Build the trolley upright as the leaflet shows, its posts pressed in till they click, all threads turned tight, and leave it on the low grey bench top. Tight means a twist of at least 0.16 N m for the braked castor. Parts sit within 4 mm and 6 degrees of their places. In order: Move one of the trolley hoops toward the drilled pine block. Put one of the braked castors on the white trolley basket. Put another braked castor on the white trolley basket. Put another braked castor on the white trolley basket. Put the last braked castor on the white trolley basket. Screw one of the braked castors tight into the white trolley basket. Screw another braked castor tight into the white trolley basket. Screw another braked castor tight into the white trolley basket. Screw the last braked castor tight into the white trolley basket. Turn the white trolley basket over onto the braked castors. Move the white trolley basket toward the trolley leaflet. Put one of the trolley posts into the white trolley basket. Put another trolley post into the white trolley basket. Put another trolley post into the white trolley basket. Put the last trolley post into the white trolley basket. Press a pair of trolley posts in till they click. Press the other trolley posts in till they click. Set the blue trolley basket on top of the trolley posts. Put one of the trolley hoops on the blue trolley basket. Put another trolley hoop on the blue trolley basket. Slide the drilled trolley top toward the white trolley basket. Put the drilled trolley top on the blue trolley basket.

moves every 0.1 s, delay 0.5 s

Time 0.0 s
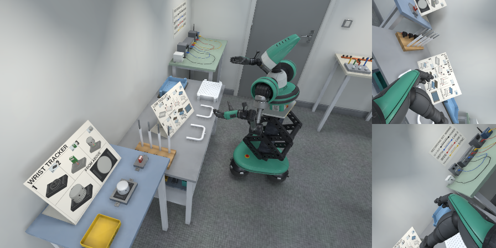C541 R623715722418498442442498582096t515488623i521606624m504606625r487607622l472604602e744769721 L570728558459501591584462538096t515512623i521394624m504394625r487393622l472396602e646784565

hold
Lm500502500
Li498500500m500519499r500511501l500502501
Li496500500m500544485r500542494l502524507
Li495500500m502556462r502564467l506554496
Lm502543456r503553448l507562468
Li498500500m502519468r502524454l504539454
Lr501504475l502513462
Lm500501494l500499483
Lm500500495r500500497
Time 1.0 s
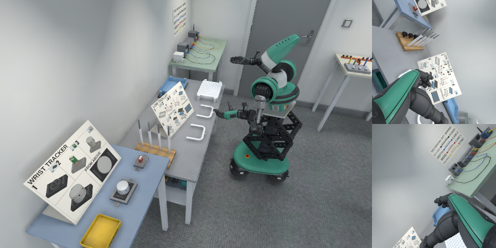C541 R623715723418498442442498582096t515488623i521606624m504606625r487607622l472604602e744769721 L570728558459501591584462538081t515512623i518394624m504437611r488435615l474421609e646784565

Lr500500498
L498499502499501500500l501500499
L495499506498503501500
L492499510497505501500
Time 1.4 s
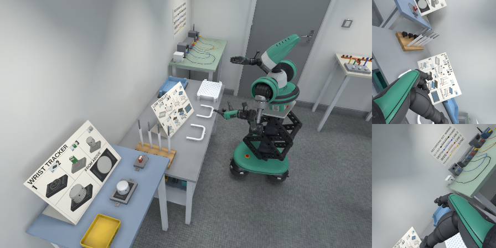C541 R623715723418498442442498582096t515488623i521606624m504606625r487607622l472604602e744769721 L570728558459501591584462538072t515512623i516395624m506456578r490460568l478461562e646784565

L489498514495507502500e487497497
L486498518493509502500e483496496
L483498522492511502500e481495495
L482498527491513503500e479493493
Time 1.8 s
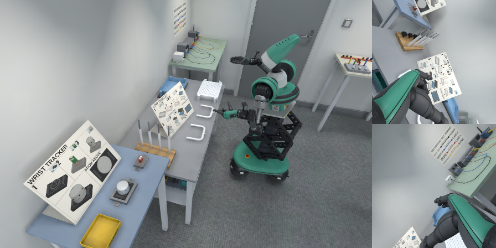C541 R623715723418498442442498582096t515488623i521606624m504606625r487607622l472604602e744769721 L569727559461502592585463537072t515512623i516395624m506456574r490460566l479461560e645784564

L481498531489514504500e477492492
L480499535486515504500e474490491
L480500539484517504500e472487491
L481501541482518504500e471484491
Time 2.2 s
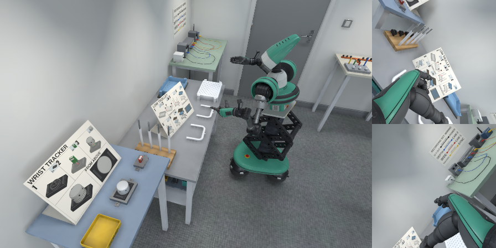C541 R623715723418498442442498582096t515488623i521606624m504606625r487607622l472604602e744769721 L564727567473510596590468529072t515512623i516395624m506456574r490460566l479461560e639782562

L483504543480519504500e471482491
L485507543478520504500e470479490
L486512543476520504500e470477490
L487516540474520505500e471474491
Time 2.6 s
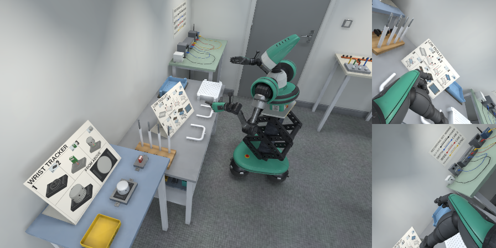C541 R623715723418498442442498582096t515488623i521606624m504606625r487607622l472604602e744769721 L556727581494527596596477513072t515512623i516395624m506456574r490460566l479461560e629778558

L490520536472521504500e472472491
L491524529470520504500e473469491
L492524526470516504500e475468491
L493521525472512506500e478468493
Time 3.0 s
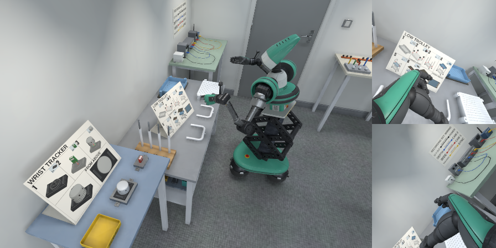C541 R623716723418498442442498582096t515488623i521606624m504606625r487607622l472604602e744769721 L550732598518555581598482491072t515512623i516395624m506456574r490460566l479461560e616769554

L493519523473508508500e481468494
L493521518473506509500
L494522512474504510500
L494521509477502512500e490469493
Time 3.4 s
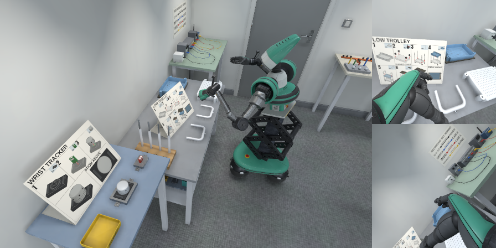C541 R623716723418498442442498582096t515488623i521606624m504606625r487607622l472604602e744769721 L546742610533583544593478471072t515512623i516395624m506456574r490460566l479461560e605757550

L495520507480501514500e493469492
L496520503482500514500e495469492
L496521496483500514500e498470491
L496522490485501513500e501471490
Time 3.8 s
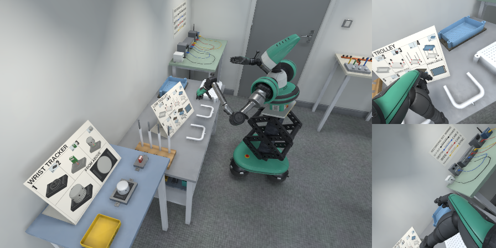C541 R623715723418498442442498582096t515488623i521606624m504606625r487607622l472604602e744769721 L543751615526596505593477471072t515512623i516395624m506456574r490460566l479461560e598743547

L497523484486501512500e503472491
L499522479486501510500e505473490
L500520475487501509500e507473489
L501521471489500508500e508473490
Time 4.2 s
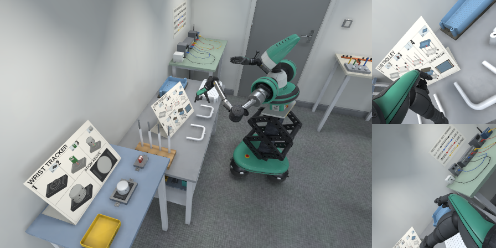C541 R623716723418498442442498582096t515488623i521606624m504606625r487607622l472604602e744769721 L540760615508597477596487475072t515512623i516395624m506456574r490460566l479461560e595730544

L502520469490500506500e509477490
R500499500 L503518468491500505500e511481489
L504514468492500504500
L507515468493500503500
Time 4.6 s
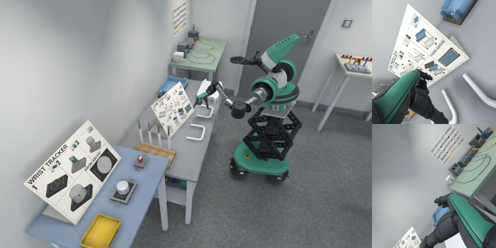C541 R623715723418498442442498582096t515488623i521606624m504606625r487607622l472604602e744769721 L539769606493590458597496476072t515512623i516395624m506456574r490460566l479461560e597719540

L508514470494500502500e511485493
L508511473495499501500e511489493
L507510476496499500500e510491494
L507508478496499500500e509491494
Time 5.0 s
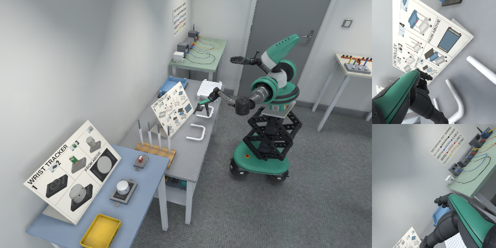C541 R623715723418498442442498582096t515488623i521606624m504606625r487607622l472604602e744768721 L540776593486583446597501476072t515512623i516395624m506456574r490460566l479461560e602710536

L507506482e508493496
L506504485498499501500e506495497
L504504489e504497498
L503502494499500500500
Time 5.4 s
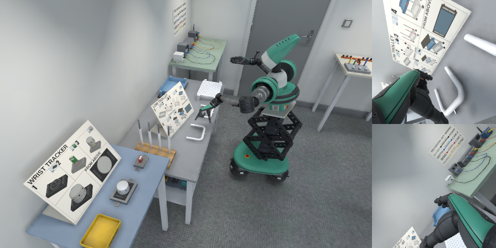C541 R623715723418498442442498582096t515488623i521606624m504606625r487607622l472604602e744769721 L543781581485579440597501476072t515512623i516395624m506456574r490460566l479461560e606705533

hold
hold
L500500500
hold
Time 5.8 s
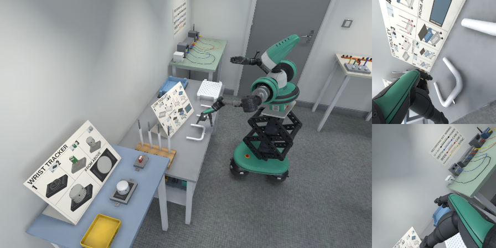C541 R623715723418498442442498582096t515488623i521606624m504606625r487607622l472604602e744769721 L546783574485577438597501477072t515512623i516395624m506456574r490460566l479461560e609702532

Lt500498500i500501500
L501505500t500495501i499504501
L501513499
L501520499t500492501i500508501
L501522499t500493501i500508501
L502521499t500494500
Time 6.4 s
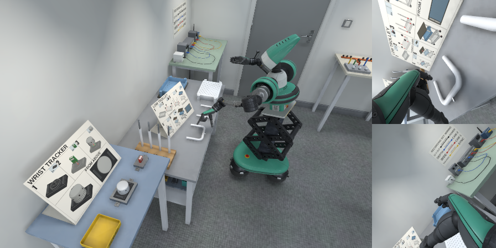C541 R623715723418498442442498582096t515488623i521606624m504606625r487607622l472604602e744769721 L546784574485576437597500477071t515512623i516395624m506456574r490460566l479461560e609702532

L502517500t500495500i500505500
L501513500t500496500i500505500
L500511499t500495500
L500510500t500495500i500505500
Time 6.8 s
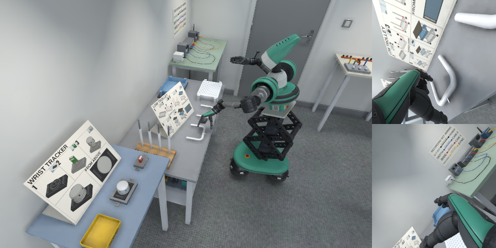C541 R623715723418498442442498582096t515488623i521606624m504606625r487607622l472604602e744769721 L546791573485576437597500477059t515503624i515404625m506456574r490460566l479461560e607705533

L500510500t500495500i500505500
L500508500t500495500
L500506500t500495500i500505500
L500504500t500496500i500505500
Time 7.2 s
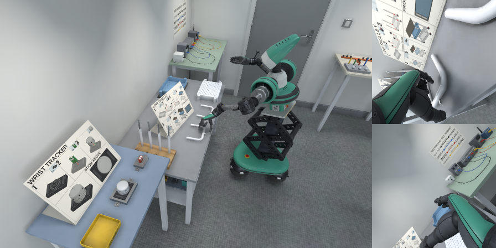C541 R623715723418498442442498582096t515488623i521606624m504606625r487607622l472604602e744769721 L547797573485576437597500477050t515498624i515409625m506456574r490460566l479461560e605708534

L500504500t501496500
L501504499t501496500i500505500
L501504499i501505500
Lt502496500
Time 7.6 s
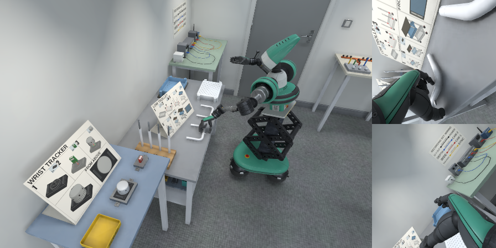C541 R623715723418498442442498582096t515488623i521606624m504606625r487607622l472604602e744769721 L547800574485576437597500477043t514493624i515414625m506456574r490460566l479461560e604711535

L500504499t503495500i502505500
Li502505500
Li502506500
Lt503495500
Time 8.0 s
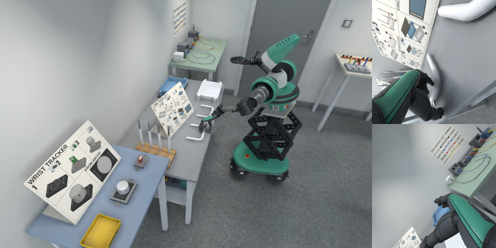C541 R623715723418498442442498582096t515488623i521606624m504606625r487607622l472604602e744769721 L547801574484576437597501477040t512491624i513416625m506456574r490460566l479461560e603711535

hold
hold
Lt503496500i501501500
hold
Lt503496500
Lt504495501
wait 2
L500503498t504496500
L500502498
hold
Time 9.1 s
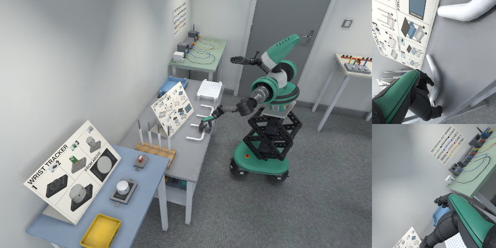C541 R623715723418498442442498582096t515488623i521606624m504606625r487607622l472604602e744769721 L547801574485576437597501477035t511486624i513416625m506456574r490460566l479461560e603711535

Lt503496500
L500502499
Lt503496500
Lt503496500
Lt503496500
hold
Lt503496500
hold
Lt503496500
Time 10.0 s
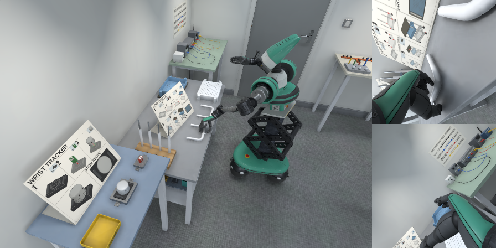C541 R623715723418498442442498582096t515488623i521606624m504606625r487607622l472604602e744769721 L547801574485576437597501477031t512482624i514416625m506456574r490460566l479461560e603711535

Lt503496500
hold
Lt503496500
hold
Lt503496500
Lt503496500
L500500499t503494499i502508500l500500499
L500498499t504481496i503522498m500500497r500500498l500500498
Lt505469490i504534493r500500497l500500497
Lt504468488i504533490m500500497r500500497
Lt503475489i503525490m500500497r500500497l501500497
Lt502482494i503518494m500500497r500500497
Lt501490498i502511498m500500497r500500497l501499498
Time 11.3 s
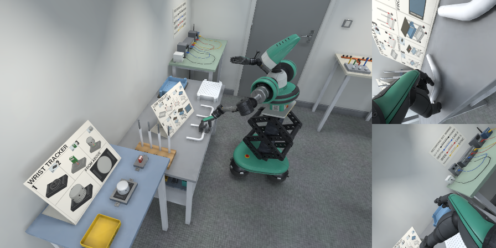C541 R623715723418498442442498582096t515488623i521606624m504606625r487607622l472604602e744769721 L547801574485576437597500477023t513476624i514420625m506456574r490460566l479461560e604711535

Lt501493499i502508499m500500497r500500497l500500498
L500501500m500500497l500500498
L500502500t501489497i502513497m500500497r500499497l500500498
Lt501487496i502515496m500500497l500499498
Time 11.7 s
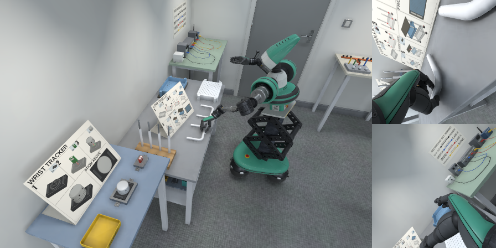C541 R623715723418498442442498582096t515488623i521606624m504606625r487607622l472604602e744769721 L547800573485576437597500477002t515463621i515435623m506456570r490460562l479461556e604710534

L501503499t502483494i502518494
Lt503480492i503521492m500499498r500499499l500499499
L500503499500500499500t503477490i504524490l500499499
Lt504475489i505527489r500499499
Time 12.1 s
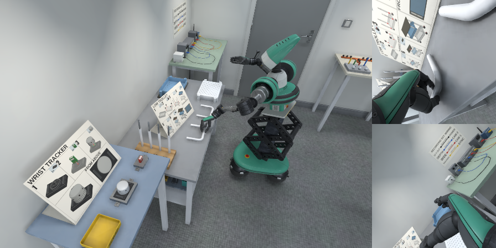C541 R623715723418498442442498582096t515488623i521606624m504606625r487607622l472604602e744769721 L547800574485576437597500477003t515463623i516434625m506456566r490461559l479460554e604710535

Lt504472486i505530487r499499499l500499499
L501503500
Lr499498499
L501500499
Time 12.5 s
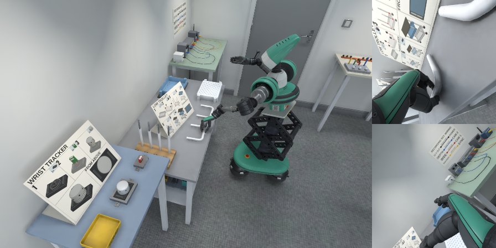C541 R623715723418498442442498582096t515488623i521606624m504606625r487607622l472604602e744769721 L547800574485576437597501477003t515463623i515435625m506456563r490459557l478459552e604711535

L501492499
L500481498t504475489i505527489
L496473489t503480492i504522492
L493473476t503487495i503515495m500499499
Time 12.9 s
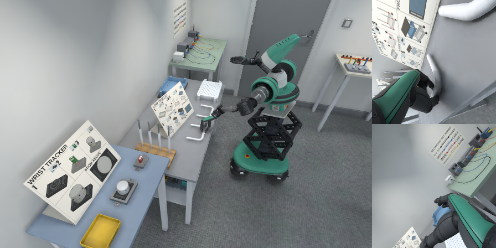C541 R623715723418498442442498582096t515488623i521606624m504606625r487607622l472604602e744769721 L547800574485576437597500477002t514462623i515435624m506455563r490458556l478458551e603711535

L488482460500501500500t503486495i503516495
L484492448t503482493i503519494
L483499441500501500500t503479491i503522492
L483500441t503475489i503525490e518483496
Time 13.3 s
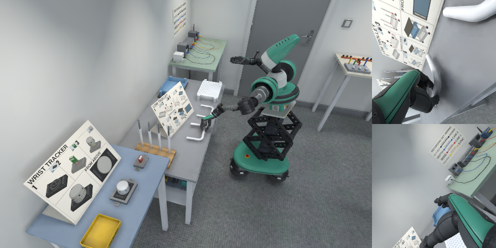C541 R623715722418498442442498582096t515488623i521606624m504606625r487607622l472604602e744769721 L547796573485577437597500477002t515462623i515435624m506455563r489457556l478458551e605708534

L483499441500501501500t504472487i503528488
L482499442500502501500t504471486i503530487m500501501
L483498441t505472486
L483499441500501500500
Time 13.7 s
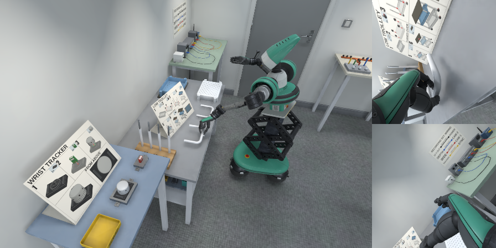C541 R623715722418498442442498582096t515488623i521606624m504606625r487607622l472604602e744769721 L541790552485577437597499476003t515463623i517435625m506454562r489457556l478458551e615693531

L483499441500501500500
L483500444
L486506452500501501500t508472486i502530486
L490512464
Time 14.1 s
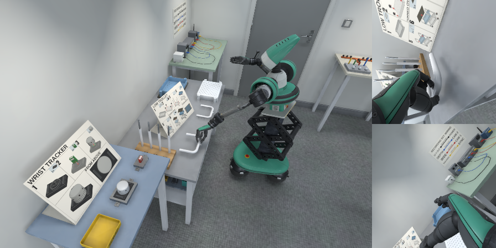C541 R623715723418498442442498582096t515488623i521606624m504606625r487607622l472604602e744769721 L534790527483577438597500474002t513462623i518435625m506455563r489457556l478458551e619689530

L494519480
L498521493
L500518500
L500513501
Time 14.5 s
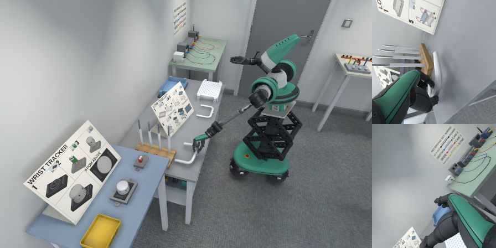C541 R623715723418498442442498582096t515488623i521606624m504606625r487607622l472604602e744769721 L528791504483577438596499473002t513461622i518435625m506455563r489457556l478458551e618693529

hold
L500502501
hold
hold
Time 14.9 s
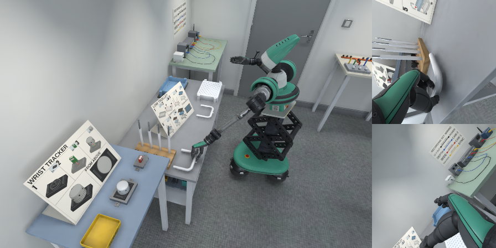C541 R623715722418498442442498582096t515488623i521606624m504606625r487607622l472604602e744769721 L526799499482577438596500472002t515462623i516435625m506455563r489457556l478458551e616700528

Lt505478490i503523491
L501500500t502492498i501508498
Lt500501500i500499500
Lt500501500i501499500
L500500500t500502500i500499500
Lt500502500i500499500
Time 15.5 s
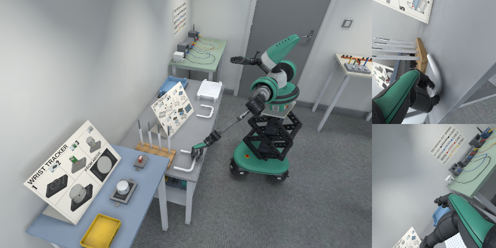C541 R623715723418498442442498582096t515488623i521606624m504606625r487607622l472604602e744769721 L526800499482576438596500472003t515463623i515434625m506455563r489457556l478458551e616702528

Lt500508500i500495500m500500502r500501501l500501501
Lt500513500i500491500m500501506r500501502l500500503
Lt500512501i499489500r500502506l500501504
Li499491500m500500506r500501504l501502506
L500495500i499498501m500500506r501503504
L500486500i500503500r500501505l501501502
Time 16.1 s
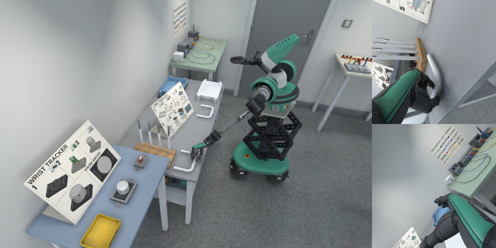C541 R623715723418498442442498582096t515488623i521606624m504606625r487607622l472604602e744769721 L526800499482576438596500472007t515465623i516432625m506455563r489457556l478458551e616701528

L500477500i500506500l500500502
L500471500i500506500m500500501
L500471501m500500501
L500476501r500500501l501500501
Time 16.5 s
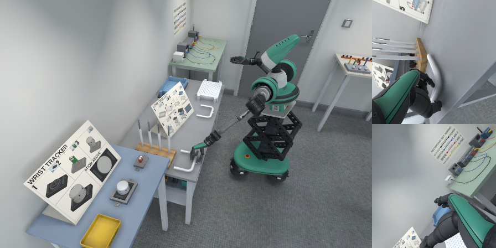C541 R623715722418498442442498582096t515488623i521606624m504606625r487607622l472604602e744769721 L526800499482576438596500472025t515478624i515420625m506456570r490459561l478460556e616701528

L500484500
hold
L500498500l500501500
hold
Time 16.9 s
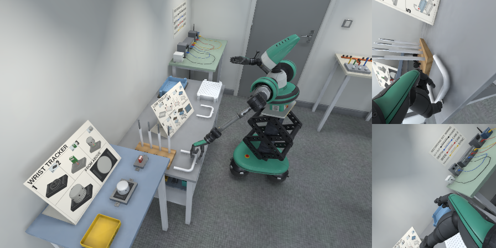C541 R623715722418498442442498582096t515488623i521606624m504606625r487607622l472604602e744769721 L526791499482576438596500472023t515479624i515426625m506456574r490460565l478460559e619693529

hold
L507494511507507500500
L516488524513515500500
L524483533519520501500
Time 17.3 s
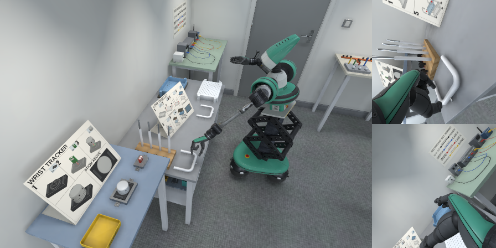C541 R623715722418498442442498582096t515488623i521606624m504606625r487607622l472604602e744769721 L526786499482577438596500472022t515479624i515427626m506457574r490460566l479461559e619690530

L527482539522523501500
L528483541523525501500
L527483542523525500500
L526483542524525500500
L526483542524525500500
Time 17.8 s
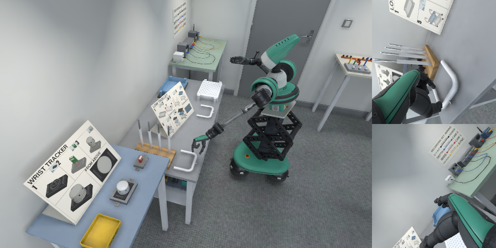C541 R623715723418498442442498582096t515488623i521606624m504606625r487607622l472604602e744769721 L530783506475583450592504460022t515479624i515427626m506457574r490460566l478461559e630688526

L525484542524526501500
L525484542524526500500
L524484542524526500500e497521494
L524485543523524500500
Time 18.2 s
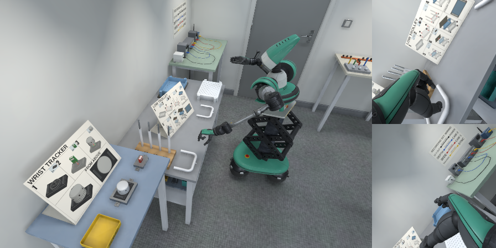C541 R623715722418498442442498582096t515488623i521606624m504606625r487607622l472604602e744769721 L540776525462592489573522436022t515479624i515427626m506457574r490460566l478461559e645692522

L525484545519519500500
L526484547513513500500
L526482549507507500500
L527482549
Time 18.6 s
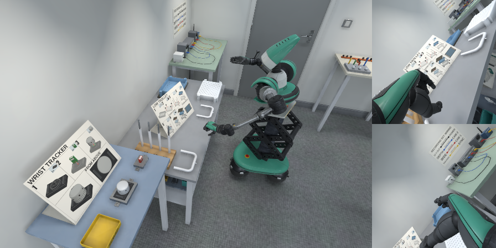C541 R623715722418498442442498582096t515488623i521606624m504606625r487607622l472604602e744769721 L550769544465588533547547425022t515479624i515427626m506457574r490460566l478461559e647699520

L527482549e525489504
L526482547e523491504
L521485539e517493504
L516489528e511494503
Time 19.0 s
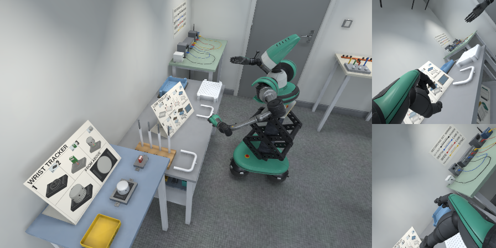C541 R623715722418498442442498582096t515488623i521606624m504606625r487607622l472604602e744769721 L559763561474578558530563429022t515479624i515427626m506457574r490460566l478461559e648701519

L509495515e505498502
L503498505e502500500
Le499501500
hold
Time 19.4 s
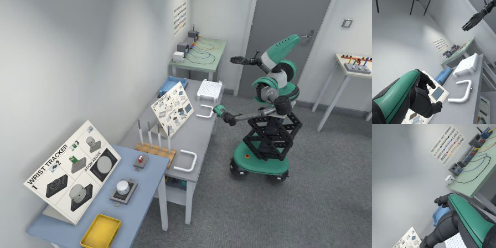C541 R623715723418498442442498582096t515488623i521606624m504606625r487607622l472604602e744769721 L571755584476576560529564429022t515479624i515427626m506457574r490460566l478461559e659695521

hold
Rr500499500
Ri501500500m501500500r500480501l501492504
Ri502500500m502500500r501448487l503463506
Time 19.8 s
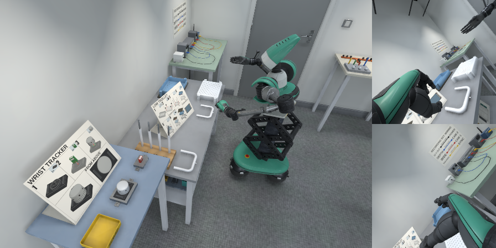C541 R623715723418498442442498582096t515488623i521606624m504606625r487607622l472604602e744769721 L574753589475576560529565429022t515479624i515427626m506457574r490460566l478461559e661695522

Rr502437457l507439486
Ri502500500r502456447l506445457
Rr502484459l505472452
Rr501498486l501496471
Rr500500498l500501491
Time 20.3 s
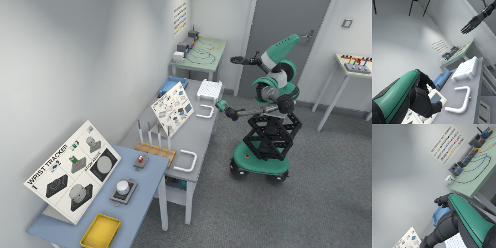C541 R623715723418498442442498582096t515488623i522605624m504606625r487595623l472600605e744769721 L573753589476576560529565429022t515479624i515427626m506457574r490460566l478461559e661695522

Rr500500498
R500499499499499501500r500500498l500500498
R499496496495498502500r500500498
R497492493489496504500r500500498e495501501
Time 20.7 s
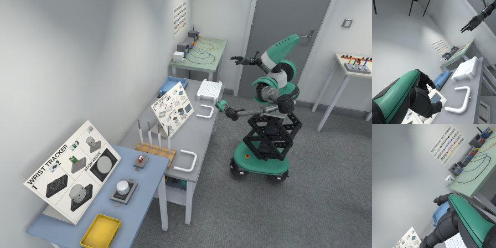C541 R623715723418498442442498582096t515488623i524605624m506606625r490540572l479538570e744769721 L573753589476576560529565429022t515479624i515427626m506457574r490460566l478461559e661695522

R495487489484493506500e493501503
R494483487478489508500r500501499e490502503
R494478485472486509500e486503502
R494474483466484510500e484503503
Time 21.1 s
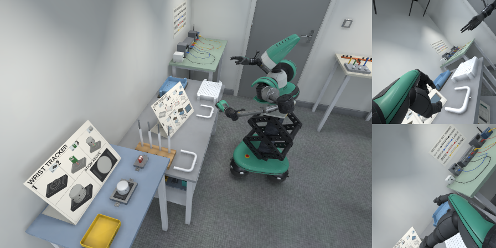C541 R623715722419497442442499581096t515488623i524605624m506606625r490539568l479539560e743770721 L573753589476576560529565429022t515479624i515427626m506457574r490460566l478461559e661695522

R493472484461481510500e482503504
R493471486455478510500e479503504
R493469488451474509500e476502504
R491470491447470507500e474501505
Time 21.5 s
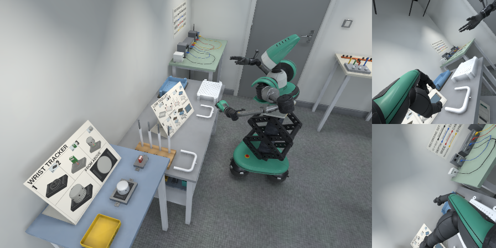C541 R621708717428474436432514572096t515488623i524605624m506606625r490540566l479539559e739770722 L574753589476576560529565429022t515479624i515427626m506457574r490460566l478461559e661695522

R487473494443467505500e471499506
R482478496440464502500e469498505
R476485495438461499500
R469493492437459495500
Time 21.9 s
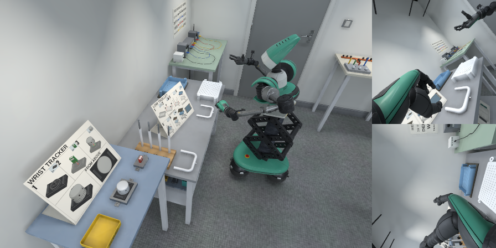C541 R620695711452430448413536533096t515488623i524605624m506606625r490540566l479539559e730772723 L573753589476576560529565429022t515479624i515427626m506457574r490460566l478461559e661695522

R462502488436457491500e466490507
R456512481435456488500e465487508
R451522471435457484500e464485506
R449531460436459479500e464482506
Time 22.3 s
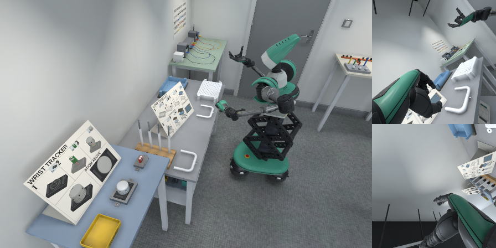C541 R614683711469405502414528458096t515488623i524605624m506606625r490540566l479539559e717771725 L573753589476576560529565429022t515479624i515427626m506457574r490460566l478461559e661695522

R452540450437462475500e465479505
R457549442439467471500e466477504
R465556438442473466500e467474504
R475560435447479463500e467471503
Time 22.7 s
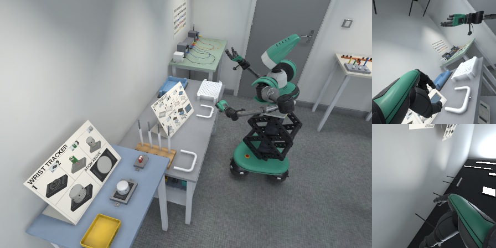C541 R596687706438440550458472414096t515488623i524605624m506606625r490540566l479539559e702767727 L574753589476576560529565429022t515479624i515427626m506457574r490460566l478461559e661695522

R485561436452486461500e467468502
R495558441460493460500e467463500
R505554448469499460500e468459499
R513549458478505462500e470456497
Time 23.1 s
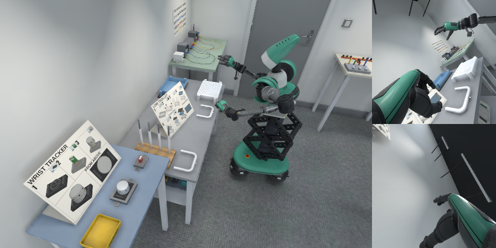C541 R576707684405513530473418449096t515488623i524605624m506606625r490540566l479539559e688758727 L573753589476576560529565429022t515479624i515427626m506457574r490460566l478461559e661695522

R517547471485510465500e472456494
R521543483490514468500e476456492
R523540493495517470500e480459491
R524535502499519474500e483461489
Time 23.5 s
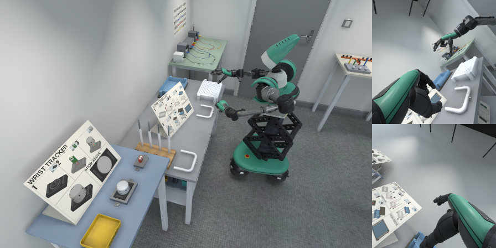C541 R572734657428568487432427494096t515488623i524605624m506606625r490540566l479539559e674745727 L573753589476576560529565429022t515479624i515427626m506457574r490460566l478461559e661695522

R523530509502520478500e486464489
R522524514504519482500e489468489
R520518517506518485500e492473490
R518513518506517488500e493477489
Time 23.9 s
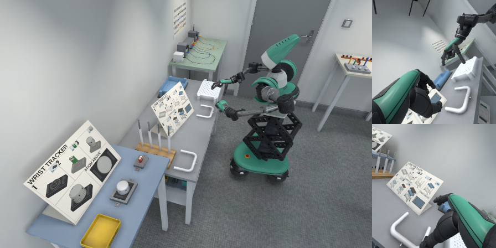C541 R581755646464591480407468519096t515488623i524605624m506606625r490540566l479539559e664727723 L573753589476576560529565429022t515479624i515427626m506457574r490460566l478461559e661695522

R515509516506515491500e495480491
R511506513505512493500e496485492
R508503509504508495500e497490494
R505501505502504497500e498495496
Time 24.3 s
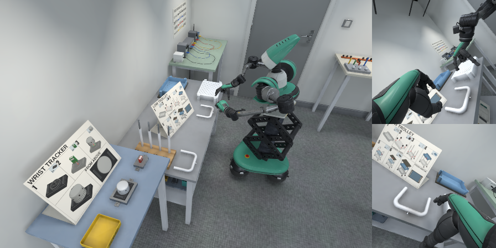C541 R591768650488599489411494545096t515488623i524605624m506606625r490540566l479539559e660714719 L573753589476576560529565429022t515479624i515427626m506457574r490460566l478461559e661695522

R502501503501502499500e499498498
hold
hold
R500499499
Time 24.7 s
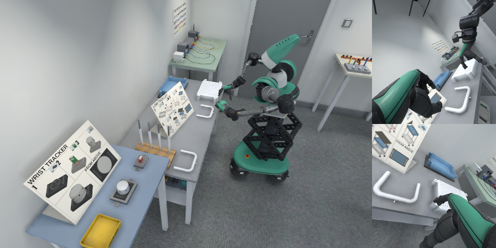C541 R597771657499600498421500562096t515488623i524605624m506606625r490540566l479539559e658708716 L573753589476576560529565429022t515479624i515427626m506457574r490460566l478461559e661695522

hold
hold
L488490505
L475481510
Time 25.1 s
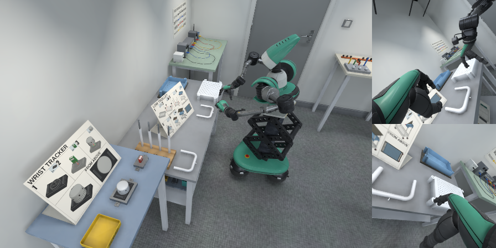C541 R598772658500600500423500564096t515488623i524605624m506606625r490540566l479539559e658707716 L573753589476576560529565429022t515479624i515427626m506457574r490460566l478461559e661695522

L465474514
L461470516500500500500e468499500
L460466518e466498502
L462465520e466497504
L469462524e471494506
L478460529e477491507
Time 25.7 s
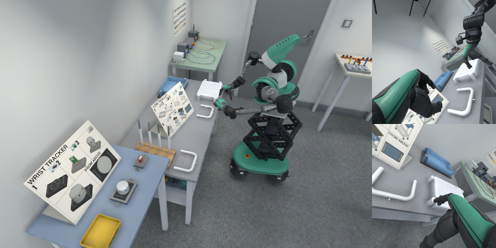C541 R598772658500600500423500564096t515488623i524605624m506606625r490540566l479539559e658707716 L567748592476576560529565429022t515479624i515427626m506457574r490460566l478461559e653694521

L492459533e486488507
L504459535e495486507
L516461536e503485506
L524465536500500500500
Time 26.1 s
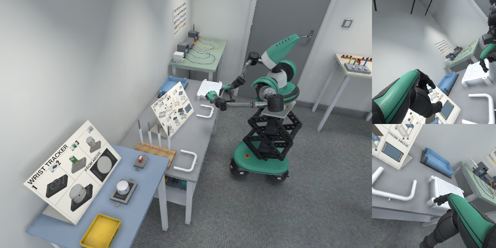C541 R598772658500600500423500564096t515488623i524605624m506606625r490540566l479539559e658707716 L551734599477577560529564429022t515479624i515427626m506457574r490460566l478461559e640692523

L528467536
L529469534
L524474528
L518481520
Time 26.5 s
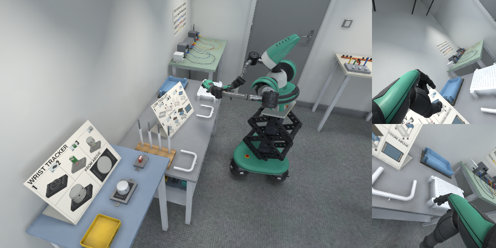C541 R598772658500600500423500564096t515488623i524605624m506606625r490540566l479539559e658707716 L548717613476577560529564429022t515479624i515427626m506457574r490460566l478461559e636686526

L509490511
L503496504
hold
hold
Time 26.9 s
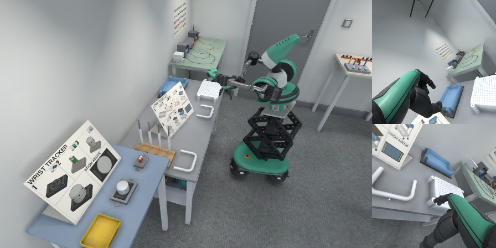C541 R598772658500600500423500564096t515488623i524605624m506606625r490540566l479539559e658707716 L559704627476577559529564429022t515479624i515427626m506457574r490460566l478461559e640678529

R500499500 L500499499
R501493500e502514503 L501492499e502493500
R501483499501499501500e506525503 L502483498501500501500e503480500
R501476500e510527499 L503475498e503469500
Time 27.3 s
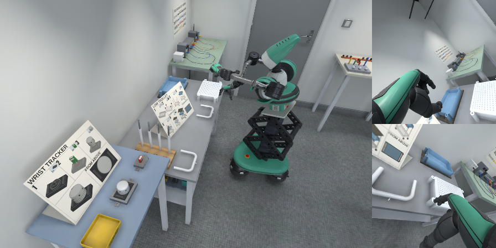C541 R598772658500600500423500564096t515488623i524605624m506606625r490540566l479539559e658707716 L562700631476577560529564429022t515479624i515427626m506457574r490460566l478461559e641676530

R501473499e512523494 L502472499e501465500
R501476499e512522490 L500474500e499466501
R500481500e513521487 L498480501e497470501
R500489500500500499500e514522484 L498488502499500499500e494475499
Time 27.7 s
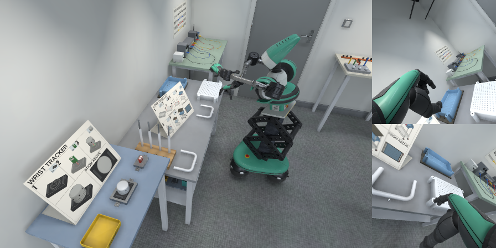C541 R598770658500600500423500564096t515488623i524605624m506606625r490540566l479539559e659712717 L562698631476576560529565429022t515479624i515427626m506457574r490460566l478461559e642673530

R500498500e512526484 L498497502e494485499
Re507519490
hold
hold
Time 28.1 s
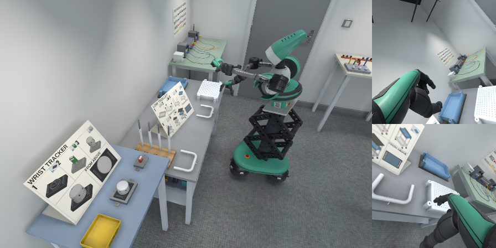C541 R598759658499600500422499563096t515488623i524605624m506606625r490540566l479539559e663719715 L563688631475576561528565430022t515479624i515427626m506457574r490460566l478461559e642662530

hold
hold
R501499500 B500503501
B501508503
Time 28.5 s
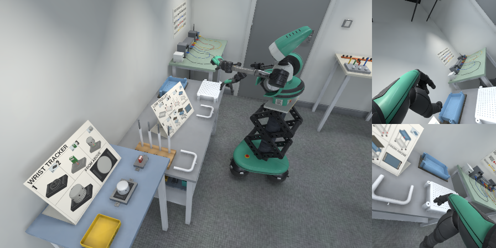C541 R598757658500600500422500563096t515488623i524605624m506606625r490540566l479539559e668728709 L562686631476576560529565429022t515479624i515427626m506457574r490460566l478461559e640655530

B502514505
B503520507
B503526509
B503531511
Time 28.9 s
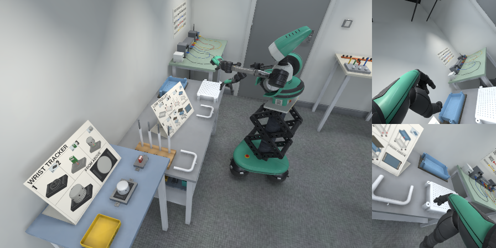C541 R598757658500600500422500563096t515488623i524605624m506606625r490540566l479539559e667728709 L562686631476576560529565429022t515479624i515427626m506457574r490460566l478461559e640655530

B504535513
B505540515
B506545516
B506549518
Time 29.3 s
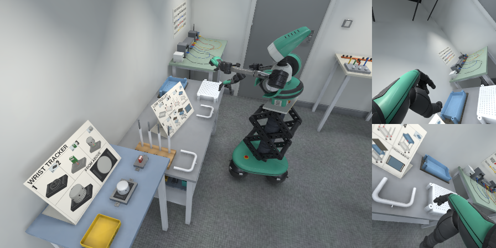C541 R593757654500600500422500562096t515488623i524605624m506606625r490540566l479539559e663728705 L558685626475576559530564430022t515479624i515427626m506457574r490460566l478461559e638655525

B506553519
B506557520
B506560521
B507562523
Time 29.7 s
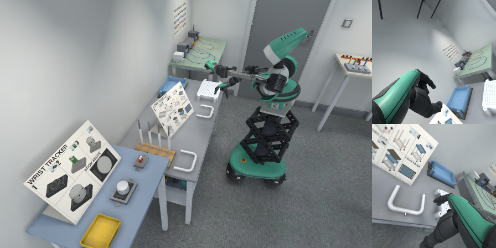C541 R582757639500600500419500559096t515488623i524605624m506606625r490540566l479539559e649728694 L548685611473576559532565431022t515479624i515427626m506457574r490460566l478461559e631655513

B507564523
B507565524
B507566524
B508567524
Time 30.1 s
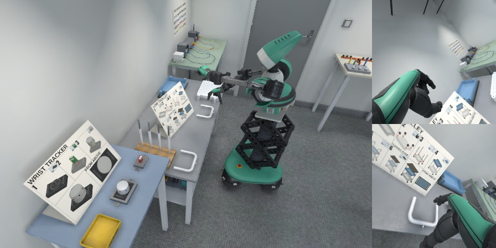C541 R563757615500600500416500554096t515488623i524605624m506606625r490540566l479539559e625728670 L531685584469576557536565433022t515479624i515427626m506457574r490460566l478461559e619655489

B507568524
B507567524
B507566524
B507564523
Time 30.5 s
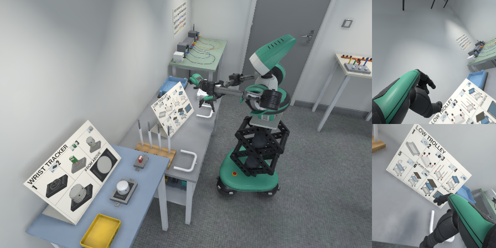C541 R547757590500600500413500549096t515488623i524605624m506606625r490540566l479539559e608728652 L517686557466576555540564435022t515479624i515427626m506457574r490460566l478461559e611655470

B507562523
B507560522
B507557521
B506553519
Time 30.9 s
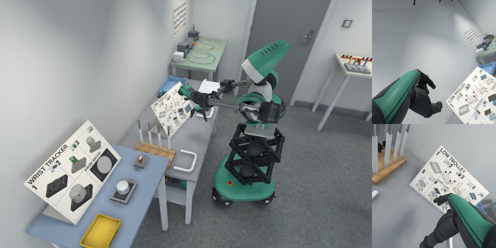C541 R528757555500600501409500542096t515488623i524605624m506606625r490540566l479539559e581728619 L500686520462576552545565439022t515479624i515427626m506457574r490460566l478461559e600655438

B506550518
B505546516
B505541515
B504536513
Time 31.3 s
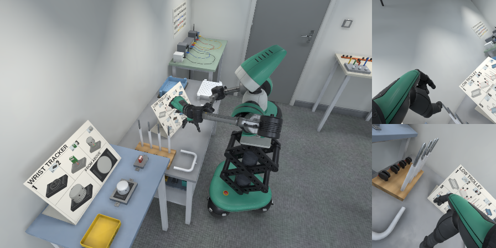C541 R515757526500600500407500536096t515488623i524605624m506606625r490540566l479539559e564728593 L489686489459576550549565442022t515479624i515427626m506457574r490460566l478461559e594655414

B504532511
B503526509
B503520508
B502515506
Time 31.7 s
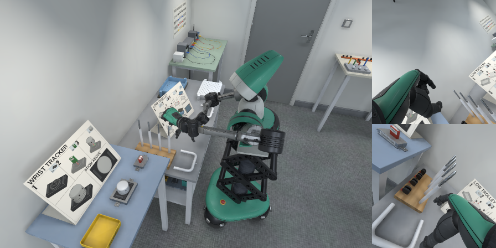C541 R505757502500600501405500531096t515488623i524605624m506606625r490540566l479539559e552728573 L481686464456576548552565444022t515479624i515427626m506457574r490460566l478461559e591655396

B501510503
hold
hold
hold
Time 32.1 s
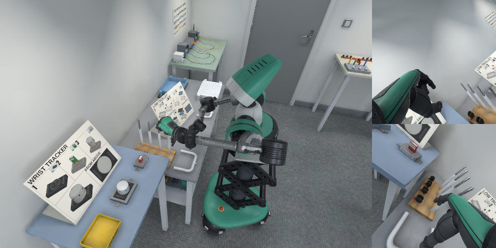C541 R500757488500600501404500528096t515488623i524605624m506606625r490540566l479539559e545728561 L477686449455576546554565446022t515479624i515427626m506457574r490460566l478461559e589655385

hold
hold
R498501500i500498501
R490506503t500506501i500491501m500494500
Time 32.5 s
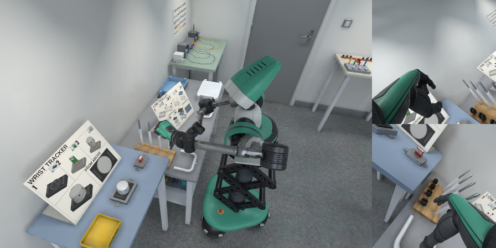C541 R499757483500600501404500528096t515488623i524605624m506606625r490540566l479539559e543728558 L476686444455576546554565446022t515479624i515427626m506457574r490460566l478461559e589655382

R480512506t500511501i500486501m500488500
R470518507t500511501i500488500m500488500
R465521508500501500500t500511500i500497499m500489500
R463522509t500506500i500497500m500495500
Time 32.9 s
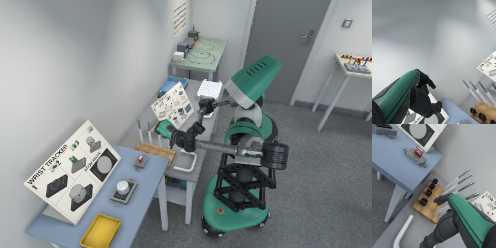C541 R499757484500600500404500528096t515488623i524605624m506606625r490540566l479539559e543728558 L477686445454576546554565446022t515479624i515427626m506457574r490460566l478461559e589655382

R464521509t500502500i500499500m500499500e498498496
R470518507t500507501i500494501m500497500r500500499l500500499e496493497
R478512505t500501500i500499500m500498500r500500499l500500501e495489498
R489506503r500499500e497492500
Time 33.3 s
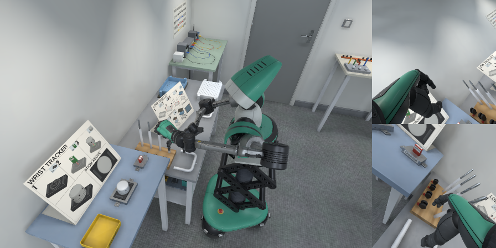C541 R492762486500600501404500528082t515497624i524592626m506596625r490540566l479539559e544728558 L477685445454576546554565446022t515479624i515427626m506457574r490460566l478461559e589655382

R496501501r500500501l500500501
hold
hold
hold
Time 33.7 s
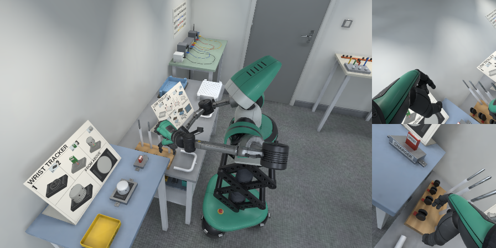C541 R476771489501600501404500529069t515505625i524588626m506590625r490540566l479539559e542726556 L477686445454576546554565446022t515479624i515427626m506457574r490460566l478461559e589655383

hold
R499510497499501500500t500506500i500495500m500495500r500500499e499498498
R498520495e499498495
R498524496i500495500m500495500e500501494
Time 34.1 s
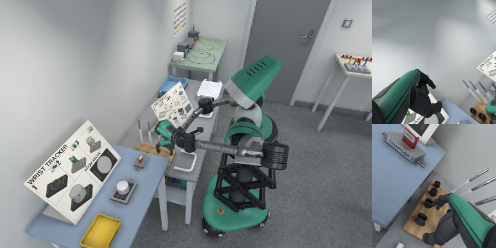C541 R474772489500600501404500529070t515504624i524589625m506589625r490540567l478539560e542725556 L477685445454576546554565446022t515479624i515427626m506457574r490460566l478461559e589655383

R499522498t500505500i500495500m500495500
R500518499t500505500i500495500m501495500
R501513499i500495500m501495500
R500506500t500504500i500495500m500495500
R500502500t500504500i500495500m500495500
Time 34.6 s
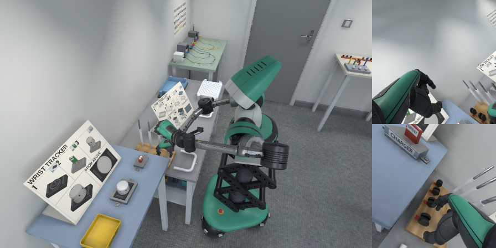C541 R473779488500600500404500529060t515509624i524585625m506585625r490540566l478539560e542725554 L477685445454576546554565446022t515479624i515427626m506457574r490460566l478461559e589655383

Rt500504500i500495500m500495500
Rt500504500i500495500m500495500
Rt500504500i500495500m500495500
Rt500504500i500495500m500495500
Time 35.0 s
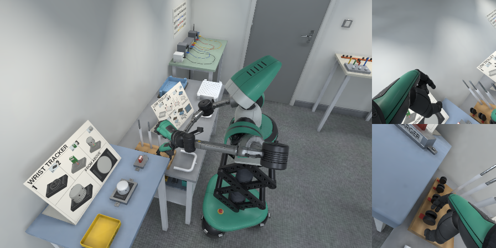C541 R473784487500600500404500529051t515514624i524579625m507579625r490540566l478539560e543727553 L477686445454576546554565446022t515479624i515427626m506457574r490460566l478461559e589655382

Rt500504500i500495500m500495500
Rt500504500i500495500m500495500
Rt500504500i500495500m500495500
Rt500504500i500495500m500495500
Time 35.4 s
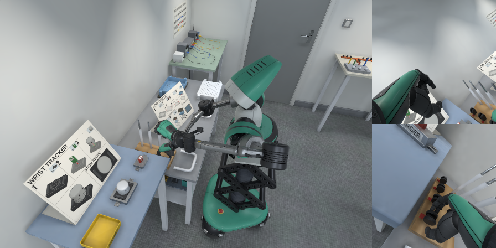C541 R473785487500600500404500529039t515519624i524572625m506572625r490540566l478539560e543727553 L477685445454576546554565446022t515479624i515427626m506457574r490460566l478461559e589655382

Rt499504500i500499500m500500499
Rt499504500
Rt499500500i500498500m500498500
Rt501513497i499491498m499491498r500500499l501500498
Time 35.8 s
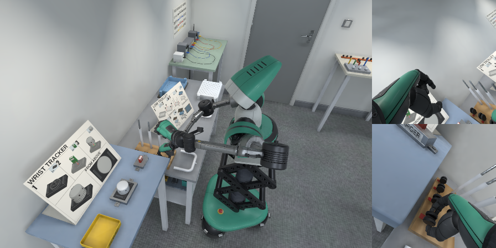C541 R473784488500600500404500529029t516523624i524567626m506567626r490540566l478539560e543727553 L477685445454576546554565446022t515479624i515427626m506457574r490460566l478461559e589655382

Rt503526491i498484495m499484494r500500497l501500497
Rt505536484i497480492m499480490
Rm499481491r500500497l501500497
Rt505535484i497480492m499480491r500500497
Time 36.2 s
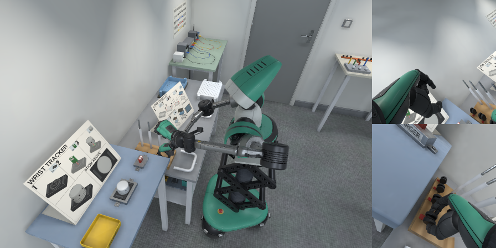C541 R473784487500600500404500529026t515526625i524566626m507567625r490540566l478539560e543727553 L477685445454576546554565446022t515479624i515427626m506457574r490460566l478461559e589655382

Rl501500498
Rr500500497l500500498
hold
R501496500r500501497l500500498
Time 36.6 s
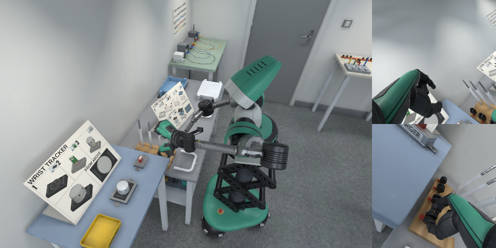C541 R473785488500600500404500529021t515528624i524564625m507565625r490540563l479539557e543727553 L476686445454576546554565446022t515479624i515427626m506457574r490460566l478461559e589655382

R501482500
R502465500l500501498
R508451502r499501498e493477512
R515446505500501500500e492468517
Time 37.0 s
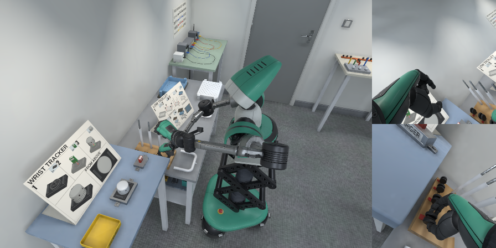C541 R473785488500600500404500529021t515528624i525563625m507565625r490540560l479539554e543727553 L477686445454576546554565446022t515479624i515427626m506457574r490460566l478461559e589655382

R521444508500502500500e494468519
R525445508500503499500r500502499l500501499e497475516
R527445508500503499500e499479513
R528445508e499472513
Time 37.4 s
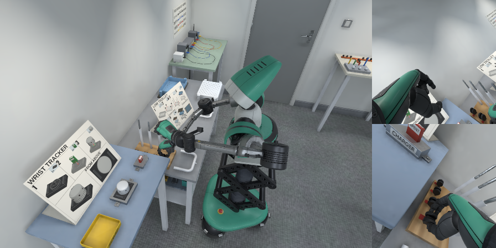C541 R475772488500600499404500529021t515528624i525563625m507565625r490541557l479540552e541723556 L477686445454576546554565446022t515479624i515427626m506457574r490460566l478461559e589655382

R527445509500502499500e499454514
R527445510501503499500e502439514
R527445510501503499500e508432514
R528446511500503499500e515431513
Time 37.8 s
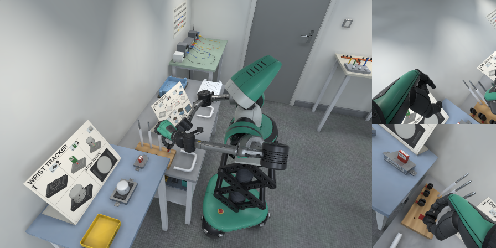C541 R484750491499600499405499533021t515528624i525563625m507564625r490543556l478541551e539712563 L477685445454576546554565446022t515479624i515427626m506457574r490460566l478461559e589655382

R529449518500503499500e524434518 Le501501500
R529452526500503499500e531443523
R529458534500503499500t506536484l500501500e535457530
R529467541500503499500e535475536
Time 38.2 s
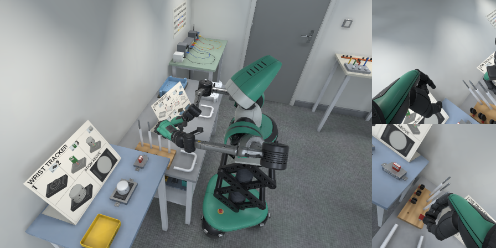C541 R494730495499600500406499535021t515528624i525563625m507564625r490543556l478541551e540697568 L477685445454576546554565446022t515479624i515427626m506457574r490460566l478461559e589655382

R527477549500503499500e540484541
R524485554e543494544
R522492557500502498500e543506545
R522495558500503499500e543515543
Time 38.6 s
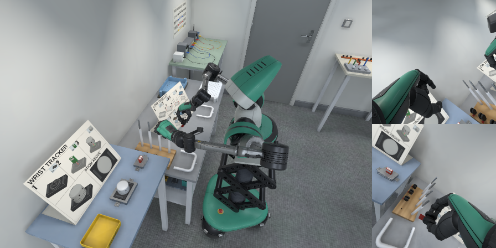C541 R508708505499600500408499539021t516528624i525563625m507564625r490543556l478541551e552667579 L477685445454576546554565446022t515479624i515427626m506457574r490460566l478461559e589656382

R521498559500503499500e546519539
R521499559500503499500i495480492m498482492
R521499559
R521499558501503499500
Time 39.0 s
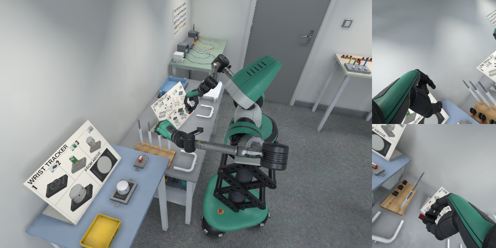C541 R518702526499600499409500542021t517528624i525563625m507564625r490543556l478542551e568664597 L477686445455576546554565446022t515479624i515427626m506457574r490460566l478461559e589656382

R520499558
R520499558500503500500
R521498558500503500500t502536484
R521499558
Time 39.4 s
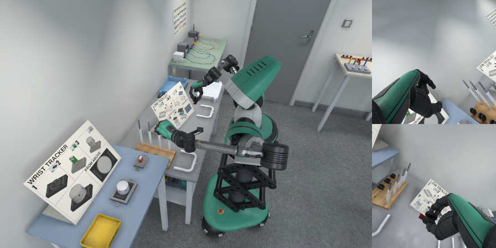C541 R526701551500600499411500545021t517528624i523564625m505563625r490543556l478542551e589674613 L477685445454576546554565446022t515479624i515427626m506457574r490460566l478461559e589656382

R521499557501502499500
R520499557501503500500
R520499557501503500500t501536484
R521499558500503500500
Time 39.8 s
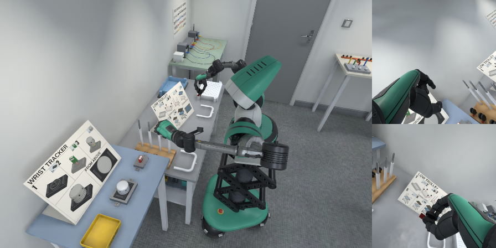C541 R534701575500600499413500549021t518528624i522564625m505563625r490543556l478542551e611686620 L477685445454576546554565446022t515479624i515427626m506457574r490460566l478461559e589656382

R521499558
R521499557500502500500e521514493
R520499557501502500500t501536484e515512494
R520499557501502500500e512509495
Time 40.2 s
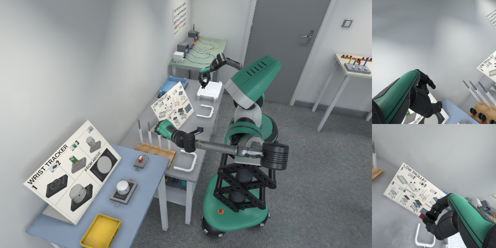C541 R542700599500600499414500551021t518528624i522564625m505563625r490543556l478542551e629696618 L477685445454576546554565446022t515479624i515427626m506457574r490460566l478461559e589656382

R520500558e508505495
R520502557501501500500e505503496
R518504557t500536484e502502499
R516508557e499500500
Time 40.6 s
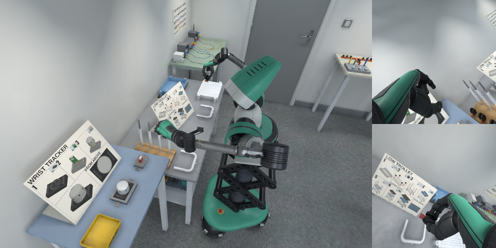C541 R550700623500600499416501554021t517528624i522564625m505563625r490543556l478542551e639702615 L477686445455576546554565446022t515479624i515427626m506457574r490460566l478461559e589656383

R510520554
R504529550
R498539545
R494544540
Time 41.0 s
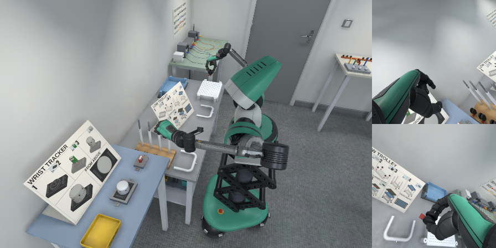C541 R557700644500600499416500555021t516528624i522564625m505563625r490543556l478542551e641704613 L477685445454576546554565446022t515479624i515427626m506457574r490460566l478461559e589656383

R489549533
R485552527
R483554523
R483554522
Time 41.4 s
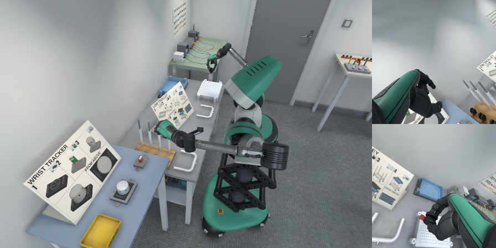C541 R560712669500600499416501555021t513528624i522564625m505564626r490543556l478542551e640703614 L477685445454576546554565446022t515479624i515427626m506457574r490460566l478461559e589656382

R482554522
R482554523
R482554523
R483552522
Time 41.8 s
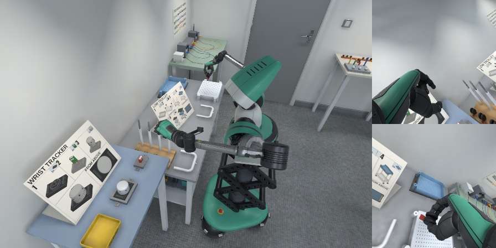C541 R555733681500600499416501555021t513528624i522564625m505564626r490543556l478542551e637702615 L477685445454576546554565446022t515479624i515427626m506457574r490460566l478461559e589656382

R486543518
R489531513
R493517506
R496506501501500500500
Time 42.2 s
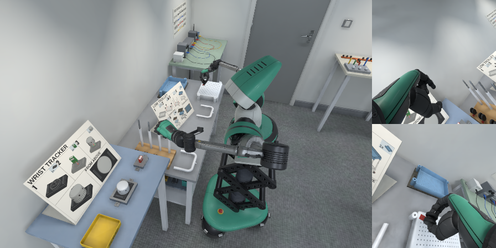C541 R548755691500600499416501555021t513528624i522564625m505564626r490543556l478542551e626700619 L477685445454576546554565446022t515479624i515427626m506457574r490460566l478461559e589656382

hold
hold
hold
R499500500t504535485i498480493
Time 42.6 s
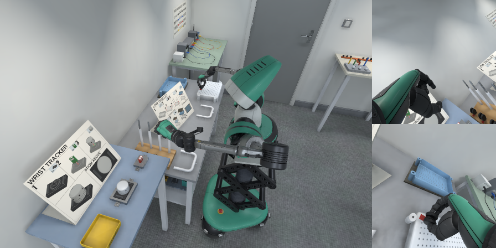C541 R543769697500600499416501555021t513528624i522564625m505564626r490543556l478542551e614701620 L477686445454576546554565446022t515479624i515427626m506457574r490460566l478461559e589656382

R496501495499501501500
R491504486497501502500
R488508481496500503500
R488511480496500503500
R492512485497500503500
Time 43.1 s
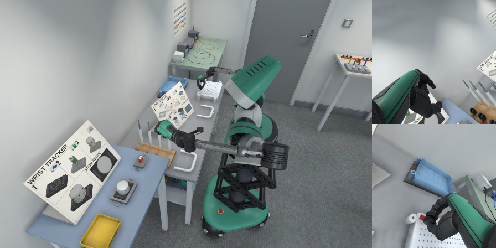C541 R543769697500600500416500555021t513528624i522564625m505564626r490543556l478542551e614701620 L477685445454576546554565446022t515479624i515427626m506457574r490460566l478461559e589656382

R496511493
R500509499
R500506500
R500504500
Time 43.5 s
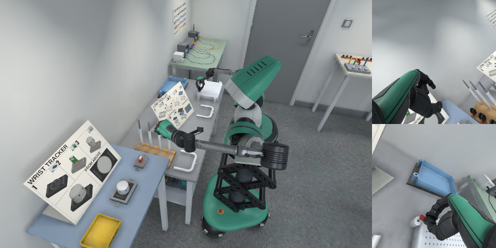C541 R540771692498600497417500555021t513528624i522563626m505564626r490543556l478542551e615701620 L477685445454576546554565446022t515479624i515427626m506457574r490460566l478461559e589656382

hold
hold
hold
hold
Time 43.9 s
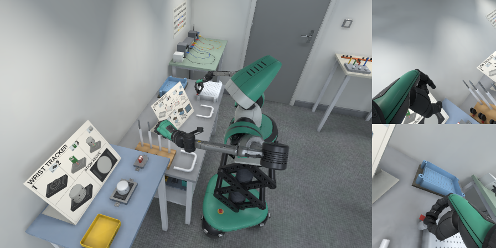C541 R538776688495600494417500556021t513528624i522563626m505564626r490543556l478542551e615702620 L477685445454576546554565446022t515479624i515427626m506457574r490460566l478461559e589656382

R501500500500500499500
R501501500
R501502499
R501503500
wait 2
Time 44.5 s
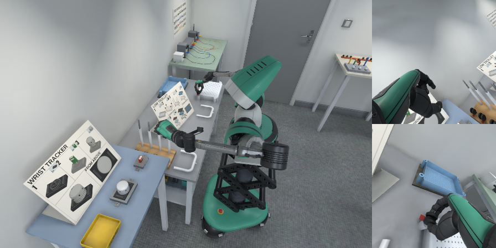C541 R538777688496600494417500555021t513528624i522563626m505564626r490543556l478542551e615702620 L477685445454576546554565446022t515479624i515427626m506457574r490460566l478461559e589656382

hold
Rt504527490i499484494m500485493
Rt501510498i500495499m500495499
Rt500499500i500501500m500501500
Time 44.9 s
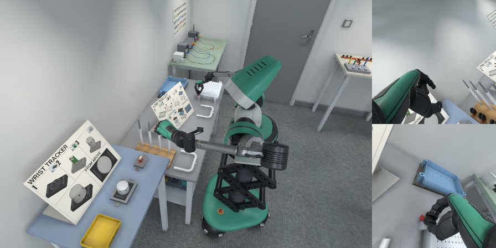C541 R538777688496600494417500555021t513528624i522564626m505564626r490543556l478542551e614702620 L477685445454576546554565446022t515479624i515427626m506457574r490460566l478461559e589656382

Ri499501500m500501500
Rt500499500i499502500m500502500
Rt500498500i499502500m500502500
Rt500495500i500506500m500505500r500499501l500499501
Rt501490500i501511499m501511499r500499502l500500503
Rt501492500m501509499r500498506l500499504
Rr500499504l501498506
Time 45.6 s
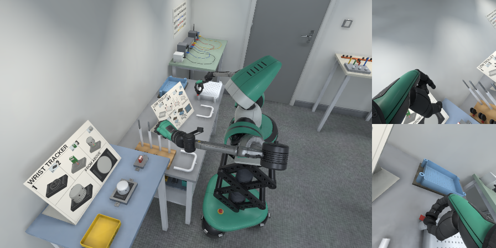C541 R538777688496600494417500555025t514526624i523565626m505566626r490543556l478542551e614702620 L477686445454576546554565446022t515479624i515427626m506457574r490460566l478461559e589656382

Ri501501500m501501500r500497504l501498503
Rr500498503l501499502
Rr500499503l500500502
Rr500500502
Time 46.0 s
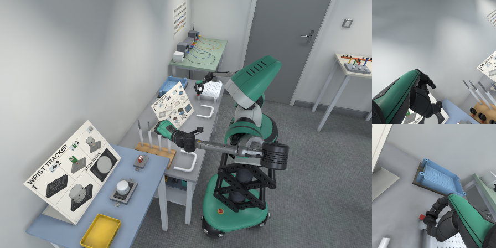C541 R538778688496600494417500555039t514520624i522574626m505574626r490542557l478542553e614702620 L477685445454576546554565446022t515479624i515427626m506457574r490460566l478461559e589656382

Rr500500502
Rr500501502l501500501
hold
Rl501499501
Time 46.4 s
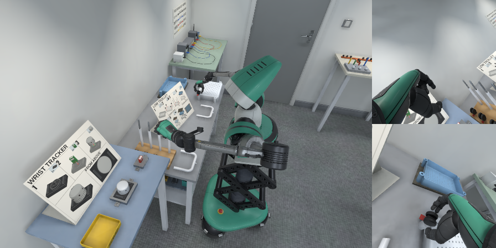C541 R538778688496600494417500555045t514516624i524577625m506577625r490539563l478540557e614702620 L477685445454576546554565446022t515479624i515427626m506457574r490460566l478461559e589656382

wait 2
L499502497
L497508491501500499500e498497502
L494515482502500498500e496492505
L490520473503499499500e493489508
L488520466504497502500e491489508
L486517462504495505500e491489508
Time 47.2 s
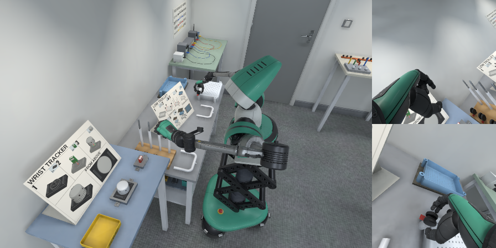C541 R538778688496600494417500555045t514516624i524576625m506577625r490540566l479539560e614702620 L477685445454576546554565446022t515479624i515427626m506457574r490460566l478461559e589656382

L487511462502493506500e492490508
R500500499 L490508469501494506500e493493506
L495504481500496504500e497496504
Le499498502
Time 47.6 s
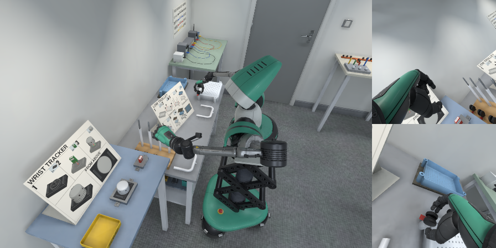C541 R538778688496600494417500555045t514516624i524576625m506577625r490540566l479539560e614702620 L474692437455575548555566449022t515479624i515427626m506457574r490460566l478461559e586652385

L500500499500499500500
hold
hold
R500488500t501496500i500505500m500504500
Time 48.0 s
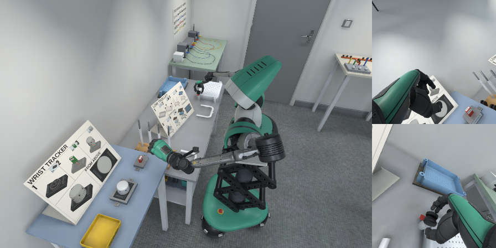C541 R538778688496600494417500555045t514516624i524576625m506577625r490540566l479539560e614702620 L469696423446570546554571455022t515479624i515427626m506457574r490460566l478461559e584649387

R500475500t501491500i500510500m500510500
R502463499t500488500i500512500m500512500 L500499500
R504458496
R507452488500499500500t500495500
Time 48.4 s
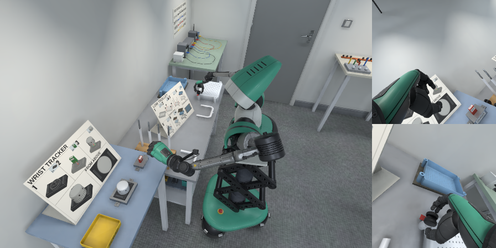C541 R538778688496600494417500555045t514516624i524576625m506577625r490540566l479539560e614702620 L469697422444570545554572456022t515479624i515427626m506457574r490460566l478461559e583649387

R511448480500498500500
R514446476
R514445475499498500500
R514446475499498499500e521504493
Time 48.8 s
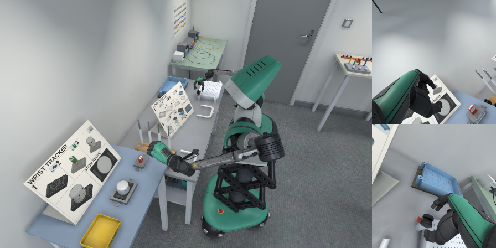C541 R538767688496600494417500555065t515507624i524587625m506587625r490540566l479539560e620700620 L469697422444570545554572456022t515479624i515427626m506457574r490460566l478461559e583649387

R514446475500498499500e516504494
R514446475500498499500e512503495
R513445474499498500500e507500498
R511448470499497500500e503501499
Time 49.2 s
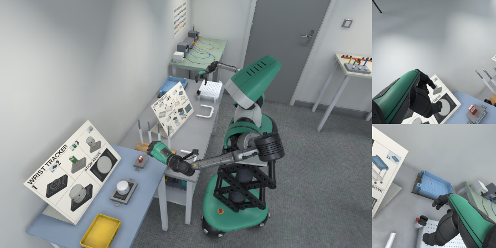C541 R543748681496600495416499554070t515504624i524589625m506589625r490540566l479539560e630700618 L469697422444570545554572456022t515479624i515427626m506457574r490460566l478461559e583649387

R508450466
R504454461499498499500
R499459456499498499500
R492470449499497499500
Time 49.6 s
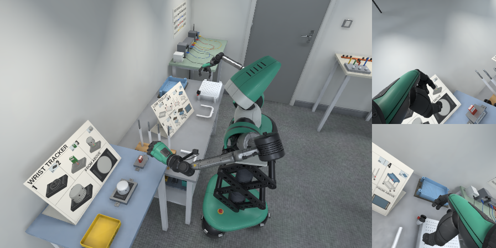C541 R550723670496600496415499552070t515504624i524589625m506589625r490540566l479539560e639701615 L469696422444570545554572456022t515479624i515427626m506457574r490460566l478461559e583649387

R485482444499497499500
R479491442500497499500
R476496442
R475499442499498499500
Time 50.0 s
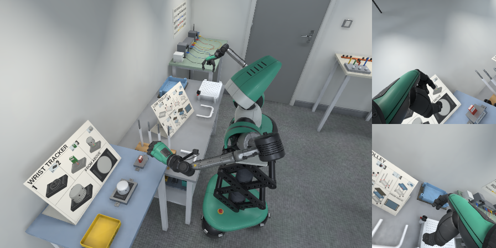C541 R553703655496600496414499550070t515504624i524589625m506589625r490540566l479539560e639701615 L469697422444570545554572456022t515479624i515427626m506457574r490460566l478461559e583649387

R475501443499498499500
R475502443499498500500
R475502443500498500500
R475501444500497500500
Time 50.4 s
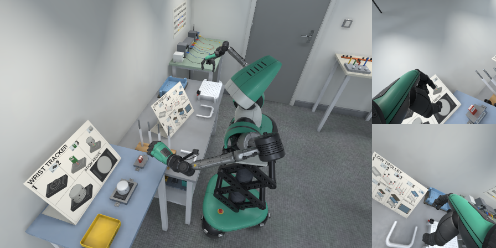C541 R548696633497600497412499548070t515504624i524589625m506589625r490540566l479539560e637699616 L469697422444570545554572456022t515479624i515427626m506457574r490460566l478461559e583649387

R475501444e465485505
R475502444500498500500e462481503
R476502444500498500500
R476502444
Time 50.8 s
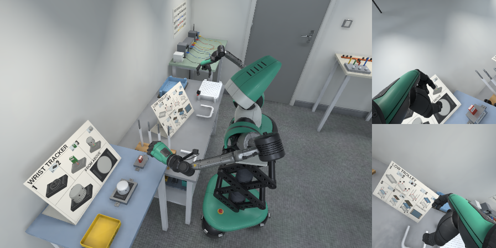C541 R538696609498600497411500546070t515504624i524589625m506589625r490540566l479539560e628695618 L469697422444570545554572456022t515479624i515427626m506457574r490460566l478461559e583649387

R475501444500498500500
R475502444
R475502444500498500500e448479484
R476502444e449478478
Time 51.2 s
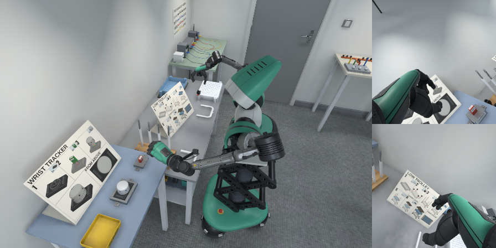C541 R529697589498600497410499543070t515504624i524589625m506589625r490540566l479539560e616690620 L469696422444570545554572456022t515479624i515427626m506457574r490460566l478461559e583649387

R476501444500498500500e450481474
R476502444e451482468
R475502444500498501500e454485465
R475502444500498501500e458485461
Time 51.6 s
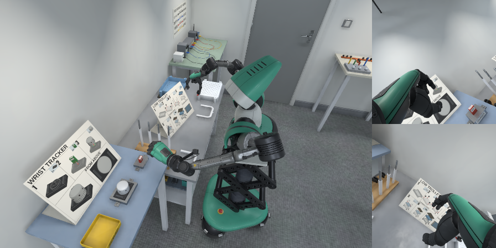C541 R520698565499600498409500541070t515504624i524589625m506589625r490540566l479539560e595681617 L469697422444570545554572456022t515479624i515427626m506457574r490460566l478461559e583649387

R475505445
R474508446500498500500
R472513449
R470522455500498501500e473503461
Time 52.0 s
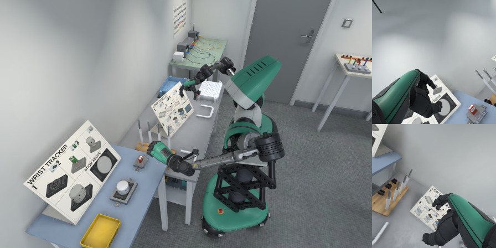C541 R509699539500600498408500539070t515504624i524589625m506589625r490540566l479539560e569671601 L469696422444570545554572456022t515479624i515427626m506457574r490460566l478461559e584649387

R469532463500498501500
R469541471500498501500
R469546478500498501500
R470550486
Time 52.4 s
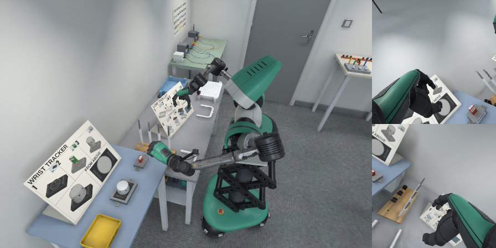C541 R499702515500600499407501536070t515504624i524589625m506589625r490540566l479539560e553668583 L469697422444570545554572456022t515479624i515427626m506457574r490460566l478461559e583649387

R471553492500498501500e488525487
R472554496e490524488
R472554496500498501500e490526485
R472555496e491529484
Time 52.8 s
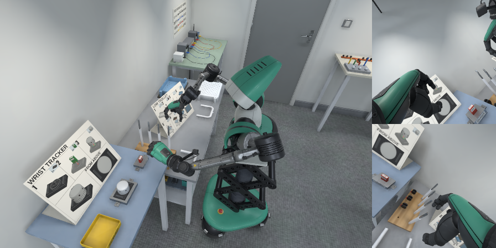C541 R486715500500600499406500534070t515504624i524589625m506589625r490540566l479539560e544674569 L469697422444570545554572456022t515479624i515427626m506457574r490460566l478461559e583649387

R472555497500498501500e492537484
R472555497500498501500e493551483
R473553497500498500500e497558481
R478545498e501551481
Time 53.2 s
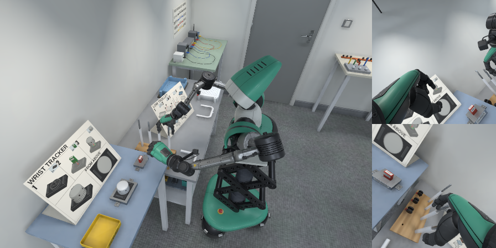C541 R474737496500600500405500532070t515504624i524589625m506589625r490540566l479539560e539685562 L469697422444570545554572456022t515479624i515427626m506457574r490460566l478461559e583649387

R484533500500499501500e503533485
R492518501e502516492
hold
hold
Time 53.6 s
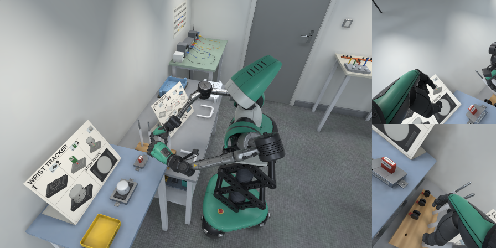C541 R463759493500600500404500530070t515504624i524589625m506589625r490540566l479539560e537703554 L469697422444570545554572456022t515479624i515427626m506457574r490460566l478461559e583649387

hold
hold
R500500501
R500500501
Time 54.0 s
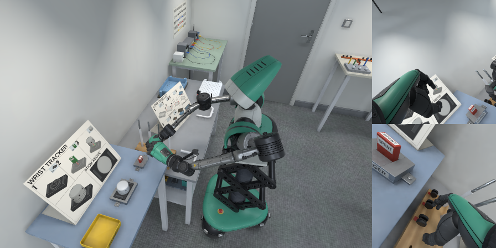C541 R457771492500600500404500528070t515504624i524589625m506589625r490540566l479539560e538712549 L469697422444570545554572456022t515479624i515427626m506457574r490460566l478461559e583649387

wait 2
R499511501t500507500i500495500m500495500
R499523501
R499529500t500507500i500495500m500495500e504521492
R499527500t500505500i500495500m500495500
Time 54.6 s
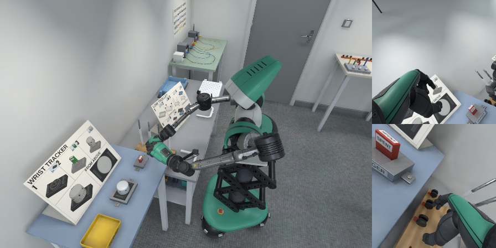C541 R457771492500600500404500528070t515504624i524589625m506589625r490540566l479539560e538712550 L469697422444570545554572456022t515479624i515427626m506457574r490460566l478461559e583649387

R500521500t500504500i500495500m500495500
R500514501t500504500i500495500m500495500
R501507500t500504500i500495500m500495500
Rt500504500i500495500m500495500
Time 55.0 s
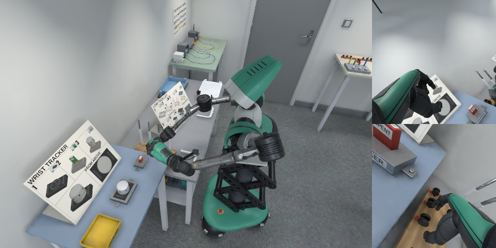C541 R457778493500600500404500529059t515510624i524584625m506585625r490540566l479539560e539717548 L469697422444570545554572456022t515479624i515427626m506457574r490460566l478461559e583649387

Rt500504500i500495500m500495500
Rt500504500i500495500m500495500
R500500500i500495500m500495500
Rt500504500i500495500m500495500
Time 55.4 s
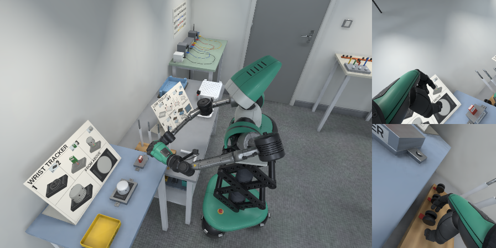C541 R457785493500600500404500529049t515515624i524579625m506579625r490540566l479539560e540721546 L469697422444570545554572456022t515479624i515427626m506457574r490460566l478461559e583649387

Ri500495500m500495500
Rt500504500i500495500m500495500
Rt500504500i500495500m500495500
Rt500504500i500495500m500495500
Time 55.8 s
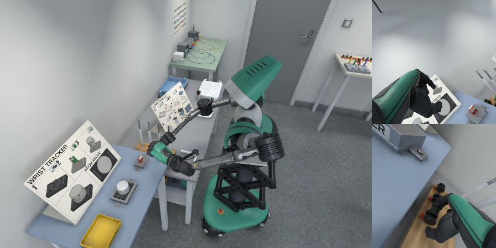C541 R457785493500600500404500529039t515519624i524573625m506573625r490540566l479539560e540721546 L469697422444570545554572456022t515479624i515427626m506457574r490460566l478461559e583649387

Rt500504500i500499500m500499500
Rt500504500
Rt500501500i500498499m500498499
Rt501513497i499490498m500491497r500500499l500500499
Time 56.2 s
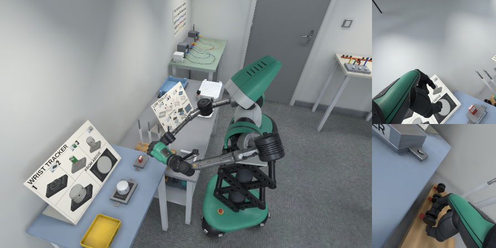C541 R457785493500600500404500529028t515523624i524567625m506567625r490540566l479539560e540721546 L469697422444570545554572456022t515479624i515427626m506457574r490460566l478461559e583649387

Rt502526491i498484495m499484494r500500497l500500497
Rt504536485i497480493m499480491l501500497
Rt504535485r500500497
Rt504536485i497480493r500500497l501501497
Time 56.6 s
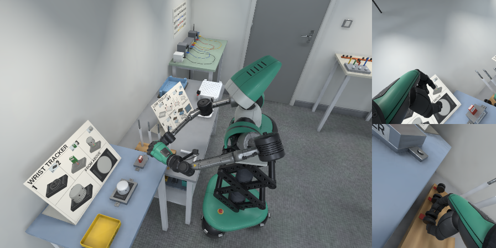C541 R457785493500600500404500529025t515526624i524566626m506567626r490540566l479539560e540721546 L469697422444570545554572456022t515479624i515427626m506457574r490460566l478461559e583649387

Rt504535485
Rm498481491r500500497
Rr500500497l500500498
hold
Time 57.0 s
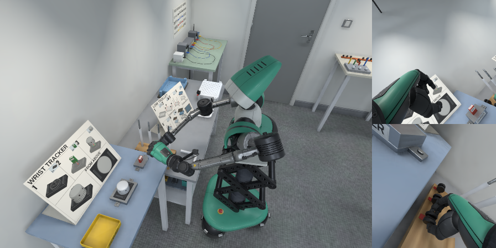C541 R456785493500600500404500529021t515528624i524563625m507564625r490540563l479539557e540721546 L469697422444570545554572456022t515479624i515427626m506457574r490460566l478461559e583649387

Rr500501497l500500498
R500486500
R500463500
R500457500t505536484r499501499l500501499
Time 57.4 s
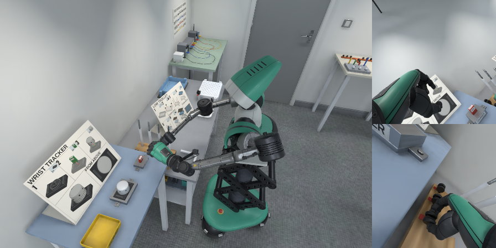C541 R456785493500600500404500529021t515528624i525563626m508564625r490540560l479540555e540721546 L469697422444570545554572456022t515479624i515427626m506457574r490460566l478461559e583649387

R501475501
hold
Rr500502499l500501499
R499500500
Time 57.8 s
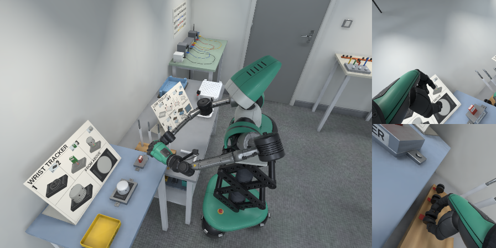C541 R456779493500600500404500529021t515528624i525563626m508564625r491541557l479540552e539718548 L469697422445570545554572456022t515479624i515427626m506457574r490460566l478461559e583649387

hold
hold
hold
hold
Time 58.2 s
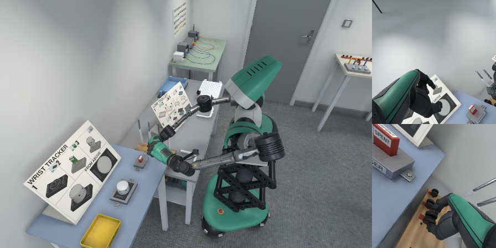C541 R457773493500600500404500529021t515528624i525563626m508564625r490542556l478541551e539716549 L469697422444570545554572456022t515479624i515427626m506457574r490460566l478461559e583649387

hold
R501499499
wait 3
R503483504
R506465509e497484517
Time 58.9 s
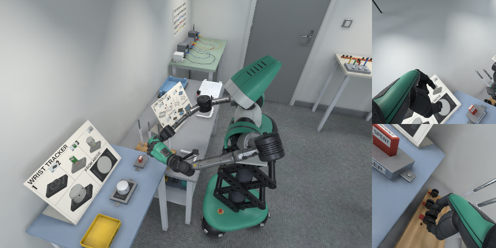C541 R457773493500600500404500529021t515528624i525563626m508564625r490543556l478542551e539716549 L469697422444570545554572456022t515479624i515427626m506457574r490460566l478461559e583649387

R508450514e497476523
R510444515t506536484i496480492e499474523
R511440515500500499500e500474521
R511439515e501474518
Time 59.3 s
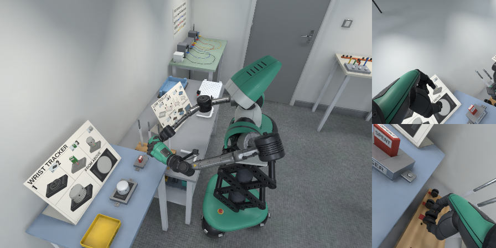C541 R457772493500600500404500529021t515528624i525563626m508564625r490543556l478542551e539716549 L469697422444570545554572456022t515479624i515427626m506457574r490460566l478461559e583649387

R511440516e502474516
R512439517e504473516
R514441519e505474516
R516443522e506476516
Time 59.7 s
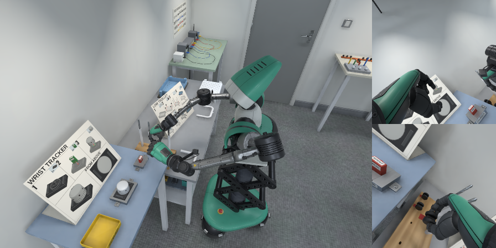C541 R461749499499600500404499529021t516528624i524563626m508564625r490543556l478542551e538705560 L469696422444570545554572456022t515479624i515427626m506457574r490460566l478461559e583649387

R520448528e510479523
R524454535t504536484m498482492e514483530
R529466542e518490537
R533475547e523496542
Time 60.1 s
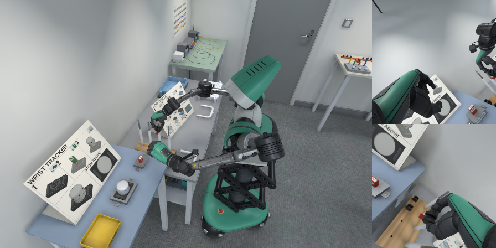C541 R466724506500600500404500529021t517528624i524563626m507563625r490543556l478542551e539695567 L469697422444570545554572456022t515479624i515427626m506457574r490460566l478461559e583649387

R535485550500501499500e528503545
R536491551e531505543
R537496551500503499500e535504541
R537497552500505499500e542496540
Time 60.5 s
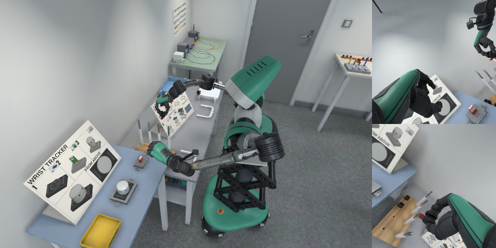C541 R475706519499600500404499528021t517528624i523563626m507563625r490543556l478542551e545688579 L469697422445570546554572456022t515479624i515427626m506457574r490460566l478461559e583649387

R537498552500507499500e546495537
R537498552500510499500
R537498551500512499500t503536484m498483492
R537499551500513499500
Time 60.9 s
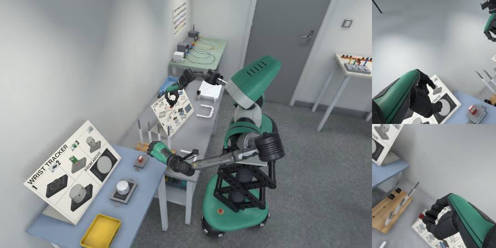C541 R489702540499600500405499530021t517528624i523563626m507563625r490543556l478542551e557689597 L469697422445570546554572456022t515479624i515427626m506457574r490460566l478461559e583649387

R537499552500514499500
R537498552500514499500
R537498552501514499500
R537498552501514499500
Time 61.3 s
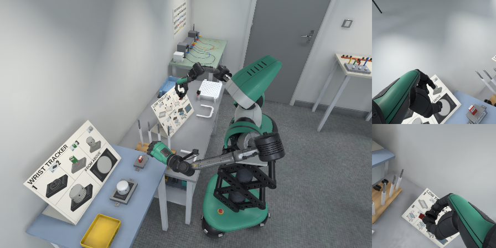C541 R502701559499600500409499541021t517528624i523563626m507563625r490543556l478542551e571689609 L469696422444570546554572456022t515479624i515427626m506457574r490460566l478461559e583649387

R537499551500514499500
R537498551500514499500t502536484
R536498551500514499500
R536498551500514499500
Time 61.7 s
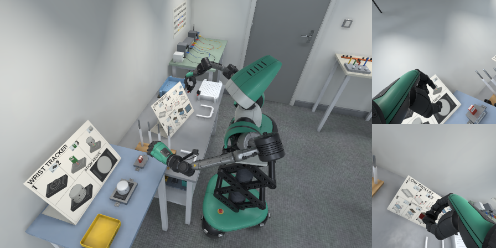C541 R518700583499600500420499559021t517528624i523563626m506563625r490543556l478542551e595692619 L469697422445570546554572456022t515479624i515427626m506457574r490460566l478461559e583649387

R536498551501514499500
R537498551501513500500
R537499550501513500500
R537499551500514500500e529504490
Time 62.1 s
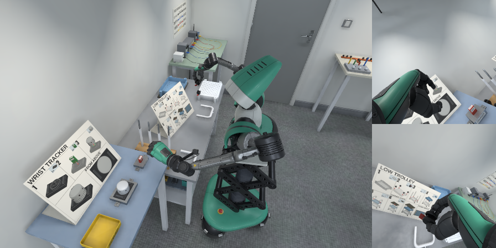C541 R533700605500600500433500574021t516528624i523563626m506563625r490543556l478542551e616694620 L469697422444570546554572456022t515479624i515427626m506457574r490460566l478461559e583649387

R536500551500514500500
R535503550501514500500
R535511548501514499500
R534519546501514499500
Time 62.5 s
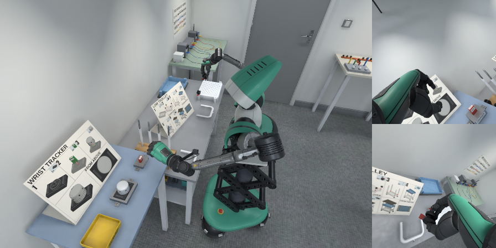C541 R548699626500600500448500586021t516528624i523563626m506563625r490543556l478542551e633694617 L469697422444570546554572456022t515479624i515427626m506457574r490460566l478461559e583649387

R531529543501514500500
R527538538501515500500e518503489
R522547530501514500500
R516554523501514500500
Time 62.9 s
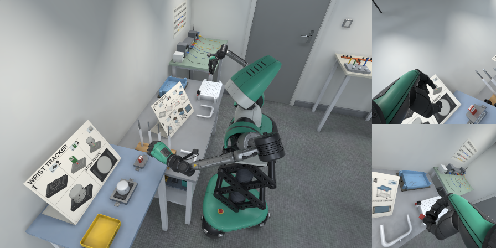C541 R562701647500600500467500594021t516528624i523563626m506563625r490543556l478542551e643695612 L469697422444570545554572456022t515479624i515427626m506457574r490460566l478461559e583649387

R513558518500514500500
R512559516500514500500t502536484i498480492m500483493
R511559515501514500500e500502500
R511559515501514500500e495503504
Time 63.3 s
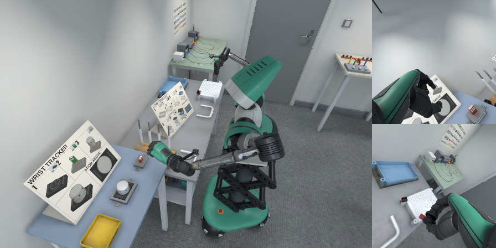C541 R573716664500600500487500599021t516528624i523563626m506563625r490543556l478542551e651696608 L469696422444570545554572456022t515479624i515427626m506457574r490460566l478461559e583649387

R511559515501514500500e492503506
R511557515501513500500i496482493m498481491
R509548512501511500500
R506534508501508500500
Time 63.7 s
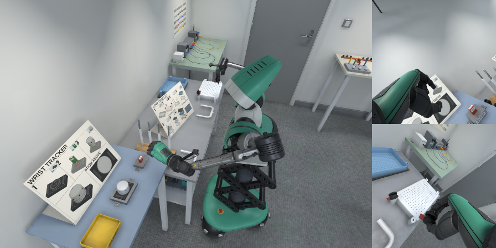C541 R578740671500600500507500600021t514528624i525563626m507564626r490543556l478542551e653695607 L469697422444570545554572456022t515479624i515427626m506457574r490460566l478461559e583649387

R503518504500504500500t506535484m497480490
hold
hold
hold
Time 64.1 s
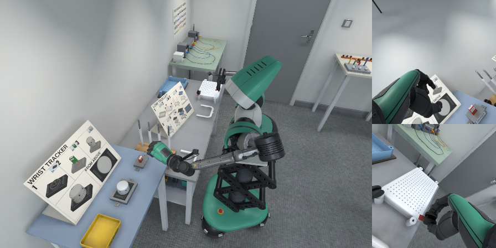C541 R583763677500600500525500597021t513528624i525562625m508565626r490543556l478542551e648696610 L469697422444570545554572456022t515479624i515427626m506457574r490460566l478461559e583649387

Rt507536485m499481491
hold
R495502500500500501500
R486507501501500502500
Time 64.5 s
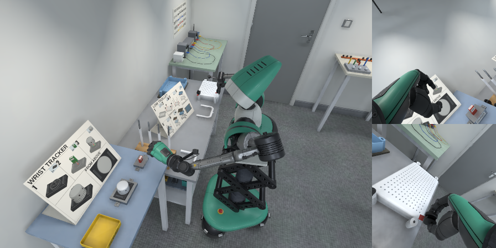C541 R583768679500600500528500596021t513528624i525562625m507564626r490543556l478542551e647696611 L469697422444570545554572456022t515479624i515427626m506457574r490460566l478461559e583649387

R481511502501500503500
R483513503501500503500
R490513502
R495511501
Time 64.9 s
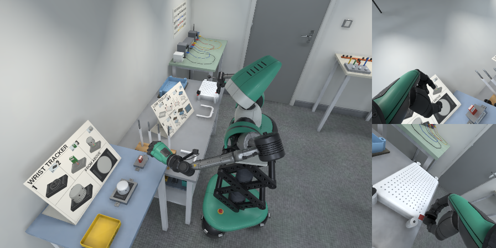C541 R583768679500600500528500596021t515528624i525563625m508564626r490543556l478542551e646697611 L469697422444570545554572456022t515479624i515427626m506457574r490460566l478461559e583649387

R500508500t507536484
R500505499
R500503500
hold
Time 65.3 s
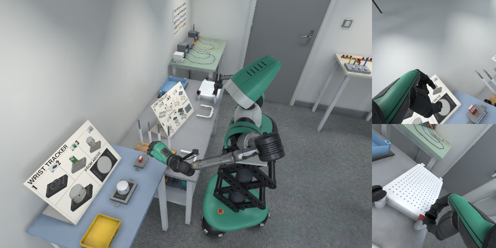C541 R576773679496600501528500596021t515528624i525563625m508564626r490543556l478542551e641698614 L469697422444570545554572456022t515479624i515427626m506457574r490460566l478461559e583649387

hold
hold
R500502500
R500504500
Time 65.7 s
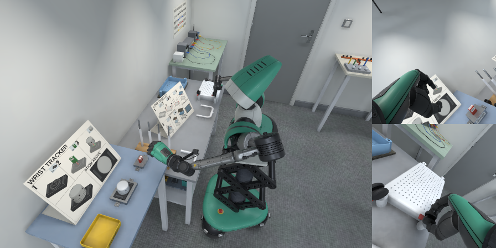C541 R576776679496600501528500596021t516527624i525563625m508564626r490543556l478542551e640698614 L469697422444570545554572456022t515479624i515427626m506457574r490460566l478461559e583649387

R501505499
R501506499
R501506500500500500500
Ri495481492
hold
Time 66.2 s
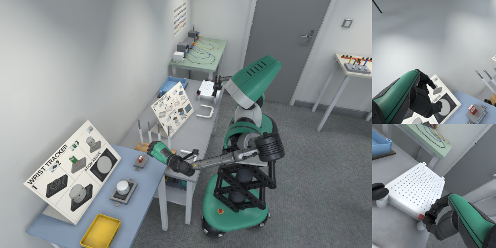C541 R575776679496600501528500596021t517527624i525563625m508563625r490543556l478542551e640698614 L469697422444570545554572456022t515479624i515427626m506457574r490460566l478461559e583649387

hold
hold
R501505500
R502504500
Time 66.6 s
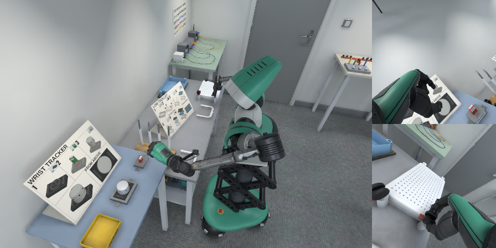C541 R575776679496600502528499596021t517527624i525563625m508563625r490543556l478542551e640698614 L469697421444570546554572456022t515479624i515427626m506457574r490460566l478461559e583649387

R502503500
R501502499
R499501500t502536484m498484493
R498501501
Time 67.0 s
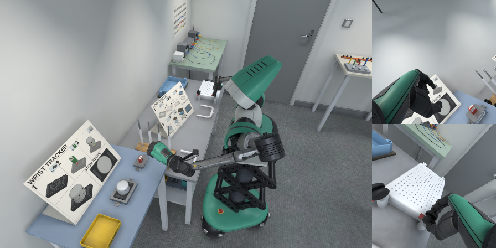C541 R575776679495600502528499596021t518528624i523563625m507563625r490543556l478542551e640698614 L469697421444570546554572456022t515479624i515427626m506457574r490460566l478461559e583649387

R498500501
R500499501
hold
Rt501536484
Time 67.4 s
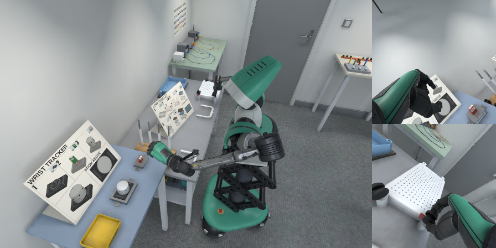C541 R576776679496600502528500596021t519528624i523564625m507563625r490543556l478542551e640698614 L469697422444570545554572456022t515479624i515427626m506457574r490460566l478461559e583649387

R502498500
R502499499
R501500499
R500502500
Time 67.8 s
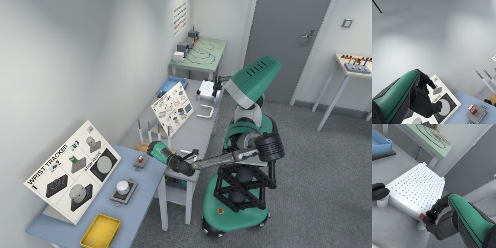C541 R575776680496600501528500596021t518528624i522564625m506563625r490543556l478542551e640698614 L469697422444570545554572456022t515479624i515427626m506457574r490460566l478461559e583649387

R500502500
R500503500t501536484
hold
R500502500
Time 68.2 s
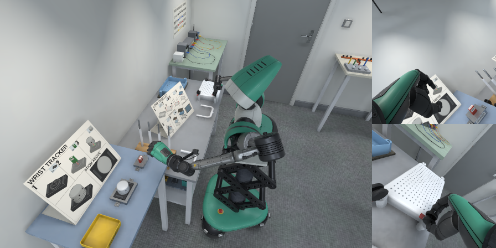C541 R576776679496600502528500596021t517528624i522564625m506563625r490543556l478542551e641698614 L469696422444570545554572456022t515479624i515427626m506457574r490460566l478461559e583649387

R500501499
R500500498
hold
R500499499
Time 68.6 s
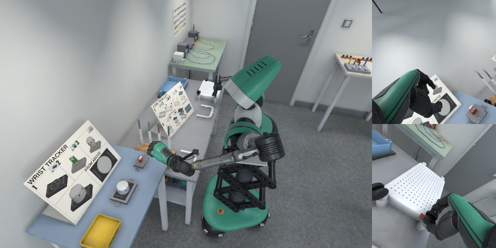C541 R576776680496600502528500596021t516528624i522564625m506563625r490543556l478542551e640698614 L469697421444570545554572456022t515479624i515427626m506457574r490460566l478461559e583649387

R499499499t501535484
R498500499
R499502500
R500502500
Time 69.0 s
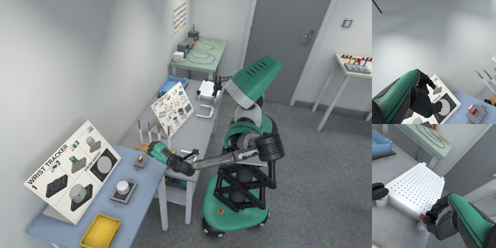C541 R576776679496600502528500596021t516528624i522564625m506563626r490543556l478542551e641698614 L469697422444570545554572456022t515479624i515427626m506457574r490460566l478461559e583649387

R501503500
hold
R501501501
R500500501
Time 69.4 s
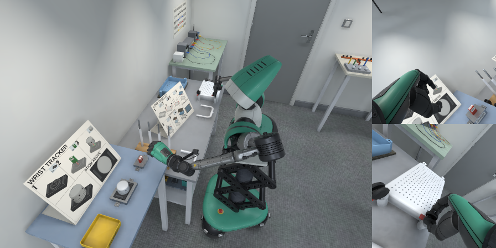C541 R575776679496600502528500596021t514528624i522563625m506564626r490543556l478542551e640698614 L469697422444570545554572456022t515479624i515427626m506457574r490460566l478461559e583649387

hold
R499500500
R498499501
R499500501
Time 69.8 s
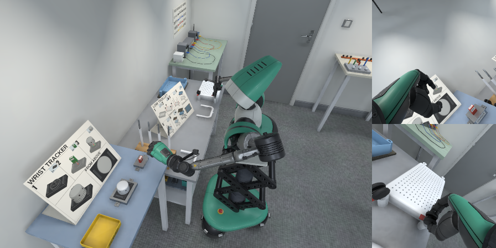C541 R575776679496600502528500596021t513528623i522563625m506564626r490543556l478542551e640698614 L469697421444570545554572456022t515479624i515427626m506457574r490460566l478461559e583649387

R500501500t505535485i499481493m500481491
hold
R501502500
R500502500
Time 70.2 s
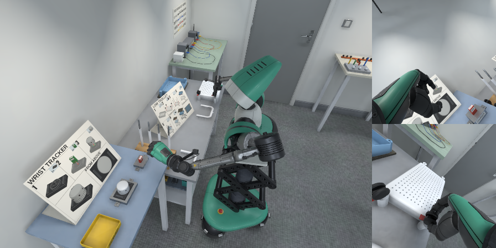C541 R575776679496600501528500596021t513528623i522563625m506564626r490543556l478542551e640698614 L469697422444570545554572456022t515479624i515427626m506457574r490460566l478461559e583649387

R500502500
hold
R500500502
Rt506535485i496483494m497480491
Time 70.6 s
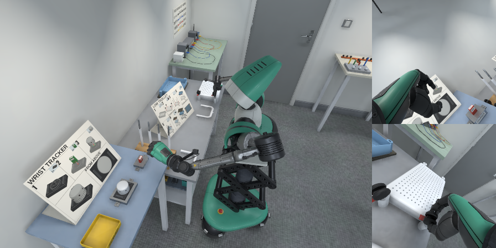C541 R575776679496600502528500596021t513528623i525562625m508564626r490543556l478542551e640698614 L469697422444570545554572456022t515479624i515427626m506457574r490460566l478461559e583649387

hold
R501499501
R501499502
R501500501
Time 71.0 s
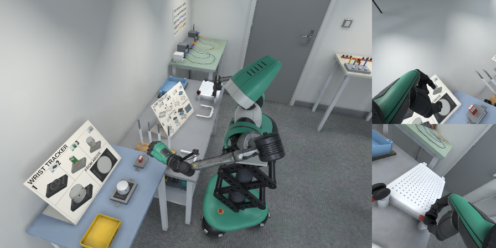C541 R575776679496600502528500596020t513528623i525562625m508565626r490543556l478542551e640698614 L469697422444570545554572456022t515479624i515427626m506457574r490460566l478461559e583649387

R500502500t507535485i496482493
R500502499
R500503499
hold
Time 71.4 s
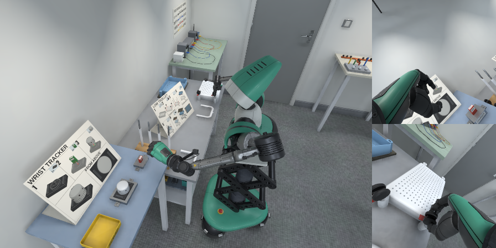C541 R575776680496600501528500596021t514528624i525563626m508564626r490543556l478542551e640698614 L469697422444570545554572456022t515479624i515427626m506457574r490460566l478461559e583649387

R501501500
R502500501
R502501501
R502500500
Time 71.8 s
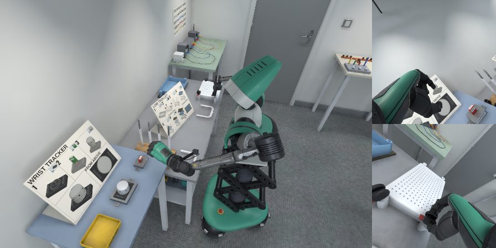C541 R575776680496600502528500596021t515528624i523563626m507564626r490543556l478542551e640698614 L469697422444570545554572456022t515479624i515427626m506457574r490460566l478461559e583649387

R502499499
hold
R501498500
hold
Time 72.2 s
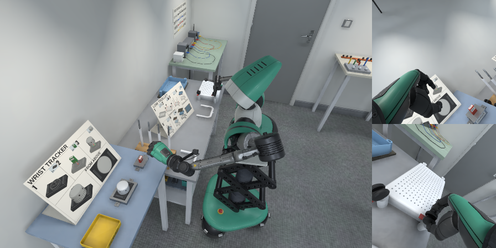C541 R575776680496600502528500596021t517528624i523563626m507563626r490543556l478542551e640698614 L469697422444570545554572456022t515479624i515427626m506457574r490460566l478461559e583649387

R500500499
R500502499t502536484i498481492m498482491
hold
R500502500
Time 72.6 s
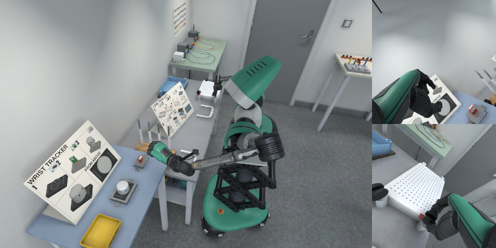C541 R576776680496600501528500596021t517527624i523563626m507563626r490543556l478542551e640697614 L469697422444570545554572456022t515479624i515427626m506457574r490460566l478461559e583649387

hold
R500502500
hold
R500501499
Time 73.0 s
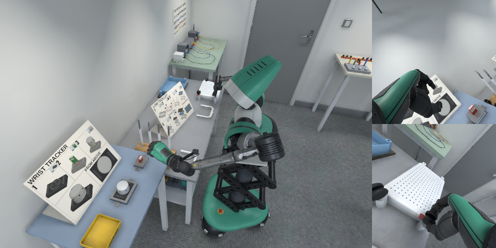C541 R576776680496600502528500596021t517528624i524563625m507563626r490543556l478542551e641697614 L469697422444570545554572456022t515479624i515427626m506457574r490460566l478461559e583649387

R500500498
hold
R500499499
R500499499
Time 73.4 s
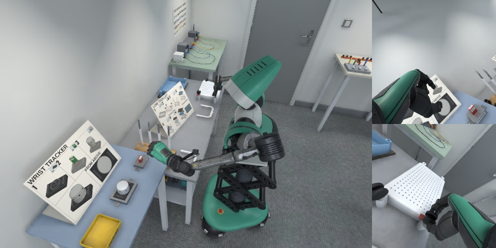C541 R576776680496600502528500596021t516528624i524563625m506563625r490543556l478542551e640697614 L469697422444570545554572456022t515479624i515427626m506457574r490460566l478461559e583649387

R500500499
R500501499
R500502500
R500503500
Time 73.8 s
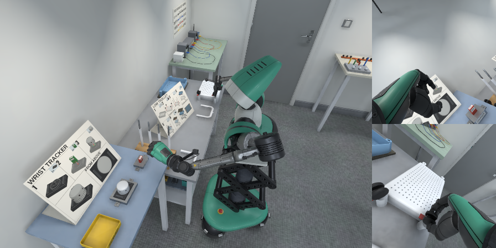C541 R576776679496600502528500596021t516528624i524563625m506563625r490543556l478542551e641697614 L469697422444570545554572456022t515479624i515427626m506457574r490460566l478461559e583649387

hold
R500502500
R500501500
R500500500
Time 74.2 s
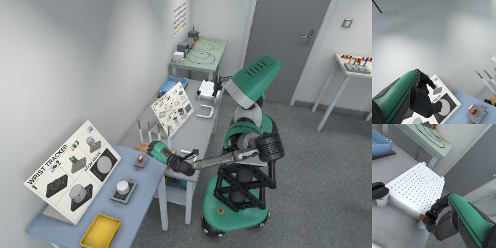C541 R576776679496600502528500596021t516528624i524563625m506563625r490543556l478542551e641697614 L469697422444570545554572456022t515479624i515427626m506457574r490460566l478461559e583649387

R499500499
R498499499
Rt502536485i497482493
R499500500
R500501500
R500502500
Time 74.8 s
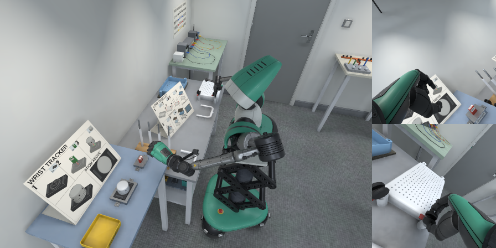C541 R576776679496600502528500596021t516528624i524563625m506563625r490543556l478542551e641697614 L469697422444570545554572456022t515479624i515427626m506457574r490460566l478461559e583649387

R500503500
R501503501
R502502500
R501500500
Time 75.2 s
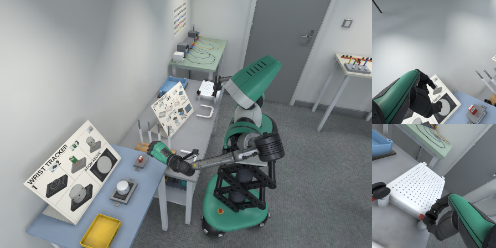C541 R575776678496600502528500596021t515527624i524563625m506563625r490543556l478542551e640697614 L469697422444570545554572456022t515479624i515427626m506457574r490460566l478461559e583649387

R499500501
hold
R499499501
hold
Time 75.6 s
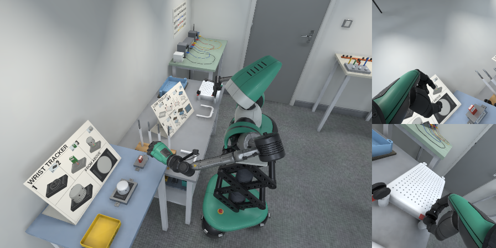C541 R575776679496600502528500596021t515527624i524563625m506563625r490543556l478542551e640697614 L469697421444570545554572456022t515479624i515427626m506457574r490460566l478461559e583649387

R499500500
R499502500
hold
R500503500
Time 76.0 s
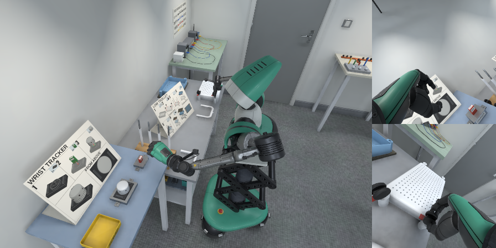C541 R575776679496600501528500596021t515527624i524563625m506563625r490543556l478542551e640697614 L469697422444570545554572456022t515479624i515427626m506457574r490460566l478461559e583649387

R501502499
R501501500
R500500502
hold
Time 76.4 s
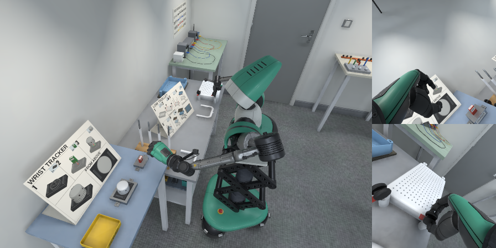C541 R575776679496600502528500596021t515527624i524563625m506563625r490543556l478542551e640697614 L469697422444570545554572456022t515479624i515427626m506457574r490460566l478461559e583649387

R500500501
R500499501
R500500501
R500501501
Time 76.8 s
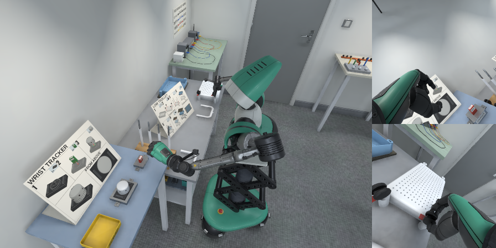C541 R575776679496600502528500596021t515527624i524563625m506563625r490543556l478542551e640697614 L469697422444570545554572456022t515479624i515427626m506457574r490460566l478461559e583649387

hold
R501502500
hold
R500502499
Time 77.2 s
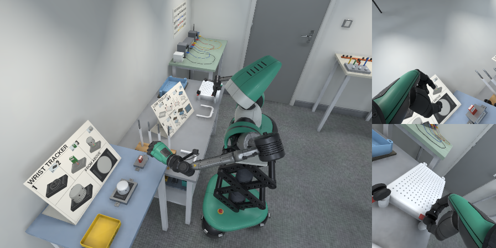C541 R575776679496600501528500596021t515527624i524563625m506563625r490543556l478542551e639697614 L469697422444570545554572456022t515479624i515427626m506457574r490460566l478461559e583649387

R500502500
R501500502
hold
R501500501
R501499501
hold
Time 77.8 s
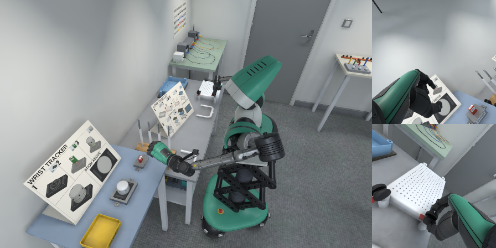C541 R575776679496600502528500596021t515527624i524563625m506563625r490543556l478542551e639697614 L469697421444570545554572456022t515479624i515427626m506457574r490460566l478461559e583649387

R501500501
R500502500
hold
R500503500
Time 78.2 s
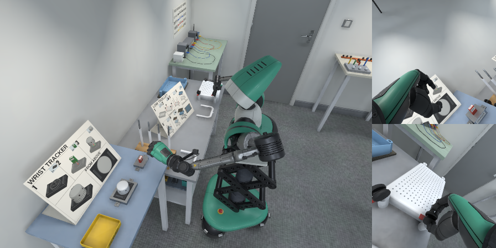C541 R575776680496600501528500596021t515527624i524563625m506563625r490543556l478542551e639697614 L469697422444570545554572456022t515479624i515427626m506457574r490460566l478461559e583649387

R500502499
R501501500
R502500501
hold
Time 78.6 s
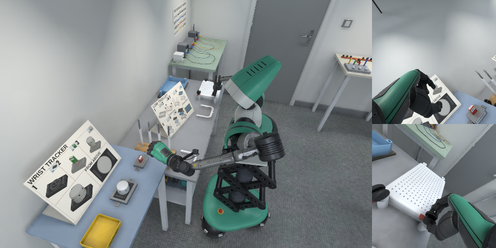C541 R575776680496600502528500596021t515527624i524563625m506563625r490543556l478542551e639697614 L469697422444570545554572456022t515479624i515427626m506457574r490460566l478461559e583649387

R501499500
R501499499
R501500500
R500501500
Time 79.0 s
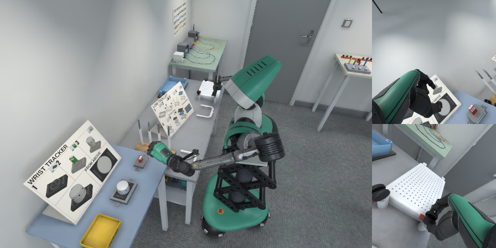C541 R575776680496600502528500596021t515527624i524563625m506563625r490543556l478542551e639697614 L469697422444570545554572456022t515479624i515427626m506457574r490460566l478461559e583649387

R500502500
R500503500
hold
R500502500
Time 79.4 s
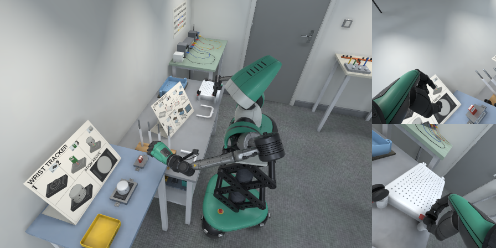C541 R576776680496600501528500596021t515527624i524563625m506563625r490543556l478542551e640697614 L469697422444570545554572456022t515479624i515427626m506457574r490460566l478461559e583649387

R501501500
R501500499
R501500499
R502499499
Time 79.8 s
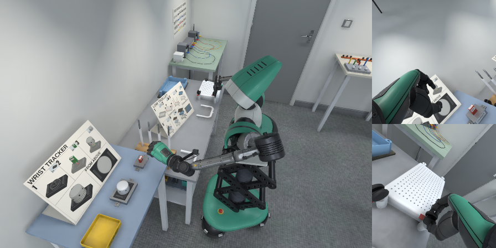C541 R576776680496600502528500596021t515527624i524563625m506563625r490543556l478542551e640697614 L469697421444570545554572456022t515479624i515427626m506457574r490460566l478461559e583649387

hold
R500500500
R499502500
R499502500
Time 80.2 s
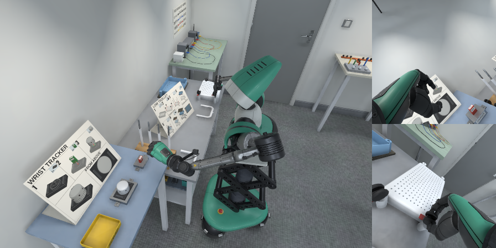C541 R576776680496600502528500596021t515527624i524563625m506563625r490543556l478542551e640697614 L469697422444570545554572456022t515479624i515427626m506457574r490460566l478461559e583649387

R500503499
hold
R500501499
R501500499
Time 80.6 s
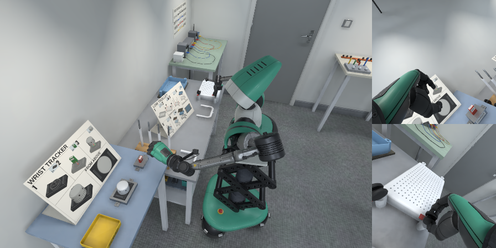C541 R576776680496600502528500596021t515527624i524563625m506563625r490543556l478542551e640697614 L469697422444570545554572456022t515479624i515427626m506457574r490460566l478461559e583649387

R501501499
R500500498
R500499498
hold
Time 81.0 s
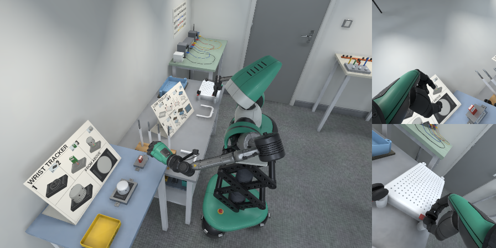C541 R576776680496600502528499596021t515527624i524563625m506563625r490543556l478542551e640697614 L469697421444570545554572456022t515479624i515427626m506457574r490460566l478461559e583649387

R500498499
hold
R500500499
hold
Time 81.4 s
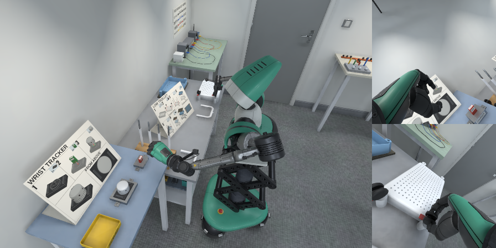C541 R576776679496600502528500596021t515527624i524563625m506563625r490543556l478542551e641697614 L469697422444570545554572456022t515479624i515427626m506457574r490460566l478461559e583649387

R500502500
R500502500
R500503500
hold
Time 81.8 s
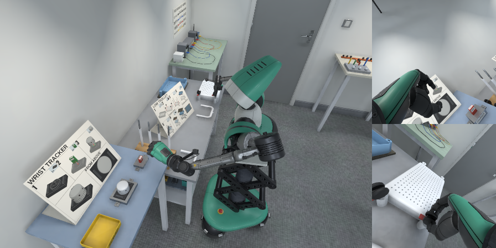C541 R576776679496600502528500596021t515527624i524563625m506563625r490543556l478542551e641697614 L469697422444570545554572456022t515479624i515427626m506457574r490460566l478461559e583649387

R501502500
R500501500
R499500499
hold
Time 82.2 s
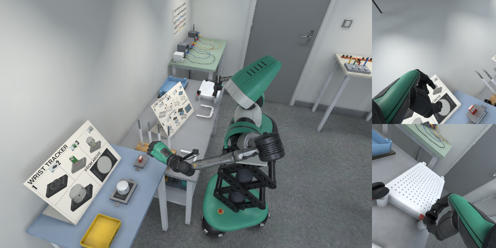C541 R576776679496600502528500596021t515527624i524563625m506563625r490543556l478542551e641697614 L469697422444570545554572456022t515479624i515427626m506457574r490460566l478461559e583649387

R499499499
R499499499
R499501499
hold
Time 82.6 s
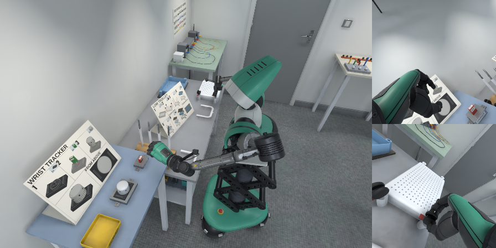C541 R576776679496600502528500596021t515527624i524563625m506563625r490543556l478542551e641697614 L469697422444570545554572456022t515479624i515427626m506457574r490460566l478461559e583649387

hold
hold
R500499501
R501497501
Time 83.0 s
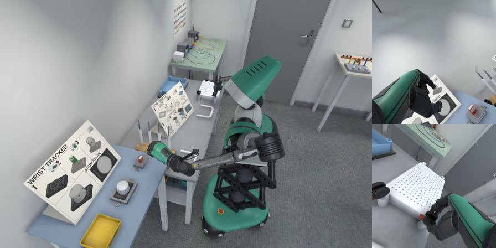C541 R576776678496600501528500596021t515527624i524563625m506563625r490543556l478542551e641697614 L469697422444570545554572456022t515479624i515427626m506457574r490460566l478461559e583649387

R502497502501500500500
R504498502502500500500
R503500502502500500500
R502501501
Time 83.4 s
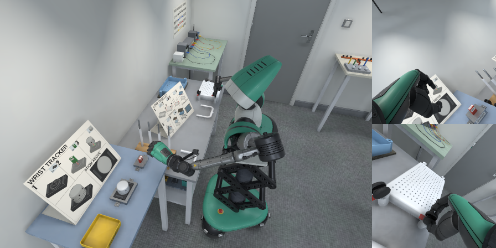C541 R576776678496600501528500596021t515527624i524563625m506563625r490543556l478542551e641697614 L469697422444570545554572456022t515479624i515427626m506457574r490460566l478461559e583649387

hold
R500501500
hold
hold
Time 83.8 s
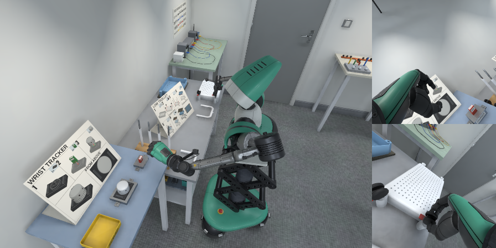C541 R577775679496600503528498596021t515527624i524563625m506563625r490543556l478542551e641697613 L469697422444570545554572456022t515479624i515427626m506457574r490460566l478461559e583649387

hold
R500501500
R500503500
R500504500
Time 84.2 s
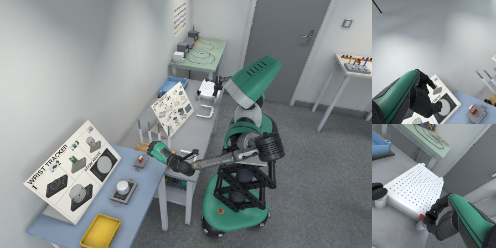C541 R577776679496600504528498596021t515527624i524563625m506563625r490543556l478542551e641697614 L469697422444570545554572456022t515479624i515427626m506457574r490460566l478461559e583649387

R500505500
R500504500
R500504500
hold
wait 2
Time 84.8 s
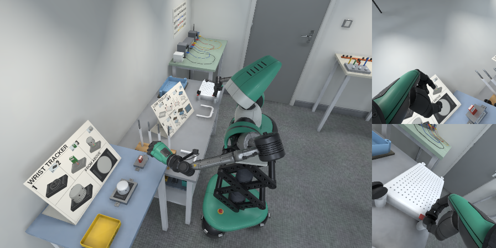C541 R577777679496600504528498596021t515527624i524563625m506563625r490543556l478542551e641697614 L469697422444570545554572456022t515479624i515427626m506457574r490460566l478461559e583649387

R500500500
hold
hold
hold
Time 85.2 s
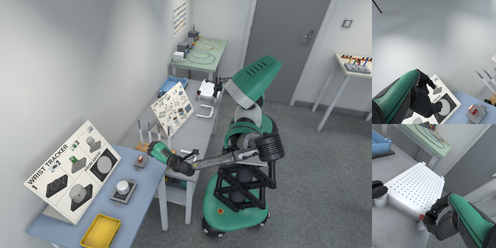C541 R577778679496600504528498596021t515528624i524563625m506563625r490543556l478542551e640697614 L469697422444570545554572456022t515479624i515427626m506457574r490460566l478461559e583649387

Rt501522493i499489496m499489495
Rt500504499i500498499m500498499
Rt500499500i500501500m500501500
Rt500498500i500501500m500501500
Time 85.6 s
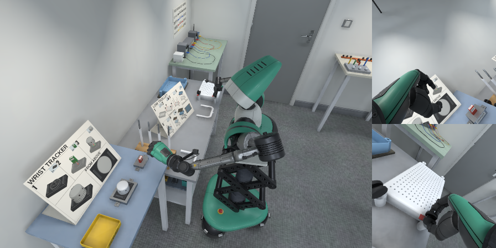C541 R577778679496600503528498596021t515528624i524563625m506564626r490543556l478542551e640697614 L469697422444570545554572456022t515479624i515427626m506457574r490460566l478461559e583649387

Rt500498500i500502500m500501500
Rt500498500i500502500m500502500
Rt500494500i500507500m500508499r500498502l500499502
Rt500491500i500511500m500511499r500499504l500499503
Rt500493501r500497505l501497504
Rr500499506l501499505
Rt500499500
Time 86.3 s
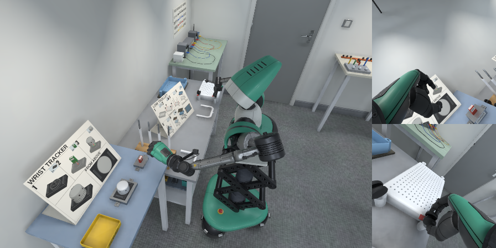C541 R577778679496600504528498596027t515524624i524566625m506566626r490543556l478542551e640697614 L469697422444570545554572456022t515479624i515427626m506457574r490460566l478461559e583649387

Rr500500504l500500503
hold
Rr500500502l500500502
hold
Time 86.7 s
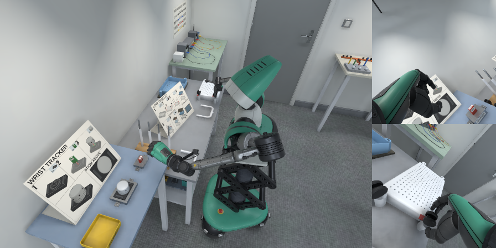C541 R577778679496600504528498596045t515517624i524576625m506576625r490541560l478539554e640697614 L469697422444570545554572456022t515479624i515427626m506457574r490460566l478461559e583649387

Rr500500501
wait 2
R500492500
R500484499
R500476499
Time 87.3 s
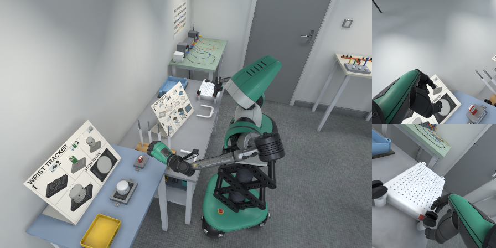C541 R577778679496600504528498596046t515516624i524577625m506577625r490540566l478540559e640697614 L469697422444570545554572456022t515479624i515427626m506457574r490460566l478461559e583649387

R500474499
R500476500
R500482500
R500491500
hold
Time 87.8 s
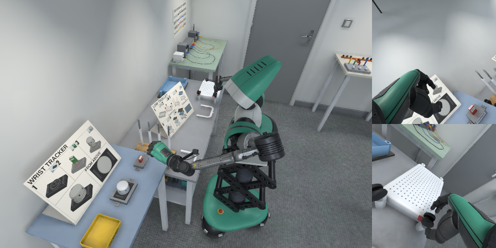C541 R577773679496600504528498596046t515516624i524577625m506577625r490540566l478540559e642696613 L469697422444570545554572456022t515479624i515427626m506457574r490460566l478461559e583649387

hold
R500499501 L500499500
R500493500e498489501 L501493499e505503492
R500484500e498475502 L502484499e508502484
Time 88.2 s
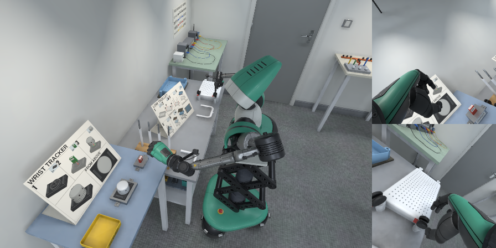C541 R577765679496600504528498596046t515516624i524577625m506577625r490540566l478540559e644695612 L469697422444570545554572456022t515479624i515427626m506457574r490460566l478461559e583649387

R500476499e497464502 L502476498500500501500e509497482
R501472500e498464501 L502473499e506491485
R501474500e498467501 L501474500e504488488
R500476501e498469501 L499475501e502487490
R500481500e497472502 L498480500e500488491
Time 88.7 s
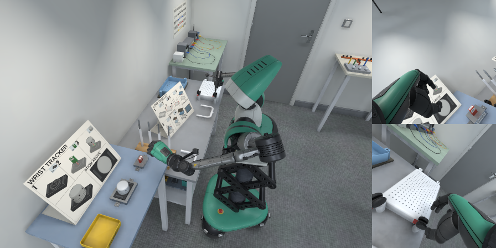C541 R576762679496600504528498596046t515516624i524577625m506577625r490540566l478540559e644691612 L469693422445570546554572456022t515479624i515427626m506457574r490460566l478461559e585650385

R499486500e496476502 L498487500e499491490
Re495483502 L499495500500500499500e498496491
R500499500
hold
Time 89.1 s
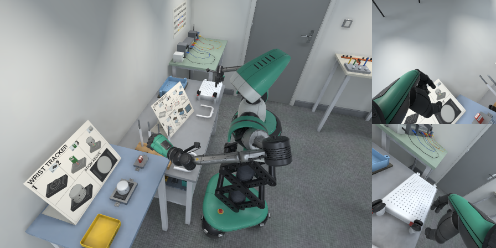C541 R577751679496600504528498596046t515516624i524577625m506577625r490540566l478540559e643676613 L470682421444569546553572456022t515479624i515427626m506457574r490460566l478461559e587645379

hold
hold
L500499500
B500504500
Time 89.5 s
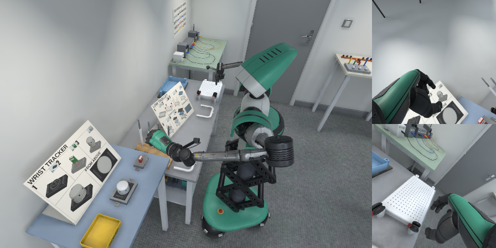C541 R577747679496600503528498596046t515516624i524577625m506577625r490540566l478540559e641669613 L469679421445570546554572456022t515479624i515427626m506457574r490460566l478461559e587643376

B500511500
B500519500
B501527499
B501534499
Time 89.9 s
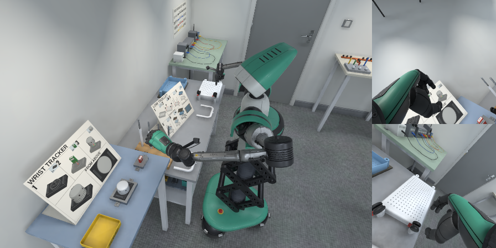C541 R577748679496600504528498596046t515516624i524577625m506577625r490540566l478540559e641669613 L469679422445570546554572456022t515479624i515427626m506457574r490460566l478461559e587643376

B501541499
B501547500
B501552499
B501556499
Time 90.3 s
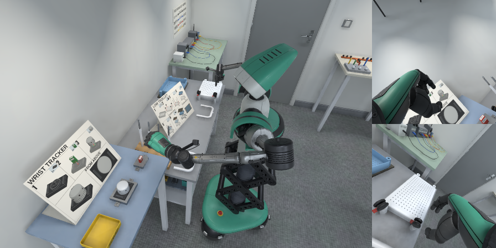C541 R575748673496600503528498596046t515516624i524577625m506577625r490540566l478540559e639669607 L467679416445570545554572456022t515479624i515427626m506457574r490460566l478461559e584643369

B502560499
B502562500
B502563499
B501563499
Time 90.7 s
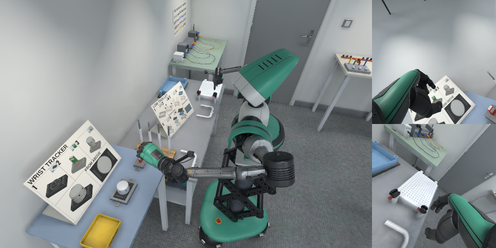C541 R569748655496600503528498596046t515516624i524577625m506577625r490540566l478540559e634669589 L461679398445570546554572456022t515479624i515427626m506457574r490460566l478461559e579643351

B501563499
B501560499
B502557499
B502552499
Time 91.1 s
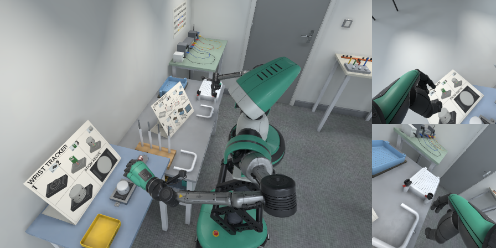C541 R562747630496600504528498596046t515516624i524577625m506577625r490540566l478540559e626669564 L453679374445570546554572456022t515479624i515427626m506457574r490460566l478461559e571643327

B501548500
B501542500
B501535500
B501527499
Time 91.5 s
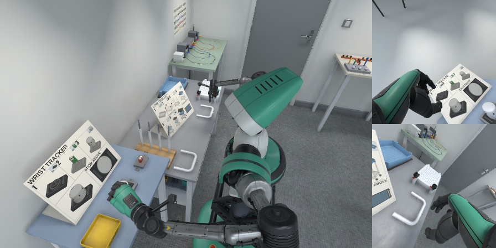C541 R555747606496600504529497596046t515516624i524577625m506577625r490540566l478540559e619669541 L445679350445570546554572455022t515479624i515427626m506457574r490460566l478461559e563643304

B500519499
B500512500
hold
hold
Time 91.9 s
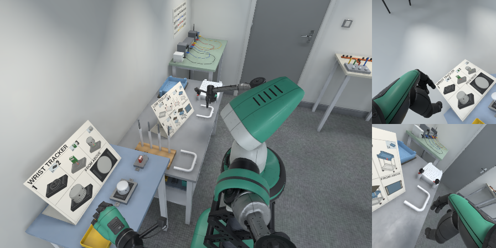C541 R549747589496600504529497596046t515516624i524577625m506577625r490540566l478540559e614669524 L439679333445570546554572455022t515479624i515427626m506457574r490460566l478461559e557643287

hold
hold
hold
hold
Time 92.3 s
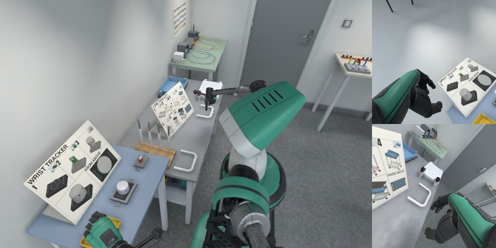C541 R548747584496600504529497596046t515516624i524577625m506577625r490540566l478540559e612669518 L438679328445570546554572455022t515479624i515427626m506457574r490460566l478461559e555643281

hold
hold
R493503486500496500500t500498500i499502500m500502500
R484505470500491500500t500493500i499507500m500508500
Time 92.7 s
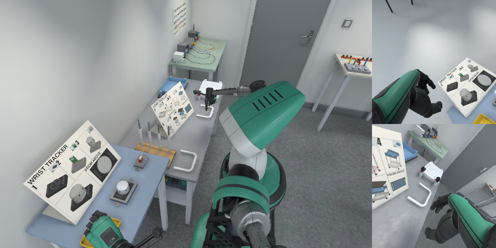C541 R548748585496600504529498596046t515516624i524577625m506577625r490540566l478540559e612669518 L438679328445570546553572455022t515479624i515427626m506457574r490460566l478461559e555643281

R477507458500487499500t500488500i500512500m500512500
R475508452500486499500
R473509449499485500500
R473509449499485500500
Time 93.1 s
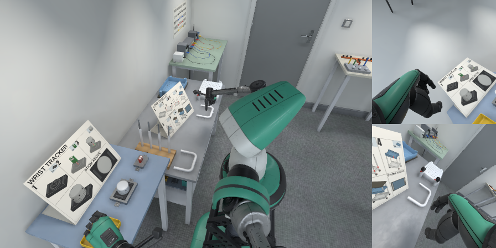C541 R547748583496600504527498596046t515516624i524578625m506578625r490540566l478540559e612669518 L438679328445570546553572455022t515479624i515427626m506457574r490460566l478461559e555643281

R472509450500484500500
R472510449500484499500
R473510449499485499500
R473509449499485499500
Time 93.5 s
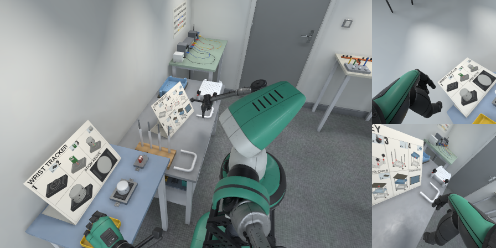C541 R537751564496600503508497600069t515505624i524589625m506589625r490540566l478540559e613668518 L438679328445570546554572455022t515479624i515427626m506457574r490460566l478461559e555643281

R473509450499485500500
R472509449500484500500
R473509449500484500500
R473509449499485499500
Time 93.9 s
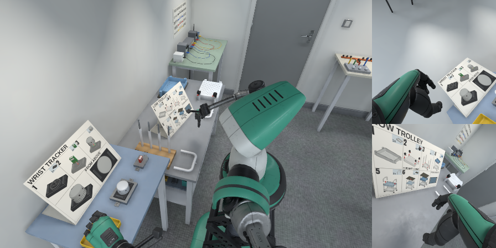C541 R527755542497600502486497599070t515504624i524589625m506589625r490540566l478540559e610671520 L438679328445570546554572455022t515479624i515427626m506457574r490460566l478461559e555643282

R473510449499485499500
R472510449500485500500
R471509450500485500500e468533499
R470509451500484499500
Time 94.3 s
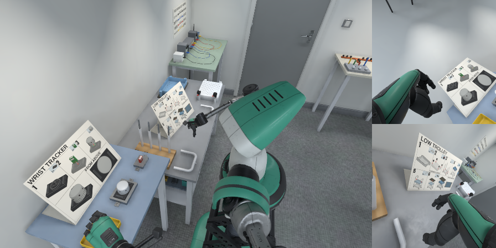C541 R516759521497600502464497593070t515504624i524589625m506589625r490540566l478540559e602680522 L438679328445570546554572455022t515479624i515427626m506457574r490460566l478461559e555643282

R464509456500484499500
R459510463499484500500
R452509476499485500500
R446508489500484500500
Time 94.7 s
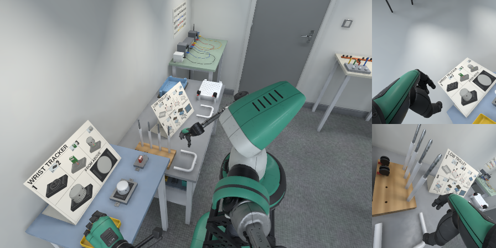C541 R505763499497600501445498583070t515504624i524589625m506589625r490540566l478540559e590694523 L438679328445570546554572455022t515479624i515427626m506457574r490460566l478461559e555643282

R444507503500484500500e468508490
R444506514500485500500e472502492
R445505521500485501500e474500492
R446505523499485501500e473501490
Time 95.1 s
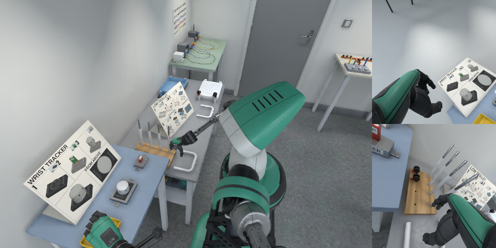C541 R488766484499600500427499569070t515504624i524589625m506589625r490540566l478540559e575707518 L438679328445570546554572455022t515479624i515427626m506457574r490460566l478461559e555643282

R446504525499485501500e471500488
R448503525500485501500e469499485
R457503521500488501500e472498486
R469502516500492501500
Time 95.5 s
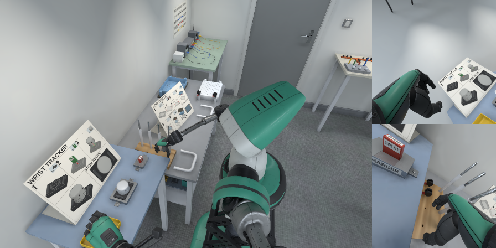C541 R465769487500600500414500551070t515504624i524589625m506589625r490540566l478540559e562709514 L438679328445570546554572455022t515479624i515427626m506457574r490460566l478461559e555643281

R484501510500496501500
R494498506
hold
hold
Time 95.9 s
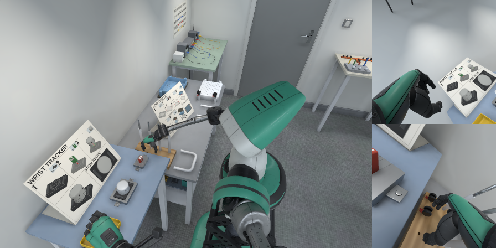C541 R444771495501600500405501532070t515504624i524589625m506589625r490540566l478540559e549709507 L438679328445570546554572455022t515479624i515427626m506457574r490460566l478461559e555643281

R501500500500500501500
R500500500
R500506501t500507500i500495500m500495500
R499516502
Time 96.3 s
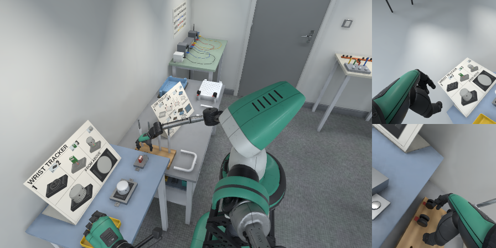C541 R440771497500600500404500528070t515504624i524589625m506589625r490540566l478540559e546709506 L438679328445570546553572455022t515479624i515427626m506457574r490460566l478461559e555643282

R499525501i500495500m500495500
R499527501t500505500i500495500m500495500
R499523501t500504500i500495500m500495500
R500516500t500504500i500495500m500495500
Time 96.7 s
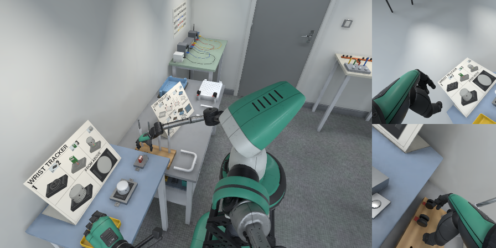C541 R440772497500600500404500528069t515505624i524589625m506589625r490540566l478540559e546709506 L438679328445570546553572455022t515479624i515427626m506457574r490460566l478461559e555643282

R501510500501500500500t500504500i500495500m500495500
Rt500504500i500495500m500495500
Rt500504500i500495500m500495500
Rt500504500i500495500m500495500
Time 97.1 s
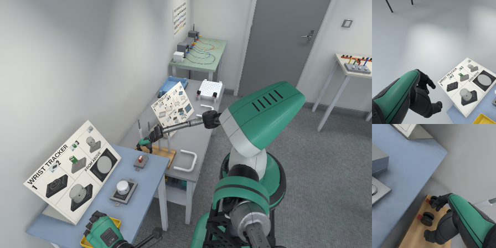C541 R439782498500600499404500528054t515513624i524582625m506582625r490540566l478540559e545713502 L438679328445570546554572455022t515479624i515427626m506457574r490460566l478461559e555643282

Rt500504500i500495500m500495500
Rt500504500i500495500m500495500
R500500500t500504500i500495500m500495500
Rt500504500i500495500m501495500
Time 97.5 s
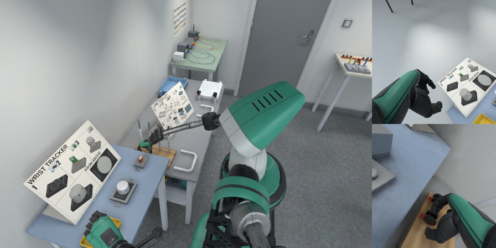C541 R439785498500600500404500528043t515517624i524576625m506576625r490540566l478540559e544714501 L438679328445570546553572455022t515479624i515427626m506457574r490460566l478461559e555643282

Rt500504500i500495500m501495500
Rt500504500i500494500m500495500
Rt500504500i500494500m499500500
Rt500504500i499500500m500501500
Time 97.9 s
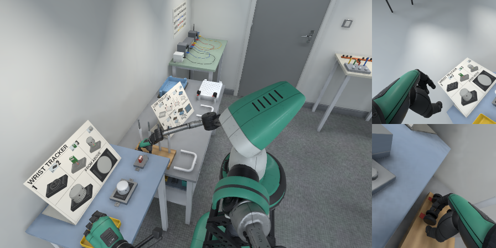C541 R439785498500600500404500528034t515521624i524570625m506570625r490540566l478540559e544714501 L438679328445570546553572455022t515479624i515427626m506457574r490460566l478461559e555643282

Rt501507498i499495498m500496498
Rt502521494i498488496m500488496r500500498l500500498
Rt504532487i497481493m499482493r500500497
Rt504535485i497479492m499482492l501500497
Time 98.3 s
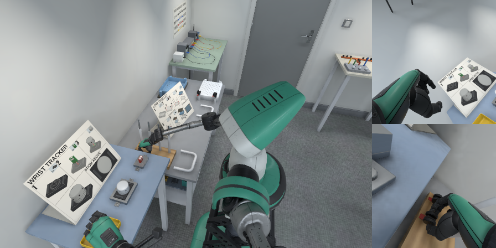C541 R439785498500600500404500528025t515525624i524565626m506566626r490540566l478540559e544714501 L438679328445570546554572455022t515479624i515427626m506457574r490460566l478461559e555643282

Rt504535485m499482492r500500497
Rr500500497l501501498
Rl500501498
Rr500500497l500500498
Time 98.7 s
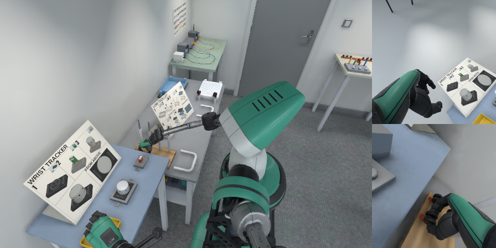C541 R439785498500600500404500528022t515528624i524564625m506565625r490540564l478540558e544714501 L438679328445570546554572455022t515479624i515427626m506457574r490460566l478461559e555643282

Rl500500498
Rr500501497l500501498
R500491500
R500475500l500501498
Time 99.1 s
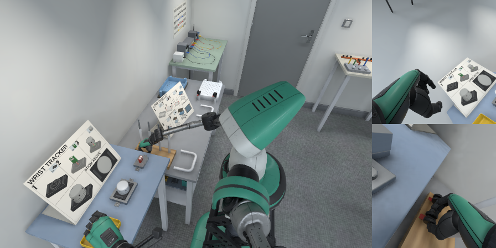C541 R439785498500600500404500528021t515528624i524564625m507565625r490540560l479540555e544714501 L438679328445570546554572455022t515479624i515427626m506457574r490460566l478461559e555643282

R509465497500503500500r499501498
R525467491500508500500e523488521
R541477486500512500500e531491523
R550485484500515500500t505535485r500502499
R554491482499516499500
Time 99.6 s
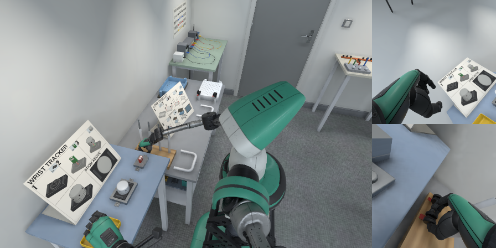C541 R439781498500600500404500528021t515528624i524564625m507565625r490541558l479541552e545713503 L438679328445570546554572455022t515479624i515427626m506457574r490460566l478461559e555643282

R554492481499516499500
R555493481500516499500
R555493482500516499500
R556492485500516499500e524492508
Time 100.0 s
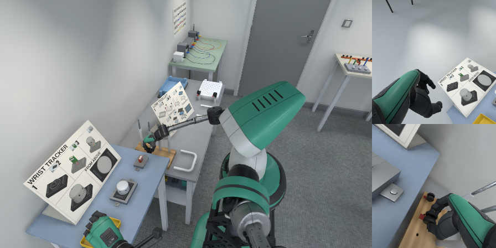C541 R454770493499600501410499543021t515528624i524564625m507565625r490542556l478542551e557709512 L438679328445570546553572455022t515479624i515427626m506457574r490460566l478461559e555643282

R556491491500517499500e524489509
R554490503500517499500
R550491518499517498500
R540490534499516499500
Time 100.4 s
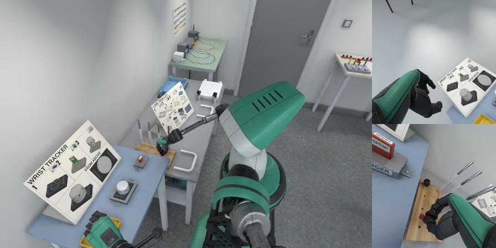C541 R476767486499600500422499562021t515528624i524564625m507565625r490543556l478542551e569708516 L438679328445570546553572455022t515479624i515427626m506457574r490460566l478461559e555643282

R530491546500514499500
R520491553500511499500
R514492556500507499500
R511492557
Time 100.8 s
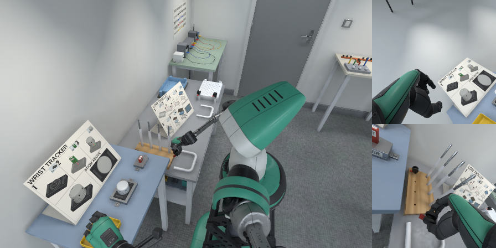C541 R498763488499600500438499579021t515528624i524564625m507565625r490543556l478542551e581702521 L438679328445570546553572455022t515479624i515427626m506457574r490460566l478461559e555643282

R511492557
R511491557
R512491557
R510492550
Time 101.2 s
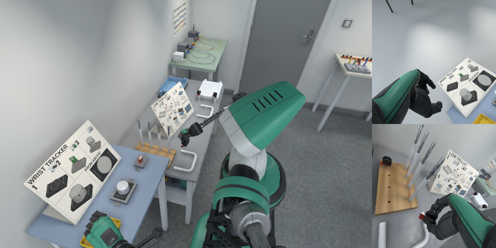C541 R507760508500600500452500588021t515528624i524564625m507565625r490543556l478542551e594689523 L438679328445570546553572455022t515479624i515427626m506457574r490460566l478461559e555643282

R508494539
R505496525
hold
R500499502
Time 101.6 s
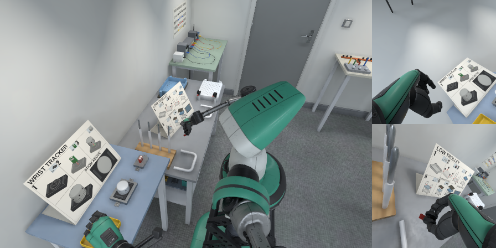C541 R511756532500600500452500588021t515528624i524564625m507565625r490543556l478542551e603678522 L438679328445570546553572455022t515479624i515427626m506457574r490460566l478461559e555643282

hold
hold
B500499500
B500496500
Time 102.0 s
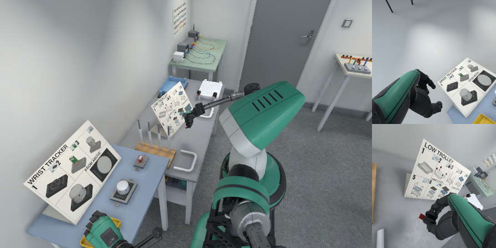C541 R513755544500600500452500588021t515528624i524564625m507565625r490543556l478542551e606675521 L438679328445570546553572455022t515479624i515427626m506457574r490460566l478461559e555643282

B500491500
B500485500
Rt506535484 B500480500
B500475501
B500470501
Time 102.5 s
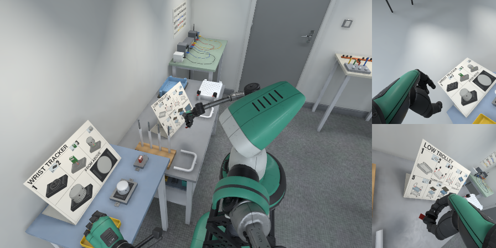C541 R513755544500600501452499588021t515528624i524564625m507565625r490543556l478542551e606675522 L438679328445570546554572455022t515479624i515427626m506457574r490460566l478461559e555643282

B500465501
B500461500
B500457500
B500453501
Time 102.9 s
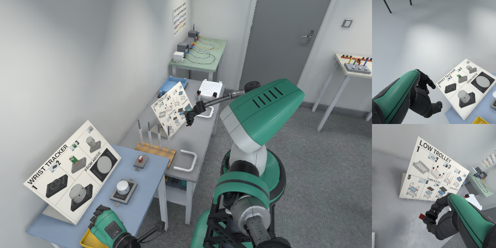C541 R516755551500600501452499588021t516528624i524564625m507564625r490543556l478542551e608675529 L440679336445570546554572455022t515479624i515427626m506457574r490460566l478461559e558643290

B501449501
B501446501
B500443501
B500441501
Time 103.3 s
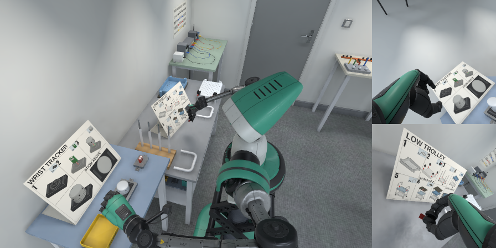C541 R520755566500600501452499588021t516528624i524564625m507564625r490543556l478542551e612675544 L445679351445570546554572455022t515479624i515427626m506457574r490460566l478461559e562643305

B500439501
B500437501
B500436501
B501436501
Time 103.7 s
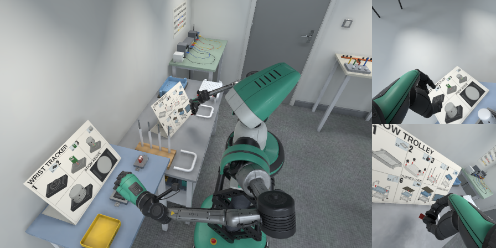C541 R525755587500600501451500587021t516528624i524564625m507564625r490543556l478542551e618675566 L451679372445570546554572456022t515479624i515427626m506457574r490460566l478461559e569643326

B500436501
B500435501
B500436501
Rt503535484 B501437501
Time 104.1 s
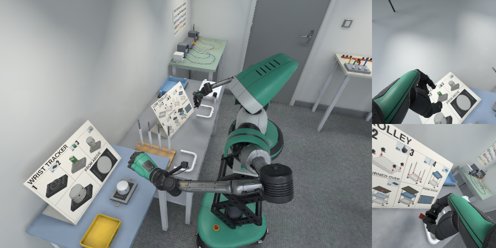C541 R532755612500600501451499587021t516528624i524564625m507564625r490543556l478542551e625675591 L459679396445570546554572456022t515479624i515427626m506457574r490460566l478461559e576643351

B500439501
B500441501
B500443501
B500445501
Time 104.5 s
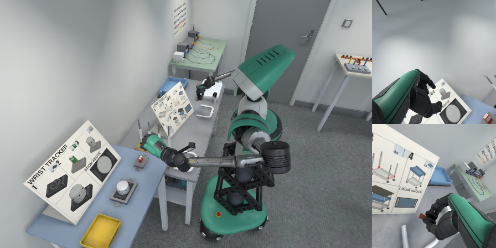C541 R538755634500600500451499587021t516528624i524564625m507564625r490543556l478542551e630675610 L465679418445570546554572456022t515479624i515427626m506457574r490460566l478461559e582643370

B500449501
B500453500
B501456500
B500460501
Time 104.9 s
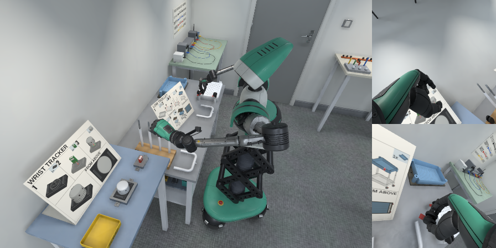C541 R546755661500600500451500587021t515528624i524564625m507564625r490543556l478542551e638675640 L473679445445570545554572456022t515479624i515427626m506457574r490460566l478461559e591643400

B500465501
B500469500
B500474500
B500479501
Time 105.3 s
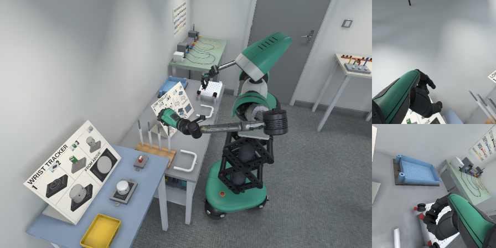C541 R551755681500600500451500587021t515528624i524564625m507564625r490543556l478542551e644675660 L479679464444570545554572456022t515479624i515427626m506457574r490460566l478461559e597643419

B500484500
B500489500
hold
hold
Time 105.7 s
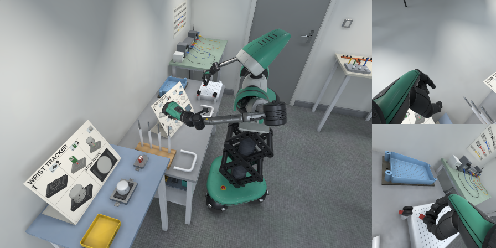C541 R554755693500600500451500587021t515528624i524564625m507564625r490543556l478542551e647675672 L483679477444570545554572456022t515479624i515427626m506457574r490460566l478461559e601643432

hold
hold
hold
hold
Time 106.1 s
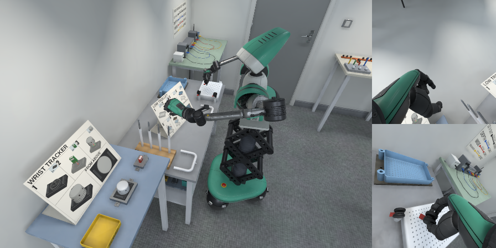C541 R556755698500600500450500587021t515528624i524564625m507564625r490543556l478542551e648675677 L484679482444570545554572456022t515479624i515427626m506457574r490460566l478461559e602643436

hold
hold
R510502511500505500500
R522505524500510500500
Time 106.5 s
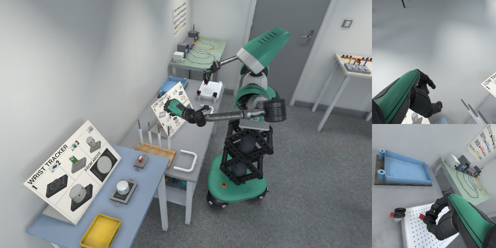C541 R555755697500600501450499587021t515528624i524564625m507564625r490543556l478542551e648675677 L484679481444570545554572456022t515479624i515427626m506457574r490460566l478461559e602643436

R532508535500514500500
R535508539500516500500
R537509541500518500500
R537509541500518500500
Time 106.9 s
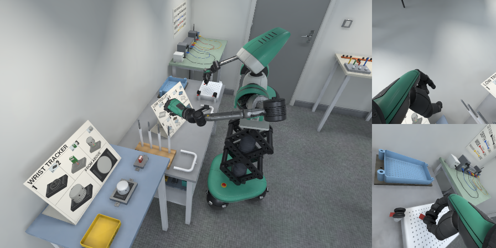C541 R557755699500600500452500588021t515528624i524564625m507564625r490543556l478542551e649675677 L484679481444570545554572456022t515479624i515427626m506457574r490460566l478461559e602643436

R538509541501518500500
R537508542501517500500
R538509542501517500500
R537509541500517500500
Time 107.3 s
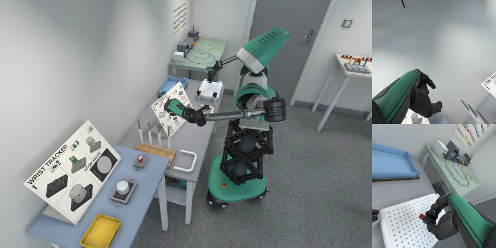C541 R570759715500600500473500596021t515528624i524564625m507564625r490543556l478542551e652671675 L484679481444570545554572456022t515479624i515427626m506457574r490460566l478461559e602643436

R538509541500518499500
R536508540501517499500
R530507533501514500500
R521505523501510500500
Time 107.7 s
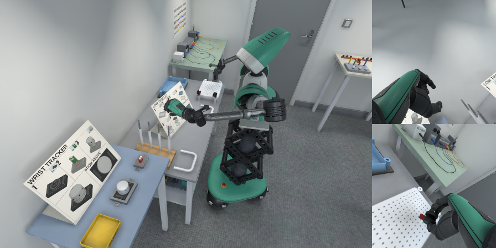C541 R585763732499600500498500600021t515528624i524564625m507564625r490543556l478542551e652670675 L484679481444570545554572456022t515479624i515427626m506457574r490460566l478461559e602643436

R511502512
R504500504500502500500
hold
Rt505535485
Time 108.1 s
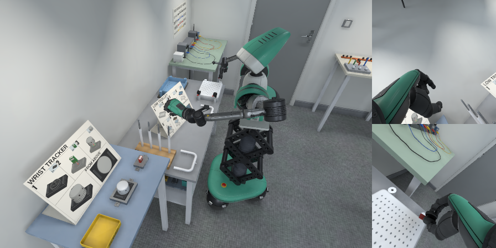C541 R599767749500600500521500598021t515528624i524564625m507564625r490543556l478542551e650674676 L484679481444570545554572456022t515479624i515427626m506457574r490460566l478461559e602643436

R498501500
R492507501501500499500
R486514503
R486518503
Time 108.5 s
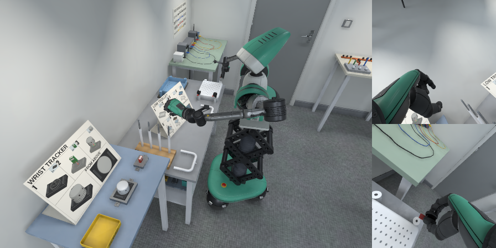C541 R602767752500600500526500597021t515528624i524564625m507564625r490543556l478542551e649675677 L484679481444570545554572456022t515479624i515427626m506457574r490460566l478461559e602643436

R490517503
R495513501
R499510500
R501506500
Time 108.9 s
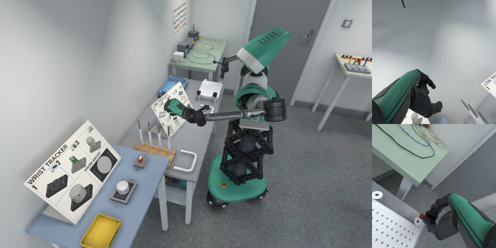C541 R599770752500600500526499597021t516528624i524564625m507564625r490543556l478542551e647679677 L484679481444570545554572456022t515479624i515427626m506457574r490460566l478461559e602643436

R500504500
hold
hold
R500500500
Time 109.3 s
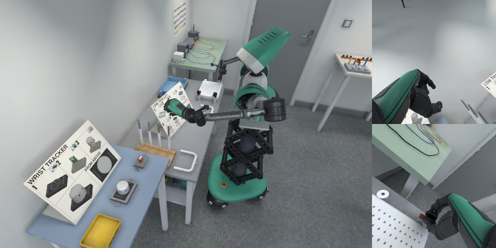C541 R597776753500600501526499596021t516528624i524564625m507564625r490543556l478542551e643684678 L484679481444570545554572456022t515479624i515427626m506457574r490460566l478461559e602643436

hold
hold
R500501500
R501503500499500500500
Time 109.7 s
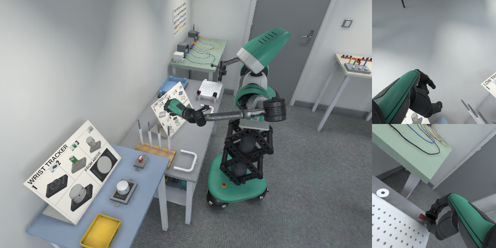C541 R597777753500600501526499596021t516528624i524564625m507564625r490543556l478542551e643685678 L484679481444570545554572456022t515479624i515427626m506457574r490460566l478461559e602643436

R501504500
R500504500
hold
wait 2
R500500501
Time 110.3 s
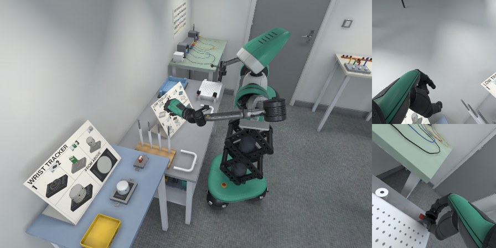C541 R597778753500600500526500597021t516528624i524564625m507565625r490543556l478542551e643685678 L484679481444570545554572456022t515479624i515427626m506457574r490460566l478461559e602643436

hold
hold
hold
R500500500500500500500
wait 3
Rt505533486i497481493
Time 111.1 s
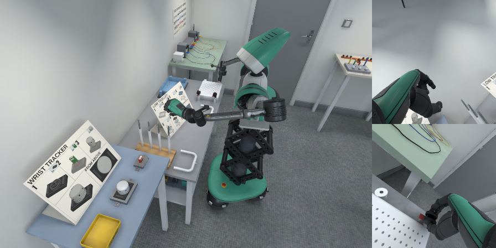C541 R597778753500600499526500597021t515528624i524564625m507565625r490543556l478542551e642685678 L484679481444570545554572456022t515479624i515427626m506457574r490460566l478461559e602643436

Rt502517495i498491498m499491497
Rt500499500i499500500m500500501
Ri500501500m500501500
Rt500498500i500501500m500501500
Rt500499500i500502500m500502499
Rt500497500i500503500m500503500
Rt500492500i500509499m500509499r500499502l500499503
Rt500491500i500510499m500509499r500498506
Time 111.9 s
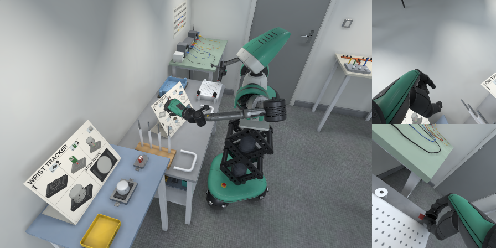C541 R597778753500600499526501597024t515527624i524565626m507566626r490543556l478542551e643685678 L484679481444570545554572456022t515479624i515427626m506457574r490460566l478461559e602643436

Rr500498504l501498506
Rr500498506
Rt500499500i499501500r500499505l500500503
Rl500500502
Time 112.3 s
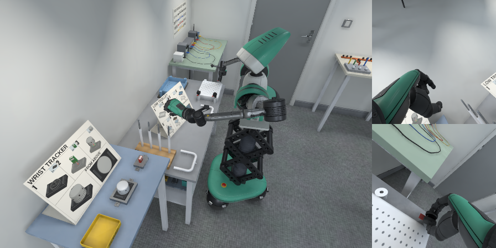C541 R597778753500600499526501597031t515523624i525569626m507570626r490543556l478541552e642685678 L484679481444570545554572456022t515479624i515427626m506457574r490460566l478461559e602643436

Rl500500502
Rr500500501
Rr500500501
hold
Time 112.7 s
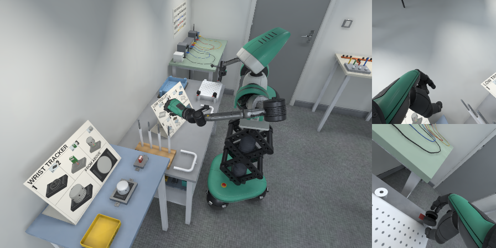C541 R597778753500600499526500597045t515517624i524577625m507577625r490540562l479539557e642685678 L484679481444570545554572456022t515479624i515427626m506457574r490460566l478461559e602643436

hold
R500490500
R500478499
R498467496500499500500
R494464490500496500500
R484468477500490500500
R474477462500485500500
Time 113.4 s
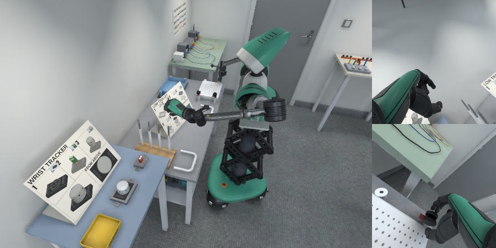C541 R597778753500600499526501597046t515516624i523577625m507577625r490540566l478539559e643685678 L484679481444570545554572456022t515479624i515427626m506457574r490460566l478461559e602643436

R469484454499482500500
R468487452499481500500
R467492452499481500500
R467499451499481500500
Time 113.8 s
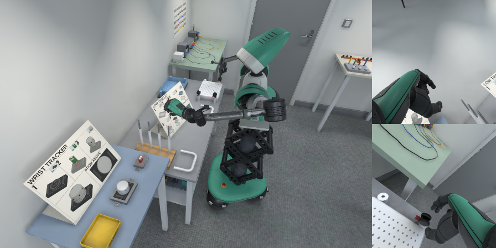C541 R596767751500600500524500597046t515516624i523577625m507577625r490540566l478539559e647678677 L484679481444570545554572456022t515479624i515427626m506457574r490460566l478461559e602643436

R467507451499481500500
R467514452499480501500
R468519453499480501500
R470521456499482500500
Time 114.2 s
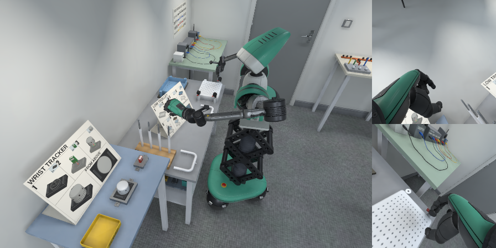C541 R585759734500600500501499600046t515516624i523577625m507577625r490540566l478539559e652670675 L484679481444570545554572456022t515479624i515427626m506457574r490460566l478461559e602643436

R476518464500485500500
R483513474500489500500
R491507486500494500500
hold
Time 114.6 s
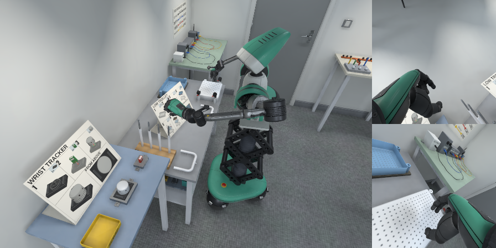C541 R570761711500600500470500595046t515516624i523577625m507577625r490540566l478539559e651671676 L484679481444570545554572456022t515479624i515427626m506457574r490460566l478461559e602643436

R500500500
hold
hold
B500503500
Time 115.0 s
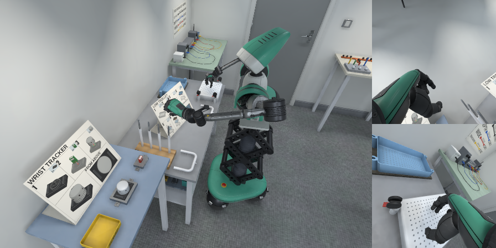C541 R561768697501600500452500588046t515516624i523577625m507577625r490540566l478539559e647677677 L484679481444570545554572456022t515479624i515427626m506457574r490460566l478461559e602643436

B500507500
B500512500
B500517500
B500523500
B500528500
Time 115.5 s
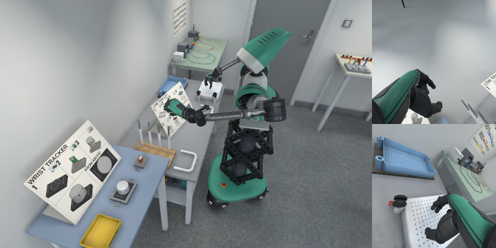C541 R561769697500600500451500587046t515516624i523577625m507577625r490540566l478539559e647677677 L484679481444570545554572456022t515479624i515427626m506457574r490460566l478461559e602643436

B500532500
B500536500
B500541500
B500545500
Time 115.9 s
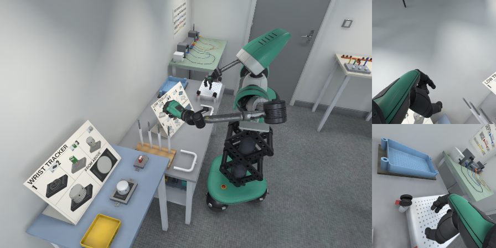C541 R559769690500600500451500587046t515516624i523577625m507577625r490540566l478539559e645677670 L482679475444570545554572456022t515479624i515427626m506457574r490460566l478461559e600643430

B500549500
B500552500
B500555500
B500558500
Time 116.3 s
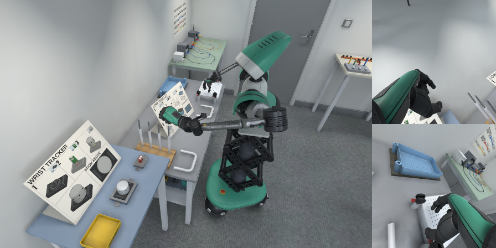C541 R555769676500600500451500587046t515516624i523577625m507577625r490540566l478539559e641677656 L478679460444570545554572456022t515479624i515427626m506457574r490460566l478461559e596643415

B500560500
B499562500
B499563500
B500565500
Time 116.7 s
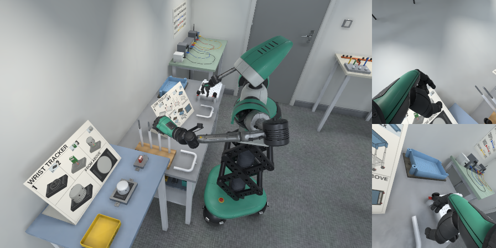C541 R549769656500600500451500587046t515516624i523577625m507577625r490540566l478539559e635677636 L472679440444570545554572456022t515479624i515427626m506457574r490460566l478461559e590643395

B500565500
B500565500
B500565500
B500564500
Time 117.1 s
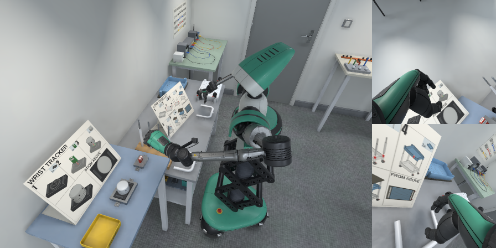C541 R543769634500600500451500587046t515516624i523577625m507577625r490540566l478539559e630677618 L466679418444570545554572456022t515479624i515427626m506457574r490460566l478461559e585643377

B500563500
B500561500
B500559500
B500557500
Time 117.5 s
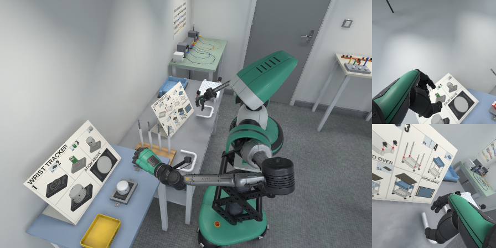C541 R535768605500600500451500587046t515516624i523577625m507577625r490540566l478539559e621677585 L458679389444570545554572456022t515479624i515427626m506457574r490460566l478461559e576643344

B500554500
B500551500
B500547500
B500544500
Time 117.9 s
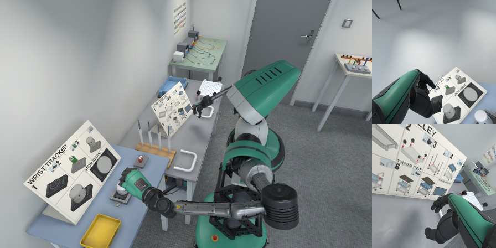C541 R528768580500600500451500587046t515516624i523577625m507577625r490540566l478539559e614677561 L451679364444570545554572456022t515479624i515427626m506457574r490460566l478461559e569643320

B499540500
B500536500
B500531500
B500525500
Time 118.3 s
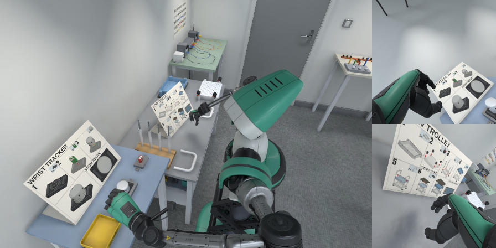C541 R522768560500600501451500587046t515516624i523577625m507577625r490540566l478539559e609677540 L445679343444570545554572456022t515479624i515427626m506457574r490460566l478461559e564643299

B500520500
B500516500
B500511500
hold
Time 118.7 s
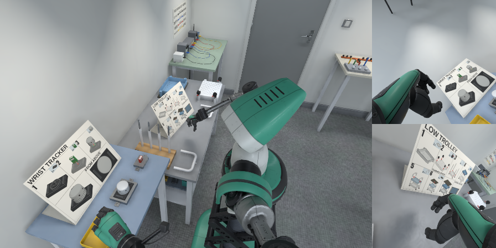C541 R519768546500600501451500587046t515516624i523577625m507577625r490540566l478539559e605677528 L442679330444570545554572456022t515479624i515427626m506457574r490460566l478461559e560643287

hold
hold
hold
hold
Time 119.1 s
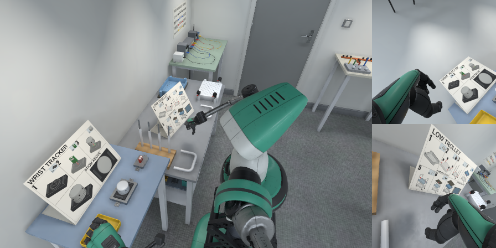C541 R517768538500600501451500587046t515516624i523577625m507577625r490540566l478539559e603677519 L439679322444570545554572456022t515479624i515427626m506457574r490460566l478461559e558643278

hold
R493493485t500496500i500505500m499505500
R486487470t500490500i500510500m499510500
R479481457t500488500i500511500m500512500
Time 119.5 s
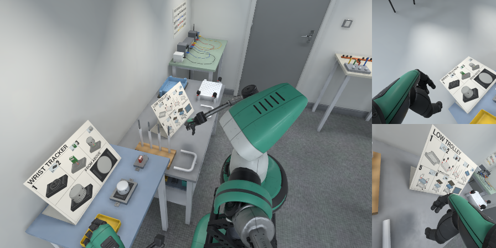C541 R517769539500600500451500587046t515516624i523577625m507577625r490540566l478539559e603677519 L439679323444570545554572456022t515479624i515427626m506457574r490460566l478461559e558643278

R477479451
R476477448
R476477447
R475477448
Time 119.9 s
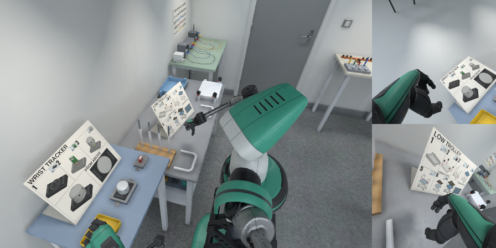C541 R514766533500600501451500587053t515513624i523581625m506581625r490540566l478539559e602678519 L439679322444570545554572456022t515479624i515427626m506457574r490460566l478461559e558643278

R475478449500498500500
R474478449500495500500
R472479450499491499500e457527493
R464484455499488499500e453524489
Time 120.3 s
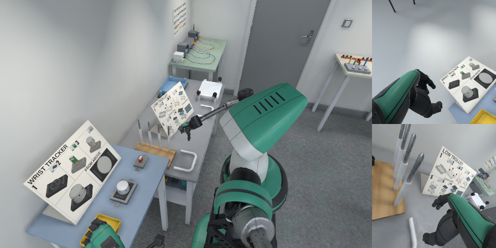C541 R505757512500600501451499587070t515504624i523589625m507589625r490540566l478539559e595687520 L439679322444570545554572456022t515479624i515427626m506457574r490460566l478461559e558643278

R455491464500486500500e454521486
R448502481500485500500e461516486
R445512497500485500500
R445520512499485501500
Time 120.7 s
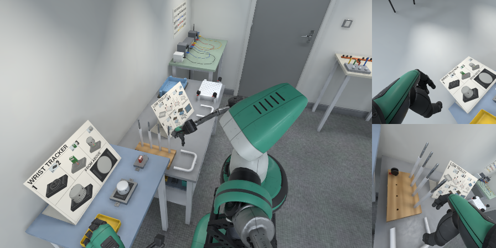C541 R495747490500600500446500584070t515504624i523589625m507590625r490540566l478539559e579700518 L439679322444570545554572456022t515479624i515427626m506457574r490460566l478461559e558643278

R447524520499485501500
R449525525500485501500
R450525525500485502500
R450526526500485502500e476502486
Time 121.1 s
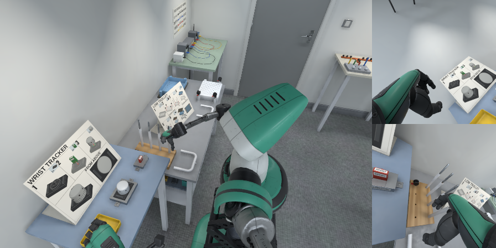C541 R475747481502600501430501571070t515504624i523589625m507590625r490540566l478539559e562707512 L439679322444570545554572456022t515479624i515427626m506457574r490460566l478461559e558643278

R450526526500485502500e472500483
R450525526500486502500
R453524525500486502500
R460520522500489502500
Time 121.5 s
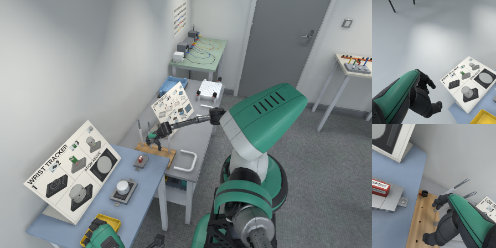C541 R453757488502600500416502554070t515504624i523589625m507590625r490540566l478539559e553710506 L439679322444570545554572456022t515479624i515427626m506457574r490460566l478461559e558643278

R470515518501492502500
R484508511501496502500
R495503506
hold
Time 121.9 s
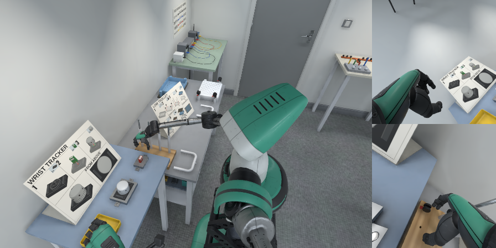C541 R432767497502600500406502535070t515504624i523589625m507590625r490540566l478539559e538710496 L439679322444570545554572456022t515479624i515427626m506457574r490460566l478461559e558643278

hold
hold
hold
R499511502t500507500i500494500m500495500
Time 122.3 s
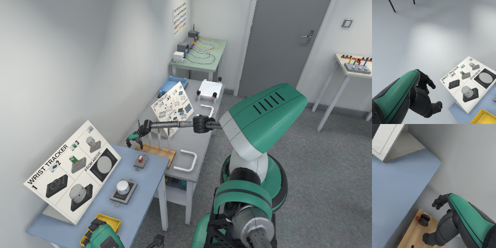C541 R423771501501600500404501528070t515504624i523589625m507590625r490540566l478539559e530708487 L439679322444570545554572456022t515479624i515427626m506457574r490460566l478461559e558643278

R498521503
R498527502t500507500i500494500m500495500
R498524502t500506500i500494500m500495500
R499519501500500501500i500494500m500495500
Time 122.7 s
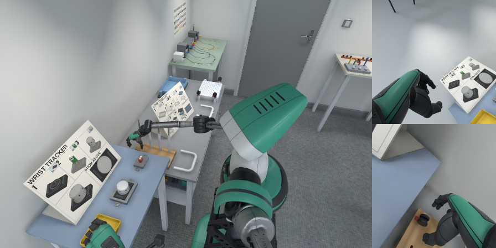C541 R423771502500600500404500528070t515504624i523589625m507590625r490540566l478539559e530708487 L439679322444570545554572456022t515479624i515427626m506457574r490460566l478461559e558643278

R500513500t500504500m500495500e483491472
R501507500t500504500i500496500m500495500e487492479
Rt500504500i500496500m500495500e494496490
Rt500504500i500496500m500496500
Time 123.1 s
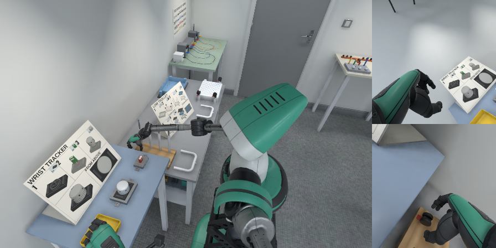C541 R423781503500600500404501528056t515512624i523582625m507584625r490540566l478539559e525708478 L439679322444570545554572456022t515479624i515427626m506457574r490460566l478461559e558643278

Rt500504500i500496500m500496500
Ri500496500m500496500
Rt500504500i500496500m500496500
Ri500496500m500496500
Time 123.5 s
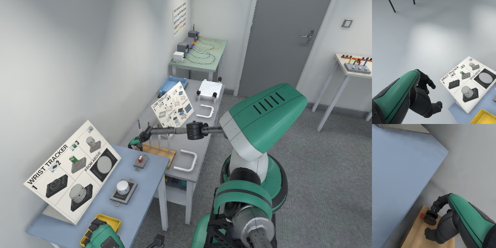C541 R423785502500600500404500528045t515517624i523576625m507577625r490540566l478539559e520706470 L439679322444570545554572456022t515479624i515427626m506457574r490460566l478461559e558643278

Rt500504500i500496500m500496500
Rt500503500i500496500m500496500
Rt500504500i500496500m500496500
Ri500496500m500496500
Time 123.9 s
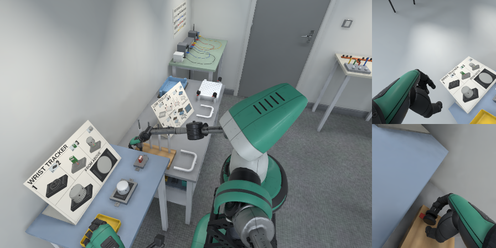C541 R423785503500600500404500528036t515520624i523571625m507572625r490540566l478539559e520706470 L439679322444570545554572456022t515479624i515427626m506457574r490460566l478461559e558643278

Rt500504500i500501500m500496500
Rt500504500m500501500
Rt500505499i500497499m500498499
Rt501518494i499489497m499490496r500500498l500500498
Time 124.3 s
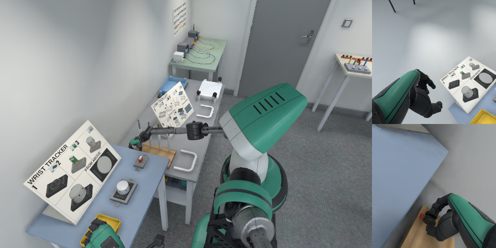C541 R423785502500600500404500528028t515524624i523567625m507568625r490540566l478539559e520706470 L439679322444570545554572456022t515479624i515427626m506457574r490460566l478461559e558643278

Rt503530488i498482495m499483493r500500497
Rt504534485i497481494m499481492l501500497
Rr500500497
Rt504534485i497481493r500500497l501501498
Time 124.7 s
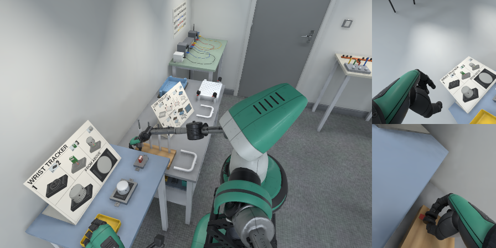C541 R423785502500600500404500528025t515527624i524567625m507568625r490540566l478539559e520706470 L439679322444570545554572456022t515479624i515427626m506457574r490460566l478461559e558643278

Rl501501498
Rr500500497l500500498
Rl500500498
hold
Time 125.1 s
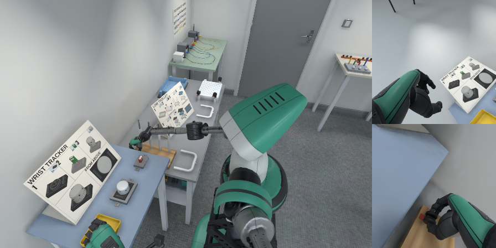C541 R422785502500600500404500528021t515529624i523565625m507566625r490540563l479539557e520706470 L439679322444570545554572456022t515479624i515427626m506457574r490460566l478461559e558643278

Rr500501497l500501498
R500498501e502501503
R499491501e512507521
R499484500r499501499l500501499e519509532
R500477501
R501472500
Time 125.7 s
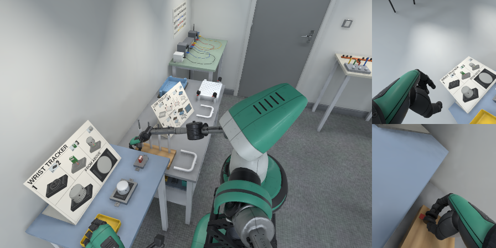C541 R423785502500600500404500528021t515529624i523565625m507566625r490540559l479540553e520706470 L439679322444570545554572456022t515479624i515427626m506457574r490460566l478461559e558643278

R501472500t503533485r500502499l500500499
R500477499
R500486499
hold
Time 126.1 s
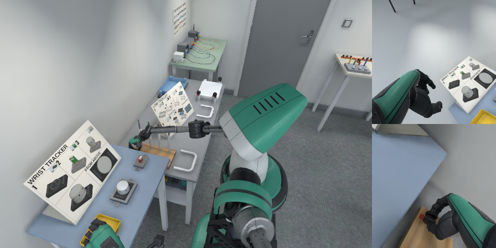C541 R422780503500600500404500528021t516529624i523565625m507565625r490541557l478541552e526708480 L439679322444570545554572456022t515479624i515427626m506457574r490460566l478461559e558643278

R500498500
hold
hold
R504492499500499500500
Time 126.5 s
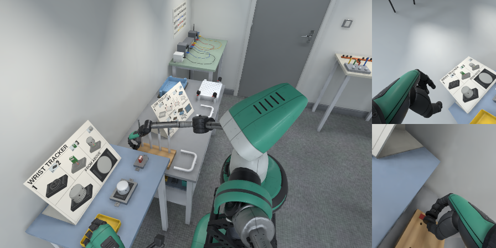C541 R423771503500600500404499528021t515529624i523565625m507565625r490543556l478542551e529707486 L439679322444570545554572456022t515479624i515427626m506457574r490460566l478461559e558643278

R511479498500496500500
R518466497500493500500
R522458496500491499500
R524455496499491499500e525487529
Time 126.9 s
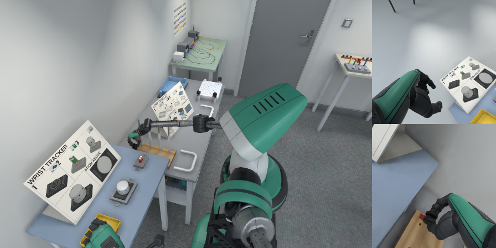C541 R422769503500600500404500528021t515529624i523565625m507565625r490543556l478542551e529707487 L439679322444570545554572456022t515479624i515427626m506457574r490460566l478461559e558643278

R525453495499491499500e525484526
R526454495499490499500e524485523
R527454494499490500500e523486520
R530458494499490499500
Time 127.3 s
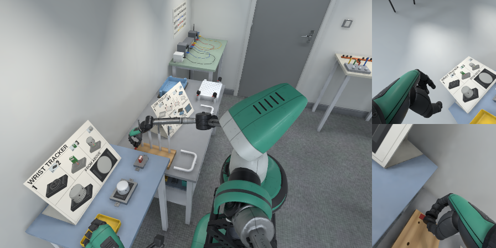C541 R427760502499600501402499522021t515529624i523565625m507565625r490543556l478542551e538706497 L439679322444570545554572456022t515479624i515427626m506457574r490460566l478461559e558643278

R533459494499490499500
R537462493499490499500
R540465492499490499500
R537472493500491499500
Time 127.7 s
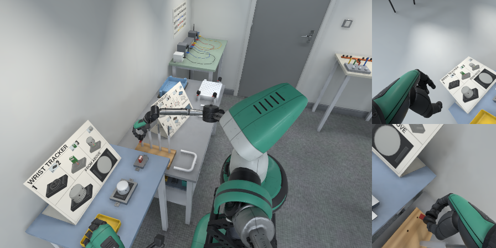C541 R438741500499600501400499509021t515529624i523565625m507565625r490543556l478542551e548700508 L439679322444570545554572456022t515479624i515427626m506457574r490460566l478461559e558643278

R529479495500493499500
R518488496499496499500
R508495498
Rt502533486m499482492
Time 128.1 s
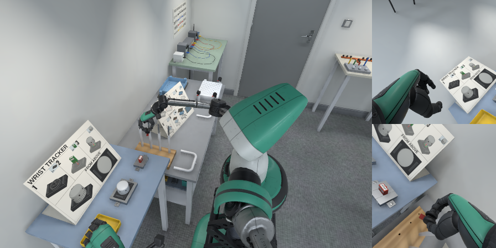C541 R452725497499600500400499495021t515529624i523565625m507565625r490543556l478542551e559695515 L439679322444570545554572456022t515479624i515427626m506457574r490460566l478461559e558643278

hold
hold
R500499500 B500499500
B500497500
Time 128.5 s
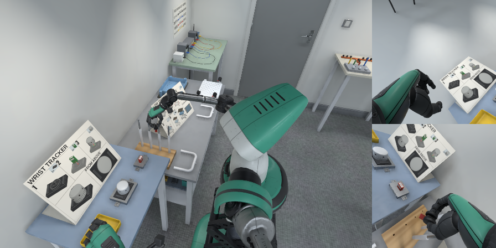C541 R463718495500600501401500487021t515529624i523565625m507565625r490543556l478542551e566693517 L440679322444570545554572456022t515479624i515427626m506457574r490460566l478461559e558643278

B499494500
B499491500
B499488500
B498485500
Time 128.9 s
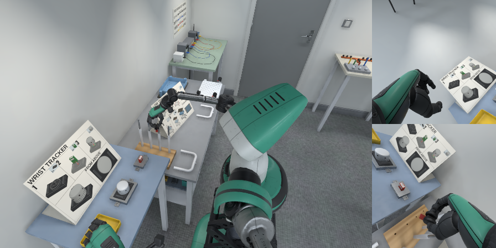C541 R463717496500600500401500487021t515529624i523565625m507566625r490543556l478542551e566693517 L439679322444570545554572456022t515479624i515427626m506457574r490460566l478461559e558643278

B498482500
B498479500
B498476500
B497473500
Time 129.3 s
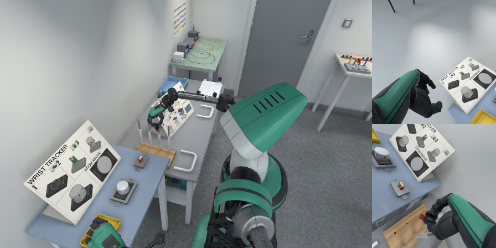C541 R463717497500600500401500487021t515529624i523565625m507566625r490543556l478542551e566693519 L440679324444570545554572456022t515479624i515427626m506457574r490460566l478461559e558643280

B497470500
B496467499
B496464499
B496462500
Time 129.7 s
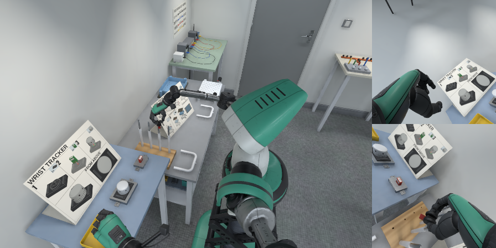C541 R467717505500600500401500487021t515529624i523565625m507566625r490543556l478542551e570693528 L443679332444570545554572456022t515479624i515427626m506457574r490460566l478461559e562643289

B496459500
B495457500
B495455500
B495453500
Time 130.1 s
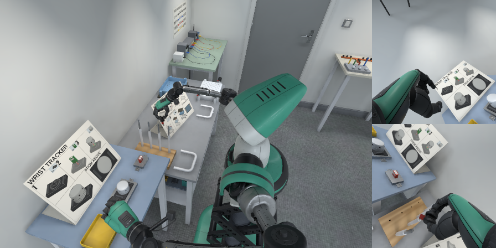C541 R472717518500600500401500487021t515529624i523565625m507566625r490543556l478542551e575693541 L448679344444570545554572456022t515479624i515427626m506457574r490460566l478461559e567643301

B495450499
B494448499
B494446500
B494445500
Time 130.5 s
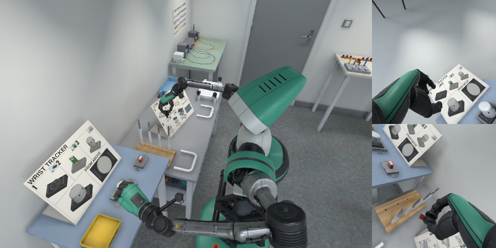C541 R478717534500600500401500487021t515529624i523565625m507566625r490543556l478542551e582693557 L454679360444570545554572456022t515479624i515427626m506457574r490460566l478461559e574643318

B494443500
B494442499
B494440500
B493439500
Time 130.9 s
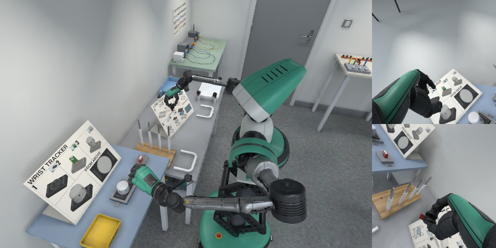C541 R486717553500600500401500487021t515529624i523565625m507566625r490543556l478542551e590693577 L462679380445570545554572456022t515479624i515427626m506457574r490460566l478461559e581643338

B493438500
B493437499
B493436499
B493435500
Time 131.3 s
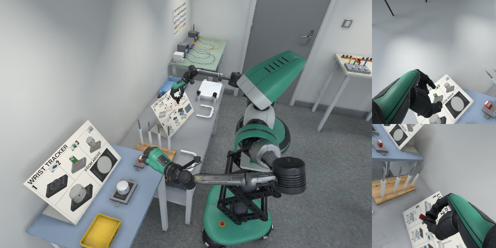C541 R495717576500600500401500487021t515529624i523565625m507566625r490543556l478542551e599693600 L471679402445570545554572456022t515479624i515427626m506457574r490460566l478461559e590643360

B493435500
B493434500
B493434499
B493434499
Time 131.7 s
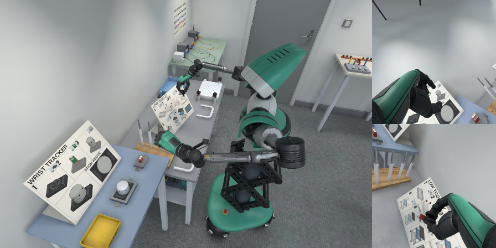C541 R505717600500600500401500488021t515529624i523565625m507566625r490543556l478542551e609693624 L481679427445570546554572456022t515479624i515427626m506457574r490460566l478461559e600643385

B493435499
B493434500
B493435500
B493435500
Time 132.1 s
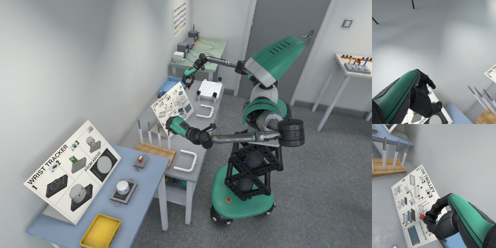C541 R515717625500600500401500488021t515529624i523565625m507566625r490543556l478542551e620693649 L491679452445570546554572456022t515479624i515427626m506457574r490460566l478461559e610643410

B493436500
B493436500
B494438499
B494439499
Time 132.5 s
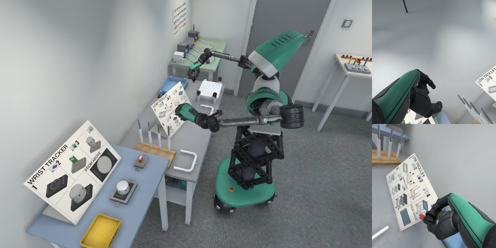C541 R526717651500600500401500488021t515529624i523565625m507566625r490543556l478542551e630693675 L501679478445570546554572456022t515479624i515427626m506457574r490460566l478461559e621643435

B494440500
B493441500
Rt504533486i499481493m498481491 B494443500
B494445499
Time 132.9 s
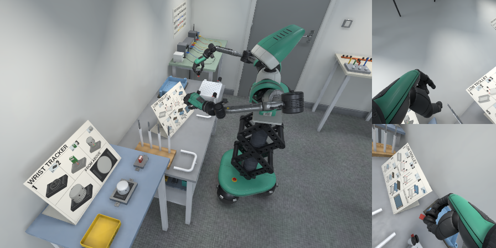C541 R536717676500600500401500488021t515529624i523565625m507566625r490543556l478542551e640693699 L512679503445570546554572456022t515479624i515427626m506457574r490460566l478461559e630643460

B494446499
B494448500
B495450500
B495452500
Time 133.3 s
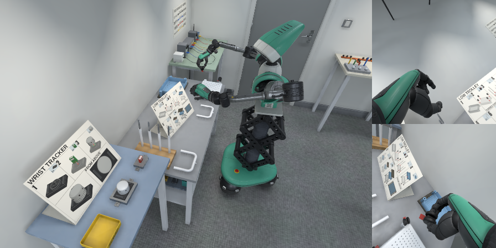C541 R544717696500600500401500488021t515529624i523565625m507566625r490543556l478542551e648693717 L520679523445570546554572456022t515479624i515427626m506457574r490460566l478461559e637643477

B495454500
B495457500
B496460499
B496462499
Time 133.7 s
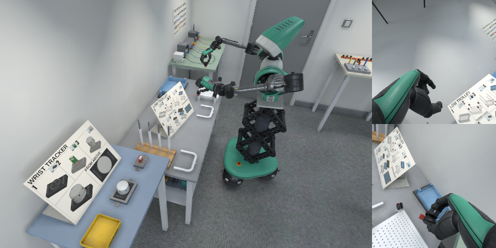C541 R553717717500600500401500488021t515529624i525564625m505565625r490543556l478542551e656693738 L528679544445570546554572456022t515479624i515427626m506457574r490460566l478461559e646643498

B496464500
B496466500
B497469500
B497473500
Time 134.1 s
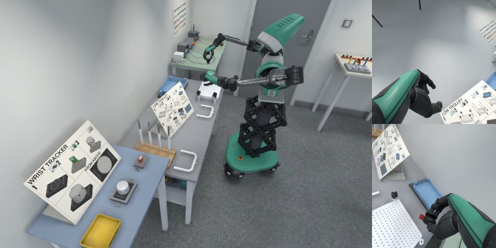C541 R562717737500600500401500488021t515529624i525564625m505565625r490543556l478542551e666693759 L536679564445570546554572456022t515479624i515427626m506457574r490460566l478461559e655643520

B497476500
B498478500
B498481500
B498484500
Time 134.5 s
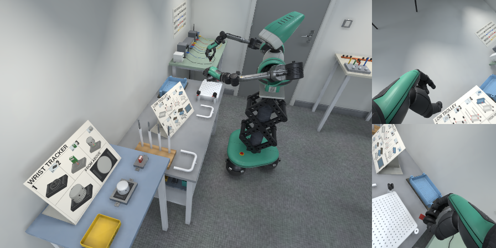C541 R567717751500600500401500488021t515529624i525564625m505565625r490543556l478542551e671693772 L542679578445570546554572456022t515479624i515427626m506457574r490460566l478461559e660643533

B499487500
B499490500
B499494500
Rt504533486i496481493m500482492
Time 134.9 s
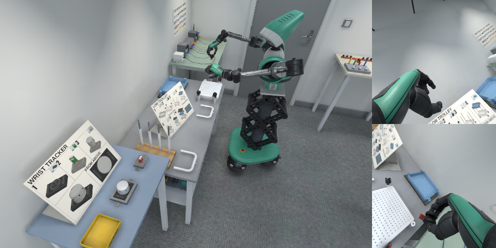C541 R571717760500600500401500488021t515529624i525564625m505565625r490543556l478542551e675693781 L546679587445570546554572456022t515479624i515427626m506457574r490460566l478461559e664643542

hold
hold
hold
hold
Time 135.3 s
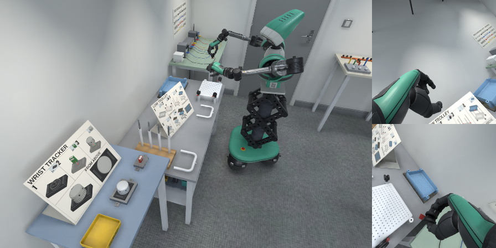C541 R573718765500600500401500488021t515529624i525564625m505565625r490543556l478542551e676693785 L548679592445570546554572455022t515479624i515427626m506457574r490460566l478461559e665643546

R500502500
R494512494
R488525487
R482536482500499500500
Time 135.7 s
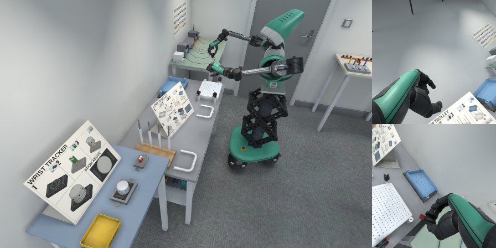C541 R573717765500600500401500488021t515529624i524564625m506565625r490543556l478542551e676693785 L548679592445570546554572456022t515479624i515427626m506457574r490460566l478461559e665643546

R480543482
R480547486
R482549493
R485550504500499501500
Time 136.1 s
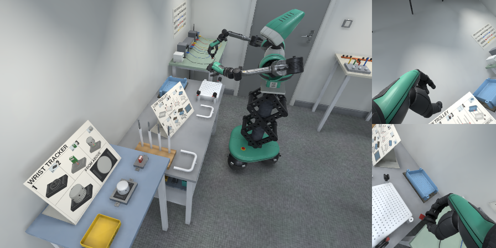C541 R572721763500600500401500488021t515529624i524564625m506565625r490543556l478542551e674695784 L548679592445570546554572456022t515479624i515427626m506457574r490460566l478461559e666643546

R488549514
R491548523
R493544527e495510494
R495536524
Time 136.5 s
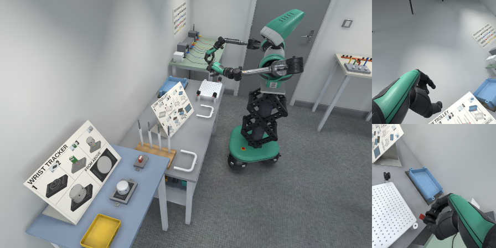C541 R564739757501600500401501487021t515529624i524564625m506565625r490543556l478542551e668702780 L548679592445570546554572456022t515479624i515427626m506457574r490460566l478461559e665643546

R497526518501499501500
R498513510
R499504504
R500499500
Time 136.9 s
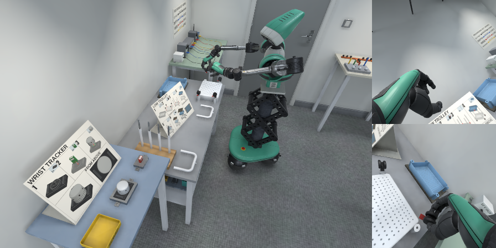C541 R559759763501600499401501486021t515529624i524564625m506565625r490543556l478542551e665708776 L548679592445570546554572456022t515479624i515427626m506457574r490460566l478461559e665643546

hold
R501500499
R504503491499500500500
R508507483497501500500
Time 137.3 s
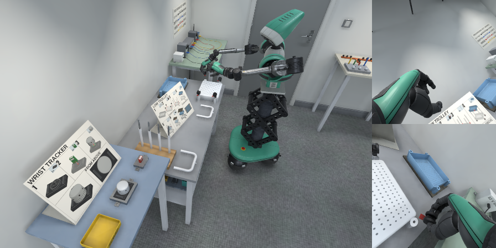C541 R557768769500600500401500485021t515529624i524564625m506565625r490543556l478542551e664710775 L548679592445570546554572456022t515479624i515427626m506457574r490460566l478461559e666643546

R510510482i497480492
R508512486498500499500
R505511492
R502510496499500500500
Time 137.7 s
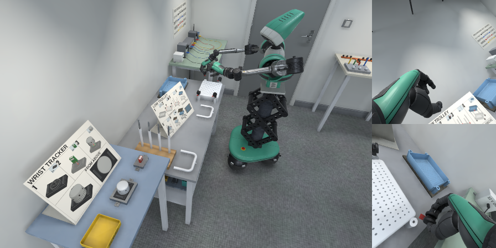C541 R557768769500600500401500485021t515529624i524564625m506565625r490543556l478542551e664710775 L548679592445570546554572456022t515479624i515427626m506457574r490460566l478461559e666643546

R500507500
R500505500
hold
hold
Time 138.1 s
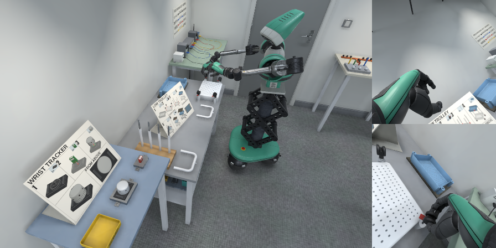C541 R561773762501600497401500486021t515529624i524564625m506565625r490543556l478542551e667712775 L548679592445570546554572456022t515479624i515427626m506457574r490460566l478461559e666643546

hold
R500502500
R500505500500499500500
R501505500
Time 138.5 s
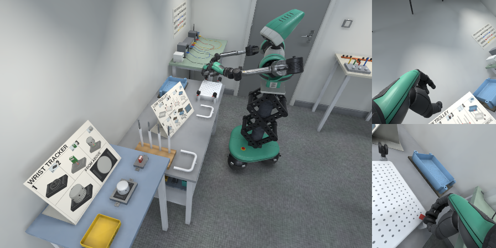C541 R561775762500600496401500486021t515529624i524564625m506565625r490543556l478542551e667713775 L548679592445570546554572456022t515479624i515427626m506457574r490460566l478461559e665643546

R501504500
hold
hold
R500500500
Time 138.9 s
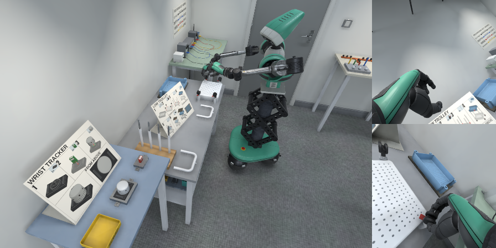C541 R561776762500600496401500486021t515529624i524564625m506565625r490543556l478542551e667713774 L548679592445570546554572456022t515479624i515427626m506457574r490460566l478461559e666643546

hold
hold
hold
R500500500500500500500
hold
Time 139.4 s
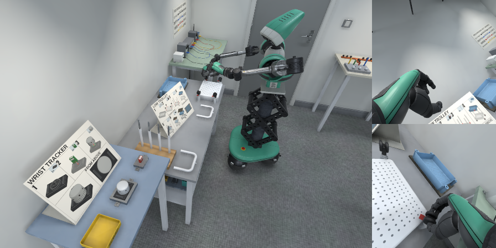C541 R561777762501600496401500485021t515529624i524564625m506565625r490543556l478542551e667714774 L548679592445570546554572456022t515479624i515427626m506457574r490460566l478461559e666643546

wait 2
Rt503524492i497485495m500487495
Rt501507498i499496499m500496499
Rt500499500i500501500m500501500
Rt500499500i501501500
Rt500499500i501502500m500502500
Rt500498500i500502500m500502500
Rt500493500i500506500m500506500r500499502l500499501
Rt500489500i500510500m500510500r500498504l500499504
Rt500491500i500508500m500507500r500497505l501498506
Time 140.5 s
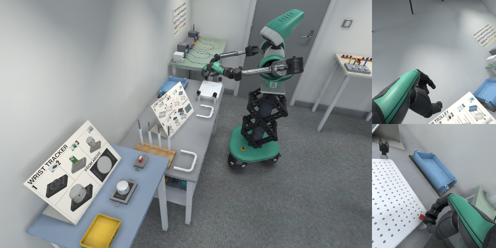C541 R561777762501600496401500485026t515527624i524567625m506567625r490543556l478542551e667714774 L548679592445570546554572456022t515479624i515427626m506457574r490460566l478461559e666643546

Rt500496500m500504500r500498506l501500504
Rr500500504l501500502
Rr500501504l500500502
Rr500500502
Rr500500502
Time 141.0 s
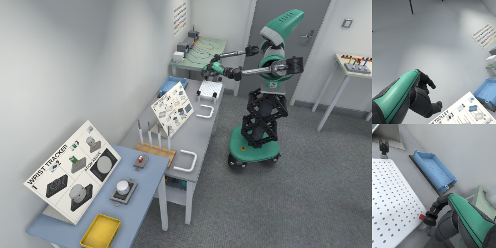C541 R561777762501600496401500485043t515517624i524575625m506576625r490541559l478540554e667714774 L548679592445570546554572456022t515479624i515427626m506457574r490460566l478461559e666643546

Rl500500501
Rr500500501l501500501
hold
hold
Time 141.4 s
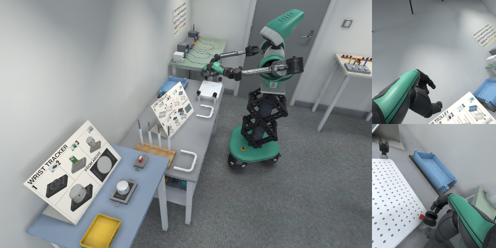C541 R561777762501600496401500485045t515517624i524576625m506577625r490541565l478540558e667714774 L548679592445570546554572456022t515479624i515427626m506457574r490460566l478461559e666643546

R500491500t500497500i499504500m500503500l500499501
R500481500t500491500i499509500m500509500
R500471500t500486500i500514500m500514500
R500470499500499500500t500483500i500517500m500517500
R497476496500490503500t500482500i500518500m500518500
R495486493499481506500t500484499m500516500
R494495491498475508500i500507499
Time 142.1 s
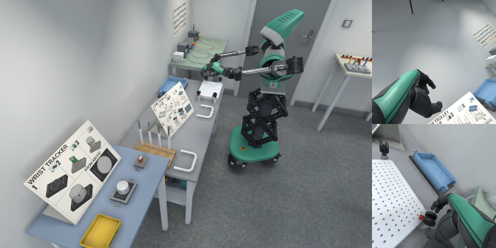C541 R561773761501600496401500485051t515514624i524580625m506580626r490540566l479539559e667712775 L548679592445570546554572456022t515479624i515427626m506457574r490460566l478461559e666643546

R493498490498474509500i500504499
R494500491499478508500i500503499
R496499494499484506500
R498499497499491503500
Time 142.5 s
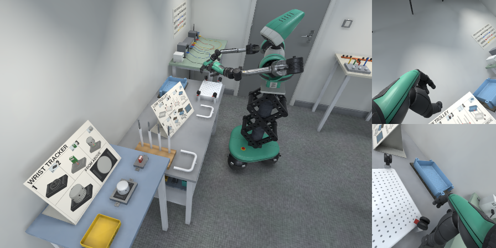C541 R560764760497600496404496472095t515492624i524602625m506602626r490540566l478539559e667710776 L548679592445570546554572456022t515479624i515427626m506457574r490460566l478461559e666643546

hold
hold
hold
Lt504499500i500496500m500500501
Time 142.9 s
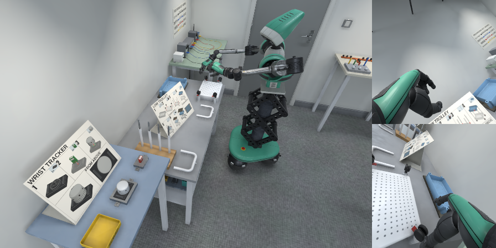C541 R557763756488599492418486445096t515488623i524605624m506606626r490540566l478539559e664713774 L548679592445570546554572456022t515479624i515427626m506457574r490460566l478461559e666643546

Lt521489500i501479499m499499515r500501507l501500502
Lt544470490i506451490m498470547r499492532l501500514
Lt549450473i512440476m496418544r494453553l492478541
Lt531443463i515451472m500389506r488401529l477437537
Lt512459470i511473477r488400495l472420511
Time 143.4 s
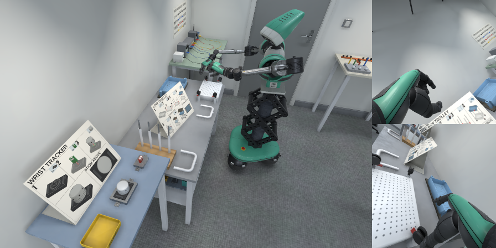C541 R557763756487599491420485442096t515488623i524606624m506606626r490540566l478539559e664713773 L548679592445570546554572456022t515479624i515427626m506457574r490460566l478461559e666643546

Lt503482485i509488487l479439487
Lt498494496m501491489l493473482
Lt497498500r500495494l498490489
Lt498498499
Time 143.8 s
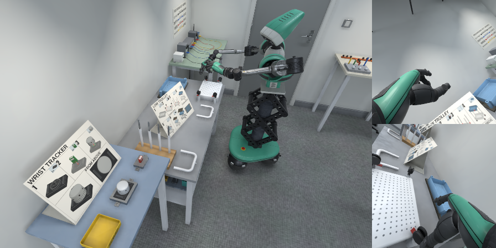C541 R557763756487599491420485442096t515488623i524606624m506606626r490540566l478539559e664713773 L548679592445570546554572456045t569434603i526366606m503383625r485417621l472442600e665643546

L500500500
L498502500501499500500
L496506499502498500500l500499499
L492510499503498500500
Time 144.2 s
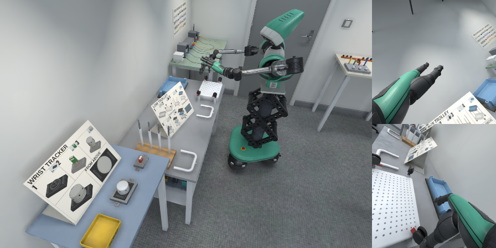C541 R557763756487599491420485442096t515488623i524606624m506606626r490540566l478539559e664713773 L548679592445570546554572456049t569414588i534355595m505345601r477353595l452380586e666643546

L489515500504497500500
L486521501504496500500
L484528505505495499500
L482534511505495497500
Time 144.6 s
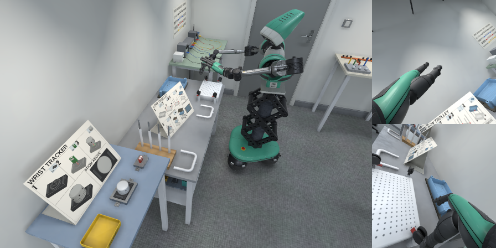C541 R557763756487599491420485442096t515488623i524606624m506606626r490540566l478539559e664713773 L547680592444569546554572457047t568413587i534355595m505346602r477353594l451377582e665644545

L482540518504496496500
L484546527503498494500
L487550539502500492500
L491553551500503491500
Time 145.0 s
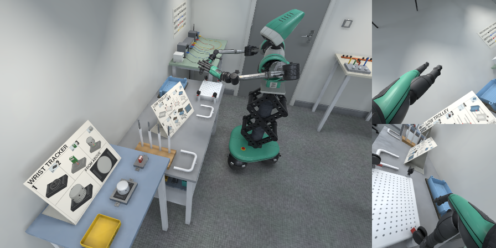C541 R557763756487599491420485442096t515488623i524606624m506606626r490540566l478539559e664713773 L542687592443567547556574463047t569413587i534355595m505346602r477353594l451376581e662651542

L497554562497506490500
L505553572495510489500
L514549581494514489500
L524546586492518490500
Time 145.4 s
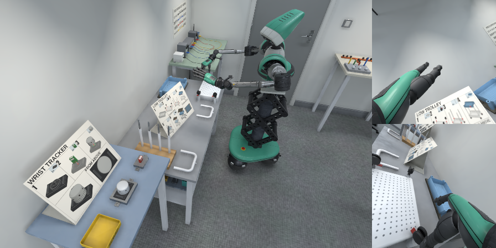C541 R557763756487599491420485442096t515488623i524606624m506606626r490540566l478539559e664713773 L535708603447569549564571470047t569413587i534355595m505346602r477353594l451376581e648670538

R500500500 L534540588490522492500
L544535586488524493500
L552530581488526495500e462517539
L557524573488527497500e464510541
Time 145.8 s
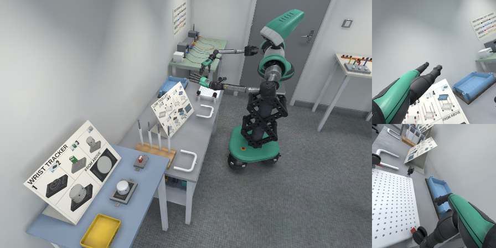C541 R557763756488599491420485442096t515488623i524606624m506606626r490540566l478539559e664713773 L535728629463577551569560460047t569413587i534355595m505346602r477353594l451376581e635683541

L559519563488528499500e468505541
L559517552489527500500e473504540
L555513542490526501500e478501537
L550511532491524501500e482500534
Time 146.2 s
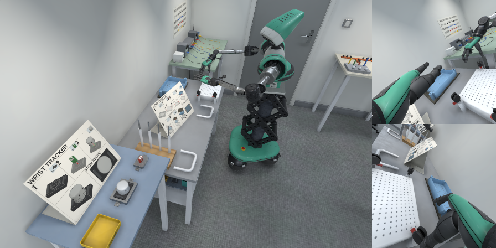C541 R557763756488599491420485442096t515488623i524606624m506606626r490540566l478539559e664713773 L554746669491589545555542428047t569413587i534355595m505346602r477352594l451376581e613697558

L543509524492521502500e486498530
L536507517494517502500e490498525
L527505512495513501500e493498519
L518503506497509501500e495499513
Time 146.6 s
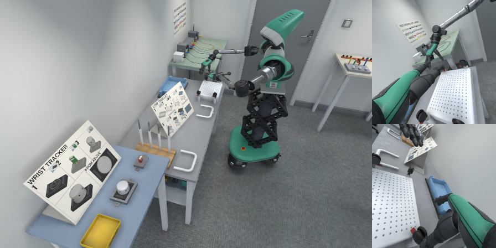C541 R557763756488599491420485442096t515488623i524606624m506606626r490540566l478539559e664713773 L578754691506595529522527406047t569413587i534355595m505346602r477352594l451376581e601698575

L509501503
L504500501499501500500
hold
L500500500
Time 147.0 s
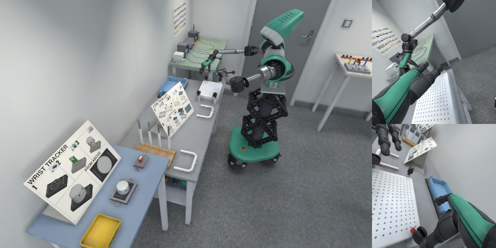C541 R557763756487599491420485442096t515488623i524606624m506606626r490540566l478539559e664713773 L593757699510598517497517402047t569413587i534355595m505346602r477352594l451376581e596697585

hold
L495504501
L484513504501500500500
L473524507
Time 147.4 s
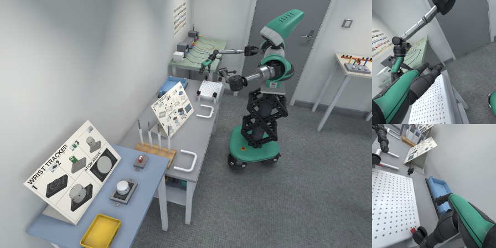C541 R557763756488599491420485442096t515488623i524606624m506606626r490540566l478539559e664713773 L596758700510598515492516402047t569413587i534355595m505346602r477352594l451376581e596697587

L465533509
L461537510
L462540509
L468540508
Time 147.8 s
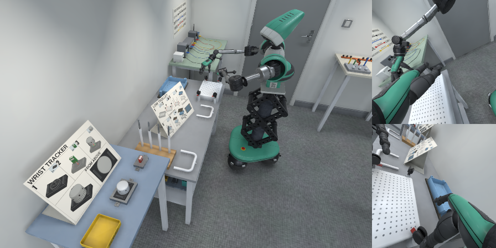C541 R557763756487599491420485442096t515488623i524606624m506606626r490540566l478539559e664713773 L593760700510598515493516402047t569413587i534355595m505346602r477352594l451376581e596699588

L480537505e507519523
L491534502e507516517
L497532500e508516513
L499531500e508516511
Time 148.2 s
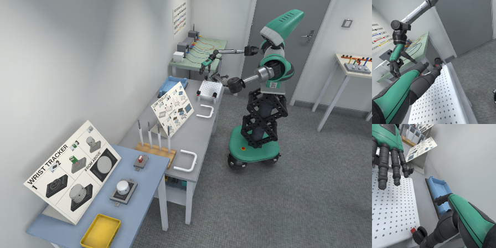C541 R557763756488599491420485442096t515488623i524606624m506606626r490540566l478539559e664713773 L578775704511598515492516402047t569413587i534355595m505346602r477352594l451376581e597709598

L500524500
L501516500
L500507500
hold
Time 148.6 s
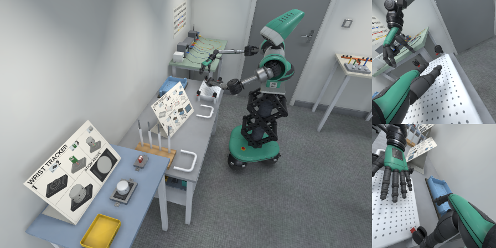C541 R557763756487599491420485442096t515488623i524606624m506606626r490540566l478539559e664713773 L573790705511598515492516402047t569413587i534355595m505346602r477352594l451376581e600716606

Lm500496494
hold
L500501500m500495493
L500504500m500498497
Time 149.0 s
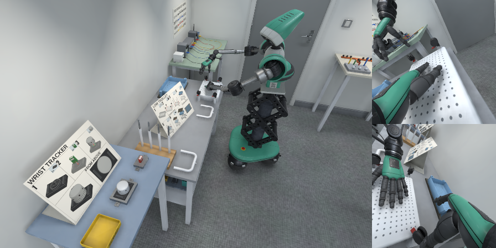C541 R557763756488599491420485442096t515488623i524606624m506606626r490540566l478539559e664713773 L572797706511598516492517402048t569413587i534355595m505346601r477352594l451376581e602720609

L500506500
L500507500
L500507499m500499498
L501506499
Lr499501501
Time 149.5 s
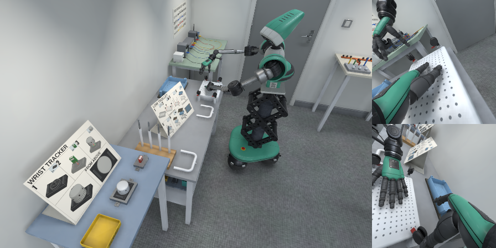C541 R557763756488599491420485442096t515488623i524606624m506606626r490540566l478539559e664713773 L572797706510598516492517402049t569413587i534355595m505343598r477352594l451376581e602721609

hold
hold
R503504500500501500500 L500505499r499502502
R505507500500502499500 L500507499t500501502
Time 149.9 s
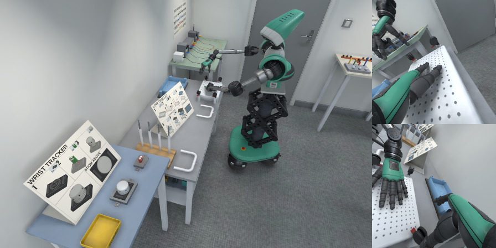C541 R557763756487599491420485442096t515488623i524606624m506606626r490540566l478539559e664713773 L572799706510598518492518402048t569412586i534355595m506342597r478351592l451376581e603722610

R504506500 L501508499r499502503
L501510499t500502503
L501512499m499500498
L501513499t499503504m499499498r499503504
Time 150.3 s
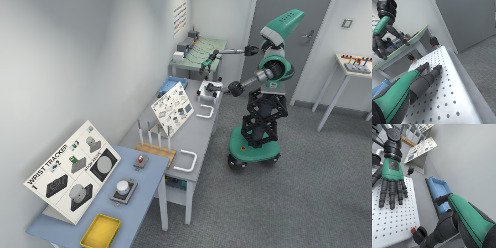C541 R557764756487599491420485443096t515488623i524606624m506606626r490540566l478539559e664713773 L572799706510598518492519402048t569412585i534355595m506342597r477351592l451376581e603722609

L501514499i500499498m499499497
L501515499m499499497r499504505
L501515499t499505505i500498497m499499496r498505506
L501514499494499501500t500505506i500498497m499498496r498505507
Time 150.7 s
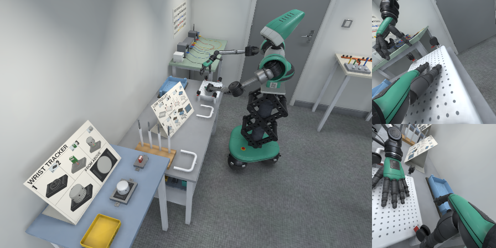C541 R559765756488599492419485444096t515488623i524606624m506606626r490540566l478539559e665714774 L572800706511598519492520402047t569410584i534355594m506342596r477350591l451376581e604723610

L501514499t500506507m499498496l500501501
Lm499498496r498506508
Lt499506508i499499497m498498495r498507509
Lt499507508i499499497m498498495
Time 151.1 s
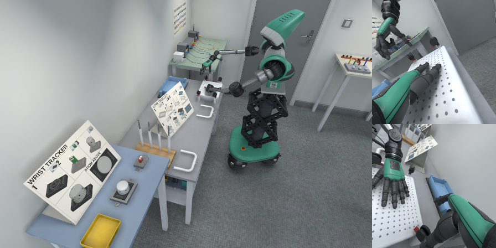C541 R559765756488599492419485444096t515488623i524606624m506606626r490540566l478539559e665714773 L572800706512597521492522403047t569410583i534355594m506341595r477350590l451376581e605724611

R498502502 Lt499507509i499498496m499498495r498507509
R498502503 Li500498496m500501501r497508509l499501501
R498502502500500500500 Lt498507510i500498495m501502503r497508510
Lt498508509i500498497m501501501l499501501
Lt498508509i500499498m501500500r497508509
Li501499499m501500500r497508509
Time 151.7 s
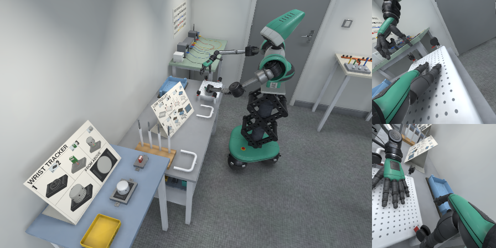C541 R559765756488599492419485444096t515488623i524606624m506606626r490540566l478539559e665714773 L572800706512597521493522403048t570410583i534355594m505340594r478350591l451376581e605724611

R498505502 Lt497508510m501500500r497508509l500499500
R497514502 Lt496507510m501501501
R496522502 Lt496507511i500499499
R496526503 Lr497508509
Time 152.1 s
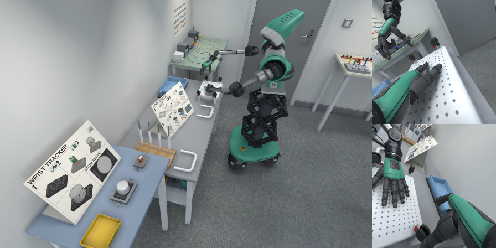C541 R558765756488599492419485444096t515488623i524606624m506606626r490540566l478539559e665714773 L572800706512597522493523403048t570411584i534354594m505342596r478351593l450377582e605724611

R495522498 Lt495507511m502502501
R492513487e493502494 Lt496508510m502501500
R486505478 Lt496508510m502501500r497508508
R478501482 Lm502500498
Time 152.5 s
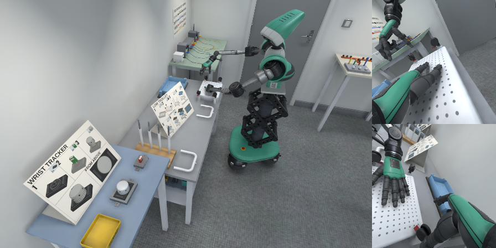C541 R558768756488599492419485444096t515488623i524606624m506606626r490540566l478539559e664715773 L572800706512597522493523403049t570412585i535354594m505342597r477352593l450376582e605724611

R472501491 Lt495507510m502499497
R470501504 Lm502498496
R474501515 Lm502498495r497507508
R483501524t497503501 Lm502497494
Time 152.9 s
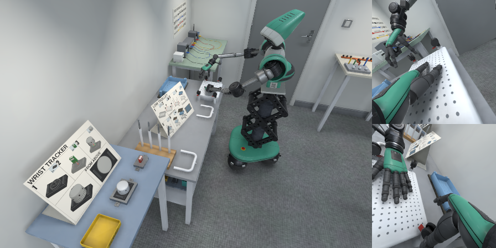C541 R556776753488599491419485444096t515488623i524606624m506606626r490540566l478539559e660717768 L573799707512597522493523403049t569412586i534354593m505343598r477352594l450376582e605724611

R494501528t495501500 Lm502497493r498507508
R506501527t495499499 Lt495507511m501497492r498507508
R516502523t496496499 Lm499499497
R523502514t497494498 Lm498502502
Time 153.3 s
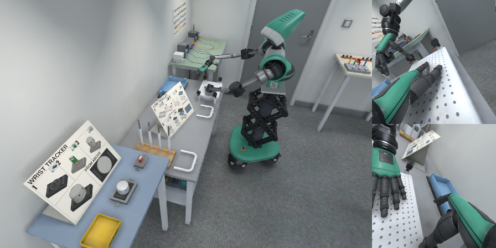C541 R546776750488599491419485444096t519487623i524606624m506606626r490540566l478539559e649716760 L573799707513597522493523403049t569413586i534354593m506343598r477353594l450376582e605724611

R525502502t500494498 Lm498502505
R523502490t502496499e533506521 Lt496508510
R516502481t503496499 Lr499507508
R506502474t504498500
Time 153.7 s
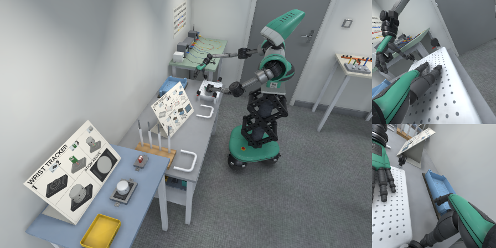C541 R544775760488599492419485444096t514493624i524606624m506606626r490540566l478539559e647714760 L573799707513597522493523403050t569412586i534354593m508340593r476352593l450376582e605724611

R495502474t505500500 Lm500501501
R483501478t505502501 Lt497507510
R475501487t504504502
R471501499 Lm500501501
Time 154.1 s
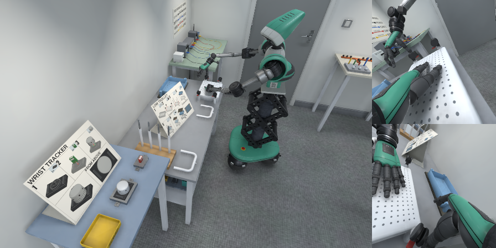C541 R555776760488599492419485444096t511487622i524606624m506606626r490540566l478539559e660717769 L573799706513597521493523403049t569412586i534354593m505342597r476352593l450376582e605724611

R474502510t500505502 Lt497507509
R480501520t497505502 Lt497508510m500501502
R490501527t494504501
R501501529t493501500 Lt499508509r499507509
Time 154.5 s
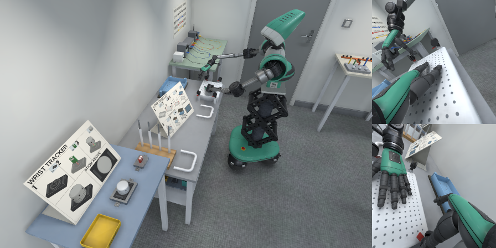C541 R552775750488599492419485444096t516483621i524606624m506606626r490540566l478539559e656717765 L573799706513597522493523403049t569412586i534354593m506343597r477352593l450376582e605724611

R512502525t494498499 Lt499507508
R521503518t496495498 Lm500502502
R525502506t498493498 Lt499507508
R524502493t500494498e535507523
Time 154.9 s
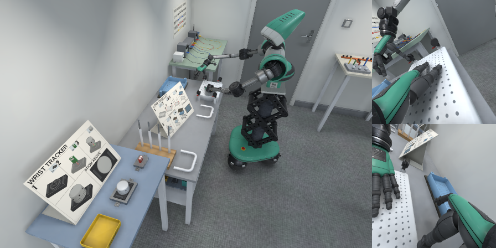C541 R543775754488599491419485444096t520491624i524606624m506606626r490540566l478539559e645714758 L573800706513597522493523403049t569411585i534354593m506342597r477352593l450376582e605724611

R519502483t502494499e529504518 Lm499502503
R510502476 Lt499507508
R499501474t505498500
R487501477
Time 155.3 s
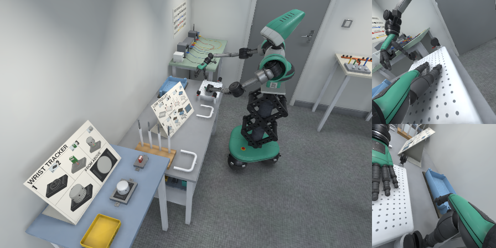C541 R549776762488599492419485444096t512492624i524606624m506606626r490540566l478539559e653716764 L572800706512597522493523403049t570411585i534354593m506342597r478352593l450376582e605724611

R478501484t505503501 Lr497507508
R472501495t503505502 Lm498503503
R473502506t501506502
R477501517t499506502 Lt499507508r497506506
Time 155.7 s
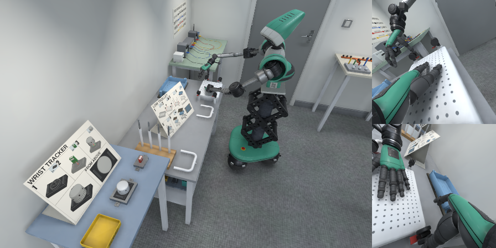C541 R556776755488599492419485444096t511484621i524606624m506606626r490540566l478539559e661717769 L572800706512597522493523403049t570412585i534354593m506342597r478352593l450376582e605724611

R486501524t497505502 Lm499502503
R498501528t494502501 Lr497505505
R509502527t495499500 Lr497505505
R518503522t495496498 Lr497505505
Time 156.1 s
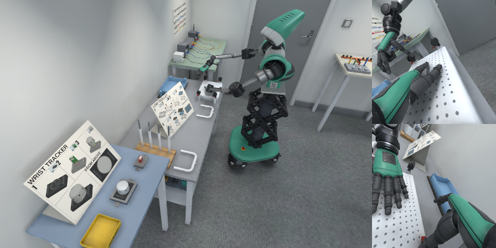C541 R547776749488599491419485444096t519484622i524606624m506606626r490540566l478539559e651717761 L572800706512597522493523403049t570412585i534354593m506343597r478352594l450376582e605724611

R524503511t496493498 Lr496504503
R526502498t498493498 Lr496503502
R522501487t500493498e532505520 Lr496502501
R513501478t502495498e521502513 Lr496502500
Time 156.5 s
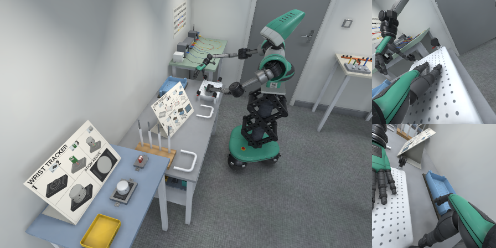C541 R543775758488599491419485444096t519494625i524606624m506606626r490540566l478539559e646714759 L572800707512597522493523403049t570412585i534354593m506343597r477352594l450376582e605724610

R503502474t504497499e509502504 Lm499502504r496501499
R491502475t505500500e495502495 Lr496500499
R481502481t505503502 Lr496500498
R473501491t503505503 Lr496500497
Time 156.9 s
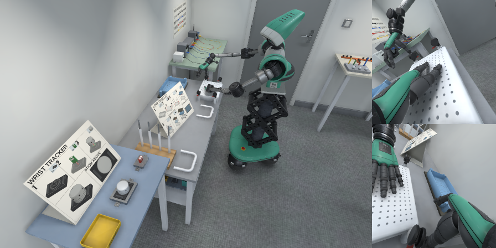C541 R553776761488599492419485444096t511488623i524606624m506606626r490540566l478539559e659717768 L572800707512597522493523403049t570412585i534354593m506343597r477352594l450376582e605724610

R472502502t501507503 Lr496499497
R475501513t499507502 Lr496499496
R482501522t497506502 Lr497499496
R493501528t494503501 Lr497498495
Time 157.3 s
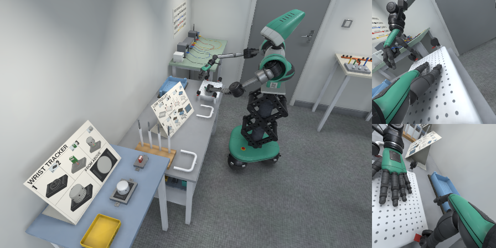C541 R554776751488599492419485444096t515481620i524606624m506606626r490540566l478539559e658717767 L573800706512597522493523403049t570411584i534354593m505343597r477351592l450376582e605724611

R505502528t494499500 Lr498498495
R516502523t495497499 Lm499503504r499498495
R523502515t496494498 Lr500498495
R526502502t498493498 Lr500498495l501500500
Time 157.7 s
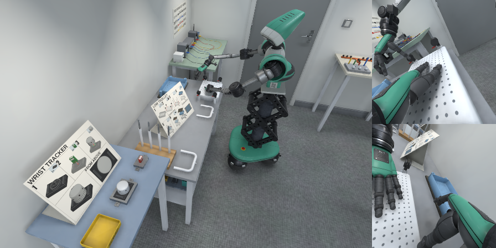C541 R545776751488599491419485444096t521488623i524606624m506606626r490540566l478539559e649716760 L573800706512597522493523403049t570411584i534354593m505342597r476351591l450376582e605724611

R523501490t501494498 Lt498507509r501498495
R516501481t502494498 Lr501498495l500500501
R509501479t504496499e515501509 Lm498504504r502501501
R503502486t505499500 Lr502502503
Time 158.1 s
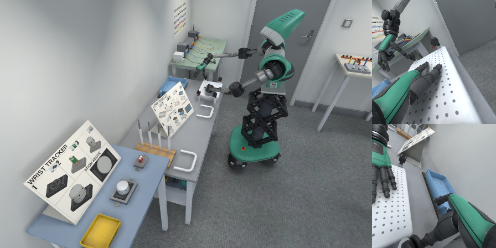C541 R547776762488599492419485444096t513493624i524606624m506606626r490540566l478539559e651715762 L572800706513597521493522403049t570411584i534354593m506342596r474350590l450376581e605724611

R501502498t505501501 Lt497507509m498504504r501501502
R500502507t504503502 Lt497507509m498502502r501500501l500500499
R501502510t503504502 Lt496506509m498501501r501501501
R500501507t500503501 Lm498501500r501502503
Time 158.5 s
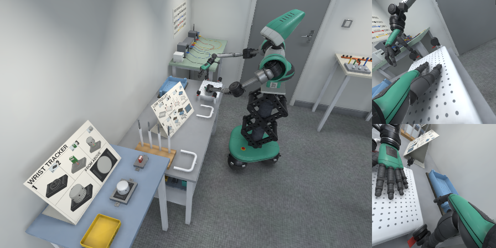C541 R555775757488599492419485444096t511485621i524606624m506606626r490540566l478539559e661717769 L573800706513597521493522403049t570412584i534354593m506342596r475349589l451375581e605724611

Lm498500499r501503503
Lt494505509m498499498r501503504l499499498
Rt499500500 Lt494504509m498499497l499499497
R500502502501498501500t499506501i500496501m500496499 Lt493504509m498498496r501503504l499499497
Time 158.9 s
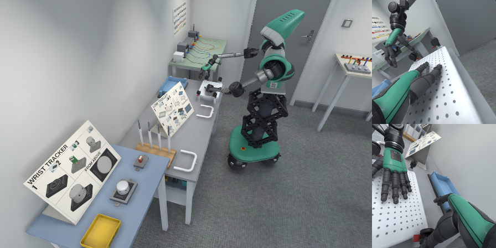C541 R557776756488599492419485444096t516486622i524606624m506606626r490540566l478539559e662717769 L572800707512597522493523403049t570412585i534354593m506343597r476350591l451377583e605724611

R503503503505494502500i500495501m500495499 Lt493503509m498498495r501503505l500498496
R506504504510490504500t500504501i500495501m500496500 Lt493504509m499498495r501504505l500499496
R508505505513486505500t500506500i500495500m500494500 Lm499498495r501504506l500499496
R510506506514484506500t500506500i500495500m500494500 Lm500500498l500499497
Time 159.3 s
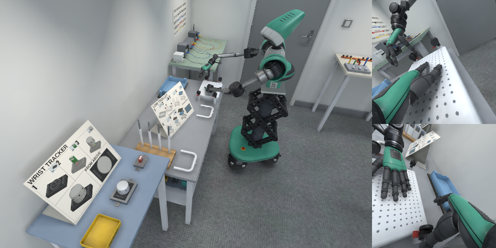C541 R557776757488599492419485444096t516488623i524606624m506606626r490540566l478539559e662717769 L573800706512597522493522403049t570412585i534354593m506342597r477351591l451377583e605724611

R511506507514484506500i500496500m500495500 Lm501502503r502505507l500500501
R510506506514485505500t500505500i500495500m500495500 Lm501503506r502506508l500502504
R507505505511488504500t500506500i500495500m500495500 Lt493504509r502506508l500502504
R504504503507492503500t500506500m500495500 Lr502507508l500501501
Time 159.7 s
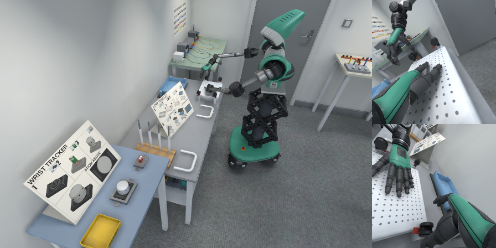C541 R559776759484599500425488435093t515493624i524600625m506601625r490540566l478539559e664717771 L573800706513597521493522403049t569411584i534354593m504340594r477350591l451376581e605724611

R502503502503496501500t500506500i500496500m500495500 Lt492504509r502507508l500500501
R500502501t500505500i500495500m500495500 Lm501502503r502507509
Rt500505500m500495500
Rt500505500i500495500m500495500 Lt491503509m501502504
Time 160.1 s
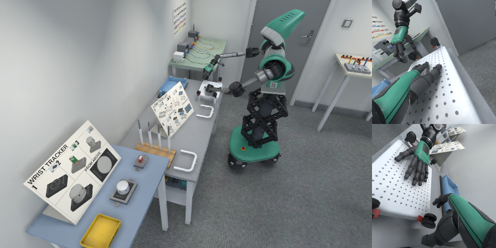C541 R563778761474595515442497418079t515500624i523594626m506594625r490540566l478539559e669717773 L573800706513597521493522403049t569411584i534354593m505341595r477350591l451376581e605724611

Rt500505500i500495500m500495500 Lr501507509
Rt500505500i500495500m500495500 Lr501508509
Rt500504500i500495500m500495500 Lr501508509
Rt500504500i500495500m500495500 Lr502508509
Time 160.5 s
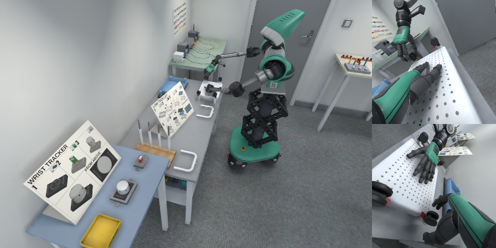C541 R564778762471594518447500415067t515507624i523589625m506589625r490540566l478539559e669717774 L573800706513597521493522403049t570412585i534354593m505342596r477351591l450376581e605724611

Rt500504500i500495500m500495500
Ri500495500m500495500 Lt490502509
Rt500504500i500495500m500495500 Lm500502503r502507510
Ri500495500m500495500
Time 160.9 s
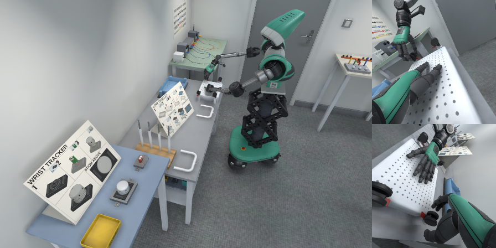C541 R564778762471594518447500415054t515513624i523582625m506582625r490540566l478539559e669717774 L573800706512597522493523403049t569412585i534354593m506343597r477352593l451376582e605724611

Rt500504500i500495500m500495500
Rt500504500i500495500m500495500 Lt491503508m501503502
Rt500504500i500495500m500495500
Rt500504500i500495500m500495500
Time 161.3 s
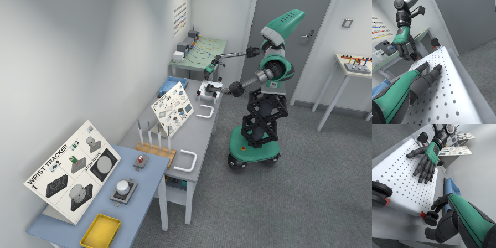C541 R564778762471594518447500415044t515517624i523576625m506576625r490540566l478539559e669717774 L573800707513597522493523403049t569412585i534354593m506343597r477352593l451376582e605724611

Rt500504500i500495500m500498500 Lt492503508m501503503
Rt500504500i500500499m500501500 Lm500504505r502508509
Rt500504500i500501500 Lm500504506
Rt500504500
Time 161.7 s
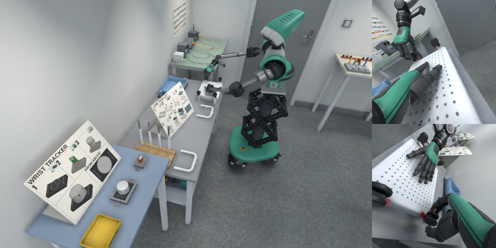C541 R564778762471594518447500415033t515522624i523570626m506570625r490540566l478539559e669717774 L573800707513597522493523403048t569412586i534354593m505343597r477352593l451376582e605724611

Rt500504500
Rt500504500 Lm500502503
Rt499502500
Rt500510497i499492498m500494498r500500499l501500499
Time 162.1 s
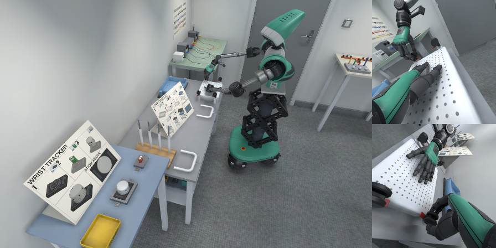C541 R564778762471594518447500415027t515526624i524568625m506569625r490540566l478539559e669717773 L573800707512597522493523403048t569412585i534354593m506344597r477352593l451376582e605724611

Rt502524491i498485496m500487495r500500497l501501498
Rt504535483i498479493m499482492l501500497
Rm499483493r500500497 Lm499502503
Rt504534484i498480493m499483493r500500497l500500498
Rl501500498
R499502500r500500497l501501498 Lt491502508
Lr502508510
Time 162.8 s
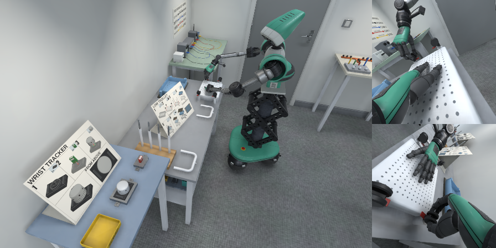C541 R564778762471594518447500415022t515531624i523568625m506568625r490541564l479539558e669717774 L573800707512597522493523403049t569412585i534354593m506343598r477352593l451376582e605724611

Rr500501497l500500498
R499501500499505501500
R499501500497511502500r500501497l500500498 Lt492503508
R499502500495515503500
R499502501495516503500 Lr503508510
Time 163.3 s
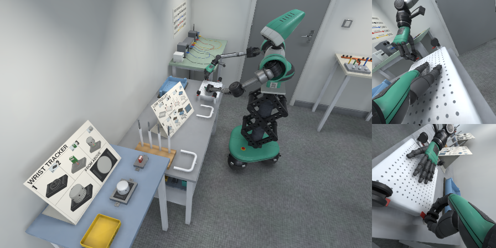C541 R564779762471594518447499415021t515532624i524567625m506567624r490540560l479540554e669717774 L573800707512597522493523403048t569411585i534354593m506343597r477352593l451376582e605724611

R499502501495516503500t506534484r499501499l500501499
R499502502495516503500e509497505
R499501502495516503500
R499501502495516503500t509533484m499480492r500501499l500501500 Lt493503508m499503503
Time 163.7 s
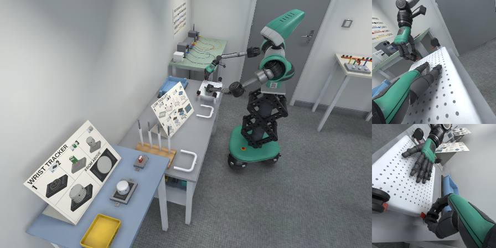C541 R564779762471594518436495423021t514532624i524567625m506568625r490541557l479540552e672717774 L573800707512597522493523403048t569411585i534354593m506343598r477352593l451376582e605724611

R499501503495516503500
R499501503495516503500
R499501503496513503500t510532485i496479493m499478491
R499501503498509502500 Lm499503504
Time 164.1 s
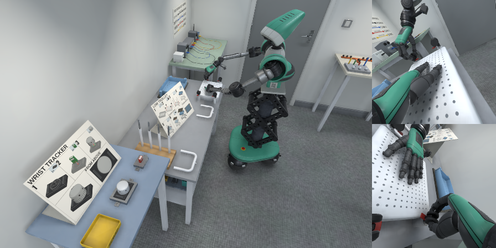C541 R564779761471594518423488437020t512533623i524567625m506570625r490542556l479541551e675717776 L573800706512597522493523403048t569411585i534354593m506343597r477352593l451376582e605724611

R499501503498506502500t512531485m498477490 Lt496505508r502509510
R499501503498506501500 Lt497506508
R500501504498506501500 Lm498503504
R500501504498506502500 Lt499507508r501509510
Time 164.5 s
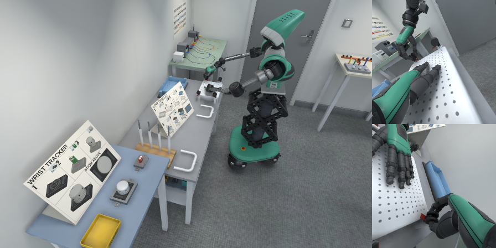C541 R564779761471594518411481458020t511534623i524568626m507571626r490543556l478542551e679719776 L572800707512597522493523403046t566410585i534354593m506343597r478352593l451376582e605724611

R499501504498505502500 Lt500507508
R499501504499505501500t513531486i498478492 Lt501508508
R499501501500499500500
Lt502509508
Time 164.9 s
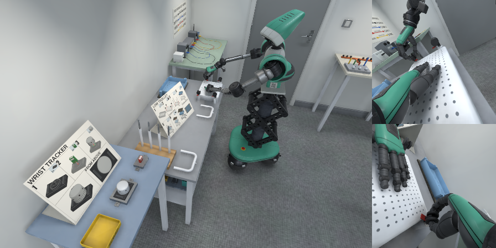C541 R564779761472594518408479466020t511534623i523568626m506571626r490543556l478542551e680721775 L572800707512597522493523403046t566409585i534354593m506343597r478352593l451376582e605724611

Rt514531486 Lr500509510
Lt502509508m497503504
Lt502508508
R500501501500501499500
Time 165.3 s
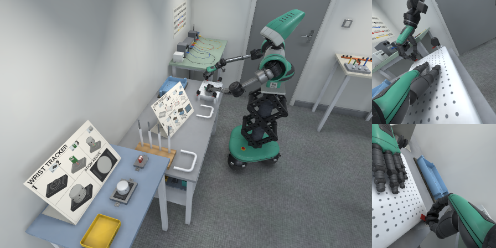C541 R564779761472594518408478469020t511534623i524568626m506571626r490543556l478542551e681722774 L572800707512597522493523403046t565409585i534354593m506343597r478352593l451376582e605724611

R499501500504500495500t514531485 Lt502508508
R498501499507500491500 Lt503509508r499509511
R497501499509500488500 Lt504510508m496503505
R498501499509500488500
hold
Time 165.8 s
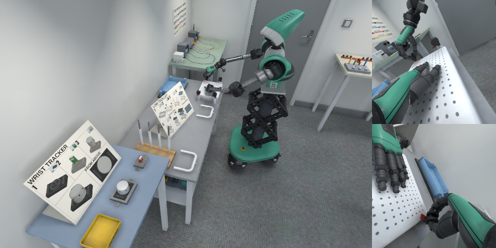C541 R564779761472594519408479468020t512534623i524568626m506571626r490543556l478542551e680721774 L572800707512597522493523403046t566409585i534354593m506343597r478352593l451376582e605724611

R500502500502501497500 Lt504510507
Rt512534484m500481492 Lt504510507m497503503
Lt504510507r498509510
Lt503508507m497503504
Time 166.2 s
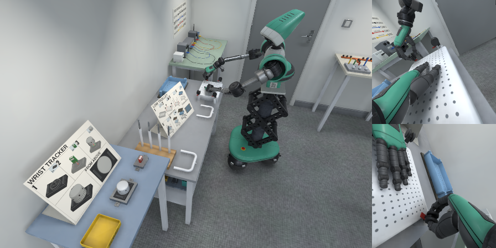C541 R563779761485594530406496465021t515532624i524567626m505568625r490543556l478542551e674721773 L572800707512597522493523403047t567410585i534354593m506343597r478352593l451376582e605724611

R500502500500504499500 Lt502507507m497502503
R500502500500507499500
R500502500500508499500 Lt501507507m497502502
R499502500500508499500 Lt501507507m497503503r497510510
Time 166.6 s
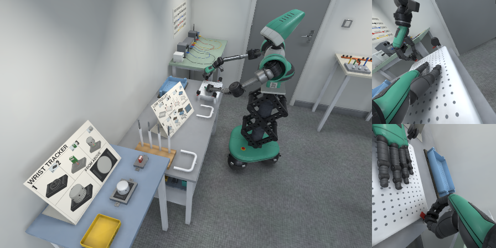C541 R563778761487594531406499466021t516532624i524567625m506568625r490543556l478542551e673721772 L572800707511597522493523403048t568411585i534354593m506343598r478352594l451376582e605724611

R499502500500508499500 Lm497502503
R499502500501509499500 Lt500506507m497501501
R499502500501509499500
R499502500500509500500 Lt500506507m497502502r498509510
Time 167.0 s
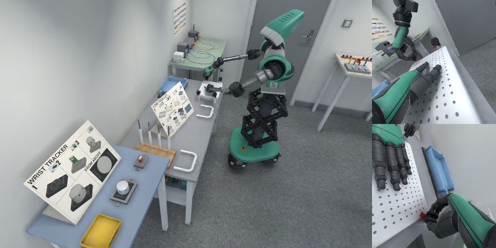C541 R563778761489594532404499471021t516531624i525567625m506568625r490543556l478542551e673722772 L572800707512597522493523403048t567411585i534354593m506343597r478352593l451376582e605724611

R499502500500509500500 Lt499506507m498501501r498509510
R499502500500508499500 Lm498501500
R499502500500506499500 Lt499505507
R500502500500505499500 Lt500506507m498501500
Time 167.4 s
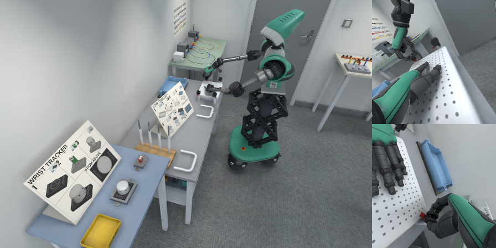C541 R563778761493594534402499482021t516531624i525566625m506568625r490543556l478542551e671724769 L572800707512597522492523403047t567410585i534354593m505343598r477352593l451376582e605724611

R500502500500504499500 Lm499500499
R499502501500504499500 Lt499506507m499500498
R499501501500504499500 Lt499505507m499499497
R500501501500504499500t512536483i496481493 Lt498505507m499498496
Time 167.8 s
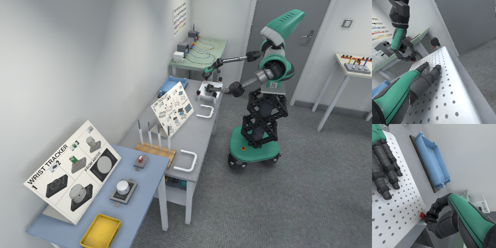C541 R562778761496594534400499492021t516531624i525566625m507568625r490543556l478542551e670725768 L573800707512597522492523403047t567410585i534354593m505343598r477352593l451376582e605724611

R499502501500504500500 Lm499498495r498509511
R499501501500499500500 Lt499506507m499498495
Lm500497494
Rt514536482 Lt498505507m500497494r499510511
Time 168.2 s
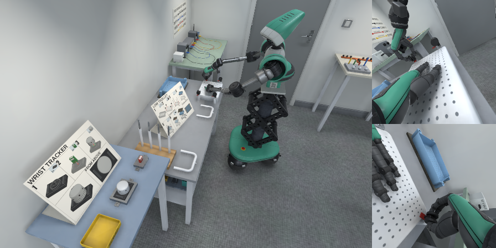C541 R562778760497594534400499496021t515531624i525566625m507568625r490543556l478542551e669726767 L573800707512597522492523403047t567410585i534354593m505343597r477352593l451376582e605724611

Lm500497493
Lm501500500
Rt508520493i499491497m499491496 Lm501502502
Rt499500500i500499500m500499500 Lt497505508m501502503
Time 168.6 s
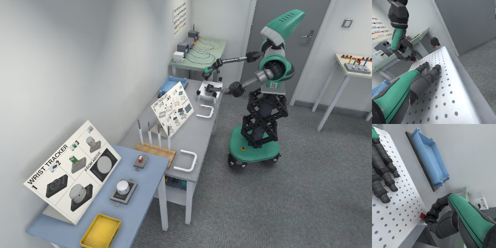C541 R562779760497594534400499495021t514531624i523565625m506568625r490543556l478542551e670726767 L573800707512597522492523403047t566410584i534354593m505342596r477352593l451376582e605724611

Rt500499500i500501500m500501500 Lt497504508r499511512
Rt500499500i499501500m500501500
Rt501499500i499502500m500502500 Lt498506507
Rt501498500i500502500m500502500 Lt497505506
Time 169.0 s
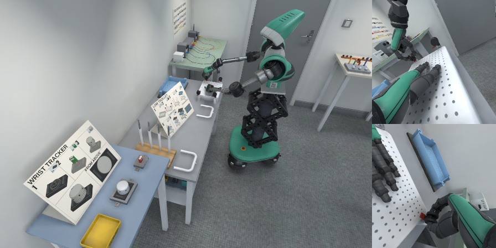C541 R562779760497594534400499495021t515531624i523565625m506568625r490543556l478542551e670726767 L573800707512597521492522403047t567410584i534354593m505341595r477351592l451376582e605724611

Rt501489500i500509500m500509500r500499504l500499501 Lt500506506m501501501
Rt501486500i501513500m500513500l501498505 Lt499506507
Ri500510500m500510500r500498507l500499504
Rt500494500i500504500m500503500l500499503 Lt498505507m501502501
Rm500498500r500500504l500500502 Lm501502501
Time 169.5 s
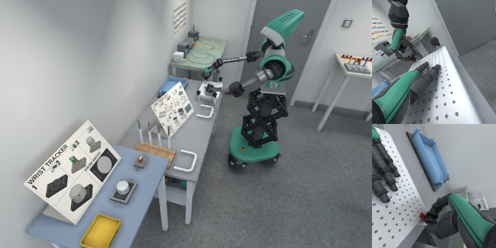C541 R562778761497594534400499496027t514528624i523568625m507570625r490543556l478542551e670726767 L573800707512597522492523403047t566409585i534354593m505342597r477352593l451376582e605724611

Rr500500502 Lt497504507m500502500r498510512
Rr500500502l501500502 Lm500501499
Lm500501499
Rr500500502l500500502 Lm500502501
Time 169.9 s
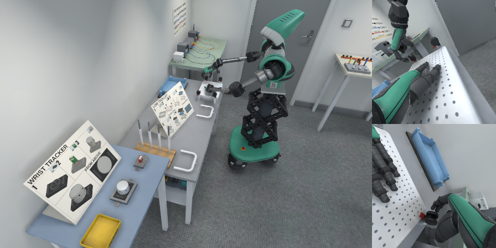C541 R562778761497594534400499496050t515516625i524580625m507582625r490541560l478540555e670726767 L572800707512597522492523403047t567410584i534354593m506343597r477352593l451376582e605724611

Lt498505507m500502503r499510511
hold
Rl501500501 Lm500502504r499509510
Lt498505507m500502504r498508509
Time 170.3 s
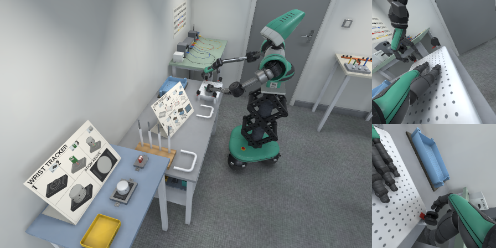C541 R562778761497594534400499496051t515514625i523580625m507580625r490541565l479540557e669726767 L573800707512597522493523403046t566410584i534354593m506343596r477352593l451376582e605724611

R498496501t500494500i500506500m500506500 Lr498507508
R498485501t500489500i500511500m500511500
R499474500t500484500i500516500m500516500 Lm500501502r498507507
R501467499499498499500t500482499i500517500m500517500 Lr498507507
R507472494497491498500t500484498i500516499m500516500 Lm500501501r498506506
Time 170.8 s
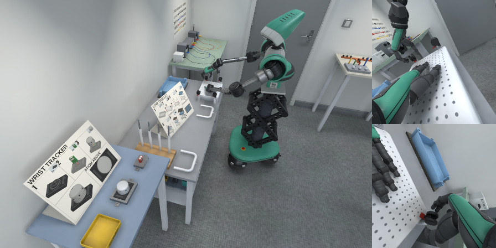C541 R562778761497594534400499496051t515514625i523580625m507580625r490541566l479540559e669726767 L572800707511597522492523403046t567410585i534354593m506344597r477353594l451376582e605724611

R515484487494480498500 Lr498505504
R522496482492472497500 Lr498504503
R524500480491469496500 Lr498503502
R524500480491469496500 Lm499501502r498502501
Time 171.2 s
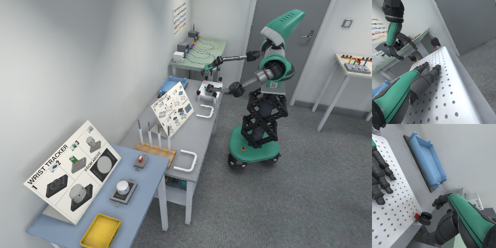C541 R563769760497594534400499495083t515498625i523596626m507596625r490541566l479540559e670723769 L572800707511597522493523403047t567410585i534354593m506343598r477353594l451376582e605724610

R524500480491469496500 Lr498502501
R524500480490469496500 Lr498501500
R524500479490469496500 Lm499502503r497501500
R523500479490469497500 Lr497500499
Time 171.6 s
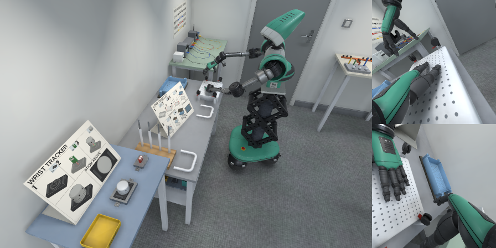C541 R571764753491597524408501461096t515488623i523604625m507606625r490541566l479540559e677718776 L573800707511597522493523403047t566410585i534354593m506343597r477352593l451376582e605724611

R523500479491469496500 Lm499503504r497500498
R523501479491469496500 Lr498500498
R522501479491469496500 Lr498499497
R520501482491472496500 Lt499507508m500504505r498499497l500500499
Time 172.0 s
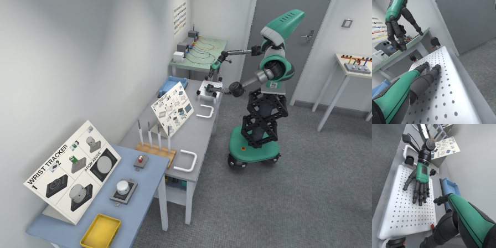C541 R580764745489599510429499429096t515488623i523604625m507606625r490541566l479540559e681715779 L573800707512597522493522403047t566409584i534354593m506342596r477351592l451376582e605724611

R515500485493478497500 Lr498499497
R510501491496486497500 Lt499507509m500504506r498499496
R504502496498493498500 Lt498506509m499505506l500500499
Lr498498496
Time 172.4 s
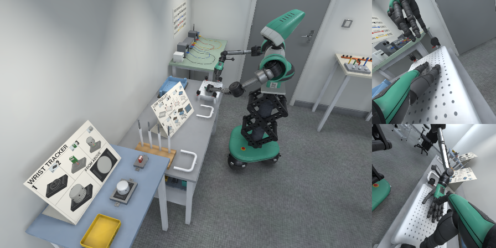C541 R591763735492600494466492406096t515488623i523604625m507606625r490541566l479540559e681715778 L573800707512597521493522403046t566409584i534354593m506342596r476351591l450376582e605724611

R498501501 Lt498507509m499505507r498498495l500499498
Lt499507509r499498495
Lt499508509r499498495l500499497
Lt500508509m499506507r500498495l500499496
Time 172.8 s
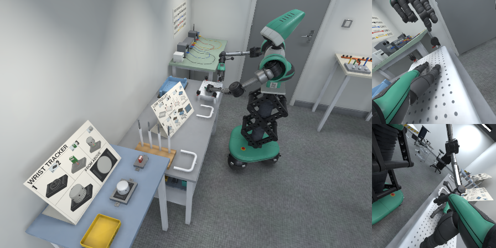C541 R597763730499599485493485401096t515488623i523604625m507606625r490541566l479540559e677718776 L573800707512597521493522403047t566409584i534354593m506342596r476350590l451377582e605724611

Lm499506507r501500500l499498495
Lm498506508r502502503
Lt500508509r502502504l500500501
Lt500508509m498507509r501502503l500502505
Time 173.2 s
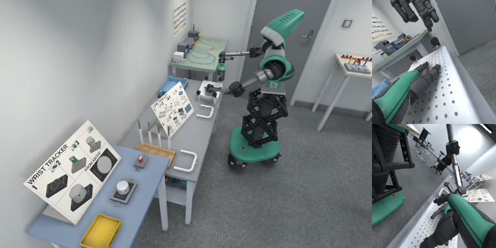C541 R597763730499599485493485401096t515488623i523604625m507606625r490541566l479540559e677718776 L573800707512597521493522403046t567409584i534354593m506342596r475350590l451376582e605724611

Lt500508508r501502503l500502504
R499510502 Lt501509508r501503504l500501502
R499523503 Lm497507509
R498531503 Lt499507509r501504505
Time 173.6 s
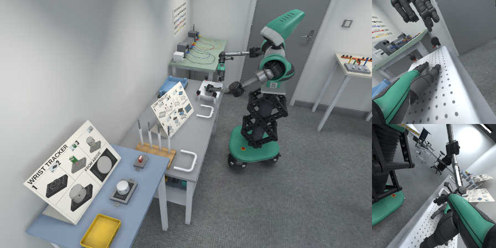C541 R597763730499599485493485401096t515488623i523604625m507606625r490541566l479540559e677718776 L573800707513597521493522403047t567410584i534354593m507342596r476350591l450375578e605724611

R497531504e498506495 Lt500508509m497508509
R491523509 Lt500507509
R483511517500501500500 Lt498506509r501504505
R484503524 Lt497505508m496508509r501504506
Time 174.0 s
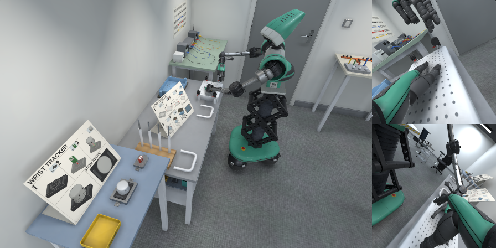C541 R597767730499599485493485401096t515488623i523604625m507606625r490541566l479540559e677719775 L572800707512597521493522403048t567411584i534354593m507342597r477350591l451376582e605724611

R493500529 Lt498507508
R506500528t500496499 Lt499507508r502505506
R516500523
R523501513t502496499 Lt497505508r502505506
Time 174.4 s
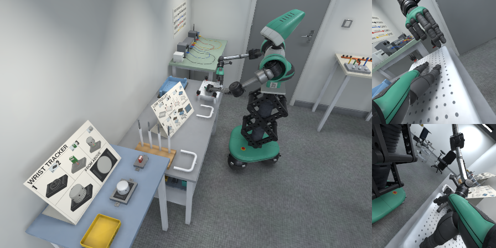C541 R594776734499599485493485401096t515489623i523604625m507606625r490541566l479540559e673721772 L572800707512597521493522403047t567410585i534354593m506343597r477351592l451376582e605724611

R526501502 Lr502505507
R523501490t503498499
R518501481t503499500 Lt498506508
R507501476t503501500
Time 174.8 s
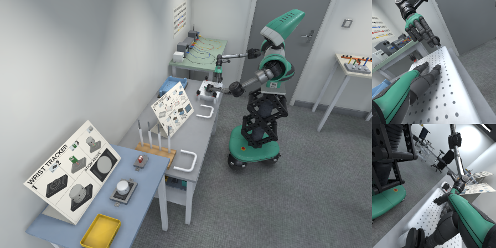C541 R595776744499599485493485401096t513489623i523604625m507606625r490541566l479540559e675720774 L572800707512597522493523403047t567410585i534354593m506343597r477351592l451376582e605724611

R496501474t503503501 Lr502506507
R484501478
R476501485t500506502 Lr502506508
R472501498t498505502e475504492
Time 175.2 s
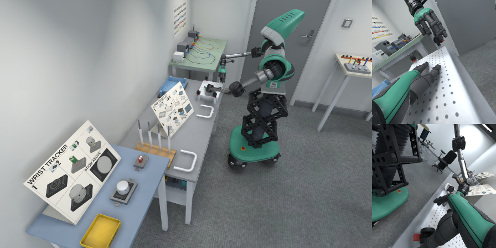C541 R605776741499599485493485401096t515484621i523604625m507606625r490541566l479540559e684718777 L573800707512597522493523403047t567410585i534354593m506343597r477351592l451376582e605724611

R473500509t496504502
R479500520t494501500 Lt498506508
R488501526t495498499
R500501528t495493498 Lr502507508
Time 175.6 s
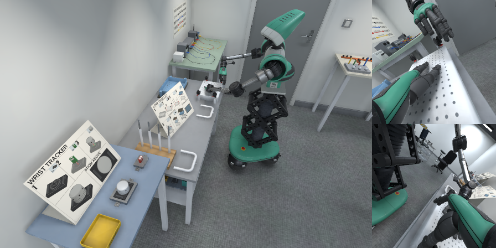C541 R601776732499599485492485401096t521486622i523604625m507606625r490541566l479540559e680721774 L573800707512597522493523403047t567410585i534354593m506343597r477351592l451376582e605724611

R511501526t497492497
R520501517t499493498 Lm496507509
R525501506t501494498
R525501494t503496499
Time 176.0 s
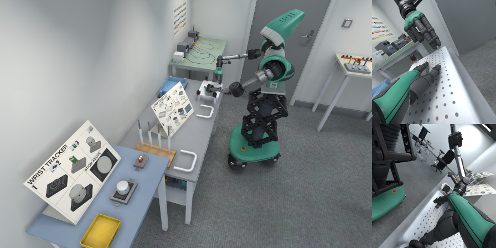C541 R592776738499599485492485401095t516495625i523604625m507606625r490541566l479540559e672721772 L573800707512597522493523403047t567410585i534354593m506343597r477351593l451376582e605724611

R521501485t504498499 Lr502507508
R510501477t505501500
R499501474t504503501 Lt497505508
R488501476t502505502 Lr502506508
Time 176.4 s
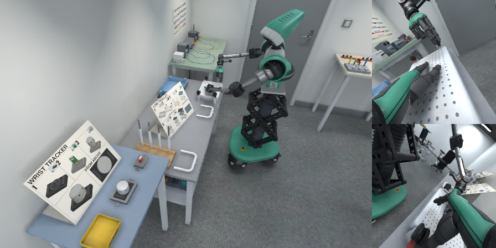C541 R599776745499599485493485401096t511487622i523604625m507606625r490541566l479540559e679719776 L572800707512597522493523403047t567410585i534354593m506343598r477352593l451376582e605724611

R479500482t500506502 Lt498506508m497507508
R474501493t498508502
R472501505t496508502e474502492
R476501516t494505501 Lt499507507r502507508
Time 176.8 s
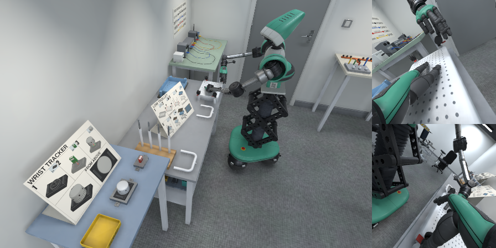C541 R605776737499599485493485401096t517484621i523604625m507606625r490541566l479540559e684719777 L573800707512597522493523403047t567410585i534354593m505343598r477352593l451376582e605724611

R484501524t494502500 Lm497506508
R496501527t496498499
R507501527t498496499 Lt497504508
R517501521t500495499 Lt497504508
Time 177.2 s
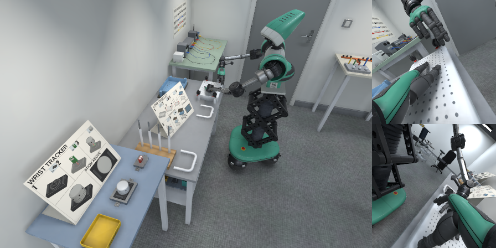C541 R596776733499599485492485401096t520493624i523604625m507606625r490541566l479540559e676721773 L573800707512597522493523403047t566410585i534354593m505343598r477352593l451376582e605724611

R524501511t502496499 Lt496504508m497506508
R526501499t503497499 Lt498506507r502506509
R523500488t505499500 Lt499506507
R514501479 Lt499506507m497505506
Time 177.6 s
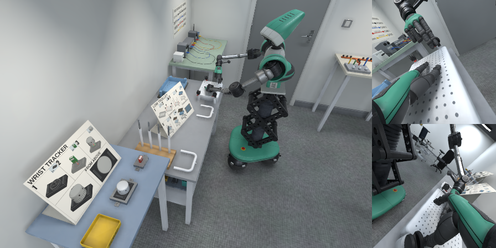C541 R594776742499599485492485401094t512496624i523604625m507606625r490541566l479540559e673720773 L573800707512597522493523403047t567411585i534354593m505343598r477352593l451376582e605724611

R504501474t505501501
R492501475 Lt499506507m497504505
R481501479 Lm497503504
R474501489
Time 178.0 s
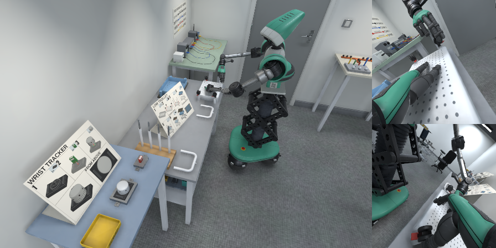C541 R604776743499599485493485401096t512491623i523604625m507606625r490541566l479540559e683718777 L573800707512597522493523403047t567410585i534354593m505344598r477352593l451376582e605724611

R471501500t498503500 Lt499505507
R475501512t496501500 Lt498505507m498504505
R481501522e482496497 Lm498504504
R492501527t495499500 Lt499506507r501506508
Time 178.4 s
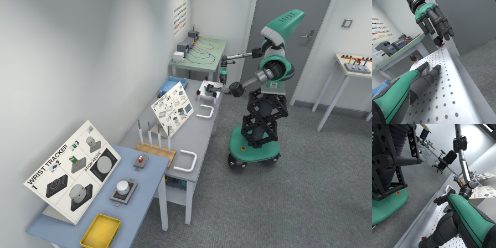C541 R602776733499599485492485401096t519489623i523604625m507606625r490541566l479540559e682720775 L573800707511597522493523403047t567410585i534354593m505344598r477352594l451376582e605724611

R503501528 Lm498505504
R515501523 Lm497504503
R522501515t501498499 Lt498505507m497504503
R525501503t503497499
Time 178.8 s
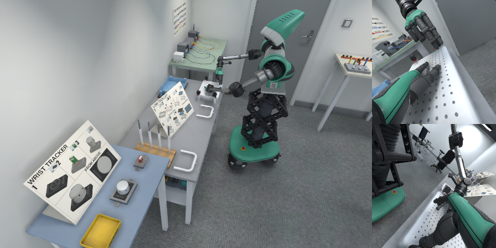C541 R593776736499599485492485401095t517495624i523604625m507606625r490541566l479540559e673721772 L573800707512597522493523403047t567410585i534354593m506343598r477352593l451376582e605724611

R524500492 Lm498505506
R518501482t505500501
R508501475t505501501 Lm499505507r501507508
R495501474
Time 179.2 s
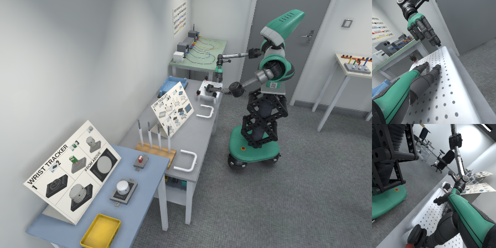C541 R596776744499599485493485401095t512495624i523604625m507606625r490541566l479540559e675720774 L572800707512597522493523403047t567410585i534354593m505343597r477352593l451376582e605724611

R485501477 Lt497505508
R477500486 Lm499504506
R472501496t498502500
R478501501 Lt498506508r500507509
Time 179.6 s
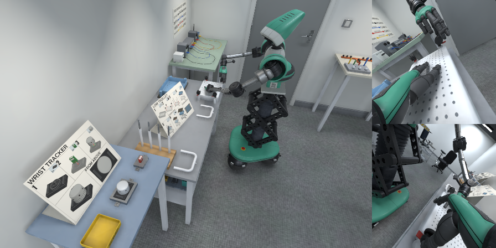C541 R605776739499599485493485401096t516489623i523604625m507606625r490541566l479540559e685718777 L572800707512597522493523403047t567410585i534354593m505343597r477352593l451376582e605724611

R489501502t495499499
R500501500t496499500 Lt499506508
R506501497t496499500 Lr501508509
R506501496t497499500 Lt499507508m500504505
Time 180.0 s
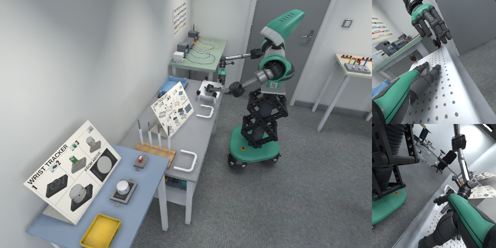C541 R598776732499599485492485401096t520493624i523604625m507606625r490541566l479540559e678722773 L573800707512597522493523403047t567410585i534354593m505343597r477352593l451376582e605724611

Rt499496500 Lt499506507r500508509
hold
Rt501496500 Lt501507507
Lt501508507
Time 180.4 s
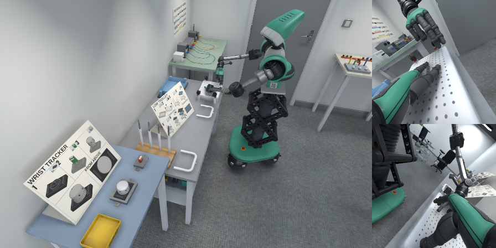C541 R597776732499599485492485401096t515492623i523604625m507606625r490541566l479540559e677722773 L572800707511597522493523403046t567409585i534354593m505343598r477352593l451376582e605724610

hold
R499493501e499494504
R498483501 Lt499506508
R502475503
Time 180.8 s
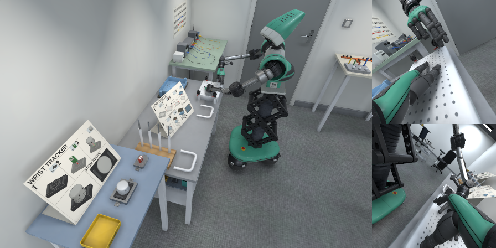C541 R598776731499599485492485401096t514488623i523604625m507606625r490541566l479540559e677722773 L572800707511597522493523403047t567410584i534354593m506343597r477352593l451376582e605724611

R509472506500499500500 Lt498505508m499505506
R516478509
R520488510500499499500 Lr499508510
R516497508 Lt499507508
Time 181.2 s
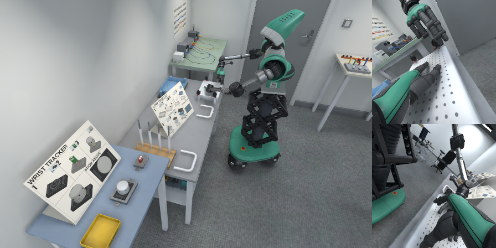C541 R598773731499599485493485401096t515488623i523604625m507606625r490541566l479540559e677720774 L572800707511597522493523403048t567411584i534354593m506343597r478352593l451376582e605724611

hold
hold
R498501501 Lt499506507r499508509
Lt498505507m500504505
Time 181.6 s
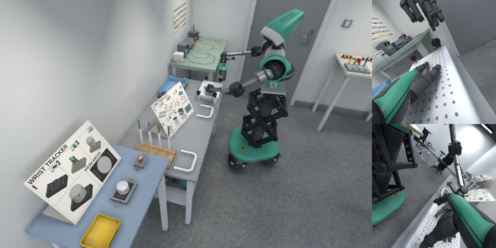C541 R604764734499599486494486401096t515488623i523604625m507606625r490541566l479540559e683715779 L572800707511597522493523403047t567410584i534354593m505343597r477352593l451376582e605724611

R499509501 Lr499507508
R499521501 Lt497504507r499505506
R499530501 Lr499505505
R499531501 Lt497504507r499505505
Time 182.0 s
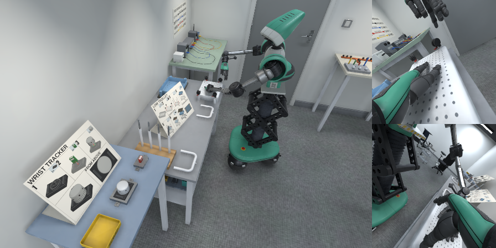C541 R606764735499599485494485401096t515488623i523604625m507606625r490541566l479540559e685714779 L572800707511597522493523403047t567410585i534354593m505343598r477352594l451376582e605724611

R494522497 Lr499504504
R489510492 Lt498505507m500503504r499503503
R483502491 Lr499502502
R481501494 Lr499501501
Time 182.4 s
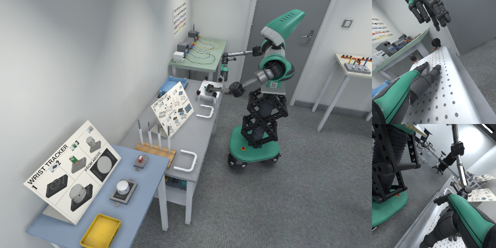C541 R606770735500599485494485401096t515488623i523604625m507606625r490541566l479540559e685717778 L572800707511597522493523403047t567410585i534354593m505344598r477353594l451376582e605724610

R480501499 Lm501503504r499501500
R482501504 Lt499506508r499500499
R487501505 Lr498500499
R493500504 Lt499507508r498500498
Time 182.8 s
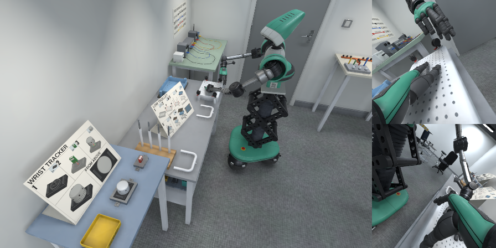C541 R603776733500599485494485401096t515488623i523604625m507606625r490541566l479540559e683720776 L572800707511597522493523403047t567410585i534354593m505343598r477353594l451376582e605724610

R500500500t498497499 Lt499507508m500505506r498499498
R505500497t497496499 Lt500507508r498499497
R506501496 Lt501508508r498499497
Lm500505507r498499497
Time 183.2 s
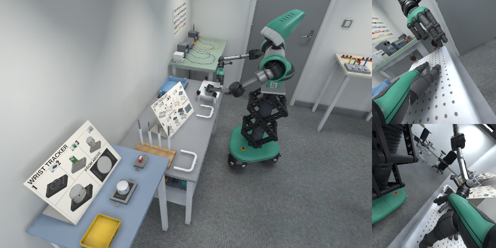C541 R596776732500599485494485401096t517490624i523604625m507606625r490541566l479540559e675722772 L573800707512597522493523403046t567409584i534354593m506342597r477351592l451376582e605724611

Rt501500500 Lr498499496
Rt501501500 Lm500506508r498499496
Lr498499496
Lm500507508r498498496
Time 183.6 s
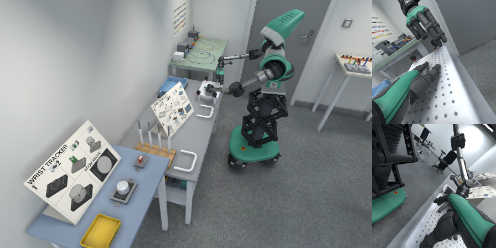C541 R597776731499599485494485401096t515487623i523604625m507606625r490541566l479540559e677722773 L573800707512597521493522403046t567409584i534354593m506342596r477350591l451376582e605724611

Lt500507509m500507509r498498495l500501501
hold
Lt500508509m499508509r499498495
Lt501508508m499508510
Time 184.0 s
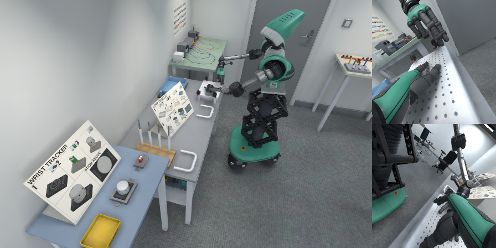C541 R598776731499599485494485401096t515488623i523604625m507606625r490541566l479540559e677722773 L572800707512597521494522403047t567409583i534354593m506342596r477350590l451376581e605724611

Lr500498495l500501501
Lt502509508m499508510r501502502
Lr501502504
Lt503509508m498509511r501501502
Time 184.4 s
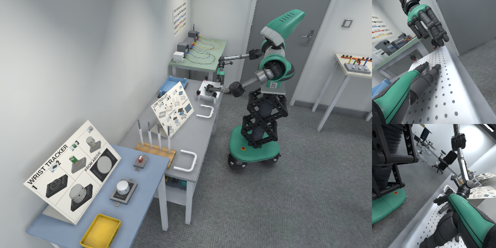C541 R598776731499599485494485401096t515488623i523604625m507606625r490541566l479540559e677722773 L572800707512597521494522403046t567409584i534354593m506342596r475349589l451376581e605724611

Lt501508508r501501502
Lm498509511r501503504
Lr501504505
Lt500507509
Lm497510511r502504505
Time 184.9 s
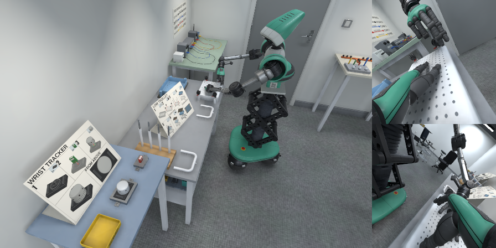C541 R598776731499599485494485401096t515488623i523604625m507606625r490541566l479540559e677722773 L572800707512597521494522403047t568410584i534354593m507342596r476350590l451376582e605724611

Ll499501501
Lt501508508r501504505l499500500
Lt501507507r501504505
Ll500499500
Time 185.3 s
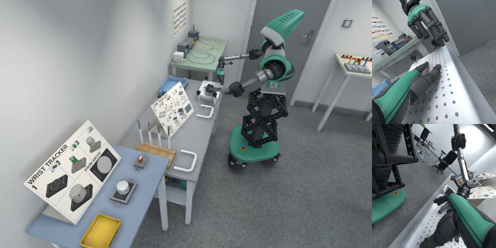C541 R598776731499599485494485401096t515488623i523604625m507606625r490541566l479540559e677722773 L572800707512597522494522403047t568410584i534354593m507342597r477351591l451376582e605724611

Lt502508507r501504506
hold
Lt503509507m497509511
R499500500 Lt503509507r501505506l500499498
R499492501 Lt504509507r501505506
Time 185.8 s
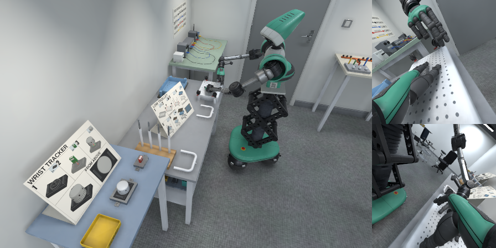C541 R598776731500599485494485401096t515488623i523604625m507606625r490541566l479540559e677722773 L572800707512597522493523403047t568410585i534354593m506343597r477351592l450376582e605724611

R499482501 Lt504509507m496509511r501505507
R503474503e505488510 Lt503509508
R509472505 Lt504510507l500498497
R516480508499499500500 Lm496509510l500498496
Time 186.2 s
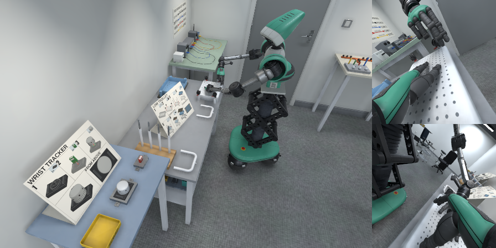C541 R598776731500599485494485401096t515488623i523604625m507606625r490541566l479540559e677722773 L572800707512597522493523403047t568410584i534354593m506343597r477351592l451377583e605724611

R520490508 Lt503509507
R514498506 Lr501505506l500499498
R505500503
Lt502508508m496508509
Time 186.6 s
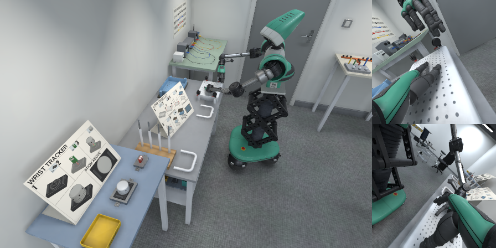C541 R600766732499599486494486401096t515488623i523604625m507606625r490541566l479540559e679717777 L572800707511597522494523403047t568411585i534354593m506343598r477352593l451377583e605724610

Lt502507508l499497496
Lt501507508
Lt499506507l499498497
Lt501507507l500501500
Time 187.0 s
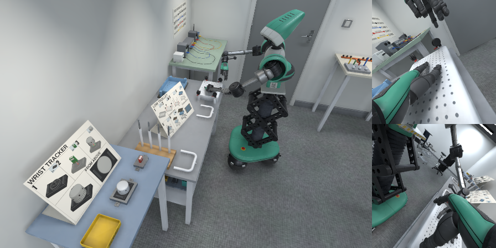C541 R606764734499599485495485401096t515488623i523604625m507606625r490541566l479540559e685715779 L572800707511597522494523403048t568411584i534354593m506343598r477352593l451377584e605724610

Lt501508507m496508509
Lt500506507l500501501
Lt500507507
Lt499505507r502506507
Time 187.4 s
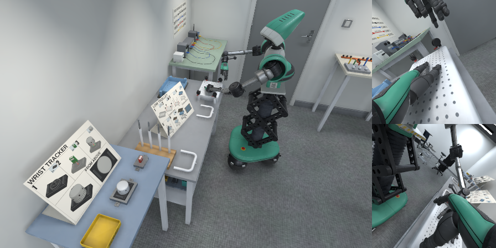C541 R606764734499599485495485401096t515488623i523604625m507606625r490541566l479540559e685715779 L572800707512597522493523403047t568410585i534354593m506343598r477352593l451375580e605724611

R499506501 Lt498505507
R499518501500501500500 Lr502506508
R499528501
R499531501
R496525499 Lt497504507
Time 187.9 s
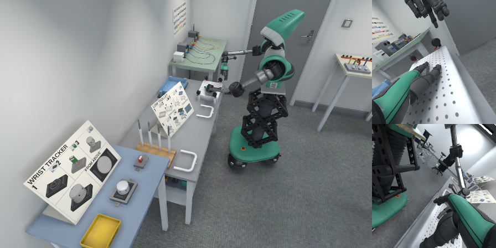C541 R606764734499599485495485401096t515488623i523604625m507606625r490541566l479540559e685715779 L572800707512597522493523403047t568411584i534354593m505343598r477352593l451376582e605724611

R490514494
R485504492 Lr502507508
R482501495
R482501499 Lt498505507m498507509r503507508
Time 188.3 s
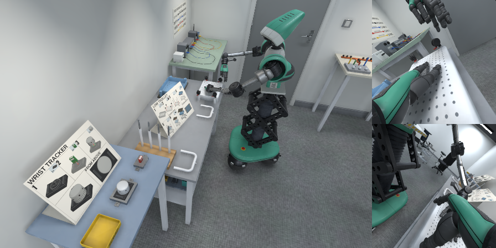C541 R605771734499599485494485401096t515488623i523604625m507606625r490541566l479540559e684718777 L572800707512597522493523403047t567410584i534354593m505343597r476352593l451376582e605724611

R482501503
R486500505
R492500504 Lr503507509
R498501501
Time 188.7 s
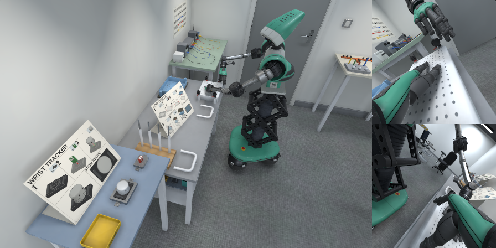C541 R602776732499599485494485401096t515488623i523604625m507606625r490541566l479540559e680721774 L572800707512597522493523403047t567410585i534354593m505343598r476352593l451376582e605724611

R504501498t497497499
R506501496t497496499
Rt499498500
Lr503507509
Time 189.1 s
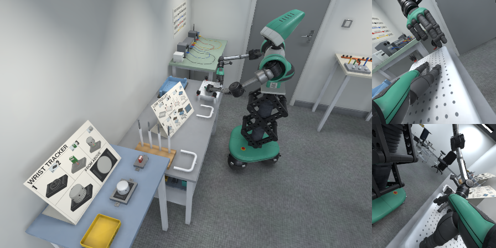C541 R596776732499599485494485401096t517490623i523604625m507606625r490541566l479540559e675722772 L572800707512597522493523403047t567410585i534354593m505343598r477352593l451376582e605724611

R499501501 Lt498505508m498508509
hold
R499494501t500506502i500495501m500495500
R499482502i500495501 Lt497504506m498507508
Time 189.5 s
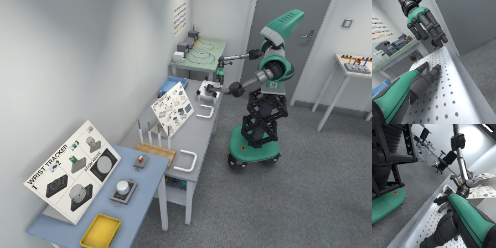C541 R597776731499599485494485401096t515487622i523604625m507606625r490541566l479540559e677722773 L572800707511597522493523403047t567410585i534354593m505343598r477352593l451376582e605724610

R498476512502497500500t500506501i500496500m500495500 Lt500506506
R498484528506491500500t500505501i501501499m500495500e491486506 Lt501507506
R498496541509486499500t500504500i501504498m500495500e485486503 Lt500506507
R498505546510483499500t500504500i501504498m500495500e482489500 Lt500507507
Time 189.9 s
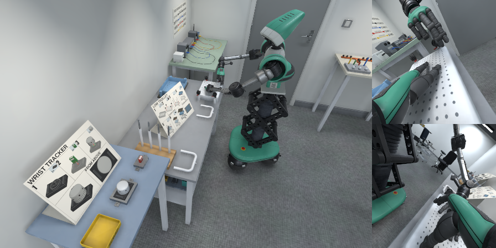C541 R597776731499599485494485401096t515487623i523604625m507606625r490541566l479540559e677722773 L572800707512597522493523403046t567410585i534354593m505343598r477352593l451376582e605724610

R499512539508485500500t500504500i500509498m500495500 Lt500507507m498507508
R499520524505491500500t500504500m500495500 Lt501507507
R499523511t500504500m500495500 Lr502508509
R499520504t500504500m500495500 Lt500506507
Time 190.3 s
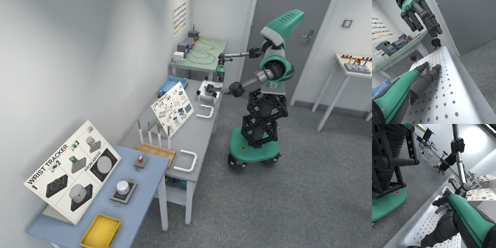C541 R597769739499600490502490400087t515495625i523595627m507599625r490541566l479540559e674717775 L572800707511597522493523403047t568410584i534354593m506343598r477352593l451376582e605724611

R499513501t500503500m500495500 Lt501507507
R499507500t500503500m500495500
Rt500503500m500495500 Lt501508507r501508509
Rt500503500m500495500
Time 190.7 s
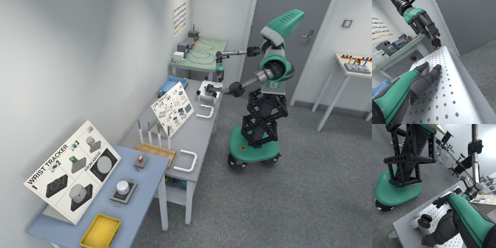C541 R597774752500600500519500402082t515500625i523601626m507593625r490541566l479540559e670716774 L572800707511597522493523403047t568410584i534354593m506343598r478352593l451376582e605724611

Rt500503500m500495500 Lt501507507
Rt500503500m500495500 Lm497506508
Rt500503500m500495500
Rt500503500m500495500 Lt498505507r501507509
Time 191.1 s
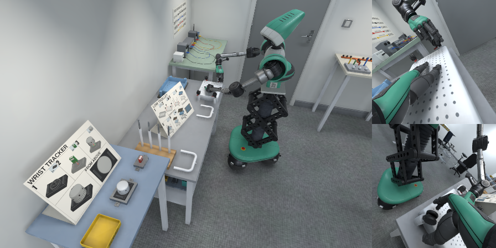C541 R597779753500600500519500402076t515504625i523602626m506587625r490541566l479540559e669717773 L572800707511597522493523403047t568411585i534354593m506343598r478352593l451376582e605724611

Rt500503500m500495500 Lt498505507
Rt500503500m500495500
Rt500503500m500495500 Lt497504507
Rt500503500m500495500 Lm497506507
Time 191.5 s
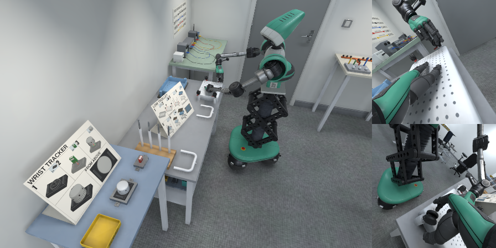C541 R597779753500600500519500402070t515507625i523602626m506581625r490541566l479540559e669717773 L572800707511597522493523403048t568411585i534354593m506343598r477352593l451376582e605724611

Rt500503500m500495500
Rt500503500m500495500 Lm498505506
Rt500503500m500495500 Lt498505507m498504504
Rt500503500m500500499
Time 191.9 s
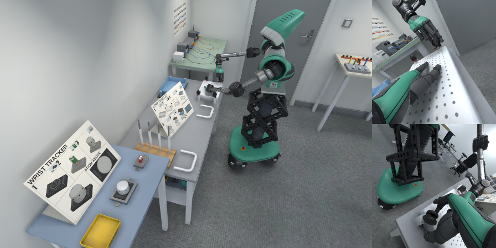C541 R597779753500600500519500402063t515510625i523602626m506575625r490541566l479540559e669717773 L572800707511597522493523403047t567411585i534354593m506343598r477352593l451376582e605724611

Rt500503500 Lm498503503
Rt500503500m500501500 Lm498503503
Rt500503499 Lm498503503
Rt500503499 Lm498502501
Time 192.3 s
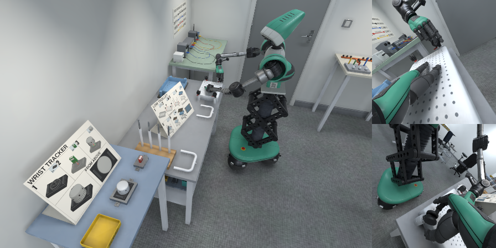C541 R597779752500600500519500402056t515515625i523602626m506569626r490541566l479540559e669717773 L572800707511597522493523403047t567410585i534354593m505344599r477352594l451376582e605724611

Rt500503500 Lm498501500
Lm498500499
Rt500502500 Lm499499498
Rt500502500 Lm499499497
Rt500503500 Lm499498496
Lm499498495
Rt500502500 Lm499498495r502508509
Rt500502500 Lm499497494
Rt500502500 Lm499497494
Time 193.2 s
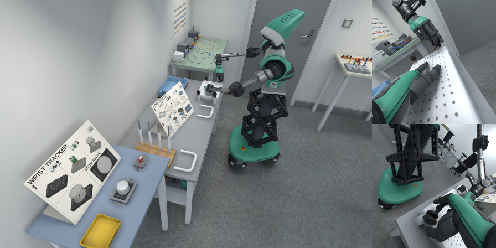C541 R597779753500600500519500402049t515522624i523602626m507571626r490541566l479540559e669717773 L572800707512597522493523403047t567410584i534354593m505342597r477352593l451376582e605724611

Rt500502500 Lm499497494
Rt500502500 Lm500497494r502509511
Rt500502500 Lm501501501
Rt500502500 Lm501502503
Rt500502500 Lm501501501r501510512
Rt500502500
Lm501500501r501510512
Rt499502500 Lt497506508
Lm501501501
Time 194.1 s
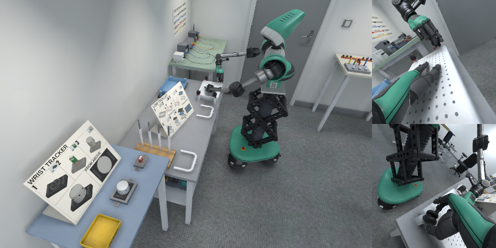C541 R597779753500600500519500402045t515527624i523602626m507571626r490541566l479540559e669717773 L572800707512597521493522403047t568410584i534354593m505342596r477351592l451376582e605724611

Rt500502500 Lm500503503r501511512
Rt500502500 Lt496504508
Rt500502500 Lt496504508m500503503
Rt500498500m500498500 Lm500502503r501511512
Rt501512496i500494502m499491497r500500498l500500499 Lt496505508m500503504
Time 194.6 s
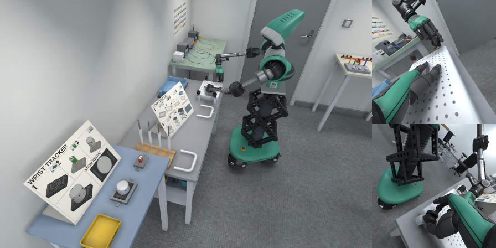C541 R597779753500600500519500402042t515529624i523602626m507571626r490541566l479540559e669717773 L572800707512597522493522403048t568410584i534354593m506342596r477351592l450376582e605724611

Rt503526489i500486503m499485494r500500497l500500497 Lm500503505
Rt504534484i499482503m499481492 Lm500503504
Rt504532485r500500497 Lr501511513
Rt504530486i500495500r500500497l501500498
Rm499480492l501501498
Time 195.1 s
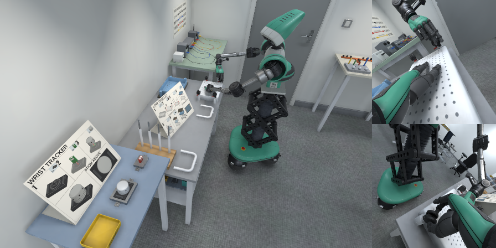C541 R597779753500600500519500402042t515530624i523602626m507570626r490541566l479540559e669717773 L572800707512597522493522403047t567410584i534354593m506343596r477352593l450376582e605724611

Rt503528487i500503500r500500497l501501498
Rl500500498
Rr500500497l500500498 Lm500503504
Lt495504508
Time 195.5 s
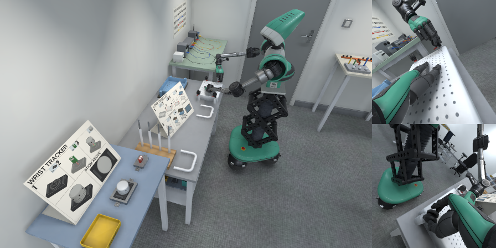C541 R597779753500600500519500402026t515534623i522581629m506570625r490541563l479540557e669717773 L572800707512597522493523403047t568410585i534354593m506343597r477352593l450376582e605724611

Rr500501497l500501498
hold
Lr501510512
Lt496505508
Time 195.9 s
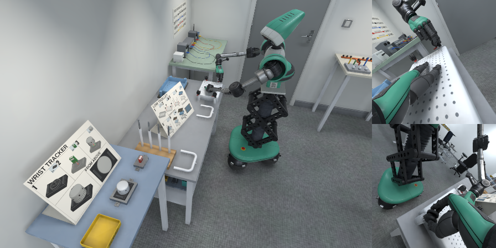C541 R597779753500600500519500402026t515534623i522581629m505570625r490541560l479540554e669717773 L572800707511597522493523403047t567410585i534354593m506343597r477352593l450376582e605724611

Rr499501499l500501499
Lr502510511
Lr501509510
Lt497505508r501508509
Lm500502503r501507507
R499500499500505500500 Lr501506507
R499500500500511500500 Lr501505506
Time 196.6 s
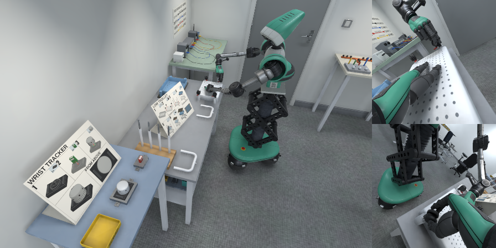C541 R597779753500600500519500402026t515534623i522582629m505570625r490542556l478542551e669717773 L572799707511597522493523403047t567411585i534354593m506344598r477353595l450376582e605724610

R500500500500516500500 Lt497505507m500502502r501504504
R500500500500517500500t502529487i500499500m500479491r500501500 Lr500503503
R500500500500516500500 Lt498506507r500502502
R499500500500514500500 Lt499506507r500502501
R499500501500512500500 Lt500507507m500502503r500501500
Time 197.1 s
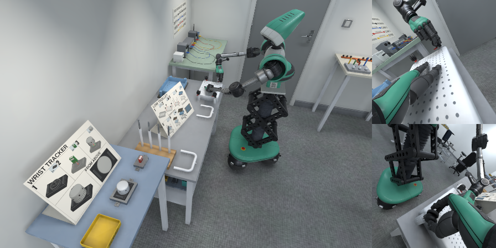C541 R597779753500600500515500401026t515534623i522582629m505570625r490542556l478542551e670717773 L572799707511597522493523403047t567410586i534354593m506343598r477353595l450376582e605724610

R499500501500511500500 Lt500507508r500501500
R499500501500510500500 Lr500500499
R499500501500510500500 Lm500504505r500500499
R499500501500509500500t507529487m500477490 Lt500508508m499504505r499500498
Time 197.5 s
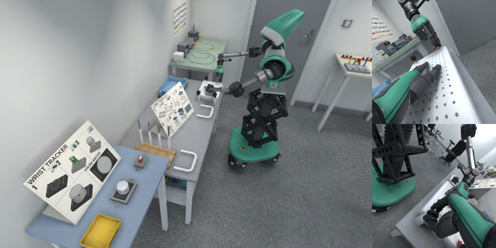C541 R598779754500600500493500400026t512534623i522580629m505571625r490543556l478542551e676717776 L572800707511597522493523403047t567410585i534354593m506343597r477352593l450376582e605724610

R499500501500509500500 Lr499500498
R499500501500509500500 Lt501508508m499504506r499499497
R500500501500509499500 Lt499507509m499505507r499499497
R500500502500509499500t509528487m497475490 Lt498506509r499499497
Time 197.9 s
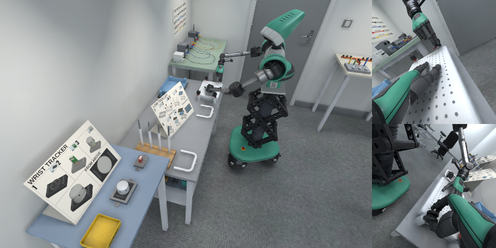C541 R598779754500600500477500403026t511535623i522580629m506572626r490543556l478542551e681717777 L572800707512597522494522403047t568410584i534354593m506342596r477351592l451376582e605724611

R500500502500509500500 Lm499506508r499499497
R500500502501509500500 Lt499507509r499499496
R500500502501508500500t511528487 Lt499508509r499498496
R500500501500506500500 Lm499506508r499498495
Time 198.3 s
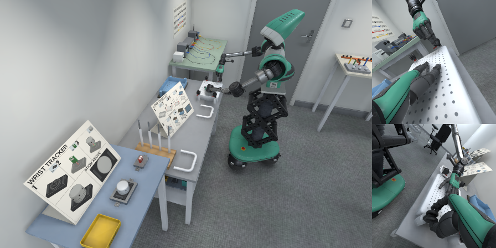C541 R598779754501600500466500406026t510535623i522580629m509573626r490543556l478542551e684716778 L572800707512597521494522403047t568410584i534354593m506342596r477350591l450376581e605724611

Lt500508509l501500501
Rt512528487m496474489 Lt499507509m499507509r499498495
Lt498506509r499498495
Rt512527488m496475490 Lt499508509r499498495
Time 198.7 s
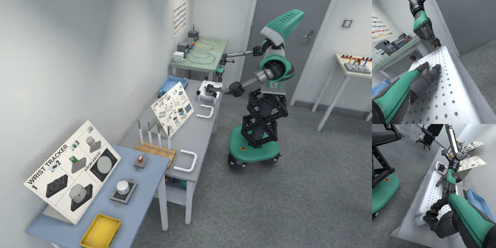C541 R598779754500600500455500411026t510535623i522580629m509573626r490543556l478542551e687715779 L572800707512597521494522403047t567409584i534354593m506342596r477350590l450376581e605724611

R500500501t506514496m498487496 Lr500501500l500501501
Rt499500500m501500500 Lm498508510r501502503
Rt499499500i500501500m501501500 Lt498507509r501502503
R500501501t500499500i500502500m501502500 Lr501502503
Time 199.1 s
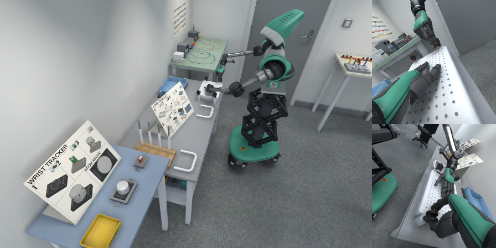C541 R598779754500600499453499412027t511535623i522580629m509573626r490543556l478542551e688715779 L572800707512597521494522403047t568410584i534354593m506342596r476349589l451376581e605724611

Rt500498500m500502500 Lt497506509
Rt500497500m500502500
Rt502488500i501510498m499508499r500498503l500499501 Lt496505509r501502502
Rt503483501i501516497m499507499r500498506l501498505 Lm499508510r501502503
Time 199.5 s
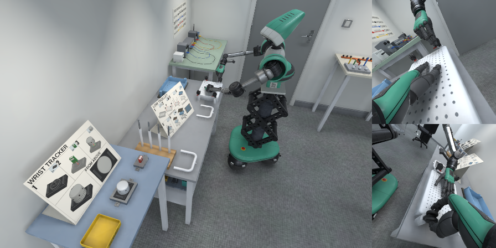C541 R598778754500600499453500412029t510533623i522581629m509574626r490543556l478542551e688715779 L572800707512597522494522403048t568410584i534354593m506342597r477351591l451376582e605724611

Rt504483501i501518496m498505499r500499504l500498504 Lt497506509r501503503
Ri501515497m498501500r500500503l501498506 Lt498507508r501503502
Rr500500502 Lm499508509r501503502
Rt501498500m499499500l501499504 Lm499507508r501502501
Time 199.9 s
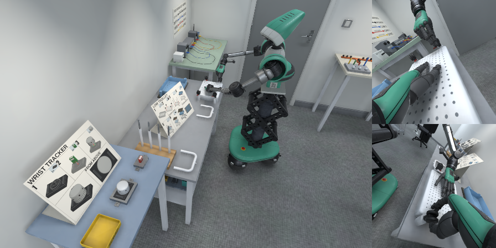C541 R599778754500600500453500412034t510531623i523583629m509577626r490543556l478542551e688715779 L572800707512597522493523403047t567410584i534354593m506342597r477351592l451376582e605724611

Ri500500499r500500502 Lt497505508m499508508r501501500l500500499
Ri500498500r500500502 Lr501501499
Ri500497500r500500502 Lt496504508r501500498
Ri500496500r500500502 Lt497506508m499507508r501500498
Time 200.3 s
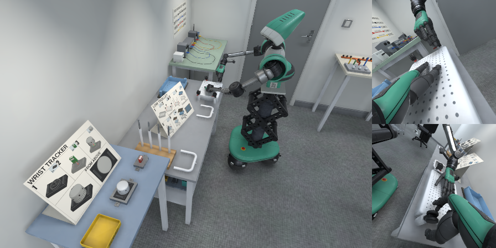C541 R599779754500600500453500412064t514513624i524601626m507583625r490541562l479539557e688715779 L572800707512597522493523403048t567411585i534354593m506343598r477352593l451377582e605724611

Ri500496500 Lm499508509r501502501l500500501
Ri500496500r500499501 Lt498507508
Ri500496500 Lt497506508m500508510r501501502l500500501
R499500501i500496500 Lt496505508m500508511r500501503
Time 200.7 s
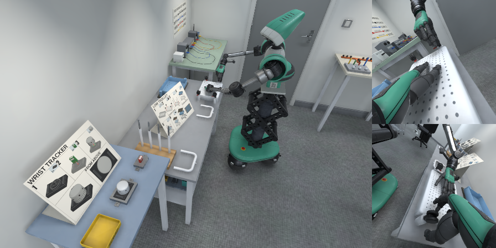C541 R599779754500600500453500412064t515512624i524600625m506582625r490541564l479539559e688715779 L572800707512597522493522403047t567410585i534354593m505343597r477351591l451377582e605724611

Ri500495500 Lr500502504
Ri500496500 Lt495504509m500509511r500503505
Ri500495500 Lr500504506
Ri500496500 Lt495504508
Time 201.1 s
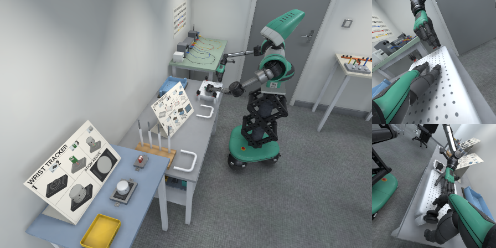C541 R599779754500600500453500412061t515512624i524595625m506582625r490540566l479539559e688715779 L573800707513597521493522403047t567410584i534354593m505343596r478351590l451376582e605724611

Ri500495500 Lt497506508r500503504
Ri500496500 Le505506505
Ri500495500 Lt498506508r500503504e510512506
Ri500497500 Le512514506
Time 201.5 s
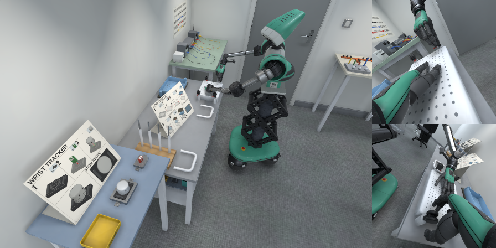C541 R599778754500600500453500412058t515512624i524589625m506582625r490540566l479539559e688715779 L573800707512597522493523403047t567410585i534354593m505343597r477351592l451376582e605724611

Lm501509510r500503505e513514507
Le514515508
Re500496502 Le515514510
Le515513511
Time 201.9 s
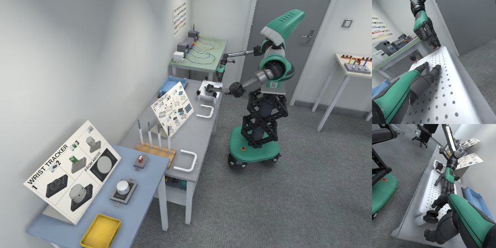C541 R599778754500600500453500412056t515512624i524584625m506582625r490540566l479539559e688715779 L573800707512597522493523403047t567410585i534354593m505343598r477352592l451376582e606725611

Lt498506508e515512512
L500516495t499507508r499504505e515512513
L500508496
L501496496m500508509
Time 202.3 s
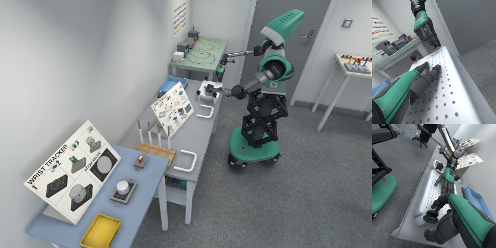C541 R599778754500600500453500412055t515512624i524582625m506582625r490540566l479539559e688714780 L573800707512597522493523403047t567410585i534354593m506343598r478351593l451376582e613733613

L500482497
L500469498
L498461489499498502500t502499498m500501501r500499498
L495462473502494503500t503496495m500494494r500497496e506504463
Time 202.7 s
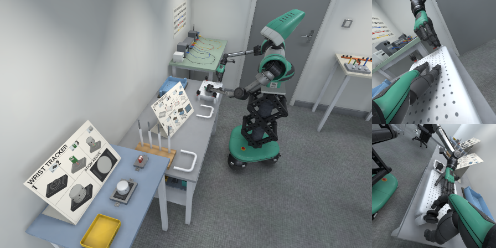C541 R599778754500600500453500412055t515512624i524582625m506582625r490540566l479539559e688714780 L573799707512597522493522403047t567411586i534354593m505344598r477352593l451376582e618738616

L492467457505490504500t503496494m500493492
L490469449506488505500m500494493
L489471446507488505500t500499498
L489472446507487504500
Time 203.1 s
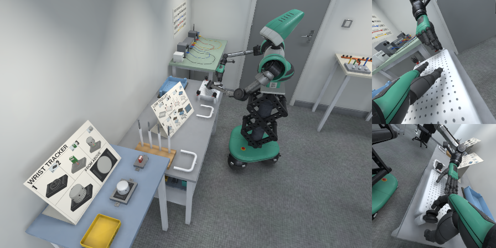C541 R598779754501600499453500412055t515512624i524582625m506582625r490540566l479539559e688714780 L572788705510598517494518402049t566416592i534354593m506351606r477355597l451376582e617737609

L489473446507487504500
L489472446507487505500
L489472446507488505500
L489472446507488505500
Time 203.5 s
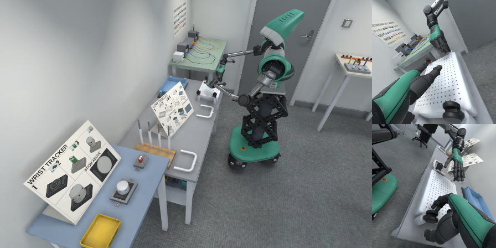C541 R598778754501600499453500412055t515512624i524582625m506582625r490540566l479539559e688714780 L568775686499596526508526404049t569412587i534354593m506344599r477352594l451376582e624738588

L489472447507487505500
L489472447507487505500
L489472447507487505500
L489472447507488505500
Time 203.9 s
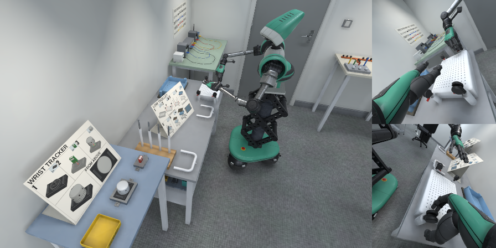C541 R598779754501600499453500412055t515512624i524582625m506582625r490540566l479539559e688714780 L564763664487593535523537410049t569412586i534354593m506343598r477352594l451376582e635734568

L489472447507488505500
L488472446507487504500
L488473446506487504500
L488473446506487505500
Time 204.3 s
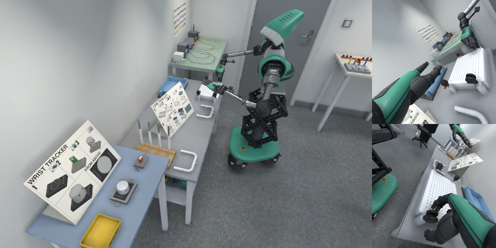C541 R598779754501600499453500412055t515512624i524582625m506582625r490540566l479539559e688714780 L559751643473587541536548420049t569412586i534354593m506343598r477352594l451376582e647726554

L489472446507486505500
L489472446507486505500
L490476453506488504500
L492482464505491503500
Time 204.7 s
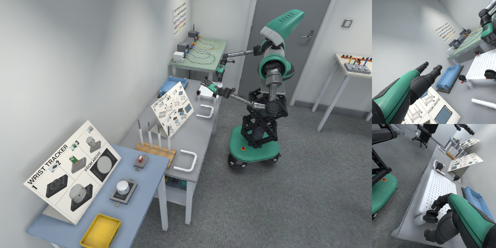C541 R598779754501600499453500412055t515512624i524582625m506582625r490540566l479539559e688714780 L556741624462582543544557431049t569412586i534354593m506343598r477352594l451376582e657725551

L495490478503495502500
L498496490
hold
hold
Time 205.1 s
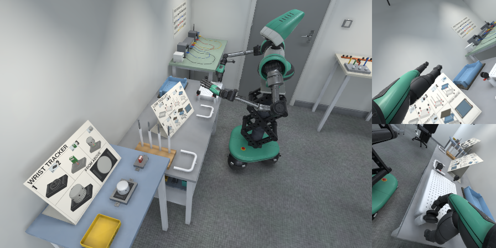C541 R598779754501600499453500412055t515512624i524582625m506582625r490540566l479539559e688714780 L551728600447574542552568447049t569412586i534354593m506343598r477352594l451376582e667728554

R501491500
R501482499
R500474500
R500472500
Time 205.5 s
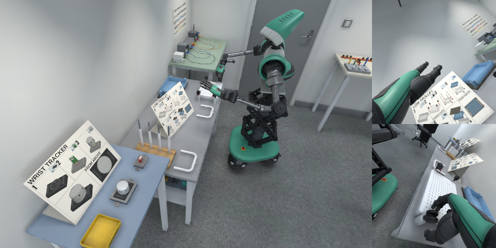C541 R598779754501600500453500412055t515512624i524582625m506582625r490540566l479539559e688714780 L549726595444571542553570451049t569412586i534354593m506343598r477352594l451376582e668729555

R500475500
R501482500
R500490499
hold
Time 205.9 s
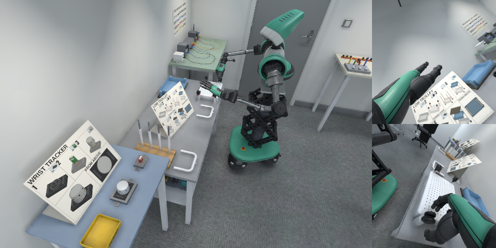C541 R599772754500600500453500412055t515512624i524582625m506582625r490540566l479539559e689712781 L549726595444571542553570451049t569412586i534354593m506343598r477352594l451376582e668729555

R500500500
hold
hold
hold
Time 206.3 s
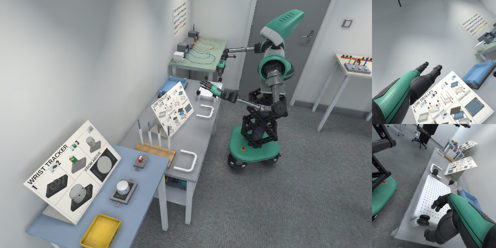C541 R599765754500600500453500412055t515512624i524582625m506582625r490540566l479539559e690709783 L549726595444571542553570451049t569412586i534354593m506343598r477352594l451376582e668729555

R501499500
R501499499
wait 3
Rt504501501i501504500m500501500
Rt525515500i503521497m500512502r500499507l500500502
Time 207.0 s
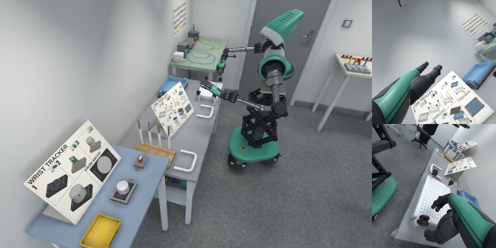C541 R599764754501600500453500412055t515512624i524582625m506582625r490540566l479539559e690709783 L549726595444571542553570451049t569412586i534354593m506343598r477352594l451376582e668729555

Rt548539489i506541488m500535501r499507532l500499514
Rt550561471i509554473m500556488r493547554l491521541
Rt529562463i508542473m499556476r489598530l477564537
Rt507543471m499537477r491601495l472581511
Rt498519486i502509490m499518484r491565473l479562487
Rt497507495m500509490r497520483
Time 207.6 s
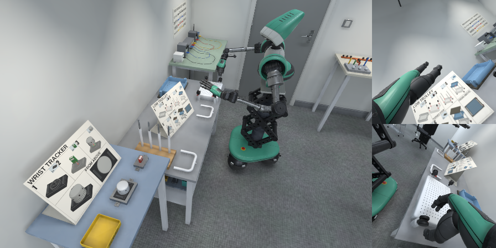C541 R599764754501600500453500412058t529519625i525594625m506589627r490539570l479539561e690709783 L549726595444571542553570451049t569412586i534354593m506343598r477352594l451376582e668729555

Rr498505494l498510489
hold
R498503494499504501500
R492508482497511501500
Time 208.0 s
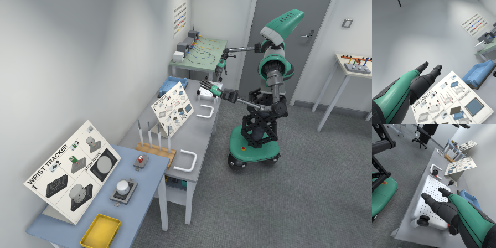C541 R599764754501600500453500412048t570584589i534644597m506651605r480637605l455607599e690709783 L549726595444571542553570451049t569412586i534354593m506343598r477352594l451376582e668729555

R487514469495518502500
R483518461494523502500
R482521457493525503500
R482521456493525503500
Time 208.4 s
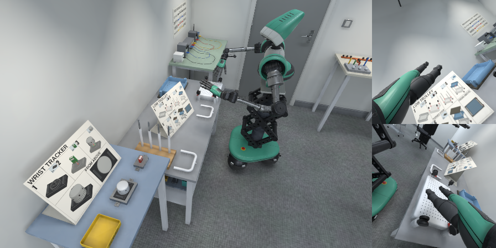C541 R599764754500600499452500412049t569588587i534645594m506657598r477648594l451623584e690709783 L549726595444571542553570451049t569412586i534354593m506343598r477352594l451376582e668729555

R484518460494523503500
R487514467495518503500
R492509479496512503500
R496504490
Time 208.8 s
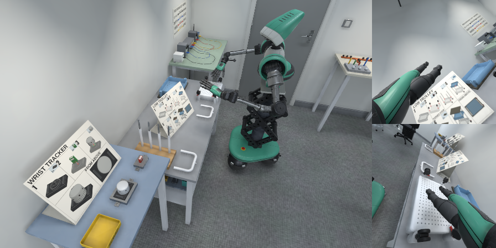C541 R594770743498600493434494425048t569588587i534645594m506657598r477648594l451623583e690713781 L549726595444571542553570451049t569412586i534354593m506343598r477352594l451376582e668729555

hold
hold
hold
R501507500
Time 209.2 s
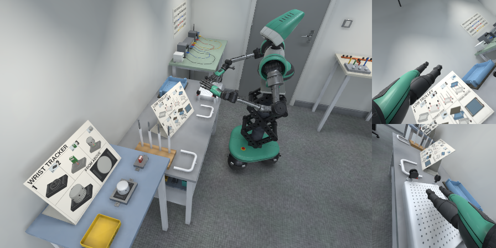C541 R587778725491599485413485452048t568588587i534645594m506657598r477648594l451623583e689722775 L549726595444571542553570451049t569412586i534354593m506343598r477352594l451376582e668729555

R501515500
R501522500
R501524500
R501525499
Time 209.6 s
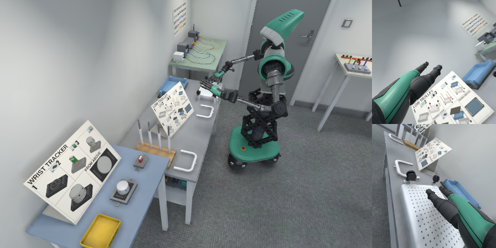C541 R586778724490598484412484455048t568588587i534645594m506657598r477648594l451623583e689723775 L549726595444571542553570451049t569412586i534354593m506343598r477352594l451376582e668729555

R501525499
R501520500501500500500
R501515500
R500507500
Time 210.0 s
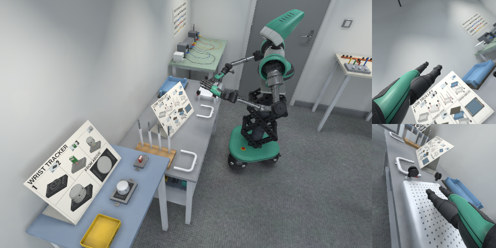C541 R587785724490598485412484455048t568588587i534645594m506657598r477648594l451623583e689724774 L549726595444571542553570451049t569412586i534354593m506343598r477352594l451376582e668729555

hold
hold
hold
R500500500
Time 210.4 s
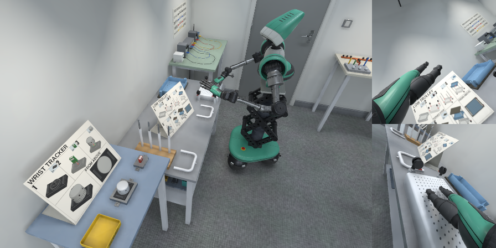C541 R587795724490598485412484455048t568588587i534645594m506657598r477648594l451623583e688728770 L549726595444571542553570451049t569412586i534354593m506343598r477352594l451376582e668729555

R500502500
R500504500
R500506500
R500507500
R501507500
R501505500
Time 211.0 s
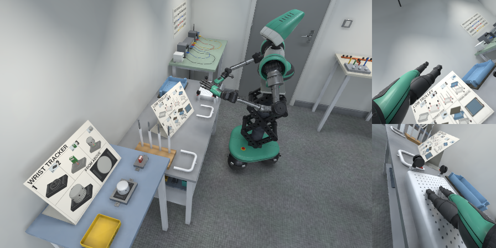C541 R587796724490598485412484455048t568588587i534645594m506657598r477648594l451623583e688728770 L549726595444571542553570451049t569412586i534354593m506343598r477352594l451376582e668729555

Rm500498503
Rr499498502
Rt500499501
Rm500497504 Lt501502502i499502502
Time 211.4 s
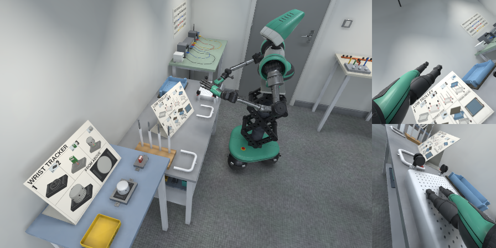C541 R587797724488598485412483455049t569588586i534645594m506658596r477649592l451623583e688729769 L550726595444571542553570451049t569412586i534354593m506343598r477352594l451376582e668729555

Rr500498503 Lt507519512i497510512m500506507r501508509l500501502
Rr500497503 Lt497550530i493523522m501519517r505546527l505521517
Rm499496504 Lt468579536i491531525m501535523r511591512l518562519
Rt500499502r500497503 Lt447578526i493530520m501543519r512596467l527580488
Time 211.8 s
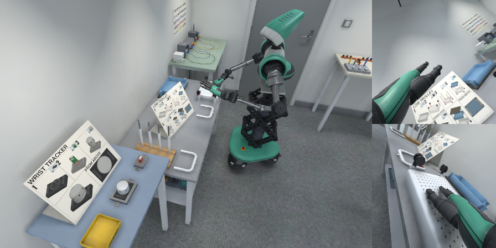C541 R587797724488598484412482455049t569588586i534645594m506658596r477649592l451623583e688729769 L549726595444571542553570451049t569412586i534354593m506343598r477352594l451376582e668729555

Rm499496504r500497504 Lt453550510r508562450l521561461
Rm500496505r500496505 Lt474528498i498510504m500516503l514525461
Rt501498501m500496506 Lt489513497i499503501l504501483
Rr500497505 Lt493507498r500500494l501500494
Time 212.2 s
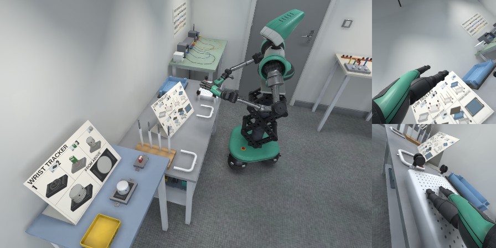C541 R587797723488598484413482455049t569588586i534645594m506658596r477648592l451623583e688729769 L549726595444571542553570451073t567456615i528374614m506362616r482399620l458400601e668729555

R502506501t501498501
R502507501 L499501504
R502509501r500497504 L497506517498500498500t499500500
R502511501 L495511533496501496500e490487488
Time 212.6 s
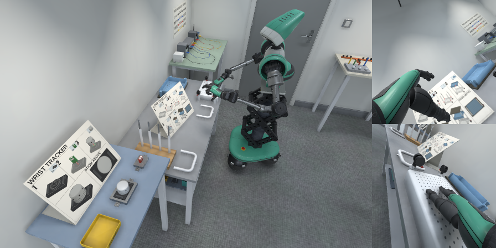C541 R586797723488598484413482455048t569588587i534645594m506657597r477648593l451623583e688729769 L549726594444571542553570451096t521510624i524394624m507393625r490460571l478461563e668729555

R502512501501499496500 L494516546494502494500
R502513501 L493518552494503493500
R503514500t499498503 L492519555494503493500
R503516500r499496504 L493519555494503493500e461488498
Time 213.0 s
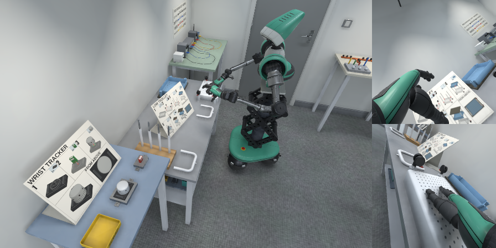C541 R586797723487598484413481455049t569588586i534645594m506657597r477648594l451623583e688729769 L549726596444572542553570451096t516512623i524394624m507393625r490460567l479461560e668729555

Rt499497504m499495507 L493520555494503493500e461502511
L492520554494502493500e462516523
Rt499496506r499498503 L491520554494502493500e464524532
Rt498496506 L491520555494502493500e466527540
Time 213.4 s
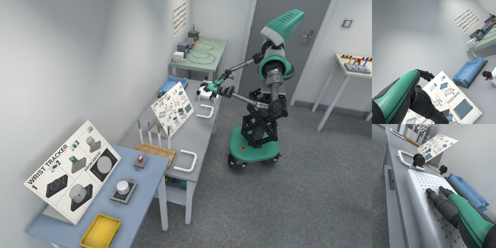C541 R586798723485597483413479455048t570589585i534645594m506658596r477649593l451623583e688729769 L547734617453580537557559443096t515512623i524394624m507393625r490460567l479461560e656720548

Rm499494507r499497503 L491520556494502493500e467525544
Rt498495507r499495505 L492520556494503493500e468521547
Rl500501498 L492520556494503492500e470516549
Rt498495507 L492519556494503493500
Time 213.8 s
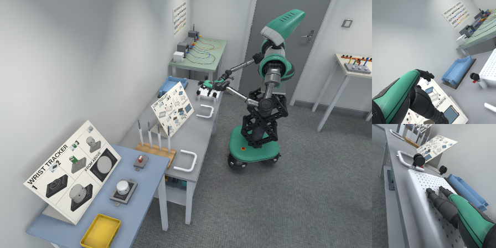C541 R586798723484597482413478455047t570589584i534645594m506658597r477648593l451623583e689730769 L544742639463588531561548436096t515512623i524394624m507393625r490460567l479461560e640725556

Rt498495507m499494508r499495506l500502497 L492520557494502493500
Rt497495508r499494507 L492521557494502493500
Rt497494508 L492520557494503493500
Rl499501498 L493519554494503493500
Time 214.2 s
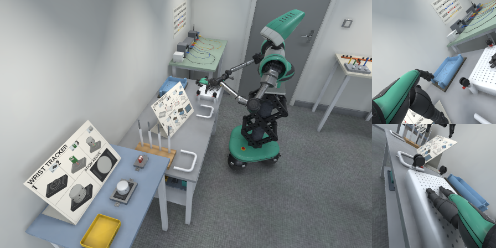C541 R586798723485597481413478455048t570589584i534645594m506658597r477648592l451623583e688730769 L541751661473593524562535430096t515512623i524394624m507393625r490460567l479461560e627733574

Rt497494508r500494507l499501499 L494516544495502494500
Rm500494507r500494508 L495512532497501496500
Rl500501499 L497507517
Rt497494509m500494507
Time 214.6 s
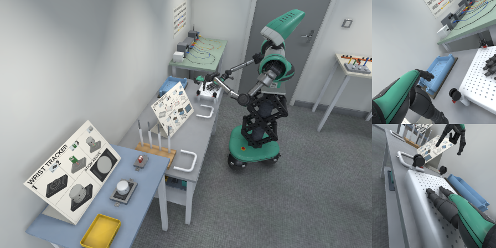C541 R586798723485597481413478455048t569589585i534645594m505657597r477648592l451623583e688729769 L539759683484597516563523425096t515512623i524394624m507393625r490460567l479461560e616734596

Rt496494509r500495507 L499501501500500500500
hold
L499504501
Rm500495506 L499516501
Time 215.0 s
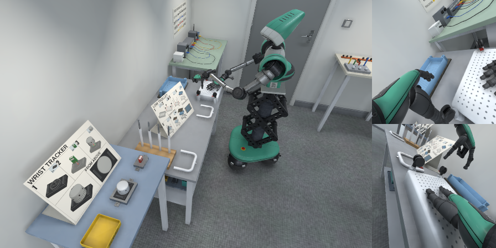C541 R586798723485597481413478455048t569588586i534645594m505657598r477648593l450624582e688729769 L537763697490599511562515423096t515512623i524394624m507393625r490460567l479461560e611731609

L500530500
Rr501495505 L501537499500501499500
L499534498
L488520493
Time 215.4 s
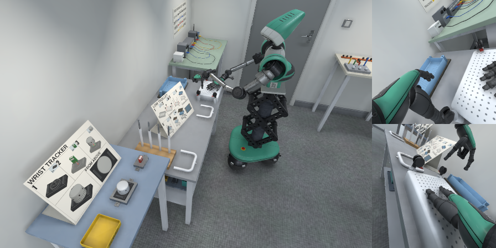C541 R586798723485597481413478456048t569588586i534645594m505656598r477647594l451624582e688729769 L537764697490599512562515423096t515512623i524394624m507393625r490460567l479461560e611732610

Rm500496505 L476507490
L469501496
L471502508
Rm501496505 L478501520
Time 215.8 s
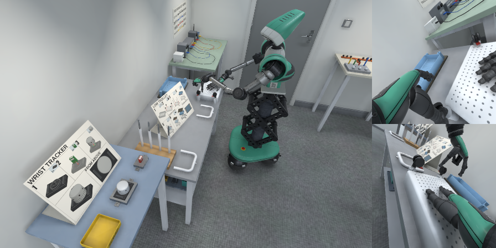C541 R586798723485597481413478456048t569588586i534645594m505656598r477647594l451624582e688729769 L538776696491599511562515423096t515512623i524394624m507393625r490460567l479461560e614734610

L488501526
L500501528t500497501
Rr501496507 L510501526
L519501519t502497501
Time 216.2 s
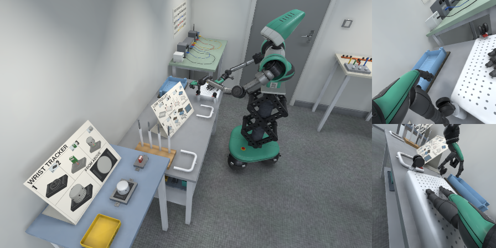C541 R586798723485597481413478456049t569587586i534645594m505657598r477647593l451624582e688729769 L528778695491599512562515423096t516514622i524394624m507393625r490460567l479461560e609729615

L525501509
Rm500496505 L526502496t505502500
L521502485t504504499
L512502477t503506498
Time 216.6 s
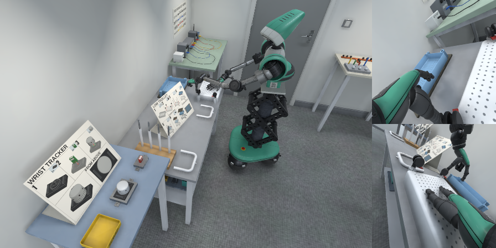C541 R586798723485597481413478456049t569587586i534645594m506657598r477648593l451624582e688729769 L527778705491599512561515422096t512511623i524394624m507393625r490460567l479461560e607725625

Rt496495508r500496506 L501501474t500506498
L489501475t498506498
Rm500497504 L480502481
Rr500496505 L473501492t497503499
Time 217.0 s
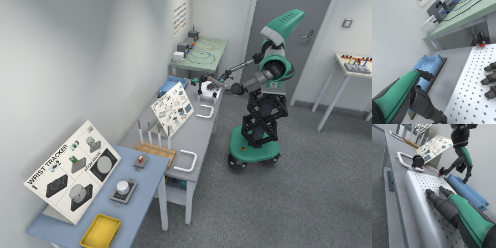C541 R586798723485597481413478456049t569587586i534645594m506657598r477648593l451624582e688729769 L537778705490599512561515423096t517508624i524394624m507393625r490460567l479461560e612732618

L471501503t496500499
L475501515t497498500
Rt496495507 L483502522t499496501
L495502527t498495502
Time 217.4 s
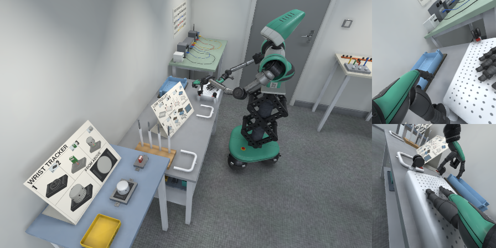C541 R586798723485597481413478456048t569588586i534645594m506657598r477648594l451624582e688729769 L535778695491599512562515423096t519515622i524394624m507393625r490460567l479461560e613733611

Rr500497504 L506502527t501494502
Rt496496507 L517502522t501494502
Rr500497503 L523502513t505496501
L526502501t507500500
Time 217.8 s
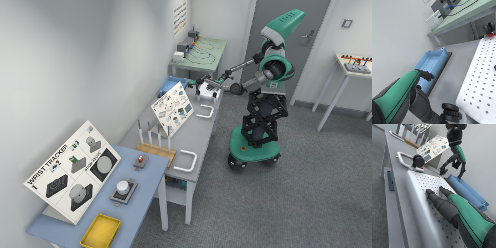C541 R586798723485597481413478456048t569588586i534645594m506657598r477647594l451624582e688729769 L526778698491599512562514423096t514517621i524394624m507393625r490460567l479461560e608728617

Rt495496508r500497503 L523502489
Rr500498501 L515501479t505505499
L505501474t502506498
Rr500499501 L493502474t499505498e498501478
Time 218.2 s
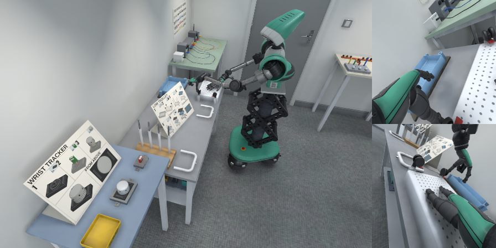C541 R586798723485597481413478456049t569588586i534645594m506657598r477648593l451624582e688729769 L531778707491599512561515422096t511508623i524394624m507393625r490460567l479461560e609727624

Rr500500499 L483502478t499505498
Rr500500498 L474502487
Rm501497504r500501497 L471502498t496501499
Rt496495508r500501497 L473502511t498499500
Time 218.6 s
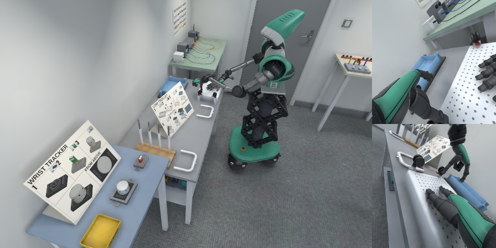C541 R586798723485597481413478456048t569588586i534645594m505657598r477648594l451624582e688729769 L538778701490599512562515423096t520509623i524394624m507393625r490460567l479461560e614734614

Rr500502496 L479502520t497497501
Rr500502496 L491501526t499495502
Rm501496505r500502495 L502501528t497495502
Rt496495508r500502495 L513501524t504495502
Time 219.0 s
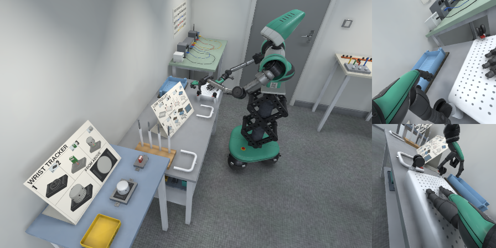C541 R586798723485597481413478456048t569588586i534645594m505657597r477648593l451624582e688730769 L530778695491599511562514423096t520516620i524394624m507393625r490460567l479461560e610730613

Rr500502495 L521501516t506496502
Rt496495508m501495506r499502494 L526502504t508499501
Rr499502494 L525502493t500501500
Rr499502494 L518502482t502503499
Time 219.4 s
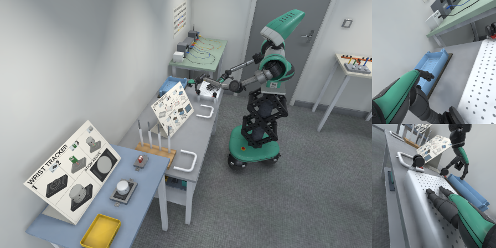C541 R586798723486597481413478456048t569588585i534645594m506658597r477649591l451624582e688729769 L526778703491599511561514422096t512515621i524394624m507393625r490460567l479461560e607724624

Rm500494507r500500499 L509502475
Rr500498503 L497501474t499505498
Rm500494508r500499502 L487501477t499505498
Rr500499501 L477502484t496504498
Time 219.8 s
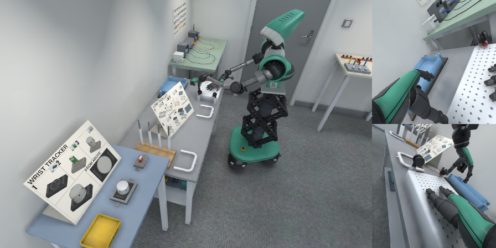C541 R586798723486597480413478456048t569588585i534645594m506658596r477650590l451624582e688729769 L534778707491599512561515422096t517508623i524394624m507393625r490460567l479461560e609728622

Rm500494508r500498502 L471502493t498503499
Rr501497504 L472501506
Rm500493508 L477501516t498499501
Rr501497505 L487501525t499497501
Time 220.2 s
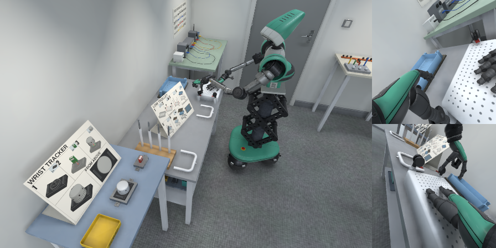C541 R586798723486597481413479455048t569588585i534645594m506658596r477650591l451624582e688729769 L536778697491599512562515423096t520511622i524394624m507393625r490460567l479461560e613733611

Rm500493508 L498501528t497495501
Rt496495508m500493509r500496505 L510501525t503495502
L518501519t501495502
Rr500496505 L525502509t504497502
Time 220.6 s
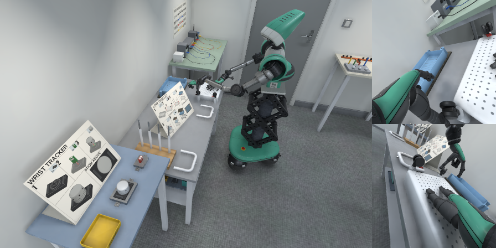C541 R586798723486597481413478455048t569588585i534645594m506658597r477649591l451624582e688729769 L526778697491599511562514422096t517517620i524394624m507393625r490460567l479461560e608727618

L526502498t506501500
Rr500496505 L521502485t506503499
L513502477t504505498
L501502473t500506498e502505473
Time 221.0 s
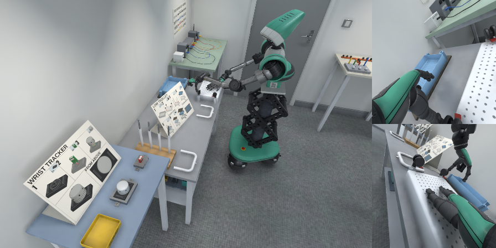C541 R586798723485597481413478455048t570588586i534645594m506657597r477649592l451624582e688729769 L529778707491599512561515422096t512509622i524394624m507393625r490460567l479461560e608725624

Rr500496506 L493501476t494505498
L492501485t498505498
L497501495t498504499
Rr500495506 L503501503t499502500
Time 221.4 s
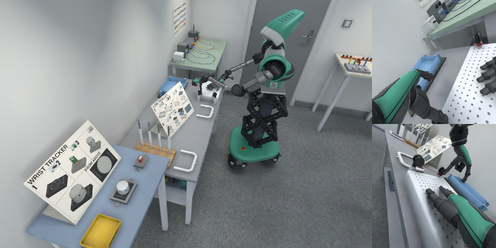C541 R586798723485597481413478455048t569588586i534645594m506657597r477649592l451624582e688730769 L538778703490599512562515423096t519508623i524394624m507393625r490460567l479461560e613733615

Rt495496507 L506501506t499499502
Lt499498502
Lt501498501
Rt495497507 Lt499498501
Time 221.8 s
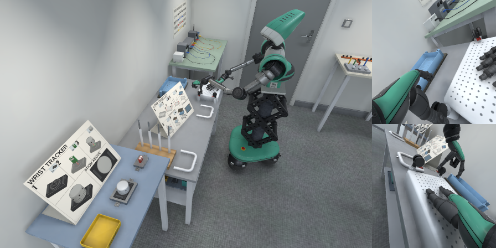C541 R586798723485597481413478455048t569588586i534645594m506657598r477649593l451624582e688729769 L537778696491599512562515423096t517514621i524394624m507393625r490460567l479461560e612733610

Rt494498507
Rt493498507 L499501501
Lt499498501i500502501m500501500
Rr501495506 L499493500t500494501i500509501m500505500
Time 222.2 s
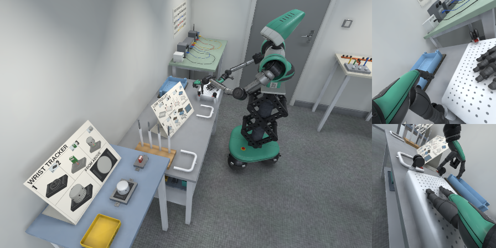C541 R586798723485597481413478455049t569588586i534645594m506657598r477648593l451624582e688729769 L539778697491599512562515423096t516513623i524394624m507393625r490460567l479461560e613733610

L499479498t500495501
L499476496499492499500t500494500m500505500
L500487493498480497500t500494500i500505500m500505500
L500498492497472495500i500506500m500505500
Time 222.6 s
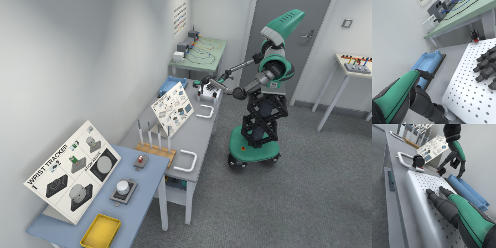C541 R586798723485597481413478455048t569588586i534645594m505657598r477648593l451624582e688729769 L539778697491599512562515423096t515511623i524394624m507394625r490460567l479461560e613733610

Rr501495507 L500502491497469495500t500494500i500506500m500505500
Rm501494507 L501504491497469495500t500494500i500505500m500505500e504503510
Rt493498506 L501505489497469495500t500494500i500506500m500505500e499499509
L499505490497469495500t500494500i500506500m500505500e499498514
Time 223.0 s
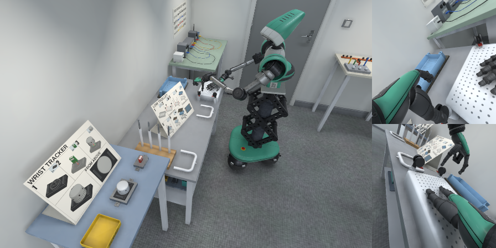C541 R586798723485597481413478455048t569588586i534645594m505657598r477648593l451624582e688729769 L539770695491599509571513431087t515503624i523404625m507400625r490460567l479461560e613734609

L499506492497469495500t500494500i500506500m500505500e502499521
Rr501495506 L500512494498476496500t500495500i500505500m500505500e503500518
Rt492499506 L500520494498486498500t500495500i500505500m500505500
Rr501496505 L500524495t500495500i500505500m500505500
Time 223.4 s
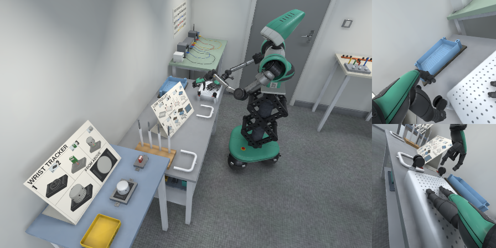C541 R586798723485597481413478455048t569588586i534645594m505657598r477648593l451624582e688729769 L540771691495600503594506468073t515497624i523411625m507406625r490460567l479461560e615735612

Rr501497503 L500521498t500495500i500505500m500505500
Rm501495506 L499513500500500499500t500496500i500505500m500505500
Rr501498502 Lt500496500i500505500m500505500
Rr501498502 L498502501t500496500i500505500m500505500
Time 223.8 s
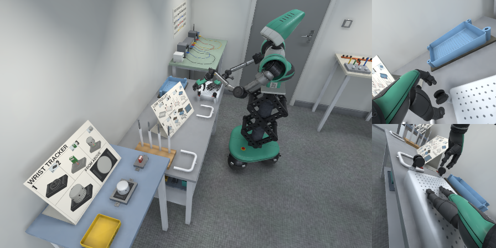C541 R586798723485597481413478455048t569588586i534645594m505657598r477647594l451624582e688729769 L541775687499600500600501501060t515490624i523418625m506412625r490460567l479461560e616736618

Rr501499501 Li500504500m500505500
Rm501496506r501499500 Lt500496500i500504500m500505500
Rr501500499 Lt500496500i500504500m500505500
Rr501501498 Li500504500m500505500
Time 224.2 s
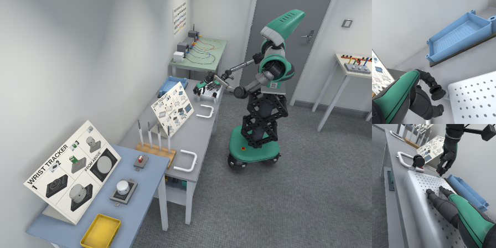C541 R586798723484597481413477455048t568588586i534645594m505656598r477647594l451624582e688729769 L541781687500600500600500502049t515485624i523424625m506418625r490460567l479461560e617737619

Rt493499507m502495506r501501497 Lt499496500i500504500m500505500
Rr501502496 Lt499496500i500499500m500505500
Rt494497507r501502496 Lt500496500i500499500m500505500
Rt493497507r500502495 Lt500496500m500505500
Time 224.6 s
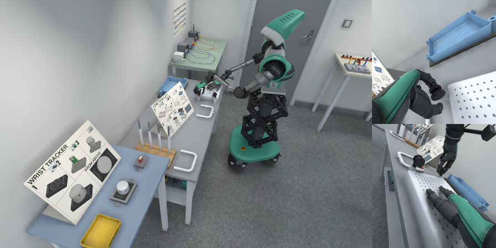C541 R586798723485597481413478455048t568588586i534645594m505657598r477648593l451624582e688729769 L541781687500600500600500502039t516481624i523430625m506424625r490460567l479461560e617737619

Rt493498506r500502495 Lt500496500m500505500
Rt495497507r500502495 Lt500496500m500500499
Rt495496507m501494508r500502495 Lt500496500m500499500
Rr500502495 Lt500496500
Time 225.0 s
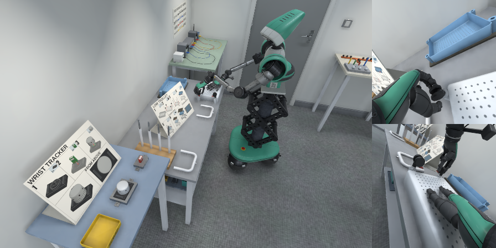C541 R586798723485597481413478455047t568590585i534645594m506658597r477649592l451624582e688729769 L541781687500600500600500502032t515476624i523430625m506430625r490460567l479461560e617736619

Rt496496507m501493509r500502495 Lt500496500
Rt496495508r499502494 Lt500501500i500501500m500501500
Rt496496508m501492509r500500498 Lt501486495i499508498m500508497r500499498l500500498
Rr500498502 Lt503473489i499515496m499515494r500500497l500500497
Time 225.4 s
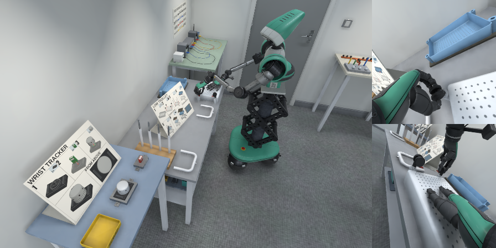C541 R586798723486597481413478455047t568590585i534645594m506658596r477650590l451624582e688729769 L541781687500600500600500502027t515472624i524430625m506431625r490460567l479461560e617736619

Rm501492510r500498503 Lt504465483i498519494m499518492r500500497
Rt496495507r500498502 Lt504466484m499517493r500500497l501500497
L497501501r500500497
Rt497495507m500492509 Lm499517493r500500497l501499498
Rr500498501 Lr500500497l500499498
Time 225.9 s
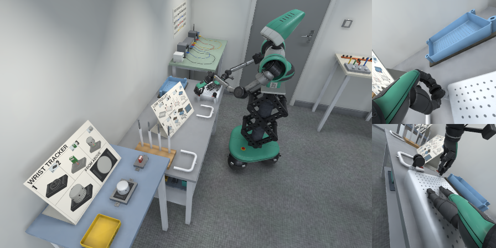C541 R586798723486597481413478456047t568589585i534645594m506658596r477650590l451624582e688729769 L541781687500600500600500502023t515469624i523431625m507432625r490460566l479461559e617737619

Rt496496507 Ll500500498
Rt497496507 Lr500499497l500500498
Rt496496507 L497501500500501500500
Rr499498501 L496501500500507500500r500499498l500499498
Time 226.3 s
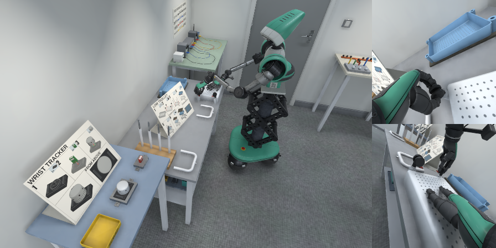C541 R586798723485597481413478455048t568589585i534645594m506657597r477649592l451624582e688730769 L541781687500600500600500502021t515468624i523432625m506433625r490460562l479461556e617736619

Rt496496506r499498500 L495501500500513500500
Rr499499499 L495501500500516500500
Rm500493509r500499499 L495501500500517500500t505466484r500499499l500499499
Rt495498507r500498501 L495501501500517501500
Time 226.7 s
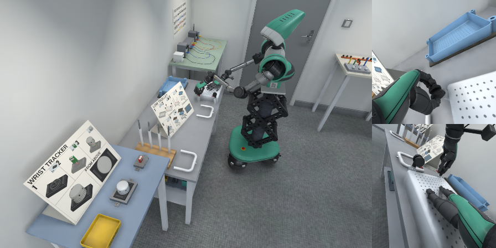C541 R586798723485597481413478455047t568589586i534645594m506657598r477648593l451624582e688729769 L541781687500600500600500501021t515468624i523432625m506433625r490460558l479460553e617736619

Rt494498507r500498502 L495500501500516501500
L495500501500515500500r499499499
Rt497496507r500498504 L496501501501513500500
Rt498495507m501491510 L496500501501511500500t501465484m500514494r499499499
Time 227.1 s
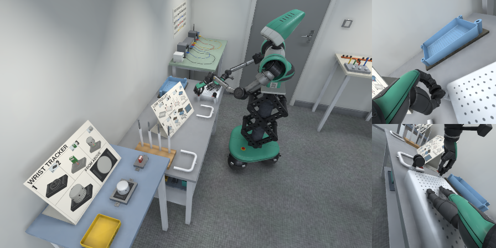C541 R586798723485597481413478455048t568589585i534645594m506657597r477648591l451624582e688730769 L540781687500600500599500484021t515469624i523433625m506433625r490459557l478459552e617736616

Rt499494507m501491511r501498505 L497500501500510500500
Rt498495506r501496507 L496500502500510500500
Rt500494506r501497505 L497500502500509500500
Rt502493506 L497500501501509500500
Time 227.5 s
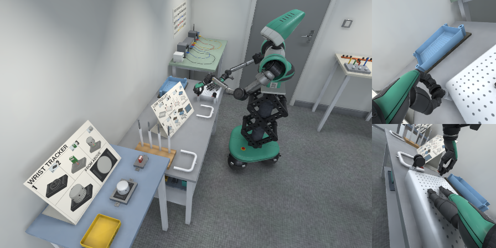C541 R586798723485597481413478455045t565591585i534645594m505658596r476648591l451624582e688730769 L539781687500600499592500461021t518469624i523432625m506434624r490458556l478458551e615735611

Rt501494506m500491511 L497500502501509500500
Rm500491510r500498503 L497500502500509500500t499466483r500499500
L497500502500508500500
L497500502501507501500t498465483
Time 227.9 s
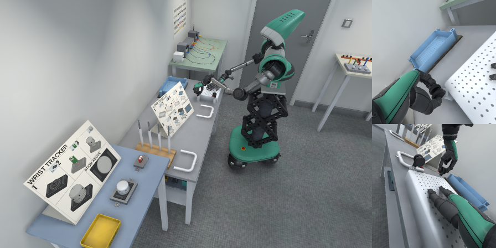C541 R586798723485597481413478456046t565591585i534645594m506658597r477649592l451624582e688730769 L539781687500600499586499449021t518469624i523432625m507434625r489458556l478458551e614734609

Rr500497504 L498500502501505501500t497466484
L498500501500504500500
L498500501500503500500
Rt500495506r500496504 L498500502500503500500
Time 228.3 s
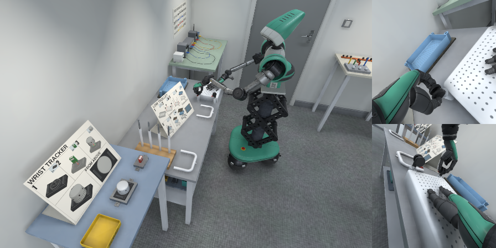C541 R586798723484597482413478456046t566590585i534645594m506657598r477648593l451624582e688730769 L538781687500600499580499441021t519469624i523432625m506435624r489457556l478458551e613733609

L498500502500504500500
L498500502500504500500
L498500501500503500500t496466484m499513495
Rt501494506 L498500501500503500500
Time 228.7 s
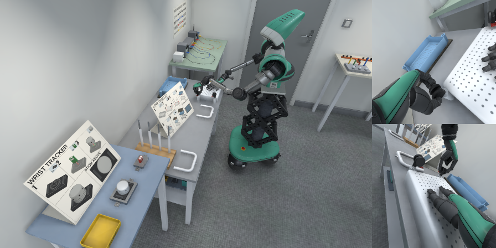C541 R586798723485597482413478456046t566590585i534645594m506657597r477649593l451624582e688730769 L538781687500600499577500436021t519469624i523432625m506435624r490457556l478458551e612733608

Rm500491511r500496506 L498500501500503500500
L498500501500503500500t495466484
L498500501501503500500
Rt500495506
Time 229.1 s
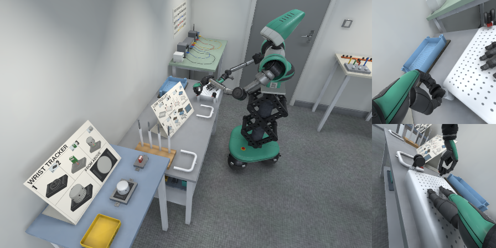C541 R586798723485597482413478456046t566590585i534645594m506657597r477648592l451624582e688730769 L538781687500600499574500433021t518469624i523432625m506435624r490457556l478458551e612732608

hold
Rr500495506 Lt494466484
hold
Rt501494506 L498500501500502500500
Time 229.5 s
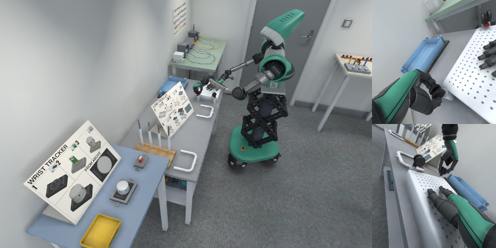C541 R586798723485597482413478456046t566590585i534645594m506657597r477649593l451624582e688730769 L538781687500600500572500431021t518469624i523432625m506434625r490457556l478458551e611732608

L498500501500504500500
Rm500490511 L498500502500506500500
L498500502500507500500
Rt500495506 L497500502500507500500t493466484
L499501501500500500500
Rr500495506
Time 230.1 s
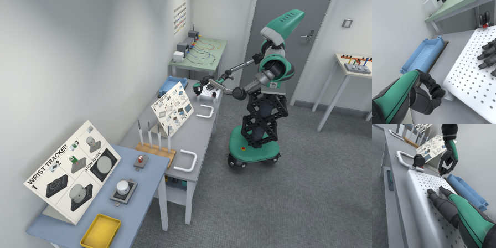C541 R586798723484597482413478456046t565590585i534645594m506657597r477648593l451624582e688730769 L538781687500600500571500429021t517469624i522431625m506434625r490457556l478458551e611732608

Lt491466484i500519494
Rt501495506
Rm501491510
Rt501494506 Lt492471487i499516495m500511495
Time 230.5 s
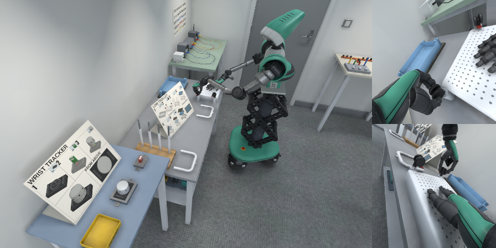C541 R585798723484597482413478456046t566590585i534645594m505657598r477648593l451624582e688730769 L537781688500600500567500426021t518469624i522431625m505435625r490457556l478458551e611731608

Rt502493506r500495506 Lt495487496i500507498m500505498
Lt500501500i500499500m500499500
Rt503492506 Li500499500m500499500
Lt500502500i500499500m500498500
Rt503493506 Lt499502500i500498500m500498500
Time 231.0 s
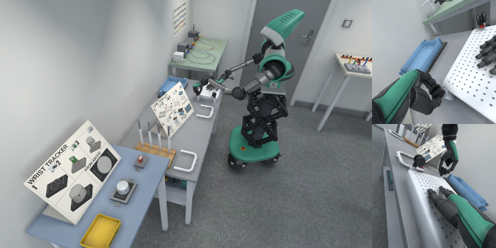C541 R585798723484597482413478456045t566591585i534645594m506657598r477648593l451624582e688730769 L537781688500600500569500427021t518469624i523431625m505434625r490457556l478458551e611731608

L499501500t499505500i500496500m500496500
Rt502494506 Lt498513500i500489500m500491500r500500503l500500503
Rr500495507 Lt498513500i500489500m501490500r500502506l501502505
Li501494500r500501504l500501503
Li501500500r500502505l501502505
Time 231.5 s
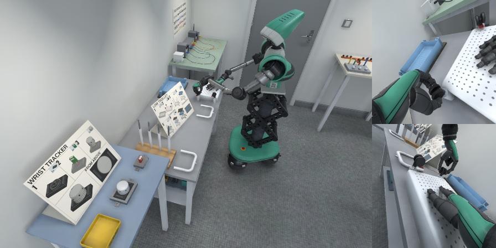C541 R585798723484597482413478456046t566590585i534645594m506657598r477648593l451624582e688730769 L538781688500600500568500427027t518471624i523428625m505432625r490457556l478458551e611731608

Rm500492511 Lt499502500i500503500r500501504
Rr499495506 Li500503500r500502503
Lr500500502l500500502
Lr500500502
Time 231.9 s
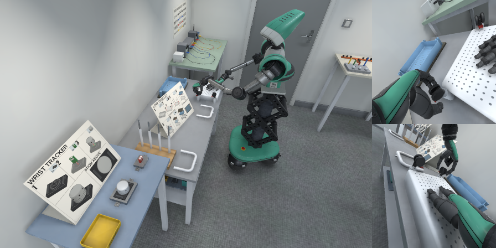C541 R585798723484597482413478456046t566590585i534645594m506657597r477648593l451624582e688730769 L538781688500600500568500426050t516484624i523417625m506422625r490458561l478460555e611731608

Rr499496504
Rm500492510
Rr499497503 Ll501500500
hold
Rr499498502 Lt500502500i500498500m500498500
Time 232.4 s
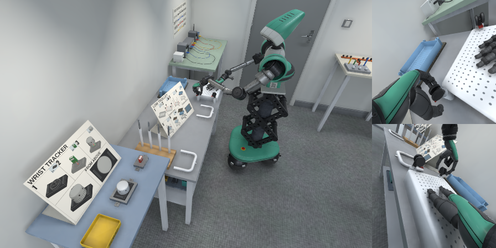C541 R585798723484597482413477456046t566590585i534645594m506657598r477648594l451624582e688730769 L538781688500600500568500426050t515486624i524421625m506421625r490460565l478461559e611731608

Rm500493509 L499492501t500507500i500493500m500492500
L499481501t500513500i500487500m500487500
Rm500493508r499499501 L500470500500501500500t500516500i500484500m500484500
Rm500494507r499499499 L504466499500504499500t500517500i500484500m500483500
Rm500493508r499500498 L514474498501514499500t500515499i500486499m500485500
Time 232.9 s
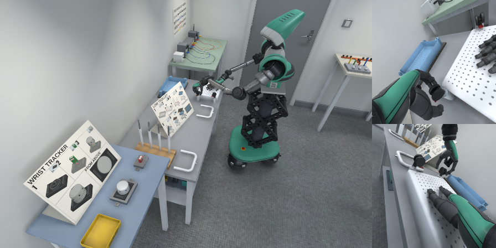C541 R585798723484597482413477456046t566590585i534645594m506657598r477647594l451624582e688730769 L538781687500600500568500426050t515486624i524421625m506421625r490460566l479461559e611731608

Rm500494507r498501497 L526488497503525499500
Rr498502496 L533498494503531499500
Rm500494506r498502495 L535499494504533499500
Rm500494506r499503495 L535499494504533499500
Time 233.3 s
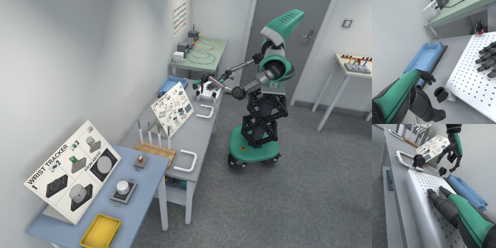C541 R585798723484597482413477456046t566590585i534645594m506656599r477647594l451624582e688730769 L538770687499600500566500425085t515503624i524403626m506403626r490460566l479461559e609730605

Rt503493506m500494505r499503494 L535499495504533499500
Rm500495504r499503494 L535499495503533499500
Rm500495504r499503494 L535500495503533499500
Rr499503494 L535499495504533499500
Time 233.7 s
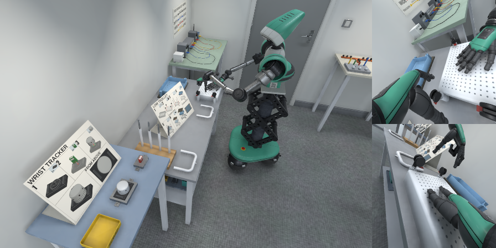C541 R585798723484597482413477456046t566590585i534645594m506656598r477648593l451624582e688730769 L551767686501600504532504405096t515512623i524396625m506394625r490460566l479461559e611730597

Ri500501498m499494507 L536499495504534498500
Rt503492507m499494509r499502495 L536499495503534498500
Ri500501498r500502495 L535499496503533499500
Rm499492511r500502495 L529500497503528499500
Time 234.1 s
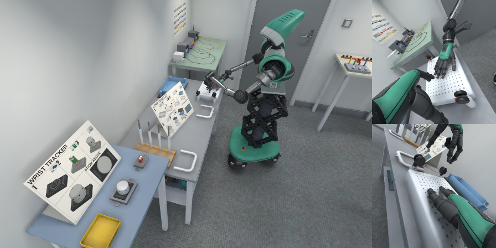C541 R586799723486597481413479456046t566591584i534646594m506658595r476650590l451624582e688730769 L566766684503600508486508401096t515512623i524396625m506394625r490460566l479461559e612730594

Rr500500499 L522500498502521499500
Ri500502497m499491511r501498503l500499501 L512501499501512499500
Rm499491512r501497504 L504501500500505499500
Ri500502496r501498504 L500501500
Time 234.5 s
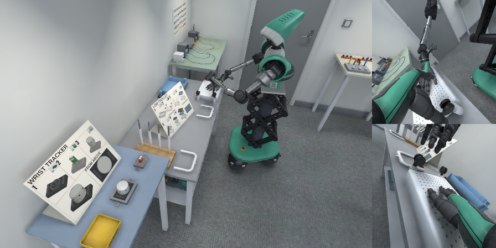C541 R586799723486597481413479456046t566591584i534645594m506659594r476651588l451624581e688730769 L580765682508599510447512416096t515512623i524396625m506394625r490460566l479461559e612730594

Rt503492507i500502496r501498503
Ri500501498m499491511r501498503
Ri500501499r501497504
Rm499491511 L498505500
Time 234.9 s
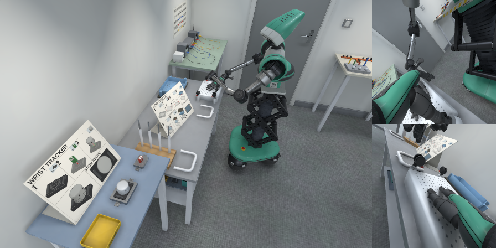C541 R586798723485597482413479456046t566591584i534645594m506658596r476650591l451624582e688730769 L588765681511599510428515433096t515512623i524396625m506394625r490460566l479461559e611730596

Rm499490511r501497504 L495517500
Rr501496504 L493527499
Rr501496505 L493531498
Rt502493507m498490511 L490527502
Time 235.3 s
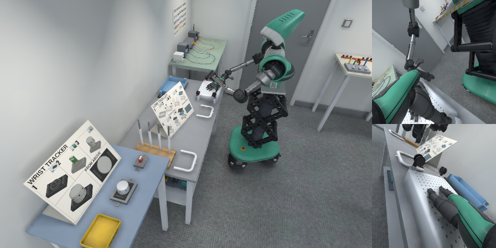C541 R585798723485597482413478456046t566590584i534645595m506658597r477649591l451623582e688730769 L588765681511599510427515433096t515512623i524396625m506394625r490460566l479461559e611730596

Rt502493507 L483516511
Rm498490512r500496506 L481505520
Rt503492507 L489500527
L501500528
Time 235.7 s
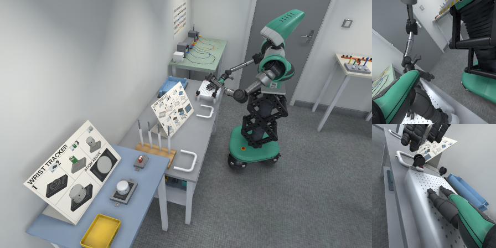C541 R585798723485597482413478456047t566590584i534646593m506657597r477649592l451623582e688730769 L586774680511599510427515433096t515512623i524396625m506394625r490460566l479461559e612732598

Rt504491507r500495506 L513500525
L521500517t499497501
L527500507
L526501495t501496502
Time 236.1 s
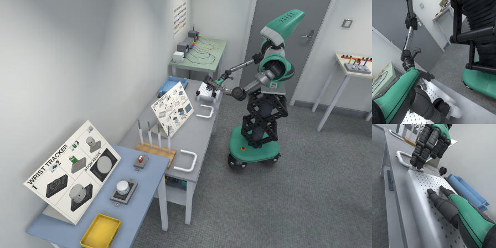C541 R585798723485597482413478456046t566590585i534646593m506657597r477649592l451623582e688730769 L580778687512599510428515433096t516514623i524396625m506394625r490460566l479461559e609730607

Rt504492506r500495506 L521501484
L512501477t504498501e506504472
L500501473t505502500
L488501475t505504500
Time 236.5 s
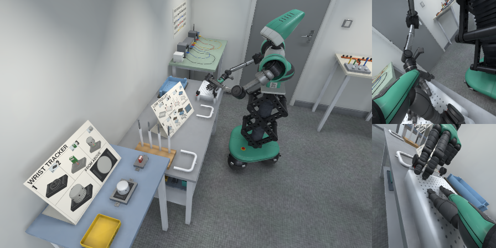C541 R585798723485597482413478456047t566590585i534646593m506657597r477648593l451623582e688730769 L587777694511599510427515433096t513514622i524396625m506394625r490460566l479461559e611732610

Rt504492506r501495507 L478500482t503505499
L473500492t501506498
Rt503492506 L472500504t499506498
Rm498490512r501494507 L477500515
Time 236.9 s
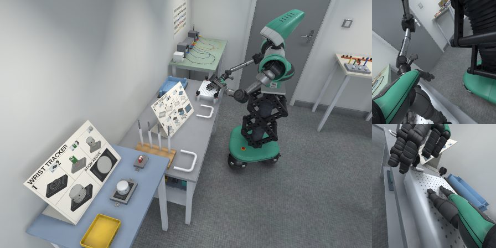C541 R585798723485597482413478456047t566590585i534646593m506657597r477648593l451623582e688730769 L594778686511599510427515433096t514507624i524396625m506394625r490460566l479461559e614734599

Rt503493506 L485500523t496504499
Rt502494506 L495501527t495502499
Rt501495506 L507501526
Rm499490511 L517501520t496496501
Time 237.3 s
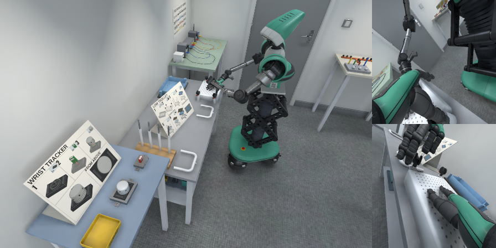C541 R585798723484597482413478456047t566590585i534646593m506657598r477648593l451623582e688730769 L584778682511599510428515433096t520511623i524396625m506394625r490460566l479461559e612732600

L525501510t498494502
L526501499t500493503
Rm499490510 L523501488t502493503
L515501479t503495502
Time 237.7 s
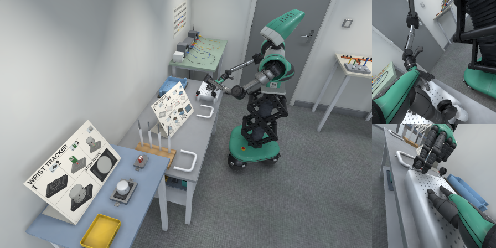C541 R585798723484597482413478456047t566590585i534646593m505657598r477648593l451623582e688730769 L581777690511599510428515433096t516518621i524396625m506394625r490460566l479461559e609730608

L504501473t506499501
Rt500495506 L492501474t506502500
Rm499490511 L482500480t505505499
L475500488t503507498
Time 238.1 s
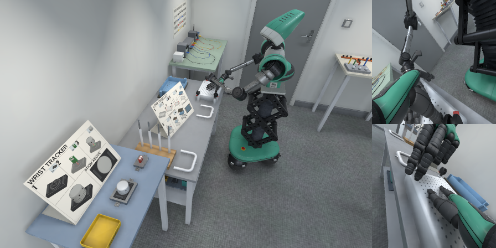C541 R585798723484597482413478456047t566590585i534646593m506657598r477648593l451623582e688730769 L592777693511599510427515433096t510511623i524396625m506394625r490460566l479461559e613733606

Rt501494506m499490512 L472501500t500507498
Rr501494507 L474501511t498506498
Rm499491511 L482500521t496505498
L492500526t496502499
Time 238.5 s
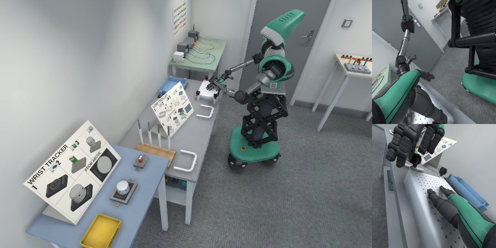C541 R585798723485597482413478455046t566590585i534646593m505657597r477648593l451623582e688730769 L591778683511599510427515433096t517507625i524396625m506394625r490460566l479461559e615734598

Rt501495506 L503500527t495500500
Rr502495508 L513501523t496497501
Rt501494506 L522501514t497495502
Rt502493505m500491511 L526501503t498494502e508508487
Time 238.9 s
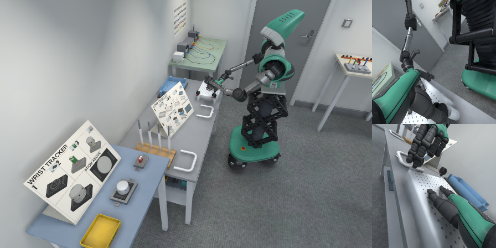C541 R585798723485597482413478455047t566590585i534646593m505657598r477648593l451623582e688730769 L582778684511599510428515433096t519514623i524396625m506394625r490460566l479461559e611731602

L525501491t501494502
Rt503493506 L518500482t503495502
Rr501494508 L508500475
Rt502494506m499491510 L496501473t507501500
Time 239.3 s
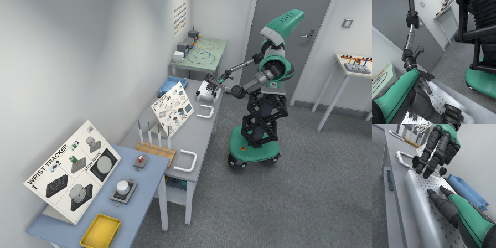C541 R585798723485597482413478455046t566591585i534646593m505657598r477648593l451623582e688730769 L585777694511599510427515433096t513517621i524396625m506394625r490460566l479461559e611731610

Rt501494506 L485501477t505504499
Rt502494506 L477501484t504506498
L472500496t501507498
L473500507t499506498
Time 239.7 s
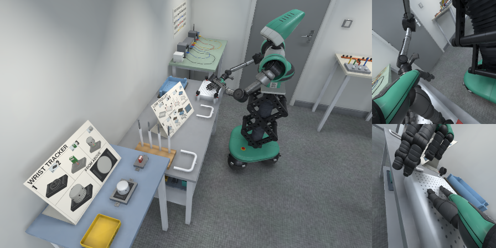C541 R585798723484597482413478456047t566590585i534646593m506657598r477648593l451623582e688730769 L594777688510599510427515433096t512507624i524396625m506394625r490460566l479461559e614734601

Rt503493505 L478501518t497505498
Rr501495506 L487501524
Rt504492505 L499500527
L510500524t496499500
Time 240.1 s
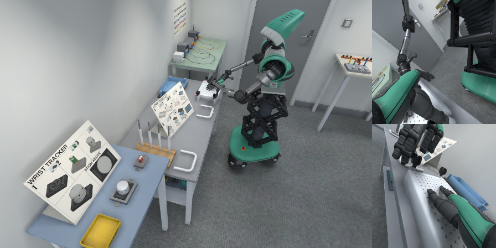C541 R585798723484597482413478456046t566590585i534646593m506657598r477648594l451623582e688730769 L586778681511599510428515433096t519510624i524396625m506394625r490460566l479461559e613732599

Rt502494506m499492509 L520500517t497497501
Rr500495505 L525500507t498495501
Rt501495506r500496505 L525501496t499493502
Rt502494505m498493509r500496504 L520501485t500493502
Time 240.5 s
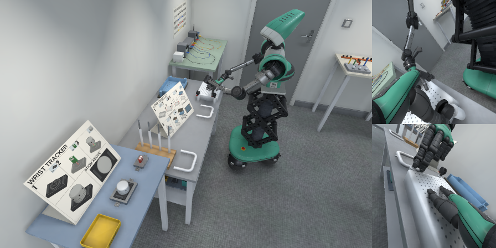C541 R585798723484597482413478456047t567590585i534646593m506657598r477647594l451623582e688730769 L581778690511599510428515433096t518516621i524396625m506394625r490460566l479461559e609730609

Rt503493505r500496504 L512501477t505495501
Rr500496503 L501501473t503499500
Rt502494506m499493508r500497502 L489501475t507502500
Rt501495506r500498501 L479501482t504503500
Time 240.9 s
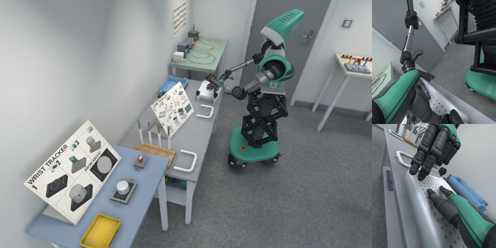C541 R585798723484597482413477456047t567590585i534646593m506656598r477647594l451623582e688730769 L589777694511599510427515433096t512514621i524396625m506394625r490460566l479461559e611732609

Rm499494507r500499500 L473501492t506503500
Rt503493505r500500499 L475501499t502502500
Rm499494506r500500497 L484500502t500502499
Rt504492505m499494506r500501496 L495500500t498502499
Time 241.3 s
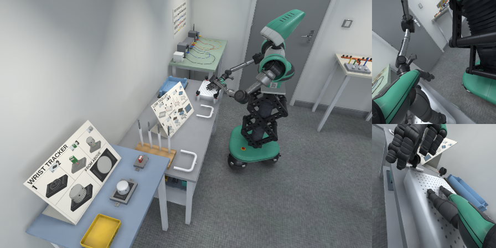C541 R585798723484597482413477456047t566590585i534646593m505656599r477647594l451623582e688730769 L592778684511599510427515433095t514505624i524396625m506394625r490460566l479461559e615734598

Rt503493506m499494505r500501496 L504500497
Rt504493506m499494505r500499500 L507500495t498500500
Rm499495505r500498504 Lt497503500
Rt502493507m499494507r500499504 Lt497504500
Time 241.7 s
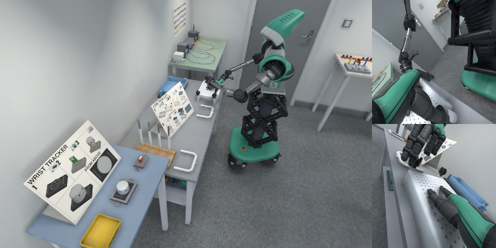C541 R585798723484597482413477456046t566590586i534646593m505656599r477648594l451623582e688730769 L584778682511599510428515433096t521507624i524396625m506394625r490460566l479461559e612732600

Rt503492507r500498505
Rt504491507m499493509
Rm499493510l500501500 Lt499500500
Rm499492510r500496505 L498495500t499495502i500504501m500504500
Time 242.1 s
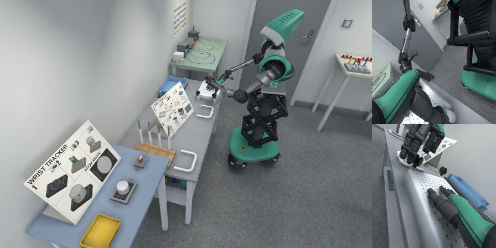C541 R586799723486597482413479456046t566591584i534646593m506658595r477649590l451624582e688730769 L586777680511599510427515433096t518508623i524396625m506394625r490460566l479461559e613732598

Rt503492507m499492511r500496506 L497482500500499500500i500505501m500505500e494494496
Rm499491511 L494475499499494500500t500496501i500504500
Rr500496506l499501498 L493483498497482500500t500494500i500499499m500505500
Rr500495506 L492494498497472500500t500495500i500497498m500505500
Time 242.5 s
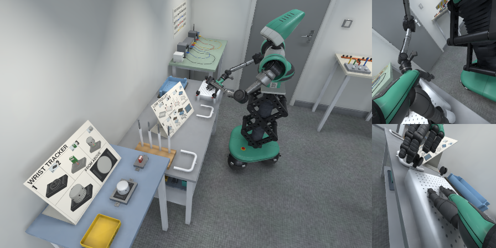C541 R586799723486597482413479456046t566591584i534646593m506658595r477650591l451624582e688730769 L586777680511599510427515433096t516512623i524396625m506394625r490460566l479461559e613732598

Rr500495506l500501499 L491500497496467500500t500495500i500496498m500505500
Rr500496505 L489501497496466501500t500495500i501491498m500505500
Rm499492510r500498503 L488503498496467501500t500495500m500505500
L488503498496467501500t500495500m500505500
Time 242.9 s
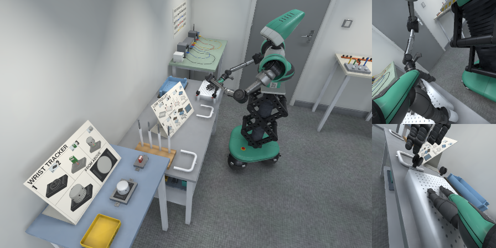C541 R586798723485597482413478456047t566591584i534646593m506658596r477649592l451623583e688730769 L584770680510599510432514428091t515507624i523405627m506398625r490460566l479461559e612731596

Rt502493506 L489503498496467500500t500495500i500496499m500505500
Rr500496505 L490504498496467500500t500495500m500505500
Rm499491510r500495505 L491505499496467501500t500495500m500505500
Rt502494507m499491510 L492508499496471501500t500496500m500505500
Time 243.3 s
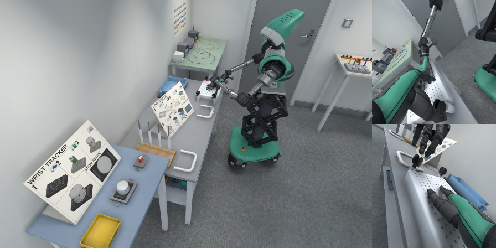C541 R585798723484597482413478456047t566590585i534646593m506657597r477648593l451624582e688730769 L581770679505600508472509404082t515500624i523402627m506405625r490460566l479461559e617732587

Rt501494507r501495506 L492515499497480501500t500496500m500505500
L494521499498490500500t500496500m500505500
Rt503492506r501495507 L496521500t500496500m500505500
L498516500t500496500m500505500
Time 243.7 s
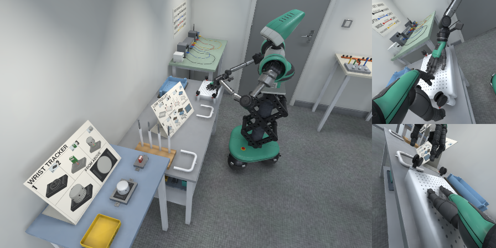C541 R585798723485597482413478456047t566590585i534646593m506657597r477649592l451624582e688730769 L576771677501600503524502403075t515494624i524396625m506412625r490460566l479461559e623735581

L499509500m500505500
Rt502494506 Lt500497500m500505500
Rt501494506m499491511 Lt500497500m500505500
Lm500505500
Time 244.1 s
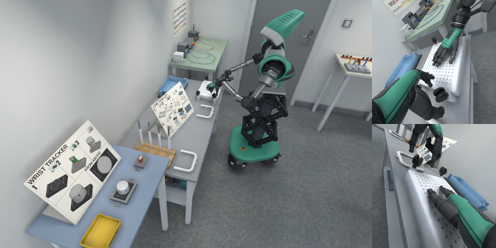C541 R585798723485597482413478456046t566590585i534646593m505657597r477648592l451624582e688730769 L574778677501600500543500409067t515489624i524396625m506418625r490460566l479461559e626737582

Rt502494506 Lt500498500m500505500
Rt501494506 Lt500498500m500505500
Rt502494506 Lt500498500m500505500
Rr501494507 Lt500497500m500505500
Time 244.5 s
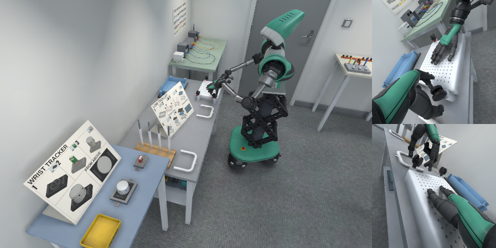C541 R585798723485597482413478456047t566590585i534646593m506657597r477648593l451624582e688730769 L574780677501600500542500409061t515486624i524396625m506424625r490460566l479461559e626737582

Rt501494506 Lm500505500
Rt502494506 Lt500497500m500505500
Lm500501500
Rr501494508 Lt500497500
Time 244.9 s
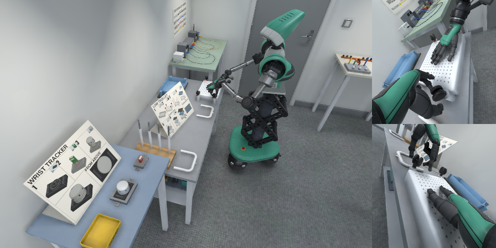C541 R585798723485597482413478456047t566590585i534646593m505657597r477648593l451624582e688730769 L574780677501600500542500409055t515483624i524396625m506430625r490460566l479461559e626737582

Rt503493506
Lt500497500
Rt503492506
Rt504492506 Lt500497500
hold
Rt503493506 Lt499497500
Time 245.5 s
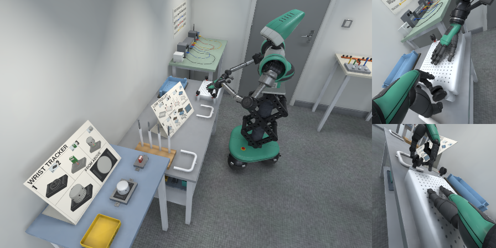C541 R585798723485597482413478456046t566591585i534646593m506657598r477648593l451624582e688730769 L574780677501600500542500409050t515479624i524396625m506433626r490460566l479461559e626737582

Rt504492506m499491510r500494507 Lt499497500
hold
Lt500497500
Lt500497500
Rt503493506 Lt500497500
Lt501494498i500504501m500505498
Lt502480493i499512503m499512495r500500497l500500498
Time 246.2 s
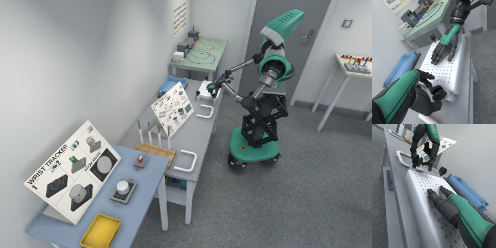C541 R585798723484597482413478456047t567590585i534646593m506657598r477648593l451624582e688730769 L574780677501600500542500409044t515473625i524396625m506433626r490460566l479461559e626737582

L499500502500504500500t504468486i499519504m499518492
Rt504492506 L498500503500510500500t504467485i499517503m499519492r500500497l501500497
L497499504500515500500m500520492r500500497
L497499505501516500500t503469486i500505500l501499498
L497499506501517500500r500500497l500500498
L498499506500517500500m498520491r500500497l500500498
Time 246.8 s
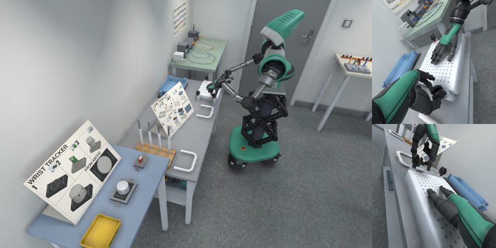C541 R585798723484597482413478456047t566590585i534646593m506657598r477648593l451624582e688730769 L574781676501600500540500409035t515470624i523407628m506434625r490460564l479461558e626737582

Rm499492509 L498499506500517500500l500500498
L499499505500516500500r500499497l500499498
Rt503493506 L498499506501516500500
L499499507501517499500
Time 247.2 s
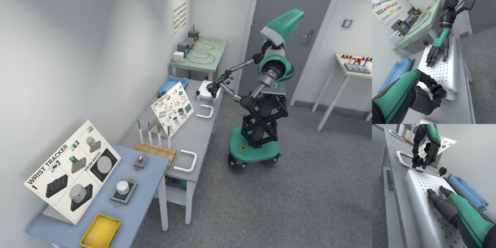C541 R585798723484597482413478456047t567590585i534646593m506657598r477648593l451624582e688730769 L573781677500600500523500403028t517468623i523419629m508433625r490460561l479460556e623735583

L499499507500516499500t500470486m499520491r500499498l500499498
Rt504492506 L499499507500514500500
L500499507501512500500
L500499507501510500500r500498499
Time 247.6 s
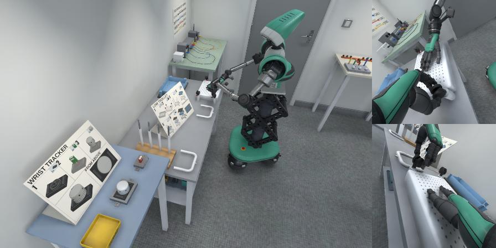C541 R585798723485597482413478456047t566590585i534646593m506657598r477648593l451624582e688730769 L573781677500600500496500400027t517468623i523419629m506433625r490459558l478460553e618733586

L499499507500509500500
Rm499493509 L500499507500509500500t497470486
L500499507501509500500
Rm500493509 L500499507501509500500
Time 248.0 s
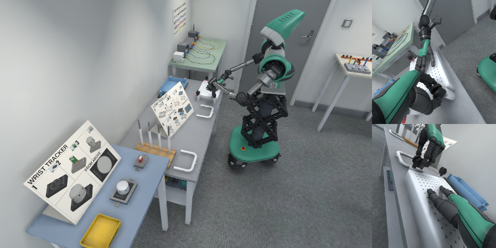C541 R585798723485597482413478456047t567590585i534646593m505657598r477648593l451624582e688730769 L573781678500600500476500403027t519468623i523419629m505435625r490458556l478459551e615732590

L500499507501509499500
L500499507500509499500t495470486
L500499507500509500500
Rt502494505m500493508 L501499507501509500500
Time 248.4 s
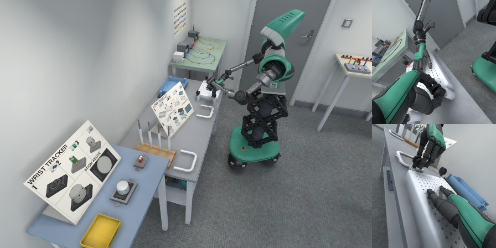C541 R585798723484597482413478456047t567589585i534646593m505657598r476648593l451624582e688730769 L573781679500600499464499407027t520468623i523419629m505435625r490457556l478459551e613731593

Rr502495507 L501499507501508500500t493470486
L501499507501508500500
Rt501495506 L501499506500506500500
Rt500495506m501493508
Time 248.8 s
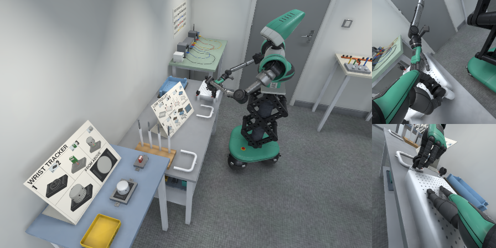C541 R585798723484597482413478456047t567589585i534646593m505657598r476648593l451624582e688730769 L573781679500600499453499412026t520468623i523419629m505435625r490457556l478459551e611730596

hold
Rt501494505 L500499506501501499500t492471486
hold
Lt491471486
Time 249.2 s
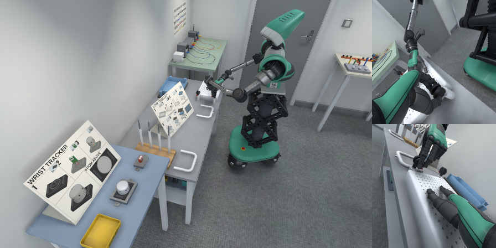C541 R585798723484597482413478456048t568589585i534646593m505657598r477648593l451624582e688730769 L573781679500600499444499417026t520468623i523419629m505435625r490457556l478459551e610729599

Rt499496506r502495506
Rt500495506 L501499506501502500500
Rt499496506 L501499506501504500500t490471486
Rm501494508 L500499506500506500500
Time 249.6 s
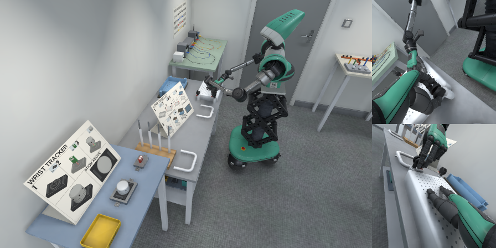C541 R585798723484597482413478456048t568589585i534646593m505657598r477648593l451624582e688730769 L573781680500600499444500417026t520468623i523419629m505435625r490457556l478459551e610729599

L500499506500507500500
Rr502496504 L500499506501507500500
Rr502496504 L500499507501507500500t489471486
Rr502497503 L501499507501507500500
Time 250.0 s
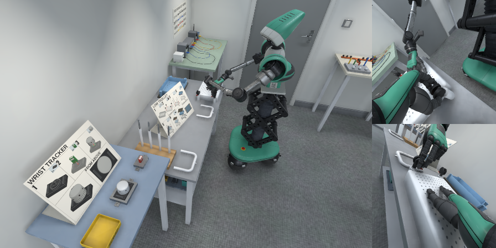C541 R585798723484597482413477456047t568589585i534646593m505657598r477647594l451624582e688730769 L573781680500600500442500418026t519468623i523419629m505435625r490457556l478459551e609729599

Rm502494506r502498501 L499501501500499500500
Rr502499500
Rm502495505r502500499
Rm502497504r502500498
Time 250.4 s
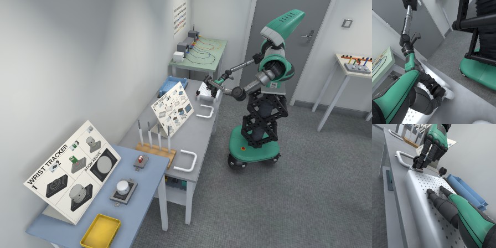C541 R585798723484597482413477456047t568589585i534646593m505656599r477647594l451624582e689730769 L573781680500600499436499424026t519468623i523419629m505436625r490457556l478459551e608728602

Rm501497503r502501497
Rr501502496 L499501501500500500500
Rr501502496
Rm501496503r501502495
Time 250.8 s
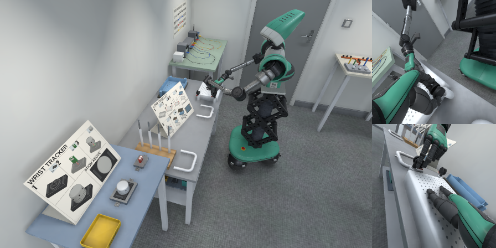C541 R586798723484597482413477456047t568589585i534646593m506656598r477648594l451624582e689730769 L573781679500600499437499423026t519467623i523419629m504434625r490457556l478459551e609728601

Rm502497503r501502495 Lt489474487m501521490
Rm502498502r501502494 L499501501500500500500
Rm502498501r500502494
Rt500494506m502499500r500500498
Rm502499500r499498504
Rm502499500r499496507
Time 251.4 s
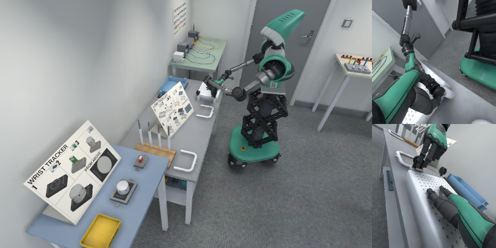C541 R586798723485597481413478456047t567590585i534646593m506657597r478649591l451624582e688730769 L573781679500600500437499422025t518466623i523419629m504434625r490457556l478459551e609728600

R503507500t499495507m502499499r499497506 Lt495487495m501511496
R502495500t500494507m502500499l500499501 Lt500501500m500501500
R501482500t500495507m502500498r500497504 Li500499500m500499500
R499468500t499497504m501501497r501498504 Lt499502500i500498500m500499500
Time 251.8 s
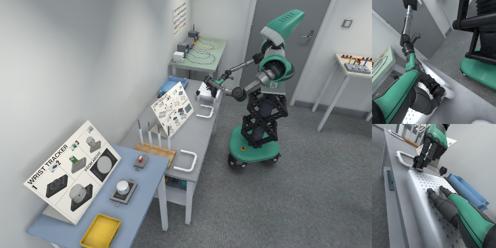C541 R586799723485597481413478456047t567590584i534646593m506659595r478651587l451624581e688730769 L573781679499600500438500422026t518466623i523419629m505434625r490457556l478459551e609729600

R500462505506495501500t501501499m499501499r500500501 Lt498502500i500497500m500498500
R506465514511488506500t502502496m498500499r500501499 L500500499t498502500i500497500m500498500
R512472522516481510500t503502496m499500500 L501500500501500502500t498504500m500496500
R515478527520477512500m499500500 L502499501504497506500t499503500
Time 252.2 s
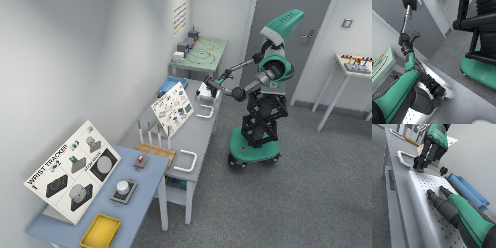C541 R587796723489598483412483455051t567586590i534646593m507657598r477648593l451623582e688729770 L573781680500600500438500422028t520468623i523419629m505433625r490457556l478459551e609729600

R517481528521476513500 L504499500506494511500t499506501i500496500m500495500r500501502l500501501
R518482529521475513500 L504499498508491514500t499507501i500494499m500494500l501502502
R518482529521475513500 L505499497510490515500t498511501i501493498m501493500r500503504l501502505
R517483530521476513500 L505499497510490516500t498510501i501493498r500501504l500500504
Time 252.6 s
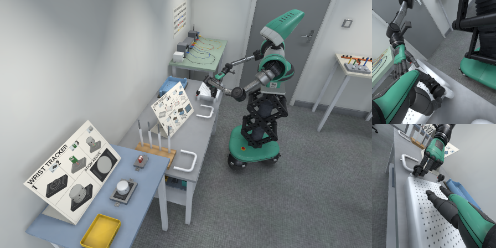C541 R588783727485599493419483444050t568587588i534646593m506657598r477647595l451623582e690723774 L572781679499600500437499422033t518470623i523415629m505430625r490457556l478459551e609728600

R515485527518479512500 L505500498510490516500t498508500i501489497m501497500r500501503l500500503
R512489522514483509500 L505500498510490516500t499504500i501492497r500500502l500500502
R507493515509489506500 L505500498510489516500i501492497r500500502
R503497507505495503500 L505500498510489516500i500498498l500500502
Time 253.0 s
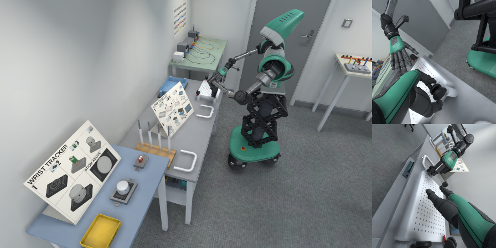C541 R594773741461591515450493413049t569588587i534646593m505657597r477647595l451623582e698706784 L573781680480598509447497415046t517479624i523412629m505423625r490458558l479460553e616732589

L505500499509491515500i500497498r500500502
L504500499507494512500i500503498r500500502l500500502
L502500500505496508500i500504499
Li500506499r500500502l501500501
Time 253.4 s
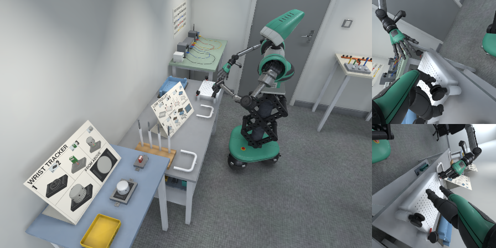C541 R599768750445581522472506404049t569588587i534646593m505657597r477647595l451623582e704697786 L574780679459590517459498409058t515486624i524407628m506420625r490459561l478461556e623734580

Li500505500l501500501
Li500505500
Li500504500r500501501
Li500504500
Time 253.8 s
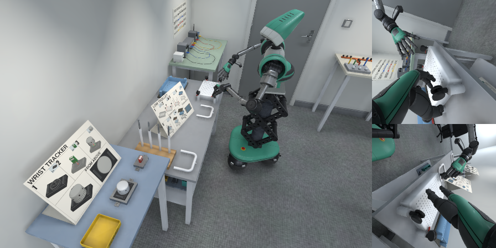C541 R599768751443579522474508404049t569588587i534646593m505657597r477647595l451623582e705695786 L575779679440577521470503405058t515486624i524408626m506420625r490459564l478461559e635737573

L501500499i500504500
L502500499i500504500
Li500503500
hold
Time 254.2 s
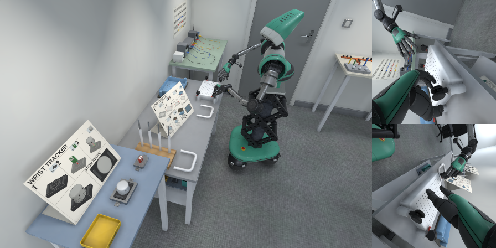C541 R599768751443579522474508404049t569588587i534646593m505657597r477647595l451623582e704695786 L575779679439577521471503404055t515486624i524414626m506420625r490459565l479461560e635737573

hold
Rt501498502i499498503r500502497
Rt506481512i497490512m500493508r501493507l500499501
Rt497450530i493477523m501478519r505452526l504483515
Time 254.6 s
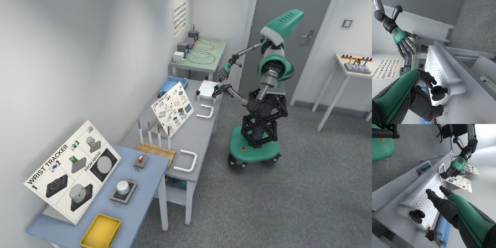C541 R599768751443579522474508404049t569588587i534646593m505657597r477647595l451623582e704695786 L576780679439577521471503404052t515486624i523419626m506420625r490460566l479461560e635737572

Rt468421536i492468525m501463524r510409509l517441519
Rt448422526i493470519m501462519r511406468l527420490
Rt450445509m500474510r508441448l523435465
Rt473471498i498491504m500484503l515473462
Rt488488497l506497481
Rt494496499m500496500l500500494
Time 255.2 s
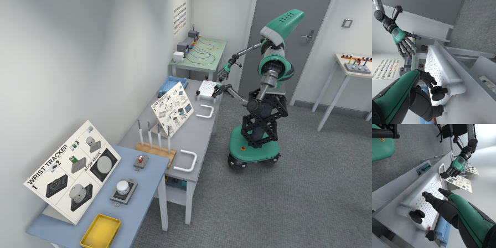C541 R599768751443579522474508404064t573558606i529631610m506643611r480620617l453614592e704695786 L576780679439577521471503404052t515486624i523419626m506420625r490460566l479461560e635737572

Rr500500496l500500496
R500501500499500500500t498504501i500491501m500494500 L499502501500499500500t500495500i500505500m500505500
R500504501499500501500m500495500 L498506502
R500508503498500503500t500508501i500492501m500495500 L497507503500499500500i500505500m500505500
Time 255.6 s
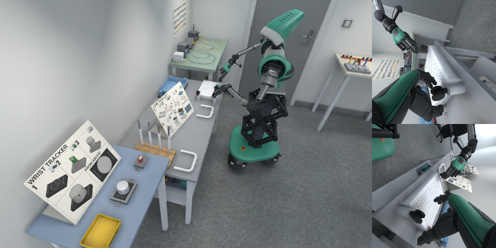C541 R599768751443579522474508404096t520490624i524607624m506609625r490540571l478539565e704695786 L576780679439577521471503404052t515486624i523419626m506420625r490460566l479461560e635737572

R501510504498500504500i500494500m500495500 Lt500496500i500505500m500505500
R501511504498500503500t500505500i500494500m500495500 Li500506500m500505500
R501511503499501502500t500504500m500495500 Lt500497500i500506500m500505500
R500510502499501502500t500505500i500495500m500495500 Lt500496500i500506500m500505500
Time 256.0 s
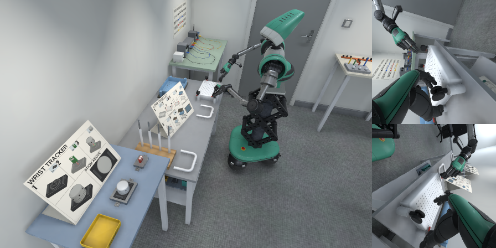C541 R599768751443579522474508404096t515489623i524604625m506606625r490540567l478539561e704695786 L576780679439577521471503404051t515486624i523420626m506421625r490460566l479461560e635737573

R500510500t500505500i500494500m500495500 Li500506500m500505500
R500509500t500505500m500495500 Lt500496500i500506500m500505500
R500510500t500505500i500495500m500495500 Lt500496500i500501500m500501500
R501509500t500505500i500495500m500495500 Lt499496500m500499500
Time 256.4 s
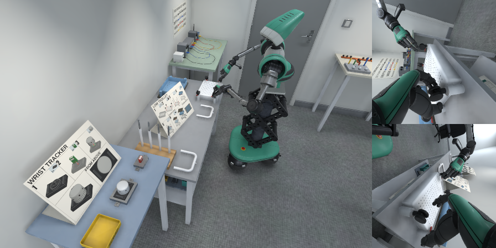C541 R599772753440577519474504404083t515497624i524592625m506598625r490540567l478539560e705697786 L575782680439577520472503404037t515480624i523428626m506429625r490460566l479461560e635738574

R500507500t500505500i500495500m500495500 Lt499496500
R500504500t500505500i500495500m500495500 Lt500498499i500503499m500502499
R500501500t500505500i500495500m500495500 Lt501493498i500507498m500506498r500500498l500500498
Rt500505500i500495500m500495500 Lt501487497i499509498m500509498r500500497
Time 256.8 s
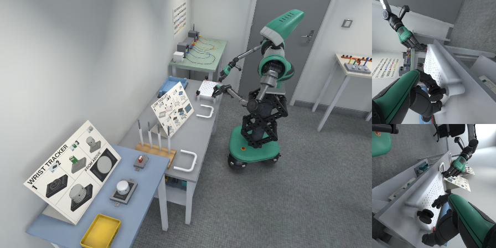C541 R599776753439577519473503404072t515502624i524586625m506592625r490540567l478539560e705699785 L575782680439577520472503404028t516476624i524434626m506433626r490460566l479461560e635738574

Rt500504500i500495500m500495500 Lt501485496i499509498m500508497l501500497
Rt500504500i500495500m500495500 Lm500507498r500500497
Rt500504500i500495500m500495500 Lt501485496r500500497l501500498
Rt500504500i500495500m500495500 Ll500500498
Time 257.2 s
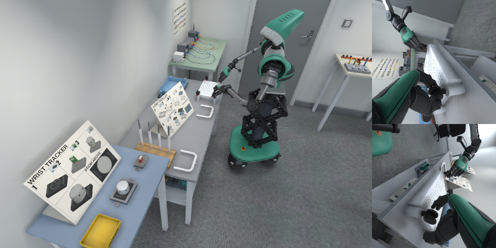C541 R599779753439577519473503404059t515509624i524580625m506586625r490540567l478539560e704701785 L575782680439577520472503404025t515473624i524434626m506433625r490460566l479461560e635738574

Rt500504500i500495500m500495500 Lr500500497l500500498
Rt500504500i500495500m500495500
Rt500504500i500501500m500495500 Lr499500497l500499498
Rt500505500i500501500m500495500
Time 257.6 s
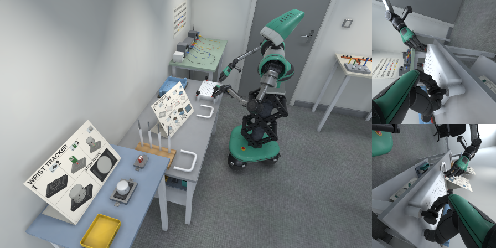C541 R599779753439577519473503404048t515514624i524574625m506579625r490540567l478539560e704701785 L575782680439577520472503404023t515473624i524436625m506435625r491460562l479461557e635738574

Rt500505500m500495500
Rt500505500m500498500 Lr500499499l500499498
Rt500505500m500501500
Rt500504500m500501500
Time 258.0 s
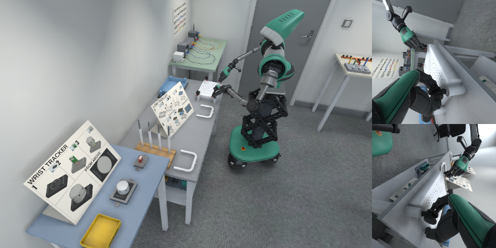C541 R599779753439577519473503404038t515518624i524570626m506573625r490540567l478539560e704701785 L575782680439577520472503404023t515472624i524436625m507435625r491460559l479460554e635738574

Rt499504500 Lr500499499l500499499
Rt499504500
Rt500504500
Rt500504500 Lr500498499
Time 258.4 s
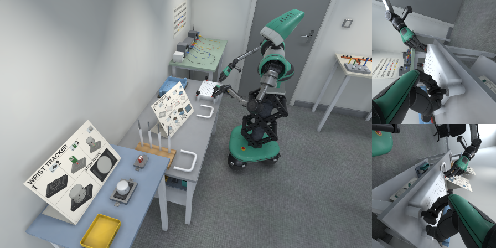C541 R599779753439577519473503404032t515524624i524572626m506570626r490540567l478539560e704701785 L575782680439577520472503404023t515472624i524436625m507435625r490460557l478459552e635738574

Rt500504500
Rt500504500
Rt500502499i500497499m500498499 L500499499
Rt501508497i499494498m500495498r500501498l501501498
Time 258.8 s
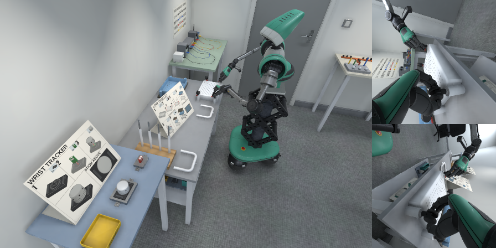C541 R599779753439577519473503404028t515529624i524572626m506572626r490540567l478539560e704701785 L575782680439577520472503404023t515472624i524436625m507435625r490459556l478458551e635738574

Rt501513495i499491498m500492497r500500497
Rt501514496m500492498l501501497
Rr500500497 L500499500
Rt501513496r500500497l501500498
Rr500500497l500500498
Rr500500497l500500498
hold
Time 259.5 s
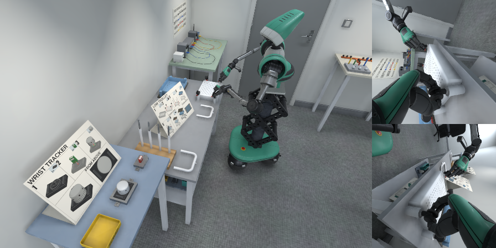C541 R599779753439577519473503404022t515533624i524570625m506570625r490540564l479540557e704701785 L575782680439577520472503404023t515472624i524436626m507435625r490457556l478458551e635738574

Rr500501497l500501498
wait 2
R498490501r500501498l500501498 L498490501
R496481502 L497480501
R499473501 L500472501499500501500
R505470499r500501499l500500499 L506469499
R511469498500500501500 L515469497499499501500
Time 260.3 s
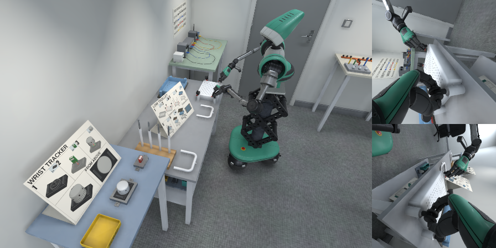C541 R599779753439577519473503404022t515533624i524570625m506570625r490540559l478541553e704701785 L575782680439577520472503404023t515472624i524436626m507435625r490457556l478458551e635738574

R515473497 L520473496
R515480497r499501499 L519480496
R512486497499500500500 L514486496
R506493499 L508493498m499508497
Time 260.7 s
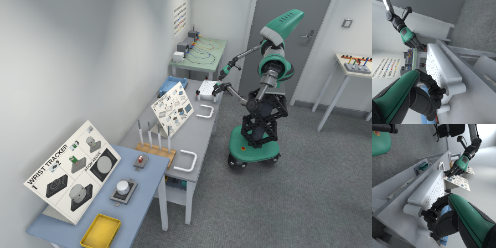C541 R598773754439577519473503404022t515533624i524570625m506570625r490541557l478542552e705697786 L574775680439577520472502404023t515472624i524436625m507434626r490457556l478458551e634737574

R502497500
hold
hold
hold
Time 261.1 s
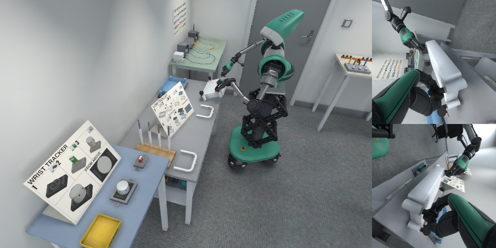C541 R604761752438576519473502404022t515533624i524570625m506570625r490542556l478542551e709683787 L582764679438576519473501404023t515473624i524436625m507435626r490457556l478458551e635736570

Rt502517494i499491498m499491497 Lt502482495i498510497m500509496
R501498500500500500500t503529487i498485496m499485494r500500501 L501498499499499499500t503470489i497516495m499515493r499500501l501501501
R504494499499500496500t504534484i498482495m499482493 L505493499498499495500t504465485i497519493m499518491
R507488498497499491500i498481495r500501500 L509488498497499491500t504464484i497520493m499519491
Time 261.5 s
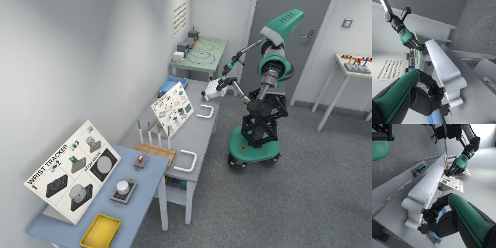C541 R605760752439577518473502404022t515533624i524570625m506570625r489543556l478542551e710682787 L583763678438577519473501404023t515473624i524436625m506435626r490457556l478458551e636736570

R509483498496499487500t504534484 L511484497496499487500r500500499l500500499
R508482498495499484500t504534483 L511482497495499484500t504464484
R504483499495499483500 L507483498495498482500
R499486501495499482500 L501486500495498482500e483500519
R492489503495500482500 L493489502495499482500
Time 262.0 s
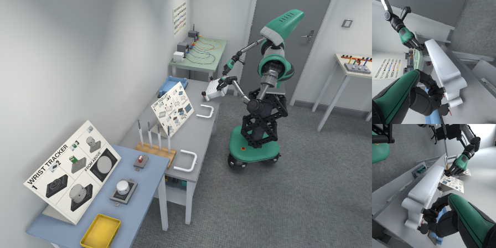C541 R606758752443581516474501403021t515533624i524569625m506569625r490543557l478542551e710680787 L585761678444581516474501404021t515472624i523436625m506436625r490457557l479459552e634735571

R485491505495500482500 L487491504495499482500
R479494506495500482500 L480494506494499482500
R474496507495500482500 L475496507495500482500
R471498507495500482500 L471498508495500482500
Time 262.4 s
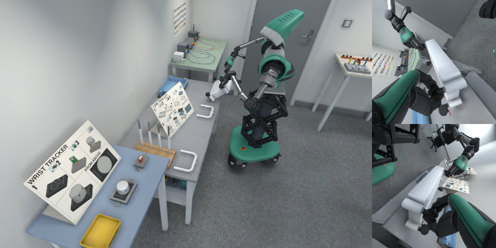C541 R609752751464593510476501403021t515534624i524569625m506569625r490543556l478542551e708684787 L588755677465593509476501403021t515472624i523437625m506436625r490457556l478459551e627734576

R469500508496500482500 L469499508495499483500
R469502508496500482500 L468502509495499483500
R470504508496500483500 L469505509495500483500
R471509508496499484500 L471509508495500483500
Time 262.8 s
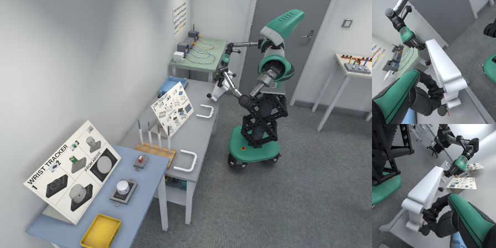C541 R602750754489599502476500403021t515534624i524570625m506569625r490543556l478542551e692703785 L582753679490599502476500403021t515472624i523436625m506436625r490457556l478459551e617733587

R473513507496499484500 L473513508496499485500
R477514506497500486500 L477514506496499487500
R482513505498500490500 L483515505497500490500
R490508503499499494500 L490511503498500494500
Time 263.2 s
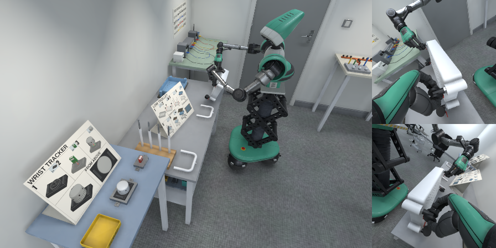C541 R590751757515599495476499403021t515534624i524570625m506569625r490543556l478542551e667710776 L570754682516599495476499403021t514472624i523437626m506436625r490457556l478459551e607727601

R496503501
hold
R500501500
R500501500501500501500
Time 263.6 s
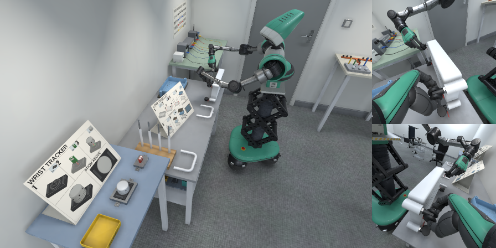C541 R581756759535593490476498403021t516533624i524569625m506569625r490543556l478542551e645705763 L561759684535593490476499403021t514472624i523437625m506436625r490457556l478459551e601718616

hold
hold
R499501500t503532485i498484495m500485493
Rt501515495i499493498m500493497
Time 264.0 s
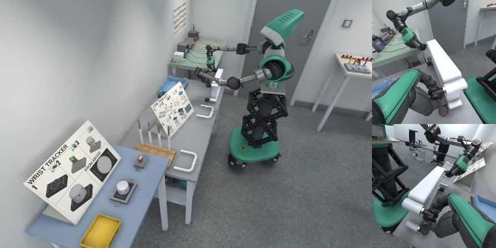C541 R580757759537592490477499403021t516533624i524569625m506568625r490543556l478542551e640703759 L560759685537592490476499403021t514472624i523437625m506436625r490457556l478459551e600716619

Rt500499500i500501500m499500500
Rm499501500
Rt500499499i500502500m500502500
Rt500500499i500503500m500503500
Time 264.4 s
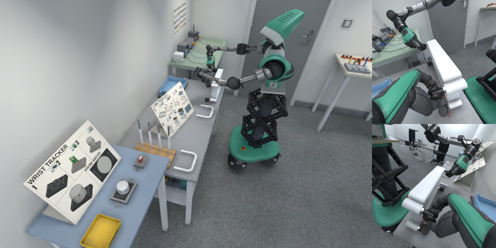C541 R580757759537592490476499403021t516533624i524569625m506568625r490543556l478542551e641703759 L560759685537592490476499403021t514472624i523437625m506436625r490457556l478459551e600716619

Rt500498499i500504500m500504500
Rt500488500i500509500m500509500r500498503l501499504
Rt500485500r500499503l500499503
Rt500490500i500504500m501504500r500498506l501498506
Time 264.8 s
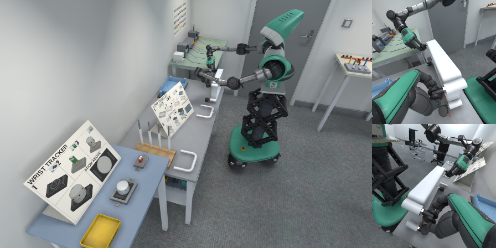C541 R580757759537592490476499403026t515529624i524570625m506569625r490543556l478542551e641703759 L560759685537592490476499403021t514472624i523437626m506436625r490457556l478459551e600716619

Rt500497500i500499500m501500500r500499503l500500503
Rr500500502l500500503
Rm500499500r500500502l500500502
Lt506464484
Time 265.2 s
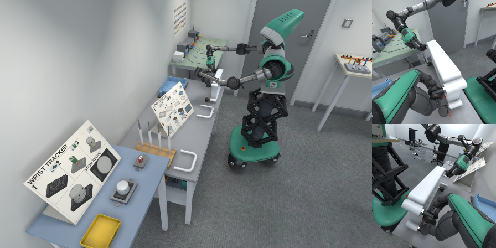C541 R580757759537593490476499403043t515520624i524578625m506577625r490542559l478541554e641703759 L560759685537592490476499403021t515472624i523437626m506436625r490457556l478459551e600716619

Rr500500502
Rr500500502l501500501
hold
hold
Rr500499501l501499501
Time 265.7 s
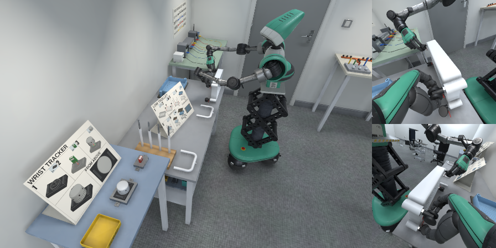C541 R580757759537593490476499403046t515516624i524577625m506577625r490541564l478540558e641703759 L560759685537592490476499403021t515472624i523437626m506436625r490457556l478459551e600716619

Re500496503
hold
Re500492504
hold
Re500491504
R501497500t500503500i500497500m500497500
R502486500t500505500i499498500m500498500l500500499
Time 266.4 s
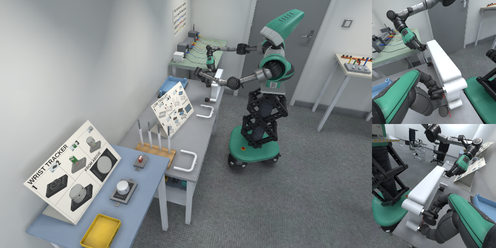C541 R580757759537593491477499403046t515516624i524577625m506577625r490540566l479539560e641702760 L560759685537592490476499403021t515472624i523437626m506436625r490457556l478459551e600716619

R503474499t501514498i499493499m500493498r500500498l500500498e511490516
R504463498500500499500t500502500i500499500m500499500r500500501l500501500e512485517
R501457496499502500500t500509498i500494499m500495499r500500499l500501499
R491455491498506505500t499493501i500502500m500503501r500500501l500500501
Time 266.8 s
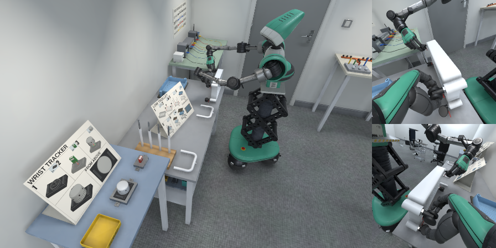C541 R580757759537593490477499403046t515516624i524577625m506577625r490540566l479539560e641700761 L560759685537592490476499403021t515472624i523437626m506436625r490457556l478459551e600716619

R480455486497511511500i500502501m500502501
R472456482495515514500i500504501r500500501 L500504498
R467458481495516515500
R465459481495516516500
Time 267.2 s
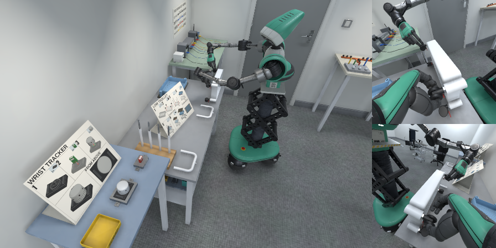C541 R581746758537592491477500403033t516525623i523572625m506572624r490540565l479539559e646694768 L560759685537592490476499403021t515472624i523437626m506436625r490457556l478459551e600716619

R465459480495516517500
R466460480495517517500
R466461478495517516500
R468462475495517516500
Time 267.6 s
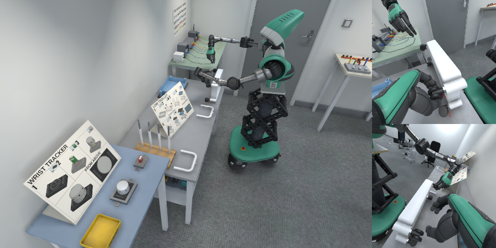C541 R572727752520596481462490408040t515520624i523574626m506574625r490540566l478539560e650691773 L560759685537592490476499403021t515472624i523437626m506436625r490457556l478459551e600716619

R471464469496516517500e506497504
R479472461496517518500e512499508
R489481453496517517500
R503494453496516516500
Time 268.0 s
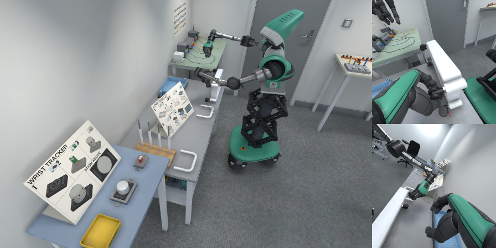C541 R558710743493596473446473420040t515519624i523575626m506574625r490540566l478539560e652689774 L560759685537592490476499403021t515472624i523437626m506436625r490457556l478459551e600716619

R512503457496514514500
R518511463496512513500
R521515469496510512500
R523519474497509510500e517533501
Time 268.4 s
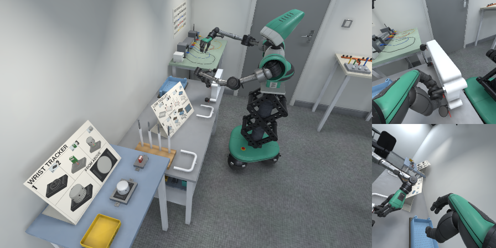C541 R547696729465589472437455436041t515519624i523575626m506574625r490540566l478539560e656689777 L560759685537592490475499403021t515472624i523437626m506436625r490457556l478459551e600716619

R524521478497509510500e516547495
R527526485497511511500e524555491
R531530491496512512500
R533533497496513513500e542556482
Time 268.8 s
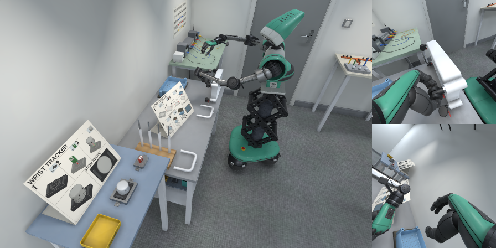C541 R551698712443579476437440452041t515519624i523575626m506574625r490540566l478539560e664691781 L560759685537592490476499403021t515472624i523437626m506436625r490457556l478459551e600716619

R532534502497514513500e547549479
R531534506497514513500e552546473
R529534507497513512500
R528534508497512512500
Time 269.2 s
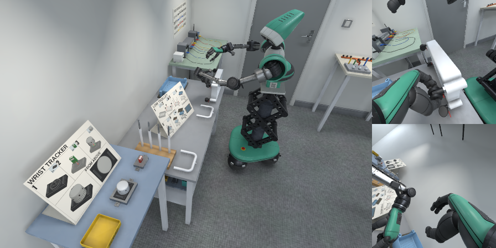C541 R562707705429568481440428464041t515519624i523575626m506574625r490540566l478539560e674712778 L560759685537592490476499403021t515472624i523437626m506436625r490457556l478459551e600716619

R527531508497512511500e563542433
R523529508498511509500e556531430
R519526507498509507500e543519437
R516524506499508506500e528505465
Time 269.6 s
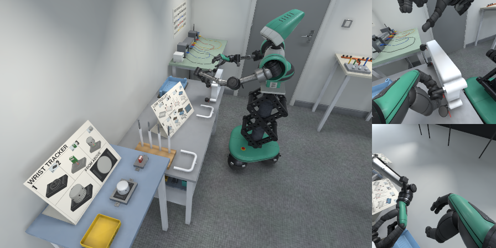C541 R574717706417555490448418477041t515519624i523575626m506574625r490540566l478539560e689727772 L560759685537592490476499403021t515472624i523437626m506436625r490457556l478459551e600716619

R515523505499508506500e515496495
R519525506498509508500e508491513
R528534509496512512500e505491515
R533537509496513513500e504495507
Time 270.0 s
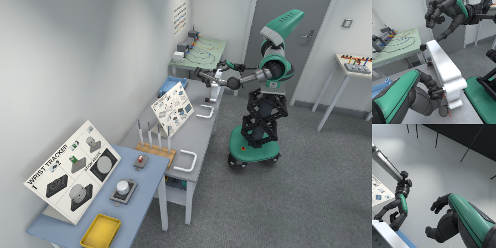C541 R585730710408540503460409489041t515519624i523575626m506574625r490540566l478539560e718744743 L560759685537592490476499403021t515472624i523437626m506436625r490457556l478459551e600716619

R529531507497511512500
R518521505498508508500
R508510503
hold
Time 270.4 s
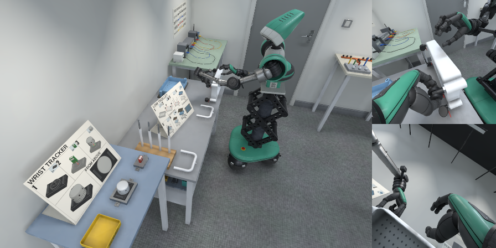C541 R593740714406530513469405497041t515519624i523575626m506574625r490540566l478539560e723741744 L560759685537592490476499403021t515472624i523437626m506436625r490457556l478459551e600716619

hold
hold
hold
R493500502500501500500t500502500i500497500m500497500
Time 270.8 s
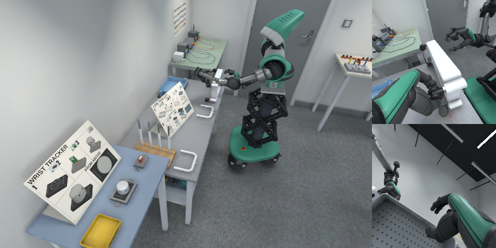C541 R603750717405517524484401504041t515519624i523575626m506574625r490540566l478539560e724741744 L560759685537592490476499403021t515472624i523437626m506436625r490457556l478459551e600716619

R486500504t500505500i500495500m500495500
R480500505i500495500m500495500
R478500506t500504500i500495500m500495500
R477499507t500504500i500496500m500496500
R478499507
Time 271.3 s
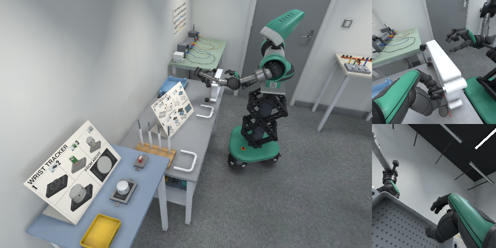C541 R603751717405517525483402505040t515519624i523575626m506574625r490540566l478539560e723741743 L560759685537592490476499403021t515472624i523437626m506436625r490457556l478459551e600716619

R482499505501501500500i500498499m500498499
R487500503t501509498i500494499m500495498r500500498l500501498
R493500501500500500500t500501500i500499500m500499500r501500500l501500500
Rt500506499i500497500m500498500r500500499l501500499
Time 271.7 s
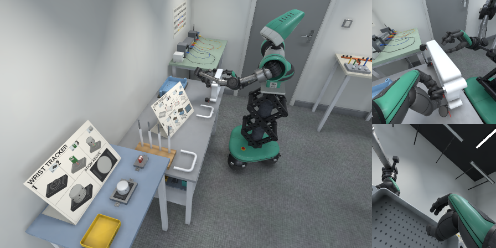C541 R595751719405517526484401505029t515524624i523568626m506568625r490540566l478539560e717744742 L560759685537592490476499403021t515472624i523437626m506436625r490457556l478459551e600716619

Rt499497501i500503500m500503501r500500501l500500501
hold
Rt500499501i500498501m500498501l500500501
Rt500504500m500496500
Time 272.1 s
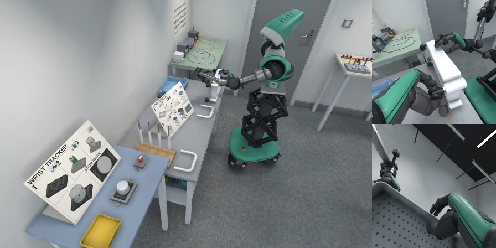C541 R588750721405516527484401504019t515530623i523564625m506564624r490540565l478539559e713746741 L560759685537592490476499403021t515472624i523437626m506436625r490457556l478459551e600716619

Ri500496500m500495500
Rt500505500i500493500m500494500
Rt500504500m500495500
Ri500494500m500495500
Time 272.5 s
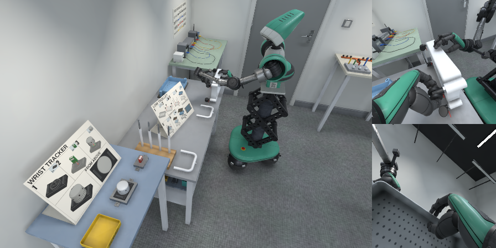C541 R588750721405517526484401504022t515529624i523565625m506566625r490540566l478539559e713746742 L560759685537592490476499403021t515472624i523437626m506436625r490457556l478459551e600716619

Rt500504500i500493499m500494499
Rt500504500i500498499m500494500
Rt500504500m500500499
Rt500504500m500501499
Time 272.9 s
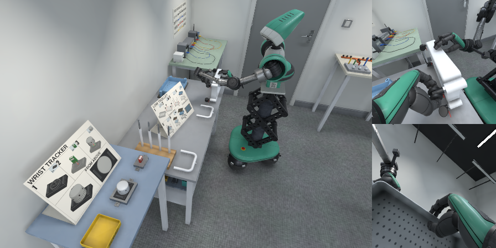C541 R588750721405517526484401504013t515533624i523561626m506561625r490540566l479539560e713746742 L560759685537592490476499403021t515472624i523437626m506436625r490457556l478459551e600716619

Rt500504500
Rt500505498i499497499m499496499
Rt502518492i498489496m499489495r500500498l500500498
Rt504529484i496483492m498483491r500500497l501500497 Lt504465485i498519493m499519491
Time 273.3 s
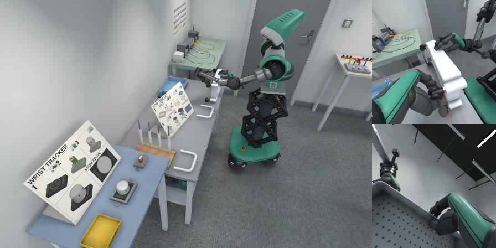C541 R588750721405516527484401504002t515538624i524555626m507555626r490540566l479539560e713746742 L560759685537592490476499403021t515472624i523437626m506436625r490457556l478459551e600716619

Rt505533481i496481491m499482489
Rm497483491r500500497l501501497 L500499500500500500500
Rm496483491r500500497
R500500501l500500498 L499500500
Rt505532482r500500497l500500498
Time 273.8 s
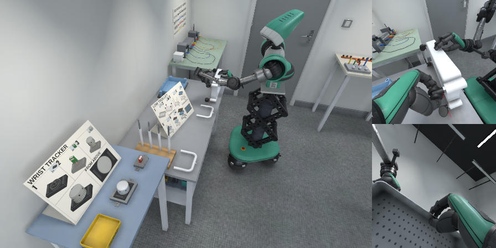C541 R588750721405517526484401504000t515542624i524555625m507555625r490540565l479539559e713746742 L560759685537592490476499403021t515472624i523437626m506436625r490457556l478459551e600716619

hold
Rm497482490r500501497l500501498
Lt503472490i498514495m499515493
Lt501490498i499505499m499505498
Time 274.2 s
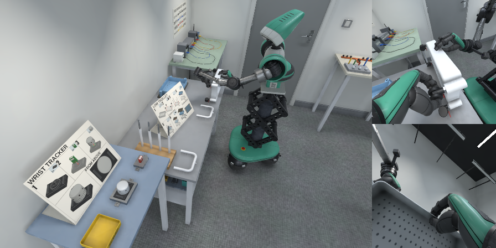C541 R588750721405516526484401504000t515543623i521555625m508555625r490540561l479540555e713746742 L560759685538592490475499403021t515472624i524437626m507436625r490457556l478459551e600716619

Rr500501498l500501498 Lt500501500i500499500m500499500
Lt500501500i500499500m500499500
Lt500502500i500498500m500498500
Rr499502499 Lt500502500i500498500m500498500
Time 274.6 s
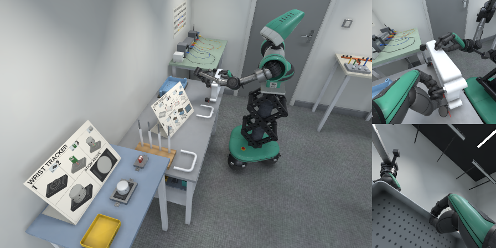C541 R588750721405516526484401504000t514543623i521555625m506555625r490541558l479541553e713746742 L560759685537592490475499403021t515472624i525436626m507435625r490457556l478459551e600716619

Lt500505499i500494499m500495499r500501502l500501501
L501500500t500509499i499489499m500490499r500503503l501503503
Lt500508500r500502506l501502505
Li499494500m500495500r500501504
Lr500500503
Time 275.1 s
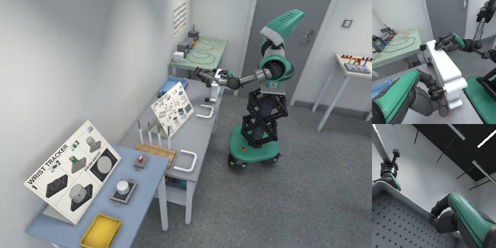C541 R588750721405516526484401504000t514543623i521555625m506555625r490542556l478541551e713746742 L560759685537592490476499403027t515475624i525433626m507432626r490457556l478459551e600716619

Rt504531483 Lr500499504l500499503
Ll500500504
hold
Lr500500502
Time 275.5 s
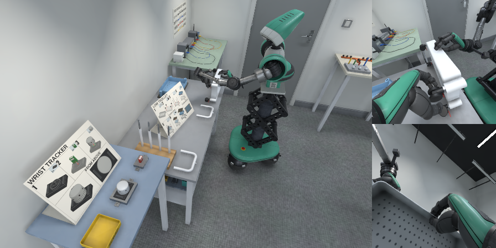C541 R588750721405516526484401504000t514543623i521555625m506555625r490543556l478541551e713746742 L560759685537592490476499403045t515483624i524423625m507423625r490460561l479461555e600716619

hold
Lr500501501
hold
L500500500
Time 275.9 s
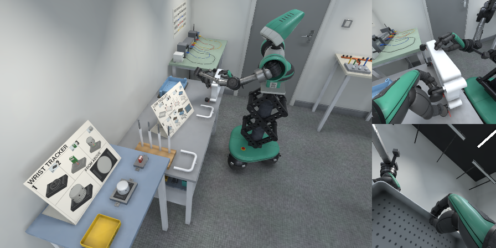C541 R588750721405516526484401504000t514542623i521555625m506555625r490543556l478541551e713746742 L560759685537592490476499403046t515484624i524423625m507423625r490459565l478461559e600716619

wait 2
L500489500
R501500501 L500477498e495493490
L499468493500499502500e493492483
R499500501500500499500 L497467487500499503500
R491499503499500495500 L495474479502500506500
R482497506497500492500 L494485473503500508500
R474496508496500489500 L493494469503500509500
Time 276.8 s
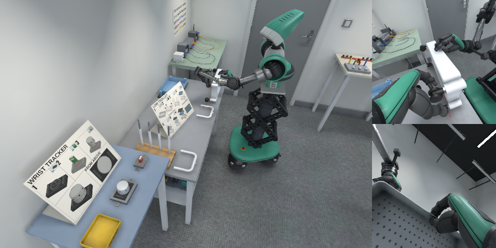C541 R588750721405516526484401504000t514542623i521555625m506555625r490543556l478541551e713746742 L560756685537592490475499403046t515484624i524423625m507423625r490460566l478461559e600716619

R469495509496500487500 L492496469502501510500
R467495510496500486500 L489498470502501511500
R467495508496500486500 L486499473503500512500
R467497508496500486500 L483502481504500513500
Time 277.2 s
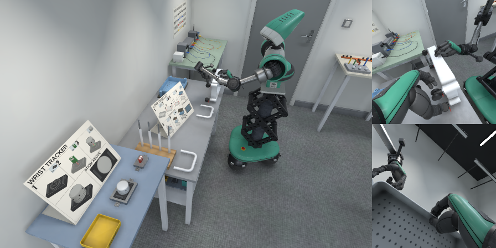C541 R585750722406522526479402505000t514543623i521555625m506555625r490543556l478541551e712747741 L558744677529595492476499403046t515484624i524423625m507423625r490460566l478461559e599715607

R467499508496500487500e473508479 L481504490504501513500
R467501508496499487500t504530483i499483492m499482489e467502502 L482506498503501512500
R467504509496499487500e463497521 L482506503503500511500
R467506509496500486500e461492527 L483506507503500510500
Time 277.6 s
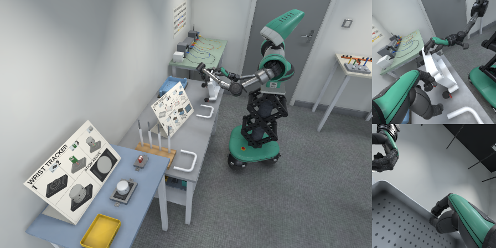C541 R572749726412541525461409511000t514543623i521555625m506554625r490543556l478541551e706750733 L553744665513599496476499403046t515484624i524423625m507423625r490460566l478461559e601717595

R468508509496500486500i501481491e460489526 L484507508503500510500
R469509509496500486500e461487522 L484506508502500509500
R470511509496500486500e462487517 L485507509502500509500
R470514508496500486500t504529484i499483492e463486513 L485507510503500510500
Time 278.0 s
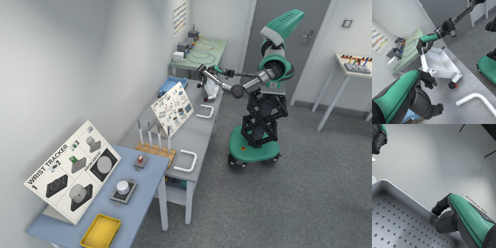C541 R560749729420555522447417514000t513543623i519555625m505554625r490543556l478541551e697752729 L546745662498600500475499403046t515484624i524423625m507423625r490460566l478461559e602717592

R471515508496500487500e463484509 L486508511503500510500
R472516508496500487500 L488509511503500511500
R473516508496500487500i498484493 L490510512503500511500
R475518507497500487500 L493512514503500511500
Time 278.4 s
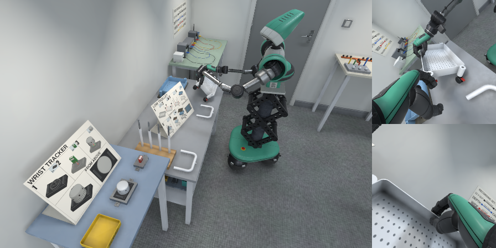C541 R545754733434573518430431519000t513543623i521555625m505554625r490543556l478541551e677747740 L538748666483598504475499403046t515484624i524423625m507423625r490460566l478461559e602718594

R476519507497500487500 L495512516503500511500
R477521506496500487500 L500514517503501510500
R478522506496500487500e464474494 L503515517503501509500
R480524506496500487500e464471491 L506516517503500509500
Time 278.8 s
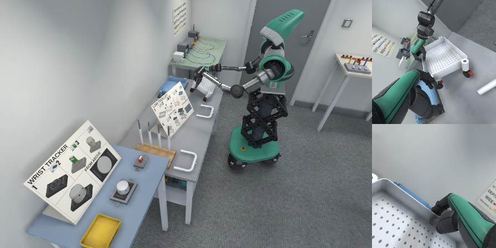C541 R534762736449585514418447523000t513543623i522555625m505554625r490543556l478541551e662740742 L532752671468595508475499403046t515484624i524423625m507423625r490460566l478461559e604720596

R483524506497500488500 L506515516502500509500
R487520504497500490500 L506512513502500508500
R491514503498500493500 L504507509502500506500
R495506501 L503504504
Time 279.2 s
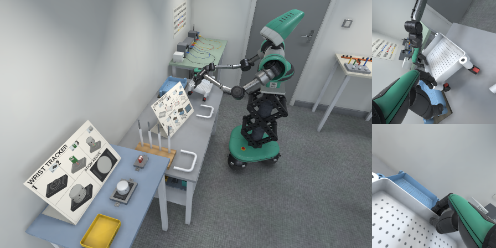C541 R526771738464593510411463525000t513543623i522555625m505555625r490543556l478541551e652734740 L530757677457590511475500403046t515484624i524423625m507423625r490460566l478461559e605723597

R500505501t503528485
hold
L499500501
hold
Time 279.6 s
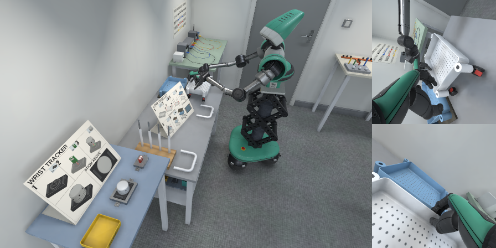C541 R519781740480598505406480526000t513543623i522555625m505555625r490543556l478541551e635719732 L532763684446583514475500403046t515484624i524423625m507423625r490460566l478461559e610729597

hold
L499501500
hold
hold
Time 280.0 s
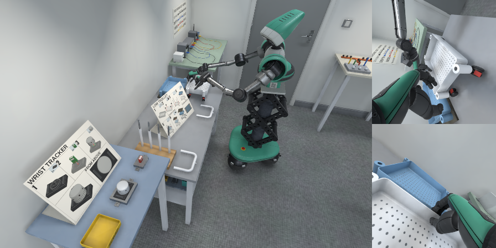C541 R519781740481598505405480526000t513544623i522555625m505555625r490543556l478541551e634718731 L532763684445583514475500403046t515484624i524423625m507423625r490460566l478461559e610729598

hold
R500500500500500500500
hold
Ri498483492m500481488
hold
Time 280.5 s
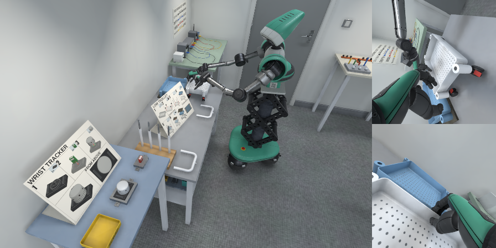C541 R519781740481598505405480526000t513544623i522555625m505555625r490543556l478541551e634718731 L532763684446583514475500403046t515484624i524423625m507423625r490460566l478461559e610729598

R500499500
Rt502527486m499480488
hold
hold
hold
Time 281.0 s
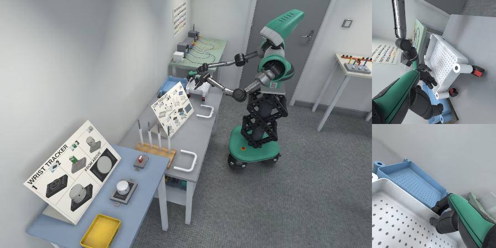C541 R519780740481598505405480526000t514543623i522555625m506555625r490543556l478541551e634718732 L532763684446583514475500403046t515484624i524423625m507423625r490460566l478461559e610729598

R500500500t501515494i499492497m499489494
Rt500499500i500499500m500499500
Ri500501500m500501500
Rt500499500i500502500m500502500
Rt500499499i500502499m500502499
Rt500498500i500503500m500502500
Rt500489500i500508500m500508500r500498504l500500502
Rt501486501i501509500m500510500r500499504l500499503
Ri501507500r500498507l501498506
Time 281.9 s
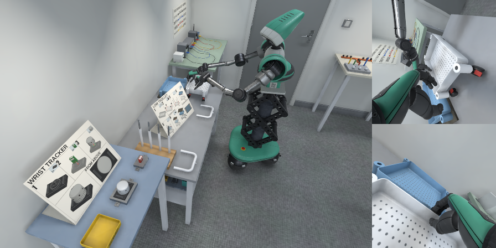C541 R519780740481598505405480526000t514541623i522556625m506556626r490543556l478541551e634718731 L532763684446583514475500403046t515484624i524423625m507423625r490460566l478461559e610729598

Rt501494501l501498505
Rr500500504l500500503
Rr500500502l500500502
Rr500500502l500500502
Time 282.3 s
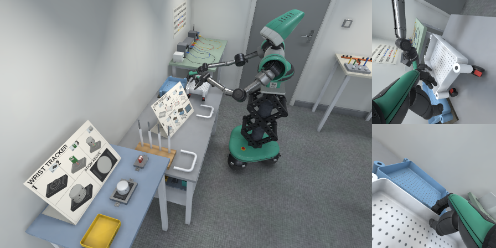C541 R519780740481598505405480526011t514535623i522562625m506561625r490542557l478541552e634718731 L532763684446583514475500403046t515484624i524423625m507423625r490460566l478461559e610729598

hold
hold
Rr500499501l501500501
hold
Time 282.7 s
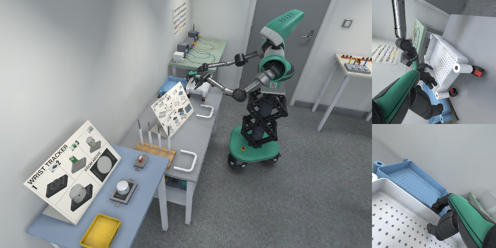C541 R519780740481598505405480526026t515526624i523567625m506568625r490541564l478540558e634718731 L532763684446583514475500403046t515484624i524423625m507423625r490460566l478461559e610729598

hold
R503493499t500495500i500505500m500505500 Lt500495500i500505500m500504500
R506484499 L501499500
R508473500 Lt500499500i501500500m499500500
R509465500501497500500i500502500 Lt500491498i500503499m500504499r500500499l501500499
R514467505505487500500 Lt500499500i500501500m500501500r500500501l501500500
R520475511509476500500 Lt500494499i499504499m500504499r500500499
R524481515511470500500 Lt501488497i499507499m500506498r500500497l500500498
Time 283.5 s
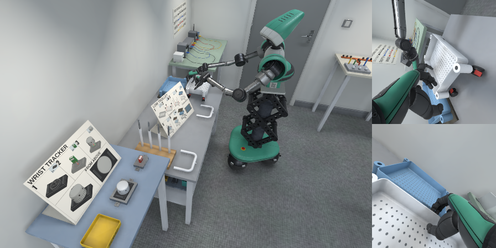C541 R519779740480598505405480526027t515526624i523568625m506568625r490540566l479539560e635719732 L532763684446583514475500403045t515483624i524424625m507424625r490460566l478461559e610729598

R525483516512468501500 L500500501t500502501i500500501m500499501r500499500l500500501
R526487516512468501500 L501502505r500500501l500500501
R526491517512468501500 L502504509499501498500t499509502m500496502
R527497518511468501500 L502506514499501497500
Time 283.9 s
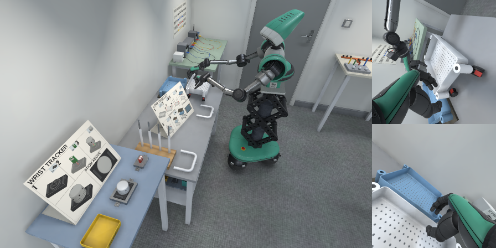C541 R523767740480598507404479518036t514522624i523572625m506572625r490540566l479539560e641723741 L532763684446583514475500403033t515476623i524428625m506428625r490460566l479461559e610729598

R527503519511468501500 L502506517499502496500
R527510519511468501500 L502507517499502496500
R525514518511468501500 L502507517499501496500
R524516517512469501500 L502506514499501497500
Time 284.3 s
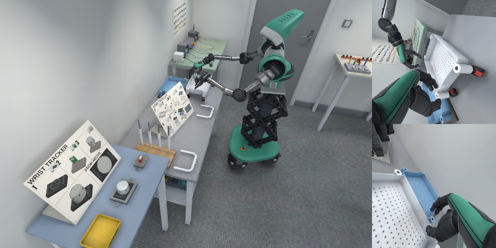C541 R534759748472595515408479467036t514521624i523572625m506572625r490540566l479539560e654722759 L532764685446583514474500403034t515477624i523429626m506428625r490460566l479461560e609729599

R523516516511470501500 L502503510499501498500
R519515514509475501500 L501501504
R514511510507481500500
R508506505504489500500 L500500500
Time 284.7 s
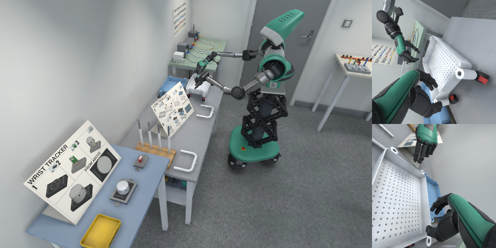C541 R545761756463591517433486427036t514521624i523572625m506573625r490540566l479539560e661720767 L533767692451586514472500404036t515479624i524428626m506428626r490460566l479461560e607728607

hold
hold
hold
hold
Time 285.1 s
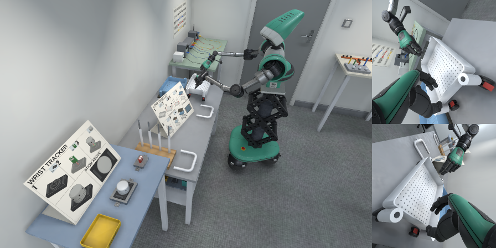C541 R553768762455588515466498406036t514521624i523572625m506573625r490540566l479539560e662720768 L534768696454588513471499404036t515479624i524428626m506428626r490460566l479461560e607727609

hold
hold
L501499499
hold
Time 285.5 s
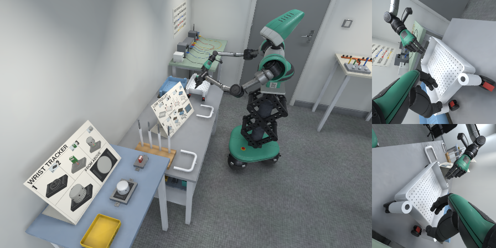C541 R554769762454588514472500404036t514521624i523572625m506573625r490540566l479539560e662720768 L534768696453587513471499404036t515479624i524428626m506428626r490460566l479461560e607727610

hold
L500500500
hold
R500502500t501505500i500496500m500496500 L500502500t500495500i500507500m500505500
R499506501 L500507500
R499511501i500496500m500495500 L501513500501500499500t500495500i500507500m500506500
R498514501t500504500i500496500m501495500 L501517501t500496500m500506500
R498515502t500504500i500496500 L500518500t500496500m500504500
R498515502i500496500m500496500 L500518500500499500500t500499499i500502499m500502499
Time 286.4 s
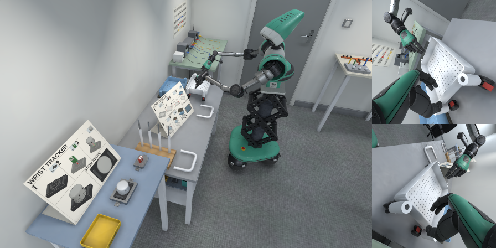C541 R554769762454588514472500404036t514522624i523572625m506572625r490540566l479539560e662720768 L534768695453587513471499404036t515479624i524428626m506428626r490460566l479461560e607727609

R498514501t500507498i500497499m500496499r500500499l500500499 L500516500t501492498i499505498m500504498r500500498l500500498
R499511501t500501500i500499500m500499500r500501500l500499500 L501513500t500499500i500501500m500501500r499500500l500500499
R499506501t500506498i500497499m500497499r500500499l500500499 L500508500t500494499i500503499m500504499r500500499
Rt501513496i499493498m499494497r500500497l500500498 Lt500490497i500505498m500505498r500500497l500499498
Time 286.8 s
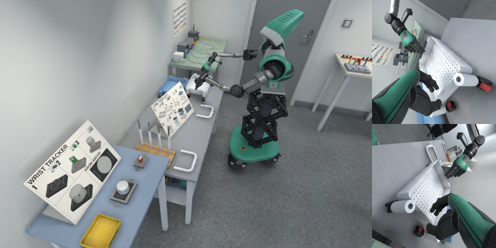C541 R553774763454588514472500404024t515527624i523567625m506566625r490540566l479539560e660721766 L534774696454588514471500404022t515473624i524436626m506435626r490460566l479461560e608728611

Rt500499500i500501500m499500500r500500501l501500500 Lt499502501i500498501m500498501r500500501l500500501
Rt500503500i500499500m500498500r500500499l500500499 Li500496501
Rt499490503i501504502m501504502r500500502l500500502 Lr500500502
Rt500498502i500499501m501498501l500500501 Lt500498501i500504500m500505500r500500501
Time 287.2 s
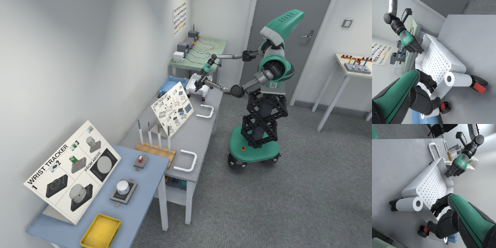C541 R552779763454588514472500404016t515532623i523564625m507563625r490540566l479539559e658722764 L534780696454588514472500404015t516468623i523439625m506438625r490460565l479461559e609730612

Rt500500502i500498501m500497501 Lt500495500i500504500m500506500
Ri500495500 Lt500494500i500504500
Rt500505500i500495500m500495500 Lt500494500i500505500m500505500
Rt500506500i500495500m500495500 Lt500495500m500506500
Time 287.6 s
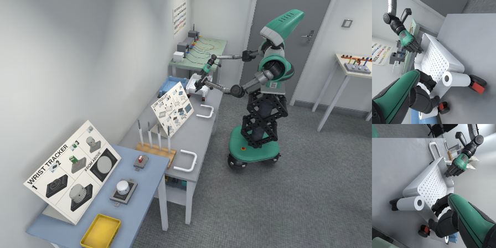C541 R552779764454588514471500404009t515536623i523561624m506560624r490540565l479539558e658722764 L534781696454588514472500404016t515468624i523438625m506437625r490460566l478461559e609729612

Rt500506500i500495500m500495500 Lt500495500i500505500
Rt500505500i500494500m500501500 Lt500495500i500504500m500500499
Rt500507498i499496499m500496498 Lt501490496i499505498m499506496r500500499l501500499
Rt502520491i498490495m499489494r500501498l500501498 Lt503477489i497511495m499513493r500500497l501500497
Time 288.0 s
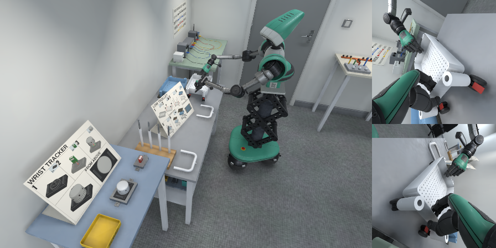C541 R552779764454588514471500404008t515535625i524559625m506558625r490540566l479539560e658722764 L534781696454588514472500404007t515464624i523442625m506443626r490460566l478461560e609729612

Rt504532483i496484492m498483491r500500497l501500497 Lt505466480i496518491m498519489
Rt505535479i496482490m498481489 Li496518491r500500497
Rt505535480i495482491r500500497l501501497 Lt505467481m497519489r500500497l501499497
Rr500500497l501500498 Lm497518490
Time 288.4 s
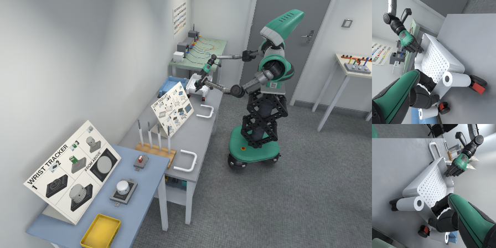C541 R552779763454588514472500404001t515540625i524555626m507556626r490540566l479539560e658722764 L534781696454588514472501404000t515460625i524445626m507444626r490460566l478461560e609729612

Rt505534481l500500498 L501500499t504466481r500500497
Rt504535480i490484492r500500497l500500498 Lr500499497l500500498
R501497501 L500496499
R501491501i490483492m498483490r500501497l500501498 L500490499r500499497l500500498
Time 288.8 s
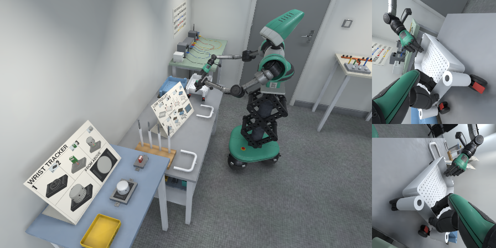C541 R552779764454588514472500404000t515543624i522554625m508555625r490540563l479539557e658722763 L534781696454588514472501404000t516458624i528447625m507447625r490460563l479461557e609729612

R505483500 L505482498
R513475497e519494516 L513476495
R522474492i492481491r500501498l500501498e528495520 L522475490i491517491m497517490r500499499l500499499
R528477486e533496520 L528477485
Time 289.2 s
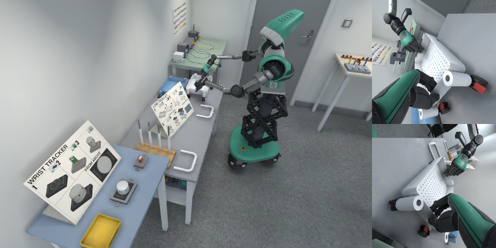C541 R552779763454588514471500404000t517542624i529553625m506554625r490540560l479540555e658722763 L534781696454588514472501404000t516459624i528447625m507447625r490460560l479460554e609730612

R530484479 L529484478
R528490472i498481491r499502499 L527490471i493518491r499499499l500499499
R525495468 L525495467
R524497466 L524497465
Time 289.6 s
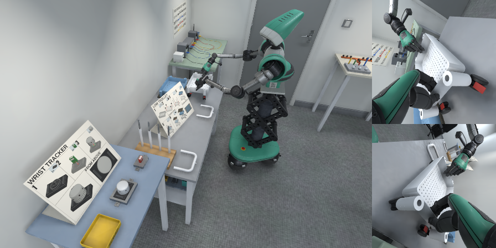C541 R556772763454588514471500404000t517542624i527554625m508554625r490541558l479541552e665720769 L537774695454588514472501404000t517459624i528447625m507447625r490459557l479460552e610731606

R524498466 L524498465
R524498465 L523498465
R524498466 L523498465
R524498466 L523498465
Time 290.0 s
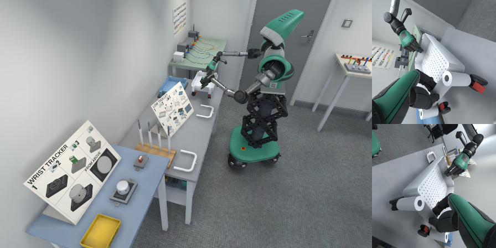C541 R566767755454588514472500404000t516542624i520554625m508554625r490542556l478541551e675720774 L547769687454588514472501404000t516458624i525447625m507446625r490458557l478459551e614733595

R524498466 L524498465
R524498466 L523498465
R522499469 L521499469
R517499476 L516499476
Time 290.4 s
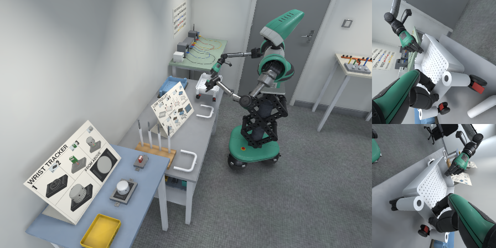C541 R576767741454588514472500404000t516542624i522554625m508554625r490543556l478541551e683719776 L557768673454588514472501404000t515458624i520446625m507446625r490458556l478458551e622733579

R510498485 L510499485
R505499493 L504498493
hold
hold
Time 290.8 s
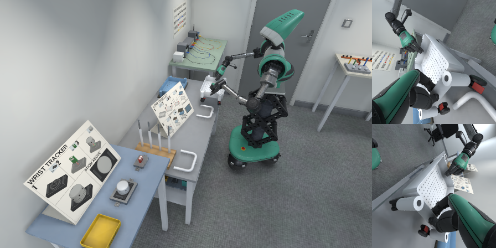C541 R587766726454588514472500404000t516542624i522554625m508554625r490543556l478541551e690719777 L568768658454588514472501404000t515458624i520446625m507446625r490458556l478458551e633727561

R500498500
B500502500
B501507500
Rt503534481i498482492m497482490 B501514500
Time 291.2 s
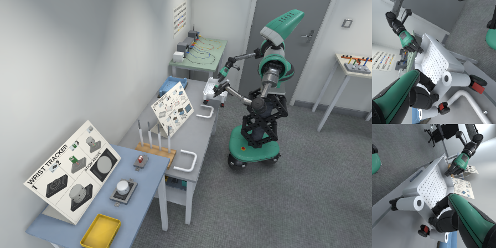C541 R591766721454588514472500404000t516542624i522554625m508554625r490543556l478541551e691720777 L572768653454588514472501404000t515458624i520447625m507446625r490458556l478458551e635724557

L500500498500500500500 B502521501
R500498497 L500499497 B503528501
Lt504466481i499517492r500499500 B504536501
B504542500
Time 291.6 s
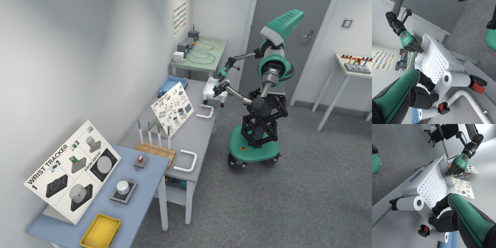C541 R590766720454588513472500404000t516542624i522554625m508554625r490543556l478541551e690720776 L572768652454588514472501404000t515458624i520447625m507447625r490458556l478458551e635724556

B505548501
Li492513494 B505553501
B506558501
B506562501
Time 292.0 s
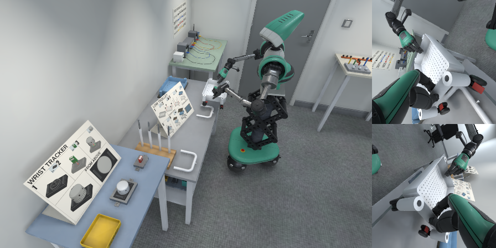C541 R587766711454588513472500404000t515542624i520554625m506554625r490543556l478541551e686720766 L568767643454588514472500404000t515458624i520447625m507447625r490458556l478458551e631724545

Li494515493 B507565502
B507568502
B507569501
B506569501
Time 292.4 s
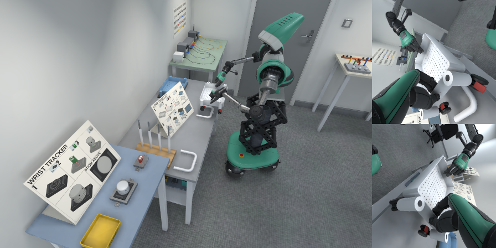C541 R579766692454588513472500404000t515542624i520554625m506554625r490543556l478541551e678720746 L561767624454588514473501404000t517459624i527447625m507447625r490457556l478458551e623724525

B507569502
Li495516492 B507568502
B507566501
Rt503534481i499482491 B506563501
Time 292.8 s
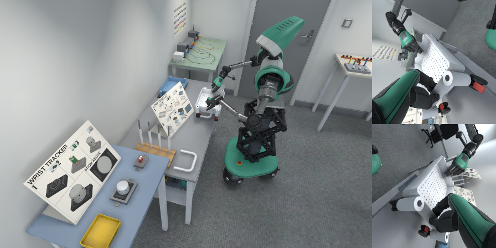C541 R568766666454588513473500404000t515542624i520554625m506554625r490543556l478541551e667720720 L550768598454588513473501404000t516458624i525447625m507447625r490457556l478458551e613724499

B506559501
Rt502534481i498483492 B505554501
Ri494489495 B505550501
B504544501
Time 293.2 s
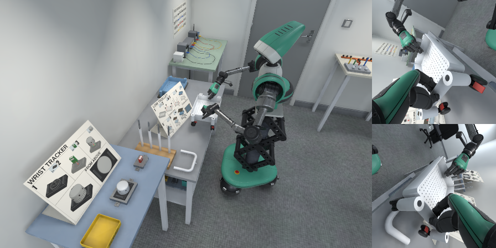C541 R558766639454588513473500404000t515542624i520554625m506554625r490543556l478541551e656720694 L540768570454588513473501404000t516459624i527447625m507447625r490457556l478458551e603724473

Lm498516491 B504538501
Ri495486493 B503531501
B503524501
B502515500
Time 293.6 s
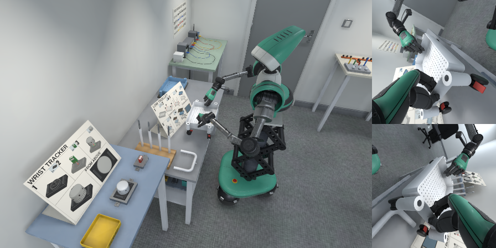C541 R549766616454588513473500404000t517541624i529553625m507553625r490543556l478541551e647720672 L531768548454588513474501403000t517459624i528447625m507447625r490457556l478458551e595724451

Li491516492 B501508500
hold
hold
Li490517491
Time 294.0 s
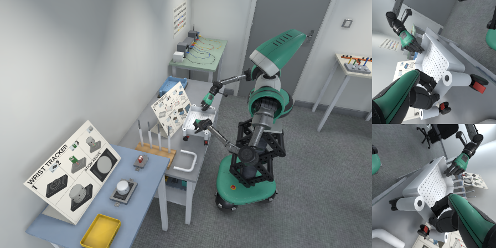C541 R543766601454588513473500404000t515542624i525554625m506554625r490543556l478541551e642720659 L526768533454588513474501403000t516459624i528447625m505447625r490457556l478458551e591724438

hold
hold
hold
hold
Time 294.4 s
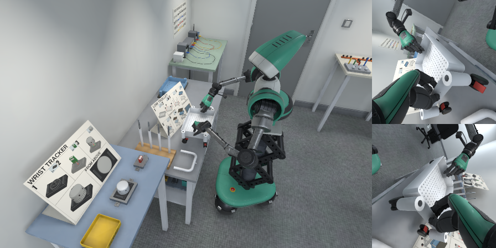C541 R542766599454588513473500404000t515542624i526554625m506554625r490543556l478541551e641720657 L525768531454588513474501403000t517459624i529448625m504447625r490457556l478458551e590724436

R497504501 L496504502
R492510502500501500500 L490510503500501500500i493519490
R488515503t503534480i494485493 L485515504
R488516503500501500500 L484516504500501500500
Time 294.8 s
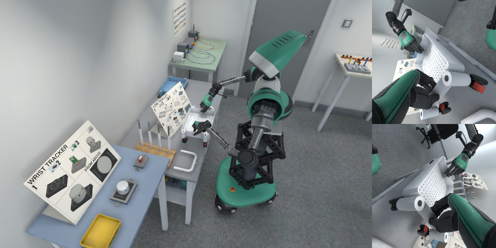C541 R542766599454588513473500404000t515542624i526554625m506554625r490543556l478541551e641720657 L525768531454588513474501403000t516459624i526447625m504447625r490457556l478458551e590724436

R492516503 L489516503
R496514502t503534481i497483492 L495514502
R499513500500501500500 L499512500
R501511499i499481491m498482489 L501511499
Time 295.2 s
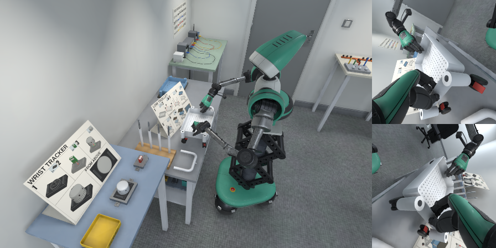C541 R540769600454588513473500404000t515542624i526554625m506554625r490543556l478541551e639722656 L522771532454588513473501404000t515459624i524447625m504447625r490457556l478458551e588726439

R501508500 L501508500
R500505501 L501505500
Ri498484492
R501500500 Lt503466481m501517490
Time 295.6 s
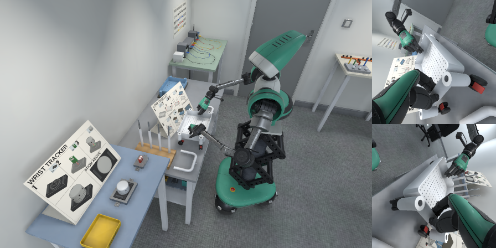C541 R536776601454588513472500404000t515542624i518554625m506554625r490543556l478541551e638725654 L518777533455588514472501404000t515458624i523447625m504447625r490457556l478458551e587729443

hold
hold
R500501500t501527487i499486494m498486492 L500501500t502473487i497514493m500513493
Rt500510497i500496499m499495498 L500502500t500491497i499505498m500505498
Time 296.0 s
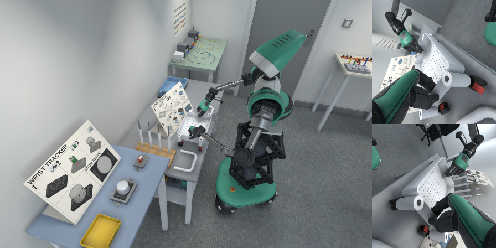C541 R536779600454588513472500404000t516542624i523553625m507554625r490543556l478541551e638725653 L518781533455588514472501404000t515458624i523447625m504447625r490457556l478458551e588730443

Rt500499500i500501500m501500500 Lt500501500i500499500m501500500
R500501501t501499500m502501500 Lt501501500i500498500m502499500
R500502501500500500500t500499500i499502500m501502500 Lt500501500i500498500m500498500
Rt500498499i500502499m500502499 Lt500501500i500498500m500498500
Rt500493499i500506500m500505499r500499501l500499501 Lt500505500i500495500m500494500r500501501l500501501
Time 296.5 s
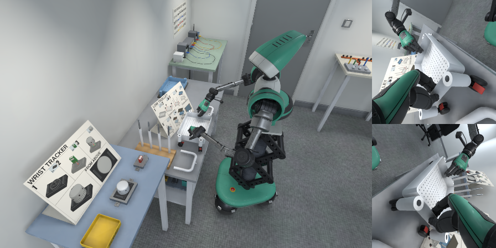C541 R536779600454588513472500404000t515542624i521554625m506554625r490543556l478541551e638726653 L518781533454588514472501404000t514459624i523447625m503447625r490457556l478458551e588730443

R500499500t500488500i501514500m500511499r500499502l501497503 Lt501513499i500489500m501488499r500500503
Rt500488501i502513501m500511500r500498506l501498505 Lt501512500r500501504l501502505
Ri502507501m499507501r500499504 Lt500508500m501493500r500502507l501501504
Rt499497500i502500500r500497504 Lm501498500l501502504
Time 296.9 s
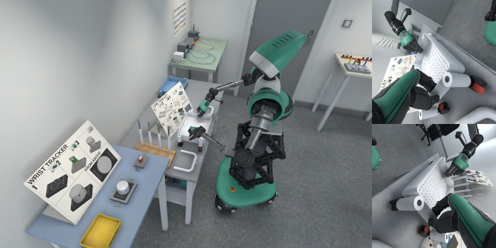C541 R536779600454588513472500404001t516540624i521556625m507556626r490543556l478541551e638726653 L518781533454588514472501404002t514461624i523445625m504445626r490457556l478458551e588730443

Rm499500500r500499505l500500502 Lr500501504l500501505
Lm501500500r500500502
R500499499l500500502 Lr500500502
hold
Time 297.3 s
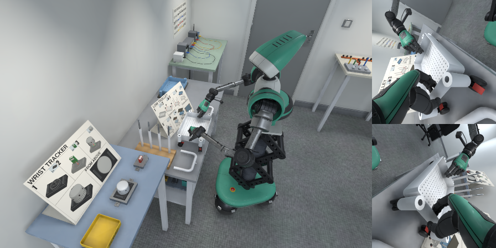C541 R536780601454588513472500404025t516528624i522569625m507567625r490541560l479539554e638726653 L518781533454588514473501404024t515473624i523434625m505433625r490458559l478460554e588730443

Rr500500501l501500502
hold
hold
R500488500 L500489500t500506500i500493500m500494500
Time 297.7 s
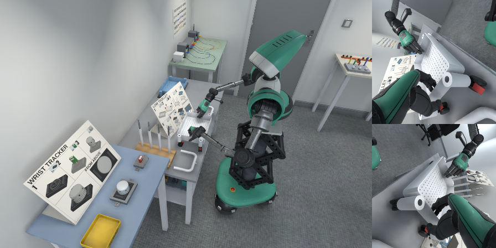C541 R536780601454588513472500404026t515527624i524568625m506568625r490540565l478539557e638726653 L518781533454588514473501404026t515474624i523433625m506433625r490460565l478461559e588730443

R500475501 L500476500t500512500i500488500m500488500
R501464505499501501500 L499467498503498499500
R504462511496504501500 L498466496506495496500
R509464527490510503500 L493476492513489492500
R515471543485515505500 L490489488520484489500
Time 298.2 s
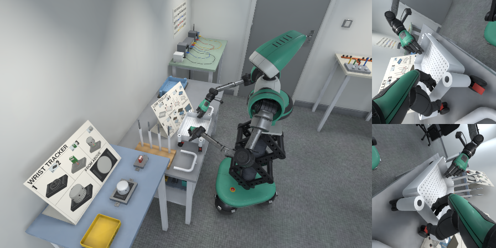C541 R536778600454588513472500404026t515527624i524568625m506568625r490540566l479539559e638725653 L518780533455588514473501404028t515475624i523432625m506432625r490460566l478461559e588730443

R518475551482517506500 L488498485523481487500
R517476549483517506500 L489499485522481487500
R511482537487513505500 L491500489516486491500
R506489523493508503500 L494501493510492495500
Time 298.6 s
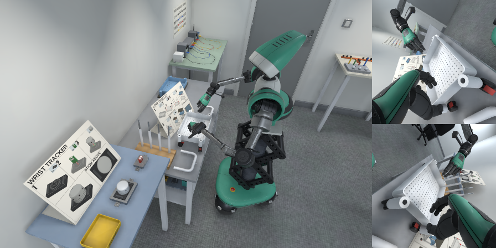C541 R538763605453588511466493406026t515527624i524568625m506568625r490540566l479539559e642718659 L517767531458589519480511403050t514485624i523421625m506421625r490460566l478461559e588726439

R503494515495505502500 L496500496506495497500
R503495512496504501500 L497500497505495497500
R504495512496504501500 L498500497505495497500
R505494512496504502500 L498500497505496497500
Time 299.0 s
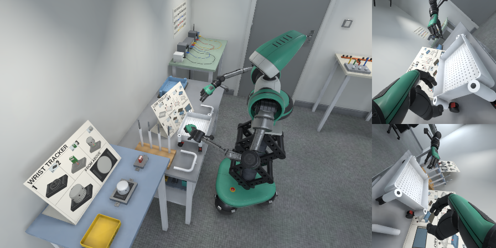C541 R544753624448585501448469420026t515527624i524568625m506568625r490540566l479539559e658698666 L513767526466587536508540409050t515486624i523421625m506421625r490460566l478461559e596728438

R504495511496504502500 L498499497505496497500
R503495510496504501500 L498500497505496497500
R504493513496505501500 L497500496506495496500
R509487526491509503500 L494500492511490493500
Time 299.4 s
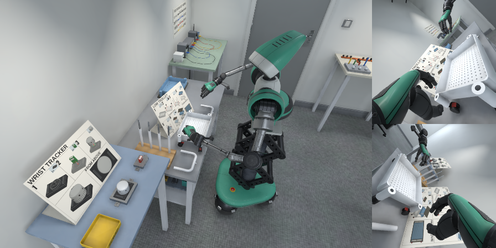C541 R545751629446584499444463426026t515527624i524568625m506568625r490540566l479539559e660691667 L512767525467585541517548414050t515486624i523421625m506421625r490460566l478461559e599730438

R515479541485515505500e541534477 L492499488518484489500
R518475551482518506500e541533473 L491499486523480487500
R519474552482518507500e532525475 L490500485524480487500
R518475551482518507500e524522477 L489501486523480487500
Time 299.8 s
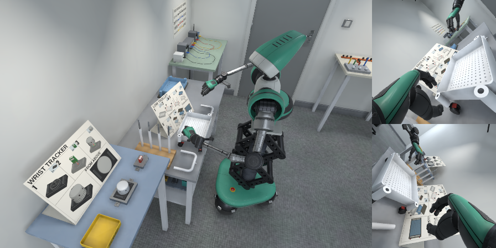C541 R546748634444583497440458432026t515527624i524568625m506568625r490540566l479539559e664691666 L511767524468583545524553419050t515486624i523421625m506421625r490460566l478461559e601732439

R516475550482518506500e518522478 L489500486523480486500
R513479542485515505500 L490500486523480486500
R510485531489511504500 L491501486523480487500
R505491517494506503500 L491501487523479487500
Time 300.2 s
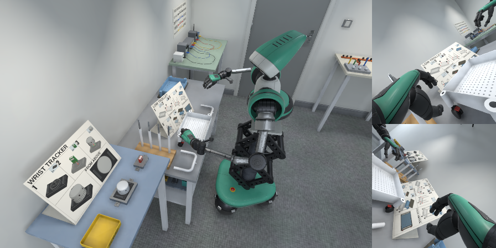C541 R553739652437577492432440459026t515527624i524568625m506568625r490540566l479539559e680704656 L507766519468573561552567447050t515486624i523421625m506421625r490460566l478461559e610738445

L491501487524479486500
R500499500499501500500 L490500487524480486500
L490499487523480487500
L491500488523480487500
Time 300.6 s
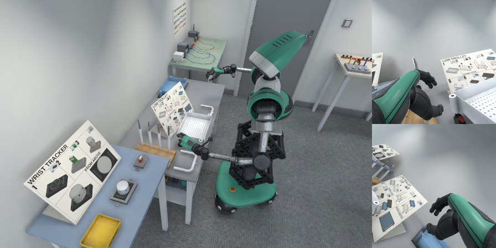C541 R558730670430570490431429487026t515527624i524568625m506568625r490540566l479539559e686711649 L503765514462556573574566488050t515486624i523421625m506421625r490460566l478461559e618744453

L492500489523480487500
L492500489523480486500
L491499489523480487500e500502504
L492500491519483489500e499503507
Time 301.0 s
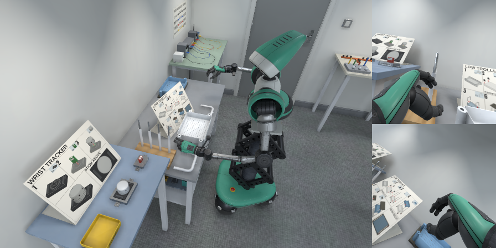C541 R559729672429570490431428491026t515527624i524568625m506568625r490540566l479539559e686711649 L498765508449539577583547531050t515486624i523421625m506421625r490460566l478461559e623747460

R500500500 L495499494514488492500e499503507
L497499497508494495500e499501503
hold
hold
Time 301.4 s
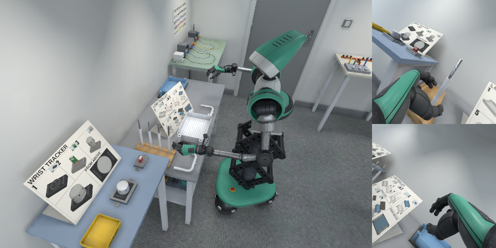C541 R559729671429570490431428491026t515527624i524568625m506568625r490540566l479539559e686711649 L494764503434525571575515565050t515486624i523421625m506421625r490460566l478461559e625748462

hold
L494500506t500494500i500504500m500505500
L487500513499499500500
L481501519i500504500m500505500
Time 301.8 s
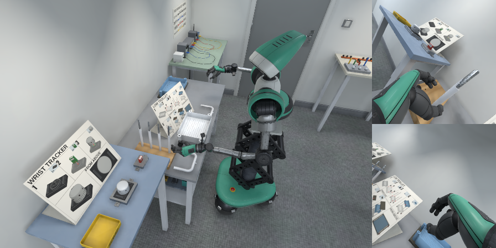C541 R559729671429570490431428491026t515527624i524568625m506568625r490540566l479539559e686711649 L492764501428521566567499574050t515486624i523421625m506421625r490460566l478461559e624749464

L479501521t500496500i500504500m500504500
L481501518t501498500i500501500m500501500
L487500513t501486497i500506499m500507498r500500499l501499499
L494500507t501500500i500499500m500501500r500500501l501500500
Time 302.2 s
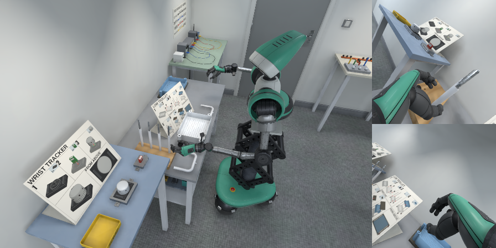C541 R559729671429570490431428491026t515527624i524568625m506568625r490540566l479539559e686711649 L490764504427521566567500574043t515482624i523424625m506424625r490460566l478461559e622750466

Lt501490498i500505500m500506499r500500499l501500499
L500500500t499506501i500499501m500498501r500500501l500500501
Lt499504501
Lt499503502i500501501m500501501
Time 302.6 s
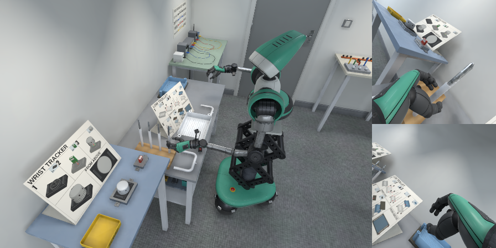C541 R559729672429570490431428491026t515527624i524568625m506568625r490540566l479539559e686711649 L482764511427521565567500574035t515477624i523427625m506428625r490460566l478461559e614751471

Lt500497501i500505500m500504500
Lt500495500m500505500
Lt500494500i500506500m500505500
Lt500495500i500505500m500505500
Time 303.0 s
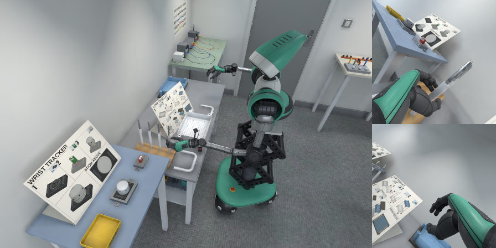C541 R559729671429570490431428491026t515527624i524568625m506568625r490540566l479539559e686711649 L482764512427521565567500574031t515475624i523429625m506430625r490460566l479461560e613752472

Lt500495500i500505500m500505500
Lt500495500i500506500m500505500
Lt500497500i500506500m500501500
Lt500498500i500502500m500501500
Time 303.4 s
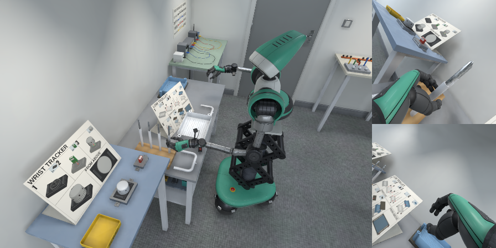C541 R559729671429570490431428491026t515527624i524568625m506568625r490540566l479539559e686711649 L482764512427521565567500574023t515472625i523434625m506434625r490460566l478461560e613752472

Lt500492498i500502499m500503499r500500499l500500499
Lt501487496i499504498m500506498r500500497l501500497
Lt501483494i499507497m499507496
Lt501485495r500500497
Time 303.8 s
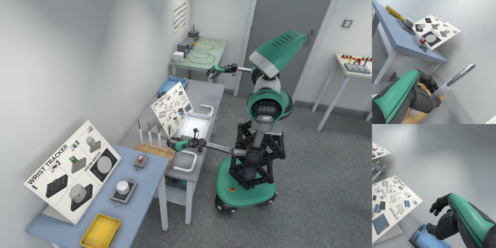C541 R559729671429570490431428491026t515527624i524568625m506568625r490540566l479539559e686711649 L482764512427521565567500574015t515469625i524440626m506438626r490460566l478461560e613752472

L500500500t501485495i499509497m499509496r500500497l501500497
Lm500509497
Lr500500497
Lr500500497l500500498
L500498500
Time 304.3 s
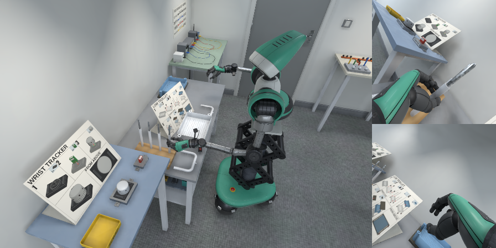C541 R559729671429570490431428491026t515527624i524568625m506568625r490540566l479539559e686711649 L482764512427521565567500574013t515467624i524440626m506439625r490460564l479461557e613752472

L500490500t502484495m499508497r500499497l500500498
L500480501
L500472504
L501468511500501500500r500499499l500499499
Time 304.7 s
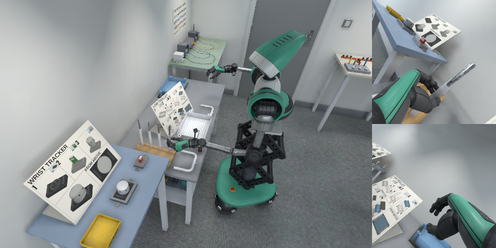C541 R559729671429570490431428491026t515527624i524568625m506568625r490540566l479539559e686711649 L482764512427521565567500574013t515467624i524440625m507439625r490460560l479461555e613752472

L502469528500504500500e487498496
L504473544500506500500
L505476552500507500500r499499499l500499499
L505476553500507500500
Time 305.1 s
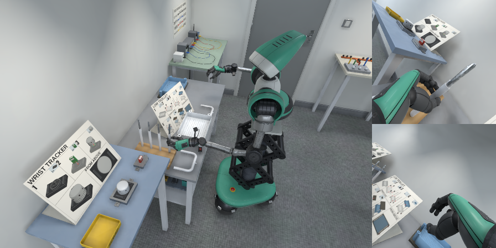C541 R559729671429570490431428491026t515527624i524568625m506568625r490540566l479539559e686711649 L482759512427521565567500574013t515467625i524440625m506439625r490459557l479461552e611750467

L505476553500508500500
L506476553500508500500e481500522
L508478553500507500500e484501526
L511480554500507500500
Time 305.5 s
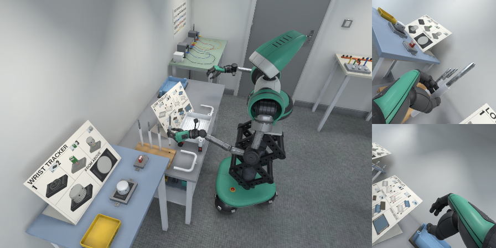C541 R559729671429570490431428491026t515527624i524568625m506568625r490540566l479539559e686711649 L482748522430521568570500571013t515468625i524440625m506439625r490459557l478460552e607750467

L515483553500507500500
L519486552500507500500e485496517
L524490551500507500500e483494511
L528494549500507500500e484494509
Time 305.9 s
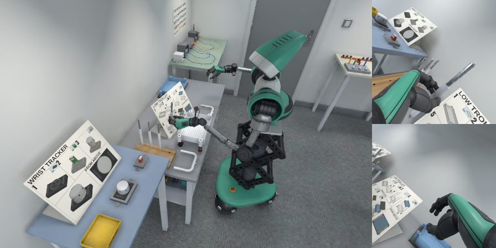C541 R559729671429570490431428491026t515527624i524568625m506568625r490540566l479539559e686711649 L485737547439521576578500563013t515468625i524440625m506439625r490458556l478459551e597750477

L532497547500507500500e483494507
L534499547500508500500e482492507
L535500546500508500500e489495513
L535501545500507500500e499499521
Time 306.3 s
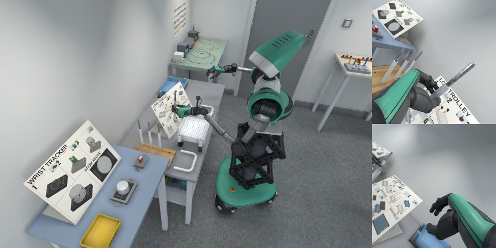C541 R559729672429570490431428491026t515527624i524568625m506568625r490540566l479539559e686711649 L492731570446522581583501555013t515468625i524440625m506439625r490458556l478459551e591749484

L534504543500507500500
L530507539500506500500
L519512524500504500500
L508514509
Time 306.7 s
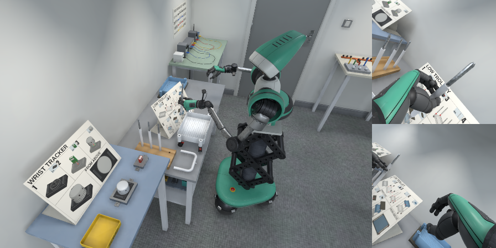C541 R559729671429570490431428491026t515527624i524568625m506568625r490540566l479539559e686711649 L505730590455522586589501546013t515468625i524440625m506439625r490458556l478459551e585746489

L501510500
hold
hold
hold
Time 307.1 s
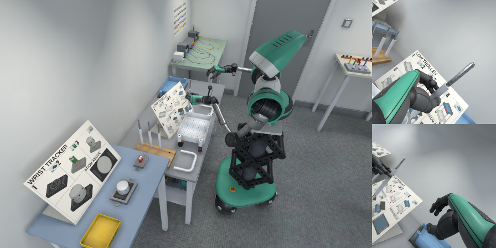C541 R559729672429570490431428491026t515527624i524568625m506568625r490540566l479539559e686711649 L518732608462521590592501539013t515468625i524440625m506439625r490458556l478459551e587747498

L501503501499500499500
L503506503497500499500
L503507503
L501507501
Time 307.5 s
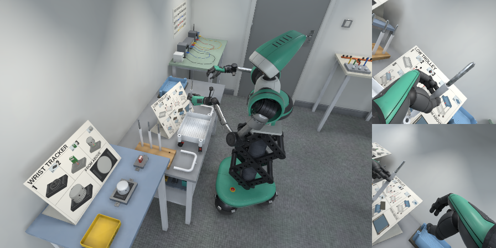C541 R559729671429570490431428491026t515527624i524568625m506568625r490540566l479539559e686711649 L519736608463521590593501538013t515468625i524440625m506439625r490458556l478459551e588747497

L500507500
L500506500
L501505500
L501504500
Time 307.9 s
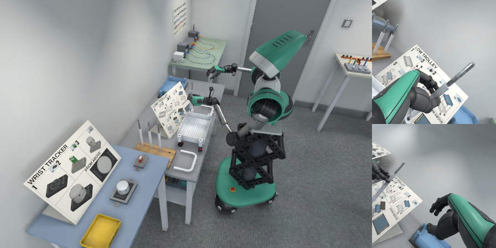C541 R559729671429570490431428491026t515527624i524568625m506568625r490540566l479539559e686711649 L520738609463524590593501538013t515468625i524440625m506439625r490458556l478459551e588747498

hold
hold
hold
L500503499t501492498i499504499m500504499
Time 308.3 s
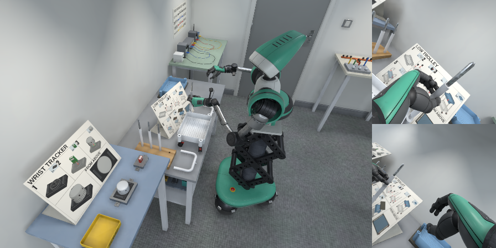C541 R559729671429570490431428491026t515527624i524568625m506568625r490540566l479539559e686711649 L520740609463524590593501538013t515468625i524440625m506439625r490458556l478459551e589748498

L500506499t499500500i500501500m500501500
L500508500t500501500i500499500m500499500
L500506500t500501500i500498500m500498500
L500503500t500501500i500497500m500497500
Lt501502500i500497500m500497500
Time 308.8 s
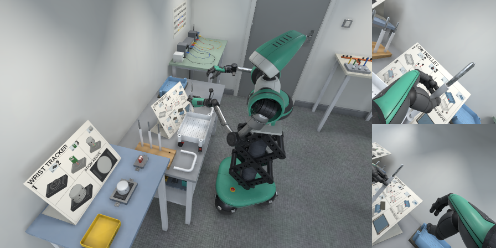C541 R559729671429570490431428491026t515527624i524568625m506568625r490540566l479539559e686711649 L520741609463524590593501538013t515468625i524440625m506439625r490458556l478459551e589748498

L500500500t500508500i500492500m500492500r500500503l500500502
Lt500512500i500487500m500488500r500501504l500501503
Lt500514500i500486500m500486500r501503505l501502506
Lr500501506
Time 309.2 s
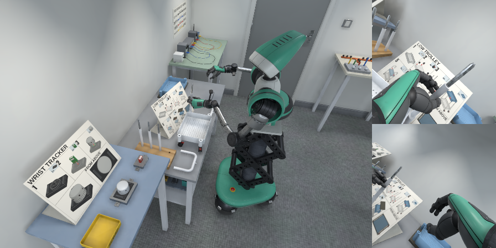C541 R559729671429570490431428491026t515527624i524568625m506568625r490540566l479539559e686711649 L520744609463524590593501538018t515470625i524438626m506437626r490458556l478459551e590748497

Ll500500503
Lr500499503l500500502
Lr500500502l500500502
Lr500500502
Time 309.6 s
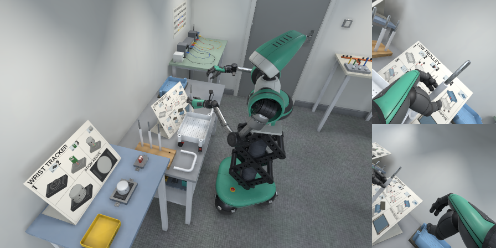C541 R559729671429570490431428491026t515527624i524568625m506568625r490540566l479539559e686711649 L520744609463524590593501538040t515481625i524426626m506425626r490459560l478460554e590748498

hold
Lr500500501
Ll501500501
hold
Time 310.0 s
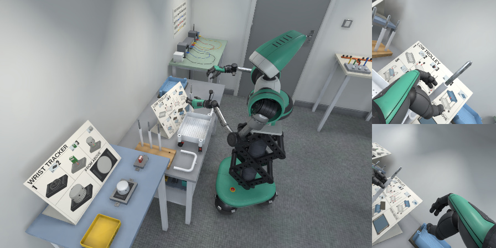C541 R559729671429570490431428491026t515527624i524568625m506568625r490540566l479539559e686711649 L520744609463524590593501538050t515486625i524421626m506420626r490459565l478461558e590748498

hold
hold
hold
hold
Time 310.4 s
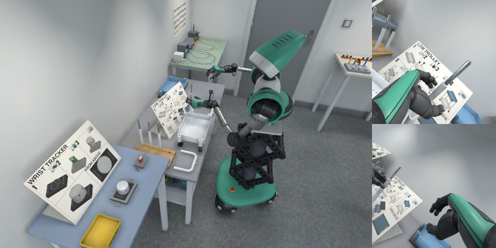C541 R559729671429570490431428491026t515527624i524568625m506568625r490540566l479539559e686711649 L520744609463524590593501538051t515486625i524421626m506420626r490460566l478461559e590748498

hold
hold
L505500488
L509500475
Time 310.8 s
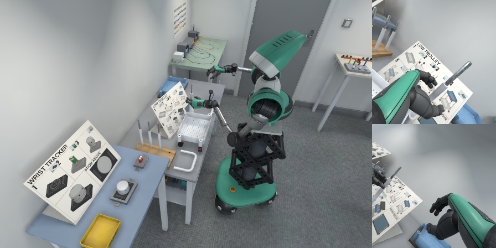C541 R559729671429570490431428491026t515527624i524568625m506568625r490540566l479539559e686711649 L520744609463524590593501538051t515486625i524421626m506420626r490460566l479461560e590748498

L507501463500499500500
L501503457500498500500
L490506454501496500500
L479509453501494501500
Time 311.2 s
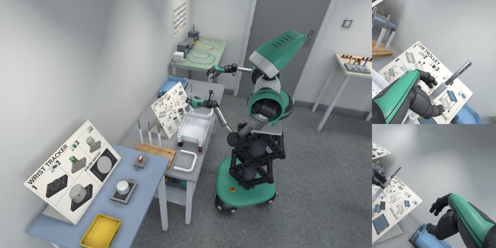C541 R559729671429570490431428491026t515527624i524568625m506568625r490540566l479539559e686711649 L520744609463524590593501538051t515486625i524421626m506420626r490460566l479461560e590748498

L473510452501493501500
L473511452500493500500
L473511452500493500500e500493471
L473510452501492500500e501492473
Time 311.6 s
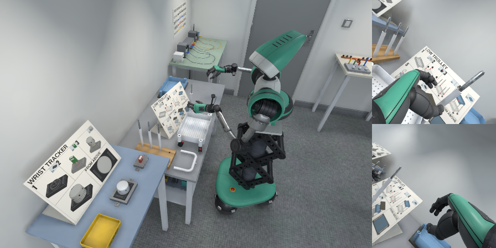C541 R559729671429570490431428491026t515527624i524568625m506568625r490540566l479539559e686711649 L521746591460524589591501541051t515486625i524421626m506420626r490460566l479461560e594750481

L473510452501492501500
L474510452500493500500
L474511452500493500500
L473510452501493500500
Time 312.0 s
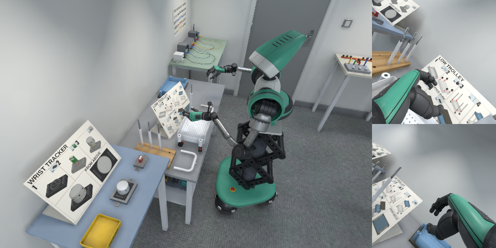C541 R559729671429570490431428491026t515527624i524568625m506568625r490540566l479539559e686711649 L510750571452524584587501549051t515486625i524421626m506420626r490460566l479461560e595748469

L473511452501493500500
L473510452500493501500
L474511452500492501500
L474511452501492500500
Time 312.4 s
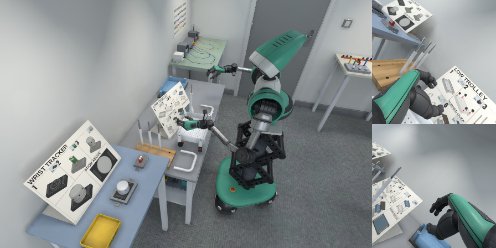C541 R559729671429570490431428491026t515527624i524568625m506568625r490540566l479539559e686711649 L499754550443523579581501558051t515486625i524421626m506420626r490460566l479461560e596744459

L473510452501493500500
L474510454500493500500
L479509462500494500500
L485506473500495500500
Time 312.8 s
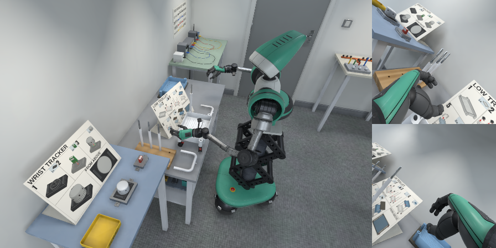C541 R559729671429570490431428491026t515527624i524568625m506568625r490540566l479539559e686711649 L487759530436522573575501566051t515486625i524421626m506420626r490460566l479461560e597741453

L492502485
L497500495
hold
hold
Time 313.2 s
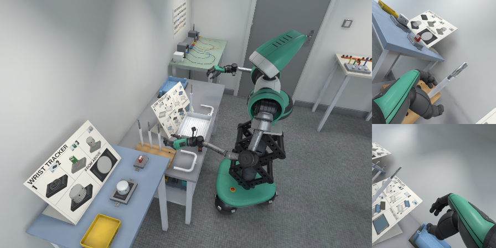C541 R559729671429570490431428491026t515527624i524568625m506568625r490540566l479539559e686711649 L477764511429521567569500573051t515486625i524421626m506420626r490460566l479461560e596739450

L494500507t500497500i499504500m500504500
L487500513t500495500i499506500m500506500
L482500518
L480501519t500495500i500504500m500505500
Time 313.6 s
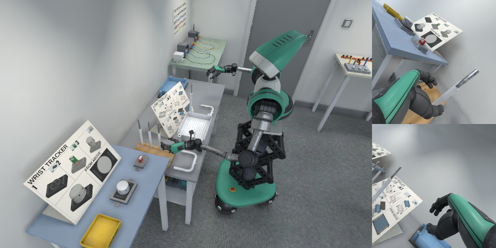C541 R559729671429570490431428491026t515527624i524568625m506568625r490540566l479539559e686711649 L475764507428521566567500574051t515486625i524421626m506420626r490460566l479461560e596739450

L483501517t500498499m500502499
L488500512t500494499i500504500m500504499r500500499l500500499
L494499506t500498500i500501500m500501500r500501500l500500499
Lt500496500i500502500m500502500r500500499
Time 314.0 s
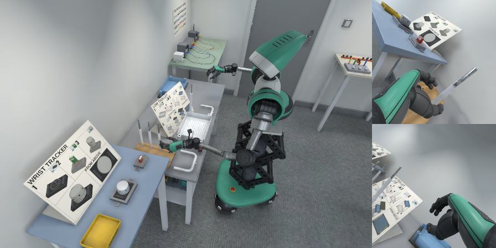C541 R559729671429570490431428491026t515527624i524568625m506568625r490540566l479539559e686711649 L470764511428521566567500574042t515482625i523426626m506426626r490460566l479461560e592740455

Lt499500500i500499500m500499500r500500501l500500501
Ll500500501
Lt500498500i500504500m500503500
Lt500495500i500506500m500505500
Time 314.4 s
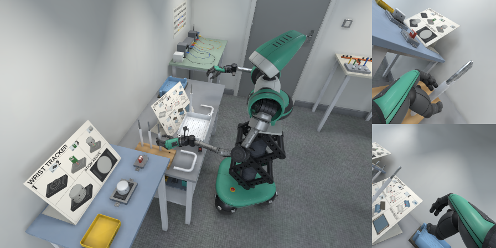C541 R559729671429570490431428491026t515527624i524568625m506568625r490540566l479539559e686711649 L465764517428521566567500574033t515478624i523430626m506429625r490460566l479461559e587741461

L500500500i500506500r500500499
Lt500495500i500506500m500505500
Lt500496500i500506500m500505500
Lt500496500i500506500
Lt500496500i500507499m500505500
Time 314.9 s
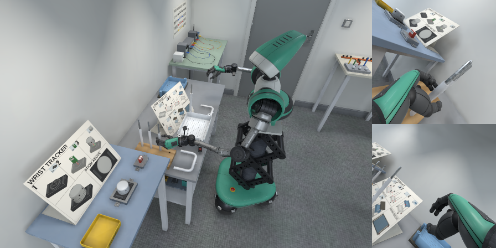C541 R559729671429570490431428491026t515527624i524568625m506568625r490540566l479539559e686711649 L465764517428521566567500574028t515475624i523433626m506432625r490460567l479461560e587741461

Lt500498500i500503499m500505500
Lt500501500i500501499m500505500
Lt500495499i499503499m500501499l500500499
Lt501489497i499506499m500502498r500500498l500500498
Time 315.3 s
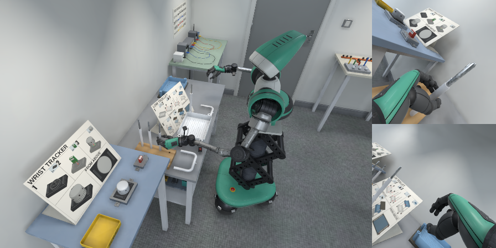C541 R559729671429570490431428491026t515527624i524568625m506568625r490540566l479539559e686711649 L465764517428521565567500574017t515470624i524439626m506437625r490460566l479461560e587741461

Lt502483495i499508498m500504497r500500497l501500497
Lm500506497r500500497
Li498509497m500507497r500500497l501499497
Lt501486496i498509497r500500497
Ll500500498
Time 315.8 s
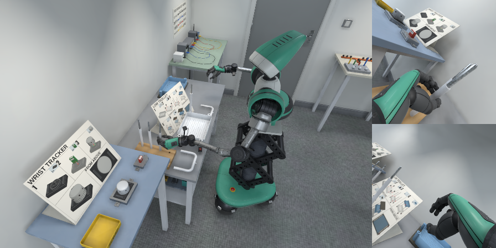C541 R559729671429570490431428491026t515527624i524568625m506568625r490540566l479539559e686711649 L465764517427521565567500574014t515470625i524441626m506439625r490460565l478461559e587741461

Lr500500497l500500498
L500498500
L500491500m499506498r500499497l500499498
L501482500
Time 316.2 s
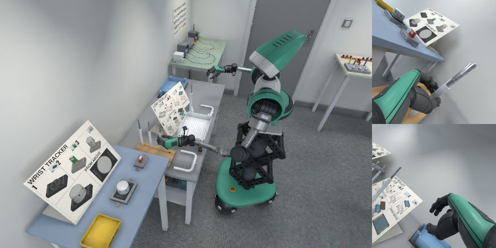C541 R559729671429570490431428491026t515527624i524568625m506568625r490540566l479539559e686711649 L465764517428521566567500574013t515468624i524442626m507440625r490460562l479460556e587741461

L502473500
L505468503r500499498l500499498
L517466510
L531468518
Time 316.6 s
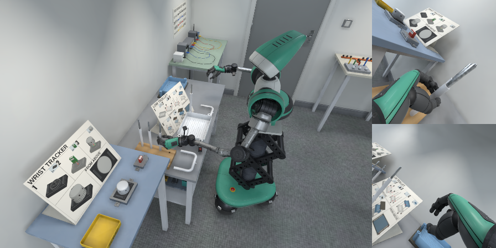C541 R559729671429570490431428491026t515527624i524568625m506568625r490540566l479539559e686711649 L465763517428521566567500574013t515468624i524442626m507440625r490460559l479460553e587741461

L539470522r499498499
L541470523
L541470523501500501500
L540470523
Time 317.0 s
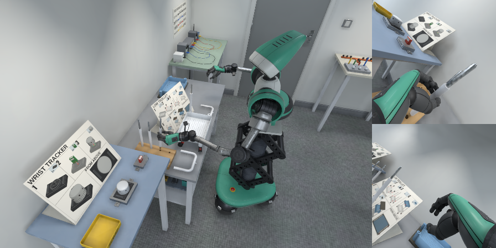C541 R559729671429570490431428491026t515527624i524568625m506568625r490540566l479539559e686711649 L468751518427521565567500574013t515468624i524442626m506440625r490459556l478459551e586738455

L538474522
L534481520
L522495513
L508507505t503485495
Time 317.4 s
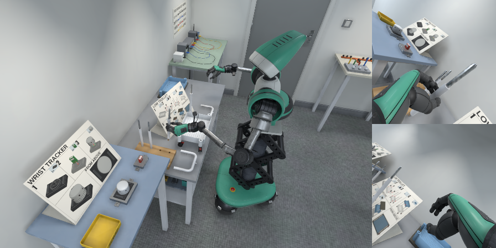C541 R559729671429570490431428491026t515527624i524568625m506568625r490540566l479539559e686711649 L484739528427521565567500575013t515468624i524442626m506440625r490457556l478458551e591738452

L501509500
hold
L500500500
hold
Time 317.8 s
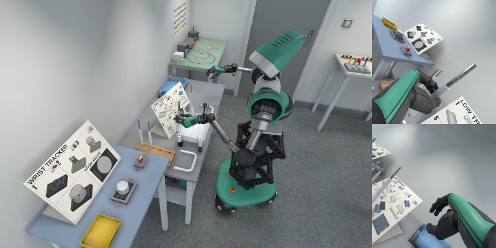C541 R559729672429570490431428491026t515527624i524568625m506568625r490540566l479539559e686711649 L497731535427520565567500575013t515468624i524442626m506440625r490457556l478458551e594740454

L500500501
L501505501499500498500
L501510501498500497500
L501512500498500497500
L501512500
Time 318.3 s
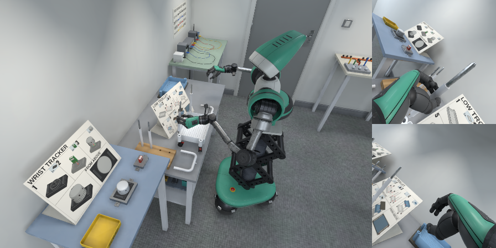C541 R559729671429570490431428491026t515527624i524568625m506568625r490540566l479539559e686711649 L498734536427520565567500575012t515468624i524442626m506440625r490457556l478458551e595741454

L500511500
L500509500
L500506500
L500504500
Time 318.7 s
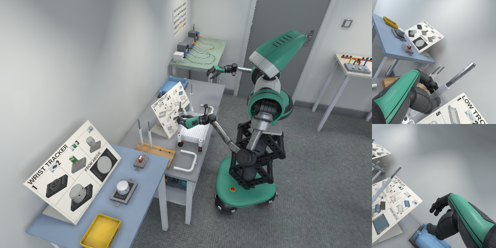C541 R559729671429570490431428491026t515527624i524568625m506568625r490540566l479539559e686711649 L498736536428523565567499575012t515468624i524442626m506440625r490457556l478458551e595741454

L500502500
hold
hold
hold
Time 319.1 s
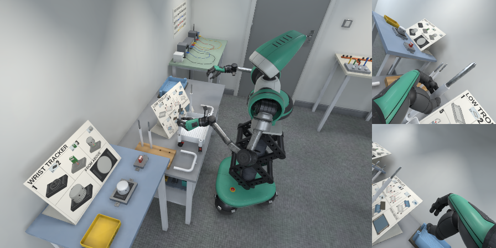C541 R559729671429570490431428491026t515527624i524568625m506568625r490540566l479539559e686711649 L498741536428524565567499575012t515468624i524442626m506440625r490457556l478458551e596742454

hold
L500503500t501489497i499506498m500505498
L500506500t500496499i500502499m500502499
L501508500t500501500i500499500m500499500
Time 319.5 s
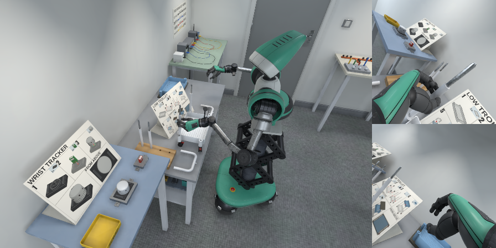C541 R559729671429570490431428491026t515527624i524568625m506568625r490540566l479539559e686711649 L498742536428524565567499575012t515468624i524442626m506440625r490457556l478458551e596742455

L501507499t500501500i500499500
Lt500501500i500498500m500498500
L500501500t500502500i500498500m500497500
Lt500506500i500493500m500494500r500501501l500501501
Lt500511500i499487500m500489500r500501502
Lt500515500i500483500m500485500r500502506l501502505
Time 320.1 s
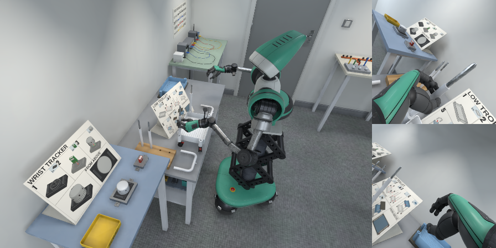C541 R559729671429570490431428491026t515527624i524568625m506568625r490540566l479539559e686711649 L498744536428524565567499575015t515470624i524441626m506439625r490457556l478458551e597742455

Lt500511500r500501504l501501504
Lt500506500r500502504
Lr500501505l501501503
hold
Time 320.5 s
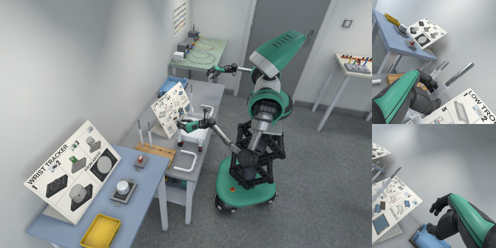C541 R559729671429570490431428491026t515527624i524568625m506568625r490540566l479539559e686711649 L498745536428524565567499574023t515474624i524436626m506434625r490458556l478459551e597742455

Lr500499503l501501503
Lr500500502l500500502
Lr500500501
hold
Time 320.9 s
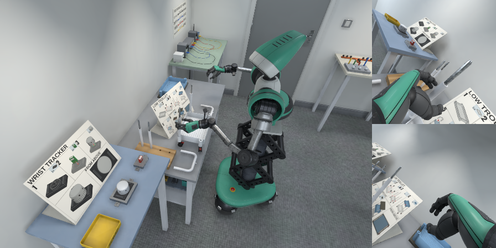C541 R559729671429570490431428491026t515527624i524568625m506568625r490540566l479539559e686711649 L498745536428524565567499575050t515486624i524421626m506421625r490460561l478460555e597742455

hold
hold
hold
L509500491
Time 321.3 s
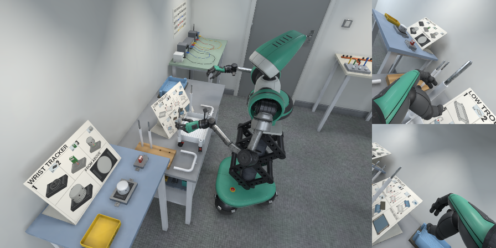C541 R559729671429570490431428491026t515527624i524568625m506568625r490540566l479539559e686711649 L498745536428524565567499575050t515486624i524421626m506421625r490460565l479461559e597742455

L517500482e511490477
L515502471500500501500
L504506465
L486512461
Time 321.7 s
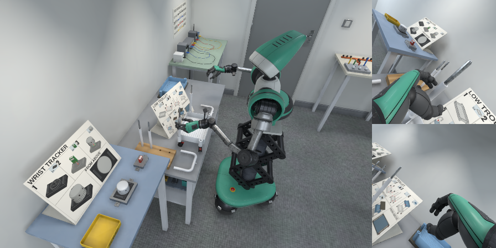C541 R559729671429570490431428491026t515527624i524568625m506568625r490540566l479539559e686711649 L498745536428524565567499575050t515486624i524421626m506421625r490460566l479461559e597742455

L469516461500500501500
L458518465
L454518471500500501500
L451519481501500501500
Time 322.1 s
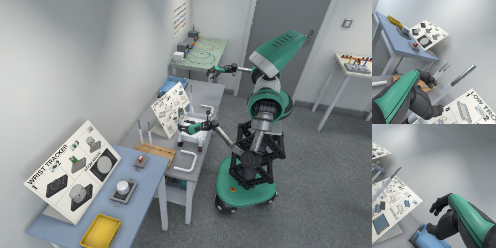C541 R559729671429570490431428491026t515527624i524568625m506568625r490540566l479539559e686711649 L503746527428524565567500575050t515486624i524421626m506421625r490460566l479461559e602737444

L448519492
L447519503
L448517509500499500500
L457515511
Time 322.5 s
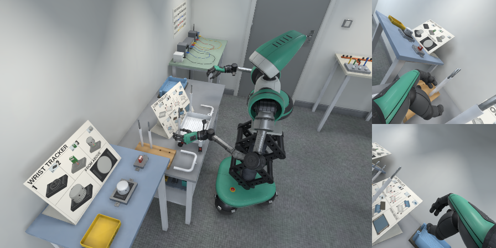C541 R559729671429570490431428491026t515527624i524568625m506568625r490540566l479539559e686711649 L490753512428523565567500574050t515486624i524421626m506421625r490460566l479461559e599733441

L469511509500500500500
L484505505
L495501503
hold
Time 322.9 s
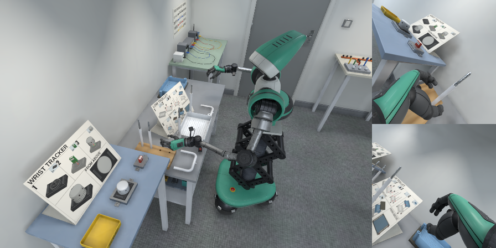C541 R559729671429570490431428491026t515527624i524568625m506568625r490540566l479539559e686711649 L469760509428521566567500574050t515486624i524421626m506421625r490460566l479461559e588737453

hold
hold
hold
L494500507t500495500i500506499m500505500
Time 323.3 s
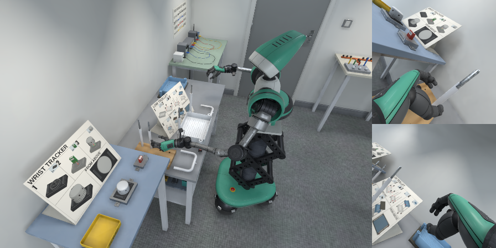C541 R559729671429570490431428491026t515527624i524568625m506568625r490540566l479539559e686711649 L458764512428521566567500574050t515486624i524421626m506421625r490460566l479461559e582739461

L487500513
L481500519t500495500i500506500m500505500
L479501520t500496500m500504500
L482500518501499500500t501500500i499500500m500501500
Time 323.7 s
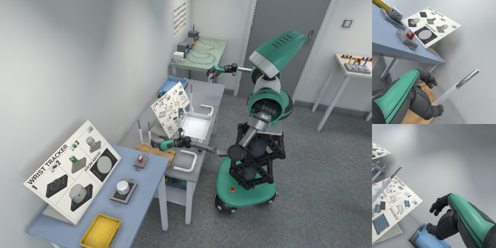C541 R559729671429570490431428491026t515527624i524568625m506568625r490540566l479539559e686711649 L458764512428521566567500574050t515486624i524421626m506421625r490460566l479461559e582739461

L487500513t501495499i499502499m500503499r500500499
L493500507t500498500i500501500m500501500r500500501
Lt500497500i500502500r500499500
Lt500493499i500504500m500503500r500500498l500499498
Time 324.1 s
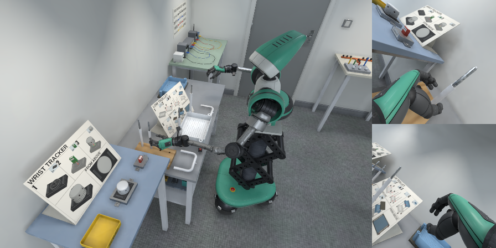C541 R559729671429570490431428491026t515527624i524568625m506568625r490540566l479539559e686711649 L452764518428521566568501574040t515481624i524427625m506426625r490460566l479461559e576738470

Lt499500500i500499500m500501500r500500499l500500501
Lt500501500i500499500r500500501l500500501
Lm500499500
Lt500497500i500504500m500504500r500500501
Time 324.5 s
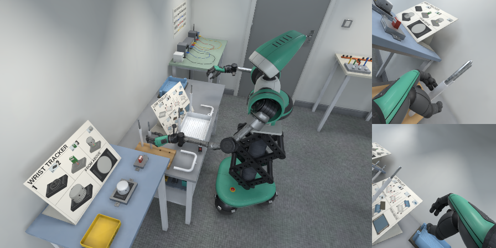C541 R559729671429570490431428491026t515527624i524568625m506568625r490540566l479539559e686711649 L447764523427520566567500574035t515478624i524429625m506428625r490460566l479461559e573737475

hold
Lt500496500i500504500m500504500
Lt500497500i500505500m500504500
Lt500497500m500504500
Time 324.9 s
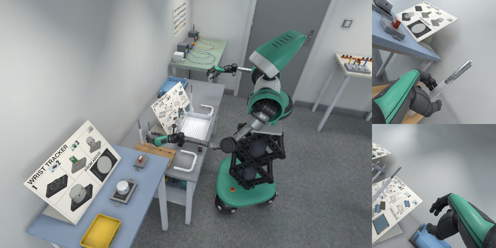C541 R559729671429570490431428491026t515527624i524568625m506568625r490540566l479539559e686711649 L447764523427521565567500574032t515476624i524429625m506430625r490460565l478461559e573737475

Lt500497500i500505500m500504500
Lt500497500i500505500m500505500
Lt500497500i500505500m500505500
Lt500497500i500505500m500505500
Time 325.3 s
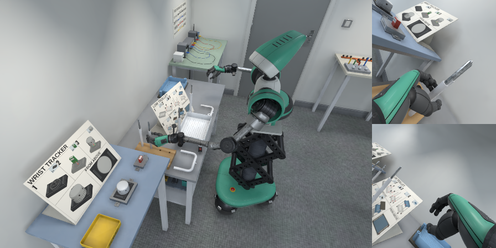C541 R559729671429570490431428491026t515527624i524568625m506568625r490540566l479539559e686711649 L447764523427521565567500574025t515473624i524433625m506434625r490460566l478461560e573737475

Lt500499500i500505500m501500500
Lt500501500i500505500m500499500
L500499500t500498499i500501499m500502499
Lt500492498i499502498m500505498r500500499l501500499
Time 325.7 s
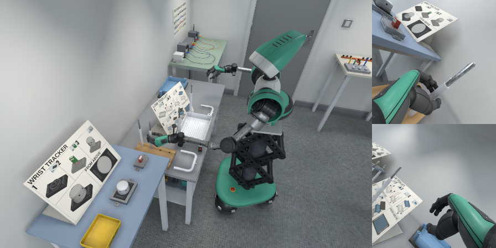C541 R559729671429570490431428491026t515527624i524568625m506568625r490540566l479539559e686711649 L447764523427521565567500574016t515470624i524439625m506439625r490460566l478461560e573737475

Lt501486496i499504498m500507497r500500497l501500497
Lt501485496i499506498m499507497
Lr500500497
Lt501489497m499507497r500500497l501500497
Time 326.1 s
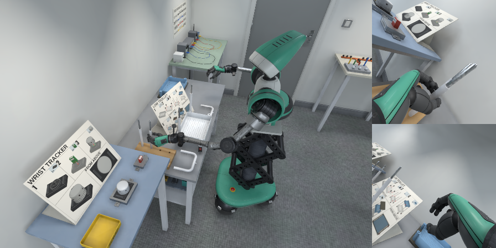C541 R559729671429570490431428491026t515527624i524568625m506568625r490540566l479539559e686711649 L447764522427521565567500574014t515471624i524444626m506439626r490460566l478461560e573737475

Lm500508497
Lr500500497
Lr500500497l500500498
hold
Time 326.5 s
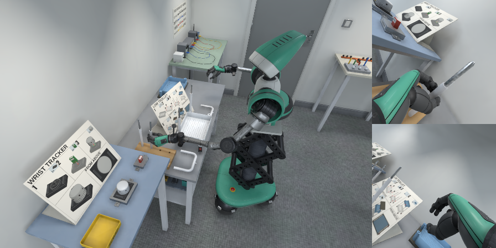C541 R559729671429570490431428491026t515527624i524568625m506568625r490540566l479539559e686711649 L447764523427521565567500574008t515466623i524445625m506441625r490460564l479461557e573737475

Lt501495498i499502499m500504498r500500499
Lt499500500i500499500m499500500r500500502l500500501
Lt500501500m500499500r500500502
Lt500501500i500498500m500498500
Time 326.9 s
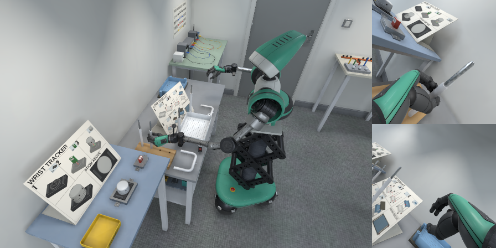C541 R559729671429570490431428491026t515527624i524568625m506568625r490540566l479539559e686711649 L447764523427521565567500574008t515466623i524445625m506442625r490460560l479461555e573737475

Lt500502500i500498500m500498500
Lt500503500i500497500m500497500
Lt500506500i500491500m500494500r500500502l501500502
Lm500494500r500499503l500500503
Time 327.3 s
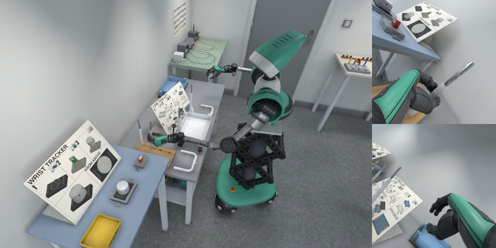C541 R559729671429570490431428491026t515527624i524568625m506568625r490540566l479539559e686711649 L447764523427521565567500574011t515467624i524444625m506440625r490460561l479461554e573737475

Lt500503501r500499503l500500503
Li500497501r500500502l500500503
Lr500500502
hold
Lr499500502
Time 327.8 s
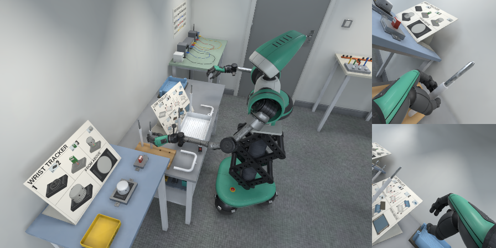C541 R559729671429570490431428491026t515527624i524568625m506568625r490540566l479539559e686711649 L447764523427521565567500574020t515472624i524438625m506436625r491460562l479461556e573737475

hold
hold
L502499497
L504499495499500500500
L504499496
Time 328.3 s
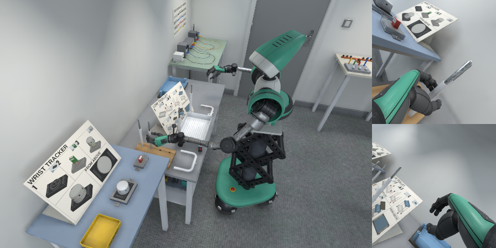C541 R559729671429570490431428491026t515527624i524568625m506568625r490540566l479539559e686711649 L447764523427521565567500574026t515473625i524433626m506433625r490460566l479461559e573737475

hold
hold
hold
Lt500494500i500506500m500505500
hold
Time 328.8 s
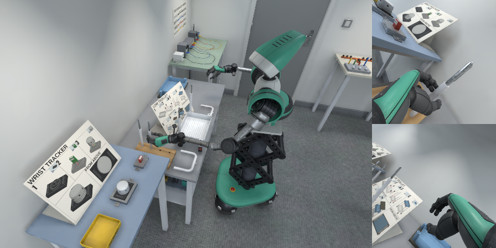C541 R559729671429570490431428491026t515527624i524568625m506568625r490540566l479539559e686711649 L448764521427521565567501574026t515473625i524433626m506433625r490460566l479461559e574738473

Lt500494500i500506500m500505500
Lt500494500i500507500m500505500
Lt500499500i500502500m500505500
Lt500497499i500503499m500501500
Lt501491497i499504498m500502498r500500499
Lt502485495i499507497m500504497r500500497l500500498
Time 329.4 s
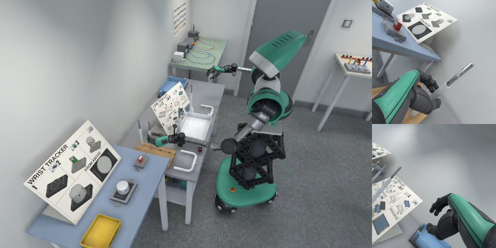C541 R559729671429570490431428491026t515527624i524568625m506568625r490540566l479539559e686711649 L448764521427521565567501574017t515469625i524438626m506437625r490460566l479461559e574738473

Lt502483494i498508497m499506497l501500497
Lt502484495i498509497r500500497
Lr500500497l501499497
hold
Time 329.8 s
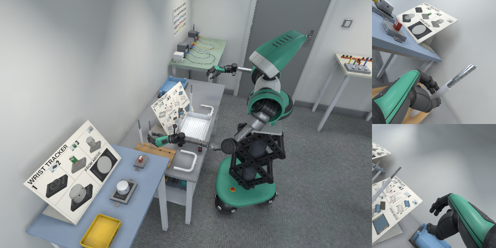C541 R559729671429570490431428491026t515527624i524568625m506568625r490540566l479539559e686711649 L448764521427521565567501574015t514469625i524440626m506439626r490460566l479461559e574738473

Lr500500497l500500498
Lr500499497l500500498
hold
L500494499r500499497l500499498
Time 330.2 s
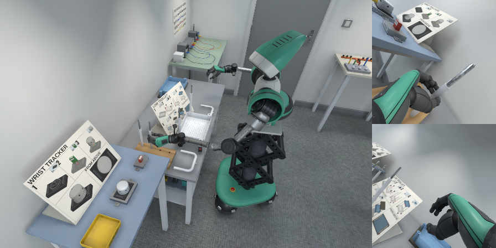C541 R559729671429570490431428491026t515527624i524568625m506568625r490540566l479539559e686711649 L448764521427521565567501574013t515467624i524440626m506439625r490460563l479461557e574738473

L500485499
L502475498500502501500
L508469496501504502500r500499499l500499499
L520470488502508504500
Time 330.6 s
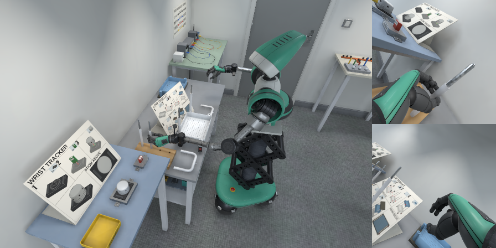C541 R559729671429570490431428491026t515527624i524568625m506568625r490540566l479539559e686711649 L448764521427521565567501574013t515467624i524440626m506439625r490459559l479460553e574738473

L536475479503514507500
L547480473505518510500t502485495r500499499
L550481472506520510500
L550483472505521509500
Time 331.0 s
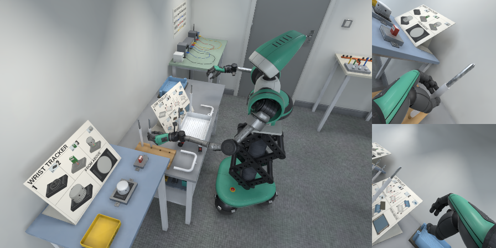C541 R559729672429570490431428491026t515527624i524568625m506568625r490540566l479539559e686711649 L449757521428520566568501573013t514467624i524440626m506439625r490459557l478459552e574737470

L551483471503520507500e558524510
L553485475503520506500e549514505
L555483486503520506500e539505497
L554485501503520505500e532502496
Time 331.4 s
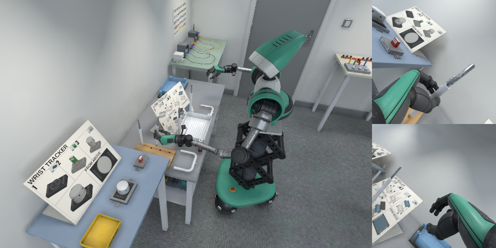C541 R559729671429570490431428491026t515527624i524568625m506568625r490540566l479539559e686711649 L468746512444508582583506556013t514467624i524440626m506439625r490458556l478459551e591738451

L550487518502519504500e524499496
L544490533502519503500e515499498
L538494544501518502500
L534496550499517501500
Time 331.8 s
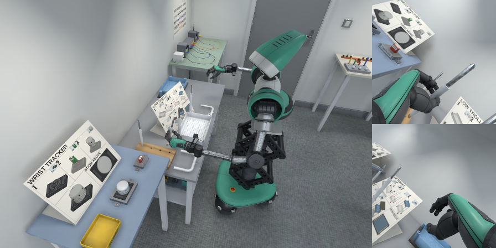C541 R559729672429570490431428491026t515527624i524568625m506568625r490540566l479539559e686711649 L487739504465502594593511534013t514467624i524440626m506439625r490458556l478459551e607743452

L531496552498515501500
L530496552498514500500
L529496553497512499500e486495494
L529496553496511499500e482493491
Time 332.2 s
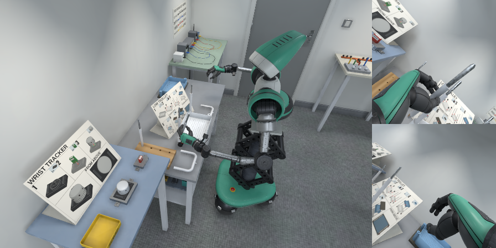C541 R559729671429570490431428491026t515527624i524568625m506568625r490540566l479539559e686711649 L508734513490498600598515510013t514467624i524440626m506439625r490458556l478459551e618742450

L530496553495509499500
L530496553494507498500
L530495554494505498500
L527496546494503498500e457481490
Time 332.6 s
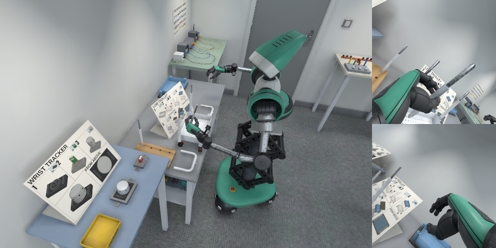C541 R559729671429570490431428491026t515527624i524568625m506568625r490540566l479539559e686711649 L521733535511501599598516489013t514467624i524440626m506439625r490458556l478459551e617743450

L522497535496502499500e479497505
L518497527497501499500
L516497526497500499500
L518498530496499498500e522530540
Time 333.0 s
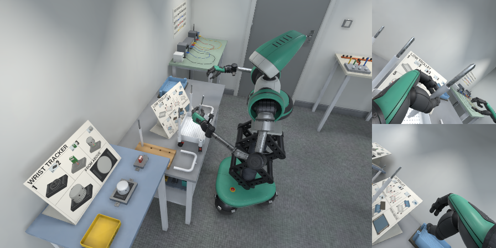C541 R559729671429570490431428491026t515527624i524568625m506568625r490540566l479539559e686711649 L535731560524508597596512475013t514467624i524440626m506439625r490458556l478459551e603737445

L524497541495498497500e528531554
L529498548494497496500e537529566
L530499550494495496500e539521566
L524505540495495497500e525510544
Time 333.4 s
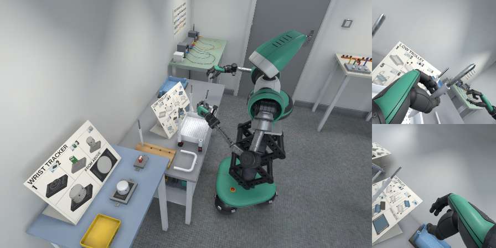C541 R558729671429570490431428491026t515527624i524568625m506568625r490540566l479539559e686711649 L543730572526513596596509472013t514467624i524440626m506439625r490458556l478459551e599738448

L513510521e506503514
L504511505e495499495
L500508499e495499493
Le498500498
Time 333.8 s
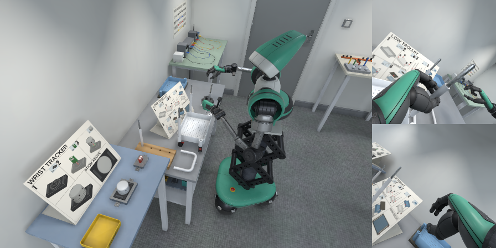C541 R559729671429570490431428491026t515527624i524568625m506568625r490540566l479539559e686711649 L553730590524518595597502475013t514467624i524440626m506439625r490458556l478459551e610751469

hold
hold
L499505499498500500500
L499510498496500499500
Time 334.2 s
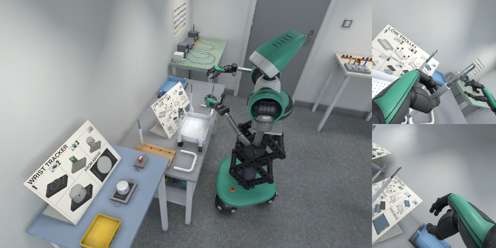C541 R559729671429570490431428491026t515527624i524568625m506568625r490540566l479539559e686711649 L557733598521520596598500478013t514467624i524440626m506439625r490458556l478459551e615753479

L499512499
L500510500
L500509500
L500508500
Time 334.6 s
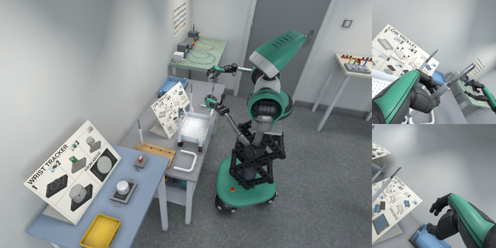C541 R559729672429570490431428491026t515527624i524568625m506568625r490540566l479539559e686711649 L557734598521521595598500478013t514467624i524440626m506439625r490458556l478459551e614753479

L500506500
L500504500
hold
L500501500
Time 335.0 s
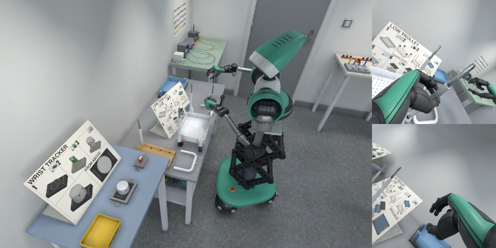C541 R559729671429570490431428491026t515527624i524568625m506568625r490540566l479539559e686711649 L557739598522524595598498478013t514467624i524440626m506439625r490458556l478459551e615753478

hold
hold
L500502499t501489497i499507498m500505498
L500505499t500496499i500502499m500502499
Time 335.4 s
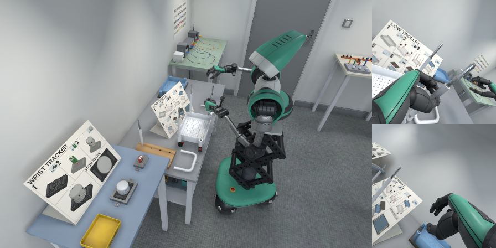C541 R559729671429570490431428491026t515527624i524568625m506568625r490540566l479539559e686711649 L557741598522524595598498478013t514467624i524440626m506439625r490458556l478459551e615753477

L501507500t500501500i500499500m500499500
L501506500t500501500m500498500
L500504500t500502500i500498500m500498500
Lt500502500i500497500m500497500
Lt501506500i500493500m500495500r500501501l500501501
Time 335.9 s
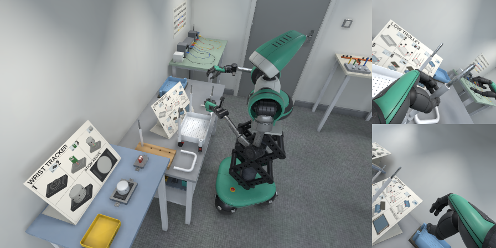C541 R559729671429570490431428491026t515527624i524568625m506568625r490540566l479539559e686711649 L557742598522524595598498478013t514467624i524439626m506439625r490458556l478459551e615753477

Lt501510500i500489500m500489500r500503503l500501504
Lt501514500i500486500m500485500r500502506l500501503
Lt501512500i500489500m500489500l501502504
Ll501501504
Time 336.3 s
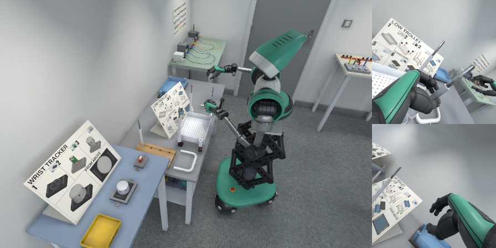C541 R559729671429570490431428491026t515527624i524568625m506568625r490540566l479539559e686711649 L557744598522524595598498478018t514470625i524437626m506436625r490458556l478459551e615753476

Lr500500502l501501504
Lr500500502
Lr500500502l500500502
Lr500500502
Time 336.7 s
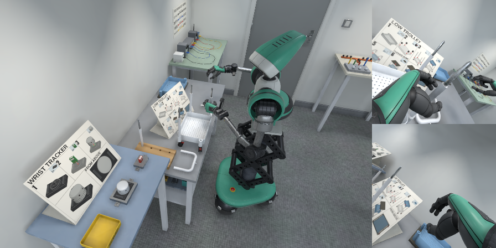C541 R559729671429570490431428491026t515527624i524568625m506568625r490540566l479539559e686711649 L557744598522524595598498478045t515483625i524423626m506422625r490460561l478460555e615753476

Lr500500502
hold
hold
hold
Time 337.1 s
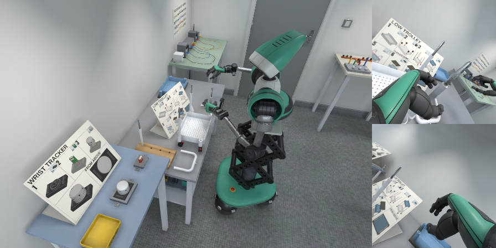C541 R559729671429570490431428491026t515527624i524568625m506568625r490540566l479539559e686711649 L557744598522524595598498478050t515486625i524421626m506421625r490460564l479461559e615753476

hold
hold
hold
hold
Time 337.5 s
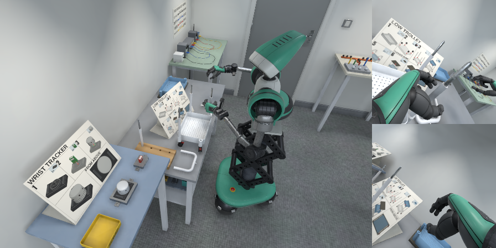C541 R559729671429570490431428491026t515527624i524568625m506568625r490540566l479539559e686711649 L557744598522524595598498478051t515486625i524421626m506421625r490460566l478461560e615753476

hold
hold
hold
hold
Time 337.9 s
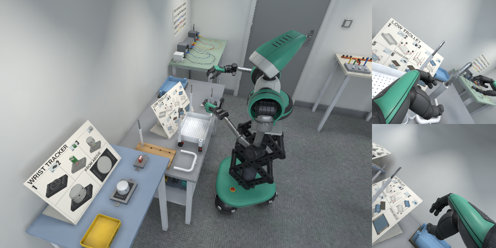C541 R559729671429570490431428491026t515527624i524568625m506568625r490540566l479539559e686711649 L557744598522524595598498478051t515486625i524421626m506421625r490460566l478461560e615753476

L497500487
L494500474500499500500
L489500461500498500500
L486502454500496500500m501500500
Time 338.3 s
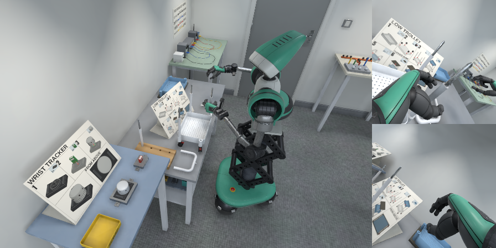C541 R559729671429570490431428491026t515527624i524568625m506568625r490540566l479539559e686711649 L557744598522524595598498478051t515486625i524421626m506421625r490460566l478461560e615753476

L483504448500493501500e505482456
L481506446500491501500
L479506446500489500500
L479507446501489500500
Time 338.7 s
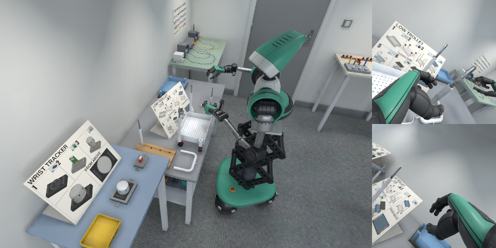C541 R559729672429570490431428491026t515527624i524568625m506568625r490540566l479539559e686711649 L555744588520524595598498480051t515486625i524421626m506421625r490460566l478461560e615751468

L479507445501489500500
L479507445500488501500
L478507445500488501500
L478508446501488500500
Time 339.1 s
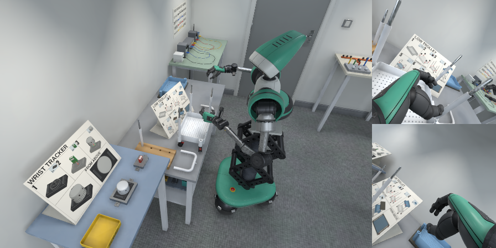C541 R559729671429570490431428491026t515527624i524568625m506568625r490540566l479539559e686711649 L547746566508524597600499492051t515486625i524421626m507421625r490460566l478461560e619743451

L477508446501488500500
L475508447500488500500
L468508451500488501500
L461508457500488501500
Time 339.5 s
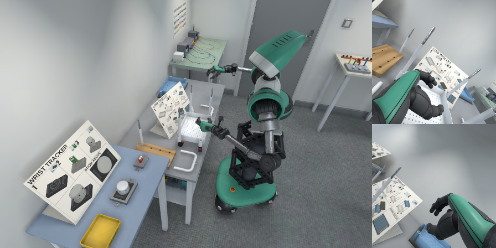C541 R559729671429570490431428491026t515527624i524568625m506568625r490540566l479539559e686711649 L539749546494524597600499506051t515486625i524421626m507421625r490460566l478461560e625736442

L454509467501488500500
L448509477500488500500
L444509489500488500500
L442509498500487500500
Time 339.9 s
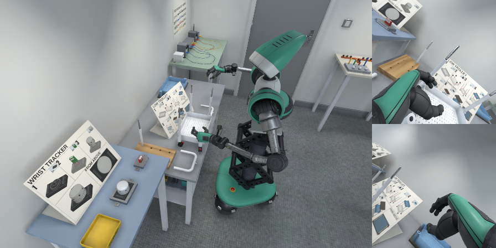C541 R559729671429570490431428491026t515527624i524568625m506568625r490540566l479539559e686711649 L527752522477523594597500524051t515486625i524421626m507421625r490460566l478461560e630727434

L442509504500487500500
L442508507500487500500
L442508508500488500500
L442508509500488500500
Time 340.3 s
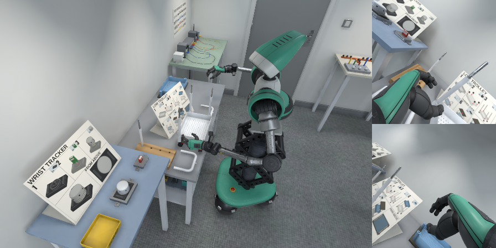C541 R559729671429570490431428491026t515527624i524568625m506568625r490540566l479539559e686711649 L506756511462522590592500539051t515486625i524421626m507421625r490460566l478461560e622735441

L442508509500488500500
L443509509500487499500
L443509509500487499500
L444508510500488500500
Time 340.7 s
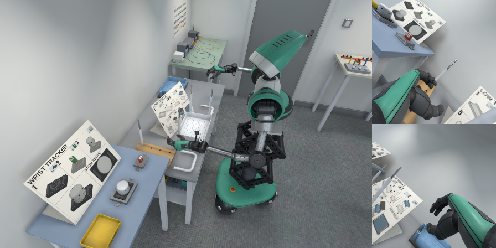C541 R559729671429570490431428491026t515527624i524568625m506568625r490540566l479539559e686711649 L484759512449521583585500552051t515486625i524421626m507421625r490460566l478461560e612746456

L454506510500490500500
L467505509500493499500
L483503507499496499500
hold
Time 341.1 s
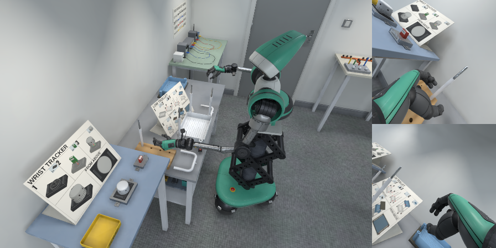C541 R559729671429570490431428491026t515527624i524568625m506568625r490540566l479539559e686711649 L457762514434521573574500567051t515486625i524421626m507421625r490460566l478461560e590749484

hold
L500500500
hold
hold
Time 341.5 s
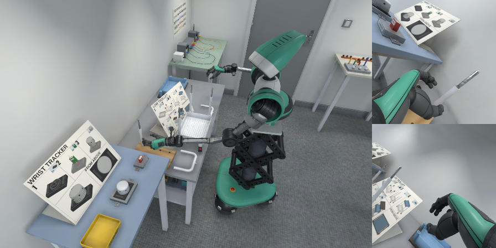C541 R559729672429570490431428491026t515527624i524568625m506568625r490540566l479539559e686711649 L442764517428521566567500574051t515486625i524421626m507421625r490460566l478461560e576741496

L493500506t500497500i500503500m500503500
L487500513501500500500t500495500i500505500m500505500
L481500518t500495500i500505500
L479501520t500495500i500506500m500505500
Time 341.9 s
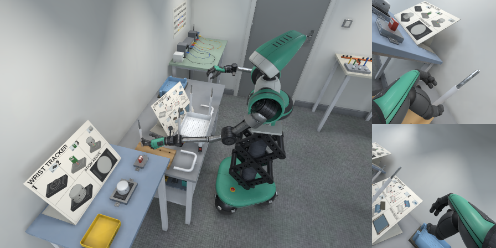C541 R559729671429570490431428491026t515527624i524568625m506568625r490540566l479539559e686711649 L442764517427521565567501574051t515486625i524421626m507421625r490460566l478461560e576740498

L481500517t500496500
L487500513t500496499i500503499
L493500507t500499500i500501500
Lt500499500
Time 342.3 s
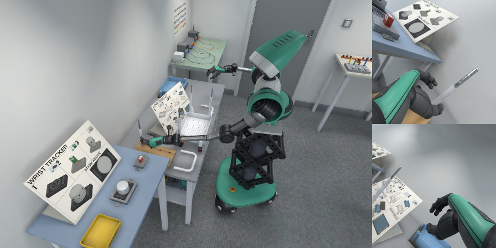C541 R559729671429570490431428491026t515527624i524568625m506568625r490540566l479539559e686711649 L437764521427520566567500574043t515482625i524425626m507425625r490460566l478461560e569735500

L500500500500500499500
hold
hold
Lt499497500i500504500m500502500
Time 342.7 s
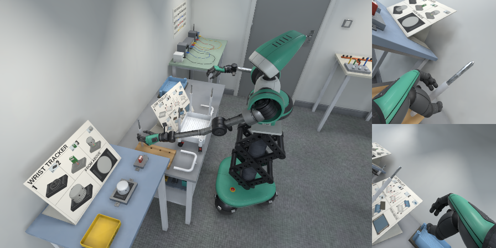C541 R559729671429570490431428491026t515527624i524568625m506568625r490540566l479539559e686711649 L431764527427520566567500574034t516478624i524429625m507428625r490460566l478461560e557721501

Lt499495500i500506500m500505500
Li500506500
Lt500495500i500506500m500505500
Lt500495500i500506500m500505500
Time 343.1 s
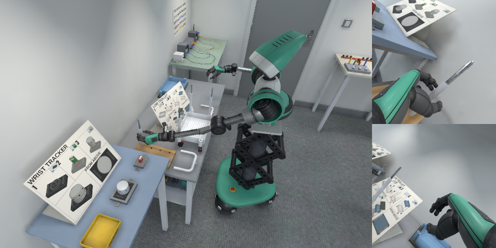C541 R559729671429570490431428491026t515527624i524568625m506568625r490540566l479539559e686711649 L431764527427521566567500574034t516478624i524429626m507428625r490460566l478461560e557722501

Lt500495500i500507500m500505500
Lt500496500i500507499m500505500
Lt500495500m500505500
Lt500500499i500501499m500505500
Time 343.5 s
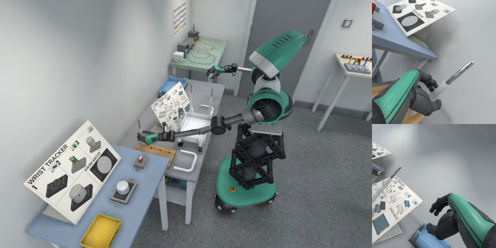C541 R559729671429570490431428491026t515527624i524568625m506568625r490540566l479539559e686711649 L431764527427521566567500574024t515473624i524435626m507433625r490460566l478461560e557722501

Lt500496499i499503499m500501500
Lt501490497i499505498m499502498r500500499l501500499
Lt502484496i498508498m499504497r500500497l501500497
Lt502483495m499506497
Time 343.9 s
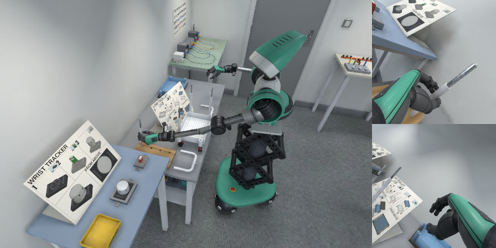C541 R559729671429570490431428491026t515527624i524568625m506568625r490540566l479539559e686711649 L431764527427521566567500574015t515470625i524441626m507439625r490460566l478461560e557722501

Li498509497r500500497
Lt501485496r500500497l501500497
hold
Lr500500497
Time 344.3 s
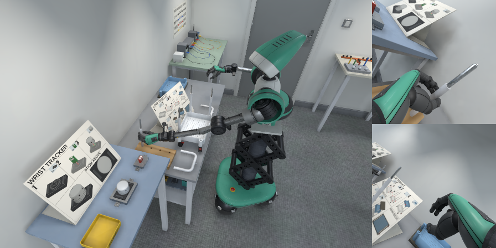C541 R559729671429570490431428491026t515527624i524568625m506568625r490540566l479539559e686711649 L431764527427521566567500574013t515469624i524442625m506440625r490460565l479461559e557722501

L500498500r500500497l500500498
L500490500
L500481499
L504473497500501500500t502485495r500499498l500499498
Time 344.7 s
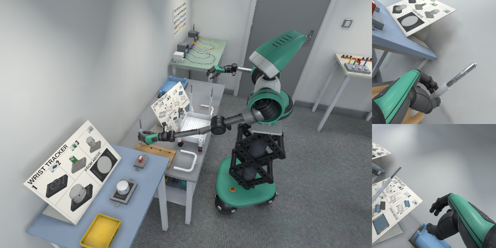C541 R559729671429570490431428491026t515527624i524568625m506568625r490540566l479539559e686711649 L431764527427521566567500574013t515468624i523442626m506440625r490460561l479461555e557722501

L511469493500503501500
L526473486500508501500e532537466
L540479482500514501500r499498499l500499499e535537431
L550486484501519501500e534525411
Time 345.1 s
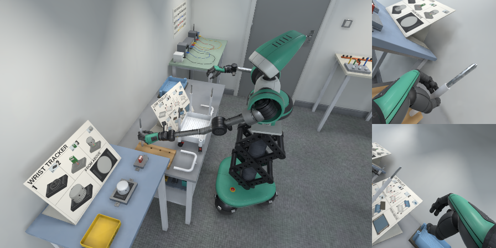C541 R559729671429570490431428491026t515527624i524568625m506568625r490540566l479539559e686711649 L431761527428521566567500574013t514468625i523442626m506440625r491460558l479461553e561726503

L553487485501521501500e528506405
L554487485500521500500e523485402
L554486486500520500500e516464402
L552487488501520500500e508444408
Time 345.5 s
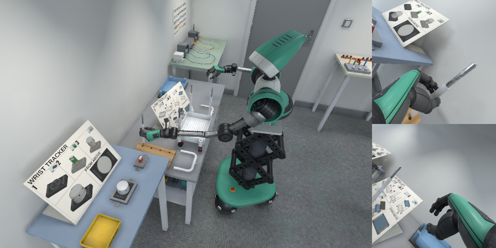C541 R558729672429570490431428491026t515527624i524568625m506568625r490540566l479539559e686711649 L440750522434521572574500568012t514468624i523442626m506440625r491459557l479460551e574740492

R500500500 L551488490501519500500
L550488491500518500500e493412433
L553488493500518500500e493411450
L555487496500519500500e499425467
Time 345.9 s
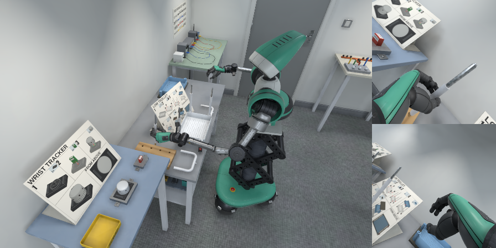C541 R559729671429570490431428491026t515527624i524568625m506568625r490540566l479539559e686711649 L463745516455521587589501545012t514468624i523442626m506440625r490458556l478459551e585737455

L556486500500519500500
L555486505500520500500
L554486509501520500500
L553486511501520500500
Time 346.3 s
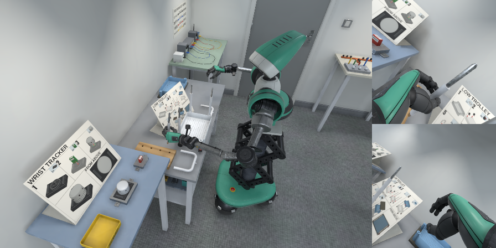C541 R559729671429570490431428491026t515527624i524568625m506568625r490540566l479539559e686711649 L485741514479521595598500521012t514468624i523442625m506440625r490458556l478459551e586708428

L552486512500519500500
L551488512500519501500
L549492511500518501500
L535500507500513500500
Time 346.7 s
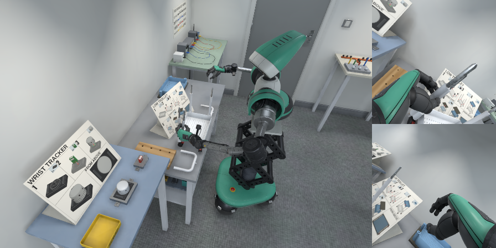C541 R559729671429570490431428491026t515527624i524568625m506568625r490540566l479539559e686711649 L506736516501521598600500499012t514468624i523442625m506440625r490458556l478459551e588692423

L515508502500507500500
L502509499
L499505499
hold
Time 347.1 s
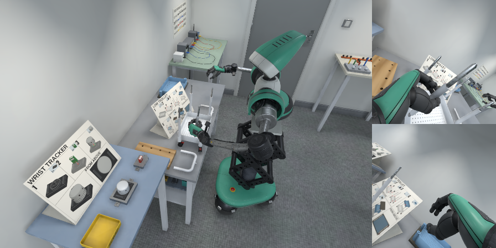C541 R559729671429570490431428491026t515527624i524568625m506568625r490540566l479539559e686711649 L531732523529521593595500470012t514468624i523442625m506440625r490458556l478459551e593682420

hold
L501505498498500499500
L501511497497500498500
L501513498
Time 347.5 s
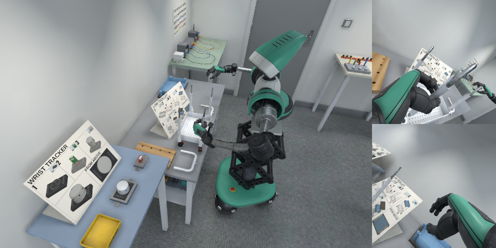C541 R558729671429570490431428491026t515527624i524568625m506568625r490540566l479539559e686711649 L535734524535521591594500465012t514468624i523442626m506440625r490458556l478459551e592684420

L500511499499500500500
L500510500499500500500
L500509500
L500507500
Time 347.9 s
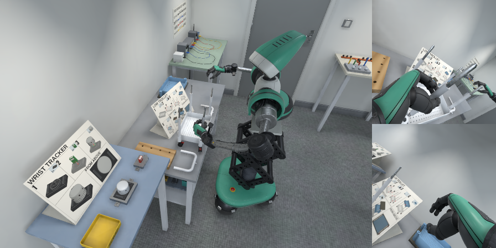C541 R559729672429570490431428491026t515527624i524568625m506568625r490540566l479539559e686711649 L536737523535522591593498464012t514468624i523442626m506440625r490458556l478459551e592684420

L500504500
hold
L500500500
hold
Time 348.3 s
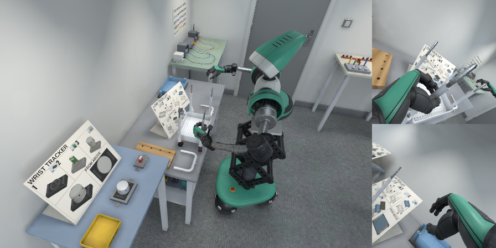C541 R559729671429570490431428491026t515527624i524568625m506568625r490540566l479539559e686711649 L536741523535523591593497464012t514468624i523442626m506440625r490458556l478459551e592686420

hold
L500503500t501493498i499504499m500503499
L500506500t500501500i500501500m500501500
L500507500i500499500m500499500
L500506500t500501500i500498500m500498500
L500504500t500501500i500497500m500497500
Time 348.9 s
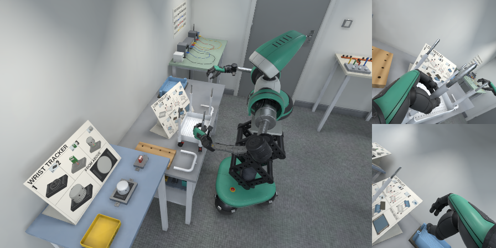C541 R559729671429570490431428491026t515527624i524568625m506568625r490540566l479539559e686711649 L536742523535524591593497465012t514468624i523442625m506440625r490458556l478459551e591687421

Lt500502500i500497500m500497500
Lt501508500i500490500m500492500r500500503l500500502
Lt501512500i500485500m500487500r500501504l500501503
Lt501513500i500484500m500485500r500503505l501502507
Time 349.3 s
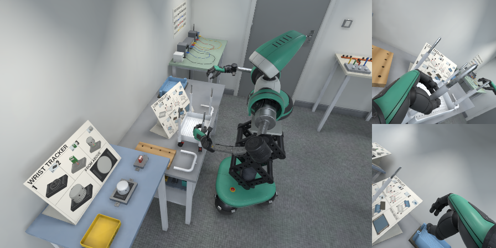C541 R559729671429570490431428491026t515527624i524568625m506568625r490540566l479539559e686711649 L536745523535524591593497464016t514470625i523441626m506438625r490458556l478459551e591689421

Lm500490500r500501506
hold
Lr500499503l500500502
Lr500500502
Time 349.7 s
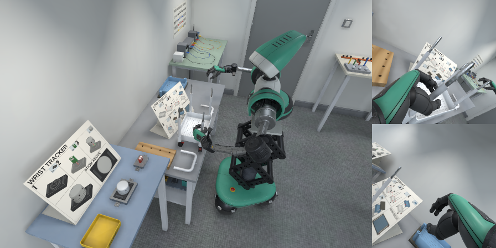C541 R559729671429570490431428491026t515527624i524568625m506568625r490540566l479539559e686711649 L536746523535523591593497465031t514477625i523431626m506430625r490458558l478459553e591689421

Lr500500502l500500501
hold
hold
hold
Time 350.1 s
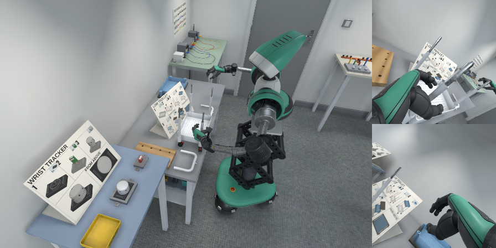C541 R559729671429570490431428491026t515527624i524568625m506568625r490540566l479539559e686711649 L536745523535524591593497465050t515485625i524421626m506420625r490460564l479461558e591689421

hold
hold
hold
hold
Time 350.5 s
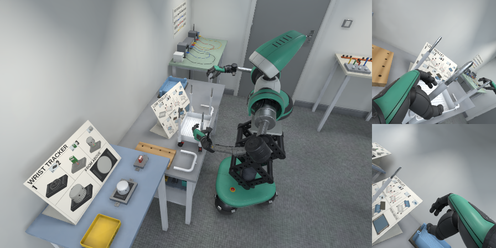C541 R559729671429570490431428491026t515527624i524568625m506568625r490540566l479539559e686711649 L536745523535524591593497465050t515486625i524421626m506420625r490460566l479461559e591689421

hold
hold
hold
hold
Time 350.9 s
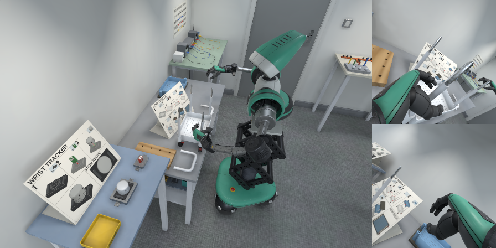C541 R559729671429570490431428491026t515527624i524568625m506568625r490540566l479539559e686711649 L536745523535524591593497465050t515486625i524421626m506420625r490460566l479461559e591689421

L496500489
L492499478
L488494470500501502500
L487486468499503506500
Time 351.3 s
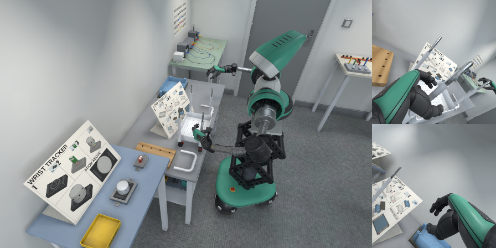C541 R559729671429570490431428491026t515527624i524568625m506568625r490540566l479539559e686711649 L536745523535524591593497465050t515486625i524421626m506420625r490460566l479461559e591689421

L488471472497506512500
L491460479495509517500
L494462486495509517500
L496471490497507513500
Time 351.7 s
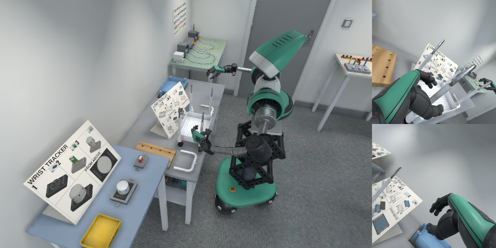C541 R559729671429570490431428491026t515527624i524568625m506568625r490540566l479539559e686711649 L533745515535524590593498464050t515486625i524421626m506420625r490460566l479461559e592686420

L498485495499504506500
L499494498
L500500500500500500500
L500500500
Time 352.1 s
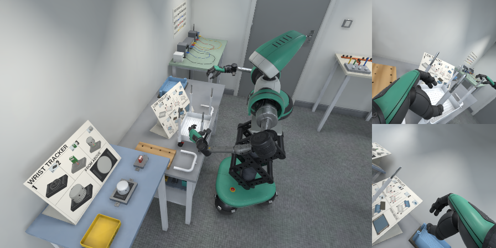C541 R559729671429570490431428491026t515527624i524568625m506568625r490540566l479539559e686711649 L529732506538537585588514454050t515486625i524421626m506420625r490460566l479461559e595677419

hold
Li500499500
Lt516494501i501490500m500496501r500500501
Lt542471493i502467494m500480502r500500517l501502505
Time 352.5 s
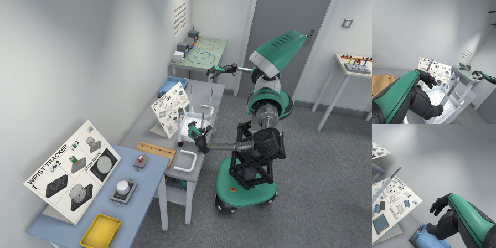C541 R559729671429570490431428491026t515527624i524568625m506568625r490540566l479539559e686711649 L528728504539540583585518451050t515486625i524421626m506420625r490460566l479461559e596675419

Lt553449477i503449482m500457497r496474548l497493528
Lt538433460i502453477m499439482r491422547l487458544
Lt505435454i501469479m498452480r493402517l477424526
Lt486456469i500484486r497423488l482424499
Lt484477483i500492492m499490491l493455484
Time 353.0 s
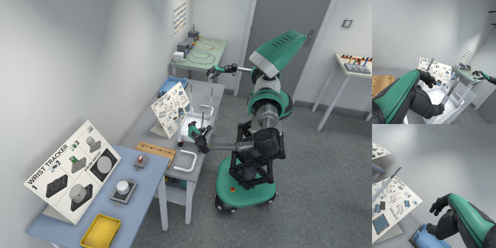C541 R559729671429570490431428491026t515527624i524568625m506568625r490540566l479539559e686711649 L529728504538540583586518451053t532479625i524409626m506415627r490460570l479462560e596675419

Lt492494497m500493493r500490491l501487490
Lt496498500i500498497r499494494l502497496
Rt515505500i501512501m500505502r500500501 Li500498498l502496496
Rt539523493i502536498m500522505r500500517l500498505 Lt498500501
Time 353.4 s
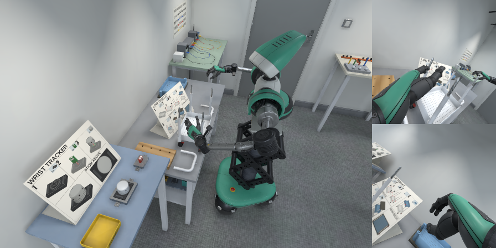C541 R559729671429570490431428491026t515527624i524568625m506568625r490540566l479539559e686711649 L529728504538540583586518451036t570410582i527362603m505356611r482378615l461408604e596675419

Rt550542478i502557487m500555498r497527548l497507529 Lt499500500l500498498
Rt537557462i502560474m498568485r492579546l487540544 Li500498498
Rt505559455i501540475m498555479r493599517l479577525 Ll500500499
Rt491539468i500519484m498529482r496576488l480572501
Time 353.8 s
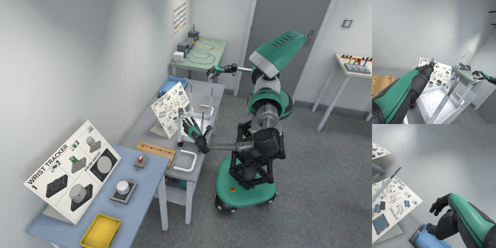C541 R559729671429570490431428491026t515527624i524568625m506568625r490540566l479539559e686711649 L529728504538540583586518452029t557397575i526358599m504347602r482357599l460380588e596675419

Rt486520485i500507493m499511491l494548482
Rt492505498i500503496m500509491r500510491l499517487
R500500497500499500500t496502500i500502498r500506495l502507494 L500498501500501501500
R499498483499493500500r500504496 L502492506498505508500
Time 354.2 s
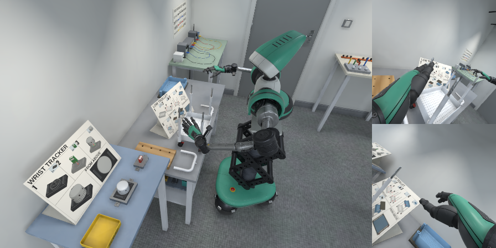C541 R559729671429570490431428491038t571584589i527636605m505637616r483607620l465573605e686711649 L529728504538540583586518451031t555397575i527355596m504347602r482355598l460377585e596675419

R498496467497486499500r500503497e497498503 L504485512496509517500
R497495453497480499500e494496507 L507479518494512524500
R496494445497477498500e489501507 L508475521493514527500
R496494441498475497500t501500500e485501510 L510476523492515529500
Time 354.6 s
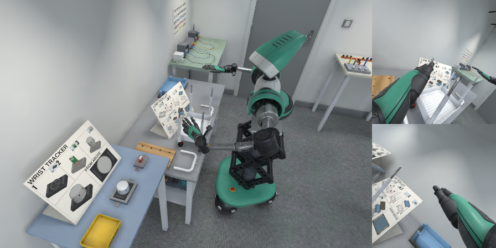C541 R559729671429570490431428491029t557603575i527643597m504652604r483642600l459622586e686711649 L529728504539541583585519451031t555397575i526356596m504347602r482355598l460377585e595675419

R496493441500475497500e483493515 L510479525493515529500
R496494440502476496500e480485520 L512489527493515529500
R495493439504477495500t497501500e475478523 L513497529493515529500
R495492438506478495500t496501500e469468526 L513506528492515529500
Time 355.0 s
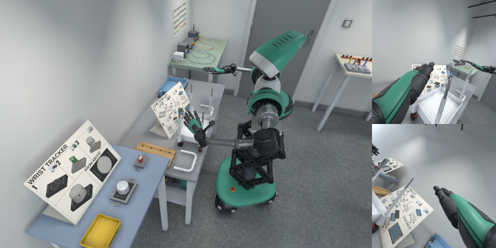C541 R558728653435570470434429476029t556604574i527644597m504653602r483645597l460623585e684711651 L531721510536559573568537436031t555397575i526356596m504347602r482355598l460377585e595675419

R495492439508478496500t497501500e462452529 L511512526493514528500
R496494444509481496500t501499500e457438526 L508512519495511522500
R496494452509485496500t502499500e454424519 L506508513497508515500
R497495457509488496500e455431509 L504505508498505510500
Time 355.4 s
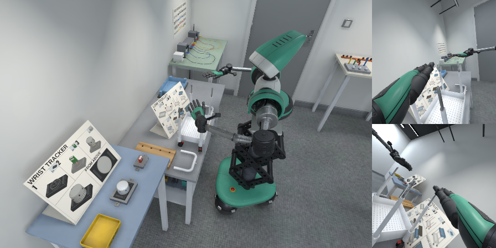C541 R557725627453575453442434452030t557604574i527644597m504653602r483645597l460623585e675706658 L535716521521579558533550420031t555397575i526356596m504347602r482355598l460377585e592679420

R497496461509490497500e459453501
R498497468506492498500e470475499
R499498484503496499500e485490499 L501500500500500500500
Re497498500
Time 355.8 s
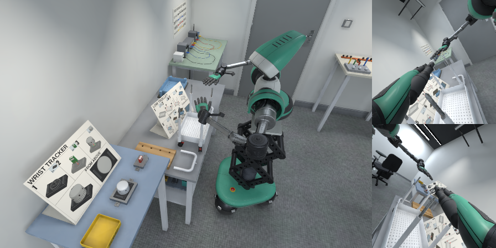C541 R557723604471583452455444430030t555604574i527644597m504653602r483645597l460623585e658681668 L538721530503588548502548412031t555397575i526356596m504347602r482355598l460377585e588685422

hold
hold
hold
R498504499 L500506498
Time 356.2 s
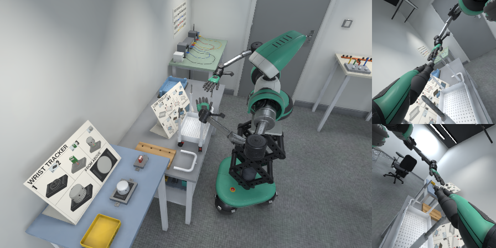C541 R557722591480589458461454420030t555604574i527644597m504653602r483645597l460623585e645667668 L538722530500588548499548412031t555397575i526356596m504347602r482355598l460377585e588686422

R497510499 L500512497
R497515500e493507501 L500516497
R497516500e495510502 L499517497499500500500
R497514501e494508501 L499515497
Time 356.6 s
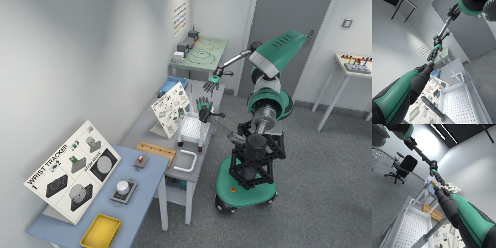C541 R557722592479588458461453421030t555604574i527644597m504653602r483645597l460623585e645667668 L538722531500588547499547412031t555397575i526356596m504347602r482355598l460377585e588686422

R498510501e495503500 L500511497
R499505500
L501502499
hold
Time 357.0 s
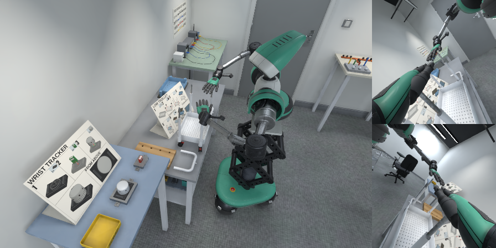C541 R556727591480588458461453421030t555604574i527644597m504653602r483645597l460623585e642670668 L538728529500588547498547412031t555397575i526356596m504347602r482355598l460377585e588686422

L500500500
hold
hold
R501501500 L500501500
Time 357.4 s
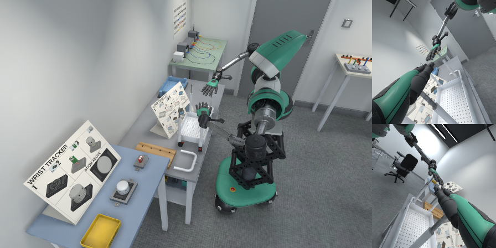C541 R555730591479588458461453421030t555604574i527644597m504653602r483645597l460623585e641670668 L538731528500588547499547412031t555397575i526356596m504347602r482355598l460377585e588687422

R501504500 L500503500
R500506500 L500505500
R500507500 L500506500
R500509500 L500508500
R500511500 L499509501
R500513500 L499509501500500499500
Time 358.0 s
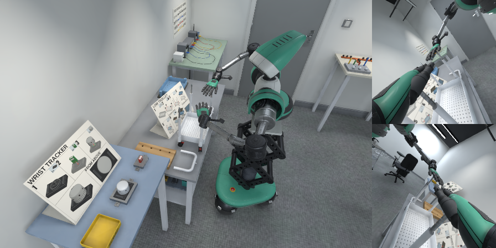C541 R555730592479588458461453421030t555604574i527644597m504653602r483645597l460623585e641671668 L538731528500588547499547412031t555397575i526356596m504347602r482355598l460377585e588687422

R500515500 L499511501
R498501501500500500500 L498501501500500500500
R498501500499500499500 L498500501500500499500
R498502499
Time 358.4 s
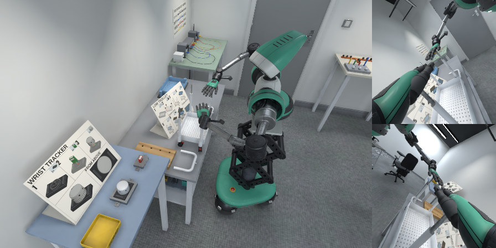C541 R555731591479588458461453420030t555604574i527644597m504653602r483645597l460623585e640670668 L538732528500588547498547412031t555397575i526356596m504347602r482355598l460377585e588687422

hold
R501502500 L500502500
hold
hold
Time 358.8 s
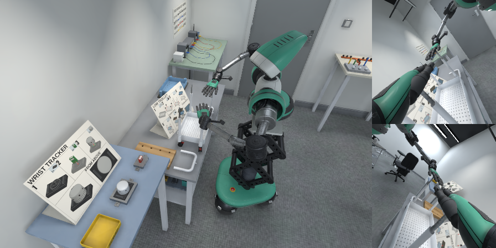C541 R555731592479589460461455420030t555604574i527644597m504653602r483645597l460623585e640670668 L539733528499589547498547411031t555397575i526356596m504347602r482355598l460377585e588687422

hold
hold
hold
hold
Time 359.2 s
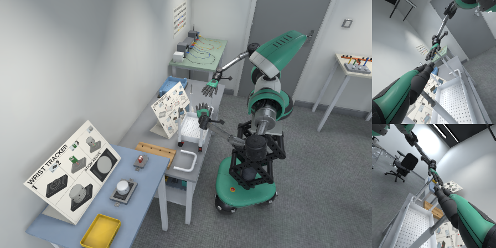C541 R555731591479589459461454420030t555604574i527644597m504653602r483645597l460623585e641670668 L538732528500588547498547412031t555397575i526356596m504347602r482355598l460377585e588687422

hold
hold
hold
hold
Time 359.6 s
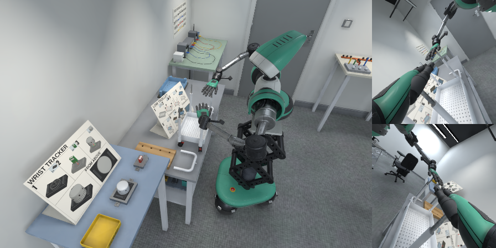C541 R555731591479589459461454420030t555604574i527644597m504653602r483645597l460623585e641670668 L538732528500588547498547412031t555397575i526356596m504347602r482355598l460377585e588687422

hold
R500491500499500500500 L500491501
R499478500 L499479501
R495467502499501500500e508497500 L496467502
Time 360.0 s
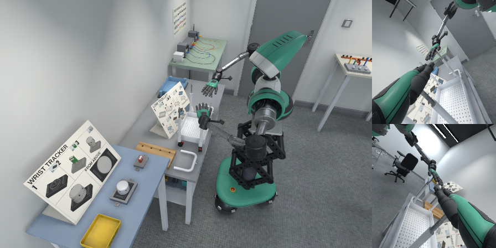C541 R555731591479589459461454420030t555604574i527644597m504653602r483645597l460623585e641670668 L538732528500588547498547412031t555397575i526356596m504347602r482355598l460377585e588687422

R489465504500504500500e506495500 L490465504
R473477510501513499500e495495499 L473475510
R455491516501522499500e483490497 L456487515500500499500
R445501519501526498500e476487496 L446497519
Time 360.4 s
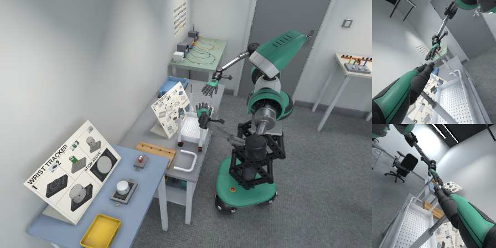C541 R555727592479588458461453421030t555604574i527644597m504653602r483645597l460623585e642670668 L538729529500588547499547412031t555397575i526356596m504347602r482355598l460377585e588686422

R443503520501527498500e470480492 L443500520
R444503519501527499500e464470486 L445501521
R448504518501526500500e459459477 L449501519
R462509513502519501500 L463508513
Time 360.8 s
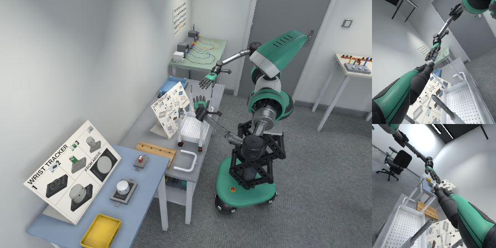C541 R544717595473589463448454428030t555604574i527644597m505653602r483645597l460623585e640667668 L528718532501588547498547412031t555397575i526356596m504347602r482355598l460377585e580694427

R479516509502511501500 L479515507
R492513504 L492513503
L498505501
hold
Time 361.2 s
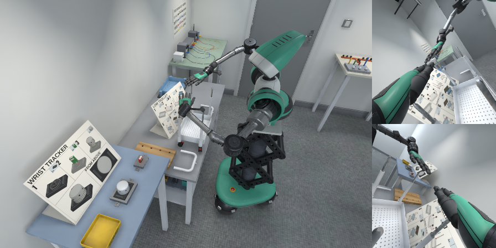C541 R521718603465590474424457452030t555604574i527644597m505653602r483645597l460623585e626656662 L505718540502588547499547412031t555397575i526356596m504347602r482355598l460377585e564704444

hold
hold
hold
hold
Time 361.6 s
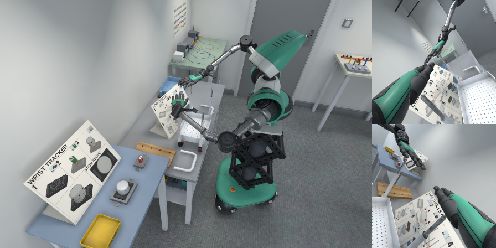C541 R515723605462590479420457459030t555604574i527644597m505653602r483645597l460623585e620653659 L500723542502588547499547412031t555397575i526356596m504347602r482355598l460377585e561706449

R500501500
hold
hold
hold
R501503500 L500504499
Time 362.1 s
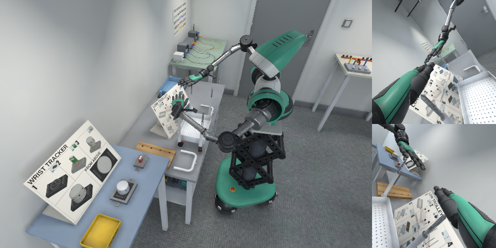C541 R515723605462590479420457459030t555604574i527644597m505653602r483645597l460623585e620653658 L499723542501588547499547412031t555397575i526356596m504347602r482355598l460377585e561706449

R501507500 L501509497
R501511499 L501514496
R500512499501501499500 L501515496
R500511499 L501513496501500500500
R500507500 L501509497
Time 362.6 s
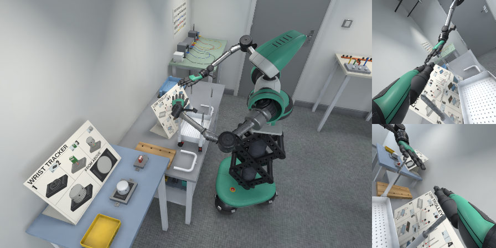C541 R515723605462590479420457459030t555604574i527644597m505653602r483645597l460623585e620653659 L500723542501588547499547412031t555397575i526356596m504347602r482355598l460377585e561706449

R501504500 L501505498
hold
hold
hold
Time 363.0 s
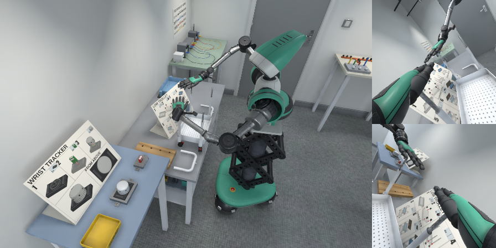C541 R515728605463591481419458459030t555604574i527644597m505653602r483645597l460623585e618654658 L500729540501588547499547412031t555397575i526356596m504347602r482355598l460377585e563708447

R500501500 L500501500
R500503500 L500503500
R500505500 L500506501
R500506500 L500506501
R500506500 L500506500
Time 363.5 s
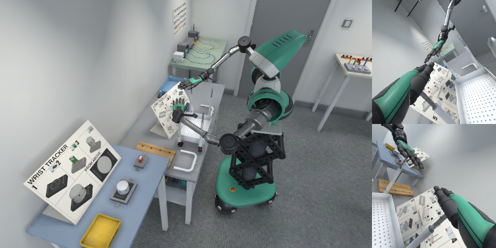C541 R515729605463591481419458459030t555604574i527644597m505653602r483645597l460623585e617655658 L500730540501588547499547412031t555397575i526356596m504347602r482355598l460377585e563708447

R501508500 L500507499
R501510500 L500509500
R500512500 L499510500
R499514500 L498513500
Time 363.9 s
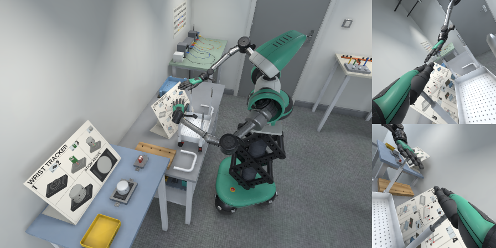C541 R515731605462591481419458459030t555604574i527644597m505653602r483645597l460623585e617656659 L500732540501588547499547412031t555397575i526356596m504347602r482355598l460377585e563709448

R500516499 L498515500
R501518499 L499516501
R501520500 L499518501
R496502501500500499500 L497502501499500499500
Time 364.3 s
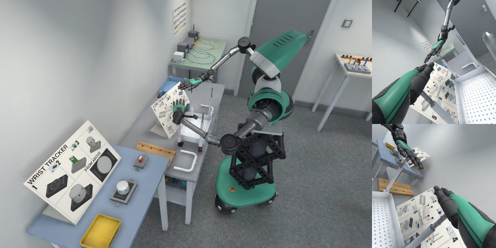C541 R515731605462590481419457459030t555604574i527644597m505653602r483645597l460623585e616657659 L500732540500588548498548412031t555397575i526356596m504347602r482355598l460377585e564709448

hold
hold
hold
hold
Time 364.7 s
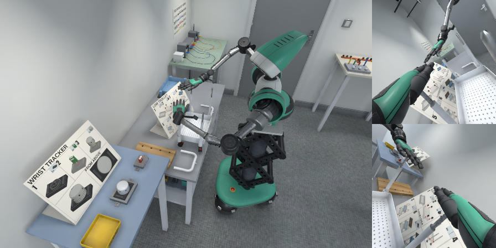C541 R515732605461590482419457459030t555604574i527644597m505653602r483645597l460623585e616657658 L501734539499588548498547412031t555397575i526356596m504347602r482355598l460377585e564709448

hold
hold
R499490500 L500489501499500499500
R500476501 L501475501
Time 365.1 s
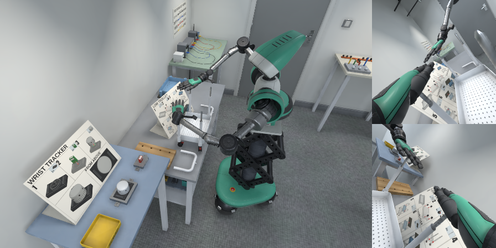C541 R514731605462591482419458459030t555604574i527644597m505653602r483645597l460623585e616656658 L499733540500588547499547412031t555397575i526356596m504347602r482355598l460377585e564709447

R502463502 L501463498
R507460505 L503461492
R516466513500501501500 L507468476500495500500
R525477522499502502500 L511479460500490499500
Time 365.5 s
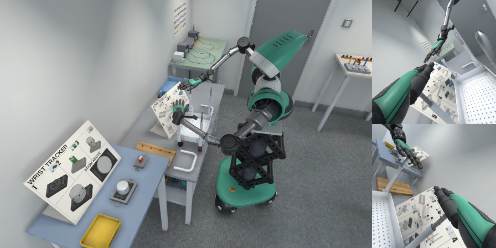C541 R514731605462590482419457459030t555604574i527644597m505653602r483645597l460623585e616656658 L500733539500588548499548412031t555397575i526356596m504347602r482355598l460377585e564709447

R531487527499503503500 L514489449499488499500
R534492529499503503500 L516494446499488499500
R534494530499502502500 L516498446499488500500
R533494530499502501500 L515500448499488500500
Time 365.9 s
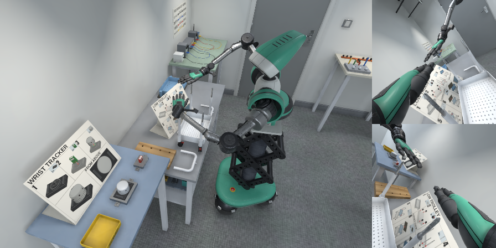C541 R517716608461590482419457459030t555604574i527644597m505653602r483645597l460623585e625647657 L501717536499588547501547412031t555397575i526356596m504347602r482355598l460377585e564703443

R529495526499502501500 L513504456499489499500
R524496521500502501500 L511508463499490499500
R521498520500502501500 L510511466499491499500
R520500521 L509514467499490499500
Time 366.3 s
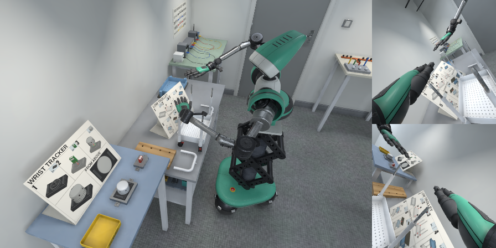C541 R530711620456588482420452464030t555604574i527644597m505653602r483645597l460623585e645652663 L507714514491589546517546413031t555397575i526356596m504347602r482355598l460377585e582690425

R520501523499501501500 L509517468500489499500
R521503525499502501500 L510521468500488500500
R520508529500506500500 L511529466499486500500
R519514534501509498500e522502492 L512536464498485499500
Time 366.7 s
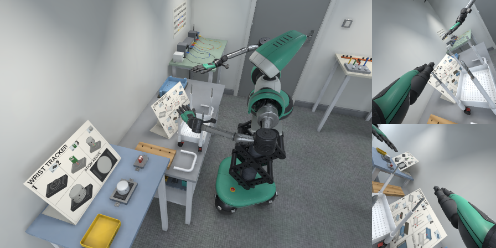C541 R540709630453587482420450466030t555604574i527644597m505653602r483645597l460623585e661660665 L512717497485589543531545416031t555397575i526356596m504347602r482355598l460377585e598670419

R515520536500511497500e514507495 L512540463499484499500
R510524536500511496500e509507498 L511541462499484499500
R507527536501511496500 L511541463499484499500
R506527535501511496500 L511540465498485499500
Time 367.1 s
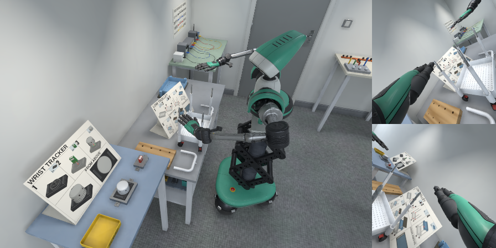C541 R548710640451585483420448470030t555604574i527644597m505653602r483645597l460623585e672665663 L516726483478589539545545423031t555397575i526356596m504347602r482355598l460377585e608662418

R506527534501511497500 L509534471498487500500
R506526533500511497500 L507525478499491500500
R504521528500509498500 L504513489499495500500
R503516520501506498500
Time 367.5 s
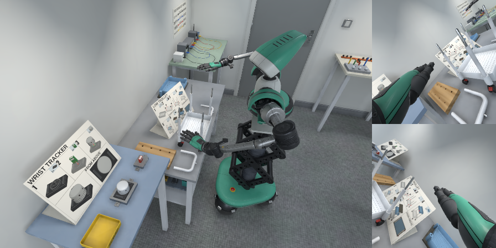C541 R552718653453587489415451481030t555604574i527644597m505653602r483645597l460623585e676667661 L520741469472590533561544434031t555397575i526356596m504347602r482355598l460377585e614663418

R502509511501503499500 L500500500
hold
hold
hold
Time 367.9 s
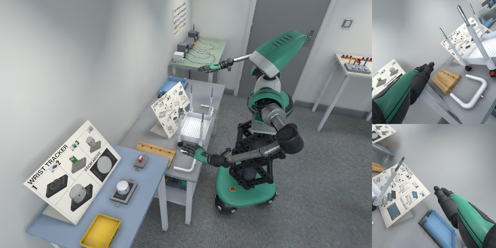C541 R554730669455589497411455496030t555604574i527644597m505653602r483645597l460623585e675669662 L524754458467590527571543444031t555397575i526356596m504347602r482355598l460377585e620669417

hold
hold
B499498501
B498490505
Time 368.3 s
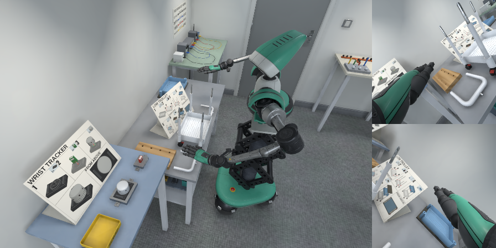C541 R554732671456590499410456498030t555604574i527644597m505653602r483645597l460623585e674669663 L524754458467591526571542444031t555397575i526356596m504347602r482355598l460377585e620669417

L501499501 B496480510
B493470514
B491462518
B490456521
B490454523
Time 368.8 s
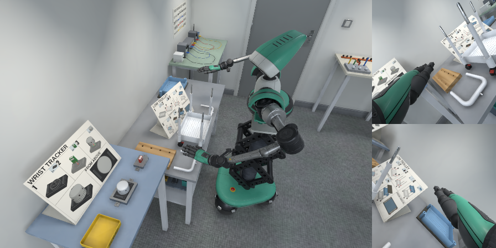C541 R554732672456590499410456497030t555604574i527644597m505653602r483645597l460623585e674669664 L525754458467591527571542444031t555397575i526356596m504347602r482355598l460377585e622669418

B490454522
B491456521
B492462518
B493470515
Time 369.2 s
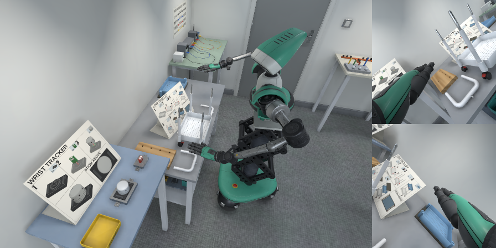C541 R555732681456590497410456493030t555604574i527644597m505653602r483645597l460623585e675669679 L537753467465591525574542448031t555397575i526356596m504347602r482355598l460377585e635669430

B495479510
hold
hold
hold
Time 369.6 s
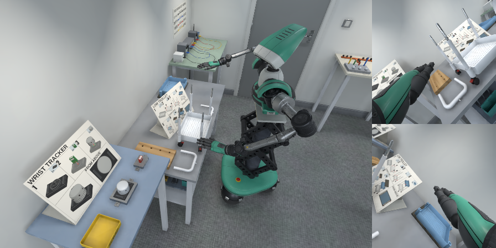C541 R555732693456590494411456488030t555604574i527644597m505653602r483645597l460623585e675669697 L549753477464591522577542452031t555397575i526356596m504347602r482355598l460377585e649669447

hold
hold
hold
hold
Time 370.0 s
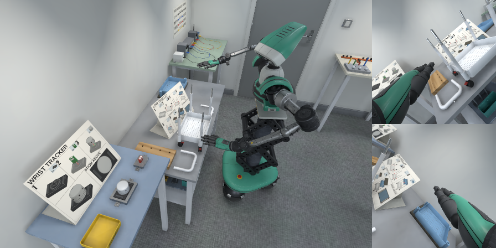C541 R555732696457590493411456486030t555604574i527644597m505653602r483645597l460623585e675669702 L553753480463591522578542454031t555397575i526356596m504347602r482355598l460377585e654669451

hold
hold
hold
hold
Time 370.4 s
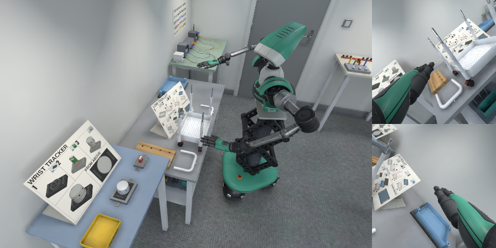C541 R555732695457590493411456486030t555604574i527644597m505653602r483645597l460623585e675669702 L553753480464591522578542454031t555397575i526356596m504347602r482355598l460377585e654669451

R500502501 L500501501
R500508500e501511500 L500508500e495501501
R500517500e502522500 L500517500e491505502
R499526499500500499500e501530500 L500525500500500499500e488511502
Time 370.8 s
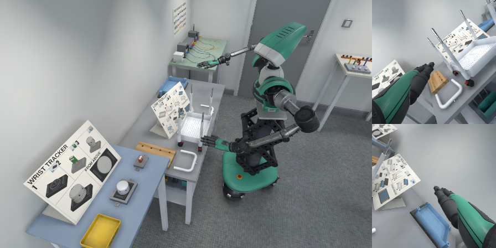C541 R555732695457590493411456486030t555604574i527644597m505653602r483645597l460623585e675669702 L553754480464591522578542454031t555397575i526356596m504347602r482355598l460377585e654669451

R499527500e500530500 L499526500e489514502
R500524500e500527499 L499524500e491514502
R501522500e501525499 L500522500e492514503
R500519500e501524498 L501519500e494513504
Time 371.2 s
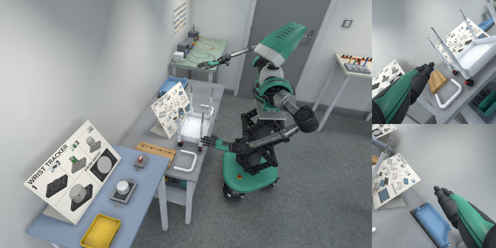C541 R555736695457590493411456486030t555604574i527644597m505653602r483645597l460623585e675673702 L553757480464591522578542454031t555397575i526356596m504347602r482355598l460377585e651670452

R500521500e501526498 L500521500e493514504
R500520500e502527497 L500521500e492513504
R500516501e504526497 L499517500e492510505
R500508500e505521496 L500509500500500501500e494504507
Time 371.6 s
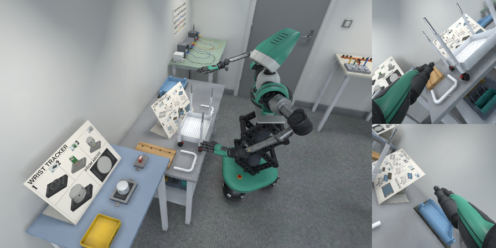C541 R555745695457590493411457486030t555604574i527644597m505653602r483645597l460623585e675682702 L553767480464591522578542454031t555397575i526356596m504347602r482355598l460377585e648675452

R501501500500500501500e504512497 L500501500e496499505
hold
hold
hold
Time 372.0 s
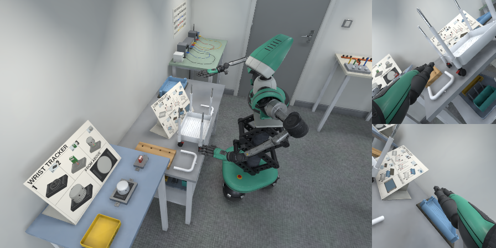C541 R555755696457590494411457486030t555604574i527644597m505653602r483645597l460623585e676696701 L553776480464591522578542454031t555397575i526356596m504347602r482355598l460377585e644681454

hold
Rt502499500i500499501
Rt518484510i498491509m500495505r500498502
Rt522456528i496479519m500481515r501490510l502498503
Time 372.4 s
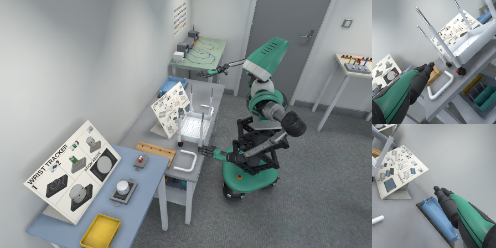C541 R555755696456590494411456486030t555604574i527644597m505653602r483645597l460623585e677698700 L553776480463590522578543454031t555397575i526356596m504347602r482355598l460377585e643681455

Rt504426544i495471523m499472519r503478518l504495506
Rt462409542i496471518m499463517r504470520l508489512
Rt441423524m500473510r503479512l509487512
Rt451454507m500483504r502484507
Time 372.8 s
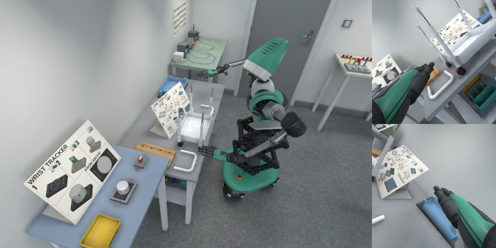C541 R555755696456590494411456486031t560601576i526641599m505652603r483645598l460623585e677698700 L553776480463591522578543454031t555397575i526356596m504347602r482355598l460377585e643681455

Rt475478497m500492501r501491503
Rt490492498l502496503
Rl501496503
R495502503t498506501i500490502m500495500r500494500l502494504
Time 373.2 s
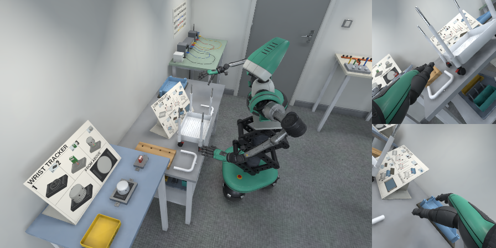C541 R555755696456590494411456486079t555521623i521611622m504619623r486619617l466615594e677698700 L553776480463591522578543454031t555397575i526356596m504347602r482355598l460377585e643681455

R485506509500502499500t499512501i500484502m500489500r500489500l501491505
R473511516500504499500t500512501i500484501m500488500r500488500l501491504
R465514520500505499500t500512500i500489500m500488500r500488500l500491504
R461515523500506499500t500511500i500490500m500488500r500488500l500492503
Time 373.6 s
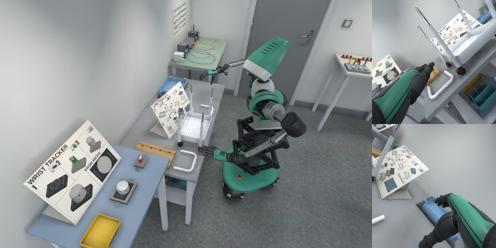C541 R555755696456590494411456486096t516488623i521606624m504606625r487608621l471607601e677698700 L553776480463591522578543454031t555397575i526356596m504347602r482355598l460377585e643681455

R461515524500506498500t500512500i500488500m500488500r500488500l500491502
R461516524500507498500t500512500i500489500m500488500r500488500l500488502
R461515525501507499500t500511500i500490500m500488500r500488500l500486501
R461515525501506499500t500509500m500493500r500493500l500489500
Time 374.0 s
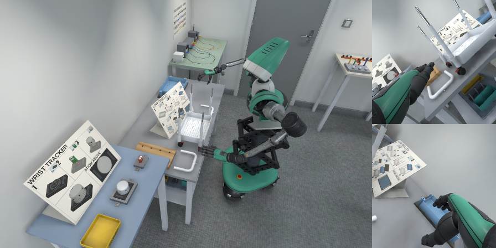C541 R545759701457590495410457490075t515501625i521589625m504594625r487594621l472595607e667700704 L553777480464591522578542454031t555397575i526356596m504347602r482355598l460377585e643681455

R461515526501506499500t500502500m500495500r500495500l500496500
R460515525501507499500t500502500m500497500r500497500l500498500
R460515525501507499500i500498500m500499500
R464513523501506499500t501509498i500495499m500497499
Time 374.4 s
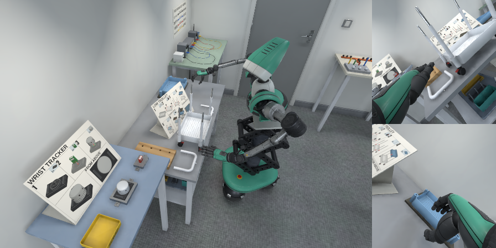C541 R529765710460592498408460498047t515516625i521576626m504579625r487579622l472581610e650708707 L553777480464591522578542454031t555397575i526356596m504347602r482355598l460377585e643681455

R471511519501505500500t500501500i500499500m500499500
R481506513t499500500i500502500
R491503506t499497500
R498500502501501500500t500499500
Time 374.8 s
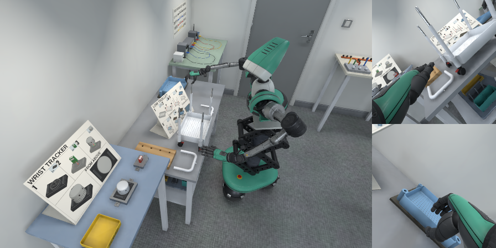C541 R512772720462592501408462506038t515520625i521572626m504573625r487574622l472576609e633717704 L553777480464591522578542454031t555397575i526356596m504347602r482355598l460377585e643681455

hold
hold
hold
R500509499t500504500i500494500m500495500r500495500l500496500
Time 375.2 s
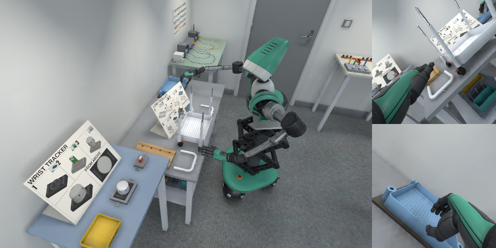C541 R503775725462593503408462510036t515522624i521572626m504573625r487573622l472575610e623722700 L553777480464591522578542454031t555397575i526356596m504347602r482355598l460377585e643681455

R499519498
R499526497501500500500t500504500i500494500m500495500r500495500l500496500e494508495
R500526499t500503500i500496500m500495500r500495500l501495500
R500524499t500503500
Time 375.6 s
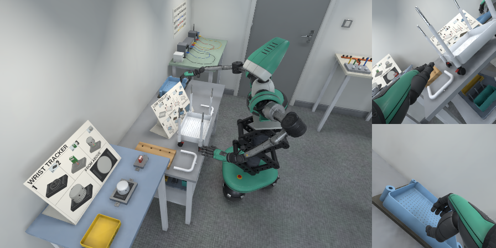C541 R503775725462593504408462511036t515521624i521572626m504573625r487573622l472575610e623722700 L553777480464591522578542454031t555397575i526356596m504347602r482355598l460377585e643681455

R501523499t500503500
R500517500i500498500
R500513501t500508498i500495498m500498499
Rt499500500i500499500m500500499
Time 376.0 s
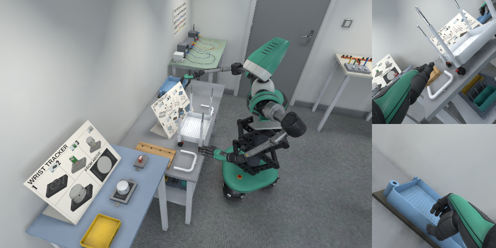C541 R503784724462592505408462510026t515526624i521566626m504567625r487567622l472570610e621725698 L553777480464591522578542454031t555397575i526356596m504347602r482355598l460377585e643681455

Rt500500501i500502500m500501500
R500500500i500503501
hold
hold
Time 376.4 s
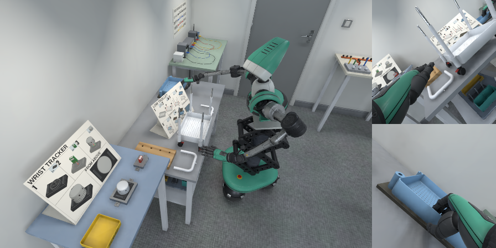C541 R503791724462592505408462510021t515528624i521564626m504564625r487565622l473567610e619729696 L553777480464591522578542454031t555397575i526356596m504347602r482355598l460377585e643681455

Rt500504500i500497500m500498500r500497500l500497500
Rt500507500i500495500m500495500r500495500l500495500
Ri500495500r500495500l500495500
Rt500506500i500494500m500495500r500495500l500494500
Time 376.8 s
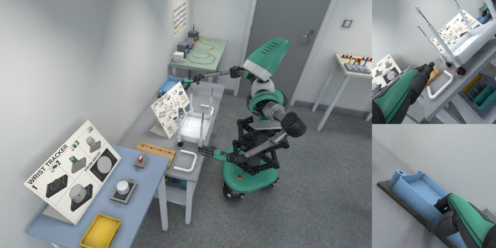C541 R503793724462592505408462510020t515529625i521564625m504565625r487565622l473567610e619731696 L553777480464591522578542454031t555397575i526356596m504347602r482355598l460377585e643681455

Rt500506500i500494500m500495500r500495500l500494500
Rt500506500i500494500m500495500r500495500l500494500
Rt500506499i500499499m500495500r500495500l500494500
Rt500502499m500495500r500495500l500495500
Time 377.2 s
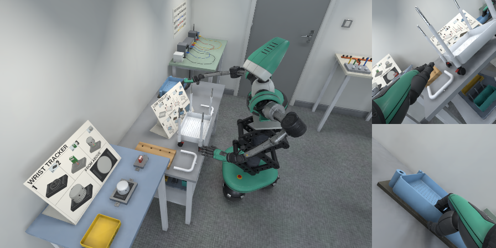C541 R503793724462592505408462510011t515535625i521560626m504561625r487561622l473563610e619731696 L553777480464591522578542454031t555397575i526356596m504347602r482355598l460377585e643681455

Rt500503499i500496499m500499500r500495500l500496500
Rt501516494i499488497m500497498r500495500l500498499
Rt503530486i499482493m501494496r501496498l501497499
Rt505539478i498478490m501491495r501494497
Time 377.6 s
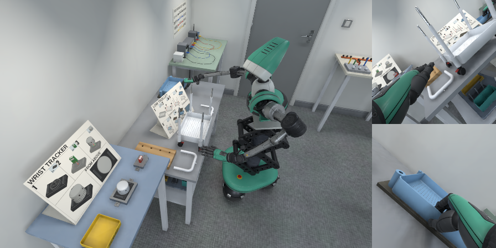C541 R503792724462592505408462510002t515539625i521557626m504555625r487555622l472556610e619731696 L553777480464591522578542454031t555397575i526356596m504347602r482355598l460377585e643681455

hold
Rt504537479r501495498
hold
hold
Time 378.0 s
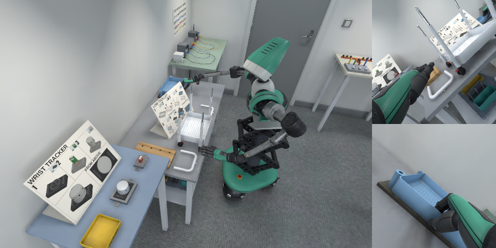C541 R503792724462593505408462510000t515541625i521555626m504553625r487551622l472553609e619731696 L553777480464591522578542454031t555397575i526356596m504347602r482355598l460377585e643681455

R500493499
R501485499
R502472500
R506463499
R509456497
R511455496
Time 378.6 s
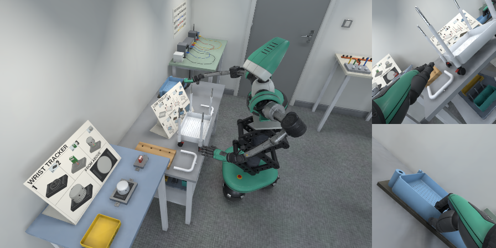C541 R503792724463593504408463510000t516541624i523554626m505553624r488551622l473553609e618731696 L553777480464591522578542454031t555397575i526356596m504347602r482355598l460377585e643681455

R509462497e517480509
R506472498t503537480i496479490m500493496r501495497l501498499e511486506
R503484498
hold
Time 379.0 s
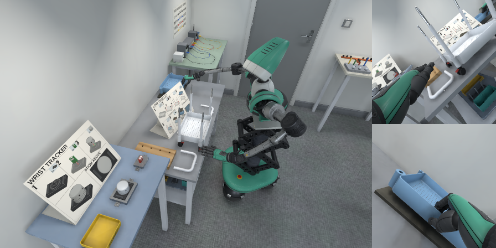C541 R504782724463593505408463510000t516541624i523554626m505552624r488550622l473552609e622725699 L553777480464591522578542454031t555397575i526356596m504347602r482355598l460377585e643681455

hold
hold
R500498500500500502500
hold
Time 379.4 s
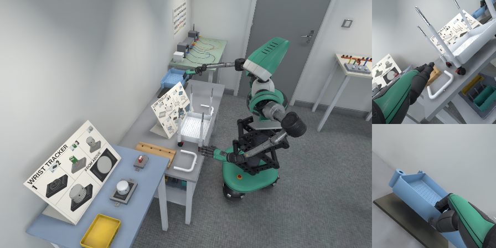C541 R508768723463593505408463510000t516541624i522555626m505552624r488550621l473552609e629716704 L553777480464591522578542454031t555397575i526356596m504347602r482355598l460377585e643681455

R500491496
R499478488
R497463480
R496454474
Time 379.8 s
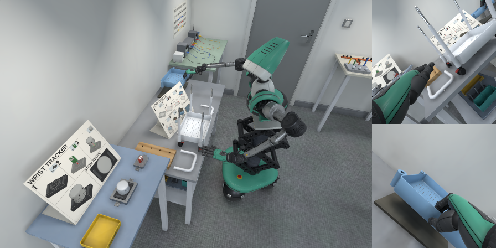C541 R508768723463593504408463510000t516541624i522555626m505552624r488550621l473552609e629716704 L553777480464591522578542454031t555397575i526356596m504347602r482355598l460377585e643681455

R496449472
R495448472501499501500
R495448472
R495449471
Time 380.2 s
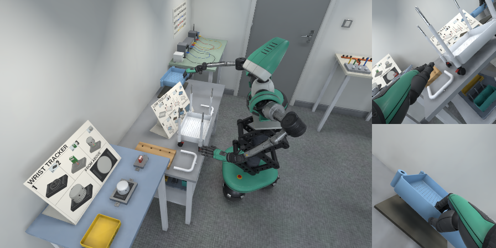C541 R507760719462593504408462511000t516541624i522555626m505552624r488550621l473552609e631714704 L553777480464591522578542454031t555397575i526356596m504347602r482355598l460377585e643681455

R496449470e492488499
R496449470
R498450468
R500453464
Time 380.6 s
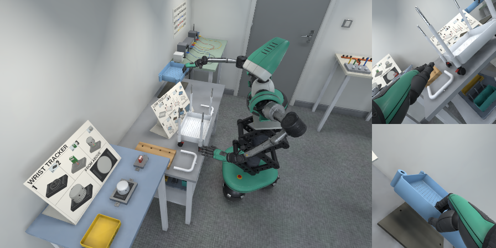C541 R506740707463593505408462510000t516541624i522555626m505552624r488550621l473552609e631710705 L553777480464591522578542454031t555397575i526356596m504347602r482355598l460377585e643681455

R503458460
R507464455500499501500
R511472451
R514480448
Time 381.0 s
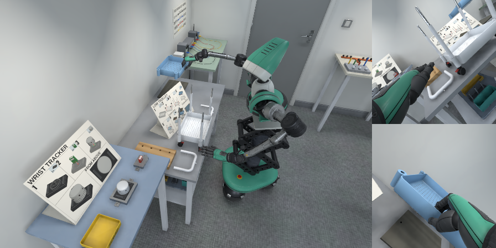C541 R504719694463593505408462510000t516541624i522555626m505552624r488550621l473551609e626706704 L553777480464591522578542454031t555397575i526356596m504347602r482355598l460377585e643681456

R517486447e492492496
R519492447e492493496
R520494446501499501500e490493495
R520496445
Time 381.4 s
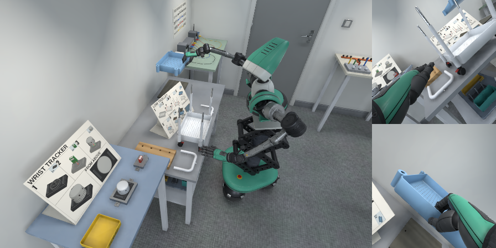C541 R508705677463593504408462509000t516541624i522555626m505552624r488550621l473551609e621702702 L553777480464591522578542454031t555397575i526356596m504347602r482355598l460377585e643681456

R520494446
R520495446
R520495446
R520495446e474487482
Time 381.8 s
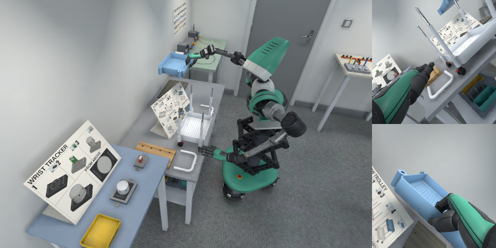C541 R515701655462593505408462509000t516541624i522555626m505552624r488550621l473551609e618700700 L553777480464591522578542454031t555397575i526356596m504347602r482355598l460377585e643681455

R520495446
R521495446
R520496446500499500500
R520495446e471483466
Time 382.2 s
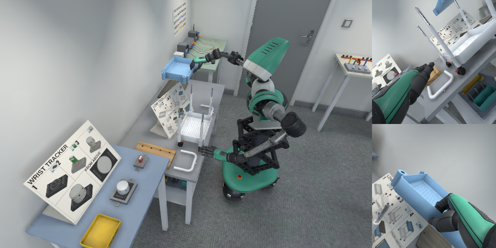C541 R524700632462593505408462508000t516541624i522555626m505552624r488550621l473551609e608697695 L553777480464591522578542454031t555397575i526356596m504347602r482355598l460377585e643681455

R520495446t502536480i497478489e472482462
R521495446e475480459
R521495446501499501500e483470458 Le500501499
R521494446e493457457
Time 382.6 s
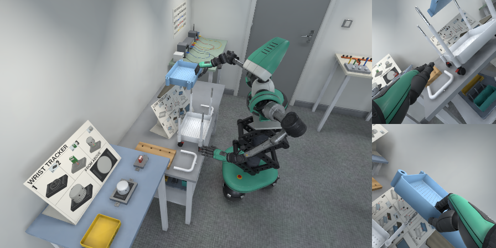C541 R533698610463593504408462508000t516541624i522555626m505552624r488550621l473551609e597692684 L553777480464591522578542454031t555397575i526356596m504347602r482355598l460377585e643681455

R521495446e499455455
R520495446e503458451
R518499451e507463455
R516505460e509471462
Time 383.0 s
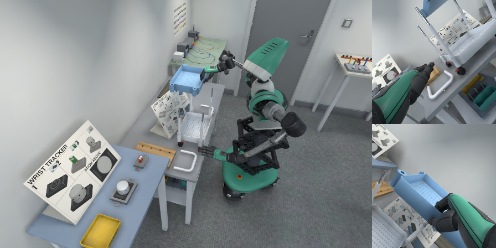C541 R541697588463593504407463507000t516541624i522555626m505552624r488550621l473552609e587683667 L553777480464591522578542454031t555397575i526356596m504347602r482355598l460377585e643681455

R511510473e505485474
R505512488e500497488
R501510498
hold
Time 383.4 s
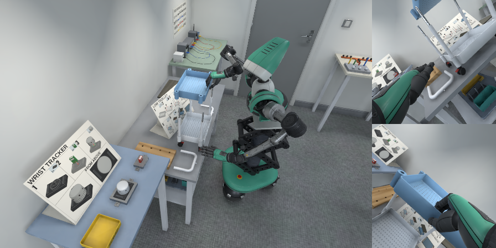C541 R550697566463593505407463507000t516541624i522555626m505552624r488550621l473552609e588665648 L553777480464591522578542454031t555397575i526356596m504347602r482355598l460377585e643681455

hold
hold
hold
hold
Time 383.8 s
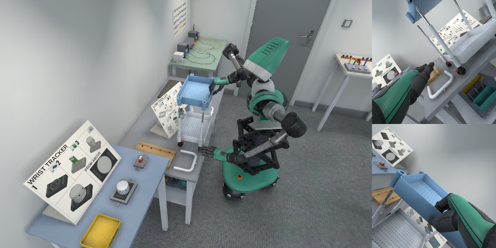C541 R553701559463593504407463507000t516541624i522555626m505552624r488550621l473552609e589662641 L553777480464591522578542454031t555397575i526356596m504347602r482355598l460377585e643681455

hold
R501498501
hold
hold
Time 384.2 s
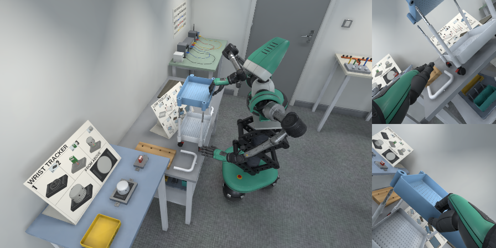C541 R553702559463593504407463507000t516541624i522555626m505552624r488550621l473552609e589662641 L553777480464591522578542454031t555397575i526356596m504347602r482355598l460377585e643681455

hold
R500504501500500502500
R500509501
R500512501
R500510500
R501510500500500501500
R501510500
R500508500
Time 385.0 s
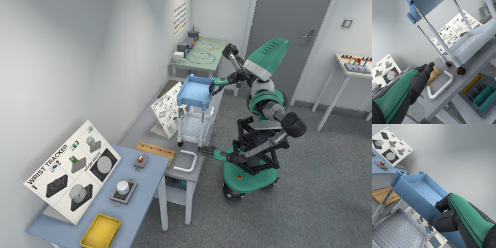C541 R553703560463593504407463507000t516541624i522555626m505552624r488550621l473552609e588663642 L553777480464591522578542454031t555397575i526356596m504347602r482355598l460377585e643681455

R500505500
hold
hold
hold
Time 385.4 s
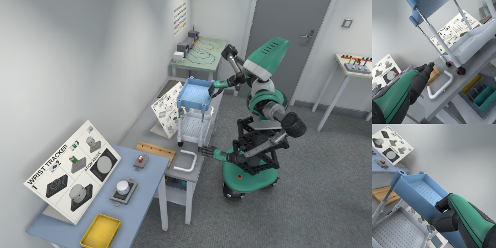C541 R553708560463593504407463507000t516541624i522555626m505552624r488550621l473552609e587665641 L553777480464591522578542454031t555397575i526356596m504347602r482355598l460377585e643681455

R501506501
R501514500
R501521500e497504498
R500523500t501536480i497477489m500494497r501495497e497504497
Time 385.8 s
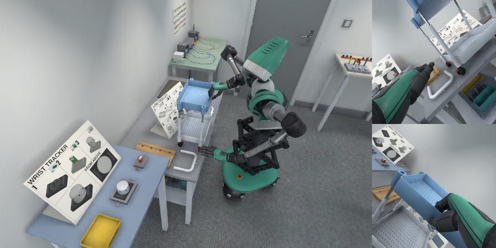C541 R553710560463593504408463507000t516541624i522555626m505552624r488550621l473552609e586666641 L553777480464591522578542454031t555397575i526356596m504347602r482355598l460377585e643681455

R500524501
R501523500
R501520500500500501500
R501514501
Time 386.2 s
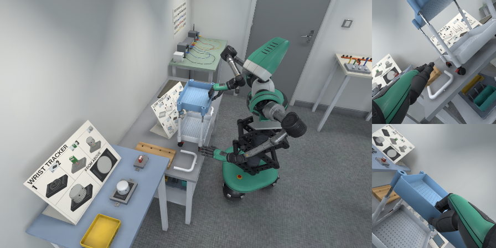C541 R553714560463593504407463507000t516541624i522555626m505552624r488550621l473552609e585667640 L553777480464591522578542454031t555397575i526356596m504347602r482355598l460377585e643681455

R501506501
hold
hold
R500501500500500500500t500519492i500488495m500497498r500497499l500499500
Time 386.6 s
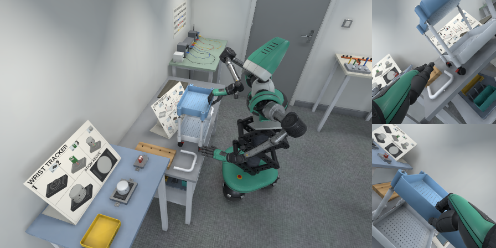C541 R553725560463593504407463507000t516541624i520555626m504553625r488550621l473552609e583671639 L553777480464591522578542454031t555397575i526356596m504347602r482355598l460377585e643681455

Rt500499500i500499500m500499500r500499500l500499500
Ri500501500m500501500r500501500l500501500
Rt500499500i499501500m500502500r500502500l500502500
Rt500499500i499502500m500503500r500503500
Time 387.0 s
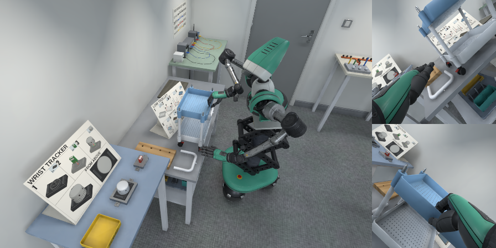C541 R553727560463593503407463507000t516541624i520555626m504553625r488550621l473552609e583671639 L553777480464591522578542454031t555397575i526356596m504347602r482355598l460377585e643681455

Rt500498500i500502500m500503500r500503500l500504500
Rt499490499i500508499m500508500r500508500l500510500
Rt499487499i501511499m500511500r500511500l500511500
Rt499490500i500508500m500509501r500512500l500507500
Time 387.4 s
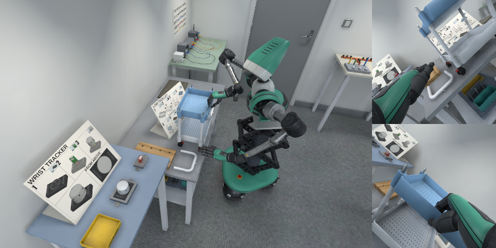C541 R553727560463593503407463507001t516539625i521557626m504554625r488551621l473552609e583672639 L553777480464591522578542454031t555397575i526356596m504347602r482355598l460377585e643681455

Ri500503500l500507500
Rt500499500i500499500l500505500
hold
hold
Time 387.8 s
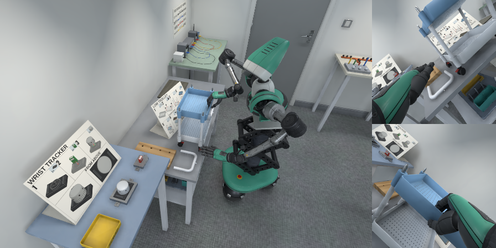C541 R553728560463593503407463507011t515534624i520561626m504559625r488557621l473559609e583672639 L553777480464591522578542454031t555397575i526356596m504347602r482355598l460377585e643681455

hold
hold
hold
R501491500
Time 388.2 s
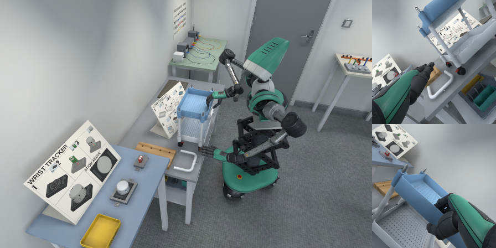C541 R553728560463593503407463507025t515527624i521566625m504566626r488567621l473569609e583672639 L553777480464591522578542454031t555397575i526356596m504347602r482355598l460377585e643681455

R502482500
R503474500e507488503
R504471499
R504469498
R503471499
R503476500
R502482500
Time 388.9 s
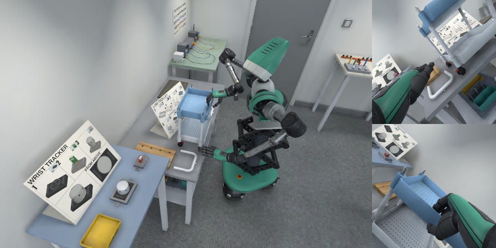C541 R553723560463593503407463507025t515527624i521566625m504566626r488567621l473569609e584669640 L553777480464591522578542454031t555397575i526356596m504347602r482355598l460377585e643681455

R501490500
hold
hold
hold
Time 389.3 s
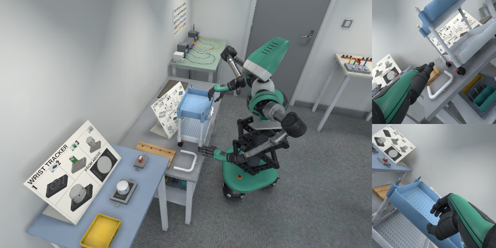C541 R555712559463593503407463507025t515527624i521566625m504566626r488567621l473569609e586666640 L553777480464591522578543454031t555397575i526356596m504347602r482355598l460377585e643681455

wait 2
Rt500496501i500506501m500496497r500499500
Rt500485503i499519503m501484485r500488493l501495499
Rt500472501i496528501m502477466r501475476l505478488
Rt501467498i495532497m502482456r502474455l507469468
Rt501475496m501494466r502485456l506476458
Rm500499485r501498470l501492467
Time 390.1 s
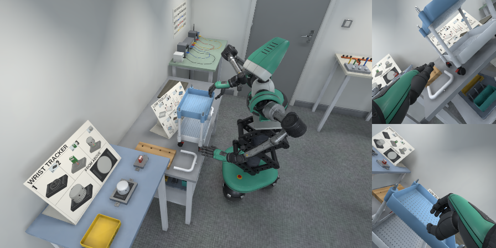C541 R555708559463593503407463507025t515527624i521566625m504566626r488567621l473569609e587665641 L553777480464591522578542454031t555397575i526356596m504347602r482355598l460377585e643681455

Rt500494499m500500495r500501491l499502483
Rm500500497r500500498l500501495
Rr500500498l501500498
Rl501500498
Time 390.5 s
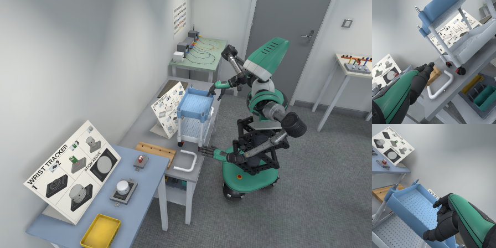C541 R555708559463593503407463507059t515497625i517599626m506543585r489539587l479541588e587665641 L553777480464591522578542454031t555397575i526356596m504347602r482355598l460377585e643681455

Rl500501497
R499499502500499500500t500508502i500498501
R495497515502491499500t499513501i499492501
R490496532503482499500t499516501i499489501e510508556
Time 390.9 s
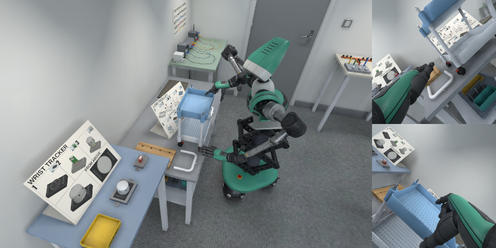C541 R555708559463593503407463507072t515487623i516605624m506544574r490539568l479539563e587665641 L553777480464591522578542454031t555397575i526356596m504347602r482355598l460377585e643681455

R486494547504474499500t500512500i500488501e519518579
R484493555505469498500t500511500i500488500l500499500e529529586
R483492557506467498500t500513500i500488500e538536582
R483492556506467498500t500513500i500489500e542539569
R483493555506468499500t500511500i500488500e542537554
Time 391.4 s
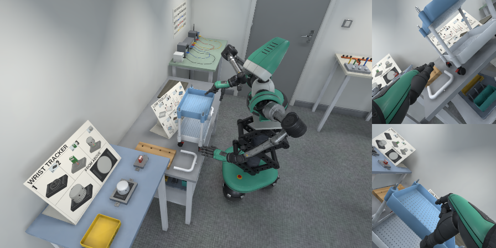C541 R554707562463593502407463498060t515497625i515599625m506544574r490540566l479540560e588666652 L553777479464590522578543454031t555397575i526356596m504347602r482355598l460377585e643681455

R483494554505468499500t500504500i500492500e537531538
R484499555505468498500t501506499i501491499m500500499r500501499l501500499
R487505555505467498500t500498500i500498500m501500500
R494518549505466499500t500502500i500497500m500500501
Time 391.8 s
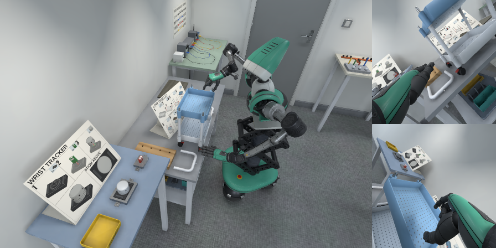C541 R547704584466594494416467456037t515512624i515584625m506544574r490540566l478539560e602679685 L553776480463591522578542454031t555397575i526356596m504347602r482355598l460377585e643681455

R501531541506466499500t501510498i501489498m500500499r500500499
R509543529506466498500t500501500i500499500m499500500r500500501
R514550519507466498500t500505499i500495499r500500501e497517500
R518553510507467498500t499496501i499505501m500500501e494515498
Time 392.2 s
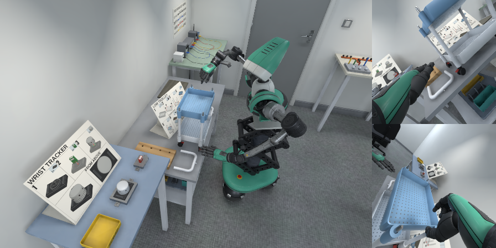C541 R540703606472595488444473422023t515521624i516573625m506544574r490540566l479539560e614692697 L553777480463590522578543454031t555397575i526356596m504347602r482355598l460377585e643681455

R520554506507467497500e489515495
R520555505507466497500e486516493
R520554505506466498500e487515493
R520554505506467498500e485514491
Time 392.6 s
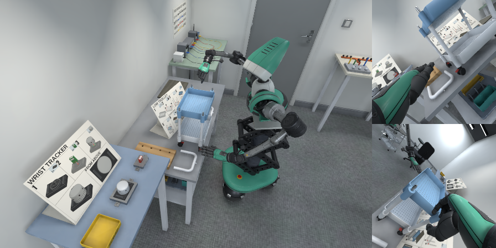C541 R541717622479596484487481403016t516525624i516568625m506543573r490540566l479539559e616701699 L553777480464591522578542454031t555397575i526356596m504347602r482355598l460377585e643681455

R520553504507467498500
R520553504507467499500
R520554504507467499500
R520553505506467498500e484514487
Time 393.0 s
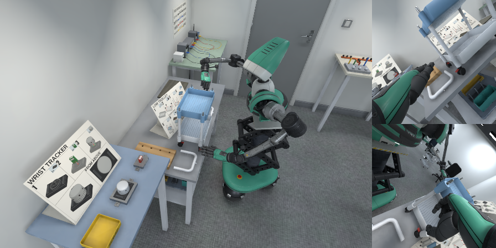C541 R549739625488598486533490406020t515522624i515571625m506543574r490540566l479539559e612707697 L553777480464591522578542454031t555397575i526356596m504347602r482355598l460377585e643681455

R520552505506468498500
R517543504506473499500
R513531502504480499500
R507516501502489500500
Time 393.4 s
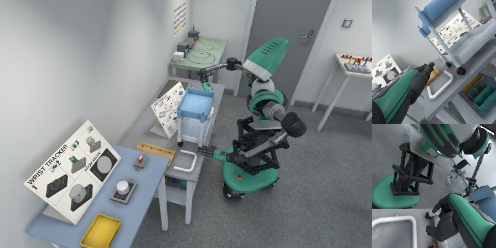C541 R557762627495600491572497431020t515522624i515571625m506543574r490540566l479539559e606714693 L553777480464591522578542454031t555397575i526356596m504347602r482355598l460377585e643681455

R502506501501496500500
hold
R500500500
hold
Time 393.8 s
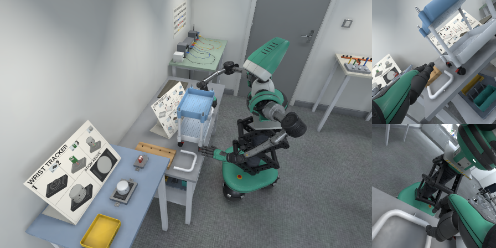C541 R565782629500600499594500466020t515522624i515571625m506543574r490540566l479539559e601720688 L553777480464591522578542454031t555397575i526356596m504347602r482355598l460377585e643681455

hold
R498509500t500502500i500499500
R497519500t500507499i500494499m500500499r500500499
R497524499t500502500i500499500m500500501r500499500
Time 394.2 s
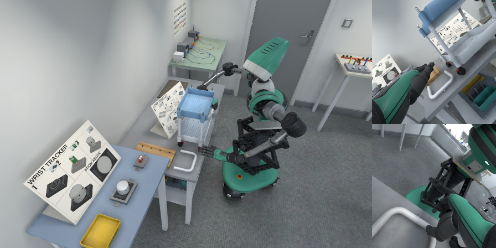C541 R566785630500600500596500472020t515522624i515571625m506543574r490540566l479539559e600720687 L553777480464591522578542454031t555397575i526356596m504347602r482355598l460377585e643681455

R497522499t500506499i500495499m500500499r500500499e496506494
R499520500t500498501i500501501m500500501r500500501
R500516500
R500512500
R500508500
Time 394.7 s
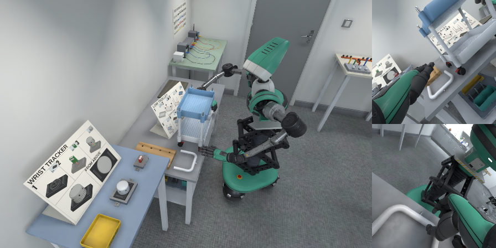C541 R565791630500600500596500472014t515526624i515568625m506543574r490540566l479539559e599723686 L553777480464591522578542454031t555397575i526356596m504347602r482355598l460377585e643681455

R500504500
hold
hold
Rt500506500i500494500
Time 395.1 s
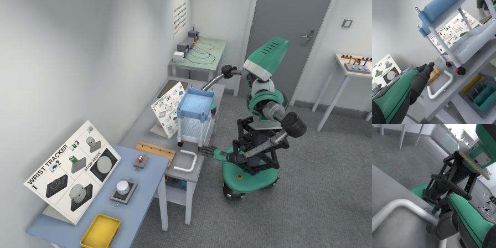C541 R565798629500600500596500472016t515525625i516569626m506543574r490540566l479539559e599725684 L553777480464591522578542454031t555397575i526356596m504347602r482355598l460377585e643681455

hold
Rt500507500i500493500
Rt500506499i500492499
Rt500506499i500492499
Rt500503500i501492500
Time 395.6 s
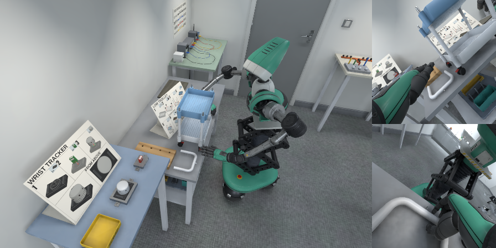C541 R564799629500600500596500472016t515525625i516569626m506543575r490540567l479539559e599725684 L553777480463591522578543454031t555397575i526356596m504347602r482355598l460377585e643681455

Rt501512496i502486495m500500498r500500498
Rt503525490i505475489m500500497r500500497l500500498
Rt504536483i507466481
Rt504535484i507467483m500500497r500500497l501500497
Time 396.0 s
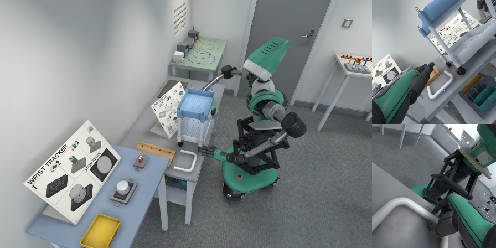C541 R565799629500600500596500472007t515531625i515563626m506543575r490540567l479539559e599725684 L553777480463591522578543454031t555397575i526356596m504347602r482355598l460377585e643681455

Rm500500497r500500497
Ri507467483m500500497r500500497l501501497
Rm500500497r500500497
hold
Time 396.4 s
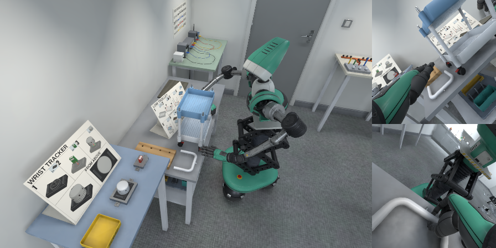C541 R565799629500600500596500472004t515533624i515560625m506544572r490540564l479539557e599726684 L553777480464591522578543454031t555397575i526356596m504347602r482355598l460377585e643681455

Rm500500497r500500497l500500498
R500494501
R500482501m500500497r500501497l500501498
R499469500
R499461499m500500497l500501499
R498454498497503498500m500501498r499501499e502482507
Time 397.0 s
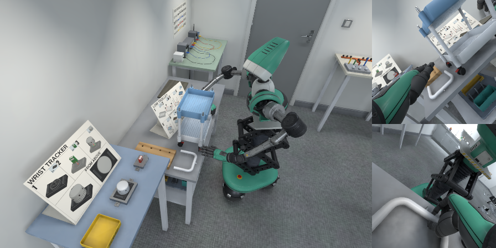C541 R565799629500600500596500472004t515533624i515560626m506544568r490540560l479540554e599726684 L553777480463591522578543454031t555397575i526356596m504347602r482355598l460377585e643681455

R494448498490509495500e504483508
R490443497484514491500m500501499r499501499l500501499e506489508
R489442497480516489500e506493507
R488443496478517488500e507494507
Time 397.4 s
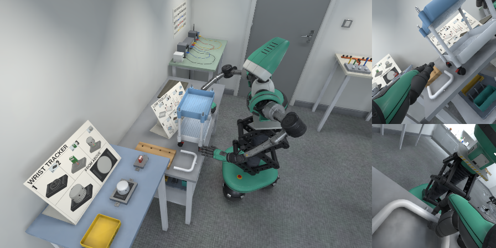C541 R564791630500600500596500472004t515533624i516560625m507544565r491541557l479541552e599722686 L553777480464591522578542454031t555397575i526356596m504347602r482355598l460377585e643681455

R488443495477518489500e506495506
R488443495477518488500e507497506
R488443495478518488500e508498506
R488444495478518488500e509500506
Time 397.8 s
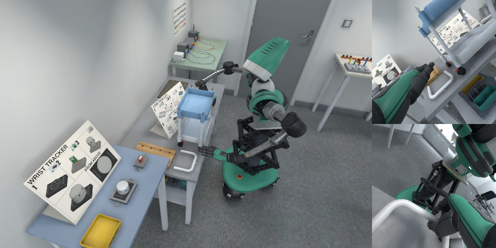C541 R562769628507598484591486460005t515533624i516560625m507545563r490542556l478541551e602716689 L553777480464591522578542454031t555397575i526356596m504347602r482355598l460377585e643681455

R489444495477518489500e511507506
R489444494477518488500e512517504
R489445493477518488500e510529500
R488445492477518488500e509537496
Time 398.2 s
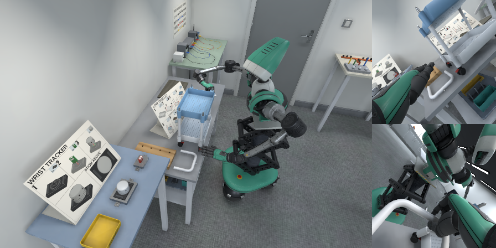C541 R558747625515588455577461449005t515533624i516560625m507545563r490542556l478542551e604715691 L553777480464591522578543454031t555397575i526356596m504347602r482355598l460377585e643681455

R486446491477518488500e507539492
R484447489477518488500e505535489
R482448487477518488500e503531487
R479450484477518488500t506535484r500501500e498531482
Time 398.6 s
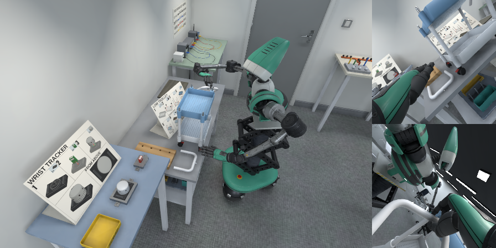C541 R553720621512564424552431450005t514533624i516560625m507545563r490542556l478542551e609720693 L553777480464591522578543454031t555397575i526356596m504347602r482355598l460377585e643681455

R476452482476519488500e493533474
R474458480477518489500e490533468
R475465480479517489500e489530466
R481479485484513492500e493526470
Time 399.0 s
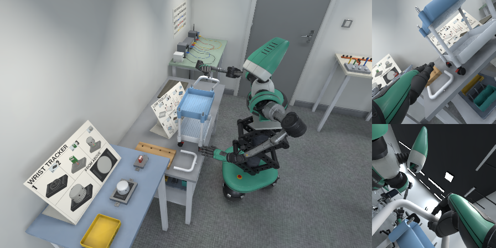C541 R547697616499536407528411465005t514533624i516560625m507545563r490542556l478542551e610734689 L553776480464591522578542454031t555397575i526356596m504347602r482355598l460377585e643681455

R491497493491508496500e500520480
R497507499e504513489
hold
R500501500499500500500
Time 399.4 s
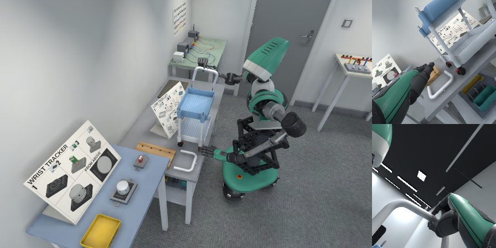C541 R537677609480508402506401490005t514533624i516560625m507545563r490543556l478542551e606746678 L553777480464591522578542454031t555397575i526356596m504347602r482355598l460377585e643681455

hold
hold
R500503501500499499500
R499506502501499498500e502504498
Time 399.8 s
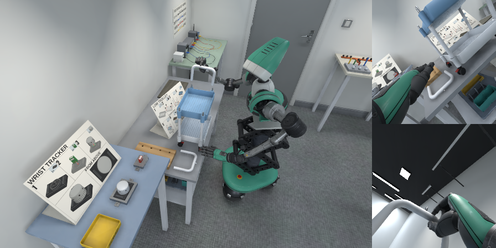C541 R533675606471499404500400501005t514533624i516560625m507545563r490543556l478542551e607751672 L553777480464591522578542454031t555397575i526356596m504347602r482355598l460377585e643681455

R499510502501499497500e502505497
R499511502501498497500e503506496
R499510502501498497500e503505496
R499507502500499498500e501504496
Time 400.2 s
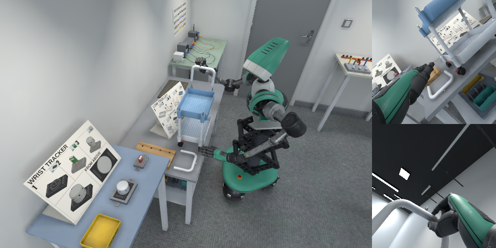C541 R533675606471498404500400502005t514533624i516560625m507545563r490543556l478542551e607752672 L553777480464591522578542454031t555397575i526356596m504347602r482355598l460377585e643681455

Re501503498
R500501500500500499500
Rt507535483
hold
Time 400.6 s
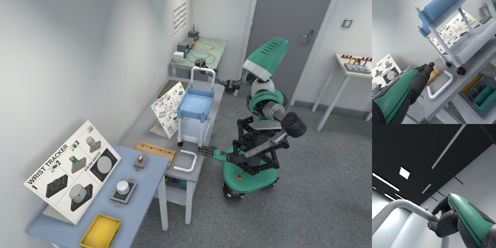C541 R532680607473501404496400500005t514533624i516560625m507545563r490543556l478542551e608754670 L553777480464591522578542454031t555397575i526356596m504347602r482355598l460377585e643681455

hold
hold
R499500500
R499501501e498503494
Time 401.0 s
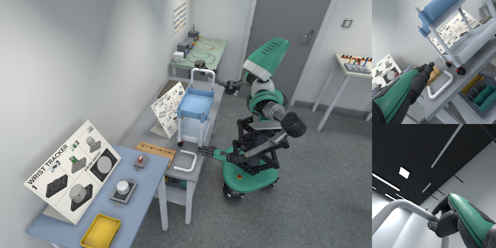C541 R532681607474502404494400500005t514533624i516560625m507545563r490543556l478542551e608755670 L553777480464591522578542454031t555397575i526356596m504347602r482355598l460377585e643681455

R499503501e499505491
R499503500e500505492
R500503500e500504494
R500504500e501504497
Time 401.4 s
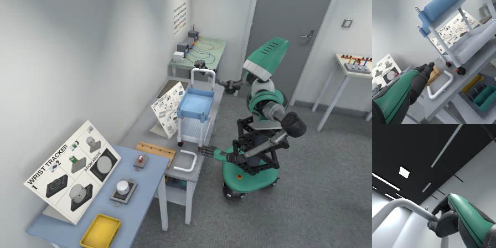C541 R532681607474502404494400500005t515533624i516560625m507545563r490543556l478542551e608755670 L553777480464591522578542454031t555397575i526356596m504347602r482355598l460377585e643681455

R500506500
R501506500
R501505500
R501505500
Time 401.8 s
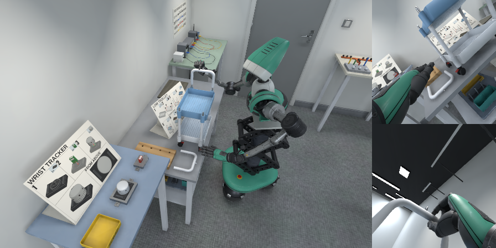C541 R532683607474502403494400500005t515533624i516560625m507545563r490543556l478542551e608757667 L553777480464591522578542454031t555397575i526356596m504347602r482355598l460377585e643681455

R501505500500500501500
R501505500
R501505500
R501506500
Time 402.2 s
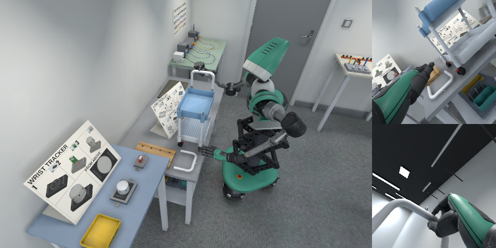C541 R532685607474502404494400500005t515533624i516560625m507545563r490543556l478542551e609758666 L553777480464591522578542454031t555397575i526356596m504347602r482355598l460377585e643681455

R501506500
R501506500
R500505500
hold
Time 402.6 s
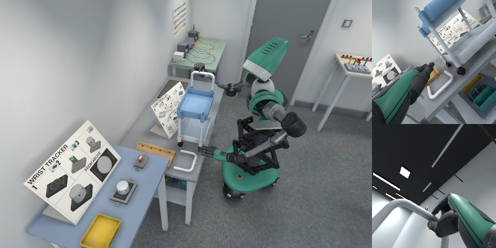C541 R532688607474501404495400500005t515533624i516560625m507545563r490543556l478542551e610759665 L553777480464591522578542454031t555397575i526356596m504347602r482355598l460377585e643681455

hold
Rt506531486i506470485
Rt503515495i503486495
Rt500499500i500501500
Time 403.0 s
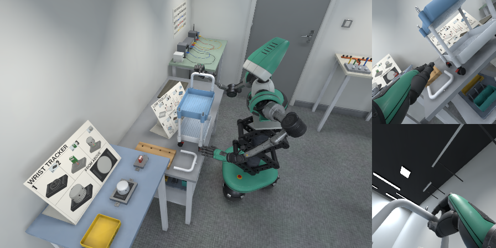C541 R532690607474501404495400500004t515533624i515560626m507545563r490543556l478542551e611761665 L553777480464591522578542454031t555397575i526356596m504347602r482355598l460377585e643681455

hold
Rt500498500i499501500
Rt500498500i499501500
Rt500496500i499502500
Rt500491500i499508499m500499505r500500503l500498504
Rt500488500i500513499m500499504r500499504l500499503
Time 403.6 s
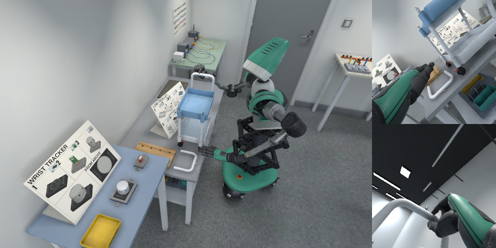C541 R532690607474501404495400500007t515532624i516563626m507545563r490543556l478542551e611761665 L553777480464591522578542454031t555397575i526356596m504347602r482355598l460377585e643681455

Ri500510499m500499508r500498507l501498506
Rr500499504l500499503
Rm500500506r500501504l500500502
Rr500500502l500500502
Ri500499500m500500503r500500502
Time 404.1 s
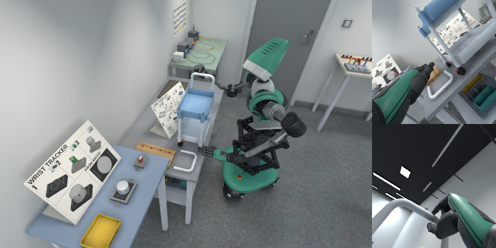C541 R532690607474501404495400500013t515528624i515566626m507545563r490542557l478541551e611761665 L553777480464591522578542454031t555397575i526356596m504347602r482355598l460377585e643681455

hold
Rr500499501l501500502
Rr500499501
hold
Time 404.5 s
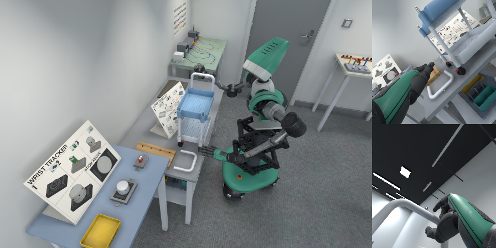C541 R532690607474501404495400500026t515518624i515576625m507544572r490542563l478540556e611761665 L553777480464591522578542454031t555397575i526356596m504347602r482355598l460377585e643681455

Rr500500501
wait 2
R504500510500500501500
R507499521
R512499532
R517498538e514502508
R525499544e520504509
R530499546e520507505
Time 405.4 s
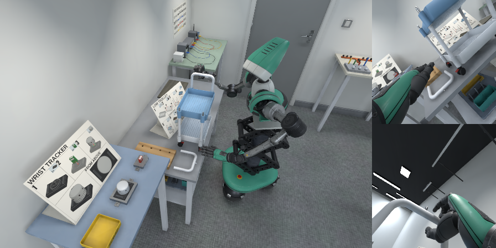C541 R532690607474501404495400500026t515518624i515575625m507544574r490540566l479539560e612761665 L553777480464591522578542454031t555397575i526356596m504347602r482355598l460377585e643681455

R528500539e517507503
R521500529e513504504
R511499515
R504499505
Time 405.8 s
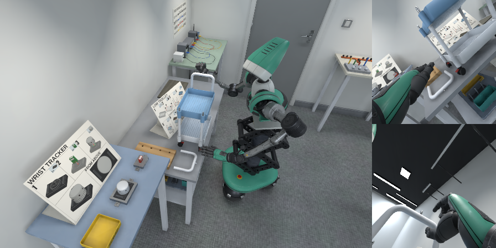C541 R538690621473501404496400500026t515518624i515575625m507544574r490540566l479539560e618762669 L553777480464591522578543454031t555397575i526356596m504347602r482355598l460377585e643681455

hold
R500500500
Li500501501
Lt511507504i498505506m500507507r500501501
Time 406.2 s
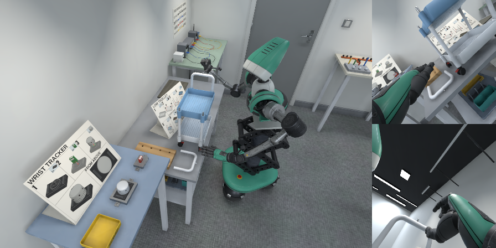C541 R548690636473501404496400500026t515518624i515575625m507544574r490540566l479539560e624764671 L553777480464591522578542454031t555397575i526356596m504347602r482355598l460377585e643681455

Lt523532520i494516515m499544524r501520514l500507507
Lt514563538i491528521m500591509r504571519l506543520
Lt480586546i491532520m501597472r507598487l516576502
Lt442588531m502565450r507580453l517572473
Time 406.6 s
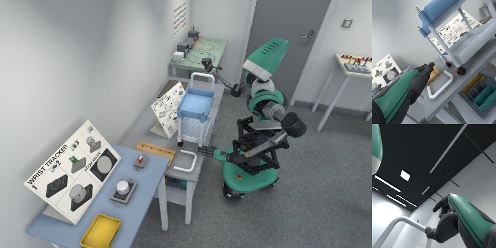C541 R548690636474501404496400500026t515518624i515575625m507544574r490540566l479539560e624764671 L553777480464591522578542454030t555397575i526356597m504347602r482355598l460377585e643681455

Lt449557513m502522461l507543460
Lt465532499l505512471
Lt486511497m501501496r500500493l504501491
Ll502500495
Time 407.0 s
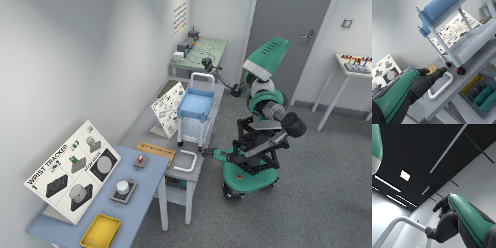C541 R548690636474501404496400500026t515518624i515575625m507544574r490540566l479539560e624764671 L553777480464591522578542454029t572452611i518383618m504434614r486423616l471418603e643681455

Lm500500499
Le504504499
Le513511498
Ll500500499e518517498
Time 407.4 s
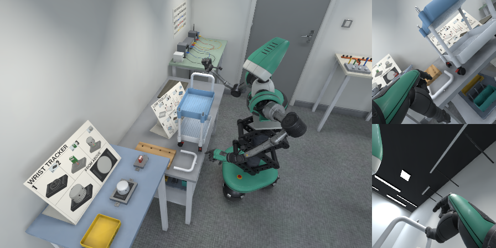C541 R548690636474501404496400500026t515518624i515575625m507544574r490540566l479539560e624764671 L553777480464591522578542454071t518511624i515394623m506456575r490460567l477462563e643681455

Le519519498
L501500500e518519499
Le517519500
Le516519501
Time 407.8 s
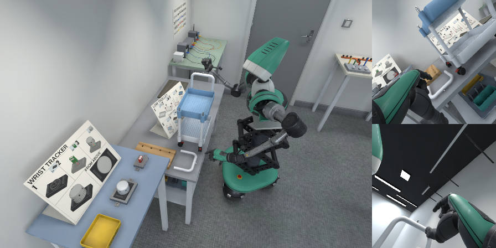C541 R548690636474501404496400500026t515518624i515575625m507544574r490540566l479539560e624763671 L553777480464591522578542454072t515512623i515394623m506456574r490460566l479461560e645683455

Le515519501
Le513518501
Le513520502
R500500500 L501500499e512520503
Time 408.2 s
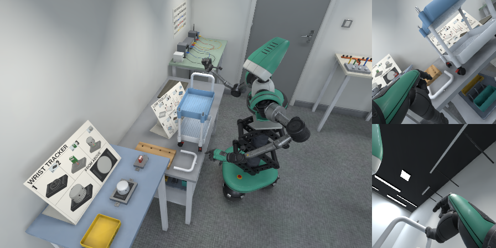C541 R548690636474501404496400500026t515518624i515575625m507544574r490540566l479539560e624764671 L553777480463590522578543454072t515512623i515394623m506456574r490460566l478461560e653691455

Le512521504
Le513523505
Le513526506
L501500500e511527507
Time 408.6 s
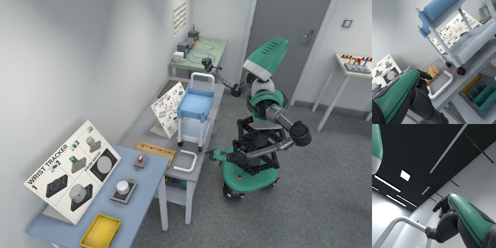C541 R548690636474501404496400500026t515518624i515575625m507544574r490540566l479539560e624763671 L553777480463590522578543454072t515512623i515394623m506456574r490460566l478461560e659699455

Le511530509
Le509528509
hold
hold
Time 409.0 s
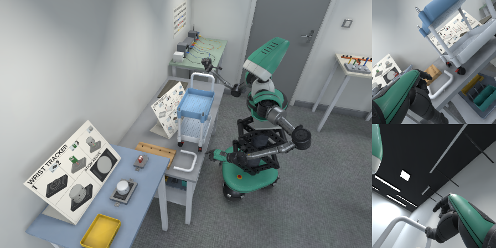C541 R548690636474501404496400500026t515518624i515575625m507544574r490540566l479539560e624763671 L553777480463590522578543454072t515512623i515394623m506456574r490460566l478461560e664709457

hold
hold
hold
hold
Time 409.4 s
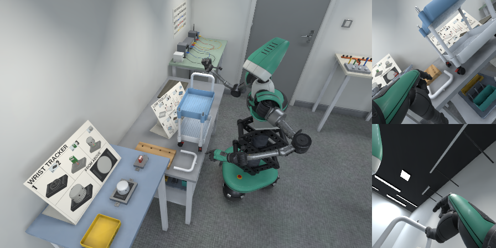C541 R548690636474501404496400500026t515518624i515575625m507544574r490540566l479539560e624764671 L553776480463590522578543454072t515512623i515394623m506456574r490460566l478461560e668719461

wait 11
L487503501502498493500t500493501i500509502
L472507503503496486500t500488501i500514502e456478478
L459510505504494480500t500484501i500517502e436474476
L455511506505492478500t500487500i500513500e429475482
L452512508506492477500t500487500i500512500e425484490
L453510507505492478500t500486500i500511500e429493499
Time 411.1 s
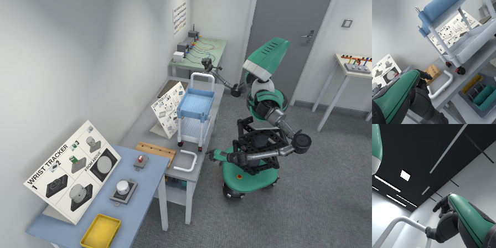C541 R548690636474501404496400500026t515518624i515575625m507544574r490540566l479539560e624764671 L553777480464591522578542454072t515512623i515394623m506456574r490460566l479461560e665717459

L462510505504493481500t500486500i500512500
L472506503503495486500t500493500i500507500
L486504501t500497500i500504500m500500499r500500499
L495501500500499498500t500502500i500502500m499500500r500500499
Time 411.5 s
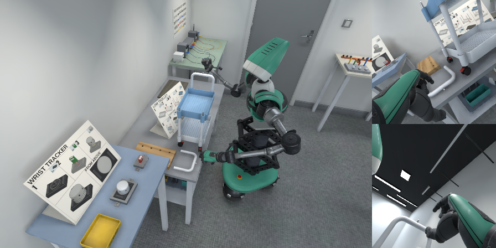C541 R548690636474501404496400500026t515518624i515575625m507544574r490540566l479539560e624763671 L537781482489596527591521464045t515495624i515413625m506456574r490460566l479461560e637708451

Lt500498500i500504500r500500499
Lt500496500r500500501
Lt500495499i500505499m501500500r500500499
L500501500t500498500i500503500m501500500r500500501
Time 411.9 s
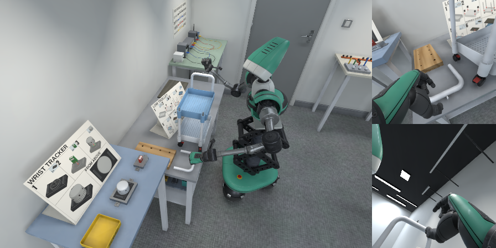C541 R548690636474501404496400500026t515518624i515575625m507544574r490540566l479539560e624763671 L523785484510594533596500472026t515481624i515425625m506456574r490460566l479461560e618708452

L500509501500501501500i500501500
L499518502500502501500t500496499i500504499m500500499r500500499l500500499
L498523502t500499500i500501500m499500500r500499500l501500500
L499523502499501501500t500498500i500502500r500500499
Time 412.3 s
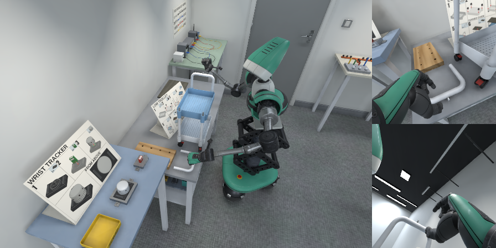C541 R548690636474501404496400500026t515518624i515575625m507544574r490540566l479539560e624763671 L523785484510594533596499473022t515479624i516428626m506457574r490460566l479461559e618708452

L499520501t500494499i500506499m500500499r500500499l500500499
L500516501t499500500i499499500m500500501r500500501l500500501
L500512500r500500501
L500509500500500500500t500503501l500500501
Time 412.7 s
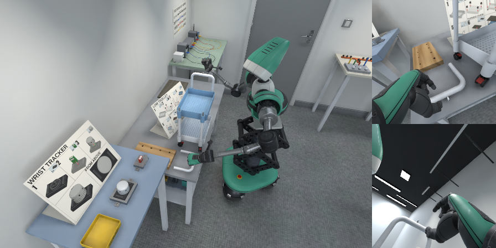C541 R548690636474501404496400500026t515518624i515575625m507544574r490540566l479539560e624763671 L523790484510594533596500471017t515476624i516432625m507457574r490460566l478461559e615708453

hold
hold
hold
Lt500497500i500502500
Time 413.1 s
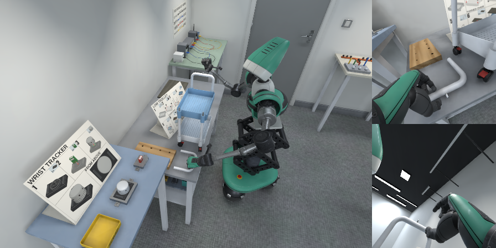C541 R548690636474501404496400500026t515518624i515575625m507544574r490540566l479539560e624763671 L522798485510594532596500470014t515474623i515433625m506457574r490460566l479461559e611710454

Lt500494500i500504500
hold
Lt500495500i500505500
Lt500496500i500505500
Li500505500
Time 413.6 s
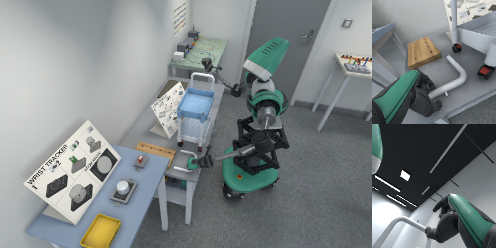C541 R548690636474501404496400500026t515518624i515575625m507544574r490540566l479539560e624763671 L522800485510594532595500470018t515476624i515431625m506457575r490460566l478461560e611710454

Lt500496500i501506500
Lt499500500i500502500
Lt501487496i502514496m500500498r500500498l501500499
Lt502475490i504525489m500500497r500500497l501500497
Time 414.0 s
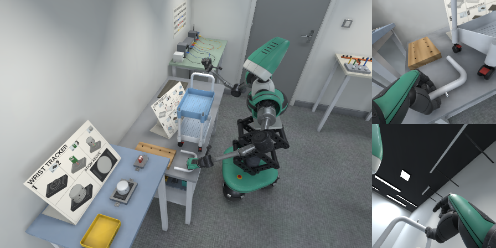C541 R548690636474501404496400500026t515518624i515575625m507544574r490540566l479539560e624763671 L522800485510594532595500470009t515470624i515434626m506457574r490460566l478461560e611710454

Lt504466484i507533483m500500497
Lm500500497r500500497l501500497
Lt504466484i507533483m500500497r500500497l501499497
L500500500m500500497
Lm500500497r500500497l500500498
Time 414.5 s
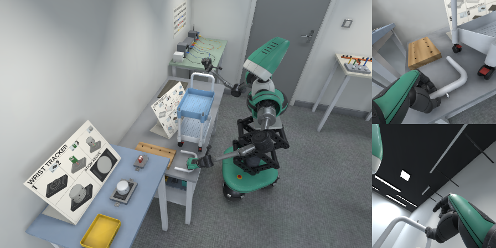C541 R548690636474501404496400500026t515518624i515575625m507544574r490540566l479539560e624763671 L522800485510594532595500470005t515467624i515438626m506457574r490460565l479461559e611710454

L500498500m500500497r500500497l500500498
L500488500
L500475500m500500497r500499497l500499498
L499464500
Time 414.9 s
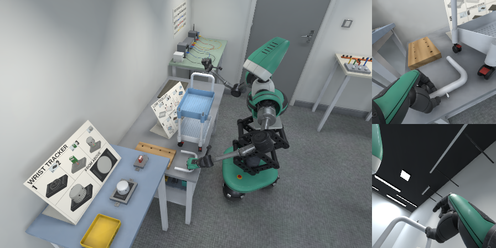C541 R548690636474501404496400500026t515518624i515575625m507544574r490540566l479539560e624763671 L522800485510594532596500470004t516466624i515439625m506456569r490460561l479460555e611710454

L496458501501500501500m500500497
L487455505506496504500
L477454509510493508500m500499498r499499499l500499499
L468455511514490511500
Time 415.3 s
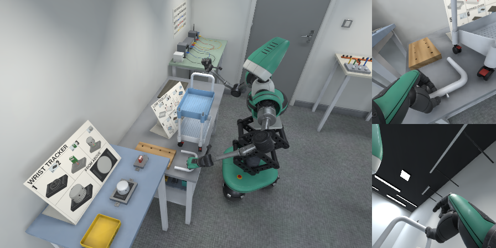C541 R548690636474501404496400500026t515518624i515575625m507544574r490540566l479539560e624763671 L522795485510594532595500470004t516466624i515439625m506456566r490460558l479460553e613709454

L464456512515489513500
L463455510516487513500r500498499
L465453507516486512500
L467451502517485512500
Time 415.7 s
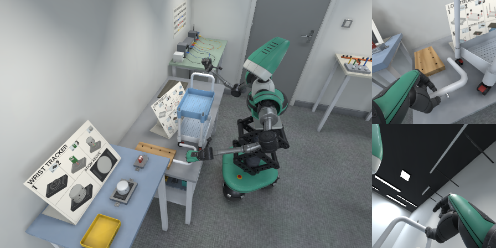C541 R548690636474501404496400500026t515518624i515575625m507544574r490540566l479539560e624763671 L517777486502592539597508476004t515466624i515439625m506456563r490459557l479459552e617707452

L468450499517485511500
L469450495518484510500
L470449493518484510500
L473450489519483509500
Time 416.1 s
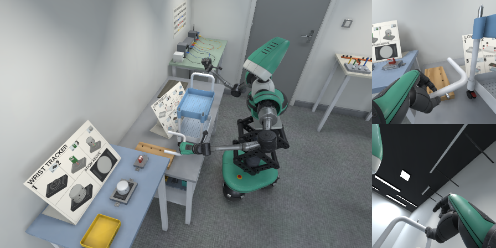C541 R548690636474501404496400500026t515518624i515575625m507544574r490540566l479539560e624763671 L501758491478580556596528497004t515466624i515439625m506455563r490457556l478459551e615707453

L475450486520482508500
L477451482522481505500
L479453480523480503500
L482457478523480501500
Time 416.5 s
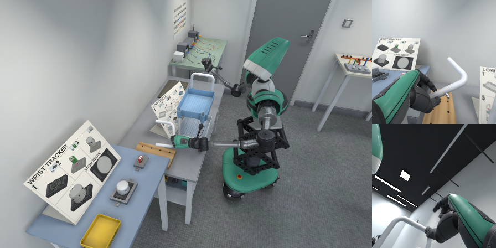C541 R548690636474501404496400500026t515518624i515575625m507544574r490540566l479539560e624763671 L487737489454560566588540526004t515466624i515439625m506455563r490457556l478459551e613706453

L485464478523481499500
L488470479524483497500
L491475481525484495500
L494481486525486492500
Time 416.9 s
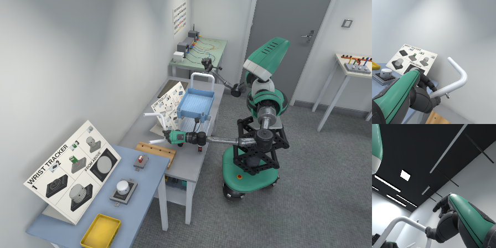C541 R548690636474501404496400500026t515518624i515575625m507544574r490540566l479539560e624763671 L476716482432534565573533559004t515466624i515439625m506455563r490457556l478459551e610705454

L497486490525488489500
L500492496525490487500
L503495503525493485500
L506497512525497483500
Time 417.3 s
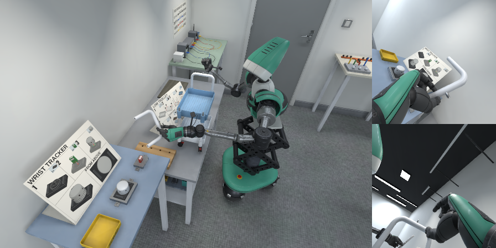C541 R548690636474501404496400500026t515518624i515575625m507544574r490540566l479539560e624763671 L470703473418517554556506583004t515466624i515439625m506455563r490457556l478459551e607703455

L509498519524500482500
L513498526523503481500
L517497531522506481500
L521493537521510481500
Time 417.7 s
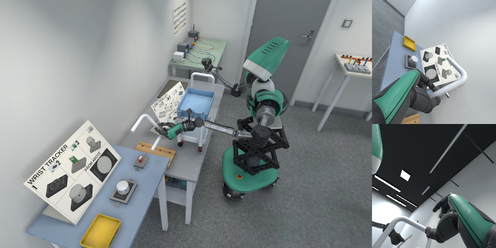C541 R548690636474501404496400500026t515518624i515575625m507544574r490540566l479539560e624763671 L470699470413513547540466585004t515466624i515439625m506455563r490457556l478459551e604701457

L525490541520513482500
L529487543518516482500
Re500501500 L533484544517518483500e495492504
L536480543515519485500e496491504
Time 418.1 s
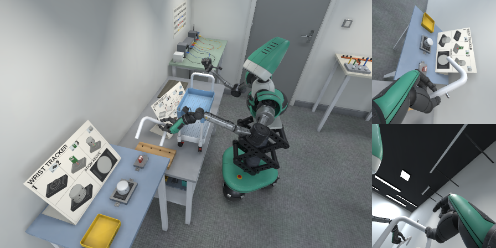C541 R548690636474501404496400500026t515518624i515575625m507544574r490540566l479539560e624763671 L475699480418518554529431566004t516466624i515439625m506455563r490457556l478459551e602699458

L538478539514520487500
L539476535513521488500
L541474532511522489500
L543472529510522491500
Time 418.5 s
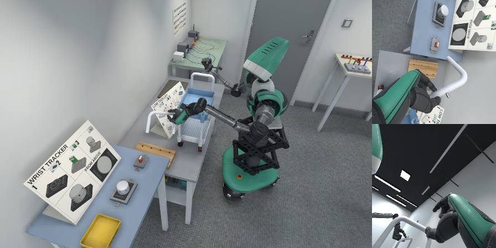C541 R548690636474501404496400500026t515518624i515575625m507544574r490540566l479539560e624763671 L485695497433519572520412542004t516466624i515439625m506455563r490457556l478459551e600697459

L544473525510522493500
L541478520509521494500
L534486515507518495500
L520498509504512497500
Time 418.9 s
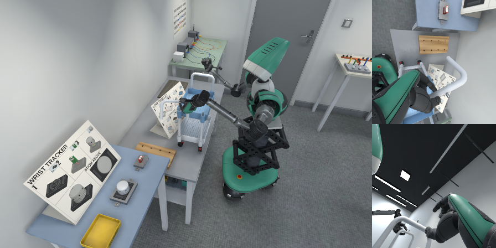C541 R548690636474501404496400500026t515518624i515575625m507544574r490540566l479539560e624764671 L504684515463512592510402517004t516466624i515439625m506455563r490457556l478459551e598694460

L507508503
L500508500
L500503500
hold
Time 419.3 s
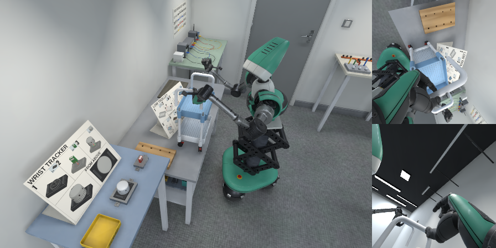C541 R548690636474501404496400500026t515518624i515575625m507544574r490540566l479539560e624763671 L522675525491503600503400503004t516466624i515439625m506455563r490457556l478459551e597693461

hold
L498506500501499501500
L497512500
L497514500501499501500
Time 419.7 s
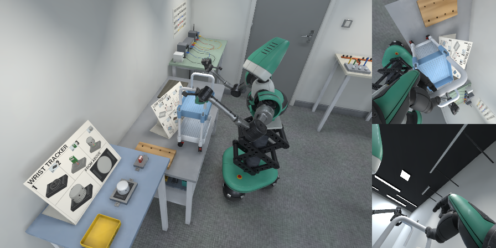C541 R548690636474501404496400500026t515518624i515575625m507544574r490540566l479539560e624764671 L524677526496501600502400501004t516466624i515439625m506455563r490457556l478459551e598695460

L498510501501499502500
L498506500
hold
hold
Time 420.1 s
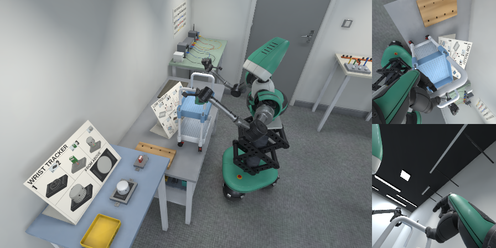C541 R548690637474501404496400500026t515518624i515575625m507544574r490540566l479539560e624764671 L523679526495500600503400501004t516466624i515439625m506455563r490457556l478459551e599696460

hold
L501500501
L502501502
L502502501
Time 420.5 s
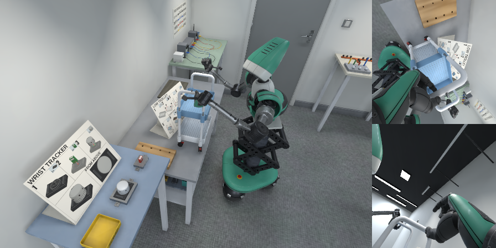C541 R548690636474501404496400500026t515518624i515575625m507544574r490540566l479539560e624764671 L522682526494499600505400500004t516466624i515439625m506455563r490457556l478459551e600697459

L501503500
L500504500
L500504500
L501505500
L501506500
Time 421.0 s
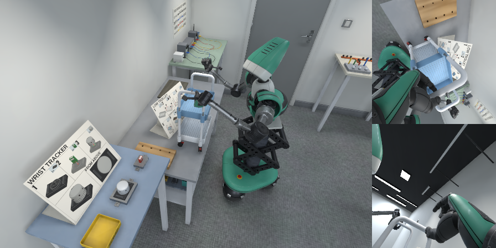C541 R548690636474501404496400500026t515518624i515575625m507544574r490540566l479539560e624764671 L523683526494500600505400500004t516466624i515439625m506455563r490457556l478459551e600697459

L500506500501499500500
L500505500
L500505500
L500505500
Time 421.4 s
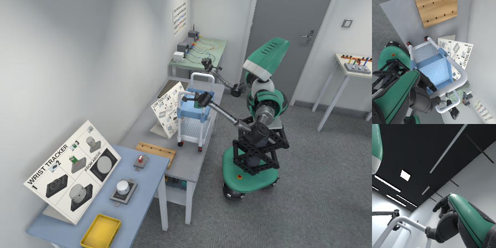C541 R548690636474501404496400500026t515518624i515575625m507544574r490540566l479539560e624764671 L523685526494499600505400500004t516466624i515439625m506455563r490457556l478459551e601698458

L500506500500500499500
L500506500
L500505500
L501505500
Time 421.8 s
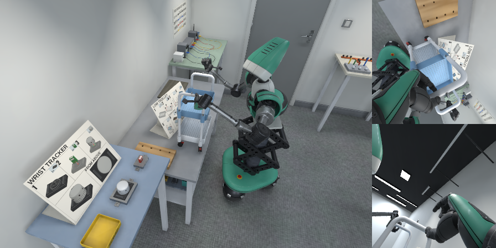C541 R548690636474501404496400500026t515518624i515575625m507544574r490540566l479539560e624764671 L523687526493498600505400499004t516466624i515439625m506455563r490457556l478459551e602699458

L501504500
hold
hold
L500500500t503472488i505527488
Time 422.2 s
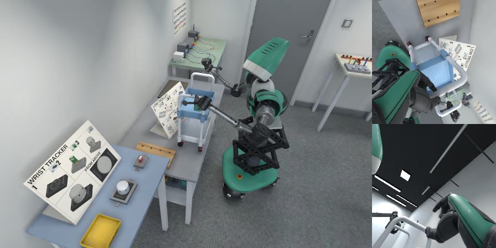C541 R548690636474501404496400500026t515518624i515575625m507544574r490540566l479539560e624764671 L522690526493499600504400499004t516466624i515439625m506455563r490457556l478459551e603699457

Lt501489497i502511497
Lt500501500i500499500
Lt500501500
Lt500502500i499499500
Lt500502500i500499500
Lt500505500i500496500m500500501r500501501l500500501
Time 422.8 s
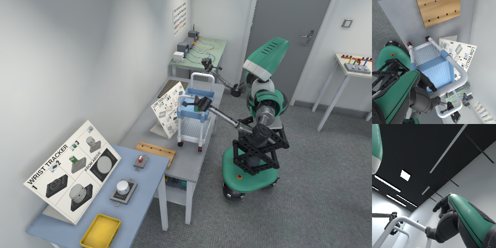C541 R548690636474501404496400500026t515518624i515575625m507544574r490540566l479539560e624764671 L523691526493499600504400499005t516466624i516439625m506455563r490457556l478459551e603700457

Lt500511500i500489499m500501505r500502504l500501503
Lt500512500i500488500m500501504
Li500492500m500501507r500502506l501502506
Lt500504500m500500506r500500504l500500504
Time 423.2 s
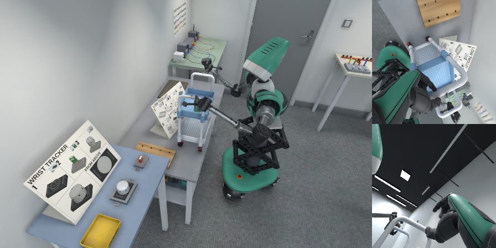C541 R548690636474501404496400500026t515518624i515575625m507544574r490540566l479539560e624764671 L523691526493499600504400499009t515469624i515436626m506455563r490457556l478459551e603700457

Lm500500506r500500503l500500503
Lr500500502l500500502
Lm500500502r500500502
Lr500500502
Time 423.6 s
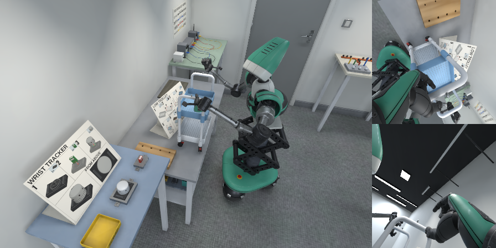C541 R548690636474501404496400500026t515518624i515575625m507544574r490540566l479539560e624764671 L523691526493498600504400499025t515481624i515425626m506456568r490459560l478460554e603700457

Lr500500502l501500501
hold
hold
hold
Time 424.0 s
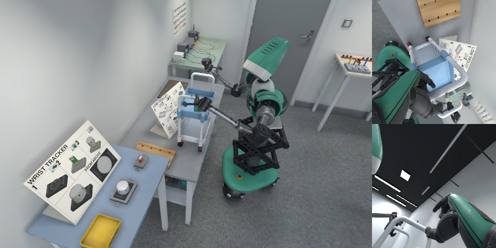C541 R548690636474501404496400500026t515518624i515575625m507544574r490540566l479539560e624764671 L523691526493498600504400499027t515482624i515425626m506456574r490459564l478460558e603700457

R501510513502505496500 L499500489
R502521527504511491500 L498500478
R504529539505517488500 L497500469
R504532544506519487500 L498499467499502503500
R503535546507520486500e546496514 L500498471493507514500
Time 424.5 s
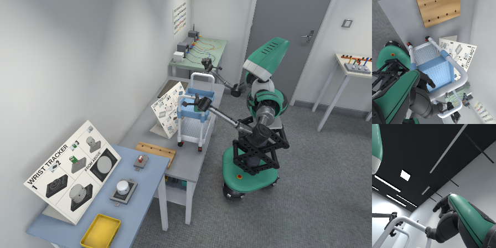C541 R548690636474501404496400500026t515518624i515575625m507544574r490540566l479539560e624764671 L523691526493498600504400499027t515482625i515425626m506456574r490459566l479460559e603700457

R502536545507520486500e544493512 L503497478486511526500e506495498
R503536545507520486500 L506496483483514532500
R503535546508520485500 L508495484482515533500
R502535545508520485500 L508496484482515533500
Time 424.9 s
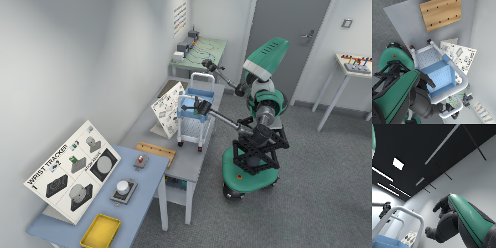C541 R548701651455513412480402496026t515518624i515575625m507544574r490540566l479539560e639764676 L522691515494499600505400499027t515482625i515425626m506456574r490459566l479460559e604700457

R501535545507520486500 L508496485482515533500
R501536544507521486500e528487506 L508497485482514533500
R501535545507521485500 L509496486483514533500
R501535544508520485500 L510496486483515533500
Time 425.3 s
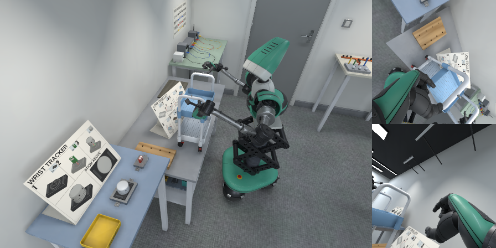C541 R548717671436533430459409495026t515518624i515575625m507544574r490540566l479539560e655761680 L524691506509522597545412516027t515482625i515425626m506456574r490459566l479460559e607699456

R501535545508520486500 L511496486482515533500
R500536545508521486500 L510498485482515533500
R500536544507521485500e516473516 L510497485483515533500
R500536544507521485500e512467520 L511498485483515533500
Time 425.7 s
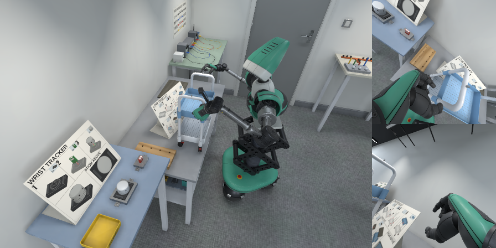C541 R547733690428552454441419501026t515518624i515575625m507544574r490540566l479539560e667756683 L528691500511551585583448520027t515482625i515425626m506456574r490459566l479460559e615700453

R499536544508521485500e505468520 L512498486483515533500e530515498
R499536545508521486500e496479515 L512498486482515533500
R498536545507521486500e486497508 L511499485482515533500
R498536545507521486500e477514501 L511501485483515533500
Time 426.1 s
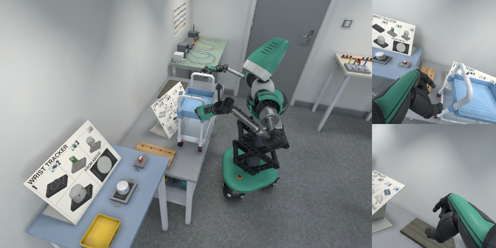C541 R547748710431570481427433512026t515518624i515575625m507544574r490540566l479539560e673748687 L531690493498574567600496507027t515482625i515425626m506456574r490459566l479460559e626703451

R498535544507520486500 L511501485484514532500
R498530536506517488500 L509501487486512527500
R498521526505513491500 L507500491490509520500
R499512513503507495500 L504500495494505510500
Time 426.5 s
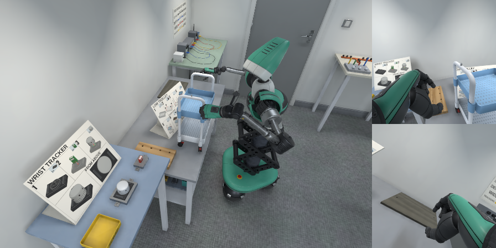C541 R547762727443582504421444526026t515518624i515575625m507544574r490540566l479539560e674740693 L535690487477583551592535485027t515482625i515425626m506456574r490459566l479460559e635708451

R499505504501503498500
hold
hold
hold
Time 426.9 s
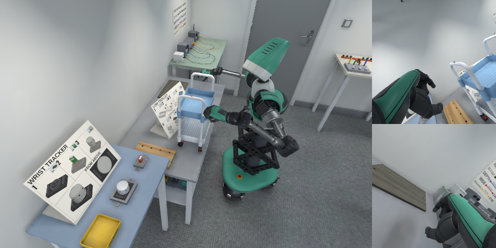C541 R546776746464590525421456543026t515518624i515575625m507544574r490540566l479539560e662746693 L538690481450577539564564457027t515482625i515425626m506456574r490459566l479460559e645717452

hold
hold
R500500499
hold
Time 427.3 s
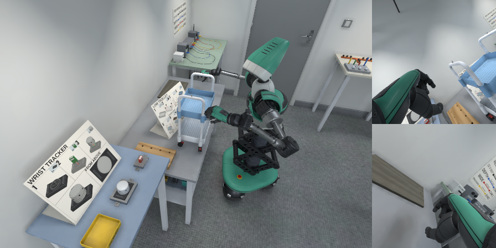C541 R546777747466590527422457545026t515518624i515575625m507544574r490540566l479539560e660747692 L539690481448577538561564454027t515482625i515425626m506456574r490459566l479460559e645717453

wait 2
Rt505502501i500504501m500500501
Rt528515499i501520499m499499515r500499505l500499501
Rt549537486i504543491m497529545r499507532l499500516
Rt549557469i506554480m497581544r494547553l492520539
Rt523566456i509547475m499602515r493592535l484562538
Rt495554460i509526481m501579487r494593504l480578513
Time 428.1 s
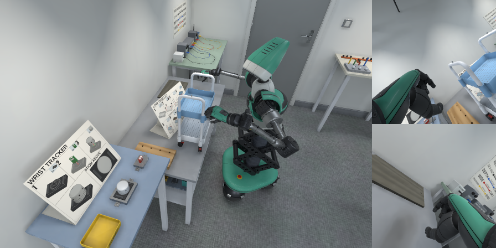C541 R546777746466590527422457545026t515518624i515575625m507544574r490540566l479539560e660748692 L539690481448577538562564454027t515482625i515425626m506456574r490459566l479460559e645717453

Rt485531477i506511490l484562489
Rt491510493i503500499m500509493l493527485
Rt497501501i499483510m500492505r500500499
Rt502497503i497459514m500468513r502480509l502492505
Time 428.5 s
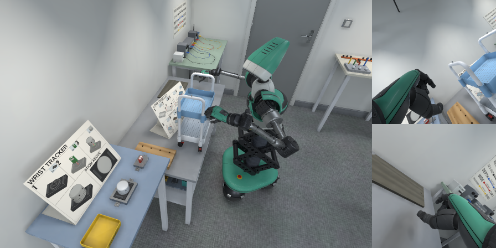C541 R546777747466590527422457545028t563549614i518615618m504569620r489547599l479540577e660748692 L539690481448577538562564454027t515482625i515425626m506456574r490459566l479460559e645717453

Rt502496503i497451505m500449508r503457510l507473510
Rt502497502i498459495m500450498r503449500l510458505
Rt504497502i499479494r502460493l508463496
Rt503498500i500492497m500488496r501480492l504477493
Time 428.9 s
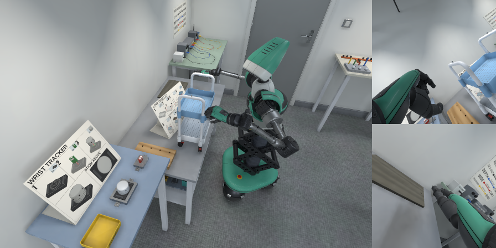C541 R546777747466590527422457545028t560601575i526640601m504648607r483639604l457618589e660748692 L539690481448577538562564454027t515482625i515425626m506456574r490459566l479460559e645717453

Rt502498501i500497498m500495497
Rl501496498
B500499505
B502495518
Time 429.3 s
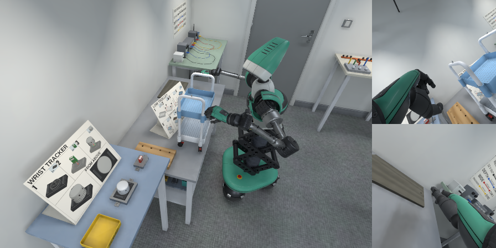C541 R546777747466590527422457545000t562598579i523586607m504592615r486590611l466584598e660748692 L539690481448577538562564454027t515482625i515425626m506456574r490459566l479460559e645717453

B504490536
B506486551
B507484560
B507484561
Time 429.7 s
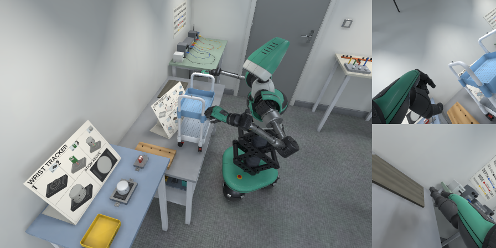C541 R546777746466590527422457545000t564596580i523581605m504584611r487578606l469569591e660748692 L539690481448577538562564455027t515482625i515425626m506456574r490459566l479460559e646717453

B506486553
B504490539
B502494521
hold
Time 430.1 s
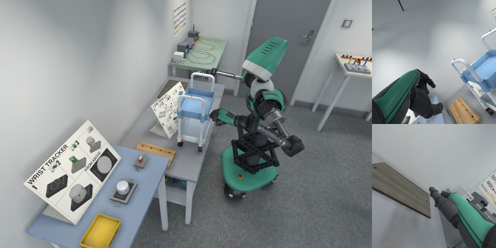C541 R526777737463590523417457536000t564595580i523581605m504584611r487578606l469568591e643748697 L549690472444577532566564462027t515482625i515425626m506456574r490459566l479460559e660717457

hold
hold
hold
hold
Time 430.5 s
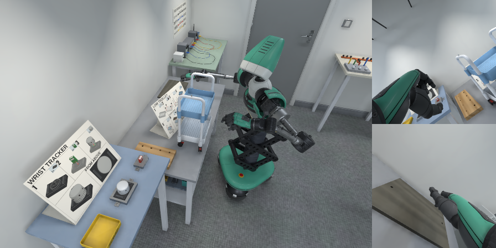C541 R505777725461590518413457525000t564595580i523581605m504584611r487578606l469568591e629748699 L562690465441577525571564470027t515482625i515425626m506456574r490459566l479460559e672717463

R492508502
R483517504
R474525506
R471529506501501500500
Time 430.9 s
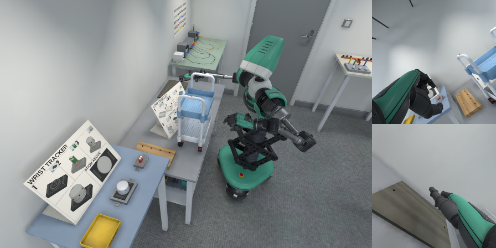C541 R503777723460590518413457524000t564595580i523581605m504584611r487578606l469568591e628748699 L563690464440577524571564471027t515482625i515425626m506456574r490459566l479460559e673717463

R470530506
R472530506
R479527505
R487524503
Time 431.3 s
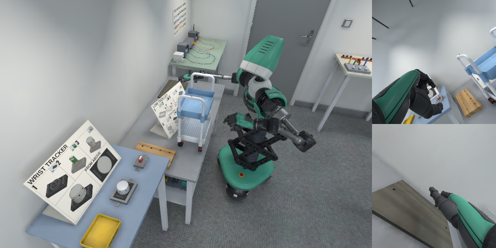C541 R499782724460590517413457524000t564595580i523581605m504584611r487578606l469568591e621748698 L563690464440577524571564471027t515482625i515425626m506456574r490459566l479460559e673717463

R494519501
R497513501
R499507500
hold
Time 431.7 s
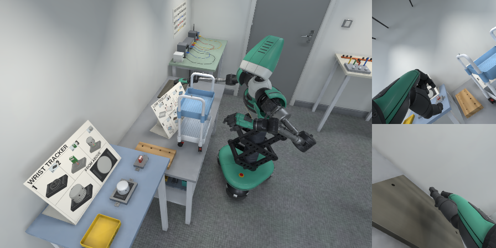C541 R487795727461590518413457524000t564595580i523581605m504584611r487578606l469568591e607750692 L563690464440577524571564471027t515482625i515425626m506456574r490459566l479460559e673717463

R500500500
hold
hold
R500501500
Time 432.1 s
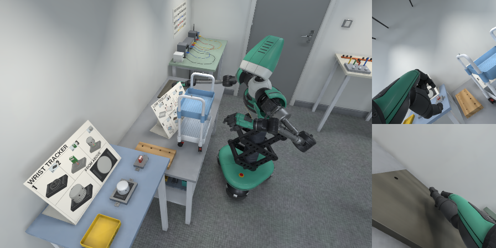C541 R484802727461590518413457524000t564595580i523581605m504584611r487578606l469568591e603751690 L563690464440577524571564471027t515482625i515425626m506456574r490459566l479460559e673717463

R501502500
R506503498
R512503496
R518504494
R521504494
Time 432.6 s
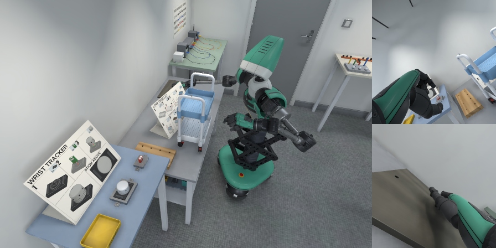C541 R484802727461590519413457524000t564595580i523581605m504584611r487578606l469568591e603751690 L563690464440577524571564471027t515482625i515425626m506456574r490459566l479460559e673717463

R523504493
R523504493m501498501
R523504493m501497501
R522504493
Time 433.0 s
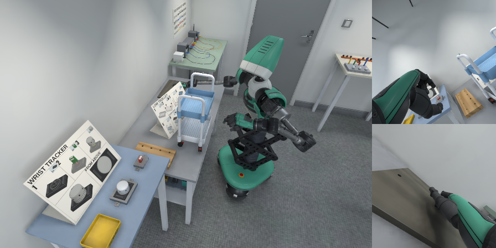C541 R488803726460590519413456524000t564595580i523581605m504585611r487578606l469568591e609753690 L563690464440577524571564471027t515482625i515425626m506456574r490459566l479460559e673717463

R519505494m500495500
R514505496
R508505498499500499500m500494500
hold
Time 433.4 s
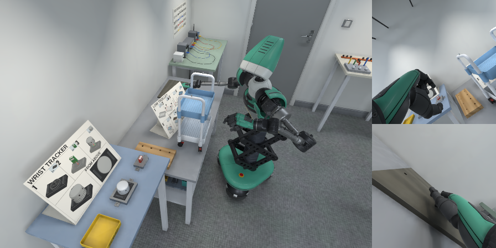C541 R496803724460589519414456524000t564595580i523581605m505587611r487578606l469568591e617756690 L563690464440577524571564471027t515482625i515425626m506456574r490459566l479460559e673717463

Rm500494500
Rm500493500
R501503500
R500494500m500493500
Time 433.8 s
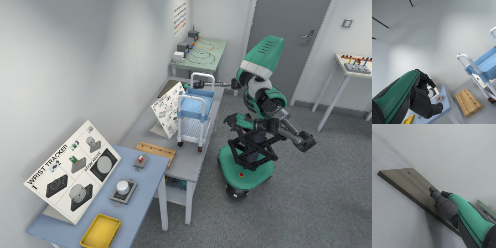C541 R503803722459589519414455524000t564595580i523581605m505587611r487578606l469568591e625758690 L563690464440577524571564471027t515482625i515425626m506456574r490459566l479460559e673717463

R497483501m500494500
R485471505m500499500
R472466508500500499500m500503500
R463466511m500504500
R460468512499501498500
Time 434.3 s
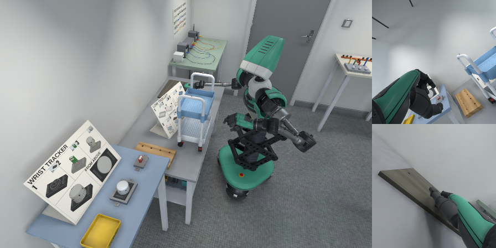C541 R503803722460590519413456524000t564595580i523581605m505582611r487578606l469568591e626757691 L563690464440577524571564471027t515482625i515425626m506456574r490459566l479460559e673717463

R459468513m500502500
R459468513500500499500
R459468513500500499500
R460470512
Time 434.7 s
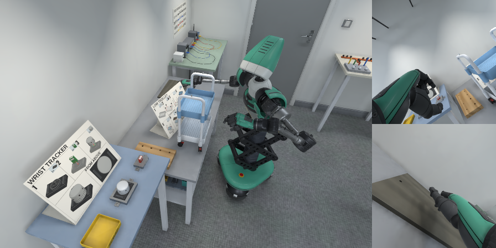C541 R493790724461590518413457524000t564595580i523581605m505582611r487578606l469568591e617751694 L563690464440577524571564471027t515482625i515425626m506456574r490459566l479460559e673717463

R466475508500500500500
R475481506
R487490503
R495496500
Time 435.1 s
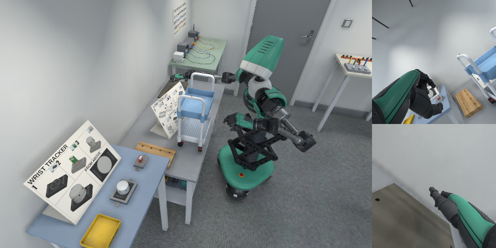C541 R477778729464591518412460526000t564595580i523581605m505584611r487578606l469568591e597743693 L563690464440577524571564471027t515482625i515425626m506456574r490459566l479460559e673717463

hold
R500500500500500500500
R500500500
hold
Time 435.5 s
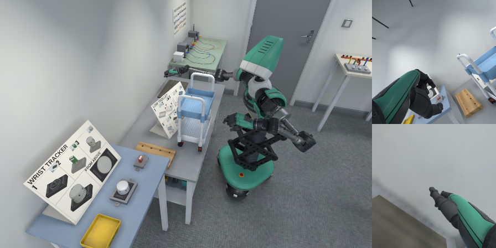C541 R466769732464592517412460526000t564595580i523581605m505584611r487578606l469568591e583734687 L563690464440577524571564471027t515482625i515425626m506456574r490459566l479460559e673717463

Ri499495503m499494503r501494503l499495503
Rm499498503l501496503
Ri498495503m500500503r501498503l502496503
Ri499494503m500504503r501503503l503496502
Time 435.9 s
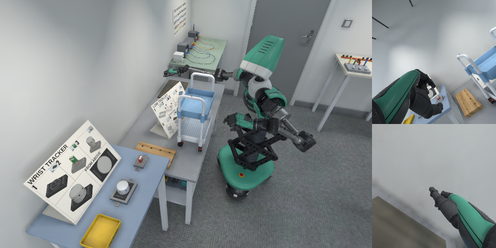C541 R466769732464592517412461526000t564595580i523581605m505584611r487578606l469568591e583734687 L563690464440577524571564471027t515482625i515425626m506456574r490459566l479460559e673717463

Ri499494503m500504503l502496502
Ri500494503m500504503r500504503l501496502
Ri500494502m500504503r500503503l500499502
Ri500494502m500504503r500503503l500501503
Ri500494502m500504503r500504503
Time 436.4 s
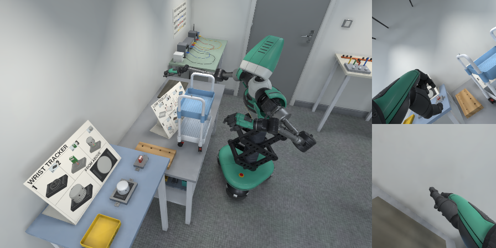C541 R466769732464592517412460526000t564595580i521576608m504582614r488574609l470564594e583734687 L563690464440577524571564471027t515482625i515425626m506456574r490459566l479460559e673717463

Ri499496502m500504502r500504502l500502503
Ri500499502m500504502r500504502l500503502
Ri500502503m500504502r500504502l500503502
Ri500503503m500504502r500504502l500503502
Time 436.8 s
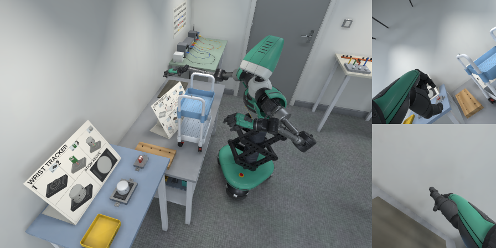C541 R466769732464592517412461526000t564595580i521568612m504587619r488579613l471561597e583734687 L563690464440577524571564471027t515482625i515425626m506456574r490459566l479460559e673717463

R500501500i500503503m500504502r500504502l500503502 L500500500
R500507500i500503503m500504502r500504502l500503502e499508499 L499506500e503498501
R500516500500500499500i500503503m500504502r500504502l500503502e499520500 L498515500500500499500e506501502
R500526500i500503502m500505501r500504502l500503502e499532501 L498523500e505508503
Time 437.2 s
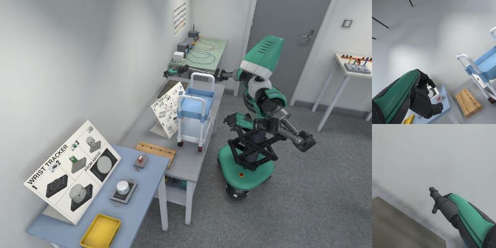C541 R466770732464592517412461526000t564595580i521564614m504593622r488584616l471564600e583734687 L563690464440577524571564471027t515482625i515425626m506456574r490459566l479460559e673717463

R499530500i500504502r500504501l500503502e500536502 L497527500e505514505
R499528500i500504502r500505501l499503502e501534503 L498527500e504517505
R500523500r500505501l499503502e501532504 L500524500500500500500e502518504
R500520500i500503502r500505501l499504501e501531504 L502520499e500520504
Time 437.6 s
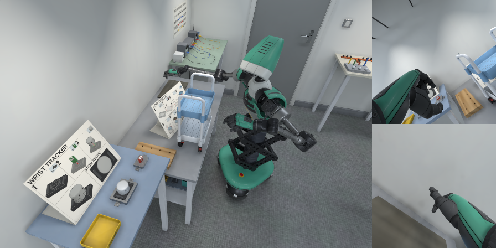C541 R466773732464592517412461526000t564595580i521569619m504599625r488590619l471568603e582738686 L563693464441577524571564471027t515482625i515425626m506456574r490459566l479460559e674717464

R500518500i500503502r500505501l500504501e501531505 L501518500e498521503
R500516500i500503502r500505500l501504501e502531506 L501517500e498522503
R500510500i500504502e502530507 L502512501500500501500e496523503
R500500500500500501500i500504501l500503501e501519504 L504504500
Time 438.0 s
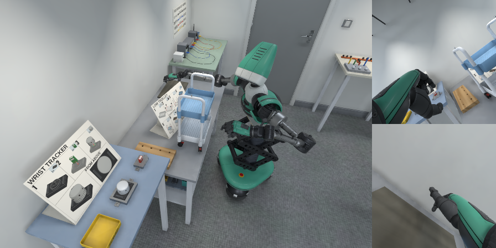C541 R466785732465592517411461526000t565595580i521573621m504602625r488596621l470572606e583752687 L562705464441577524572564471027t515482625i515425626m506456574r490459566l479460559e676723466

Ri500505501l500503501 L503498500
Ri500505501l500503500
Rl500504500
Ri500503501l500504500
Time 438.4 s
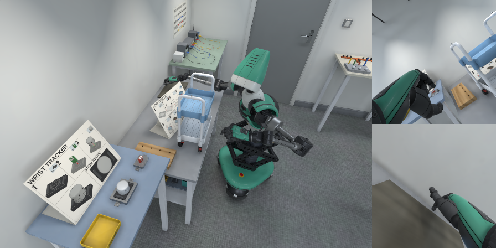C541 R466792732465592518411461526000t565595580i521577624m504602625r488601621l470577607e583762689 L562711464441577524572563471027t515482625i515425626m506456574r490459566l479460559e675730467

Ri500507500l498496502
Ri500503501l500495502
Ri500502501l500497501
Ri500501501
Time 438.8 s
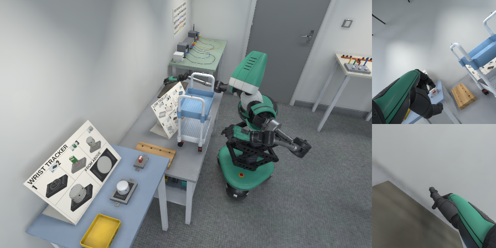C541 R466790732464592518412460526000t565595580i521583625m504602625r488602621l470581608e583766690 L563711464440577524571564472027t515482625i515425626m506456574r490459566l479460559e675733467

Ri500503500l500502500
Ri500505500
hold
Ri500503500l499502500
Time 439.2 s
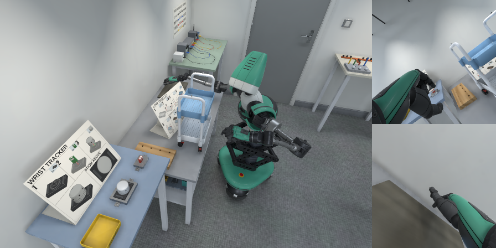C541 R466791732464592518412461526000t565595580i521588626m504602625r488602621l470578610e583767690 L563711464441577524571564472027t515482625i515425626m506456574r490459566l479460559e675733467

Ri500504500
hold
Ri500504500l500502500
Ri500505499
Ri500506498
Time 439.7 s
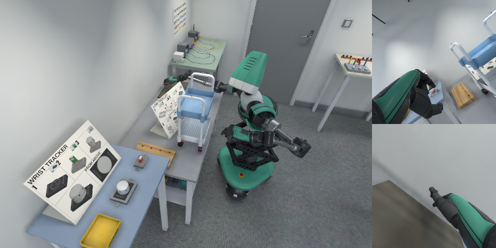C541 R466791732464592518412461526000t564595580i521597627m504602625r488602621l469582610e583767690 L563711464441577524571564472027t515482625i515425626m506456574r490459566l479460559e675733467

R499501500l499502500
R489508501498503501500l499502500
R478517501497505503500l499503500
R478521500496506503500l500503500
R485521501497505502500l500504499
R493518502l499506498
R498515501500501501500
R500511500
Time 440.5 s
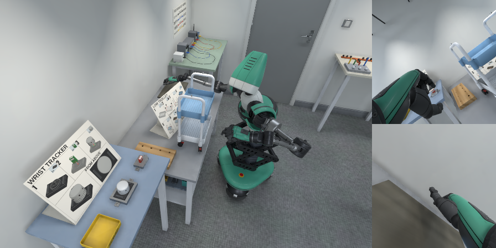C541 R463793732464592517413460529000t564595580i521599626m504602625r488602621l468586610e578765686 L563711464441577524571564472027t515482625i515425626m506456574r490459566l479460559e675733467

R501507500
R504502499
R508500498
R513500497
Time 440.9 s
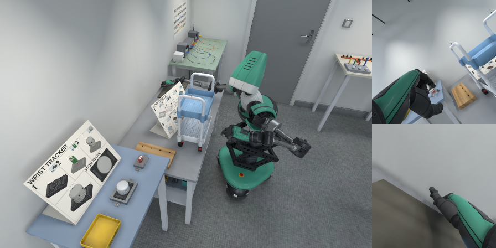C541 R457801732463591515415460535000t564595580i521599626m504602625r488602621l468590609e572764682 L563711464441577524571564472027t515482625i515425626m506456574r490459566l479460559e675733467

R518500495i500505499
R529501491i500506498r499500501
R539501488i500506498r499500501
R545501486i500502499m500499501r499498502
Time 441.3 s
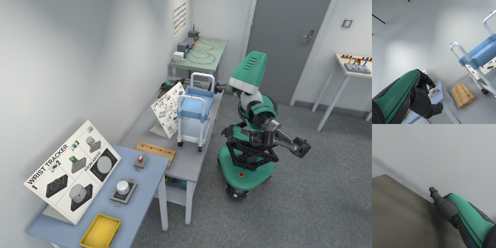C541 R458804732462591515416459535000t564595580i521599626m504602625r488602621l467592608e575766683 L563711464441577524571564472027t515482625i515425626m506456574r490459566l479460559e675733467

R546500485i500498501r499495502
R545501485i500497501m500497501r500493502
R545501485m500496501r500493501
R545501486r501496500
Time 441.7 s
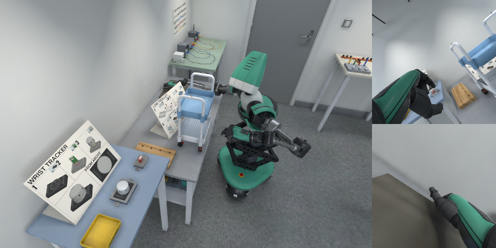C541 R467804730462591516416459535000t564595580i521605624m504603625r488605621l467592608e589774688 L563712464441577524571564472027t515482625i515425626m506456574r490459566l479460559e675733467

R546502486m500498500r501498499
R546502486m500501499r502500498
R546502486m500503498r502501498
R545501486m499504498r501502499
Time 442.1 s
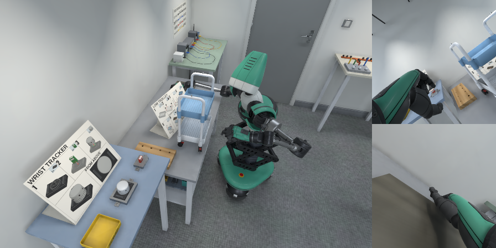C541 R486803724461591516416458534000t564595580i521604625m504602626r487603623l467592608e610780691 L563711464441577524571564472027t515482625i515425626m506456574r490459566l479460559e675733467

R545501487m499504498r500502500
R546500487i500499500m499503499r498500502
R546500486i500497501m500499501r497496503
R545501486i500494502m501497502r496494504
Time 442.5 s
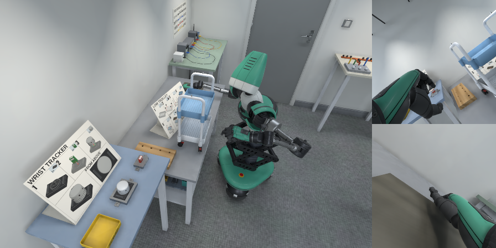C541 R505804718461591516416458534000t564595580i521604625m504601626r488602621l467592608e629784688 L563711464441577524571564472027t515482625i515425626m506456574r490459566l479460559e675733467

R544501486i500494502r497493503
R535502490i500494502r499493502
R523502493i500495502r502495500
R511502497i500497501r504502498
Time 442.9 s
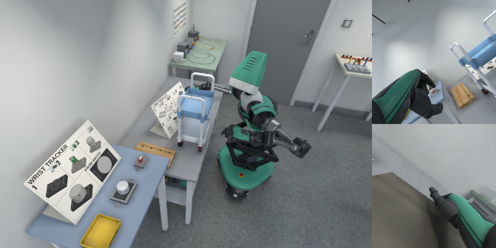C541 R524804713462591516416458534000t564595580i521605624m503606624r488605621l467592608e648784681 L563711464441577524571564472027t515482625i515425626m506456574r490459566l479460559e675733467

Ri500502499r506506496
Ri500505498r504507496
Ri500507497r500503499
R501500500i500508497r498500501
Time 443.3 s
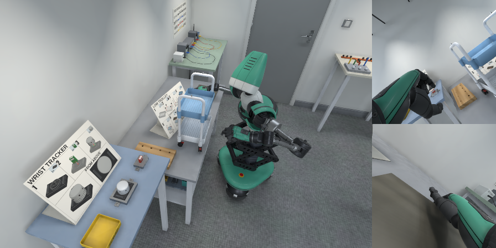C541 R540804708462591516416458534000t564595580i521600626m504603625r485599624l467592608e662781673 L563711464441577524571564472027t515482625i515425626m506456574r490459566l479460559e675733467

R507500498499500500500i499506498r497498501
R514500496499499500500i500506498
R523499494500498500500i500501500r499499500
R531499492500497500500i500497501m500499500r499497501
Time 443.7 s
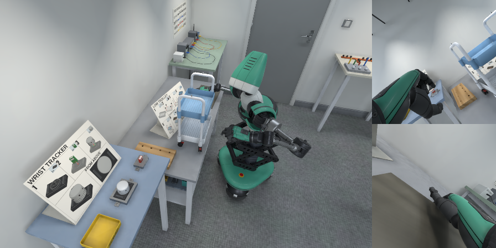C541 R542804708462591516416459534000t564595580i521601626m504603625r490604620l467592608e663780673 L563711464441577524571564472027t515482625i515425626m506456574r490459566l479460559e675733467

R535499491500497500500m499498500r500496502
R535500490500497500500i500497501m499497500r500496503
R532500491500497500500i501496501m499496499r501496502
R529500492i501495502r501498501
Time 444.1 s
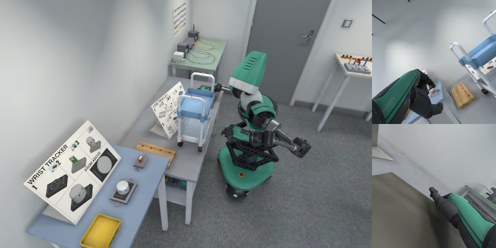C541 R546804707462591515415459534000t564595580i521607624m504603625r487604621l467592608e668777671 L563711464441577524571564472027t515482625i515425626m506456574r490459566l479460559e675733467

R522500495499498500500i501494502m501498500r501500499
R514500497i500494502m501501500r500502498
R504499500m501503501r500503498
R497496501i499497501
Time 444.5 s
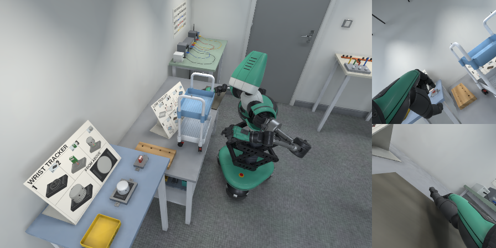C541 R560804703461591514414459530000t564595580i521605625m503602625r487602623l467592608e681763665 L563711464441577524571564472027t515482625i515425626m506456574r490459566l479460559e675733467

R488489504i499501500
R481480506i499505498
R476473508
R473471509i500504499
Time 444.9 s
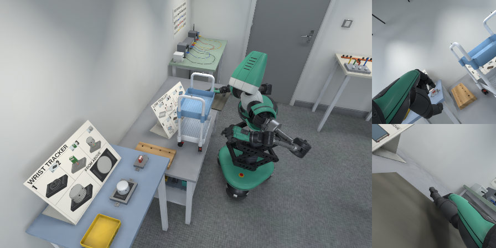C541 R568803701461591513413459528000t564595580i522601626m504600625r488601622l467592608e686754663 L563711464441577524571564472027t515482625i515425626m506456574r490459566l479460559e675733467

R476475508
R483482506
R491490503
R497496501
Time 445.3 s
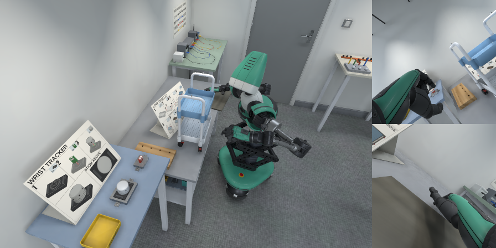C541 R562798703461591512413459528000t564595580i521600626m504603626r488603621l467592608e682758669 L563711464441577524571564472027t515482625i515425626m506456574r490459566l479460559e675733467

hold
hold
hold
B494501501
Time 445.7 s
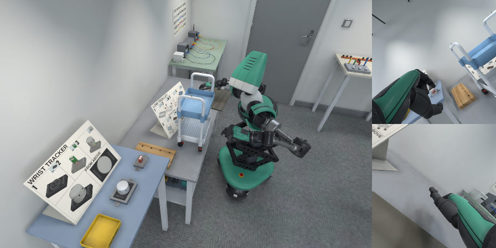C541 R554789705461591512413459528000t564595580i521603625m504603626r488603621l467592608e676761676 L563711464441577524571564472027t515482625i515425626m506456574r490459566l479460559e675733467

B483504501
B469507500
B457509500
B448511500
B441513500
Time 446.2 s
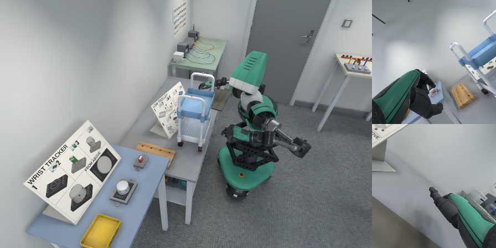C541 R553788706461591512413459528000t564595580i521603625m504603626r488603621l467592608e676761676 L563711464441577524571564472027t515482625i515425626m506456574r490459566l479460559e676733467

B437514500
B437513500
B440513500
B445512500
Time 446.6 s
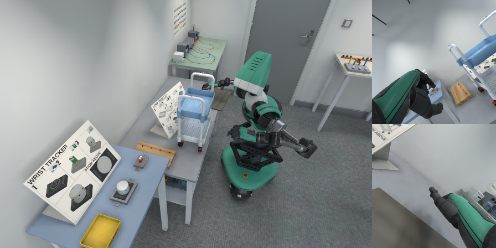C541 R567788704461591512413459528000t564595580i521603625m504603626r488603621l467592608e693761675 L577712462441577524571564472027t515482625i515425626m506456574r490459566l479460559e692733466

B454510501
B465507501
B478505500
hold
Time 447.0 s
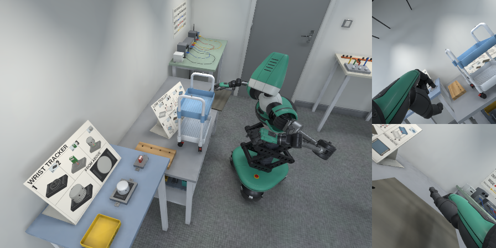C541 R594788702461591512413459528000t564595580i521603625m504603626r488603621l467592608e719761672 L604711460440577524571564472027t515482625i515425626m506456574r490459566l479460559e718733463

hold
hold
hold
hold
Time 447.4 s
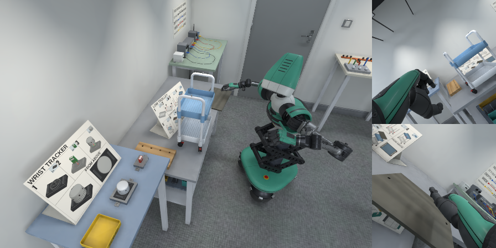C541 R612788700461591512413459528000t564595580i521603625m504603626r488603621l467592608e735761671 L622711458440576524571564472027t515482625i515425626m506456574r490459566l479460559e734733462

hold
hold
hold
hold
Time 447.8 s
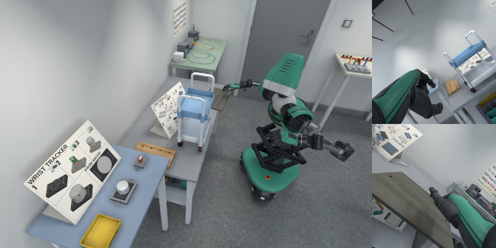C541 R612789700461591512413459528000t564595580i521603625m504603626r488603621l467592608e735761671 L622712458441577524571564472027t515482625i515425626m506456574r490459566l479460559e734733462

hold
hold
Rt509487509
Rt510457528i500502500m500501500r500501500l501503499
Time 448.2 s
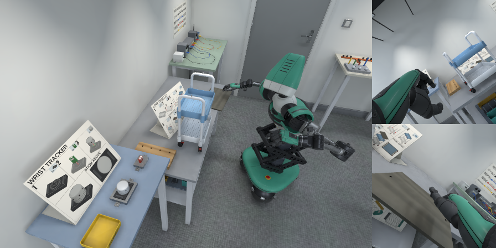C541 R612788700461591512413459528000t564595580i521603625m504603626r488603621l467592608e735761671 L622711458441577524571564472027t515482625i515425626m506456574r490459566l479460559e734733462

Rt489426541m500502500r500502500l502506498
Rt449409535i500502499m500503500r500503500l504509496
Rt447431518r500503500l504509496
Rt462460502l502508496
Rt487484497
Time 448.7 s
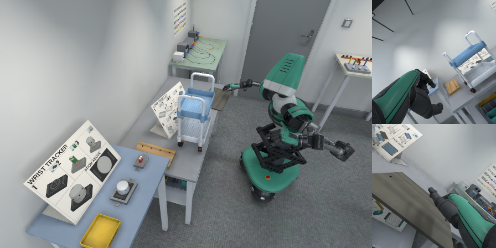C541 R612788700461591512413459528006t572583590i521603625m504603626r488603621l468593608e735761671 L622711458441577524571564472027t515482625i515425626m506456574r490459566l479460559e734733462

Rt491494498
hold
R502500500501500502500t495504501i500492502m500497500r500495500l501498501
R507501500504501509500t499510501i500486501m500491499r500490500l501493504
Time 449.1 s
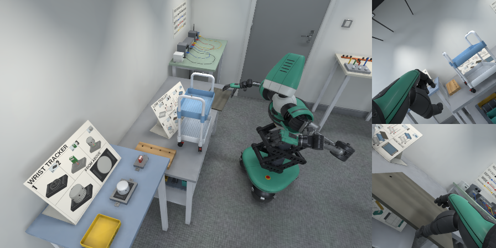C541 R612788700461591512413459528093t527497626i521605624m504606626r488606621l471601604e735761671 L622711458441577524571564472027t515482625i515425626m506456574r490459566l479460559e734733462

R512503501506501517500t500512501i500485501m500489500r500487500l501492504
R516504500509501523500t500512500i500489500m500488500r500487500
R518504501510502526500t500511500i500489500m500487500r500487500l500492503
R519505502511502527500t500512500i500488500m500488500r500487500l500493503
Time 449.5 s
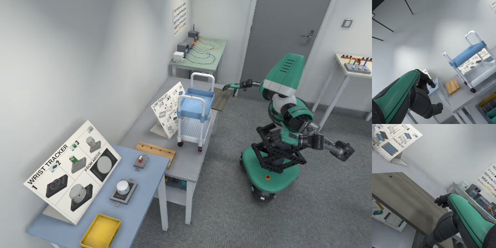C541 R612788700460591513413458528096t515488623i521604624m504605626r488606621l472604603e735761670 L622711458441577524571564472027t515482625i515425626m506456574r490459566l479460559e734733462

R518506502511502527500t500513500i500489500m500488500r500488500l500491502
R518508499511502527500t500512500i500495500m500488500r500490500l500489501
R516509495511501527500i500496500m500495500r500495500l500487500
R512509490511501527500t500502500m500495500r500497500l500495500
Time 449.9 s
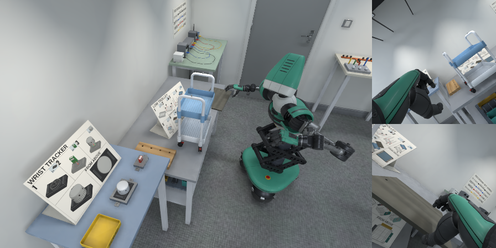C541 R617789700436573523430432523071t515503624i521587626m504591625r488589621l473595607e743761655 L622711458441577524571564472027t515482625i515425626m506456574r490459566l479460559e734733462

R507510487511501527500t500498500i500499500m499500500l500496500e483531501
R503511485510501527500t500507499i500495499m500496499e477530514
R499511484510501527500t500502500i500499500m500498500e472528524
R497510483511501527500t500507499i500496500m500498500e466534518
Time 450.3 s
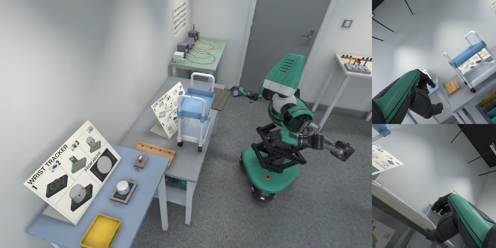C541 R624790701415539534463408512045t515517625i521577626m504577625r488576621l472581609e744761652 L622711458441577524571564472027t515482625i515425626m506456574r490459566l479460559e734733462

R494511479510501524500t500498500i501502500e465537505
R489514466506501515500e472527501
R486516462503500506500e481516500
R487515477i500501500e486511501
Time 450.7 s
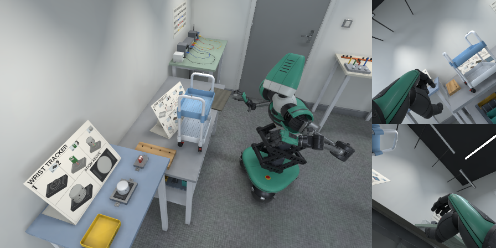C541 R626793695408499539501400499038t515521624i520573625m504574625r488575621l472577609e736773655 L622711458441577524571564472027t515482625i515425626m506456574r490459566l479460559e734733462

R490514494
hold
R498502501
hold
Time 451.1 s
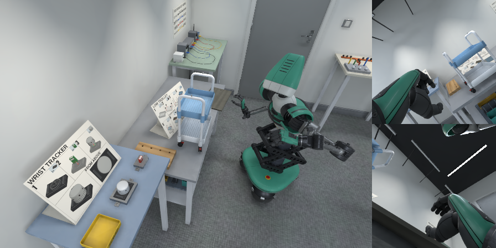C541 R623797683412473540524404489040t515520624i521574625m504574625r488575621l472577609e724784656 L622711458440577524571564472027t515482625i515425626m506456574r490459566l479460559e734733462

hold
R492502505t500503500i500497500m500496500r500497500l500496500
R483503509500499500500t500504500i500496500m500495500r500495500l500495500
R477502512t500504500i500496500m500495500l500495500
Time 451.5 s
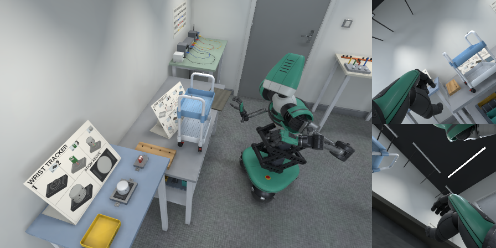C541 R621801681412473539524404489040t515519624i521575625m504574625r488575621l472577609e721787656 L622711458441577524571564472027t515482625i515425626m506456574r490459566l479460559e734733462

R475502512t500504500i500496500r500496500l500497500
R474501512i500499500m500499500
R476500511499500500500t501512498i500494499m500497499
R480499509t500501500i499500500m500499500
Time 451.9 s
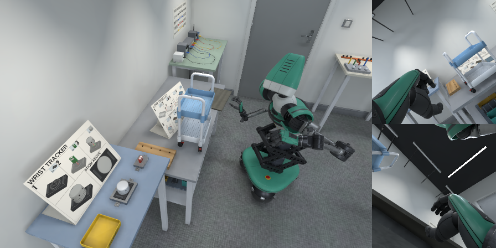C541 R617802683412473538524404489035t515521624i521572625m504571625r488573621l472574609e719788657 L622711458441577524571564472027t515482625i515425626m506456574r490459566l479460559e734733462

R486499507t500508498i500495499m500497499
R492500504t499495501i500502501m500502501
hold
hold
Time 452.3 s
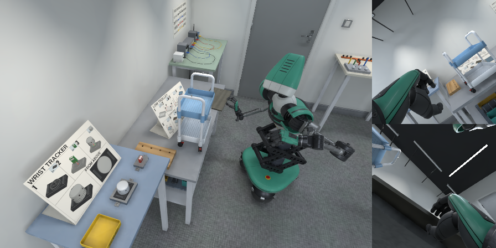C541 R607802687411473538525404490027t516526624i521569625m504568625r488569621l472571609e710792660 L622711458441577524571564472027t515482625i515425626m506456574r490459566l479460559e734733462

hold
Rt500504500i500494500m500494500r500496500l500495500
hold
Ri500494500r500496500l500495500
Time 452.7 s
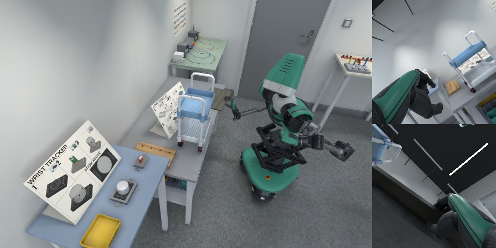C541 R603802689411473538525404490025t515528624i521568625m504568625r488569621l472571609e707793661 L622711458441577524571564472027t515482625i515425626m506456574r490459566l479460559e734733462

Rt500504501i500494500m500494500r500496500l500495500
Rt500503501i500494500m500494500r499496500l500495500
Rt500504500i500499499m500499499r499496500l501500500
R500501500500500500500t500506499r500495500l501501500
Rt500506499i500501499m500501499r501500500
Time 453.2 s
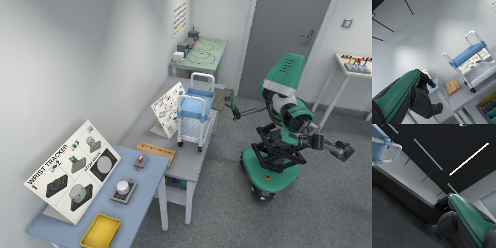C541 R603802689411474538525404490019t515529624i521563626m504564626r488566621l472567609e707793661 L622711458441577524571564472027t515482625i515425626m506456574r490459566l479460559e734733462

Rt500505500
Rt499500500r500499499
Rt501512496i499493498m500496499r500497499l500499500
Rt503525489i499485495m501492497r500495498l500498499
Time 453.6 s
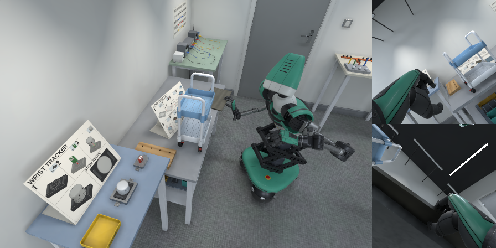C541 R603802689412473538525404490013t515533625i521561626m504561626r487562622l472565609e707793661 L623711458440577524571564472027t515482625i515425626m506456574r490459566l479460559e734733462

Rt505534482i499480492m501489495r500494498l500497499
hold
Ri499481492m500489495
Rr501494498
hold
Ri499480492
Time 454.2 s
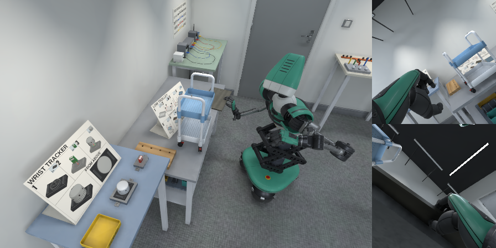C541 R603802689411474538524404490006t515540623i521561625m504561625r487562622l473565609e707793661 L622711458441577524571564472027t515482625i515425626m506456574r490459566l479460559e734733462

hold
R501498500
R501493500
R501488500
R500482500
R500477500
R500471500
R501467500e512491505
R501466500e511491505
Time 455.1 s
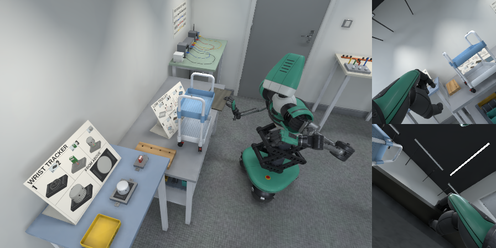C541 R603801689411474538524403490006t515539624i520560625m504560625r488561621l472565609e708792661 L622711458441577524571564472027t515482625i515425626m506456574r490459566l479460559e734734462

R501469500e508493504
R500476500
R500484499
Rt503532483r500498500
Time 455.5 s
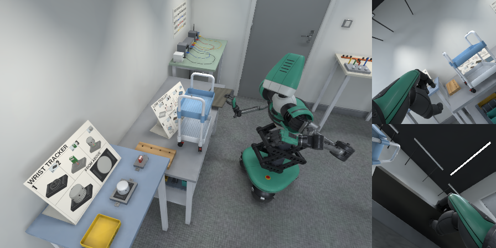C541 R603792689411475538523403490007t516539623i520561625m504560625r488561621l472565609e713789662 L622711458441577524571564472027t515482625i515425626m506456574r490459566l479460559e734734462

R501497500
hold
R500498500501500502500i501479491r500496499
R497491500502500503500
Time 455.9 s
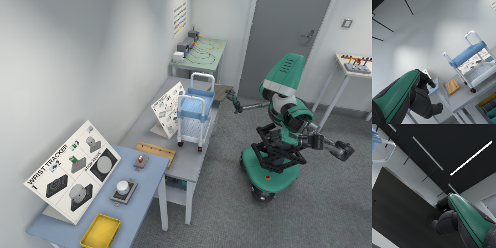C541 R603781689411475538523403490006t516539623i519561625m504560625r488560621l473563609e717787663 L622711458441577524571564472027t515482625i515425626m506456574r490459566l479460559e734734462

R492479501502499503500
R488466502503498503500
R485457503503498503500t501533483i496481492
R483453503503498503500
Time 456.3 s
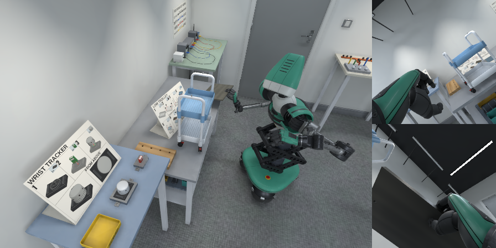C541 R603780689411475538523403490006t516539623i519561625m504560625r488560622l473563609e717786663 L622711458441577524571564472027t515482625i515425626m506456574r490459566l479460559e734734462

R482452503503497503500e489497515
R483451503503497504500e487497516
R484451503503498504500e485499515
R485451501504498503500
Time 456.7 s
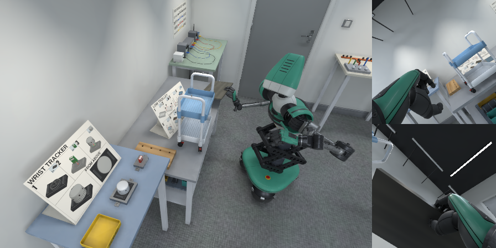C541 R599771690411472536525404488007t517538623i525560625m504560625r487560622l473564609e715786666 L622711458441577524571564472027t515482625i515425626m506456574r490459566l479460559e734734462

R485450499504498503500
R487449498503498503500i497480491r501495498l501498500
R489449497503498503500
R491449495502498503500e479500511
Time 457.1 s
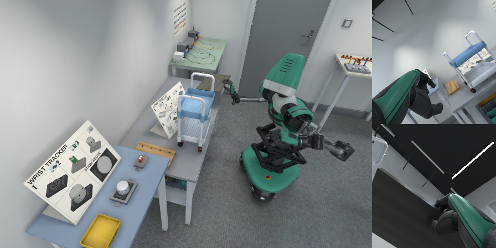C541 R592751691410469532528405486007t516539623i523561625m504560625r487560622l473564609e710785672 L622711458441577524571564472027t515482625i515425626m506456574r490459566l479460559e734733462

R492449494502499503500e477501509
R492449492502499503500e474504506
R494448491e469506504
R495449490501499503500
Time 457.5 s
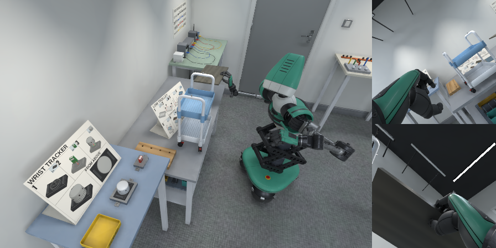C541 R586731690410466527530406483007t516538623i523561625m504560625r487560622l473564609e703785676 L622711458441577524571564472027t515482625i515425626m506456574r490459566l479460559e734733462

R497449489t500532484i498479491r500496499l501499500
R497449487501499502500
R497451485502499502500
R497453482502499503500
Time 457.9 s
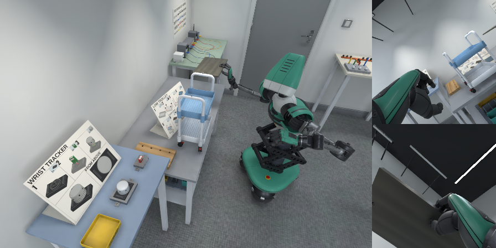C541 R582711687410464525532407482007t516538623i522561625m504560625r487559622l473563609e692786679 L622711458441577524571564472027t515482625i515425626m506456574r490459566l479460559e734733462

R496455477502499503500
R495456471
R493458466502498503500
R493462462m501491496r501494498e453479467
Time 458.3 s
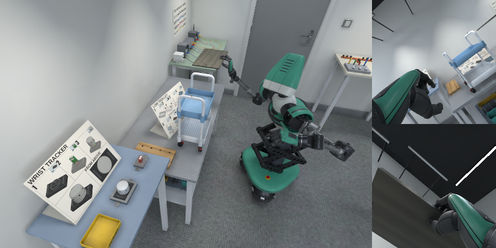C541 R580691683410464523533407481007t516538624i524560625m504560625r487560622l473564609e671791673 L622711458441577524571564472027t515482625i515425626m506456574r490459566l479460559e734733462

R492468459e467481475
R491473455501499502500e477485480
R490479452e484488483
R490484451e489492481
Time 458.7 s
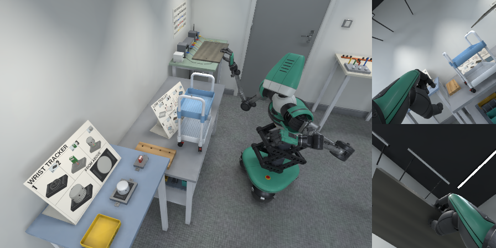C541 R578674674410462522534408480007t516538624i524560625m504560625r487560622l474564609e640789650 L622712458441577524571564472027t515482625i515425626m506456574r490459566l479460559e734733462

R491489451e492494473
R491492450501499502500e495495465
R490494450e497496466
R490494450e499496472
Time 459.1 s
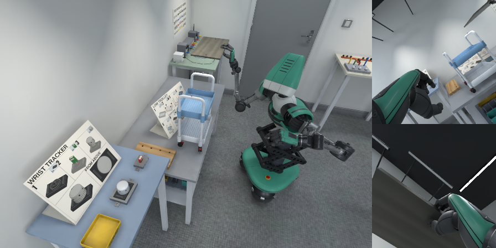C541 R575662657410461520535409480007t517538624i524560625m505560625r487559622l474564609e629782639 L622711458441577524571564472027t515482625i515425626m506456574r490459566l479460559e734733462

R490495451e501496476
R491496451502499502500i495479490l501498499e502496476
R490497451e503496475
R488499452e504495473
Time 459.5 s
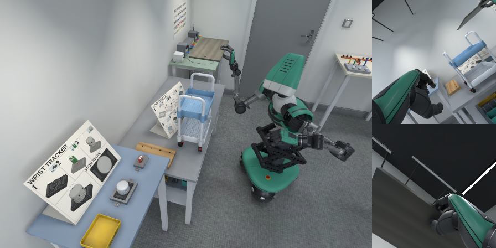C541 R571658636410461520535409480007t517538624i524560625m505560625r487559622l474564609e626780625 L622712458441577524571564472027t515482625i515425626m506456574r490459566l479460559e734733462

R488500454i503480492e507495472
R489501458501500502500l498501501e510495471
R490502463e512494470
R490503468e511495474
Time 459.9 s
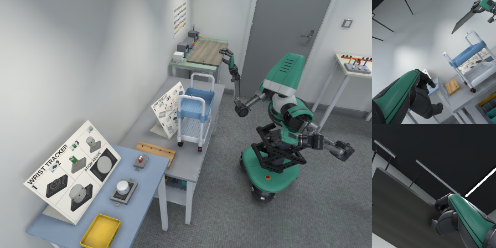C541 R567657616410460519536409479007t515538623i520561625m504560625r487559622l474563609e627778613 L622712458441577524571564472027t515482625i515425626m506456574r490459566l479460559e734733462

R491504473t501532484i498479491l500497499e506497486
R492503477e501498496
R492503478l502497499e498498502
R491504475e490499513
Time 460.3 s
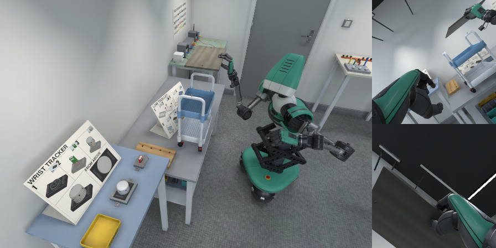C541 R562658599410460519536409479007t515538624i520561625m505559625r487559622l474563609e630776603 L622712458441577524571564472027t515482625i515425626m506456574r490459566l479460559e734733462

R490505471500499502500e480498528
R489506470l501500500e473494538
R489507471e475489535
R490509473e478486529
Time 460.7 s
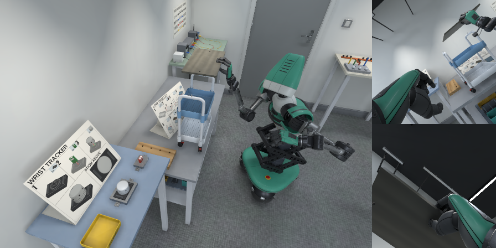C541 R557660586410460519536409478007t515538624i519561625m505559625r487558622l472562609e633774597 L622712458441577524571564472027t515482625i515425626m506456574r490459566l479460559e734733462

R491512476e482487524
R493515481e487490520
R495515486e491493516
R498512491e494495512
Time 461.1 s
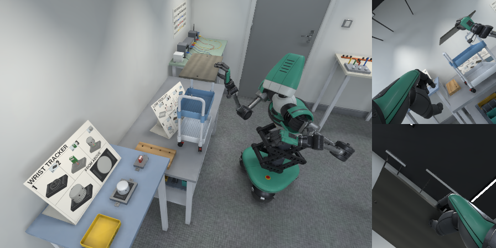C541 R553664573410460518536409479007t515538624i519561625m505559625r487558622l474563609e625772607 L622712458441577524571564472027t515482625i515425626m506456574r490459566l479460559e734733462

R499508494e495497509
Re497497505
hold
hold
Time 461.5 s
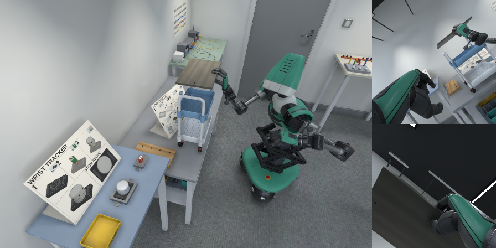C541 R549670564410460518537409479007t515538624i519561625m505559625r487558622l474563609e620768614 L622712458441577524571564472027t515482625i515425626m506456574r490459566l479460559e734733462

hold
hold
hold
R502497501
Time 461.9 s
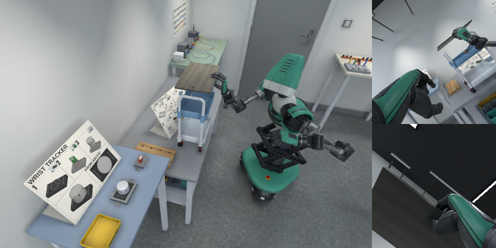C541 R548673561410460518536409479007t515538624i519561625m505559625r487558622l474563609e619767616 L622712458441577524571564472027t515482625i515425626m506456574r490459566l479460559e734734462

R503497501500501502500
hold
hold
hold
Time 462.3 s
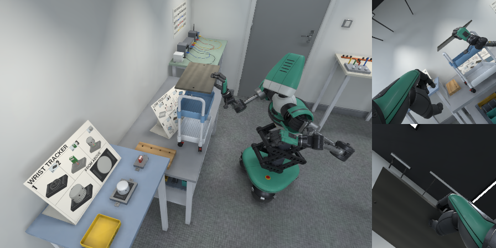C541 R548673561410460518536409479007t515538624i519561625m505559625r487558622l474563609e619767616 L622712458441577524571564472027t515482625i515425626m506456574r490459566l479460559e734733462

R500503501e497499508
R498508502e496499513
R497513503501500502500e495499517
R496514503e495497519
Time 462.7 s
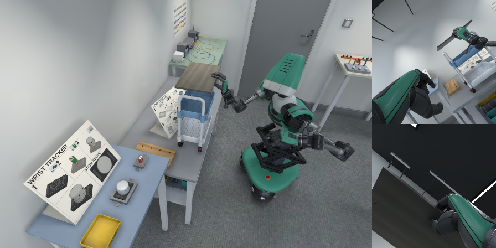C541 R549673562410460519536409479007t515538624i519561625m505559625r487558622l474563609e619767616 L622712458441577524571564472027t515482625i515425626m506456574r490459566l479460559e734733462

R497513503e496496517
R498509502e497496513
Re498497507
R500500501
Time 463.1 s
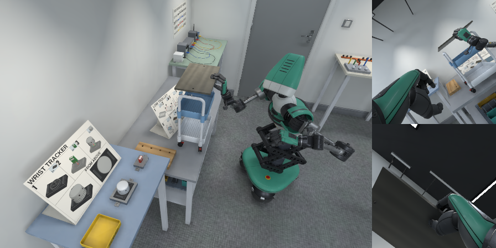C541 R548677562410459518537409479007t515538624i519561625m505559625r487558622l474563609e618768619 L622712458441577524571564472027t515482625i515425626m506456574r490459566l479460559e734734462

hold
hold
R502498500500501501500e498497502
R503499500500502501500e497496504
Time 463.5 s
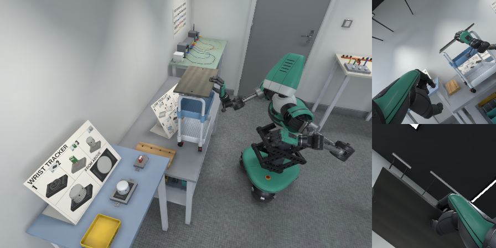C541 R546681563410459518537410478007t515538624i519561625m505559625r487558622l474563609e617767624 L622712458441577524571564472027t515482625i515425626m506456574r490459566l479460559e734733462

R503500500t501531485m500492496r500496499e496495506
R502500500e496495507
R501500501e498496505
R501501501e499498504
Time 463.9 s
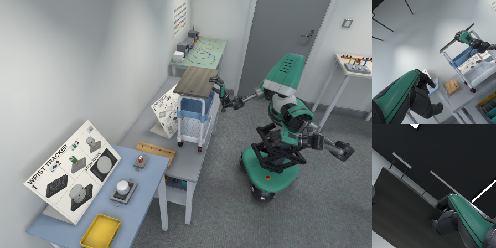C541 R546682563410460519536409478007t515538624i519561625m505559625r487558622l474563609e617767624 L622712458441577524571564472027t515482625i515425626m506456574r490459566l479460559e734733462

R501501500r501495498e500500503
R501502500e500501502
R501501500e500500502
R501501501e500500502
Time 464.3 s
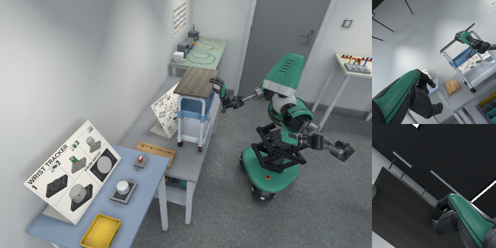C541 R547682563411460520536409478007t515538624i519561625m504559625r487559622l474563609e616765626 L622712458441577524571564472027t515482625i515425626m506456574r490459566l479460559e734734462

R501501501e500500502
R501502501e500500502
R501501500e500500502
R501501500e500500502
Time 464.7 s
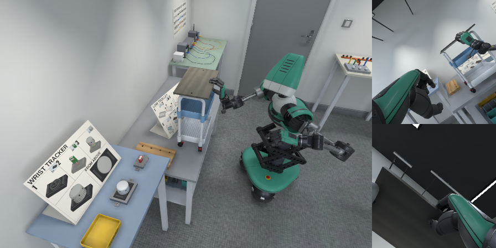C541 R547684563411460520536409478007t515538624i519561625m504559625r487558622l474563609e616766626 L622712458441577524571564472027t515482625i515425626m506456574r490459566l479460559e734733462

R501501500e500500502
R501502501e500500503
R501501501e500500503
R501500500e500499502
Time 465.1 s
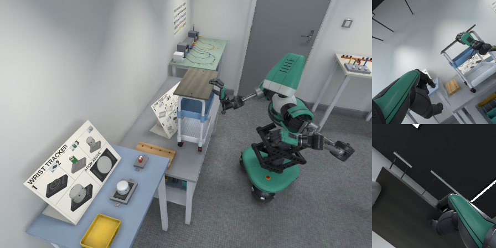C541 R547685563411460520536409478007t515538624i519561625m504559625r487558622l474563609e616766627 L622712458441577524571564472027t515482625i515425626m506456574r490459566l479460559e734733462

R501499500e499499502
Re499499502
hold
hold
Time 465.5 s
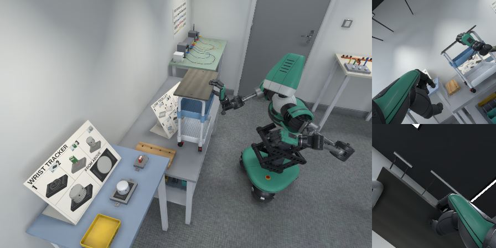C541 R547687563411460520536409478007t515538624i519561625m504559625r487558622l474563609e617767627 L622712458441577524571564472027t515482625i515425626m506456574r490459566l479460559e734733462

R502499500500500500500t500516494i501489496m500496498r500498499l500499500
Rt500501500i500499500m500499500r500500501l500501500
R501499500t500499500i500501500m500501500r500501500
Rt500499500i499502500m500502500r500502500l500502500
Rt500499500i500502500m500503500r500503499l500503500
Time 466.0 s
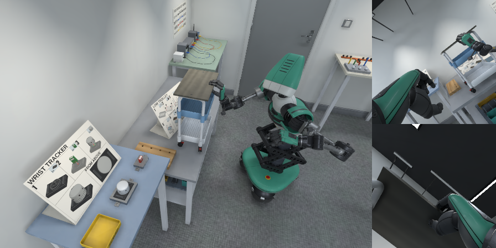C541 R547687563411460520536409478007t515538624i519561625m504559625r487558622l474563609e617767627 L622712458441577524571564472027t515482625i515425626m506456574r490459566l479460559e734734462

Rt500498500i500503500m500503500r500503500l500503500
Rt500489500i501508500m500508500r500509500l500509500
Rt500482499i501513500m500513500r500513500l500513500
Rt500484500i502511500m500511500r500512499l499511500
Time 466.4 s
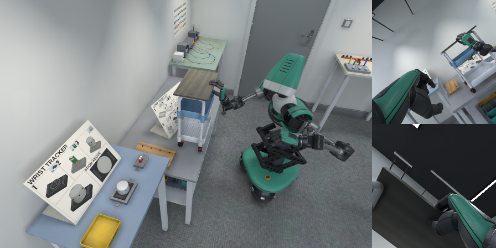C541 R547687563410460520536409478012t515535624i519562625m504561625r487559622l474564609e617767627 L622712458441577524571564472027t515482625i515425626m506456574r490459566l479460559e734733462

Rt500492500i501505500r500508499
Rl499501500
Ri501499500
hold
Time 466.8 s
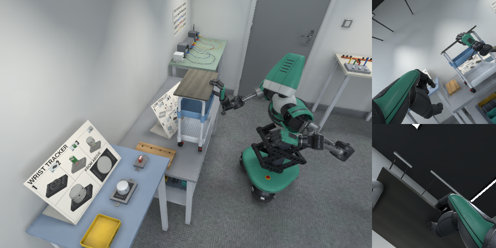C541 R547687563411460520536409478023t515529624i519568625m504566625r487565622l474570609e617767627 L622712458441577524571564472027t515482625i515425626m506456574r490459566l479460559e734733462

hold
hold
hold
hold
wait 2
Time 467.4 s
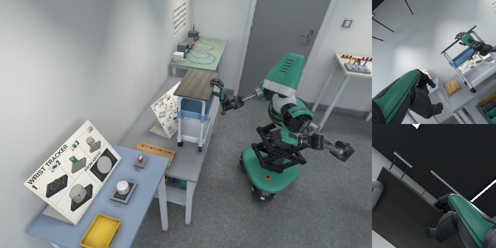C541 R547687563411460520536409478042t515518624i521575625m504575625r487576621l472578609e617767627 L622711458441577524571564472027t515482625i515425626m506456574r490459566l479460559e734734462

hold
R500500500
hold
R500500500
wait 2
R509500498
R518500495
R526499492
R529499492
R533500493499500498500e506508498
R536501496498500494500e504506500
R541501502496500488500e504506499
R544503506495500482500e506507493
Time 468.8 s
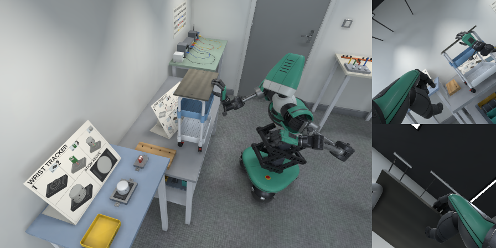C541 R551687561411460520536409478042t515518624i521575625m504575625r487576621l472578609e618770626 L622712458441577524571564472027t515482625i515425626m506456574r490459566l479460559e734734462

R546504508494500479500e504502487
R545504508494501479500e505502479
R537504506495501483500e506503476
R526503505496501487500e503499480
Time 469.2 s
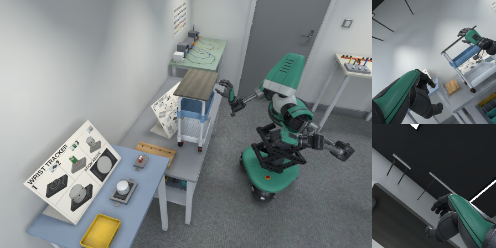C541 R565688559408466520531407480042t515518624i521575625m504575625r487576621l472578609e620773626 L622712458441577524571564472027t515482625i515425626m506456574r490459566l479460559e734734462

R514501503e500497490
R505499502499500498500e499497497
hold
hold
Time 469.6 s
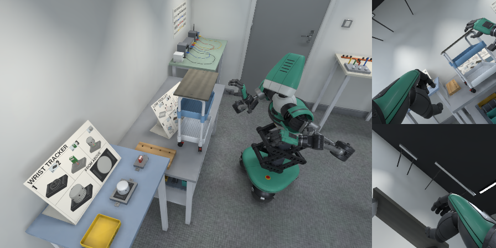C541 R584691563402495522503401487042t515518624i521575625m504575625r487576621l472578609e623774619 L622711458441577524571564472027t515482625i515425626m506456574r490459566l479460559e734733462

hold
hold
hold
hold
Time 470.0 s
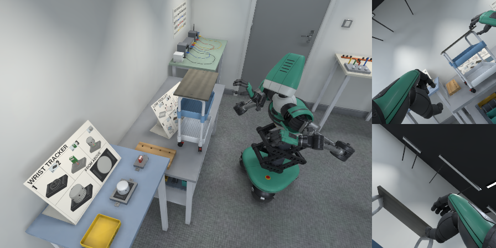C541 R589692564402503522494401490042t515518624i521575625m504575625r487576621l472578609e623774616 L622711458441577524571564472027t515482625i515425626m506456574r490459566l479460559e734733462

hold
hold
hold
hold
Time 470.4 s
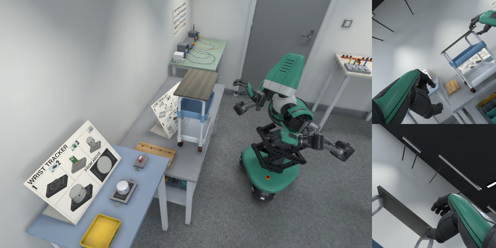C541 R589692564402503522494401490042t515518624i521575625m504575625r487576621l472578609e623774617 L622711458441577524571564472027t515482625i515425626m506456574r490459566l479460559e734733462

hold
hold
hold
hold
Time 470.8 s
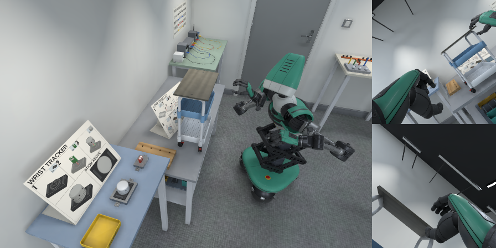C541 R589692564402503522494401490042t515518624i521575625m504575625r487576621l472578609e623774617 L622711458441577524571564472027t515482625i515425626m506456574r490459566l479460559e734733462

done
